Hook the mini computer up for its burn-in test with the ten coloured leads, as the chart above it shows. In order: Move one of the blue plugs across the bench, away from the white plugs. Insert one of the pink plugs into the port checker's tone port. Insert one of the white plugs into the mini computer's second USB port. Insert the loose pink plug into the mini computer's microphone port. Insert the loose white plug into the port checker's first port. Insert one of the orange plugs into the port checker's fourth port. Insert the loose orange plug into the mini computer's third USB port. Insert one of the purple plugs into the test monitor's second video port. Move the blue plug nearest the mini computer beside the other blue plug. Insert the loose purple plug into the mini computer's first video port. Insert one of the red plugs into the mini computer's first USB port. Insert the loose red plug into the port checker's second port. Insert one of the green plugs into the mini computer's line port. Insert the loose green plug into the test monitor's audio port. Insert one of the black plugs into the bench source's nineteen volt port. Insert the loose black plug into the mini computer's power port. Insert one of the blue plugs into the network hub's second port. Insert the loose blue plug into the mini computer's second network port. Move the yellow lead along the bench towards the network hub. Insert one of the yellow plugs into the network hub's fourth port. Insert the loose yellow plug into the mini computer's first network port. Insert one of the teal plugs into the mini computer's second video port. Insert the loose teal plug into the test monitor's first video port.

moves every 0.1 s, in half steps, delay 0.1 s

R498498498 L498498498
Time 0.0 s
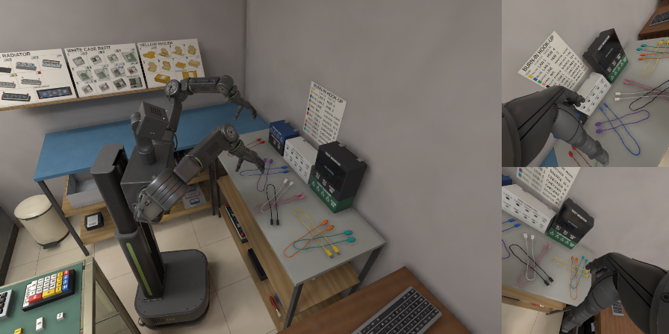C539 R506666455500600500599500512081t513490603i518589604m503590605r489590602l476588586e446629385 L500662554500600500401500488080t513510603i518411604m503410605r489410602l476412586e410638579

R498496498 L498496498
R498486498e502488502 L498486498e502488500
R498474498e502474500 L498472498e502474500
R498458498e502458500 L498458498e502458500
R498444498e500448502 L498444498e502446498
R498430498e500444502 L498432498e503440495
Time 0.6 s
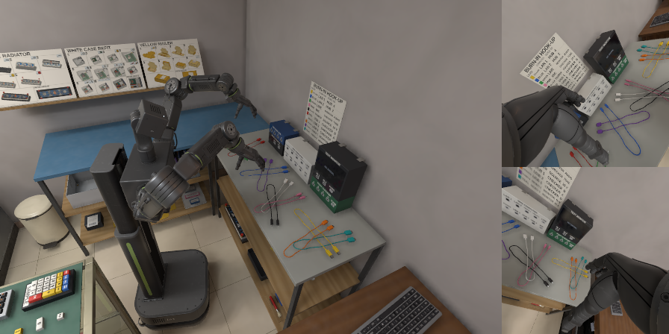C539 R506663455500600500599500512081t513490603i518589604m503590605r489590602l476588586e446626385 L501659554500600500401500488080t513510603i518411604m503410605r489410602l476412586e410635579

R498432498e500442502 L498432498e503440495
R498438498e500444502 L498436498e502442498
R498442498e502444500 L498442498e502444500
R498442498e502444500 L498442498e502444500
R498442498e502444500 L496442499e502442500
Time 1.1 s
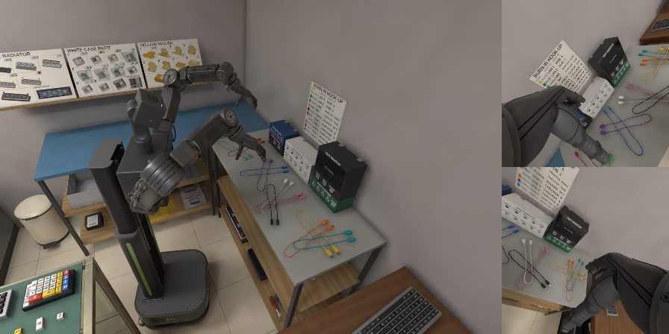C539 R506650455500600500599500512081t513490603i518589604m503590605r489590602l476588586e446615385 L501646554500600500401500488080t513510603i518411604m503410605r489410602l476412586e410623578

R498442498e502444500 L496442499e502442500
R498442498e502444500 L495442497e502442500
R496444499e500444500 L498444498e502444500
R498446498e500444500 L498444498e502444500
R498444498e500444500 L498442498e502444500
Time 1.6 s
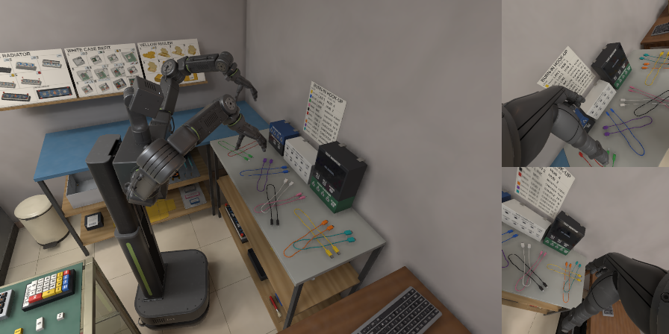C539 R506639455500600500599500512081t513490603i518589604m503590605r489590602l476588586e446603385 L500635554500600500401500488080t513510603i518411604m503410605r489410602l476412586e410612579

R498442498e502444500 L498442498e502444500
R498442498e502444500 L498442498e502444500
R498448498e502444500 L498448498e502444502
R498458498e502446498 L498456498e501448504
R497470496e502462498 L498470498e500462502
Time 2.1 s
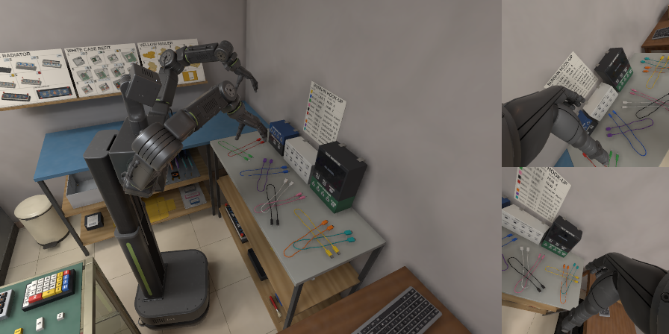C539 R506628455500600500599500512081t513490603i518589604m503590605r489590602l476588586e446592385 L500624554500600500401500488080t513510603i518411604m503410605r489410602l476412586e410601579

Le502480502
hold
R498496498
hold
hold
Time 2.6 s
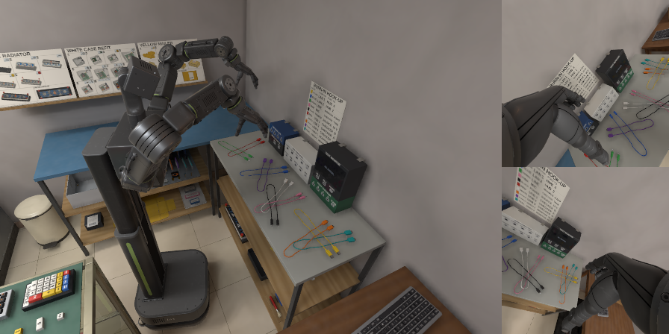C539 R506624455500600500599500512081t513490603i518589604m503590605r489590602l476588586e446587385 L501620554500600500401500488080t513510603i518411604m503410605r489410602l476412586e410596579

R496498499
Ri499500500m500490501r500495501l500499500
Ri497500500m500463490r500472498l501485506
Ri496500500m501450470r501448478l504459500
Ri496500500m502461461r502452460l506447479
Rm502481469r501472457l504461462
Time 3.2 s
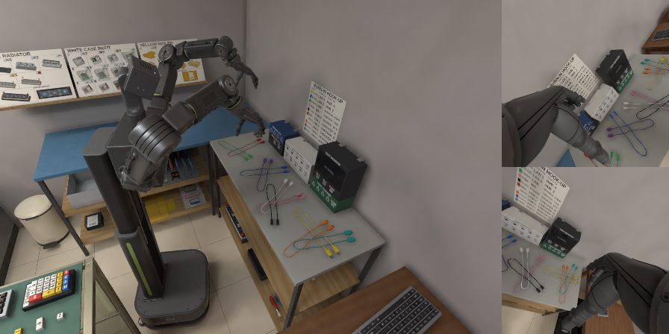C539 R506624455500600500599500512065t513490603i515589604m504546588r491549593l479560591e446587385 L500620554500600500401500488080t513510603i518411604m503410605r489410602l476412586e410596579

Rl502484464
Rm500498494r501499492l500499482
Rm500500496r500500498l500500494
Rr500500498l501500498 L496516499498498500500
L493552505494496499500
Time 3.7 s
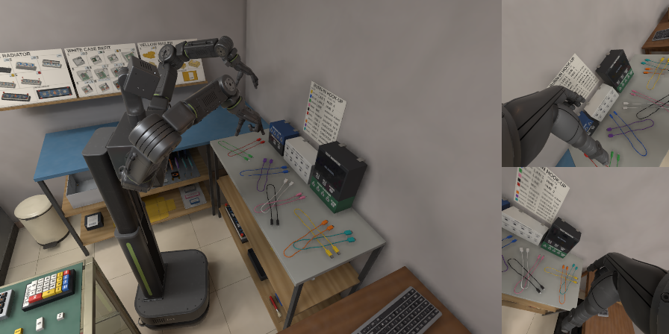C539 R506624455500600500599500512060t513489603i513588604m505536563r492534558l482532552e446587385 L500620554500600500401500488080t513510603i518411604m503410605r489410602l476412586e410596579

L487590510489492498500
L484616515485490496500
L483628517481488497500
L483632517479486495500
L484632515477484494500
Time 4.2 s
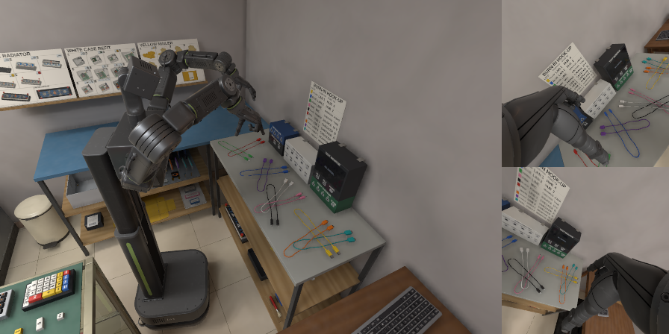C539 R506624455500600500599500512060t513489603i513588604m505537563r492534556l482532550e446587385 L499640557502600491402500481080t513510603i518411604m503410605r489410602l476412586e406604586

L484632515475482494500
L484632513472482492500
L482634515472482492500
L482634515472480490500
L482634515474480490500
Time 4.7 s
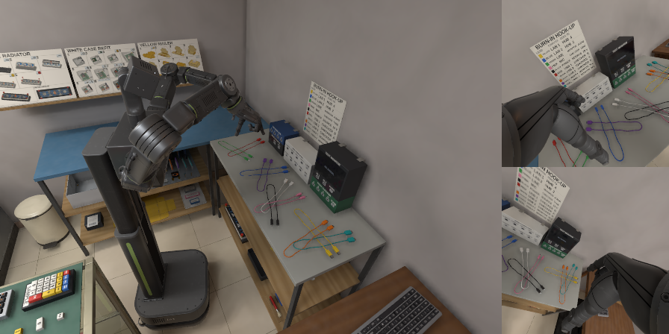C539 R506624455500600500599500512060t513489603i513588604m505537563r492534556l482532550e446587385 L496667560509596474405500469080t513510603i518411604m503410605r489410602l476412586e401623595

L482634513474480490500
L482632513474482490500e459656507
L482634513476482490500e454654493
L482634515478482489500e454640481
L482634515480482489500e453622473
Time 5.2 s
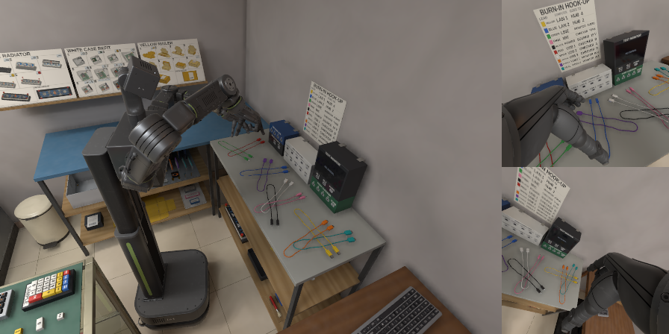C539 R506624455500600500599500512060t513489603i513588604m505537563r492534556l482532550e446587385 L494694563520589459410500457080t513510603i518411604m503410605r489410602l476412586e394653599

L482632513482484489500e454604469
L482624511484486490500
L484612511489490492500
L487588508491492495500
L490554504
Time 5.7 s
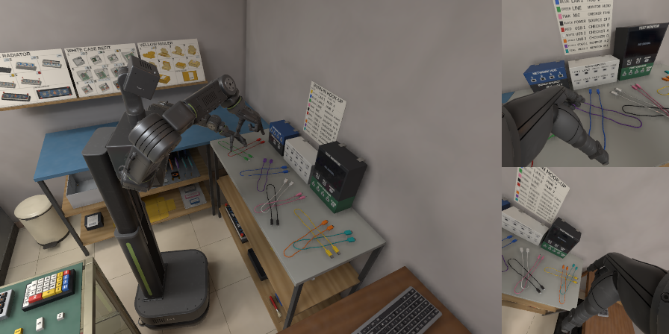C539 R506624455500600500599500512060t513489603i513588604m505537563r492534556l482532550e446587385 L491717566529582451414500449080t513510603i518411604m503410605r489410602l476412586e385674593

hold
hold
L498500498
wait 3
L498496498
hold
hold
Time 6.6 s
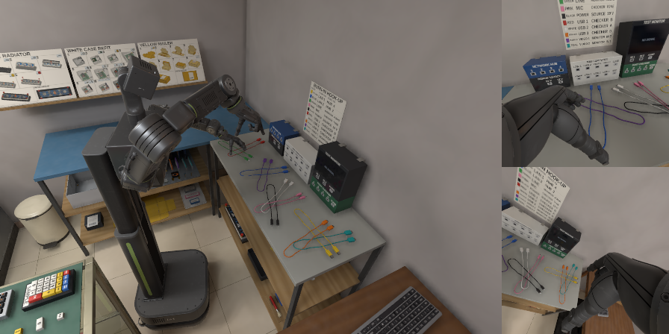C539 R506624455500600500599500512060t513489603i513588604m505537563r492534556l482532550e446587385 L491724567531581450415500447080t513510603i518411604m503410605r489410602l476412586e384678591

L497496496
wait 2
L498498498
hold
B502502505
B505505514
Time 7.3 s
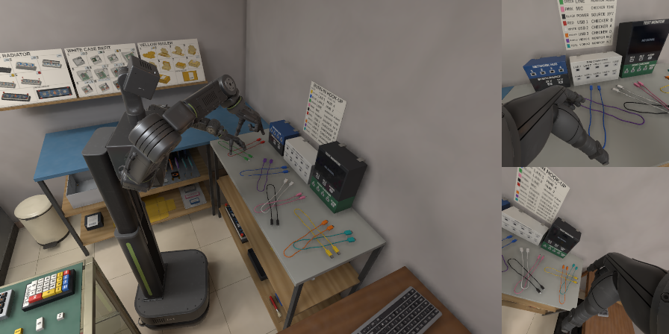C539 R506624455500600500599500512060t513489603i513588604m505537563r492534556l482532550e446587385 L490723567531581450415500447080t513510603i518411604m503410605r489410602l476412586e384678591

B510509526
B514513537
B517517546
B520520555
B523522563
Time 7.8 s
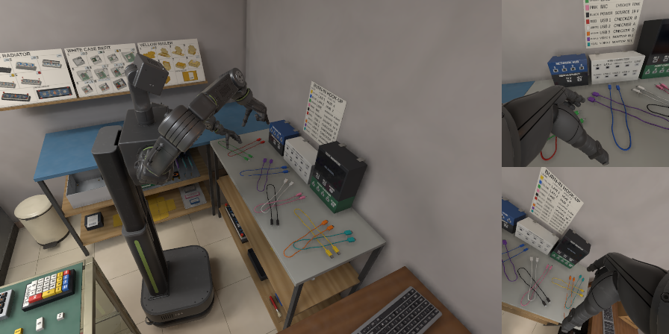C539 R513624478500600500597500525060t513489603i513588604m505537563r492534556l482532550e460587398 L483723586537581455423500436080t513510603i518411604m503410605r489410602l476412586e375678596

B525525569
B526527574
B527528578
B528529579
B528529578
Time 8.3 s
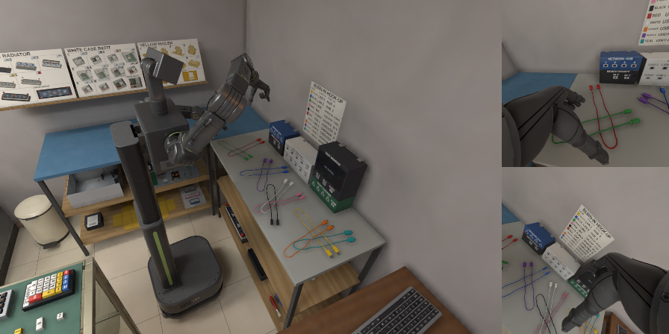C539 R516624528500600500586500550060t513489603i513588604m505537563r492534556l482532550e487587436 L458723625548581466443500418080t513510603i518411604m503410605r489410602l476412586e353678605

B527528577
B526527574
B525525568
B523522561
B519519554
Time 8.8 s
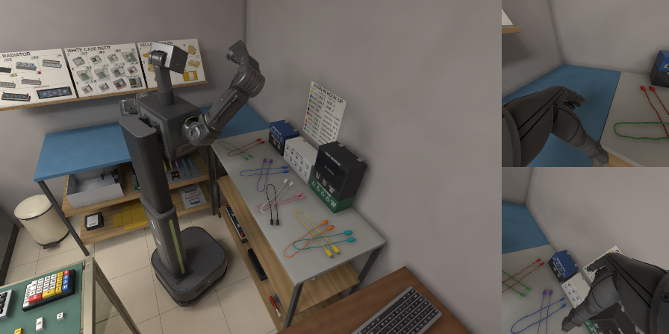C539 R505624579500600500569500572060t513489603i513588604m505537563r492534556l482532550e503587482 L423724655555581481468500405080t513510603i518411604m503410605r489410602l476412586e327678607

L501496494502500500500 B516516545
B513512535
B509508524
B505504513
hold
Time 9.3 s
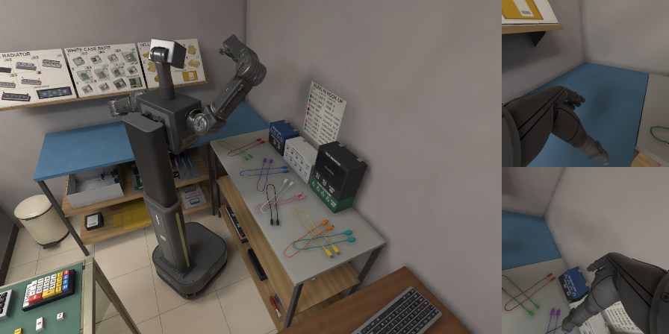C539 R495624602500600500559500581060t513489603i513588604m505537563r492534556l482532550e506587509 L403724666558581489481500402080t513510603i518411604m503410605r489410602l476412586e313678605

hold
hold
hold
hold
hold
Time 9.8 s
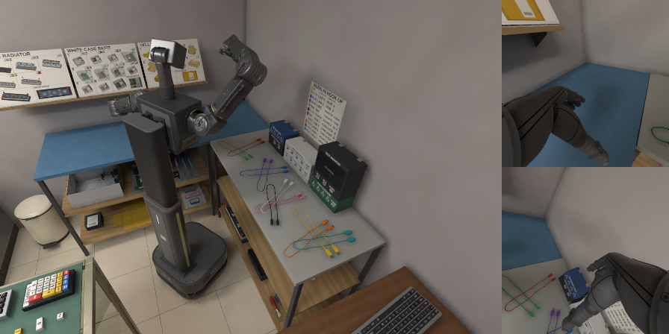C539 R495624601500600500559500581060t513489603i513588604m505537563r492534556l482532550e506587510 L403723666558581489481500402080t513510603i518411604m503410605r489410602l476412586e312678605

hold
hold
hold
R501500496500502500500
R508510501501508504500
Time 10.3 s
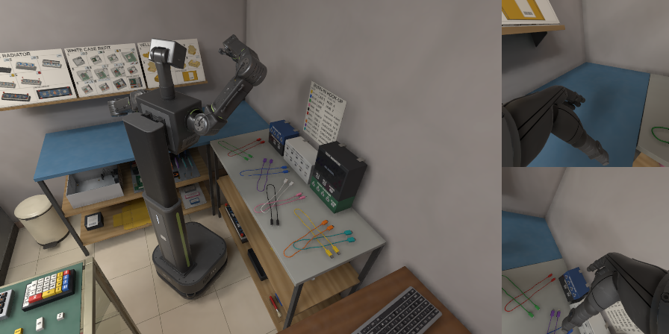C539 R495624601500600500559500581060t513489603i513588604m505537563r492534556l482532550e506587510 L403723666558581489481500402080t513510603i518411604m503410605r489410602l476412586e312678605

R522526509502520510500
R541550516501536516500e521520527
R562576522502554522500e531530540
R581604527502572526500e538542548
R598632527505588528500e542552556
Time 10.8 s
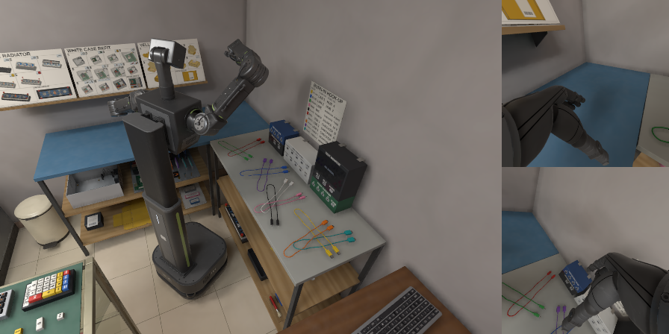C539 R500631604492600501571505570060t513489603i513588604m505537563r492534556l482532550e509589514 L403723666558581489481500402080t513510603i518411604m503410605r489410602l476412586e312678605

R608660519504604526500e546566561
R619686507506616521500e549578565
R624708488504624513500e549590567
R624726468507630503500e549602565
R621736444507630493500e545612562
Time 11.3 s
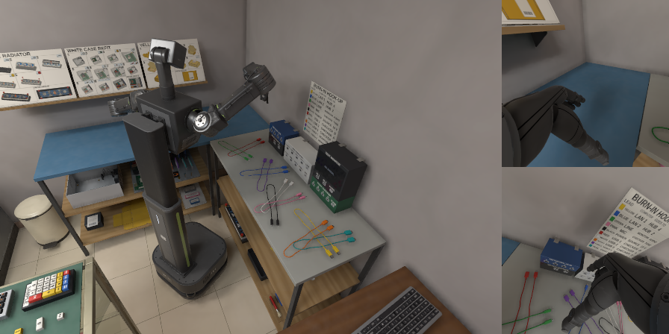C539 R524667608480597516598520499060t513489603i513588604m505537562r492534556l482532550e518602526 L403723666558581489481500402080t513510603i518411604m503410605r489410602l476412586e312678605

R611736421507628481500e539618554
R599728399507620470500e534622545
R584714381508610462500e528624536
R570694371507598456500
R554670370509584454500
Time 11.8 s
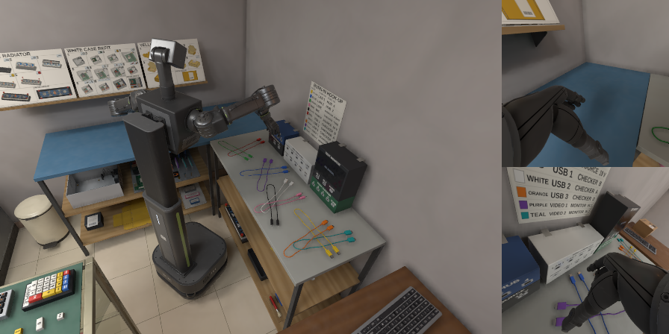C539 R546713592513596525567510426060t513489603i513588604m505537562r492534556l482532550e526625535 L403723666558581489481500402080t513510603i518411604m503410605r489410602l476412586e312678605

R541642376509570454500
R528616386507554456500
R521590403506542463500
R512564425505530471500
R506540450505518481500
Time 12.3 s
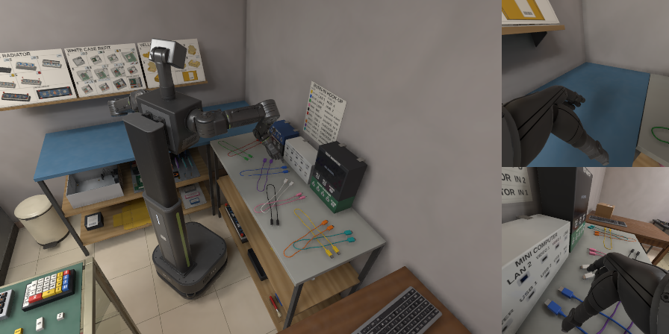C539 R554737571547587517533501406060t513489603i513588604m505537562r492534556l482532550e528644538 L403723666558581489481500402080t513510603i518411604m503410605r489410602l476412586e312678605

R501520471
R502508486501504496500
R499502494
hold
hold
hold
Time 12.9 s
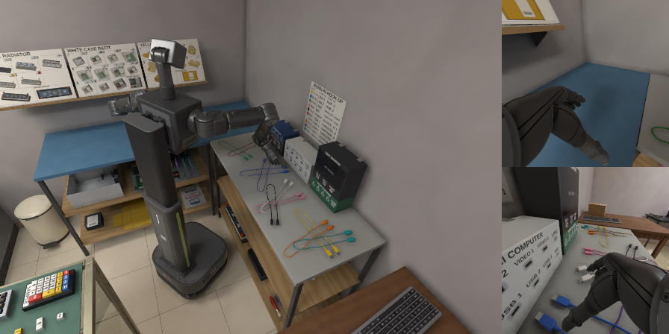C539 R555742565556582515525500403060t513489603i513588604m505537562r492534556l482532550e528649538 L403723666558581489481500402080t513510603i518411604m503410605r489410602l476412586e312678605

hold
hold
R499498496
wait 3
R499528496t500503501i500497501
R501552496t500508501i500492501
R499550496t500511501i500488501
R499530496t500512500i500489500
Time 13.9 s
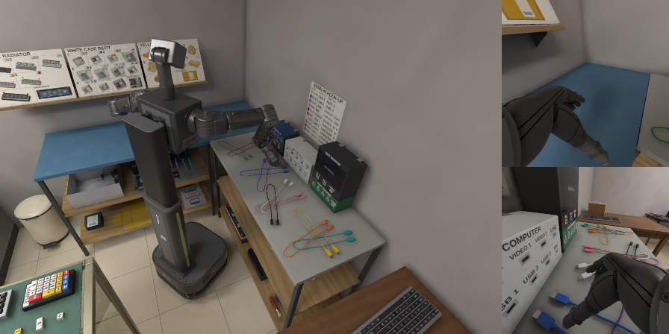C539 R555747564556582514525500403052t513494604i513582606m505537562r492534556l482532550e528651539 L403723666558581489481500402080t513510603i518411604m503410605r489410602l476412586e312678605

Rt500511500
Rt500512500i500494499
Rt500514500i500490500
R500500498t500512500i500489500
Rt500510500i500489500
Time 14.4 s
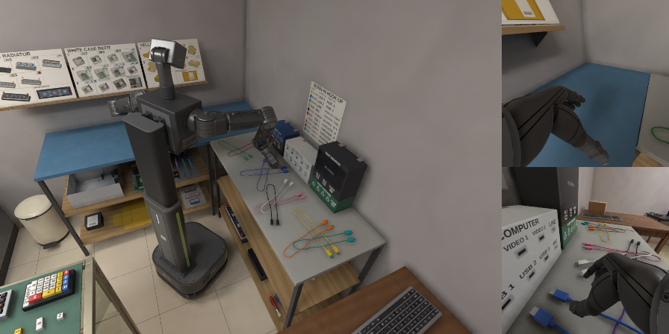C539 R555749564556582515525500403026t513513605i513567606m505537562r492534556l482532550e527654540 L403723666558581489481500402080t513510603i518411604m503410605r489410602l476412586e312678605

Rt500508499i500491499m500500499r500500499l500500499
Rt500498500i500498500m500499500
Rt500501500i500499500m500500501
Rt501511498i502487497m500500499r500500499
Rt500501500i500499500m500501500r500501500l500500501
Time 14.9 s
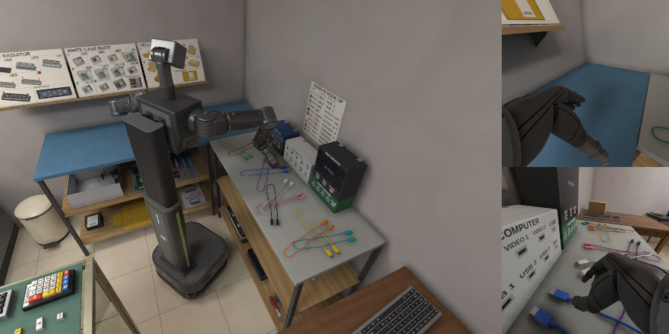C539 R555749564556582515525500403016t513519604i513559605m505536563r492533555l482532550e527654540 L403723666558581489481500402080t513510603i518411604m503410605r489410602l476412586e312678605

Rt499499500
Rt499495501m500500501r500500501
R512506502
R536518508
R549532512500502498500
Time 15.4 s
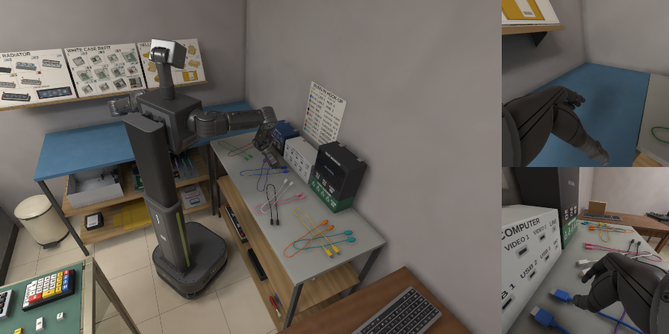C539 R556750565555582514525500403014t512521604i513558605m505537563r492534556l482532550e527654540 L403723666558581489481500402080t513510603i518411604m503410605r489410602l476412586e312678605

R549540512
R536542510
R521540505502500498500
R508536501
R502530498e491538497
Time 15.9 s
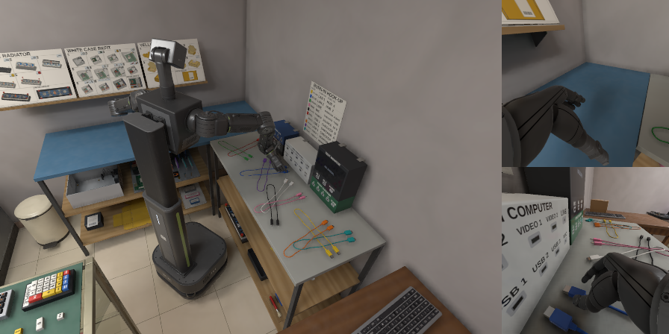C539 R564757567556582513524499403014t512520605i513558605m505537563r492534556l482532550e524663542 L403723666558581489481500402080t513510603i518411604m503410605r489410602l476412586e312678605

R500522498
hold
hold
R500502498
hold
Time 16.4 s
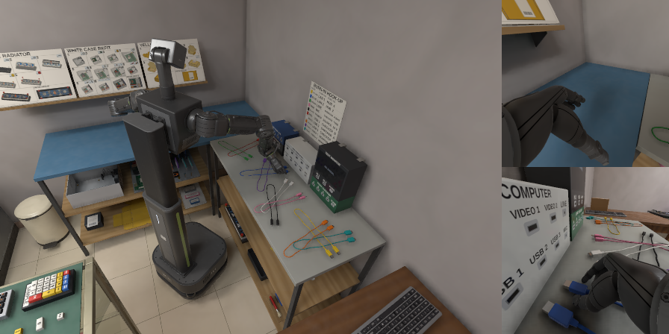C539 R564761567557581514524500403014t513521605i513558605m505537563r492534556l482532550e523667542 L403723666558581489481500402080t513510603i518411604m503410605r489410602l476412586e312678605

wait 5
Rt500506500i500495500
hold
Ri500495500
Rt500505500i500495500
Rt499505500i500495500
Rt499505500i500499500
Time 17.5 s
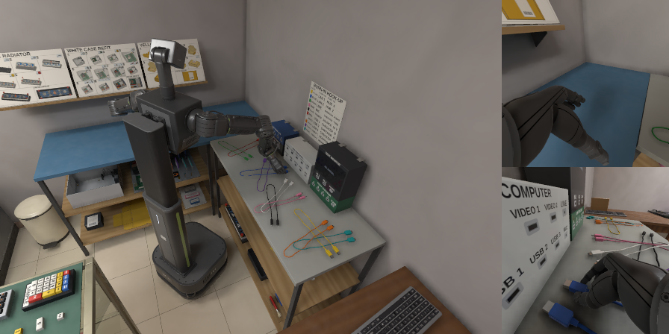C539 R564761567557581514524500403007t513525605i513553606m505537563r492534556l482532550e523668542 L403723666558581489481500402080t513510603i518411604m503410605r489410602l476412586e312678605

Rt500509497i501491497m500500499r500500499l500500499
Rt501518492i503482492m500500497r500500497l501500498
Rt502522491i504478490
Rt501514495i503486495m500500497l501500498
R495486495t501511497i502490497m500500497r500500498l501500498
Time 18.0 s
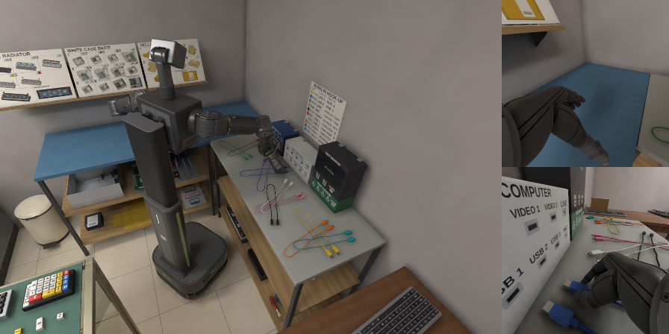C539 R564761567557581514524500403004t513527604i513550605m505537560r492534553l483532549e523668542 L403723666558581489481500402080t513510603i518411604m503410605r489410602l476412586e312678605

R485464492r500500498
R467448495500494500500m500500497r500500498l500500498
R447446500500484500500t501512496i501487495r500500498l500500498
R434456505500472500500t501515495i502485494m500500497r500500498
R430470507500462500500t502517494i503483493r500500498l500500498
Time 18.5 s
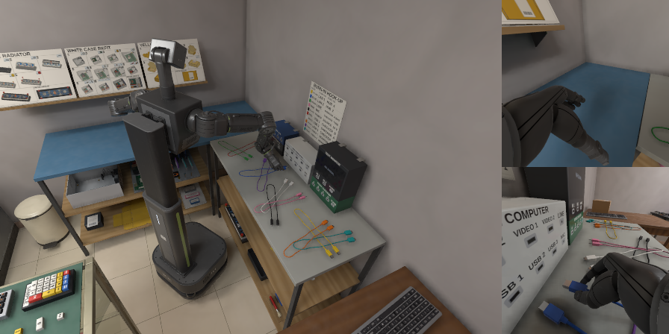C539 R558754567556581517529500404004t513527604i513551605m505537556r492533551l483533546e526661540 L403723666558581489481500402080t513510603i518411604m503410605r489410602l476412586e312678605

R433480509500456500500t502520492i504481492m500500498r500500498l500501498
R438488508500454500500t502522491i503479491m500500498r500501498
R442494507500452500500t503524489i500477488m500501498e503492495
R447494509500452500500t507523490i497477488l500501499e508496485
R451496508500452502500t510522490r500501499e509506478
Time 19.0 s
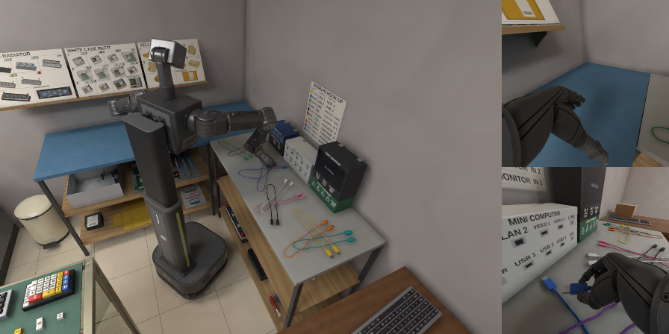C539 R547751569550581531554500416002t509529603i517550605m506537553r492534548l482533544e527655539 L403723666558581489481500402080t513510603i518411604m503410605r489410602l476412586e312678605

R455498509500452502500t510523490i503477489e510508474
R457498509500452502500t508522491i504480491l500501500e510506474
R459498509502450502500t504524490i505478490r499501499e510508472
R459498507502450502500t501524490l500501500e511508468
R459498507502452500500t499524490e511508468
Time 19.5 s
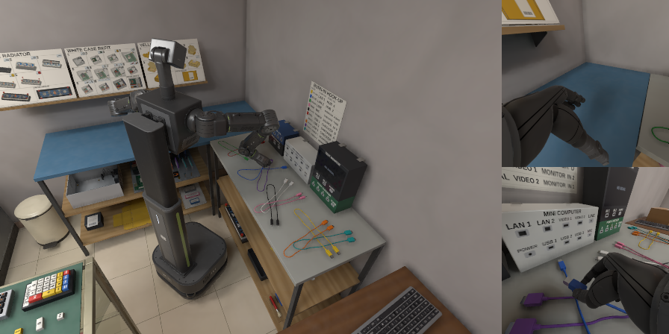C539 R536750572534581547581500441004t517528604i513550605m506538553r492535547l482535543e529656535 L403723666558581489481500402080t513510603i518411604m503410605r489410602l476412586e312678605

R455496509500454500500r500501500e508508474
R461496510500462500500e505508481
R475498506500476500500t499520492i504480491
R488498502500488500500t499518493i504482492
Rt498510497i502489496r500500499
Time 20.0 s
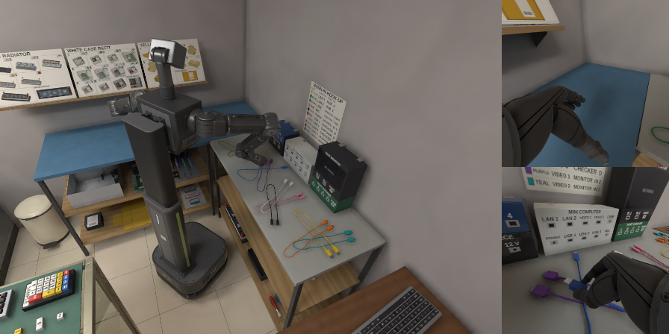C539 R528750575521582554593500464004t516528604i513550605m506538553r491536547l482535543e531657530 L403723666558581489481500402080t513510603i518411604m503410605r489410602l476412586e312678605

hold
Rt502510497i495488495
Rt504511497i499489496
hold
hold
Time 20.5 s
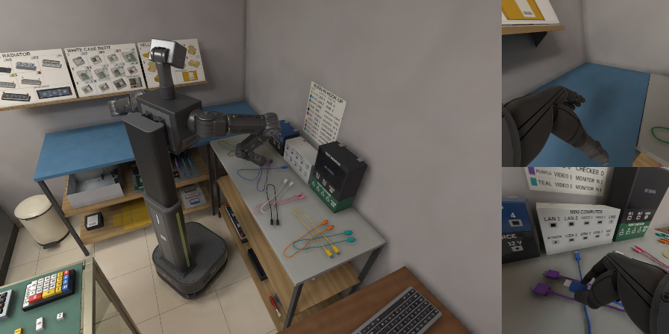C539 R528750575520582554594500465005t513527604i513550605m506538553r492536547l482535543e531657529 L403723666558581489481500402080t513510603i518411604m503410605r489410602l476412586e312678605

hold
hold
hold
hold
R514492510499514504500
R528486522496528511500
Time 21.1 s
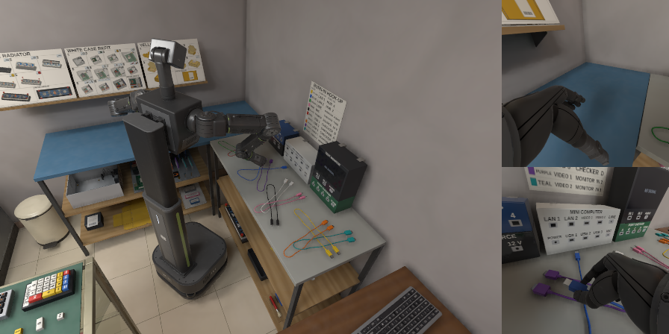C539 R528750575520582554594500465005t514527605i513550605m506538553r492536546l482535543e531657529 L403723666558581489481500402080t513510603i518411604m503410605r489410602l476412586e312678605

R540480532494538515500
R544480535495542517500
R544478535495544517500t500513496i502489496
R542478534495542517500
R530482523496530513500t500516495i502486495
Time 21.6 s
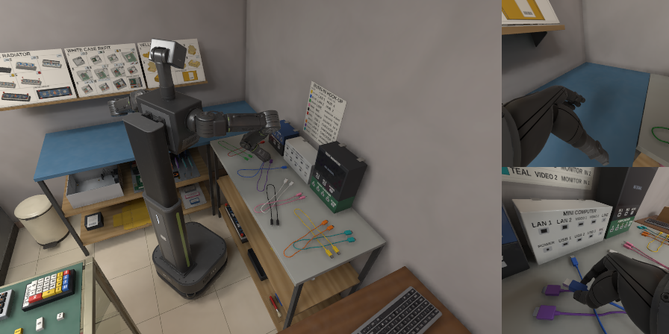C539 R537747581525586545581507442005t514527605i513551605m506538553r492536546l482535543e530655531 L403723666558581489481500402080t513510603i518411604m503410605r489410602l476412586e312678605

Rt502518493i503483493
Rt502520492i503481492
Rt501512496i502488496
Rt501510497i502489497
hold
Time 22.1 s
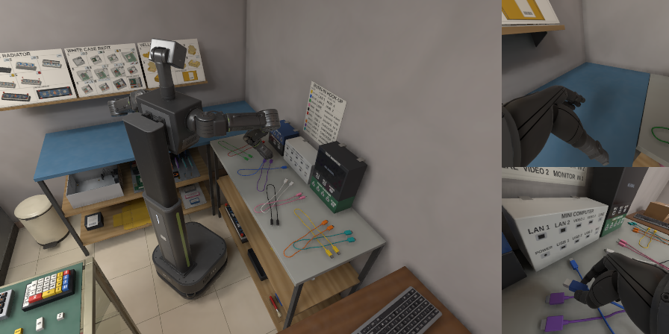C539 R539745583525588541574510434004t514528604i513551605m506538553r492536546l482535543e530653533 L403723666558581489481500402080t513510603i518411604m503410605r489410602l476412586e312678605

R496500488502508500500
R487500470502524500500i502488496
R480500455504538499500e500502500
R479500447506546499500e497496509
R479500449506550501500t501514496i502486495e495488517
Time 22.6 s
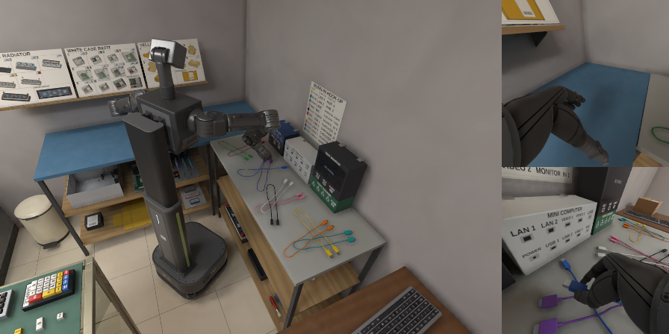C539 R538745579531587539565511425005t514527604i514551606m506538553r492536546l482535543e530654532 L403723666558581489481500402080t513510603i518411604m503410605r489410602l476412586e312678605

R480500453506552501500t501516494i502484493e493484521
R481500459508552501500t502519493i503482492e493490519
R483500460508552501500t502521492i503480491e494494515
R484500462508552499500t503523490i504478489e497494509
R484500462506552499500t504524489i501476488e496498511
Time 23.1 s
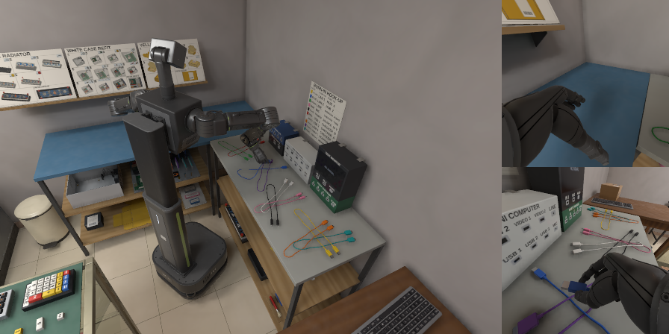C539 R534745570543585531535516408003t512528604i517550605m506538553r492536546l482535543e529652535 L403723666558581489481500402080t513510603i518411604m503410605r489410602l476412586e312678605

R484500464506552499500e496496511
R486500466506552499500t506524490i504477490e496496511
R486500466504552497500t504517494i503484494e499498504
R487500468502550498500t503515495i502486495e497502507
R487500468500550498500t502510497i501489496e500502500
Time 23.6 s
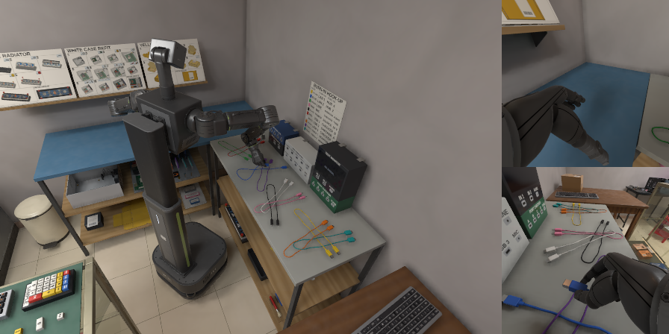C539 R532746563553583517500520402004t514528604i514551605m506538553r492536546l482535543e529651536 L403723666558581489481500402080t513510603i518411604m503410605r489410602l476412586e312678605

R487500468499550496500e497502507
R487500468497550496500e500504500
R487500468496550499500e500502500
R487500468494550499500e498506502
R489500467492552499500e498502502
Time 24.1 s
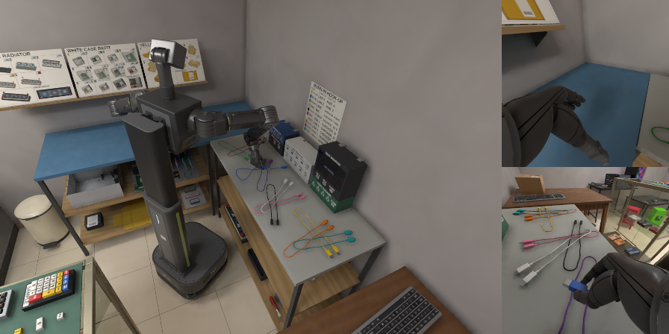C539 R529746556557582497467519407005t514527604i513551605m506538553r492536546l482535543e529651537 L403723666558581489481500402080t513510603i518411604m503410605r489410602l476412586e312678605

R489500467492552501500e500502500
R487500468490550504500e501506496
R488500465490550504500e503504493
R488500463489550506500e503508493
R488502461489550506500e504510489
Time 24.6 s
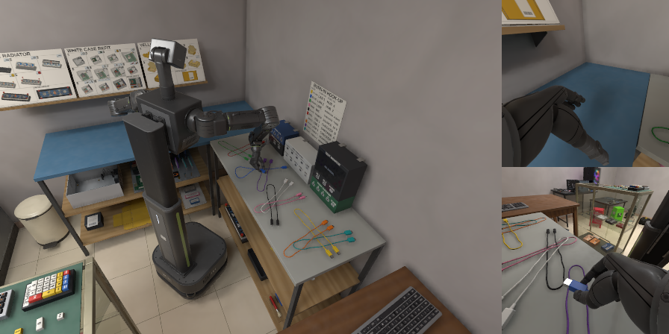C539 R526746549550582472437513424005t515527604i513550605m506538553r492536546l482535543e529652536 L403723666558581489481500402080t513510603i518411604m503410605r489410602l476412586e312678605

R487500460489550508500t500512496e507508481
R487500456489550508500e510512472
R485502448491550508500e513510457
R479504433493544507500e516510449
R469506408495532507500
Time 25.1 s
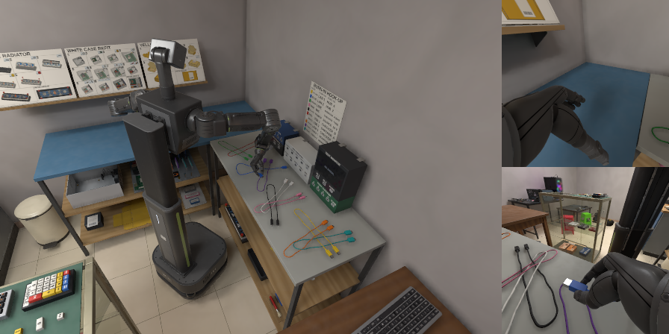C539 R524746541535581453416505446005t514527604i513551605m506538553r492536546l482535543e531653531 L403723666558581489481500402080t513510603i518411604m503410605r489410602l476412586e312678605

R460512389497518505500
R456518380
R460530389498504502500t500514495i502486495
R467542412t501516495i503484494e503530447
R476550441t501518493i504482492e498544464
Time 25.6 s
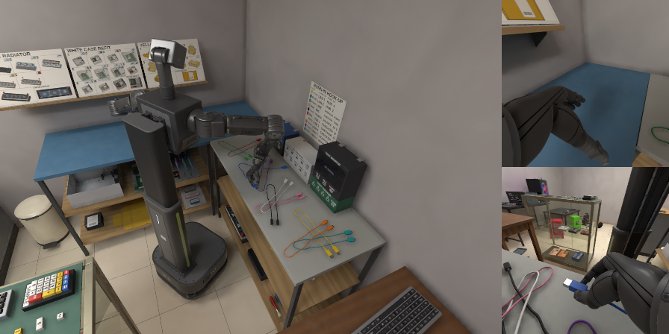C539 R516750518525581447409501459004t514527604i513551605m506538553r492536546l482535543e534653517 L403723666558581489481500402080t513510603i518411604m503410605r489410602l476412586e312678605

R487552468t501516495i503484494e495548481
R493548485t500513496i500486495
R497542492t503515495i497484494
R497530496t505518493i501482492
Rt505521492i503480491
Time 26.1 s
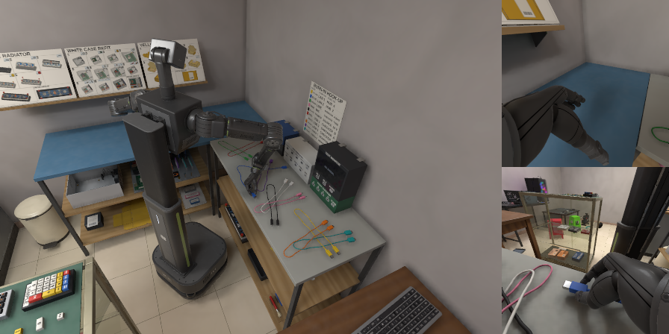C539 R513760513524581446409500459004t512527604i513550605m506538553r492536546l482535543e533662513 L403723666558581489481500402080t513510603i518411604m503410605r489410602l476412586e312678605

Rt503514495i501487495
R500502498t503511497i498489496
hold
Ri500489496
Ri501490496
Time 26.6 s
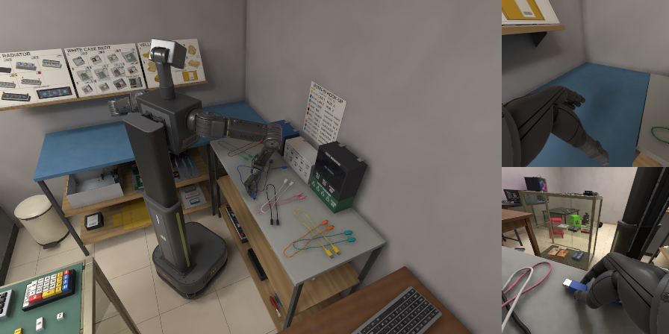C539 R513761513524581446409500459005t514527605i513550605m506538553r492536546l482535543e533663514 L403723666558581489481500402080t513510603i518411604m503410605r489410602l476412586e312678605

hold
Rt501507498i501494498
Rt500501500i500499500
Rt500499500i500501500
Rt500498500i500501500
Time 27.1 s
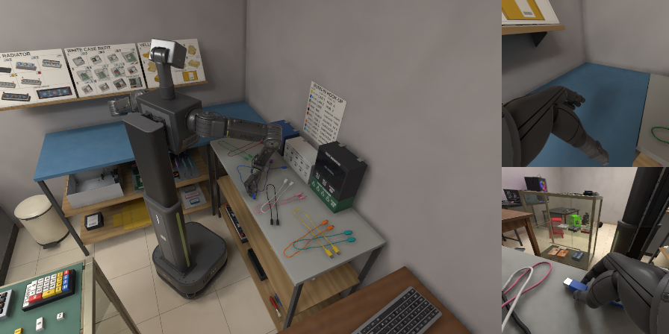C539 R513761513525581446409501459006t515526605i513552605m506538553r492536546l482535543e533663514 L403723666558581489481500402080t513510603i518411604m503410605r489410602l476412586e312678605

Rt500498500i500501500
Rt500497500i500502500
Rt499494500i499506500m500499502r500499502l500499502
Ri500506500m500500504r500499503
Rt499497500m500499507r500498506l501498505
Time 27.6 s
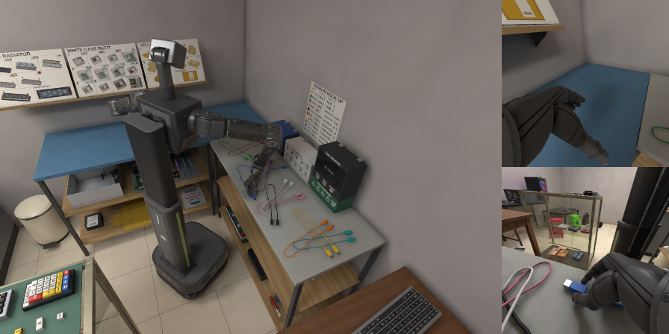C539 R513761513525581446409501459011t515523605i513555605m506538553r492536547l482535543e533663514 L403723666558581489481500402080t513510603i518411604m503410605r489410602l476412586e312678605

Rt498499500r500500504l500499502
Rm500500505r500500502
Rm500499503r500500502l500499502
R500490498m500500502l501499503
R500470498m500500502
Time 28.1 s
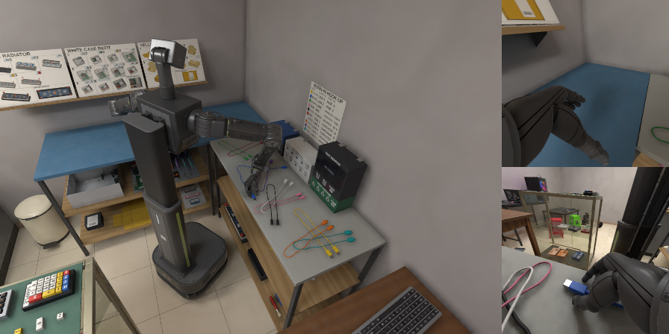C539 R513761513525581446409501459016t512519605i513559605m506536561r492534553l482533547e533663514 L403723666558581489481500402080t513510603i518411604m503410605r489410602l476412586e312678605

R506448497502496498500r500500502
R520432497503490493500
R532434495506480489500
R542446495508472485500
R545464493511466480500
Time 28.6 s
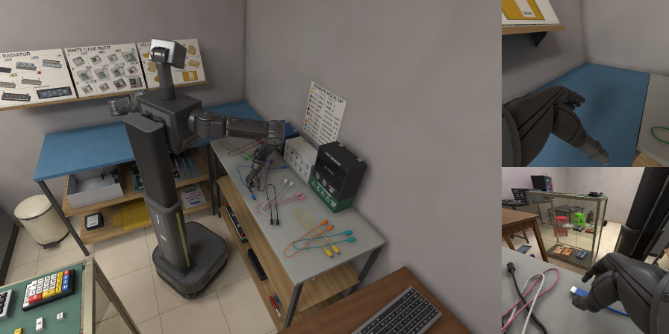C539 R517751513531581450412505453016t512519605i513559605m506537563r492534555l482532550e534656509 L403723666558581489481500402080t513510603i518411604m503410605r489410602l476412586e312678605

R545476493515464477500
R543484493518462475500
R541490493520462474500
R539494494520462476500
R539496494521460478500
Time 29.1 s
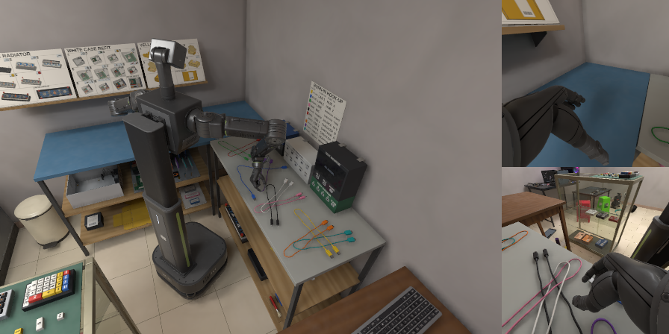C539 R527747512554579470428524435016t512519605i513559605m506537563r492534555l482532550e535650501 L403723666558581489481500402080t513510603i518411604m503410605r489410602l476412586e312678605

R539496494521460480500
R539496492521458482500
R539496492522458484500
R539498492518456487500e476510417
R539498492515456490500e473512419
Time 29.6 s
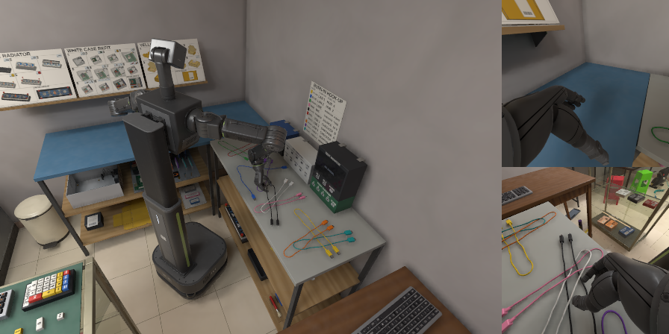C539 R535746512568574499453542423016t512519605i513559605m506537563r492534555l482532550e532651488 L403723666558581489481500402080t513510603i518411604m503410605r489410602l476412586e312678605

R541498491509454494500e472508426
R541498493504454497500e471506434
R543498493496454501500e475506447
R543498493490454500500
R546498495484454501500
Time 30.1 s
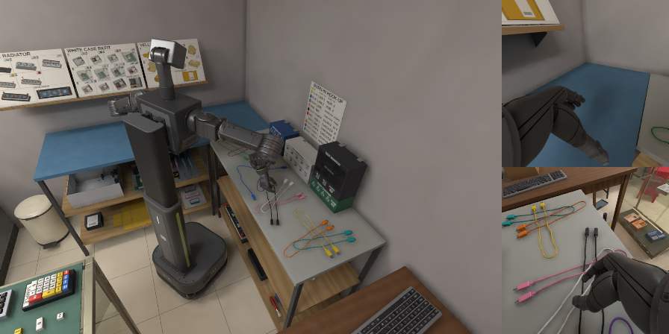C539 R543746512567572521477547415016t512519605i513559605m506537563r492534555l482532550e527653474 L403723666558581489481500402080t513510603i518411604m503410605r489410602l476412586e312678605

R544498495480456501500
R544498495476458500500
R542498495473460498500e496504499
R542498497471460497500e501506504
R542500497471462495500e501510506
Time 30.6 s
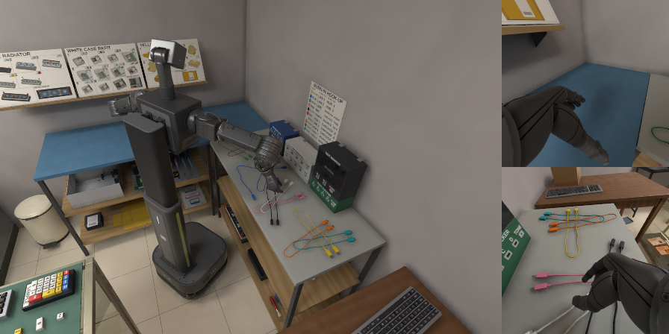C539 R553746511557576530507532406016t512519605i513559605m506537563r492534555l482532550e526653471 L403723666558581489481500402080t513510603i518411604m503410605r489410602l476412586e312678605

R542500497471462495500
R544504497470462493500
R546504499470462491500
R550510498472462490500
R556516497476460490500
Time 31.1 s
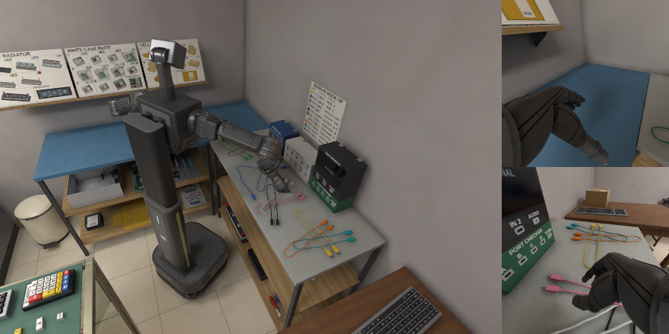C539 R562746511553580528533511406016t512519605i513559605m506537563r492534555l482532550e526655472 L403723666558581489481500402080t513510603i518411604m503410605r489410602l476412586e312678605

R554518495482464491500
R538514496489476494500
hold
hold
hold
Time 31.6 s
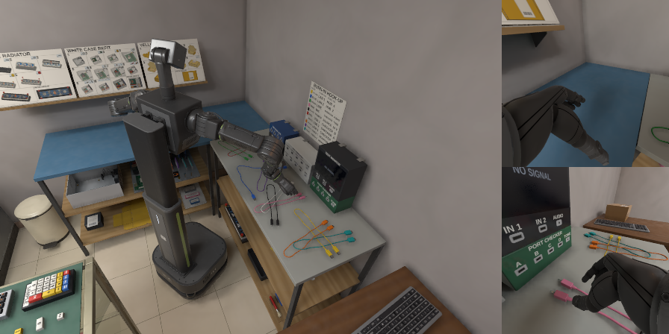C539 R570749511551581530550500414016t512519605i513559605m506537563r492534555l482532550e527656475 L404723666558581489481500402080t513510603i518411604m503410605r489410602l476412586e312678605

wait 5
R519510515t500502500i500499500
R537524528t501509498i501493498m500500499
R544536535t500502500i499498500m499500500
R537540530t500507498i500494499m500500499e512532551
R523540518t501513496i501488497m500500497r500500498l500501498
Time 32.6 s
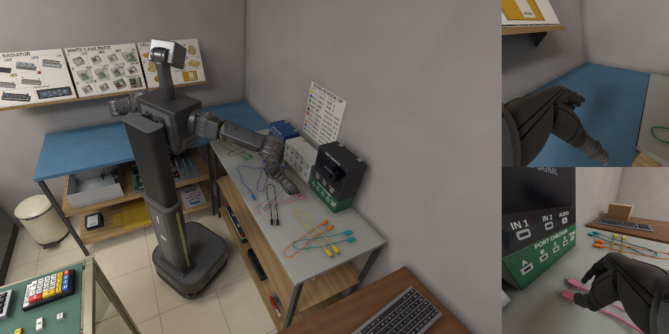C539 R575753514551581530550500414009t513525604i513555604m505537562r492534555l482532550e529658480 L403723666558581489481500402080t513510603i518411604m503410605r489410602l476412586e312678605

R510538509t500498500i500501500m500500501r500500501l500500501
R502534502m500500501l500500501
R500526500
R498518498
hold
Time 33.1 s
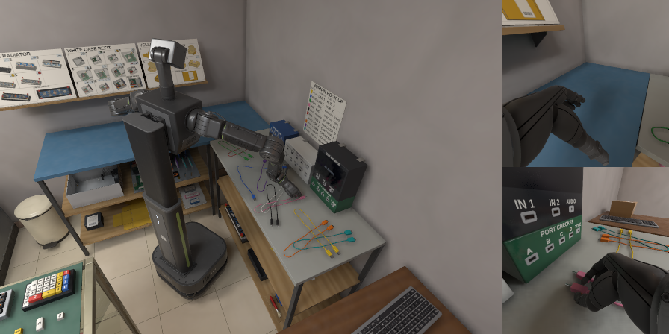C539 R578760517551581530550500414010t513524604i513556605m505537562r492534556l482533550e530664487 L403723666558581489481500402080t513510603i518411604m503410605r489410602l476412586e312678605

hold
hold
hold
Ri499501501
hold
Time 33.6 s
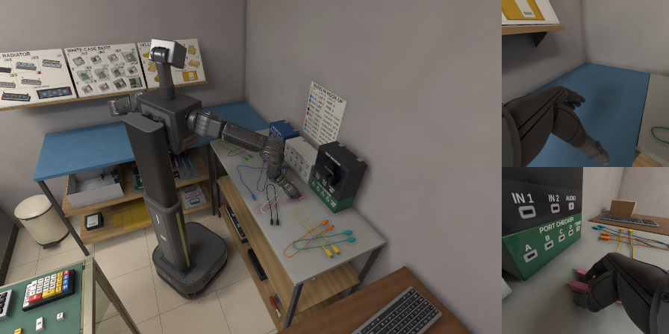C539 R578761517551581530550500414012t513522604i513556605m505537562r492534556l482533550e530664488 L403723666558581489481500402080t513510603i518411604m503410605r489410602l476412586e312678605

hold
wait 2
Rt500504500i501493499
hold
Rt500504500
Rt500503500i501495500
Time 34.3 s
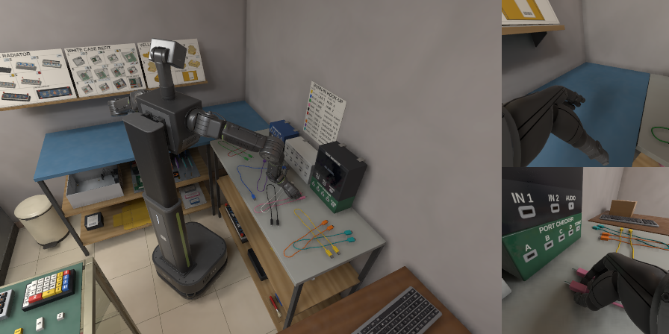C539 R578761516551581530550500414006t513525604i513551605m505537562r492534556l482533550e530664488 L403723666558581489481500402080t513510603i518411604m503410605r489410602l476412586e312678605

Rt500503500
Rt500501500i500499500
Rt501508498i501492497m500500499r500500499l500500499
Rt502517494i503484493m500500497r500500497l500500498
Rt502524490i504477489l501500498
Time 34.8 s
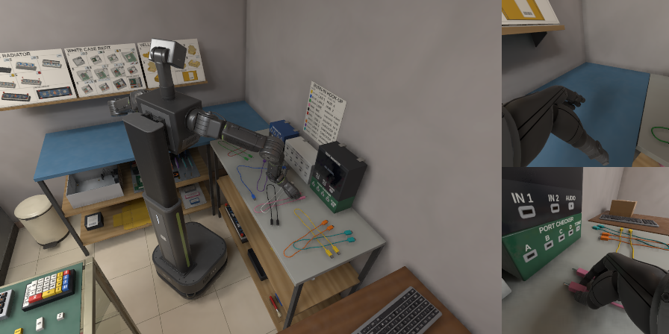C539 R578761516551581530550500414003t513527604i514549605m505537562r492534555l482533550e530664488 L403723666558581489481500402080t513510603i518411604m503410605r489410602l476412586e312678605

Rm500500497l501500498
R498488498t503523490i502477488m500500497r500500498l501501498
R497470496r500500498
R495444495m500500497r500500498l500500498
R493420493500502500500t505522491r500500498l500500498
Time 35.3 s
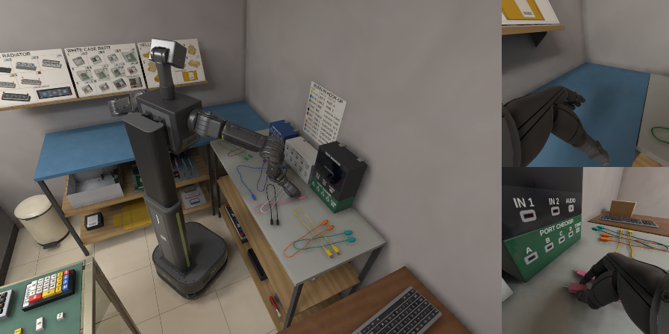C539 R578760516551581530550500414001t511529604i515548605m505537558r492534552l483533547e530663486 L404723666558581489481500402080t513510603i518411604m503410605r489410602l476412586e312678605

R500416476
R517428443500504500500i503477489m500500498r500500498l500500498
R532450410500506500500
R542472388500508500500m500500498r500501498l500501498
R549488379500508500500
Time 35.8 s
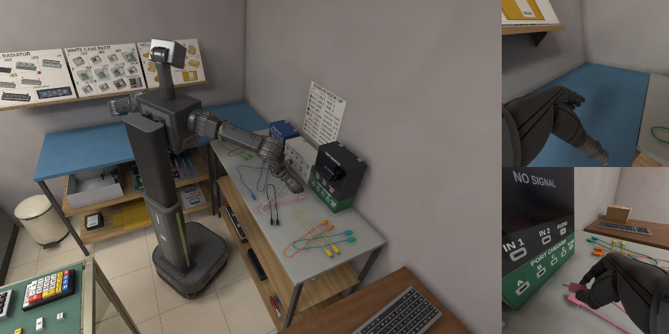C539 R580745507551581528548500412001t512529604i514548605m506537554r492534549l482533544e527655473 L403723666558581489481500402080t513510603i518411604m503410605r489410602l476412586e312678605

R553498378500508500500
R560504383500508500500t506523490m500501499r499501499l500501499
R570512393
R576518419500506498500
R578524455
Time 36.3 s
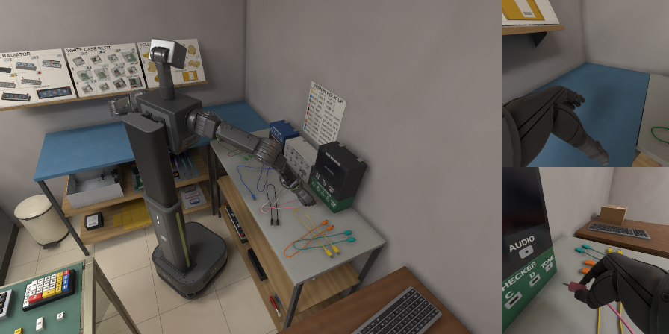C539 R592746484552581526544500410002t514528604i514548605m506538553r491536547l482535543e523653466 L403723666558581489481500402080t513510603i518411604m503410605r489410602l476412586e312678605

R571526490500504498500
R562524510t502523490
R550520518500502500500
R539514518
R527506516
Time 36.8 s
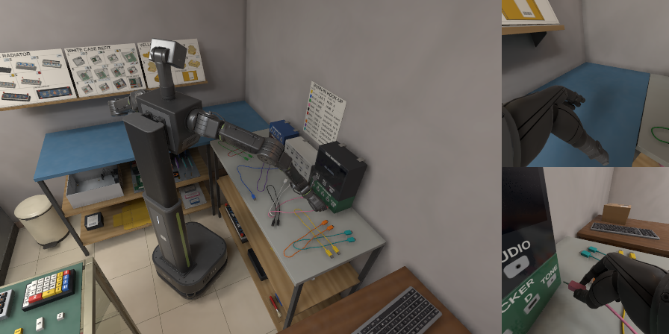C539 R606751482553581525542500409002t515529604i514548605m506538553r491536547l482535542e527659476 L404723666558581489481500402080t513510603i518411604m503410605r489410602l476412586e312678605

R516502510
hold
hold
hold
Rt501523490
hold
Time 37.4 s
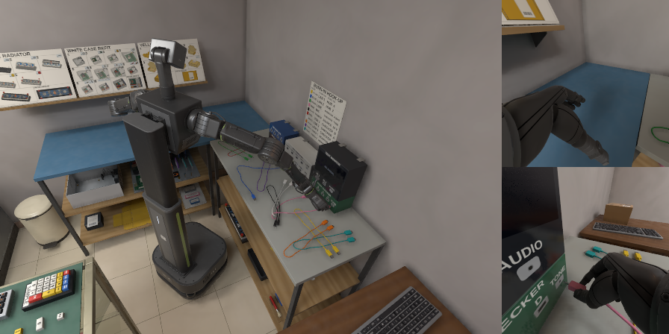C539 R609752483553581525542500409002t515529604i514548605m506538553r491536547l482535542e528662480 L404723666558581489481500402080t513510603i518411604m503410605r489410602l476412586e312678605

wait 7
R498498500
hold
R496498501t501522491i504477488
hold
hold
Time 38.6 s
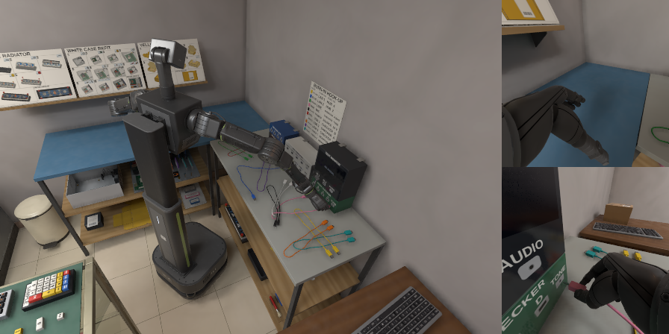C539 R609752484553581525542500409002t514529604i514548605m506538553r491536547l482535542e528662480 L404723666558581489481500402080t513510603i518411604m503410605r489410602l476412586e312678605

hold
hold
R500496498500498500500
R500496498500494500500
R502496500
R504498501
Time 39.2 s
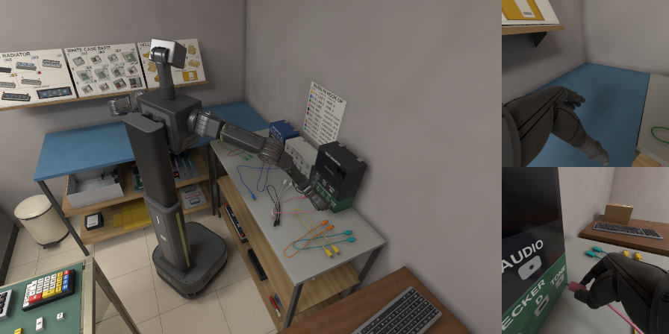C539 R609752484553581525542500409002t514528604i514548605m506538553r491536547l482535542e528661480 L404723666558581489481500402080t513510603i518411604m503410605r489410602l476412586e312678605

R506498501
R509498503
R509498503
R507498505
hold
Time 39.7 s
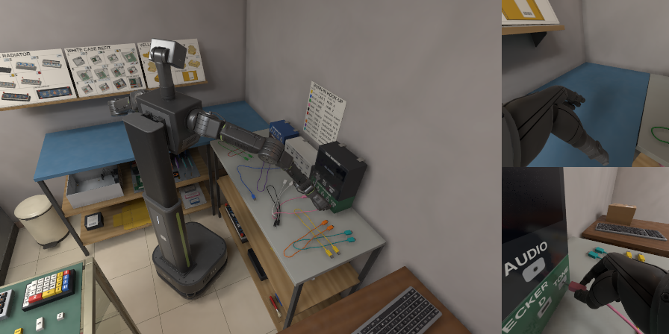C539 R610752484553581526544500410002t514528604i514548605m506538553r491536547l482535542e529662481 L404723666558581489481500402080t513510603i518411604m503410605r489410602l476412586e312678605

hold
hold
hold
Rt500523490
hold
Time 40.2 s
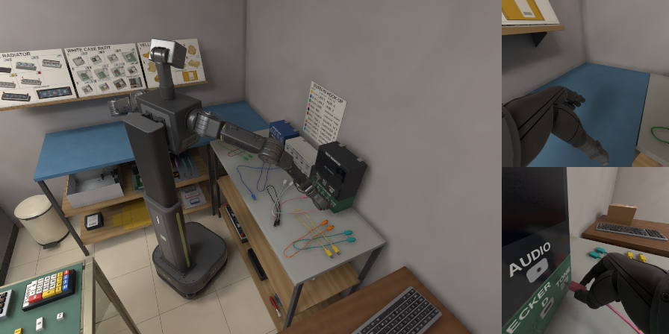C539 R611752485553581526544500410002t514528604i513548605m506538553r491536547l482535542e529662481 L404723666558581489481500402080t513510603i518411604m503410605r489410602l476412586e312678605

hold
hold
hold
R498500498506500487500t503532483i507469480
R498500500510500474500t504534481i508467477
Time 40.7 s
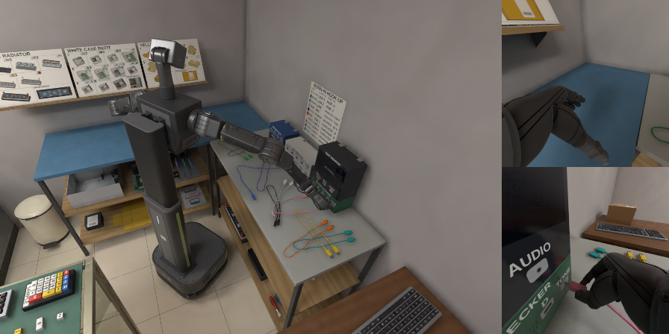C539 R611752485553581526544500410002t513528604i513548605m506538553r491536547l482535542e529662481 L404723666558581489481500402080t513510603i518411604m503410605r489410602l476412586e312678605

R501502504515506467500t504535480i508465476
R504502510513510469500
R508502515511516478500t505535480
R511500520506518489500
R514500522501520496500
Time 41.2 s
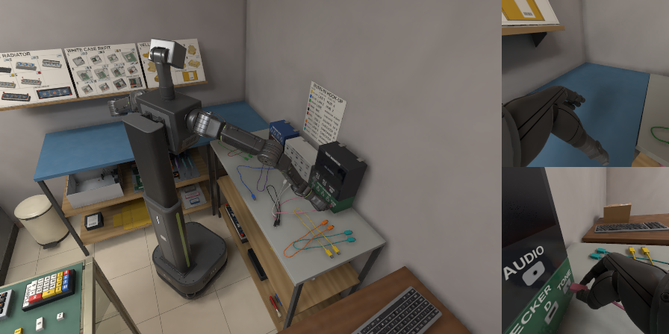C539 R612752485568568528538500408001t511529604i513548605m506538553r491536547l482535542e528666482 L403723666558581489481500402080t513510603i518411604m503410605r489410602l476412586e313678605

R514500524500520498500
R518500523500520498500
R520502525502518500500t509533482
R520500523502516500500
R515500520500516502500t511532482
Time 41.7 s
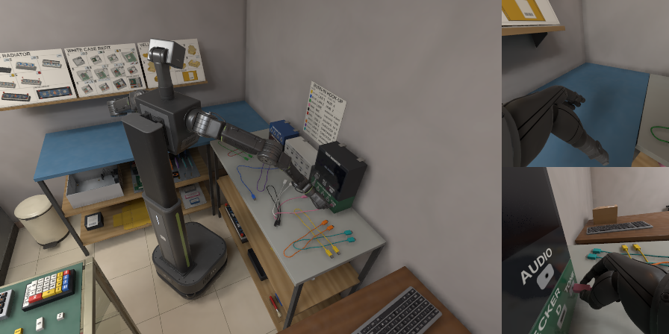C539 R614751487572567519526499403000t506532602i513550605m506538553r491536547l482535542e529669488 L403723666558581489481501402080t513510603i518411604m503410605r489410602l476412586e313678605

hold
R508500513
R506502509
R503502504
R503502504502498500500
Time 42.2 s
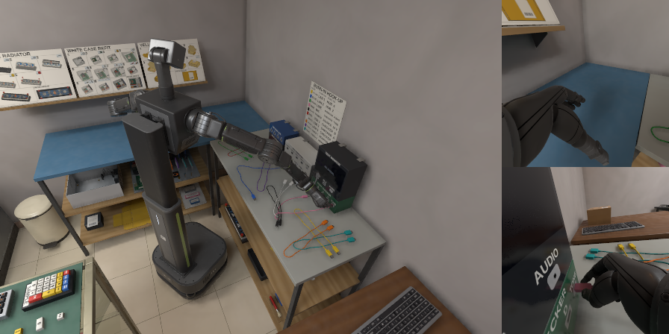C539 R615751488573567513518499402000t504536601i513553606m506538553r491536547l482535542e529670491 L403723666558581489481501402080t513510603i518411604m503410605r489410602l476412586e312678605

hold
hold
hold
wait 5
R502500500500500500500t506515493i503477491
R499496496t500501500i500499500
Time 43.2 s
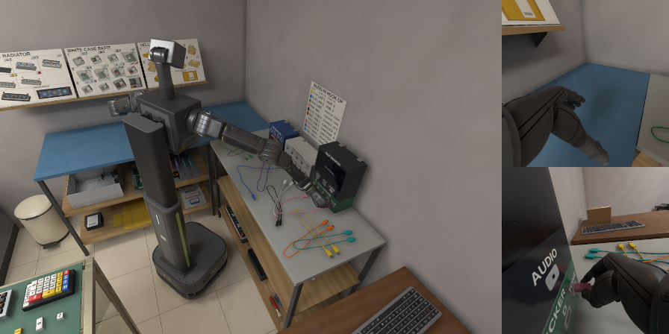C539 R614751488573567514519500402000t505536601i513553606m506538553r491536547l482535542e529670490 L403723666558581489481500402080t513510603i518411604m503410605r489410602l476412586e312678605

R497486494495500509500t500499500i499501500
R495472495492500515500t500499500i496503500
R486458490489500522500t501499500i498502500
R475446484489500522500t501499500i499503500
R451442476t503489501i499507499m500499504r500500501l500499503
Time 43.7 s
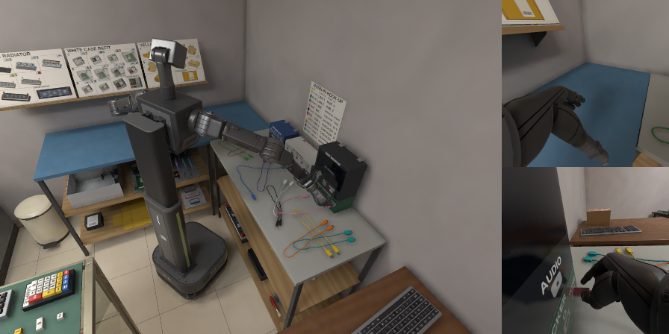C539 R614747487568573510518497402000t504533602i513555606m506538553r491536547l482535542e530666488 L404723666558581489481500402080t513510603i518411604m503410605r489410602l476412586e312678605

R428438467501500504500t506488502i500504499m500499503r500498505
R413434462507500491500t506489502m500500505l500498505
R410426460509498482500t505494502m500500505r500499503l500499503
R419424465511498480500t503497501m500500505r500500502
R435430472509500482500m500500504r500500502l501500501e442462418
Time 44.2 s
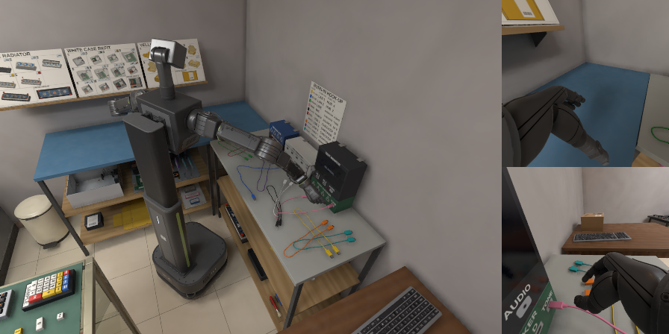C539 R599734480568572511518498402015t511520604i513559605m506537559r491534552l481533547e524653469 L404723666558581489481500402080t513510603i518411604m503410605r489410602l476412586e312678605

R457450483506500487500r500499502l501500501
Rr500500502l501500501
R491490495r500500502l500500501
Rl500500501
Rt501500500l500500501
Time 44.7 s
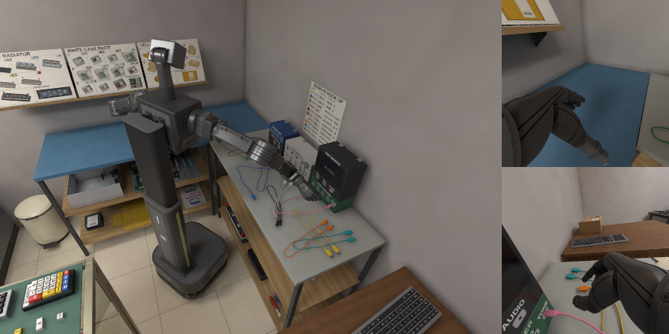C539 R593726478573567513518499402016t512520604i513560605m506537562r491534554l482533548e517648458 L403723666558581489481500402080t513510603i518411604m503410605r489410602l476412586e312678605

hold
Rl501500501
B500501499
R498498498 B504506490
B511515473
B518524456
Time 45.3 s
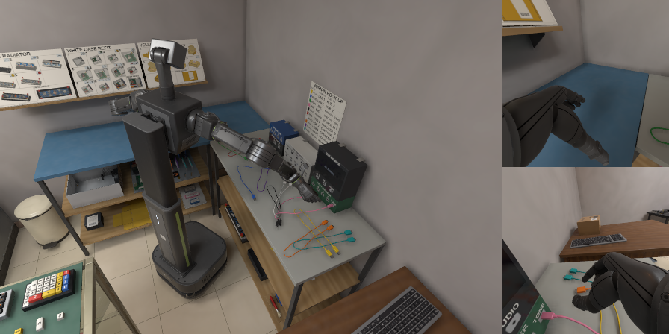C539 R591727474573567512516500401016t513520604i513560605m506537562r491534556l482533550e516648458 L406723667557581488479501402080t513510603i518411604m503410605r489410602l476412586e313678607

B522530444
B524532440
B523530444
B518524455
B511516471
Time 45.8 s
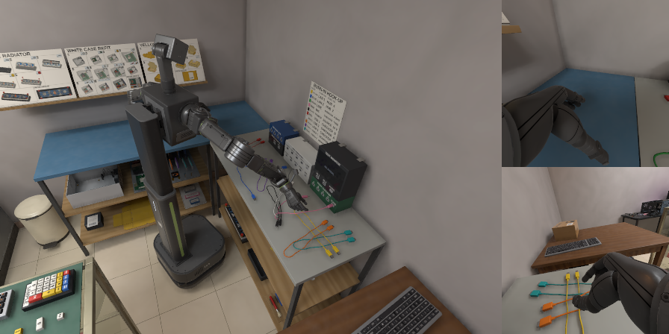C539 R572726459575567497496499400016t513520604i513560605m506537562r491534556l482533550e496648455 L430724685554581476460500408080t513510603i518411604m503410605r489410602l476412586e326678641

B505506488
hold
hold
hold
hold
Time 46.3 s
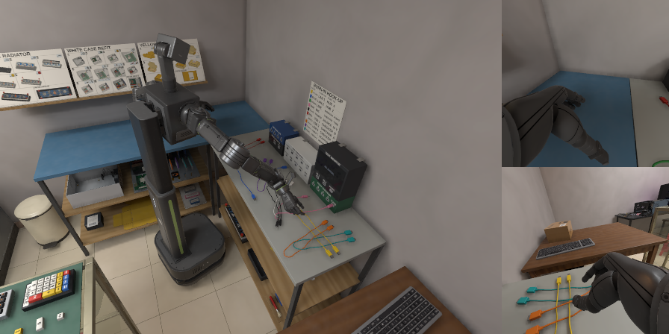C539 R569727454574567494493500400016t513520604i513560605m506537562r491534556l482533550e491648455 L435723685553581475457501410080t513510603i518411604m503410605r489410602l476412586e331678650

hold
hold
hold
hold
R498500498
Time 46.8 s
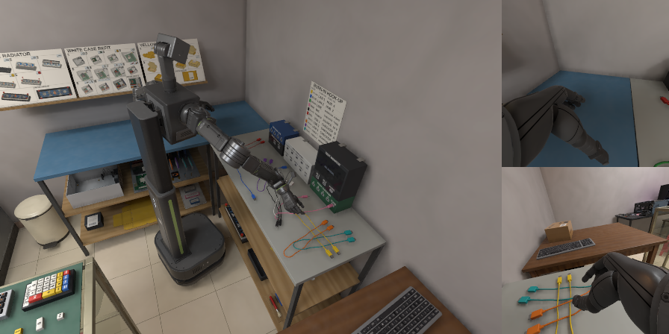C539 R569726455574567494493499400016t513520604i513560605m506537562r491534556l482533550e491648455 L435723686553581475457500410080t513510603i518411604m503410605r489410602l476412586e331678650

R499502508506500499500
R500510526516502501500
R502522550531504503500
R501534581547508504500
R499546618568512505500
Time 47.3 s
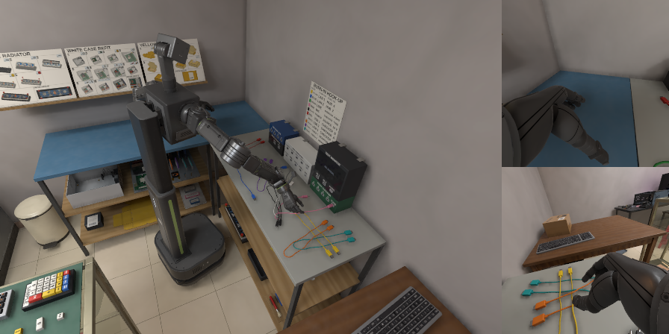C539 R570729460574568500491510401016t513520604i513560605m506537562r491534556l482533550e492648456 L435723686553581475457500410080t513510603i518411604m503410605r489410602l476412586e331678650

R491554657587516510500
R481558696604524515500
R465554733621532523500
R450542764635544531500e541520542
R434520788649556543500e540526546
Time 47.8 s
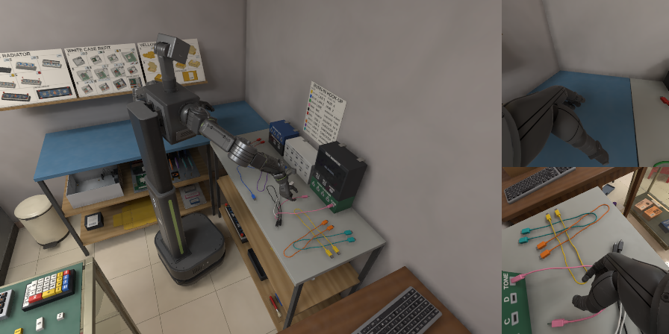C539 R567740497571562533474566430016t513520604i513560605m506537562r491534556l482533550e498651461 L435723686553581475457500410080t513510603i518411604m503410605r489410602l476412586e331678650

R423492798657570557500e536536545
R420456795664584571500e515568532
R429424773664598587500e505586528
R446396740667612604500e493594521
R472378691668626621500e480598515
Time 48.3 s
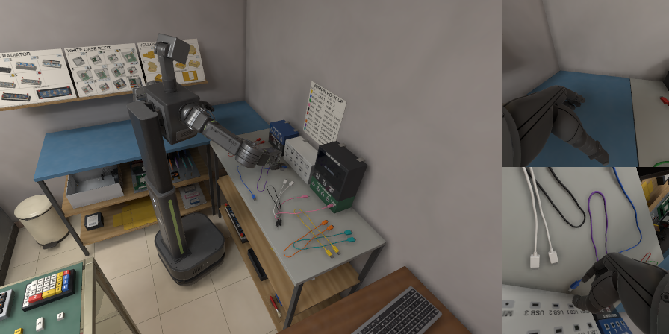C539 R555737549573545552437574524016t513520604i513560605m506537562r491534556l482533550e505659469 L435723686553581475457500410080t513510603i518411604m503410605r489410602l476412586e331678650

R510378622657628628500e471592509
R536396559645630632500e460592502
R555424499636630636500e446592495
R564462447623630636500e435588488
R561500405611626632500e428578483
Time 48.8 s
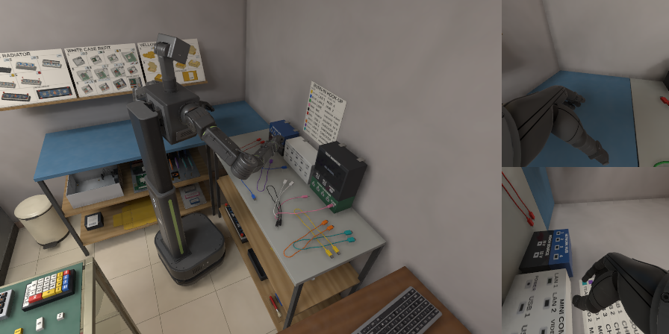C539 R557715573566563540501446584016t513520604i513560605m506537562r491534556l482533550e500676471 L435723686553581475457500410080t513510603i518411604m503410605r489410602l476412586e331678650

R549532377598620626500e424568480
R528554364586614616500e423556476
R508564361572604606500e425544476
R491566370560592594500e431534477
R477560384547578579500e438526478
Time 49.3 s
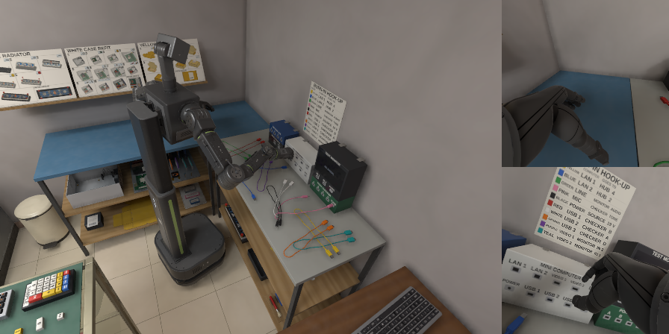C539 R564721553539581545586451514016t513520604i513560605m506537562r491534556l482533550e486688467 L435723686553581475457500410080t513510603i518411604m503410605r489410602l476412586e331678650

R472552403537566565500e448518482
R473540423528550550500e459512486
R479526447518536536500e472506490
R487514468e485504494
R492506485504510510500e493502497
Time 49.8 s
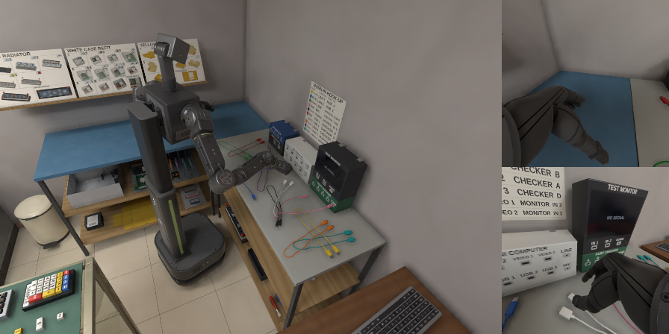C539 R559731534523581554593497464016t513520604i513560605m506537562r491534556l482533550e476692463 L435723686553581475457500410080t513510603i518411604m503410605r489410602l476412586e331678650

hold
hold
hold
R500538498
R500576498
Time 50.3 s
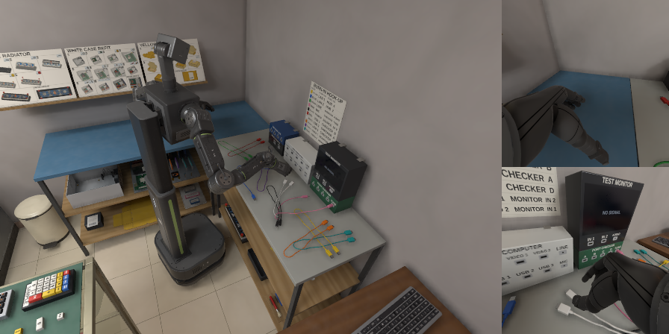C539 R558732533522581554592500462016t513520604i513560605m506537562r491534556l482533550e475692463 L435723686553581475457500410080t513510603i518411604m503410605r489410602l476412586e331678650

R498598498
R498596498e481540530
R496566499
R496536499
hold
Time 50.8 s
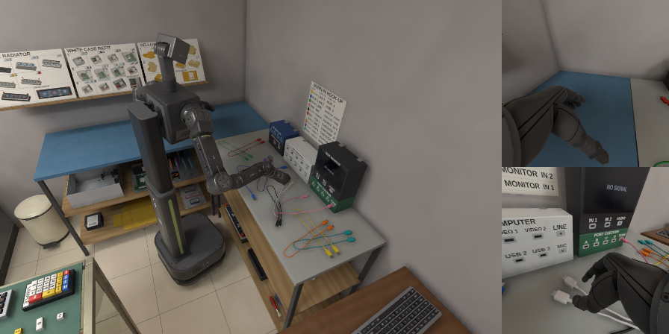C539 R559748533522581554592500462016t513520604i513560605m506537562r491534556l482533550e472699468 L435723686553581475457500410080t513510603i518411604m503410605r489410602l476412586e331678650

hold
R500500498
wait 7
R499498496
hold
hold
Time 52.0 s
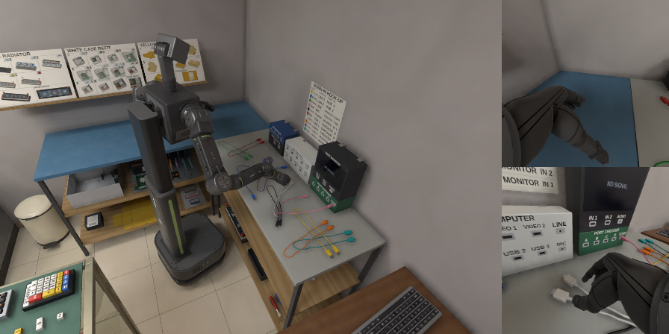C539 R559749533522581554592500462016t513520604i513560605m506537562r491534556l482533550e472700468 L435723686553581475457500410080t513510603i518411604m503410605r489410602l476412586e331678650

hold
hold
R508512523
R515524544500502500500
R519536552
R518540546
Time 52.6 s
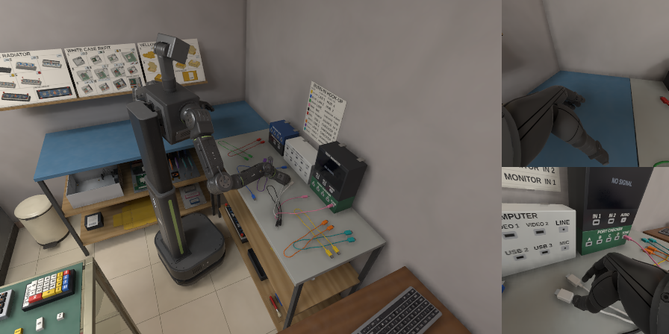C539 R560752537523581554592500461016t513520604i513560605m506537562r491534556l482533550e473702471 L435723686553581475457500410080t513510603i518411604m503410605r489410602l476412586e331678650

R511542529
R505540515
R501534506
R498528500
hold
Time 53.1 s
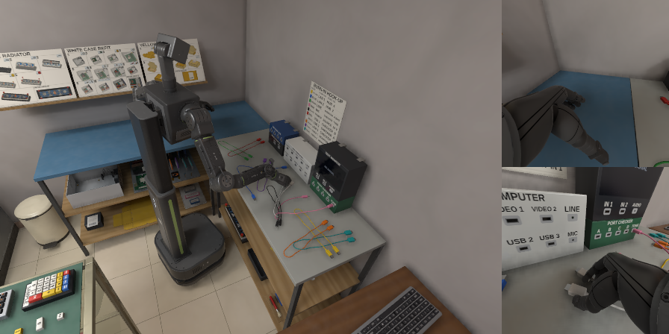C539 R562759542523581554592500461016t513520604i513560605m506537562r491534556l482533550e474708480 L435723686553581475457500410080t513510603i518411604m503410605r489410602l476412586e331678650

R498508498
Ri499500500
R500502498
hold
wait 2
Ri499502500
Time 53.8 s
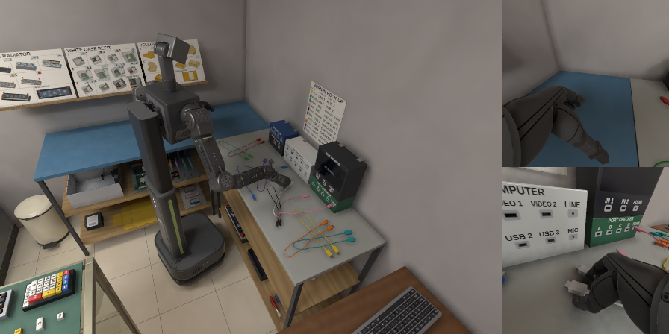C539 R562761542523581554592500461015t513520604i512558605m506537562r491534556l482533550e473708481 L435723686553581475457500410080t513510603i518411604m503410605r489410602l476412586e331678650

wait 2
Rt500504500i500497500
hold
Rt500504500i500496500
Rt499504500i500496500
Rt499504500i500496500
Rt499505500i500496500
Rt499505500i500496500
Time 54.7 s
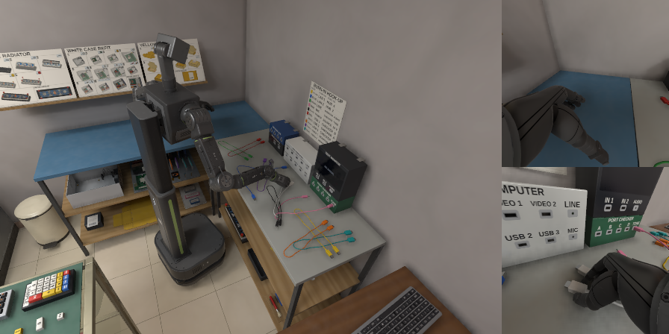C539 R562761542523581554592500461009t513524605i513553605m506537562r491534556l482533550e473708481 L435723686553581475457500410080t513510603i518411604m503410605r489410602l476412586e331678650

Rt500505499i501497499
Rt500514495i502488495m500500499r500500498l500500499
Rt502523491i504480491m500500497l500500498
R500490498t501522491r500500497
R497472496t500514496i501488496m500500497l501500498
R497448494502508500500t502510497i497490496m500500497r500500498l501500498e501488482
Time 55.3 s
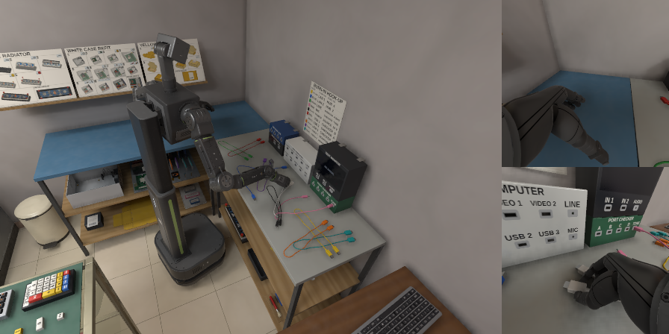C539 R562762542523581554592500461005t514526604i516551605m506537560r491534554l482533549e474708481 L435723686553581475457500410080t513510603i518411604m503410605r489410602l476412586e331678650

R495428497502520500500t505509497r500500498e496496490
R495424507500530500500t506510497m500500497r500500498l500500498
R492428524500538500500t504513496i500487496r500500498l500500498
R488446540500544500500t502516495i501486495m500500498r500500498
R486464553500546500500t501519494i502483494m500500498r500500498l500501498
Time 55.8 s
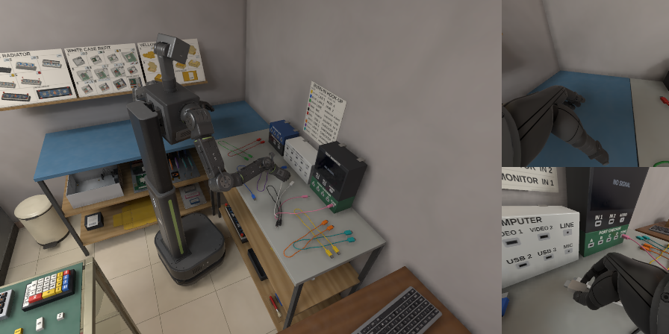C539 R562749542530581550586500449006t515526604i514551605m506537555r492533551l482533546e473709481 L435723686553581475457500410080t513510603i518411604m503410605r489410602l476412586e331678650

R484482561500546500500t502520492i504481492r500501498
R483494568500546500500t502522491i504478490m500501498
R489502571502546498500t502523490i503477489r500501499l500501499e488538636
R498508573500546498500t504522491i499476488r500501499e493528645
R514516571500546500500i501476488
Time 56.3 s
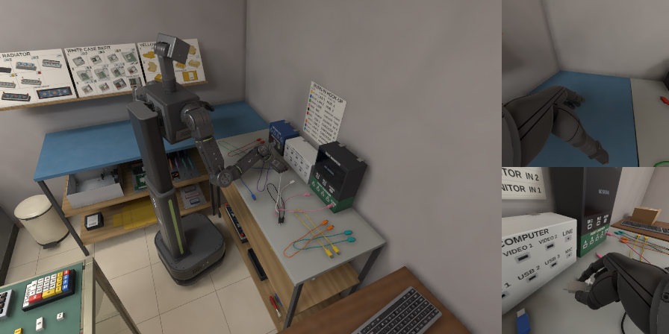C539 R560745554544581539566500425004t512528604i517552605m506538553r492534548l482534544e471718501 L435723686553581475457500410080t513510603i518411604m503410605r489410602l476412586e331678650

R531522564500542500500
R543526552500534500500i505478490r500501499
R547524537500524500500
R543518525
R537512516
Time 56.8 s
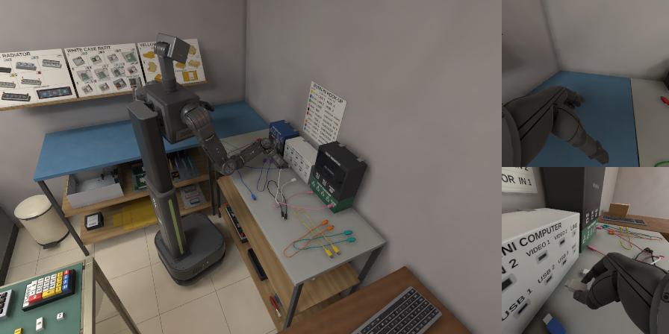C539 R566750565553581526543500410005t515527604i513551605m506538553r492536547l482535543e475718526 L435724686553581475457500410080t513510603i518411604m503410605r489410602l476412586e331678650

R528506510
R517502505
Rt502520492i504481492
Rt501512496i502488496
Rt501509497i501490497
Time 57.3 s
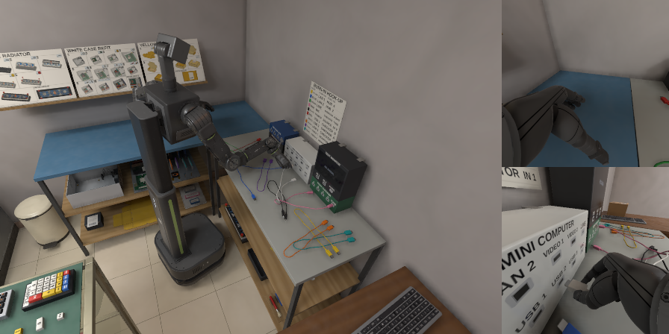C539 R571751568553581524541500409005t515527604i513551605m506538553r492536547l482535543e480715530 L435723686553581475457500410080t513510603i518411604m503410605r489410602l476412586e331678650

Ri497489496
Ri500489496
hold
hold
hold
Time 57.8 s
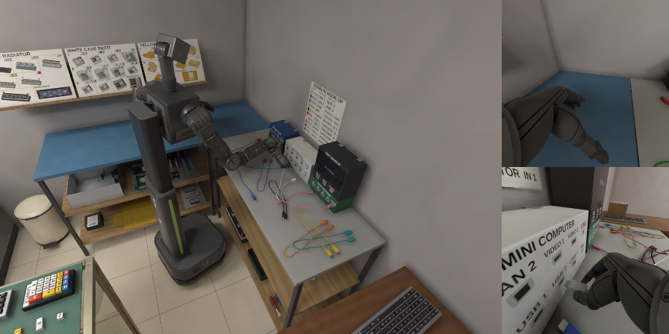C539 R571751568553581524541500409006t515526604i513552605m506538553r492536547l482535543e480715531 L435723686553581475457500410080t513510603i518411604m503410605r489410602l476412586e331678650

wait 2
R502500500498498498500
R504500499495496497500
R508498501
R508498501
R509498503500498500500
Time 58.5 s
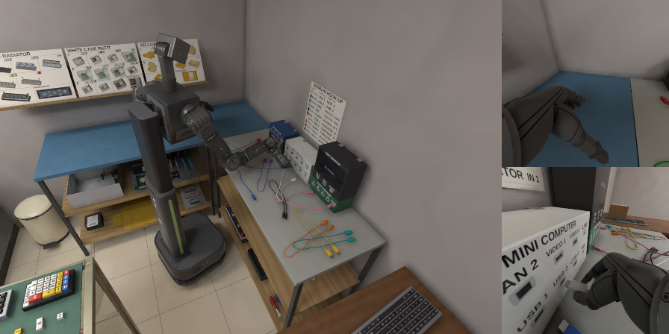C539 R572751568554581524542499409006t515526604i513552605m506538553r492536547l482535543e480715531 L435723686553581475457500410080t513510603i518411604m503410605r489410602l476412586e331678650

R509500503
R509500503
R509500503
hold
Rt501511497i502489496
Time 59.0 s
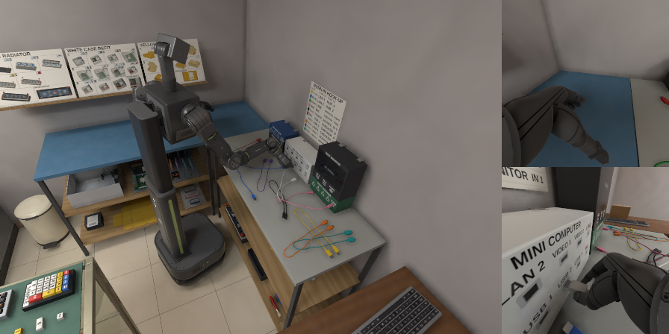C539 R574751569554581524543498410006t514526604i513552605m506538553r492536547l482535543e481714532 L435723686553581475457500410080t513510603i518411604m503410605r489410602l476412586e331678650

Rt501514496i502486495
Rt502516495i503484494
Rt503519493i504481492
Rt503521492i504479491
Rt504522491i503476489
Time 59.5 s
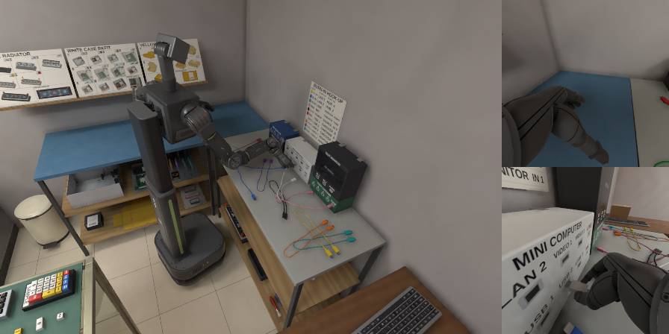C539 R574751569554581524543498410006t513527604i515552605m506538553r492536547l482535543e482714532 L434723686553581475457500410080t513510603i518411604m503410605r489410602l476412586e331678650

hold
hold
Ri504477490
hold
hold
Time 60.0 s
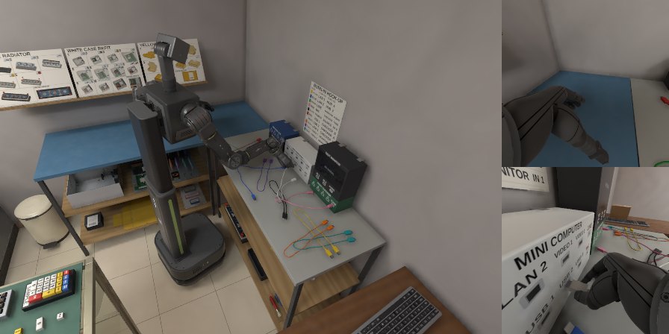C539 R574751569554581524543498410005t514527604i513552605m506538553r492536547l482535543e482714532 L434723686553581475457500410080t513510603i518411604m503410605r489410602l476412586e331678650

R500498500506500487500t505531484i506468481
R501500504512502476500t505533482i506465478
R501500508515508469500t506534482i507464478
R506502513515514469500t507534481i508465478
R509500517511520478500
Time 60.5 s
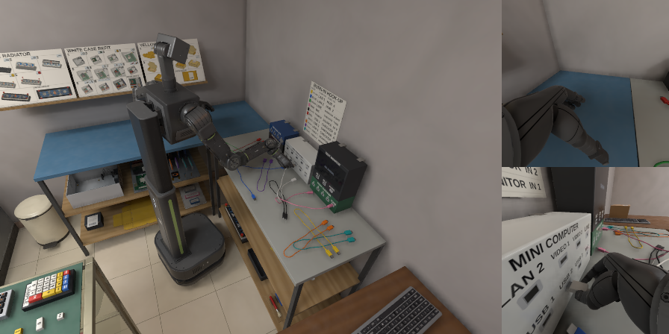C539 R574751569560576526542498409004t513528604i513552605m506538553r492536547l482535543e480715531 L435723686553581475457500410080t513510603i518411604m503410605r489410602l476412586e331678650

R514500522506524487500t505535480
R518500523503526493500i508464479
R520500523502526498500
R519498519502522498500
R514496514500518500500t508530482i509460477
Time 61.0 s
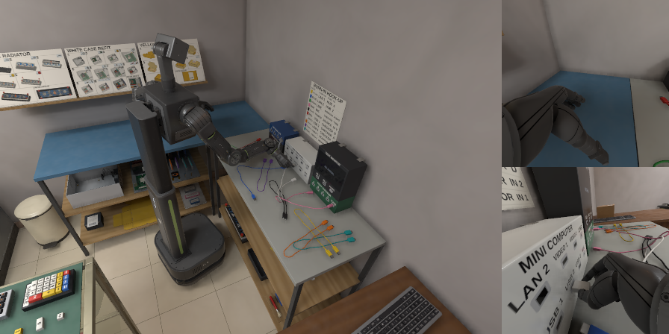C539 R576751572572567518526499403002t510533602i512556606m506538553r492536547l482535543e482712539 L434723686553581475457501410080t513510603i518411604m503410605r489410602l476412586e331678650

Rt508527484
hold
R509498503
R506500499
R504500497
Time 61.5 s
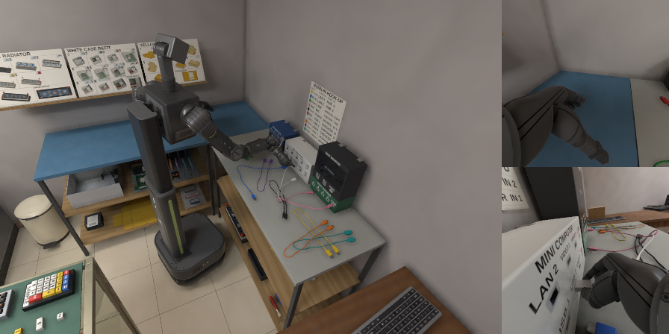C539 R577751573573567512517498401000t507537600i512560606m506538553r492536547l482535543e484709544 L434723686553581475457500410080t513510603i518411604m503410605r489410602l476412586e331678650

hold
hold
hold
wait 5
R505500493t505514494i504476493
R502498488502500502500t500501500i500500501
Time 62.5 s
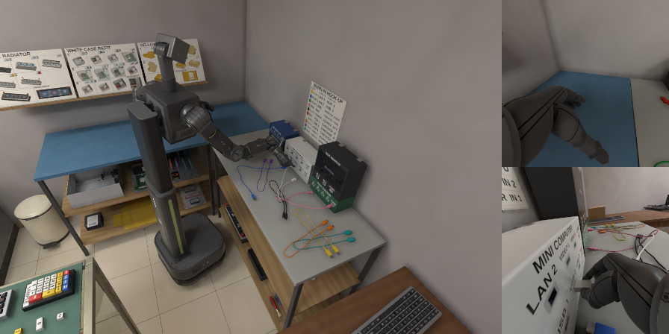C539 R576751572573567512518498402000t507536601i512559606m506538553r492536547l482535543e484709543 L434723686553581475457500410080t513510603i518411604m503410605r489410602l476412586e331678650

R502488486506498509500t500499500i500501500
R498476486511498518500t500500499i500503499
R491460483516496526500t501500499i500503499
R476448480521496527500t502500499i500504500e467518499
R454440465522496521500t503491501i500504500m500499504r500500502l500500502e432528517
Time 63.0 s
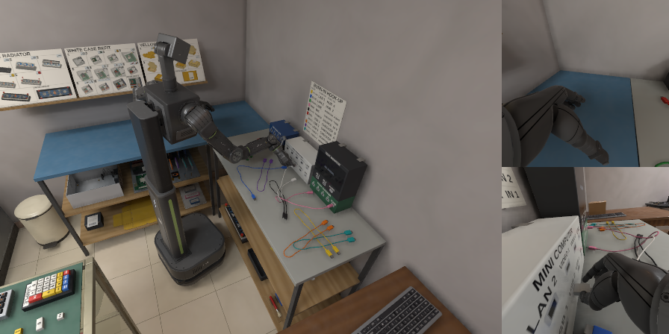C539 R576748571567572516518505402005t506532601i512561606m506538553r492536547l482535543e483711541 L435724686553581475457500410080t513510603i518411604m503410605r489410602l476412586e331678650

R438442445519500515500t504488503i501500500m500498506r500499503l500499503e405530528
R453454412513504508500t504489503i501497500m500499507r500499506l500498505e423528511
R485472385509508505500t503493502m499500505r500499505
R520488371500510502500m499500504l500500503
R545498367492512501500l501500501
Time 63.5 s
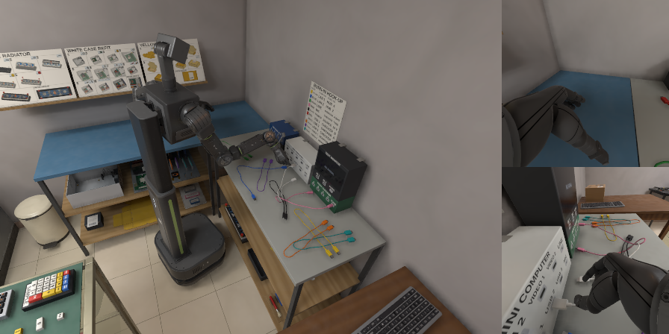C539 R568738562559576526518519403015t511522604i513562606m506536559r492535551l482533547e469716542 L434724686553581475457500410080t513510603i518411604m503410605r489410602l476412586e331678650

R558506371484512503500t501499500m500500502r500500502l501500501
R561512375480512501500
R560524381476512500500l500500501
R557538387476510500500l500500501
R547552405480508499500
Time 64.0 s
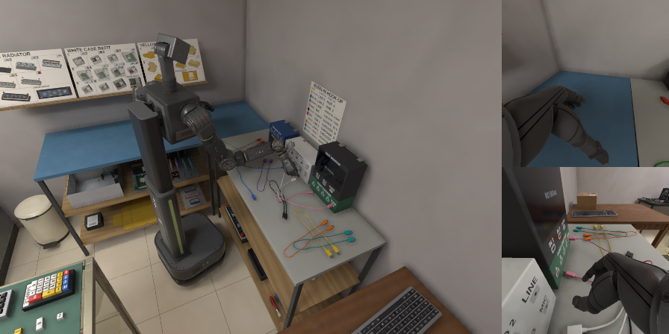C539 R578740534560579514510510401017t512519604i513561606m505536562r492534555l482533549e477716533 L435723686553581475457500410080t513510603i518411604m503410605r489410602l476412586e331678650

R536560425486506500500
R521546454r500499500
R510528476
hold
R499502496
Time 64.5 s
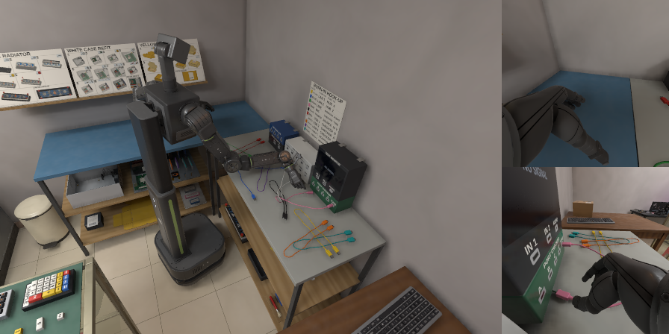C539 R585749520560580504506501400017t512519604i513561606m505536562r492534555l482533550e483714527 L435723686553581475457500410080t513510603i518411604m503410605r489410602l476412586e331678650

hold
hold
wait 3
R522512498i500497499
R545524501498498502500t501510498i501488497m500500499l500500499
R553534501498496502500t500501500i500496499m500500501l500500501
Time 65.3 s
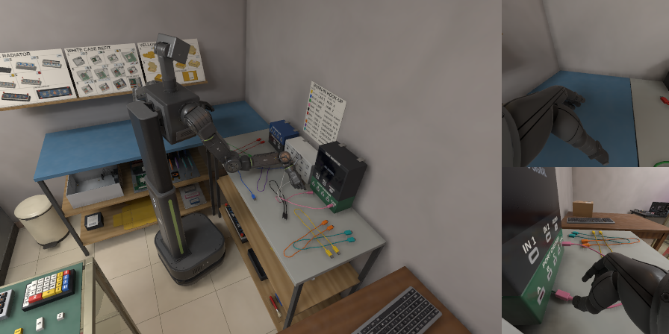C539 R586750520560580504506500400017t512519604i513560606m505536562r492533555l482533550e484713527 L435723686553581475457500410080t513510603i518411604m503410605r489410602l476412586e331678650

R545540501t501507499i501493499m500500499l501500500
R528540499500498502500t501518494i502483494m500500498r500501498l500500498
R514538498t500501500i499500500m500501500r500501500l501500500
R504532499t499495502i499507502m500500501r500500501l500500501
R500526498
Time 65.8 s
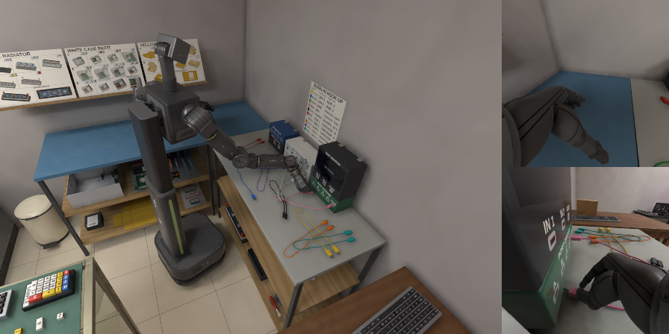C539 R594757521559581504507499400000t513532601i514545602m505536561r492534554l482533549e494706528 L435723686553581475457500410080t513510603i518411604m503410605r489410602l476412586e331678650

R498516498
hold
Rt500499500
hold
Rt500499500
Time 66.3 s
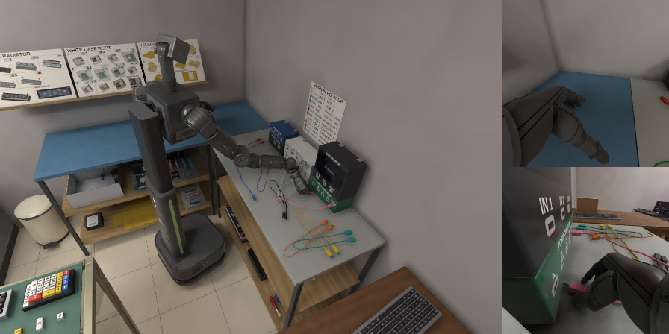C539 R594761521559581504507500400011t513523604i513556605m505537562r492534556l482533550e496705528 L435723686553581475457500410080t513510603i518411604m503410605r489410602l476412586e331678650

hold
R500500498
hold
Rt499498500
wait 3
Rt500501500i500497500
Rt500504500i500495500
Ri500495500
Rt499504500i500495500
Rt499504500i500495500
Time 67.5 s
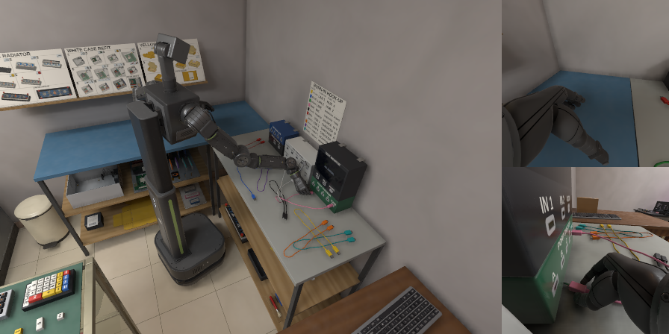C539 R594761521559581504508500400007t513525604i513552605m505536562r492534556l482533550e496705528 L435723686553581475457500410080t513510603i518411604m503410605r489410602l476412586e331678650

Rt499504500i500495500
Rt499505500
Rt500505498i501494498l500500499
Rt501515495i503485494m500500498r500500498l500500498
Rt502522491i505478489m500500497
R498500498500498502500t500515495i502486494r500500497l501500498
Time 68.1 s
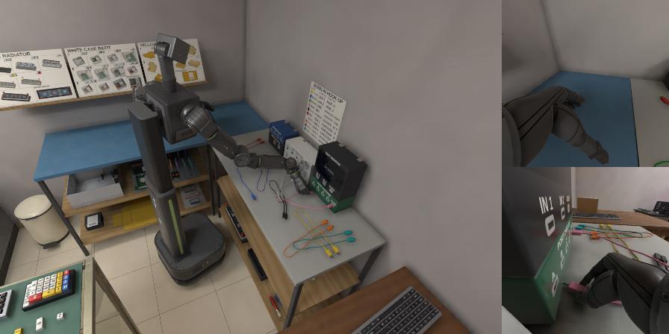C539 R594761521559581504507500400003t513526605i514548606m505536562r492534555l482533550e496705528 L435723686553581475457500410080t513510603i518411604m503410605r489410602l476412586e331678650

R489494498500498512500t500512496i501490496m500500497l501500498
R481488497500500522500i502490496m500500497r500500498
R475482496497500529500r500500498l500500498
R473478496497500531500m500500497r500500498l500500498
R477468496498500525500
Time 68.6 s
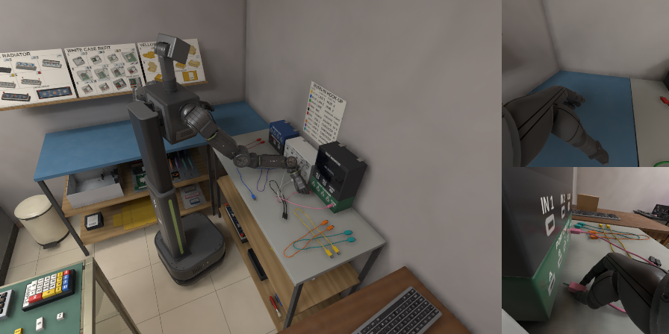C539 R593761520553585504508500400003t513527604i513548605m505537558r492533552l483533547e495706529 L435723686553581475457500410080t513510603i518411604m503410605r489410602l476412586e331678650

R481454495t501512496i502487495m500500498r500500498l500500498
R472440488t501511497i502489496m500500498r500500498
R457430485500498500500t501514496i502486495m500500498
R433430487501492496500t501516494i502484493r499501498l500501499
R415438500502482489500t502519493i503481492m500501499e395560503
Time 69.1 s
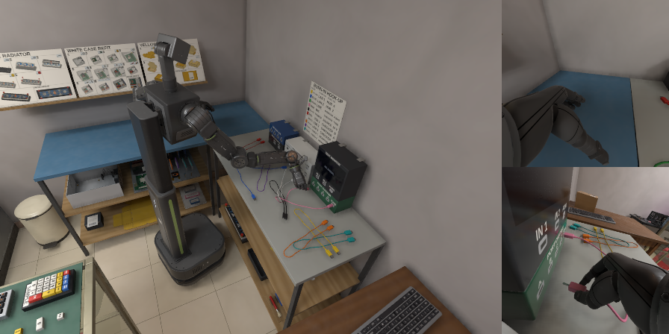C539 R587753520541591503508500400003t513527604i514548605m505537555r492533549l482533544e491709529 L435723686553581475457500410080t513510603i518411604m503410605r489410602l476412586e331678650

R409460529502474486500t502521492i504479490m500501499e383556513
R417486560503468481500t503523490i505477488r500501499l500501499
R443510584503464479500t503524490i505476488e409532503
R473526596505464479500r500501499e438520494
R508534584505468483500r500501499e481508493
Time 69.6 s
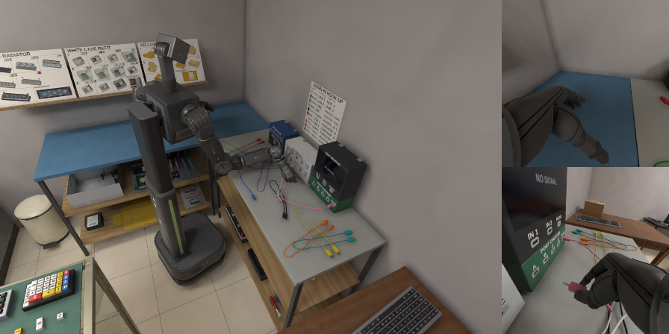C539 R571744527549586513525500403002t513528604i513547605m505538553r492535547l482535543e470719530 L434723686553581475457500410080t513510603i518411604m503410605r489410602l476412586e331678650

R535536563506476487500e516498485
R548530543505484491500e539490477
R549524528505490495500e551486476
R544516519504494497500e549484480
R536510512e542484487
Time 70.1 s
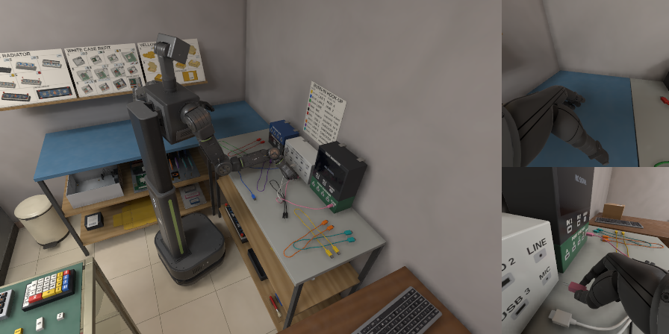C539 R577750540553582523540500408002t513528604i513547605m505538553r492535547l482535543e472719527 L435723686553581475457500410080t513510603i518411604m503410605r489410602l476412586e331678650

R523504506e529488493
Re516494497
Rt501517494i503483493r500501500
Rt501511497i502489496
hold
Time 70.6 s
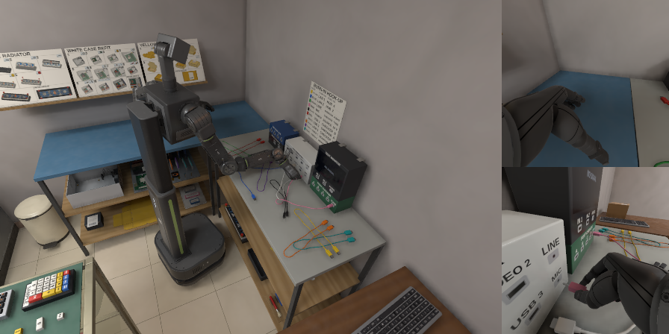C539 R581751542553581524542500409002t513528604i514547605m505538553r492536547l482535543e477717525 L435723686553581475457500410080t513510603i518411604m503410605r489410602l476412586e331678650

hold
hold
hold
hold
hold
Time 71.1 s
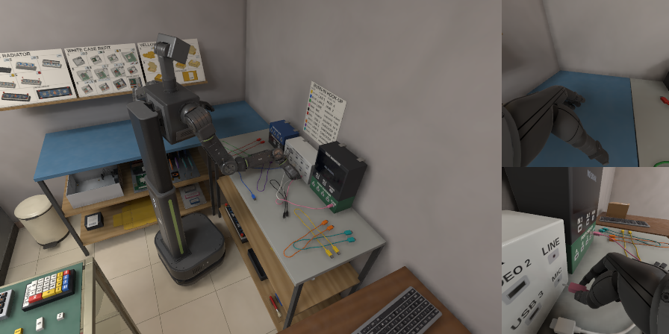C539 R581751542553581525542500409003t513527605i514548606m505538553r492536547l482535543e477717525 L435723686553581475457500410080t513510603i518411604m503410605r489410602l476412586e331678650

hold
R502498500500506500500
R506496501500510500500
R511496502500510500500
R511496502t503512496
R511498502
R509498503
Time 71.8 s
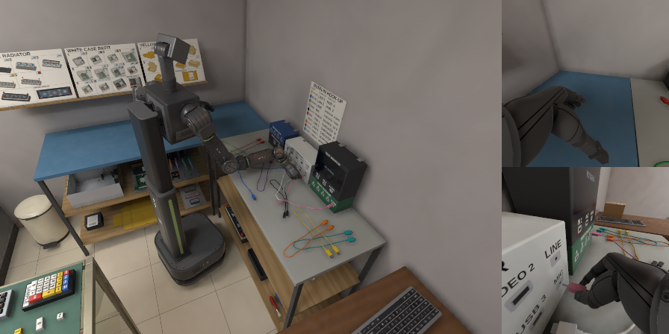C539 R583751543554581522537500407003t513527605i514548606m505538553r492536547l482535543e479716527 L435723686553581475457500410080t513510603i518411604m503410605r489410602l476412586e331678650

R509498503
R507500503
hold
hold
hold
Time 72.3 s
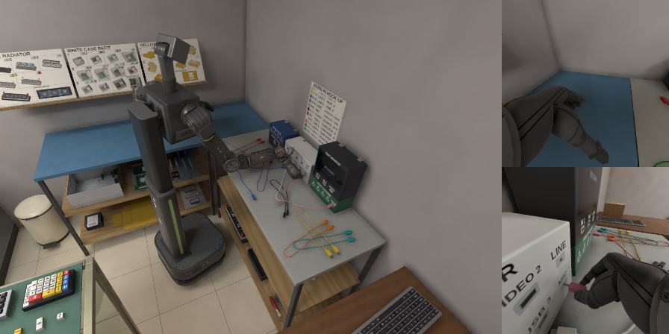C539 R584751543554581522537500407003t513527604i514548606m505538553r492536547l482535543e481715528 L435723686553581475457500410080t513510603i518411604m503410605r489410602l476412586e331678650

hold
Rt503514495i502487494
Rt503516494i503484493
Rt503519493i503482492
Rt503516494i502484493
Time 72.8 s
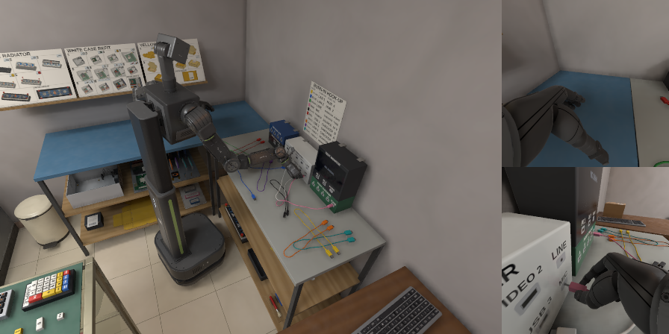C539 R584751543554581522537500407002t514528604i516548606m505538553r492536547l482535543e481715529 L435723686553581475457500410080t513510603i518411604m503410605r489410602l476412586e331678650

Rt503517493i500481491
Rt503520492i501479490
Rt503513496i502486495
Rt503511496i502488495
Rt503514495i502485494
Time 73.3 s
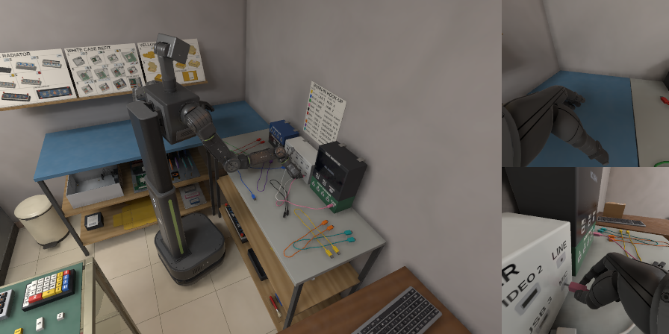C539 R585751544554581522537500407003t514528604i513548605m505538553r492536547l482535543e481715529 L435723686553581475457500410080t513510603i518411604m503410605r489410602l476412586e331678650

Rt503510497i502489496
Rt502512496i501487495
Rt502511497i501489496
R500500498502500498500t502513496i502487495
R499502496506500487500t503517494i503483493e493506481
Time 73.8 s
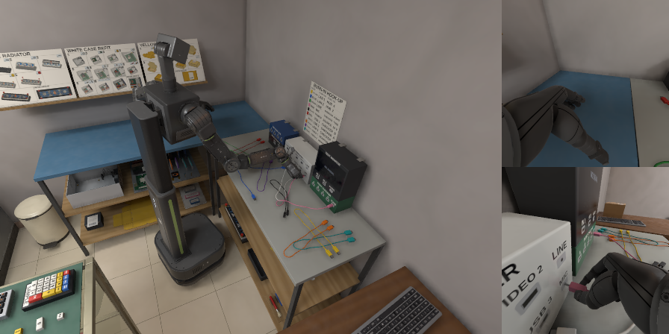C539 R585751544554581522537500407003t514527604i513548605m505538553r492536547l482535543e481715529 L435723686553581475457500410080t513510603i518411604m503410605r489410602l476412586e331678650

R500504498510500474500e488510465
R502506502513506467500i503482493e493506467
R508504509513512469500t503517494e503500479
R510504515509516478500t504521492i503478490e516492499
R513502518504518489500t504524490i501473486e527484516
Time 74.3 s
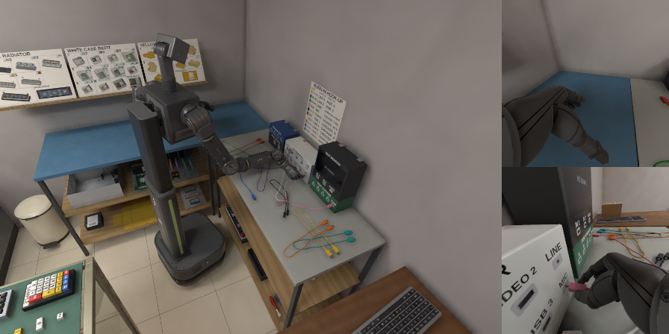C539 R585751544568570524533500406002t514528604i518548606m505538553r492536547l482535543e479716524 L434723686553581475457500410080t513510603i518411604m503410605r489410602l476412586e331678650

R515500520503520495500t506527487i502471482e532480525
R515500520502520498500t508528485i506469480e535476531
R517500519502520500500t509530483i507467477
R522500521500518500500t510530483i509464475
R521498519500516500500t507530482i508464475
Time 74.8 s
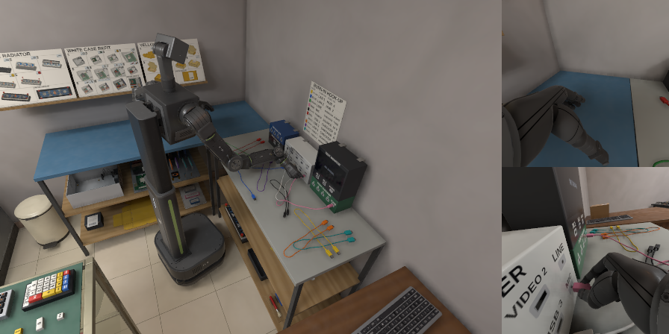C539 R587751546573567515520501402000t509534602i513549606m505538553r492536547l482535543e485713527 L434723686553581475457501410080t513510603i518411604m503410605r489410602l476412586e331678650

R519498517500514500500t508529483i509461475
R514498512500510500500
hold
R507500503
R504500499
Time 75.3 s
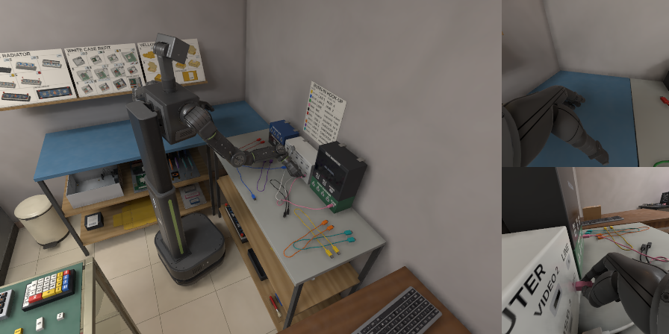C539 R588751548574567508511500401000t507540599i512555607m505538553r492536547l482535543e488710533 L434723686553581475457500410080t513510603i518411604m503410605r489410602l476412586e331678650

hold
R504500499
hold
Rt510524486i510455473
hold
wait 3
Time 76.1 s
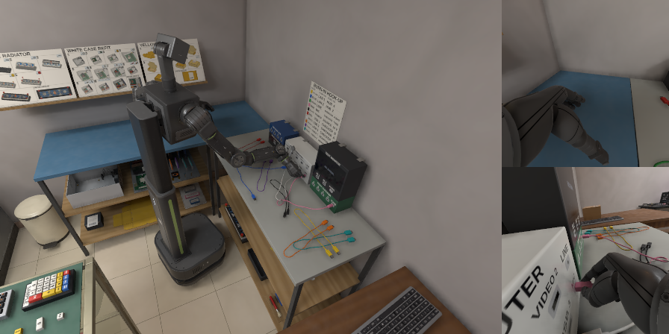C539 R588751547574567509511500401000t507538600i512555607m505538553r492536547l482535543e488710532 L434723686553581475457500410080t513510603i518411604m503410605r489410602l476412586e331678650

hold
R503500495t505514494i504474491
R502498489500500500500t500500499i500499500
R500488488497500507500t500499500i499501500
R498476488492500515500t500499500i498502500
R488460488489500522500t501499500i499503500
R477450483490498524500t502500499i500503499
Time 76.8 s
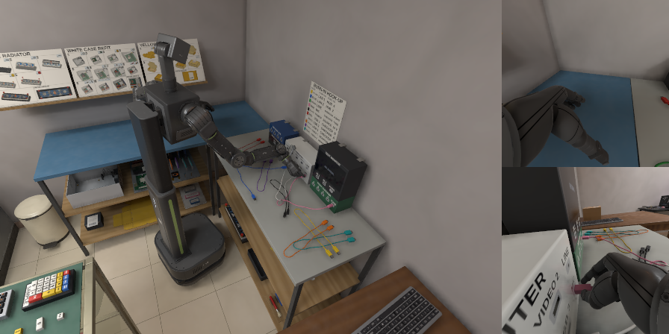C539 R588749546571570507512499401001t505534601i512556607m505538553r492536547l482535543e488710532 L435724686553581475457500410080t513510603i518411604m503410605r489410602l476412586e331678650

R458448477493492519500t504491501i500506498m500499503r500499503l500500502
R445452473496484513500t504487503i500504499m500498504l500499503
R439464475499474508500t504488503i500502499m500500505r500498506l500498505
R441478483501466504500t503492502i500499499m500500505r500500503
R453498496501460504500m500500505r500500503l500500503
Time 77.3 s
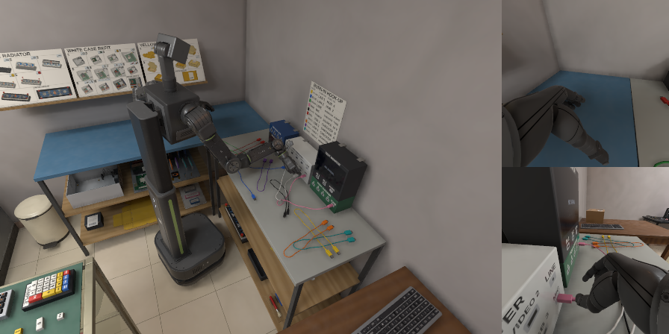C539 R579740542562578511521497402013t510523603i512561606m505537557r492535551l482533547e482715526 L435723686553581475457500410080t513510603i518411604m503410605r489410602l476412586e331678650

R465516510501458504500i500498500m500500504r500500502l501500501
R477530522503458504500m500500502l501500501
R485540531503458506500t501499500m500500501l500500501
R489544534503458506500m500500501r500500501l500500501
R492546536501462504500l500500501
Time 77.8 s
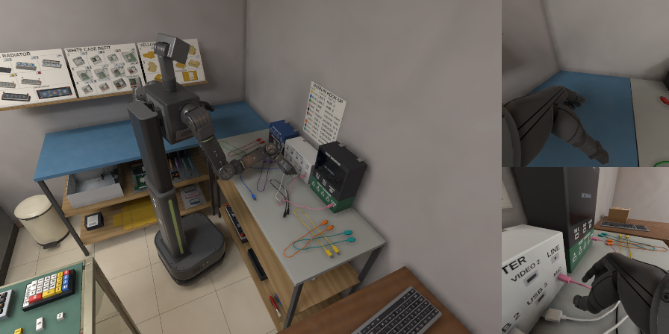C539 R573744546554579528548498412015t512520604i513559605m505536562r492535554l482533549e473719516 L435723686553581475457500410080t513510603i518411604m503410605r489410602l476412586e331678650

R492534526500474502500
Rr500499501
hold
hold
hold
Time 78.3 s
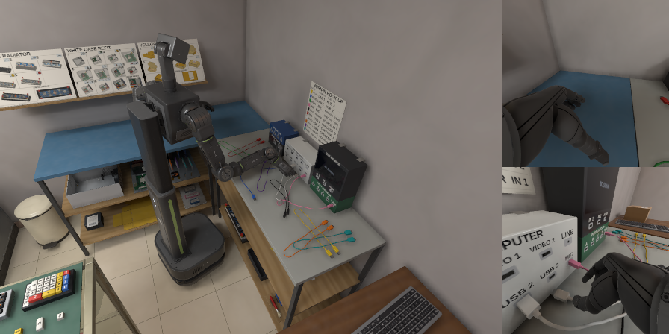C539 R571750551548580535560499420016t512520604i513559605m505536562r492534555l482533550e472719514 L435723686553581475457500410080t513510603i518411604m503410605r489410602l476412586e331678650

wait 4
R504516501500500502500
R509534507
R521544515501500504500
R530542521
R534530525
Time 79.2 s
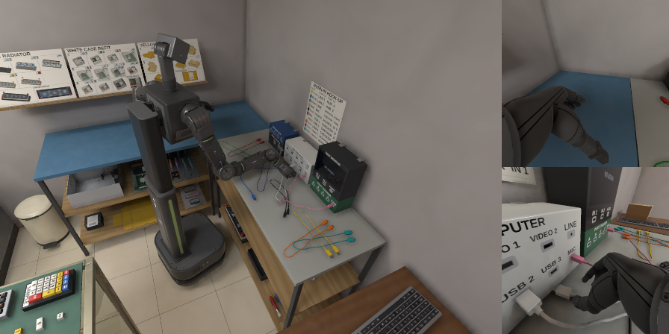C539 R574755553547581536560500420016t512520604i513559605m505536562r492534555l482533550e473719515 L435723686553581475457500410080t513510603i518411604m503410605r489410602l476412586e331678650

R534518525
R525514518
R516516510
R507520503
R502518500
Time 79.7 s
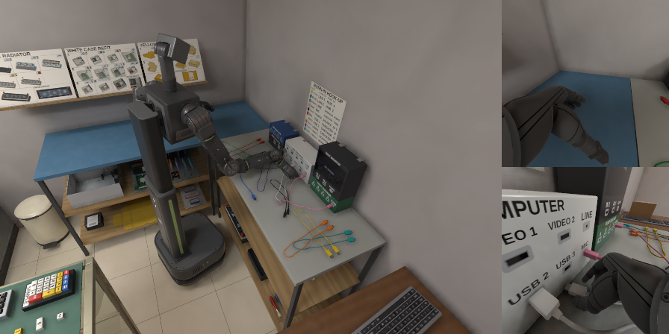C539 R579759557547581536560501420016t512520604i513559605m505536562r492534555l482533550e479717522 L435723686553581475457500410080t513510603i518411604m503410605r489410602l476412586e331678650

hold
hold
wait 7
Rt500504501i500494500
hold
hold
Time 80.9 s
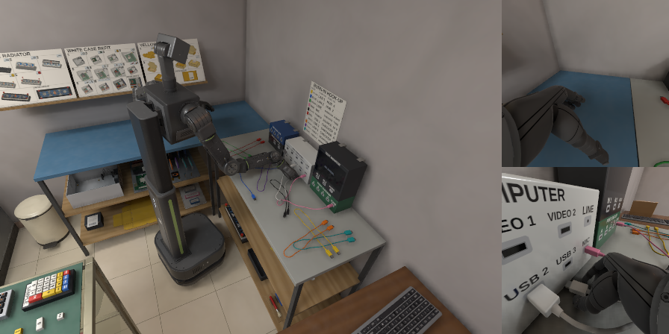C539 R579761557547581536560500420015t512520604i513559606m505536562r492534555l482533550e479716522 L435723686553581475457500410080t513510603i518411604m503410605r489410602l476412586e331678650

Rt500505500i501493500
Rt500506500i501494500
Rt500507500i501494500
Rt500507498i500494498
Rt501516494i502485494m500500498r500500498l500500499
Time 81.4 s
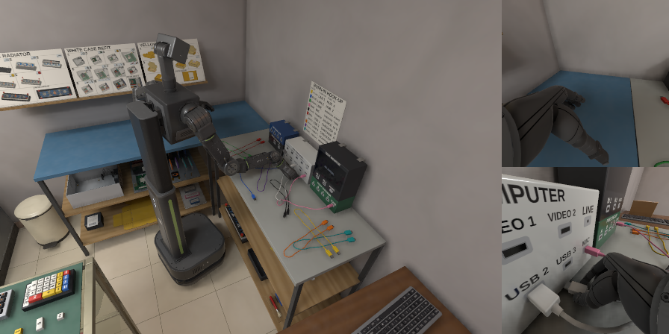C539 R579761557547581536560501420008t513524606i513551606m505536562r492534555l482533550e479716522 L434723686553581475457500410080t513510603i518411604m503410605r489410602l476412586e331678650

Rt502525490i504477489m500500497l501500498
Rt502524491i504479490r500500497
R493496495t501516495i503486495m500500497l501500498
R480488489t501513496i502489496m500500497r500500498l500500498
R473474486r500500498l500500498e480510475
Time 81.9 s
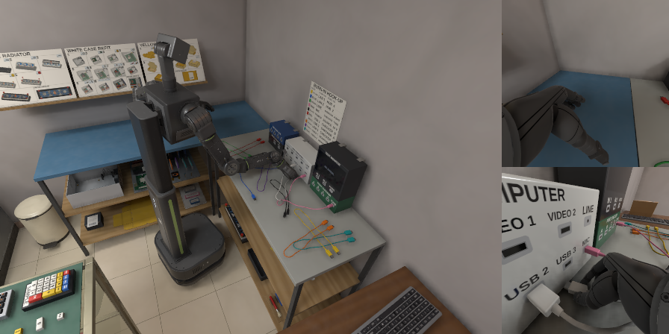C539 R579761557547581536560501420006t513525605i514550605m506537559r492534553l483533548e479716522 L435723686553581475457500410080t513510603i518411604m503410605r489410602l476412586e331678650

R476458488t501513496m500500497r500500498l500500498
R473446484t501514496i501487495r500500498
R462434480t501516495i502484494m500500497r500500498l500500498
R449430464500502500500t502519494i503482493r500500498
R440430445500506500500t502521492i504480491m500500498r500501498l500501498
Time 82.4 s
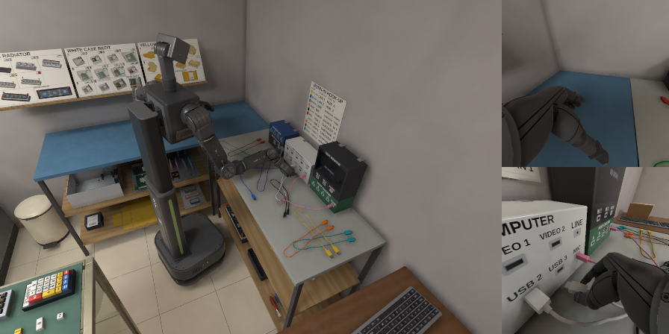C539 R574755555547581536560501420006t513525605i513550606m506537556r492533550l482533545e474719517 L435723686553581475457500410080t513510603i518411604m503410605r489410602l476412586e331678650

R452442419498510500500t502524491i503478490m500501498e460508442
R481458398498514500500t503525489i503475488e478500441
R514476384500516500500i505476488r499501499l500501499e499492445
R539492380500518500500e515488455
R558506385500520500500t502518494i503482493e531484469
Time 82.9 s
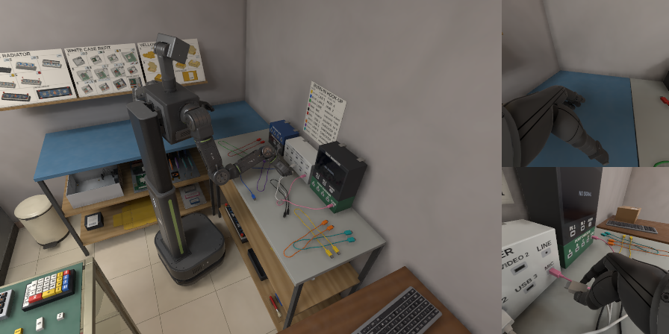C539 R567743539549581532554500416006t513526604i513550605m506538552r492534548l482534543e468720506 L434723686553581475457500410080t513510603i518411604m503410605r489410602l476412586e331678650

R573518401498520500500t501511497i502489496r500501499e546480484
R580528430500518498500t501514496i502486495
R578536467500514498500t501517494i502483493r500501500
R568538495500510498500t502520493i504481492
R557534513t502522492i504479491
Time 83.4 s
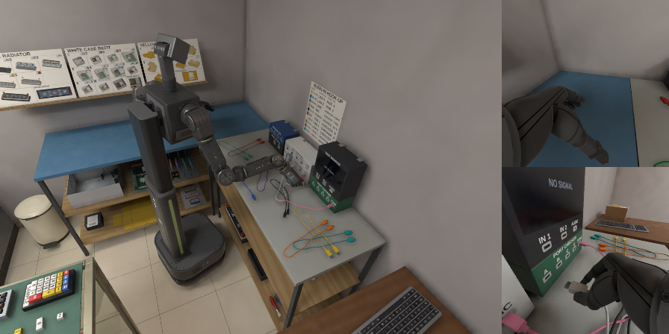C539 R581747521553581526544500410006t513525605i513550605m506538552r492536547l482535542e476716504 L435723686553581475457500410080t513510603i518411604m503410605r489410602l476412586e331678650

R545526517t502524490i504477489
R537518518t504525490i499476488
R527510514
R515504508t505525490
Rt504522492i504479491
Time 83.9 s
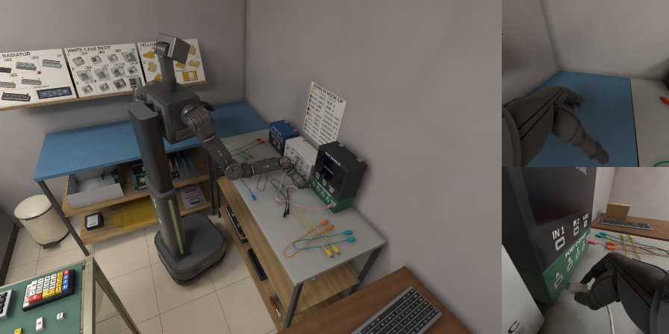C539 R591752524554581524542500409006t512526604i513550605m506538552r492536547l482535542e485713511 L435723686553581475457500410080t513510603i518411604m503410605r489410602l476412586e331678650

Rt503515496i502486495
Rt502512496i502489496
hold
Rt500512496
hold
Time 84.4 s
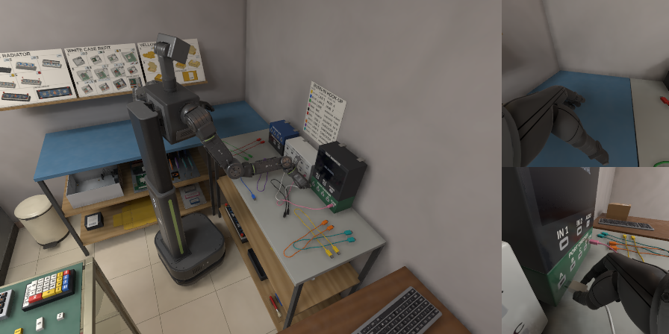C539 R592752524554581524542500409006t515525605i513551606m506538552r492536547l482535542e486712512 L435723686553581475457500410080t513510603i518411604m503410605r489410602l476412586e331678650

hold
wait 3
R502498498496496499500
R504498499493492497500
R506498501
R506498501496496499500
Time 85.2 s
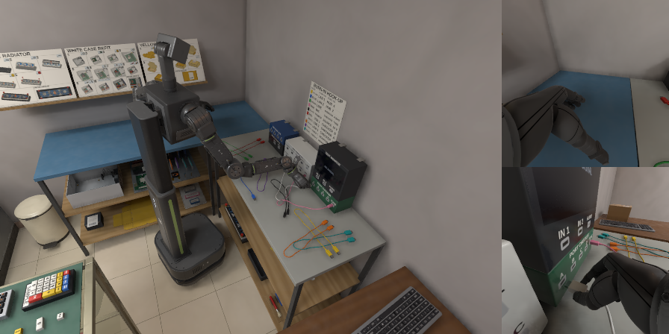C539 R592752524554581524543498410006t514525604i513551605m506538552r492536547l482535542e486712511 L435723686553581475457500410080t513510603i518411604m503410605r489410602l476412586e331678650

R509498503t499512497i502488496
R509498503
R509498503
R507498503
hold
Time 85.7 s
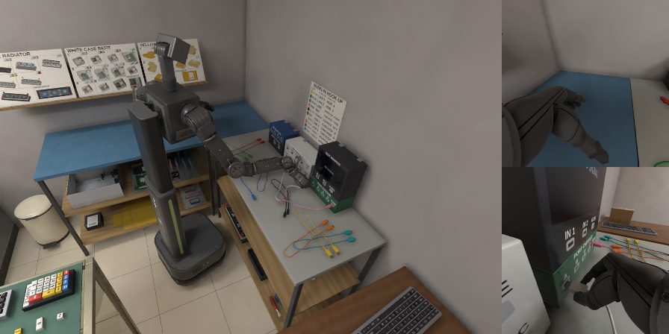C539 R594752525554581523545496411007t513525605i513551605m506538552r492536547l482535542e488711512 L435723686553581475457500410080t513510603i518411604m503410605r489410602l476412586e331678650

R502500502t500513496i502486495
Rt501516495i503484494
Rt501518494i503482493
Rt502521492i504479491
Rt503523491i505477489
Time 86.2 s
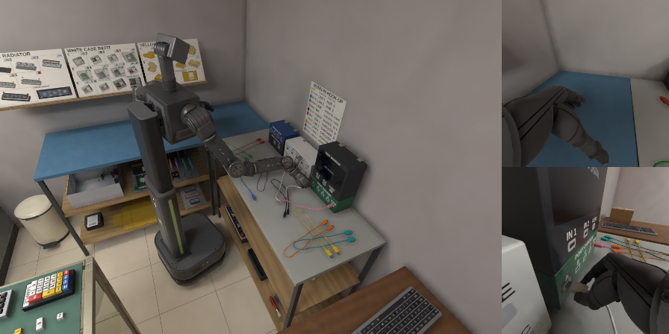C539 R594752525554581523545496411006t512525605i513551605m506538552r492536547l482535542e488711513 L435723686553581475457500410080t513510603i518411604m503410605r489410602l476412586e331678650

Rt503525490i505475488
hold
hold
R500500502506500487500t504534483i507467480
R499500504510500474500t505536481i508465478
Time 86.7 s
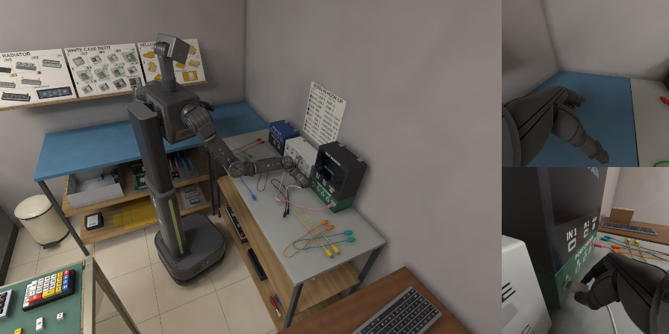C539 R594752525554581523544496411005t512526604i513551605m506538552r492536547l482535542e488711513 L435723686553581475457500410080t513510603i518411604m503410605r489410602l476412586e331678650

R501502508513508467500t505537480i508464477
R504502513513516469500t506536480
R509502521509522478500i509463476
R512502526504524487500t508535481
R517500528503524493500t509533482
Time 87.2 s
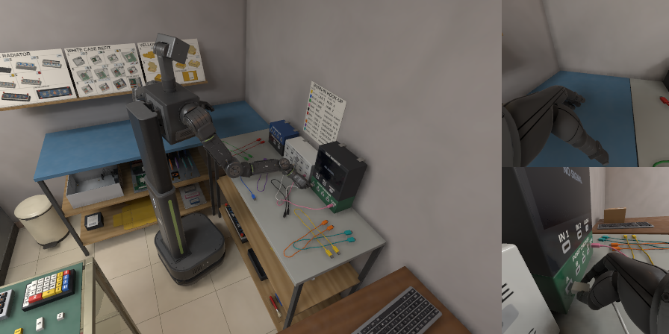C539 R595752526568569524537495407004t510529603i513552606m506538552r492536547l482535542e485713515 L434723686553581475457500410080t513510603i518411604m503410605r489410602l476412586e331678650

R519498527501524496500t510530484
R518498523502522498500t509530483
R517494519500518498500
hold
R510498509
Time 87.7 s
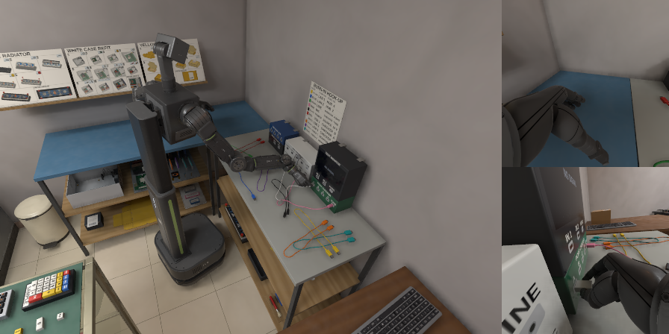C539 R596752529573567511520495402000t507536601i512559606m506538552r492536547l482535542e490710524 L434723686553581475457500410080t513510603i518411604m503410605r489410602l476412586e331678650

R507498503
R504500499
hold
hold
hold
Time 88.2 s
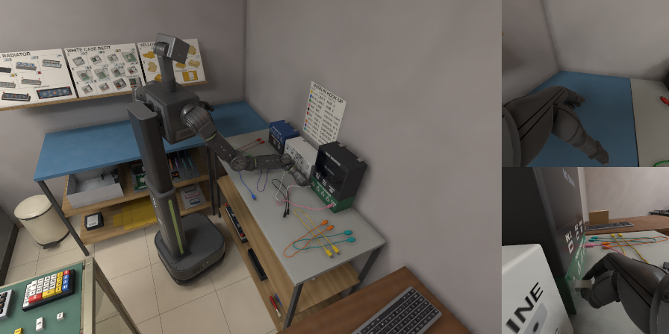C539 R596752529573567510519494402000t507536601i512559606m506538552r492536547l482535542e490710525 L434723686553581475457500410080t513510603i518411604m503410605r489410602l476412586e331678650

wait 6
R505500493500500500500t509523487i508460480m500500501l500500501
R504498487500500502500t507508497i505473491m500499504r500500501l501498502
R502488488497500509500t506490502i502494498m500500505r500498506l500499504
R498474490492500515500t505485503i499503499m500498507r500499505l500499504
R492458491491500520500t505485502i495506499m500499506l500499504
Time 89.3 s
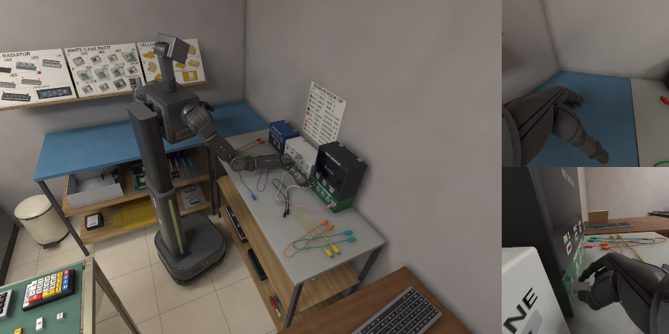C539 R596751528571569509519494402005t509529603i517554606m506537556r492535550l482533545e490710524 L435723686553581475457500410080t513510603i518411604m503410605r489410602l476412586e331678650

R475450486489500522500t503488502i496507500m500500505r500500502l500500501
R453446475493496517500t500496500i498503500r500500502l500500501e467524469
R437446464498490512500i499500500l501500501e443538461
R435454438501482508500t499502500r500500502e430540446
R443462414503474508500l500500501e432532428
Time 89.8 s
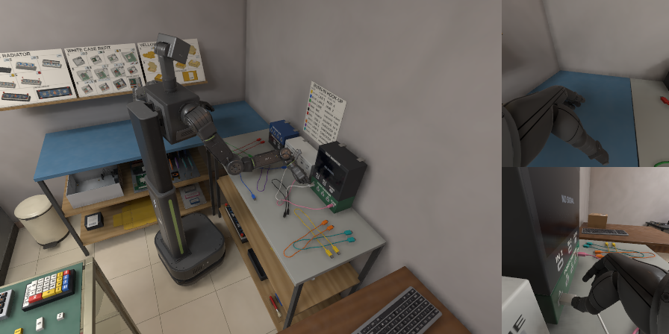C539 R589742524562578508523492403019t513517604i512561605m506537562r492535554l482533548e486713521 L435723686553581475457500410080t513510603i518411604m503410605r489410602l476412586e331678650

R463472395504466510500t500501500l500500502
R479480386504462510500r500499501
R493486384506462509500
R499490385504464510500
R503492394503470508500
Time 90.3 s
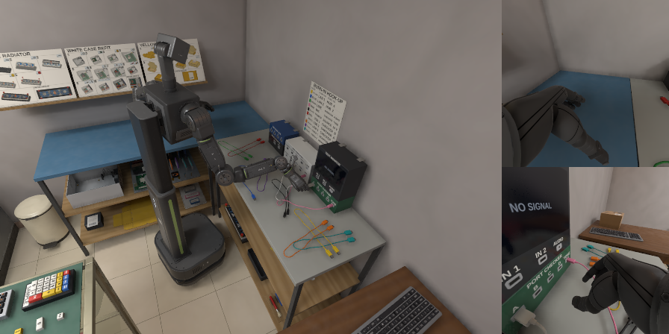C539 R583738503553581524545497411018t513518604i512560605m506537562r492534556l482533550e476716503 L435723686553581475457500410080t513510603i518411604m503410605r489410602l476412586e331678650

R504492410503476506500
R502494439
hold
hold
R497498496
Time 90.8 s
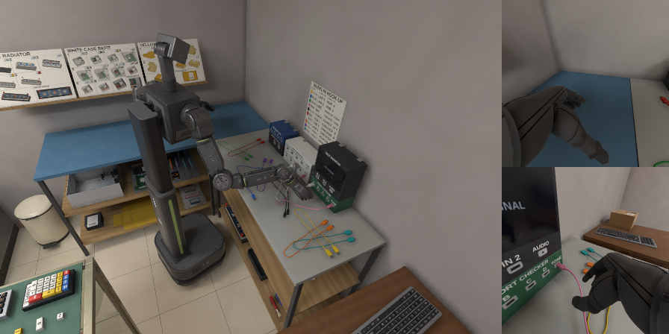C539 R584737490547583532556500417018t513518604i512560605m506537562r492533556l482533550e475712489 L435723686553581475457500410080t513510603i518411604m503410605r489410602l476412586e331678650

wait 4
R498500500
hold
hold
hold
B500499500
B498491500
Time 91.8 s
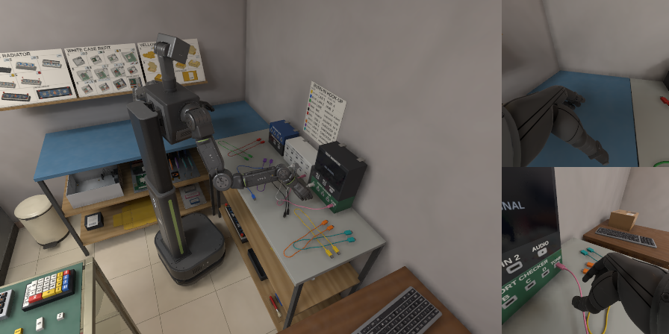C539 R583737490547583532556500417018t513518604i512560605m506537562r492533556l482533550e475712489 L435723686553581475457500410080t513510603i518411604m503410605r489410602l476412586e331678650

B494478500
B489463500
B486453500
B486450500
B487453499
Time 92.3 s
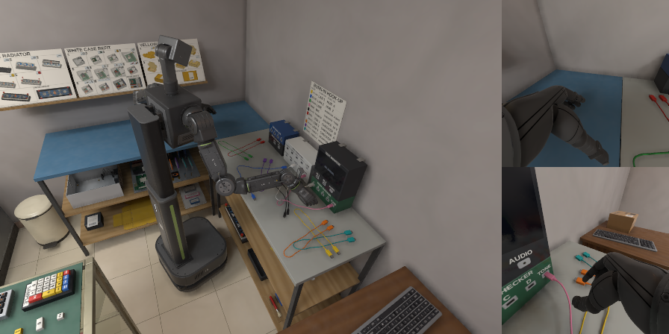C539 R589736477547583531556500417018t513518604i512560605m506537562r492533556l482533550e481712475 L440724673553581475457500410080t513510603i518411604m503410605r489410602l476412586e337678636

B489462499
R495494509498500500500 B493476500
hold
hold
hold
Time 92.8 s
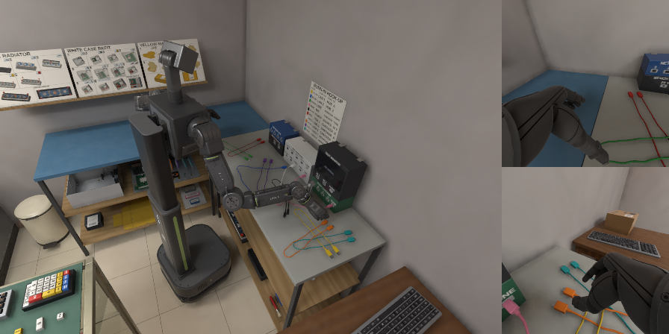C539 R597737459546583532556500417018t513518604i512560605m506537562r492533556l482533550e487712459 L448723655553581475457501410080t513510603i518411604m503410605r489410602l476412586e344677621

hold
hold
hold
hold
hold
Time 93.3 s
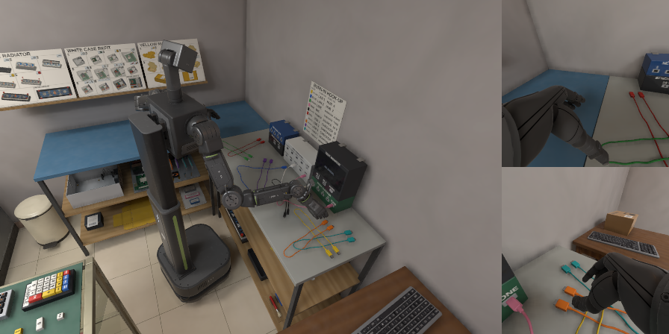C539 R596737460546583531556500417018t513518604i512560605m506537562r492533556l482533550e487712459 L448723656553581475457500410080t513510603i518411604m503410605r489410602l476412586e344678621

hold
hold
hold
hold
R500528498t500501500i500499500
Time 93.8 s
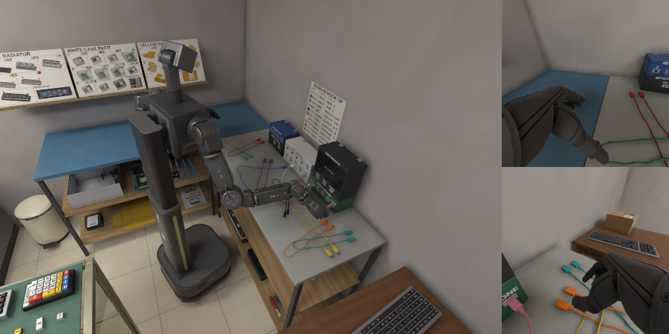C539 R596737460546583531556500417018t513518604i512560605m506537562r492533556l482533550e487712459 L448723657553581475457500410080t513510603i518411604m503410605r489410602l476412586e344678621

R500554498t500506499i501494499m500500499r500500499l500500499
R500570500t500501500i500499500m499500500r500501500l501500500
R498568500
R498548498m500500501
hold
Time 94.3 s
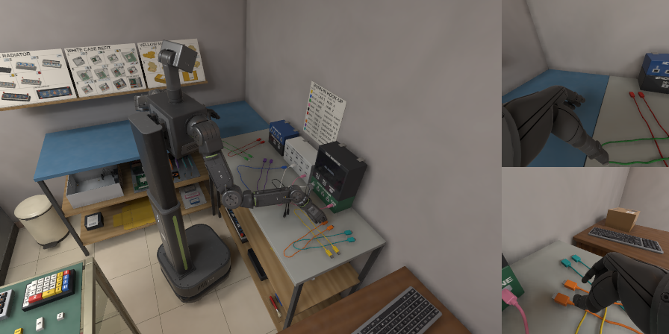C539 R596745460546583531556500417013t513521604i513557605m505537562r492534555l482533550e487713462 L448723657553581475457500410080t513510603i518411604m503410605r489410602l476412586e344678621

R498510498
Rr500499500
hold
hold
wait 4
R518510513502498498500
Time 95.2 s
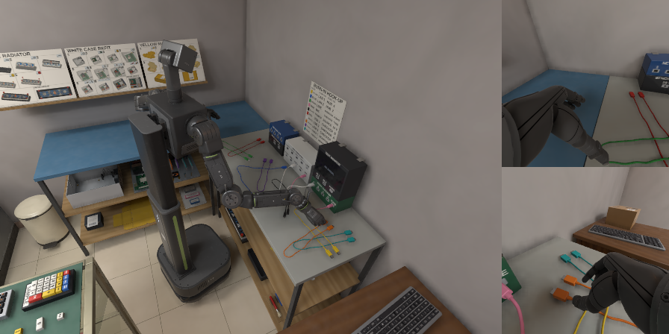C539 R596750460546583531556500417016t512520604i513559605m506537563r492533556l483533550e487714463 L448723657553581475457500410080t513510603i518411604m503410605r489410602l476412586e344678621

R536524524503498495500
R543536529503500495500
R537542526503500495500
R523540518
R510538511
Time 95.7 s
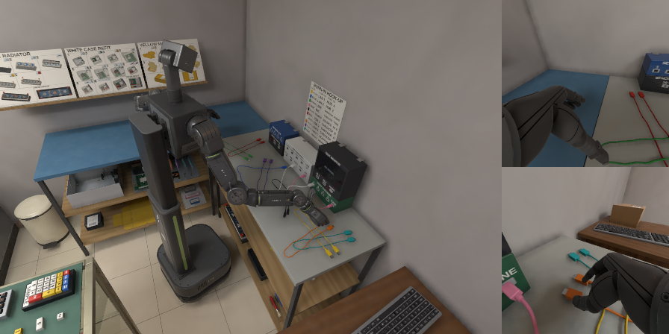C539 R603755464548581533556500417016t512520604i513559605m506537563r492533556l483533550e492713467 L448723657553581475457500410080t513510603i518411604m503410605r489410602l476412586e344678621

R503532504
R500528500
hold
hold
hold
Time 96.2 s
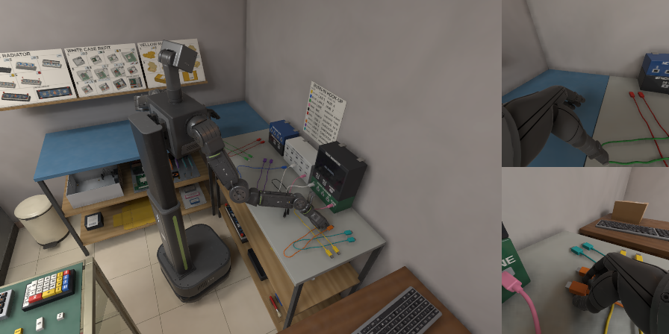C539 R604761465549581533556500417016t512520604i513559605m506537563r492533556l483533550e495712470 L448723657553581475457500410080t513510603i518411604m503410605r489410602l476412586e344678621

R498500498
hold
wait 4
Rt500505500i500495500
hold
Ri500495500
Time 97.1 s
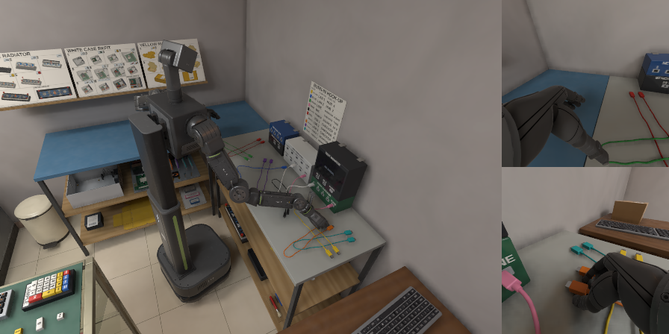C539 R604761465549581533556500417013t513521604i513557605m506537563r492533556l483533550e495712470 L448723657553581475457500410080t513510603i518411604m503410605r489410602l476412586e344678621

Rt500504500i501494500
Rt500504500
Ri501494500
Rt500505499i501494498
Rt501514495i502485494m500500497r500500498l500500498
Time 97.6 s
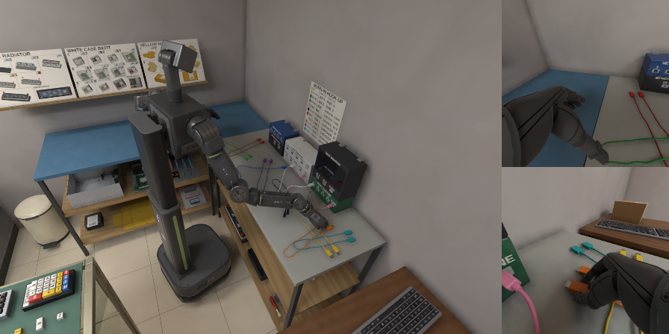C539 R604761465549581533556500417007t513525605i513553606m506537563r492533556l483533550e495712470 L448723657553581475457500410080t513510603i518411604m503410605r489410602l476412586e344678621

Rt502521491i504479490
Rt501514495i502487495r500500497
R498488498t501511497i502491497m500500497l500500498
R495470497r500500498
R491448493500502500500m500500497r500500498l501500498e485502480
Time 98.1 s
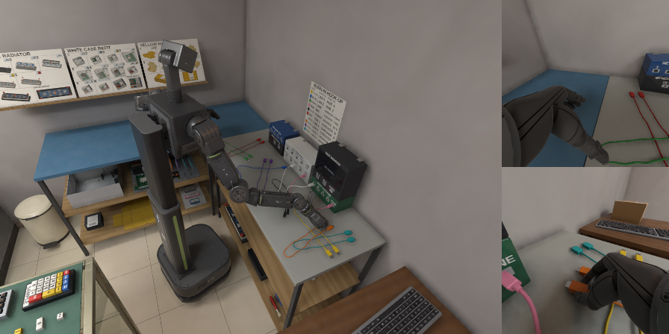C539 R604761465549581533556500417006t513526604i513551605m506537559r492533553l482533548e495712470 L448723657553581475457500410080t513510603i518411604m503410605r489410602l476412586e344678621

R485426492500504500500m500500497r500500498l501500498e480504475
R474416504500508500500t501512496i501489496r500500498e471510484
R460416531500510500500t501515495i502486495m500500498r500500498l500500498e462518506
R451434563500512500500t501517494i502484494m500500498r500500498l500500498e461526533
R446460590500514500500t502519493i503482493m500500498e461530557
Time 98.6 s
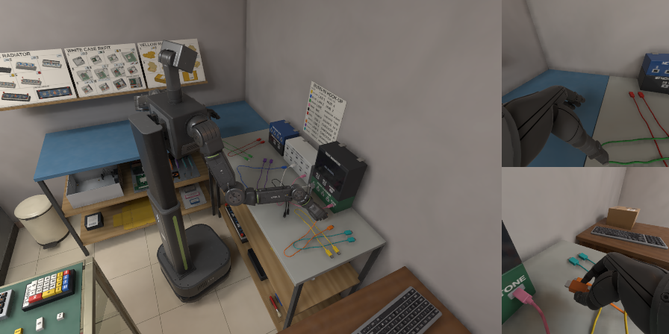C539 R599746467550581531553500415006t513526604i513551605m506537555r492533550l483533545e490714467 L448723656553581475457500410080t513510603i518411604m503410605r489410602l476412586e344678621

R459486606500516500500t502521491i503479491r500501498l500501499e474526575
R480510613500516500500t503524490i504477490m500501498e492518586
R506526600502514498500e516504583
R533536576502512498500t504518493i499479491r499501499l500501499e538492569
R545536551t505511497i499486495
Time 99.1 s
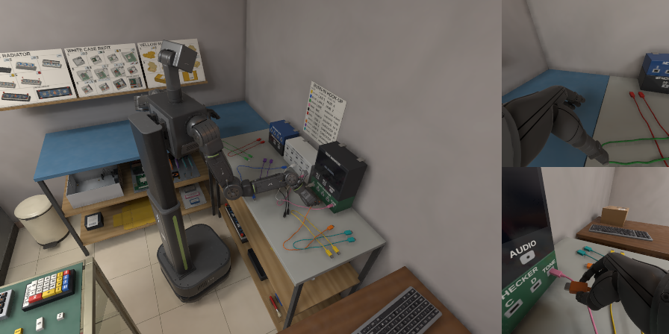C539 R594745485553581526544500410005t511528603i516552605m506538553r492534548l482534544e486718481 L447723657553581475457500410080t513510603i518411604m503410605r489410602l476412586e344678621

R548532535500504500500t506510497i498488495
R542524523t507513496i495485494r500501500
R535516517t506517494i500484493
R526510512t504519493i503482493r500501500
Rt502521492i504480492r500501499
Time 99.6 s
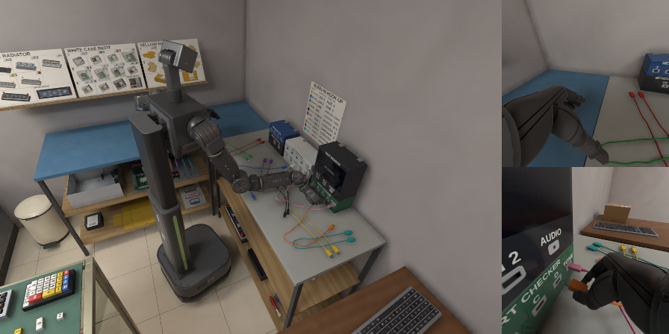C539 R604752494554581524541500409006t516526604i513551605m506538552r492535547l482535543e495715489 L448723657553581475457500410080t513510603i518411604m503410605r489410602l476412586e344678621

Rt500514495i502487495
Rt499510497i501490497
hold
Rt499510497
hold
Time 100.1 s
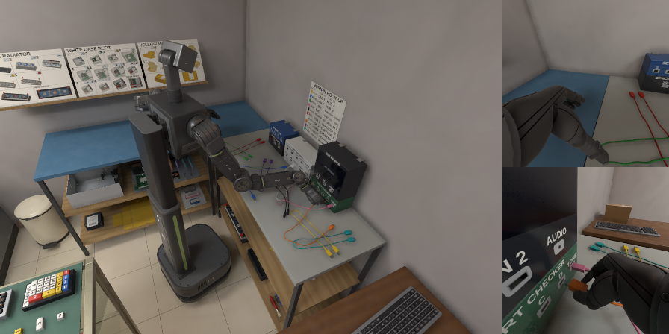C539 R605752494554581524541500409006t515526604i513552605m506538552r492536547l482535543e497714490 L447723657553581475457500410080t513510603i518411604m503410605r489410602l476412586e344678621

hold
hold
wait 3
R500498500496498499500
R502498500491496497500
R502498502488494498500t499509497
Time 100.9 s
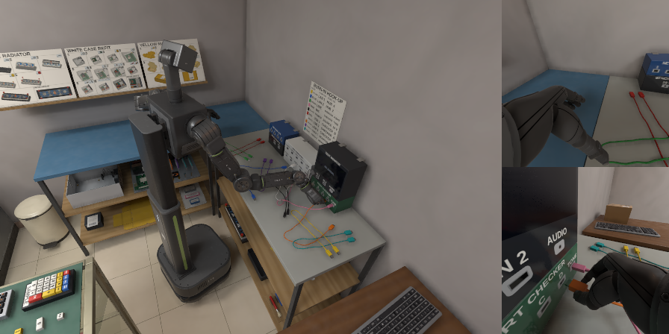C539 R605752494554581524542499409006t515526604i513552605m506538552r492536547l482535543e497714490 L448723657553581475457500410080t513510603i518411604m503410605r489410602l476412586e344678621

R502500502486494498500
R503500504
R507498503
R509498503
R509498503
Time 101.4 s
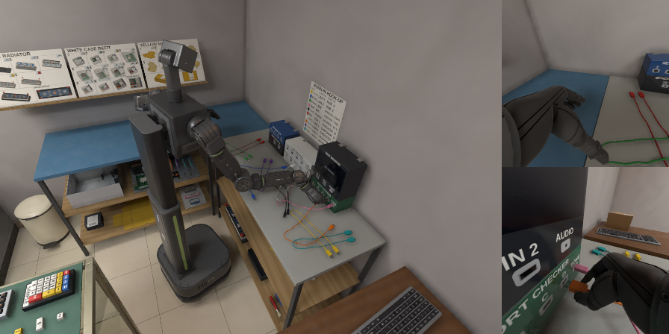C539 R606752495554582519544492411006t513526604i513552605m506538552r492536547l482535543e498713490 L448723657553581475457500410080t513510603i518411604m503410605r489410602l476412586e344678621

R507500503
R507498503
hold
R502498502
Rt502512496i502486495
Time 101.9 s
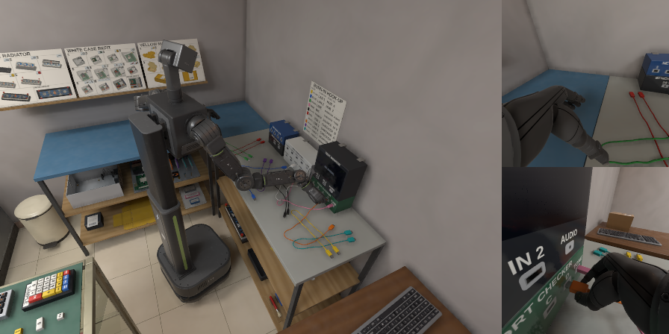C539 R608752495554582519544492411006t512526604i513552605m506538552r492536547l482535543e499712491 L447723657553581475456500410080t513510603i518411604m503410605r489410602l476412586e344678621

Rt503515496i503484494
Rt503517494i503482492
Rt504519493i504479491
Rt504521492i504477490
Rt505523491i505477490
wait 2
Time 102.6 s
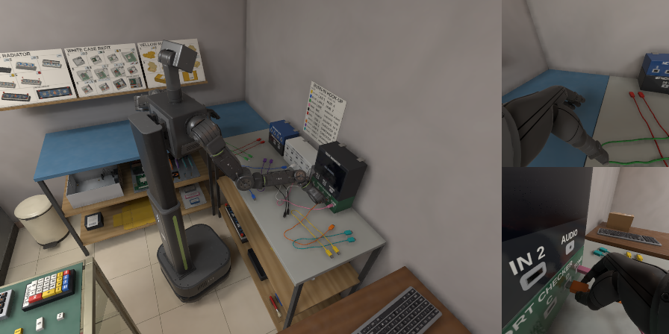C539 R608752496554582519544492411005t512527604i513552605m506538552r492536547l482535543e500712491 L447723657553581475457500410080t513510603i518411604m503410605r489410602l476412586e344678621

R496500499
R491500495
R489500494
R486498490t503519493i504480492
Rt501512496i502487495
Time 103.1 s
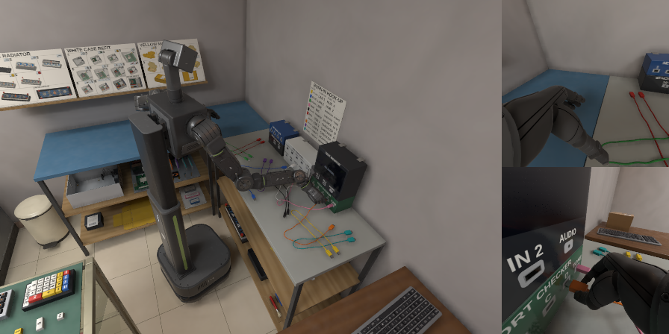C539 R607752495554582519544492411005t514527604i513551605m506538552r492536547l482535543e499713491 L448723657553581475457500410080t513510603i518411604m503410605r489410602l476412586e344678621

Rt501509497i502490497
hold
Rt501510497
hold
hold
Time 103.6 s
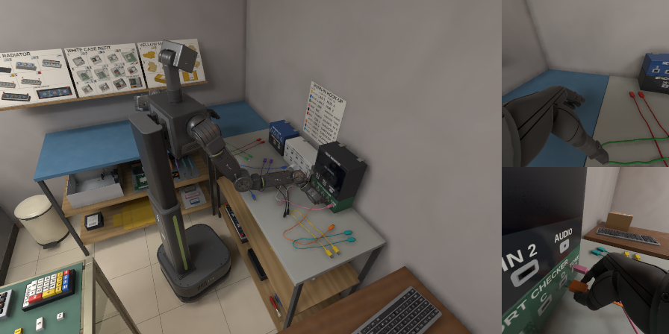C539 R606752495554582519544492411006t514526604i513552605m506538552r492536547l482535543e497714490 L448723657553581475457500410080t513510603i518411604m503410605r489410602l476412586e344678621

hold
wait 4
R500500498504504501500
R500502498507508503500
R504502499507508505500
R506500501
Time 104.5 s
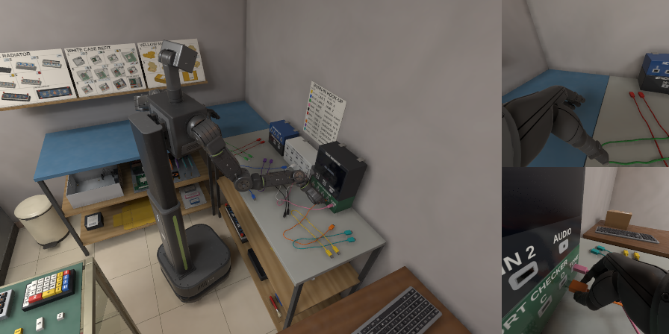C539 R606752495554582520542494410006t514526604i513552605m506538552r492536547l482535543e498713491 L448723657553581475457500410080t513510603i518411604m503410605r489410602l476412586e344678621

R508500501
R509498503
R507498503
R507500503
hold
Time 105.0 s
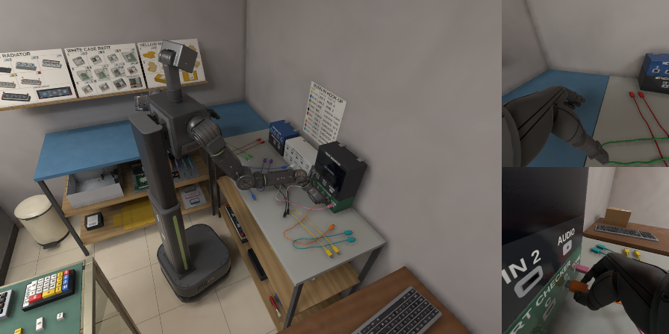C539 R607752495553582520541496409006t514526604i513552605m506538552r492536547l482535543e500712492 L448723657553581475457500410080t513510603i518411604m503410605r489410602l476412586e344678621

R502498502
Rt502512496i502487495
Rt502515495i502484494
Rt503517494i503482493
Rt503520493i503480492
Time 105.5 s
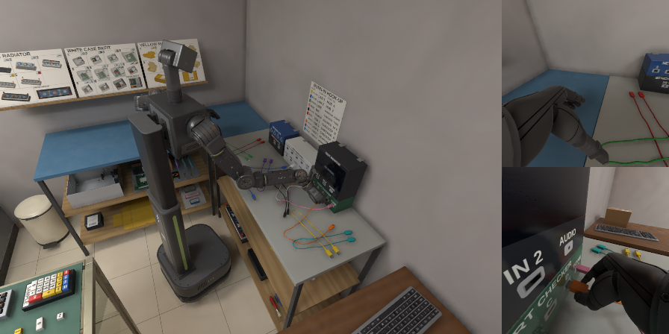C539 R608752495553582520541496409006t513526604i513551605m506538552r492536547l482535543e501711492 L447723657553581475457500410080t513510603i518411604m503410605r489410602l476412586e344678621

Rt503522491i504478490
Rt504523491i504477489
hold
hold
R500500500506500485500t505532483i507469482m500500501
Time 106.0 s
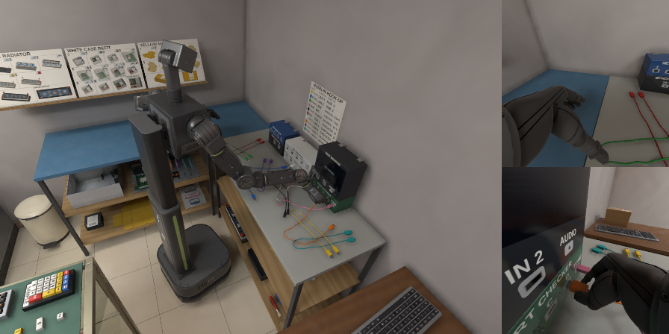C539 R608752496553582520541496409006t513527604i513551605m506538552r492536547l482535543e501711493 L447723657553581475457500410080t513510603i518411604m503410605r489410602l476412586e344678621

R500502500511502470500t505534481i507467480
R503502506514508463500t505535480i508466479
R504504512513516466500t506535481
R507502519508522474500i508465479
R512502522504524485500
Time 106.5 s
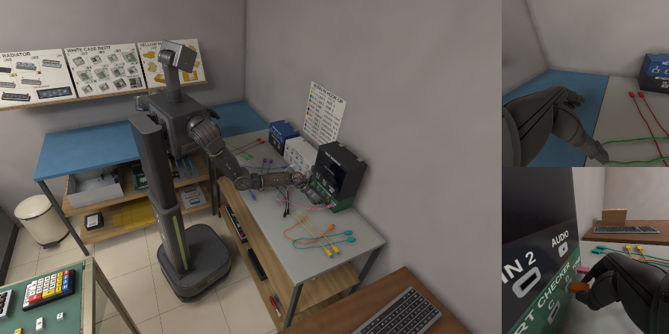C539 R608752496568570521535495406004t511528603i513552605m506538553r492536547l482535543e497713493 L447723656553581475456500410080t513510603i518411604m503410605r489410602l476412586e344678621

R516500524503524491500t508533482i508464478
R520500523501524496500
R520496521500522498500t507530483
R517492517500518498500
R514494512500512500500
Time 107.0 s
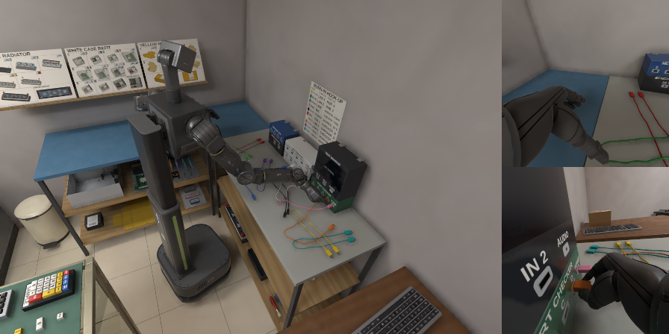C539 R610752499574567510518495402001t509534601i512558606m506538553r492536547l482535543e501710500 L447723656553581475456501410080t513510603i518411604m503410605r489410602l476412586e344678621

R510496509
R505498503
R504498499
hold
R504498499
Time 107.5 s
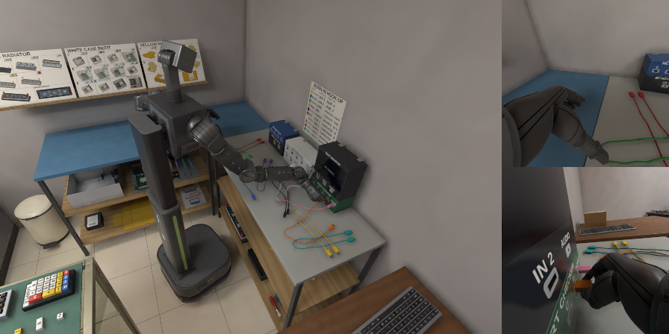C539 R610752499574567507514495401000t507536600i512559606m506538553r492536547l482535543e504708502 L447723657553581475457500410080t513510603i518411604m503410605r489410602l476412586e344678621

hold
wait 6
R503498493t505514494i504476492
R502498489500500502500t500501500i500499500
R500488488497500509500t500499500i500501500
R496474488492500515500i500503500
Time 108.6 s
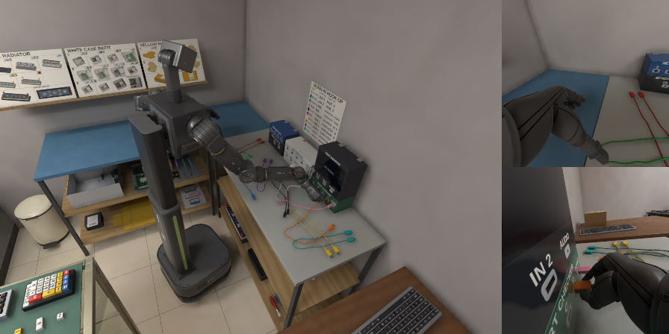C539 R610752498573568507514495401003t506533602i512559606m506538553r492536547l482535543e503709501 L447723657553581475457500410080t513510603i518411604m503410605r489410602l476412586e344678621

R490460485489500520500t501500499i500503500
R477448482489500522500t502500499i500504500
R452444469493494517500t503491501i500504500m500499503r500499503l500500502
R434444454498488512500t504489503i500500499m500500505l500499503
R437452423502478510500t504489503i500498499r500498506l500498505e432546432
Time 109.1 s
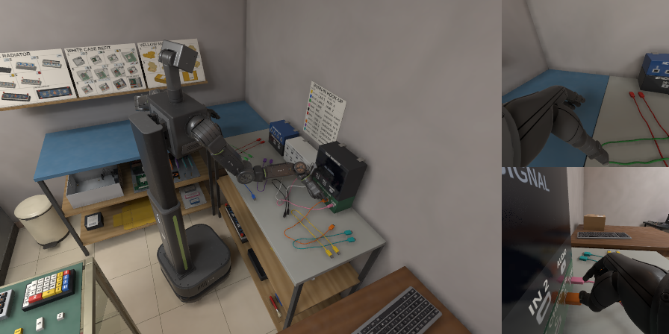C539 R606743495564577504517491402010t508528602i512563606m506537554r492535548l482535543e500710502 L448723657553581475457500410080t513510603i518411604m503410605r489410602l476412586e344678621

R455462398502468510500t504494502m499500505r500499503l500499503e449534397
R483474381502460510500t502496501m499499504l500500503e472516377
R504482378502456512500i501499500m500500502r500500502l500500502e491498372
R517492378502454512500t501499500m500500502
R523500381502454512500
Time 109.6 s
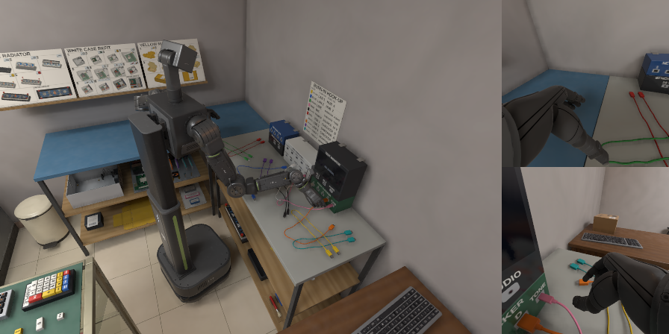C539 R599738477557581517536494407018t512519604i512561605m505537560r492534552l482533548e491717483 L447723657553581475456500410080t513510603i518411604m503410605r489410602l476412586e344678621

R524520385502454512500i500499500r500500502l501500501
R523538391502456510500
R517556408501464508500m500500501
R513562429501474506500
R505550457501484504500
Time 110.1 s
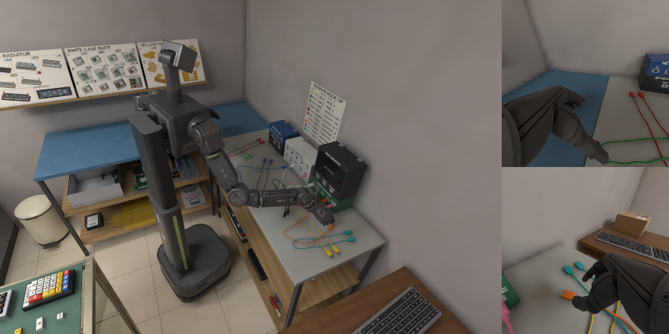C539 R604745455541585534565499424017t513519604i513560605m505537562r492534555l482533550e494710462 L448723656553581475456500410080t513510603i518411604m503410605r489410602l476412586e344678621

hold
hold
R497502496
hold
hold
hold
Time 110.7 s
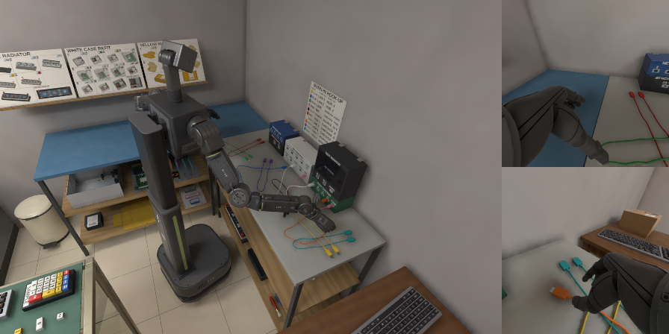C539 R604750451538585536569500427017t513519604i513560605m505537562r492534555l482533550e496707458 L448723657553581475457500410080t513510603i518411604m503410605r489410602l476412586e344678621

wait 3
R517510517t500501500i500499500
R532524533498500500500t500505499i500495499
R539534538t500501500i500499500
R532540533498502502500t500506499i500494499m500500499
R520540521t500498501i500501501m500499500
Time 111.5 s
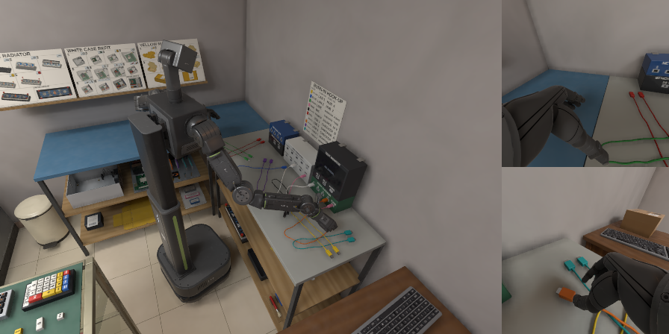C539 R608753455538585536569500427013t513522604i513558605m505537562r492534555l482533550e501706462 L448723657553581475457500410080t513510603i518411604m503410605r489410602l476412586e344678621

R510538511
R503532504m500500501
R500526500
hold
hold
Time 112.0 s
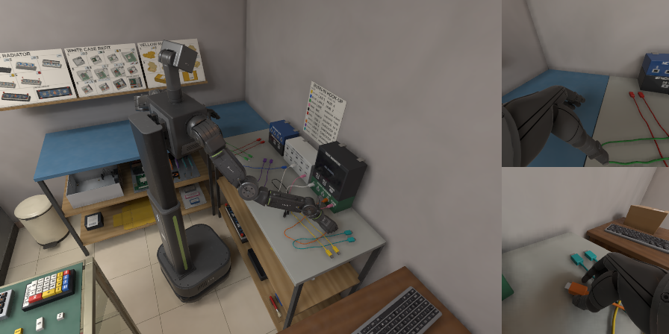C539 R611760457537586535568500427015t513520605i513559606m505536563r492534555l482533550e506704467 L448723656553581475457500410080t513510603i518411604m503410605r489410602l476412586e344678621

hold
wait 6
Rt500507500i500494500
hold
Ri500493500
Rt500506500i500493500
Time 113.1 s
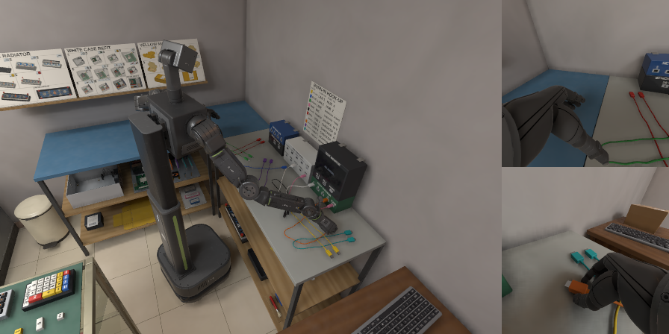C539 R611761457537586535568500427012t513522605i513556606m505537563r492534555l482533550e506703467 L448723657553581475457500410080t513510603i518411604m503410605r489410602l476412586e344678621

Rt500505498i500494498
Rt501515495i502485494m500500498r500500499l500500499
R498500500t502524490i504477489m500500497r500500497l500500498
Rt503526489i505476489
R498488498t503526489m500500497l501500498
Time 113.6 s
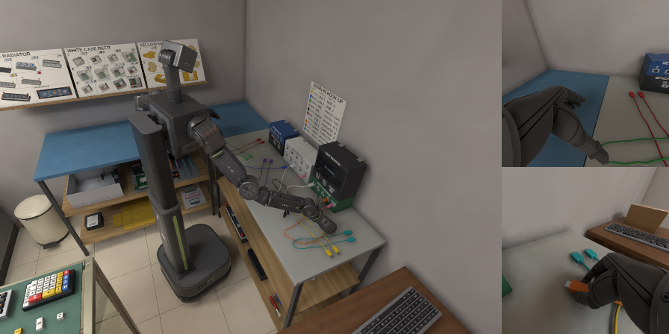C539 R611761457537586535568500427005t513526605i513551605m505537561r492534554l482533549e506703467 L448723657553581475457500410080t513510603i518411604m503410605r489410602l476412586e344678621

R495468497i503476489m500500497r500500498l501500498
R485442494500506498500r500500498
R470420489502516498500m500500497r500500498l500500498
R449414496501528496500
R431420511503538495500m500500497r500500498l500500498
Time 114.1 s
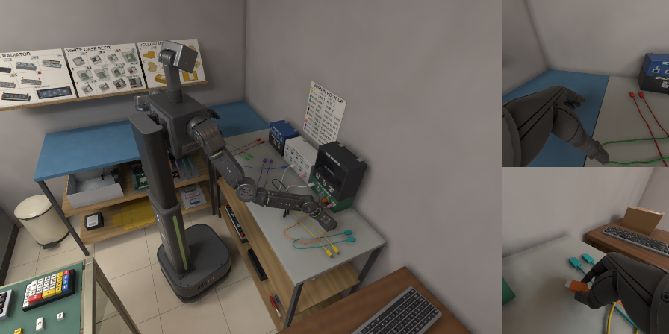C539 R609754457539586534566500425005t512527604i513552605m505537557r492534551l483533546e502706465 L448723657553581475457500410080t513510603i518411604m503410605r489410602l476412586e344678621

R415438536503544493500e422556541
R408456558503546493500e421556562
R420472558503538493500m500501498r500501499l500501499
R448484541
hold
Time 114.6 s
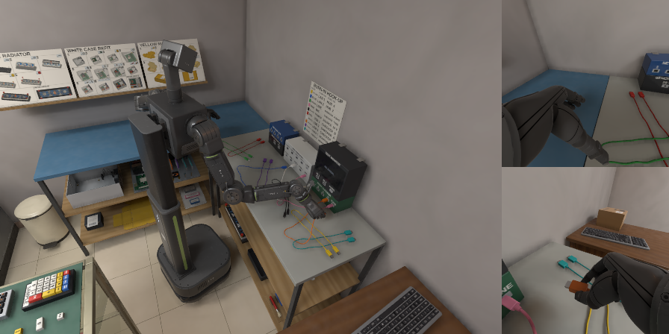C539 R594742464550583524544499410005t512527604i513552605m505537554r492534549l482533544e487717473 L448723657553581475457500410080t513510603i518411604m503410605r489410602l476412586e344678621

hold
Rr499501499l500501499
R498500498
hold
B500501501
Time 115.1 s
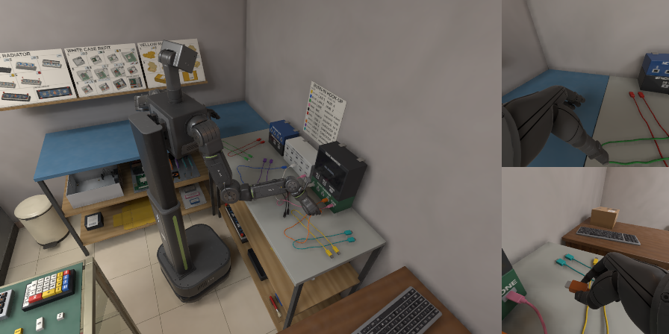C539 R592741466552583522539500408005t512527604i513552605m506538553r492535548l482535543e484718475 L448723657553581475457500410080t513510603i518411604m503410605r489410602l476412586e344678621

B500508507
B499521519
B498535533
B497545543
B496552549
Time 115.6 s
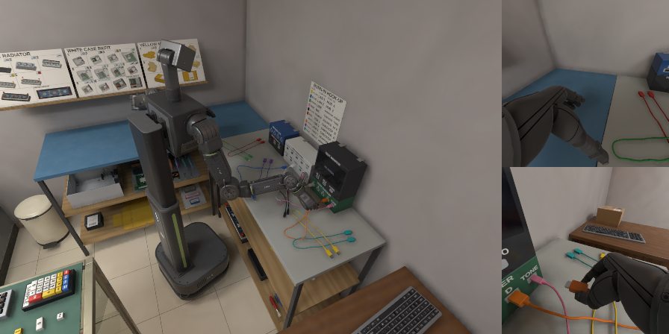C539 R590742481550583525544500410005t512527604i513552605m506538553r491535547l482535543e481718485 L436723663554581478462501408080t513510603i518411604m503410605r489410602l476412586e333678623

B496554550
B496551547
B497543541
B498532531
B499518517
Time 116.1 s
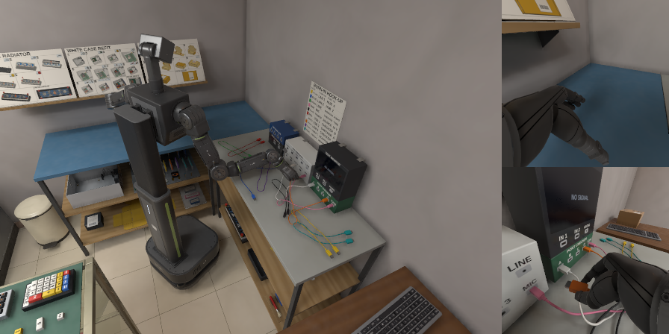C539 R572741533546583533559499419005t512527604i513552605m506538553r491535547l482535543e466718517 L388724685558581487478500402080t513510603i518411604m503410605r489410602l476412586e296678626

hold
hold
hold
hold
hold
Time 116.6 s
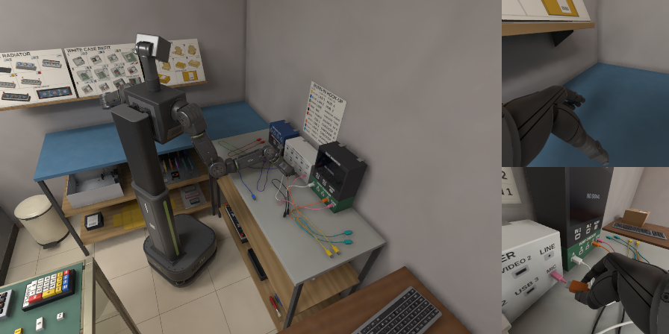C539 R570742540544583534562500421005t512527604i513552605m506538553r491535547l482535543e463718522 L382723687557581489481500402080t513510603i518411604m503410605r489410602l476412586e290678626

Rt505525490r500501499
hold
hold
hold
hold
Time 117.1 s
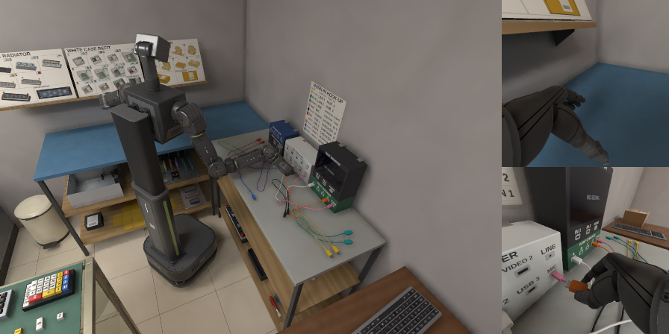C539 R569741540544583534562500421005t513527604i513552605m506538553r491536547l482535543e463718522 L381723687558581489481500402080t513510603i518411604m503410605r489410602l476412586e290678626

hold
hold
R498500535502512498500
R499506567504526497500
R509522580503534495500
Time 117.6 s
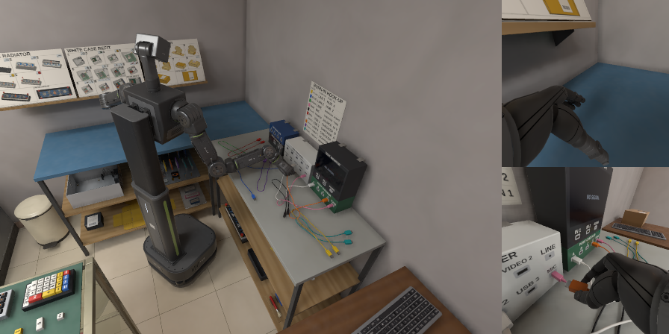C539 R569741541545583534561500420005t513527604i513552605m506538553r491536547l482535543e463718523 L381723687558581489481500402080t513510603i518411604m503410605r489410602l476412586e290678626

R522536571503536495500
R528544550501528496500
R532544533502518498500
R531534519
R528524512
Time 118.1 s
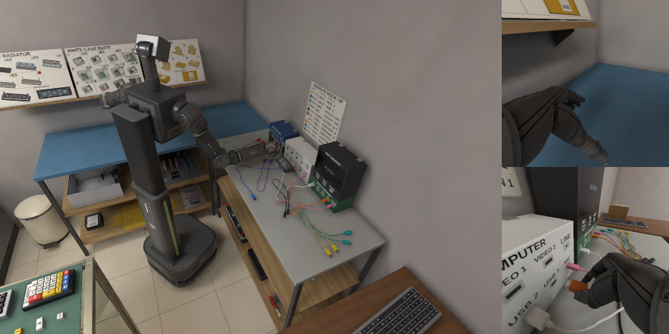C539 R573748554553581525543500410005t513527604i513552605m506538553r491536547l482535543e468716539 L381724688558581489481500402080t513510603i518411604m503410605r489410602l476412586e290678626

R519514507500502500500
hold
hold
R500498498
hold
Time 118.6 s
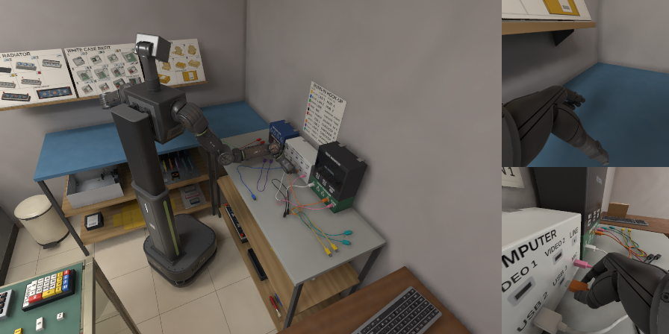C539 R577751556554581524541500409005t513527604i513552605m506538553r491536547l482535543e472713541 L381723687558581489481500402080t513510603i518411604m503410605r489410602l476412586e290678626

hold
Rt503525489
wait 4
R502498500498502498500
R505500503493502497500
R507500505
R509500505t502524490
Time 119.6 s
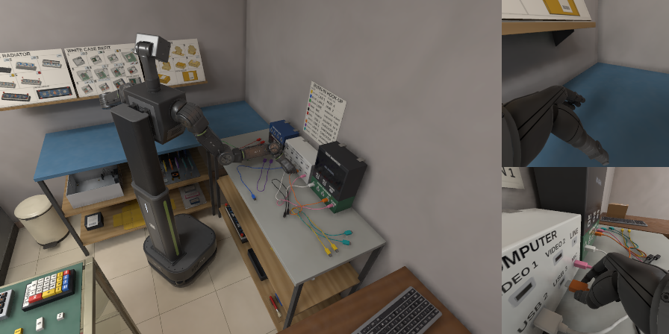C539 R578751556554581523541499409005t513527604i513552605m506538553r491536547l482535543e473713542 L381723687558581489481500402080t513510603i518411604m503410605r489410602l476412586e290678626

R509498503
R509498503
R509500503
R507500503
hold
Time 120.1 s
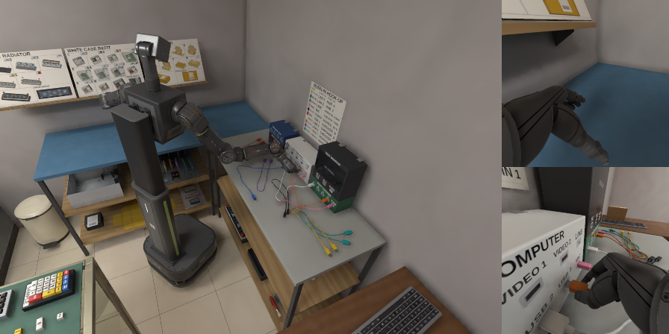C539 R579751557555581521540497409005t512527604i513552605m506538553r491536547l482535543e475711543 L381723687558581489481500402080t513510603i518411604m503410605r489410602l476412586e290678626

R502498502
hold
hold
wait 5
R498500498
R493500497
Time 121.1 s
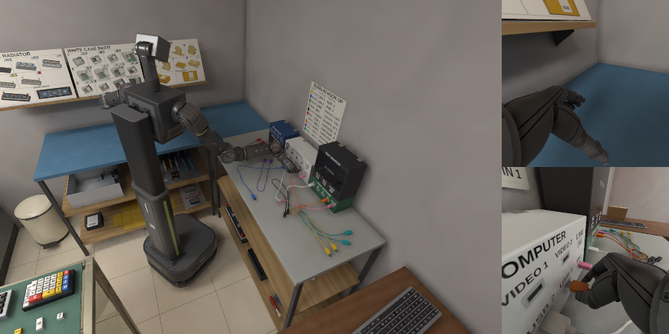C539 R580751557555581521540497409005t511528604i513552606m506538553r491536547l482535543e475711543 L381723687558581489481500402080t513510603i518411604m503410605r489410602l476412586e290678626

R489500494
R487498492
R489498492
hold
hold
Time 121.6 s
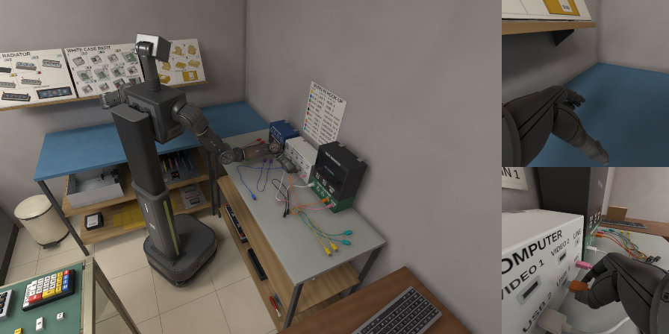C539 R578751556555581521541497409005t512528604i513552605m506538553r491536547l482535543e473712542 L381723687558581489481500402080t513510603i518411604m503410605r489410602l476412586e290678626

hold
hold
hold
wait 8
R500498500500506500500
R500498500500510500500
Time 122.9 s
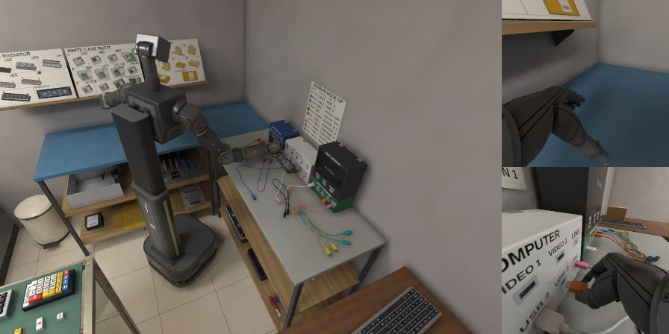C539 R578751556555581521540497409005t512528604i513552605m506538553r491536547l482535543e473713542 L381723687558581489481500402080t513510603i518411604m503410605r489410602l476412586e290678626

R502498502500510500500t505524490
R507498503
R509498503
R509498503
R509498503
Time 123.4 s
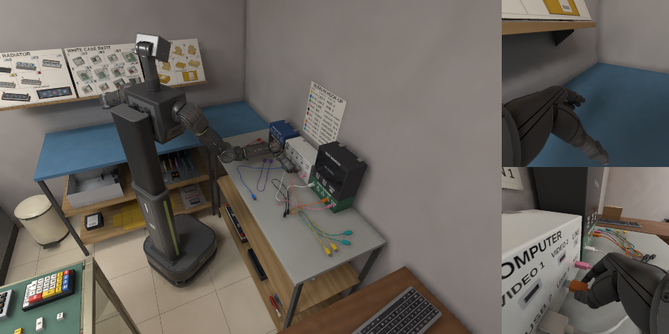C539 R579751556556581519536497407005t513527604i513552605m506538553r491536547l482535543e475711544 L381723687558581489481500402080t513510603i518411604m503410605r489410602l476412586e290678626

R507498503
R505500503
hold
R502500502
hold
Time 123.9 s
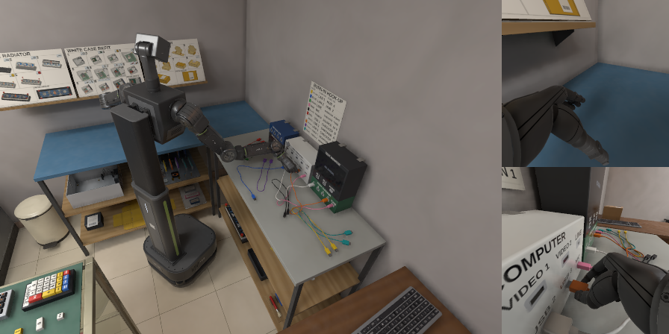C539 R580751557556581518536497407005t513528604i513552606m506538553r491536547l482535543e476710545 L381723687558581489481500402080t513510603i518411604m503410605r489410602l476412586e290678626

hold
hold
hold
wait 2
R502502500506500487500t505533482i508466480
R502504500512502474500t505535480i508465478
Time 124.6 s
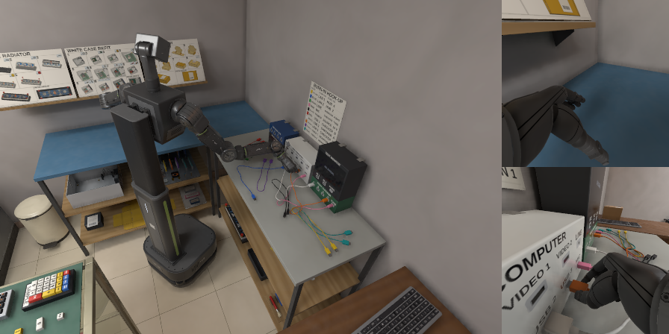C539 R580751557556581518536497407005t513528604i513552605m506538553r491536547l482535543e476710545 L381723687558581489481500402080t513510603i518411604m503410605r489410602l476412586e290678626

R503504506515508467500i508464477
R506504511513516469500
R509504517509522478500t507534481
R514502522504524487500
R518500521501524494500t509531482
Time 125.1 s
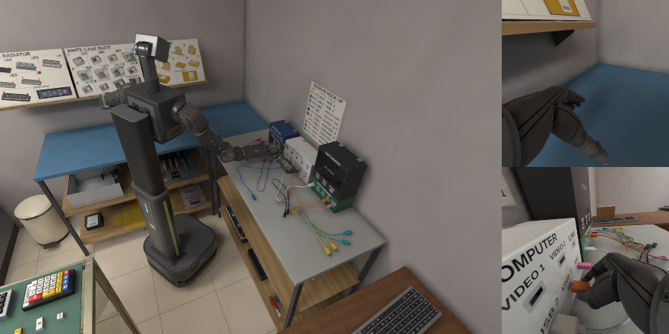C539 R581752558571568518526498404003t510531603i512555606m506538553r491536547l482535543e474711545 L381723687558581489481500402080t513510603i518411604m503410605r489410602l476412586e290678626

R520498521501524496500t509529484i509460476
R519496517502522498500t510526486i510457474
R517492516500518498500t509527484i509458476
R512494510500512500500
hold
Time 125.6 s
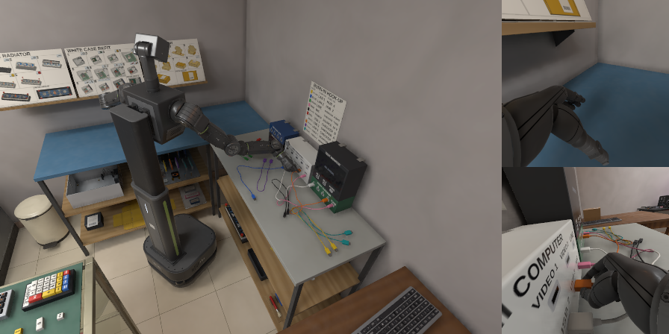C539 R582751560574567506511497401000t507537600i512560606m505538553r491536547l482535543e481704552 L381723687558581489481500402080t513510603i518411604m503410605r489410602l476412586e290678626

R506498501t510524486i510455475
R504498497
hold
R504498497
hold
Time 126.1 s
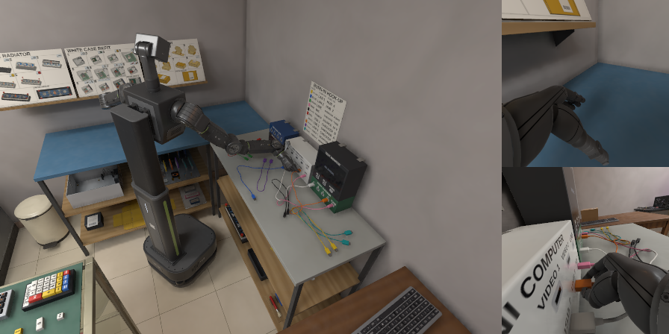C539 R582751560574567505509498400000t506537600i512560606m505538553r491536547l482535543e482703553 L381723687558581489481500402080t513510603i518411604m503410605r489410602l476412586e290678626

R504498499
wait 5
R503498493t506513494i504475492
R502496488500500502500t500501500i500499500
R500488488497500509500t500499500i500501500
R498474488492500515500i500503500
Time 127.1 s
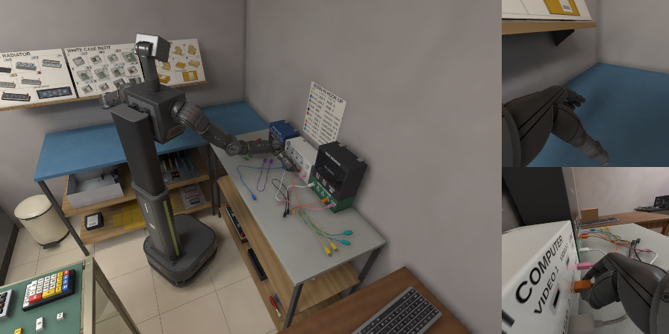C539 R582751560574567505509498400002t505534601i512559606m505538553r491536547l482535543e481704552 L381723687558581489481500402080t513510603i518411604m503410605r489410602l476412586e290678626

R490460487489500520500t501500499i500503500
R477450483489500522500t502500499i500504500
R453444475493492517500t504490501i500504499m500499503r500499503l500499503
R432444469496482513500t505487503i501500500m500500505
R421450472499470506500t505488503i501498500m500500505r500498506l500498505
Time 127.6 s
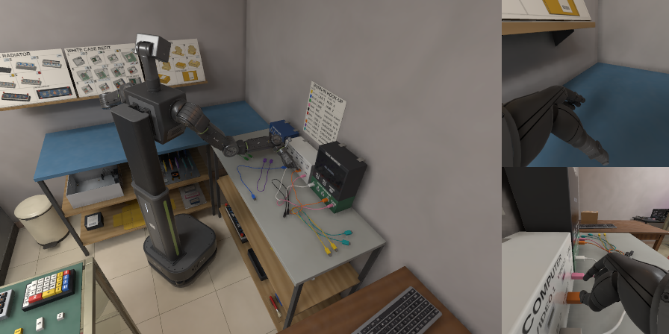C539 R578743557565576503512493401010t508529602i512564606m505537554r492535548l482535544e478706552 L381723687558581489481500402080t513510603i518411604m503410605r489410602l476412586e290678626

R422458482499462504500t503493502i500497500m500500505r500499503l500499503e409560450
R432470505501458504500t502496501m500499504l500500502e424546454
R443482525501454504500m500499504r500500502l501500501
R452490538501454504500i500499500l501500501
R456494544501452504500l500500501
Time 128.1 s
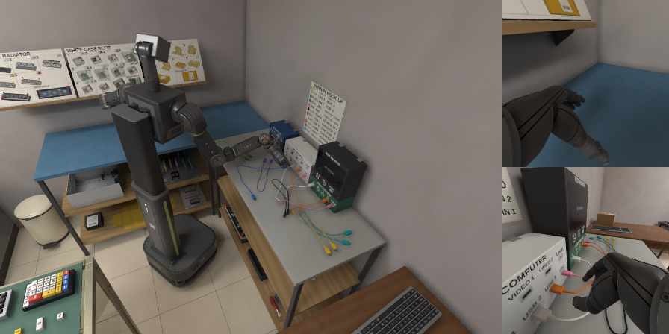C539 R564736557559579519538494408018t512519604i512562606m506536561r492534553l482533548e461718544 L381723687558581489481500402080t513510603i518411604m503410605r489410602l476412586e290678626

R460496543501454506500r500500502l500500501
R462496543501454506500l500500501
R462496541501454504500
R462498541501452504500r500500501e483510456
R462500541499452504500l500500501e495506442
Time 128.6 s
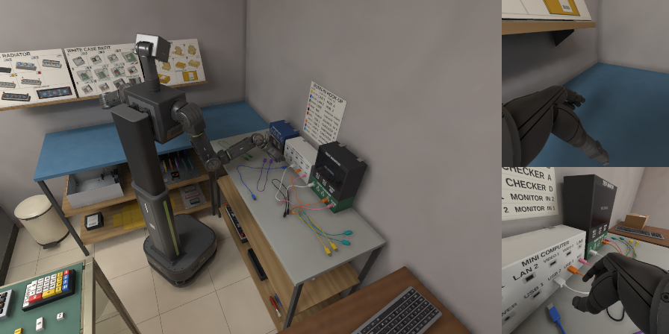C539 R556735566548580535563496422018t512518604i512561606m506536562r492534555l482533549e454721538 L381723687558581489481500402080t513510603i518411604m503410605r489410602l476412586e290678626

R462504543499452504500e507502430
R462510543499452506500e514496425
R462520543499452506500e513494431
R464534540499452506500e511494442
R467548536499454506500e508494448
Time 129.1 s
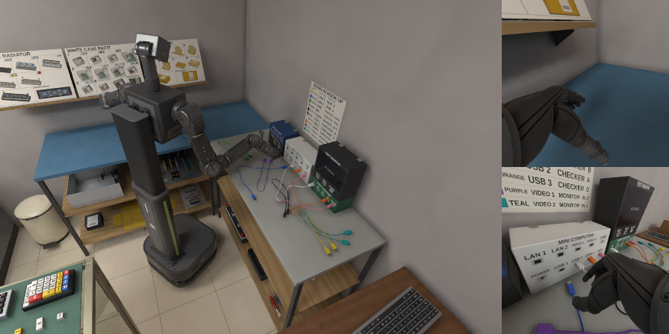C539 R548737576531582548586497449018t512518604i512561606m506536562r492534556l482533550e454721525 L381723687558581489481500402080t513510603i518411604m503410605r489410602l476412586e290678626

R473562531499458506500
R478568526501462504500
R486552514500474502500
hold
R498512500
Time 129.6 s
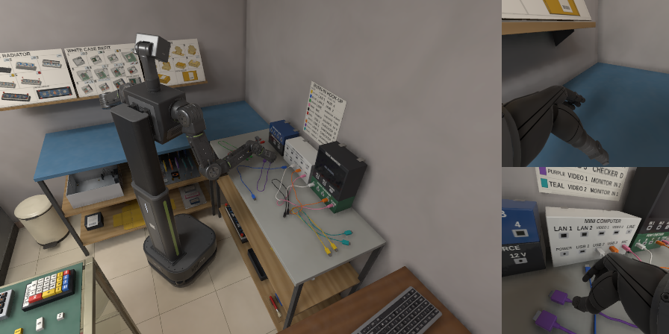C539 R542748583515584553596500473018t512518604i512561606m506536562r492534556l482533550e455720517 L381723687558581489481500402080t513510603i518411604m503410605r489410602l476412586e290678626

hold
R500502498
hold
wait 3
R506512521504498499500
R509524545506498499500
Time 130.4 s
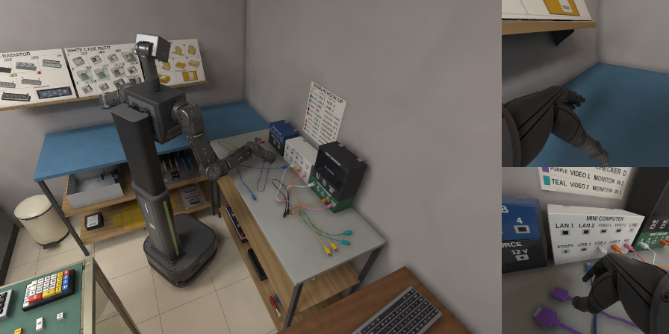C539 R542750583514584553597500474018t512518604i512561606m506536562r492534556l482533550e455720517 L381723687558581489481500402080t513510603i518411604m503410605r489410602l476412586e290678626

R513536553508498499500
R510540547
R505542530506500499500
R502540514
R501534504502500500500
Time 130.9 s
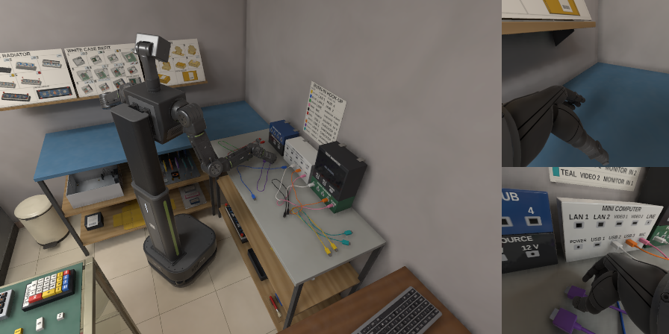C539 R544757592514581557597500475018t512518604i512561606m506536562r492534556l482533550e456721524 L381723688558581489481500402080t513510603i518411604m503410605r489410602l476412586e290678626

R500528500
R500518498
hold
hold
hold
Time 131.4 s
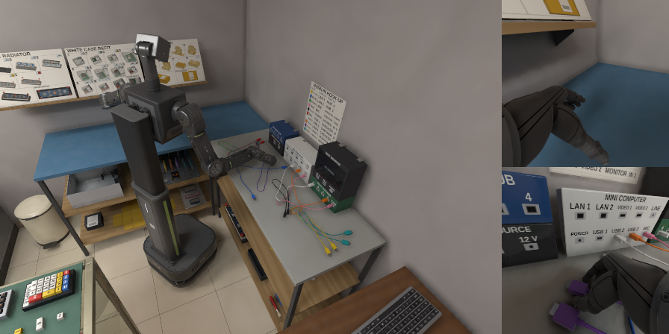C539 R544761592514581557597500475018t512518604i512561606m506536562r492534556l482533550e456721526 L381723687558581489481500402080t513510603i518411604m503410605r489410602l476412586e290678626

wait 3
Rt501499500
hold
hold
Rt500504500i500493499
Ri500494500
Ri500494500
Rt499504500i500496500
hold
Rt500502500
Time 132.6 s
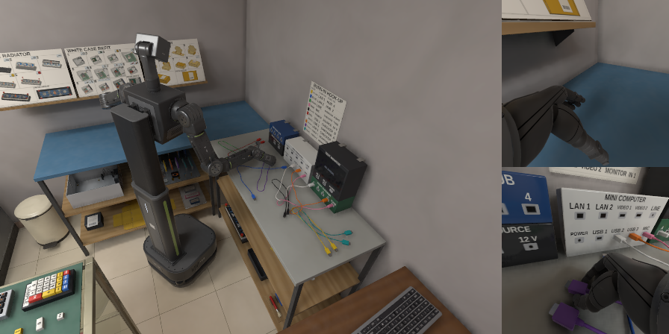C539 R544761592514581557597500475012t513521604i512556606m506536562r492534556l482533550e456721526 L381723687558581489481500402080t513510603i518411604m503410605r489410602l476412586e290678626

Rt501509498i502488497m500500499r500500499l501500499
Rt502518494i504480493m500500497r500500497l501500498
Rt501513496i502486495
Rt501511497i501490497m500500497l501500498
R500488498t501508498i500491497m500500497r500500498l500500498
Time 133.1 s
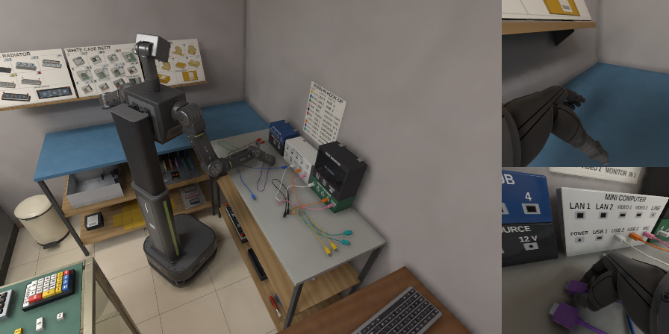C539 R544761592514581557597500475008t513524604i514552605m506536560r492534554l482533549e456721526 L381723687558581489481500402080t513510603i518411604m503410605r489410602l476412586e290678626

R499468496i501492498r500500498
R497440494500502500500t501507498i501493498m500500497r500500498l500500498e502500488
R495412493500508500500t501506498i501494498r500500498e501500492
R497396482500514500500i501493498m500500497r500500498l500501498
R504390463500520500500t501508498r500500498
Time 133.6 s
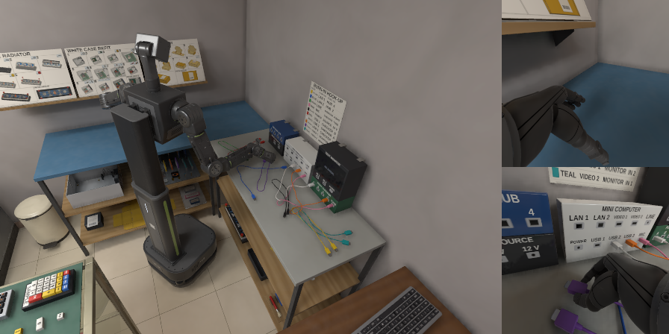C539 R544756592515581557597500475009t513523604i513553605m506537556r492534551l482533546e456721524 L381723687558581489481500402080t513510603i518411604m503410605r489410602l476412586e290678626

R518404436500524500500t501511497i501489496m500501498r500501498l500501498
R532428408500526500500t501516495i502484494
R544452387500528500500t502518494i503482493
R552468374500532500500t502522492i504479491r500501499l500501499e512492462
R554480372500534500500t502522492
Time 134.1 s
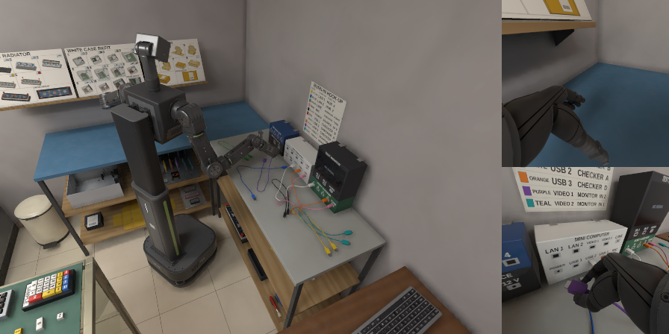C539 R548737579524581554591500459008t513524604i513552605m506538553r492534548l482535544e457720521 L381723688558581489481500402080t513510603i518411604m503410605r489410602l476412586e290678626

R556486369500536500500
R556492369500536498500t502520493i504480492r499501499
R556496369500538498500
R556496369498538498500t502518495i502481493m500500499e521490480
R558498369498538500500t504519494i497481492e527488481
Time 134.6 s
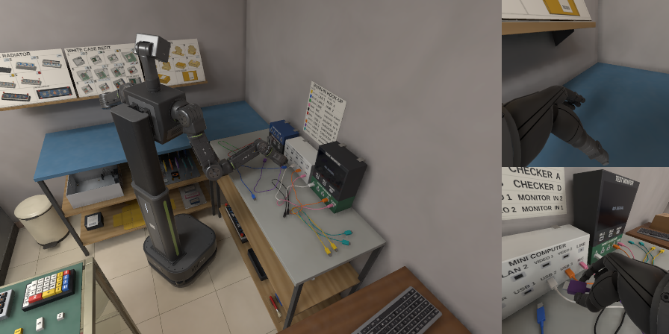C539 R559734553536581547579501439007t512525603i519551605m506538553r491536547l482535543e459719515 L381723687558581489481500402080t513510603i518411604m503410605r489410602l476412586e290678626

R558498371500538500500t507520493i497479490e532484483
R560500371500536500500t507516495i500484494e536482486
R562500372500536500500t505511497i502489497e542478487
R565500374498534500500t501508498i500492498
R569500377498532500500t499506498i500494498
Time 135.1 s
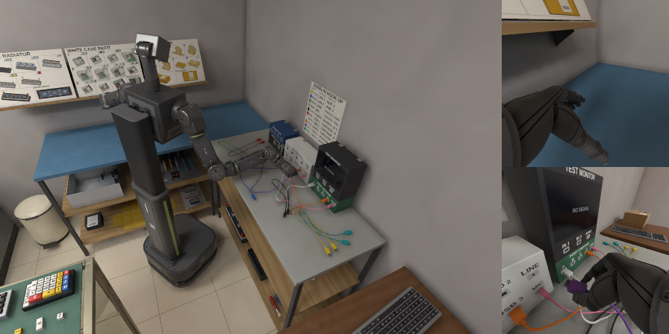C539 R572734527546581537561501421009t515524604i513552605m506538552r491536547l482536543e465716511 L381723687558581489481500402080t513510603i518411604m503410605r489410602l476412586e290678626

R574500381498528498500t498504499i500495498m500500502r500500501l500499501
R577500400500524498500t499503500i501496499m500500503r500500502
R580502432500520498500t500506499i501494499r500499502l501499502
R575502465500516500500t500512497i501490497
R568502495t500515495i502486495l501500500
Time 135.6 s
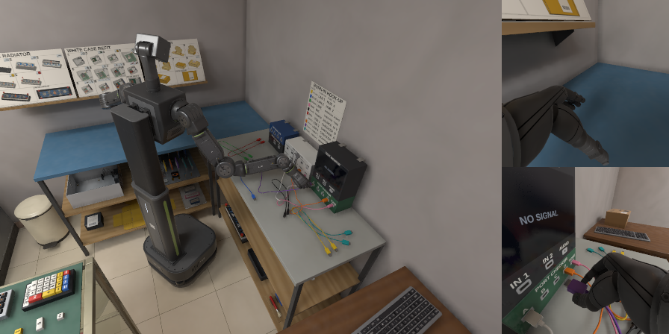C539 R585734507552581528547501412010t514522604i513553605m506537554r491536548l481535544e478708510 L381723687558581489481500402080t513510603i518411604m503410605r489410602l476412586e290678626

R556500509498506500500t500511497i502489496m500500499r500501499
R547500517i502490497m500500498r500501498l500501499
R533498513t500510498l500501499
Rt500512497i502488496
R507498503t499510498i501489497l500500499
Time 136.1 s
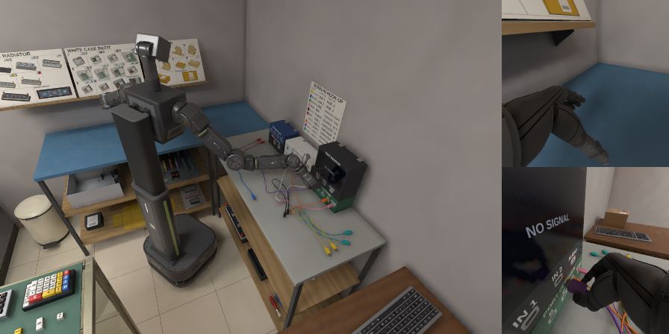C539 R599735506553581524541500409009t514524604i513553605m506537553r491536548l482535544e490700516 L381723687558581489481500402080t513510603i518411604m503410605r489410602l476412586e290678626

Rt499506499i500493499
Rt499504499i500495499m500500502r500500501l501499501
Rr500499502l501499502
Rt500505499m500500503
Rr500499502l500499502
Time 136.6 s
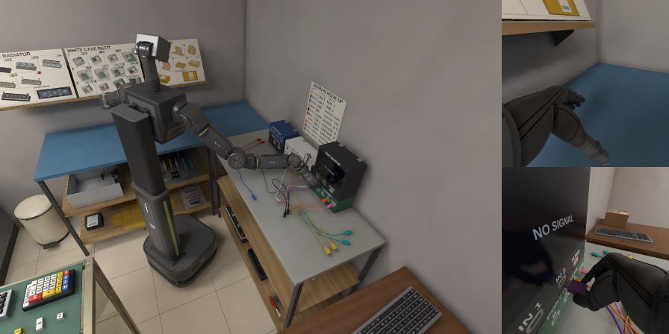C539 R600735507553581524541500409010t513523605i513553606m506537554r491535548l482534544e491699516 L381723687558581489481500402080t513510603i518411604m503410605r489410602l476412586e290678626

Rt500504499i500496499m499500502r500500502
Rt500503499m499499502l500500502
Ri500497499m500499502r500500502
Rt500502499m500500502l501500502
Rt500502500m500500502r500499502
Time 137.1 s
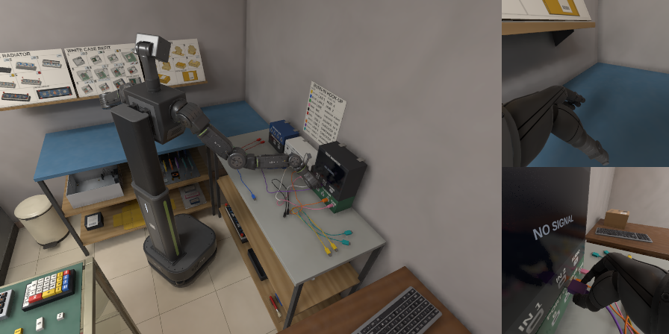C539 R600735507553581524541500409010t513522604i513553606m505536557r491535551l482534546e491699516 L381723687558581489481500402080t513510603i518411604m503410605r489410602l476412586e290678626

Rt500506499i501495499
Rt500507499r500500499
Rm500500499l500500499
Rt500505499
hold
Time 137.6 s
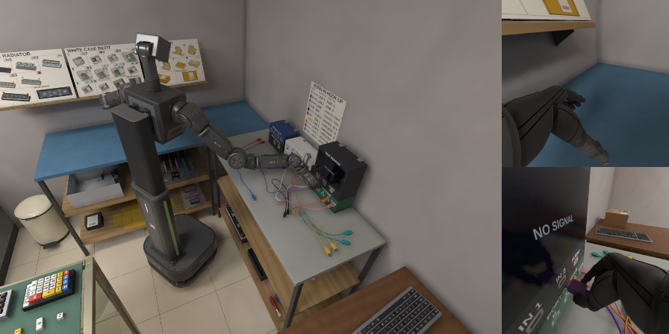C539 R600735507553581524541500409009t513523604i513553606m505536559r492534552l482534548e491699516 L381723687558581489481500402080t513510603i518411604m503410605r489410602l476412586e290678626

hold
Rt500504499
Rt500503500i500496499
Rr500500501
Rt500502499i500497499m500500501l500500501
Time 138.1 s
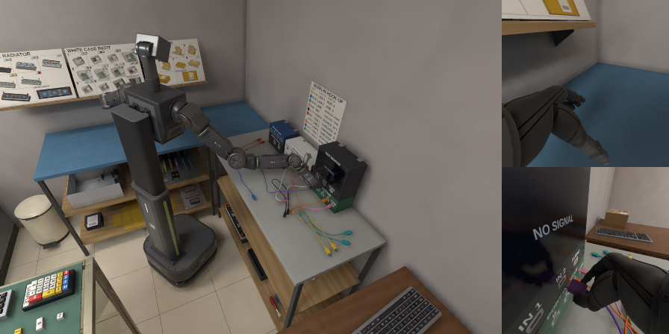C539 R600735507553581524541500409009t513523605i513553606m505536558r492534551l482533547e491699516 L381723687558581489481500402080t513510603i518411604m503410605r489410602l476412586e290678626

Rt500502499
Rm500500502r500500501
Rt500503499r500500501
R498496500499500504500t501507499i501495499
R500494500495500509500m500500499r500500499l501500499
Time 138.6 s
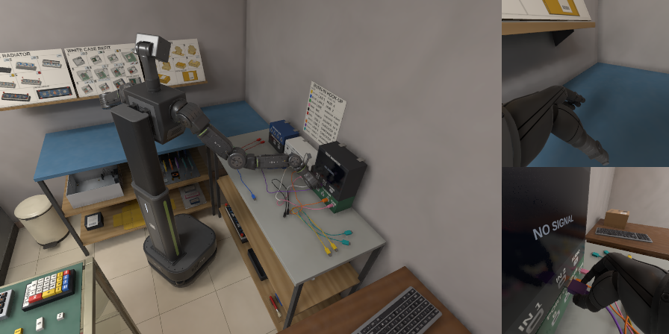C539 R600735507553581524541500409010t513522604i513553606m505536560r492534553l482533548e491699516 L381723687558581489481500402080t513510603i518411604m503410605r489410602l476412586e290678626

R502494500494500511500t500507499m500500498
R502494500494500513500t500505499r500500498
R504496501l500500499
R506496501497498507500m500500499
R506496501
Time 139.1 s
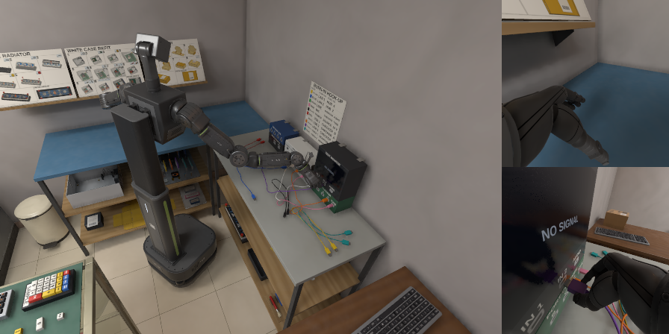C539 R600734507548585522541500409009t513523605i513553606m505536558r492534552l482533547e493696517 L381723687558581489481500402080t513510603i518411604m503410605r489410602l476412586e290678626

R507498503t499504499i500495499
R507498503500500500500t499503499i500496499m500500501r500500501
R507498505t500502499i500497499l500500501
Rm500500502
Rt501502500r500500501l500500502
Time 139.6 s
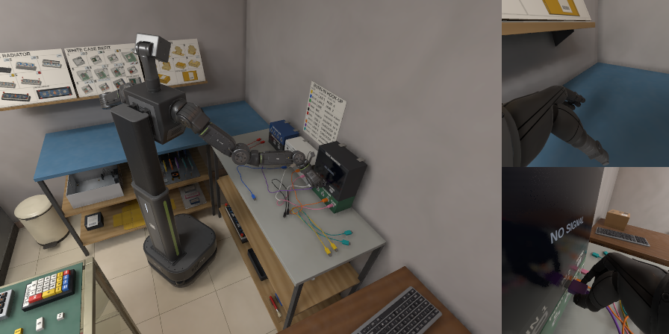C539 R602734507546586521542500409010t512523604i513553606m505536558r492534551l482533546e496694518 L381723687558581489481500402080t513510603i518411604m503410605r489410602l476412586e290678626

Rt502507499i501495499
Rt502508499i501494499m500500499l501500500
Rt502509498i501493498m500500498r500501498l500500498
Rt502507499i501492498m500500497r500500498
Rt502506499i501493498r500500498
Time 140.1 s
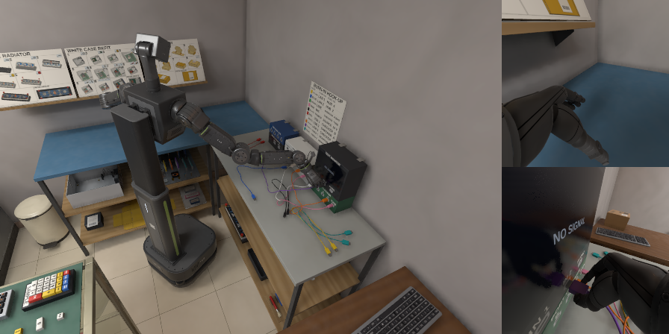C539 R602734508546586521542500409009t512523604i513553606m506536559r492534552l482533547e496693519 L381723687558581489481500402080t513510603i518411604m503410605r489410602l476412586e290678626

Rt502505499i501494498r500500499l500501499
Ri501495499
Rt501504499i500497499m500500501l501500500
Rt501503499r500500501l501499501
Rm500500502r500500502
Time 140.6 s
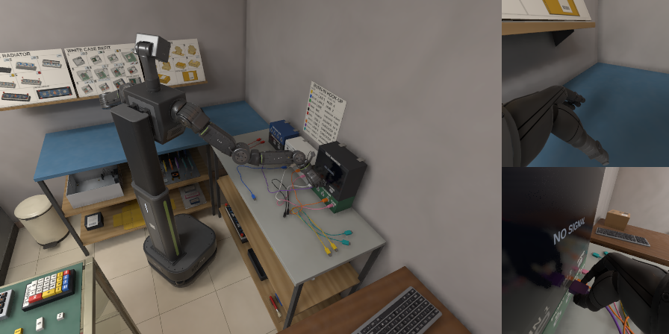C539 R602734508546586521542500409009t512523605i513553606m506536557r492535550l482534546e496693519 L381723687558581489481500402080t513510603i518411604m503410605r489410602l476412586e290678626

Rm500500502l500500502
Rt502508498i501493498m500500501l500500501
R500500498503500491500t503518495i503484495
R498500498509500478500t504530488i505472487m500501498r500500498l500500498
R498500500513502467500t506538481i508465479m500500497
R499502504514506461500i507464478
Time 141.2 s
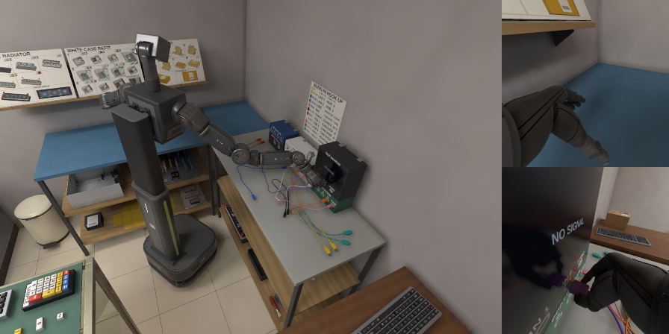C539 R602734508550584522542499409008t512524604i513552606m506537558r492534552l482533547e495695518 L381723687558581489481500402080t513510603i518411604m503410605r489410602l476412586e290678626

R501502508512512464500m500500497r500500498l500501498
R504502513509518468500i508464478r500500498
R509502519506522477500
R512500524504524487500t509535481m500501498r500501498l500501498
R514500526503522493500
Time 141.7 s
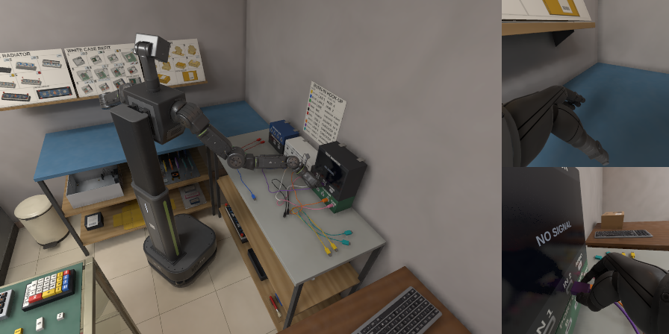C539 R603734508569569523533498406006t509527603i513553606m506537554r492534549l482534544e490701520 L381723687558581489481500402080t513510603i518411604m503410605r489410602l476412586e290678626

R518500525501522496500t511532483
R518498521500520498500t509530484i509459476r499501499
R515496516500516498500
R510494513500510498500
hold
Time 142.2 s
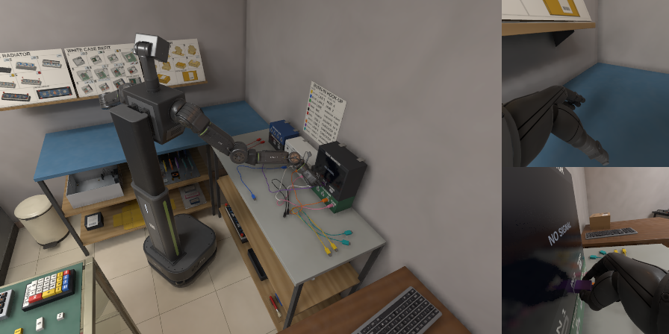C539 R604734511573567512519498402003t507533601i512559606m506538553r491536547l482535543e494697527 L381723687558581489481501402080t513510603i518411604m503410605r489410602l476412586e290678626

R507498507500502500500
R505498503
R502498502
hold
hold
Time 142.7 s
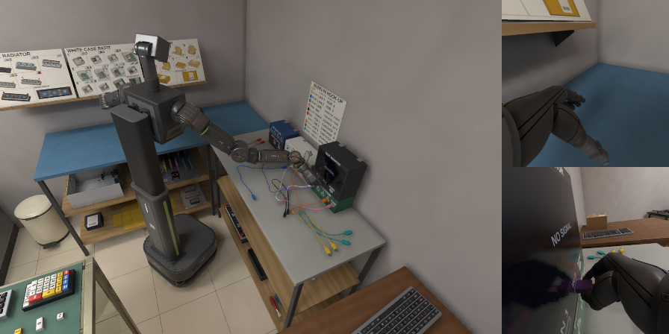C539 R605734511573567510516498401002t506535600i512560606m506538553r491536547l481535543e494696527 L381723687558581489481500402080t513510603i518411604m503410605r489410602l476412586e290678626

hold
hold
R505498503
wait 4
R503498495t505514494i504474492
R500496490500500500500t500501500i500499500
R498486488497500507500t500499500i500501500
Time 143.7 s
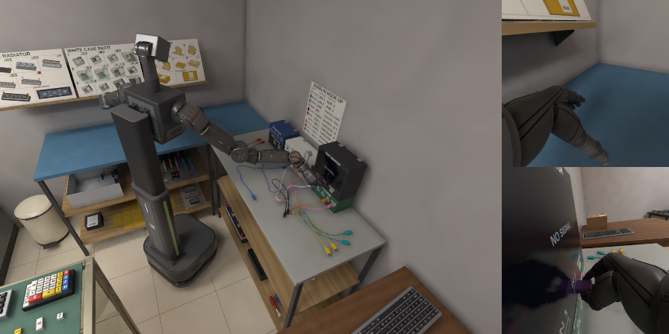C539 R605734511573567510516498401003t505533601i512559606m506538553r491536547l481535543e494697527 L381723687558581489481500402080t513510603i518411604m503410605r489410602l476412586e290678626

R496472490494500515500t501500500i500503500
R488458488491500522500t501500500i500503500
R475446484489500522500t502500499i500503499
R445440476493500517500t503491501i500504499m500499504r500499503l500499503e468534479
R421438474496500511500t505488502i501500499m500500505
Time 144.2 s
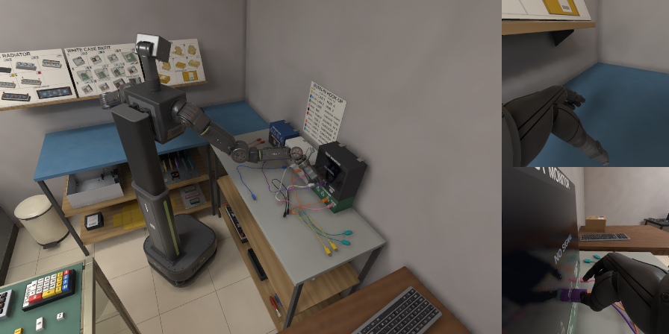C539 R602727509566575507516495401007t506531601i512563606m506538553r491536547l481535543e494697527 L381723687558581489481500402080t513510603i518411604m503410605r489410602l476412586e290678626

R406444505t505489503i501499500m500500505r500499506l501498505
R404456544501500504500t504493502m499500505r500499504l500500503e433560539
R413472585501500504500i500498500m499499504r500500503e438548593
R423484610501500504500t502498501m500499504r500500502l500500501e444532631
R429492623501502506500m500500502e445516647
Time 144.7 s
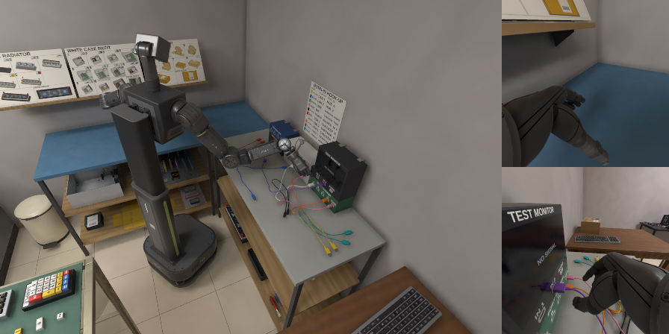C539 R585718515563578507517495402019t511518604i513563605m505537560r491534553l481534548e482708529 L381723687558581489481500402080t513510603i518411604m503410605r489410602l476412586e290678626

R432494627r500500502l501500501e444506631
R432496629503502506500e443496621
R434496630l500500501e438486619
R434500630503500504500r500499501
R434508632503500506500e446494568
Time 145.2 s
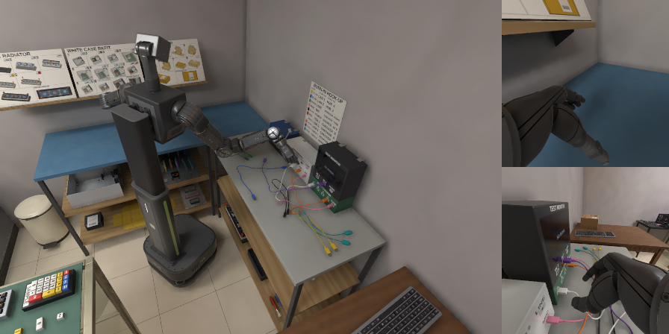C539 R572717540560579507516497401020t513517605i512562605m505537562r491534555l482534549e471710555 L381723687558581489481500402080t513510603i518411604m503410605r489410602l476412586e290678626

R436520630e453506534
R439536623503500506500e455506524
R445562610e458508517
R451584597503500504500e465510508
R460608577503500504500e478516487
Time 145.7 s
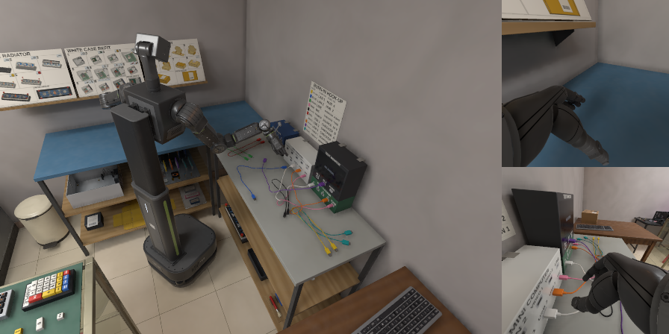C539 R560724565558581508516498401020t513517605i512562605m505537562r491533556l481534549e461710564 L381723687558581489481500402080t513510603i518411604m503410605r489410602l476412586e290678626

R469618560503500504500e493518471
R477618542e506516463
R482606529503498504500e511512470
R488574514
hold
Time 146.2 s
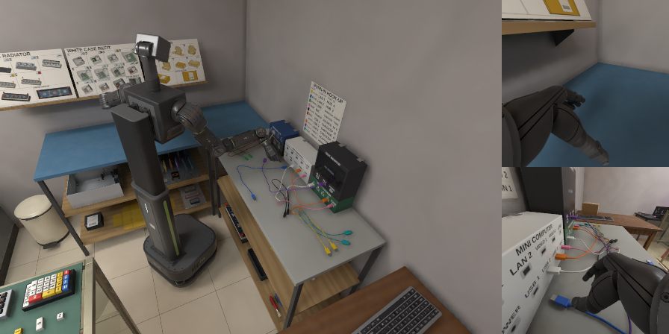C539 R554744576557582509516499401020t513517605i512562605m505537562r491533556l481534549e459713560 L381723687558581489481500402080t513510603i518411604m503410605r489410602l476412586e290678626

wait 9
R502500498
hold
hold
R502500498
hold
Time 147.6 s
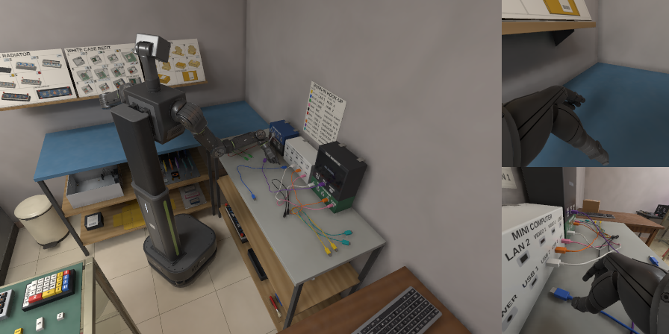C539 R554749577556582510517500401020t513517605i512562605m505537562r491533556l481534549e459713559 L381723687558581489481500402080t513510603i518411604m503410605r489410602l476412586e290678626

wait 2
R524512500500500498500t500502500i500499500l501499501e522486511
R545526505t501512498i501489498r500500499l501499500
R554538505501500496500t500503500i500498500r501500500l501499501
R547542504t501509498i501492498r500500499
R531542501t499497501i499502501r500501500
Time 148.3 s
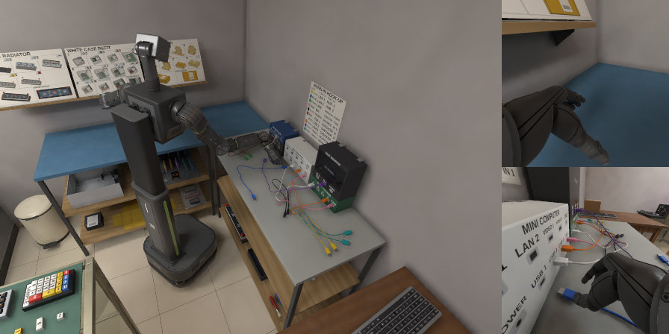C539 R559753578557582509517500401010t513524604i513556604m505537562r492533555l482533550e465710560 L381723687558581489481500402080t513510603i518411604m503410605r489410602l476412586e290678626

R516538499
R506532497
R502526498i500501500
R500518498t500499500
hold
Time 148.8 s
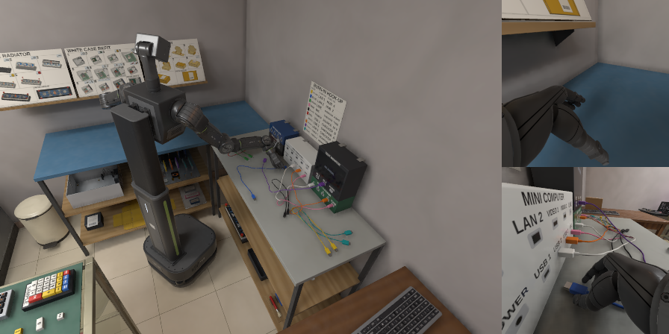C539 R563761578558581510517500401014t512521605i513558605m505537562r492534555l482532550e471707560 L381723687558581489481500402080t513510603i518411604m503410605r489410602l476412586e290678626

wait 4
Rt499499499
hold
hold
Rt499499500
Ri500499500
Rt500505499i500494499m500500499r500500499l500500499
Rt501506499i501493499m500500497r500500497l500500498
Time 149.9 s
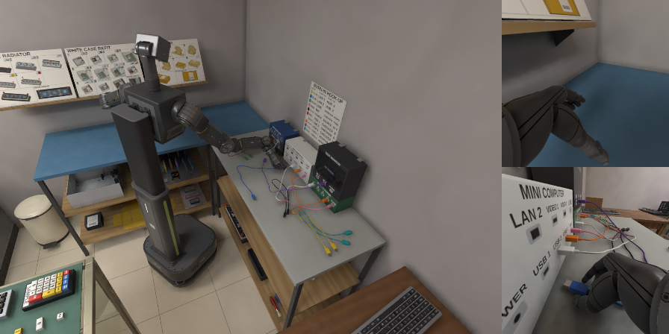C539 R563761578558581510517500401014t513521604i513558605m505537562r492534555l482532550e471707560 L381723687558581489481500402080t513510603i518411604m503410605r489410602l476412586e290678626

Rl501500498
Rt500501501i500498501m500500502r500500501l500500501
Rt499498501i499503501
Rt500505499i500495498m500500502r500500501l500500501
Rt501516495i502483494m500500497r500500498l500500498
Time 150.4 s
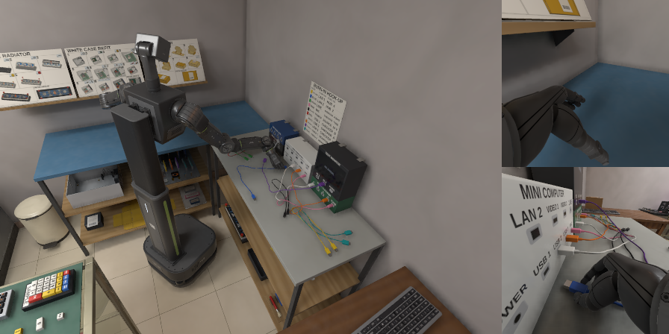C539 R563761578558581510517500401008t513524604i513553605m505537562r492534555l482532550e471707560 L381723687558581489481500402080t513510603i518411604m503410605r489410602l476412586e290678626

Rt501513496i502486495m500500497l501500498
Rt500509498i501491498m500500497r500500498l501500498
R497486496t501510497m500500497r500500498l501501498
R495466497i502491497r500500498
R482448487498506498500t501512497i502489496m500500497r500500498l500500498
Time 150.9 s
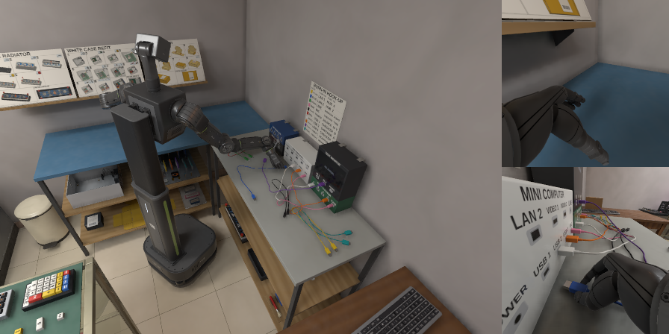C539 R563761578558581510517500401005t513527604i513551605m505537558r492534552l483533547e471707560 L381723687558581489481500402080t513510603i518411604m503410605r489410602l476412586e290678626

R462440476494516499500i502488496r500500498l500500498
R448448464488528498500t501514496i502486495m500500498r500500498e453514520
R444462454484536499500t502517494i503484493m500500498r500500498l500500498e456498540
R447476450480542499500t502519493i503481492m500500498r500501498l500501498e465478560
R451486449478546502500t502521491i503479490e477462573
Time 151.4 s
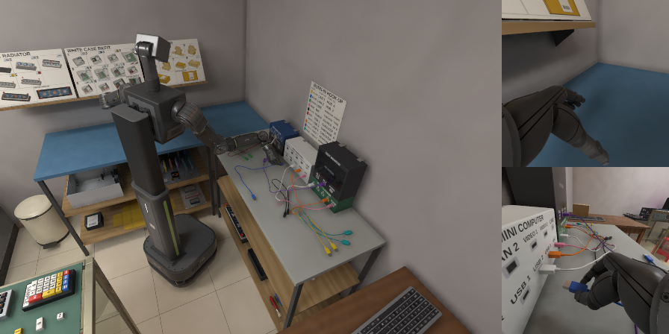C539 R555751572559581497503494400004t513527604i515550605m505537555r492534549l482533545e463710562 L381723687558581489481500402080t513510603i518411604m503410605r489410602l476412586e290678626

R455494451478546504500t503523491i501478490m500501498e494448578
R456496454478548504500t506523491i499478489r500501499l500501499e510438575
R458498456481548505500t508522491e525430569
R461498458483548505500e542424558
R461498460488548504500e550420549
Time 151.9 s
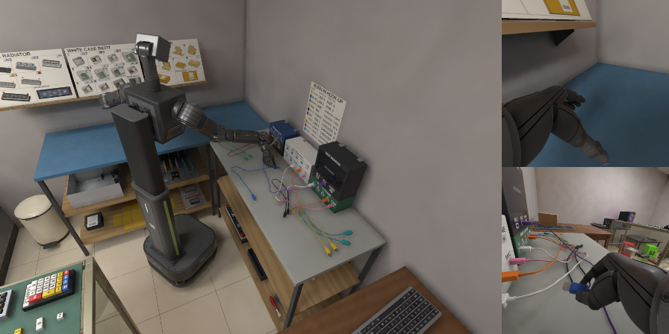C539 R547749561552579468471480406004t512527604i513550605m505538552r492536547l482535543e461701577 L381723688558581489481500402080t513510603i518411604m503410605r489410602l476412586e290678626

R463500459492548503500e558418535
R463500461498548500500e559424525
R463500459504548499500e555434515
R463498457509548494500e546442511
R462498455511548492500e539448506
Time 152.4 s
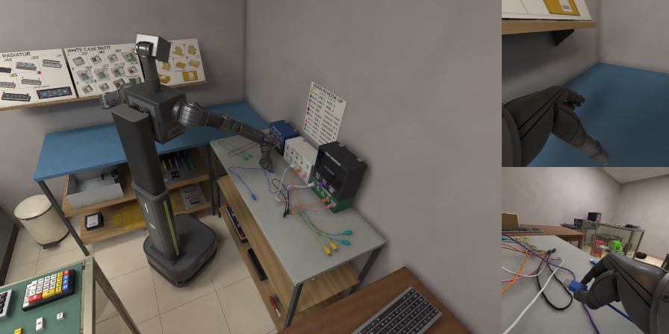C539 R540749553539578451445477420004t515527604i513550605m505538552r492536547l482535543e471686584 L381723688558581489481500402080t513510603i518411604m503410605r489410602l476412586e290678626

R462500452513548490500e537452502
R461502448514546488500e535448502
R458502444514546484500e535446502
R454504439514544484500e527454504
R449506433512540484500t501524490i504478490e519466503
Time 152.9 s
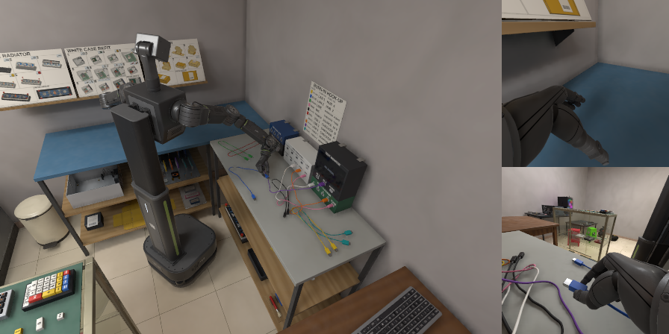C539 R532749543529580447421488440004t515527604i513550605m505538552r492536547l482535543e477676586 L381723687558581489481500402080t513510603i518411604m503410605r489410602l476412586e290678626

R443512424510534486500e512476502
R445520426507526491500e513486496
R451530433e509498492
R464536451502508498500
R477542469
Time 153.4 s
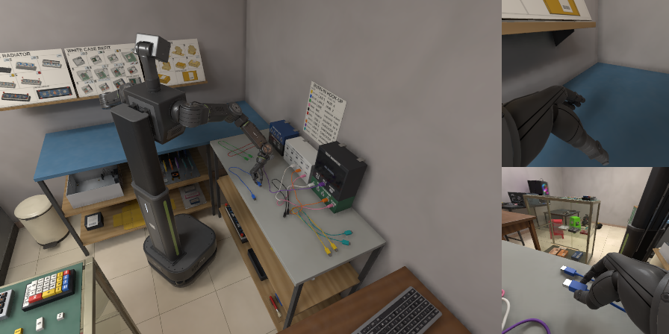C539 R521753528524581446409499459004t514528604i514550605m505538552r492536547l482535543e481671586 L381723687558581489481500402080t513510603i518411604m503410605r489410602l476412586e290678626

R487542484
R494538491e490540487
R497528494
hold
R498508498
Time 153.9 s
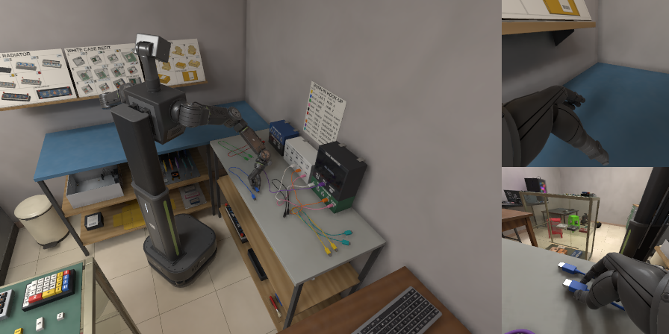C539 R518761525524581446409500459004t514528604i514550605m505538552r492536547l482535543e480677583 L381723687558581489481500402080t513510603i518411604m503410605r489410602l476412586e290678626

hold
hold
hold
Rt501517493i503482492
Rt500506498i500494498
Rt500499500i498500500
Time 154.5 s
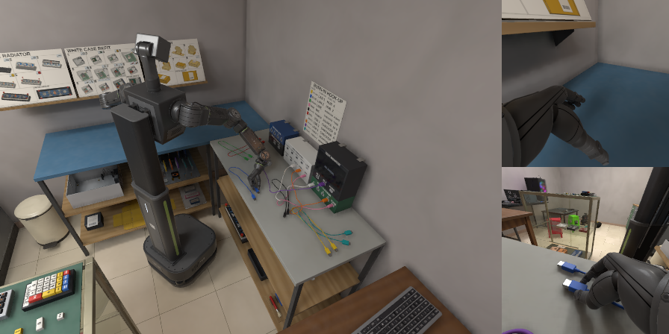C539 R518761525524581446409500459004t514528604i516550605m505538552r492536547l482535543e479678583 L381723687558581489481500402080t513510603i518411604m503410605r489410602l476412586e290678626

Rt502498500i493502500
Rt502498500i498502500
Rt501498500i499502500
Rt500495500i499506499m500500502r500500501l500500501
Rt499493501i499507500m500499505r500499504l501498502
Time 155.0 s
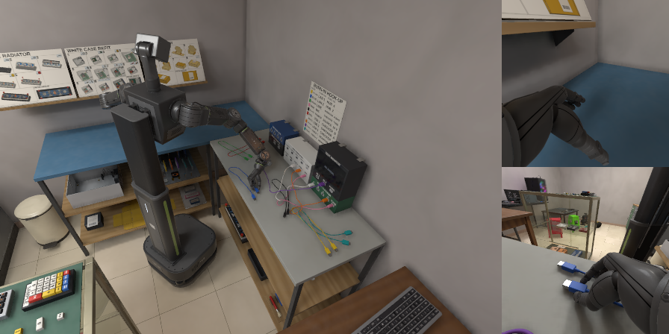C539 R518761526524581446409500459008t514525604i514553606m505538552r492536547l482535543e479678583 L381723687558581489481500402080t513510603i518411604m503410605r489410602l476412586e290678626

Rr500499503l500498504
Rm500500505r500499506l500499503
Rm500500505l500500502
Rm500500505l500501503
R502496498
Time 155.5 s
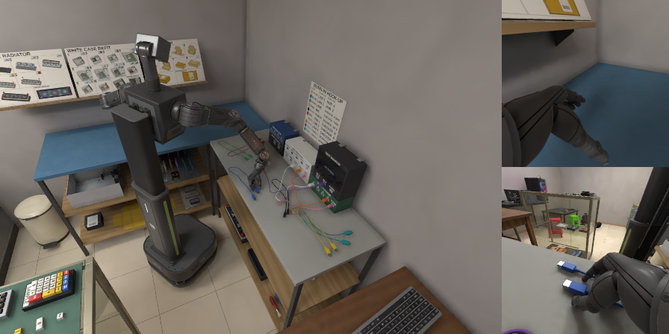C539 R518761526524581446409500459018t513518605i513560606m505537559r492534553l482533546e479678583 L381723687558581489481500402080t513510603i518411604m503410605r489410602l476412586e290678626

R502474498i499501500r500500501l500500502e506472509
R502448498l501499502e507446519
R500418498e514414526
R500394498e518394525
R498380498e514378524
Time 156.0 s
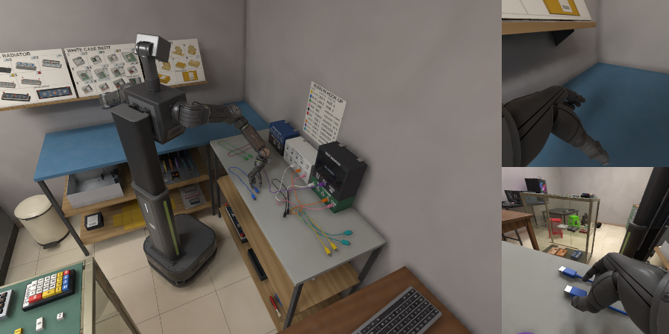C539 R519757525524581446409500459019t513518605i512561606m505537562r492534555l482533550e481671585 L381723687558581489481500402080t513510603i518411604m503410605r489410602l476412586e290678626

R498374498e513372516
R497382496e510380509
R499396496498500500500e503402504
R499430496e498436502
R499462496
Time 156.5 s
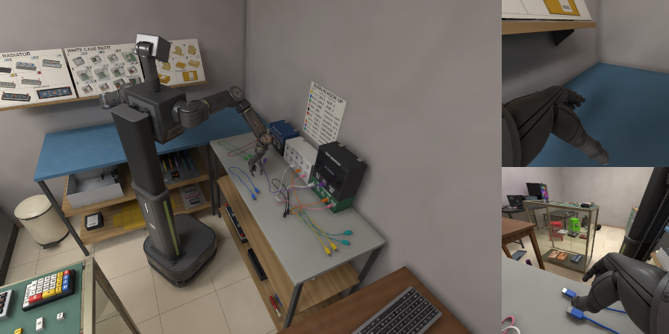C539 R518731526524581447409500459019t513518605i512561606m505537562r492534555l483533550e483647589 L381723687558581489481500402080t513510603i518411604m503410605r489410602l476412586e290678626

hold
hold
R502498498
hold
R499500496
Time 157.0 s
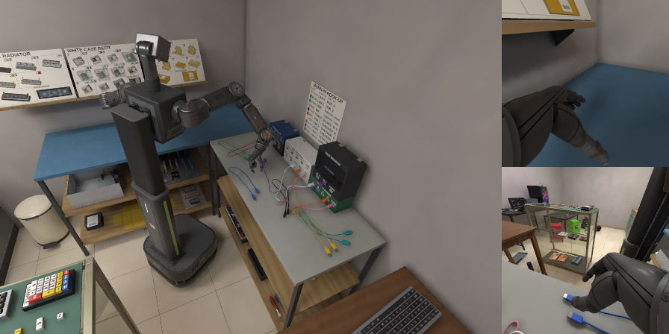C539 R518727525524581446409500459019t513518605i512561606m505537562r492534555l483533550e483643589 L381723687558581489481500402080t513510603i518411604m503410605r489410602l476412586e290677626

R497502492500502500500
R493506483498506500500e502520500
R487512470498512498500e504530499
R482516454495516497500e500546500
R476520441493520495500e500560498
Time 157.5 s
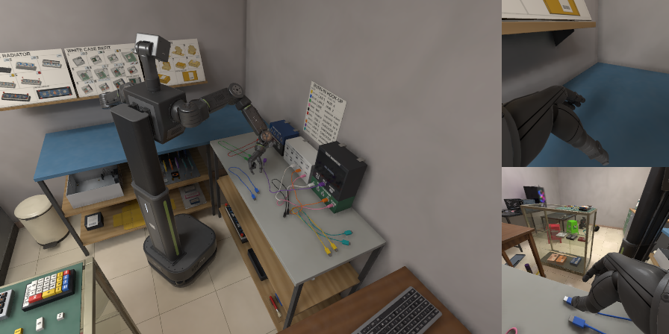C539 R517728523522580444407500463019t513518605i512561606m505537562r492534555l483533550e483645589 L381723687558581489481500402080t513510603i518411604m503410605r489410602l476412586e290677626

R474522427493522493500e499578494
R474524415490524489500e494592491
R477524407492524485500e492604485
R484522399491520479500e486616478
R493518394492516473500e479626469
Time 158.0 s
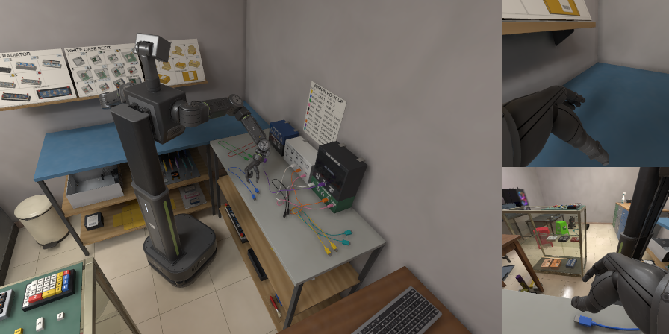C539 R512732507518575437403504478019t513518605i512561606m505537562r492534555l483533550e483660587 L381723687558581489481500402080t513510603i518411604m503410605r489410602l476412586e290677626

R506512390491508467500e471636458
R523506391492498463500e461640448
R542500396493484459500e451644433
R562492407495468456500e440642421
R579486424497450458500e428640406
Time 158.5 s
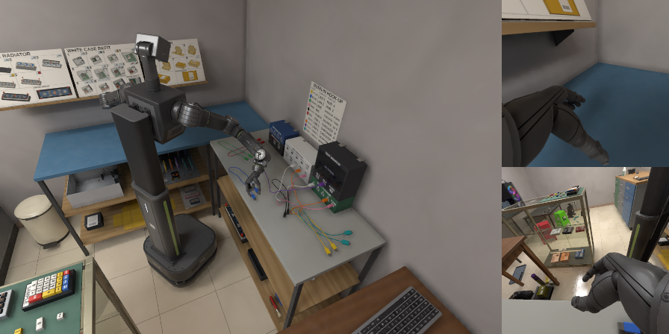C539 R516734486533566432406526479019t513518605i512561606m505537562r492534555l483533550e477687578 L381723687558581489481500402080t513510603i518411604m503410605r489410602l476412586e290677626

R596484452500432464500e418632392
R603486487503414471500e405622378
R604498530507398481500e395608365
R591518572509386494500e385592355
R563534603511378504500e379574343
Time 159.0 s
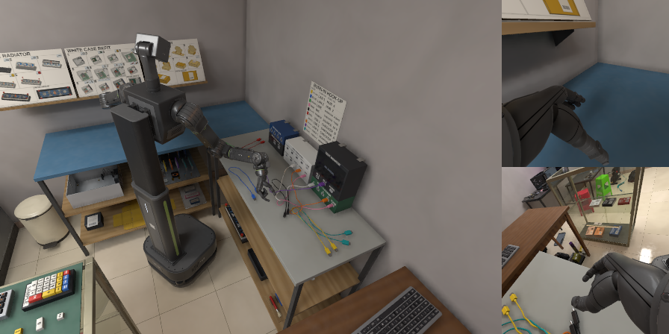C539 R537731481574555461435545439019t513518605i512561606m505537562r492534555l483533550e462713557 L381723687558581489481500402080t513510603i518411604m503410605r489410602l476412586e290677626

R532530598505388507500e383552329
R507494558494414499500e398528310
R500446514485444482500e419502290
R503410504481458469500e440474281
R509404545484454464500e466446279
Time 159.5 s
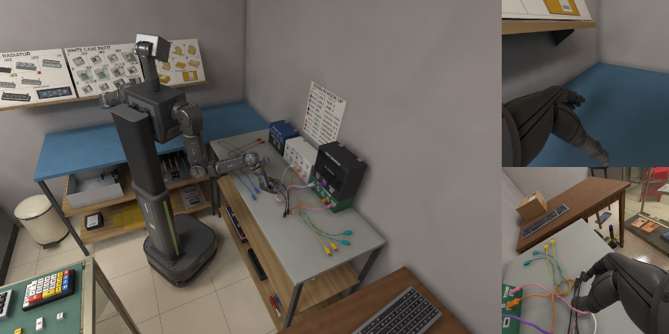C539 R543730495584553508482541411019t513518605i512561606m505537562r492534555l483533550e441723523 L381723687558581489481500402080t513510603i518411604m503410605r489410602l476412586e290677626

R508434626490432473500e499422294
R499486707493410493500e538418334
R488534759487396510500e575434399
R482558776480394515500e603458459
R478560763470396515500e618474501
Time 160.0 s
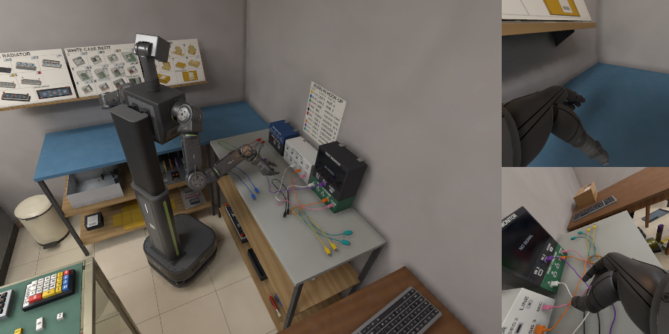C539 R544723529575548546533533411019t513518605i512561606m505537562r492534555l483533550e442712487 L381723687558581489481500402080t513510603i518411604m503410605r489410602l476412586e290678626

R474552735465400508500e619480523
R469542698460408502500e612478528
R467538657459418499500e602474528
R469534623461428494500e589470526
R472532592463438494500e579468522
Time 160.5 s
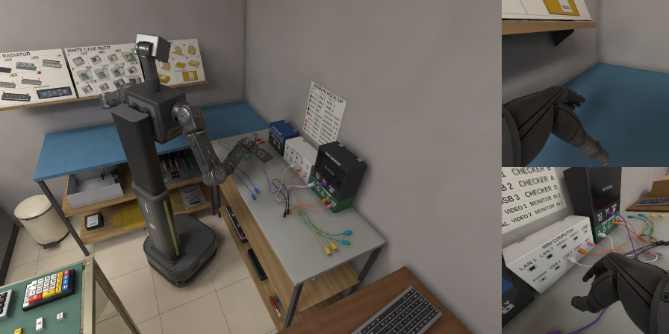C539 R537735572535566566579516441019t513518605i512561606m505537562r492534555l483533550e464708491 L381723687558581489481500402080t513510603i518411604m503410605r489410602l476412586e290678626

R479528568466448493500e566468518
R485522547470458493500e555472515
R491518532477466494500e544476511
R495512519481476495500e534480507
R498508511487484496500
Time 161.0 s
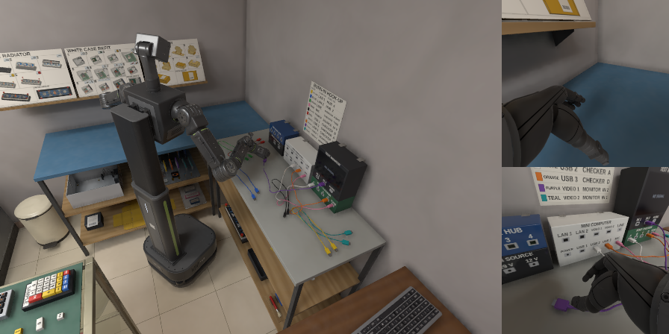C539 R532741584519578559594503466019t513518605i512561606m505537562r492534555l483533550e477702494 L381723687558581489481500402080t513510603i518411604m503410605r489410602l476412586e290678626

hold
hold
hold
hold
R498528498
R498552498502498500500
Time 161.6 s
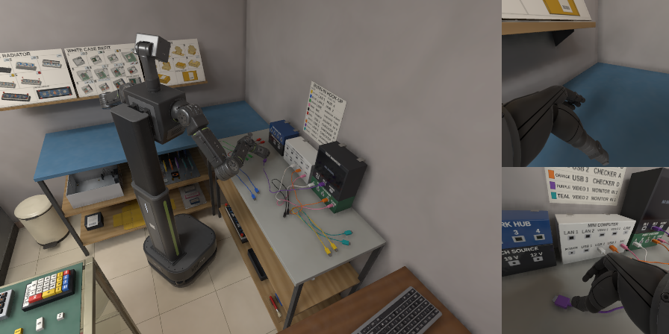C539 R532742585516581556596500472019t513518605i512561606m505537562r492534555l483533550e479701495 L381723687558581489481500402080t513510603i518411604m503410605r489410602l476412586e290678626

R498552498
R498530498
hold
hold
hold
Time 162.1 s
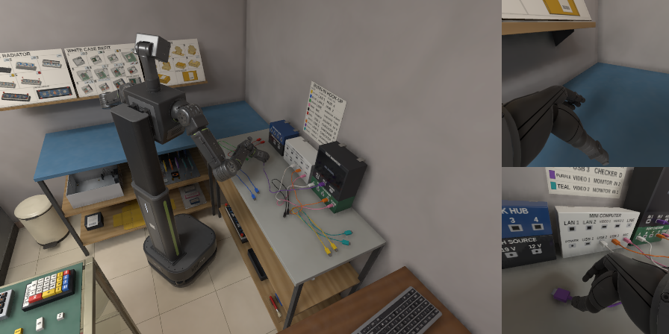C539 R531749586516581557596500473019t513518605i512561606m505537562r492534555l483533550e477703496 L381723687558581489481500402080t513510603i518411604m503410605r489410602l476412586e290678626

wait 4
R508512523500498500500
R515524544500496500500
R517536552500494500500e507522556
R513540544e504518550
R509540529
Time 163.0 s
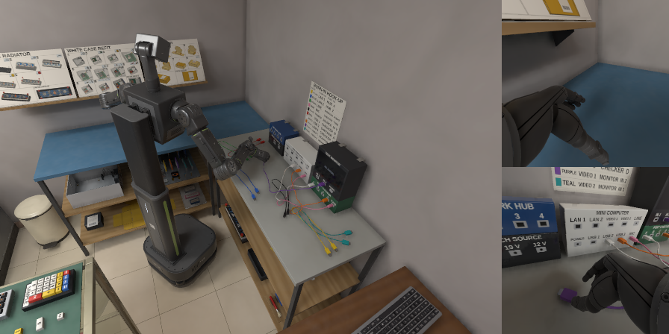C539 R533753591515581557597500475019t513518605i512561606m505537562r492534555l483533550e477706502 L381723687558581489481500402080t513510603i518411604m503410605r489410602l476412586e290678626

R504538513
R501534504
R500528500
R500518498
hold
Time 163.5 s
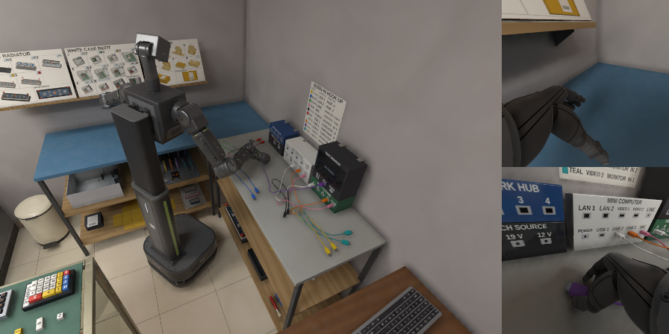C539 R534760595514581557597500476019t513518605i512561606m505537562r492534555l483533550e476709507 L381723687558581489481500402080t513510603i518411604m503410605r489410602l476412586e290677626

hold
hold
R500500498
hold
Ri500499500
Rt499500499
hold
hold
Ri500499499
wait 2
Ri500501500
Rt500504501i500497501
hold
Ri500496500
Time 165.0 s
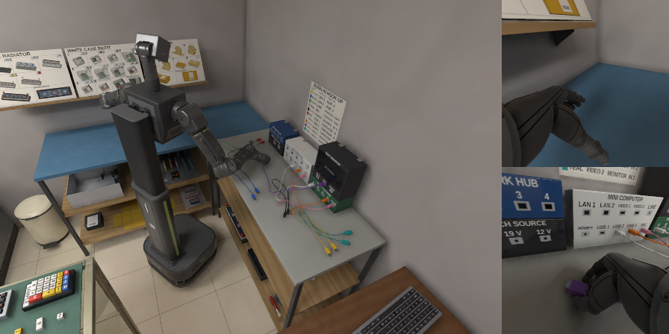C539 R534761595514581557597500476018t513518604i513560605m505537562r492534555l483533550e476709508 L381723687558581489481500402080t513510603i518411604m503410605r489410602l476412586e290677626

Rt500506500i500495500
Rt500507499i500494499
Rt501519494i502483494m500500498r500500498l500500498
Rt502522492i504479492m500500497
Rt500512497i502489497r500500497
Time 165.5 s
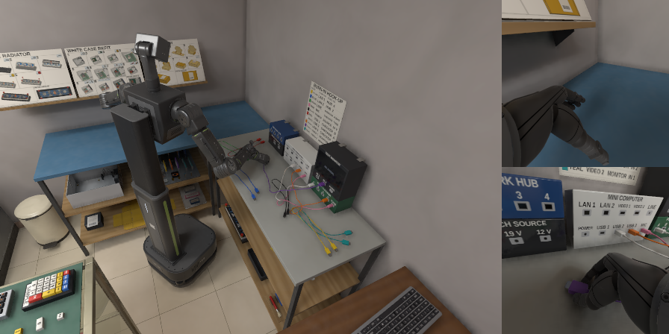C539 R534761595514581557597500476009t513524605i513553605m505537562r492534555l483533550e476709508 L381723687558581489481500402080t513510603i518411604m503410605r489410602l476412586e290677626

R500488498t500509498i501491498m500500497l501500498
R497468496t500510497i499489496m500500497r499500498
R497440494500506500500t501510497r499500498l501500498
R497414496500518500500t502508498i501492498m500500497r500500498l500500498e513490492
R503398491502530500500r500500498l500500498e512494502
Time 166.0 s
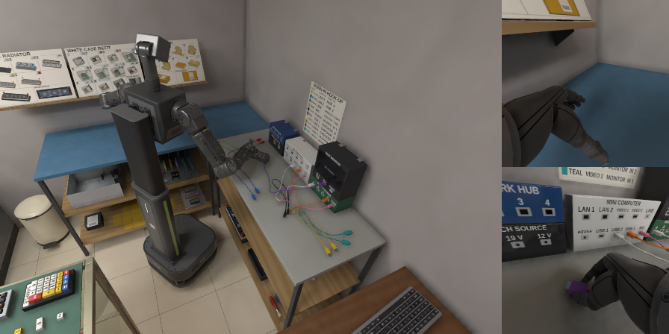C539 R534758594514581557597500475008t513524604i513553605m506537557r492534551l483533547e476708506 L381723687558581489481500402080t513510603i518411604m503410605r489410602l476412586e290677626

R511394480502538500500t502510497i501491497m500500498r500500498l500500498
R522410462500544500500t501511497i501489497m500500498r500500498
R535434442500548500500t501512497m500500498r500501498l500501499
R545456430500550500500t501513496i502487496m500501498l500501499e475522518
R550474423500550500500t501514496i502486495e429556548
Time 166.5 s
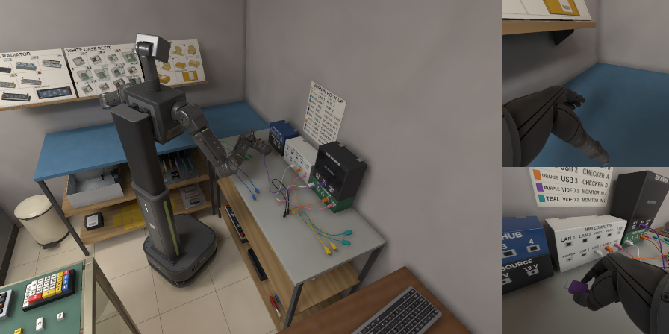C539 R537739589528581552588500452008t513524604i513553605m506537554r492534549l482533544e478707507 L381723687558581489481500402080t513510603i518411604m503410605r489410602l476412586e290678626

R552488419500552500500t501512497i502488496r500501499l500501499e403570575
R553500414500552500500t501511497i502489497e407564590
R557506414498552500500t501510497i502490497e436542590
R565508414498552500500i501491497r499501499l500501500e464524591
R576506431498550498500t500509498e492508601
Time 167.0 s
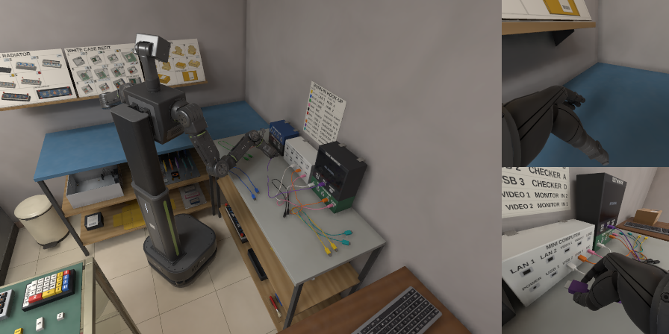C539 R549736574544580540567501426009t514524604i513553605m506538553r492535547l482534543e464718519 L381723687558581489481500402080t513510603i518411604m503410605r489410602l476412586e290678626

R584508456498544498500t500508498i501492498r500501500e517492607
R583508484498534500500t501511497i502489497e535480602
R572506506498524500500t501513496i502488496e539472591
R559502517e536472573
R548500519t501511497i502489497
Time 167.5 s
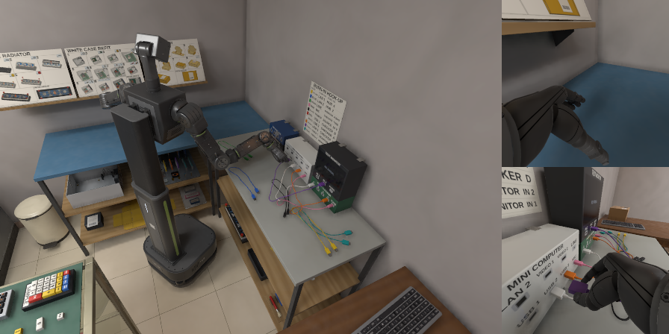C539 R565737565553581526544500410009t513524604i513553605m506538553r492536547l482535543e467716537 L381723687558581489481500402080t513510603i518411604m503410605r489410602l476412586e290678626

R533500515
Rt501512497i502488496
Rt501509498i501490497
Rt501505499i500494498
Rt501505499i500496499m500499502r500499501l500499501
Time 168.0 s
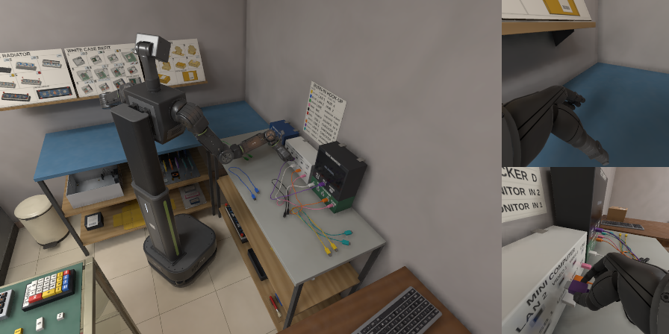C539 R572737568553581524541500409009t513524604i514553605m506538553r492536547l482535543e471713544 L381723687558581489481500402080t513510603i518411604m503410605r489410602l476412586e290677626

Rm500499503r500499502l501499502
Rt500505499m500499503r500499503
Rm500500502
hold
hold
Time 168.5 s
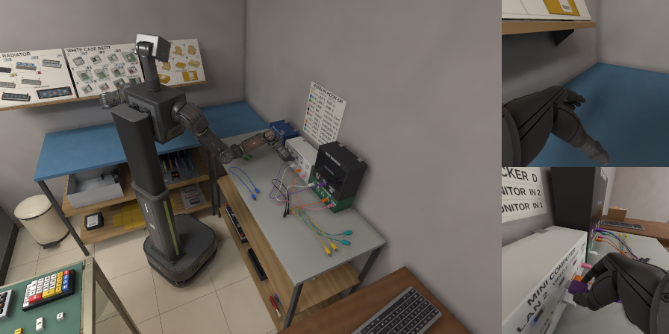C539 R572737568554581524541500409009t513524605i513554605m506537556r492535550l482534545e471713544 L381723687558581489481500402080t513510603i518411604m503410605r489410602l476412586e290677626

hold
hold
R504498499496504503500
R506496501494506503500
R511496502494506503500
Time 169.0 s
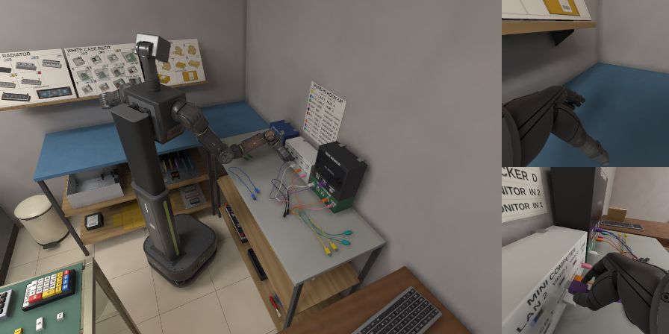C539 R572737568553581524541500409009t513524605i513554605m506537556r492535550l482534545e472713544 L381723687558581489481500402080t513510603i518411604m503410605r489410602l476412586e290677626

R511496502496504503500e510488523
R511498502e506490523
R509498503e502490524
R507500503e503492518
R507498503
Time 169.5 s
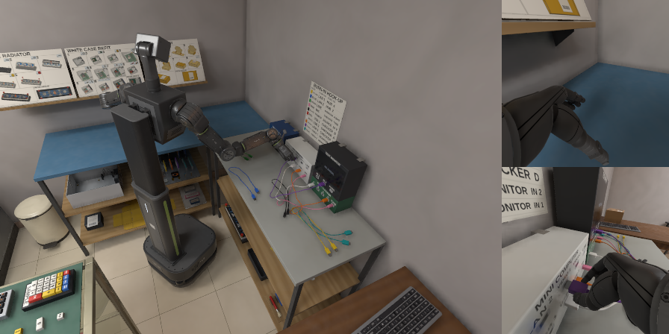C539 R574737569553583520539498408009t513524605i513554605m506537556r492535550l482534545e474711548 L381723687558581489481500402080t513510603i518411604m503410605r489410602l476412586e290678626

hold
hold
R502500500t502505499i501494498m500500501l500499501
Rt502506499i501493498
R502500500t502507499i501492498m499500500r500500499l500500499
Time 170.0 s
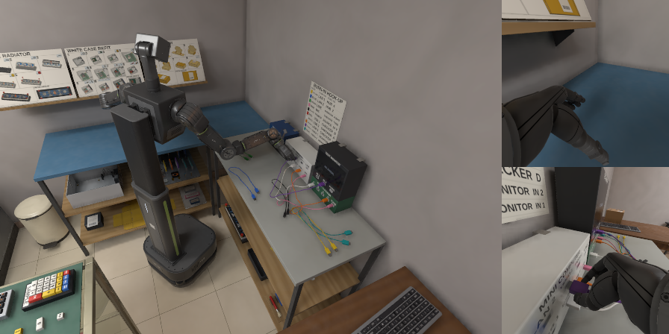C539 R574737569553583520539498408009t512524605i513554605m506537556r492535550l482534545e474710550 L381723687558581489481500402080t513510603i518411604m503410605r489410602l476412586e290678626

Rt503511497i502488497m500500498
Rt503515495i502485495r499500498
Rt503513496i502487496m500500498l500501499
Rt502510498i502489497m500501498r500501498l500501499
Rt502508498i501490497l500501499
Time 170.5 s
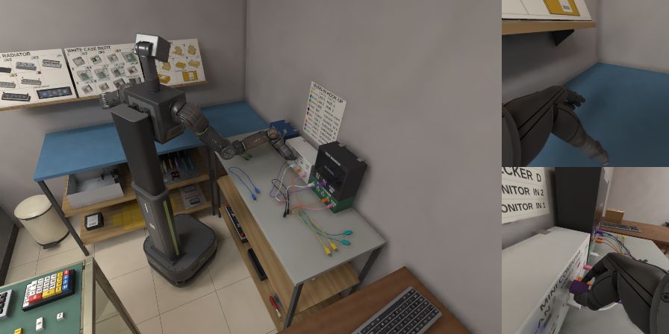C539 R574737569553583520539498408008t513525604i513553605m506537555r491535549l482534544e474710550 L381723687558581489481500402080t513510603i518411604m503410605r489410602l476412586e290678626

Ri501491497
Rt502507498i501492498
Rt502506498i501493498m500500501
Rt502507498i501492498r500500501l500499501
R502500498505500491500t503517495i503483494m500499502r500499502
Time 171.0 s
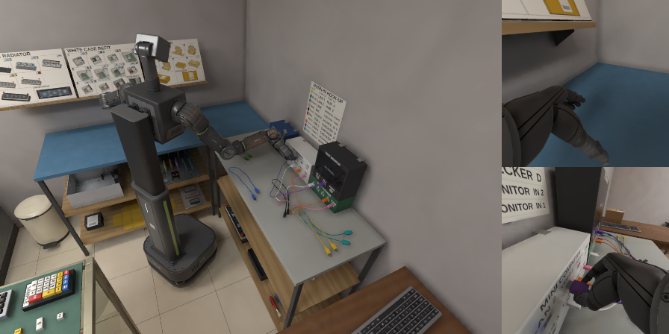C539 R575737569553583520539498408009t513524604i513554605m506538553r492536547l482535543e474710550 L381723687558581489481500402080t513510603i518411604m503410605r489410602l476412586e290678626

R502502498511500478500t505529488i506471486
R502504502515504467500t506536481i508464479m500499500r499500500
R503504508517512465500t506536481m500501499r499501499l500501499
R507504515513518469500r500501498
R511502520509524480500i508464478m500501499
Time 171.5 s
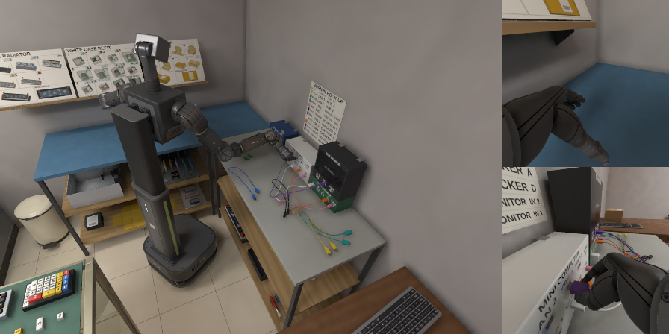C539 R575737570564573523536498407006t512526604i513553605m506537554r491536549l481534544e471712548 L381723687558581489481500402080t513510603i518411604m503410605r489410602l476412586e290678626

R516502524504526489500m500500499
R518502525503526495500
R520498523502524498500t509532483
R517496516500520500500
R514496512500514500500t508529483
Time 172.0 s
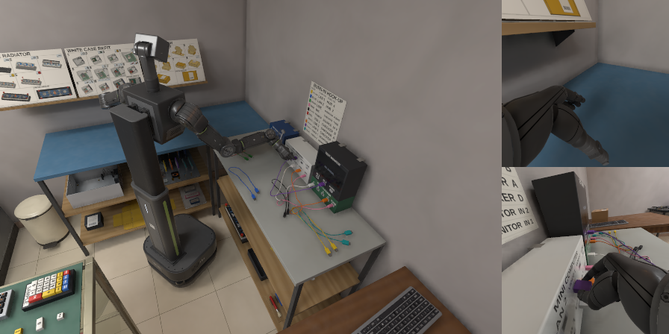C539 R576737572573567515521499402004t510531602i512557605m506538553r492536547l481535543e474708555 L381723687558581489481500402080t513510603i518411604m503410605r489410602l476412586e290678626

hold
R511498504
R506500501t509526485
R504500497
hold
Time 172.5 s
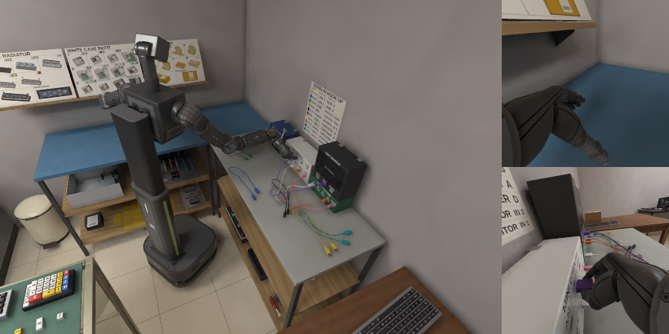C539 R577736573574567509513499401001t506536600i512561606m506538553r492536547l481535543e476705557 L381723687558581489481500402080t513510603i518411604m503410605r489410602l476412586e290678626

hold
hold
hold
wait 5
R505500493t505514494i503475493
R504498487500500500500t500501500i500499500
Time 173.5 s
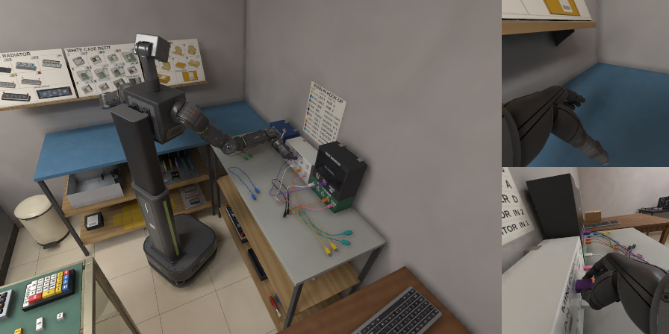C539 R577736573574567509513499401001t506535600i512561606m506538553r492536547l481535543e476706557 L381723687558581489481500402080t513510603i518411604m503410605r489410602l476412586e290678626

R502488488497500509500t500499500i500501500
R498474488494500515500i500503500
R490460487491500522500t502500500i501503500
R477450483489498522500t502500499i501503500e492498515
R455446475493492517500t504490502i501503500m500499503r500500501l501499502
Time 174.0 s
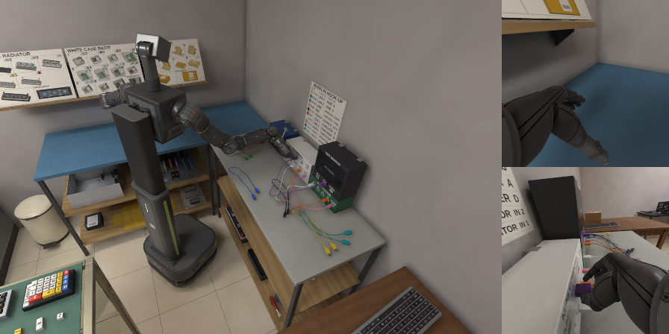C539 R577735572570571508513498401007t504531601i512562606m506538553r492536547l481535543e476706557 L381724688558581489481500402080t513510603i518411604m503410605r489410602l476412586e290677626

R438446468496482511500t504488503i500500499m500499506r500497503l500499503
R432452467499472506500t505488503i500497499m500498506r500498505l501498504
R432458471501462504500m500500505r500499503l500499502
R439468484501456504500t502496501i500498500m500500504r500500502l501498503
R444474495500454502500t501498500r500500502
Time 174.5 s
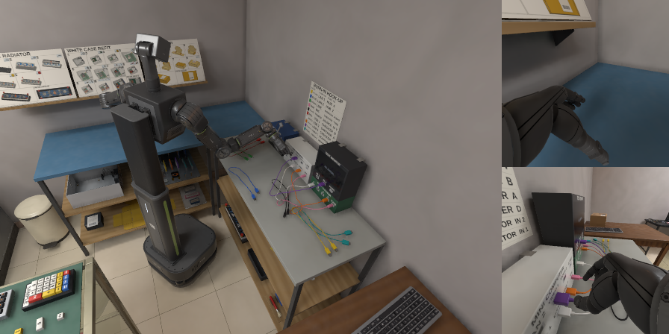C539 R567724567562578512524496403017t510520604i513563605m506536559r492534551l482534546e466713554 L381723687558581489481500402080t513510603i518411604m503410605r489410602l476412586e290677626

R448480506500454502500t501498500
R451484512500454502500t501499500r500500502l500500501
R452490516501452504500r500500502
R452492518501452504500
R452494518501452504500l500501501
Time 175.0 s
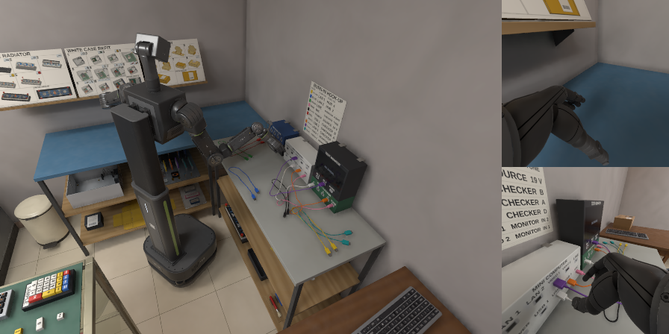C539 R555720568552579532556497417020t512517604i513562605m506536562r492534554l482532549e456719546 L381723687558581489481500402080t513510603i518411604m503410605r489410602l476412586e290677626

R450494518501452504500r500500501
R448494519501452504500
R445494521499452504500
R439494524499454504500
R437496524499458504500
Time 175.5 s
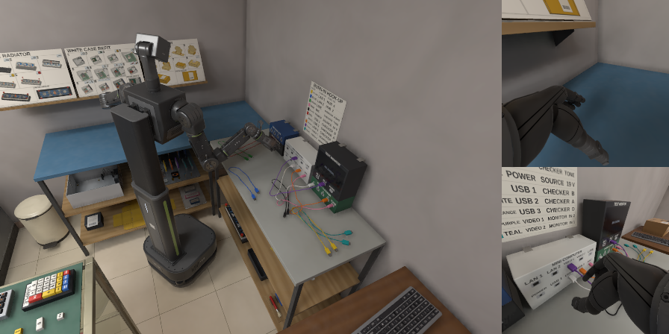C539 R544719573537580547580499440020t512517604i513562605m506536562r492534555l482533550e450722538 L381723687558581489481500402080t513510603i518411604m503410605r489410602l476412586e290677626

R452496518500472502500
R473498510500484502500
hold
hold
hold
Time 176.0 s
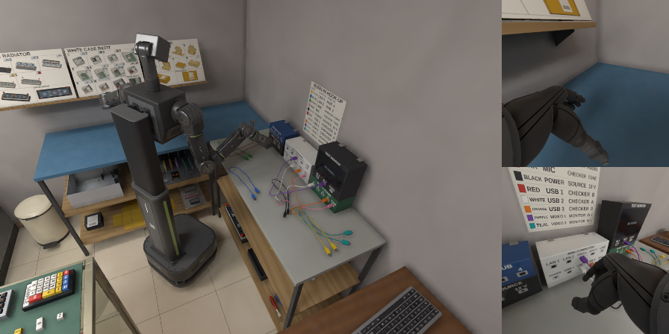C539 R535718577526581552590500456020t512517604i513562605m506536562r492534555l482533550e446723533 L381723687558581489481500402080t513510603i518411604m503410605r489410602l476412586e290678626

hold
B500500503
B500498513
B499496527
B498495541
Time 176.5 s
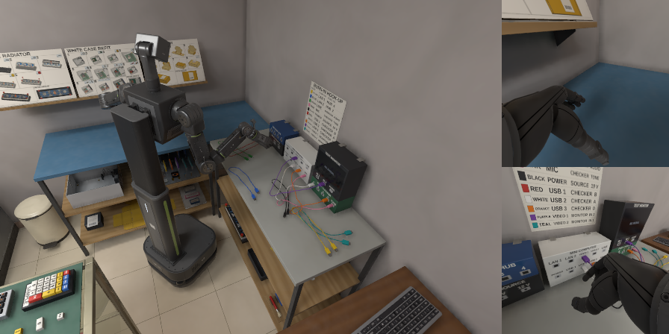C539 R535718580525581553591500458020t512517604i513562605m506536562r492534555l482533550e447723534 L379723687558581490483500402080t513510603i518411604m503410605r489410602l476412586e289678625

B498493553
B499492563
B499491569
R502500498 B498490572
B498490573
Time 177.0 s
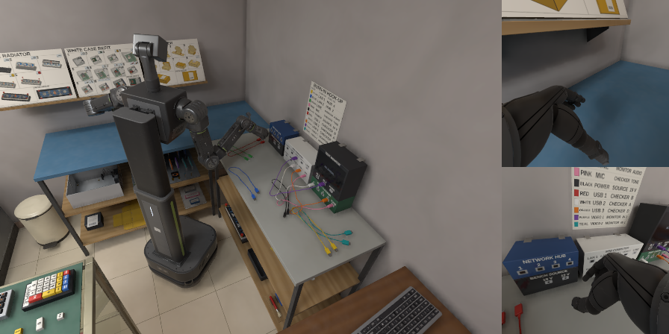C539 R527718607514581557597500477020t512517604i513562605m506536562r492534555l482533550e450723544 L353723681559581502503500400080t513510603i518411604m503410605r489410602l476412586e277677601

B498491571
B498492565
B498492556
B499494545
B499496533
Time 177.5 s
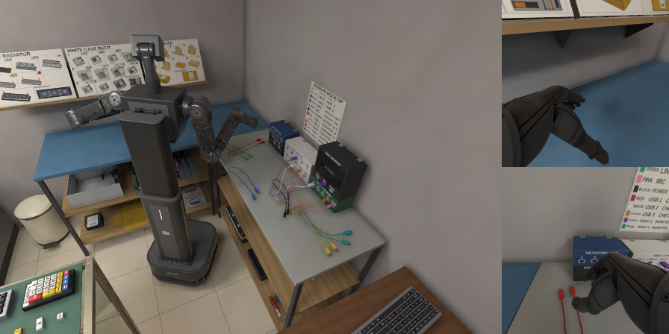C539 R511718638499581558600500502020t512517604i513562605m506536562r492534555l482533550e452723558 L323723665556581517528500404080t513510603i518411604m503410605r489410602l476412586e270677570

B499498519
hold
hold
hold
hold
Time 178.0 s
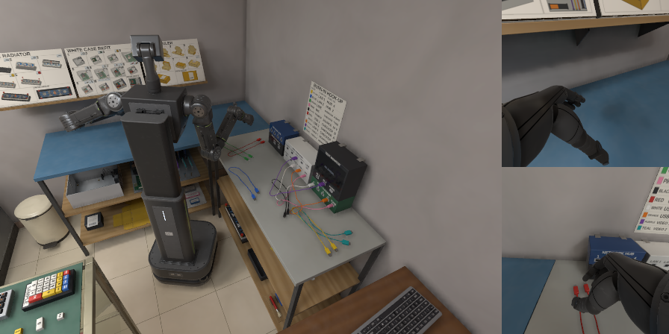C539 R505718645495581558600500508020t512517604i513562605m506536562r492534555l482533550e451723561 L316723660555581520534500406080t513510603i518411604m503410605r489410602l476412586e269678561

R516522497500516500500t500501500i500499500
R528544495500530500500t501511498i501489498m500500499r500500499l500500499
R532558497500542500500t500502500i500498500m500500501r499500500l501500500e472500515
R532558497500548500500t501510498i501490498m499500500r500500499l500500499e486498512
R530554497500550500500t500497501i500503501m499500501r500500501l500500501e489498518
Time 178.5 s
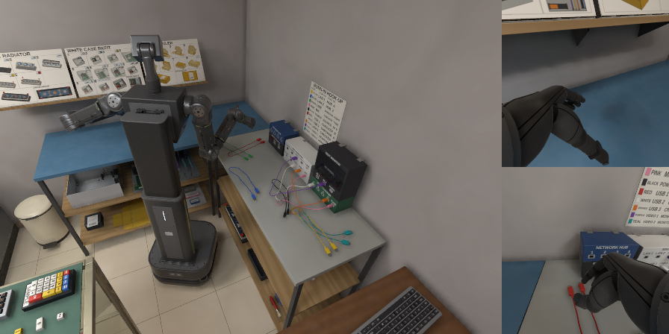C539 R509724645504581558600500493011t513522604i513556605m506536562r492534555l482533550e449723562 L316723660555581520534500406080t513510603i518411604m503410605r489410602l476412586e269678561

R530550497500552500500t500497501e496496523
R528548497500552500500i499505501e501496528
R526544498500550498500e501494532
R526544498500550498500e498492539
R526546498500550500500e500488547
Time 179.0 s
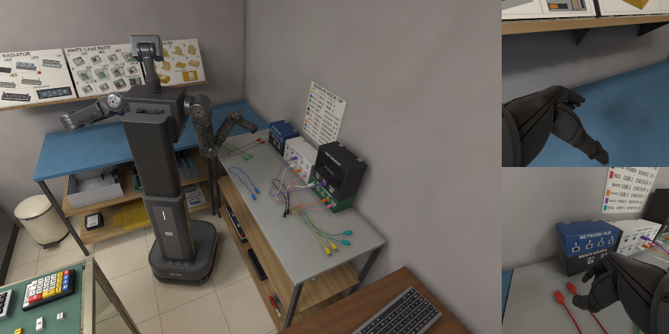C539 R515734644524581553591500459015t513520605i513559605m505536562r492534556l482533551e448722567 L316723660555581520534500406080t513510603i518411604m503410605r489410602l476412586e270678561

R526548500500550500500e508486547
R528550499500550500500
R532556499500550500500
R534560498500546500500e506478562
R526546498500532500500e502482548
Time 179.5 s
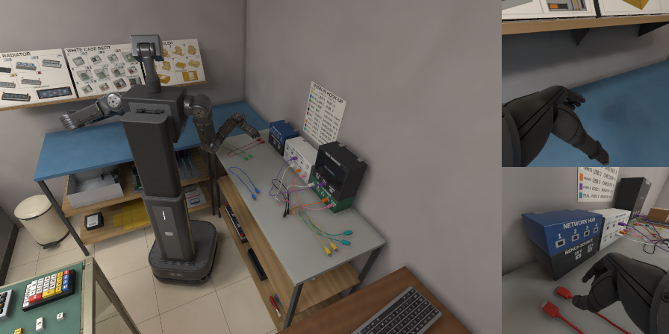C539 R522745644541581542571500430015t513520605i513559605m505536562r492534556l482533551e449719576 L316723660555581520534500406080t513510603i518411604m503410605r489410602l476412586e270677561

hold
hold
hold
hold
hold
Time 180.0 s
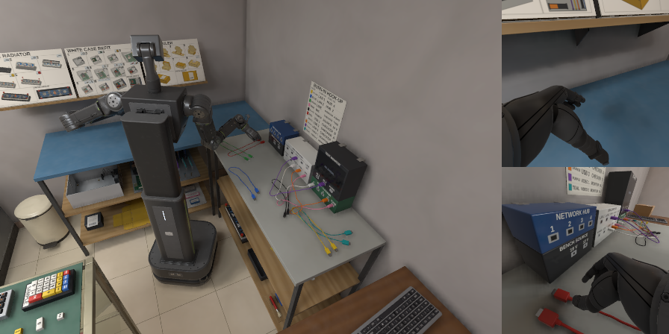C539 R524749644545581537564500423015t513520605i513559605m505536562r492534556l482533551e449717582 L316723660555581520534500406080t513510603i518411604m503410605r489410602l476412586e269677561

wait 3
R520512513500502500500e505488528
R537526526e520476545
R542538534
R535542531
R523542518
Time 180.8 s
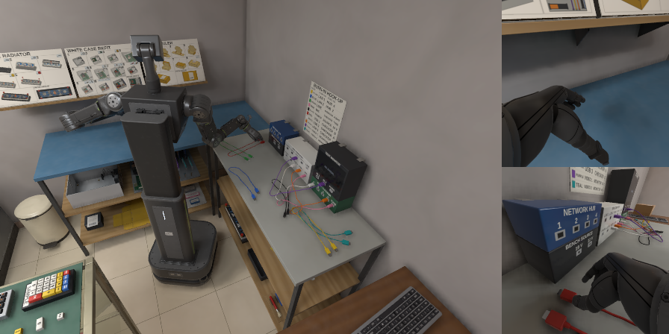C539 R527752647546581537563500422015t513520605i513559605m505536562r492534556l482533551e451715587 L316723660555581520534500406080t513510603i518411604m503410605r489410602l476412586e269677561

R513538508
R506532501
R502526500
R502518498
hold
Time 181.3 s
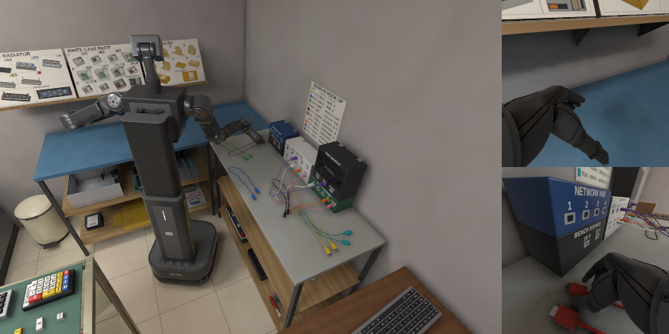C539 R531760650546581537563500422015t513520605i513559605m505536562r492534556l482533551e456712590 L316723660555581520534500406080t513510603i518411604m503410605r489410602l476412586e270677561

hold
hold
hold
Rt499500500
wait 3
Rt499506500i500495500
hold
hold
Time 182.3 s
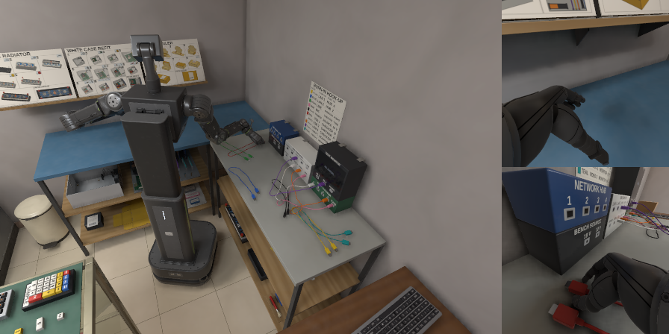C539 R531761650545581537563500422015t513520605i513558605m505536562r492534556l482533551e456712590 L316723660555581520534500406080t513510603i518411604m503410605r489410602l476412586e270677561

Rt499506499i500495500
Rt499506499i500495500
Ri500495500
Rt500504499i501495499r500500499l500500499
Rt501514496i502486495m500500498r500500498l500500498
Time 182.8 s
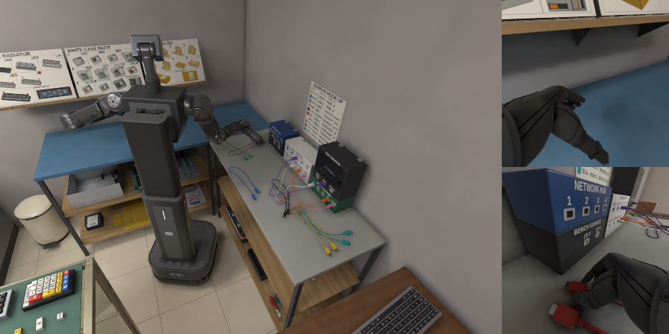C539 R531761650545581537563500422007t513525605i513553606m505536562r492534556l482533551e456712590 L316723660555581520534500406080t513510603i518411604m503410605r489410602l476412586e270677561

Rt502523491i504478490m501500497r500500497l501500498
Rt502525489i504477488l501500498
R500490498t502526489i504476489m500500497r500500498l501500498
R497468494t502523491i503479491m500500497r500500498
R484444490500502500500t502516495i501485494r500500498l500500498
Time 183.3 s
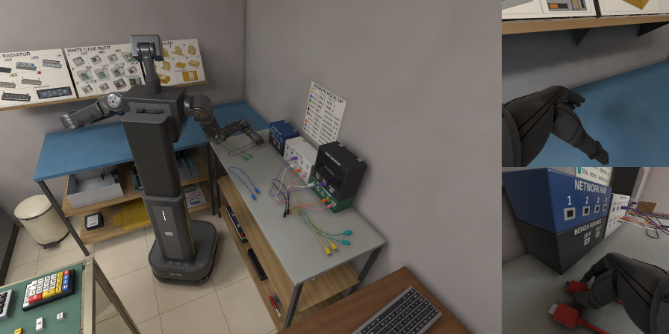C539 R531761650545581537563500422004t513527604i515551605m506536559r492534553l483533548e456712590 L316723660555581520534500406080t513510603i518411604m503410605r489410602l476412586e270677561

R467424481500504500500t502511497i500488496m500500497r500500498l500500498
R455418463500506500500t503514496i503486495r500500498e452522467
R457420434500508500500t503517494i503483494m500500497r500500498l500500498e439524459
R476434405500510500500t502520493i503481493r500500498e437524451
R501454382500510500500t502522492i503479491m500501498l500501498e449524446
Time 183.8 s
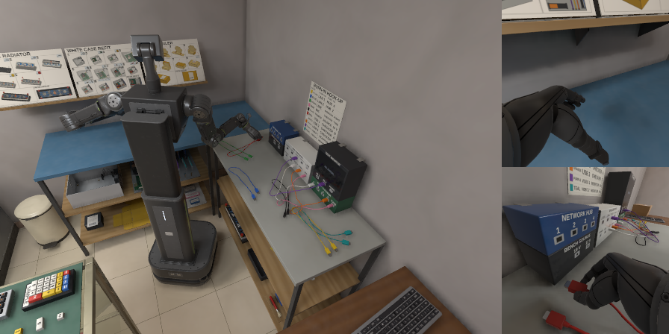C539 R525748645546581536561500421005t514526604i514551605m505536555r492533550l482533545e448716586 L316723660555581520534500406080t513510603i518411604m503410605r489410602l476412586e269677561

R525472368500512498500t502524490i504477489r500501498
R543484363500514498500t502525489i505476488m500501499
R550492362500514498500i505476489l500501499
R555494363498514500500r499501499e515518433
R557498365498514500500e525516429
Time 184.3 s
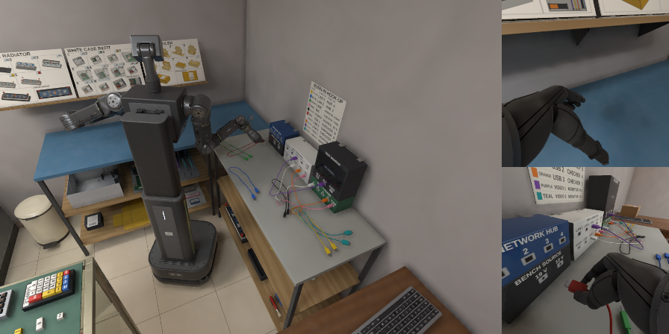C539 R529741621549581533555501416005t514527604i513551605m506538553r492534548l482534543e441720574 L316723660555581520534500406080t513510603i518411604m503410605r489410602l476412586e269677561

R561500366498514500500t501518494i503482493e533514428
R566502368500514498500t500511497i502488496r500501500e537512427
R568504371500512498500
R573508377500512498500e531504454
R578512384500510500500t501513496i502489496e528500483
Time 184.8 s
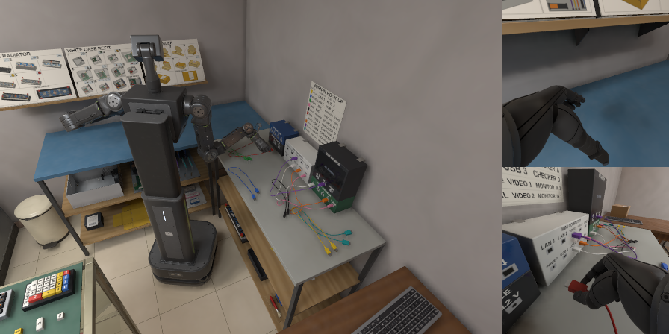C539 R541742594552581528547500412006t514526605i513551605m506538553r492535547l482535543e447723559 L316723660555581520534500406080t513510603i518411604m503410605r489410602l476412586e269677561

R582524408500510500500t501516495i502486495e535498500
R582534442500508500500t501518494i503484494
R575540478t501520493i503481493
R565540502500504500500t502522491i504479491
R553534514t502524490i504477490
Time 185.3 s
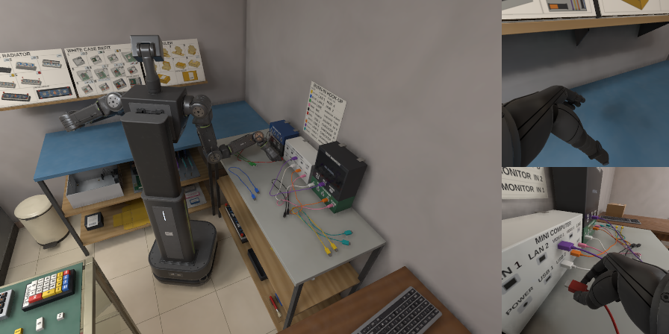C539 R557747578553581525542500409006t514526605i513551605m506538553r492536547l482535543e455723558 L316723660555581520534500406080t513510603i518411604m503410605r489410602l476412586e269678561

R543524515t502525489i505476488
R530514511
R519506507
Rt502521492i504479491
Rt501514495i503486495r500501499
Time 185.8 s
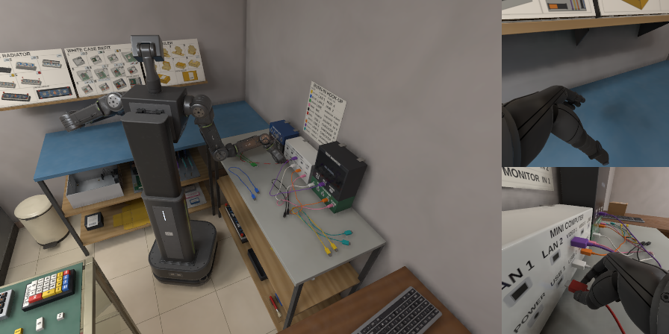C539 R565751580554581524541500409005t514527604i513551605m506538553r492536547l482535543e463721561 L316723660555581520534500406080t513510603i518411604m503410605r489410602l476412586e269678561

Rt500512496i502489496
hold
Rt500512497
hold
hold
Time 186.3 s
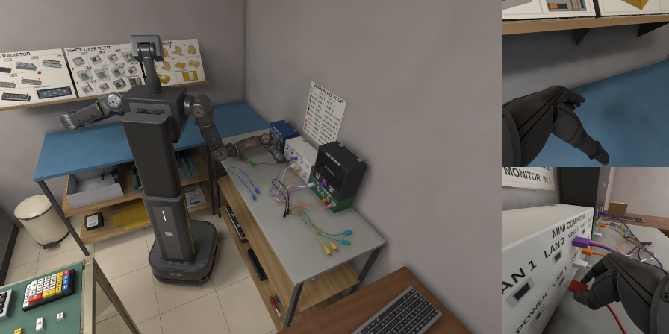C539 R566752580554581524541500409006t514526604i513552605m506538553r492536546l482535543e463721561 L316723660555581520534500406080t513510603i518411604m503410605r489410602l476412586e269678561

hold
hold
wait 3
R500500500
hold
hold
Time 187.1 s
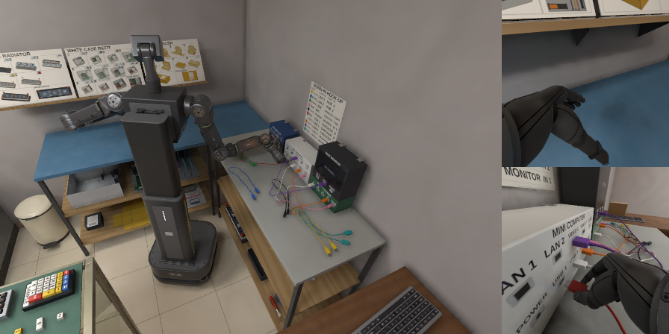C539 R566752580554581524541500409006t514526605i513551605m506538553r492536546l482535543e463721562 L316723660555581520534500406080t513510603i518411604m503410605r489410602l476412586e269678561

hold
R500500498
hold
hold
hold
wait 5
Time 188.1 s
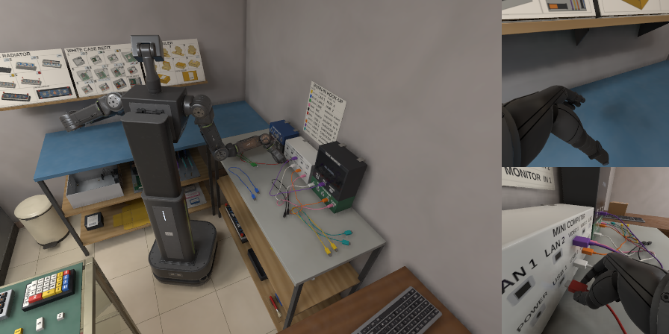C539 R566752581554581524541500409006t514526605i513551605m506538553r492536546l482535543e463721562 L316723660555581520534500406080t513510603i518411604m503410605r489410602l476412586e269678561

R502496500494500503500
R506494499490500504500
R508494501490500504500
R509496503
R509498503
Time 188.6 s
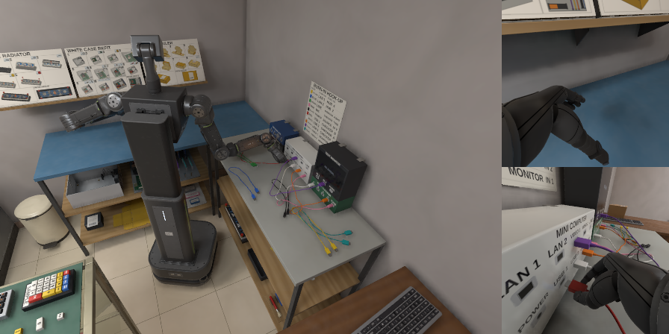C539 R566751581552582521541497409006t514526605i513551605m506538553r492536546l482535543e464720562 L316723660555581520534500406080t513510603i518411604m503410605r489410602l476412586e269678561

R511498502
R511500502
R509500503
hold
hold
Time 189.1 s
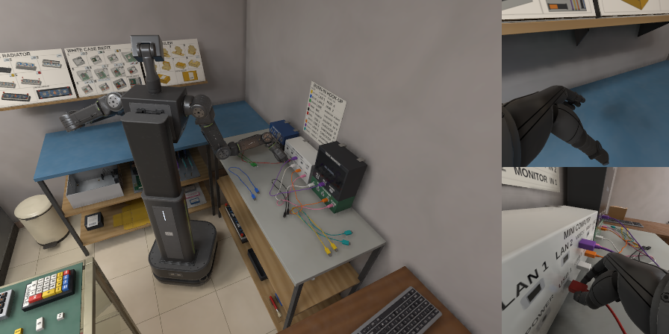C539 R568751582552583520541497409006t514526605i513551605m506538553r492536546l482535543e466720563 L316723660555581520534500406080t513510603i518411604m503410605r489410602l476412586e269678561

Rt502515495i502486496
Rt503518493i503484494
Rt503520493i504481493
R502500500t503522492i504478491
Rt503523491i503476489
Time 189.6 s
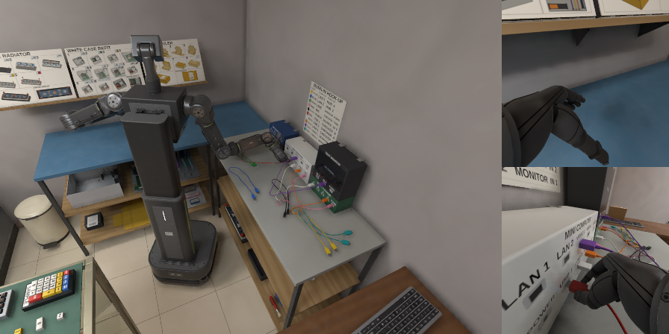C539 R568751582552583520541497409005t514527604i513552606m506538553r492536546l482535543e467720564 L316723660555581520534500406080t513510603i518411604m503410605r489410602l476412586e269678561

Rt502524490i500474487
Rt503521492i503478490
Rt503518493i504481492
Rt503521492i504479491
Rt503523490i505476489
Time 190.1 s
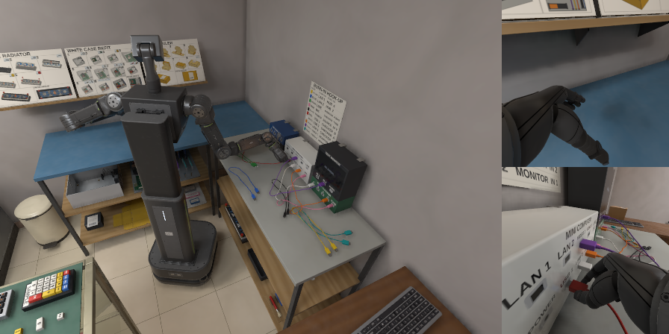C539 R568751582552583520541496409005t514527604i513552605m506538553r492536546l482535543e467720564 L316723660555581520534500406080t513510603i518411604m503410605r489410602l476412586e269678561

Rt503524490i502474488
Rt502521492i503478491
Rt502518493i503481492
R502500498503500493500t503528487i505472486r500500501
R502502498511498482500t505535480i507464478
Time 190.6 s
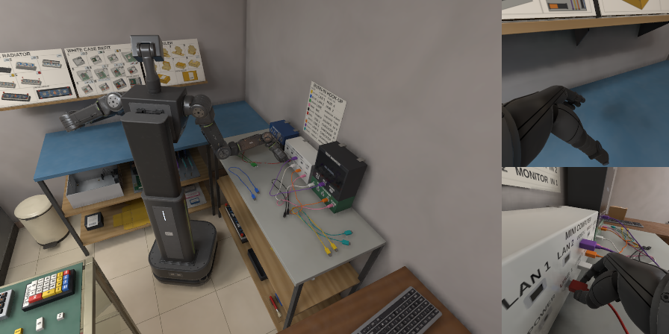C539 R568751582552583520541496409005t514527604i514552606m506537553r492536546l482535543e467720564 L316723660555581520534500406080t513510603i518411604m503410605r489410602l476412586e269678561

R502504500516502473500t504533482i507467481
R503504504517508467500t505535480i508464478
R506504509514514471500r500500499
R508504515511520478500
R511502518508522487500
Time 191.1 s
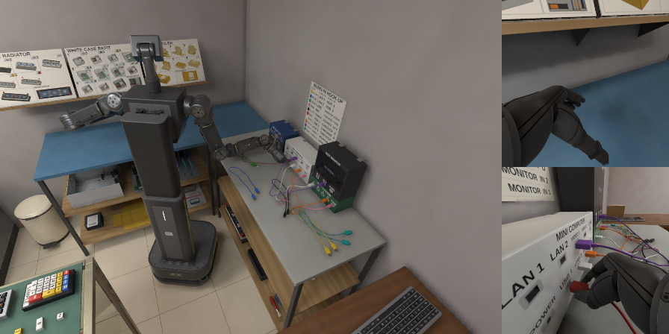C539 R568751582565572524537498407004t513528604i513552605m506537553r492536547l482535543e462721563 L316723660555581520534500406080t513510603i518411604m503410605r489410602l476412586e269678561

R515502520505522491500
R517500519501522496500
R519500517500520498500t507532482
R517498516500518500500
R512498512500514500500t507529484i509461476
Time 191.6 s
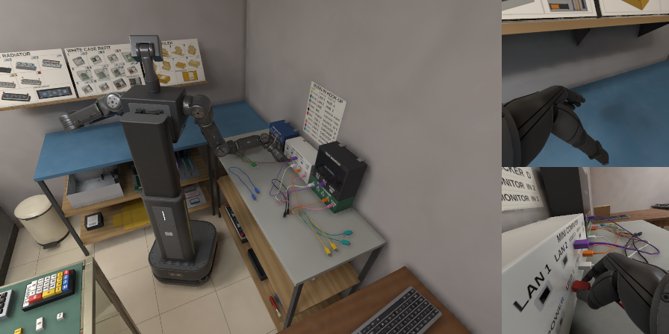C539 R570751585573567516522498403001t512532603i513554606m506537553r492536547l482535543e465719570 L316723660555581520534500406080t513510603i518411604m503410605r489410602l476412586e269678561

R511496508502510500500t506531482
hold
R509498503
R506500499
R506502497
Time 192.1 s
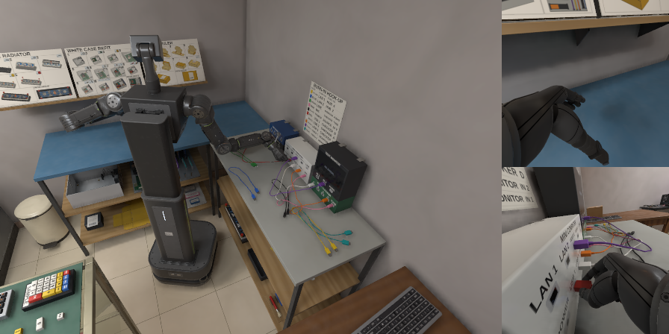C539 R570751585573567511515499401000t509535602i512558606m506537553r492536547l482535543e467717573 L316723660555581520534500406080t513510603i518411604m503410605r489410602l476412586e269678561

hold
hold
R506500499
hold
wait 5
R505500493t508526486i508461481r500500501l500500501
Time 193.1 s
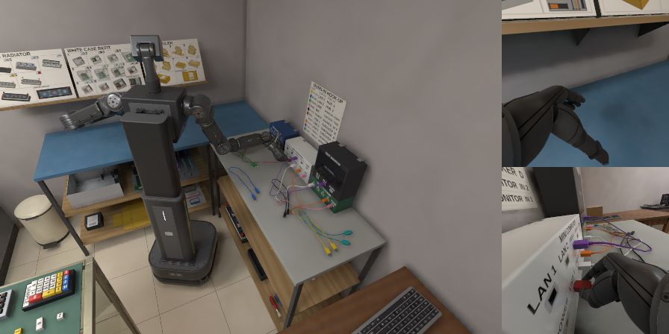C539 R570751585573567511515499401000t509535602i512558606m506537553r492536547l482535543e467718573 L316723660555581520534500406080t513510603i518411604m503410605r489410602l476412586e269678561

R502500488500498500500t505513495i505472490m500499504r500500503l501498502
R501502484500486502500t504497501i502489498m500501506r500498506l501499504
R499502482499470504500t504493502i501496499m500499508r500498507l501498506
R497504482501460504500t504494501
R495502483499456504500r500499503
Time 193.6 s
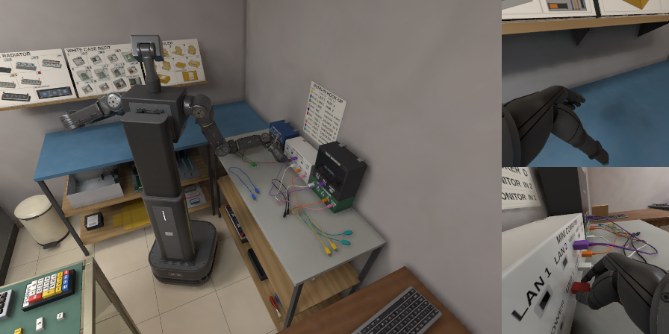C539 R570751583571568517524499403007t511526604i513554606m506537560r492534553l483533548e465719570 L316723660555581520534500406080t513510603i518411604m503410605r489410602l476412586e269678561

R496502487501468504500t502498500m500500502
R497500492500480502500t501500500r500500501l500500501
Rt500502500
Rt500509498i501493498m500500499r500500499l500501500
Rt500516495i502486495m500500497r500500497l500500498
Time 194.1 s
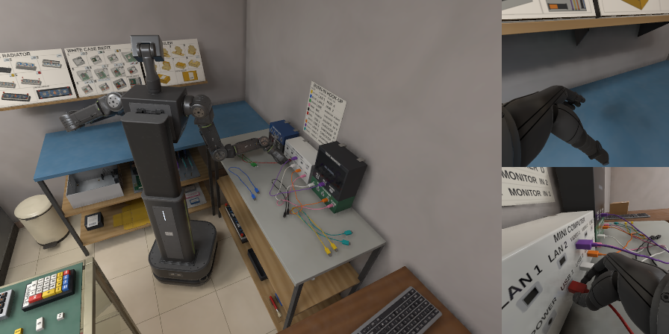C539 R569751582566569530541500409008t514524605i513553605m506536562r492534555l482532550e461721561 L316723660555581520534500406080t513510603i518411604m503410605r489410602l476412586e270678561

Rt501519494i503483494
Rt502526489i504476489m500500497l500500498
Rt504534482i507468481m500500497r500500498l501500498
Rt504535481i506467480r500500498
R502500498502500498500i507466480m500500497r500500498l501501498
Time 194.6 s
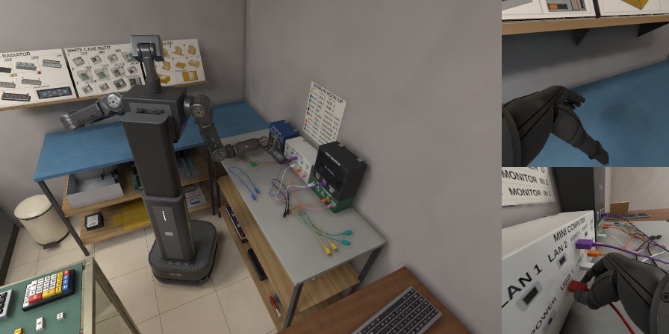C539 R569751582566569530541500409004t514527604i513551605m506537558r492534552l483533547e461721561 L316723660555581520534500406080t513510603i518411604m503410605r489410602l476412586e269678561

R502500500501506496500r500500498l500500498e504498499
R505500505503512493500m500500497r500500498
R506502511501520496500i508466479r500500498l500500498
R509502517502524498500
R511502518502526498500m500501499r499501498l500501499
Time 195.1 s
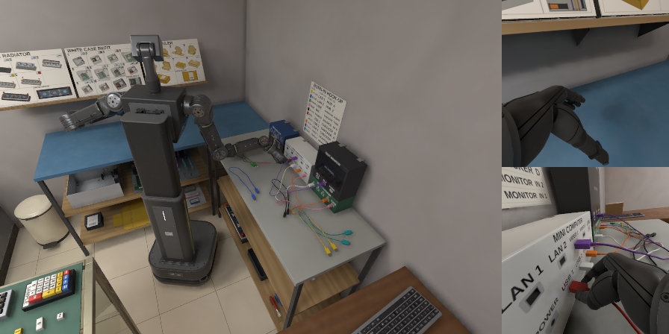C539 R569751583569567527536500407004t512528604i513552605m506537554r492534549l482533545e462721563 L316723660555581520534500406080t513510603i518411604m503410605r489410602l476412586e269677561

R513500520500526498500
R515500518500524500500
R517498516500520500500t508531483m500501499r500501499l500501499
R516498514500514500500
R514498510t509528485r500501499
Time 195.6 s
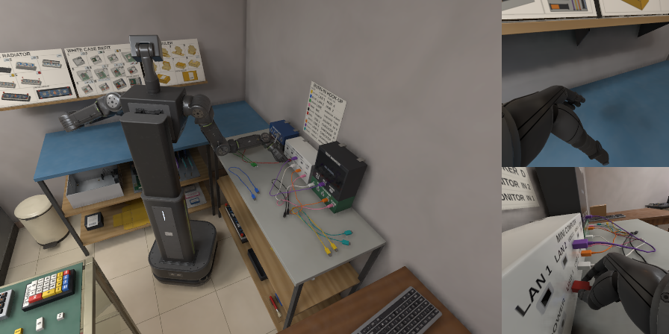C539 R570751584573567513518499402002t509532602i512555605m506538553r491535547l482534543e466718571 L316723660555581520534500406080t513510603i518411604m503410605r489410602l476412586e270678561

R513498506t508530483r500501500
R511500502
R508500501502500500500
R508502501
hold
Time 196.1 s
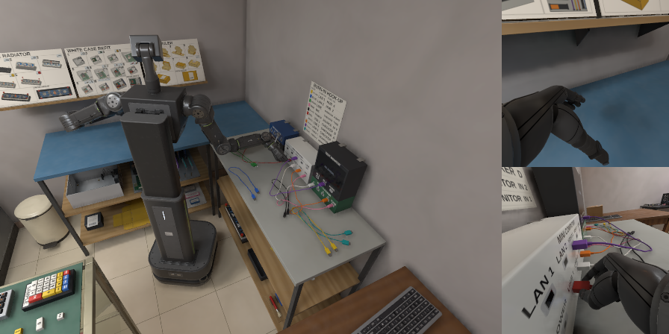C539 R570751585573567511516499401001t508533602i512557605m506538553r492536547l482535543e466718572 L316723660555581520534500406080t513510603i518411604m503410605r489410602l476412586e270678561

hold
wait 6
R505500495t508526486i507463481m500499501l500500501
R502498489500500500500t506511496i504478492m500499504r500500502
R500488490497500509500t505492502i501496499m499499506r500497505l500499504
R498474490492500515500t504486502i499504500m499498507r500498505l501498506
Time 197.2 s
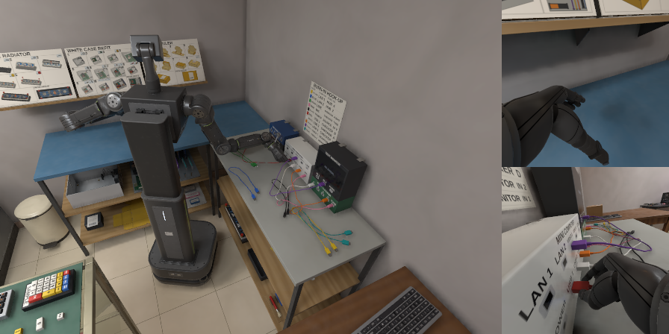C539 R570751584573567511516500401002t508532602i513556605m506537554r492536548l482535543e466718572 L316723660555581520534500406080t513510603i518411604m503410605r489410602l476412586e270678561

R490458491489500522500t504486502i499506500m500498504r500499503
R476448488489500522500t503489501i499507500m500499503r500500502e486496527
R445450487493500517500t501496501i500503500m500500502r500500502e448500539
R416456491t500501500l500500501e416506534
R402466520499496504500i500499500m500501501r500500502e405508524
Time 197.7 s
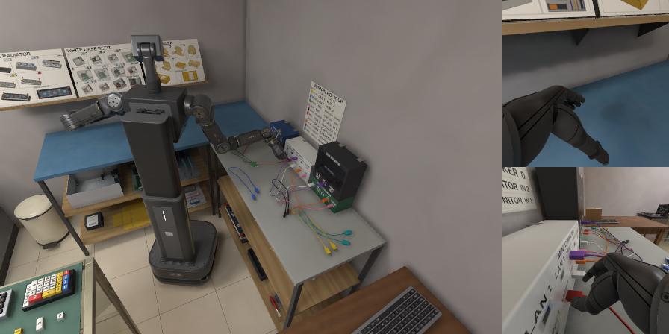C539 R566744582564576508516497401020t513516605i512561605m505535561r492534553l482533549e464717575 L317723660555581520534500406080t513510603i518411604m503410605r489410602l476412586e270678561

R402476555498490502500m500501501e423512498
R417486587500484502500i500499500e449510486
R428496607501480504500r500500501e465506494
R438500618501476504500
R441502623501474504500
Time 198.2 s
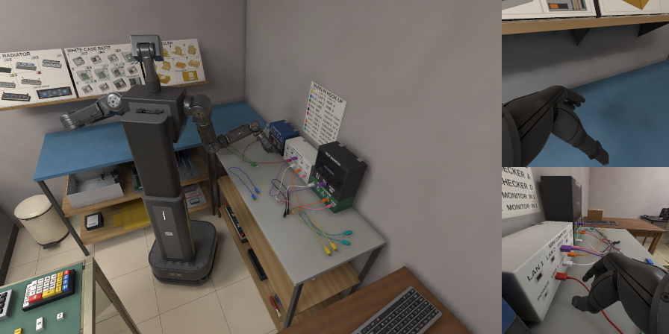C539 R548739593562578512523496403017t513519604i513561605m505536562r492534555l482533550e450719577 L316723660555581520534500406080t513510603i518411604m503410605r489410602l476412586e270677561

R443500625501472504500
R443500625503470504500e476488528
R443500623503468504500e484488527
R443502623503470506500e488488526
R443506623501470506500e493486530
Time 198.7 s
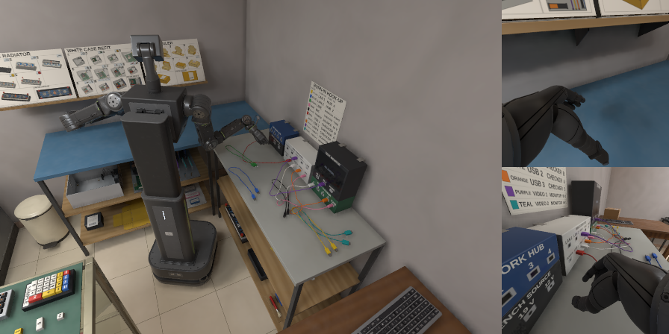C539 R536739619556579523541497409017t513519604i513561605m505536562r492534556l482533550e444717582 L316723660555581520534500406080t513510603i518411604m503410605r489410602l476412586e269677561

R441512621501472506500e497486531
R440524615501474504500e500488526
R438538605501476504500e506490521
R443548588503480504500e512492514
R450552569503484504500e515494508
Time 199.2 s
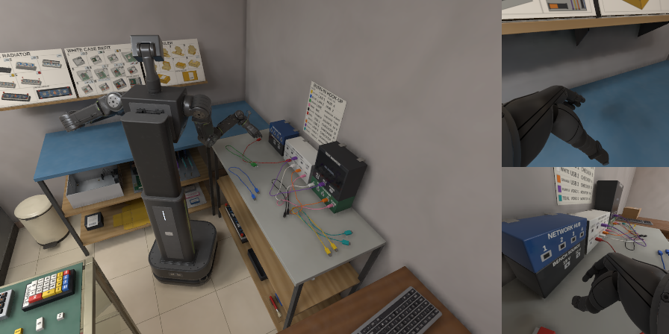C539 R524742643549581533557498418017t513519604i513561605m505536562r492534556l482533550e444715588 L316723660555581520534500406080t513510603i518411604m503410605r489410602l476412586e269678561

R466540542e513498504
R483524519
hold
hold
hold
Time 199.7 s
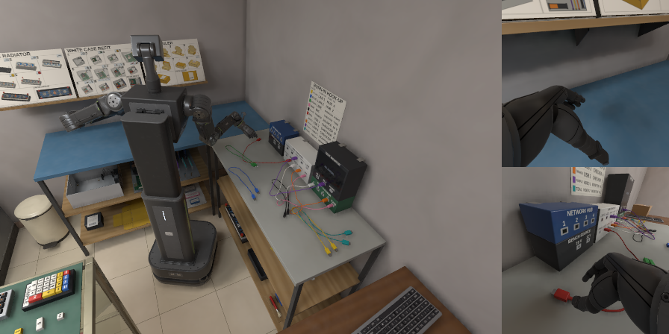C539 R517749652546581536563500422017t513519604i513561605m505536562r492534556l482533550e446714589 L316723660555581520534500406080t513510603i518411604m503410605r489410602l476412586e269678561

hold
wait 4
R520512513
R539526526500500498500t500506499i500494499r500500499
R546536531t500501500i500498500r499500500
R541542526t500507499i501493499r500500499
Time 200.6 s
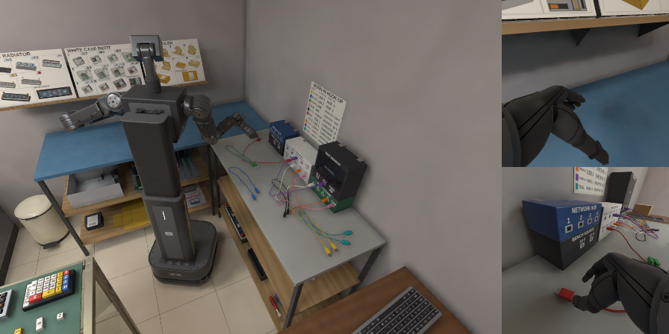C539 R520752655546581536563499422014t513521604i513558605m505536562r492534555l482533550e448713591 L316723660555581520534500406080t513510603i518411604m503410605r489410602l476412586e269678561

R527540516t500498500i500502500r500500501
R513538508
R506532501
R502526498
R502518498
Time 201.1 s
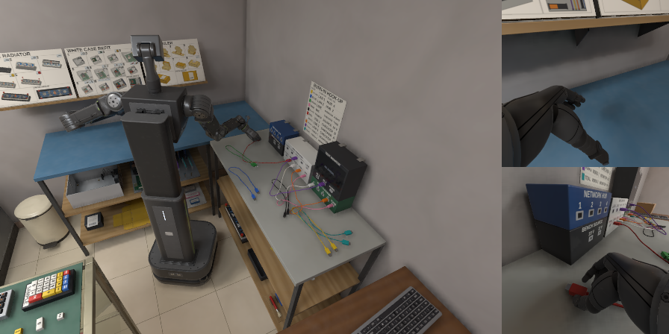C539 R525759658546581536563499422015t513520604i513559605m505536562r492534556l482533550e455709595 L316723660555581520534500406080t513510603i518411604m503410605r489410602l476412586e269678561

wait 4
Rt499500501
hold
hold
Rt499499500
hold
hold
Rt499505500i500497500
hold
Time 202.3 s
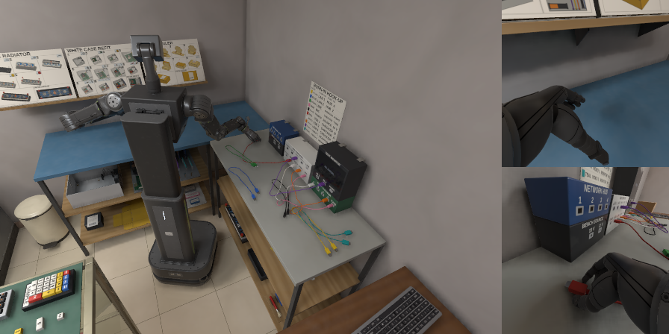C539 R525761658546581537563500422015t513520605i513559605m505536562r492534556l482533550e456709596 L316723660555581520534500406080t513510603i518411604m503410605r489410602l476412586e269678561

Ri500497500
Rt500506499i500497500
Rt499507499i500497500
Ri500496500
Rt499505500i500496500
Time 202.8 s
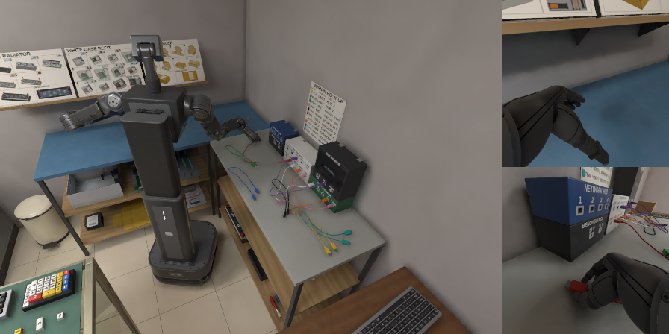C539 R525761658546581537563500422009t514524605i513555605m505536562r492534556l482533550e456709596 L316723660555581520534500406080t513510603i518411604m503410605r489410602l476412586e269678561

Rt499500500i500499500
Rt500510497i501492498m500500499r500500499l500500499
Rt501519493i503483494m500500497r500500497l500500498
Rt502526489i504477490l501500498
Rt501524490m500500497l501500498
R502488498t500518494i502484494m500500497r500500498l501501498
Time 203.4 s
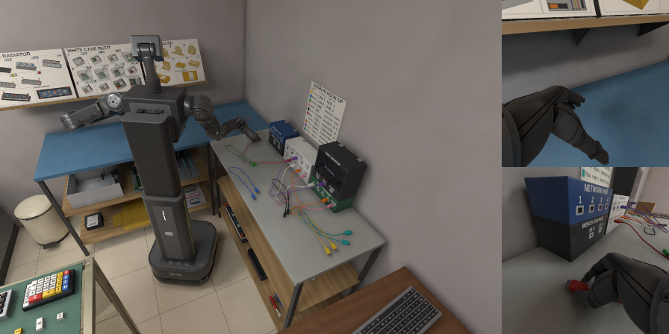C539 R525762658546581537563499422004t514528604i513553605m505537560r492534553l482533548e456709596 L316723660555581520534500406080t513510603i518411604m503410605r489410602l476412586e269678561

R502470498t500515495i502486495r500500498
R495444493t500511497i502490497m500500497r500500498l500500498
R485422482r500500498l500500498
R484408464t501513496i502489497m500500497r500500498
R493400442t501516494i502486495r500500498l500500498e450524466
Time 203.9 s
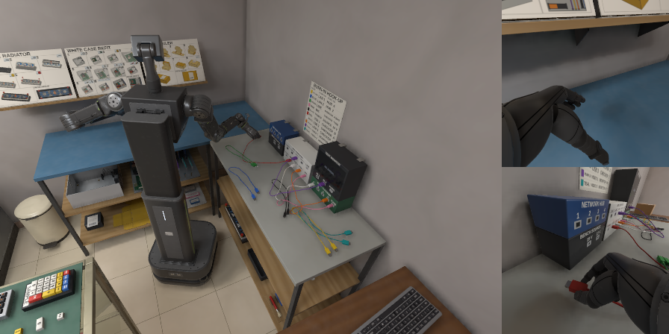C539 R524755657546581537563500422005t513527605i513553605m505537556r492533551l482533546e453711594 L316723660555581520534500406080t513510603i518411604m503410605r489410602l476412586e269678561

R510398423t501518493i502483494m500500498r500500498l500501498e448520470
R526400411500500500500t502520492i503481492m500501498r500501498e453514475
R535406405t502522491i504478491e465508481
R539410404t502524490i504476490l500501499e474504490
R534428422r500501499e483502497
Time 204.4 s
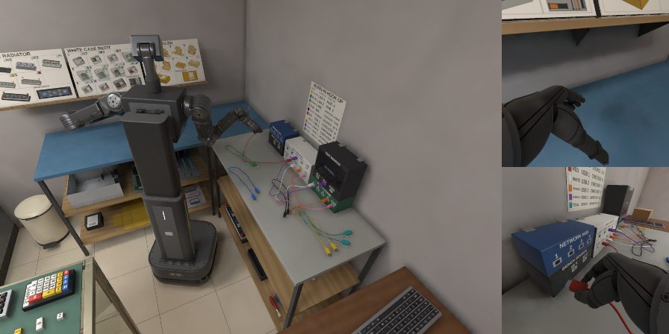C539 R526733642545581538564500423004t513528604i514553605m505538553r492534548l482534543e444715588 L316723660555581520534500406080t513510603i518411604m503410605r489410602l476412586e269677561

R522454450e490500500
R512478474t504524490
hold
R503498495t506517494i500483493r499501499
Rt505511497i498490496
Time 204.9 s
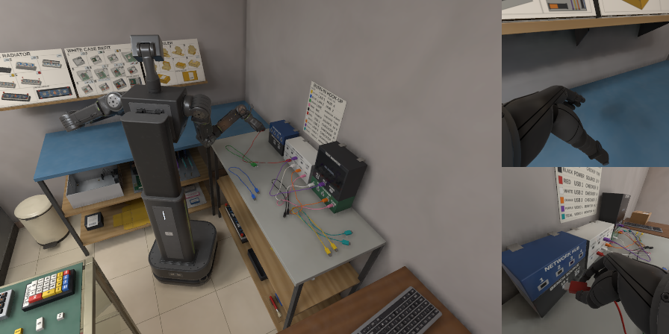C539 R530725634545581537563500423004t511528604i516552605m505538553r492535547l482535542e441715587 L316723660555581520534500406080t513510603i518411604m503410605r489410602l476412586e269677561

hold
Rr500501500
Ri501490497
hold
hold
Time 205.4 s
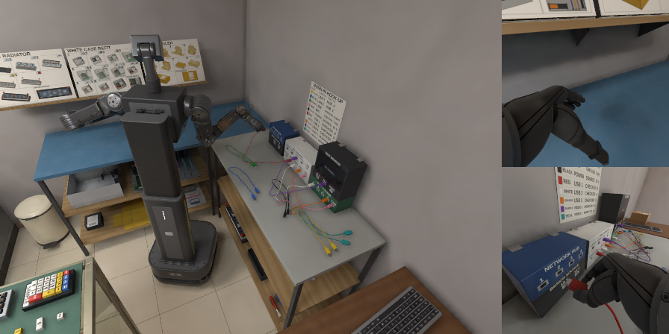C539 R530725634546581537563500422005t516528605i513553605m505538553r491536547l482535542e441715587 L316723660555581520534500406080t513510603i518411604m503410605r489410602l476412586e270677561

hold
Rt500511496
B501500495
B502499485
B503499473
Rt499510497i502489497 B504499462
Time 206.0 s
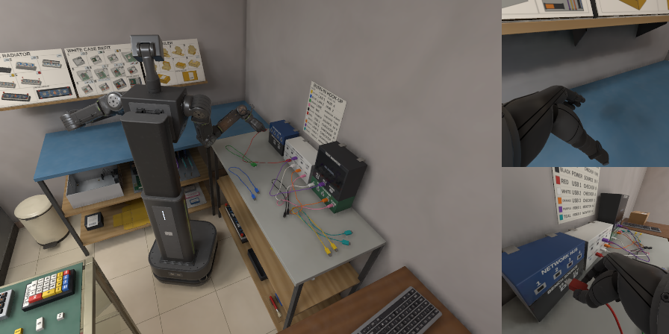C539 R531725631547581536562500421005t516528604i513553605m505538553r492536547l482535542e443715587 L319723662556581519532500405080t513510603i518411604m503410605r489410602l476412586e270677564

B505498452
B506497443
B506497435
B507497429
B508497425
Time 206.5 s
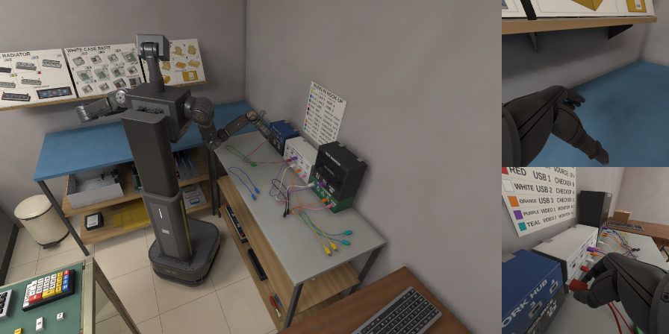C539 R546725610552581528548500412005t515528604i513553605m505538553r492536547l482535542e452715579 L341723675558581510516500401080t513510603i518411604m503410605r489410602l476412586e279677589

B508496423
B508496422
B508497422
B508497424
B507497429
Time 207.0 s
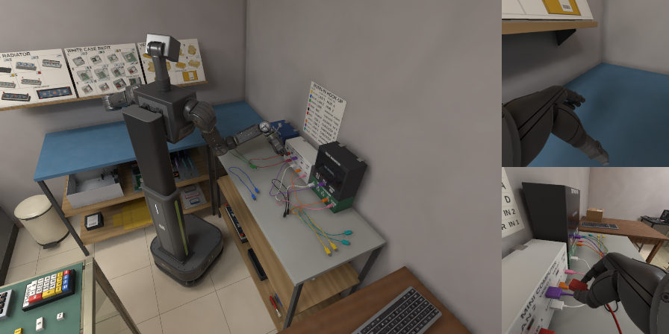C539 R563726562558581510518500402005t515528604i513553605m505538553r492536547l482535542e464715563 L389723688558581491485500401080t513510603i518411604m503410605r489410602l476412586e300677623

B507497435
B506497441
Rt499511496 B505498449
B504498460
B503499470
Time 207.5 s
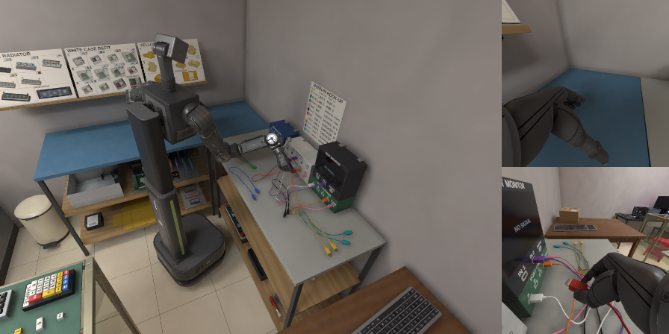C539 R566726524558581496494500400005t515528604i513553605m505538553r492536547l482535542e469715549 L426723687554581478462500408080t513510603i518411604m503410605r489410602l476412586e325677645

B502499481
hold
hold
hold
hold
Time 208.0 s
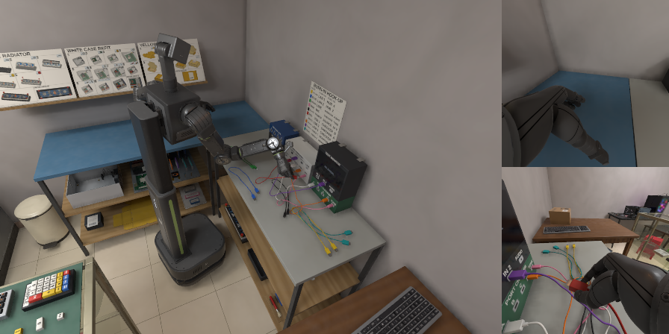C539 R565726514558581493488500401005t514528604i513554605m505538553r492536547l482535542e470715545 L436723685553581475456500410080t513510603i518411604m503410605r489410602l476412586e332677650

hold
hold
R524514500500486500500e509508470
R547526504500470500500e517514443
R561534504500458500500e519516430
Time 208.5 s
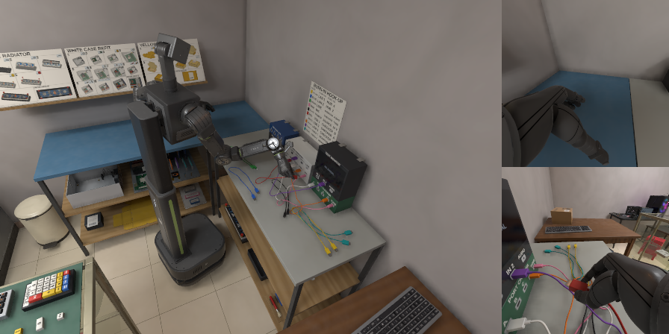C539 R567726514558581495492499400005t514528604i513554605m505538553r492536547l482535542e471715544 L436724686553581475456500410080t513510603i518411604m503410605r489410602l476412586e332677650

R561536504502452500500t500512496i502485495e518512434
R557536503502450500500t501515495i503483494e515510433
R555538503502448500500t501517494i503481492e515506433
R559544504502450500500t501520492i503479491e523502427
R563552504502452500500t502522491i504477490e532496420
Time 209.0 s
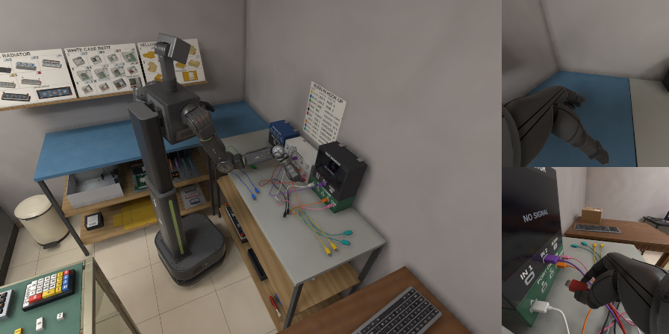C539 R578733516557581511520500402005t514528604i514553605m505538552r492536547l482535542e474717530 L436723685553581475456500410080t513510603i518411604m503410605r489410602l476412586e332677650

R566562497502466500500t502524490i504477489e540488435
R565568489e547482456
R554564481
R543556479
R532544483
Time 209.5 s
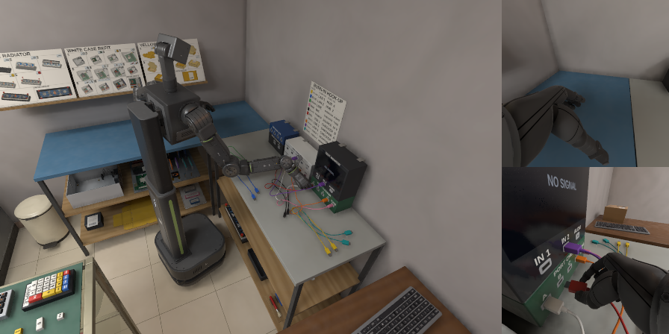C539 R592746516553581524541500409004t512528604i516552605m505538552r492536547l482535542e482715519 L436723685553581475456500410080t513510603i518411604m503410605r489410602l476412586e332678650

R524536488
R515522495
R508512497
Rt504518494i499485495
Rt504511497i498491497
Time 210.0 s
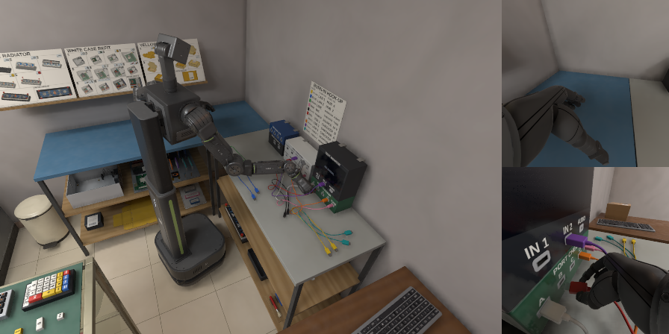C539 R596752514553581524541500409004t510528604i517551605m505538552r492536547l482535542e487712519 L436723685553581475456500410080t513510603i518411604m503410605r489410602l476412586e332678650

hold
Rt503512497i500489497
hold
hold
hold
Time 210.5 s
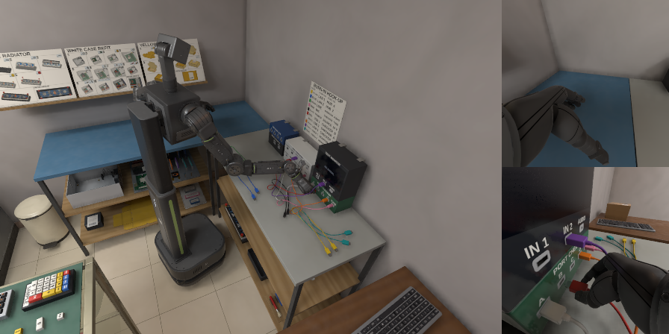C539 R596752514553581524541500409005t512528605i513553605m505538552r492536547l482535542e487712519 L436723685553581475456500410080t513510603i518411604m503410605r489410602l476412586e332678650

hold
Rt502513496i502487496
hold
hold
hold
hold
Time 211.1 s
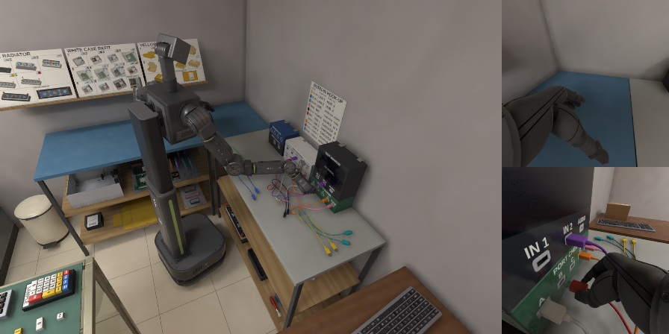C539 R596752514553581524541500409005t512528605i513553606m505538552r492536547l482535542e487712519 L436723685553581475456500410080t513510603i518411604m503410605r489410602l476412586e332678650

R497498496
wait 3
R500496502
R503494504502502500500
R505494505
R507496503
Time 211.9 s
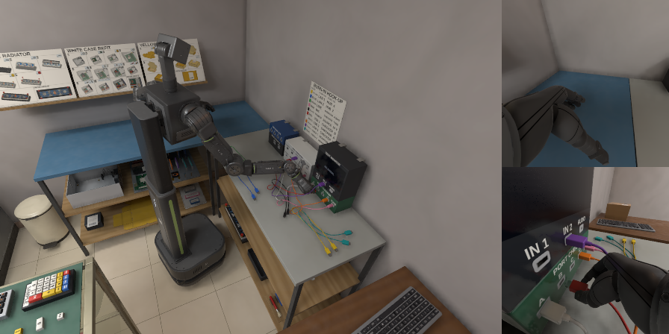C539 R596752514554581524541500409005t512528605i513553606m505538552r492536547l482535542e487712519 L436723685553581475456500410080t513510603i518411604m503410605r489410602l476412586e332678650

R509498503
R509498503
R509498505
R507498505
hold
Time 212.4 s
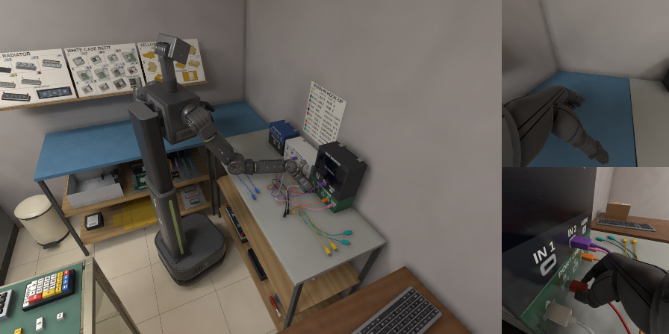C539 R598752515554581524540501408005t512528605i513553606m505538552r492536547l482535542e489711520 L436723685553581475456500410080t513510603i518411604m503410605r489410602l476412586e332678650

hold
R502500500t502515495i503485495
Rt502518494i503482494
Rt502520492i503480492
R500500500500500500500t503522491i504477491
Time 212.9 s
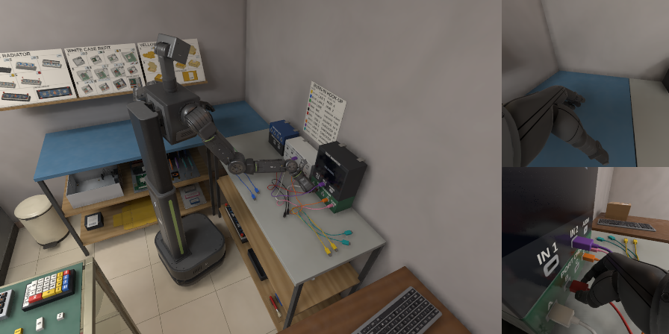C539 R598752516554581524540501408005t512528605i513553606m505538552r492536547l482535542e490711520 L436723685553581475456500410080t513510603i518411604m503410605r489410602l476412586e332678650

Rt504525489i505475489
Rt504525489i505474489
hold
Rt504525489
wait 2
R500500500504500487500t505534481i507466481
R500502502508502474500t506536479i508464478
R501504506509508466500t506537479i508463478
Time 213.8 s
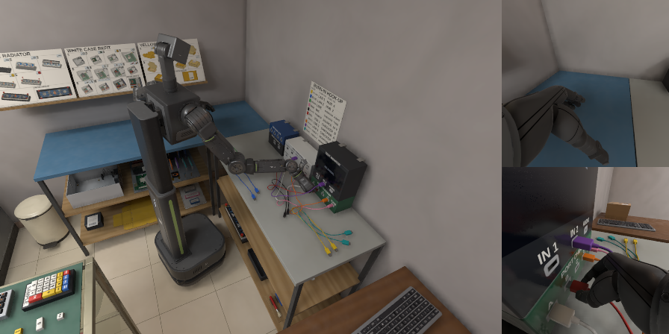C539 R599752516555580524540501408004t511529604i513553606m505538552r492536547l482535542e490711520 L436723685553581475456500410080t513510603i518411604m503410605r489410602l476412586e332678650

R504504512509516468500t507536479
R509502517506522477500
R511502520504524487500
R516500522501524494500
R518500523501524496500
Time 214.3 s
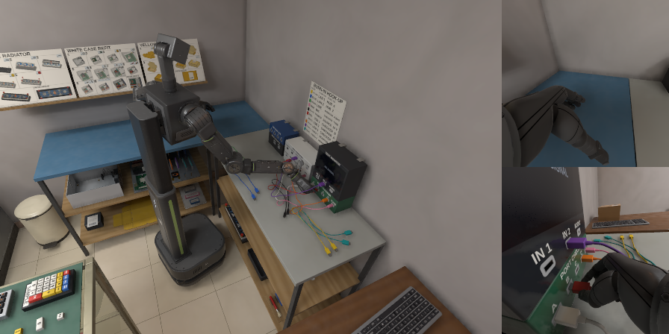C539 R599752517570568521529499404002t507532603i512555606m505538552r492536547l482535542e488712524 L435723685553581475456500410080t513510603i518411604m503410605r489410602l476412586e332678650

R519496519500522498500t511530483i509458476
R517494516500518498500t512526485i510456475
R514494512500512498500t512522487i510453474
Rt512525485i509454477
R509498505
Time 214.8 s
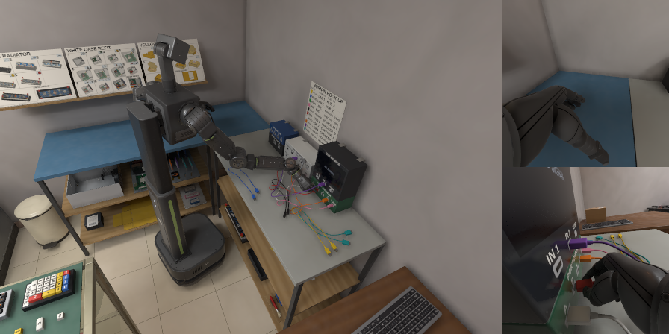C539 R601751518573567510515498401000t505540600i512562606m505538552r492536547l482535542e492708529 L435723685553581475456501410080t513510603i518411604m503410605r489410602l476412586e332678650

R504502501
R504502499
hold
hold
hold
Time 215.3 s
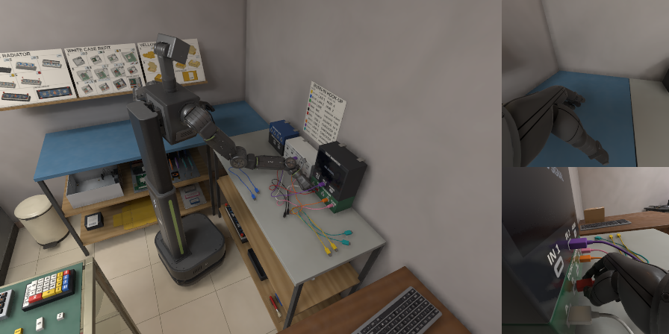C539 R601751518574567509514498401000t504541599i512562606m505538552r492536547l482535542e492708529 L435723685553581475456500410080t513510603i518411604m503410605r489410602l476412586e332678650

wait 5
R505500493t507512494i503474492
R502500488500496500500t501500500i500499500
R497500482500484502500t500499500i500501500
R493502481501470504500t501501500
R489504480501458506500
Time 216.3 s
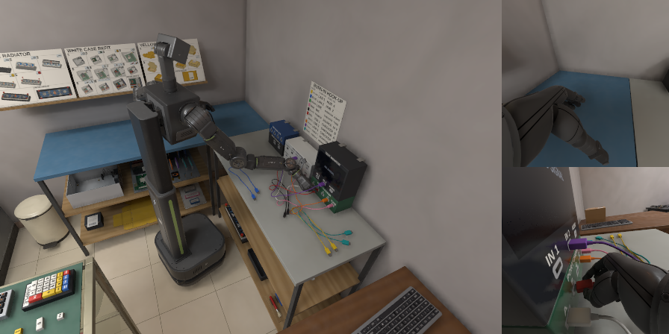C539 R601751518573567511516499401000t503538600i512563606m505538552r492536547l482535542e491709528 L435724686553581475456500410080t513510603i518411604m503410605r489410602l476412586e332678650

R487502480501454506500t501503499
R490500485501464504500t509496503i501491498m500499510r500497508l501498507
Rt509501501i501485497m500499508r500498507l501498506
Rt508507498i502481495m500500504r500499503l500499503
Rt504510496i501488497m500500497r500500498l500500498
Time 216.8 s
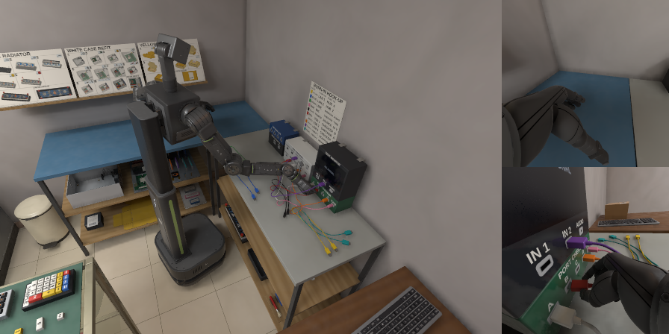C539 R599752516566570528539500408002t507534602i513561606m505536557r492534550l482534545e486713521 L436723685553581475456500410080t513510603i518411604m503410605r489410602l476412586e332677650

Rt502505499i501494499m500500497l500500498
R500498498t502504499m500500497r500500498l500501498
Rt502507498i501493499m500500498r500501498
Rt502516493i501486496
Rt504524488i503478492m500501499l500501499
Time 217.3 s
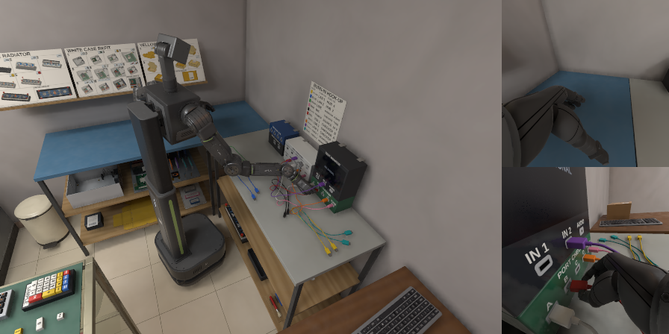C539 R599752515565570530541500409003t508532603i513558606m506537556r492534550l482534545e485714520 L436723685553581475456500410080t513510603i518411604m503410605r489410602l476412586e332678650

R500500500500500498500t502517493i502484496m500501498r500501498l500501498
R500500498501500496500i502484495
R501500504501504496500t503517492i501482494
R504500510503512493500t504520490i502478492m500500499
R505500515501518496500t503515493i502483495r500501499
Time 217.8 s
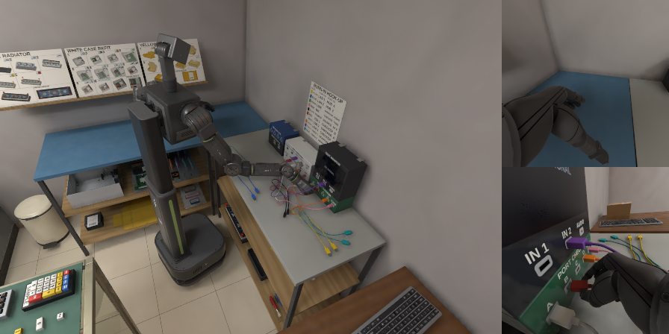C539 R599752516567568529540500409001t507534602i513558606m506538553r492536547l482535543e485714520 L436723685553581475456500410080t513510603i518411604m503410605r489410602l476412586e332678650

R506502521502522498500t505518492i504479493
R508502523500524498500t506520491i505474491
R510500525500526498500t507522489i505470488
R512498522500524498500t507523487i503466485
R511494518500520500500t509522487i500462482
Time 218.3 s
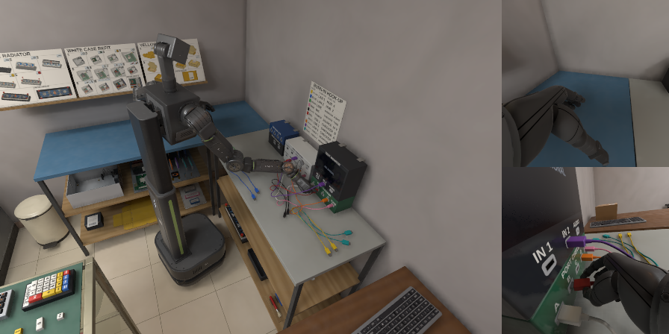C539 R600752517572567519526500403000t504541600i518561606m506538553r492536547l482535543e488711527 L436723685553581475456500410080t513510603i518411604m503410605r489410602l476412586e332678650

R507494515500514500500t511522486i504459479
Rt513521487
R502498510t513520488
R501498506
R498498502t513518489
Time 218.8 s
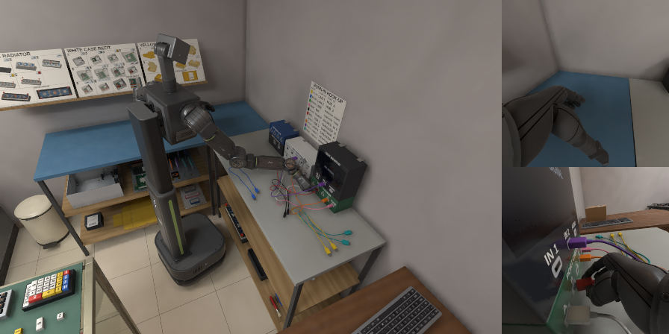C539 R600752518573567512516500401000t501544597i514562606m506538553r492536547l482535543e491708530 L436723685553581475456500410080t513510603i518411604m503410605r489410602l476412586e332678650

hold
hold
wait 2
R501500506
Rt514519489i505458479
hold
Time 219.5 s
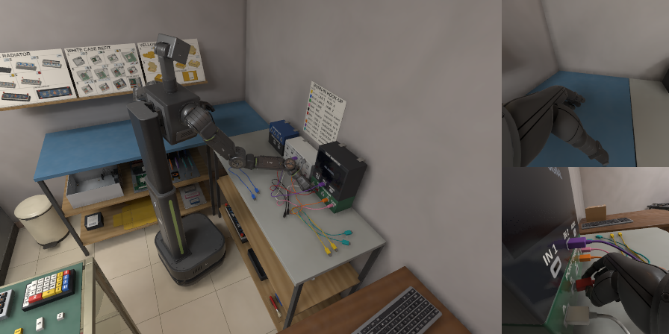C539 R600752518573567512516500401000t502543598i515562606m506538553r492536547l482535543e491709530 L436723685553581475456500410080t513510603i518411604m503410605r489410602l476412586e332678650

hold
hold
R505500495t507510495i501477493
R510502486t500501500i500499500
R510502484t500499500i500501500
Rt502499500i501503500
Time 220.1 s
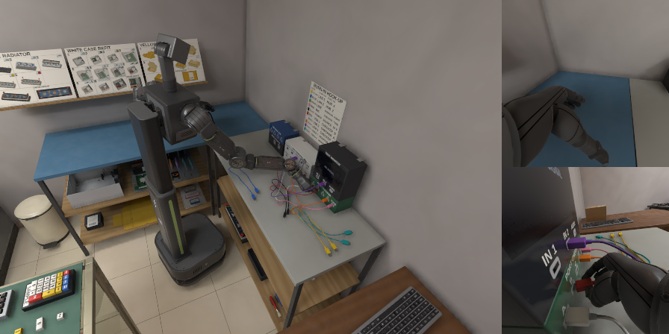C539 R601752518573567512516500401000t501541598i514562606m506538553r492536547l482535543e491709530 L435723685553581475456500410080t513510603i518411604m503410605r489410602l476412586e332678650

R500502488500490502500t503499500i501503500
R496502487500482502500t503498501i500503500
R493500483498474502500
R491500483498470502500t503500500i500499500
R489500484499468504500i500497500
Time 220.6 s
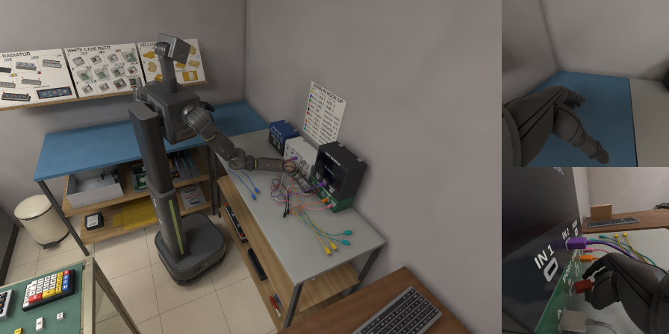C539 R601752516572568516522500402002t500537599i515565606m506538553r492536547l482535543e490710527 L436723686553581475456500410080t513510603i518411604m503410605r489410602l476412586e332678650

R489500484499468504500i500496500
Rt501502499i500496500
R495498493500486500500
R497498496i500497500
Ri500497500
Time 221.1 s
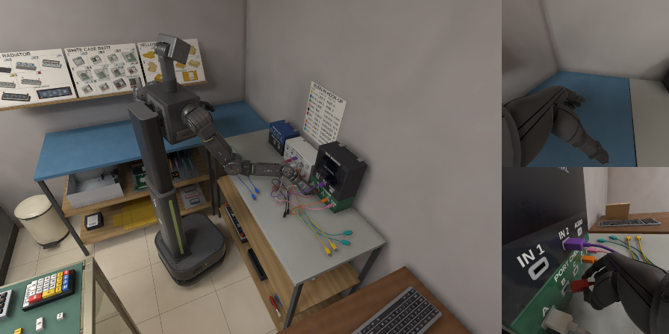C539 R599752514566570528540500408000t503537599i515562606m506538553r492536547l482535543e486713521 L436723685553581475456500410080t513510603i518411604m503410605r489410602l476412586e332677650

Ri500497500
Ri500497500
Rt500503498i499496499
hold
Ri500496499
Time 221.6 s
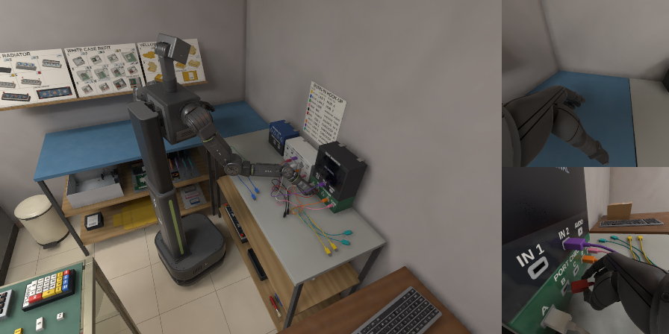C539 R599752514566569530542500409000t503537599i514561606m506538553r492536547l482535543e485713520 L436723685553581475456500410080t513510603i518411604m503410605r489410602l476412586e332678650

hold
Rt502504499
hold
hold
Rt511494505i499493498m500499509r500497508l501498507
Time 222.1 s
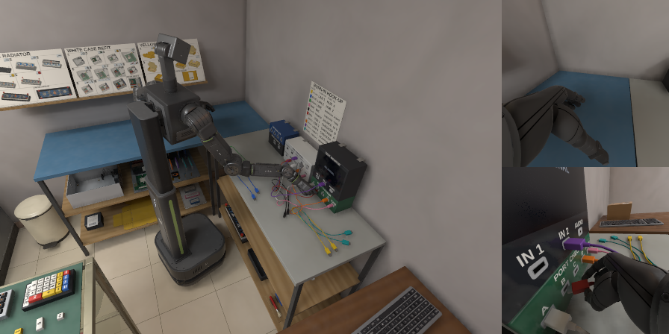C539 R599752514566569530541500409000t502538598i514561606m506538553r492536547l482535543e485713520 L436723685553581475456500410080t513510603i518411604m503410605r489410602l476412586e332678650

R499500496t511497504i500489497m500499506r500498506l501498505
R497500494t509499503m500500502r500499502l501499502
Rt503506499i500493499m500500497
R495498493
R492498491m500500498r500500498l500500498
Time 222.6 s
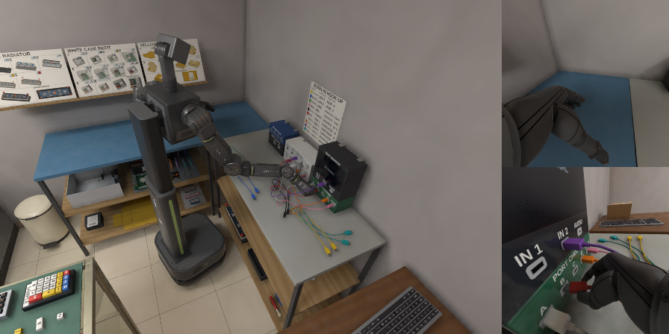C539 R599752514566569530542500409004t509529603i514556605m506537557r492535551l482534546e485714520 L436723685553581475456500410080t513510603i518411604m503410605r489410602l476412586e332678650

R489500492t501508498i501493499m500500498r500500498
R487500492
Ri501492498m500501498r500501498l500501498
hold
hold
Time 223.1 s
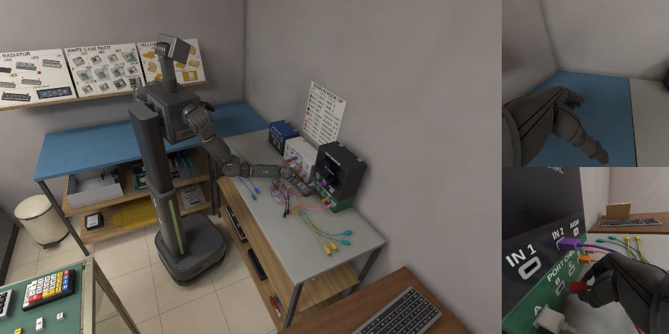C539 R597752512566569530541500409002t509532603i514556605m506537554r492535548l482534544e483715519 L436723685553581475456500410080t513510603i518411604m503410605r489410602l476412586e332678650

Rt502508497r499501499
hold
hold
hold
hold
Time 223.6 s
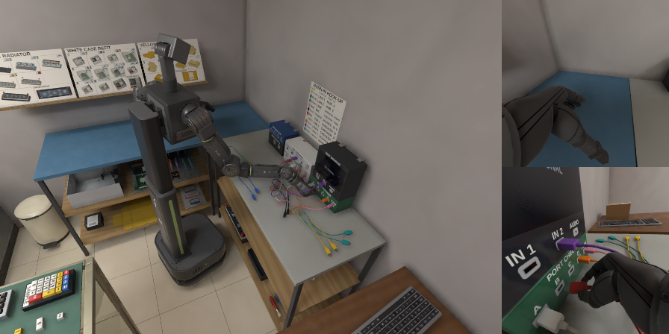C539 R597752512566569530541500409002t509532603i513556605m506538553r491536547l482535543e483715519 L436723685553581475456500410080t513510603i518411604m503410605r489410602l476412586e332678650

hold
hold
hold
hold
hold
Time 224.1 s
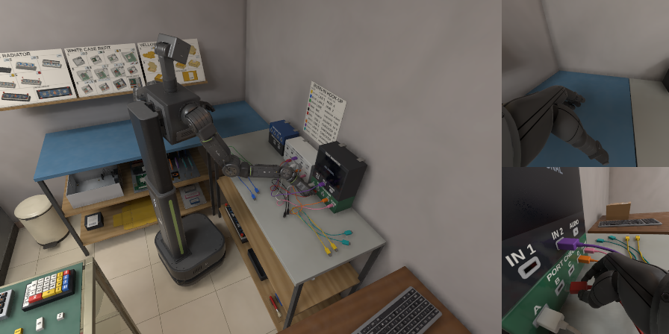C539 R597752512566569530542500409002t509532603i513556605m506538553r491536547l482535543e483715519 L436723685553581475456500410080t513510603i518411604m503410605r489410602l476412586e332678650

hold
hold
hold
hold
hold
hold
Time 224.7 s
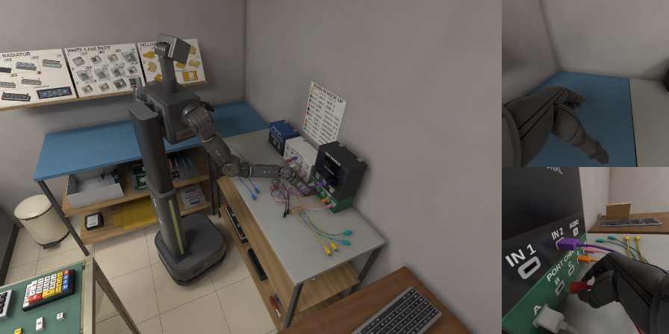C539 R597752512566569530542500409002t509532603i513556605m506538553r491536547l482535543e483715519 L436723685553581475456500410080t513510603i518411604m503410605r489410602l476412586e332678650

hold
hold
hold
hold
hold
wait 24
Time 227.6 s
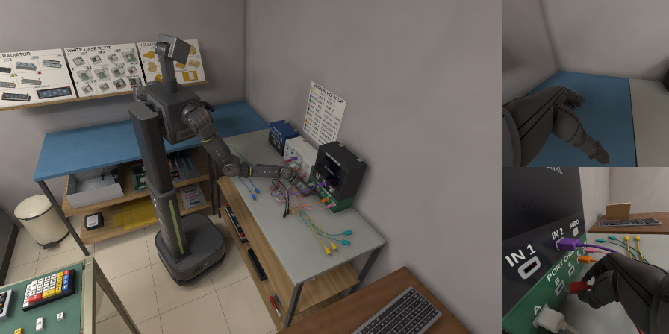C539 R597752512566569530542500409003t509532603i513556605m506538553r491536547l482535543e483715519 L436723685553581475456500410080t513510603i518411604m503410605r489410602l476412586e332678650

hold
hold
hold
hold
hold
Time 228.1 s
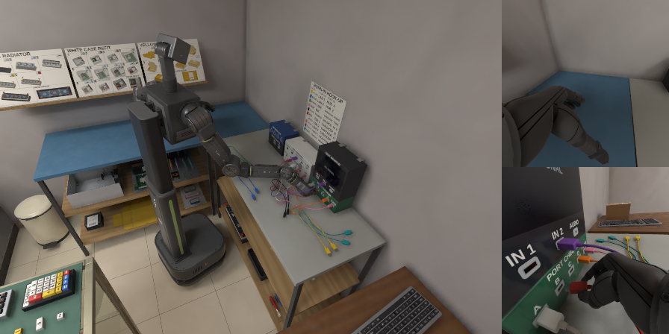C539 R597752512566569530542500409003t509531603i513556605m506538553r491536547l482535543e483715519 L436723685553581475456500410080t513510603i518411604m503410605r489410602l476412586e332678650

hold
hold
hold
hold
R496498503500508502500e505496503
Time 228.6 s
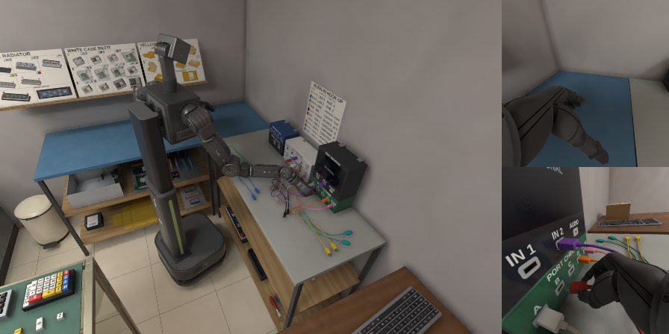C539 R597752512566569530542500409003t509531603i513557605m506538553r491536547l482535543e483715519 L436723685553581475456500410080t513510603i518411604m503410605r489410602l476412586e332678650

R497498505502516502500e506494511
R495498507502522502500
R495498509502524502500e509494521
R495496509502524502500
R495496509502524502500
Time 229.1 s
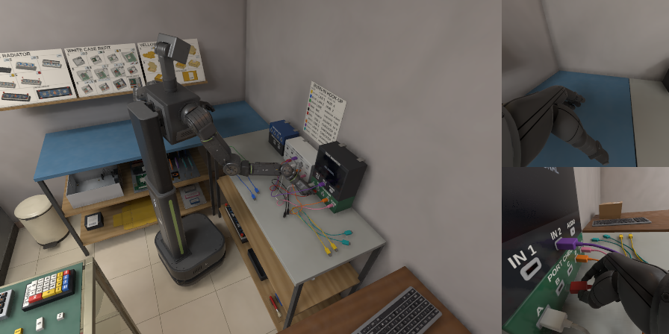C539 R596752513568570524532501405003t509531603i513557605m506538553r491536547l482535543e484714522 L436723685553581475456500410080t513510603i518411604m503410605r489410602l476412586e332677650

R495496509502524502500t505507499i501490498
R495498509502524502500
R497496507502518502500
hold
hold
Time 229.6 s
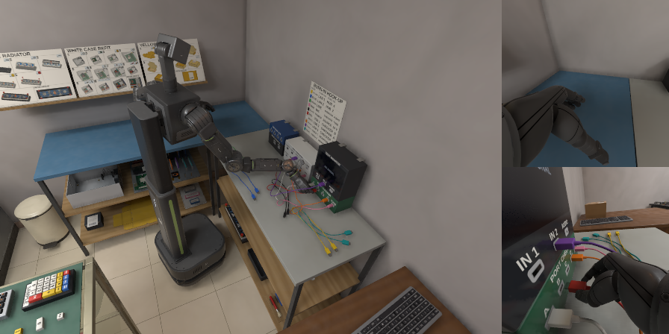C539 R596752515570570514517503401005t513529605i513556605m506538553r491536547l482535543e486712527 L436723685553581475456500410080t513510603i518411604m503410605r489410602l476412586e332677650

hold
Rt500510497i501490498
hold
hold
hold
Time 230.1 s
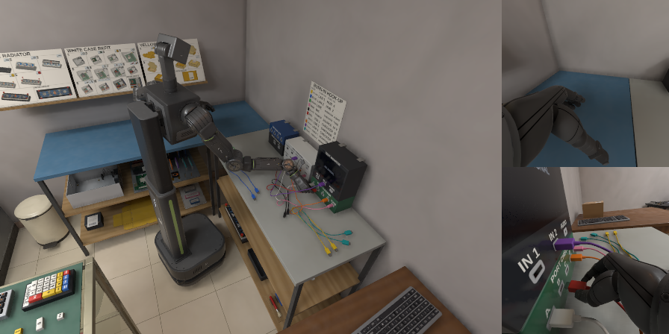C539 R596752515570570513515503401005t513529605i513556606m506538553r491536547l482535543e487712528 L436723685553581475456500410080t513510603i518411604m503410605r489410602l476412586e332677650

hold
hold
hold
hold
hold
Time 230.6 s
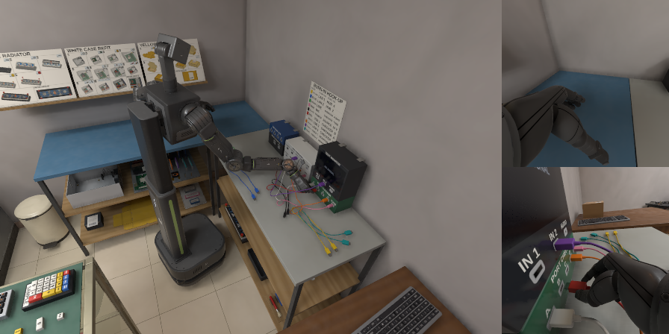C539 R596752515570570513515503401005t512529605i513556606m506538553r491536547l482535543e487712527 L436723685553581475456500410080t513510603i518411604m503410605r489410602l476412586e332677650

hold
hold
hold
hold
hold
hold
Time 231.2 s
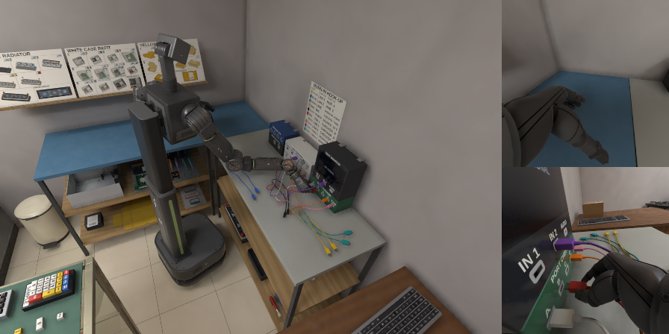C539 R596752515570570513515503401005t513529605i513556606m506538553r491536547l482535543e487712527 L436723685553581475456500410080t513510603i518411604m503410605r489410602l476412586e332677650

R498500498496496501500
R498500498492490501500
R498500498490488500500
R498498498490488500500
R500498500494490499500
R504500501
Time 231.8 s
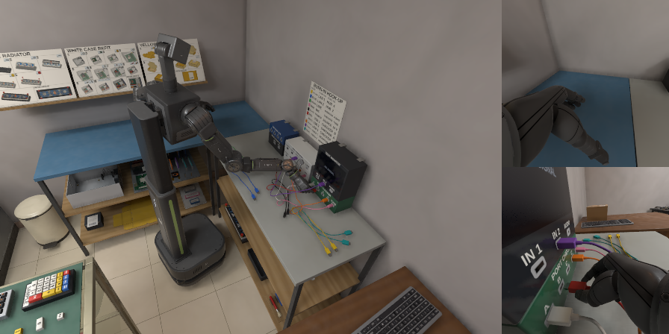C539 R596752515569571513519499402005t513529605i513556606m506538553r491536547l482535543e486713526 L436723685553581475456500410080t513510603i518411604m503410605r489410602l476412586e332677650

R507500503
R509500503
R509500505
R507498505
R505498503500500500500
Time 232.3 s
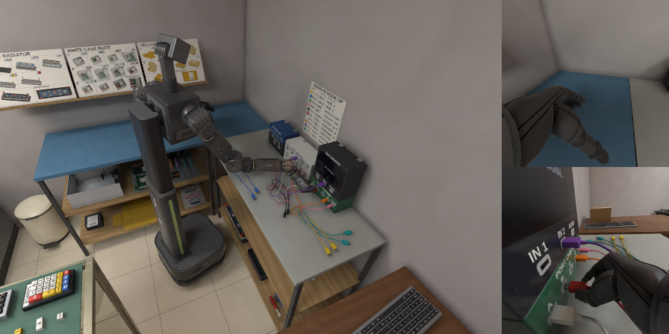C539 R597752516569571514523497403005t513529605i513556606m506538553r491536547l482535543e487712526 L436723685553581475456500410080t513510603i518411604m503410605r489410602l476412586e332677650

hold
Rt501513496i502487496
Rt502515495i503485495
Rt502517494i503483494
Rt502518493i503481493
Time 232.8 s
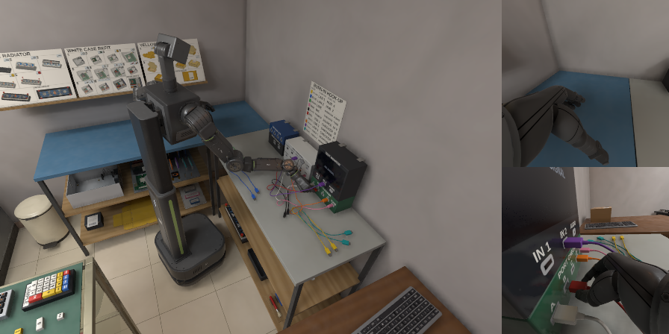C539 R597752516569571514523497403004t512530605i513555606m506538553r491536547l482535543e488712526 L436723685553581475456500410080t513510603i518411604m503410605r489410602l476412586e332678650

Rt503520492i503479493
Rt503521491i504479492
Ri504479492
hold
hold
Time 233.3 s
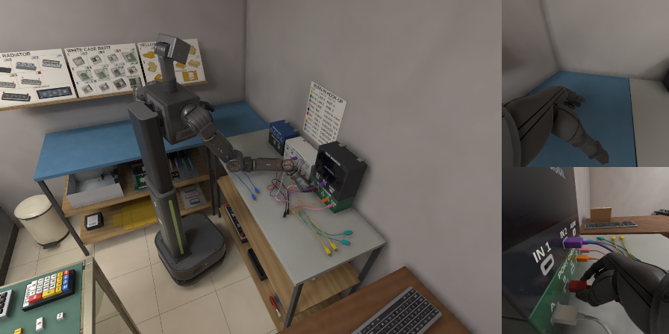C539 R597752516569571514523497403003t512531604i515555606m506538553r491536547l482535543e488712526 L436723685553581475456500410080t513510603i518411604m503410605r489410602l476412586e332678650

hold
hold
R502502498505500495500t505529485i503469485
R504502497509502492500t506535479i505464479
R507504503511508490500t507536479i506463479
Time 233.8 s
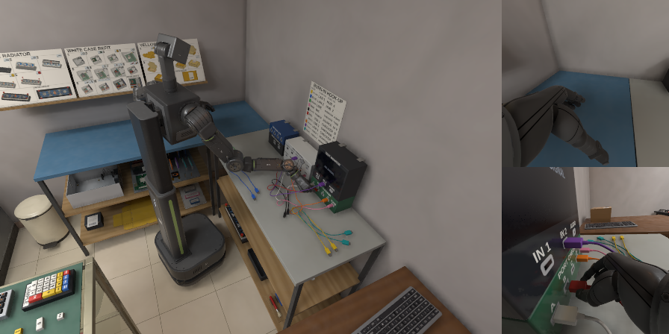C539 R598752516569571514523497403003t512531604i515555606m506538553r491536547l482535543e488712526 L436723685553581475456500410080t513510603i518411604m503410605r489410602l476412586e332678650

R510502509511516490500t508536478
R512502514507522493500
R515502518505524495500
R517502519502526498500
R519500517502524498500t510533480
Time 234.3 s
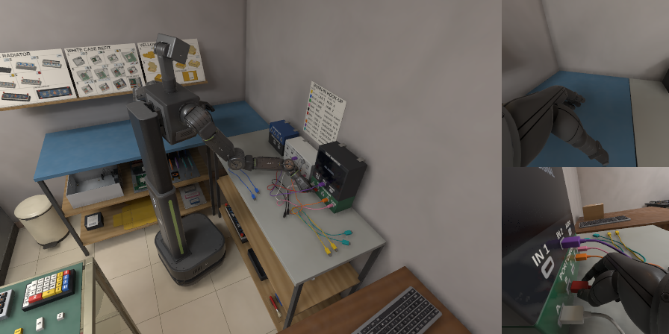C539 R599752518574566510512502401002t510533603i512556605m506538553r491536547l482535543e490709529 L435723685553581475456500410080t513510603i518411604m503410605r489410602l476412586e332678650

R519496515500522498500
R518494511500518500500t511529483i509459478
R515494508500512500500t509529482
hold
R510498498
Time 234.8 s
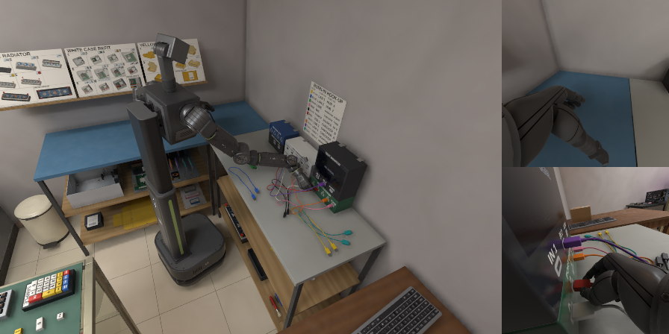C539 R600752519575566499497502400000t508537601i512560606m506538553r491536547l482535543e497703532 L435723685553581475456500410080t513510603i518411604m503410605r489410602l476412586e332678650

R505500495
R503502493
hold
hold
hold
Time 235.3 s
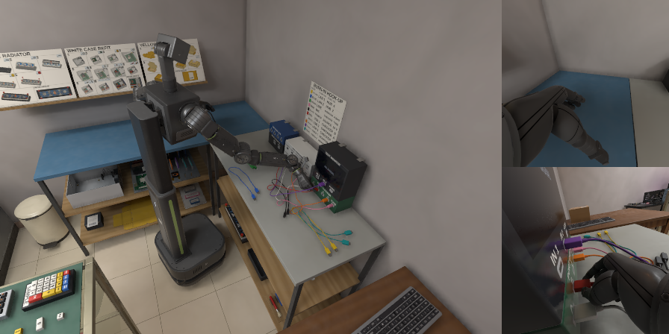C539 R600752519575566499496502400000t506538601i512561606m506538553r491536547l482535543e497703532 L435723686553581475456500410080t513510603i518411604m503410605r489410602l476412586e332678650

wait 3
Rt512527483
hold
hold
R507500503500506500500
R509500507500510500500
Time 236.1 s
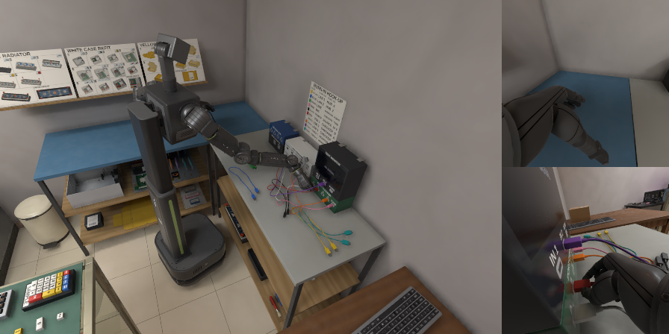C539 R600752519575566499497502400000t506538601i512561606m506538553r491536547l482535543e497703532 L435723685553581475456500410080t513510603i518411604m503410605r489410602l476412586e332678650

R512498510500516500500
R512498510502516500500
hold
Rt514525485
R506500501500502500500
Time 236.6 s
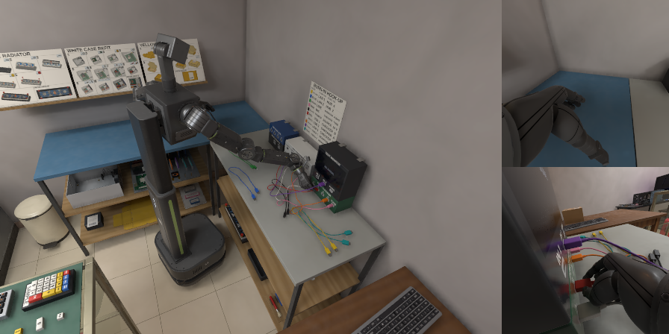C539 R601752520575566492487502401000t505540600i512562606m506538553r491536547l482535543e503696534 L435723685553581475456500410080t513510603i518411604m503410605r489410602l476412586e332678650

R504500497
R503500495
hold
hold
hold
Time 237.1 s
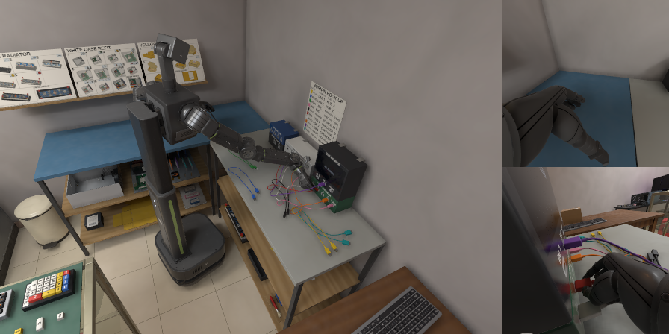C539 R601752520574566491486502401000t506540600i512563606m506538553r491536547l482535543e504696534 L435723685553581475456500410080t513510603i518411604m503410605r489410602l476412586e332678650

hold
hold
R504500499
Rt515524485i509455477
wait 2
Lm500501500
Li498500500m500513500r500507501l500501501
Li497500500m500540488r500532497l501517506
Li496500500m501547471r501553476l505544499
Li497500500m502537460r502548460l506553476
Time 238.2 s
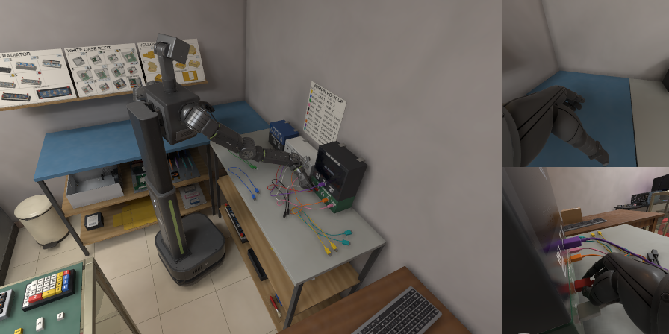C539 R601752520574566491486502401000t506540600i512562606m506538553r491536547l482535543e503697534 L435723685553581475456500410079t513510603i516411604m503426604r489420603l476416588e332678650

Rt516524485 Li498500500m502517468r502525458l504537460
Lr501505474
Lr500500492l500500485
Ri509456478 Lr500500496l501499495
Rt509513494i503475493 Lr500500498
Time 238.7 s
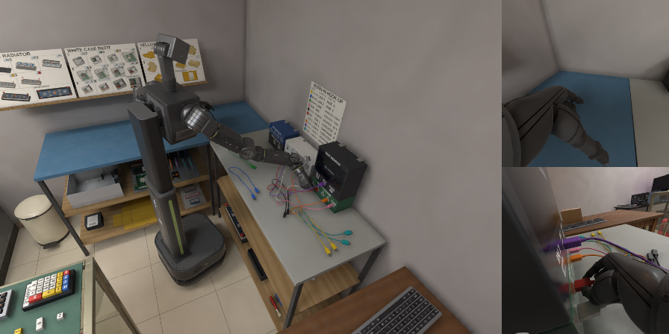C539 R601752520574566491486502401000t507540600i513562606m506538553r491536547l482535543e503697534 L435723685553581475456500410060t513511603i513411604m505464563r492466557l482467553e332678650

Rt499500500i500499500
Rt500499500i500501500 Ll500500499
Rt501498500i500502500
Rt502498500i500501500
Rt501497501i500501500
Rt503486503i500502500m500499503r500499503l500500502
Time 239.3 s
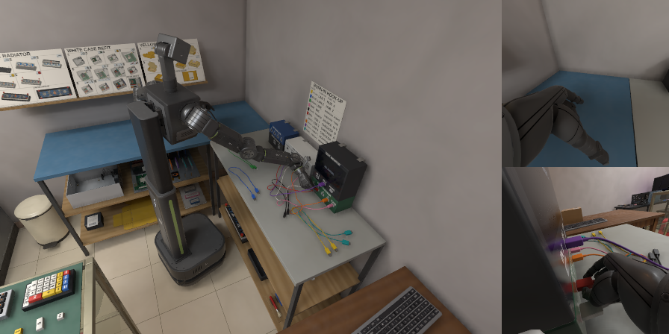C539 R602752520574566491487502401001t506538600i512566606m506538553r491536547l482535543e504696534 L436723686553581475456500410060t513511603i513411604m505464563r492466555l482467550e332677650

Rt506479504m500499506l500499503
Rt507476503i500500499m500498506r500499506l500499505
Rt507478502i500498499m500500505r500499504
R500492498t507477502i500496500m500500504r500500503
R503480493t508477502i500495500r500500502l500500501
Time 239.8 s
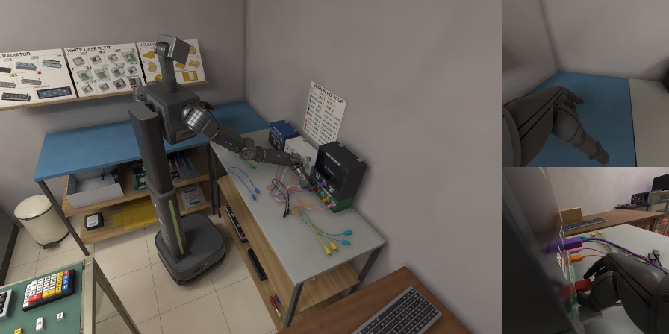C539 R601752519574566491486502401012t510527602i512566605m506536559r491534552l482534547e504696533 L436723685553581475456500410060t513511603i513411604m505464563r492466555l482467550e332678650

R497468492t508478502i500495500l500500501
R486456498t510479502r500500502
R469444507t512481502
R447430513502498498500t513484501l501500501
R434420515500490498500r500499501
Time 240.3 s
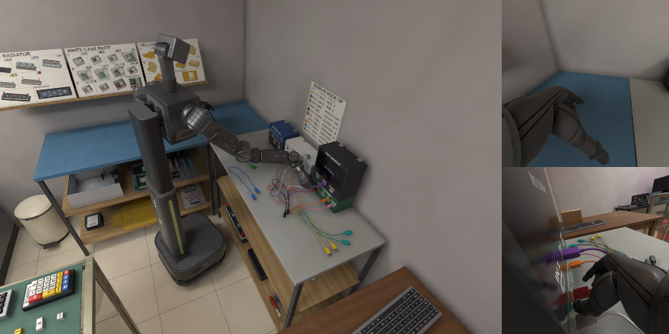C539 R600747518574567492487502401021t509515603i512561605m506536562r491534554l481534549e497703535 L436723685553581475456500410060t513511603i513411604m505464563r492466555l482467550e332677650

R425420510500476500500t507494500
R426424504498464502500t497508501l500499501
R431430499499456504500t493515500
R437438496499452504500t492514500
R444446495499450504500t495509499
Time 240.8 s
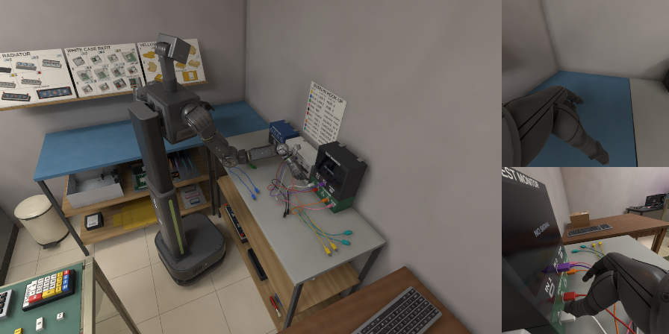C539 R586731522574567504504502400027t517509605i512561605m506536562r491534556l482533550e478714537 L436723686553581475456500410060t513511603i513411604m505464563r492466555l482467550e332677650

R446452495497448505500t498504500
R448458492497448505500
R448462492497448505500t500501500
R448468490496448503500
R446472491496448503500e462514403
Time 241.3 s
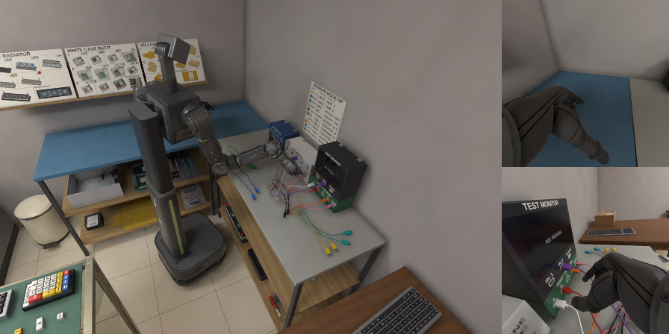C539 R575722521566570528537502407018t513518605i512561605m506536562r491533556l482533550e467720528 L436723685553581475456500410060t513511603i513411604m505464563r492466555l482467550e332677650

R446476491496448503500e465508372
R446478491497448505500e469496349
R446484491497448505500e470486355
R446486495497448505500e471480375
R447488500497448505500
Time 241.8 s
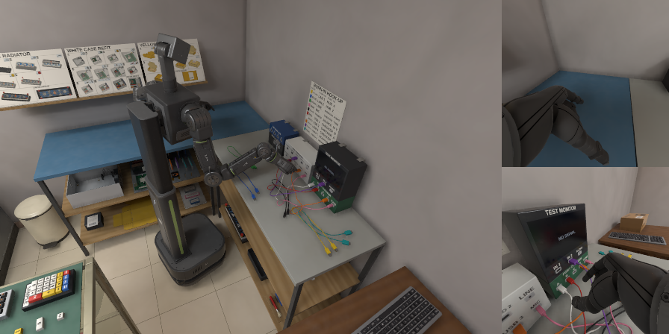C539 R565717521553572544564500423018t513518605i512561605m506536562r491533556l482533550e460722505 L436723685553581475456500410060t513511603i513411604m505464563r492466555l482467550e332677650

R449488508495448505500
R450488518494448503500
R456490527494448503500
R463492536496448503500
R469494544496448503500
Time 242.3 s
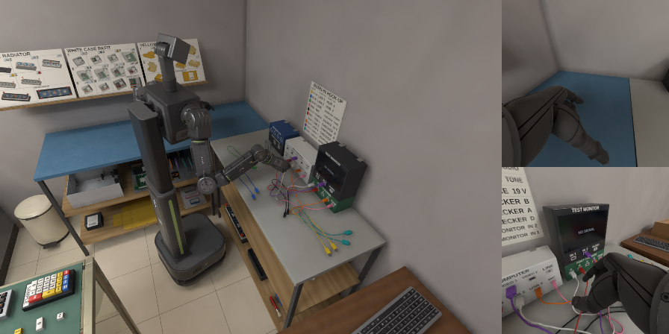C539 R554715523533575557586500449018t513518605i512561605m506536562r491533556l482533550e455717488 L436723685553581475456500410060t513511603i513411604m505464563r492466555l482467550e332677650

R476494551496448501500
R481496556494448501500
R484496561494448501500
R485498567494448501500
R485498571496450499500
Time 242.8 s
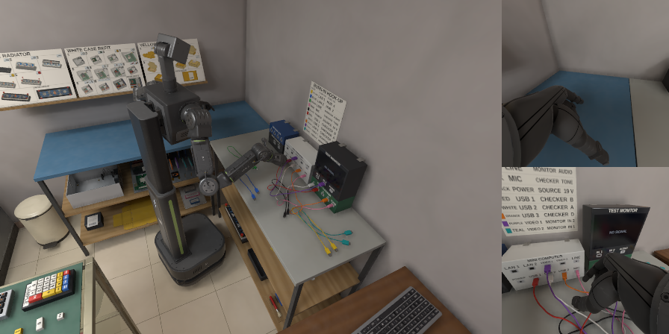C539 R548714534509578562599500486018t513518605i512561605m506536562r491533556l482533550e459713480 L436723685553581475456500410060t513511603i513411604m505464563r492466555l482467550e332677650

R486498577496450499500
R486498585496452499500
R488498577496460499500
R490498550
hold
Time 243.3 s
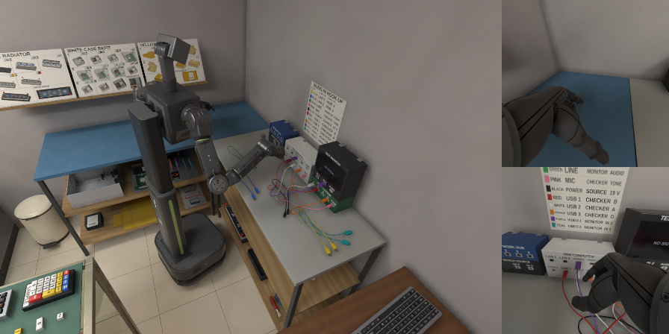C539 R545714550490580558598499519018t513518605i512561605m506536562r491533556l482533550e470709479 L436723685553581475456500410060t513511603i513411604m505464563r492466555l482467550e332678650

hold
R498498500500498500500
hold
R500500498
hold
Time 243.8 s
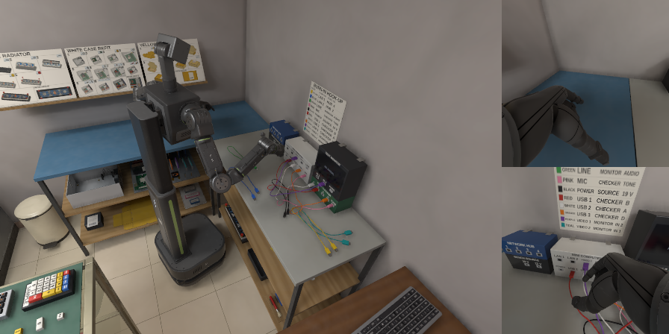C539 R544714553487581557597499524018t513518605i512561605m506536562r491533556l482533550e472709480 L436723685553581475456500410060t513511603i513411604m505464563r492466555l482467550e332677650

B500496499
B499490497
B497482495
B496475494
B496468492
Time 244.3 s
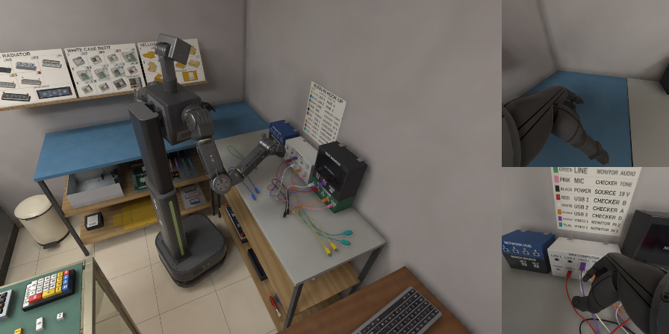C539 R546714549487581557597499523018t513518605i512561605m506536562r491533556l482533550e474709475 L438724682553581474456500410060t513511603i513411604m505464563r492466555l482467550e335678647

B495462490
B494456489
B493451488
B492445486
B491441484
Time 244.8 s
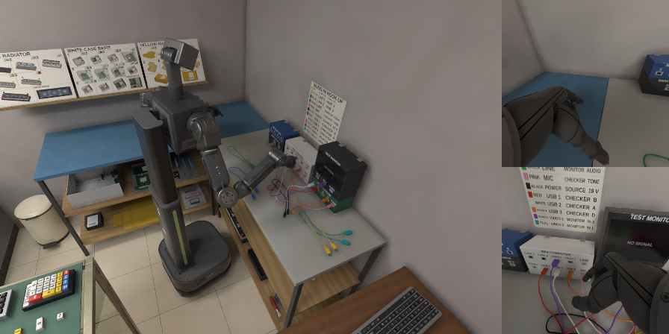C539 R558714524489581558598499520018t513518605i512561605m506536562r491533556l482533550e482709454 L455724662552581472452500412060t513511603i513411604m505464563r492466555l482467550e350678631

B490437484
B490434483
B490432483
B490431482
B490430482
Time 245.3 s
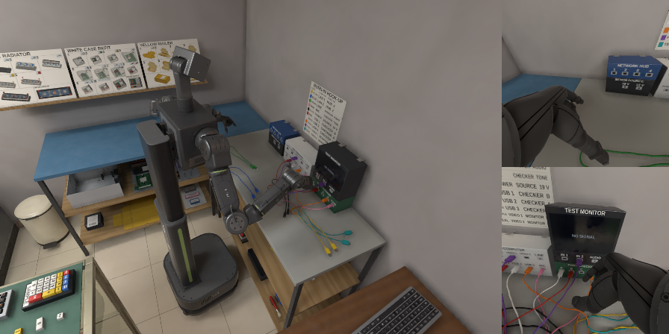C539 R573714484493581558599499514018t513518605i512561605m506536562r491533556l482533550e494709419 L479723627550581469447500415060t513511603i513411604m505464563r492466555l482467550e372677603

B490430482
B489431482
B490432483
B490435483
B491438484
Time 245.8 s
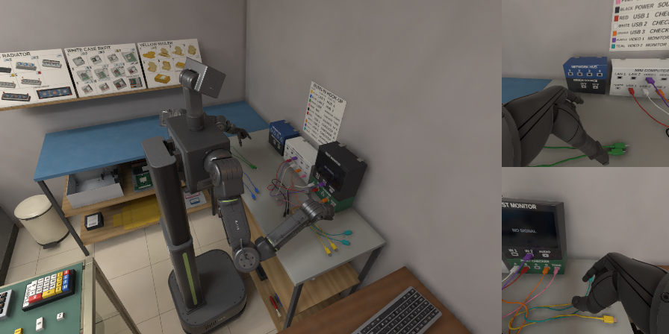C539 R586714443496581559600499507018t513518605i512561605m506536562r491533556l482533550e504709380 L501723592548581466442500419060t513511603i513411604m505464563r492466555l482467550e395677572

B491442485
B492446486
B493451487
B494457489
B495463491
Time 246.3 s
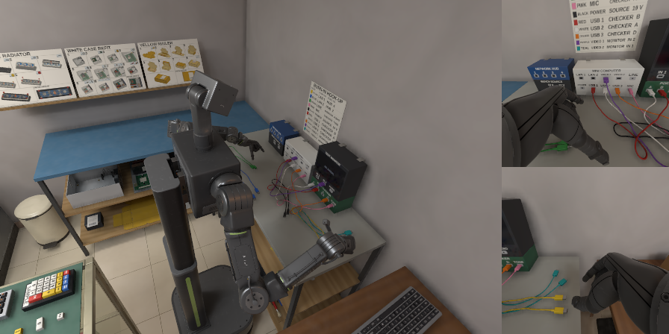C539 R597714401500581559600499501018t513518605i512561605m506536562r491533556l482533550e510709347 L521723555546581463437500422060t513511603i513411604m505464563r492466555l482467550e412678545

B496470493
B497477494
B498484495
B499491497
hold
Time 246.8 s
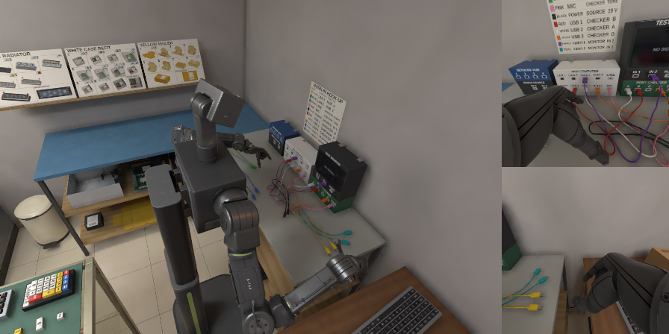C539 R601714383502581559600499499018t513518605i512561605m506536562r491533556l482533550e512709331 L530723539545581462435500424060t513511603i513411604m505464563r492466555l482467550e420677532

hold
hold
hold
hold
hold
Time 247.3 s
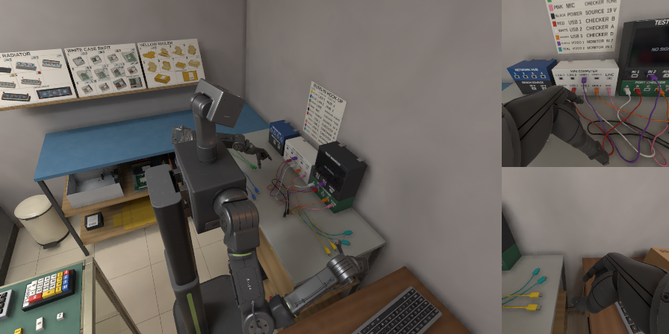C539 R601714383502581559600499498018t513518605i512561605m506536562r491533556l482533550e512709330 L530723539545581462435500424060t513511603i513411604m505464563r492466555l482467550e420678531

hold
hold
L480508538500502500500t500498501i500502501
L461516573500506500500t500493501i500507501
L449518596500508500500t500488501i500511501
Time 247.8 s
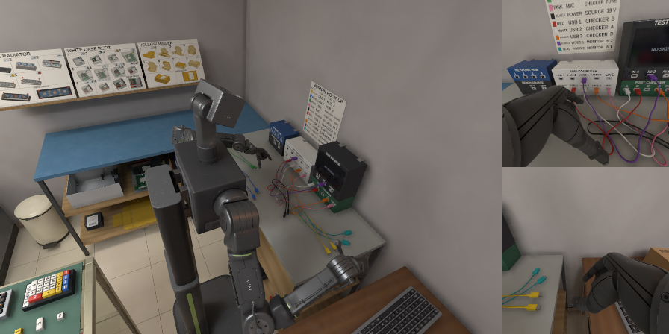C539 R601714383502581559600499498018t513518605i512561605m506536562r491533556l482533550e512709330 L529724540544581462434500424060t513510603i513411604m505464563r492466555l482467550e420676532

L448518602500510500500t500488501i500511501e521388543
L450518605502508500500i500513500e511446520
L448518616502508500500i500513500
L443522623502512500500t500497498i500511500
L439530621500516498500t500492499i500511500
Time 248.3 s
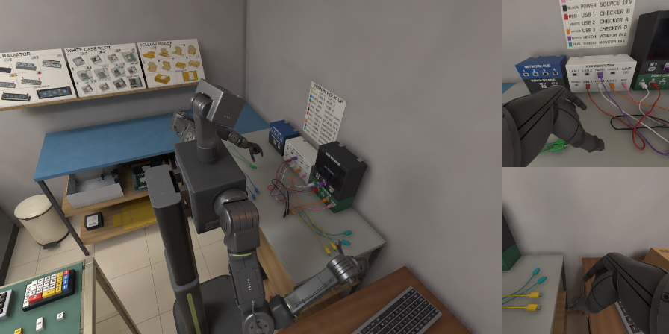C539 R601714383502581559600499498018t513518605i512561605m506536562r491533556l482533550e512709330 L519728560541581459430500428037t513496605i513430605m505464563r492466555l482467550e421663537

L443544613500518498500t500490500i500505500
L449566599500516498500t500489500i500505500
L463584581500514498500t500496500
L474594553500512500500t500490498i501514497m500500498r500500499l500500499
L488586526t500499500i500501500m500500499r500500501l501500500
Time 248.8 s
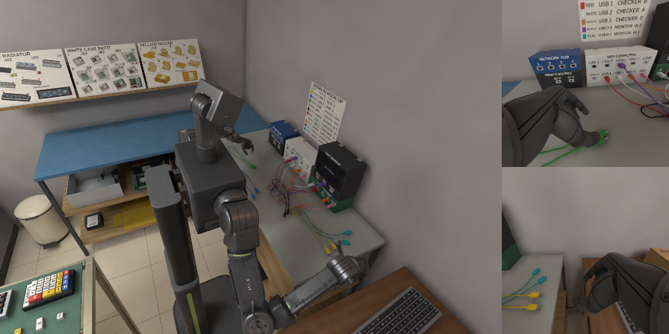C539 R601714383502581559600499498018t513518605i512561605m506536562r491533556l482533550e512709330 L508736582538581455424500435021t513486605i513439605m505464563r492466555l482467550e430683533

L495558507t500498500i499500500r500500501l501500500
Lt500499501i499494501m500500501r500500501
hold
hold
hold
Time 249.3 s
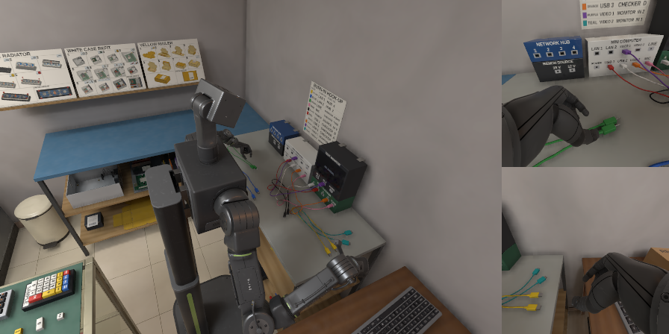C539 R601714383502581559600499498018t513518605i512561605m506536562r491533556l482533550e512709330 L506749587537581453421500438016t513481605i513442605m505464562r492466556l483467550e441689532

hold
hold
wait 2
L499518484
L499538472
L501552467
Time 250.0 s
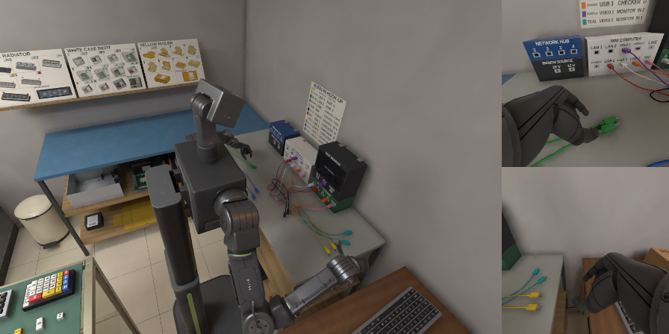C539 R601714383502581559600499498018t513518605i512561605m506536562r491533556l482533550e512709330 L506751586536581454421500438015t513480605i513441605m505464562r492466556l483467550e441689532

L500552476
L500544486
L501536494
L504524501
L511512506
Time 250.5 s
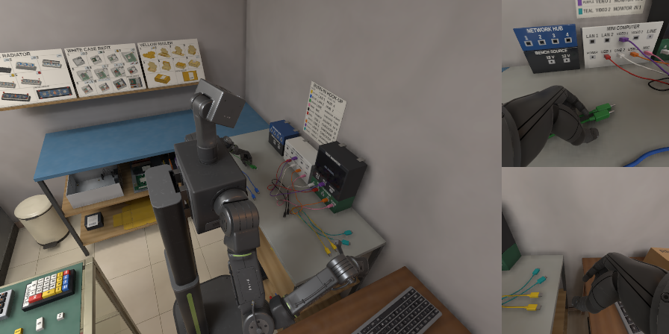C539 R601714383502581559600499498018t513518605i512561605m506536562r491533556l482533550e512709330 L506760583536581454421500438015t513480605i513441605m505464562r492466556l483467550e444694529

L516502512
L518500513
L514500510i499498501
L507498503i499497501
L498498490i499495501
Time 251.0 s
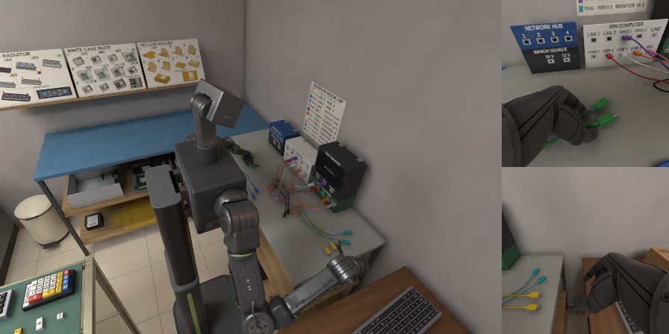C539 R601714383502581559600499498018t513518605i512561605m506536562r491533556l482533550e512709330 L509761585536581454421500438014t513480605i513444605m505464562r492466556l483467550e452693531

L493500479i499494501
L495500472i499494501
L501500471
L508498474i500498500
L511498478
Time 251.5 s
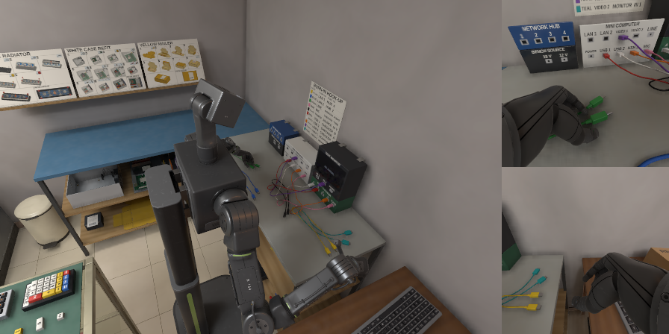C539 R601714383502581559600499498018t513518605i512561605m506536562r491533556l482533550e512709330 L509761582536581454421500438017t513480605i512438606m505464563r492466556l483467550e446695529

L509498482i501501500
Li500502500
hold
Li500502500
hold
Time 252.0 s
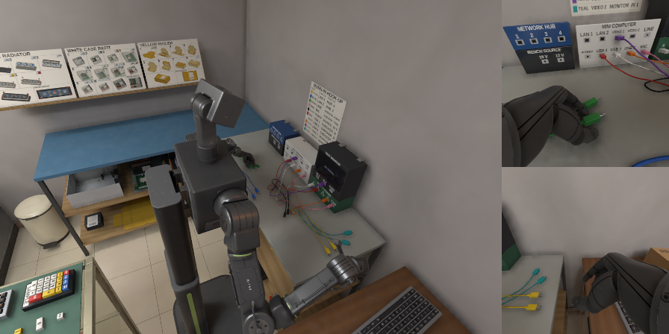C539 R601714383502581559600499498018t513518605i512561605m506536562r491533556l482533550e512709330 L510761579536581454421500438016t513480605i512440606m505464562r492466556l483467550e443696528

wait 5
L498500500500502500500
hold
hold
Li500501499
hold
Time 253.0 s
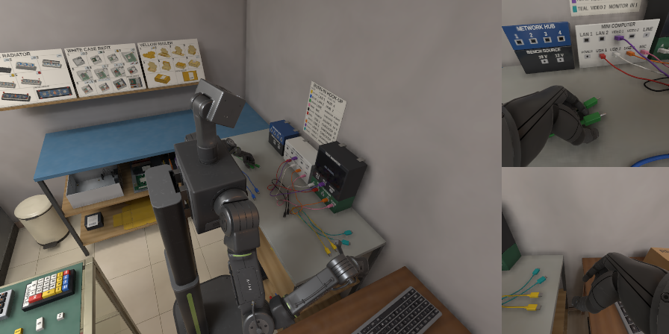C539 R601714383502581559600499498018t513518605i512561605m506536562r491533556l482533550e512709330 L510761579536581453421500439015t513480605i513441606m505464562r492466556l483467550e444696528

hold
hold
Lt500494499i500504500
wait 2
Lt499497500i500504500
Li500504500
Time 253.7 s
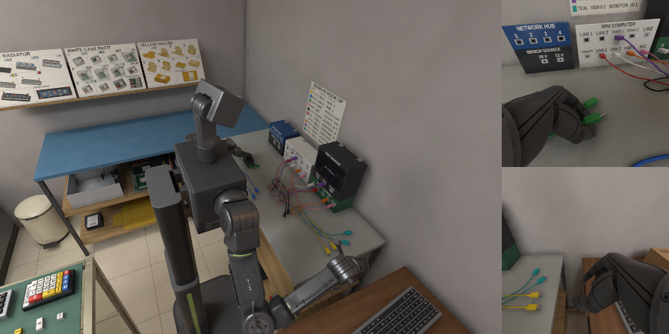C539 R601714383502581559600499498018t513518605i512561605m506536562r491533556l482533550e512709330 L510761579536581453421500439008t513475604i513445605m505464562r492466556l483467550e444696528

Lt499498500i500504500
Lt500497500i500504500
Lt500496500i500504500
Li501505500
Lt500496499i501505499r500500499
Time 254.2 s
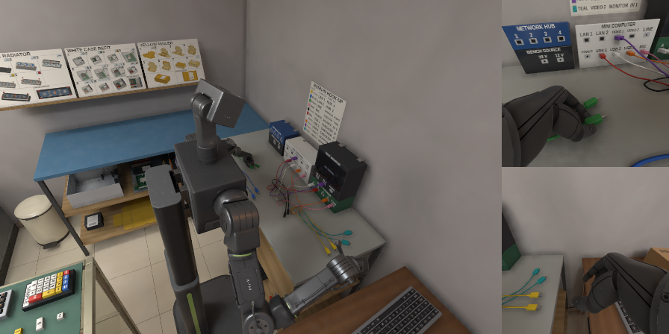C539 R601714383502581559600499498018t513518605i512561605m506536562r491533556l482533550e512709330 L510761579536581453421500439003t513473604i513449606m505464562r492466556l483467550e444696528

Lt501487495i502513494m500500498r500500498l500500498
Lt502479491i504520490m500500497r500500497
L498488498t501487495i502512495l500500498e489490506
L496468501500498500500t501490497i502509497m500500497r500500498l500500498
L496442503497494505500m500500497r500500498
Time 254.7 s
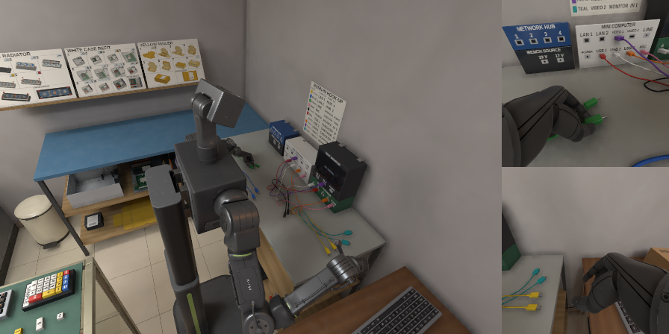C539 R601714383502581559600499498018t513518605i512561605m506536562r491533556l482533550e512709330 L510761580536581454421500439001t513472604i513451605m506464560r492466553l482467548e444695528

L496420501491488510500r500500498l500500498
L500406498484480517500t502488496i502512496m500500497r500500498
L505406493477476522500t502485495i502514494r500500498l500499498
L512414488472474525500t502483494i502517493m500500497r500500498
L517424483468472528500t503481492i502519491r500500498l500499498
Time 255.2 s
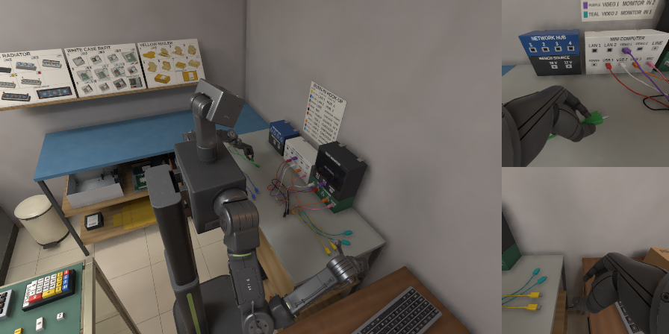C539 R601714383502581559600499498018t513518605i512561605m506536562r491533556l482533550e512709330 L510747580534581451427490432001t513472604i515451605m506464556r492467551l482467546e433685533

L525436478468472528500t503478491i503521490m500500498r500499498
L532448472466472528500t504477490m500499498l500499498
L539458467466472526500i503522489
L545468464465470524500r500499499
L548474462465470522500
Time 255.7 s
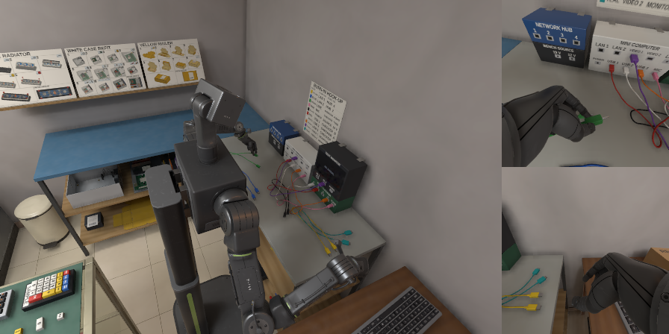C539 R601714383502581559600499498018t513518605i512561605m506536562r491533556l482533550e512709330 L516734575529574440446461426001t512471604i514451605m506463553r492466548l482465543e434673539

L552480457467468520500
L555484453468466517500
L561488450470464515500r499499499
L566490443477460510500
L569492438487456504500
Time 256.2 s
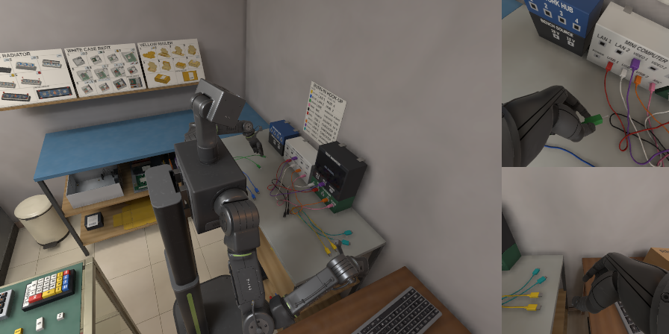C539 R601714383502581559600499498018t513518605i512561605m506536562r491533556l482533550e512709330 L528730566536562430472436428001t512471604i513451605m506463553r492465547l482465543e441675540

L569494436498456500500
L569494436512456496500
L565496439522458496500t504485494i503515494
L563494441530462495500t503491497i501509497r500499500
L560496444536466496500
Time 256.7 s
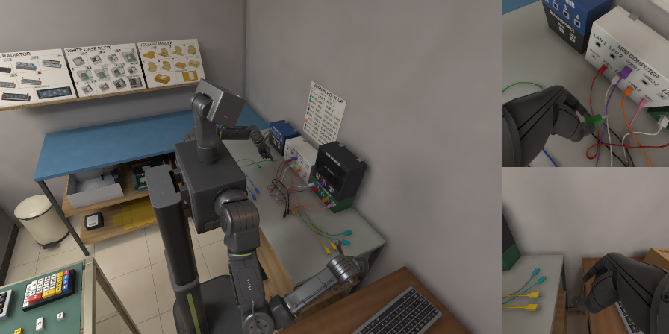C539 R601714383502581559600499498018t513518605i512561605m506536562r491533556l482533550e512709330 L542730554554565446495439421001t513471604i514451605m506463553r491464547l482465543e444678539

L558494448538468498500e548542484
L559496452540468499500t501489497i502511496e561548478
L559496454543468501500
L556496458541472503500t501487496i502513495
L549498466535476504500t502484494i503516493
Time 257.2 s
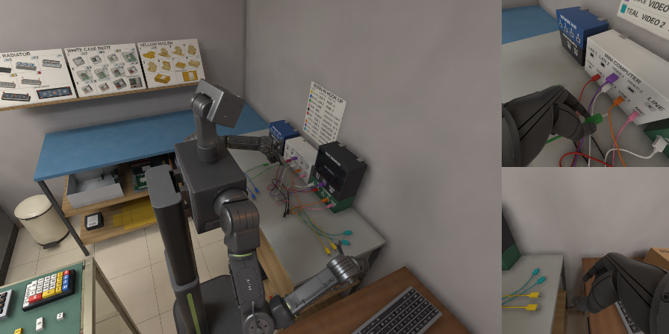C539 R601714383502581559600499498018t513518605i512561605m506536562r491533556l482533550e512709330 L554730545562575478514462408002t514472604i513451605m506463553r491464547l482465543e453686535

L547500466529482503500t502482493i504518492e576516482
L545502466525484504500i503517493e585458514
L544504469523484504500t501490496i502510496e605402536
L541506477523484506500t500490496e621366535
L537508488524482508500t500487495i502513495e632358515
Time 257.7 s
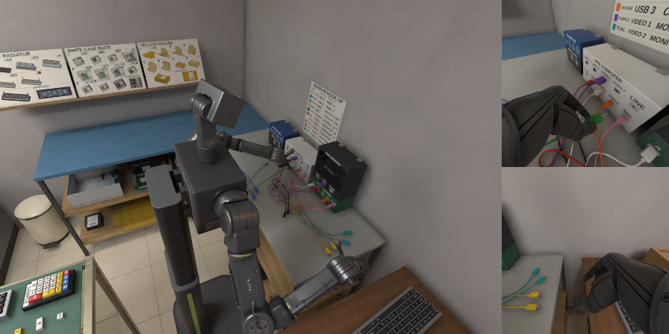C539 R601714383502581559600499498018t513518605i512561605m506536562r491533556l482533550e512709330 L564731539561579499525479405002t514471604i513451605m506463553r491464547l482465543e470685534

L539510502524480510500t501484495i503515494e634384486
L549514512524478510500t502482493i503518492e629426459
L556516519522482509500t502480492i503520491e609466446
L554518520515488506500t503478491i502523489e581494448
L545516517509492505500t505479491
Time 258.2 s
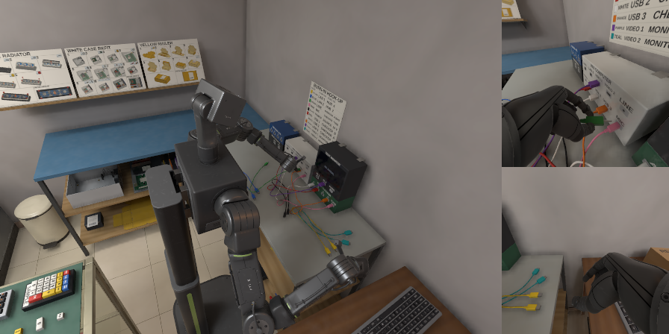C539 R601714382502581559600499498018t513518605i512561605m506536562r491533556l482533550e512709330 L575734539555581521539497408000t511470603i519452605m506463553r491464547l482465543e495666532

L537514514t508478490i500523488
L526510510i504522489
hold
hold
Lt502484494i503516493
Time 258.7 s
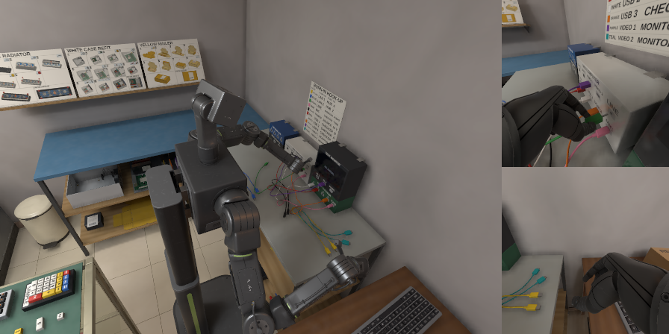C539 R601714382502581559600499498018t513518605i512561605m506536562r491533556l482533550e512709330 L582737542554581524541500409001t515471604i513451605m506463553r491464547l482465543e503667525

Lt501491497i502510497
Lt500491497
hold
hold
hold
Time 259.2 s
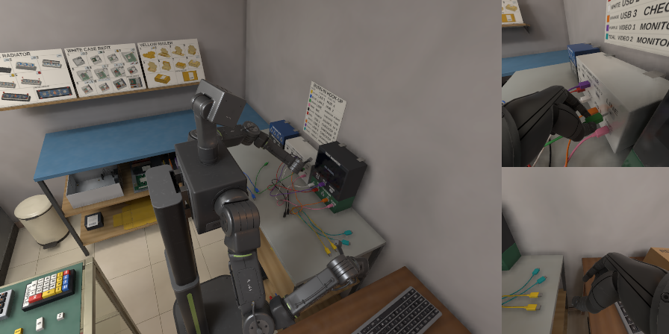C539 R601714382502581559600499498018t513518605i512561605m506536562r491533556l482533550e512709330 L582737542554581524541500409002t515471604i514450606m506463553r491464547l482465543e503667525

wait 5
L498500502
hold
Lt499491497
hold
hold
hold
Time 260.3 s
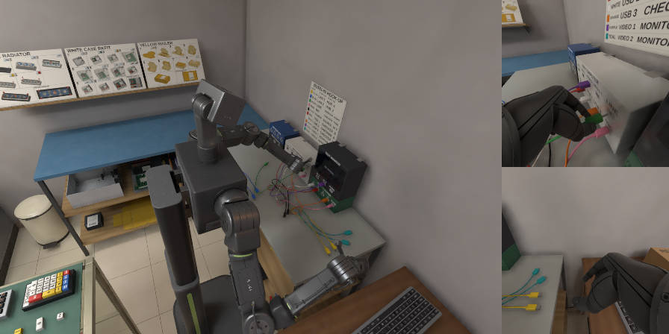C539 R601714382502581559600499498018t513518605i512561605m506536562r491533556l482533550e512709330 L582737542554581524541500409002t514471604i514450606m506463553r491464547l482465543e503668525

hold
L496498503497500507500
L496498503494502511500
L501498504494502511500
L505498503
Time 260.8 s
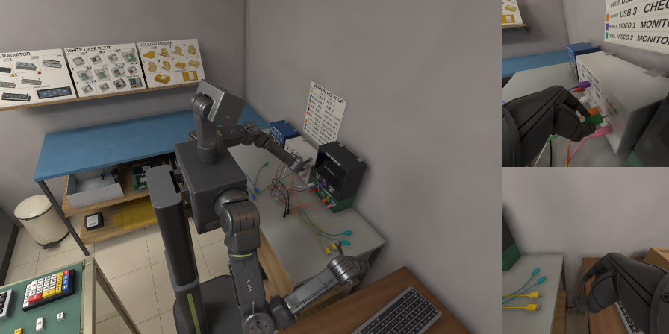C539 R601714382502581559600499498018t513518605i512561605m506536562r491533556l482533550e512709330 L582737542551583523541500409002t513471604i514450606m506463553r491464547l482465543e504667525

L507498505
L507498505
L507498503
L507498503t501491497i501512495
hold
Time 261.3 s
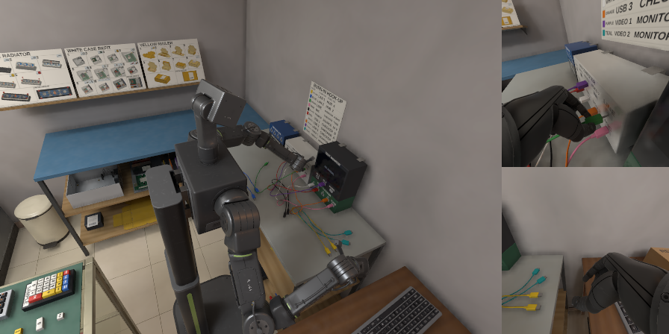C539 R601714382502581559600499498018t513518605i512561605m506536562r491533556l482533550e512709330 L583737543549585521540500408002t513471604i514450606m506463553r491464547l482465543e505667524

hold
Lt503487496i502513495
Lt503485495i503515494
Lt503482494i503517493
Lt504480492i504520491
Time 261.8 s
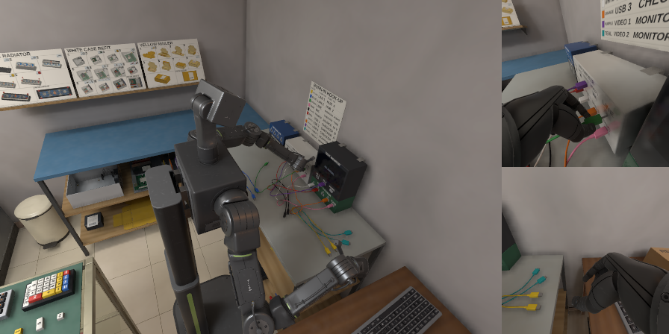C539 R601714382502581559600499498018t513518605i512561605m506536562r491533556l482533550e512709330 L584737543549585521540500408002t512472604i513451605m506463553r491464547l482465543e505667523

Lt504478491i504522489
Lt505477491i505523489
hold
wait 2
L496500499
L491500497
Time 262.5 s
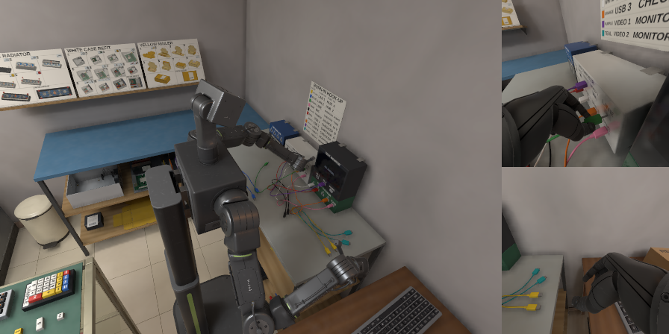C539 R601714382502581559600499498018t513518605i512561605m506536562r491533556l482533550e512709330 L584737543549585521540500408001t512470604i513451605m506463553r491464547l482465543e505667523

L487498496
L485498494t503481492i504520491
L485498496t501488496i502513495
Lt501491497i502511496
hold
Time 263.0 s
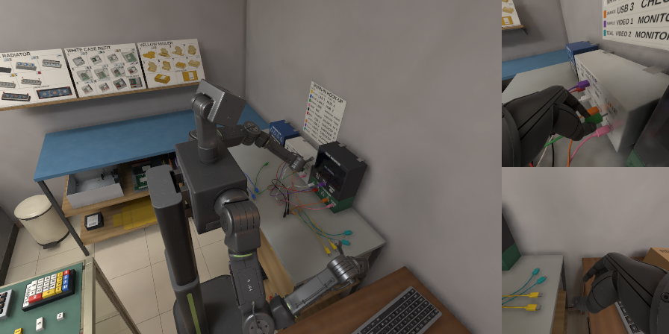C539 R601714382502581559600499498018t513518605i512561605m506536562r491533556l482533550e512709330 L582737542549584521540500408002t514471604i513451605m506463553r491464547l482465543e504667525

hold
L498498500
hold
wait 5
L498498500500502500500t500490496
L500500502498502502500
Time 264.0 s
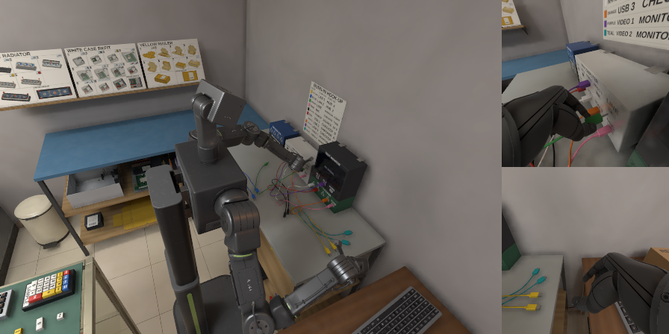C539 R601714382502581559600499498018t513518605i512561605m506536562r491533556l482533550e512709330 L582737542549585521540500408002t514472604i513451605m506463553r491464547l482465543e504667525

L503500504
L505498503
L507498503
L507498505
L507498505
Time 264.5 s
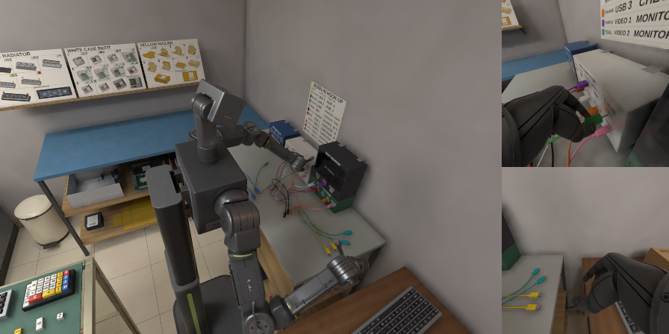C539 R601714382502581559600499498018t513518605i512561605m506536562r491533556l482533550e512709330 L583737543548585520539499408002t513472604i513451605m506463553r491464547l482465543e504667524

L507498503
hold
hold
hold
hold
hold
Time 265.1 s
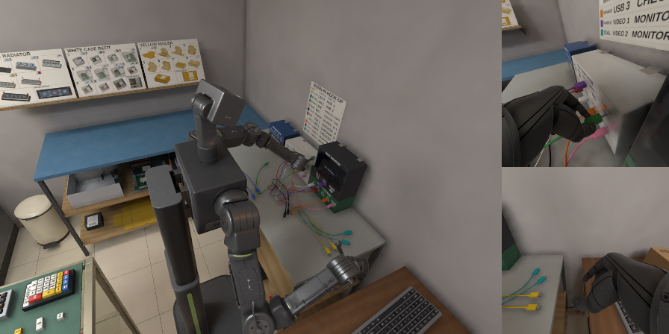C539 R601714382502581559600499498018t513518605i512561605m506536562r491533556l482533550e512709330 L584737544548585520540499408002t513472604i513451605m506463553r491464547l482465543e505668523

hold
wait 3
L498500500506500485500t501485495i503515494e496500503
L498502500510500472500t501484494i503517493
L500502498512500462500t501483494e479524509
L505502495512498462500t502480492i503521490e474556500
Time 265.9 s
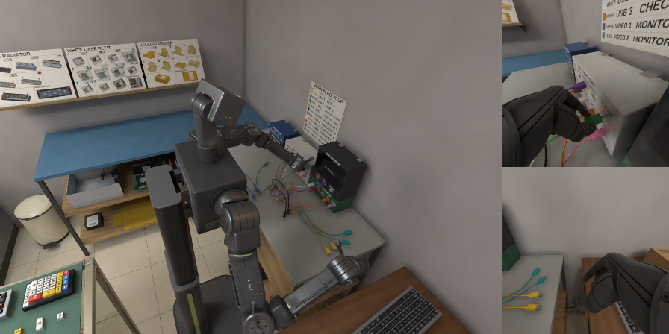C539 R601714382502581559600499498018t513518605i512561605m506536562r491533556l482533550e512709330 L584737544555580523540499408002t513471604i514451605m506463553r491464547l482465543e504668524

L512502496511494468500t503477490i505524488e476566490
L514502498508492476500t504473487i506527485e487560480
L518500499506492485500t504470485i507530482e504542475
L522500498505492491500t505468482i508533479
L526500498501492496500t505467481i508535477
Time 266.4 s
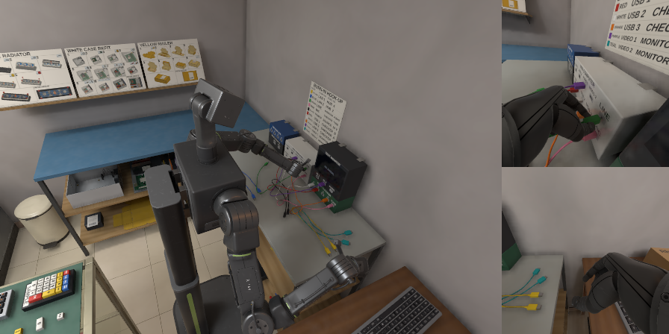C539 R600714383502581559600499498018t513518605i512561605m506536562r491533556l482533550e512709330 L586737544567568530543497410000t512470603i513450605m506463553r491464547l482465543e500677523

L530500497502492498500
L530500499500492498500t507469482
L526500498500494498500
L524498500500494498500
L520496499500496500500
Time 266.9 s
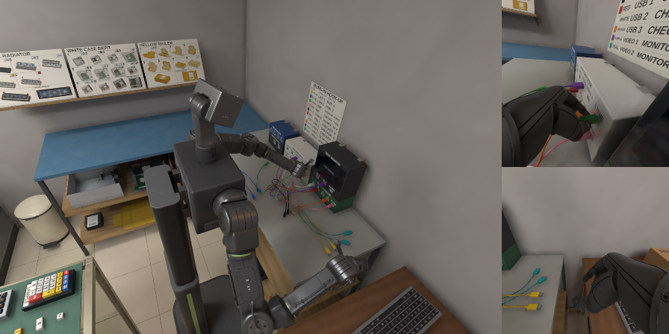C539 R600714383502581559600499498018t513518605i512561605m506536562r491533556l482533550e512709331 L589737544566567535549497413000t509464601i513446606m506463553r491464547l482465543e504679518

hold
L512496498
L508498499
L506498499
L504498499
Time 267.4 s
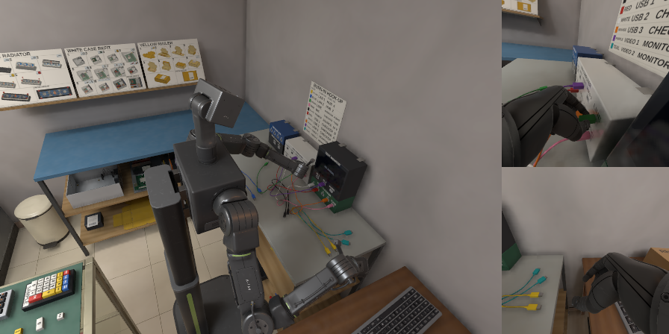C539 R600714383502581559600499498018t513518605i512561605m506536562r491533556l482533550e512709330 L589737544565567537551497414000t508463600i512444606m506463553r491464547l482465543e505679517

hold
hold
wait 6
L500498502t508478487i508538479m500500501r500500501
L495496507t506492497i504524491m500501504r500502502l500500501
L491488506500506500500t504509503i501505498m500501508r500501504l501502504
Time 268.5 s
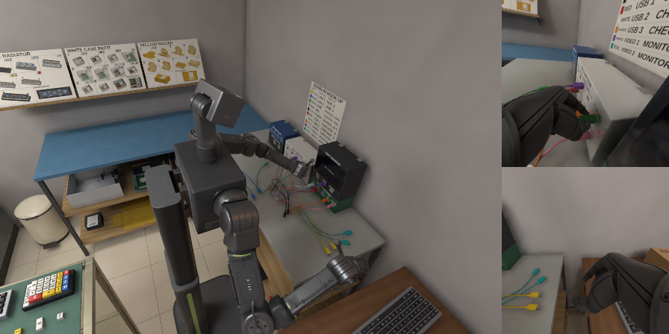C539 R601714383502581559600499498018t513518605i512561605m506536562r491533556l482533550e512709330 L589737544565567536551497414000t508463601i512445606m506463553r491464547l482465543e505679517

L488474504500514500500t504514503i499496499m500500507r500501504l501502507
L484460499500524500500t504514503m500500505r500501504
L470448493500530500500i497494500m500500503r500500502
L448434490500532502500t501504500i499498500r500500502
L424424494499532506500r500500502
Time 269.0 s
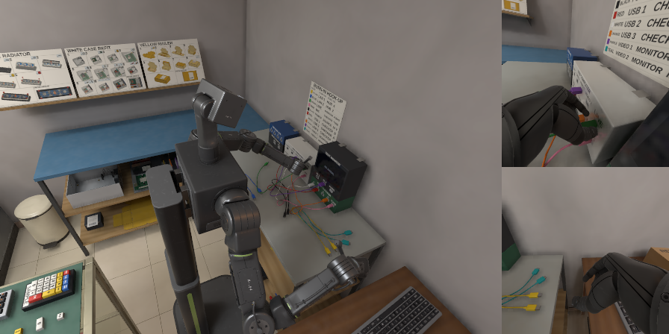C539 R601714382502581559600499498018t513518605i512561605m506536562r491533556l482533550e512709330 L587732544568567529542497409013t513479605i513443605m506464561r491465552l482467549e499676525

L400432510498534511500e386442583
L383446529498538512500t499499500e363438579
L376464547498542514500r500500501e347440568
L373476555498546514500e340440552
L374484559501548516500r500501501
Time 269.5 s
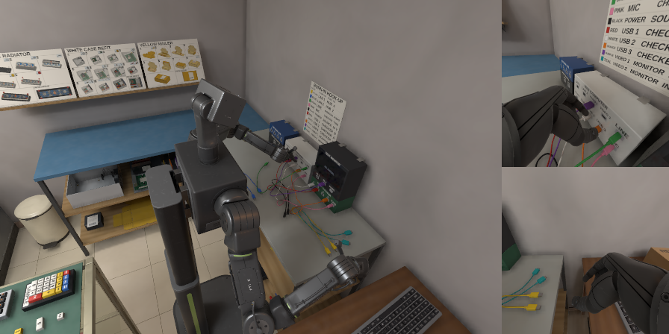C539 R601714382502581559600499498018t513518605i512561605m506536562r491533556l482533550e512709330 L568720546569571512519498402014t513479604i513442605m506464562r491466554l482467550e475666541

L374488561501548516500
L373490563503546516500
L371492564502544514500
L376492561502538512500
L388492557502532510500
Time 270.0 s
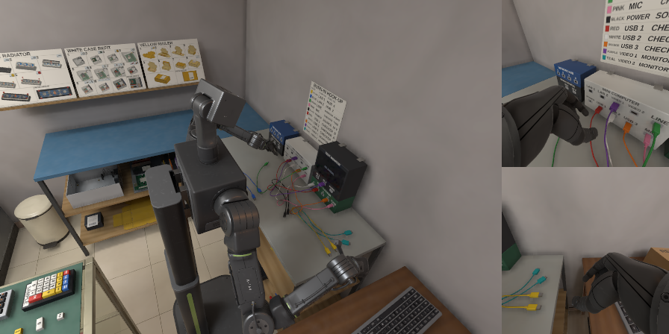C539 R601714383502581559600499498018t513518605i512561605m506536562r491533556l482533550e512709330 L544718558562578492487500401013t512479604i513442605m506464562r492466555l482467550e444655545

L421494539
hold
L483498507
hold
hold
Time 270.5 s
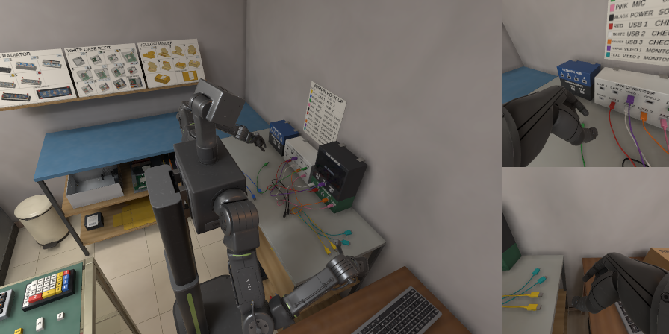C539 R601714383502581559600499498018t513518605i512561605m506536562r491533556l482533550e512709330 L529717566557581484473500404013t512479604i513442605m506464562r492466555l482467550e430650542

hold
L498498498502500500500
L498498498 B500499500
B502491500
B507477500
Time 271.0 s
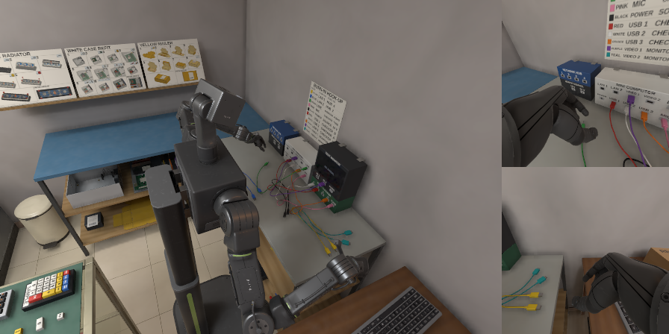C539 R601714383502581559600499498018t513518605i512561605m506536562r491533556l482533550e512709330 L529717566557581484473500404013t512479604i513442605m506464562r492466555l482467550e430650542

B511463501
B512455501
B512455500
B510463500
B506477500
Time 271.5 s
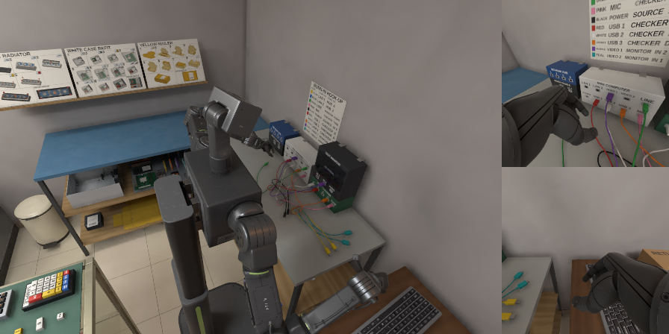C539 R614715367501581559600499498018t513518605i512561605m506536562r491533556l482533550e525709315 L542716550557581485473501404013t512479604i513442605m506464562r492466555l482467550e442650527

hold
hold
hold
hold
hold
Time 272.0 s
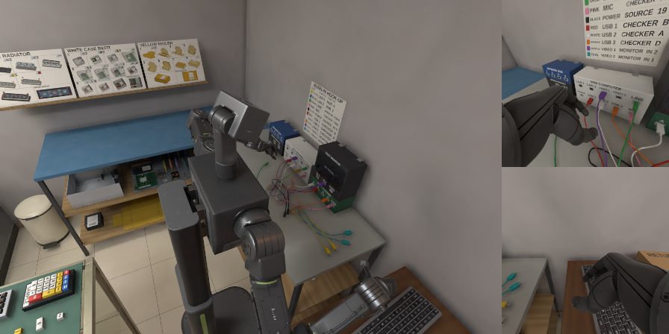C539 R616714364502581558600499499018t513518605i512561605m506536562r491533556l482533550e529709311 L544717547557581484473500404013t512479604i513442605m506464562r492466555l482467550e445650522

hold
hold
hold
hold
hold
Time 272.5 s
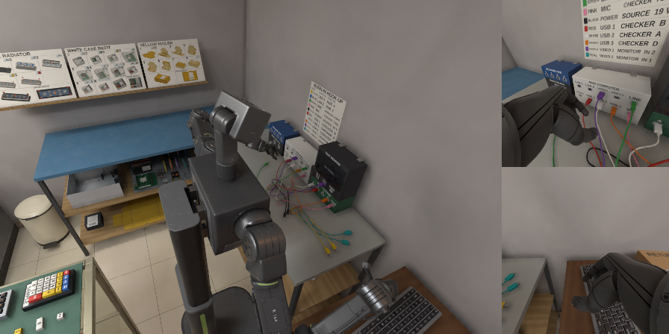C539 R617714363502581559600499499018t513518605i512561605m506536562r491533556l482533550e529709311 L545717546557581485473500404013t512479604i513442605m506464562r492466555l482467550e446650522

hold
hold
hold
L502496498506506499500
L506492497514516502500
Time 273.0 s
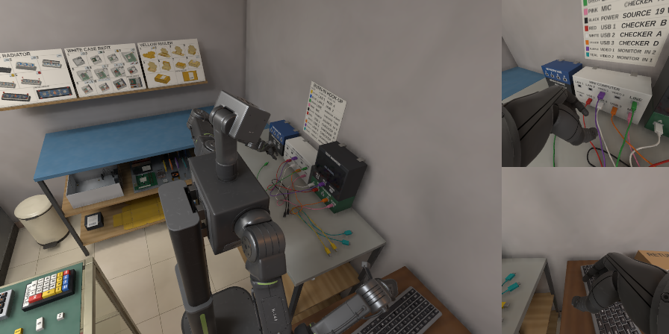C539 R617714363502581559600499499018t513518605i512561605m506536562r491533556l482533550e529709311 L545717546557581485473500404013t512479604i513442605m506464562r492466555l482467550e446650522

L513486492529532501500
L520478487543548503500
L525474480559564504500
L526472473574578508500
L525474466591592511500
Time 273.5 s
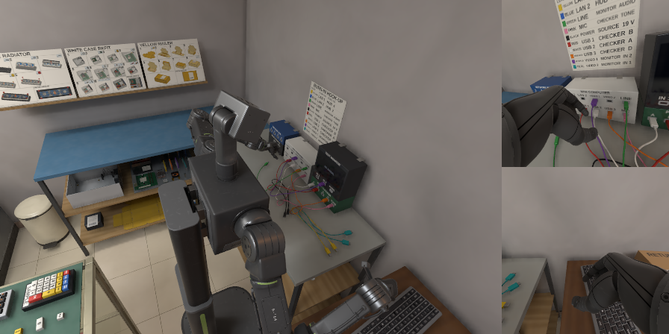C539 R617714363502581559600499499018t513518605i512561605m506536562r491533556l482533550e529709311 L548714545552585489452519415013t512479604i513442605m506464562r492466555l482467550e446650522

L521478456606604515500
L516486449621616519500
L507498444635626522500
L495512444646634525500
L481526448655640529500
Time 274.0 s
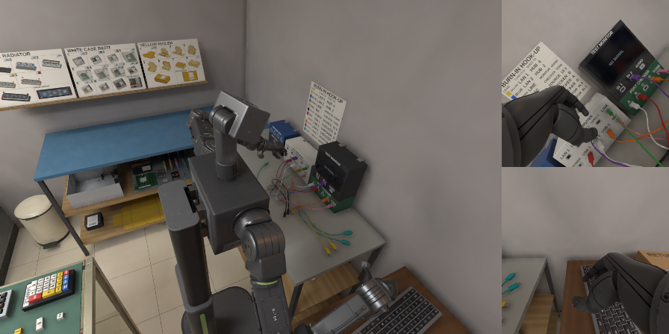C539 R617714363502581559600499499018t513518605i512561605m506536562r491533556l482533550e529709311 L552711537545587520412547496013t512479604i513442605m506464562r492466555l482467550e445650522

L467540461661646532500
L454552477666650538500
L441560497667652542500
L433560521664652548500
L426556544657650555500
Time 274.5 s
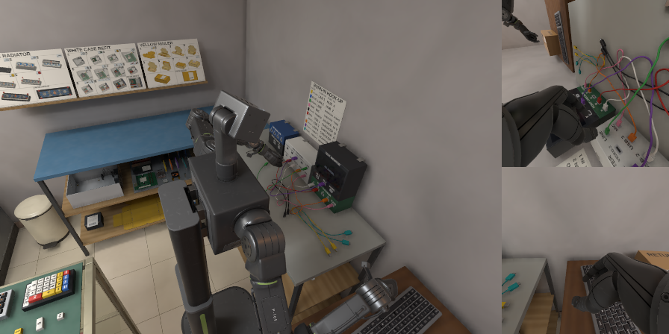C539 R617714363502581559600499499018t513518605i512561605m506536562r491533556l482533550e529709311 L548716531565559548452482586013t512479604i513442605m506464562r492466555l482467550e445650522

L424546567650644563500
L425532585643636570500
L429514597634624575500
L434498604624610579500
L440482603612594579500
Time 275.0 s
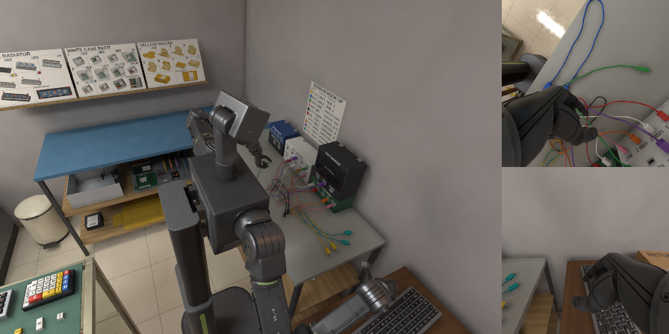C539 R617714363502581559600499499018t513518605i512561605m506536562r491533556l482533550e529709311 L533726543584551520550414507013t512479604i513442605m506464562r492466555l482467550e444650522

L449468597602578577500
L458458588589562571500
L466454575575548563500
L473456561561536553500
L479462546549526541500
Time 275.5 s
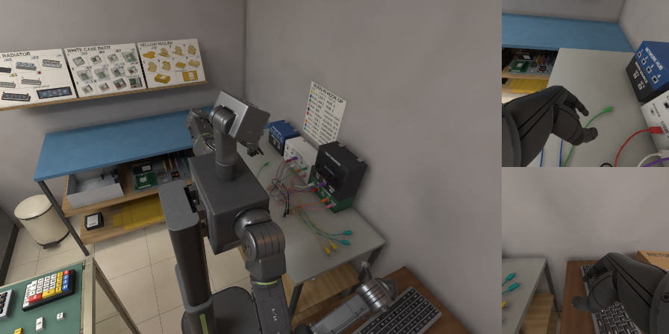C539 R617714363502581559600499499018t513518605i512561605m506536562r491533556l482533550e529709311 L523723560563575520564464432013t512479604i513442605m506464562r492466555l482467550e444650522

L487472531535516527500
L492482515521508515500
L495490507509504507500
hold
hold
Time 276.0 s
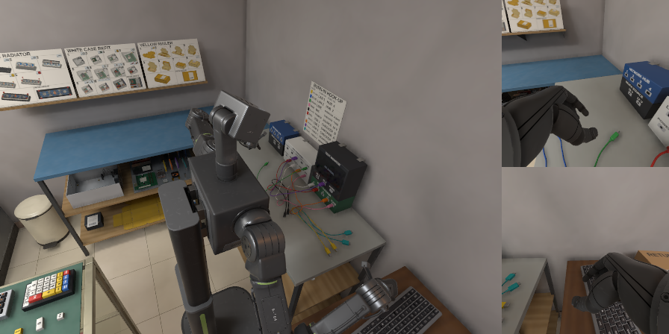C539 R617714363502581559600499499018t513518605i512561605m506536562r491533556l482533550e529709311 L519717569549581533557499418013t512479604i513442605m506464562r492466555l482467550e444650522

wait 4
L499498496
hold
hold
L499498496
hold
hold
L500504500i500499500
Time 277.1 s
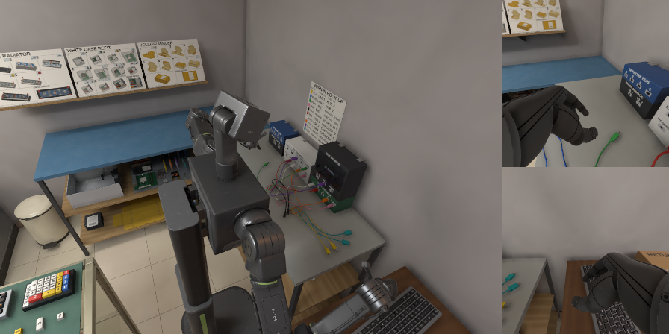C539 R617714363502581559600499499018t513518605i512561605m506536562r491533556l482533550e529709311 L519717569549581533557500418013t512479604i513442605m506464562r492466555l482467550e444650522

L509532507500494500500t500497500i500501500
L519564515500486500500t501488497i501510498m500500499r500500499l500500499
L528592524500476500500t500497500i500502500m499500500r500499500l500501500
L533606527502472500500t501489497i501511497m500500499r500500499l500500499
L535610527502468500500t500506501i500496501m500500501r500500501l500500501
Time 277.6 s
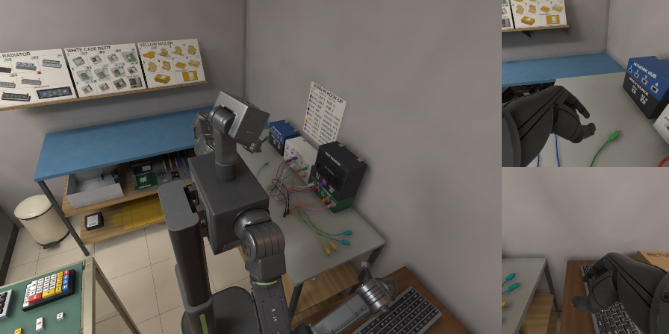C539 R617714363502581559600499499018t513518605i512561605m506536562r491533556l482533550e529709311 L522727572546581537563499422004t513472603i513447604m505464562r492466555l482467550e451655524

L532608525502468500500t500506501
L528598522502474500500i499493502
L523584518502480502500
L514556510
L507530505500492500500
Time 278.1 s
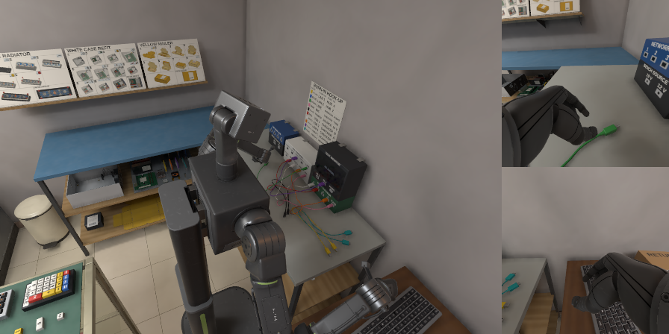C539 R617714363502581559600499499018t513518605i512561605m506536562r491533556l482533550e529709311 L528746577539581544575500434011t513477604i513444605m506464563r492466556l482467550e469669523

hold
hold
hold
hold
hold
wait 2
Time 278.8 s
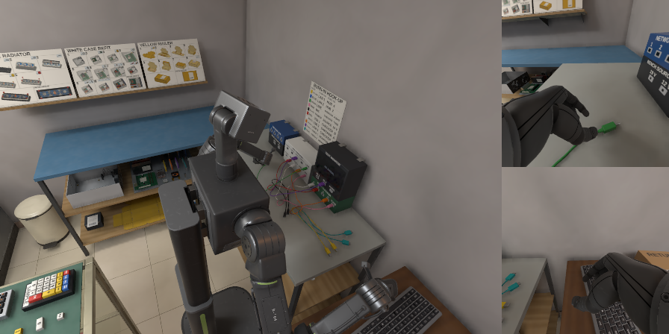C539 R617714363502581559600499499018t513518605i512561605m506536562r491533556l482533550e529709311 L529750578537581546577500437012t513478604i513443605m506464563r492466556l482467550e473672522

L513510518
L528522536
L533534541
L530538536
L518538521
L508536511
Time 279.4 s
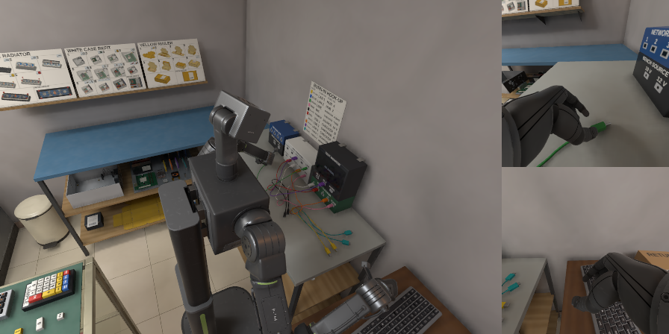C539 R617714363502581559600499499018t513518605i512561605m506536562r491533556l482533550e529709311 L533755584537581545577500437012t513478604i513443605m506464563r492466556l482467550e481677520

L501532504
L498526500
L498516500
L500508498
L500502498500498502500
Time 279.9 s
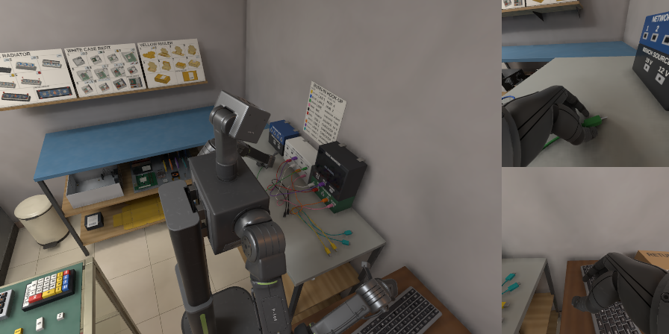C539 R617714363502581559600499499018t513518605i512561605m506536562r491533556l482533550e529709311 L534761585537581546577500437012t513478604i513443605m506464563r492466556l482467550e487682516

hold
hold
hold
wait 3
Lt499495500i500505500
Lt500495500
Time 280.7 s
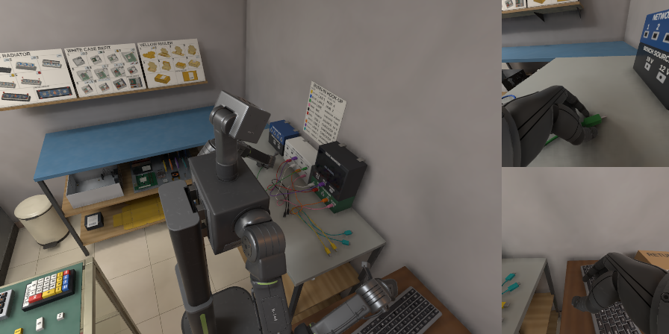C539 R617714363502581559600499499018t513518605i512561605m506536562r491533556l482533550e529709311 L534761585536581546578501437012t513478604i513443605m506464563r492466556l482467550e488682516

hold
Lt500495500i501505500
Lt500496500i501505500
Lt500496500i501505500
Lt500495498i501505498
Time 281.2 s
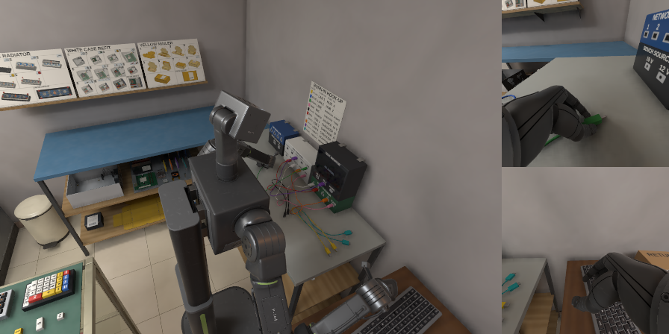C539 R617714363502581559600499499018t513518605i512561605m506536562r491533556l482533550e529709311 L534761585536581546578501437004t513473605i513449606m506464563r492466556l482467550e488682516

Lt501486495i502514494m500500498r500500498l500500498
Lt502482493i503517492m500500497l501500498
Lt501489496i502510496r500500497
L498486498m500500497l501500498
L495466497m500500497r500500498
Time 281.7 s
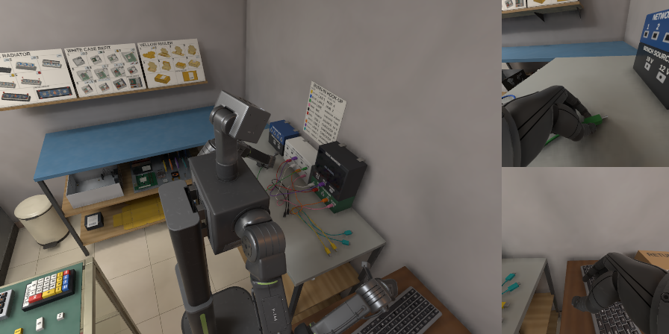C539 R617714363502581559600499499018t513518605i512561605m506536562r491533556l482533550e529709311 L534762585536581546578501437001t513471604i515451605m506464560r492466554l482467549e488682516

L495438497500502498500t501490497r500500498l500500498
L495412497497504496500
L495390497495506493500t501487496i501513495m500500497r500500498l500500498
L499372494492508491500t502485494i502515494r500500498
L510374476492510489500t502482493i502517493r500500498l500499498
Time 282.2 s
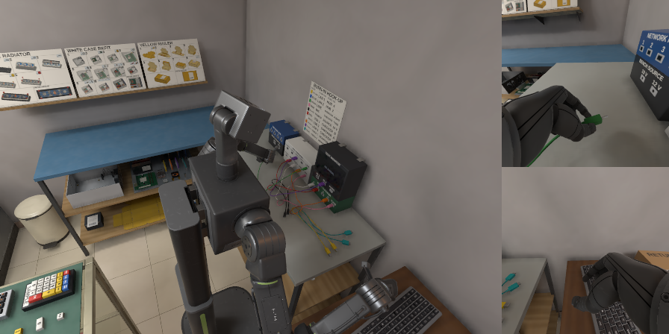C539 R617714363502581559600499499018t513518605i512561605m506536562r491533556l482533550e529709311 L534749585538581545577499436002t513471604i514451605m506464557r492466551l482467546e479674521

L526388447490512487500t503480492i503520491m500500498r500500498
L541412418490514487500t503478491i503522490m500499498r500499498l500499498
L552434398488514488500t503477490i504523489e481468507
L561454387488516488500l500499499
L564468380488516488500r500499499
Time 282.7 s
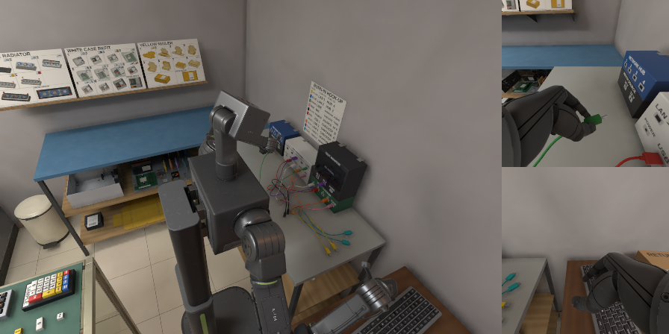C539 R617714363502581559600499499018t513518605i512561605m506536562r491533556l482533550e529709311 L539730576547580537572490432001t513471604i513451605m506463553r492466548l482466544e469663525

L563478376488516490500
L565486374490516491500e535496500
L564490372493516495500e555486501
L566494372495518497500e573470500
L566496372498518500500t504477490i503523489r499499499e597450496
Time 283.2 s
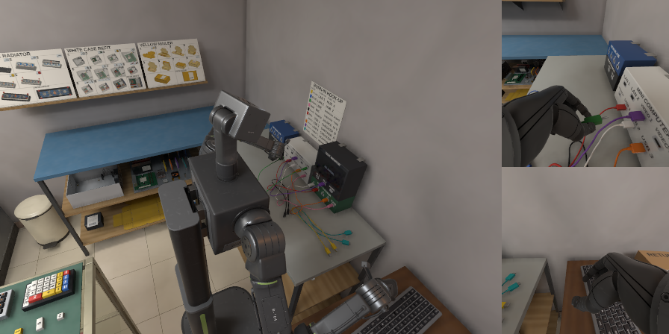C539 R617714363502581559600499499018t513518605i512561605m506536562r491533556l482533550e529709311 L553724550556579525563479425001t513470604i515451605m506463553r492465547l482465543e473662525

L567498374500518502500e616430489
L565498376505516505500e634424476
L563496378509516507500e649424457
Re500498502 L564498380511514508500e656428436
L566498380514514510500e657438418
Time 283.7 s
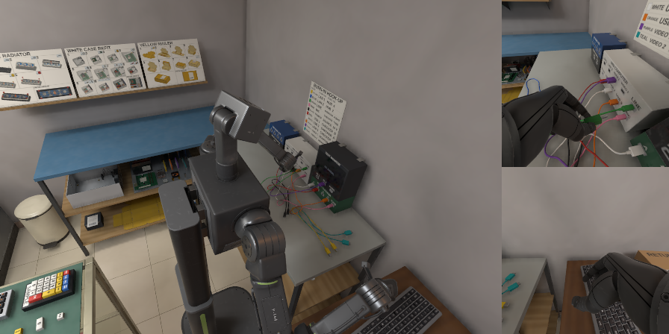C539 R617714363502581559600499498018t513518605i512561605m506536562r491533556l482533550e529709311 L567725524558579519553481418001t513471604i513451605m506463553r491464547l482465543e496650522

L570502381516514510500e652452400
L574504383516512510500e641462386
L579508386515512508500e628482378
L583514389513510506500t504480492i504519491e610502377
L583522412511510506500t503483494i503517493e586522391
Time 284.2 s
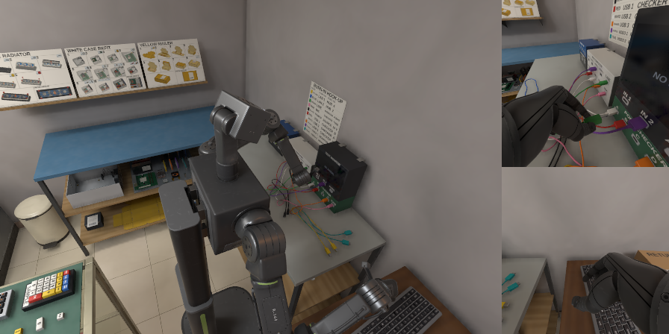C539 R617714363502581559600499498018t513518605i512561605m506536562r491533556l482533550e528709311 L582726500555580522546493412001t513471604i513451605m506463553r491464547l482465543e526640503

L580532446509508505500t503485495i503515494e561538413
L572536480507508503500t502483493i503517493
L559536504t503480492i504519492
L547530515t503478491i504521490
L537522518t503477490i505523489
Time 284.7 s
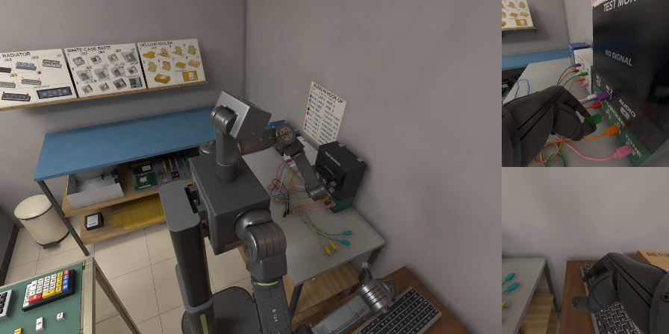C539 R617714363502581559600499498018t513518605i512561605m506536562r491533556l482533550e528709311 L597731489553581525542500409001t514471604i513451605m506463553r491464547l482465543e539647486

L527512514t502477490
L514506510
Lt502481492i504520491
Lt501488496i502513495
Lt501491497i502510496
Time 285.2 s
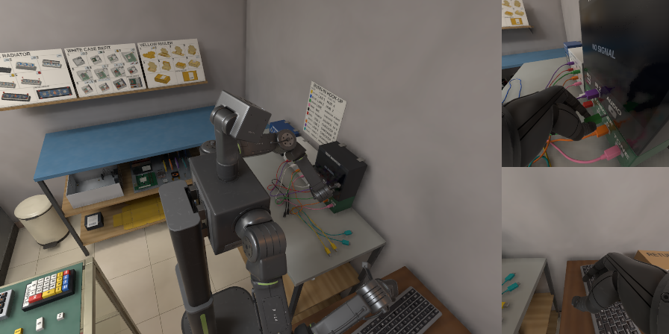C539 R617714363502581559600499499018t513518605i512561605m506536562r491533556l482533550e528709311 L604735491554581524541500409001t514471604i513451605m506463553r491464547l482465543e540651483

Lt500491497
hold
hold
hold
hold
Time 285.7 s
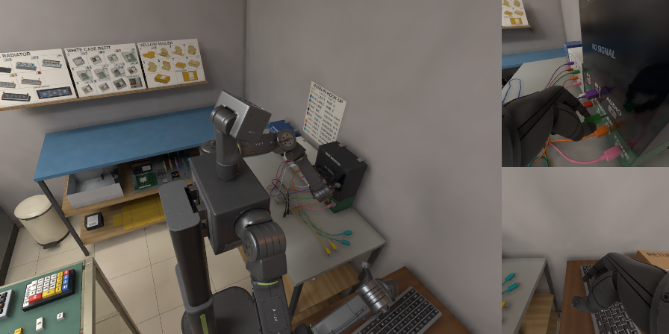C539 R617714363502581559600499499018t513518605i512561605m506536562r491533556l482533550e528709311 L604735492554581524541500409002t514471604i514451605m506463553r491464547l482465543e540651483

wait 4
L496498503
hold
hold
L496500503
hold
hold
L501496504498500502500
L505494505499500504500
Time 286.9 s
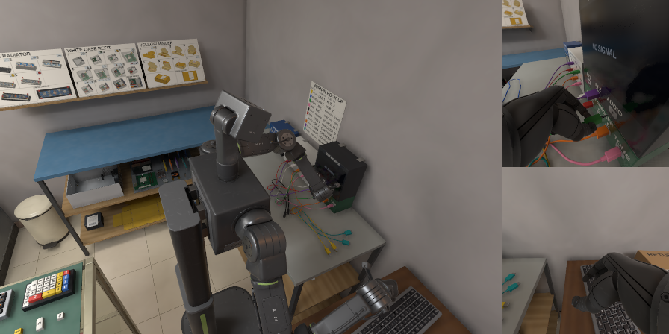C539 R617714363502581559600499499018t513518605i512561605m506536562r491533556l482533550e528709311 L604735492554581524541500409002t514471604i514451605m506463553r491464547l482465543e539651484

L507494507499500504500
L507496507
L507498507
L507498505
L507498503
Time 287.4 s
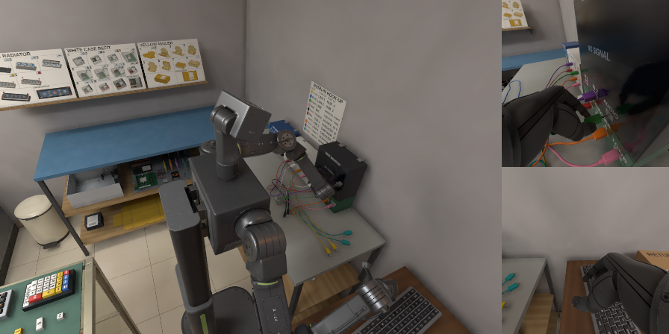C539 R617714363502581559600499499018t513518605i512561605m506536562r491533556l482533550e528709311 L606734493552582524541500409002t514471604i514451605m506463553r491464547l482465543e540652483

L507498503
hold
hold
hold
hold
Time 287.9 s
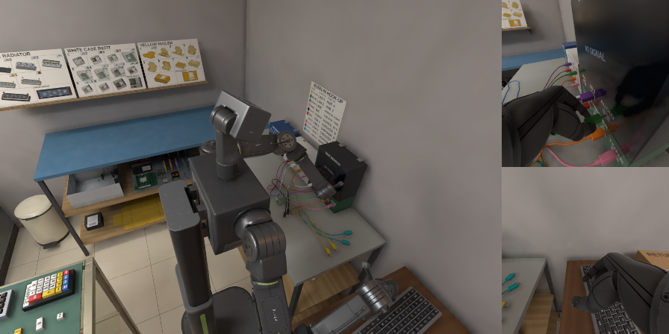C539 R617714363502581559600499499018t513518605i512561605m506536562r491533556l482533550e528709311 L607734493552582524541500409002t514471604i514451605m506463553r491464547l482465543e540652482

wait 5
L496500503506500485500t501485494i502515494e497508505
L498502502510500472500t502484494i503517494e493518509
L502502500512494464500i503517493
L510502498513488466500t502484494
L515502495508484474500t502481492i502521490
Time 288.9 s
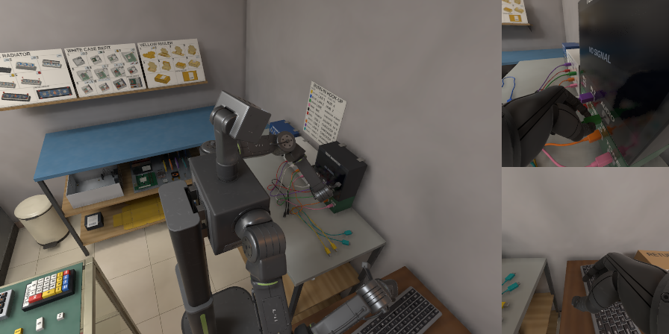C539 R617714363502581559600499499018t513518605i512561605m506536562r491533556l482533550e528709311 L607734494560575527542500409001t513470604i515450605m506463553r491464547l482465543e539654483

L522502496506482485500t504477490i505524488
L522502496503480493500t505473487i506527485
L526500498502480498500t506471485i507531482
L529500501500480498500t507470483i508535478
L531500503500482498500t508470482i509537476
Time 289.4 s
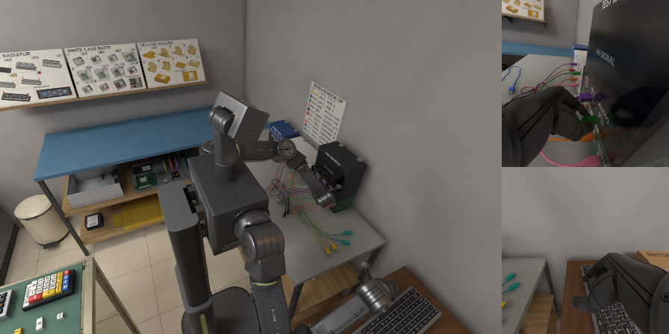C539 R616714363502581559600499499018t513518605i512561605m506536562r491533556l482533550e529709311 L609734493564567539553499415000t511468603i513449605m506463553r491464547l482465543e541660477

L525500502500484500500t507469482i508537477
L521496503500486500500
L517496503500490500500
L512498502e505504479
L502498502e505494491
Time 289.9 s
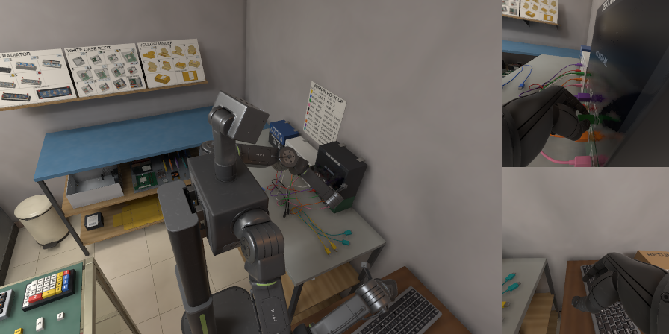C539 R617714363502581559600499499018t513518605i512561605m506536562r491533556l482533550e529709311 L613734494558567546563499422000t508462600i512444606m506463553r491464547l482465543e542665470

L498498500e502490498
L498500500e500492500
L498500502
hold
hold
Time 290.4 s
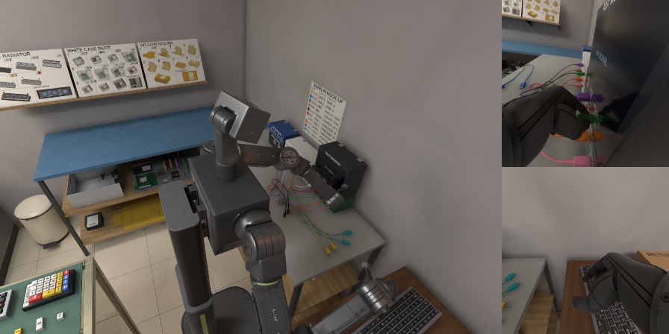C539 R617714363502581559600499498018t513518605i512561605m506536562r491533556l482533550e529709311 L612734494558567546563499423000t508461600i513444606m506463553r491464547l482465543e543664470

hold
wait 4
L495500505t504487494i503524492
L491498510t500499500i500501500
L489488508497506505500t500501500i500499500
L487478506495510509500i501497500
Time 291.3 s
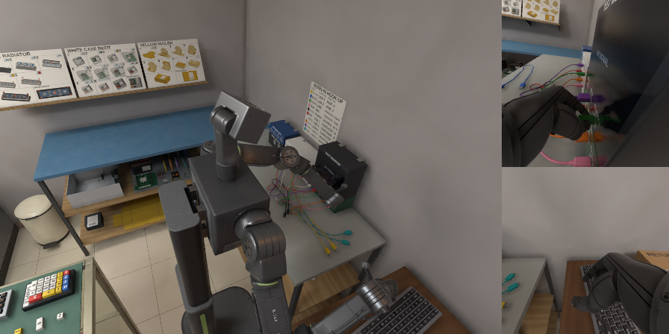C539 R617714363502581559600499499018t513518605i512561605m506536562r491533556l482533550e529709311 L612734494558567546563499422000t508464601i512444606m506463553r491464547l482465543e543663470

L482462503494518511500t501500499i501497500
L471452497493524509500t501500499i500496500
L458448491493532507500t503508501i500498499m500501504r500500502l500501502
L449450484492536503500t503510502i500501499m500501506r500501503l501502503
L445454485490540502500t503510503i500503499m500501506r500502506l500502504
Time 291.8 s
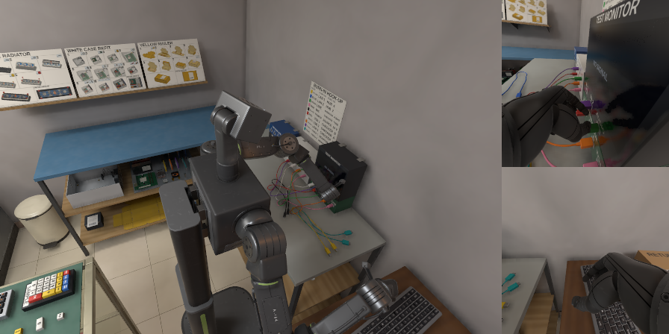C539 R617714363502581559600499499018t513518605i512561605m506536562r491533556l482533550e528709311 L609727494560571536553499415002t509467601i513440606m506463553r491464547l482465543e541651480

L442462491488542502500t502506502m500500505r500501503l500501502
L443470499488546502500t502504502m500500504l500500501
L446478505488548502500t501502501i500501500m500500502r500500502l501500501
L447484511487548504500m499500502
L451488512487548504500l501500501e426476579
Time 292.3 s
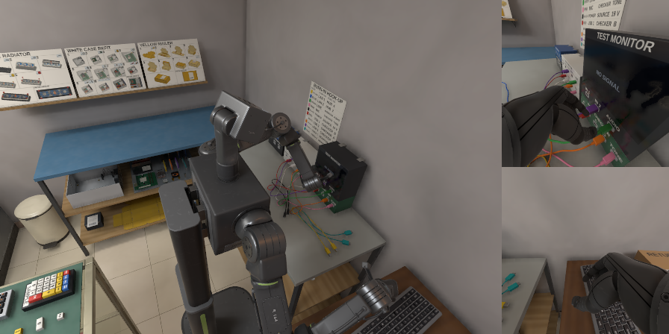C539 R617714363502581559600499499018t513518605i512561605m506536562r491533556l482533550e528709311 L599720492567573513525493403011t512477605i513443605m506464561r491466552l482467547e532636494

L454492516487548504500r500500502l500500501e415492585
L456494517488548504500l500500501e408506584
L458496517488550504500r500500502l500500501e407512576
L460498517490550504500l500500501e404516570
L462500514492550503500l500500501e408518560
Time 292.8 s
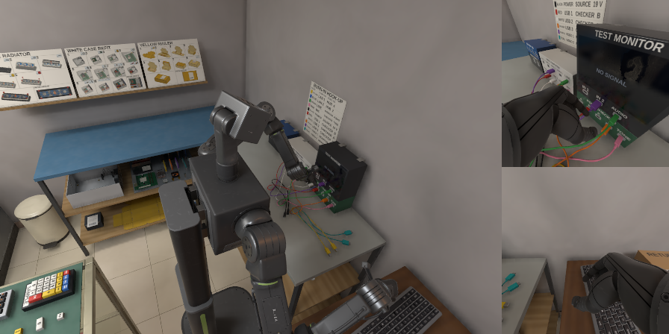C539 R617714363502581559600499499018t513518605i512561605m506536562r491533556l482533550e529709311 L590719494564575484493485401011t512478605i513443605m505464562r491466555l482467549e516634510

L461502512493548505500e411520551
L463502508495548505500e418522542
L464504504497548505500e425520535
L464506502498548502500e433520527
L465508500500548502500e441516522
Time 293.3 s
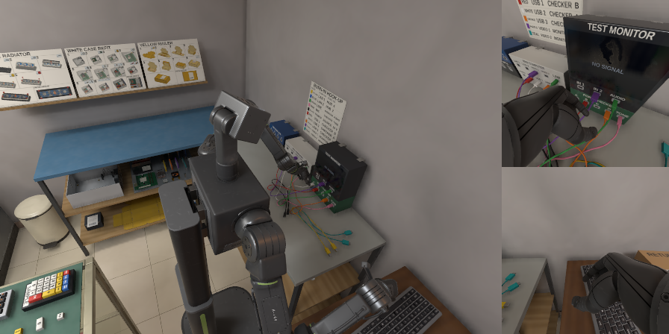C539 R617714363502581559600499499018t513518605i512561605m506536562r491533556l482533550e529709311 L583719495552576461461480410011t512478605i513443605m505464562r491466556l482467550e499637521

L467510497500548502500e452514516
L467510495502548502500e458512513
L468512493504546499500e467510509
L470512491506546497500e477510506
L470514489508546497500e479504506
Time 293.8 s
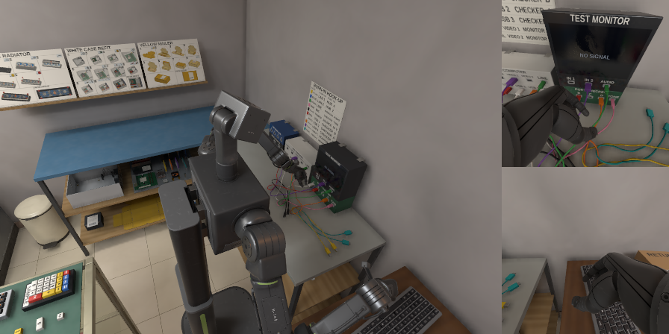C539 R617714363502581559600499499018t513518605i512561605m506536562r491533556l482533550e529709311 L576722494535577447434480427011t512478605i513443605m505464562r491466556l482467550e488640524

L470514489507548495500e488504502
L471516486507548493500e492502501
L471516484507548493500e498502500
L471518484509546490500
L471520484508546489500
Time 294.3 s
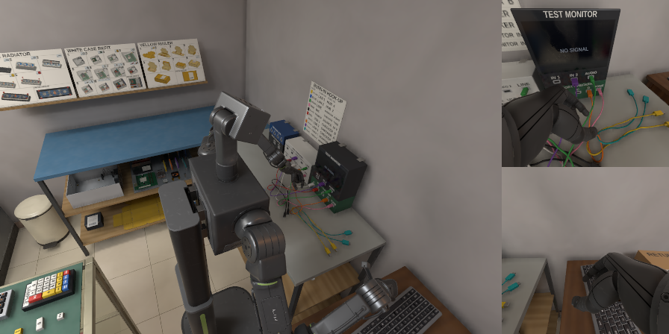C539 R617714363502581559600499499018t513518605i512561605m506536562r491533556l482533550e529709311 L570725492520579442413486452011t512478605i513443605m505464562r491466556l482467550e485641525

L469522485508546487500
L471522484506548485500
L471526486506548485500
L472530488504548485500
L472538490504546487500
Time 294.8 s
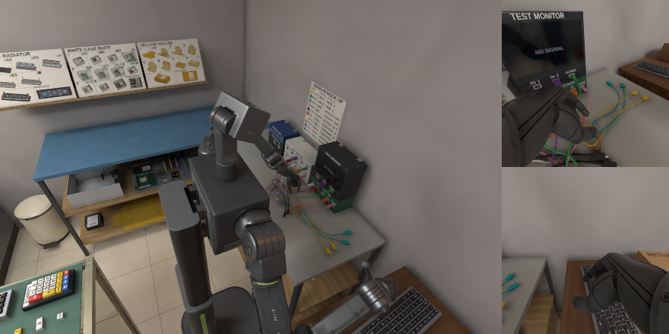C539 R617714363502581559600499499018t513518605i512561605m506536562r491533556l482533550e529709311 L564730489508581442402497482011t512478605i513443605m505464562r491466556l482467550e486643525

L475542494502546488500
L477550498502546488500
L482556503502544488500
L485566508501536492500
L488570512501524494500
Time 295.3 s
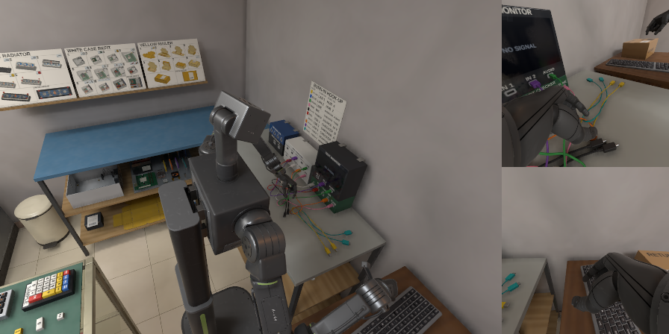C539 R617714363502581559600499499018t513518605i512561605m506536562r491533556l482533550e529709311 L559737488498582442401505511011t512478605i513443605m505464562r491466556l482467550e491649524

L491554510499514496500
hold
hold
hold
hold
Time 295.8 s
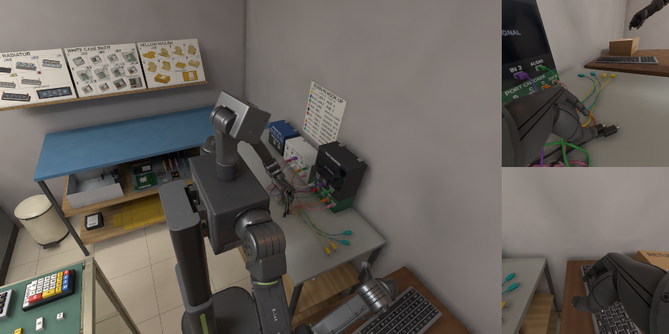C539 R617714363502581559600499499018t513518605i512561605m506536562r491533556l482533550e529709311 L558748490493582443404509525011t512478605i513443605m505464562r491466556l482467550e495656522

hold
hold
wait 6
L493512469513500504500
L484526442523498506500
L480536426528498508500e512498496
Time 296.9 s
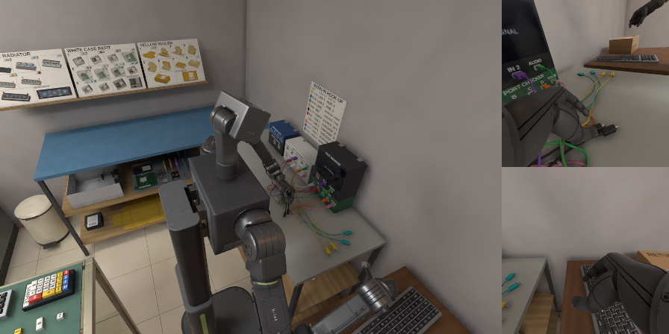C539 R617714363502581559600499499018t513518605i512561605m506536562r491533556l482533550e529709311 L557749488492583446404507525011t512478605i513443605m505464562r491466556l482467550e495656522

L481540430525498506500e515506493
L483540448519500505500
L489542467
L493540485
L495534495500500500500
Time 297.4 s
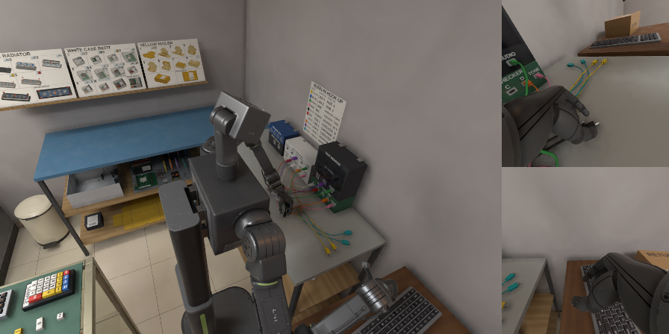C539 R617714363502581559600499499018t513518605i512561605m506536562r491533556l482533550e529709311 L554758477489590458403500525011t512478605i513443605m505464562r491466556l482467550e498658521

L490522502494502501500
L485512507488504502500
L488504514483508505500
L491502522481510507500t500501500
L498502525479510507500
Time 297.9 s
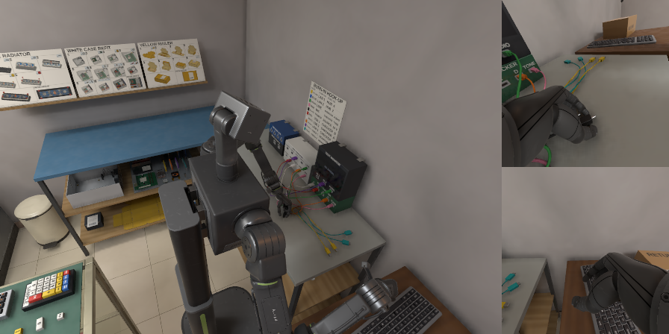C539 R617714363502581559600499499018t513518605i512561605m506536562r491533556l482533550e529709311 L553762478486587452404500528010t513476604i513443605m505464562r491466556l482467550e499662519

L500502526481508507500t499503500
hold
L498500511
Li499501500
hold
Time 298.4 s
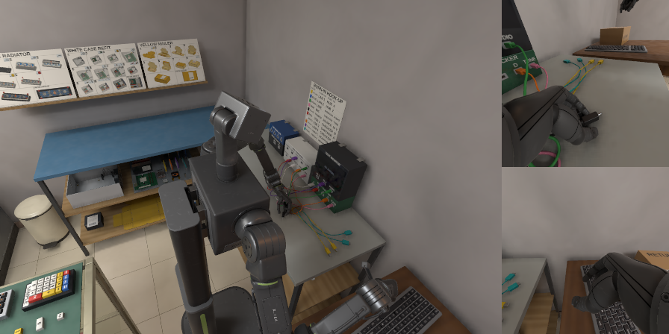C539 R617714363502581559600499499018t513518605i512561605m506536562r491533556l482533550e529709311 L553762481481581445405499532012t513478604i513443605m505464562r491466556l482467550e504663517

hold
Lt499500500
Lt500499500
Li500502500
hold
hold
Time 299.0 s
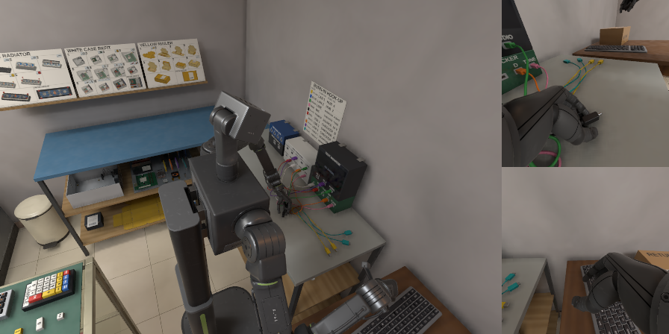C539 R617714363502581559600499499018t513518605i512561605m506536562r491533556l482533550e529709311 L553761481481581445405499532012t513478604i513443606m505464562r491466556l482467550e504663517

hold
Li499502499
hold
hold
hold
hold
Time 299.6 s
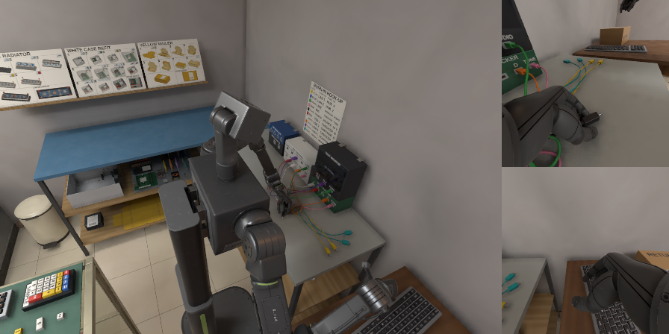C539 R617714363502581559600499499018t513518605i512561605m506536562r491533556l482533550e529709311 L553762482481581445405499532011t513478604i512444605m505464562r491466556l482467550e504663517

Lt499496500i500504500
hold
Lt500495500
Lt500495500i501505500
Lt500495500i501505500
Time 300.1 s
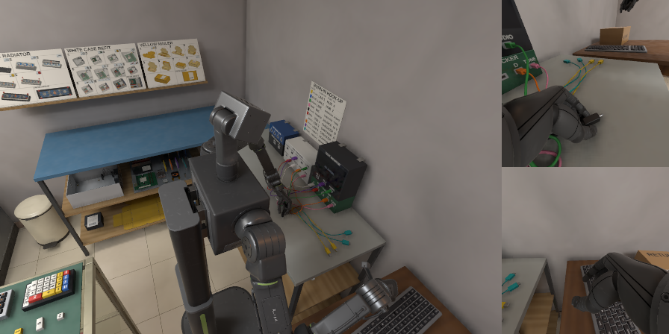C539 R617714363502581559600499499018t513518605i512561605m506536562r491533556l482533550e529709311 L553762482481581445405499532008t513476605i513446605m505464562r491466556l482467550e504663517

Lt499495500
Lt499496500i500501500
Lt500490497i501509497m500500499r500500499l501500500
Lt501481492i503518492m500500497r500500497l501500498
Lt502475488i504525488
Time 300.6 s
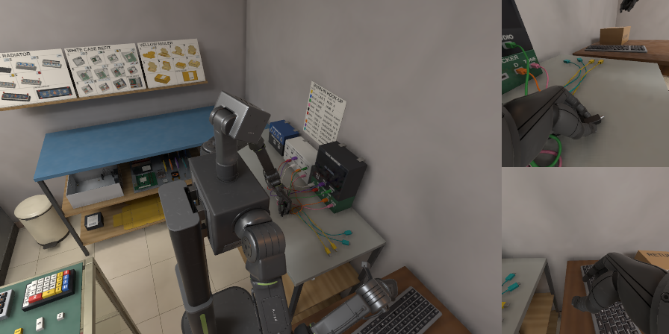C539 R617714363502581559600499499018t513518605i512561605m506536562r491533556l482533550e529709311 L553761482481581445405499532003t513473605i513449606m505464562r491466556l482467550e504663517

L496492490t501483493i503517493m500500497
L493480479t500490496i501511496m501500497r500500498l501500498
L485466458t501491497r500500498
L478458439500498500500t502490497m500500497r500500498l501500498
L477452421500496500500t503487496i501513495r500500498l500500498
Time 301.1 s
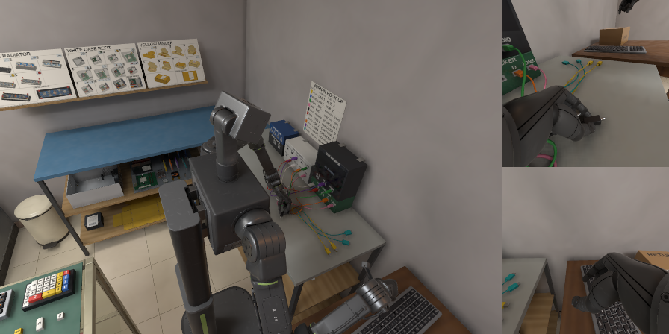C539 R617714363502581559600499499018t513518605i512561605m506536562r491533556l482533550e529709311 L552759479481581445405499532001t512471604i514451605m506464558r491466552l483467547e503661518

L483452410498492498500t503484494i502515494m500500497r500500498
L496452403498488498500t503482493i503516493r500500498l500500498
L508454399498484498500t502481492i503518492r500499498l500499499
L520456399500482500500t502480491i503520490m500499498l500499499
L529458402500480500500t503479491i501522489
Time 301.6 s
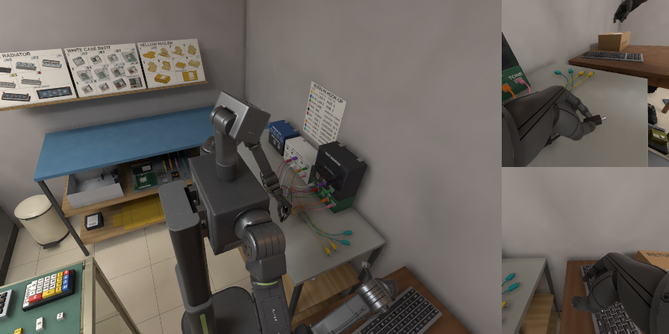C539 R617714363502581559600499499018t513518605i512561605m506536562r491533556l482533550e529709311 L550751463484581444404500527000t514469604i516452605m506464554r492466549l482467544e497659521

L535460403500478500500t505478491r500499499l500499499e470580489
L539460406498476498500t507478490e470594481
L542460410498476498500e481596471
L544456412500474498500e500590464
L549452413500472498500r500499499e517580457
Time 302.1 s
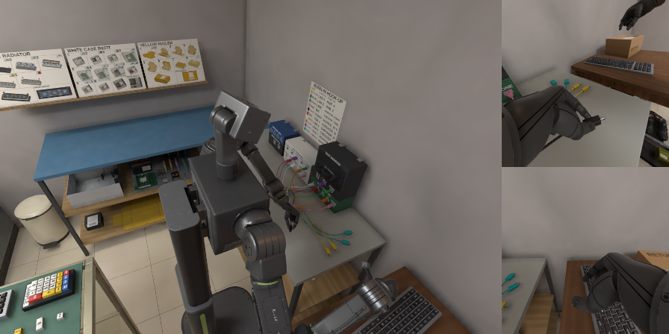C539 R617714363502581559600499499018t513518605i512561605m506536562r491533556l482533550e529709311 L557743443492581442401499513000t513469604i514453605m506463553r492465548l482465543e493673519

L549448415500470498500e533570452
L549444417498470498500
L548440419498472498500t500477490
L546436420498472498500
L546434422500474498500
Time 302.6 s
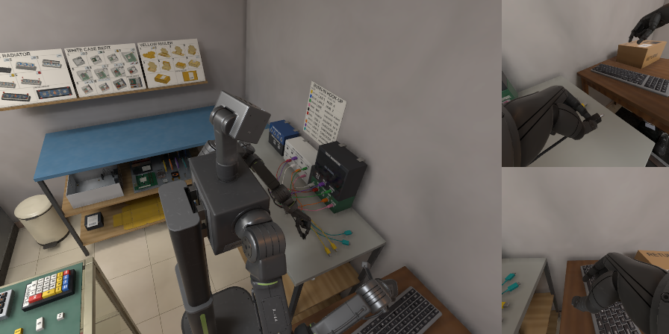C539 R617714363502581559600499499018t513518605i512561605m506536562r491533556l482533550e529709311 L568733425503581442400499493000t517469604i513452605m506463553r492464547l482465543e499686510

L544430424500476498500
L545428426500476498500e580506432
L545426428500478498500t499479491i504520491e584492432
L543426430500480498500t499477489i504522489e584484430
L542428432500482498500t499479491i504520491e584472434
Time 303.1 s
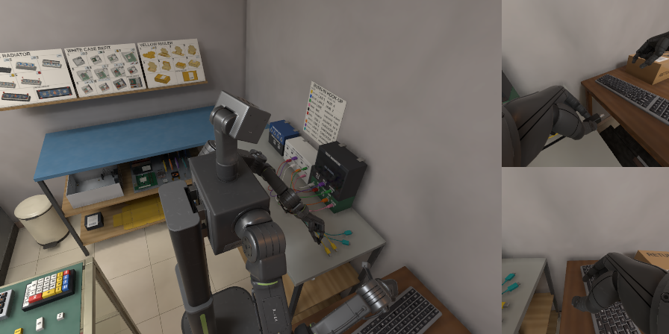C539 R617714363502581559600499499018t513518605i512561605m506536562r491533556l482533550e529709311 L577720411512581443402499478001t516471605i513452605m506463553r492464547l482465543e514689497

L538432437500486500500t499487495i502514494m500499500l500499500e584452442
L528446451500490500500t501489496i502511495e570446456
L516466471t501488496i502513495e544456475
Lt501489496i502511496
hold
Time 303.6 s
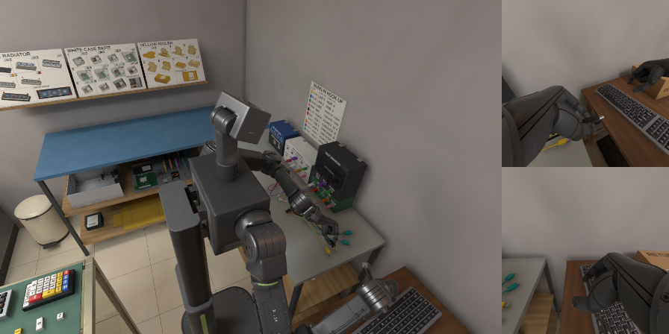C539 R617714363502581559600499499018t513518605i512561605m506536562r491533556l482533550e529709311 L585707398519581444405499467002t513471604i513451605m506462553r492464547l482464543e529682486

hold
Lt502489497i502512496
hold
hold
hold
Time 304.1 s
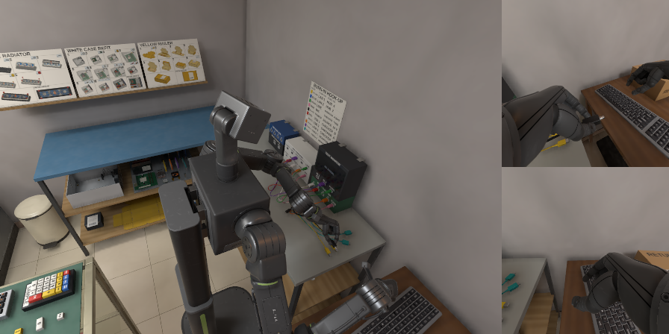C539 R617714363502581559600499499018t513518605i512561605m506536562r491533556l482533550e529709311 L586707398519581444406500467002t513471604i513451605m506462553r492464547l482464543e530680486

hold
hold
hold
hold
hold
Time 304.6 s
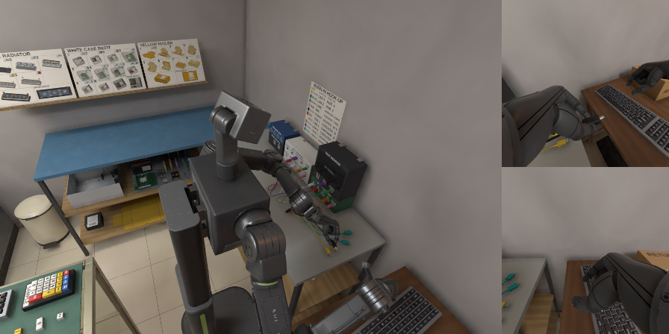C539 R617714363502581559600499499018t513518605i512561605m506536562r491533556l482533550e529709311 L586707398519581444406500467002t513471605i513451605m506462553r492464547l482464543e530680486

B500501500
B500506500
B500516500
B500527500
B500536500
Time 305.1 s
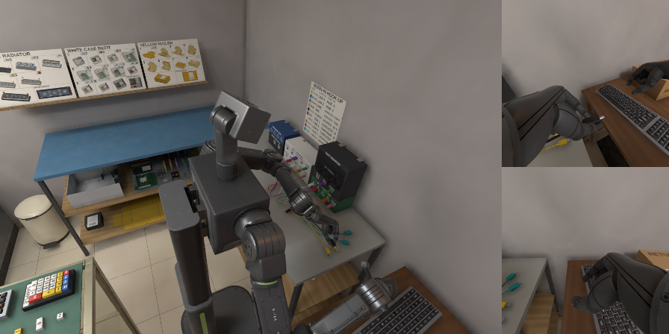C539 R616715365501581559600499499018t513518605i512561605m506536562r491533556l482533550e527709314 L585707399519581445406500467002t513471605i513451605m506462553r492464547l482464543e528680489

B500545500
L496498503 B500553500
B500559499
B500564499
B500567500
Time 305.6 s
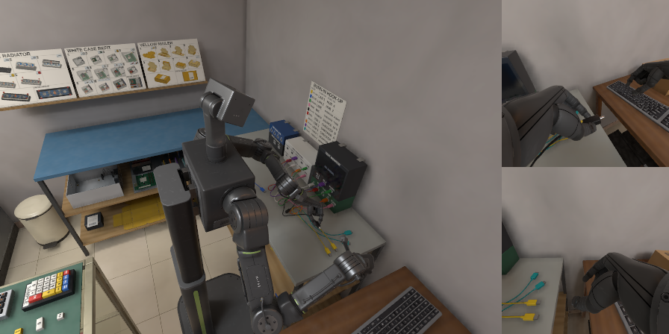C539 R605714389502581559600499498018t513518605i512561605m506536562r491533556l482533550e517709337 L574707424519581444406500467002t513471605i513451605m506462553r492464547l482464543e518680512

B500567500
B499566500
B499564500
B500560500
B500553500
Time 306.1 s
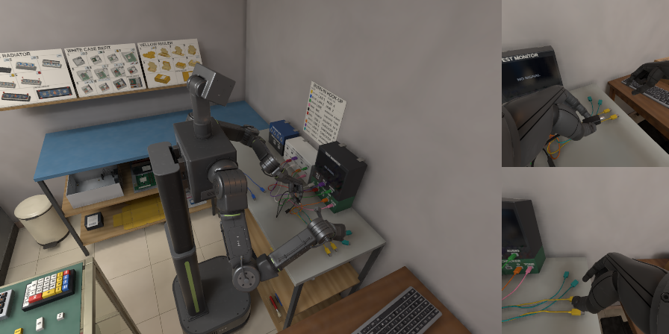C539 R590714422502581559600499498018t513518605i512561605m506536562r491533556l482533550e502709369 L559707456519581444405500467002t513471605i513451605m506462553r492464547l482464543e503680544

B500546500
B500538500
B500528499
B500517499
B500507500
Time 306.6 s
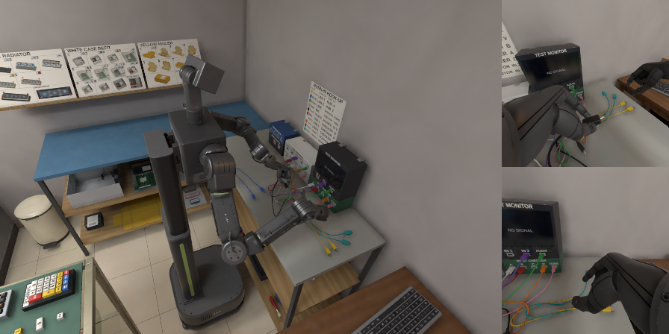C539 R580714443502581558600499498018t513518605i512561605m506536562r491533556l482533550e492709391 L549706478519581444405500467002t513471605i513451605m506462553r492464547l482464543e494680565

hold
hold
hold
hold
hold
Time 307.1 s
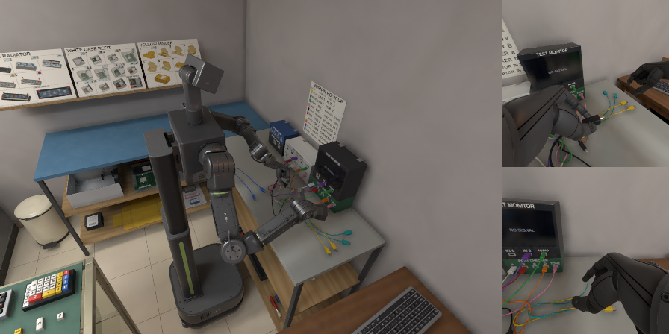C539 R580714443502581559600499498018t513518605i512561605m506536562r491533556l482533550e491709392 L549707478519581444405500467002t513471605i513451605m506462553r492464547l482464543e493680567

hold
hold
hold
L479506534500498500500e489480532
L460516567500494502500e468478564
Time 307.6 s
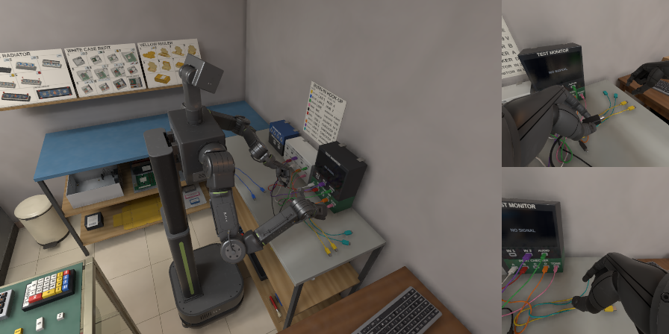C539 R580714444502581559600499498018t513518605i512561605m506536562r491533556l482533550e491709392 L549707479519581444405500467002t513471605i513451605m506462553r492464547l482464543e493680567

L445522600501486504500e453470585
L437526614501478506500t501486495i502514495e445468586
L434526620502470510500t502483494i503516494e447452584
L437526622502464512500t502481492i503518492e452434579
L439524623503460516500t503479491i504521490e457420572
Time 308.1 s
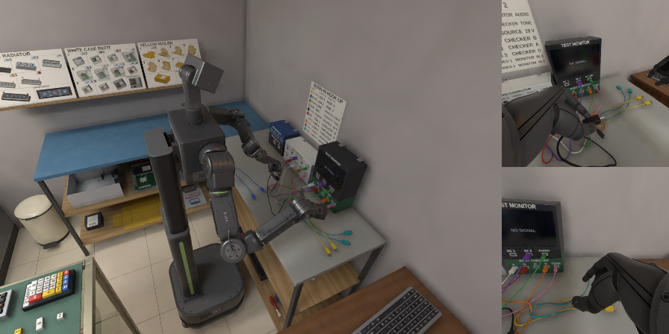C539 R580714444502581559600499498018t513518605i512561605m506536562r491533556l482533550e491709392 L541710494522581446408498460002t513471604i513451605m506462553r492464547l482464543e485675582

L444520627501456518500t503477490i502523488e458412564
L450516630501454520500t505477490i499524487e458406555
L454514629501452520500t507476490e457406550
L458512626499450518500i504523488e453416544
L461510624499450516500e446434539
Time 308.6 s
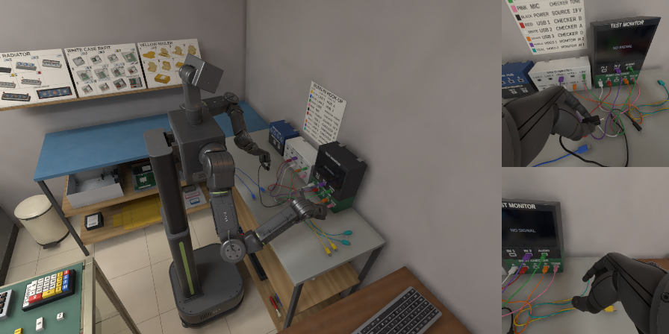C539 R580714444502581559600499498018t513518605i512561605m506536562r491533556l482533550e491709392 L529715522528585455426489433001t513471604i514452605m506462553r492464547l482464543e476658595

L465508621498450512500e435460537
L467508619498450511500e429474536
L466508617499450508500t500475489i504522489
L468508617499450504500
L468510617502450502500
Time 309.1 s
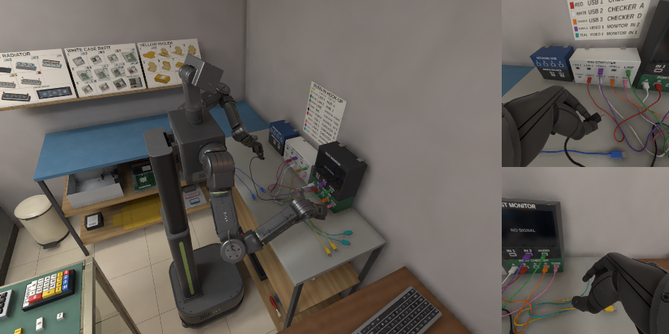C539 R580714444502581559600499498018t513518605i512561605m506536562r491533556l482533550e491709392 L523717546535586464454482413001t517471605i514452605m506462553r492464547l482464543e462650603

L470512614504450497500
L470514614505450495500
L472516616509450492500
L473518618511450490500e449506508
L473520622513450490500e462500504
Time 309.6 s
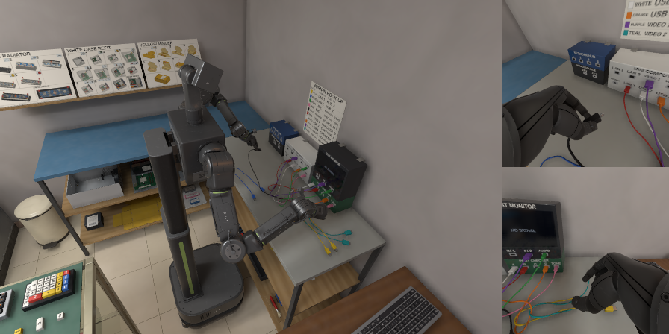C539 R580714444502581559600499498018t513518605i512561605m506536562r491533556l482533550e491709392 L518720570546586479486484402001t516471605i514452605m506462553r492464547l482464543e447651607

L474524624515450490500e474492504
L476528627517452491500e484494503
L479528629517454491500e488498502
L480530629517458493500e488512500
L481528623513464496500t499475489i504523489
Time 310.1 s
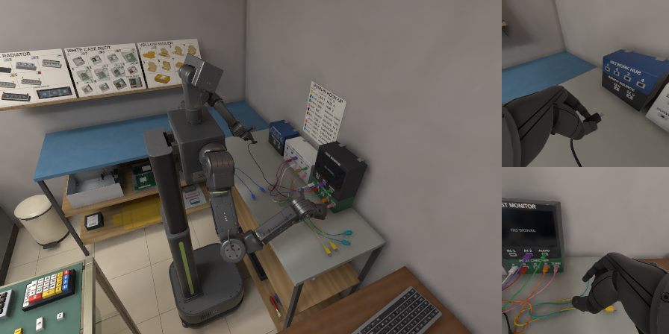C539 R580714444502581559600499498018t513518605i512561605m506536562r491533556l482533550e491709392 L514724593554584502515492401001t516471605i514452605m506462553r492464547l482464543e441651608

L482526612512468496500
L484522598508474497500
L487520581506480499500
L490516564504488499500
L492510550
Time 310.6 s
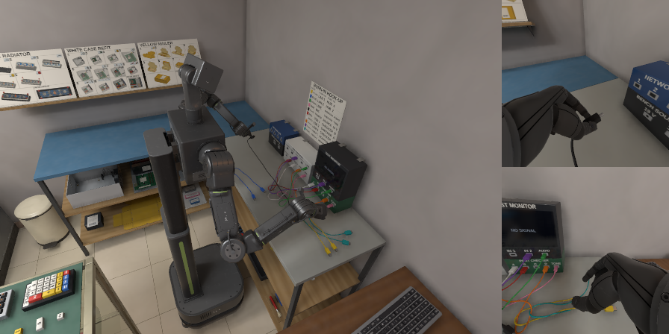C539 R580714444502581559600499498018t513518605i512561605m506536562r491533556l482533550e491709392 L511730618554581522539499408001t515471604i513451605m506462553r492464547l482464543e438653608

L495506531
Lt498483493i503517492
Lt497489496i502511496
hold
L498498500
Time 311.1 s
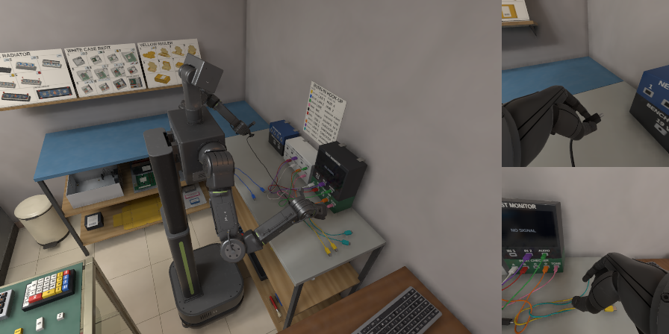C539 R580714444502581559600499498018t513518605i512561605m506536562r491533556l482533550e491709392 L510732625554581524541500409002t515471605i513451605m506462553r492464547l482464543e438653608

hold
hold
hold
hold
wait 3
L496498501
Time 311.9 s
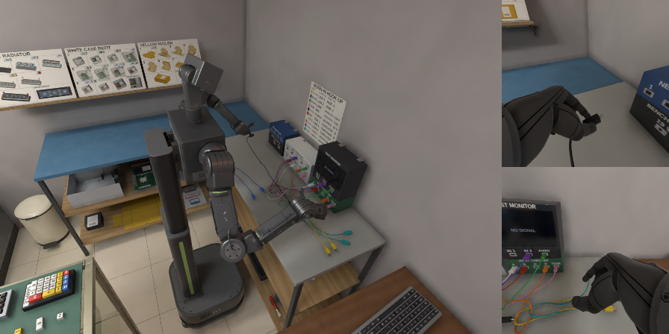C539 R580714444502581559600499498018t513518605i512561605m506536562r491533556l482533550e491709392 L510732625554581524541500409002t514472604i513451605m506462553r492464547l482464543e438653608

L490490514500496500500
L480480528500490500500
L474472541500486500500
L471468545500486500500
L471468547500486500500
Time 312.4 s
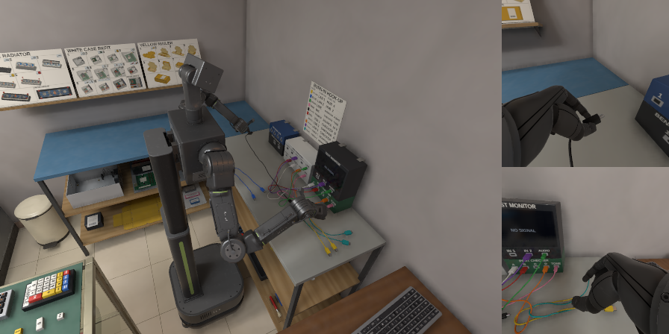C539 R580714444502581559600499498018t513518605i512561605m506536562r491533556l482533550e491709392 L507729630552581527546500411002t513472604i513451605m506462553r492464547l482464543e435653608

L471468547500486500500
L472466549502486500500
L470468550502486500500
L470468550502484500500
L469468548500484500500
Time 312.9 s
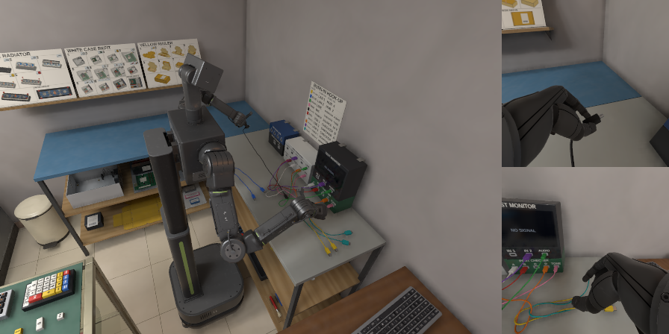C539 R580714444502581559600499498018t513518605i512561605m506536562r491533556l482533550e491709392 L502723639550581531553500415002t513472604i513451605m506462553r492464547l482464543e429651608

L471466547500484500500
L473470545500486500500t499487495i502513495
L479478532t499484494i502515494
L487486518t499482493i503517493
Lt500479492i504519491
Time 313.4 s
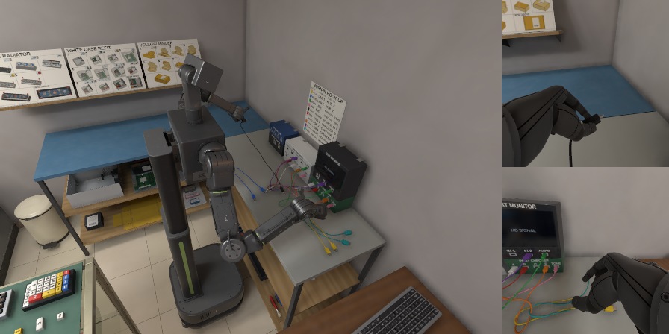C539 R580714444502581559600499498018t513518605i512561605m506536562r491533556l482533550e491709392 L496717649546581536562500421002t513472604i513451605m506462553r492464547l482464543e424649607

Lt499487496i502512496
Lt499488496i502511496
hold
hold
hold
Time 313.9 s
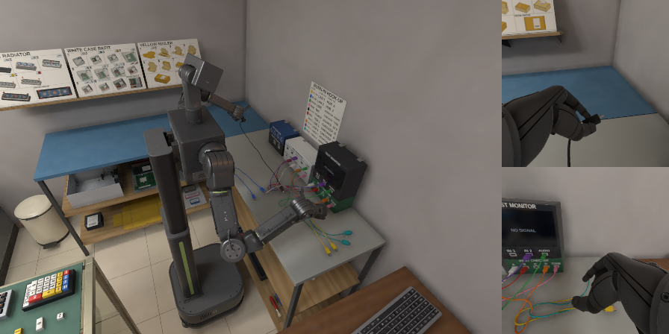C539 R580714444502581559600499498018t513518605i512561605m506536562r491533556l482533550e491709392 L496717649546581536562500422002t513472604i513451605m506462553r492464547l482464543e424649607

hold
hold
hold
hold
hold
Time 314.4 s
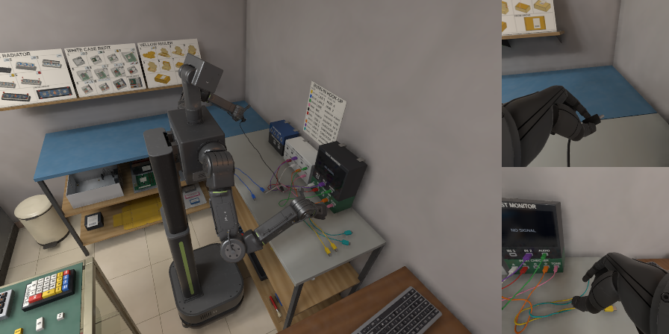C539 R580714444502581559600499498018t513518605i512561605m506536562r491533556l482533550e491709392 L496717649546581536562500422002t513472604i513451605m506462553r492464547l482464543e424649607

hold
hold
hold
hold
hold
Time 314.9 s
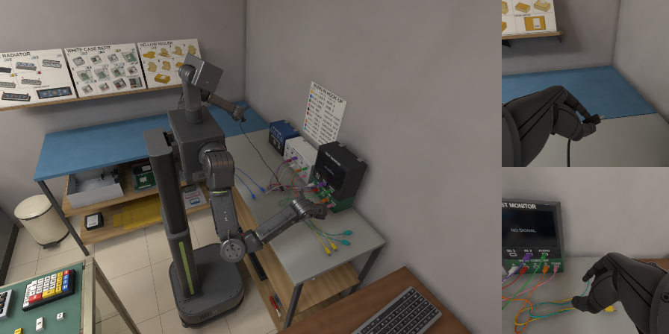C539 R580714444502581559600499498018t513518605i512561605m506536562r491533556l482533550e491709392 L496717649546581536562500422002t513472604i513451605m506462553r492464547l482464543e424649607

hold
hold
hold
hold
hold
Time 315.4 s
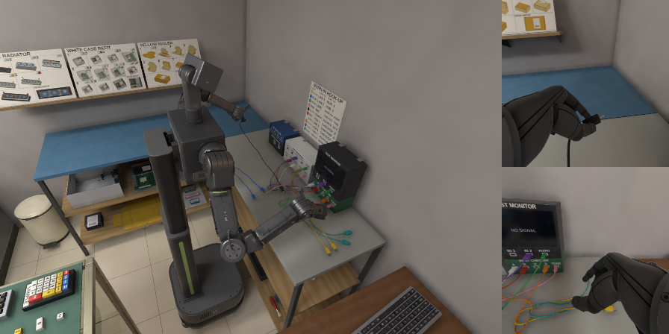C539 R580714444502581559600499498018t513518605i512561605m506536562r491533556l482533550e491709392 L496717649546581536562500422002t513472604i513451605m506462553r492464547l482464543e424649607

hold
hold
hold
hold
L491482508
L484466517500498500500
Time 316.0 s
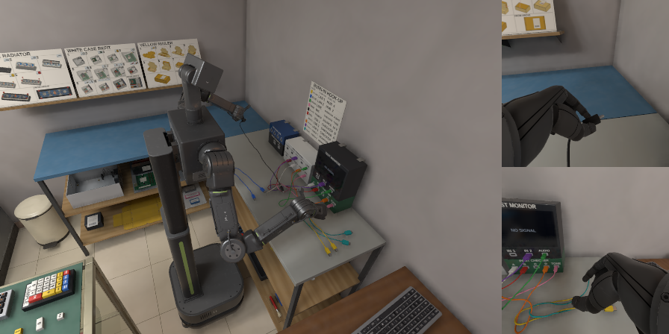C539 R580714444502581559600499498018t513518605i512561605m506536562r491533556l482533550e491709392 L496717649546581536562500422002t513472604i513451605m506462553r492464547l482464543e424649607

L480454524
L478450526500496500500
L478448528
L476448528500496500500t500487496i502512496
L476448528
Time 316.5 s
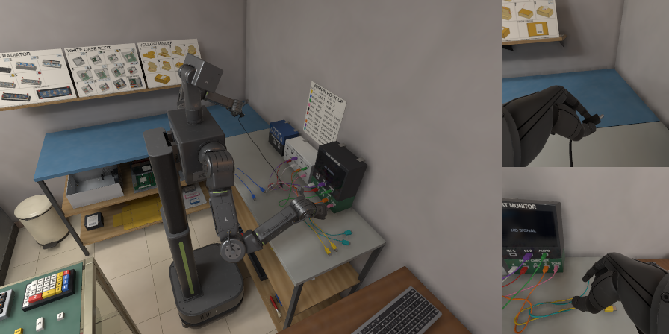C539 R580714444502581559600499498018t513518605i512561605m506536562r491533556l482533550e491709392 L493710653546581537563499422002t513472604i513451605m506462553r492464547l482464543e419648607

L478452526502496500500t501484494i503515494
L483464519502498500500t501481493i503517493
Lt501479491i504519491
Lt500477490i503521490
Lt500474489i504523489
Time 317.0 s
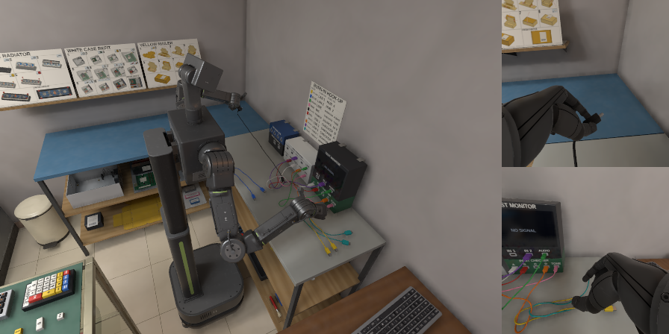C539 R580714444502581559600499498018t513518605i512561605m506536562r491533556l482533550e491709392 L489701658545581538565500424002t514472605i513452605m506462553r492464547l482464543e414648606

Lt500475489
L498498498t500478491i503520491
Lt500481492i502518492
Lt499488496i501511496
hold
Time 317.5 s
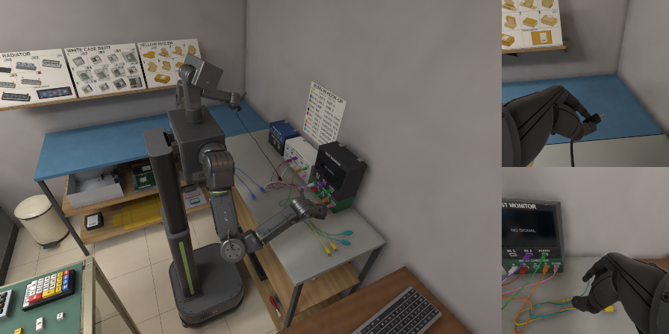C539 R580714444502581559600499498018t513518605i512561605m506536562r491533556l482533550e491709392 L489701658545581538565500424002t514471604i514452605m506462553r492464547l482464543e414648606

hold
Li502511496
hold
hold
hold
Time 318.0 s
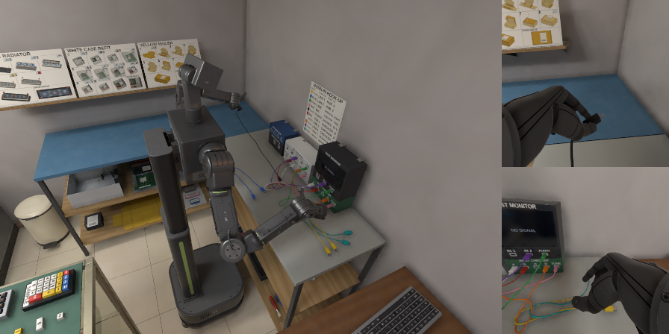C539 R580714444502581559600499498018t513518605i512561605m506536562r491533556l482533550e491709392 L489701658545581538565500424003t514472605i514451605m506462553r492464547l482464543e414648606

hold
hold
hold
hold
hold
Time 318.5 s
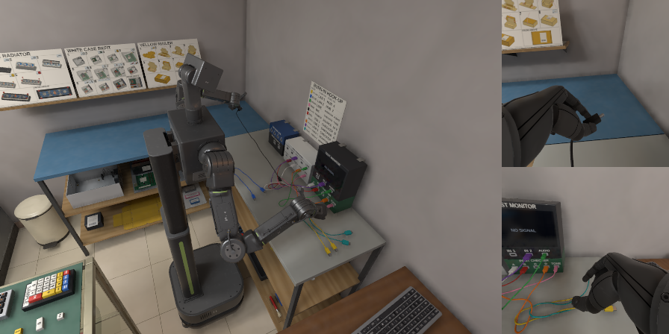C539 R580714444502581559600499498018t513518605i512561605m506536562r491533556l482533550e491709392 L489701658545581538565500424003t514472605i514451605m506462553r492464547l482464543e414648606

hold
hold
hold
hold
hold
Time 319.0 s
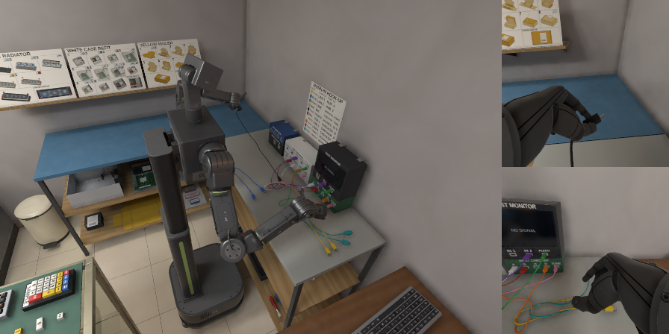C539 R580714444502581559600499498018t513518605i512561605m506536562r491533556l482533550e491709392 L489701658545581538565500424003t514472605i514451605m506462553r492464547l482464543e414648606

hold
hold
L488484514
L479468532500498500500
L469456546
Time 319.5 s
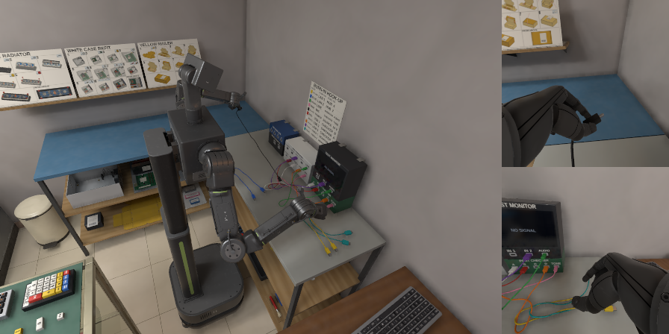C539 R580714444502581559600499498018t513518605i512561605m506536562r491533556l482533550e491709392 L489700659545581538565500424003t514472605i514451605m506462553r492464547l482464543e414648605

L467454548500496500500t500486495i502512495
L475468534t500484494i502514494
L485480519t501488496i501511496
hold
L498496500
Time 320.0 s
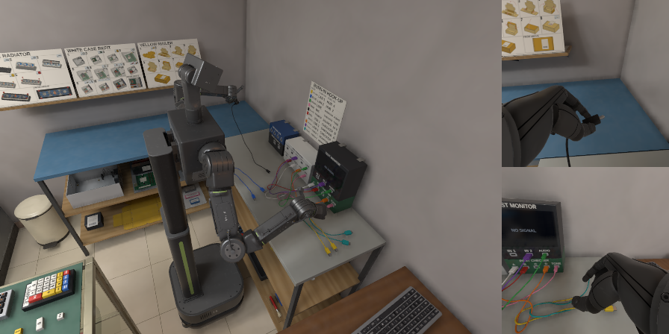C539 R580714444502581559600499498018t513518605i512561605m506536562r491533556l482533550e491709392 L484693667544581538566500425002t512471604i513451605m506462553r492464547l482464543e411647605

hold
hold
hold
hold
L499498496
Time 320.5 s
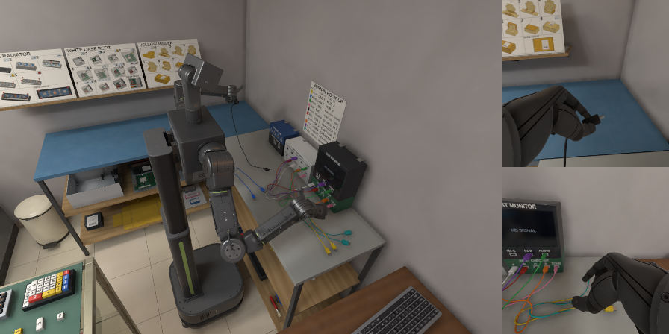C539 R580714444502581559600499498018t513518605i512561605m506536562r491533556l482533550e491709392 L484693667544581539566500425002t512471604i513451605m506462553r492464547l482464543e411647605

hold
hold
hold
L520526474500502500500
L541556453498506502500
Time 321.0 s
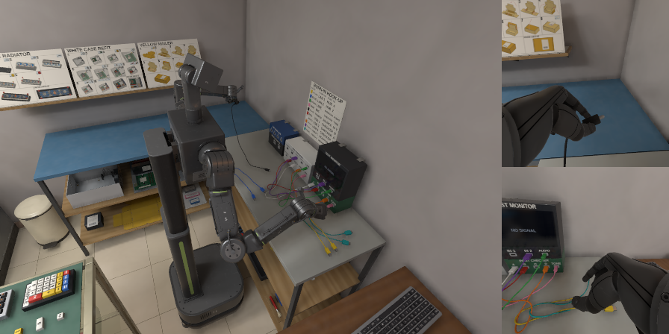C539 R580714444502581559600499498018t513518605i512561605m506536562r491533556l482533550e491709392 L484693667544581539566500425002t512471604i513451605m506462553r492464547l482464543e411647605

L558582434499508504500t503488497
Re500502500 L567592424497510507500e569498515
L568596422497512507500e580498515
L568596422497514507500t502486495i502514495
L568596422497514507500t502483493i503516493
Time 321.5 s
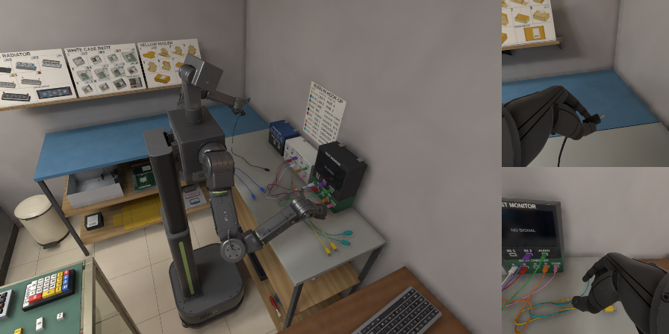C539 R580714444502581559600499498018t513518605i512561605m506536562r491533556l482533550e491709392 L496710654544583535561501421002t513471605i513451605m506462553r492464547l482464543e421648607

L570596422495516507500t502481492i503519492
L572596421495516507500t502479491i504521490
L575596423495514509500t503477490i503523489
L577596427497514507500t506477490i499524487
L581594428497512507500t509477490
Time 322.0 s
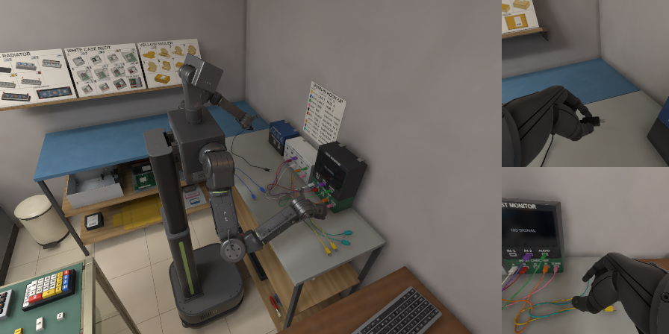C539 R580714444502581559600499498018t513518605i512561605m506536562r491533556l482533550e491709392 L511730639542586529553503415001t509470604i514451605m506462553r492464547l482464543e441651608

L589590437497510505500i504523488
L595584446499508504500
L595570464
L594556481
L581540497
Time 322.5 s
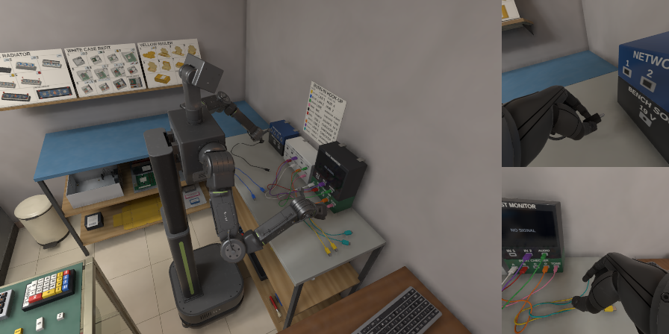C539 R580714444502581559600499498018t513518605i512561605m506536562r491533556l482533550e491709392 L530747628541588526548503412002t516471605i514452605m506462553r492464547l482464543e463662600

L566528509
L551514516t501475489i504522489
L539506518
L525500514
hold
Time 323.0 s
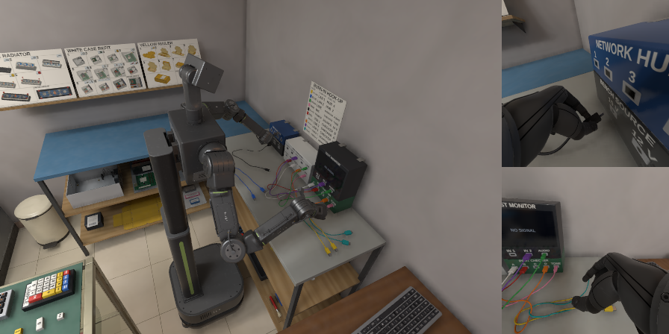C539 R580714444502581559600499498018t513518605i512561605m506536562r491533556l482533550e491709392 L542753630541588525548503412001t516471605i513452605m506462553r492464547l482464543e476670591

L503498504t500478491i504519491
Lt499486495i502512496
Lt499488496i502510497
hold
Lt500489497i502512496
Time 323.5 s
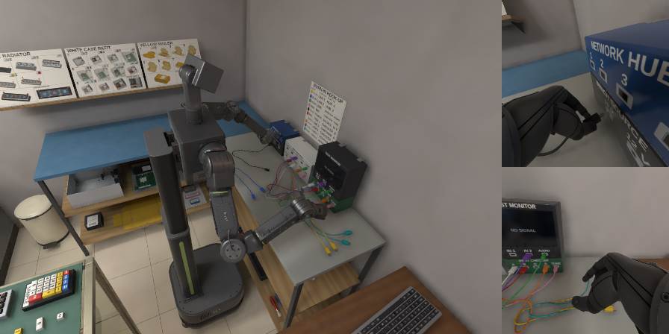C539 R580714444502581559600499498018t513518605i512561605m506536562r491533556l482533550e491709392 L543753631541587526548503412002t515471604i513450606m506462553r492464547l482464543e477671590

Li502513495
hold
hold
hold
hold
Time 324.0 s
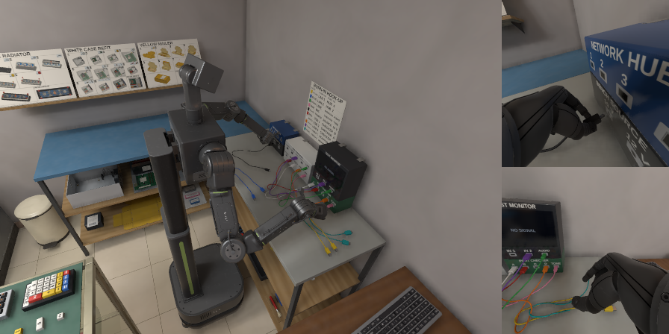C539 R580714444502581559600499498018t513518605i512561605m506536562r491533556l482533550e491709392 L543753631541587526548503412002t514472605i514451605m506462553r492464547l482464543e477671590

hold
L496498501
Lt500488496i501511496
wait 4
L500498500498500502500
L504500501497500505500
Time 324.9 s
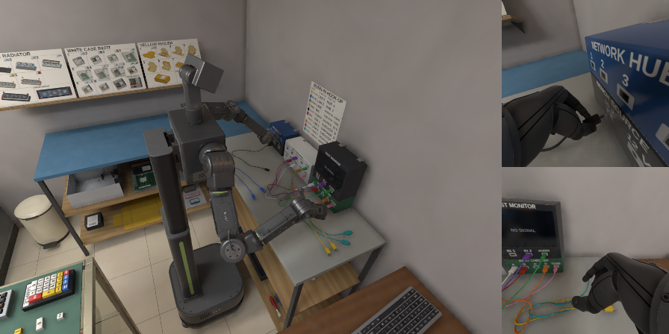C539 R580714444502581559600499498018t513518605i512561605m506536562r491533556l482533550e491709392 L543753631541587526548503412002t513472605i513451605m506462553r492464547l482464543e477671590

L507500503497498505500
L507498503
L507496503
L507496503
L507498503
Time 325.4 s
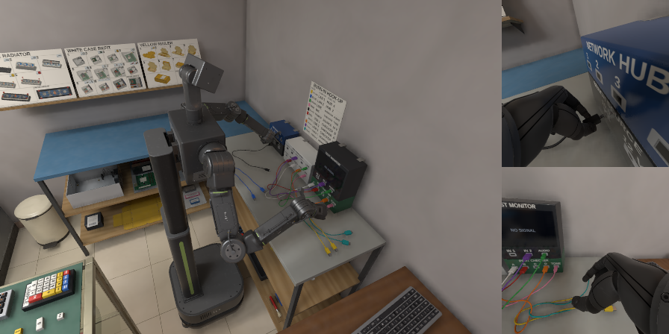C539 R580714444502581559600499498018t513518605i512561605m506536562r491533556l482533550e491709392 L545753631539589524548503413002t513472605i513451605m506462553r492464547l482464543e479671589

L507498503
hold
hold
hold
Lt503485495i503514495
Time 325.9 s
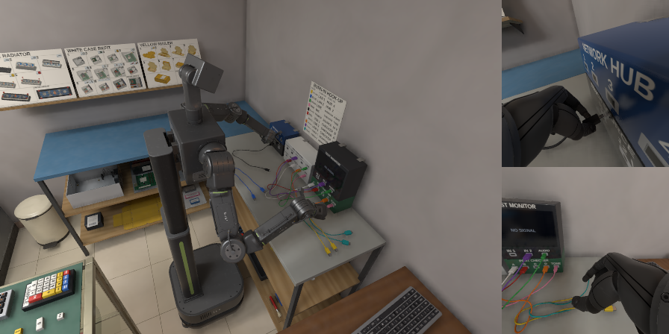C539 R580714444502581559600499498018t513518605i512561605m506536562r491533556l482533550e491709392 L546753632539589524548503413002t512471605i513451605m506462553r492464547l482464543e480672587

Lt503483494i503516494
Lt503481492i503518492
Lt504479491i503521490
Lt504477490i503524488
Lt504477489i503525487
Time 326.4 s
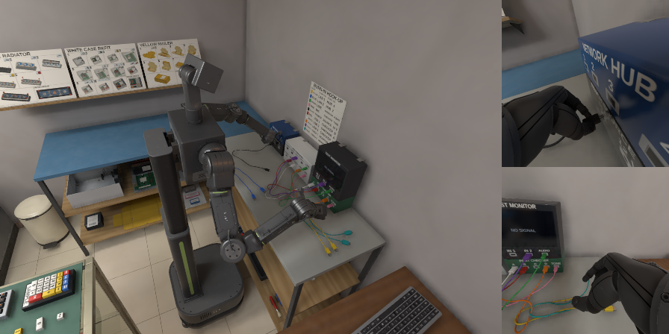C539 R580714444502581559600499498018t513518605i512561605m506536562r491533556l482533550e491709392 L546753632539589524548503413001t513470604i515450606m506462553r492464547l482464543e480672587

Lt504479491i504521490
Lt504477490i504523489
Lt504476489i504524488
Lt503483494i503517493
Lt504481492i504519491
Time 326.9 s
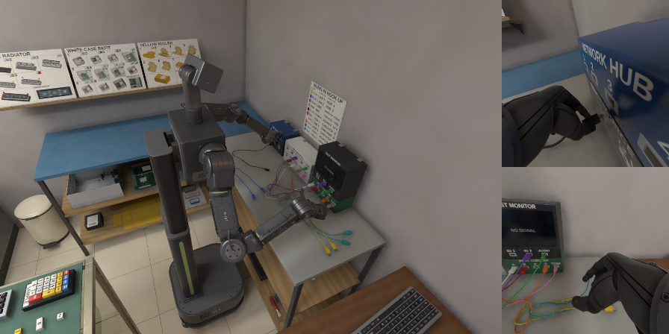C539 R580714444502581559600499498018t513518605i512561605m506536562r491533556l482533550e491709392 L546753632539589524548503413001t513470604i513451605m506462553r492464547l482464543e480672587

L498498498502500498500t505471485i506529484
L500500498505498491500t505474488i505525487
L501500496508496487500t505472486i506527485
L501500496509494482500t505476489i505524488
L503500495509492480500t505472486i506528485
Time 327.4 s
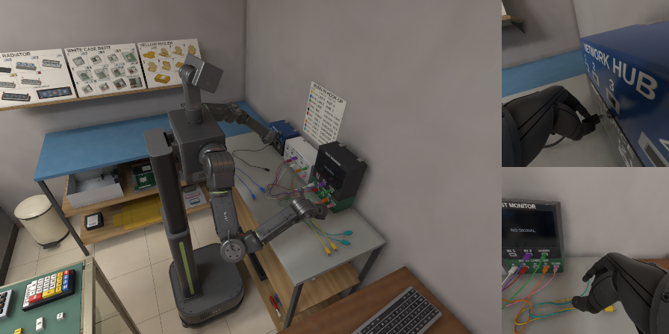C539 R580714444502581559600499498018t513518605i512561605m506536562r491533556l482533550e491709392 L546753632542587527549503413001t513470604i513451605m506462553r492464547l482464543e480672587

L503502495511492480500t506469484i507531482
L505502495511492480500t506466481i508533479
L505502495511494480500t507465479i508535477
L507500495511494480500
L507500495509494478500
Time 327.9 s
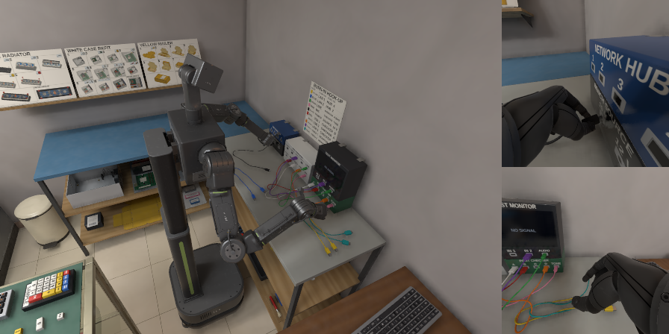C539 R580714444502581559600499498018t513518605i512561605m506536562r491533556l482533550e491709392 L547753631551579535554503416001t512469604i513451605m506462553r492464547l482464543e479674587

L509500494509494478500e510510488
L510502496511494478500
L510500496509494482500t507468481
hold
hold
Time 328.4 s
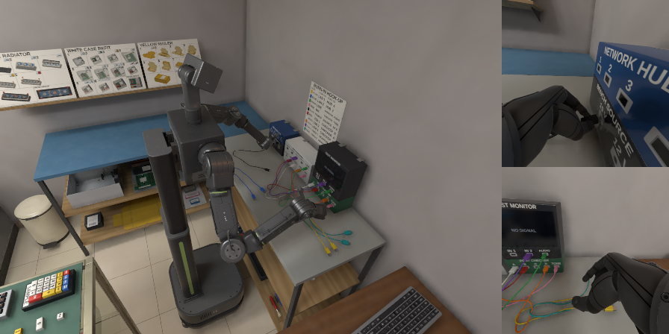C539 R580714444502581559600499498018t513518605i512561605m506536562r491533556l482533550e492709392 L547753631559569543559500419000t512468603i513449606m506462553r492464547l482464543e480676585

hold
hold
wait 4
Lt509469482i509537476
hold
hold
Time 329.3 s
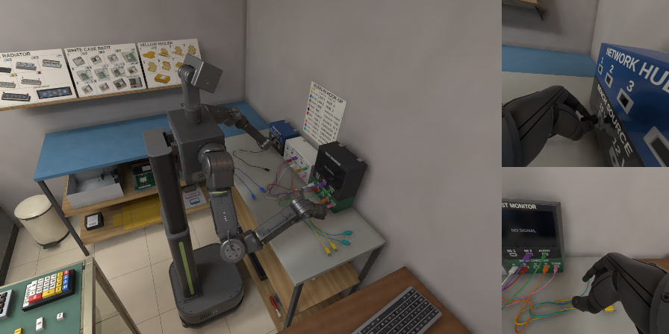C539 R580714444502581559600499498018t513518605i512561605m506536562r491533556l482533550e492709392 L547753631560567544560500420000t512467603i513449606m506462553r492464547l482464543e480676585

L511496502500498500500
L511494506500496500500
hold
hold
L509496505502500498500
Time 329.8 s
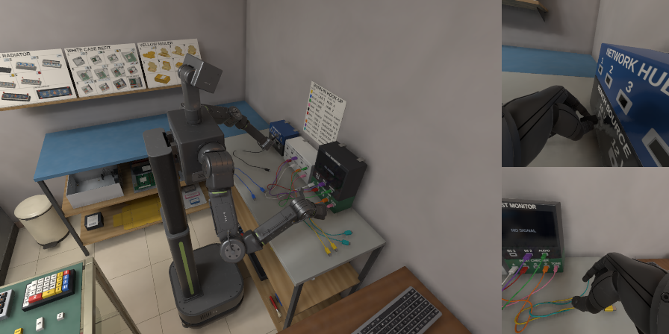C539 R580714444502581559600499498018t513518605i512561605m506536562r491533556l482533550e492709392 L547753631558567545561500421000t511468603i513449605m506462553r492464547l482464543e481677584

hold
hold
L509498503
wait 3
L509496505500498498500
L509494507500496498500
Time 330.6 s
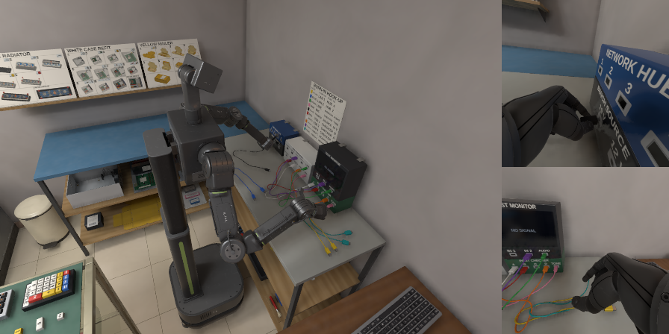C539 R580714444502581559600499498018t513518605i512561605m506536562r491533556l482533550e492709392 L548752631558567546561500421000t511467603i513449605m506462553r492464547l482464543e481677584

L510494509t511469482i510537475
L509496507
hold
hold
hold
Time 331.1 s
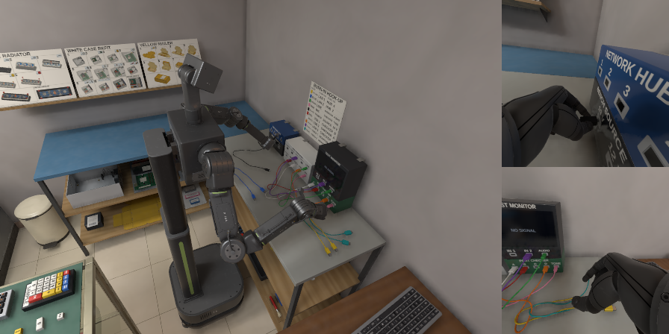C539 R580714444502581559600499498018t513518605i512561605m506536562r491533556l482533550e492709392 L548752632558567547563500422000t510467603i513449605m506462553r492464547l482464543e481677583

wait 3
Lt513470482
hold
hold
L511496504500498500500
L513496506500496500500t507467480i509537477
L517496507
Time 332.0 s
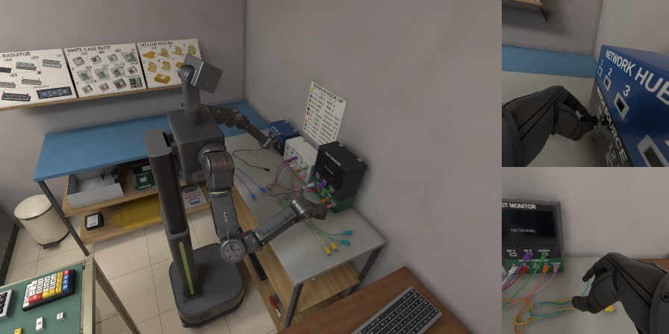C539 R580714444502581559600499498018t513518605i512561605m506536562r491533556l482533550e492709392 L548752632557567547563500422000t511468603i513449605m506462553r492464547l482464543e482677583

L517496505502494498500
L515496504
L515498504502496498500
L515498504500498500500
hold
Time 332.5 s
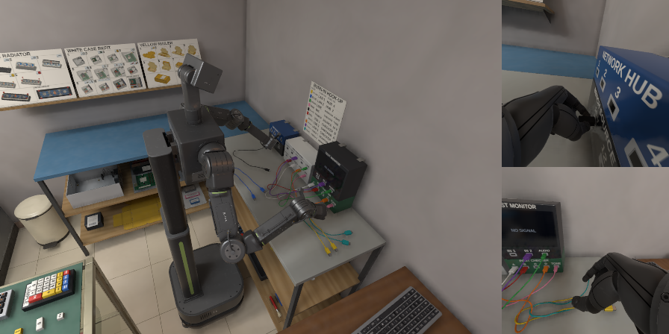C539 R580714444502581559600499498018t513518605i512561605m506536562r491533556l482533550e492709392 L550752633556567549566500425000t506465602i513448606m506462553r492464547l482464543e484679580

Lt512471483i509539476
hold
L509500503
hold
hold
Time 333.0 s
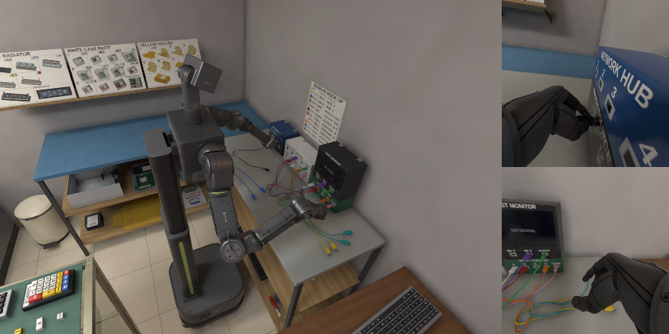C539 R580714444502581559600499498018t513518605i512561605m506536562r491533556l482533550e492709392 L550751633555567550567500426000t504463601i513447606m506462553r492464547l482464543e485679579

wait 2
L503500504t507485493i504522491
L496496503t500501500i500501500
L492486503500508500500i500499500
L488474502500514500500t500501500i499498500
L479460497500522500500t502501500i500498499
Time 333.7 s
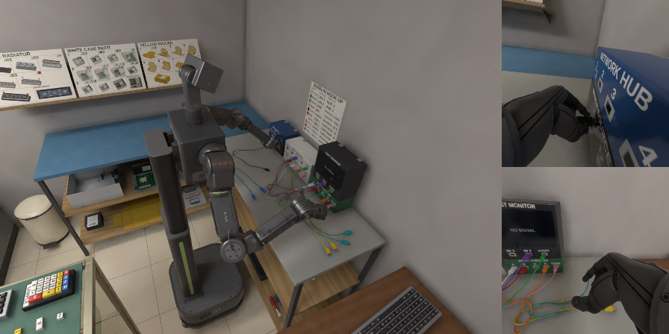C539 R580714444502581559600499498018t513518605i512561605m506536562r491533556l482533550e492709392 L550751633556567548565500424000t502466601i513445606m506462553r492464547l482464543e484678581

L466448493498528500500t502501500i500497500
L451428486497532505500t504510502i500495500m500502503r500501503l500502502
L436412482493534507500t506511503i500498500m500500505l500501502
L424400484492536513500t506510503m500500505r500502506l500501504
L419396491491540518500t505506502m500500505l500501502
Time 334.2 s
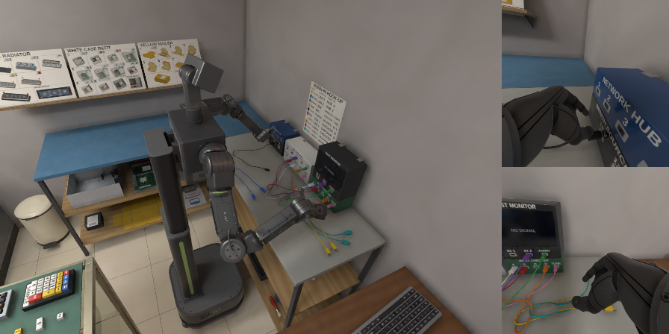C539 R580714444502581559600499498018t513518605i512561605m506536562r491533556l482533550e491709392 L543738631562569536549501413010t508475603i513441606m506463556r492465550l481466544e471664596

L415396498491544520500t503503501m500500503r500500503l501502503
L415396502491544520500r500500502l501501503
L415400504493540517500i500501500m500500502r500500502l501500503
L423408502494534515500
L445436501t501500500
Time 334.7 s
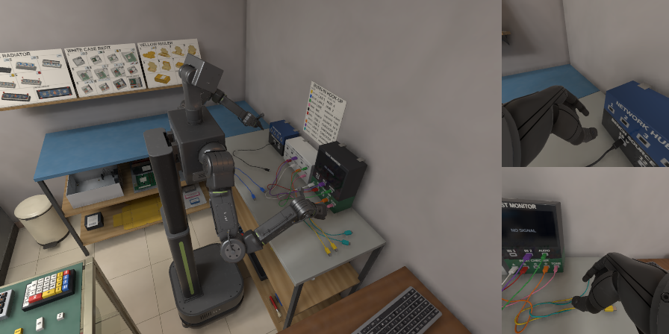C539 R580714444502581559600499498018t513518605i512561605m506536562r491533556l482533550e491709392 L526718631560579515524500403013t512479605i513442606m506463560r492466554l482467549e444648607

L469462499499514504500m499500501r500500501l500500501
hold
Lm500500501
hold
L498498498500500500500
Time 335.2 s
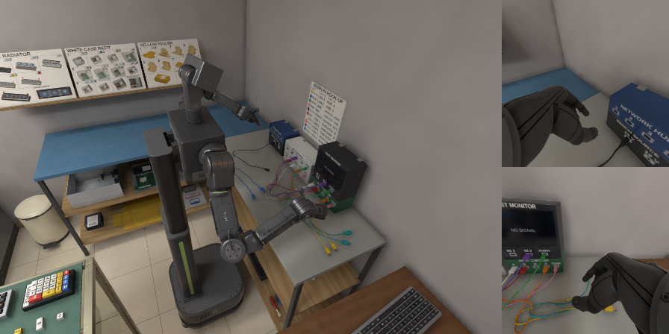C539 R580714444502581559600499498018t513518605i512561605m506536562r491533556l482533550e491709392 L521712631558581509516500401013t513479605i513442606m505463562r492466556l482467550e431645608

L497500496498498500500
L502506488491498497500
L509518468476496490500
Re502500502 L517534443457490483500e506516501
L524546411435484474500e510526498
L531552381412476470500e516528499
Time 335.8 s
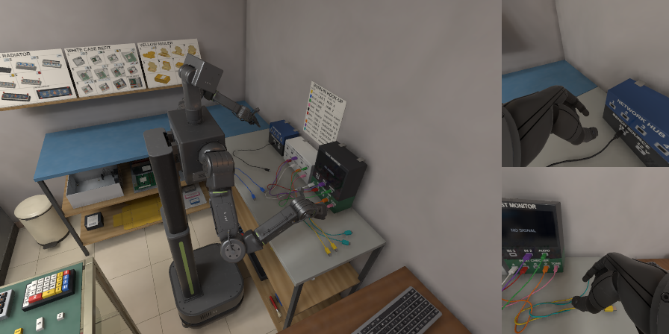C539 R580714444502581559600499498018t513518605i512561605m506536562r491533556l482533550e491709392 L522713628560580504517492402013t513479605i513442606m506463562r492466556l482467550e432646608

L537552354389464465500e516530499
L541544329368452463500e516540497
L546528312348436464500e515550495
L547506306329420469500e515556493
L548482312312406480500e511560492
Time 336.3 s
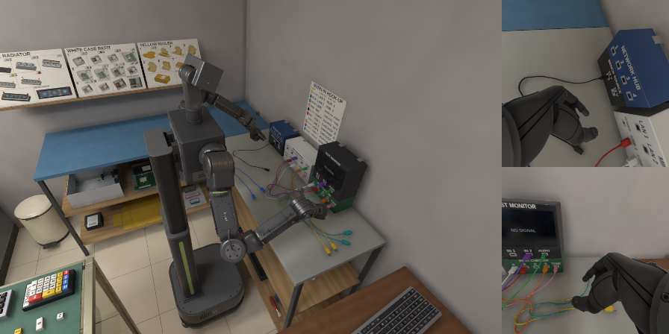C539 R580714444502581559600499498018t513518605i512561605m506536562r491533556l482533550e491709392 L531723597582550471528421445013t513479605i513442606m506463562r492466556l482467550e435653608

L548460332298394490500e506566489
L547446365288384502500e498570486
L545440405280378516500e493576481
L540448447275374527500
L528464487275374537500
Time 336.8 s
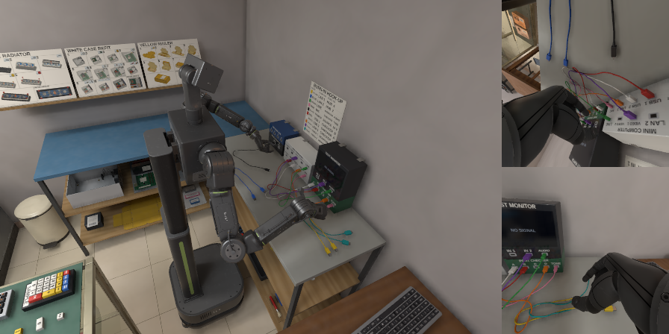C539 R580714444502581559600499498018t513518605i512561605m506536562r491533556l482533550e491709392 L542716566598518501510442581013t513479605i513442606m506463562r492466556l482467550e437666606

L516488522280374542500
L498516547286376545500
L479544560299378545500
L462568563315380544500
L447582557333386543500e456552467
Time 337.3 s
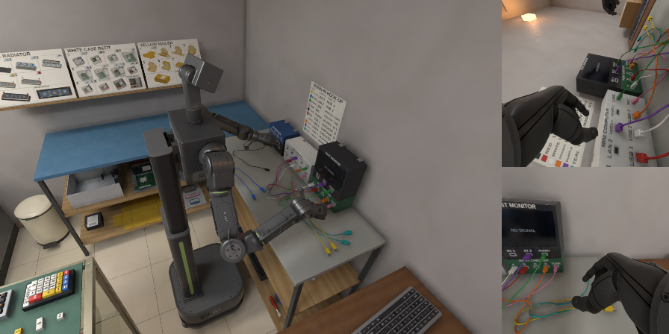C539 R580714444502581559600499498018t513518605i512561605m506536562r491533556l482533550e491709392 L545715568575564519439554558013t513479605i513442606m506463562r492466556l482467550e431681600

L437588547353394542500e456546469
L431586536375406539500e459538470
L431578523398418535500e463530474
L437564514420434529500e470522479
L450548506443450523500e477516485
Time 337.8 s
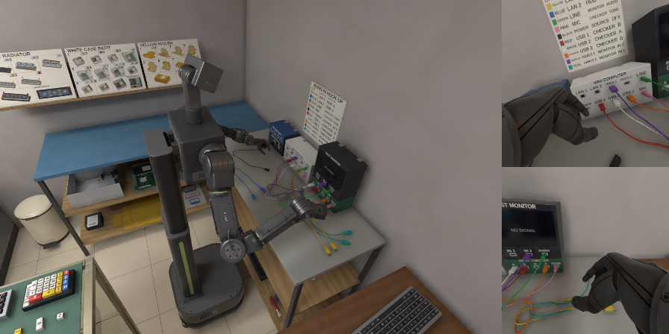C539 R580714444502581559600499498018t513518605i512561605m506536562r491533556l482533550e491709392 L532733577550583477426527438013t513479605i513442606m506463562r492466556l482467550e422689594

L466530502464468516500e486510490
hold
hold
hold
hold
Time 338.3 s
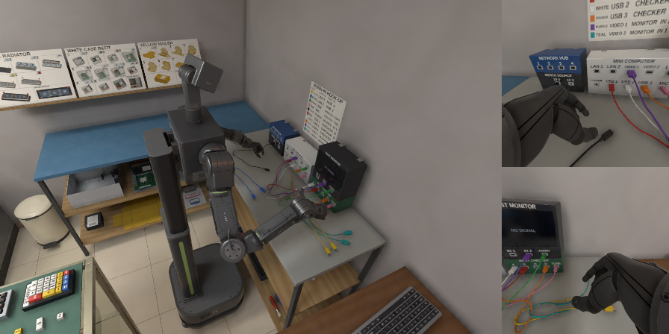C539 R580714444502581559600499498018t513518605i512561605m506536562r491533556l482533550e491709392 L526739578548581466441501419013t513479605i513442606m506463562r492466556l482467550e419691592

L498504498500498500500t500499500i500501500
L499520494503486504500
L500540490503472508500
L502554486506462509500
L501556484506460509500
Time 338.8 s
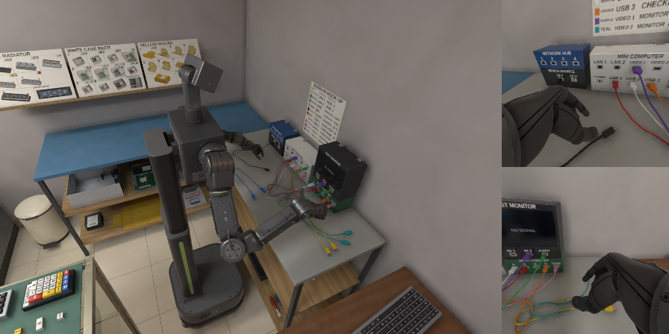C539 R580714444502581559600499498018t513518605i512561605m506536562r491533556l482533550e491709392 L526743577549582471449500414012t513478605i513443606m506463562r492466556l482467550e420695590

L500542488503470508500
L499524492503482504500
hold
hold
hold
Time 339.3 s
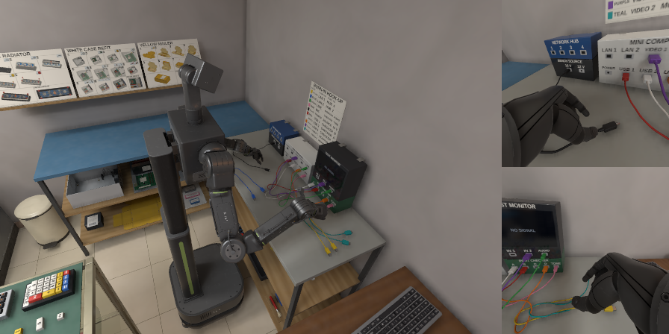C539 R580714444502581559600499498018t513518605i512561605m506536562r491533556l482533550e491709392 L526750576549585480463500407012t513478605i513443606m506463562r492466556l482467550e423704581

hold
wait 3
L521510491497504494500
L540524483496508490500
L547536480496510488500
L540542483496510490500
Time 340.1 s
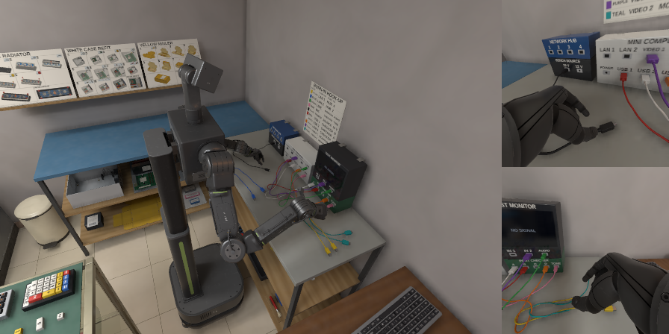C539 R580714444502581559600499498018t513518605i512561605m506536562r491533556l482533550e491709392 L529751575551584479462500407012t513478605i513443606m506463562r492466556l482467550e425706580

L525540490
L511538494e512510488
L502532498
L500526498
L498518500
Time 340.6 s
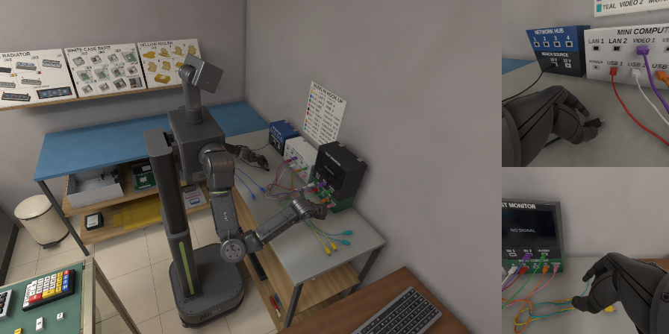C539 R580714444502581559600499498018t513518605i512561605m506536562r491533556l482533550e491709392 L535759573553581475458500409012t513478605i513443606m506463562r492466556l482467550e429709576

L498510500
hold
hold
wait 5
Lt500495500i500506500
hold
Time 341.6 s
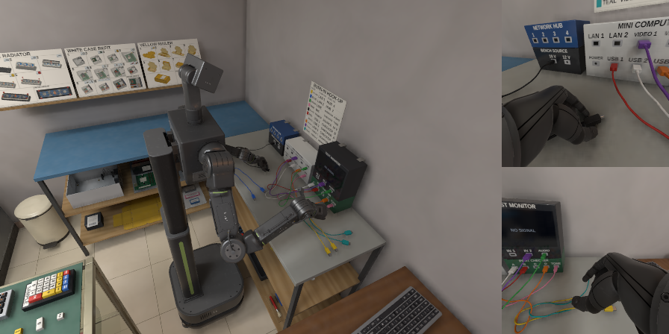C539 R580714444502581559600499498018t513518605i512561605m506536562r491533556l482533550e491709392 L535762572553581475458500409012t513478605i513443606m506463562r492466556l482467550e429710575

Li501507500
Lt500495500i501507500
Lt500496500i501507500
Lt500496499i501506498
Lt501487495i502515494m500500498r500500498l500500498
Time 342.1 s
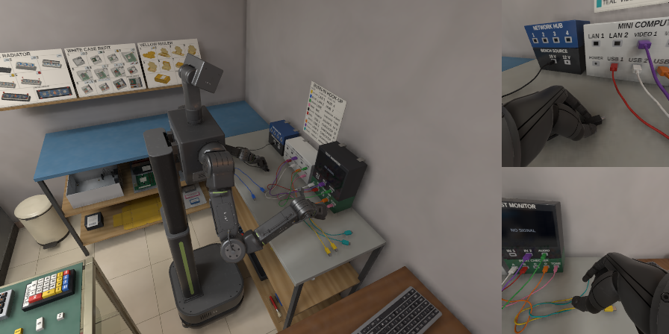C539 R580714444502581559600499498018t513518605i512561605m506536562r491533556l482533550e491709392 L535762572553581475458500409003t513473605i513450607m506463562r492466556l482467550e429710575

Lt502477490i504522488m500500497
L498488500t503474488i505523487r500500497l501500498
L498468500500496500500t503474489i505524488m500500497l501500498
L503450506500488500500r500500498
L510444515500474498500m500500497r500500498l500500498
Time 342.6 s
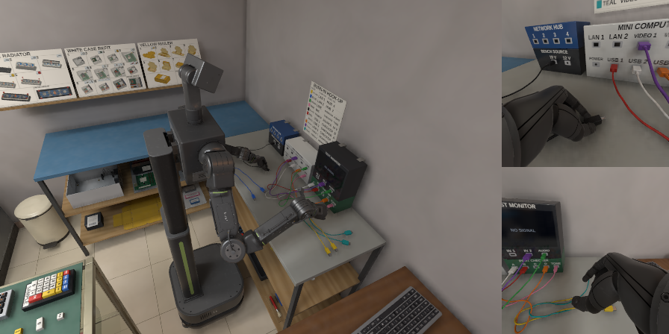C539 R580714444502581559600499498018t513518605i512561605m506536562r491533556l482533550e491709392 L535761572553581475458500409001t513471604i513452605m506463559r492466553l482467548e429709576

L520448523500464498500r500500498l500500498e530514483
L525460528500456500500e544520475
L529472532500452500500m500500498r500500498l500500498e553522467
L531484531500450500500
L531490529500450500500
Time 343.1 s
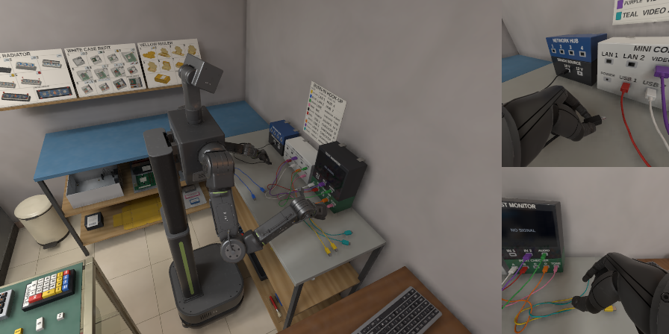C539 R580714444502581559600499498018t513518605i512561605m506536562r491533556l482533550e491709392 L538751577557581487477500403001t513471604i513452606m506463556r492466551l482467545e434712573

L533494529500450500500m500500498r500499498l500499499
L535496529500452500500e575520439
L537498530502452500500e579518428
L539502530502452500500e589510423
L544504531500450500500r499499499l500499499e598498431
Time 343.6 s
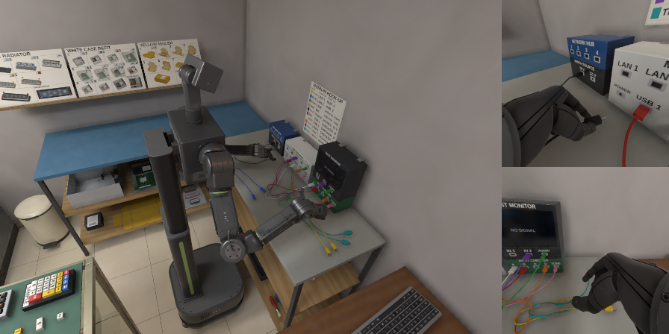C539 R580714444502581559600499498018t513518605i512561605m506536562r491533556l482533550e491709392 L546750584558581508514499401001t513471604i513452606m506463553r492465548l482466544e448716562

L548506531500456500500
L549506528500468500500
L549504524
L542502522
L531500515
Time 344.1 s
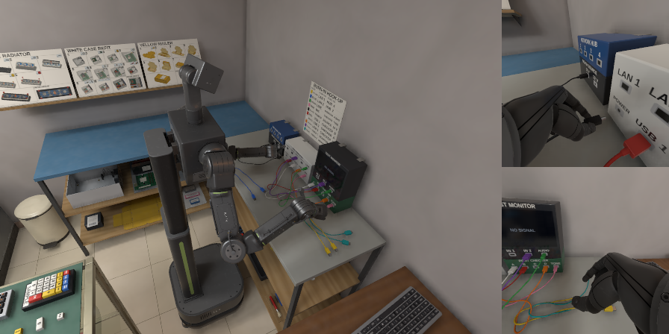C539 R580714444502581559600499498018t513518605i512561605m506536562r491533556l482533550e491709392 L556751591554581523540499408001t513471604i513452606m506463553r491464547l482465543e466714553

L516498510500498500500
hold
hold
hold
hold
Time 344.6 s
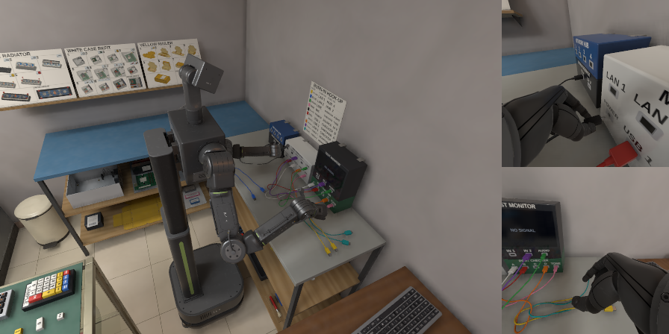C539 R580714444502581559600499498018t513518605i512561605m506536562r491533556l482533550e491709392 L560751593554581524541500409001t513471604i513452606m506463553r491464547l482465543e471711552

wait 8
L498500502
hold
hold
hold
hold
L498500502500496500500
L501500504500492500500
L505500505
L507498505
L507498505
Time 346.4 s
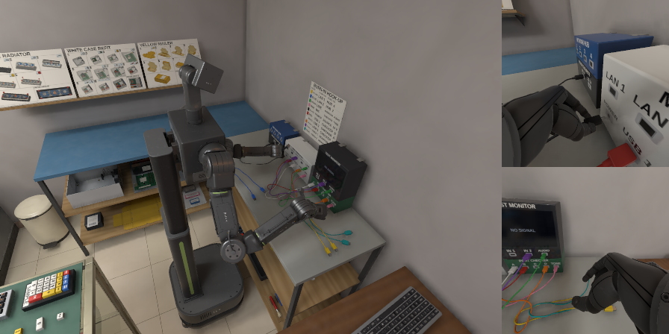C539 R580714444502581559600499498018t513518605i512561605m506536562r491533556l482533550e491709392 L560752593553581526544500410001t513471604i513452606m506463553r491464547l482465543e473710552

L507498505
L505498505
L505498503
hold
Lt505475489r500499500
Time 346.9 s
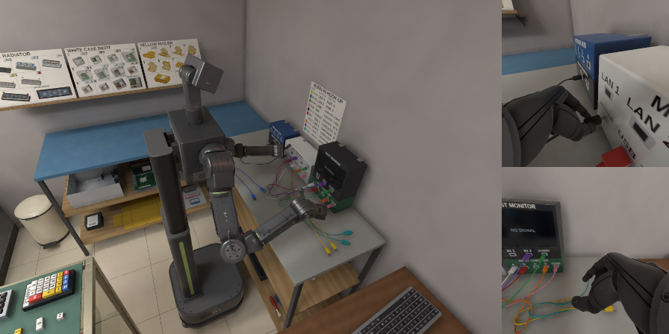C539 R580714444502581559600499498018t513518605i512561605m506536562r491533556l482533550e491709392 L562752594552581526545500411001t512471604i513452606m506463553r491464547l482465543e475709552

hold
hold
hold
hold
hold
hold
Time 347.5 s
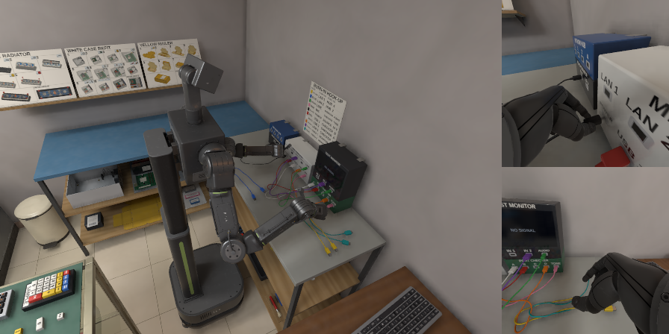C539 R580714444502581559600499498018t513518605i512561605m506536562r491533556l482533550e491709392 L562752594552581526545500411001t513471604i513452606m506463553r491464547l482465543e475708552

hold
L502500500503496493500t506466481i508533479
L504500497506492489500t506464479i508535477
L508500497508490485500i509536476
L508500497507490483500t507464479
L510500496509490482500
L511500494509490482500
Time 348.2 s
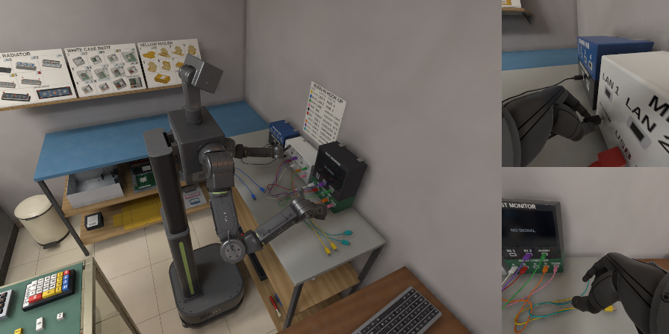C539 R580714444502581559600499498018t513518605i512561605m506536562r491533556l482533550e491709392 L563752594556577531549500413000t512470604i513451606m506463553r491464547l482465543e476708550

L511500494509490482500
L513500496509490482500
hold
Lt507468481i509539475
L508498501501500496500t506467480i509540474
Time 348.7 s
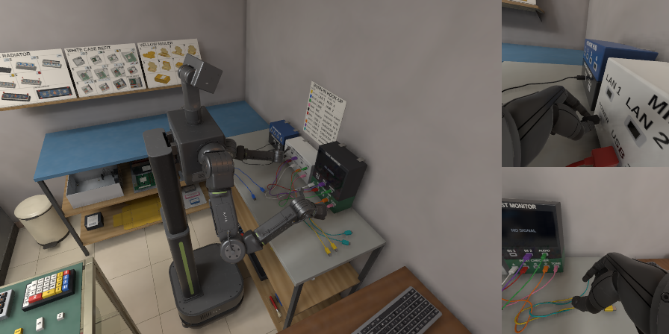C539 R580714444502581559600499498018t513518605i512561605m506536562r491533556l482533550e492709392 L564752593561568540555499417000t512467603i513449606m506463553r491464547l482465543e478708548

hold
hold
hold
L508498501
hold
hold
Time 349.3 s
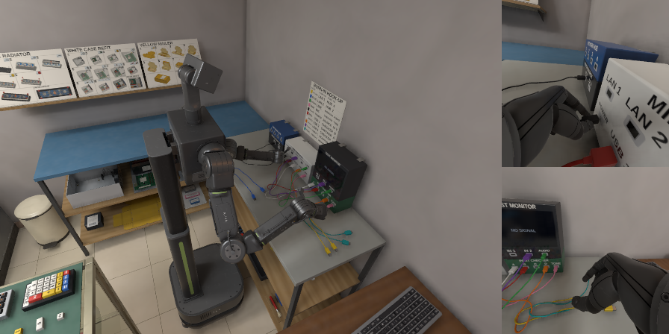C539 R580714444502581559600499498018t513518605i512561605m506536562r491533556l482533550e492709392 L564752593562567541556499417000t511466603i513447606m506463553r491464547l482465543e478708548

L511498502500498498500
L515498504500496498500
L519496503500494498500
L521496505500494498500e535470502
L521496505500494500500e537466504
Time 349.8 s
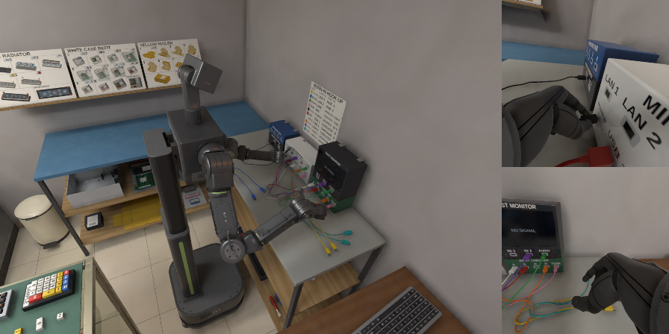C539 R580714444502581559600499498018t513518605i512561605m506536562r491533556l482533550e492709392 L565752593561567543559499419000t510463602i512445607m506463553r491464547l482465543e480706547

L521496507502494500500t508473483i510545473m500499499e539464504
L519498505500492500500e538464500
L519496505500494498500e538464498
L517496505500496498500e530470497
Le520480499
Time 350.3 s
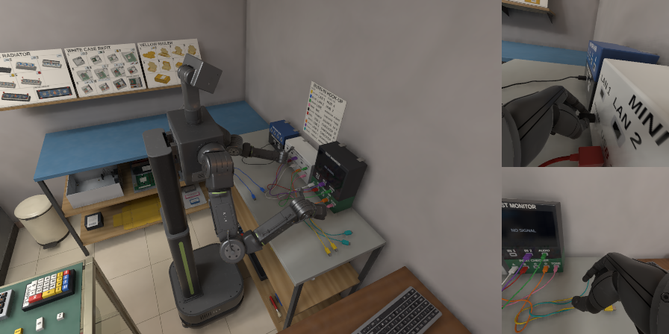C539 R580714444502581559600499498018t513518605i512561605m506536562r491533556l482533550e492709392 L567751594558567546563499423000t508459600i512442607m506462552r491464547l482465543e486701547

Lt509478486
hold
hold
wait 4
L501500508t505488494i505528491
L492498511500502500500t501500500i500501500
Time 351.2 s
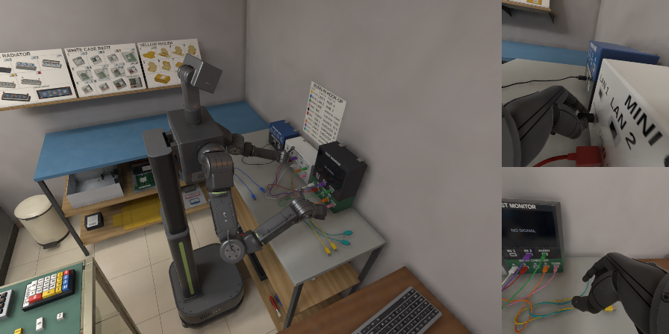C539 R580714444502581559600499498018t513518605i512561605m506536562r491533556l482533550e492709392 L567751594557567547564499423000t507458599i512441607m506462552r491464547l482465543e488699547

L490488512500506502500t500501500i500499500
L487476508499510504500t501501500i500498500
L478462504499516506500t502500500i500497500
L466450493497522507500t502500499i500497499e428552516
L445442476499528504500t503511502i500496499m500501504r500502502l500501503e407568491
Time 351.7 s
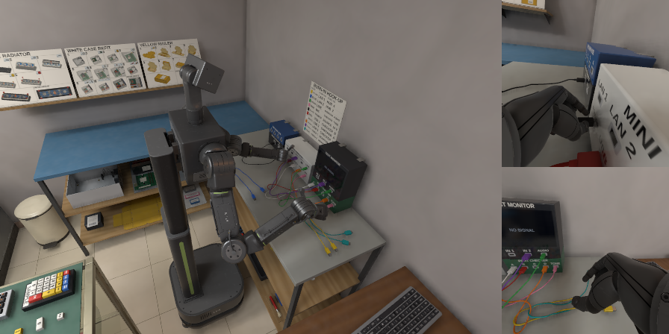C539 R581715444502581559600499498018t513518605i512561605m506536562r491533556l482533550e491709392 L567749594558569544561500421000t506462600i512440607m506462552r491464547l482465543e482703550

L431438461499532504500t504514504i501501499m500501505r500501502e393574467
L429440447500536502500t504514504i500503499r500502505l500502505e392568459
L437446437500540502500t504509502i501504499m499500505r500500504l500500503e402552469
L453454433501544504500t502505501m499500505r500501503
L463462433501548504500i500502500m500500502r500500502l501500501
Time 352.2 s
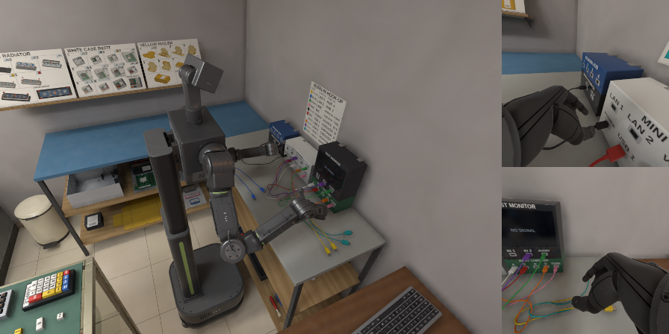C539 R580714444502581559600499498018t513518605i512561605m506536562r491533556l482533550e491709392 L556737586564571528541499409012t511476604i512440605m506463558r492466552l482467547e462717546

L467470432501550504500t501502501i500501500m500500502r500500502l500500501
L467476434501550504500r500500502
L465482437501550504500l500500501
L464486439501550504500m500500501
L460490444501550504500m500500501r500500501
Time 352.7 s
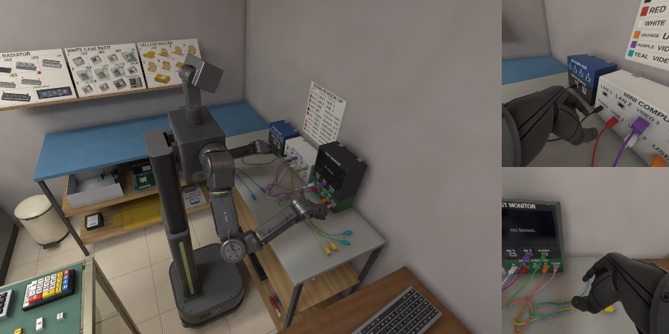C539 R580714444502581559600499498018t513518605i512561605m506536562r491533556l482533550e491709392 L549731572568573507509500400014t513479605i513441605m505463561r492466555l481466549e448721547

L461494446499550504500e435504513
L459496448499550504500l501500501
L459496448501550504500
L457496448500550502500
L457498448500550502500l500501500
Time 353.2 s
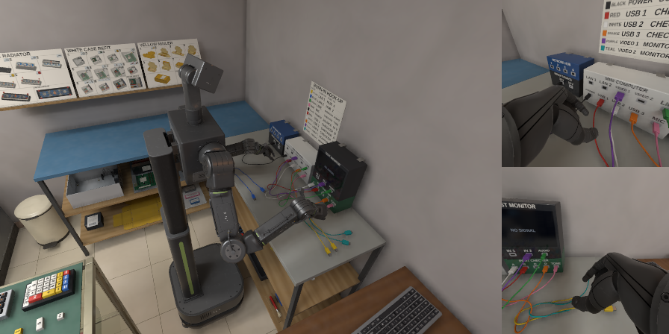C539 R580714444502581559600499498018t513518605i512561605m506536562r491533556l482533550e491709392 L542730560564575484475500403014t513479605i513441605m505463562r492466555l482467550e436721551

L455500451501550504500
L455502451501550504500
L455502451503550504500
L453504449503550504500
L451506447503548504500e461464561
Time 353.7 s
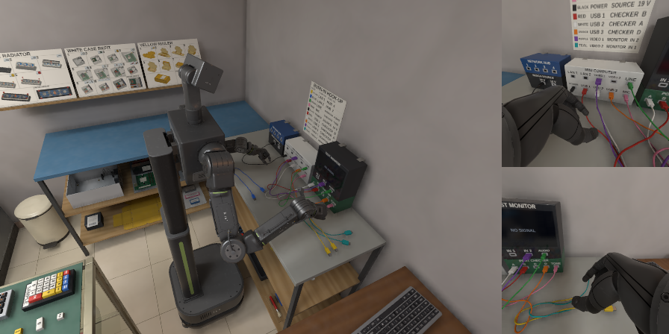C539 R580714444502581559600499498018t513518605i512561605m506536562r491533556l482533550e491709392 L533730549554577465445501417014t513479605i513441605m505463562r492466556l482467550e425717560

L451506447501548504500e465462560
L448508444501550504500e469460558
L446512442501550504500e472462553
L443518436502550502500e475464547
L440528433502548502500
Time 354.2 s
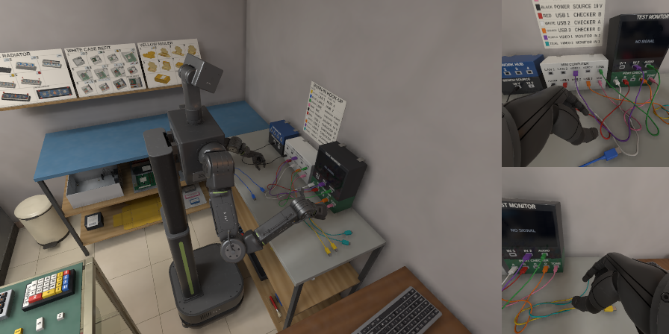C539 R580714444502581559600499498018t513518605i512561605m506536562r491533556l482533550e491709392 L523732538537579451420500440014t513479605i513441605m505463562r492466556l482467550e418710571

L442548430502544502500
L445570434502536502500
L457584448500524502500
L470586464
L483562481500506500500
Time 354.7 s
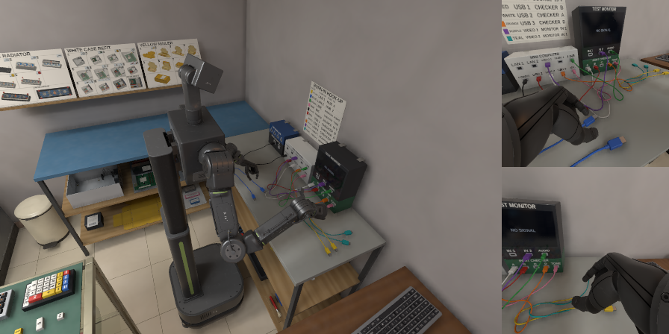C539 R580714444502581559600499498018t513518605i512561605m506536562r491533556l482533550e492709392 L512742524522580444407500464014t513479605i513441605m505463562r492466556l482467550e413707574

hold
L493514497
hold
hold
hold
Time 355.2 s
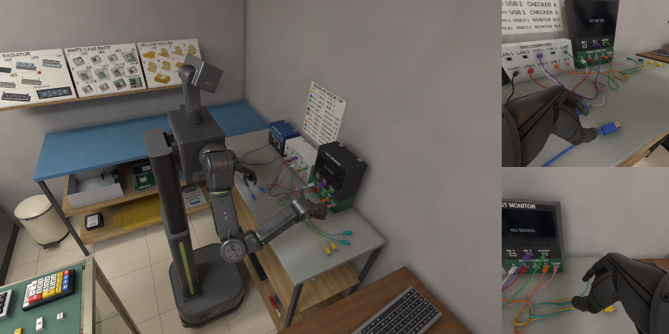C539 R580714444502581559600499498018t513518605i512561605m506536562r491533556l482533550e492709392 L510750522521580444406500466014t513479605i513441605m505463562r492466556l482467550e412708572

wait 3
L506510477
L513522455502498502500
L516534447
L515538453
L509540468502498500500
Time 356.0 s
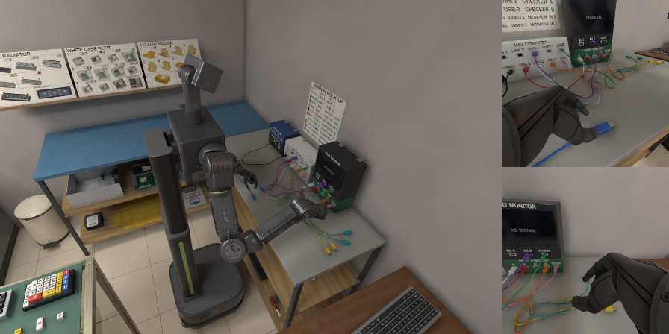C539 R580714444502581559600499498018t513518605i512561605m506536562r491533556l482533550e492709392 L512753517520580444406500466014t513479605i513441605m505463562r492466556l482467550e413712566

L503538483
L499532494
L498526498
L498518498
hold
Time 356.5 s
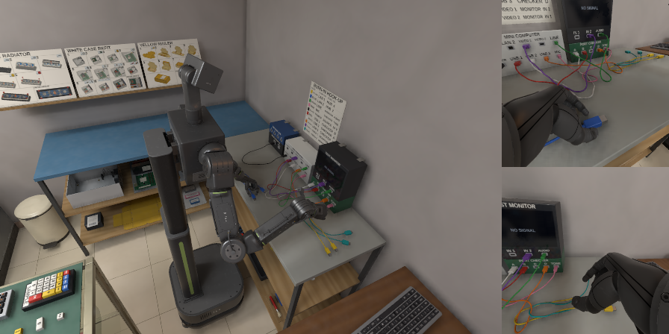C539 R580714444502581559600499498018t513518605i512561605m506536562r491533556l482533550e492709392 L513761513521581445406500465014t513479605i513441605m505463562r492466556l482467550e414715560

hold
hold
L498500500
hold
hold
Lt499501500
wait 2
Lt499495500i500505500
hold
Li500505500
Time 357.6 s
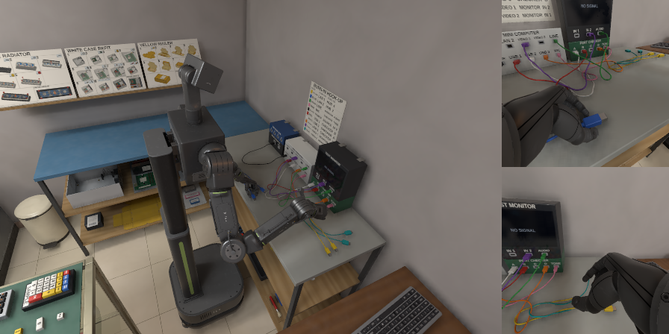C539 R580714444502581559600499498018t513518605i512561605m506536562r491533556l482533550e492709392 L513762513521581445406500465013t513479605i513443605m505463562r492466556l482467550e415716560

Lt499494500i500505500
Lt499494500i500505500
Lt499494499i500505500
Lt499496499i500501500
Lt500488496i502510496m500500499r500500499
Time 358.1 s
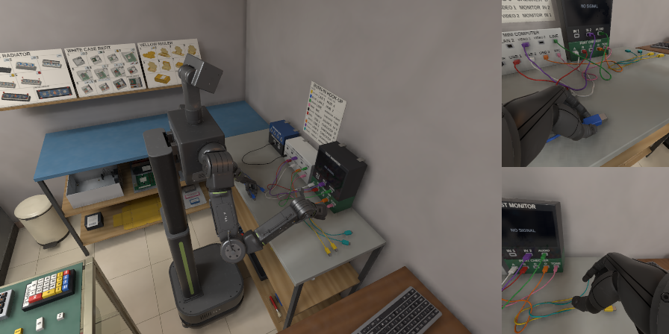C539 R580714444502581559600499498018t513518605i512561605m506536562r491533556l482533550e492709392 L513762513521581445406500465006t513474605i513448606m505463562r492466556l482467550e414716560

Lt501479492i503519492m500500497r500500497l501500498
Lt502477490i504522490
L498488502t500485495i502514495m500500497
L499468504t500488496i502512496m500500497r500500498l501500498
L501446518500496500500r500500498e500488522
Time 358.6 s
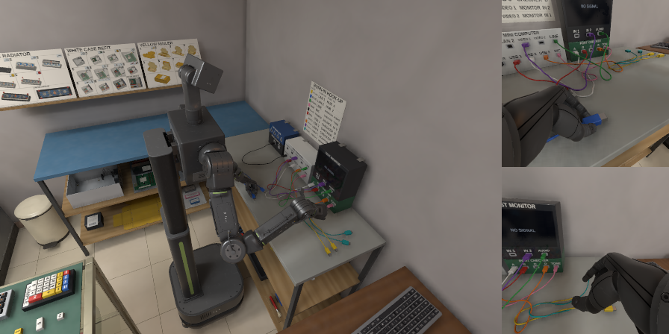C539 R580714444502581559600499498018t513518605i512561605m506536562r491533556l482533550e492709392 L513761513521581445406500465003t513472604i513449605m505463559r492466553l483467548e414716560

L504430540500488500500i502512496m500500497r500500498l500500498e495484529
L507424566500478500500r500500498l500500498
L509426590500468500500t501487496i502513495m500500498r500500498
L509434604500460500500t502484495i503516494m500500498r500500498l500499498
L508448610500456500500t502482494i503518493m500500498r500500498
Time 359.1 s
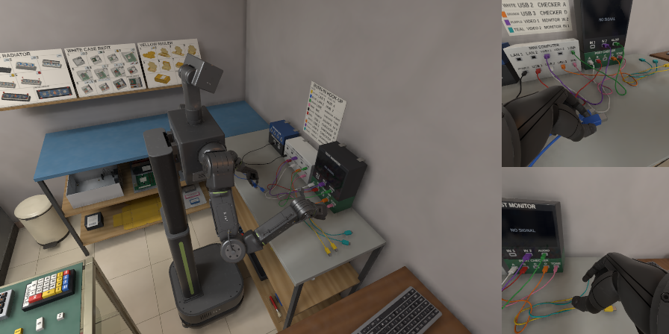C539 R580714444502581559600499498018t513518605i512561605m506536562r491533556l482533550e492709392 L515748524527581448412500453004t513473605i513449605m505463555r492466550l482467545e413713565

L508460610500452500500t502479492i504520492m500500498r500499498
L506470609500450500500t502477491i504522490m500499498l500499499
L507474604500450500500t503475489i505524488
L504480601500450500500r500499499e495508481
L506482596502450500500l500499499e503512479
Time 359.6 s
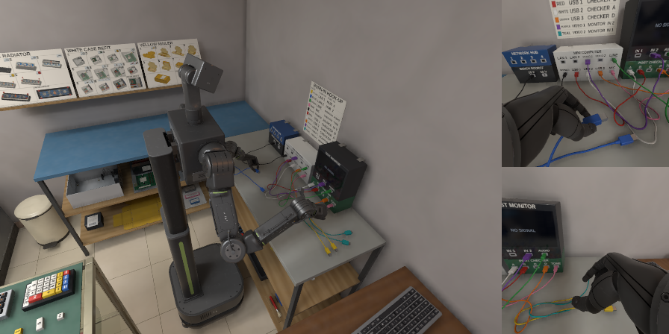C539 R580714444502581559600499498018t513518605i512561605m506536562r491533556l482533550e492709392 L518740546542581459431499428004t513472605i513450605m505462553r492465548l482466543e409712564

L505484594502450500500
L505486592502450500500
L505488592502450500500
L505488592500450500500
L505488592500448500500
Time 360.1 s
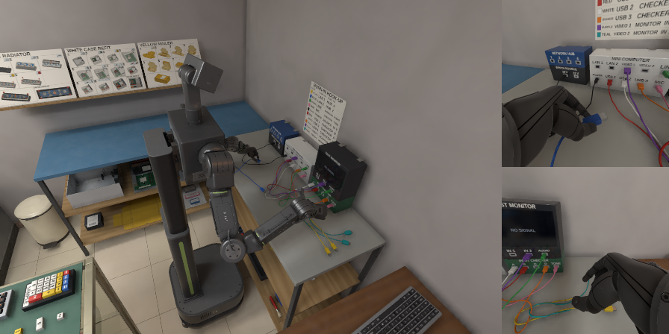C539 R580714444502581559600499498018t513518605i512561605m506536562r491533556l482533550e492709392 L519737565553581476459500409003t514472605i513450605m505462553r492465547l482465542e411714560

L505490592500448500500e541520481
L507490592502450500500
L507490594502450500500
L510490596502450500500
L510490600500450500500e572516482
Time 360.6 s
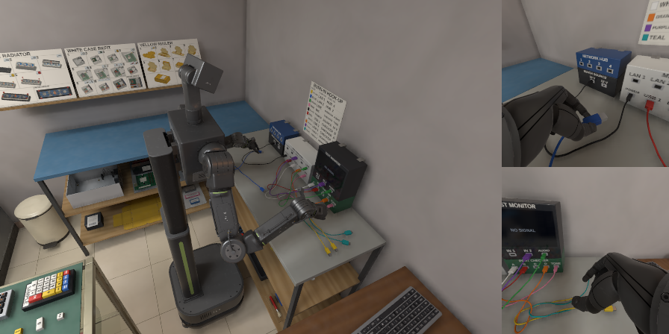C539 R580714444502581559600499498018t513518605i512561605m506536562r491533556l482533550e492709392 L521735583558581493488500401003t514472605i513450605m505462553r492465547l482465542e419718557

L513488605500450500500e589520463
L516490611500450500500e603516461
L519492618500450502500
L526496621500454502500
L536500624500460502500
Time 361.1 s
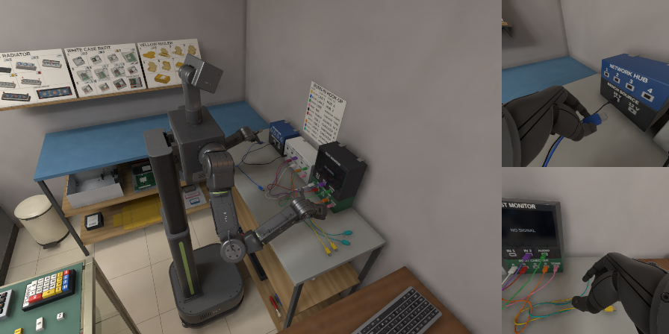C539 R580714444502581559600499498018t513518605i512561605m506536562r491533556l482533550e492709392 L525733607557581514526499403003t514472605i513450605m505462552r492465547l482465542e436721552

L543504617502470500500
L549508601502482500500
L550508581
L548508557
L545506539
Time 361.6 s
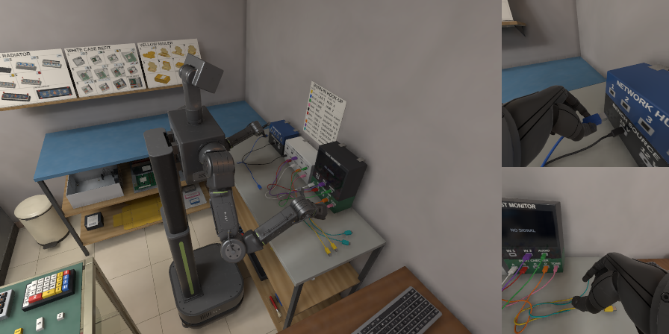C539 R580714444502581559600499498018t513518605i512561605m506536562r491533556l482533550e491709392 L534734629553581524541500409003t514472605i513450605m505462552r492465547l482465542e454716559

L541504526
L531502515
hold
L507500503t501479492i504521491r499499500
Lt500486495i502514495
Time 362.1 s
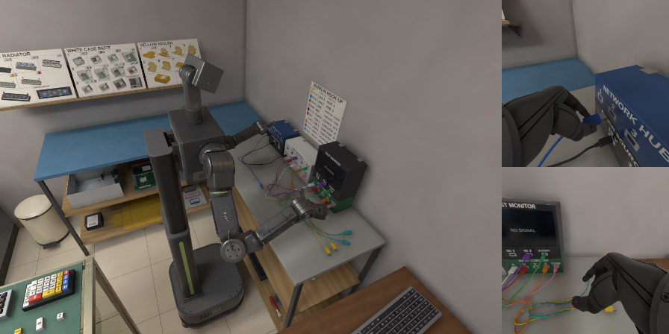C539 R580714444502581559600499498018t513518605i512561605m506536562r491533556l482533550e491709392 L541735633553581524541500409003t514472605i513450605m505462552r492465547l482465542e462711562

Lt500489496i502512496
hold
Li502512496
hold
hold
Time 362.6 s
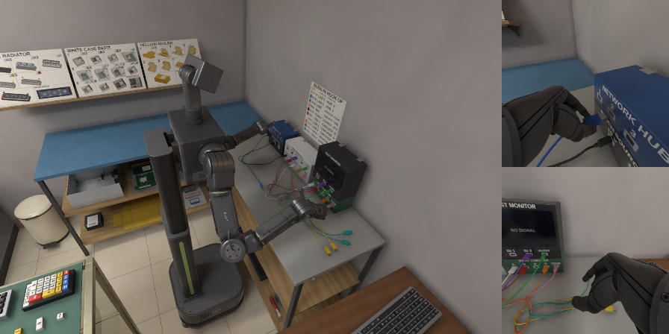C539 R580714444502581559600499498018t513518605i512561605m506536562r491533556l482533550e491709392 L541735633553581524541500409005t513473604i513449605m505462552r491464547l482465542e462711562

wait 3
L502496500504498501500
L504494501507496503500
L506494501
L507496503
L509496505
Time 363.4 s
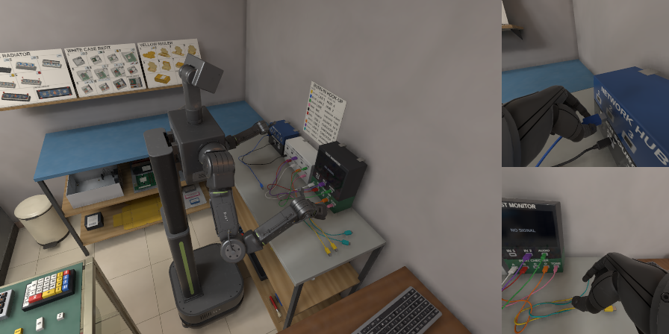C539 R580714444502581559600499498018t513518605i512561605m506536562r491533556l482533550e491709392 L541735634552581527542503409005t513473604i513449605m505462552r491464547l482465542e463711562

L509498505
L507498503
L507498503
hold
hold
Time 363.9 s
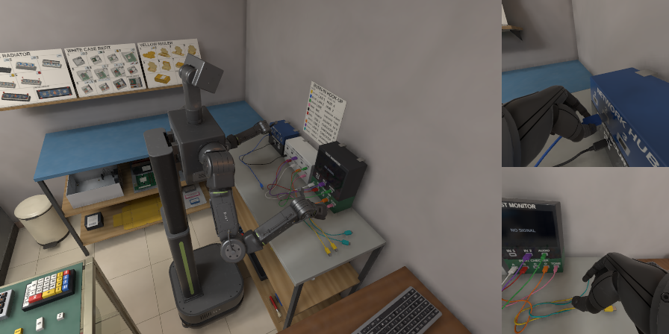C539 R580714444502581559600499498018t513518605i512561605m506536562r491533556l482533550e491709392 L543735634552581527543503410005t513473604i513449605m505462552r491464547l482465542e465709563

L500498500
hold
hold
Lt502486496i503515494
Lt502483495i503517493
Lt502481494i503519492
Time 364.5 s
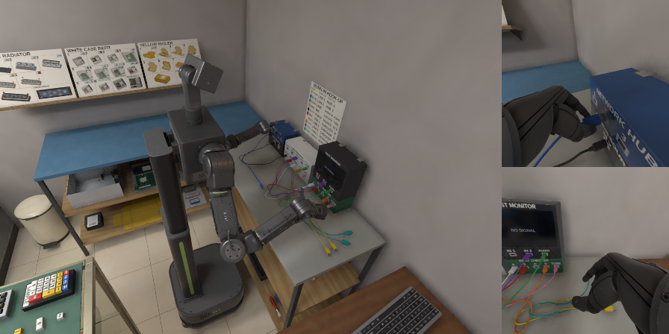C539 R580714444502581559600499498018t513518605i512561605m506536562r491533556l482533550e491709392 L544734634552581527543503410004t513473604i513449605m505462552r491464547l482465542e466709563

Lt503478492i504521491
Lt503476490i505523489
Lt503475489i505524488
hold
hold
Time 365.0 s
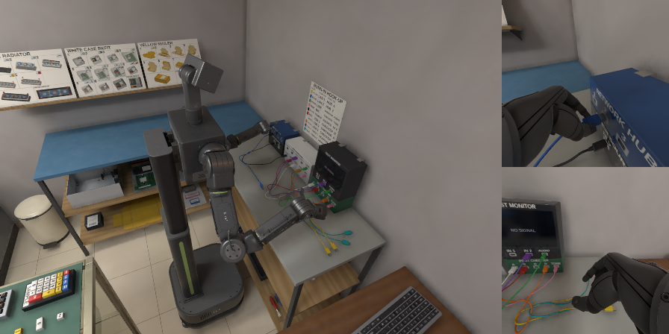C539 R580714444502581559600499498018t513518605i512561605m506536562r491533556l482533550e491709392 L544734634552581527543503410003t513472605i513450605m505462552r491464547l482465542e466709563

L498500498506500487500t505467482i507533480e484508501
L500502498512500476500t505465480i508535478
L504504497515494469500t505464480i508535477
L510504496515488469500t505467483i508533480e492510489
L515502495511484478500t504473487i506529484r500500499e510498496
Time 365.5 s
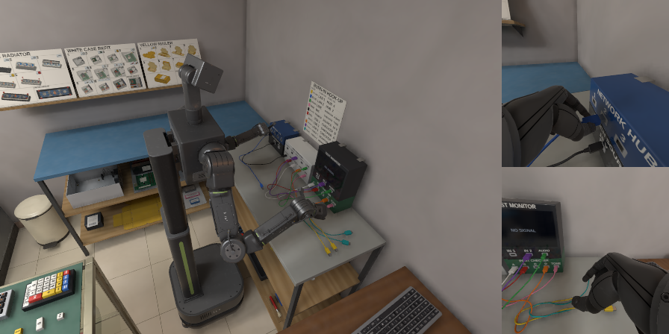C539 R580714444502581559600499498018t513518605i512561605m506536562r491533556l482533550e491709392 L544735634559574532544504410003t513471604i513450605m505462552r491464547l482465542e463711562

L520502497506482487500t505469484i507531481e523488502
L522500498503482495500t506466481i508534478
L524498498502480498500t506465480i508536477
L528498499500480500500
L529500501500482500500t507467482i508536477
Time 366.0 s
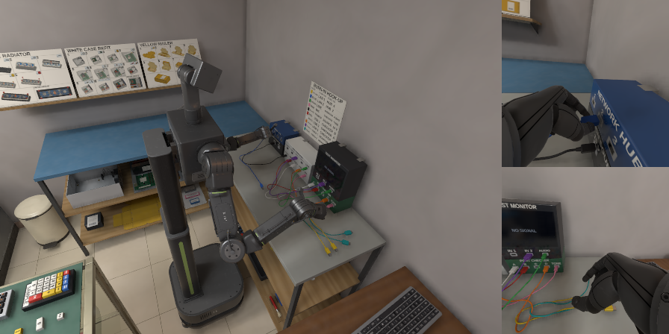C539 R579714444502581559600499498018t513518605i512561605m506536562r491533556l482533550e492709392 L546735634560567544556503417002t511469603i513447605m505462552r491464546l482465542e466710561

L527498502500484500500t507467480
L523496502502484500500
L516496501t508471482
hold
L504496501
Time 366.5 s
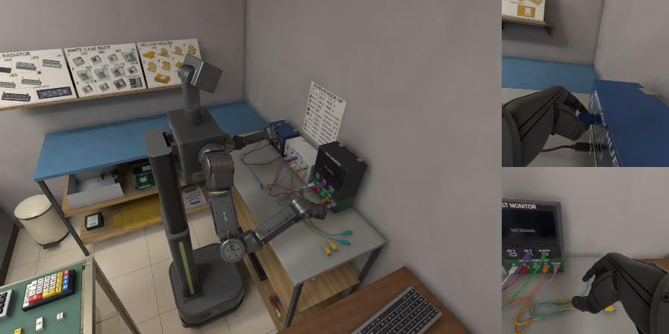C539 R580714444502581559600499498018t513518605i512561605m506536562r491533556l482533550e492709392 L549734634555567550565504424000t507462600i512441606m505462552r491464546l482465542e473706560

L500498502
hold
hold
hold
hold
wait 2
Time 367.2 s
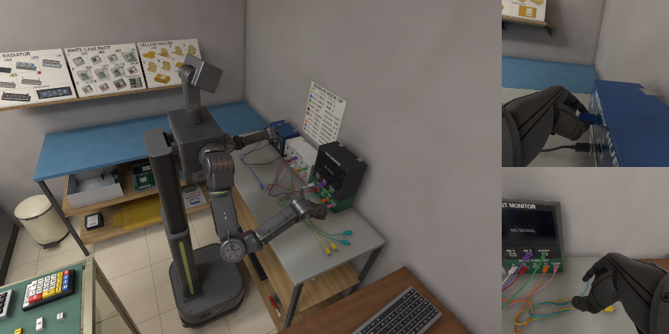C539 R580714444502581559600499498018t513518605i512561605m506536562r491533556l482533550e491709392 L549734634554567551566504425000t507462601i512442606m505462552r491464546l482465542e473706560

hold
hold
L502498502
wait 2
L497498507500500500500t505486493i504524492
L491498510t499500500i500501500
L489488508495500507500t500501500i500499500
L489474506492502515500i499497500
L482460501491502522500t501500499i500497500
L471450495489506522500t502500499i500496500
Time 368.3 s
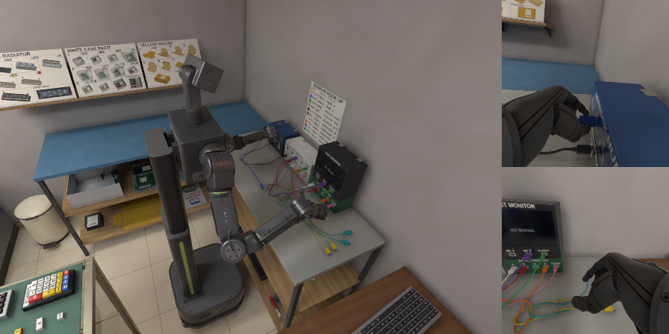C539 R580714444502581559600499498018t513518605i512561605m506536562r491533556l482533550e491709392 L548734635553568550565504424002t506467602i512441606m505462552r491464546l482465542e473706561

L455448485493516517500t503509501m500501504r500501503l500502502
L444454479494530511500t504512503i500500499m500500505l500502505
L441464473497540505500t504511503i500502499m500500505r500502506l500501503
L443472471496548503500t503507502i500503500m500500505r500501503l501501505e413544490
L448482468498550502500t502504501i500502500m500501504e413538490
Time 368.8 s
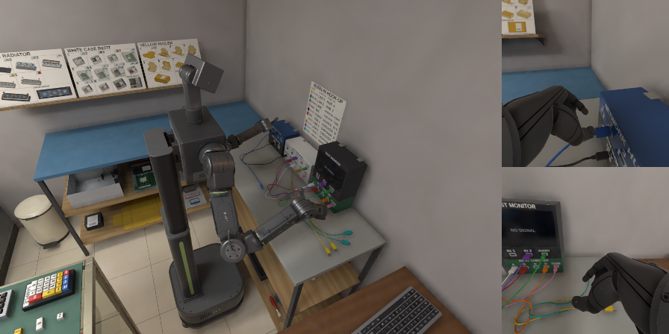C539 R580714444502581559600499498018t513518605i512561605m506536562r491533556l482533550e491709392 L540724632551577539554507416013t510476603i512439605m505462557r491465550l481467546e465711561

L452488469498550502500m500500502r500500502
L456494469498550500500t501501500m500500502
L461498470498550500500l500500501
L461500472498550500500r500500502l500500501
L463500472498552502500
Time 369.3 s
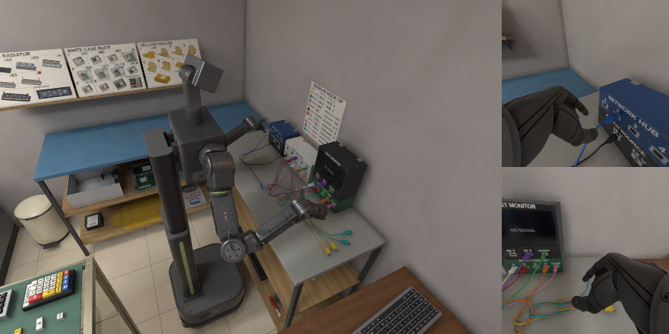C539 R580714444502581559600499498018t513518605i512561605m506536562r491533556l482533550e491709392 L531722625560578518522506403016t512480604i512441605m506463561r491466553l482467549e447717561

L465500471498552502500m500501501
L467502471496552503500r500500501
L467504473496550503500
L470504475496550501500
L470506475498550502500
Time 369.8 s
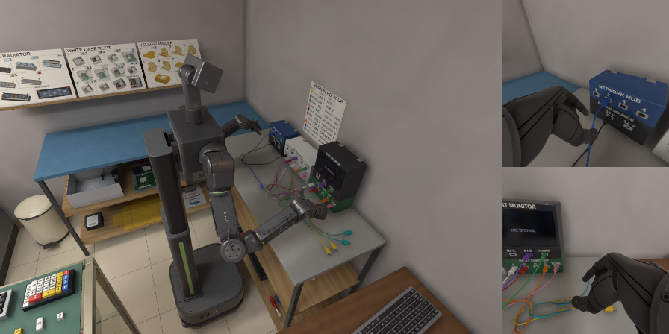C539 R580714444502581559600499498018t513518605i512561605m506536562r491533556l482533550e491709392 L525722619561579496487505401015t512480604i512441605m506464562r492466555l482467550e430715566

L470506475498552502500e427460546
L467506473498552502500e429454548
L469506473496550503500
L469508473496550503500
L469508473498550502500
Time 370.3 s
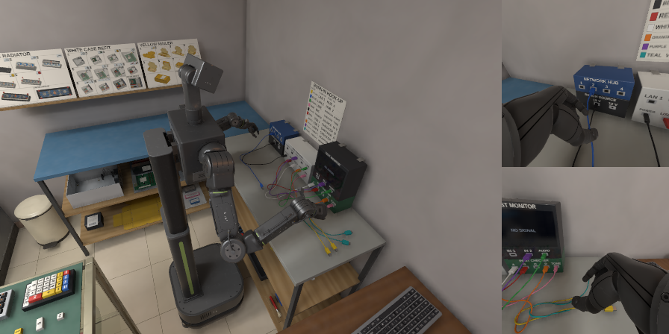C539 R580714444502581559600499498018t513518605i512561605m506536562r491533556l482533550e491709392 L519724613555580475454504411015t512480604i512441605m506464562r492466555l482467550e416708574

L469510473498550502500
L467510473498550502500
L467512471498550502500
L467512469498550502500
L464512465499550504500
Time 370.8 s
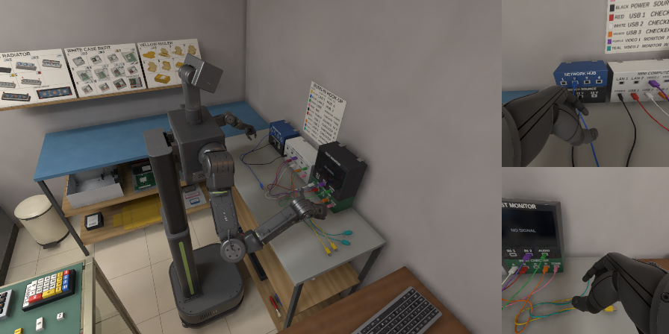C539 R580714444502581559600499498018t513518605i512561605m506536562r491533556l482533550e492709392 L512726606541581458426502432015t512480604i512441605m506464562r492466555l482467550e407699582

L461514462501550504500
L456516454500550502500
L453518451500546502500
L463514461500532502500
hold
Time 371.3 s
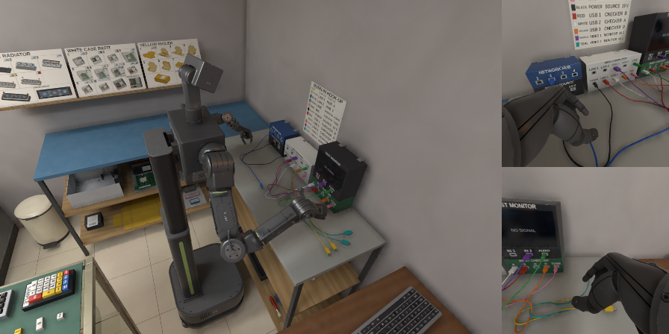C539 R580714444502581559600499498018t513518605i512561605m506536562r491533556l482533550e492709392 L504729598523581447408501461015t512480604i512441605m506464562r492466555l482467550e404694584

L490502491
L495500497498504500500
hold
hold
L498498498500500500500
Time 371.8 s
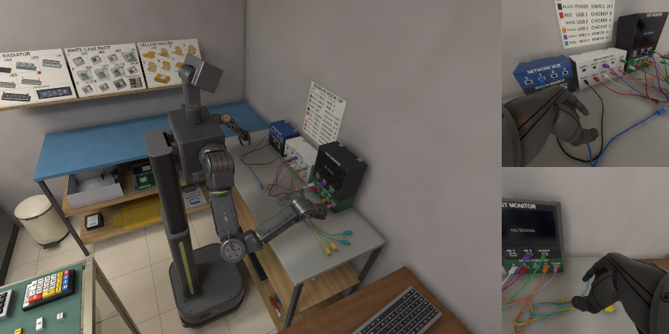C539 R580714444502581559600499498018t513518605i512561605m506536562r491533556l482533550e492709392 L501730595518581445405500469015t512480604i512441605m506464562r492466555l482467550e403694584

hold
B500499500
B500493500
B500481500
B500468501
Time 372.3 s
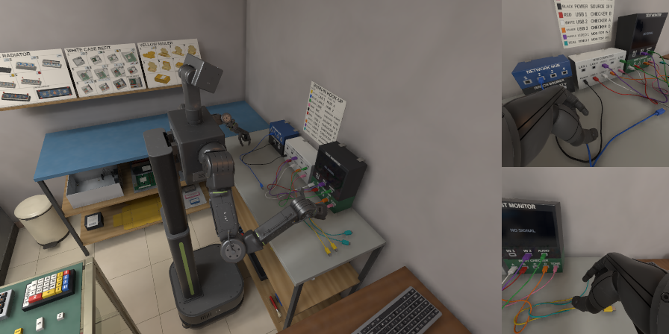C539 R580714443502581558600499498018t513518605i512561605m506536562r491533556l482533550e492709391 L502730594518581444405500469015t512480604i512441605m506464562r492466555l482467550e403694583

B500457501
B499448500
B499442500
B499440501
B500441501
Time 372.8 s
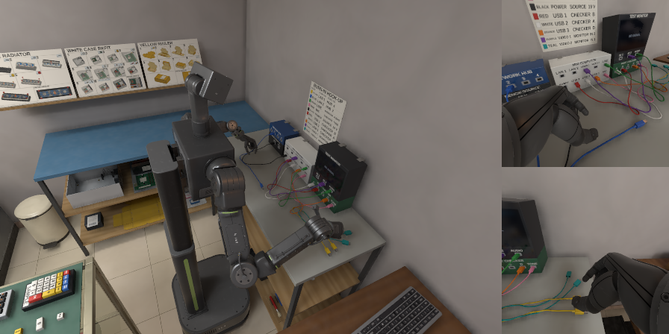C539 R592714418502581559600499498018t513518605i512561605m506536562r491533556l482533550e502709369 L513730569518581445405500468015t512480604i512441605m506464562r492466555l482467550e413694561

B500445500
B500453500
B499463500
B500475500
B500488500
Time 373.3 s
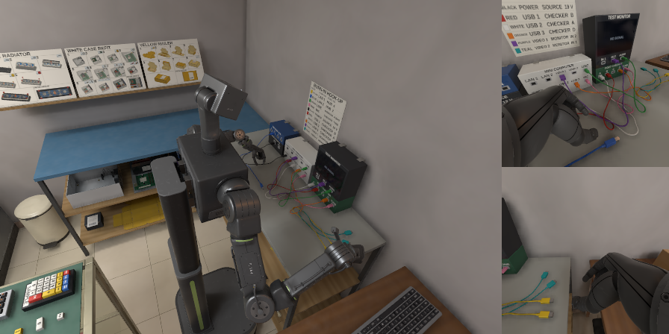C539 R602715396501581559600499499018t513518605i512561605m506536562r491533556l482533550e513709345 L523730546518582445405500468015t512480604i512441605m506464562r492466555l482467550e424694536

hold
hold
hold
hold
hold
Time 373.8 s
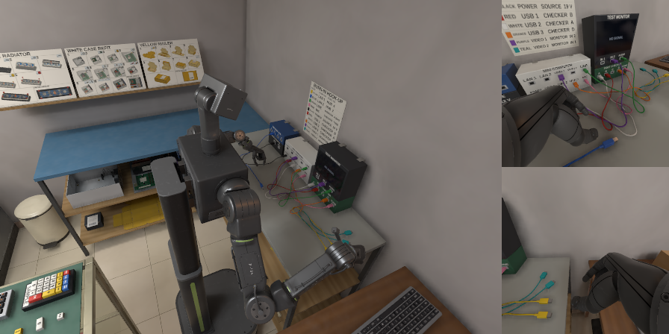C539 R602714395502581559600499499018t513518605i512561605m506536562r491533556l482533550e514709342 L523730545519581445405500468015t512480604i512441605m506464562r492466555l482467550e425694533

L501526494t500499500i500502500
L499556496t501494499i501507499m500500499r500500499l500500499
L500578498t500498500i500503500m500499500r501500500l501500500
L499586496t500501500i500499500r500500501
L499580496r500500501l500500501
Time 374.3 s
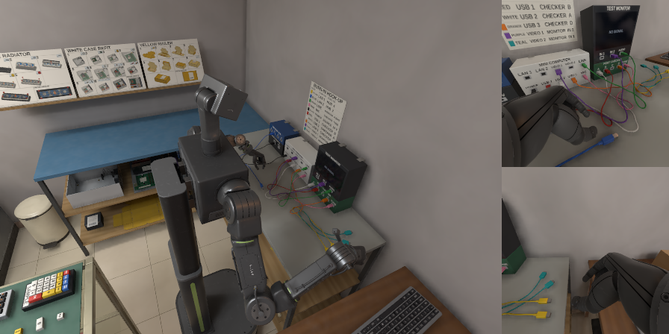C539 R602714394502581559600499499018t513518605i512561605m506536562r491533556l482533550e514709342 L524738544518581445405500468010t513477604i513445605m506464562r492466555l482467550e426696531

L501568494
L499546496
hold
L498510498502500500500
hold
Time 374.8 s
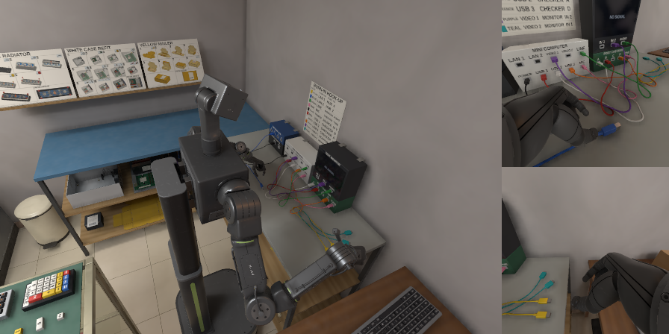C539 R602714394502581559600499499018t513518605i512561605m506536562r491533556l482533550e514709342 L524749544518581445405500468015t512480604i513442605m506463562r492466556l482468550e429701528

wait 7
L500498498
hold
hold
hold
L504510475
L509522454498500500500
L511534445
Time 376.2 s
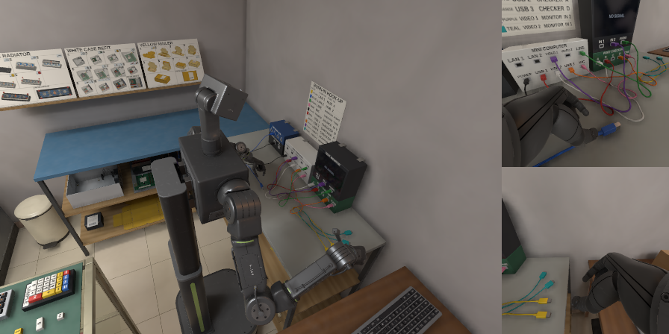C539 R602714394502581559600499499018t513518605i512561605m506536562r491533556l482533550e514709342 L524750543518582445405500468015t512480604i513442605m506463562r492466556l482468550e429702527

L510540452
L507540468
L503538481
L499534492
L497528496
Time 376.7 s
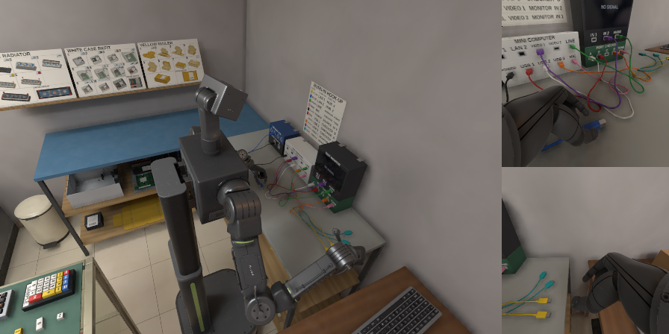C539 R603714394502581559600499499018t513518605i512561605m506536562r491533556l482533550e514709342 L526757535518581444405500468015t512480604i513442605m506463562r492466556l482468550e430706523

L498518498
hold
hold
hold
hold
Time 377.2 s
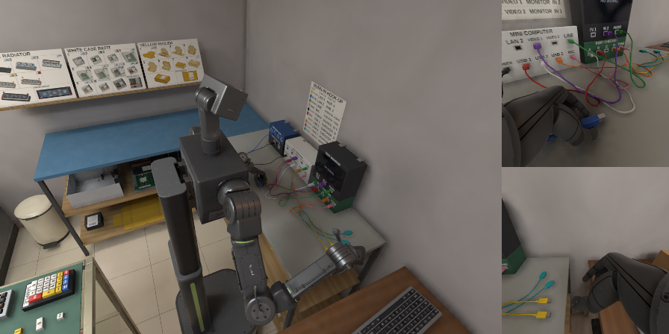C539 R602714394502581559600499499018t513518605i512561605m506536562r491533556l482533550e514709342 L526761534518581444405500468015t512480604i513442605m506463562r492466556l482468550e431707522

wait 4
Lt500496500i500505500
hold
Lt500496500i500505500
Lt500496500i500505500
Li500505500
Lt500497500i501505500
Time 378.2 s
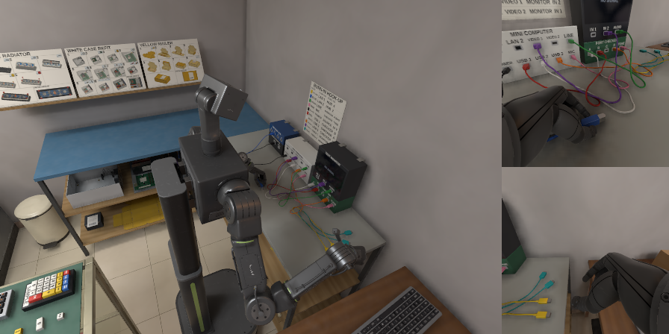C539 R602714394502581559600499499018t513518605i512561605m506536562r491533556l482533550e514709342 L526761534518581444405500468008t513475604i513447605m506463562r492466556l482468550e431707522

Lt500497500i501506500
Lt500496500i501506500
Lt501496499i501506498
Lt501487495i502514493m500501498r500500498l501500498
Lt502478490i504522488m500500497
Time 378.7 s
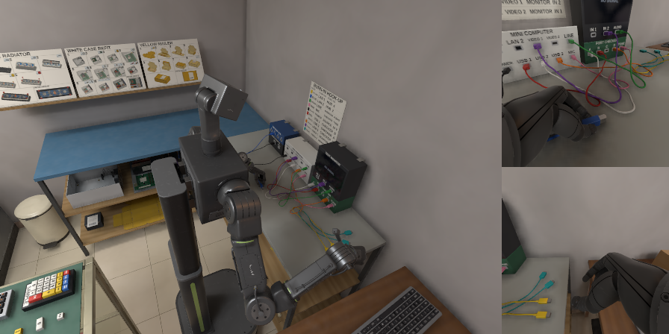C539 R602714394502581559600499499018t513518605i512561605m506536562r491533556l482533550e514709342 L526761534518581444405500468003t513473605i514453606m506463562r492466556l482468550e431707522

Lt503476489i505522488r500500497
Lt503476490m500500497l501500498
Lm500500497r500500498
Lr500500498l501500498
Lm500500497r500500498l500500498
hold
Lm500500498r500500498l500500498
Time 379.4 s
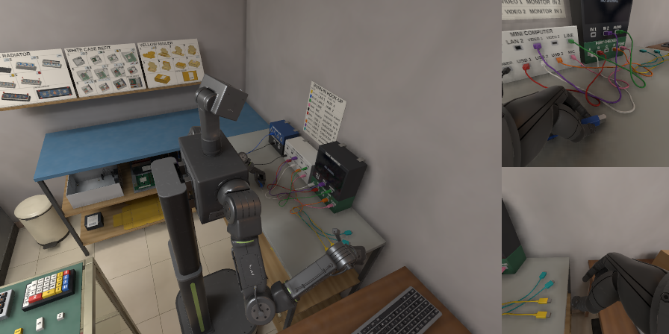C539 R602714394502581559600499499018t513518605i512561605m506536562r491533556l482533550e514709342 L526761534518581444405500468001t512472604i514454605m506463556r492466551l483467546e431707522

Lm500500498r500500498
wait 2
L500478500500494498500m500499498r500499498l500499499
L500458502500486498500
L508454509500474500500
L515460516498464500500
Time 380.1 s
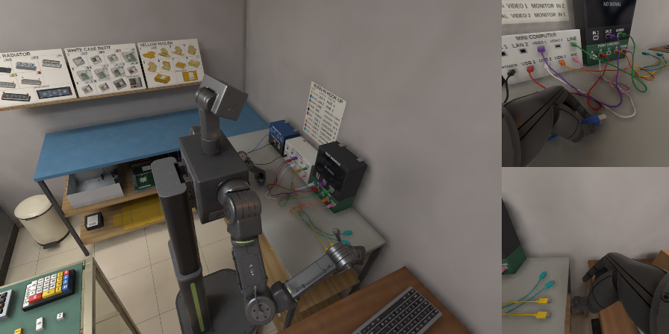C539 R603714394502581559600499499018t513518605i512561605m506536562r491533556l482533550e514709342 L527758535521581445407500464001t512472604i514454605m506462553r492466548l482467544e430706522

L520472521498458500500
L522482523500456498500t504476490r499499499l500499499
L524490522500454498500
L522494523500454498500
L522496523500452500500
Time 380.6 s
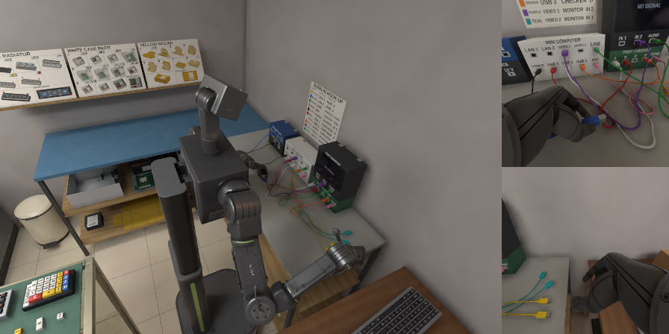C539 R603714394502581559600499499018t513518605i512561605m506536562r491533556l482533550e514709342 L531753539536581453421499439001t513472604i514453605m506462552r491465547l482466543e428708519

L522498523500452500500
L522500523502452500500
L524504522502452500500
L524512522502452500500
L524518522500454500500
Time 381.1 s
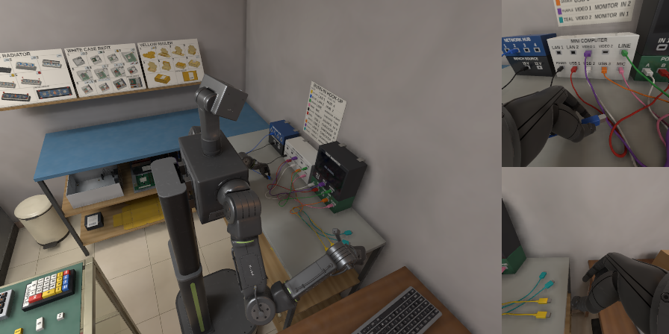C539 R603714394502581559600499499018t513518605i512561605m506536562r491533556l482533550e514709342 L537754544549581467444499417001t513472604i514453605m506462552r491465547l482465543e434716506

L517528516500460500500
L511534508500468500500e541520451
L504536501e520510474
L500532500e507502495
L498522500502496500500e500500502
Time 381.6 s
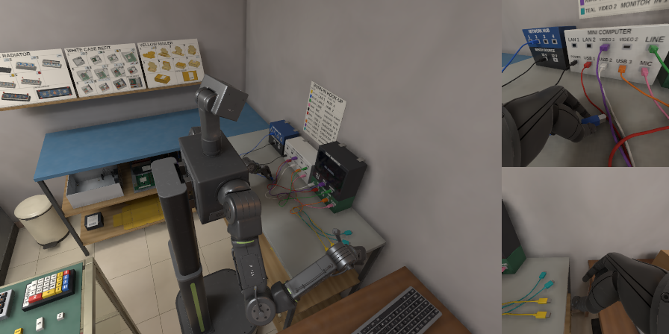C539 R603714394502581559600499499018t513518605i512561605m506536562r491533556l482533550e514709342 L540759547555580478464499407001t513472604i514453605m506462552r491465547l482465543e443721495

hold
hold
hold
hold
Lt503482493i503517493r500499500
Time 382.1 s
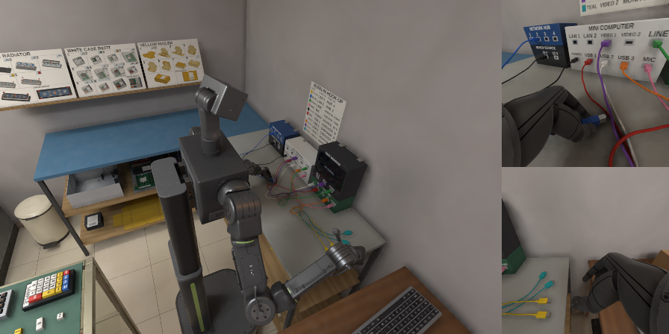C539 R603714394502581559600499499018t513518605i512561605m506536562r491533556l482533550e514709342 L540762548556581480466500406001t513472604i514453605m506462552r491465547l482465543e443721495

Lt501494498i501506498
Lt500501500i500499500r500501500
Lt500502500r500501500
Lt500502500i499499499
Lt500502500i499498500
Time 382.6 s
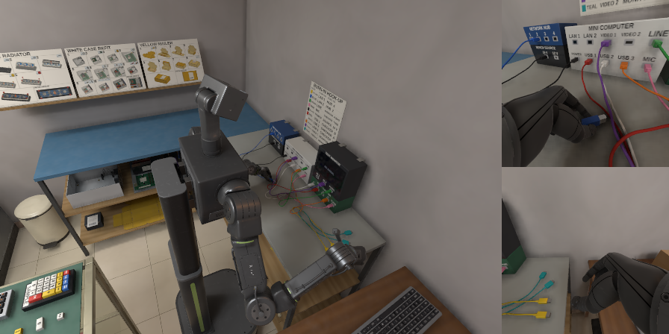C539 R603714394502581559600499499018t513518605i512561605m506536562r491533556l482533550e514709342 L540762548556581480466500406005t513474604i514451605m506462552r491465547l482465543e443721495

Lt500505500i499493500m500500501r500500501l500500501
Lt500509500i499489500m500503503r500500503l500501503
Lt500507500m500503505r500499504l500502505
Lt500504500i500494500m500501504r500501505
Lm500500505r500501503
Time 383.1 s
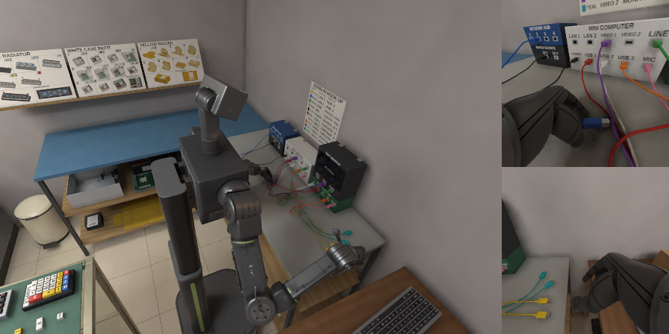C539 R603714394502581559600499499018t513518605i512561605m506536562r491533556l482533550e514709342 L540762548556581480466500406016t512482604i512441605m506465556r492465550l482467546e443721495

Lm499499505r500500502l501500501
Lr500500502l501500501
Ll501500501
L498496500r500500502l500500502
L498482500m500500501
L494464501r500500501
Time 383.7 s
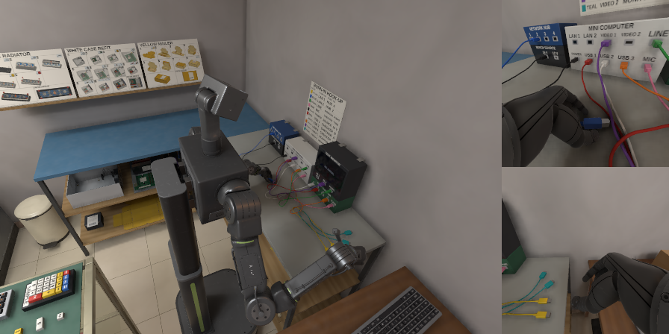C539 R603714394502581559600499499018t513518605i512561605m506536562r491533556l482533550e514709342 L540762548556581480466500406018t512482604i513439605m505464561r492466554l482468549e443721495

L481450507
L463444512
L450450518
L446460519
L458476515
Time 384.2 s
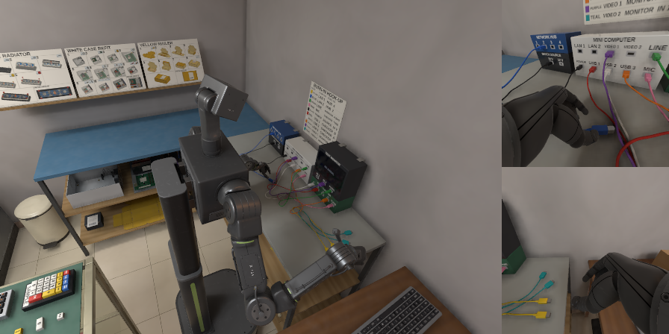C539 R603714394502581559600499499018t513518605i512561605m506536562r491533556l482533550e514709342 L537754549556581480466500406018t512482604i513439605m505464562r492466555l482467550e439720497

hold
hold
L496498501
hold
hold
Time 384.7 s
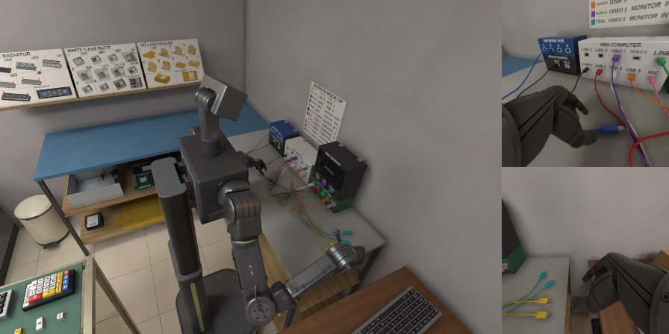C539 R603714394502581559600499499018t513518605i512561605m506536562r491533556l482533550e514709342 L531750551556581480466500406018t512482604i513439605m505464562r492466555l482467550e434719498

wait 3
L515506493500514502500
L530514487500526502500t501493499i501507499m500499500
L540520483500536502500t500499500i500501500
L540522483500540502500t500496500i500504500
L532528487500538502500t501488498i501512497m500500498r500500498l500499498
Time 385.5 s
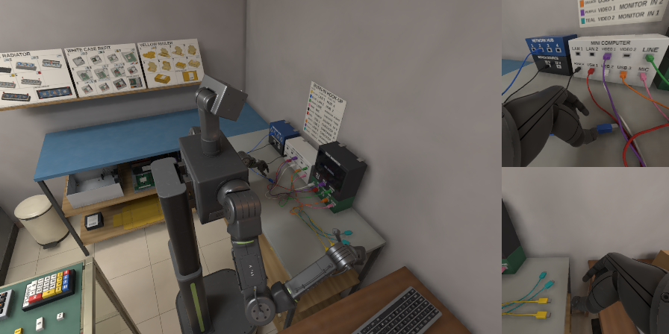C539 R603714394502581559600499499018t513518605i512561605m506536562r491533556l482533550e514709342 L534752549552581474456500410013t513479604i513443605m505463562r492466555l482467550e435717503

L526532488502532502500t500499500i500501500m500500501r500500501l501500500
L517534491500522502500t500502501i499497501m500500501r500500501
L507534495l500500501
L502530498
L500524498i500499500
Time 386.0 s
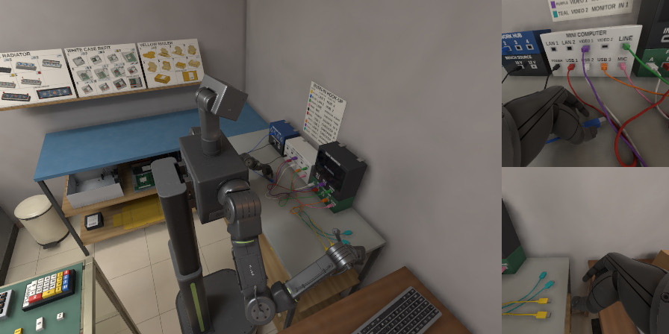C539 R603714394502581559600499499018t513518605i512561605m506536562r491533556l482533550e514709342 L540758547545582465439499421012t513478604i513443605m505463562r492466556l482467550e438714513

L498516498t500501500
L498508500
hold
hold
hold
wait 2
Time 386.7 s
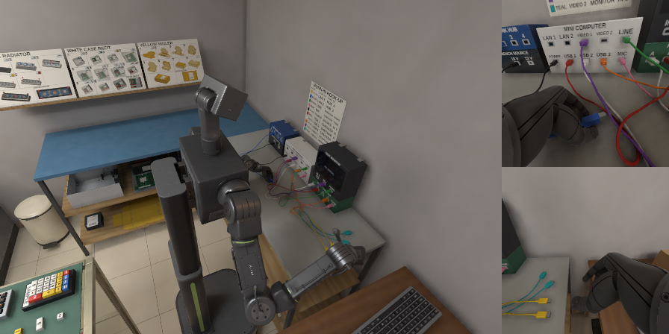C539 R602714394502581559600499499018t513518605i512561605m506536562r491533556l482533550e514709342 L540762547545582464438499421014t513479605i513442605m505463563r492466556l482467550e438714513

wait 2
Lt500495500i500505500
hold
Lt500495500i500506500
Lt499495500i500506500
Lt499496500i500506500
Lt500495500i501507500
Lt500495500i501507500
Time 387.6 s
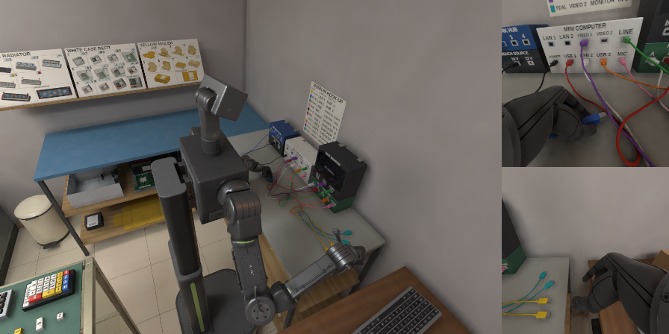C539 R603714394502581559600499499018t513518605i512561605m506536562r491533556l482533550e514709342 L540762547545582464438499421004t513473605i513449606m505463563r492466556l482467550e438714513

Lt500495499i501506498
Lt501486495i503515494m500500498r500500498l501500499
Lt502477490i504523488m500500497l501500498
Lt503474488i505525487r500500497
Lt502476490i503522490m500500497l501500498
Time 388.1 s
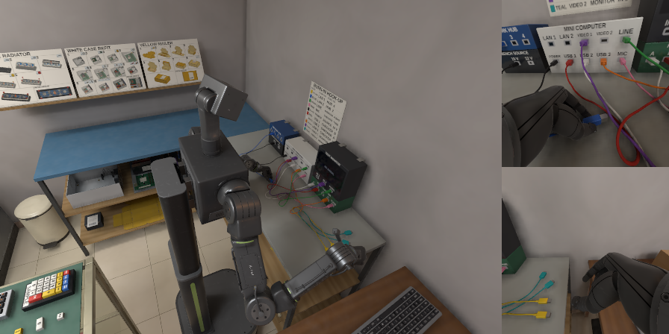C539 R603714394502581559600499499018t513518605i512561605m506536562r491533556l482533550e514709342 L540762547545582464438499421001t513472605i515453606m505463561r492466554l482467549e438714513

Lt502479492i503519492m500500497r500500498l500500498
Lt501487496i502512496r500500498
Lm500500497r500500498l500500498
Lr500500498
Lm500500498r500500498l500499498
Lm500500498r500500498
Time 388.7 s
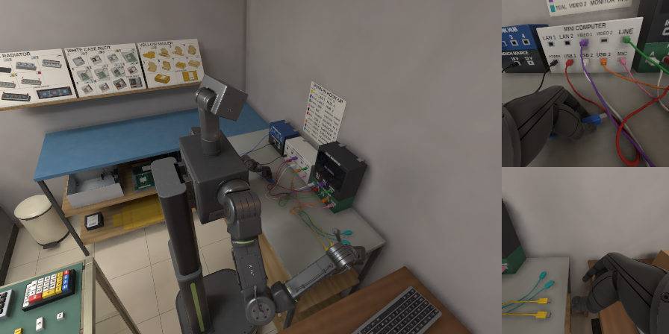C539 R603714394502581559600499499018t513518605i512561605m506536562r491533556l482533550e514709342 L540762547545582464438499421001t513472605i513452606m505463556r492466551l482467546e438714513

hold
Lm500500498r500499498l500499498
L498496498
L498474498
L498446498502498500500
L498420500502486498500m500499499r499499499
L498406500500470498500
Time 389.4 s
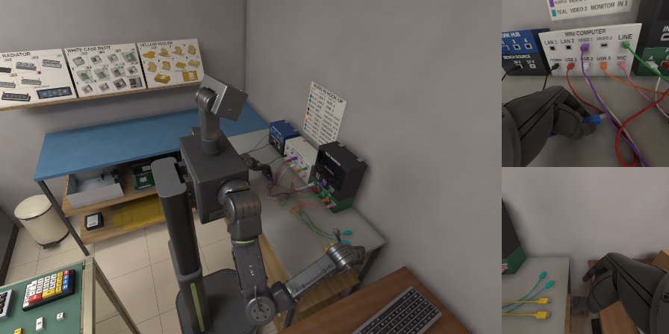C539 R603714394502581559600499499018t513518605i512561605m506536562r491533556l482533550e514709342 L540757547545582465439500421001t513472605i513452606m505463553r492465548l482465543e438714513

L499406506500458498500t502484495i503516494
L499416516500452498500t502482493i503518492r500499500
L499434531500450498500t503479492i504520491
L501454544500448498500t503477491i502523489
L502474552500448500500t505475489i501525487
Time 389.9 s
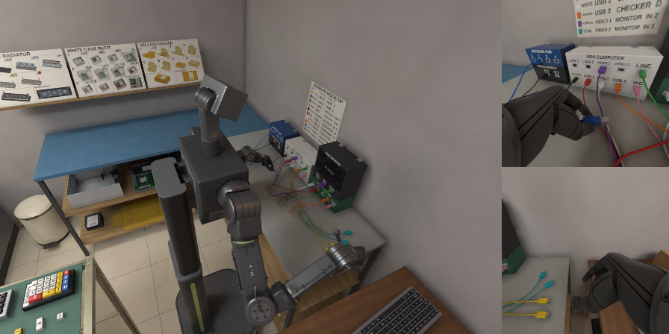C539 R603714394502581559600499499018t513518605i512561605m506536562r491533556l482533550e514709342 L540741550554582479464500407001t511471604i515453606m505462553r491464547l482465543e441719504

L503490556500448500500t507474488e562514470
L503504558500448500500e556508483
L505512558502450498500e550504496
L505518556502450498500e547502504
L505522556502450500500e546498511
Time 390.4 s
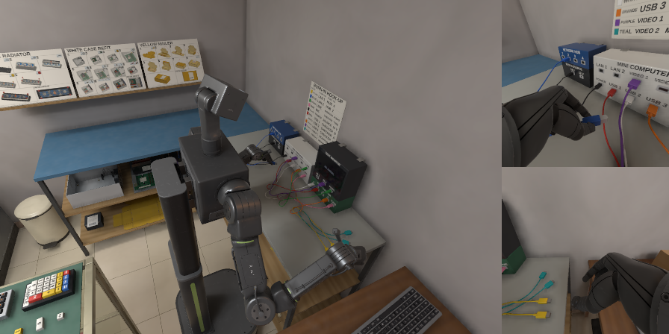C539 R603714394502581559600499499018t513518605i512561605m506536562r491533556l482533550e514709342 L541740562558581498498499400001t512471604i514453606m505462552r491464547l482465543e452721499

L505524556502448500500e549496516
L507528558502448500500e552492520
L507536558502450500500e556490521
L507544558502452498500e555486527
L506554548502456498500e554488520
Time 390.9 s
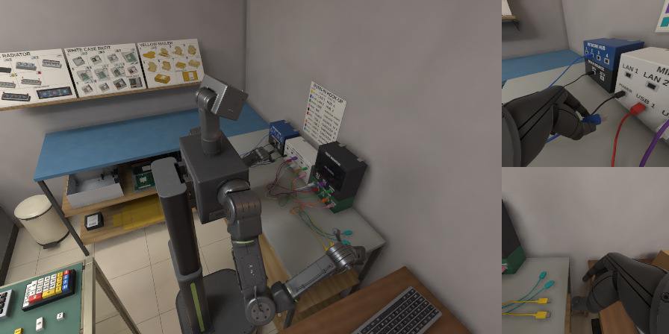C539 R603714394502581559600499499018t513518605i512561605m506536562r491533556l482533550e514709342 L543746574555581519532500405001t513471605i514452606m505462552r491464547l482465543e461720502

L502562536502462500500e546488519
L501562520500474500500e534490513
L498556511
L499546504
L498536500t502474488i505527486e504496510
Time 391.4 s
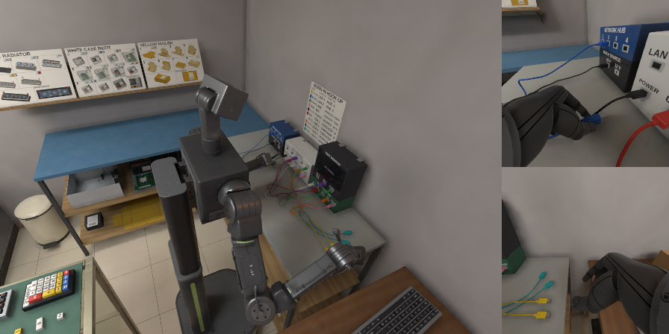C539 R603714394502581559600499499018t513518605i512561605m506536562r491533556l482533550e514709342 L543758580551581530551500414001t514471605i514452606m505462552r491464547l482465543e469718506

L498522500t501481493i503521491
Lt500487496i502514495r500500499
hold
hold
hold
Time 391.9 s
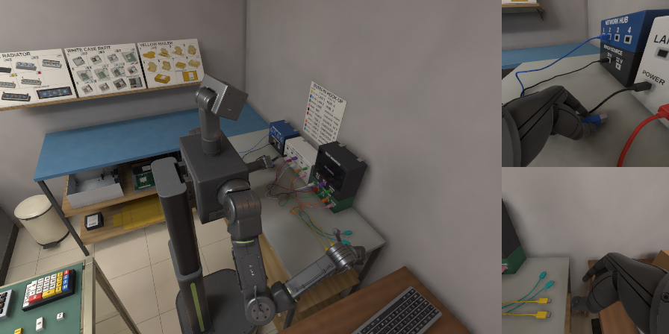C539 R603714394502581559600499499018t513518605i512561605m506536562r491533556l482533550e514709342 L543762580551581530551500414002t512472605i514452606m505462552r492464547l482465543e470718507

Lt501488496i502513495m500501501r500500501l500500501
Lt501497498i501503498m500502503r500500503l501501502
Lt500507499i499491499m500500505r500502507l501501504
Lt500510500i499487500m500501506r500501504l501502506
Lt500511500i499486499
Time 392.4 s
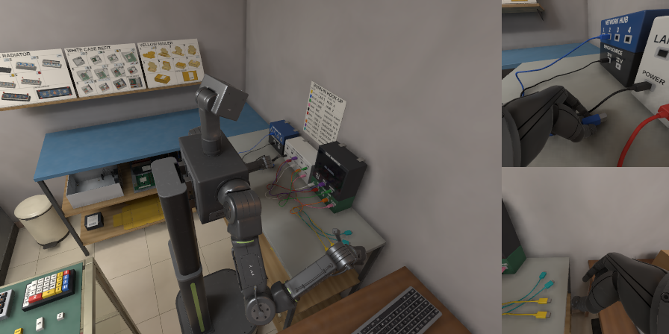C539 R603714394502581559600499499018t513518605i512561605m506536562r491533556l482533550e514709342 L543762580551581530551500414003t513473604i514451605m505463555r492465550l482466544e470718507

Lt500506500i499492500m500500502r500500502
Lm500500502
Li500500501m500500503l500500501
Li500501500m500500502r500500502
Lm500500502
L498490500
L498474498r500501501
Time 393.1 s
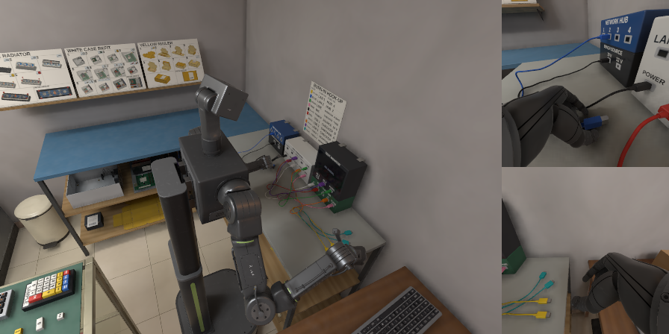C539 R603714394502581559600499499018t513518605i512561605m506536562r491533556l482533550e514709342 L543762580551581530551500414018t512482604i513439605m505464562r492466555l482467550e470718507

L489456494
L473444486
L458446477
L448454470
L453468473
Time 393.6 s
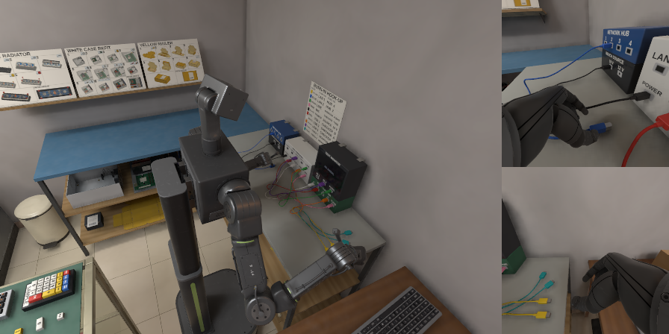C539 R603714394502581559600499499018t513518605i512561605m506536562r491533556l482533550e514709342 L540754579551581530551500414018t512482604i512439605m505464562r492466556l482467550e465719505

hold
hold
hold
hold
hold
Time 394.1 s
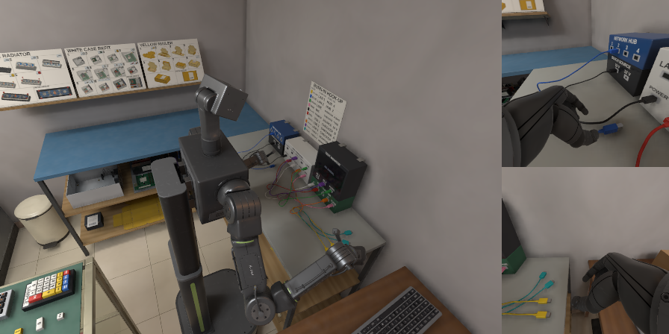C539 R602714394502581559600499499018t513518605i512561605m506536562r491533556l482533550e514709342 L535750575551581530551500414018t512482604i512439605m505464562r492466556l482467550e460720503

hold
hold
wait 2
L520510513500508500500e511494520
L542522523500516502500t501493499i501507499m500500499r500500499e526488534
L549534528498520502500t500499500i500502500m500499500
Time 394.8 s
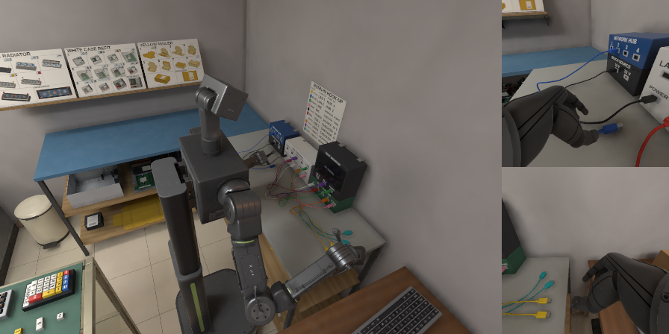C539 R603714394502581559600499499018t513518605i512561605m506536562r491533556l482533550e514709342 L536750576551581530551500414018t512482604i512439605m505464562r492466556l482467550e460720503

L545540525498518502500t500496499i500505499
L529540518t501488497i502512497m500500498r500499498l500499498
L515538508500508500500t500499500i500502500m500500501r500500501l500499500
L504534501t501491498i501509498m500500499r500500499l500500499
L500528500t499507502i498492502m500500502r500500501l500500501
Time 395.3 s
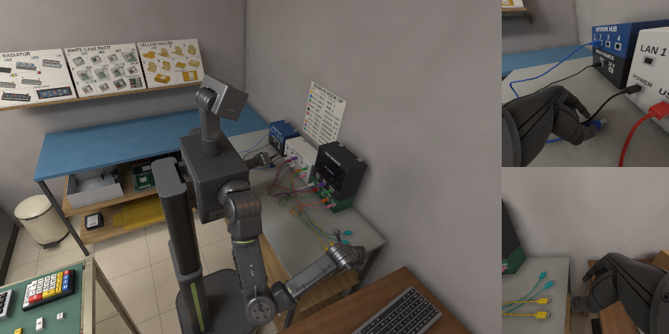C539 R603714394502581559600499499018t513518605i512561605m506536562r491533556l482533550e514709342 L544758580552582524541500409003t513473602i514450603m505463561r492466554l482467549e466718509

L498518500m500500501
Lt499508502i499491502r500500501
Lt500503501i500497501
Li500499500
hold
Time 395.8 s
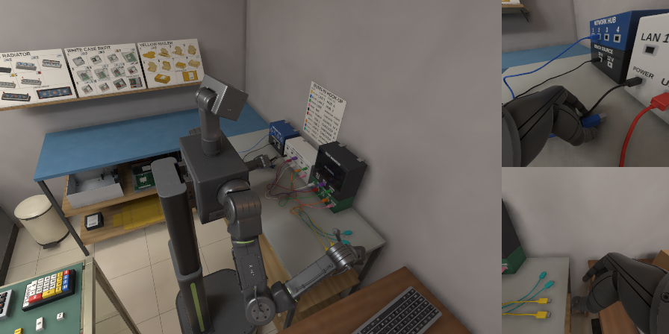C539 R603714394502581559600499499018t513518605i512561605m506536562r491533556l482533550e514709342 L544762580553582524540500409014t513479604i513442605m505463563r492466555l482467550e466718508

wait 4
Lt500495500i500505500
hold
Lt500494500i500505500
Lt499495500i500505500
Lt499495500i500505500
Lt500495500i501506500
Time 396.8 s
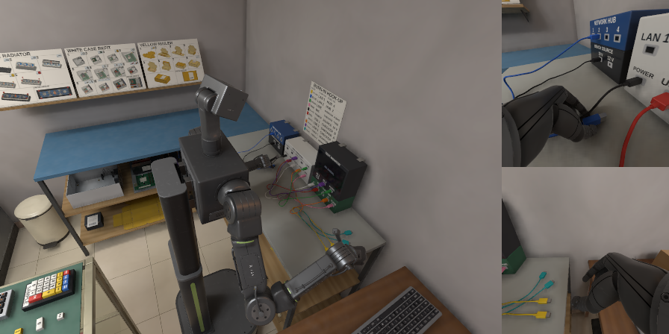C539 R603714394502581559600499499018t513518605i512561605m506536562r491533556l482533550e514709342 L544762580553582524540500409006t513474605i513447606m505463563r492466555l482467550e466718508

Lt500494500i501506500
Lt500493498i501506498
Lt501482494i503517494m500500498r500500498l500500499
Lt502474489i505525488m500500497l501500498
Lt501482494i503518494r500500497
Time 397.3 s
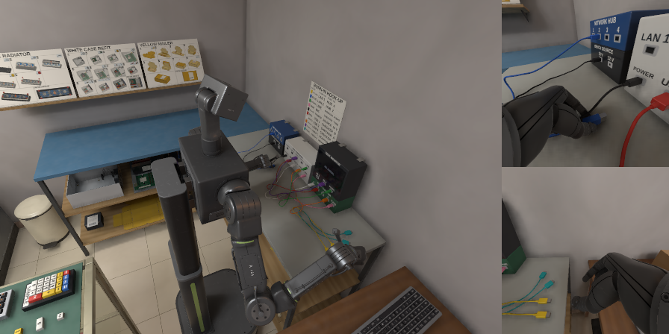C539 R603714394502581559600499499018t513518605i512561605m506536562r491533556l482533550e514709342 L544762580553582524540500409001t513471605i514451606m505463562r492466555l482467550e466718508

Lt501485495i502514495m500500497l501500498
Lm500500497r500500498l500500498
Lr500500498
Lm500500497r500500498l500500498
hold
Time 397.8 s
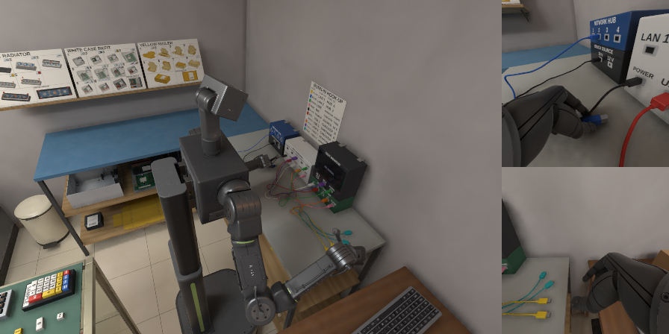C539 R603714394502581559600499499018t513518605i512561605m506536562r491533556l482533550e514709342 L544762580553582524540500409001t513471605i515451606m505463558r492466552l482467546e466718508

Lm500500497r500500498l500499498
hold
hold
L492496489500502500500m500499498r500499498l500499499
L486492476500506500500
L479492461500514498500
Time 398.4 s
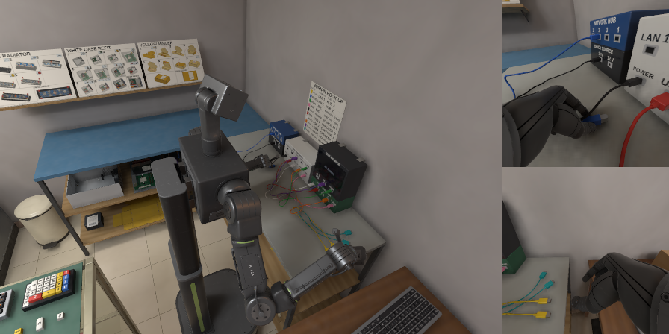C539 R603714394502581559600499499018t513518605i512561605m506536562r491533556l482533550e514709342 L544762580553582524540500408001t513471605i515451606m505463554r492466549l482466544e466718508

L474494454500524498500
L472496450500528498500t502482494i502517493r499499499l500500499
L472500452500526498500t502480493i502520492
L477504457500520498500t503478491i502522490
L482508464500514498500t504481492i500520491r500499500e461500494
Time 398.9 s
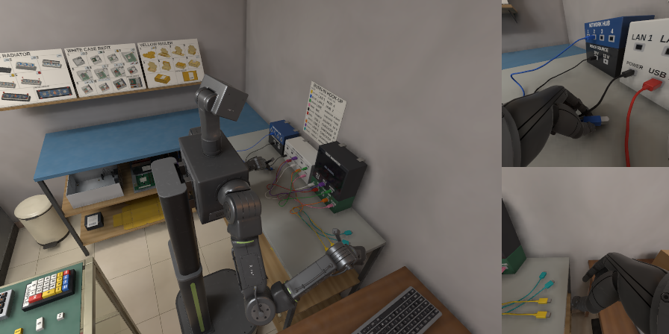C539 R602714394502581559600499499018t513518605i512561605m506536562r491533556l482533550e514709342 L540761572555581517529500404001t512470605i517452606m505462553r492465547l482465543e454720505

L488508476t504486495i500515494e475498496
L492504487
Lt504485495i503517494
Lt503482494i504520492
Lt503480492i504522490
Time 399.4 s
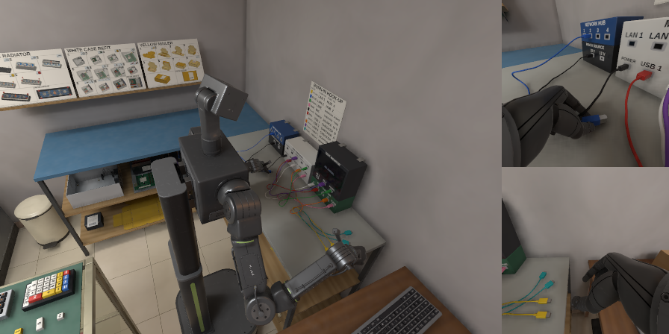C539 R603714394502581559600499499018t513518605i512561605m506536562r491533556l482533550e514709342 L537762566558581512521500402000t511469605i513450606m505462553r491464547l482465543e449720504

Lt504477491i505525489
Lt503480492i504522491m500500501l500500501
Lt502492497i501510496m500500502r500502502l500500502
Lt501505499i500497498m500501505r500501504l500501504
Lt501510500i499492499m500501508r500501505
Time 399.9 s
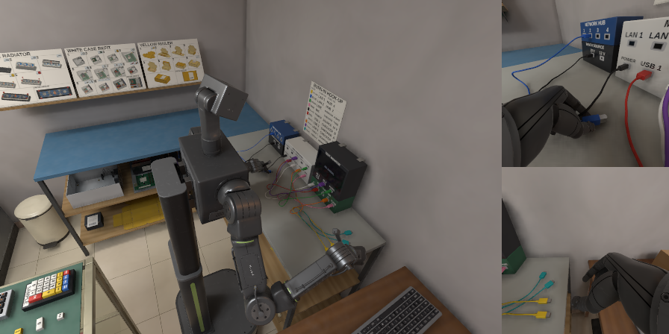C539 R603714394502581559600499499018t513518605i512561605m506536562r491533556l482533550e514709342 L537762566558581512521500402001t512469605i513450606m506462554r492465548l481465544e449720504

Lt501511500i500492499r500501504l500501503
Lt500510500i499492500r500500502
Lt500507500i500497500m500500502r500500502
Lt500505500i499500500r500500502l501500501
Lt500501500i500502500l501500501
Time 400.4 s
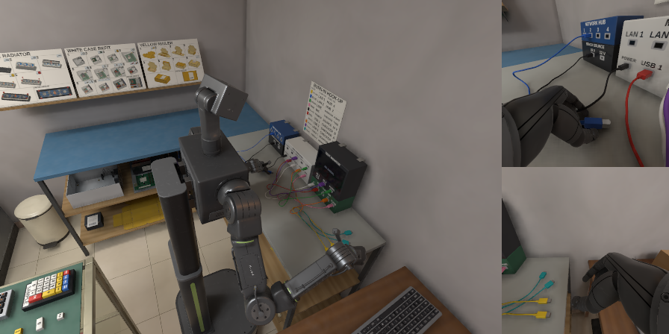C539 R603714394502581559600499499018t513518605i512561605m506536562r491533556l482533550e514709342 L537762566557581512521500402016t513481604i513441605m506463562r492466553l481466547e449720504

Lt500498500r500500502
L498490500t500491499i501506499r500500501l500501502
L498474500t501483496i502514496m500500498r500500498l500501500
L492456499t502476492i503522492m500500497l500500498
L481442497t499504501i499495501m500500501r500500501l500500501
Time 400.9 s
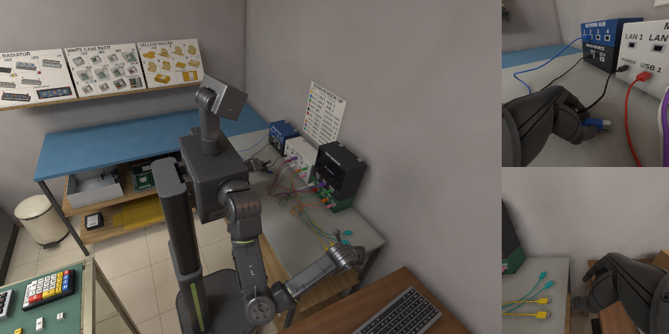C539 R603714394502581559600499499018t513518605i512561605m506536562r491533556l482533550e514709342 L537761566557581512521500402007t513475603i513447604m506463562r492466555l482467549e449719505

L468440493t499509502i499491502r500500502
L458446489t499511503i499489503m500500502l500500501
L458460489t500506501i500493501l501500501e456492503
Lt500501500
L485490496i500501500
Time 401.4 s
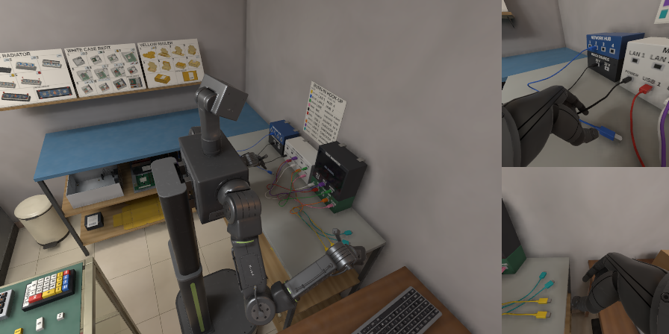C539 R602714394502581559600499499018t513518605i512561605m506536562r491533556l482533550e514709342 L531749565557581512521500402017t512481605i513439606m506463562r492466555l482467550e442718505

hold
Lt500499500i500503500
Li500503499
Li500503499
hold
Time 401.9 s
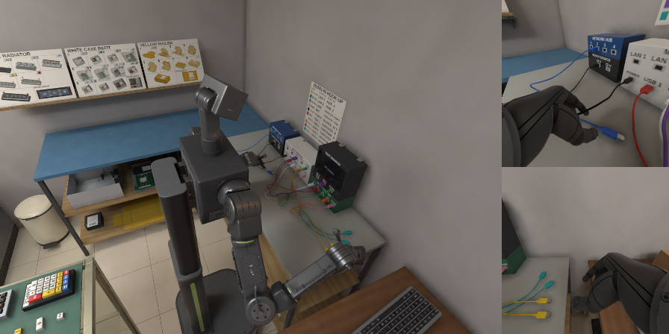C539 R603714394502581559600499499018t513518605i512561605m506536562r491533556l482533550e514709342 L530749565557581512521500402014t513479604i513442605m506464562r492466555l482467550e440718505

Li500502500
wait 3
L494502523512502502500t500503500i499498500
L489506546523504504500t500508500i499491500
L486502565531506505500t500511500i500487500
L485494567532506507500i500490500
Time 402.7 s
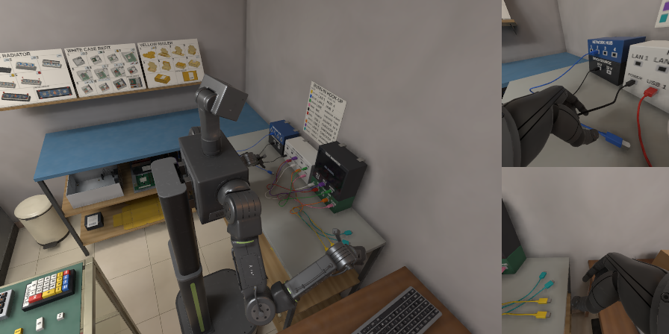C539 R603714394502581559600499499018t513518605i512561605m506536562r491533556l482533550e514709342 L529749569556581517520507402020t512483604i512438605m506464562r492466555l482467550e440718506

L488476549525504504500t500505500
L492462528i500499500e491490520
L495450509
L496450503
L498462500
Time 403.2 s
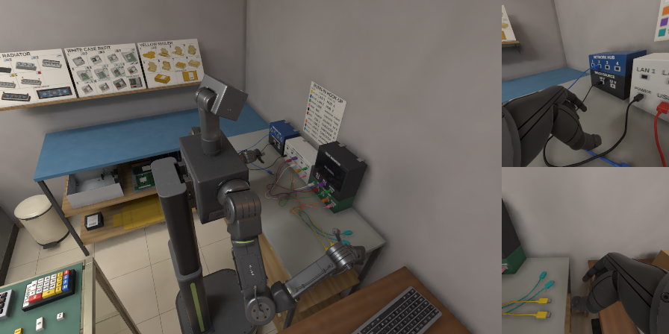C539 R602714394502581559600499499018t513518605i512561605m506536562r491533556l482533550e514709342 L527744577555579526517520404030t512490604i512431605m506464562r492466555l482467550e439716510

hold
hold
hold
L498498498
hold
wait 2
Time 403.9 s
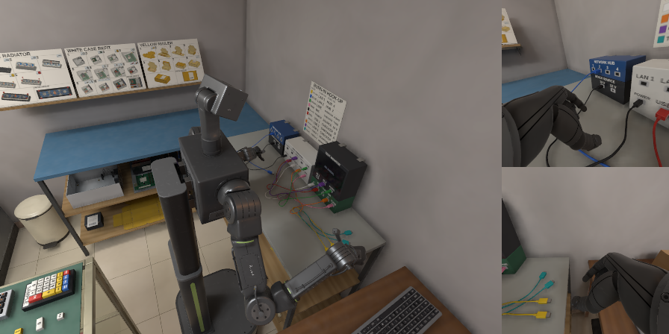C539 R603714394502581559600499499018t513518605i512561605m506536562r491533556l482533550e514709342 L527740577555579527518520404030t512490604i512431605m506464562r492466555l482467550e438715511

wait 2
L499500496 B500502500
L501500492 B500504500
L504500487 B500506500
L506500485 B500508500
L507498481 B500510500
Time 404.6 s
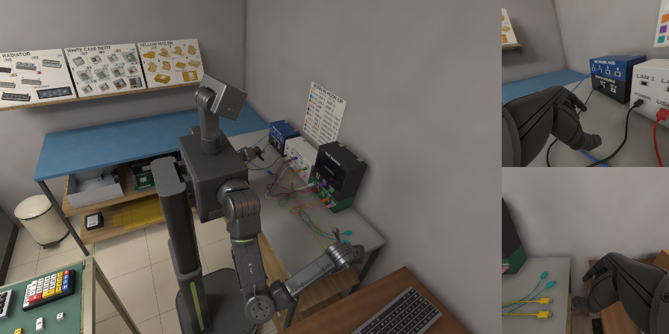C539 R602714395502581559600499499018t513518605i512561605m506536562r491533556l482533550e514709343 L527740577555579527518520404030t512490604i512431605m506464562r492466555l482467550e438716512

L508498476 B500511500
L512500472 B500512500
L513500467 B500514500
L514500463e508506487 B500515500
L514500463 B500515500
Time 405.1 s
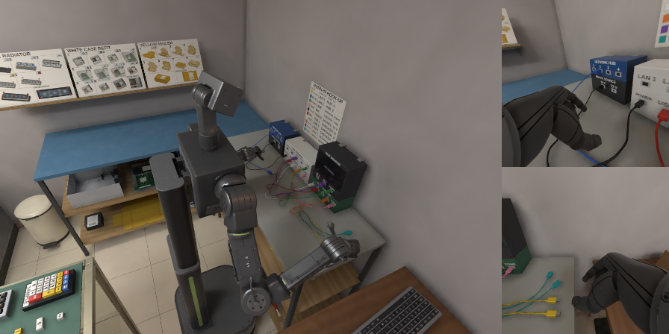C539 R599714401502581559600499499018t513518605i512561605m506536562r491533556l482533550e511709349 L527740578555579527517520404030t512490604i512431605m506464562r492466555l482467550e437717515

L514498463 B500516500
L516498461 B500516500
L516498461 B500516500
L516500461 B500516500
L516498461 B500515500
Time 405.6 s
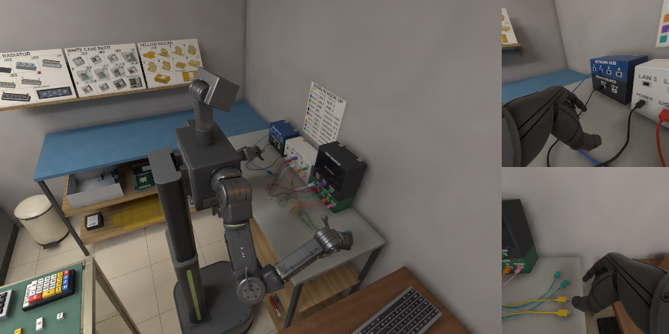C539 R596714409502581559600499499018t513518605i512561605m506536562r491533556l482533550e507709357 L527740578555579527518520404030t512490604i512431605m506464562r492466555l482467550e435719519

L513500466 B500514500
L513498466 B501513500
L511498470 B501512500
L512500474 B500510500
L509498478 B500508500
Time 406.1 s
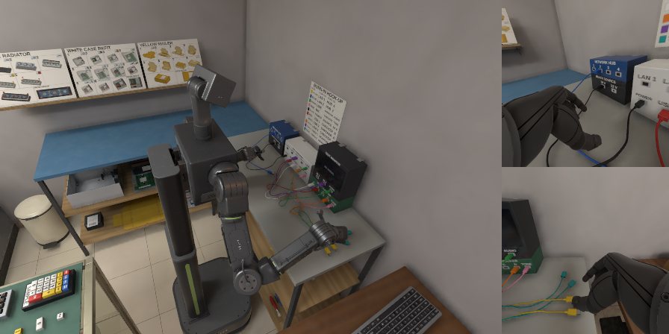C539 R593714416502581559600499499018t513518605i512561605m506536562r491533556l482533550e505709364 L527740578555579527517520404030t512490604i512431605m506464562r492466555l482467550e435720521

L505498479e506502497 B500507500
L503498483 B500505500
hold
L501498496
hold
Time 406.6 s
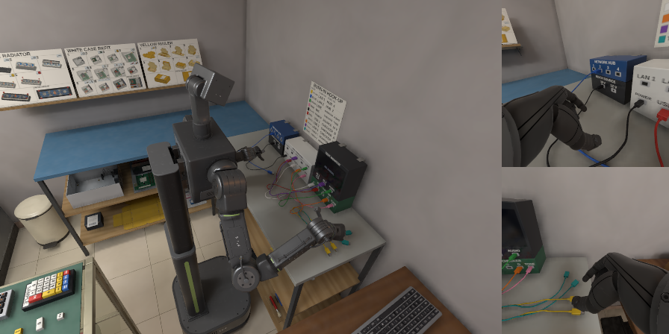C539 R591714419502581559600499499018t513518605i512561605m506536562r491533556l482533550e503709366 L527740577555579527517520404030t512490604i512431605m506464562r492466555l482467550e434721523

hold
hold
hold
L500506498496516501500t500498500i500502500
L503512495492530501500t500492500i500507500
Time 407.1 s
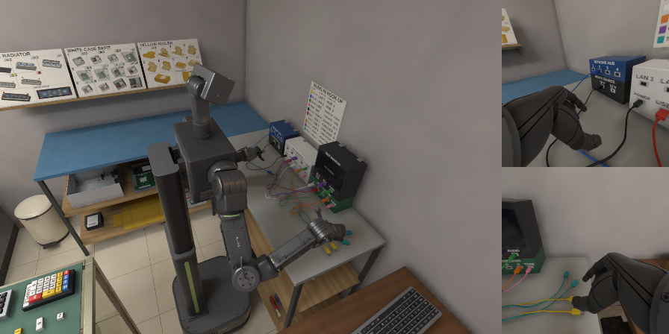C539 R592714418502581559600499499018t513518605i512561605m506536562r491533556l482533550e503709366 L528740577555579527517520404030t512490604i512431605m506464562r492466555l482467550e435721523

L505516493490542504500t500488500i500512500
L505518495488546504500t501493499i501506499
L503518493488548504500t501500500i500502500
L505518493486550502500t500498500i500503500
L505518493486550502500t500494499i501508499e465450583
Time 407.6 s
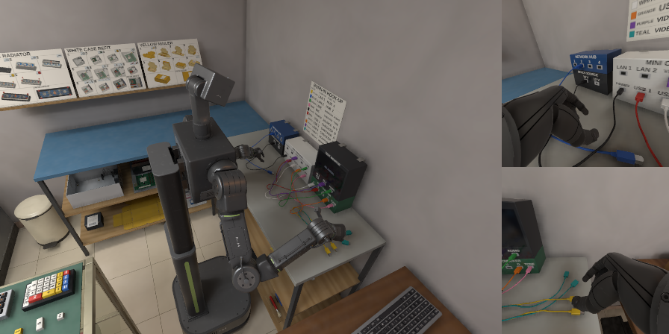C539 R592714418502581559600499499018t513518605i512561605m506536562r491533556l482533550e503709366 L529744575558582505489514402018t513482604i513440605m506464562r492466555l482467550e428717532

L505518493486550502500t501484496i502517495m500500498r500500498l500500498e472444588
L505520493487550504500t500498500i500501500m499500500r500501500l499500500e480440590
L507518493488550504500t500496499i500504499r500500499l500500499e490436589
L507518493488550504500t499507502i499491503r500500501l500500501e498430589
L505516495488546504500m500500501
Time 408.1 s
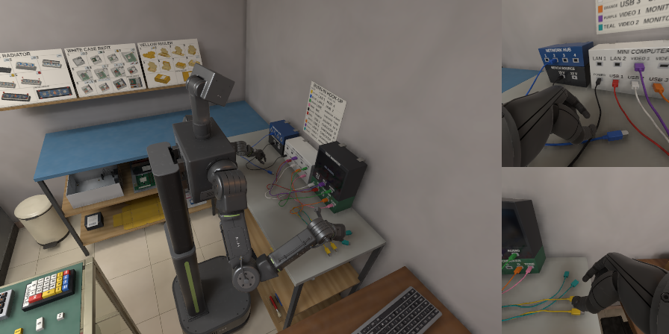C539 R592714418502581559600499499018t513518605i512561605m506536562r491533556l482533550e503709366 L531748572553582478456505410005t513474603i513449604m505464562r492466555l482467549e423707548

L502512498490532502500
L498506500494518501500
hold
hold
L498498498
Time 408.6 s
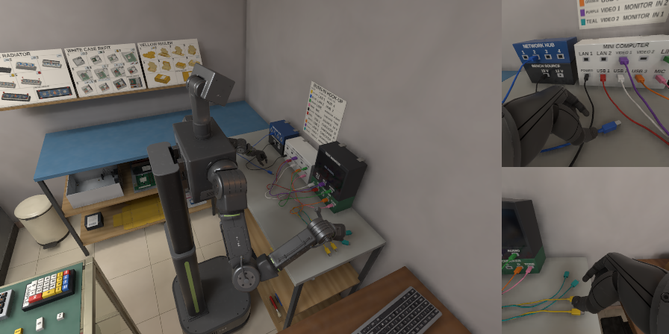C539 R592714419502581559600499499018t513518605i512561605m506536562r491533556l482533550e503709366 L531750572547581466441500419013t512479604i513443606m505464562r492466555l482467550e424698559

hold
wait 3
L518510485
L536522472500502500500
L543534467
L538540472
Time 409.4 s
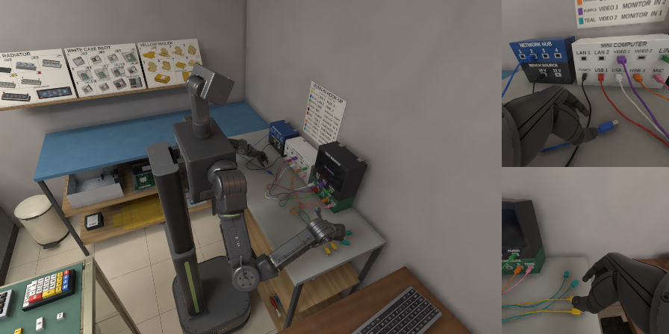C539 R591714418502581559600499499018t513518605i512561605m506536562r491533556l482533550e503709366 L533751571547581465441500420013t512479604i513443606m505464562r492466555l482467550e426700558

L523540482
L513538490
L503534495
L500528498
hold
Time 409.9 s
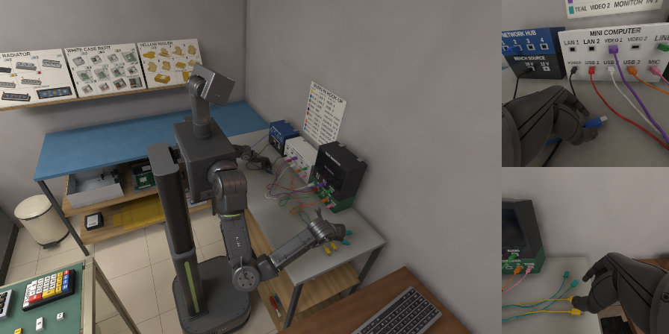C539 R592714418502581559600499499018t513518605i512561605m506536562r491533556l482533550e503709366 L539759566546581465440500420013t512479604i513443606m505464562r492466555l482467550e432705553

hold
hold
hold
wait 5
Lt500495500i500506500
hold
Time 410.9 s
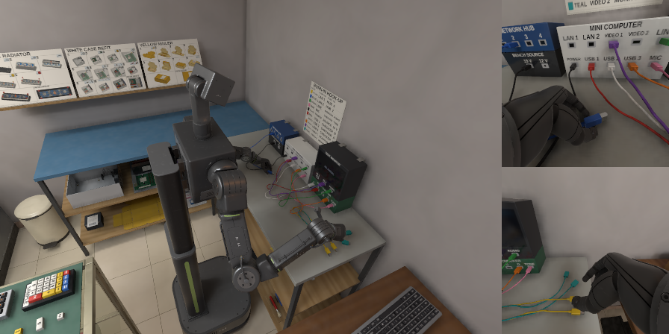C539 R592714418502581559600499499018t513518605i512561605m506536562r491533556l482533550e503709366 L539761566546581465440500420013t512479604i513443606m505464562r492466555l482467550e433706552

Lt500495500i500506500
Lt500496500i500506500
Lt500496500i501506500
Lt500496500i501507500
Lt500496499i501507498
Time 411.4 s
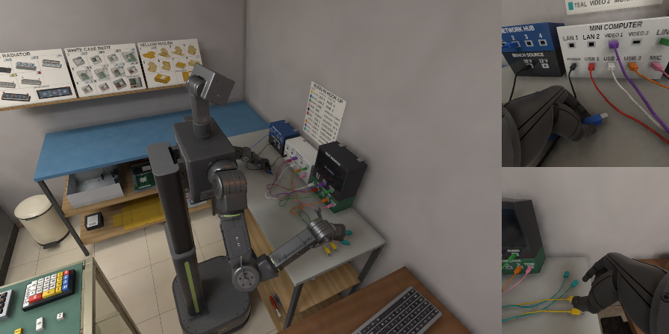C539 R592714418502581559600499499018t513518605i512561605m506536562r491533556l482533550e503709366 L539761566546581465440500420003t513473605i513451606m505464562r492466555l482467550e433706552

Lt501485495i503518493m500500498r500500498l500500499
Lt503475490i505527487m500500497l501500498
Lt503472488i505528486r500500497
L498490500m500500497l501500498
L498474500m500500497r500500498l500500498
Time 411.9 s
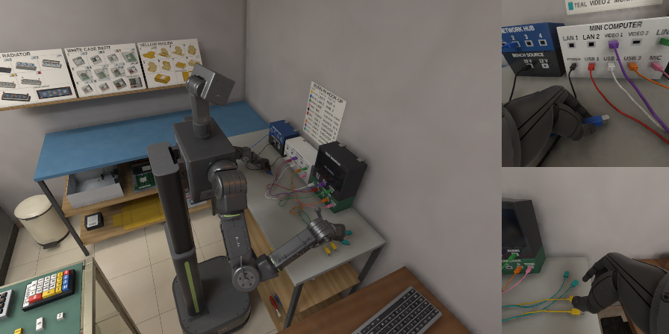C539 R592714418502581559600499499018t513518605i512561605m506536562r491533556l482533550e503709366 L539761566546581465440500420001t512472605i514454606m505463560r492466553l483467548e433706552

L498454502498498500500r500500498
L501438504494496503500m500500497r500500498l500500498
L503436506487490508500
L505444507478482514500m500500498r500500498l500499498
L506454509471476519500m500500498r500500498
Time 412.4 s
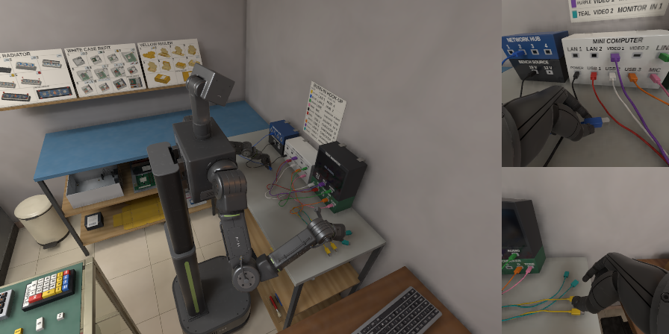C539 R592714418502581559600499499018t513518605i512561605m506536562r491533556l482533550e503709366 L539752567546581463443495418000t510472604i514454606m505463556r492466551l482467546e431704555

L508464511467474520500e530488519
L510468511467474520500
L510474511464474518500m500499499r500499499l500499499
L508476509464474516500
L508476509462474516500
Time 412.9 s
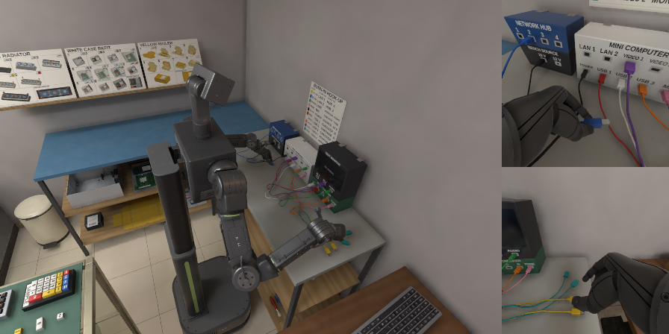C539 R592714418502581559600499499018t513518605i512561605m506536562r491533556l482533550e503709366 L541745569543577453461469414000t508472604i514454606m505463554r492466548l482466544e437702558

L508476509462474514500
L508476511461472512500t508473489m500500499r500499499l500500499
L510482509461472510500
L512486510461472510500e533496505
L514490510461474508500e532488511
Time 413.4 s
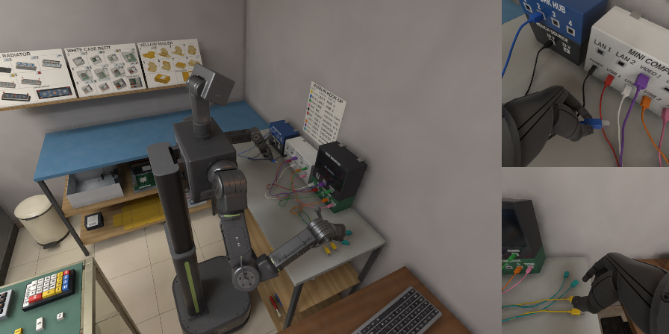C539 R592714418502581559600499499018t513518605i512561605m506536562r491533556l482533550e503709366 L543741571546567442481443420000t508471604i514454606m505462553r492465547l482465543e443702559

L516494510461474506500e531486513
L516494512460474504500t510473488r499499499e528488512
L516496512460472504500e526486510
L516496512460472502500e526490508
L518498511462472500500e525496502
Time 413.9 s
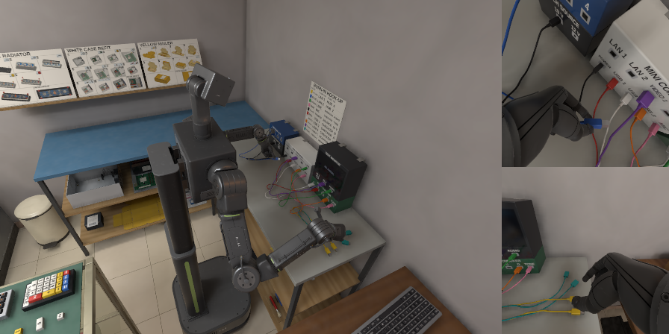C539 R592714418502581559600499499018t513518605i512561605m506536562r491533556l482533550e503709366 L547739572556551435497423437000t508471604i514454606m505462552r491464547l481465543e449699561

L518496511461472498500
L518496509461472496500
L518498509461472494500
L518500509461472494500
L520502509460472492500
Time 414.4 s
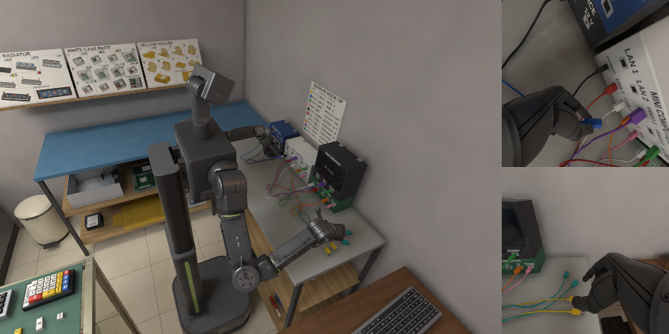C539 R592714418502581559600499499018t513518605i512561605m506536562r491533556l482533550e503709366 L552738575569532435506408461000t508471604i514454606m505462552r491464547l481465543e454700561

L522502511460472490500
L524502510462472488500
L526502512462472488500
L529502514466474487500
L533502515472478488500
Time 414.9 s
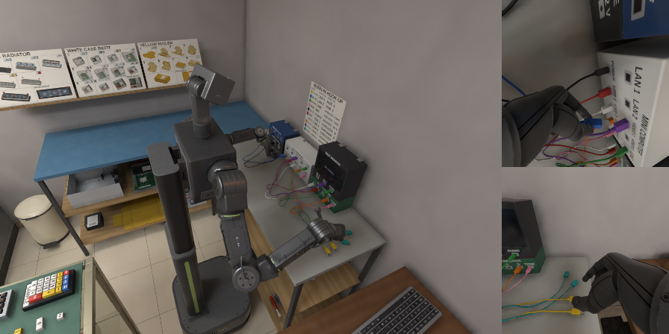C539 R592714418502581559600499499018t513518605i512561605m506536562r491533556l482533550e503709366 L556738577581512443505401486000t508471604i514454606m505462552r491464547l481465543e458702557

L533502517480484491500
L533502515
L526500512t511473488
hold
hold
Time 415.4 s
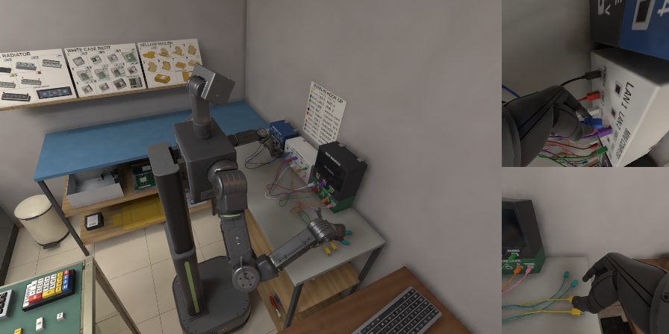C539 R592714418502581559600499499018t513518605i512561605m506536562r491533556l482533550e503709366 L564739581587500451500400500001t509471604i514454606m505462552r491464547l481465543e466701555

hold
hold
hold
Lt504473488
hold
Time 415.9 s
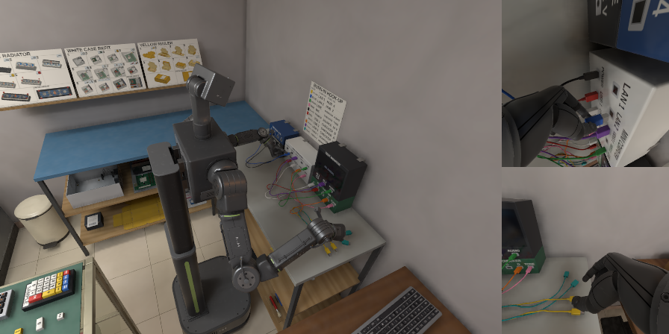C539 R592714418502581559600499499018t513518605i512561605m506536562r491533556l482533550e503709366 L564739581587500451500400500001t515472605i514454606m505462552r491464547l481465543e467701555

hold
hold
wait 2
Lt501473488
L498500500502500502500
L498500502505500503500
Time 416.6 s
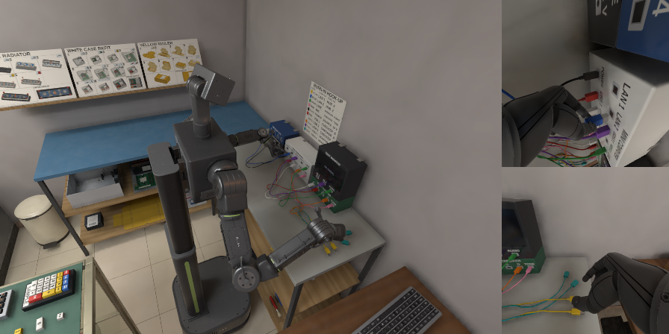C539 R592714418502581559600499499018t513518605i512561605m506536562r491533556l482533550e503709366 L564739581587500451500400500001t514472605i514454606m505462552r491464547l481465543e467701555

L501500504507500505500
L505500503
L507498505
L509498503
L507498503t510474489
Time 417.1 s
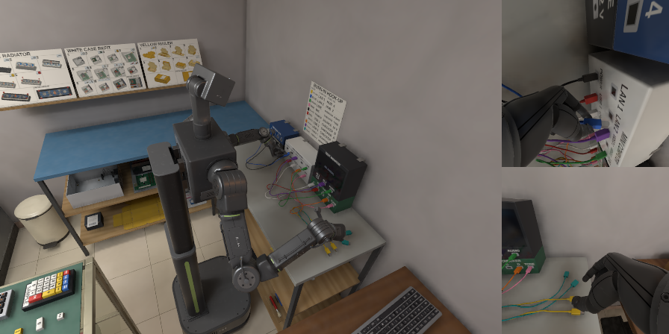C539 R592714418502581559600499499018t513518605i512561605m506536562r491533556l482533550e503709366 L565739582587503451502400497000t507471604i514454606m505462552r491464547l481465543e469700556

L507498503
hold
L502496502
hold
Lt512474489
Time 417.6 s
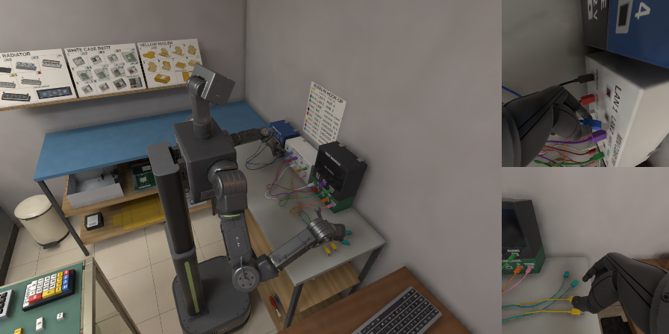C539 R592714418502581559600499499018t513518605i512561605m506536562r491533556l482533550e503709366 L567739583587504451502400497000t506471604i514454606m505462552r491464547l481465543e471699556

hold
hold
hold
hold
Lt513474489
hold
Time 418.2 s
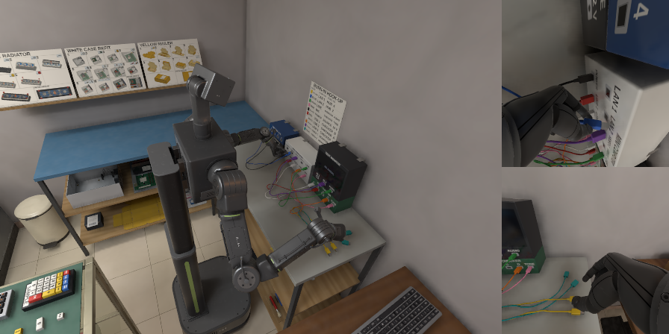C539 R592714418502581559600499499018t513518605i512561605m506536562r491533556l482533550e503709366 L567739583587504451502400497000t506471604i514454606m505462552r491464547l481465543e471699556

hold
hold
hold
L495498497t510475490i504524488
L491500495t510477491i504523489
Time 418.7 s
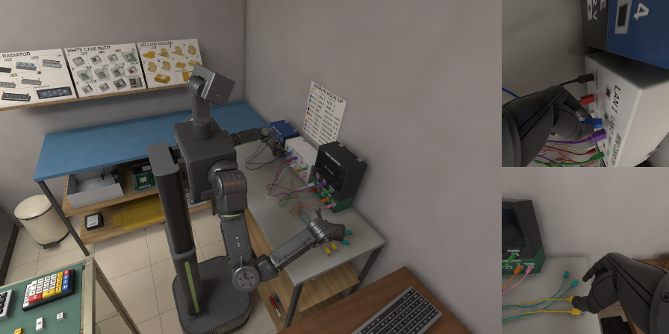C539 R592714418502581559600499499018t513518605i512561605m506536562r491533556l482533550e503709366 L567739583587504451502400496001t509472604i514454606m505462552r491464547l481465543e471699556

L489500494t510478491i504521490
L487500494t508478492i504520491
L487498494t504479492i504520491
L487500494t501479492
L489498496t499480493i504519492
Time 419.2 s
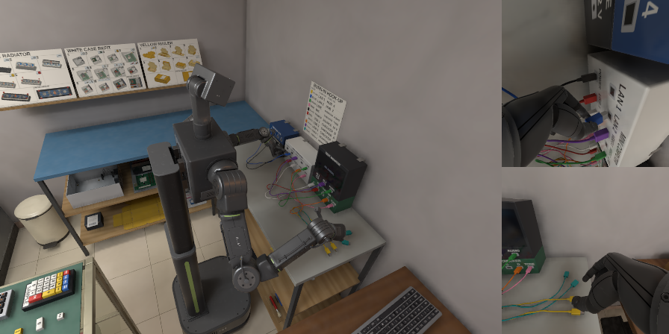C539 R592714418502581559600499499018t513518605i512561605m506536562r491533556l482533550e503709366 L565739582587504451502400496001t516472605i513454606m505462552r491464547l481465543e468700556

hold
Lt499481493
hold
hold
hold
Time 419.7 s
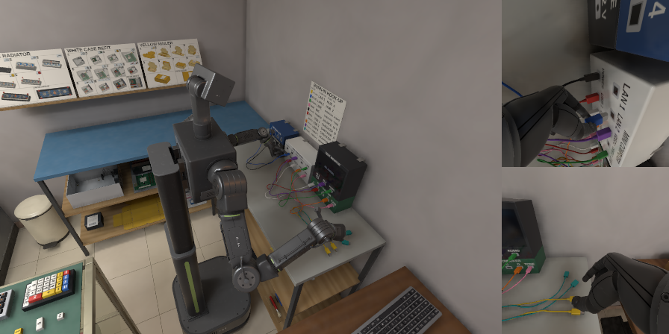C539 R592714418502581559600499499018t513518605i512561605m506536562r491533556l482533550e503709366 L564739581587504451502400497001t514472605i513453606m505462552r491464547l481465543e467701555

hold
Lt500481493
hold
hold
hold
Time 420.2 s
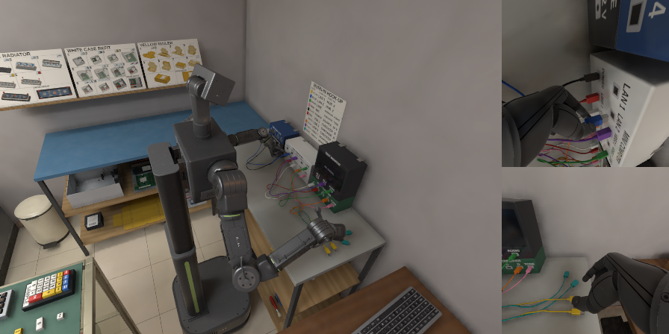C539 R592714418502581559600499499018t513518605i512561605m506536562r491533556l482533550e503709366 L564739581587504451502400497001t512472605i513453606m505462552r491464547l481465543e467701555

hold
hold
hold
L500498500495500505500
L505498503490500512500
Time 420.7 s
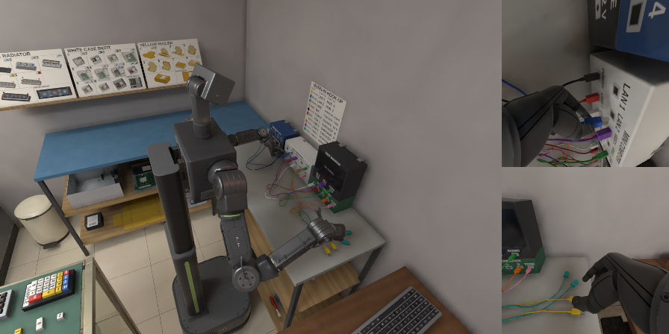C539 R592714418502581559600499499018t513518605i512561605m506536562r491533556l482533550e503709366 L564739581587504451502400497001t510472605i513453606m505462552r491464547l481465543e467701555

L507496505486500516500
L507496505484500517500
L504496501488500512500
hold
hold
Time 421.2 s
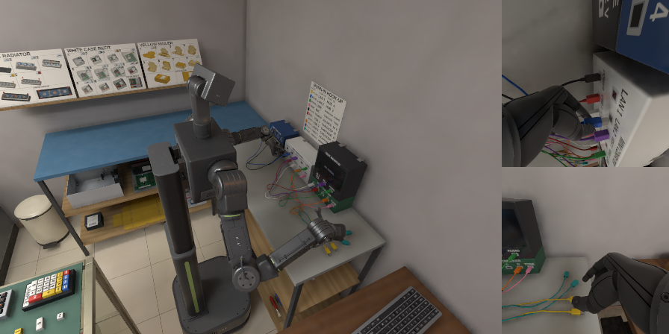C539 R592714418502581559600499499018t513518605i512561605m506536562r491533556l482533550e503709366 L565739582587507450511401505001t509471605i513453606m505462552r491464547l481465543e472697557

L498498498500500502500
hold
hold
L498498500
hold
hold
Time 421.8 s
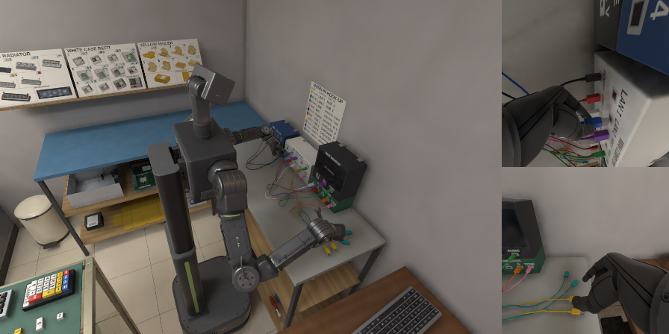C539 R592714418502581559600499499018t513518605i512561605m506536562r491533556l482533550e503709366 L565739582586508450513401506001t509471605i513453606m505462552r491464547l481465543e473696557

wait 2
L500500500498500498500
L500502500493500497500
L500504502491500495500
L500504502491500495500
L500502502493500497500
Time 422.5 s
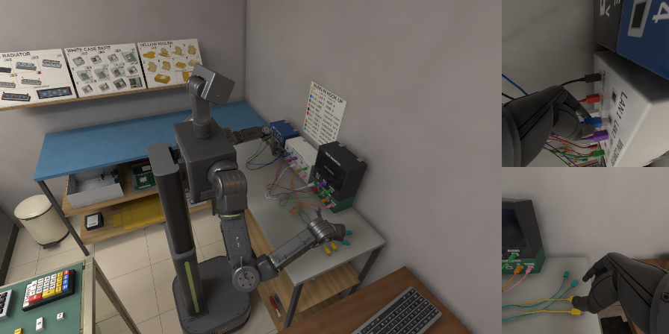C539 R592714418502581559600499499018t513518605i512561605m506536562r491533556l482533550e503709366 L566739582586506450511401508001t509471605i513453606m505462552r491464547l481465543e475696557

hold
hold
hold
hold
Lt503482494i504521491
hold
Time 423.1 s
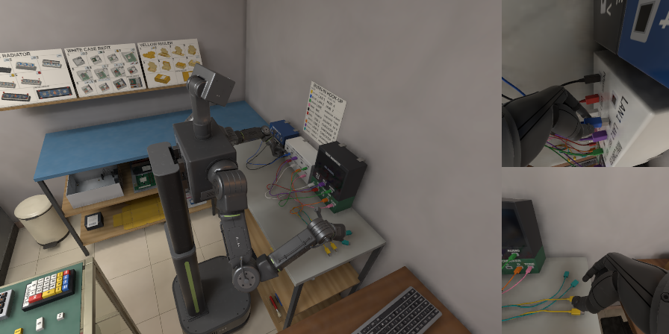C539 R592714418502581559600499499018t513518605i512561605m506536562r491533556l482533550e503709366 L566740583586503450510401511001t509471605i513453606m505462552r491464547l481465543e476694557

hold
hold
hold
Lt507481494i503519492
hold
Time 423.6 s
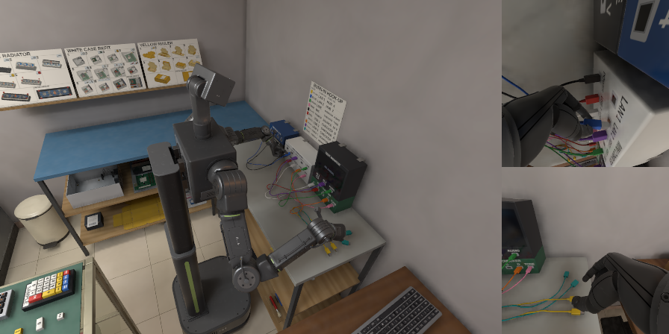C539 R592714418502581559600499499018t513518605i512561605m506536562r491533556l482533550e503709366 L566740583586503450510401511001t506472604i514455606m505462552r491464547l481465543e476694557

hold
hold
hold
L495498497t508484495i501516493
L493498495t509486496i501514494
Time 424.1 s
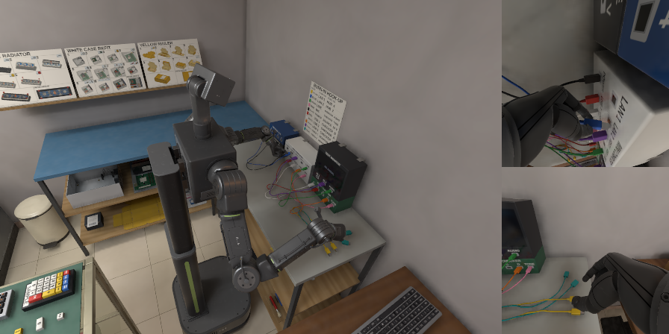C539 R592714418502581559600499499018t513518605i512561605m506536562r491533556l482533550e503709366 L566740583586503450510401511000t506472604i515455606m505462552r491464547l481465543e476694557

Lt509487496i500513495
L493498497t509488496i498511495
Lt508488497i500512496
Lt505489497i500512496
Lt503489497
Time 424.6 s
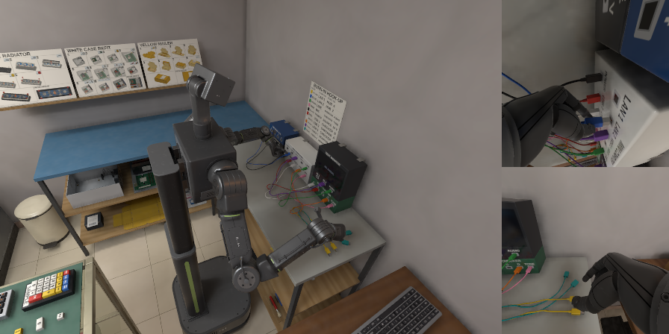C539 R592714418502581559600499499018t513518605i512561605m506536562r491533556l482533550e503709366 L565740582586503450510401511002t511472605i515453606m505462552r491464547l481465543e475695557

Lt501489497i501512496r500500501
Li502510497m500500501
Ll501500501
hold
hold
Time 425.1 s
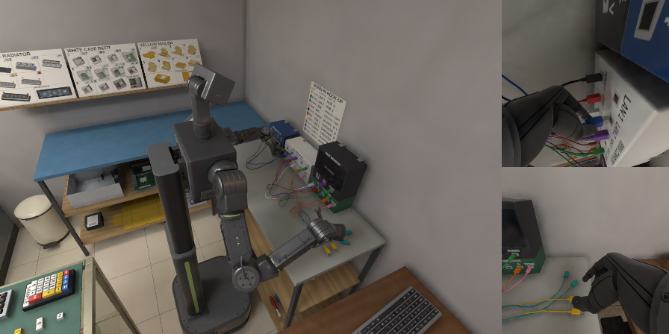C539 R592714418502581559600499499018t513518605i512561605m506536562r491533556l482533550e503709366 L565740582586503450510401511003t512474605i514454606m505462553r491464547l482465543e475695557

hold
hold
hold
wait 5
Lt501488497m500500501
hold
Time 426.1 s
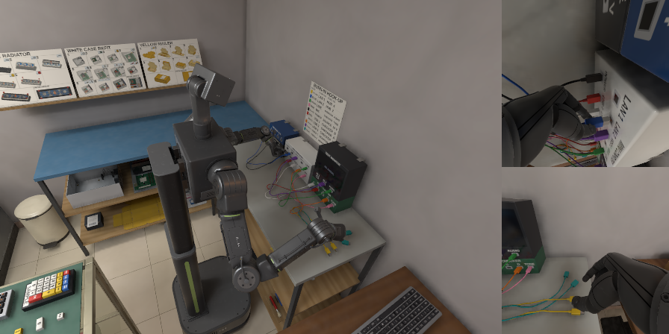C539 R592714418502581559600499499018t513518605i512561605m506536562r491533556l482533550e503709366 L565740582586503450510401511002t511474605i514454606m505462553r491464548l482465543e475695557

hold
hold
hold
hold
hold
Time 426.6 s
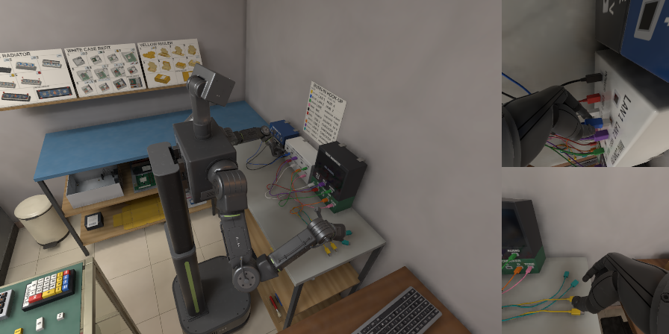C539 R592714418502581559600499499018t513518605i512561605m506536562r491533556l482533550e503709366 L565740582586503450510401511002t509474605i514455606m505462554r491464548l482465543e475695557

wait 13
L498500500492500503500t504488497i501508497
L498500500487500506500
hold
L500498498492500503500
L500498498
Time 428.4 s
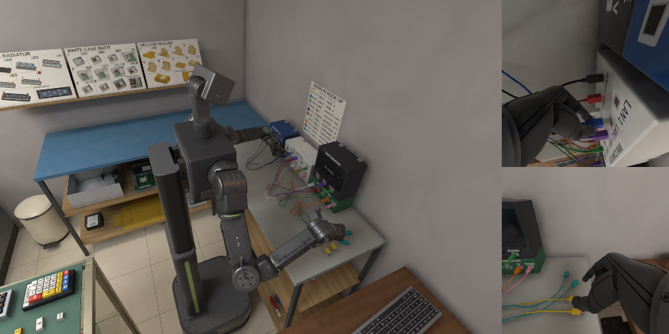C539 R592714418502581559600499499018t513518605i512561605m506536562r491533556l482533550e503709366 L565740583586503450512402516002t510474605i515455606m505462554r491464548l482465543e478693557

L502498500
L502498502
L504498501
L504498501
L504496501
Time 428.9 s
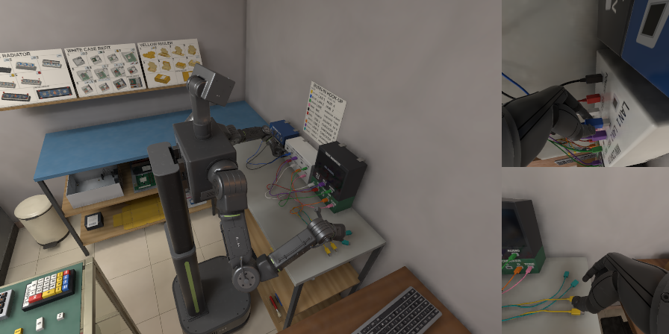C539 R592714418502581559600499499018t513518605i512561605m506536562r491533556l482533550e503709366 L566740583586502450513402518002t510474605i515455606m505462554r491464548l482465543e480691557

L502496502
hold
hold
hold
hold
hold
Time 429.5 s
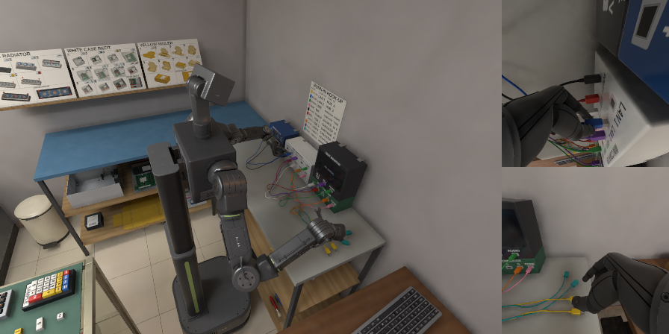C539 R592714418502581559600499499018t513518605i512561605m506536562r491533556l482533550e503709366 L567740583586502450513402518002t509474605i515455606m505462554r491464548l482465543e482690557

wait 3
L504496499498492500500t506478492i502516493m500500501r500501501l500501501
L506494499496486501500t508466483i505528484
L506492499494480499500t510459475i508535475m501500500
L506492497492478499500i508536475m500500499r500499499l500499499
L508492497492478499500t511463478i509538474m500500498
L508490497492478499500t510464479i509540472
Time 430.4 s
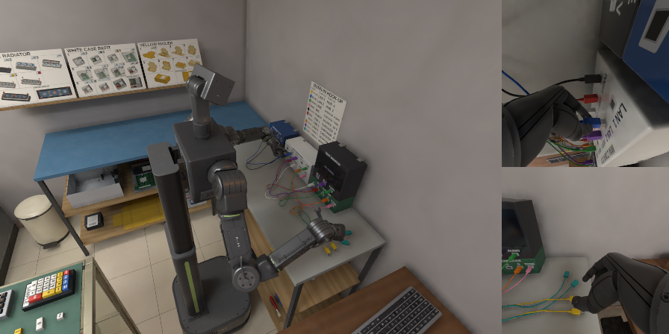C539 R592714418502581559600499499018t513518605i512561605m506536562r491533556l482533550e503709366 L568739583590502457512403521000t507469603i513452606m506462555r491465549l482466544e478694556

Li509541472r500500499
hold
hold
hold
hold
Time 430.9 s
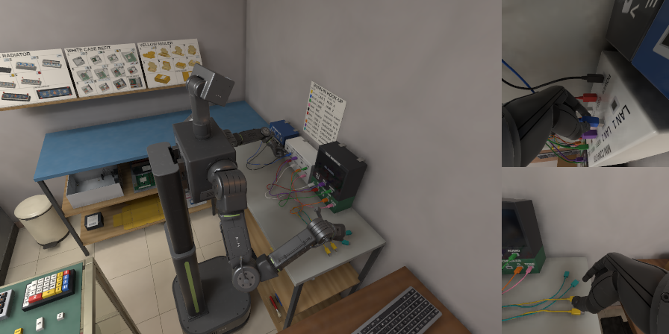C539 R591714418502581559600499499018t513518605i512561605m506536562r491533556l482533550e503709366 L568739583594501466511404526000t506465602i513450607m505462553r491464547l482465543e474698555

hold
L504492499500498498500
hold
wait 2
L506490501496498499500
L509486503490496500500
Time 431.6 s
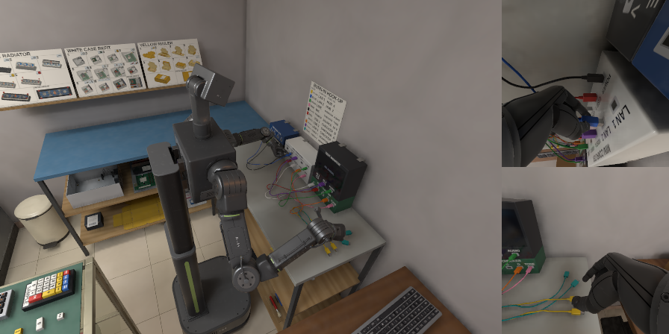C539 R591714418502581559600499499018t513518605i512561605m506536562r491533556l482533550e503709366 L568739583594501466511404526000t505464602i513449607m505462553r491464547l482465543e474698555

L511482502488494502500t512469481i510545471
L511480502486494502500
hold
L508488501494496499500t512472483
Lt512470482
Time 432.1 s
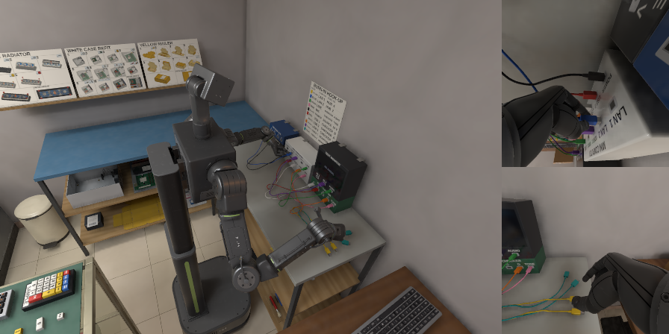C539 R591714418502581559600499499018t513518605i512561605m506536562r491533556l482533550e503709366 L569738584595502469513407534000t505462601i513447608m505462553r491464547l482465543e476696555

hold
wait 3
L506490501
hold
hold
L511488502
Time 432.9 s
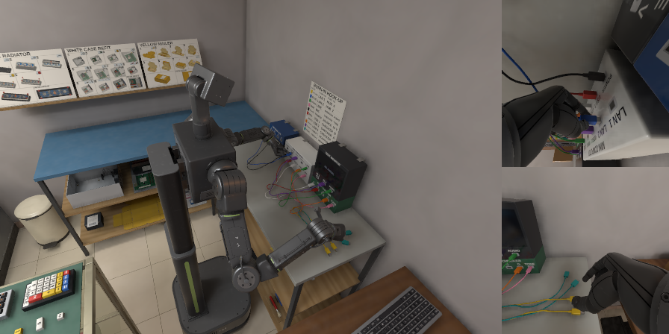C539 R591714418502581559600499499018t513518605i512561605m506536562r491533556l482533550e503709366 L569738584595501469513407534000t505462601i513446608m505462553r491464547l482465543e476696555

L513488504497500496500
L515486506496500499500
L517486505494498499500
L517486507494498499500
L519486507494498499500t514474484
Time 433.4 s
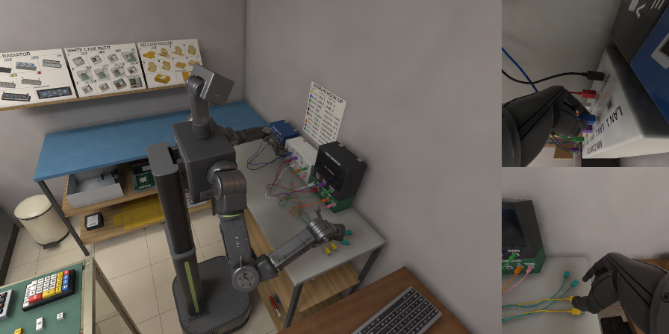C539 R591714418502581559600499499018t513518605i512561605m506536562r491533556l482533550e503709366 L570737585595502469513408537000t503459600i513444608m505462553r491464547l482465543e478694556

Lt514474483
hold
hold
hold
L512490502
hold
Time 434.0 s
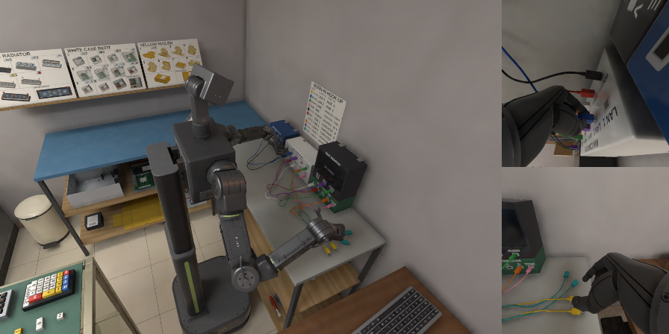C539 R591714418502581559600499499018t513518605i512561605m506536562r491533556l482533550e503709366 L570737585595502469514409539000t503458600i512443608m505462553r491464547l482465543e481691556

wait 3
L515490504499498496500
L519488505497498496500
L521488507495498497500
L521488505493498497500
L519488503
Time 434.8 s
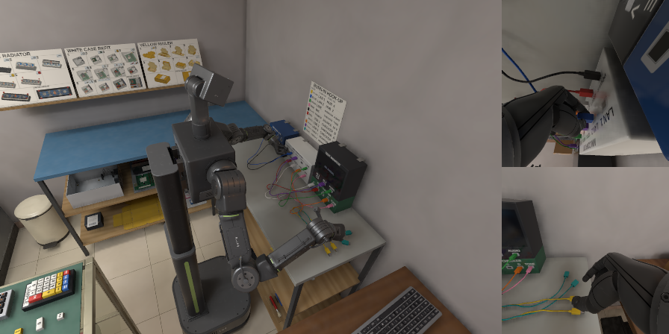C539 R591714418502581559600499499018t513518605i512561605m506536562r491533556l482533550e503709366 L571736586595501469514410541000t503457599i513442608m505462553r491464547l482465543e484689557

hold
hold
Lt514477485i511552469
hold
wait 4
L508496499505498495500t507488494i504530490
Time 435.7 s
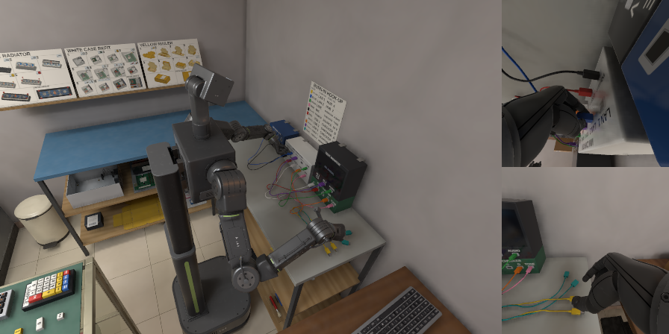C539 R591714418502581559600499499018t513518605i512561605m506536562r491533556l482533550e503709366 L572736586595501469515411542000t502457599i512442608m505462553r491464547l482465543e487685557

L501500496509498494500t500501500i500501500
L495506495511498492500i499499500
L489510494511500492500t501501500i499497500
L487510494507500495500t501501500i499497499
L489506494t502501500
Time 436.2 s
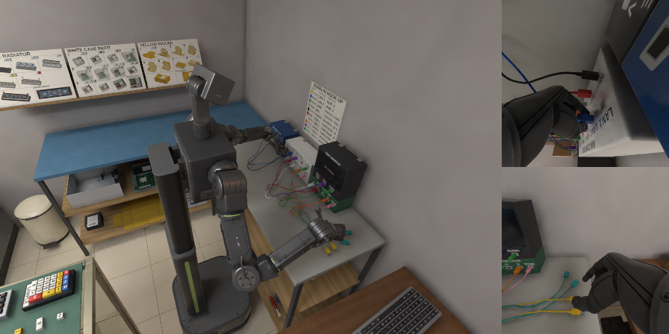C539 R592714418502581559600499499018t513518605i512561605m506536562r491533556l482533550e503709366 L571737586595500470512408537000t500461600i513441608m505462553r491464547l482465543e482691556

Lt506510502i499496498m500500503r500500503l500501502
L492502499t510515503i500500498m500500505r500501504l501502503
L483500507504502497500t512516504i500503499r500502508l501502504
L472498515508504497500t507509502i500504499m500500505r500501507l500501502
L463496522512506496500t503502501i500504499m500501504r500500506l500500501
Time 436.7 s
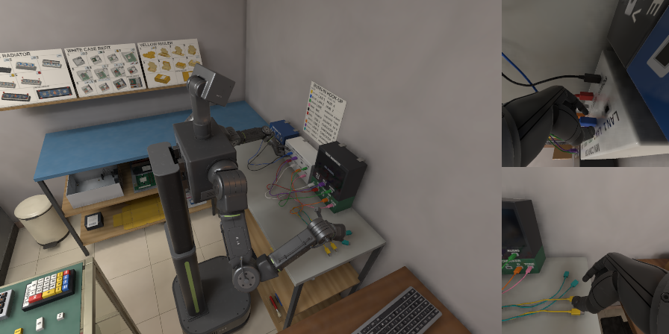C539 R592714418502581559600499499018t513518605i512561605m506536562r491533556l482533550e503709366 L570738586595500469511407535013t511477604i513440606m505463558r492466553l482467546e479694556

L456492525512506496500r500500502l500500501
L446468519512506498500i500502500m500501503e435508525
L434444505510510500500m500500502l500500501e403506538
L427426486515520506500l500500501e386490547
L422426466522530509500l500500501e388470557
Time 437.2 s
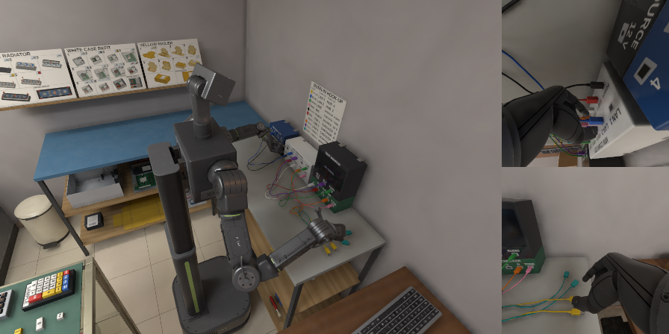C539 R592714418502581559600499499018t513518605i512561605m506536562r491533556l482533550e503709366 L560733590594502465512404527011t513477604i513443605m505464562r492466556l482467548e468696560

L427440449526536512500l501500501e402454555
L435460438530540511500l501500501e417444550
L446476430530540511500l500500502e438446541
L454488428530540509500e454458528
L466494429532540507500l500500501
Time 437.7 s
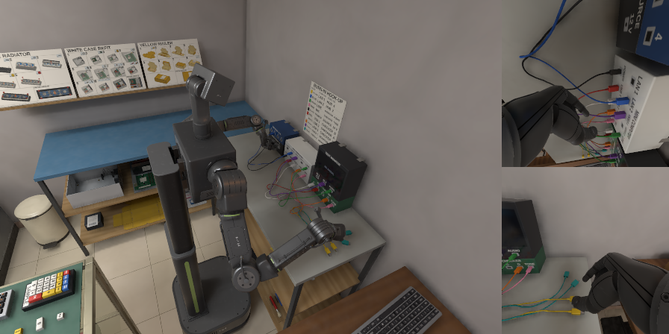C539 R591714418502581559600499499018t513518605i512561605m506536562r491533556l482533550e503709366 L548724581584516448522403506011t513477604i513444605m505464562r492466556l482467549e449688570

L476498429533540505500
L488498427533540505500e500476512
L496498428533540503500e510478513
L501498431533540501500e518484509
L505500432532540499500e521492505
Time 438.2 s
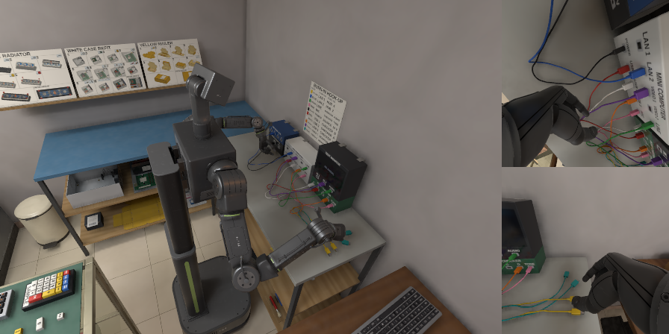C539 R592714418502581559600499499018t513518605i512561605m506536562r491533556l482533550e503709366 L543724564565534432523406475011t513477604i513444605m505464562r492466556l482467550e445682573

L507500434534540498500e527490504
L509500434534538496500e531488503
L512500435534538495500
L514500437533538493500e535492500
L516500437533538491500e536492500
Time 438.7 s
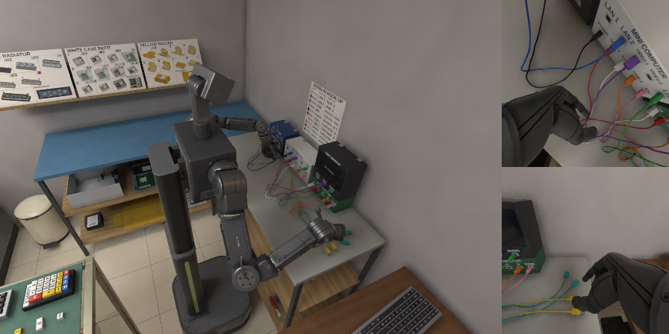C539 R592714418502581559600499499018t513518605i512561605m506536562r491533556l482533550e503709366 L544725552548549427513414451011t513477604i513444605m505464562r492466556l482467550e450680574

L516500437533538489500e538494498
L518500436531538489500
L518500436530538487500
L518500436530538485500
L518502436530538483500
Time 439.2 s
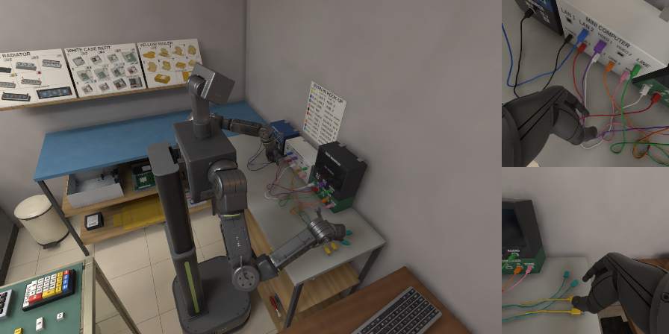C539 R592714418502581559600499499018t513518605i512561605m506536562r491533556l482533550e503709366 L548726539531563429489428431011t513477604i513444605m505464562r492466556l482467550e457680573

L518502436530538483500
L520504436529538481500
L520504436527538479500
L520506434527538477500
L519508432525538478500
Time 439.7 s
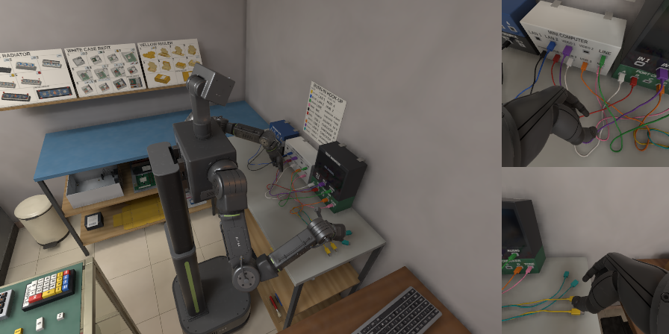C539 R592714418502581559600499499018t513518605i512561605m506536562r491533556l482533550e503709366 L552727526522574436461446425011t513477604i513444605m505464562r492466556l482467550e464683570

L520510434524538476500
L519512432522538474500e529518479
L521514430522538474500e529518479
L521520430520538472500e526526471
L523526427520538472500e521536466
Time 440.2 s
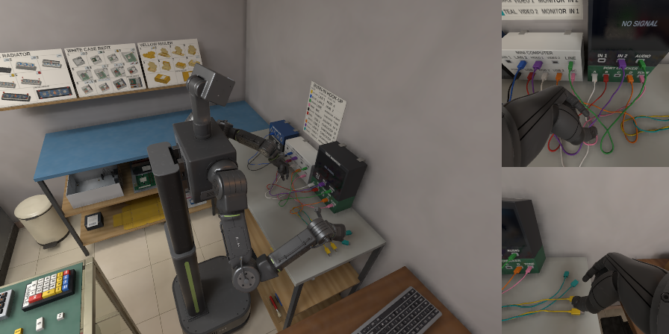C539 R592714418502581559600499499018t513518605i512561605m506536562r491533556l482533550e503709366 L556730513519580444434467432011t513477604i513444605m505464562r492466556l482467550e470687566

L523538427518538471500e516540463
L523548429515536469500e516540461
L524560433513536469500
L524570437514534471500
L522570446510528476500
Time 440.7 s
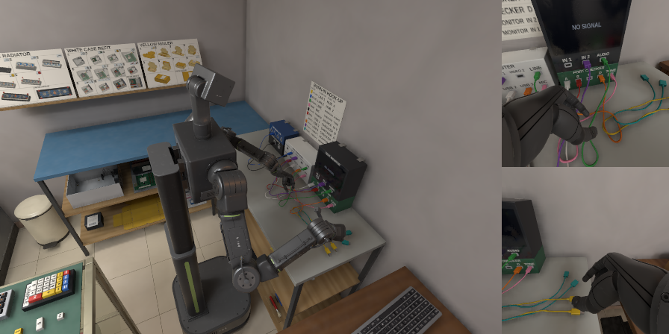C539 R592714418502581559600499499018t513518605i512561605m506536562r491533556l482533550e503709366 L562739499521583448414490449011t513477604i513444605m505464562r492466556l482467550e474694559

L517564455507518483500
L510544472502510489500
L504524485
hold
hold
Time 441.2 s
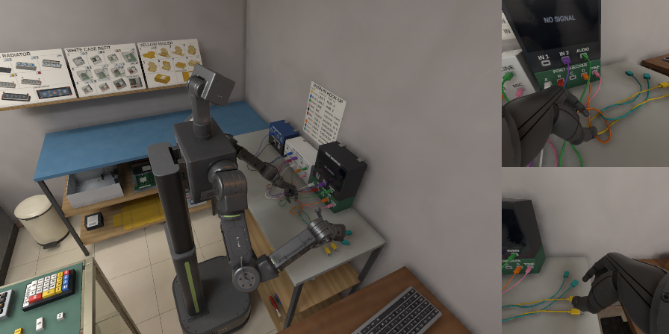C539 R592714418502581559600499499018t513518605i512561605m506536562r491533556l482533550e503709366 L565749491523583449409500459011t513477604i513444605m505464562r492466556l482467550e475700552

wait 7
L498498502
hold
hold
L504516487t500496500i500504500
L508532474t500492498i501510497m500500499r500500499l500500499
L511544468t500499500i500502500m499500500l501500500
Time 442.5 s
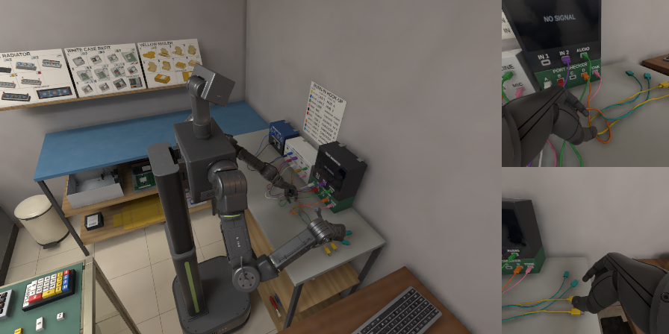C539 R592714418502581559600499499018t513518605i512561605m506536562r491533556l482533550e503709366 L565750491523583449409500459010t513477604i513444605m505464562r492466556l482467550e475701551

L510544472t500497499i500505499m499500500l501500500
L505542481t502486495i503514495m500500498r500500498l500500499e510514472
L501536492t500501500i500501500m501500500r500501500l500500501
L498530498t501490497i502509496m501500499r500500499l500500499
L498524500t499507503i498491503m500500501r500500501l500500501
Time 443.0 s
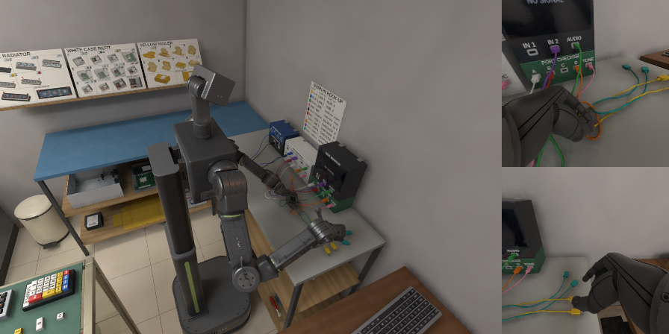C539 R592714418502581559600499499018t513518605i512561605m506536562r491533556l482533550e503709366 L567758486523583449409500459000t514467602i515457602m505464561r492466554l482467549e477705544

L498516500
hold
hold
hold
hold
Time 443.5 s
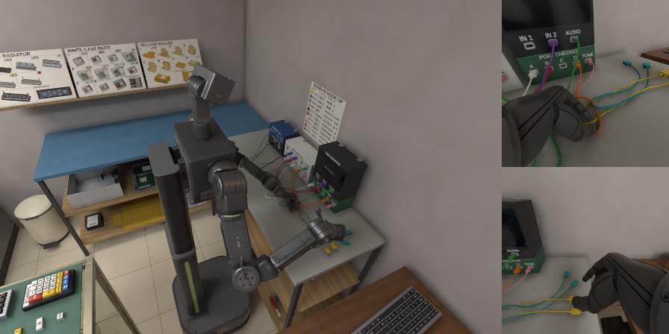C539 R592714418502581559600499499018t513518605i512561605m506536562r491533556l482533550e503709366 L567762486523583449409500459005t513473604i513448605m505463562r492466555l482467550e477706543

hold
hold
Lt500501500
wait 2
Lt500495500i500505500
hold
Li501505500
Lt500495500i501506500
Lt500496500i501505500
Lt500495500i501506499
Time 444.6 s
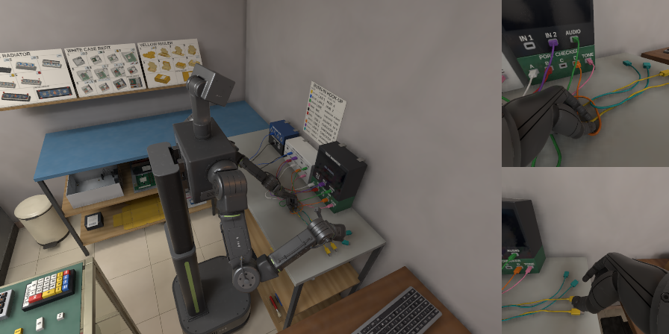C539 R592714418502581559600499499018t513518605i512561605m506536562r491533556l482533550e503709366 L567762486523583449409500459000t513469605i514453606m505463562r492466555l482467550e477706543

L498500500t500494500i501507498
Lt500493499
Lt499491499
Lt500491497i501507498
Lt501487495i502512496m500500498r500500498l500500498
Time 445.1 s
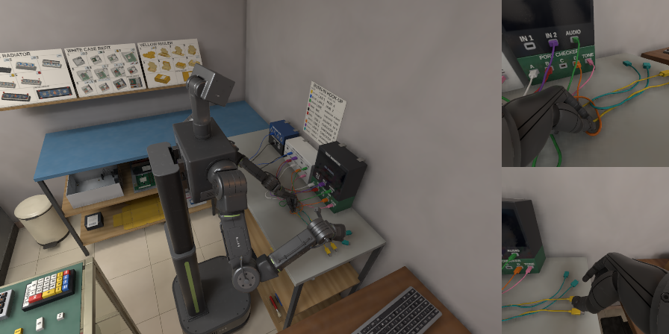C539 R592714418502581559600499499018t513518605i512561605m506536562r491533556l482533550e503709366 L567761486523583449409500459000t513468606i514456606m505463562r492466555l482467550e477706543

Lt501482493i502517493m500500497
Li502516493r500500497l501500498
Lt500481494m500500497l501499498
L496494501m500500497r500500498
L495484505r500500498l500500498
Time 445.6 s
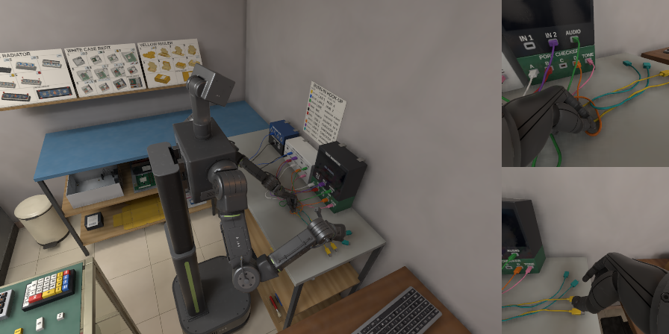C539 R592714418502581559600499499018t513518605i512561605m506536562r491533556l482533550e503709366 L567762486523583449409500459000t514467606i515457606m505463559r492466553l482467548e477706543

L492468511m500500497r500500498l500500498
L488450514t501486495i502513495r500500498
L480440526500500498500t500490497i501510497m500500498r500500498l500500498
L472432537499498496500m500499499r500499499l500499499e474472553
L462428551497496492500t499488496i500511496e457470562
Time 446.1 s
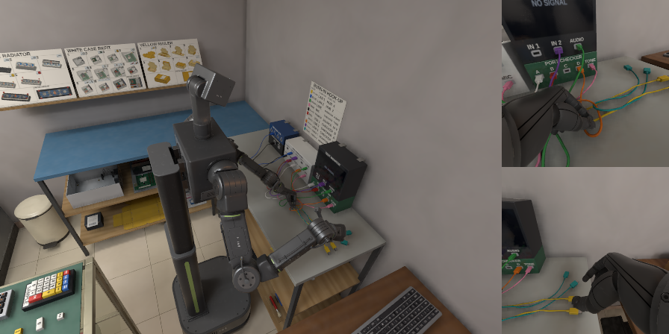C539 R592714418502581559600499499018t513518605i512561605m506536562r491533556l482533550e503709366 L566755488523583449409500458000t514467606i515456606m505463555r492466550l482466545e476704547

L453426562496494488500t501486496i502511496r500499499e442470564
L448426569495492485500t501485495i502513495l500500499e429470562
L445426572495492483500t501483495i502514495m500500499
L445428570495492481500t501482494i502515494r500499499l500499499
L444432568494490479500i502516494
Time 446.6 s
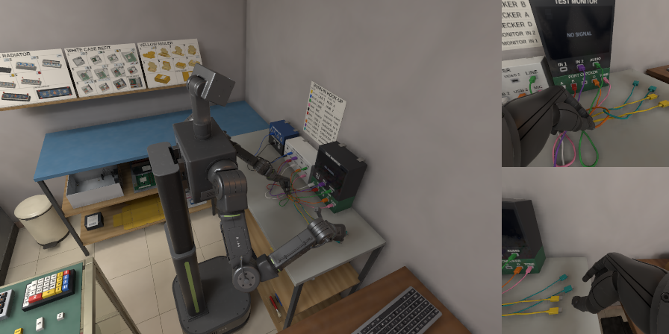C539 R592714418502581559600499499018t513518605i512561605m506536562r491533556l482533550e503709366 L558740500532580449411507454000t513467606i515457606m505462554r492465549l482466544e464698559

L454446554495492481500t503484494i499512494m500500499r499499499l500499499
L469466533t505485495r499499499
hold
Lt505502500i498496501m500501502r500501502l501501502
Lm500501505r500502504l501502504
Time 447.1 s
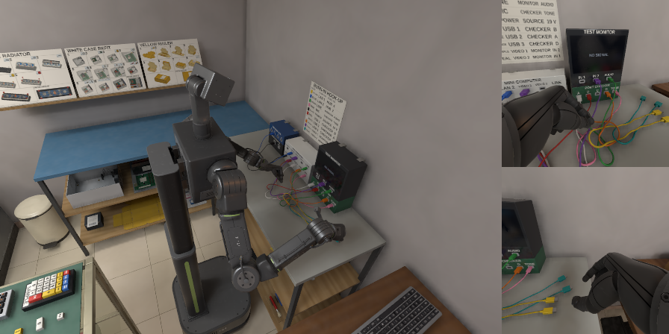C539 R591714418502581559600499499018t513518605i512561605m506536562r491533556l482533550e503709366 L550731510543574448414514450000t508461604i516463604m505462553r491464547l482464543e451694566

Lm500501507r500502506l501502505
Lt506496499i500502500m500501504r500501504
Lt506494499i501503499m500500501r500500501l500500501
Lt505495499l500500499
Lt505501500i500496501m501500500l500500499
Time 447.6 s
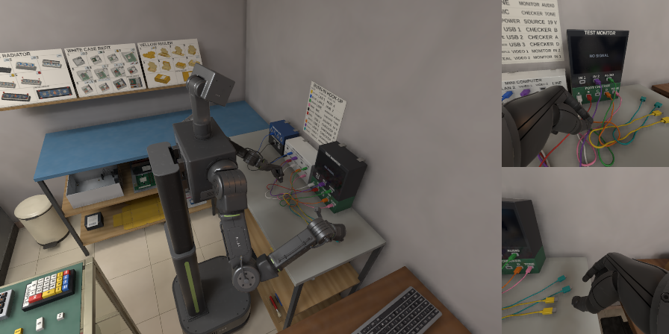C539 R592714418502581559600499499018t513518605i512561605m506536562r491533556l482533550e503709366 L550731510543574448415514450000t507463604i515460605m505463559r491466553l482467548e451694566

Lm500500502r500500501l500500501
Lr500500502l500500502
L498498500t504500500m500500503r500500503
Lt504499500i500496501m500500502l500500502
hold
hold
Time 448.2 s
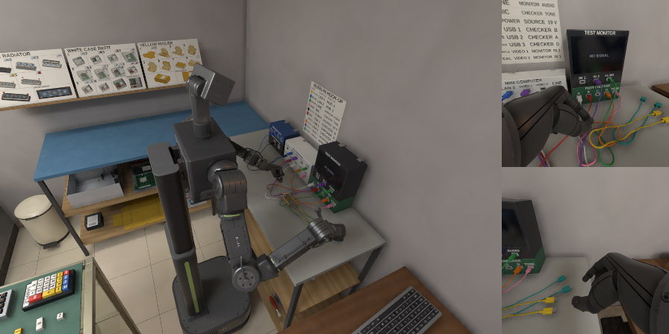C539 R592714418502581559600499499018t513518605i512561605m506536562r491533556l482533550e503709366 L550731510543574448415514450000t507465604i515461604m505463562r491466555l482467549e451694566

Li500496501
hold
hold
Lt503499500i500496501
hold
hold
hold
hold
Li500495501
hold
hold
hold
hold
Lt503500500
Li501496501
hold
Lt503499500
hold
Lr500500499
Lm500500499l501500499
Li500496501
hold
hold
hold
hold
hold
hold
hold
hold
hold
hold
hold
hold
hold
hold
hold
hold
hold
hold
Lt502500500
hold
hold
Lt502499500
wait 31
L503514495510500511500t502501500i501495501
L509526492519502519500t502506500i500491502m500500501r500500501l500500501
L513534490529502526500t502511500i500485502
L513534490531502529500t502512500i499483502e567496489
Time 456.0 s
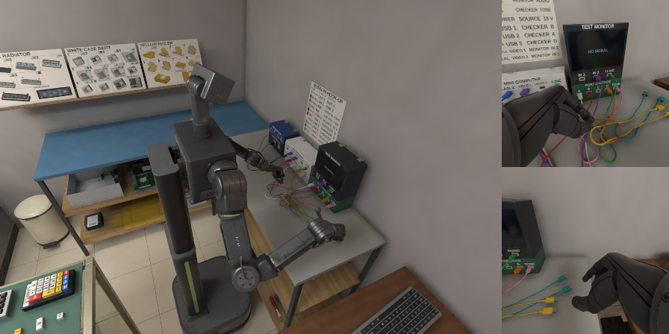C539 R592714418502581559600499499018t513518605i512561605m506536562r491533556l482533550e503709366 L551733510538579453414512451000t509467603i517458605m505463562r491466555l482467549e453694565

L513532490533502531500t501508500i499488500e571496486
L511528490533502531500t501504500i499495499e572496482
L511528490535502529500t501500500i499499499e571500476
L511530490535502529500i499501500
L511534490533502527500t501499501i498501500
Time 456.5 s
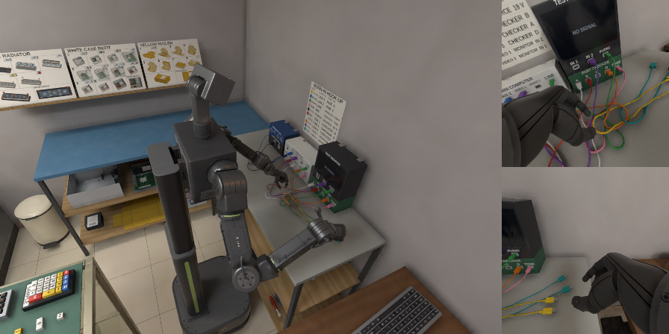C539 R592714418502581559600499499018t513518605i512561605m506536562r491533556l482533550e503709366 L553740508520594472411505454010t511477603i516445606m505463562r491466555l482467550e467694562

L511536490529502526500
L507526493521502519500t501499501
Lt502499500i499501499
Lt501499500
hold
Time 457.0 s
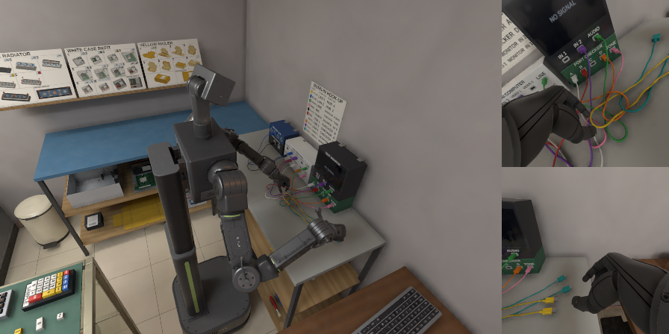C539 R592714418502581559600499499018t513518605i512561605m506536562r491533556l482533550e503709366 L555746507506599487410500456008t512475604i514446605m505463562r491466555l482467550e477695556

Li499500500
hold
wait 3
L497516496
L497532492
L496544490
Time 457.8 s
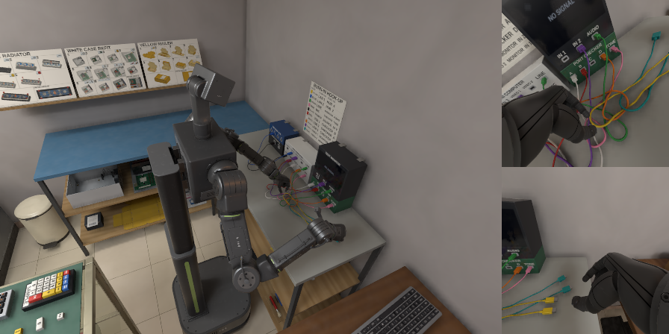C539 R592714418502581559600499499018t513518605i512561605m506536562r491533556l482533550e503709366 L555747507506599488410500456007t512475604i513446605m505463562r491466555l482467550e477695556

L498546490
L499544494
L499538496e502510488
L499528496e503506491
L500520498e503504493
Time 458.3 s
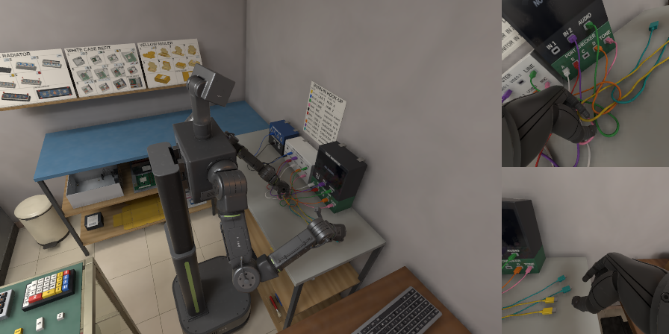C539 R592714418502581559600499499018t513518605i512561605m506536562r491533556l482533550e503709366 L555756505506599488410500456007t512475604i513446605m505463562r491466555l482467550e477698553

L498512498
hold
hold
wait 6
Lt500495500i500504500
hold
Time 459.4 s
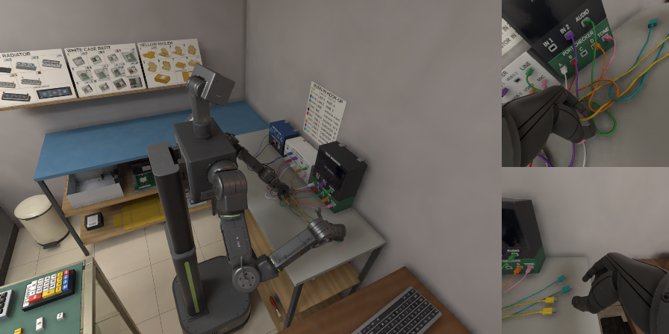C539 R592714418502581559600499499018t513518605i512561605m506536562r491533556l482533550e503709366 L555758505506599488410500456007t512475604i513446605m505463562r491466555l482467550e477699552

Li500504500
Lt500495500i500505500
Lt500496500
Lt500496500i501505500
Lt500495500i501505500
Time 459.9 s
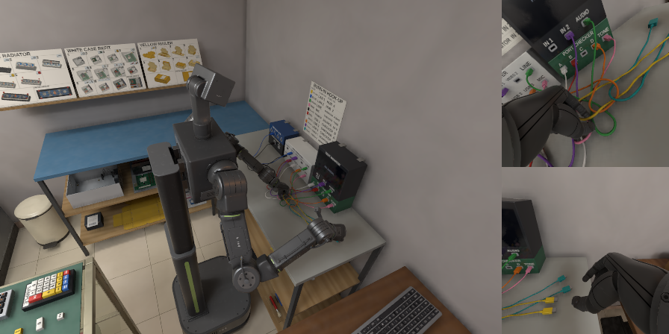C539 R592714418502581559600499499018t513518605i512561605m506536562r491533556l482533550e503709366 L555758505506599488410500456000t513468605i513452605m505463562r491466555l482467550e477699552

Li501505500
Lt500495500i501505499
Lt500494499i501506498
L497494505t500492498i501507498
L493484509498500498500t501484493i502516493m500500498r500500498l500500499
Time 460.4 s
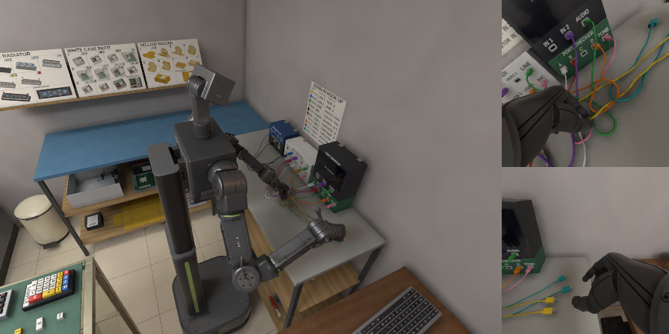C539 R592714418502581559600499499018t513518605i512561605m506536562r491533556l482533550e503709366 L555758505506599488410500456000t513465605i514455606m505463562r491466555l482467550e477699552

L488470516t503476488i505525487m500500497l500500498
L483456523497498496500t503473486i505527485r500500497
L477444532495498495500i503526486m500500497l501500498
L469436546493498493500t503474487m500500497r500500498l501500498
L460432555490498491500r500500498e445458562
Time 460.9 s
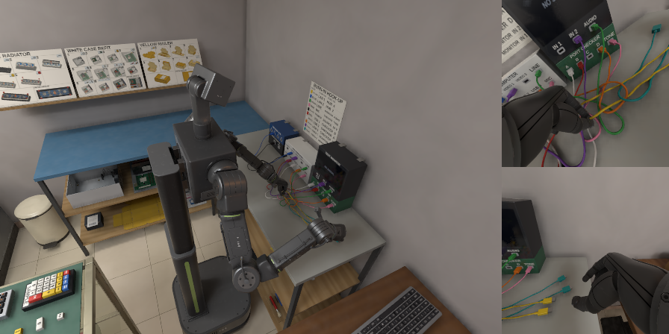C539 R592714418502581559600499499018t513518605i512561605m506536562r491533556l482533550e503709366 L553752508508599486411501455000t513464605i514457605m505463559r491466553l482467548e474697556

L455432560488498488500m500500497r500500498l500500498e433452564
L453432560486498486500r500500498l500500498
L451434561484498486500m500500498r500500498
L453434558483498484500m500500498r500499498l500499498
L454436556483496484500r500499498
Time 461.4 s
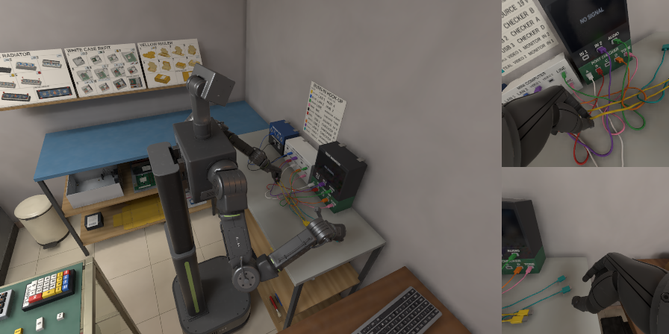C539 R592714418502581559600499499018t513518605i512561605m506536562r491533556l482533550e503709366 L545739519516596478411504454000t513464605i514457606m505463555r492466550l482467545e461688568

L463446545486496486500m500499498
Lr500499499l500499499
L488484512r500499499
hold
Lr500499499
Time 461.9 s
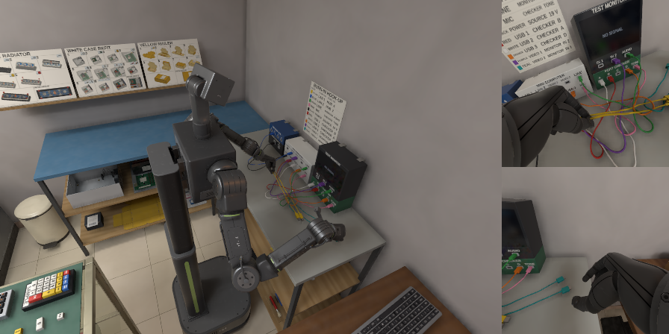C539 R591714418502581559600499499018t513518605i512561605m506536562r491533556l482533550e503709366 L539730527524593471413507451000t513464605i514457606m505462553r492465548l482465543e448680574

hold
hold
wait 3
L488482512495500495500
L474464525490500489500
L461446537486498486500
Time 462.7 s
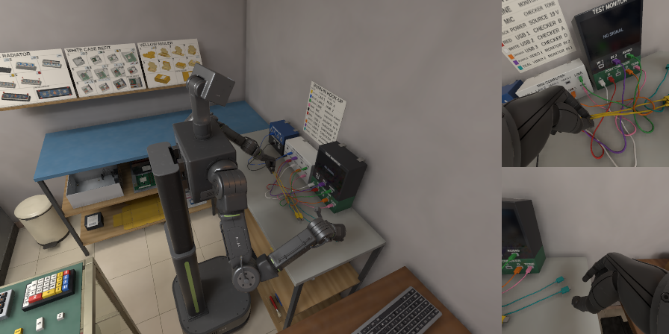C539 R592714418502581559600499499018t513518605i512561605m506536562r491533556l482533550e503709366 L539729528524592470413507451000t513464605i514457606m505462553r492464547l482465543e447679575

L454438542483496484500
L453434544483496483500
L454432544483496483500
L456434542483498483500
L457438537485498484500
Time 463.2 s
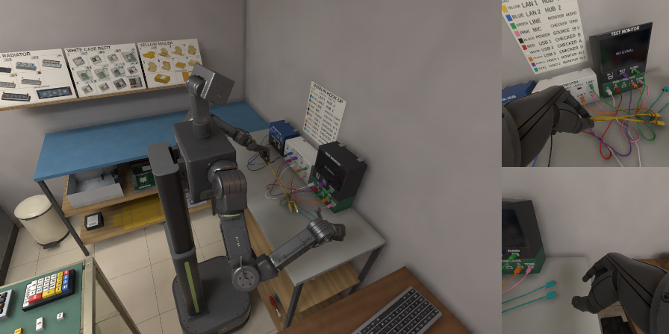C539 R591714418502581559600499499018t513518605i512561605m506536562r491533556l482533550e503709366 L531717536535585461415511448000t513464605i514457606m505462553r492464547l482465543e432667578

L468456526490498487500
hold
L493490505497500496500
hold
hold
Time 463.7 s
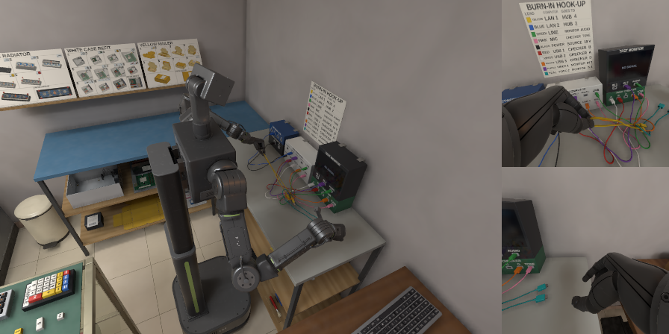C539 R591714418502581559600499499018t513518605i512561605m506536562r491533556l482533550e503709366 L526709541542580456417514446000t513464605i514457606m505462553r492464547l482465543e423656578

L498498498
hold
hold
hold
hold
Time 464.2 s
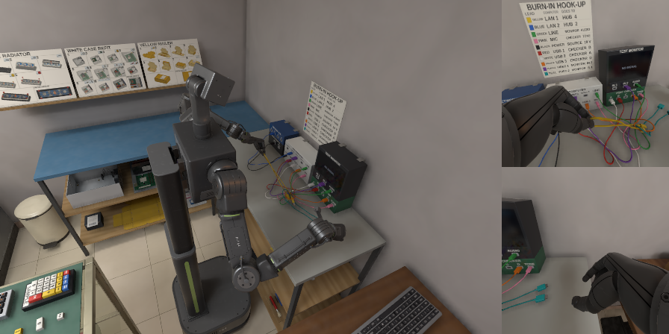C539 R592714418502581559600499499018t513518605i512561605m506536562r491533556l482533550e503709366 L526709541542580456417514447000t513464605i514457606m505462553r492464547l482465543e423656578

hold
hold
L498498498
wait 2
L498480498497504494500
L498462500494508489500
L498448500493510485500
L496442503493510485500
L496442501493512483500
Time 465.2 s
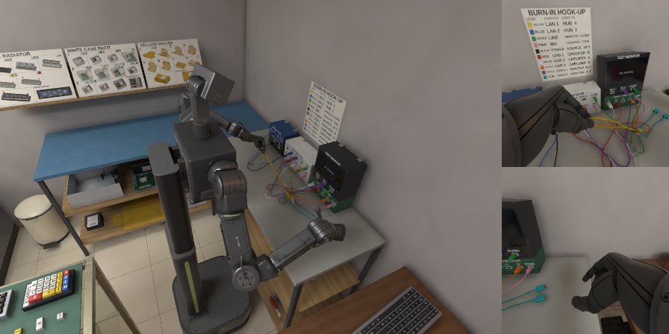C539 R592714418502581559600499499018t513518605i512561605m506536562r491533556l482533550e503709366 L526705541543577454416516448000t513464605i514457606m505462553r492464547l482465543e421653578

L496440503493512483500
L498442502493512483500
L498444502493512485500
L498458500494508489500
hold
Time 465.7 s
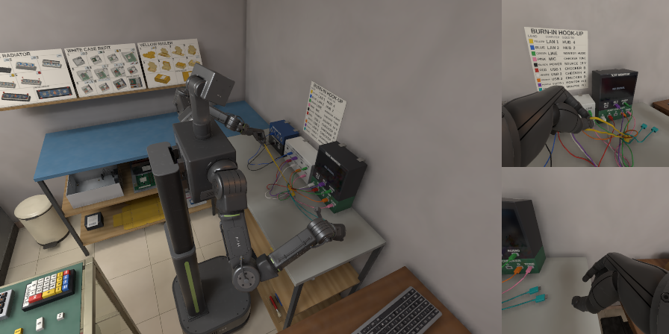C539 R592714418502581559600499499018t513518605i512561605m506536562r491533556l482533550e503709366 L526692541548569446414524455000t513464605i514457606m505462553r492464547l482465543e417647577

hold
hold
hold
hold
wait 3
L503482495497504494500
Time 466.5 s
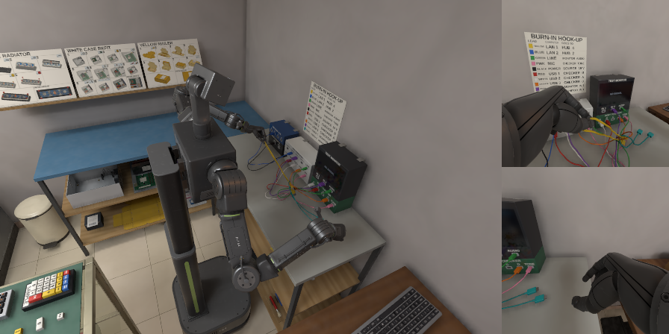C539 R592714418502581559600499499018t513518605i512561605m506536562r491533556l482533550e503709366 L526689541549567444414526456000t513464605i514457606m505462553r492464547l482465543e417646577

L509466490496506488500
L512452486493510485500
L514448484493512483500
L516446483493512483500
L516444483493512483500
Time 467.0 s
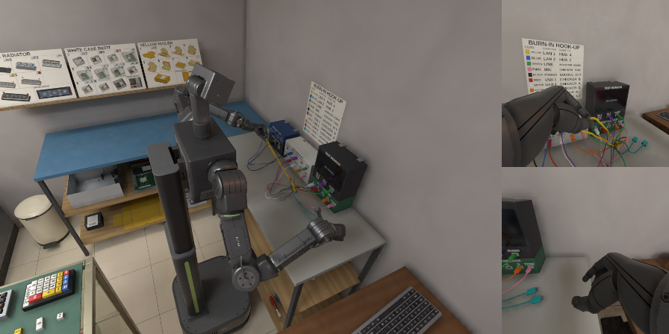C539 R592714418502581559600499499018t513518605i512561605m506536562r491533556l482533550e503709366 L528683539551562440414530459000t513464605i514457606m505462553r492464547l482465543e417646577

L516444483493512483500
L516444483493512481500
L516444483491512481500
L516446483493510483500
L510460488494506487500
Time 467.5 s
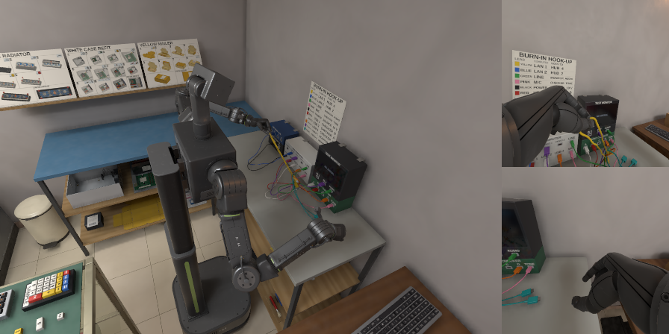C539 R592714418502581559600499499018t513518605i512561605m506536562r491533556l482533550e503709366 L532672535552553433415539465000t513464605i514457606m505462553r492464547l482465543e419648577

L505476493497504492500
hold
hold
hold
hold
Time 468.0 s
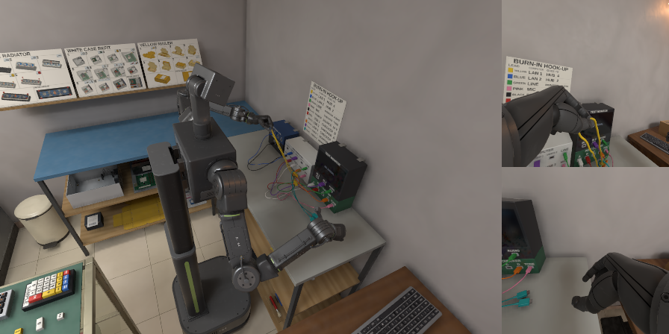C539 R592714418502581559600499499018t513518605i512561605m506536562r491533556l482533550e503709366 L534667534553548430416543466000t513464605i514457606m505462553r492464547l482465543e420649578

hold
hold
hold
hold
hold
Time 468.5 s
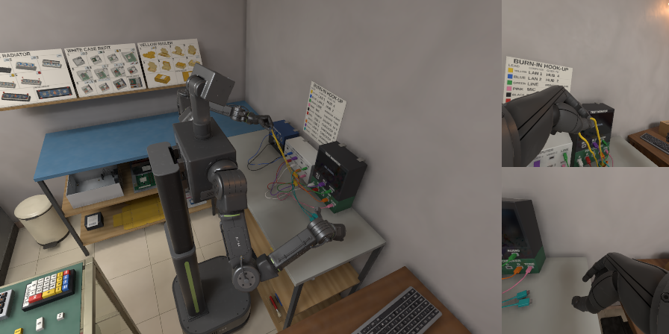C539 R592714418502581559600499499018t513518605i512561605m506536562r491533556l482533550e503709366 L534667534553548430416543466000t513464605i514457606m505462553r492464547l482465543e421649578

L496500499
hold
hold
hold
hold
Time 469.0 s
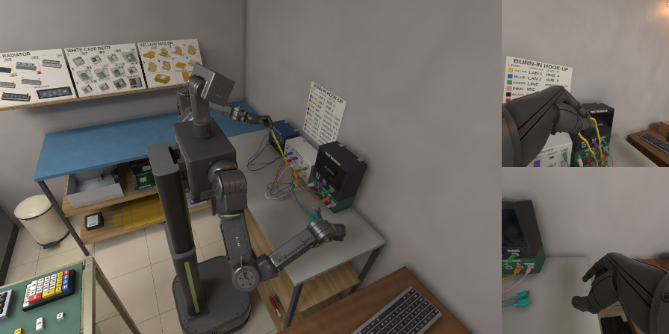C539 R592714418502581559600499499018t513518605i512561605m506536562r491533556l482533550e503709366 L534667534553548430416543466000t513464605i514457606m505462553r492464547l482465543e421649578

L496498499
hold
hold
hold
hold
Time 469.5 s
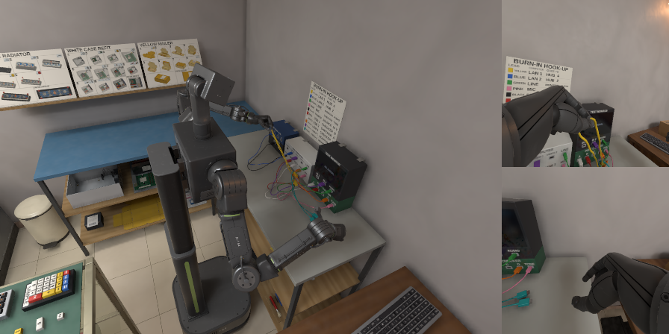C539 R592714418502581559600499499018t513518605i512561605m506536562r491533556l482533550e503709366 L534667534553548430416543466000t513464605i514457606m505462553r492464547l482465543e420649578

hold
hold
hold
hold
L484500488500508500500
L472502480498516500500
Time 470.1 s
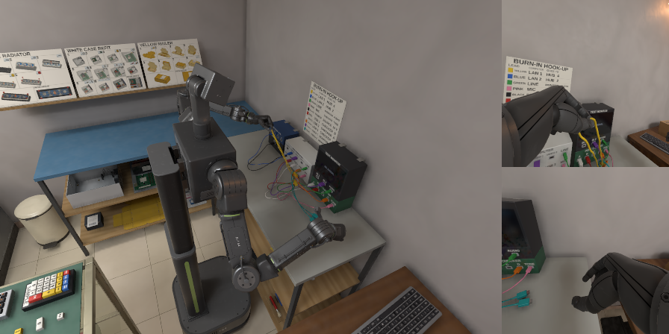C539 R592714418502581559600499499018t513518605i512561605m506536562r491533556l482533550e503709366 L534667534553548430416543466000t513464605i514457606m505462553r492464547l482465543e420649578

L461502472498524500500
L456504469498526500500
L456504467500528500500
L456504467500528498500
L458504468498528498500
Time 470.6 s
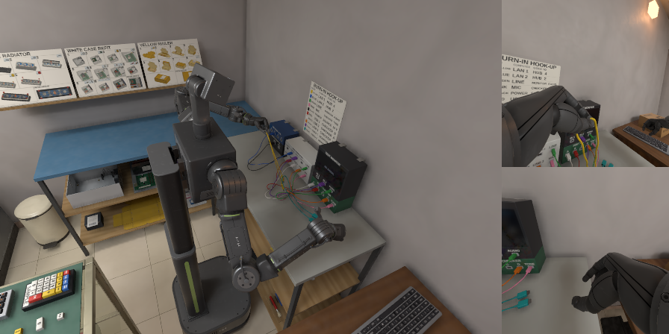C539 R592714418502581559600499499018t513518605i512561605m506536562r491533556l482533550e503709366 L526668528541548422412543479000t513464605i514457605m505462553r492464547l482465543e418646577

L458506468498528500500
L458504468498528500500
L458504466498528500500
L458504466498528498500
L460504468498526500500
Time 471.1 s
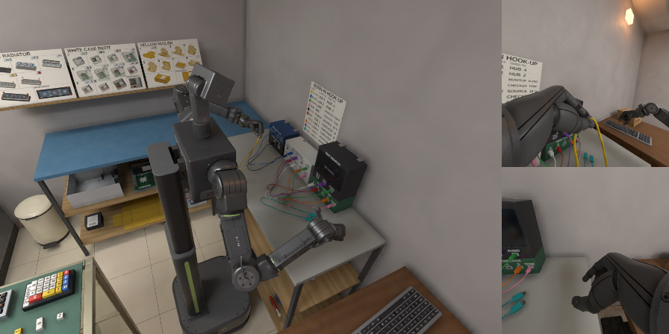C539 R592714418502581559600499499018t513518605i512561605m506536562r491533556l482533550e503709366 L518669521526546415410543496000t513464605i514457605m505462553r492464547l482465543e417644576

L470502477500520500500
hold
hold
hold
hold
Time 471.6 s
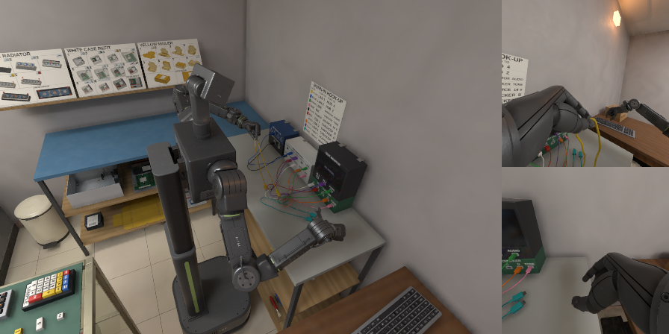C539 R592714418502581559600499499018t513518605i512561605m506536562r491533556l482533550e503709366 L513670518517546413410543505000t513464605i514457605m505462553r492464547l482465543e416644576

hold
hold
hold
hold
hold
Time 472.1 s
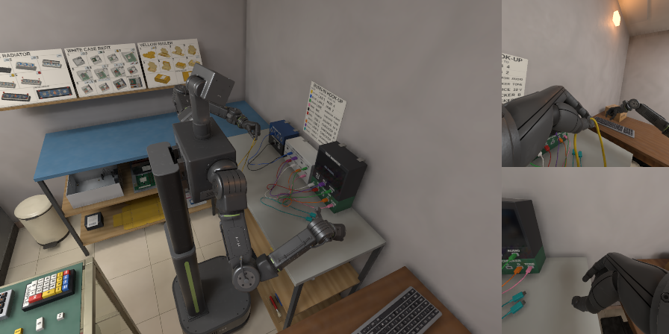C539 R592714418502581559600499499018t513518605i512561605m506536562r491533556l482533550e503709366 L513670518517546413410543505000t513464605i514457605m505462553r492464547l482465543e416644576

hold
L500498498
hold
hold
hold
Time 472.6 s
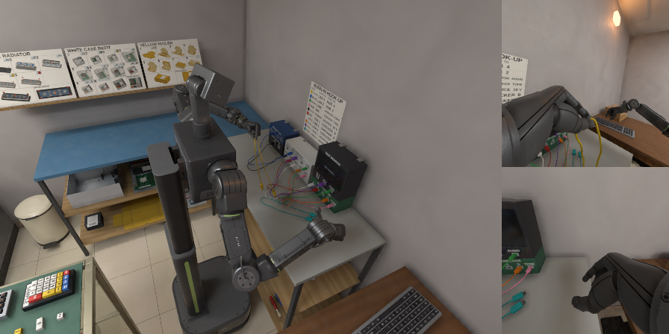C539 R592714418502581559600499499018t513518605i512561605m506536562r491533556l482533550e503709366 L514669518517546413410543505000t513464605i514457605m505462553r492464547l482465543e417644576

hold
hold
hold
hold
hold
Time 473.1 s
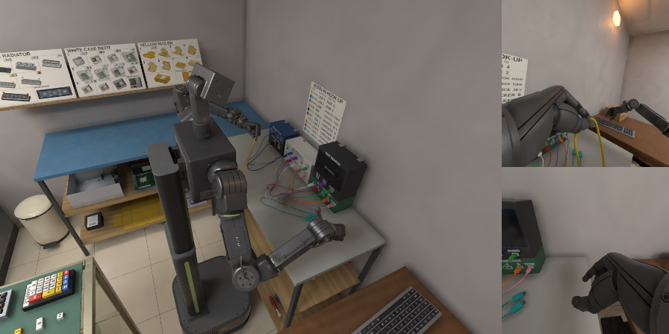C539 R592714418502581559600499499018t513518605i512561605m506536562r491533556l482533550e503709366 L514669518517546413410543505000t513464605i514457605m505462553r492464547l482465543e417644576

hold
hold
hold
hold
hold
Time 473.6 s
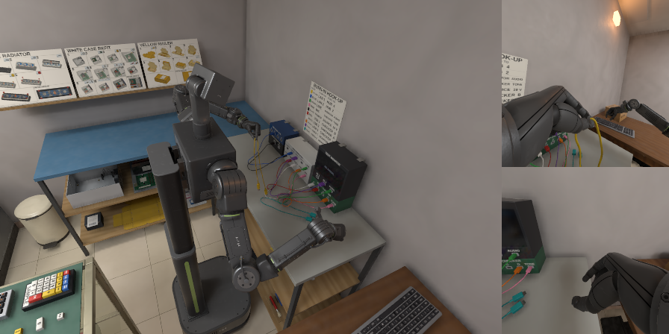C539 R592714418502581559600499499018t513518605i512561605m506536562r491533556l482533550e503709366 L514669518517546413410543505000t513464605i514457605m505462553r492464547l482465543e417644576

hold
hold
hold
hold
hold
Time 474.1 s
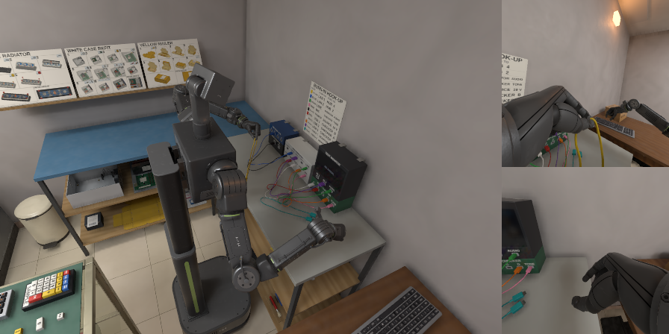C539 R592714418502581559600499499018t513518605i512561605m506536562r491533556l482533550e503709366 L514669518517546413410543505000t513464605i514457605m505462553r492464547l482465543e417644576

hold
hold
hold
hold
hold
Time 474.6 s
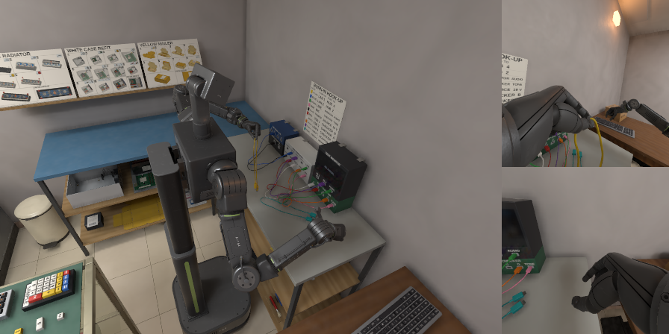C539 R592714418502581559600499499018t513518605i512561605m506536562r491533556l482533550e503709366 L514669518517546413410543505000t513464605i514457605m505462553r492464547l482465543e417644576

hold
hold
hold
hold
hold
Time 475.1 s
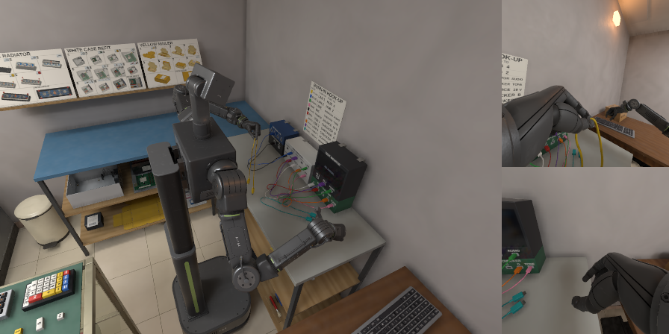C539 R592714418502581559600499499018t513518605i512561605m506536562r491533556l482533550e503709366 L514669518517546413410543505000t513464605i514457605m505462553r492464547l482465543e417644576

hold
hold
hold
hold
hold
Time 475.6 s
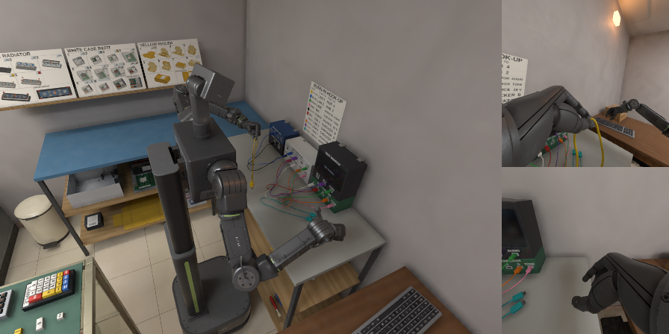C539 R592714418502581559600499499018t513518605i512561605m506536562r491533556l482533550e503709366 L514669518517546413410543505000t513464605i514457605m505462553r492464547l482465543e417644576

hold
hold
hold
hold
hold
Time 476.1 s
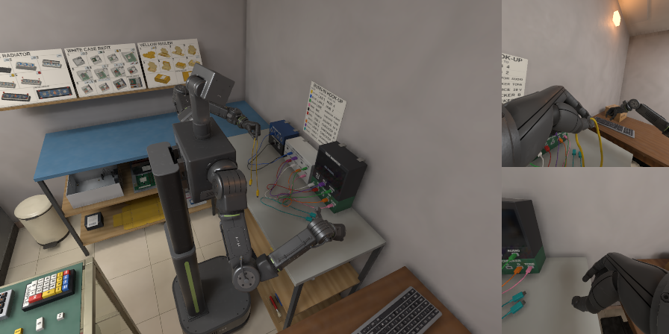C539 R592714418502581559600499499018t513518605i512561605m506536562r491533556l482533550e503709366 L514669518517546413410543505000t513464605i514457605m505462553r492464547l482465543e417644576

hold
hold
hold
hold
hold
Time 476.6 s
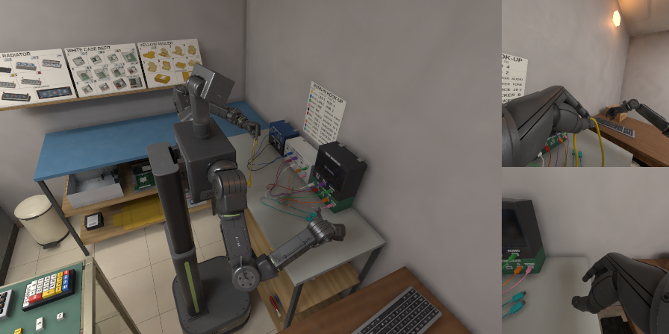C539 R592714418502581559600499499018t513518605i512561605m506536562r491533556l482533550e503709366 L514669518517546413410543505000t513464605i514457605m505462553r492464547l482465543e417644576

hold
hold
hold
hold
hold
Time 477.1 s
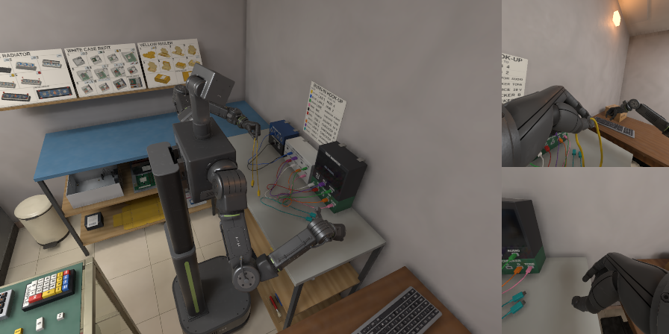C539 R592714418502581559600499499018t513518605i512561605m506536562r491533556l482533550e503709366 L514669518517546413410543505000t513464605i514457605m505462553r492464547l482465543e417644576

hold
hold
hold
hold
hold
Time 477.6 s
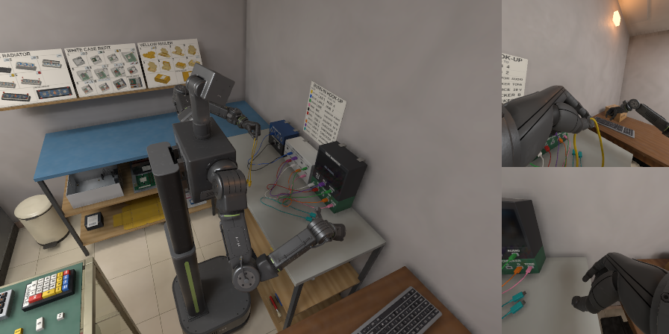C539 R592714418502581559600499499018t513518605i512561605m506536562r491533556l482533550e503709366 L514669518517546413410543505000t513464605i514457605m505462553r492464547l482465543e417644576

hold
hold
hold
hold
hold
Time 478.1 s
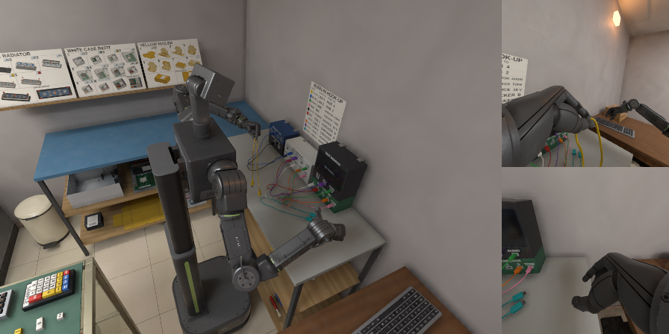C539 R592714418502581559600499499018t513518605i512561605m506536562r491533556l482533550e503709366 L514669518517546413410543505000t513464605i514457605m505462553r492464547l482465543e417644576

hold
hold
hold
hold
hold
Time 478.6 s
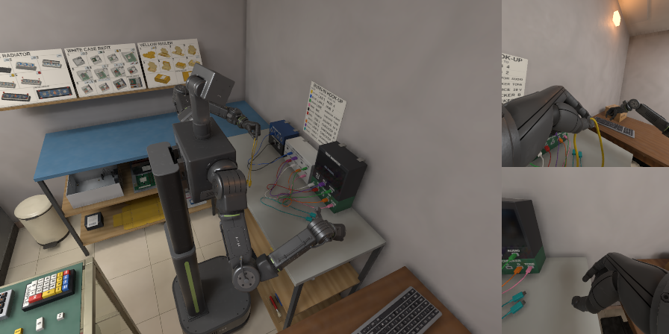C539 R592714418502581559600499499018t513518605i512561605m506536562r491533556l482533550e503709366 L514669518517546413410543505000t513464605i514457605m505462553r492464547l482465543e417644576

hold
hold
hold
hold
hold
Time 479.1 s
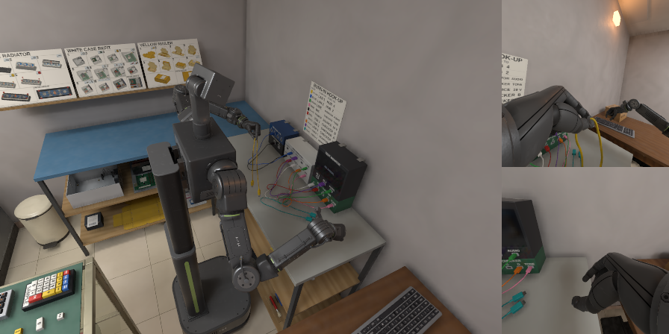C539 R592714418502581559600499499018t513518605i512561605m506536562r491533556l482533550e503709366 L514669518517546413410543505000t513464605i514457605m505462553r492464547l482465543e417644576

hold
hold
hold
hold
hold
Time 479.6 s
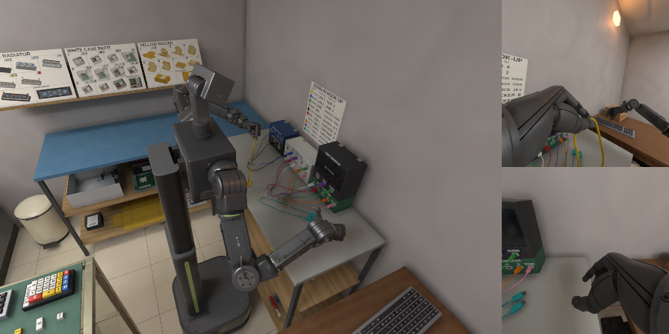C539 R592714418502581559600499499018t513518605i512561605m506536562r491533556l482533550e503709366 L514669518517546413410543505000t513464605i514457605m505462553r492464547l482465543e417644576

hold
hold
hold
hold
hold
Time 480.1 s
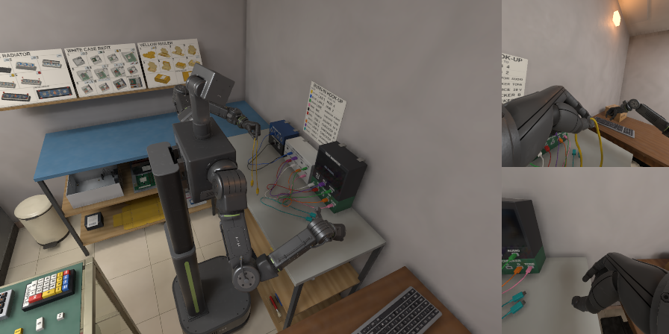C539 R592714418502581559600499499018t513518605i512561605m506536562r491533556l482533550e503709366 L514669518517546413410543505000t513464605i514457605m505462553r492464547l482465543e417644576

hold
hold
hold
hold
hold
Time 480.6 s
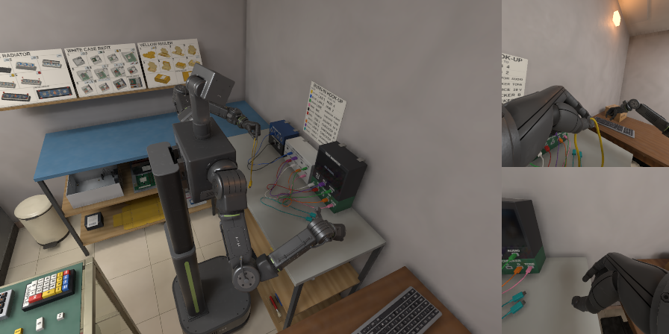C539 R592714418502581559600499499018t513518605i512561605m506536562r491533556l482533550e503709366 L514669518517546413410543505000t513464605i514457605m505462553r492464547l482465543e417644576

hold
hold
hold
hold
hold
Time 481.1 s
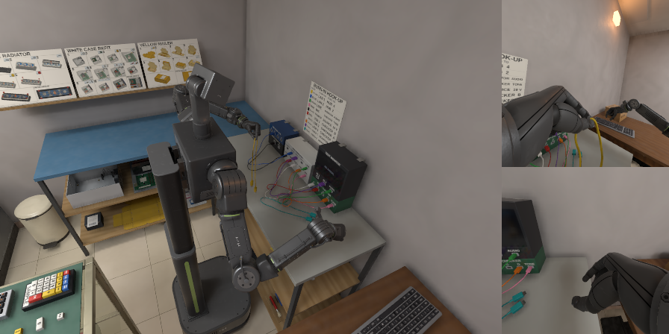C539 R592714418502581559600499499018t513518605i512561605m506536562r491533556l482533550e503709366 L514669518517546413410543505000t513464605i514457605m505462553r492464547l482465543e417644576

hold
hold
hold
hold
hold
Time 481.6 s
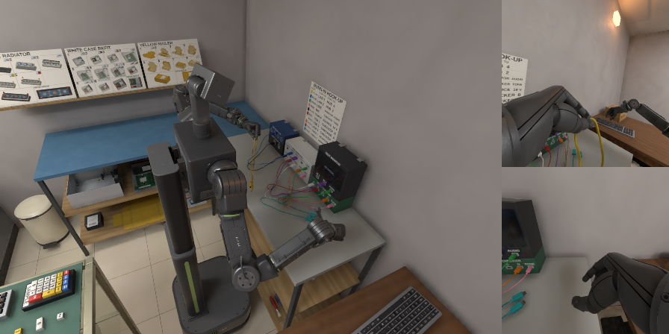C539 R592714418502581559600499499018t513518605i512561605m506536562r491533556l482533550e503709366 L514669518517546413410543505000t513464605i514457605m505462553r492464547l482465543e417644576

hold
hold
hold
hold
hold
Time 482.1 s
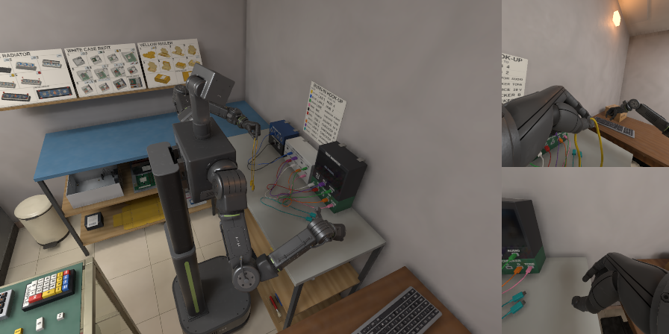C539 R592714418502581559600499499018t513518605i512561605m506536562r491533556l482533550e503709366 L514669518517546413410543505000t513464605i514457605m505462553r492464547l482465543e417644576

hold
hold
hold
hold
hold
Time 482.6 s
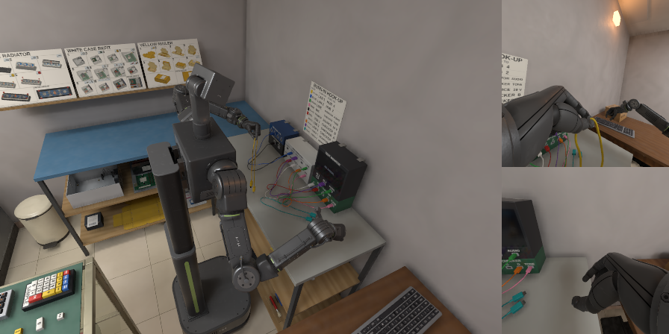C539 R592714418502581559600499499018t513518605i512561605m506536562r491533556l482533550e503709366 L514669518517546413410543505000t513464605i514457605m505462553r492464547l482465543e417644576

hold
hold
hold
hold
hold
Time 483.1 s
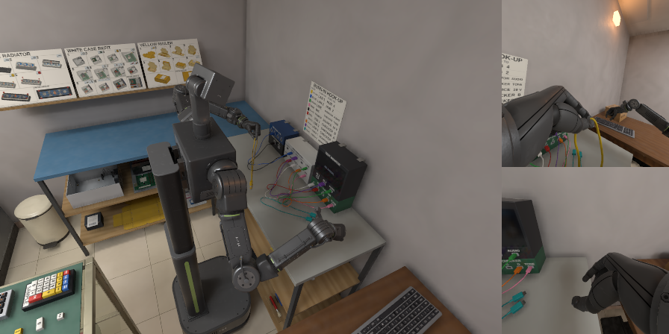C539 R592714418502581559600499499018t513518605i512561605m506536562r491533556l482533550e503709366 L514669518517546413410543505000t513464605i514457605m505462553r492464547l482465543e417644576

hold
hold
hold
hold
hold
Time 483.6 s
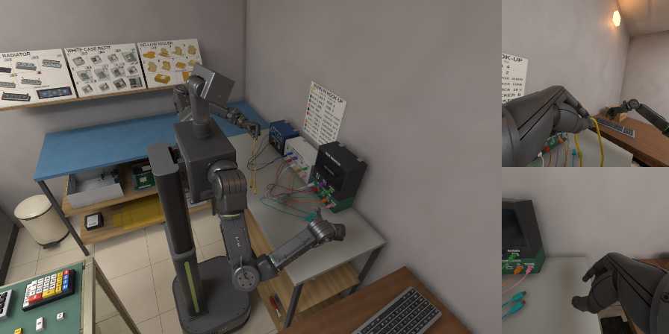C539 R592714418502581559600499499018t513518605i512561605m506536562r491533556l482533550e503709366 L514669518517546413410543505000t513464605i514457605m505462553r492464547l482465543e417644576

hold
hold
hold
hold
hold
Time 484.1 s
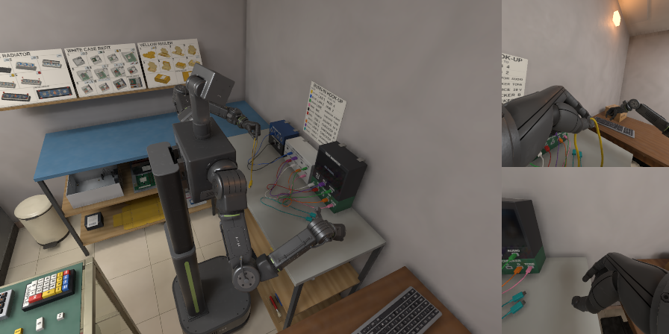C539 R592714418502581559600499499018t513518605i512561605m506536562r491533556l482533550e503709366 L514669518517546413410543505000t513464605i514457605m505462553r492464547l482465543e417644576

hold
hold
hold
hold
hold
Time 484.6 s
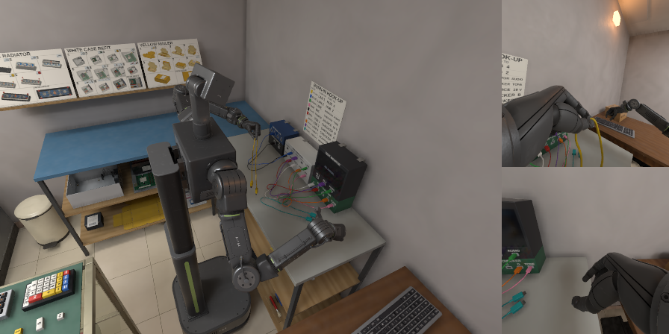C539 R592714418502581559600499499018t513518605i512561605m506536562r491533556l482533550e503709366 L514669518517546413410543505000t513464605i514457605m505462553r492464547l482465543e417644576

hold
hold
hold
hold
hold
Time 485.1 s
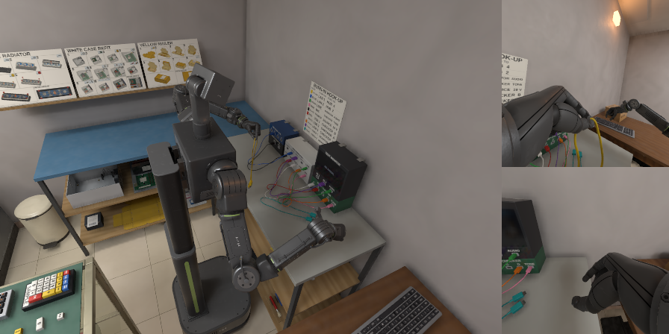C539 R592714418502581559600499499018t513518605i512561605m506536562r491533556l482533550e503709366 L514669518517546413410543505000t513464605i514457605m505462553r492464547l482465543e417644576

hold
hold
hold
L505500515494498501500
L511502531488498502500
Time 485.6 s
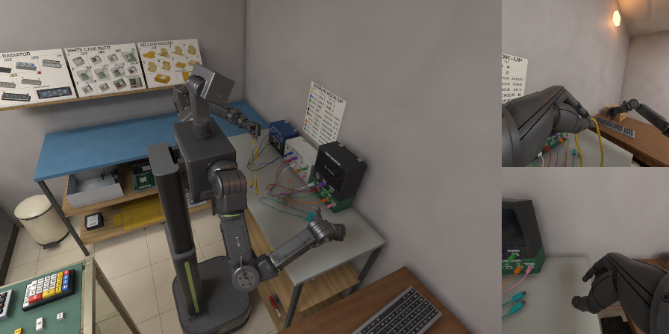C539 R592714418502581559600499499018t513518605i512561605m506536562r491533556l482533550e503709366 L514669518517546413410543505000t513464605i514457605m505462553r492464547l482465543e417644576

L517504544483498505500
L520506549481500505500
L523506551481500505500
L522506549483498505500
L520506549483498505500
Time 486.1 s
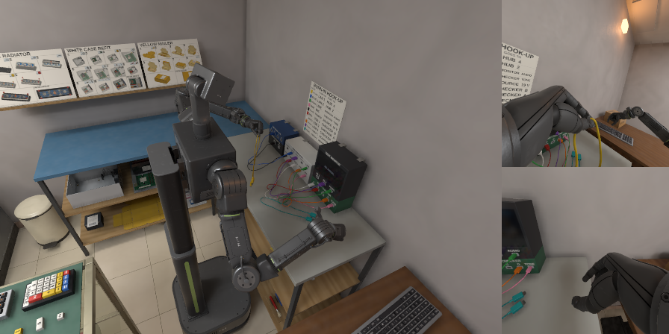C539 R592714419502581559600499499018t513518605i512561605m506536562r491533556l482533550e503709366 L518670527516536408408540500000t513464605i514457605m505462553r492464547l482465543e419647577

L520504549483498505500
L520504549480498503500
L520506549480498503500
L520506549483498505500
L520508547483498505500
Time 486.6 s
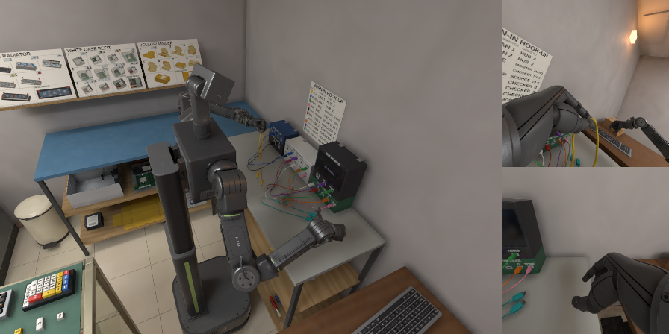C539 R592714418502581559600499499018t513518605i512561605m506536562r491533556l482533550e503709366 L522671537516524404407537494000t513464605i514457605m505462553r492464547l482465543e422653578

L517514540483498505500
L509526529481498505500e521522503
L497536517481498505500
L485544508481498505500
L472546503483498505500
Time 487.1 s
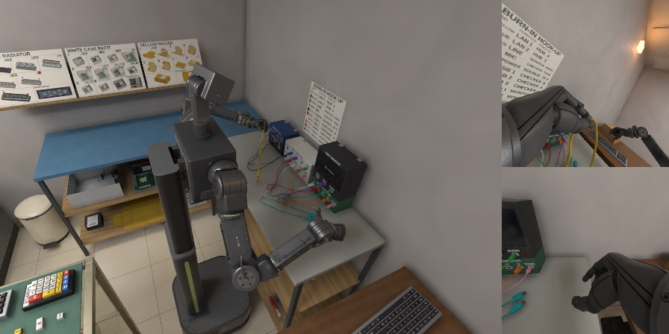C539 R592714419502581559600499499018t513518605i512561605m506536562r491533556l482533550e503709366 L524675544517512402406533488000t513464605i514457605m505462553r492464547l482465543e426657579

L462546500483498505500
L452544502489494510500
L446544507496490515500
L446544517506486521500
L446546527514482526500
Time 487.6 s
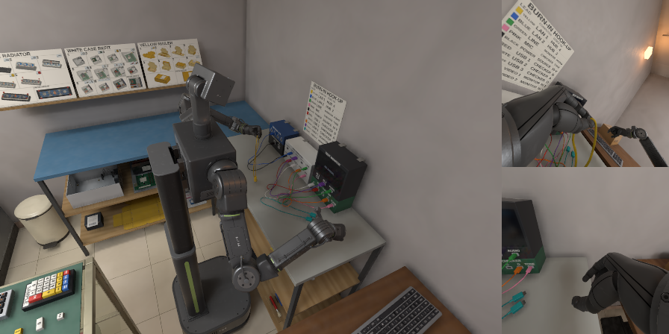C539 R592714419502581559600499499018t513518605i512561605m506536562r491533556l482533550e503709366 L517684545520505402405525481000t513464605i514457605m505462553r492464547l482465543e422656578

L444548544519478529500
L443552558521476531500
L441556570522476533500
L438564579522476533500
L437568583524476533500
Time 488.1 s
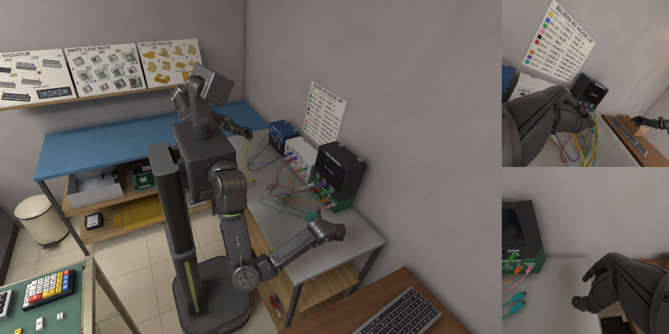C539 R592714418502581559600499499018t513518605i512561605m506536562r491533556l482533550e503709366 L506696556533523408405508468000t513464605i514457605m505462553r492464547l482465543e415644576

L437574587524476533500
L438578589524476533500
L438584589522476533500
L439588587524476533500
L441592583524476533500
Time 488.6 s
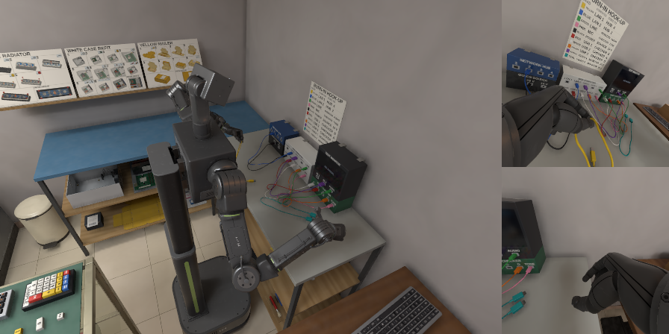C539 R592714419502581559600499499018t513518605i512561605m506536562r491533556l482533550e503709366 L494712574540544419412494453000t513464605i514457605m505462553r492464547l482465543e413638575

L444596580524474533500
L447600575524474533500
L451602573524474533500
L456606566524474533500
L461606561524474533500
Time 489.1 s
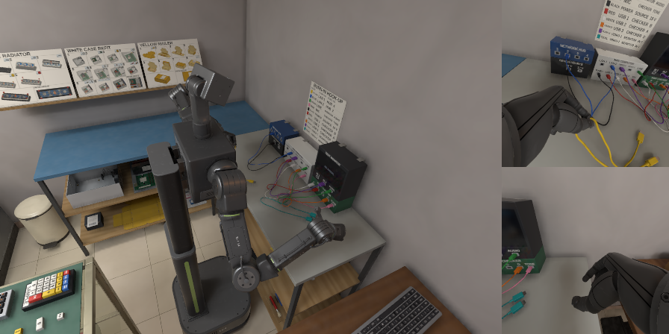C539 R592714419502581559600499499018t513518605i512561605m506536562r491533556l482533550e503709366 L483733591540564435424484437000t513464605i514457605m505462553r492464547l482465543e414643575

L466606554524474535500
L473598545524474535500
L479588536524474535500
L486570525524476533500
L490552516521476531500
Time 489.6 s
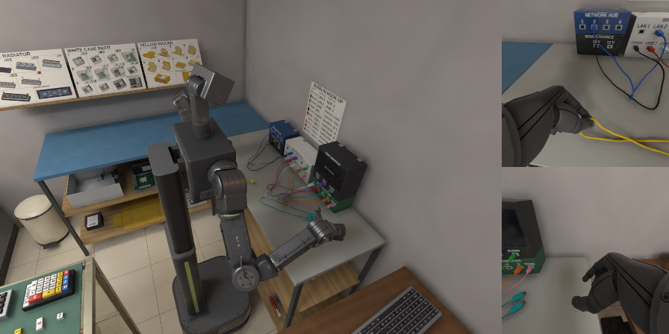C539 R592714419502581559600499499018t513518605i512561605m506536562r491533556l482533550e503709366 L477753602533582452441479422000t513464605i514457605m505462553r492464547l482465543e417652576

L495530509516482522500
L499514504510490513500
L500504500
hold
hold
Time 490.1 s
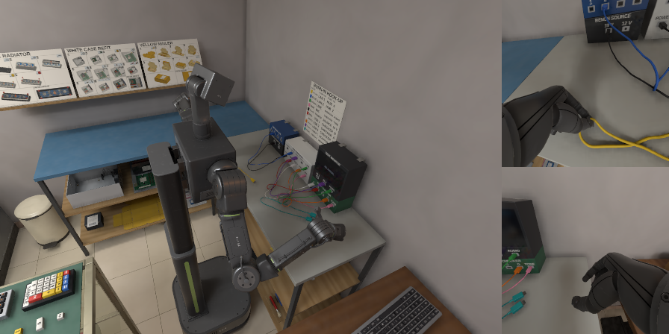C539 R592714419502581559600499499018t513518605i512561605m506536562r491533556l482533550e503709366 L476759604527589462451479415000t512464605i514457605m505462553r492464547l482465543e417655576

hold
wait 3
L506502501t503477489i504523488m500500501r500500501
L513504504t501492496i501508496m500501504r500502502l501501503
L511504504t500509499i499491499m500501507r500502504l501503504
Lt500515500i498485500m500500506r500502507l500501504
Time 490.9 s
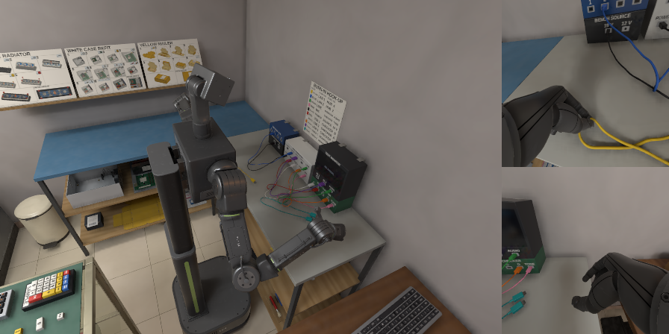C539 R592714419502581559600499499018t513518605i512561605m506536562r491533556l482533550e503709366 L477759604527589463451479415000t512464605i514457605m505463554r492464548l482465543e418656577

L502498502t500518500i498483500m500500503l500501502
L500496500t500512501i499489501m500500502l500500501
L500480498t500504500i500497500m500500502l500500501
L500462498500502498500r500500501l500500501
L498436498501506494500m500500502l500500501
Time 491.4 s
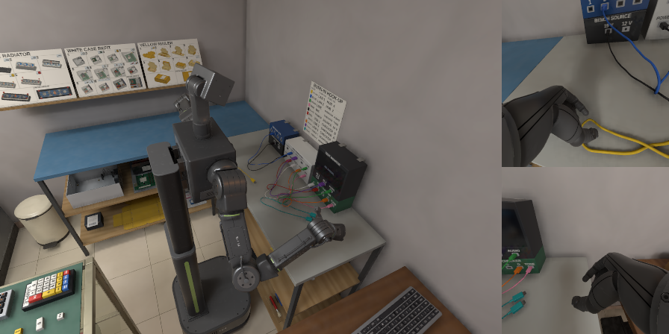C539 R592714419502581559600499499018t513518605i512561605m506536562r491533556l482533550e503709366 L478759605527589463451479415016t512481605i513441605m505463560r492466555l482467548e419656577

Re500500500 L499416496502512489500l500500501e459450486
L502402486505520483500l500500501
L508402474506526477500l500500501
L506430473505522481500
L505460481l501500501
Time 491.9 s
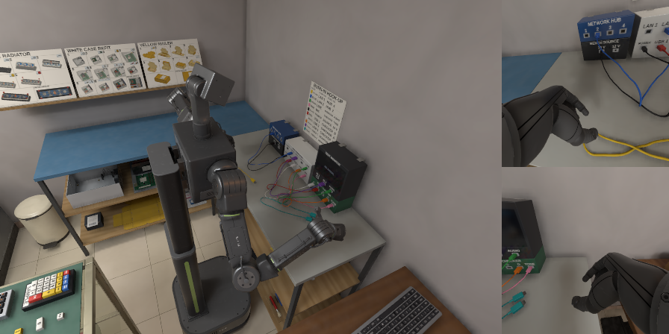C539 R592714419502581559600499499018t513518605i512561605m506536562r491533556l482533550e503709366 L479743604531588463442486420015t512480604i513441605m505463562r492467555l482467549e411647574

hold
hold
hold
hold
hold
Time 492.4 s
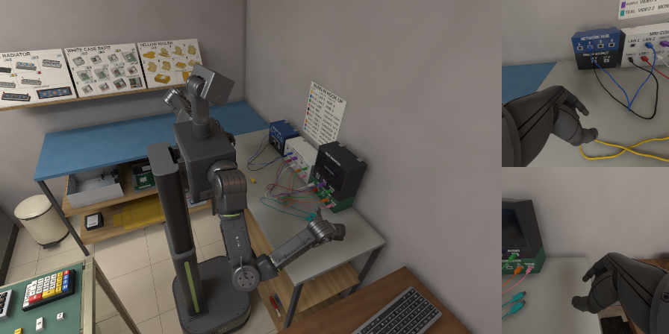C539 R592714419502581559600499499018t513518605i512561605m506536562r491533556l482533550e503709366 L479739602533586462437490423015t512480604i513441605m505463562r492467555l483467550e408646572

hold
L500496498
hold
hold
L498498498
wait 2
L500498498
L508498497502502498500
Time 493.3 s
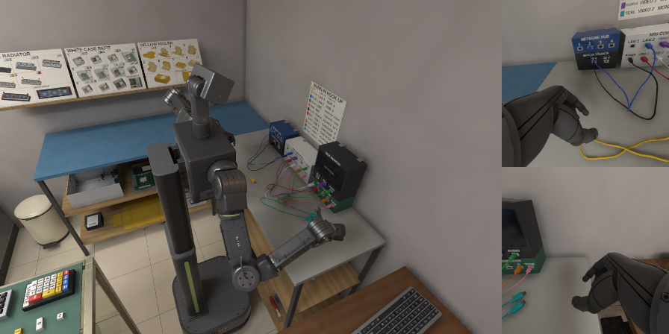C539 R592714419502581559600499499018t513518605i512561605m506536562r491533556l482533550e503709366 L479738602533586462437490423015t512480604i513441605m505463562r492467555l483467550e407645572

L523496492504506497500
L542496485507512495500
Re500500500 L561496474509516494500e531508515
L579500463513520494500e538514520
L591506449513524492500e544524521
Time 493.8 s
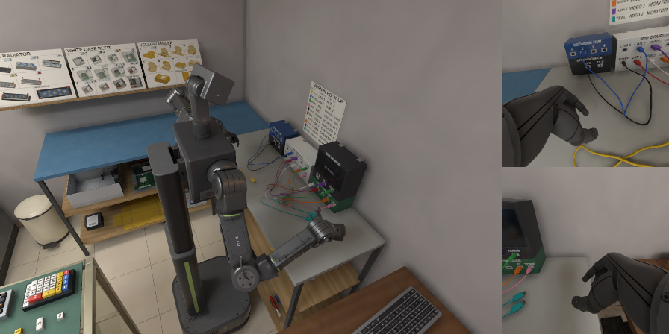C539 R591714419502581559600499499018t513518605i512561605m506536562r491533556l482533550e503709366 L486738599533587463432495427015t512480604i513441605m505463562r492467555l483467550e410647573

L601510433513526492500
L604516416511526490500
L600522403507526491500e549552512
L589528390503524493500e544562507
L574530383499522494500e519586493
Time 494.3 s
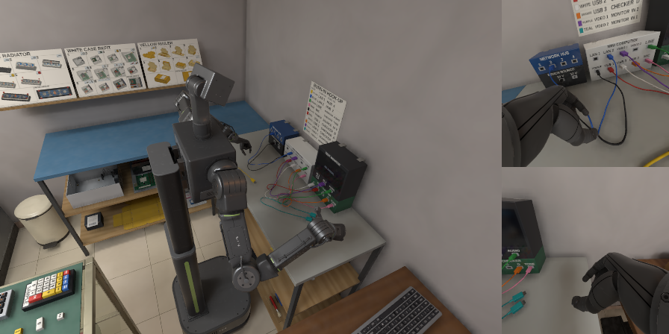C539 R592714419502581559600499499018t513518605i512561605m506536562r491533556l482533550e503709366 L506742585531588463420503441015t512480604i513441605m505463562r492467555l483467550e419653577

L553530380495518497500e501592482
L527530382492518499500e483600468
L505526392488516502500e467594459
L483518410486514502500e453584451
L466510427486512502500e442570445
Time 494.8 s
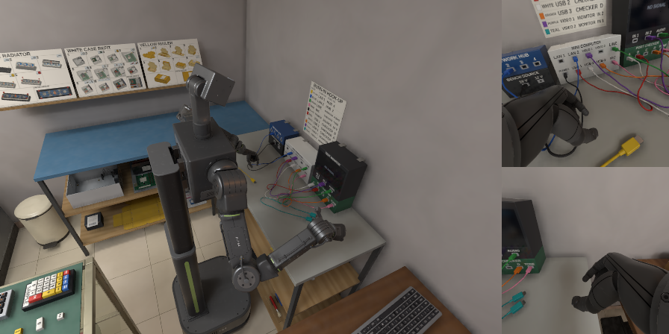C539 R592714418502581559600499499018t513518605i512561605m506536562r491533556l482533550e503709366 L515748561526586456413502451015t512480604i513441605m505463562r492467555l483467550e420670574

L453504445488512500500e433558440
L441496461489510498500e429542439
L435492476491510497500e427528439
L433486487495508497500e430514443
L435486496497508496500e437506448
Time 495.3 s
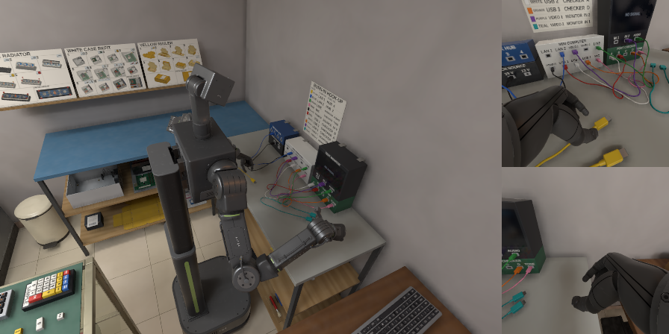C539 R592714418502581559600499499018t513518605i512561605m506536562r491533556l482533550e503709366 L507748552523582448410498457015t512480604i513441605m505463562r492467555l483467550e407682562

L441484501499506496500e446498456
L452486504e458496464
L464490504
L478494504500502498500
L490496502
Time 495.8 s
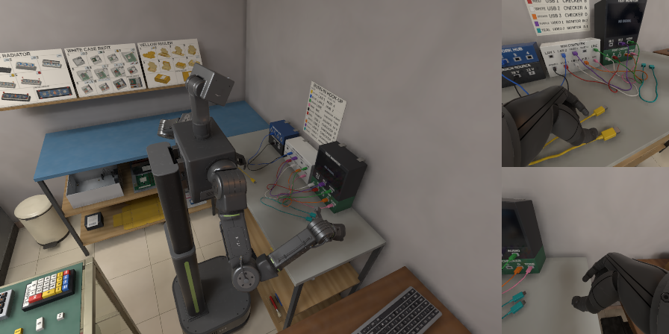C539 R591714418502581559600499499018t513518605i512561605m506536562r491533556l482533550e503709366 L495745552523581446408499460015t512480604i513441605m505463562r492467555l483467550e397682554

hold
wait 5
L498500500
hold
hold
L500500498
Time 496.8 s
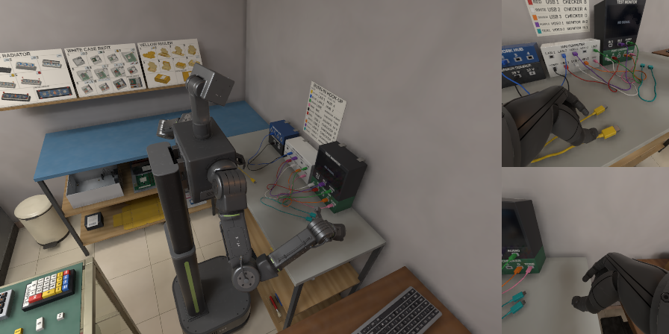C539 R592714418502581559600499499018t513518605i512561605m506536562r491533556l482533550e503709366 L494745552523581446408500461015t512480604i513441605m505463562r492467555l483467550e396682553

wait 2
L508522476
L515544457
L520560448
L517562455
L511556468
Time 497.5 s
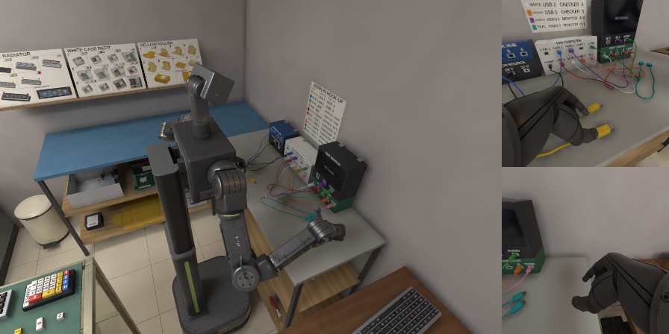C539 R591714418502581559600499499018t513518605i512561605m506536562r491533556l482533550e503709366 L496749548523581446408500461015t512480604i513441605m505463562r492467555l483467550e398686552

L507548479
L502540489
L499534496
hold
hold
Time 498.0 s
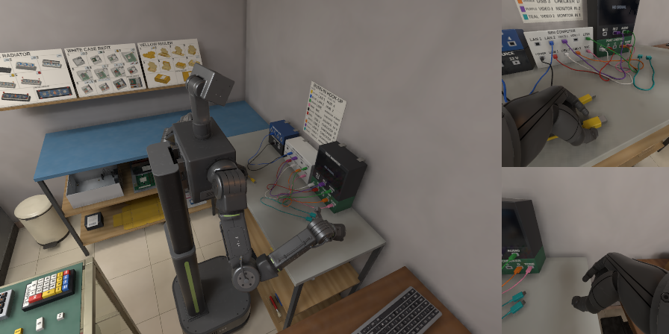C539 R592714418502581559600499499018t513518605i512561605m506536562r491533556l482533550e503709366 L498760543523581446408500461015t512480604i513441605m505463562r492467555l483467550e401693548

hold
L498502498
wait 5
Lt499496500i500504500
hold
Li500505500
Lt499495500i500505500
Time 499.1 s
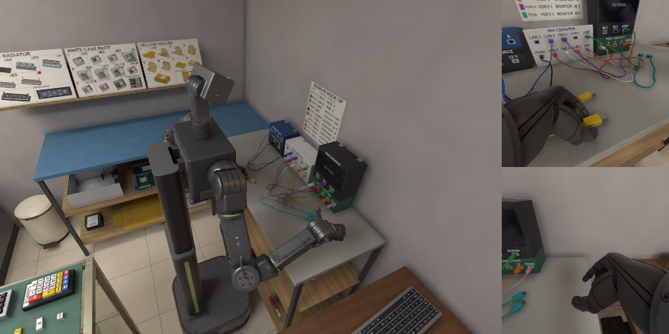C539 R591714418502581559600499499018t513518605i512561605m506536562r491533556l482533550e503709366 L498762543523581446408500461013t513479605i513444605m505463562r492467555l483467550e401693548

Li500505500
Lt499495500i500505500
Lt499493499i500505500
Lt499493499i500505500
Lt499494499i500502500
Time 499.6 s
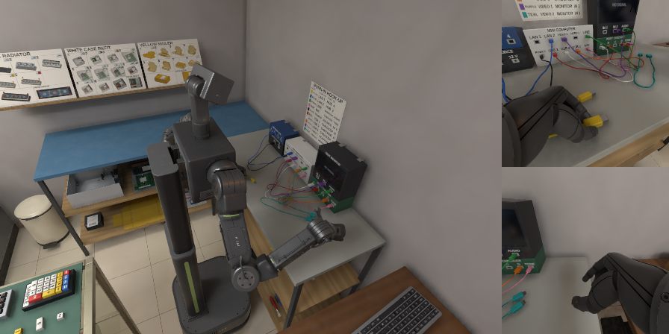C539 R591714418502581559600499499018t513518605i512561605m506536562r491533556l482533550e503709366 L498761543522581446408500461008t513477605i513450606m505463562r492467555l483467550e401693548

Lt500488497i502510497m500500499r500500499l500500499
Lt501479493i503518492m500500497r500500498l500500498
Lt502471488i505524487r500500497
L502490500m500500497l500500498
L502470500i505523488m500500497r500500498l500500498
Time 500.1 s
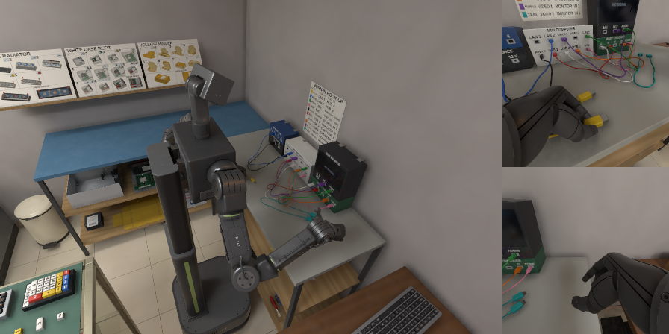C539 R591714418502581559600499499018t513518605i512561605m506536562r491533556l482533550e503709366 L498762543522581446408500461005t514476605i513453605m506463560r492467554l482467549e401693548

L504442510502496500500t502476491i504521490r500500498
L506418523500490500500t501484495i503514495m500500497r500500498l501500498
L512408537500480498500t501487496i502512496r500500498
L518410550500468498500t501484495i502515494m500500498r500500498l500499498
L523422557500458500500t502482494i502518492m500500498r500500498l500500498
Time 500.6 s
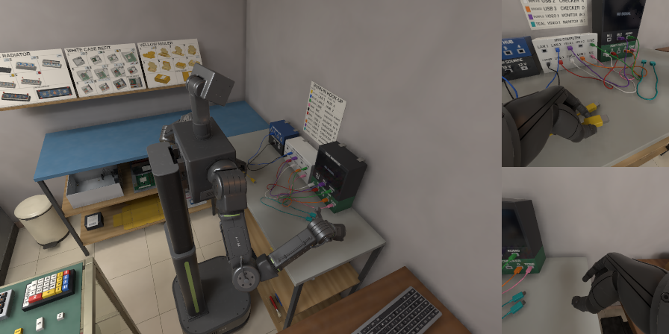C539 R592714418502581559600499499018t513518605i512561605m506536562r491533556l482533550e503709366 L499751546525581447410500457004t513474605i515451606m506463556r492467551l483467546e399688550

L526438561500452500500t502480493i503521491m500500498l500500498
L528452562500448500500t503477491i505523489r499499498l500499499
L530462562500448498500t503475490i505524488m500499498
L530468560500448498500t503474489i504525487
L532474558502448498500r500499499l500499499
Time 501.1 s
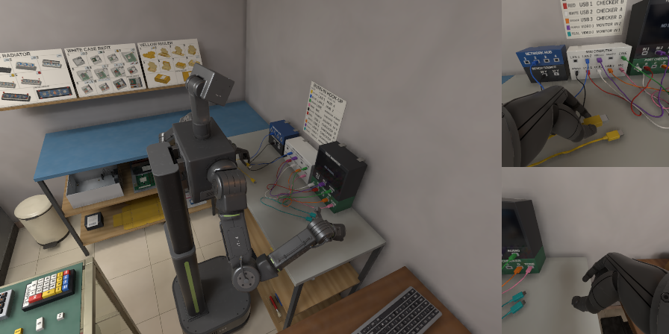C539 R592714418502581559600499499018t513518605i512561605m506536562r491533556l482533550e503709366 L504739557538581456425500434004t513474605i513452606m506463554r492466548l482466543e398696542

L531478556502448500500t504474489
L533480553502448500500
L533482551500448500500
L533484551500450500500r500499500
L535486551500450500500
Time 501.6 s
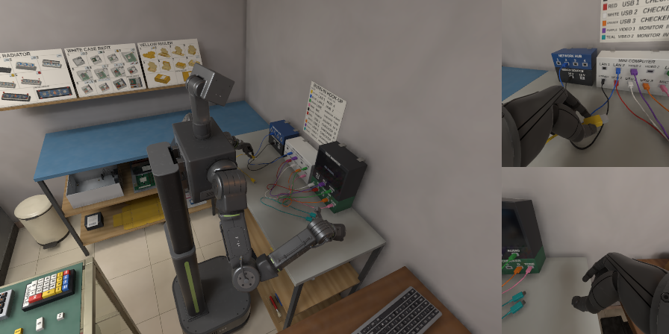C539 R592714418502581559600499499018t513518605i512561605m506536562r491533556l482533550e503709366 L512734570553581474456500410004t513474604i514452606m506462552r492465547l482465543e409709532

L535488551500450500500
L537488551502450500500
L539488550502450500500
L543490552502450500500
L545492553500450500500
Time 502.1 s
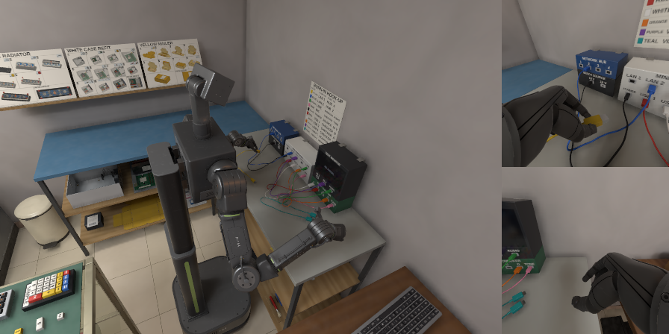C539 R592714418502581559600499499018t513518605i512561605m506536562r491533556l482533550e503709366 L519731582558581493489500401004t513474604i514452606m506462552r492464547l482465543e427719526

L549494555500450500500
L554496558500448500500e618504503
L563500563500450500500
L574506567502450500500
L580512570502460500500
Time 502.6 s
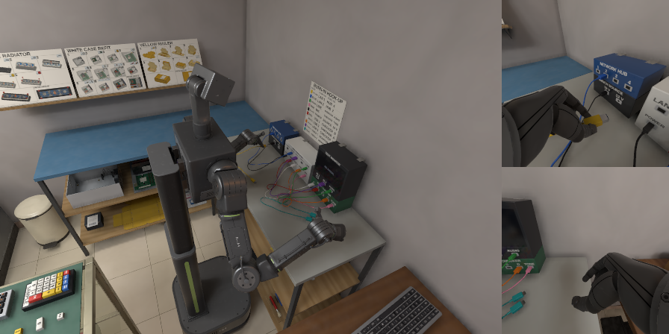C539 R592714418502581559600499499018t513518605i512561605m506536562r491533556l482533550e503709366 L529731594557581514524499403004t513474604i514452606m506462552r492464547l482465543e450721525

L580516568502474500500
L573514561502486502500
L561512551
L551508540e549466537
L541506530e534470537
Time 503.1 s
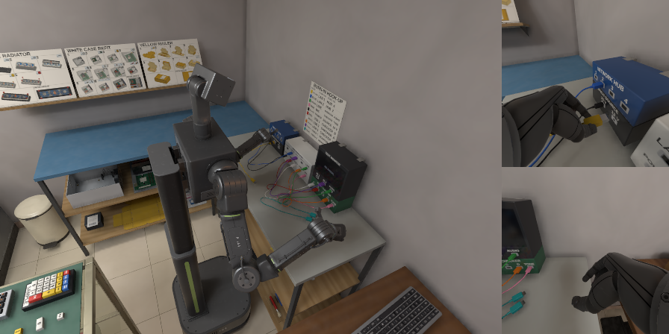C539 R592714418502581559600499499018t513518605i512561605m506536562r491533556l482533550e503709366 L543733607554581525542500409004t513474604i514452606m506462552r492464547l482465543e470715531

L530504521500502500500e521476531
hold
L507500505
Lt503481494i503519492
Lt503488497i502513495r500499499
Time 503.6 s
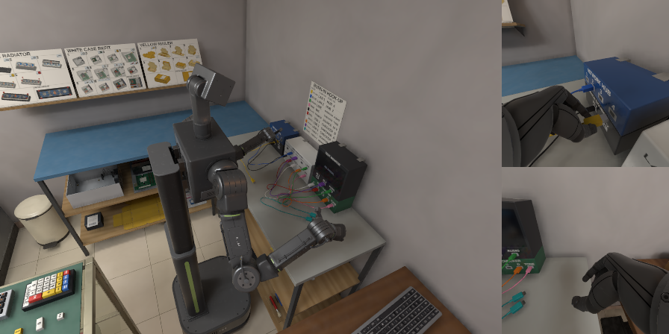C539 R592714418502581559600499499018t513518605i512561605m506536562r491533556l482533550e503709366 L550735612553581525542500409004t514474604i514452606m506462552r492464547l482465543e475711536

Lt502488497
hold
Lt501486496
hold
hold
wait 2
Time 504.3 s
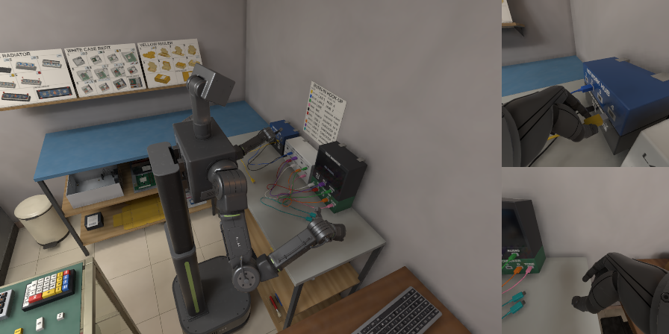C539 R592714418502581559600499499018t513518605i512561605m506536562r491533556l482533550e503709366 L550735612553581525542500409005t515475605i514452606m506462552r492464546l482465542e475711536

L499498504
L501498506
L503498508
L505498505
L507498505
L509498503
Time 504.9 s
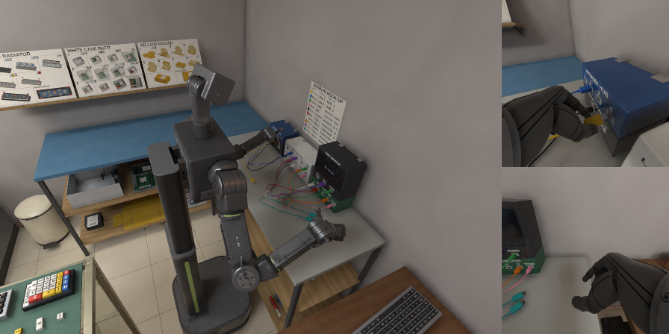C539 R592714418502581559600499499018t513518605i512561605m506536562r491533556l482533550e503709366 L551735613553581525542500409005t515475605i514452606m506462552r492464546l482465542e476710537

L509498503
L509498503e504492512
Le500494512
hold
Lt501485496i502514495
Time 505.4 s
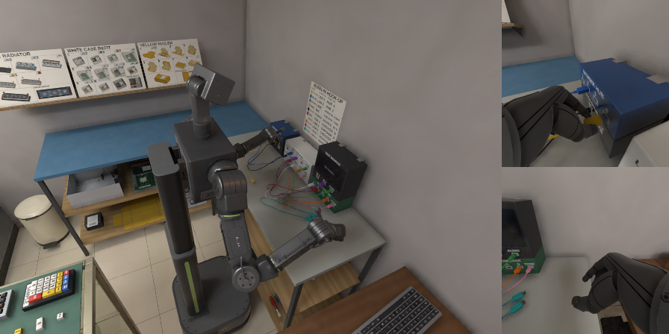C539 R592714418502581559600499499018t513518605i512561605m506536562r491533556l482533550e503709366 L553735614553581525542501409005t514475605i514452606m506462552r492464546l482465542e477709538

Lt501486496i502513495
Lt501484495i502516494
Lt502482494i503518492
Lt502479493i504521491
Lt502477491i504523489
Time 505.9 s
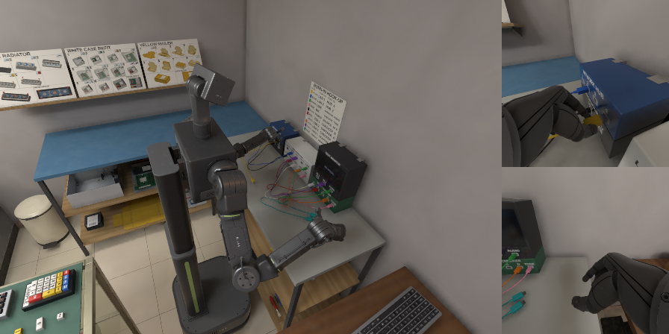C539 R592714418502581559600499499018t513518605i512561605m506536562r491533556l482533550e503709366 L553735614553581525542501409005t514474605i514451606m506462552r492464546l482465542e477708539

Lt503475490i504525487
Lt503477491i504523489
Lt503475490i505525487
Lt502482494i504518492
Lt502480493i504520491
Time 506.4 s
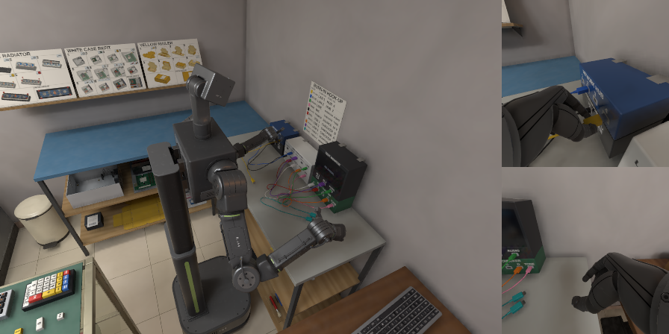C539 R592714418502581559600499499018t513518605i512561605m506536562r491533556l482533550e503709366 L553735614553581525542501409004t514474605i513452606m506462552r492464546l482465542e477708538

Lt501487496i502513495
L498500498505500493500t502482494i504518492
L498500498511500482500t502477491i504523489
L502502498516496473500t502481493i504520491
L508502497518490471500e482512491
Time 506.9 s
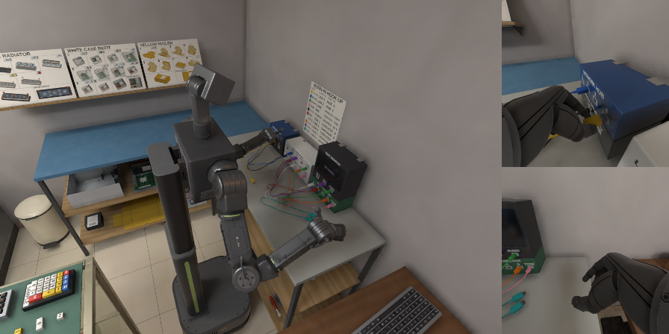C539 R592714418502581559600499499018t513518605i512561605m506536562r491533556l482533550e503709366 L553735614556579526542501409005t514474605i513451606m506462552r492464546l482465542e476709538

L513502494514486475500t502479492i504522490e494502499
L519502495510482484500t503475490i505525487e511492504
L523500494505482491500t504472488i506528485e525484506
L525500494501480496500t504469485i507531481e535480504
L528498495502482498500t505467483i508535478e541476503
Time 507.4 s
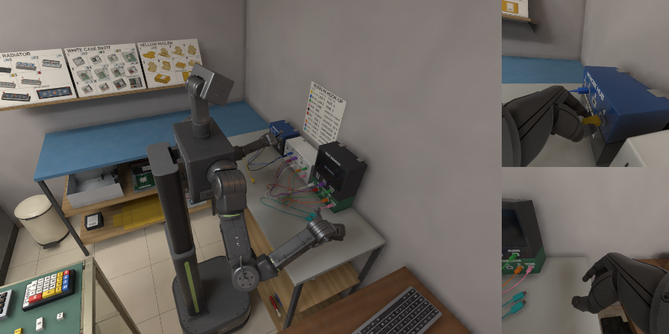C539 R591714419502581559600499499018t513518605i512561605m506536562r491533556l482533550e503709366 L555735613562567540552502414004t513473604i513450606m506462552r492464546l482465542e475710537

L530498499502482500500t506464479i509537475e547474502
L531496501502482500500t506465480
L527494502500482500500i509540475
L522494500t508470482
L514494500500492498500
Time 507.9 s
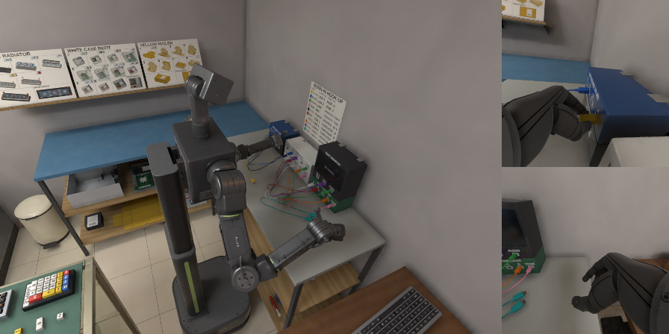C539 R591714418502581559600499499018t513518605i512561605m506536562r491533556l482533550e503709366 L558734613557567548563503422000t508464601i512443607m506462552r492464546l482465542e482706537

L508496501t509474485i510546474
L502496502
L500498502
L500498502500502500500
hold
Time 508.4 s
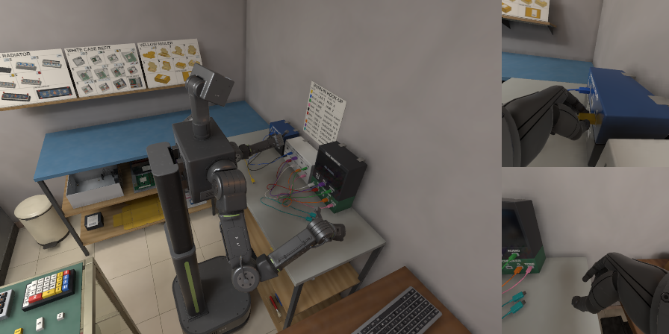C539 R591714418502581559600499499018t513518605i512561605m506536562r491533556l482533550e503709366 L558734613556567549565502424000t508462601i512441607m506462552r492464546l482465542e484705537

hold
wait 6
L497498505t504486493i504526491
L491498510t500499500i500501500
L489488510498504502500t500501500i500499500
L487476506497510505500t501500500i500497500
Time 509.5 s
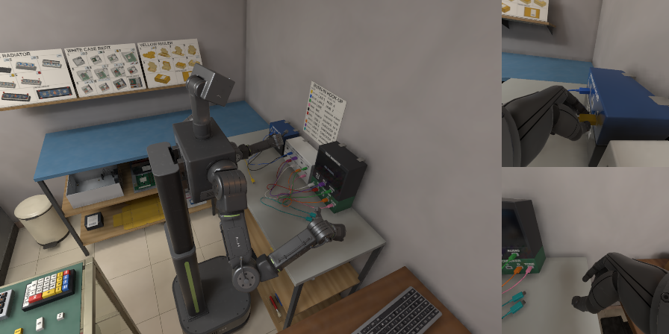C539 R592714418502581559600499499018t513518605i512561605m506536562r491533556l482533550e503709366 L558734614556567549564502423001t507465602i512442607m506462552r492464546l482465542e483706537

L478462502497516507500t501500499i500497500
L466450493497522507500t502500499i500496500
L448444478499528504500t503510501i500496499m500501504r500501503l500501503
L435446462499532504500t504512503i501500499m500502506l500501502
L438460443499540504500t504512503i501502499m500501507r500502506l501502505e400538498
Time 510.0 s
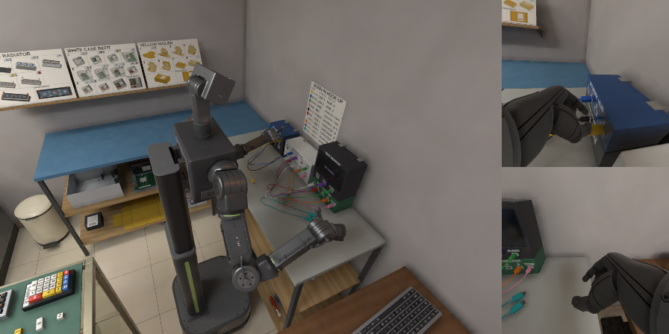C539 R592714418502581559600499499018t513518605i512561605m506536562r491533556l482533550e503709366 L553727613558570541555503417005t508468601i512437607m506462553r492464547l482465543e476710538

L450476431499544504500i501503499m500500505r500501503l500501502e400532498
L466492427497548505500m500500504r500502503
L474502427497550505500t501502500i500502500r500501503l500500501
L475506431497552505500
L471506436499552504500
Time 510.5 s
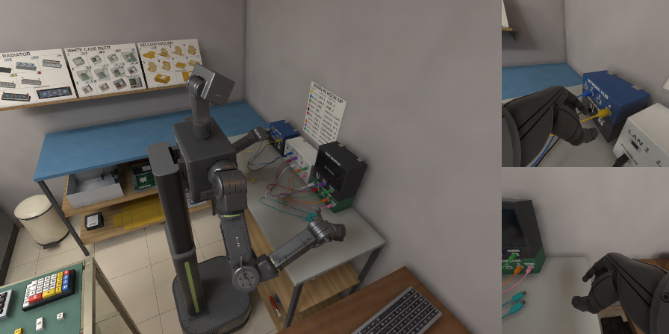C539 R592714418502581559600499499018t513518605i512561605m506536562r491533556l482533550e503709366 L544723600566572522529503404015t512479604i513440605m506464561r492467553l482467547e457716537

L466506443499550504500m500500501r500500501l500500501
L465506447499550504500r500500501l500500501
L463506449499550504500l500500501e410476535
L462506452499550504500l500500501
L460506454499552504500l500500501
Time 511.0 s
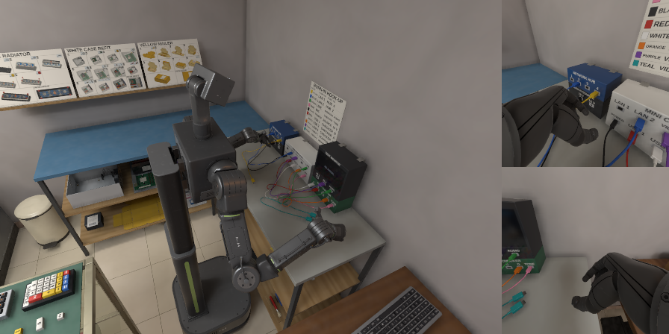C539 R592714418502581559600499499018t513518605i512561605m506536562r491533556l482533550e503709366 L538724586567575496491503400015t513480604i513441606m506464562r492467555l482467548e439715540

L458506456499552504500l500500502
L458504456499552504500
L456504456499550506500
L456504456501550506500
L456506456501550506500
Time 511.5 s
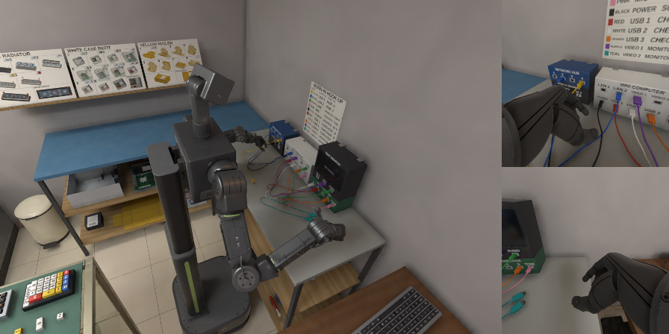C539 R592714418502581559600499499018t513518605i512561605m506536562r491533556l482533550e503709366 L530725576559577474458502409015t513480604i513441606m506464562r492467555l482467550e423707548

L454506457501550504500
L454510455501550504500
L452514453501550504500
L452520453501550504500
L452530451501550504500
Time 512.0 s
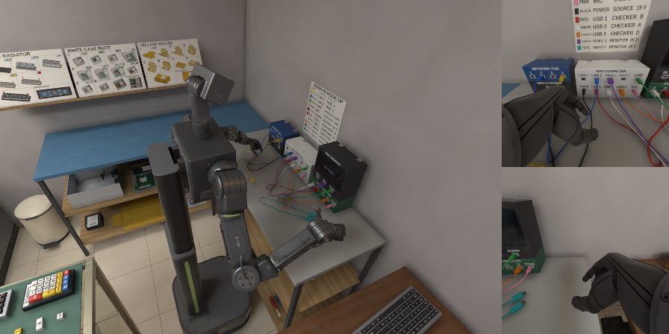C539 R592714418502581559600499499018t513518605i512561605m506536562r491533556l482533550e503709366 L521727568546579459432502427015t513480604i513441606m506464562r492467555l482467550e411692557

L452544453503550504500
L457566458503546504500
L464586467503540504500
L472598478503526504500
L479594485502514502500
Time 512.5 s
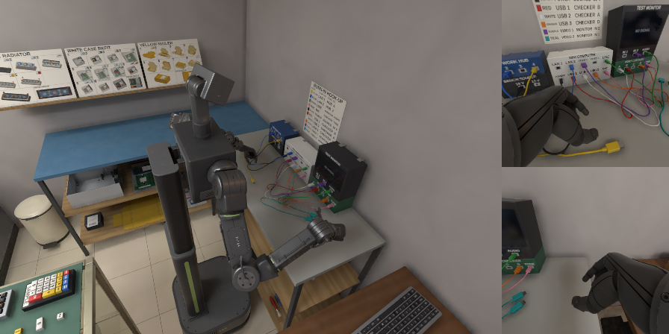C539 R592714418502581559600499499018t513518605i512561605m506536562r491533556l482533550e503709366 L512739558527580447411500455015t513480604i513441606m506464562r492467555l482467550e409678566

L486566490
L493536493
hold
hold
hold
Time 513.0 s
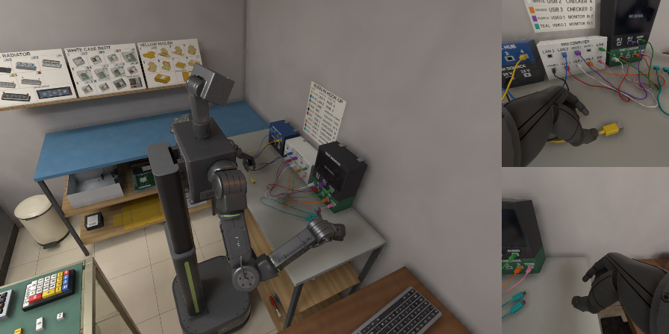C539 R592714418502581559600499499018t513518605i512561605m506536562r491533556l482533550e503709366 L510750556525581447409500458015t513480604i513441606m506464562r492467555l482467550e411684563

hold
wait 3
L506510477500504500500t500499500i500501500
L515522453500510500500
L519534444500512500500
L516538451500510500500
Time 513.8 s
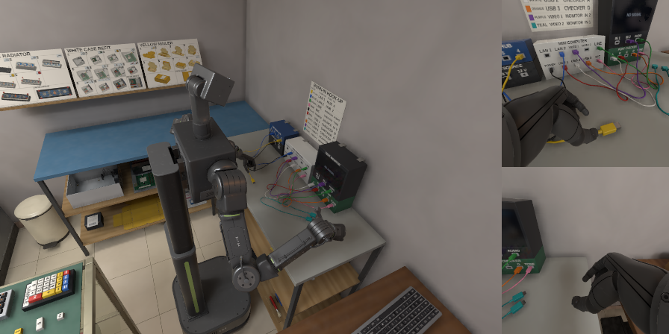C539 R592714419502581559600499499018t513518605i512561605m506536562r491533556l482533550e503709366 L510751555524581446409500459015t513480604i513441606m506464562r492467555l482467550e412686562

L511540468
L505538481
L501534492
L499528496
L498518498
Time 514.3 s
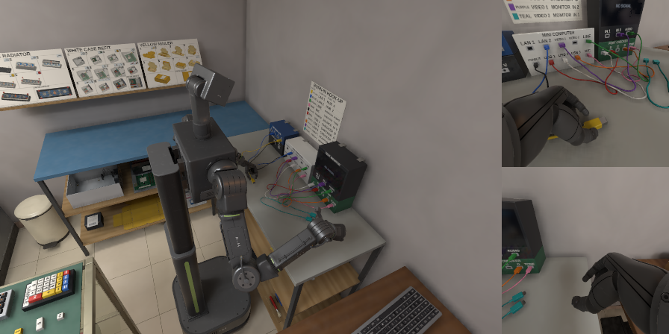C539 R592714418502581559600499499018t513518605i512561605m506536562r491533556l482533550e503709366 L513759547521581445407500464014t513479604i513442606m506464562r492467555l482467550e415693558

hold
hold
hold
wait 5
Lt500496500i500506499
Li500506500
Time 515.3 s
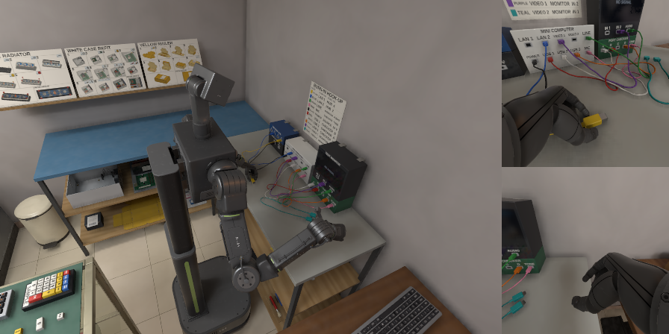C539 R592714418502581559600499499018t513518605i512561605m506536562r491533556l482533550e503709366 L513762547521581445407500464014t513479604i513442606m506464562r492467555l482467550e415695558

hold
Lt499495500i500504500
Lt499496500i500506500
Lt499496500
Lt499495500
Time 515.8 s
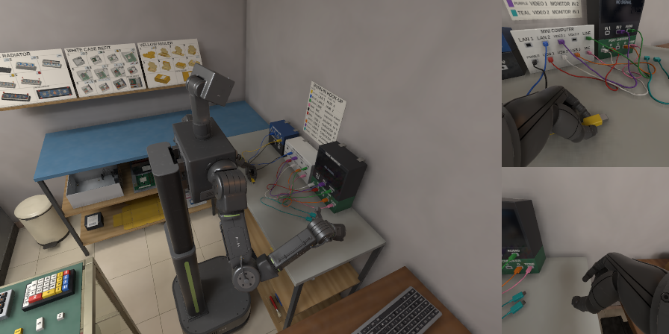C539 R592714418502581559600499499018t513518605i512561605m506536562r491533556l482533550e503709366 L513762547521581445407500464006t513475605i513448606m506464562r492467555l482467550e415695558

Lt500494498i501507497l501500499
Lt501484494i503516493m500500498r500499498l501500498
Lt502476490i505524488m500500497r500500497
L498498502504500501500t502475489i505524488l500500498
L496492511515500506500m500500497r500500498l500500498
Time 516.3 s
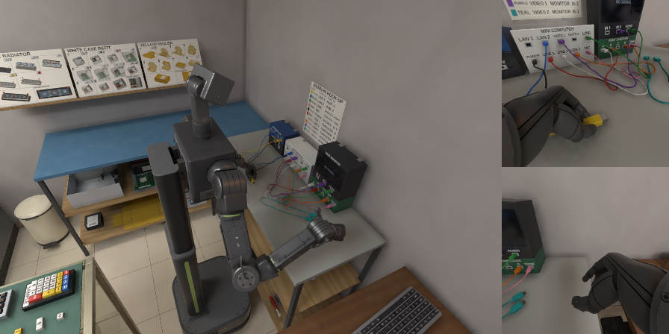C539 R592714418502581559600499499018t513518605i512561605m506536562r491533556l482533550e503709366 L513762547521581445407500464004t513474604i513451605m506464560r492466553l482467549e415695558

L493486517524500508500t502479492i504520491m500500497r500500498l500500498
L491482522530500511500t501486495i502513495r500500498
L491474518528500510500t501489497i502511497m500500497r500500498l500500498
L494458513r500500498
L498440511509494503500i502511496m500500497r500500498l500499498
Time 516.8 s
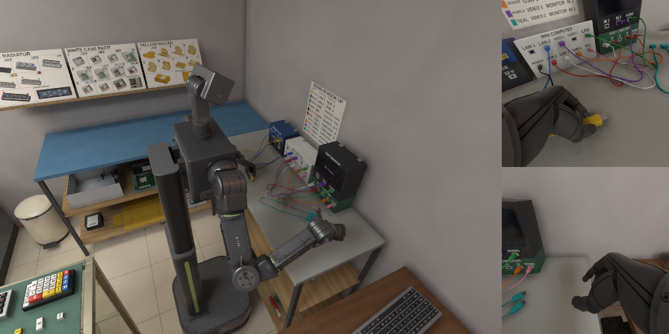C539 R592714418502581559600499499018t513518605i512561605m506536562r491533556l482533550e503709366 L512759551516590459407500464004t513474604i513450606m506464556r492467550l482467546e414693558

L502424514502486500500r500499498
L507418519498474498500t501487496i502513495m500500498l500499498
L512422522496464499500t501484494i502515494m500499498
L517434528495458497500t502482493i503517493r499499499
L522448533495454497500t502480493i503519492
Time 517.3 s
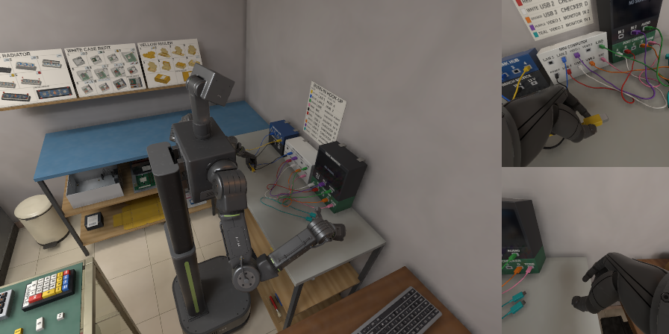C539 R592714419502581559600499499018t513518605i512561605m506536562r491533556l482533550e503709366 L513746554520590462411500454004t513474604i513450605m506463554r492466548l482465544e410691558

L526460534495452497500t503478491i504522490
L528468536495450497500t503476490i501524488r500499499
L528472536497450494500t507477490i498524487
L528476534497450494500i502524488r500499499
L528480532497450494500t509476490
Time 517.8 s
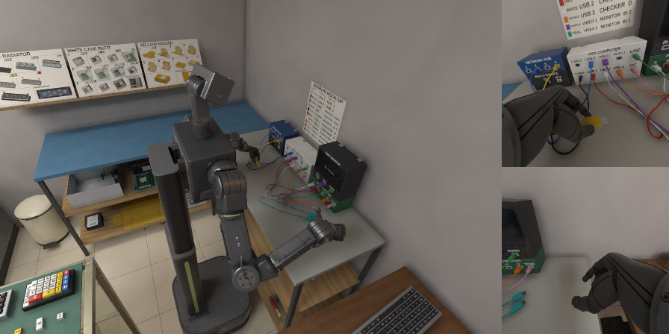C539 R592714418502581559600499499018t513518605i512561605m506536562r491533556l482533550e503709366 L519737562535588468434500425003t511473604i514451605m506463553r492464547l482465543e412701549

L529482532497450494500i504523489
L529484532497452494500
L531486531499452494500t501476489
L531488531499452494500
L531488531499450494500t499476490
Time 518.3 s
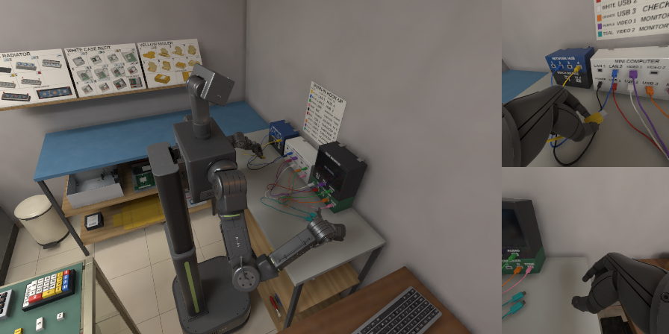C539 R592714418502581559600499499018t513518605i512561605m506536562r491533556l482533550e503709366 L526734569547586480462500407003t518473604i514451605m506463553r492464547l482465543e422711540

L533490531499452494500e573532466
L533492531499452494500e578528469
L537494530501452494500e580522471
L537496530501450494500
L542496532501450494500
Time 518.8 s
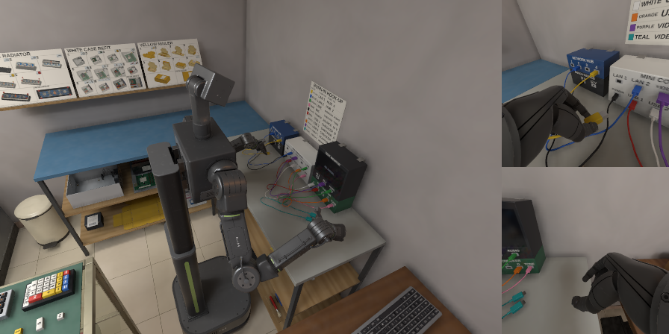C539 R592714418502581559600499499018t513518605i512561605m506536562r491533556l482533550e503709366 L533732576554584497495500400003t517473604i514451605m506463553r492464547l482465543e437718533

L546500531501452494500t499476490i504524488e601512459
L550504532501452496500
L556510535501452496500
L563514536503456495500
L571520539503466495500
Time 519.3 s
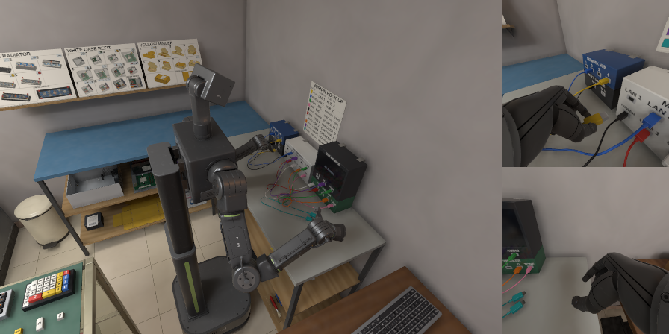C539 R592714418502581559600499499018t513518605i512561605m506536562r491533556l482533550e503709366 L543733584555582516529499404003t514473604i514451605m506463553r492464547l482465543e456720526

L569522537502478498500
L562520534502488498500
L551516528
L542510523
L529506518
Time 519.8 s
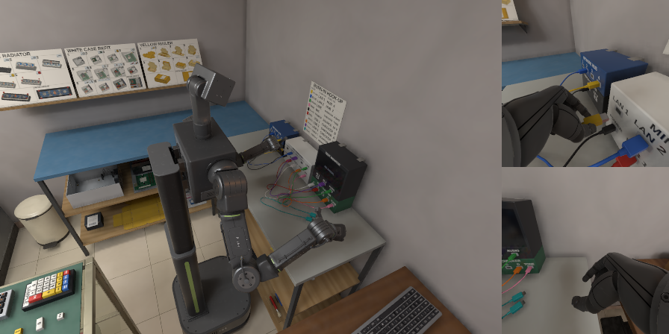C539 R592714418502581559600499499018t513518605i512561605m506536562r491533556l482533550e503709366 L556737591554581524541500409003t513473604i514451605m506463553r492464547l482465543e473715527

hold
Lt503480492i503521490
L500498502t502487496i502514495l500499499
Lt502490497i501511496
hold
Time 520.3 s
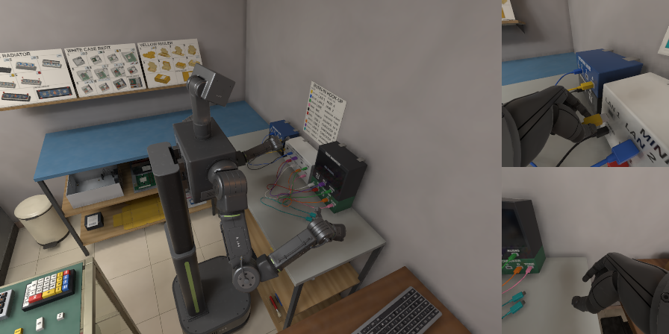C539 R592714418502581559600499499018t513518605i512561605m506536562r491533556l482533550e503709366 L559738592554581524541500409004t513473604i514450605m506463553r492464547l482465543e477713528

hold
L498500500t501488497
hold
hold
hold
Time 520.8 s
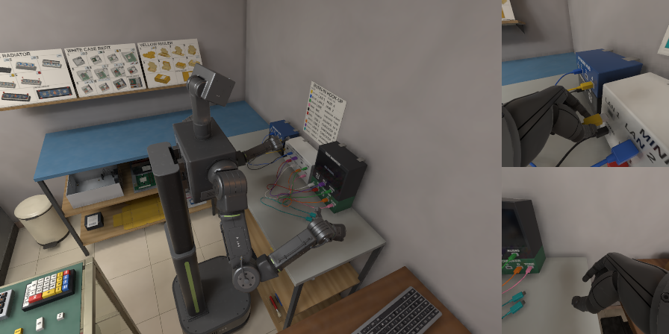C539 R592714418502581559600499499018t513518605i512561605m506536562r491533556l482533550e503709366 L559738592554581524541500409005t514474605i513450605m506463553r492464547l481464542e477713528

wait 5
L499498504499498504500
L501496506497498507500
L503496508
L505496505498498502500
L507498505
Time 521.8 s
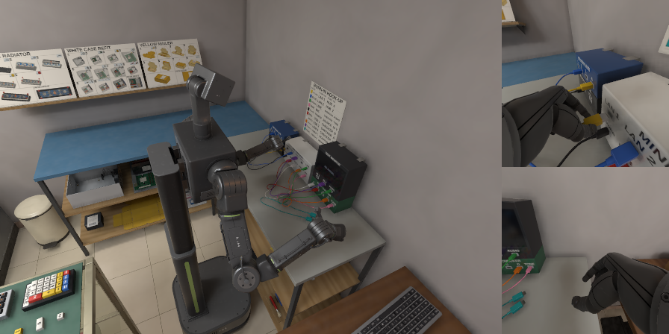C539 R592714418502581559600499499018t513518605i512561605m506536562r491533556l482533550e503709366 L560738593552582524542500409005t514474605i513450605m506463553r492464547l481464542e478712529

L507498505
L507498503
L507498503
L504498501
hold
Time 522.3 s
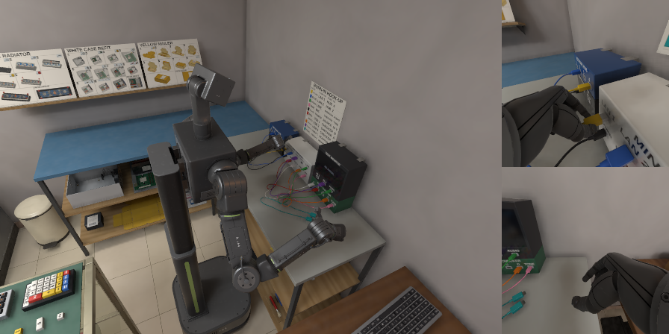C539 R592714418502581559600499499018t513518605i512561605m506536562r491533556l482533550e503709366 L561737594551582524542500409005t514474605i513450605m506463553r492464547l481464542e481711529

hold
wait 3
Lt502487496i502513496
Lt503485494i503515494
Lt503482493i503517493
Lt503480492i504520491
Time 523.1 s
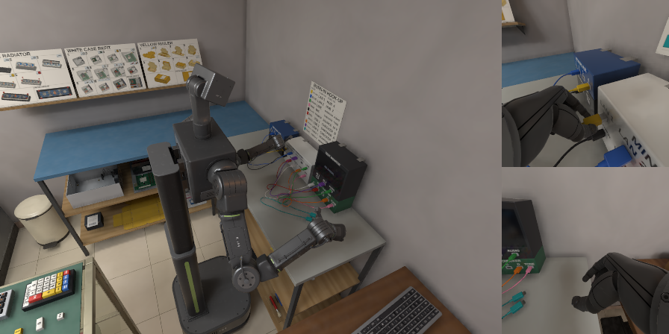C539 R592714418502581559600499499018t513518605i512561605m506536562r491533556l482533550e503709366 L562737594551582524542500409004t513473604i513450606m506463553r492464547l481464542e481710529

Lt503478492i504522490
Lt502486495i503515494
Lt502488496i502512495
Lt502486495i503515494
L498500500505500493500t502484495i503516494
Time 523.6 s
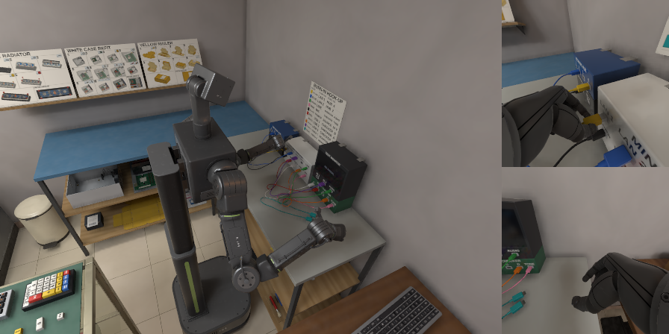C539 R592714418502581559600499499018t513518605i512561605m506536562r491533556l482533550e503709366 L562737594551582524542500409004t514473604i513450605m506463553r492464547l481464542e481710529

L498502498513500480500t502483494i503518493
L502502498518498471500t502479492i503522491e469518497
L507504495521492466500t503476490i504526488e474512502
L513504494516486473500t503483494i503518493e493500505
L517504495511482482500t504480492i504522490
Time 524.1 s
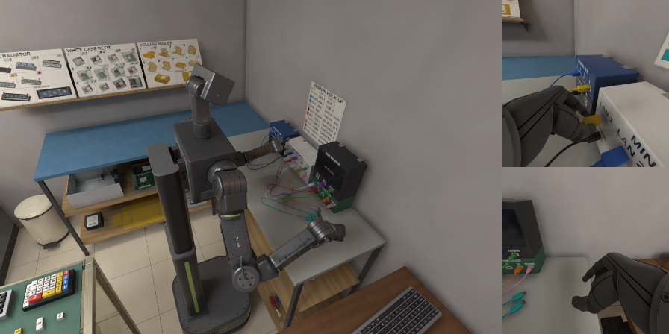C539 R591714418502581559600499499018t513518605i512561605m506536562r491533556l482533550e503709366 L562737594562572533545502411003t513472604i513450606m506463553r492464547l481464542e477713529

L522500496505482491500t503475489i506527487
L524500496502480498500t503472487i506530484
L526498498502482500500t504469484i507533481
L528498499502482500500t506467482i508536478
L529498501500482498500t507467481i509539476
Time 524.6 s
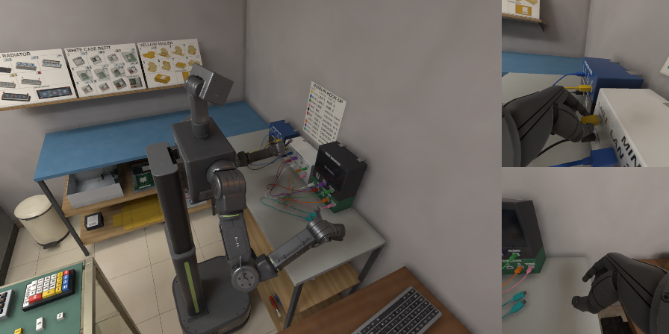C539 R591714418502581559600499499018t513518605i512561605m506536562r491533556l482533550e503709367 L564738593560567543557502418001t510469603i513448606m506463553r492464547l481464542e481711528

L525496502500484498500i509540475
L520494501500486500500t508471483
hold
L508496501
L502498502
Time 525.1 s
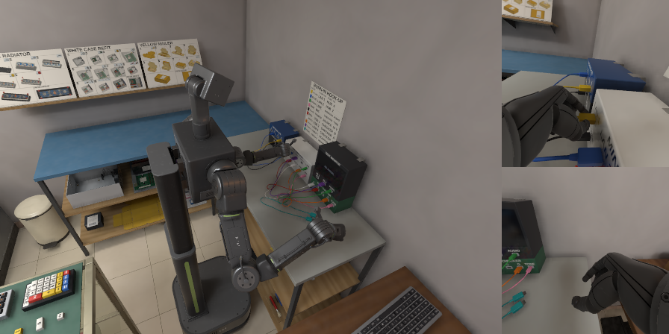C539 R591714418502581559600499499018t513518605i512561605m506536562r491533556l482533550e503709366 L567737594555567549565502424000t507462600i512442607m506463553r492464547l481464542e488707527

L500498502
hold
hold
hold
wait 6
L497498505t505486494i504526492
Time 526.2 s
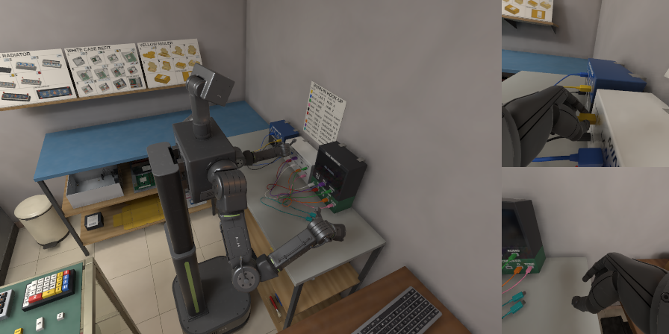C539 R592714418502581559600499499018t513518605i512561605m506536562r491533556l482533550e503709366 L567737594555567549565502424000t508463600i512442607m506463553r492464547l481464542e488707527

L491498510t500499500i500501500
L489488510498506502500t500501500i500499500
L487476506499512504500t501500499i500497499
L478462502497518507500t501500499i500497499
L467450495497522507500t502500499i500496500
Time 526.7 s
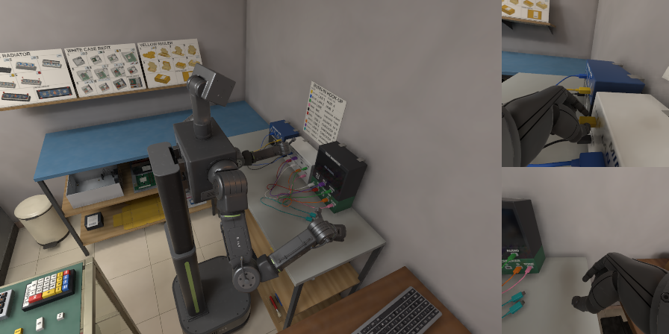C539 R592714418502581559600499498018t513518605i512561605m506536562r491533556l482533550e503709366 L566736594556568548563503422002t506467602i512441606m506463553r492464547l481464542e486708527

L446446480497526507500t502511502i500494500m500501504r500501503l500500502
L433448464499528504500t504513503i501499500m500501506l500502504
L437466449497532505500t504513503m500502506r500502506l501502505e412542494
L449486437497538505500i500503500m499500505r500501503l500501503
L465502435497542507500t502504501i500502499m499499504l501502503
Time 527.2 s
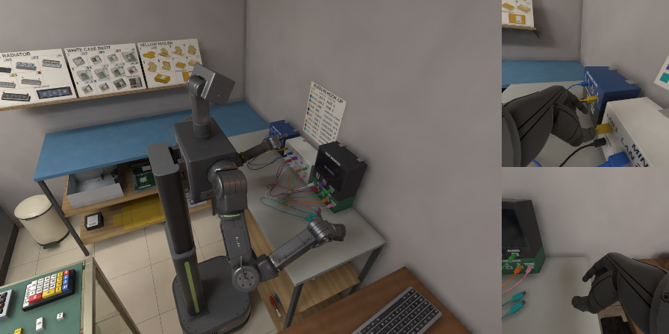C539 R592714418502581559600499499018t513518605i512561605m506536562r491533556l482533550e503709366 L556726588561571534546503411015t511479604i513437606m506464558r492466551l482466546e473715527

L475510435495546507500r500500502l501501502
L480510436495546507500m500500502l501501502
L482510438495546507500t501501500m500500501
L482506440497546509500r500500502l500500501
L482506440497548509500l500500501
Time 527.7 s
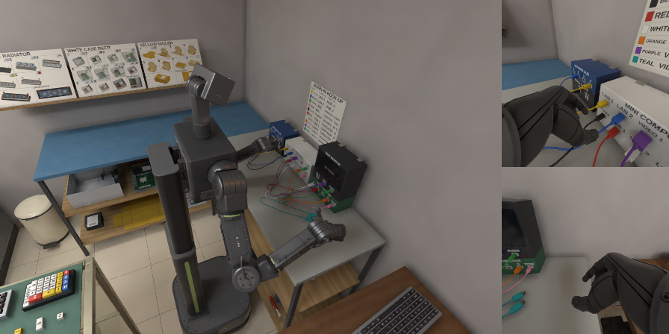C539 R592714418501581559600499499018t513518605i512561605m506536562r491533556l482533550e503709366 L552728575565575513517502401018t513482604i513439605m505464562r492466554l482467549e458720526

L482504440497548509500r500500502e443498525
L482504438497548507500e446494527
L481504434497546507500e448492527
L478504429499546508500
L477504419499542508500
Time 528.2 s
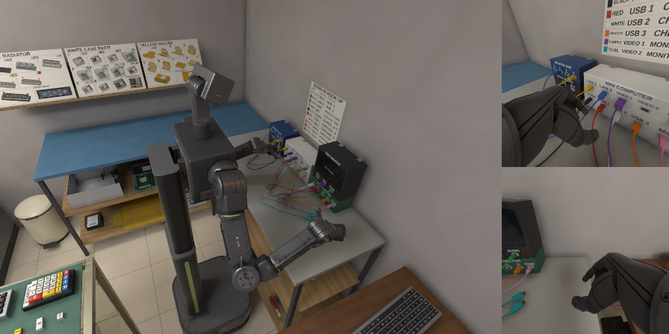C539 R592714418502581559600499499018t513518605i512561605m506536562r491533556l482533550e503709366 L548729562562578491485501401018t513482604i513439605m505464562r492466556l482467550e447720530

L476502417499538506500
L481502434499528504500
hold
hold
hold
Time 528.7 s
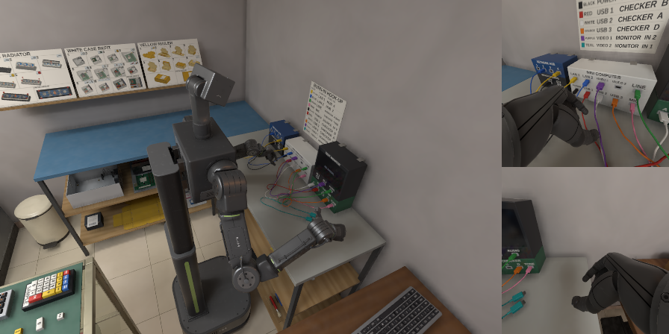C539 R592714418502581559600499499018t513518605i512561605m506536562r491533556l482533550e503709366 L545729548556580479465500406018t513482604i513439605m505464562r492466556l482467550e440719532

hold
hold
B500498500
B500491500
B500480500
B500469500
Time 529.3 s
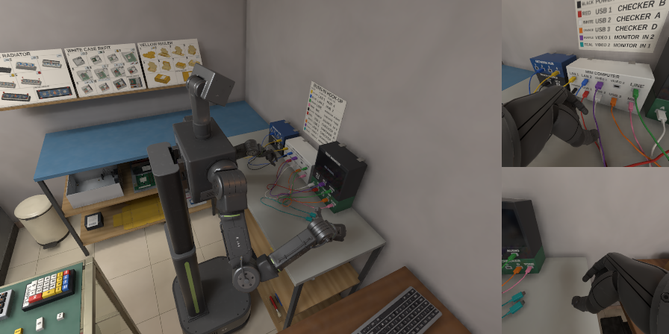C539 R592714418502581559600499499018t513518605i512561605m506536562r491533556l482533550e504709365 L545729547556580479464500407018t513482604i513439605m505464562r492466556l482467550e440719530

B500460500
B500453500
B500447499
B500442499
B500439500
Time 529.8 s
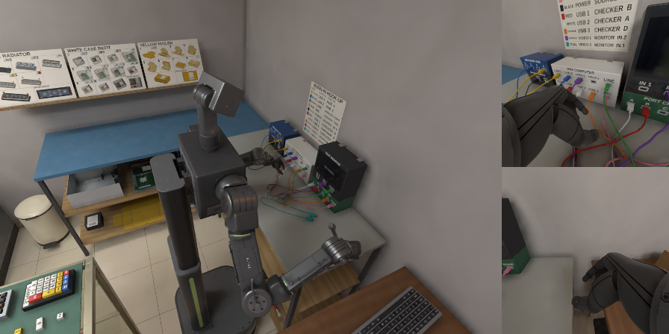C539 R601714397502581559600499498018t513518605i512561605m506536562r491533556l482533550e513709345 L555729526555580479464500407018t513482604i513439605m505464562r492466556l482467550e450719510

B500437500
B500438500
B500441500
B500446500
B500452499
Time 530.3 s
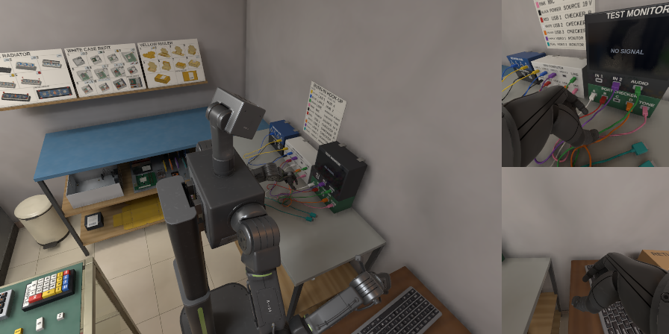C539 R615714366502581559600499498018t513518605i512561605m506536562r491533556l482533550e527709314 L569729496555581479464500407018t513482604i513439605m505464562r492466556l482467550e463719480

B500460499
B500469500
B500478500
B500489500
hold
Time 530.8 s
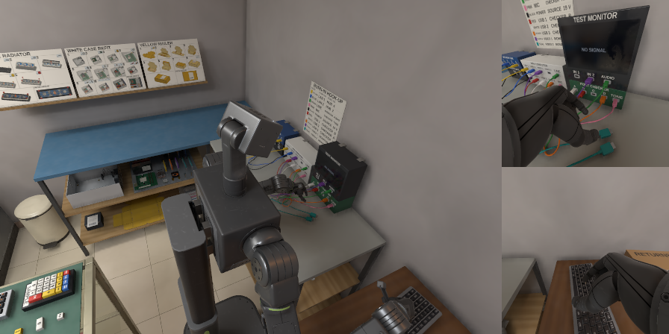C539 R623714347502581559600499498018t513518605i512561605m506536562r491533556l482533550e535709296 L577729477555581479464500407018t513482604i513439605m505464562r492466556l482467550e472719462

hold
L494530503 B500500500
L493558497
L493582493
L491588495
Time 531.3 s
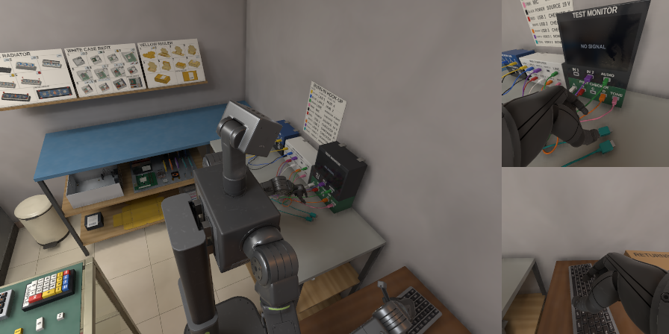C539 R623714347502581559600499498018t513518605i512561605m506536562r491533556l482533550e535709295 L577733477555580478464500407018t513482604i513439605m505464562r492466556l482467550e471719460

L489584498
L490574500e485504482
L492550499500498500500e490502489
hold
L496510501
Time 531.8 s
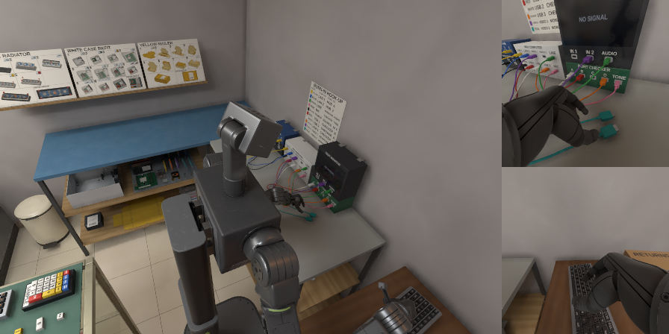C539 R624714347502581559600499498018t513518605i512561605m506536562r491533556l482533550e535709295 L575749477555580479464500407018t513482604i513439605m505464562r492466556l482467550e467720456

hold
hold
hold
L498498500
hold
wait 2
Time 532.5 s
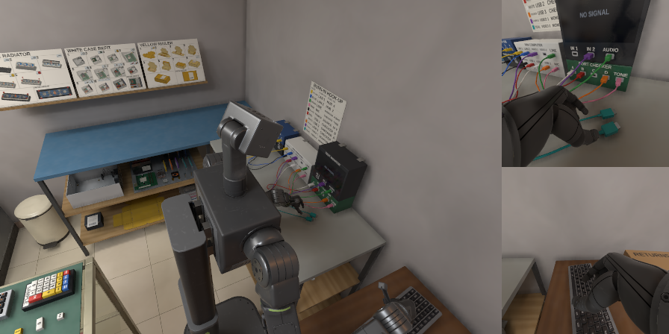C539 R624714347502581559600499498018t513518605i512561605m506536562r491533556l482533550e535709295 L575750477555581479465500406018t513482604i513439605m505464562r492466556l482467550e467720455

L521510491
L540524481
L547536478
L541540479
L526540486
L513536492
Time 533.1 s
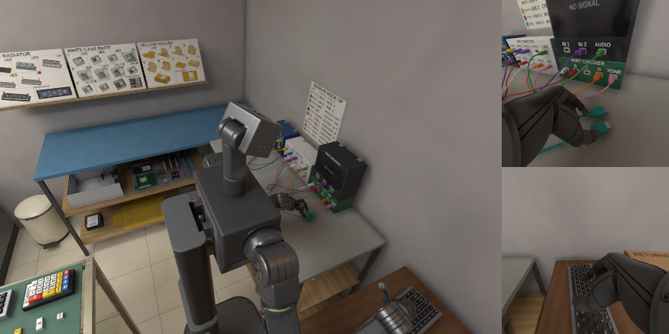C539 R624714347502581559600499498018t513518605i512561605m506536562r491533556l482533550e535709295 L582755474555581479465500406018t513482604i513439605m505464562r492466556l482467550e474721452

L503532495
L498528500
L498518500
hold
hold
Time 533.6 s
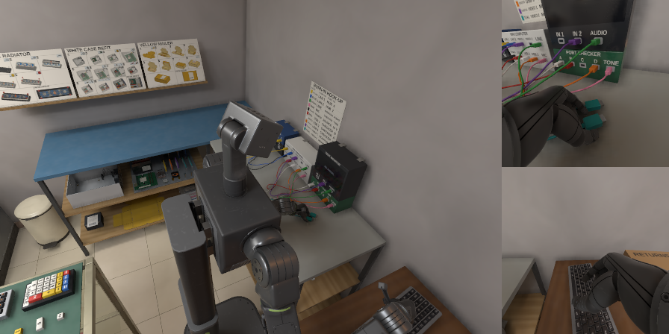C539 R624714347502581559600499498018t513518605i512561605m506536562r491533556l482533550e535709295 L584761473556581479465500406018t513482604i513439605m505464562r492466556l482467550e476722450

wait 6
Lt500496500i500504500
hold
Lt500496500i500504500
Lt500496500i500504500
Lt500496500i500504500
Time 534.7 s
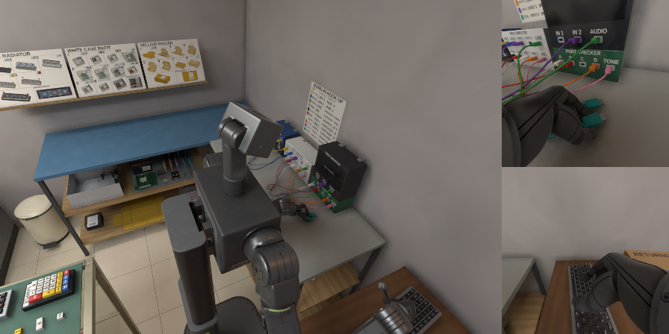C539 R624714347502581559600499498018t513518605i512561605m506536562r491533556l482533550e535709295 L584762473555581479465500406012t513478604i513443605m505464562r492466556l482467550e476722450

Lt500501500i500501500
Lt500490497i501511497r500500499l500500499
Lt502476490i504524490m500500498r500500497l500500498
Lt505464482i507534481m500500497l501500498
Lt505465482i507533481l501500498
L494496501503498506500m500500497r500500498l501499498
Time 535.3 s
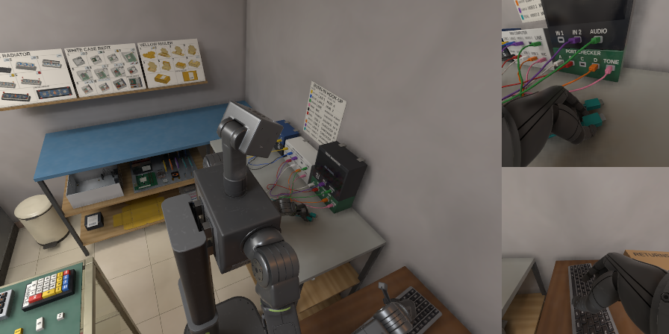C539 R624714347502581559600499498018t513518605i512561605m506536562r491533556l482533550e535709295 L584762473555581479465500406006t513474603i513447605m505464560r492466553l482467548e476722450

L490492504507498515500t504468484i506531483r500500498
L487486504510500525500t503471487i505528486m500500497r500500498l500500498
L483484507511500531500t503475490i505525489r500500498l500500498
L485474507510500527500t502479492i503521491m500500497r500500498
L489458506t502482493i503519493r500500498l500500498e513496520
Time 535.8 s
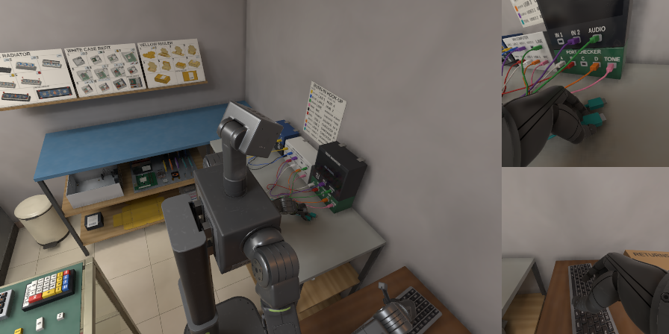C539 R624714347502581559600499498018t513518605i512561605m506536562r491533556l482533550e535709295 L582761473546587483465500406006t513474604i513447605m505463556r492466551l482467546e478722450

L492436513504498510500t502485495i503515495m500500498r500499498l500499498
L493414530500494502500t501486496i502514496m500499498
L492400550498486498500t502485495i502516494
L489394569497476494500t502483494i502518493r500499499l500499499
L484400588499468492500i502517494
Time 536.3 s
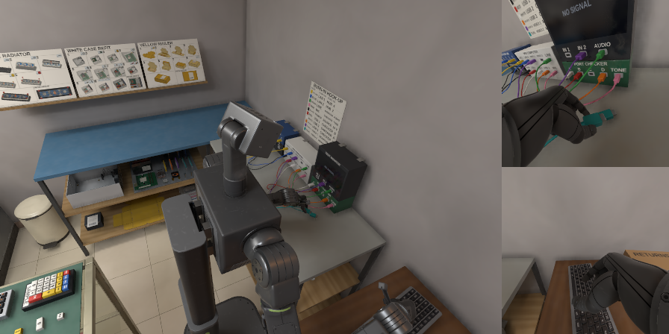C539 R624714347502581559600499498018t513518605i512561605m506536562r491533556l482533550e535709295 L580750476540591487467500405007t513474604i513446605m505463553r492465548l482466543e480721455

L477414605498460490500e521488529
L470432616498456488500t502481493i503518493r499499499e519488529
L467448623500452488500t502482494e516488526
L468462625500450488500e520490521
L470474626502450488500t502483494i503517494e532494507
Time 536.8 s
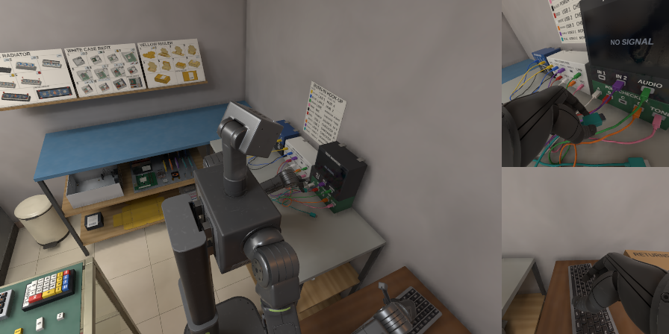C539 R624714347502581559600499498018t513518605i512561605m506536562r491533556l482533550e535709295 L576731498549587497494500400007t513474604i513446605m505462553r491464547l482465542e483719460

L475488630502450488500e544496499
L481500635504452487500
L490514635504454489500
L498526636505458491500
L503534631503468493500
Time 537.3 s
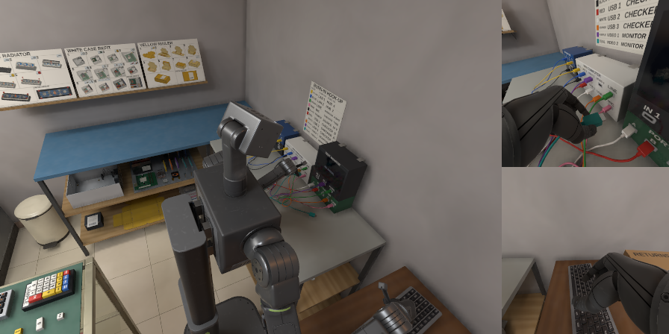C539 R624714347502581559600499498018t513518605i512561605m506536562r491533556l482533550e535709295 L573729525554583515527500404007t513474604i513446605m505462553r491464547l482465542e491717462

L507536618503478495500
L511532602
L510526584
L510520563
L512514547
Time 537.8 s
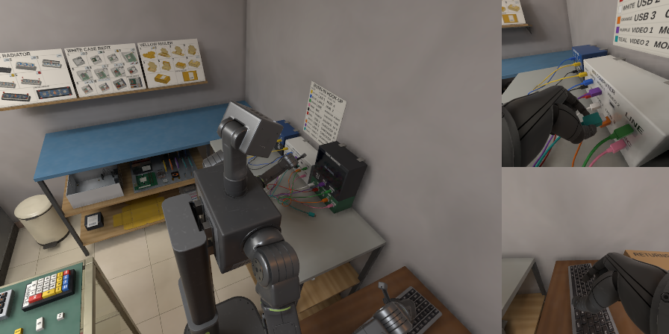C539 R624714347502581559600499498018t513518605i512561605m506536562r491533556l482533550e535709295 L574735549554581524542500409007t513474604i513446605m505462553r491464547l482465542e501711470

L511508533
L509504517
hold
hold
hold
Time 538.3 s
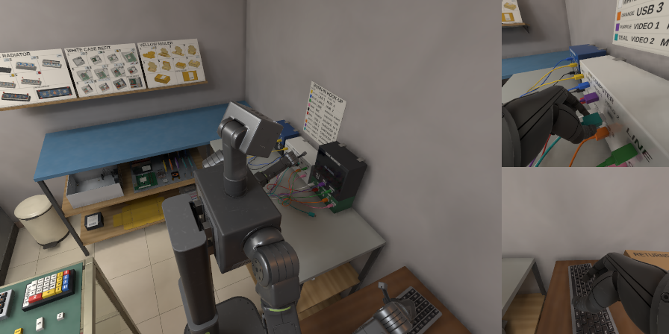C539 R624714347502581559600499498018t513518605i512561605m506536562r491533556l482533550e535709295 L577737555554581525542500409007t513474604i513446605m505462553r491464547l482465542e505707474

hold
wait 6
L502498502
L505496503
L509496503
L509496503
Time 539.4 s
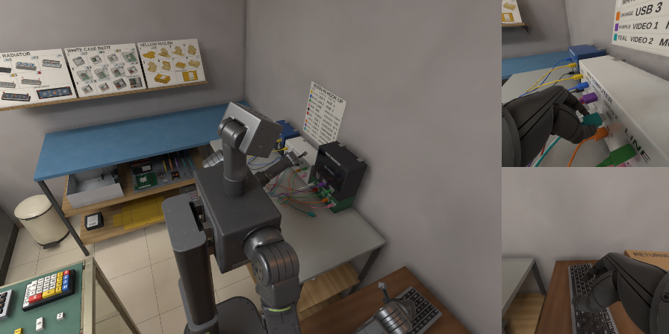C539 R624714347502581559600499498018t513518605i512561605m506536562r491533556l482533550e535709295 L577737556553581525542500409007t513474604i513446605m505462553r491464547l482465542e505706474

L509498503
L507498503
L507498503
L507498503
hold
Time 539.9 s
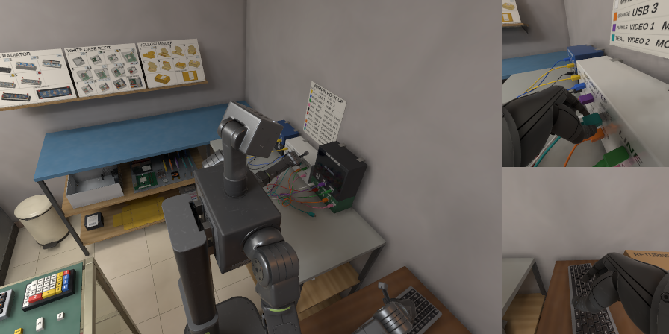C539 R624714347502581559600499498018t513518605i512561605m506536562r491533556l482533550e535709295 L579737556554581525542500409007t513474604i513446605m505462553r491464547l482465542e507705475

hold
hold
hold
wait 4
Lt504483494
hold
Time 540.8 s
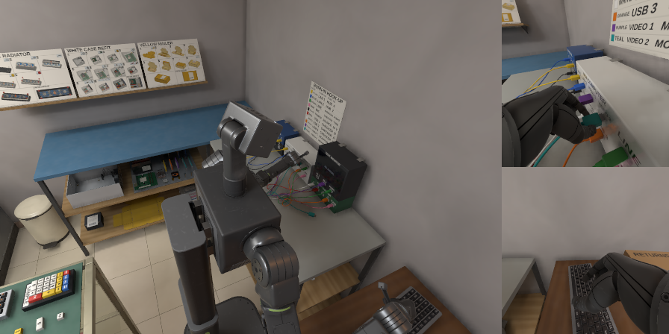C539 R624714347502581559600499498018t513518605i512561605m506536562r491533556l482533550e535709295 L580737557553581525542500409007t512474604i513446605m505462553r491464547l482465542e508704475

hold
L502500498506500487500t505474488i505525488l500500501
L502502498512500476500t506466482i507533482
L507504495515492469500t506466482i507533481
L513504494515484469500t506465481i508534480
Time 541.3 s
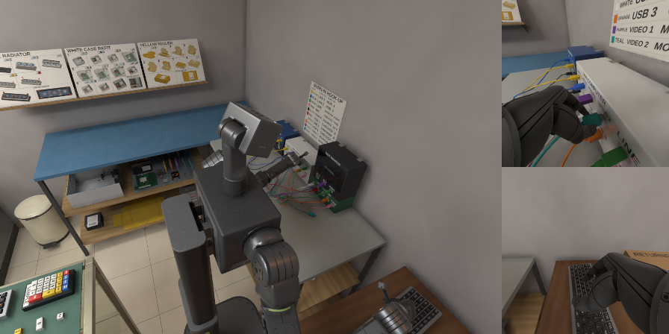C539 R624714347502581559600499498018t513518605i512561605m506536562r491533556l482533550e535709295 L580737556556579526542500409006t513474604i513446605m505462553r491464547l482465543e507706474

L521502494511478478500
L527502494506476487500
L530500495503474495500
L530498497502476498500
L526496500502478500500t506467482i508536480
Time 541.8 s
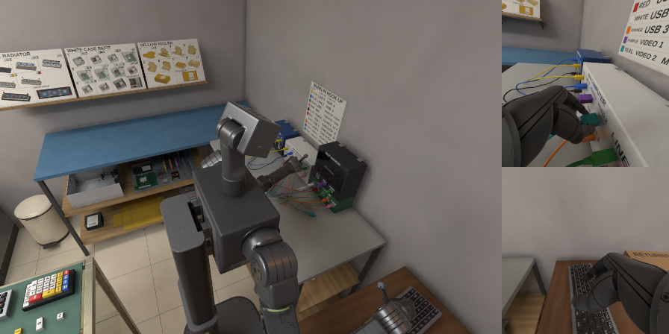C539 R623714347502581559600499498018t513518605i512561605m506536562r491533556l482533550e535709295 L582738556562567540554500416005t511471603i512445605m505462553r491464547l481465543e510706470

L520494499502482498500
Lt507472485l500500499
L514496502500494498500
L508498501
L504498501500500500500
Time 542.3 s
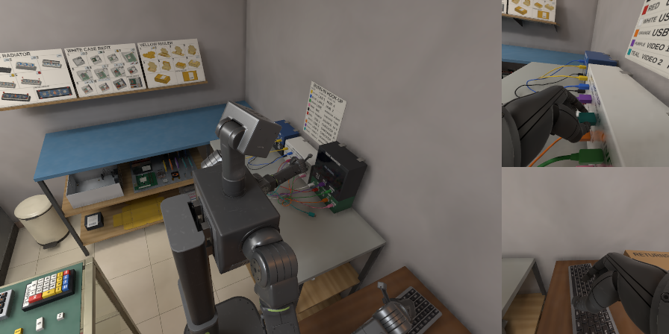C539 R623714347502581559600499498018t513518605i512561605m506536562r491533556l482533550e535709295 L584737556557567548564500423001t507465601i512439605m505462553r491464547l481465543e516703469

L502500502
hold
hold
hold
hold
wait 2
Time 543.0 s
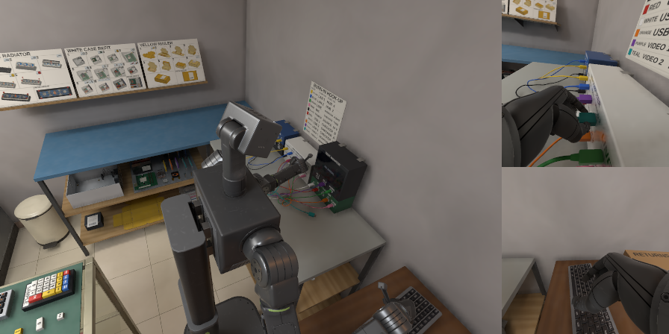C539 R623714347502581559600499498018t513518605i512561605m506536562r491533556l482533550e535709295 L584737556557567548564500423002t506465601i512439605m505462553r491464547l481465542e516703469

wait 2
L499498504t505486494i504523493
L493498507500500500500t500499500i500501500
L489488508499504504500t500501500i500499500
L487476506497506507500t501501500i500498500
L480460499496510511500t501501500i500498500e477510506
L468448491496514511500t502501500i500497500
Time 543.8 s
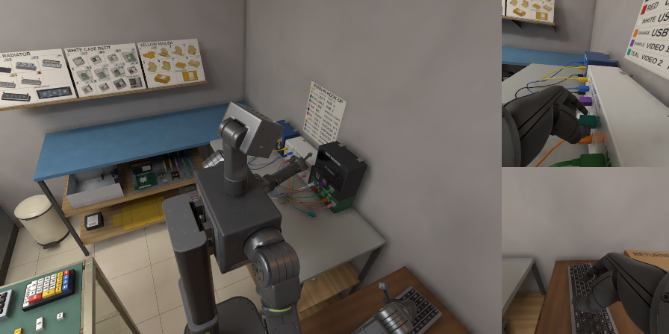C539 R624714347502581559600499498018t513518605i512561605m506536562r491533556l482533550e535709295 L583735557556569546563501422007t505470602i512438606m505462553r491464547l481465542e515704469

L447442470497518509500t503510501i500496500m500501503r500501503l501502502
L433440448497522505500t504512502i500499500m500501506l501502504
L438454417497530505500t505511502i501502500m500502506r500502506
L456470392497538505500i501504500m500500505l500499504
L478488378497544507500t503503501m500500504r500500503l500500504e418544457
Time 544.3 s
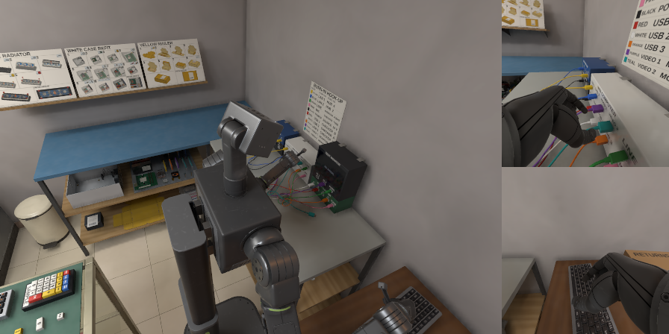C539 R623714347502581559600499498018t513518605i512561605m506536562r491533556l482533550e535709295 L573725548558573536551502414017t510480604i512436606m505464559r491466551l482467546e503712466

L492500376497548507500m500499503r500500503
L501506380495550507500t501501501l501501502
L504510386495552507500
L504512390495552507500r500500501
L507514392497552507500e442510491
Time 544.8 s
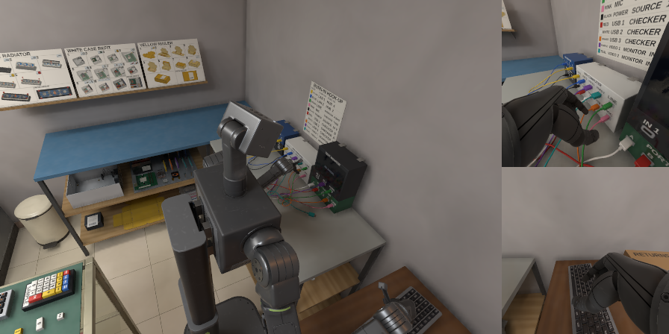C539 R624714347502581559600499498018t513518605i512561605m506536562r491533556l482533550e535709295 L572724525563576517524502403019t512483605i513438606m505463562r491466555l482467550e488719458

L509518393497552507500e445506497
L511524393499552508500
L515536392499552508500
L519550394499552508500
L525572403499550506500
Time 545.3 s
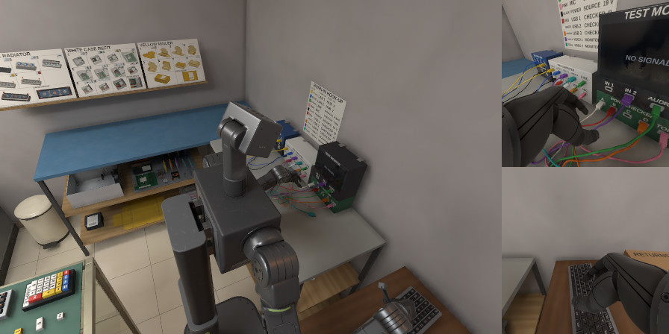C539 R624714347502581559600499498018t513518605i512561605m506536562r491533556l482533550e535709295 L574730501560580492485501401019t512483605i513438606m505463562r491466555l482467550e478720457

L529590416499546506500
L530600434499536504500
L526594451498524502500
L517566469
L507536483
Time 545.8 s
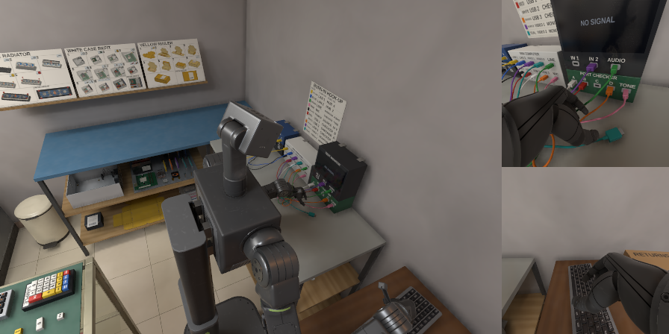C539 R624714347502581559600499498018t513518605i512561605m506536562r491533556l482533550e535709295 L579745487553582478461500408019t512483605i513438606m505463562r491466555l482467550e475721455

L501514494500502500500
hold
L498500500
hold
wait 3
L520512489500500498500t500499500i500501500e518500499
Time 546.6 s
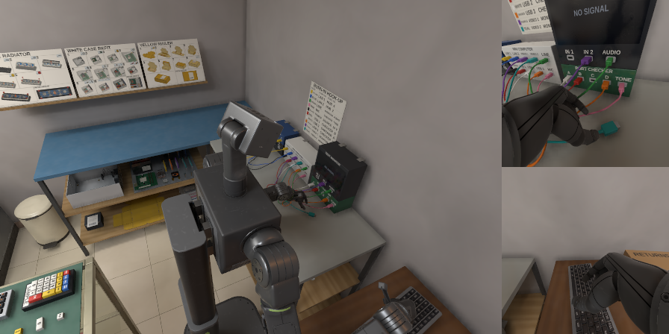C539 R624714347502581559600499498018t513518605i512561605m506536562r491533556l482533550e535709295 L581750485552582477459500409019t512483605i513438606m505463562r491466555l482467550e475721454

L539524479500502498500e535502492
L547536476499502496500e541502489
L539540479e534500496
L524540488500502498500e521498507
L511538492e512496510
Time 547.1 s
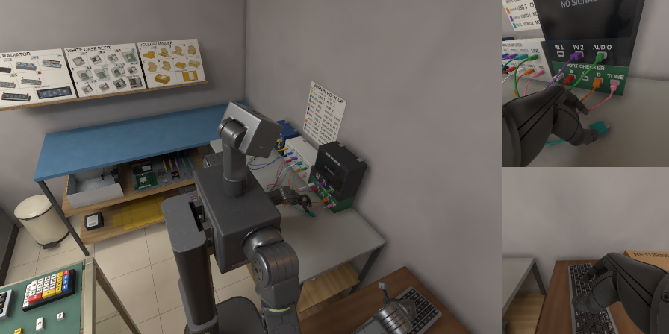C539 R624714347502581559600499498018t513518605i512561605m506536562r491533556l482533550e535709295 L587755482553581476458500409018t513482605i513439606m505463562r491466555l482467550e480721453

L504534497e505498507
L498528500
L498518500
hold
hold
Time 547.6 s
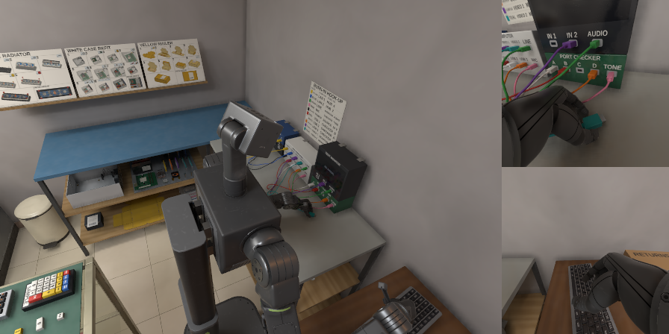C539 R624714347502581559600499498018t513518605i512561605m506536562r491533556l482533550e535709295 L589761481553581475458500409018t513482605i513439606m505463562r491466555l482467550e482721454

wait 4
Lt500501500
Lt500501499
hold
L498500500
hold
hold
Lt500496501i500506500
hold
Li500506500
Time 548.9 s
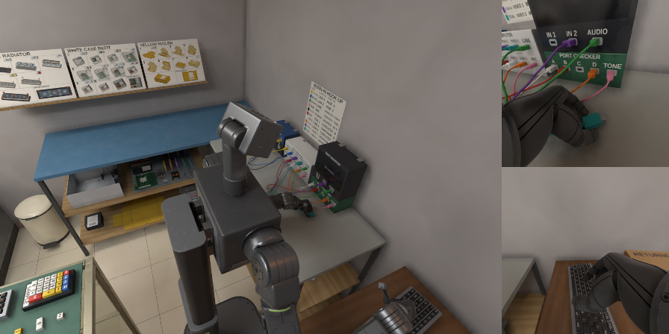C539 R624714347502581559600499498018t513518605i512561605m506536562r491533556l482533550e535709295 L589762481553581475458500409016t513481604i513442606m505463562r491466555l482467550e482721454

Lt500495500i500504500
Lt500492498i501508498
Lt501477492i503522491m500500498r500500498l500499498
L496498503501500504500t502474490i504525489m500500497l501500498
L494492503506500511500t501484496i503515495r500500498
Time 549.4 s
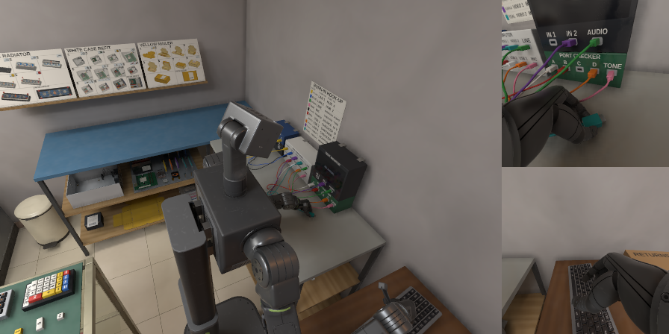C539 R624714347502581559600499498018t513518605i512561605m506536562r491533556l482533550e535709295 L589762481553581475458500409008t514477604i513448605m505463562r491466555l482467549e482721454

L490488504509500519500t500492498i502509497m500500497r500500498l501500498
L488486504510500523500i501508498r500500498
L489478506509500521500t500493498i500507498m500500497r500500498l500500498
L493466505507500515500t500494499i500506499r500500498l500500498
L493450507503496506500t500495499m500500497r500500498
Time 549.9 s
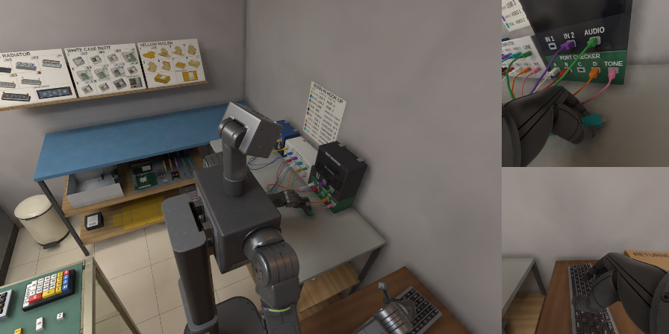C539 R624714347502581559600499498018t513518605i512561605m506536562r491533556l482533550e535709295 L587760481544588480458500409008t513476604i513447605m505463557r492466552l483467546e483721455

L491434510498488498500i501506498m500500499r500499498l500499499
L488424516496478490500t501496499i501505499r500499499
L487420520493468485500m500500501r500499500
L486424527493462483500l500500501e504502485
L487432531495458483500t500495499m500500501r500500501e506500497
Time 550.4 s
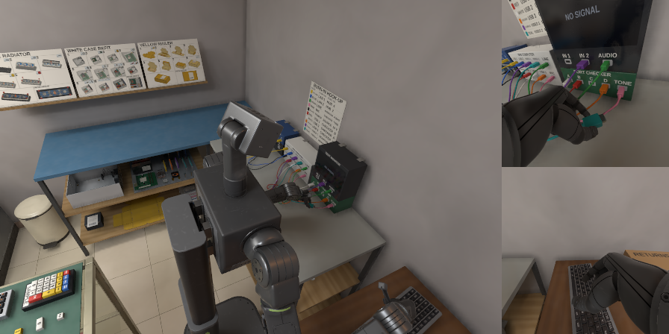C539 R624714347502581559600499498018t513518605i512561605m506536562r491533556l482533550e535709295 L586746484548586484469500405009t513477605i513447606m505463556r492465550l482466545e484721454

L486440537495456485500e509498503
L487448543498456486500t500496499i500504498m500500501e518500497
L490454548498456488500t500497500i500503499m500500502r500500501l501500501e527500490
L490462550501456492500t500498500i500502499r500500502
L493468556501456496500t501494499i501506499
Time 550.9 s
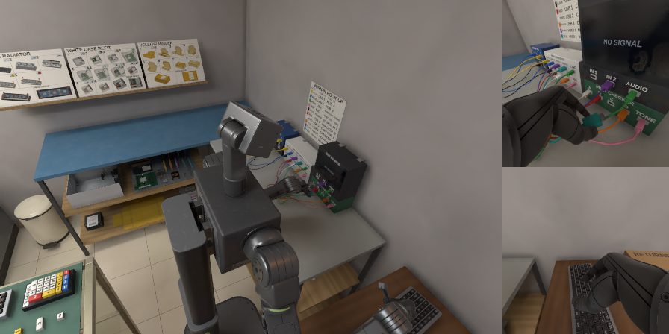C539 R624714347502581559600499498018t513518605i512561605m506536562r491533556l482533550e535709295 L584735493559581498498499400010t513478605i513447605m506463557r492466551l482466546e486721453

L496474559502454498500t501489497i502510497m500500499r500500499l500500499
L500482565502456500500t501490497m500500498r500500498l500500498
L507490570500456502500t501491498i501508498m500500497
L518500572500462502500t500493498i500507498r500499498l500499499
L528508572500466502500t501492498i501508498
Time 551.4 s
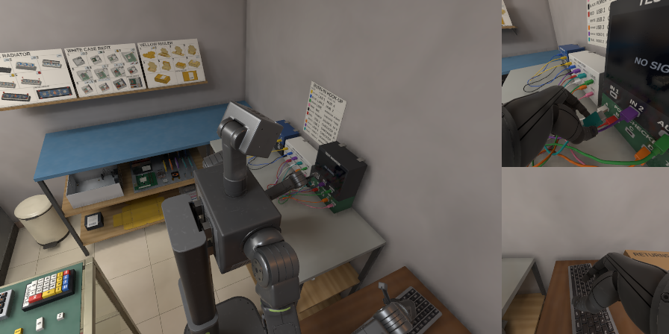C539 R624714347502581559600499498018t513518605i512561605m506536562r491533556l482533550e535709295 L584731506557580516529499404009t513477604i513448605m506463556r492466550l482466545e496719451

L531516566500476502500i501508498
L531520556t500493499i501507498
L529518544t500494499
L528512532t500495499i501506498m500500501r500500501l500501501
L522506521t500495499i500504499m500500502
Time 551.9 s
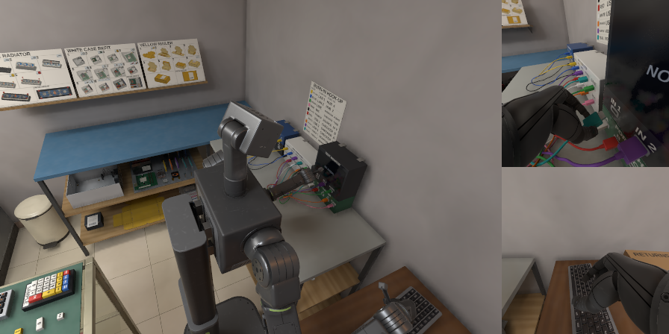C539 R624714347502581559600499498018t513518605i512561605m506536562r491533556l482533550e535709295 L591734518554581524541499409009t513477605i513448605m506463555r492465549l482465545e508714455

L512504512t500496499i500503499m500500503r500501502l500501502
Lr500501502e506492511
Lm500500502
Lt501495499i501505499
Lt501494499i501506499
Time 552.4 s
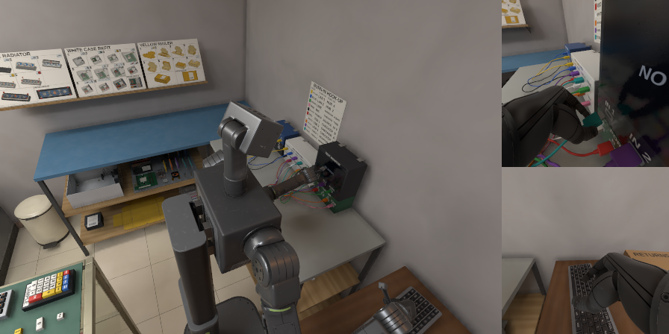C539 R624714347502581559600499498018t513518605i512561605m506536562r491533556l482533550e535709295 L593735520554581524541500409009t513477605i513447605m506463558r492466552l482467547e510712457

hold
Lt500494499m500500499r500500499
hold
hold
Lt500496499i501505499
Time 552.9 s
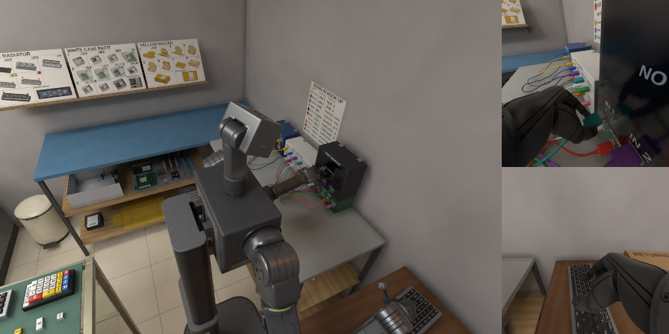C539 R624714347502581559600499498018t513518605i512561605m506536562r491533556l482533550e535709295 L593735520554581524541499409009t513477605i513447606m506463558r492466551l482467547e510712458

Li500504499m500500501r500500501
Lt500497499
Li500503499m500500502r500500502l501500501
hold
Lt500497499
L498498500500498502500m499500501l500500501
L500500502501498508500t500495499i501506498
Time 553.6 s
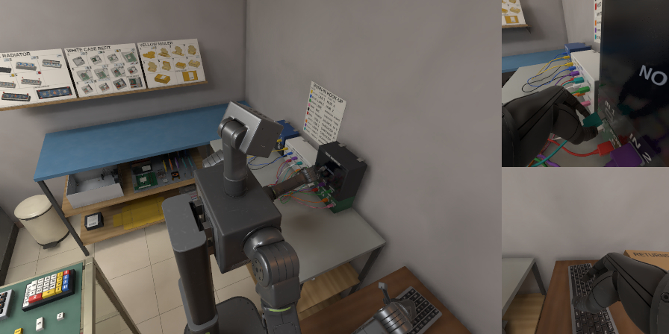C539 R624714347502581559600499498018t513518605i512561605m506536562r491533556l482533550e535709295 L593735520554581524541500409009t513478604i513447606m506464559r492466553l482467548e510712458

L502502502501498516500t500494499m500500499r500500499l500500499
L503504504502500522500
L502504502500500524500t501492499i501506499m500500498r500500498
L502502502501500518500i501507498m500500498l500500498
Lm500500498r500499498
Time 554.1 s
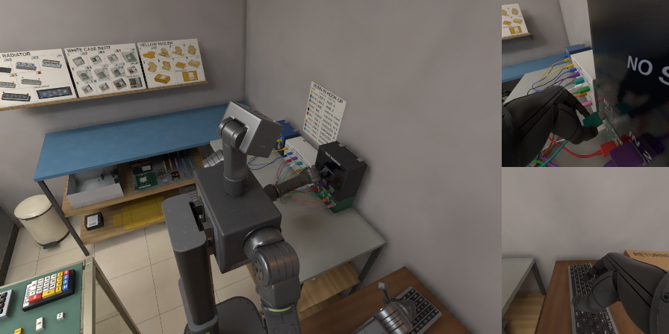C539 R624714347502581559600499498018t513518605i512561605m506536562r491533556l482533550e535709295 L594736521544587525541505409009t513477605i513447606m505464558r492466552l482467547e514710459

Lt500494498i501506498
Lt500494499i501505499
hold
Lt500494499r499500501
hold
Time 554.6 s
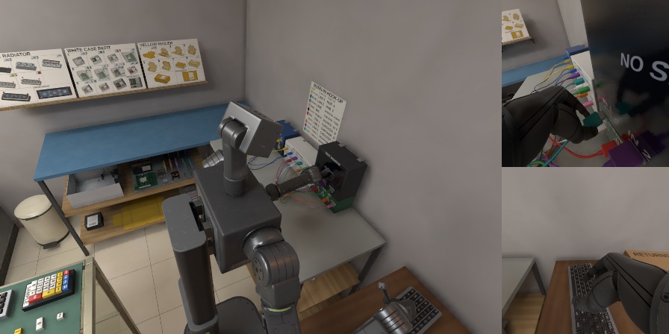C539 R624714347502581559600499498018t513518605i512561605m506536562r491533556l482533550e535709295 L594736521541588525541507409009t513477605i513447606m506464557r492465550l482467545e515709459

Lt500495499m500500501l500500501
Lt500496499i500504499
Lt500497499m500500502r500501501
Li500503499l501500501
Lm500500502r500501502l501500502
Lt500497499
Lt500496499
Lt500494499i501506499
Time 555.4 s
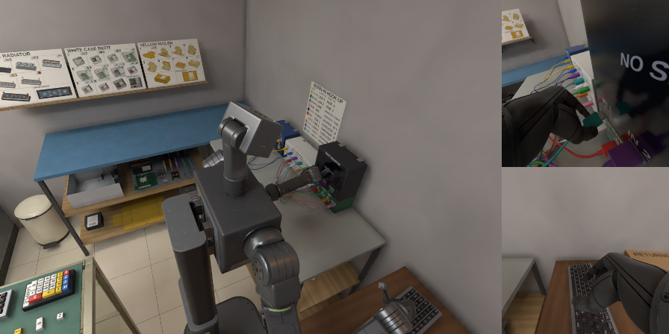C539 R624714347502581559600499498018t513518605i512561605m506536562r491533556l482533550e535709295 L594736521541588525541507409009t513478605i513447606m506464559r491466553l482467548e515709459

Lm500500499r500500499l500500499
Lr500499498
L500500502499500504500i501506498m500500498l500500498
L502500502
L505498503
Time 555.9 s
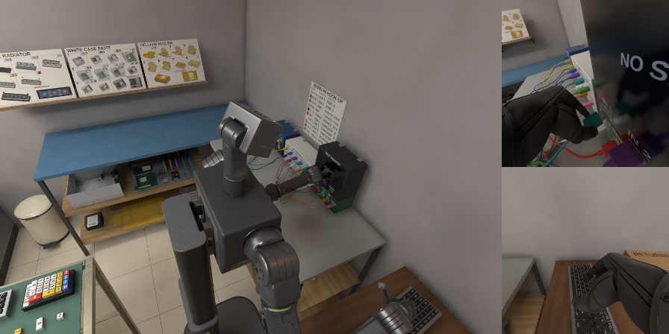C539 R624714347502581559600499498018t513518605i512561605m506536562r491533556l482533550e535709295 L594736521541588525541507409009t513477605i513447606m506464558r491465552l482467547e516708459

L507498505500500502500t500495499i500504499
L507496505t500496499
L507496505m500500501l500500501
L507496503i500504499r500501501
L506496501t500497499i500503499
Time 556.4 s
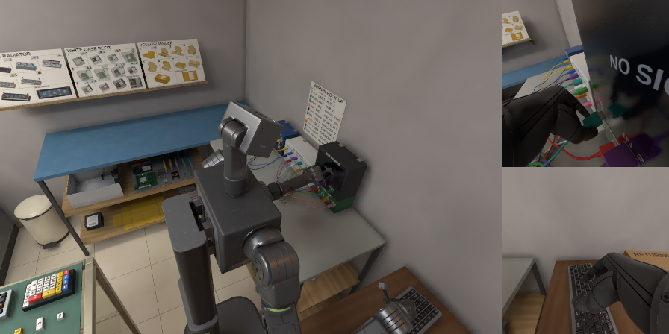C539 R624714347502581559600499498018t513518605i512561605m506536562r491533556l482533550e535709295 L595736522539589525541507409009t513478605i513447606m506464558r491465551l482467546e518707460

Lt501496499m500500501l501500501
Li501504499r500500501
Lt502494499i501506499
Lt502493499m500500499r500499499l500500499
Li501507498
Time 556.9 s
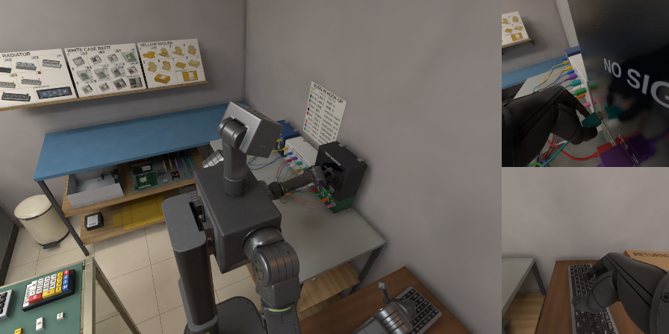C539 R624714347502581559600499498018t513518605i512561605m506536562r491533556l482533550e535709295 L596736522539589525541507409009t512477604i513447605m506464559r491466553l482467548e519706460

Lm500500498r500500498l500500498
Lt502494499i501506498r500500498
Lt502494499i501505499r500500499
Lt502495499i501504499
Li500504499r500500501l500500501
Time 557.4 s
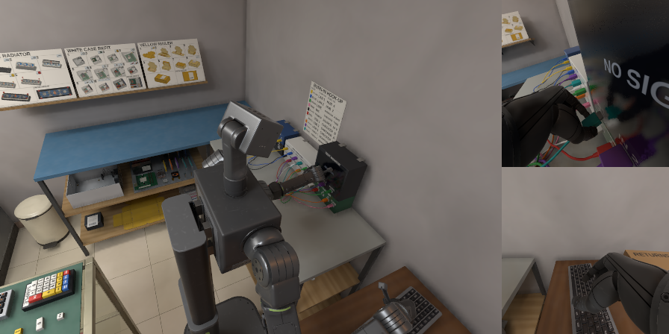C539 R624714347502581559600499498018t513518605i512561605m506536562r491533556l482533550e535709295 L596736522539589525541507409008t513477605i513448605m506464557r492466551l482467546e519706460

Lt501496499i500504499m499500501
Lt501497499i500503499m499500502r500500502
Ll501500501
Lm500500502r500500502l501500502
L498496502500502500500t501494499i501505499
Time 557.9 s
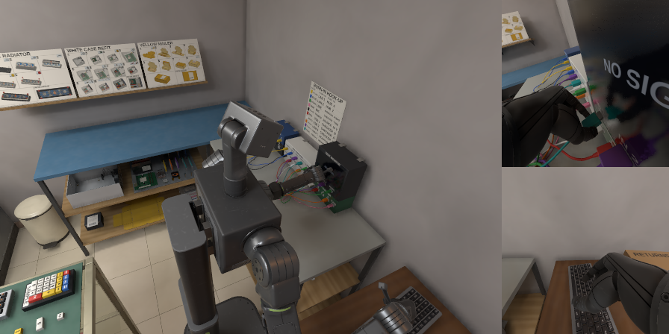C539 R624714347502581559600499498018t513518605i512561605m506536562r491533556l482533550e535709295 L596736522539589525541507409009t513478605i513447606m505464559r492466552l482467547e519706460

L500492502500506500500i501506499m500499500r500500499l500499500
L503488504500508500500t501493499i501507498m500499499l500500499
L503488504498508500500t502493499i501508498m500500498r500500498l500500498
Li501507498m500500497r500500498l500500498
Lt503494499m500500498
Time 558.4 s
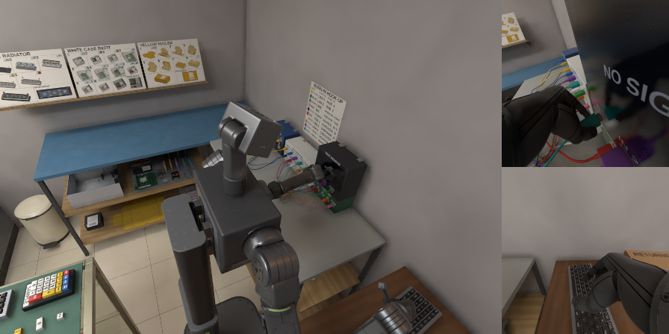C539 R624714347502581559600499498018t513518605i512561605m506536562r491533556l482533550e535709295 L597735522539589523538507408009t512477605i513447606m505463558r492466552l482467547e519706460

L500496500500502498500i501506499
Lt503495499i501505499m500500501
L500498500t502496499i501504499r500500501l501500501
Lt501497499m500500502
Li501503499m500500502r500500502l500500502
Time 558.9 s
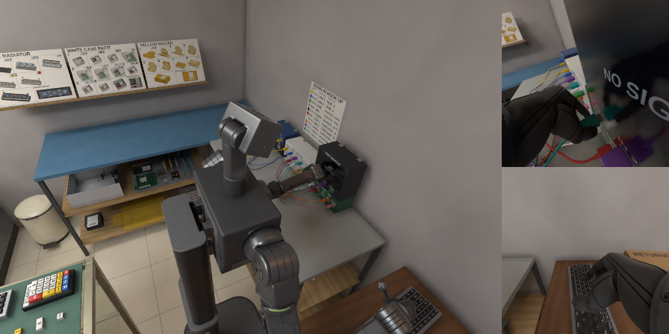C539 R624714347502581559600499498018t513518605i512561605m506536562r491533556l482533550e535709295 L597734522540589522537507407010t513477605i513447606m505463558r492466551l482466546e518706461

Li500503499r500500502
Lt501495499i500505499
Lt502491498i501509497r499500500
Lt502488497i502512496m500500497r500500498l500500498
Lt502489498i502511497
Lt502489497i502511497r500500498l501499498
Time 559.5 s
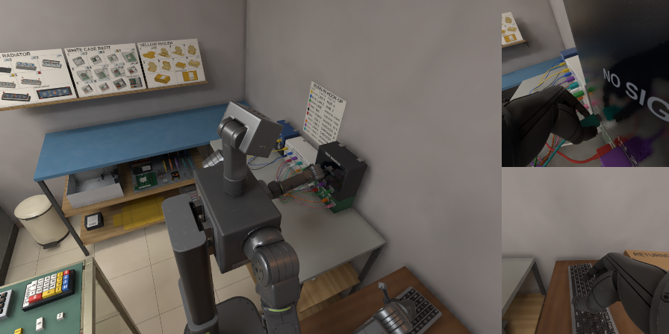C539 R624714347502581559600499498018t513518605i512561605m506536562r491533556l482533550e535709295 L597734522540589522537507407009t513477604i513448605m505463558r491466552l482466547e518706461

Lt502487497i502512496m500500498r500500498l501499498
L498500500505500493500t503479492i504521491m500500498
L498502500509500478500t504467485i506532483r500499498
L498504500515498467500t505463480i508536478m500499498l500500499
L498506498518496459500r500499498l500500499
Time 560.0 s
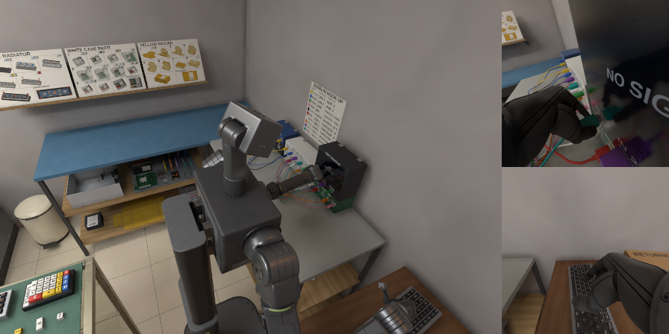C539 R624714347502581559600499498018t513518605i512561605m506536562r491533556l482533550e535709295 L597734522545586525537507407007t513475604i513448605m505463555r492465549l482465544e517707460

L503506495520492458500t506464481l500500499
L509504494518486463500m500500499
L517504493516480471500r500499499
L523502492509478482500
L527502494504476489500t509467483
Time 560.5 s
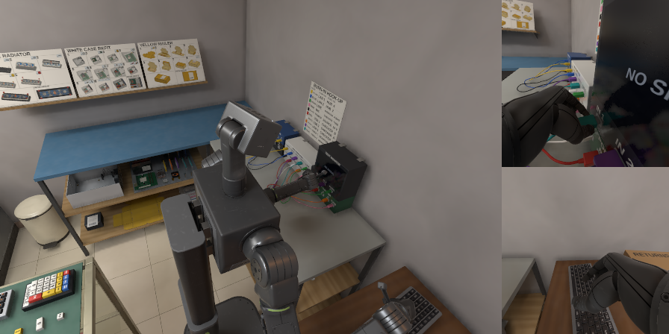C539 R623714347502581559600499498018t513518605i512561605m506536562r491533556l482533550e535709295 L598734522561570537546508411006t510473603i513446605m506462553r492464547l482465543e512712456

L530500495501476496500
L530500497502480498500t509470483
L526498500502482500500
L521498503502488500500
Lt510476487i510545477
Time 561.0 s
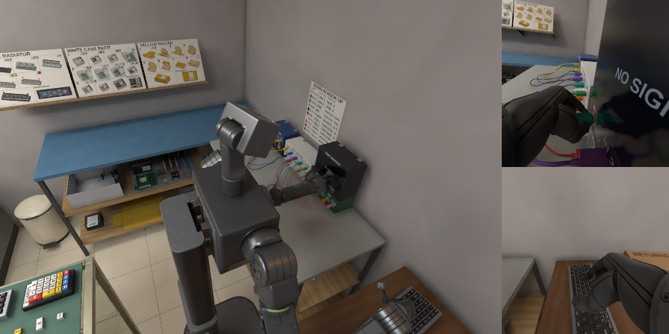C539 R623714347502581559600499498018t513518605i512561605m506536562r491533556l482533550e535709295 L600734521556567548560507420001t507465600i512439606m506462553r492464547l482465543e520707454

L509500503
L502498500
L500500500
hold
hold
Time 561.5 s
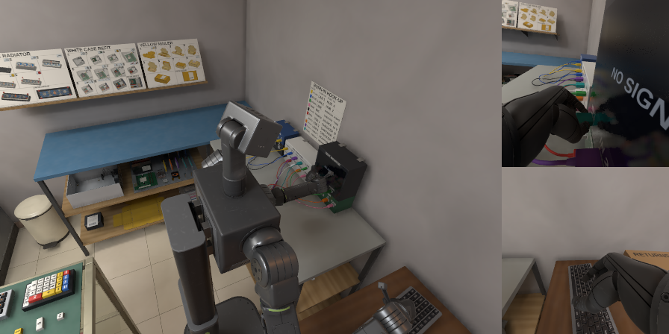C539 R623714347502581559600499498018t513518605i512561605m506536562r491533556l482533550e535709295 L601734521555567550562508422001t506464600i512439606m505462553r492464547l482465543e522706454

hold
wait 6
L497500507t505487495i504525493
L491498510500500500500t500499500i500501500
L489488510498504502500t500501500i500498500
L487476506497508507500t501500499i500497500
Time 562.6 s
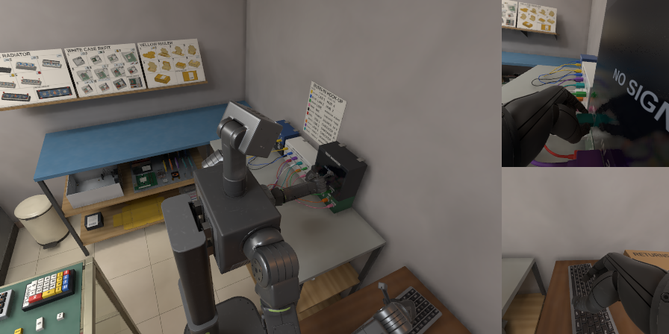C539 R624714347502581559600499498018t513518605i512561605m506536562r491533556l482533550e535709295 L601734521555567550562508422004t505467601i512439606m505462553r492464547l482465543e521707454

L478462504496516511500t501500499i500497499
L467450495496520511500t502500499i500497499
L442438481497518507500t503509502i500497500m500501504r500502502l500500501e443536499
L419432465500514502500t505512503i501500500m500500505r500502503l501502503e425544490
L399440452502512498500t505512503i501502500m500500506r500502505l500502505e407552475
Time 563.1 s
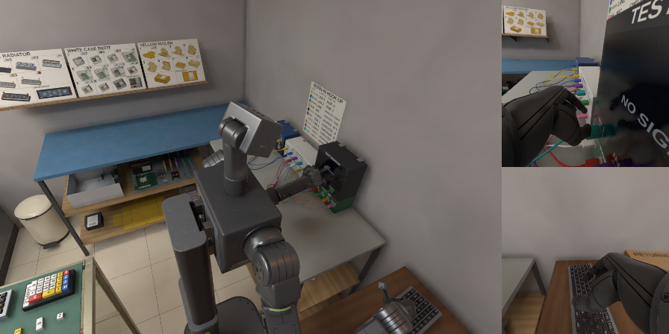C539 R624714347502581559600499498018t513518605i512561605m506536562r491533556l482533550e535709295 L595725520556571542553508415011t507472601i512435606m505463554r492465548l482465544e515711454

L383452442503512493500i501503500m500500505l500501503e402552447
L374464437503510493500t502504502m500501504e392550435
L370472438503510493500t501502501i500502500m500501503r500500502l500500501
L375478439501508494500l501501502
L386482446501506494500t501501500r500500502
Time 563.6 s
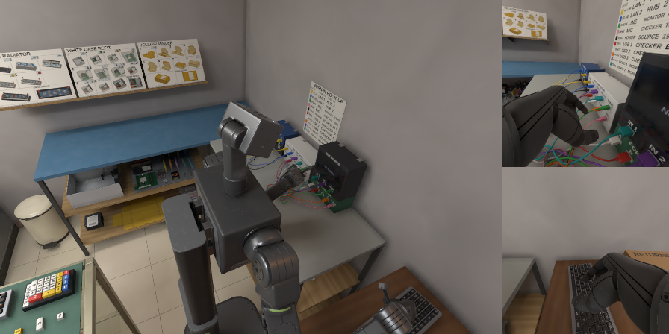C539 R624714347502581559600499498018t513518605i512561605m506536562r491533556l482533550e535709295 L572716508562568538546508411019t512482605i513438606m505464561r492466553l482467548e495721445

L419488463r500500502l500500501
Ll500500501
hold
Ll500500501
hold
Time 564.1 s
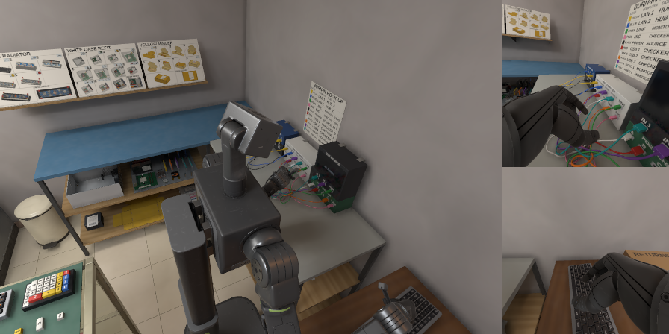C539 R624714347502581559600499498018t513518605i512561605m506536562r491533556l482533550e535709295 L560714502565567537544507410019t513483604i513438606m506464562r492466555l482468550e481724438

hold
hold
hold
L498500500500502500500
hold
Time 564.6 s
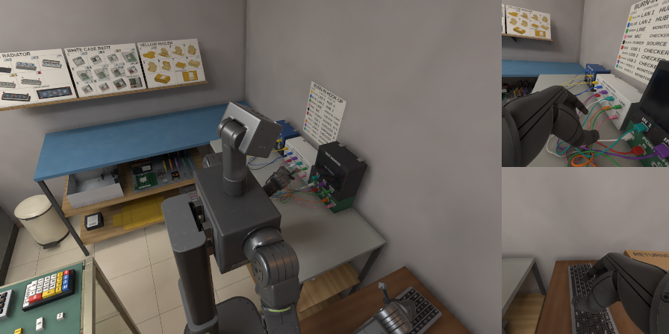C539 R624714347502581559600499498018t513518605i512561605m506536562r491533556l482533550e535709295 L560715502564567537544507411019t513483604i513438606m506464562r492466555l482468550e481724438

hold
L496498501500500500500
hold
hold
hold
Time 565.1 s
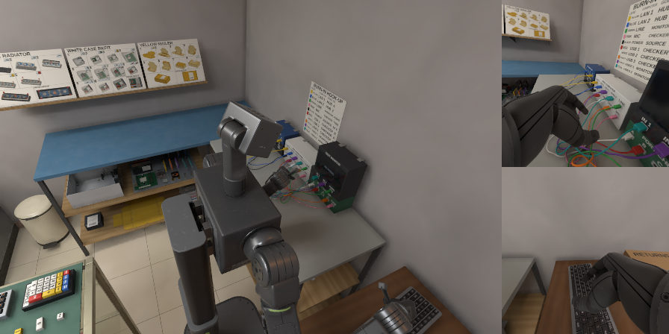C539 R624714347502581559600499498018t513518605i512561605m506536562r491533556l482533550e535709295 L560715502565567537543508410019t513483604i513438606m506464562r492466555l482468550e480724438

hold
hold
hold
hold
hold
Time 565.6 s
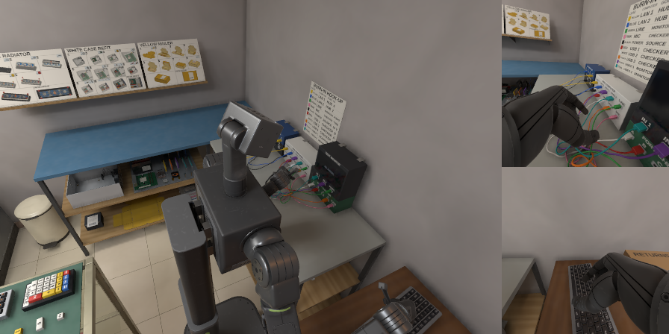C539 R624714347502581559600499498018t513518605i512561605m506536562r491533556l482533550e535709295 L560714502564567537544508410019t513483604i513438606m506464562r492466555l482468550e480724438

done
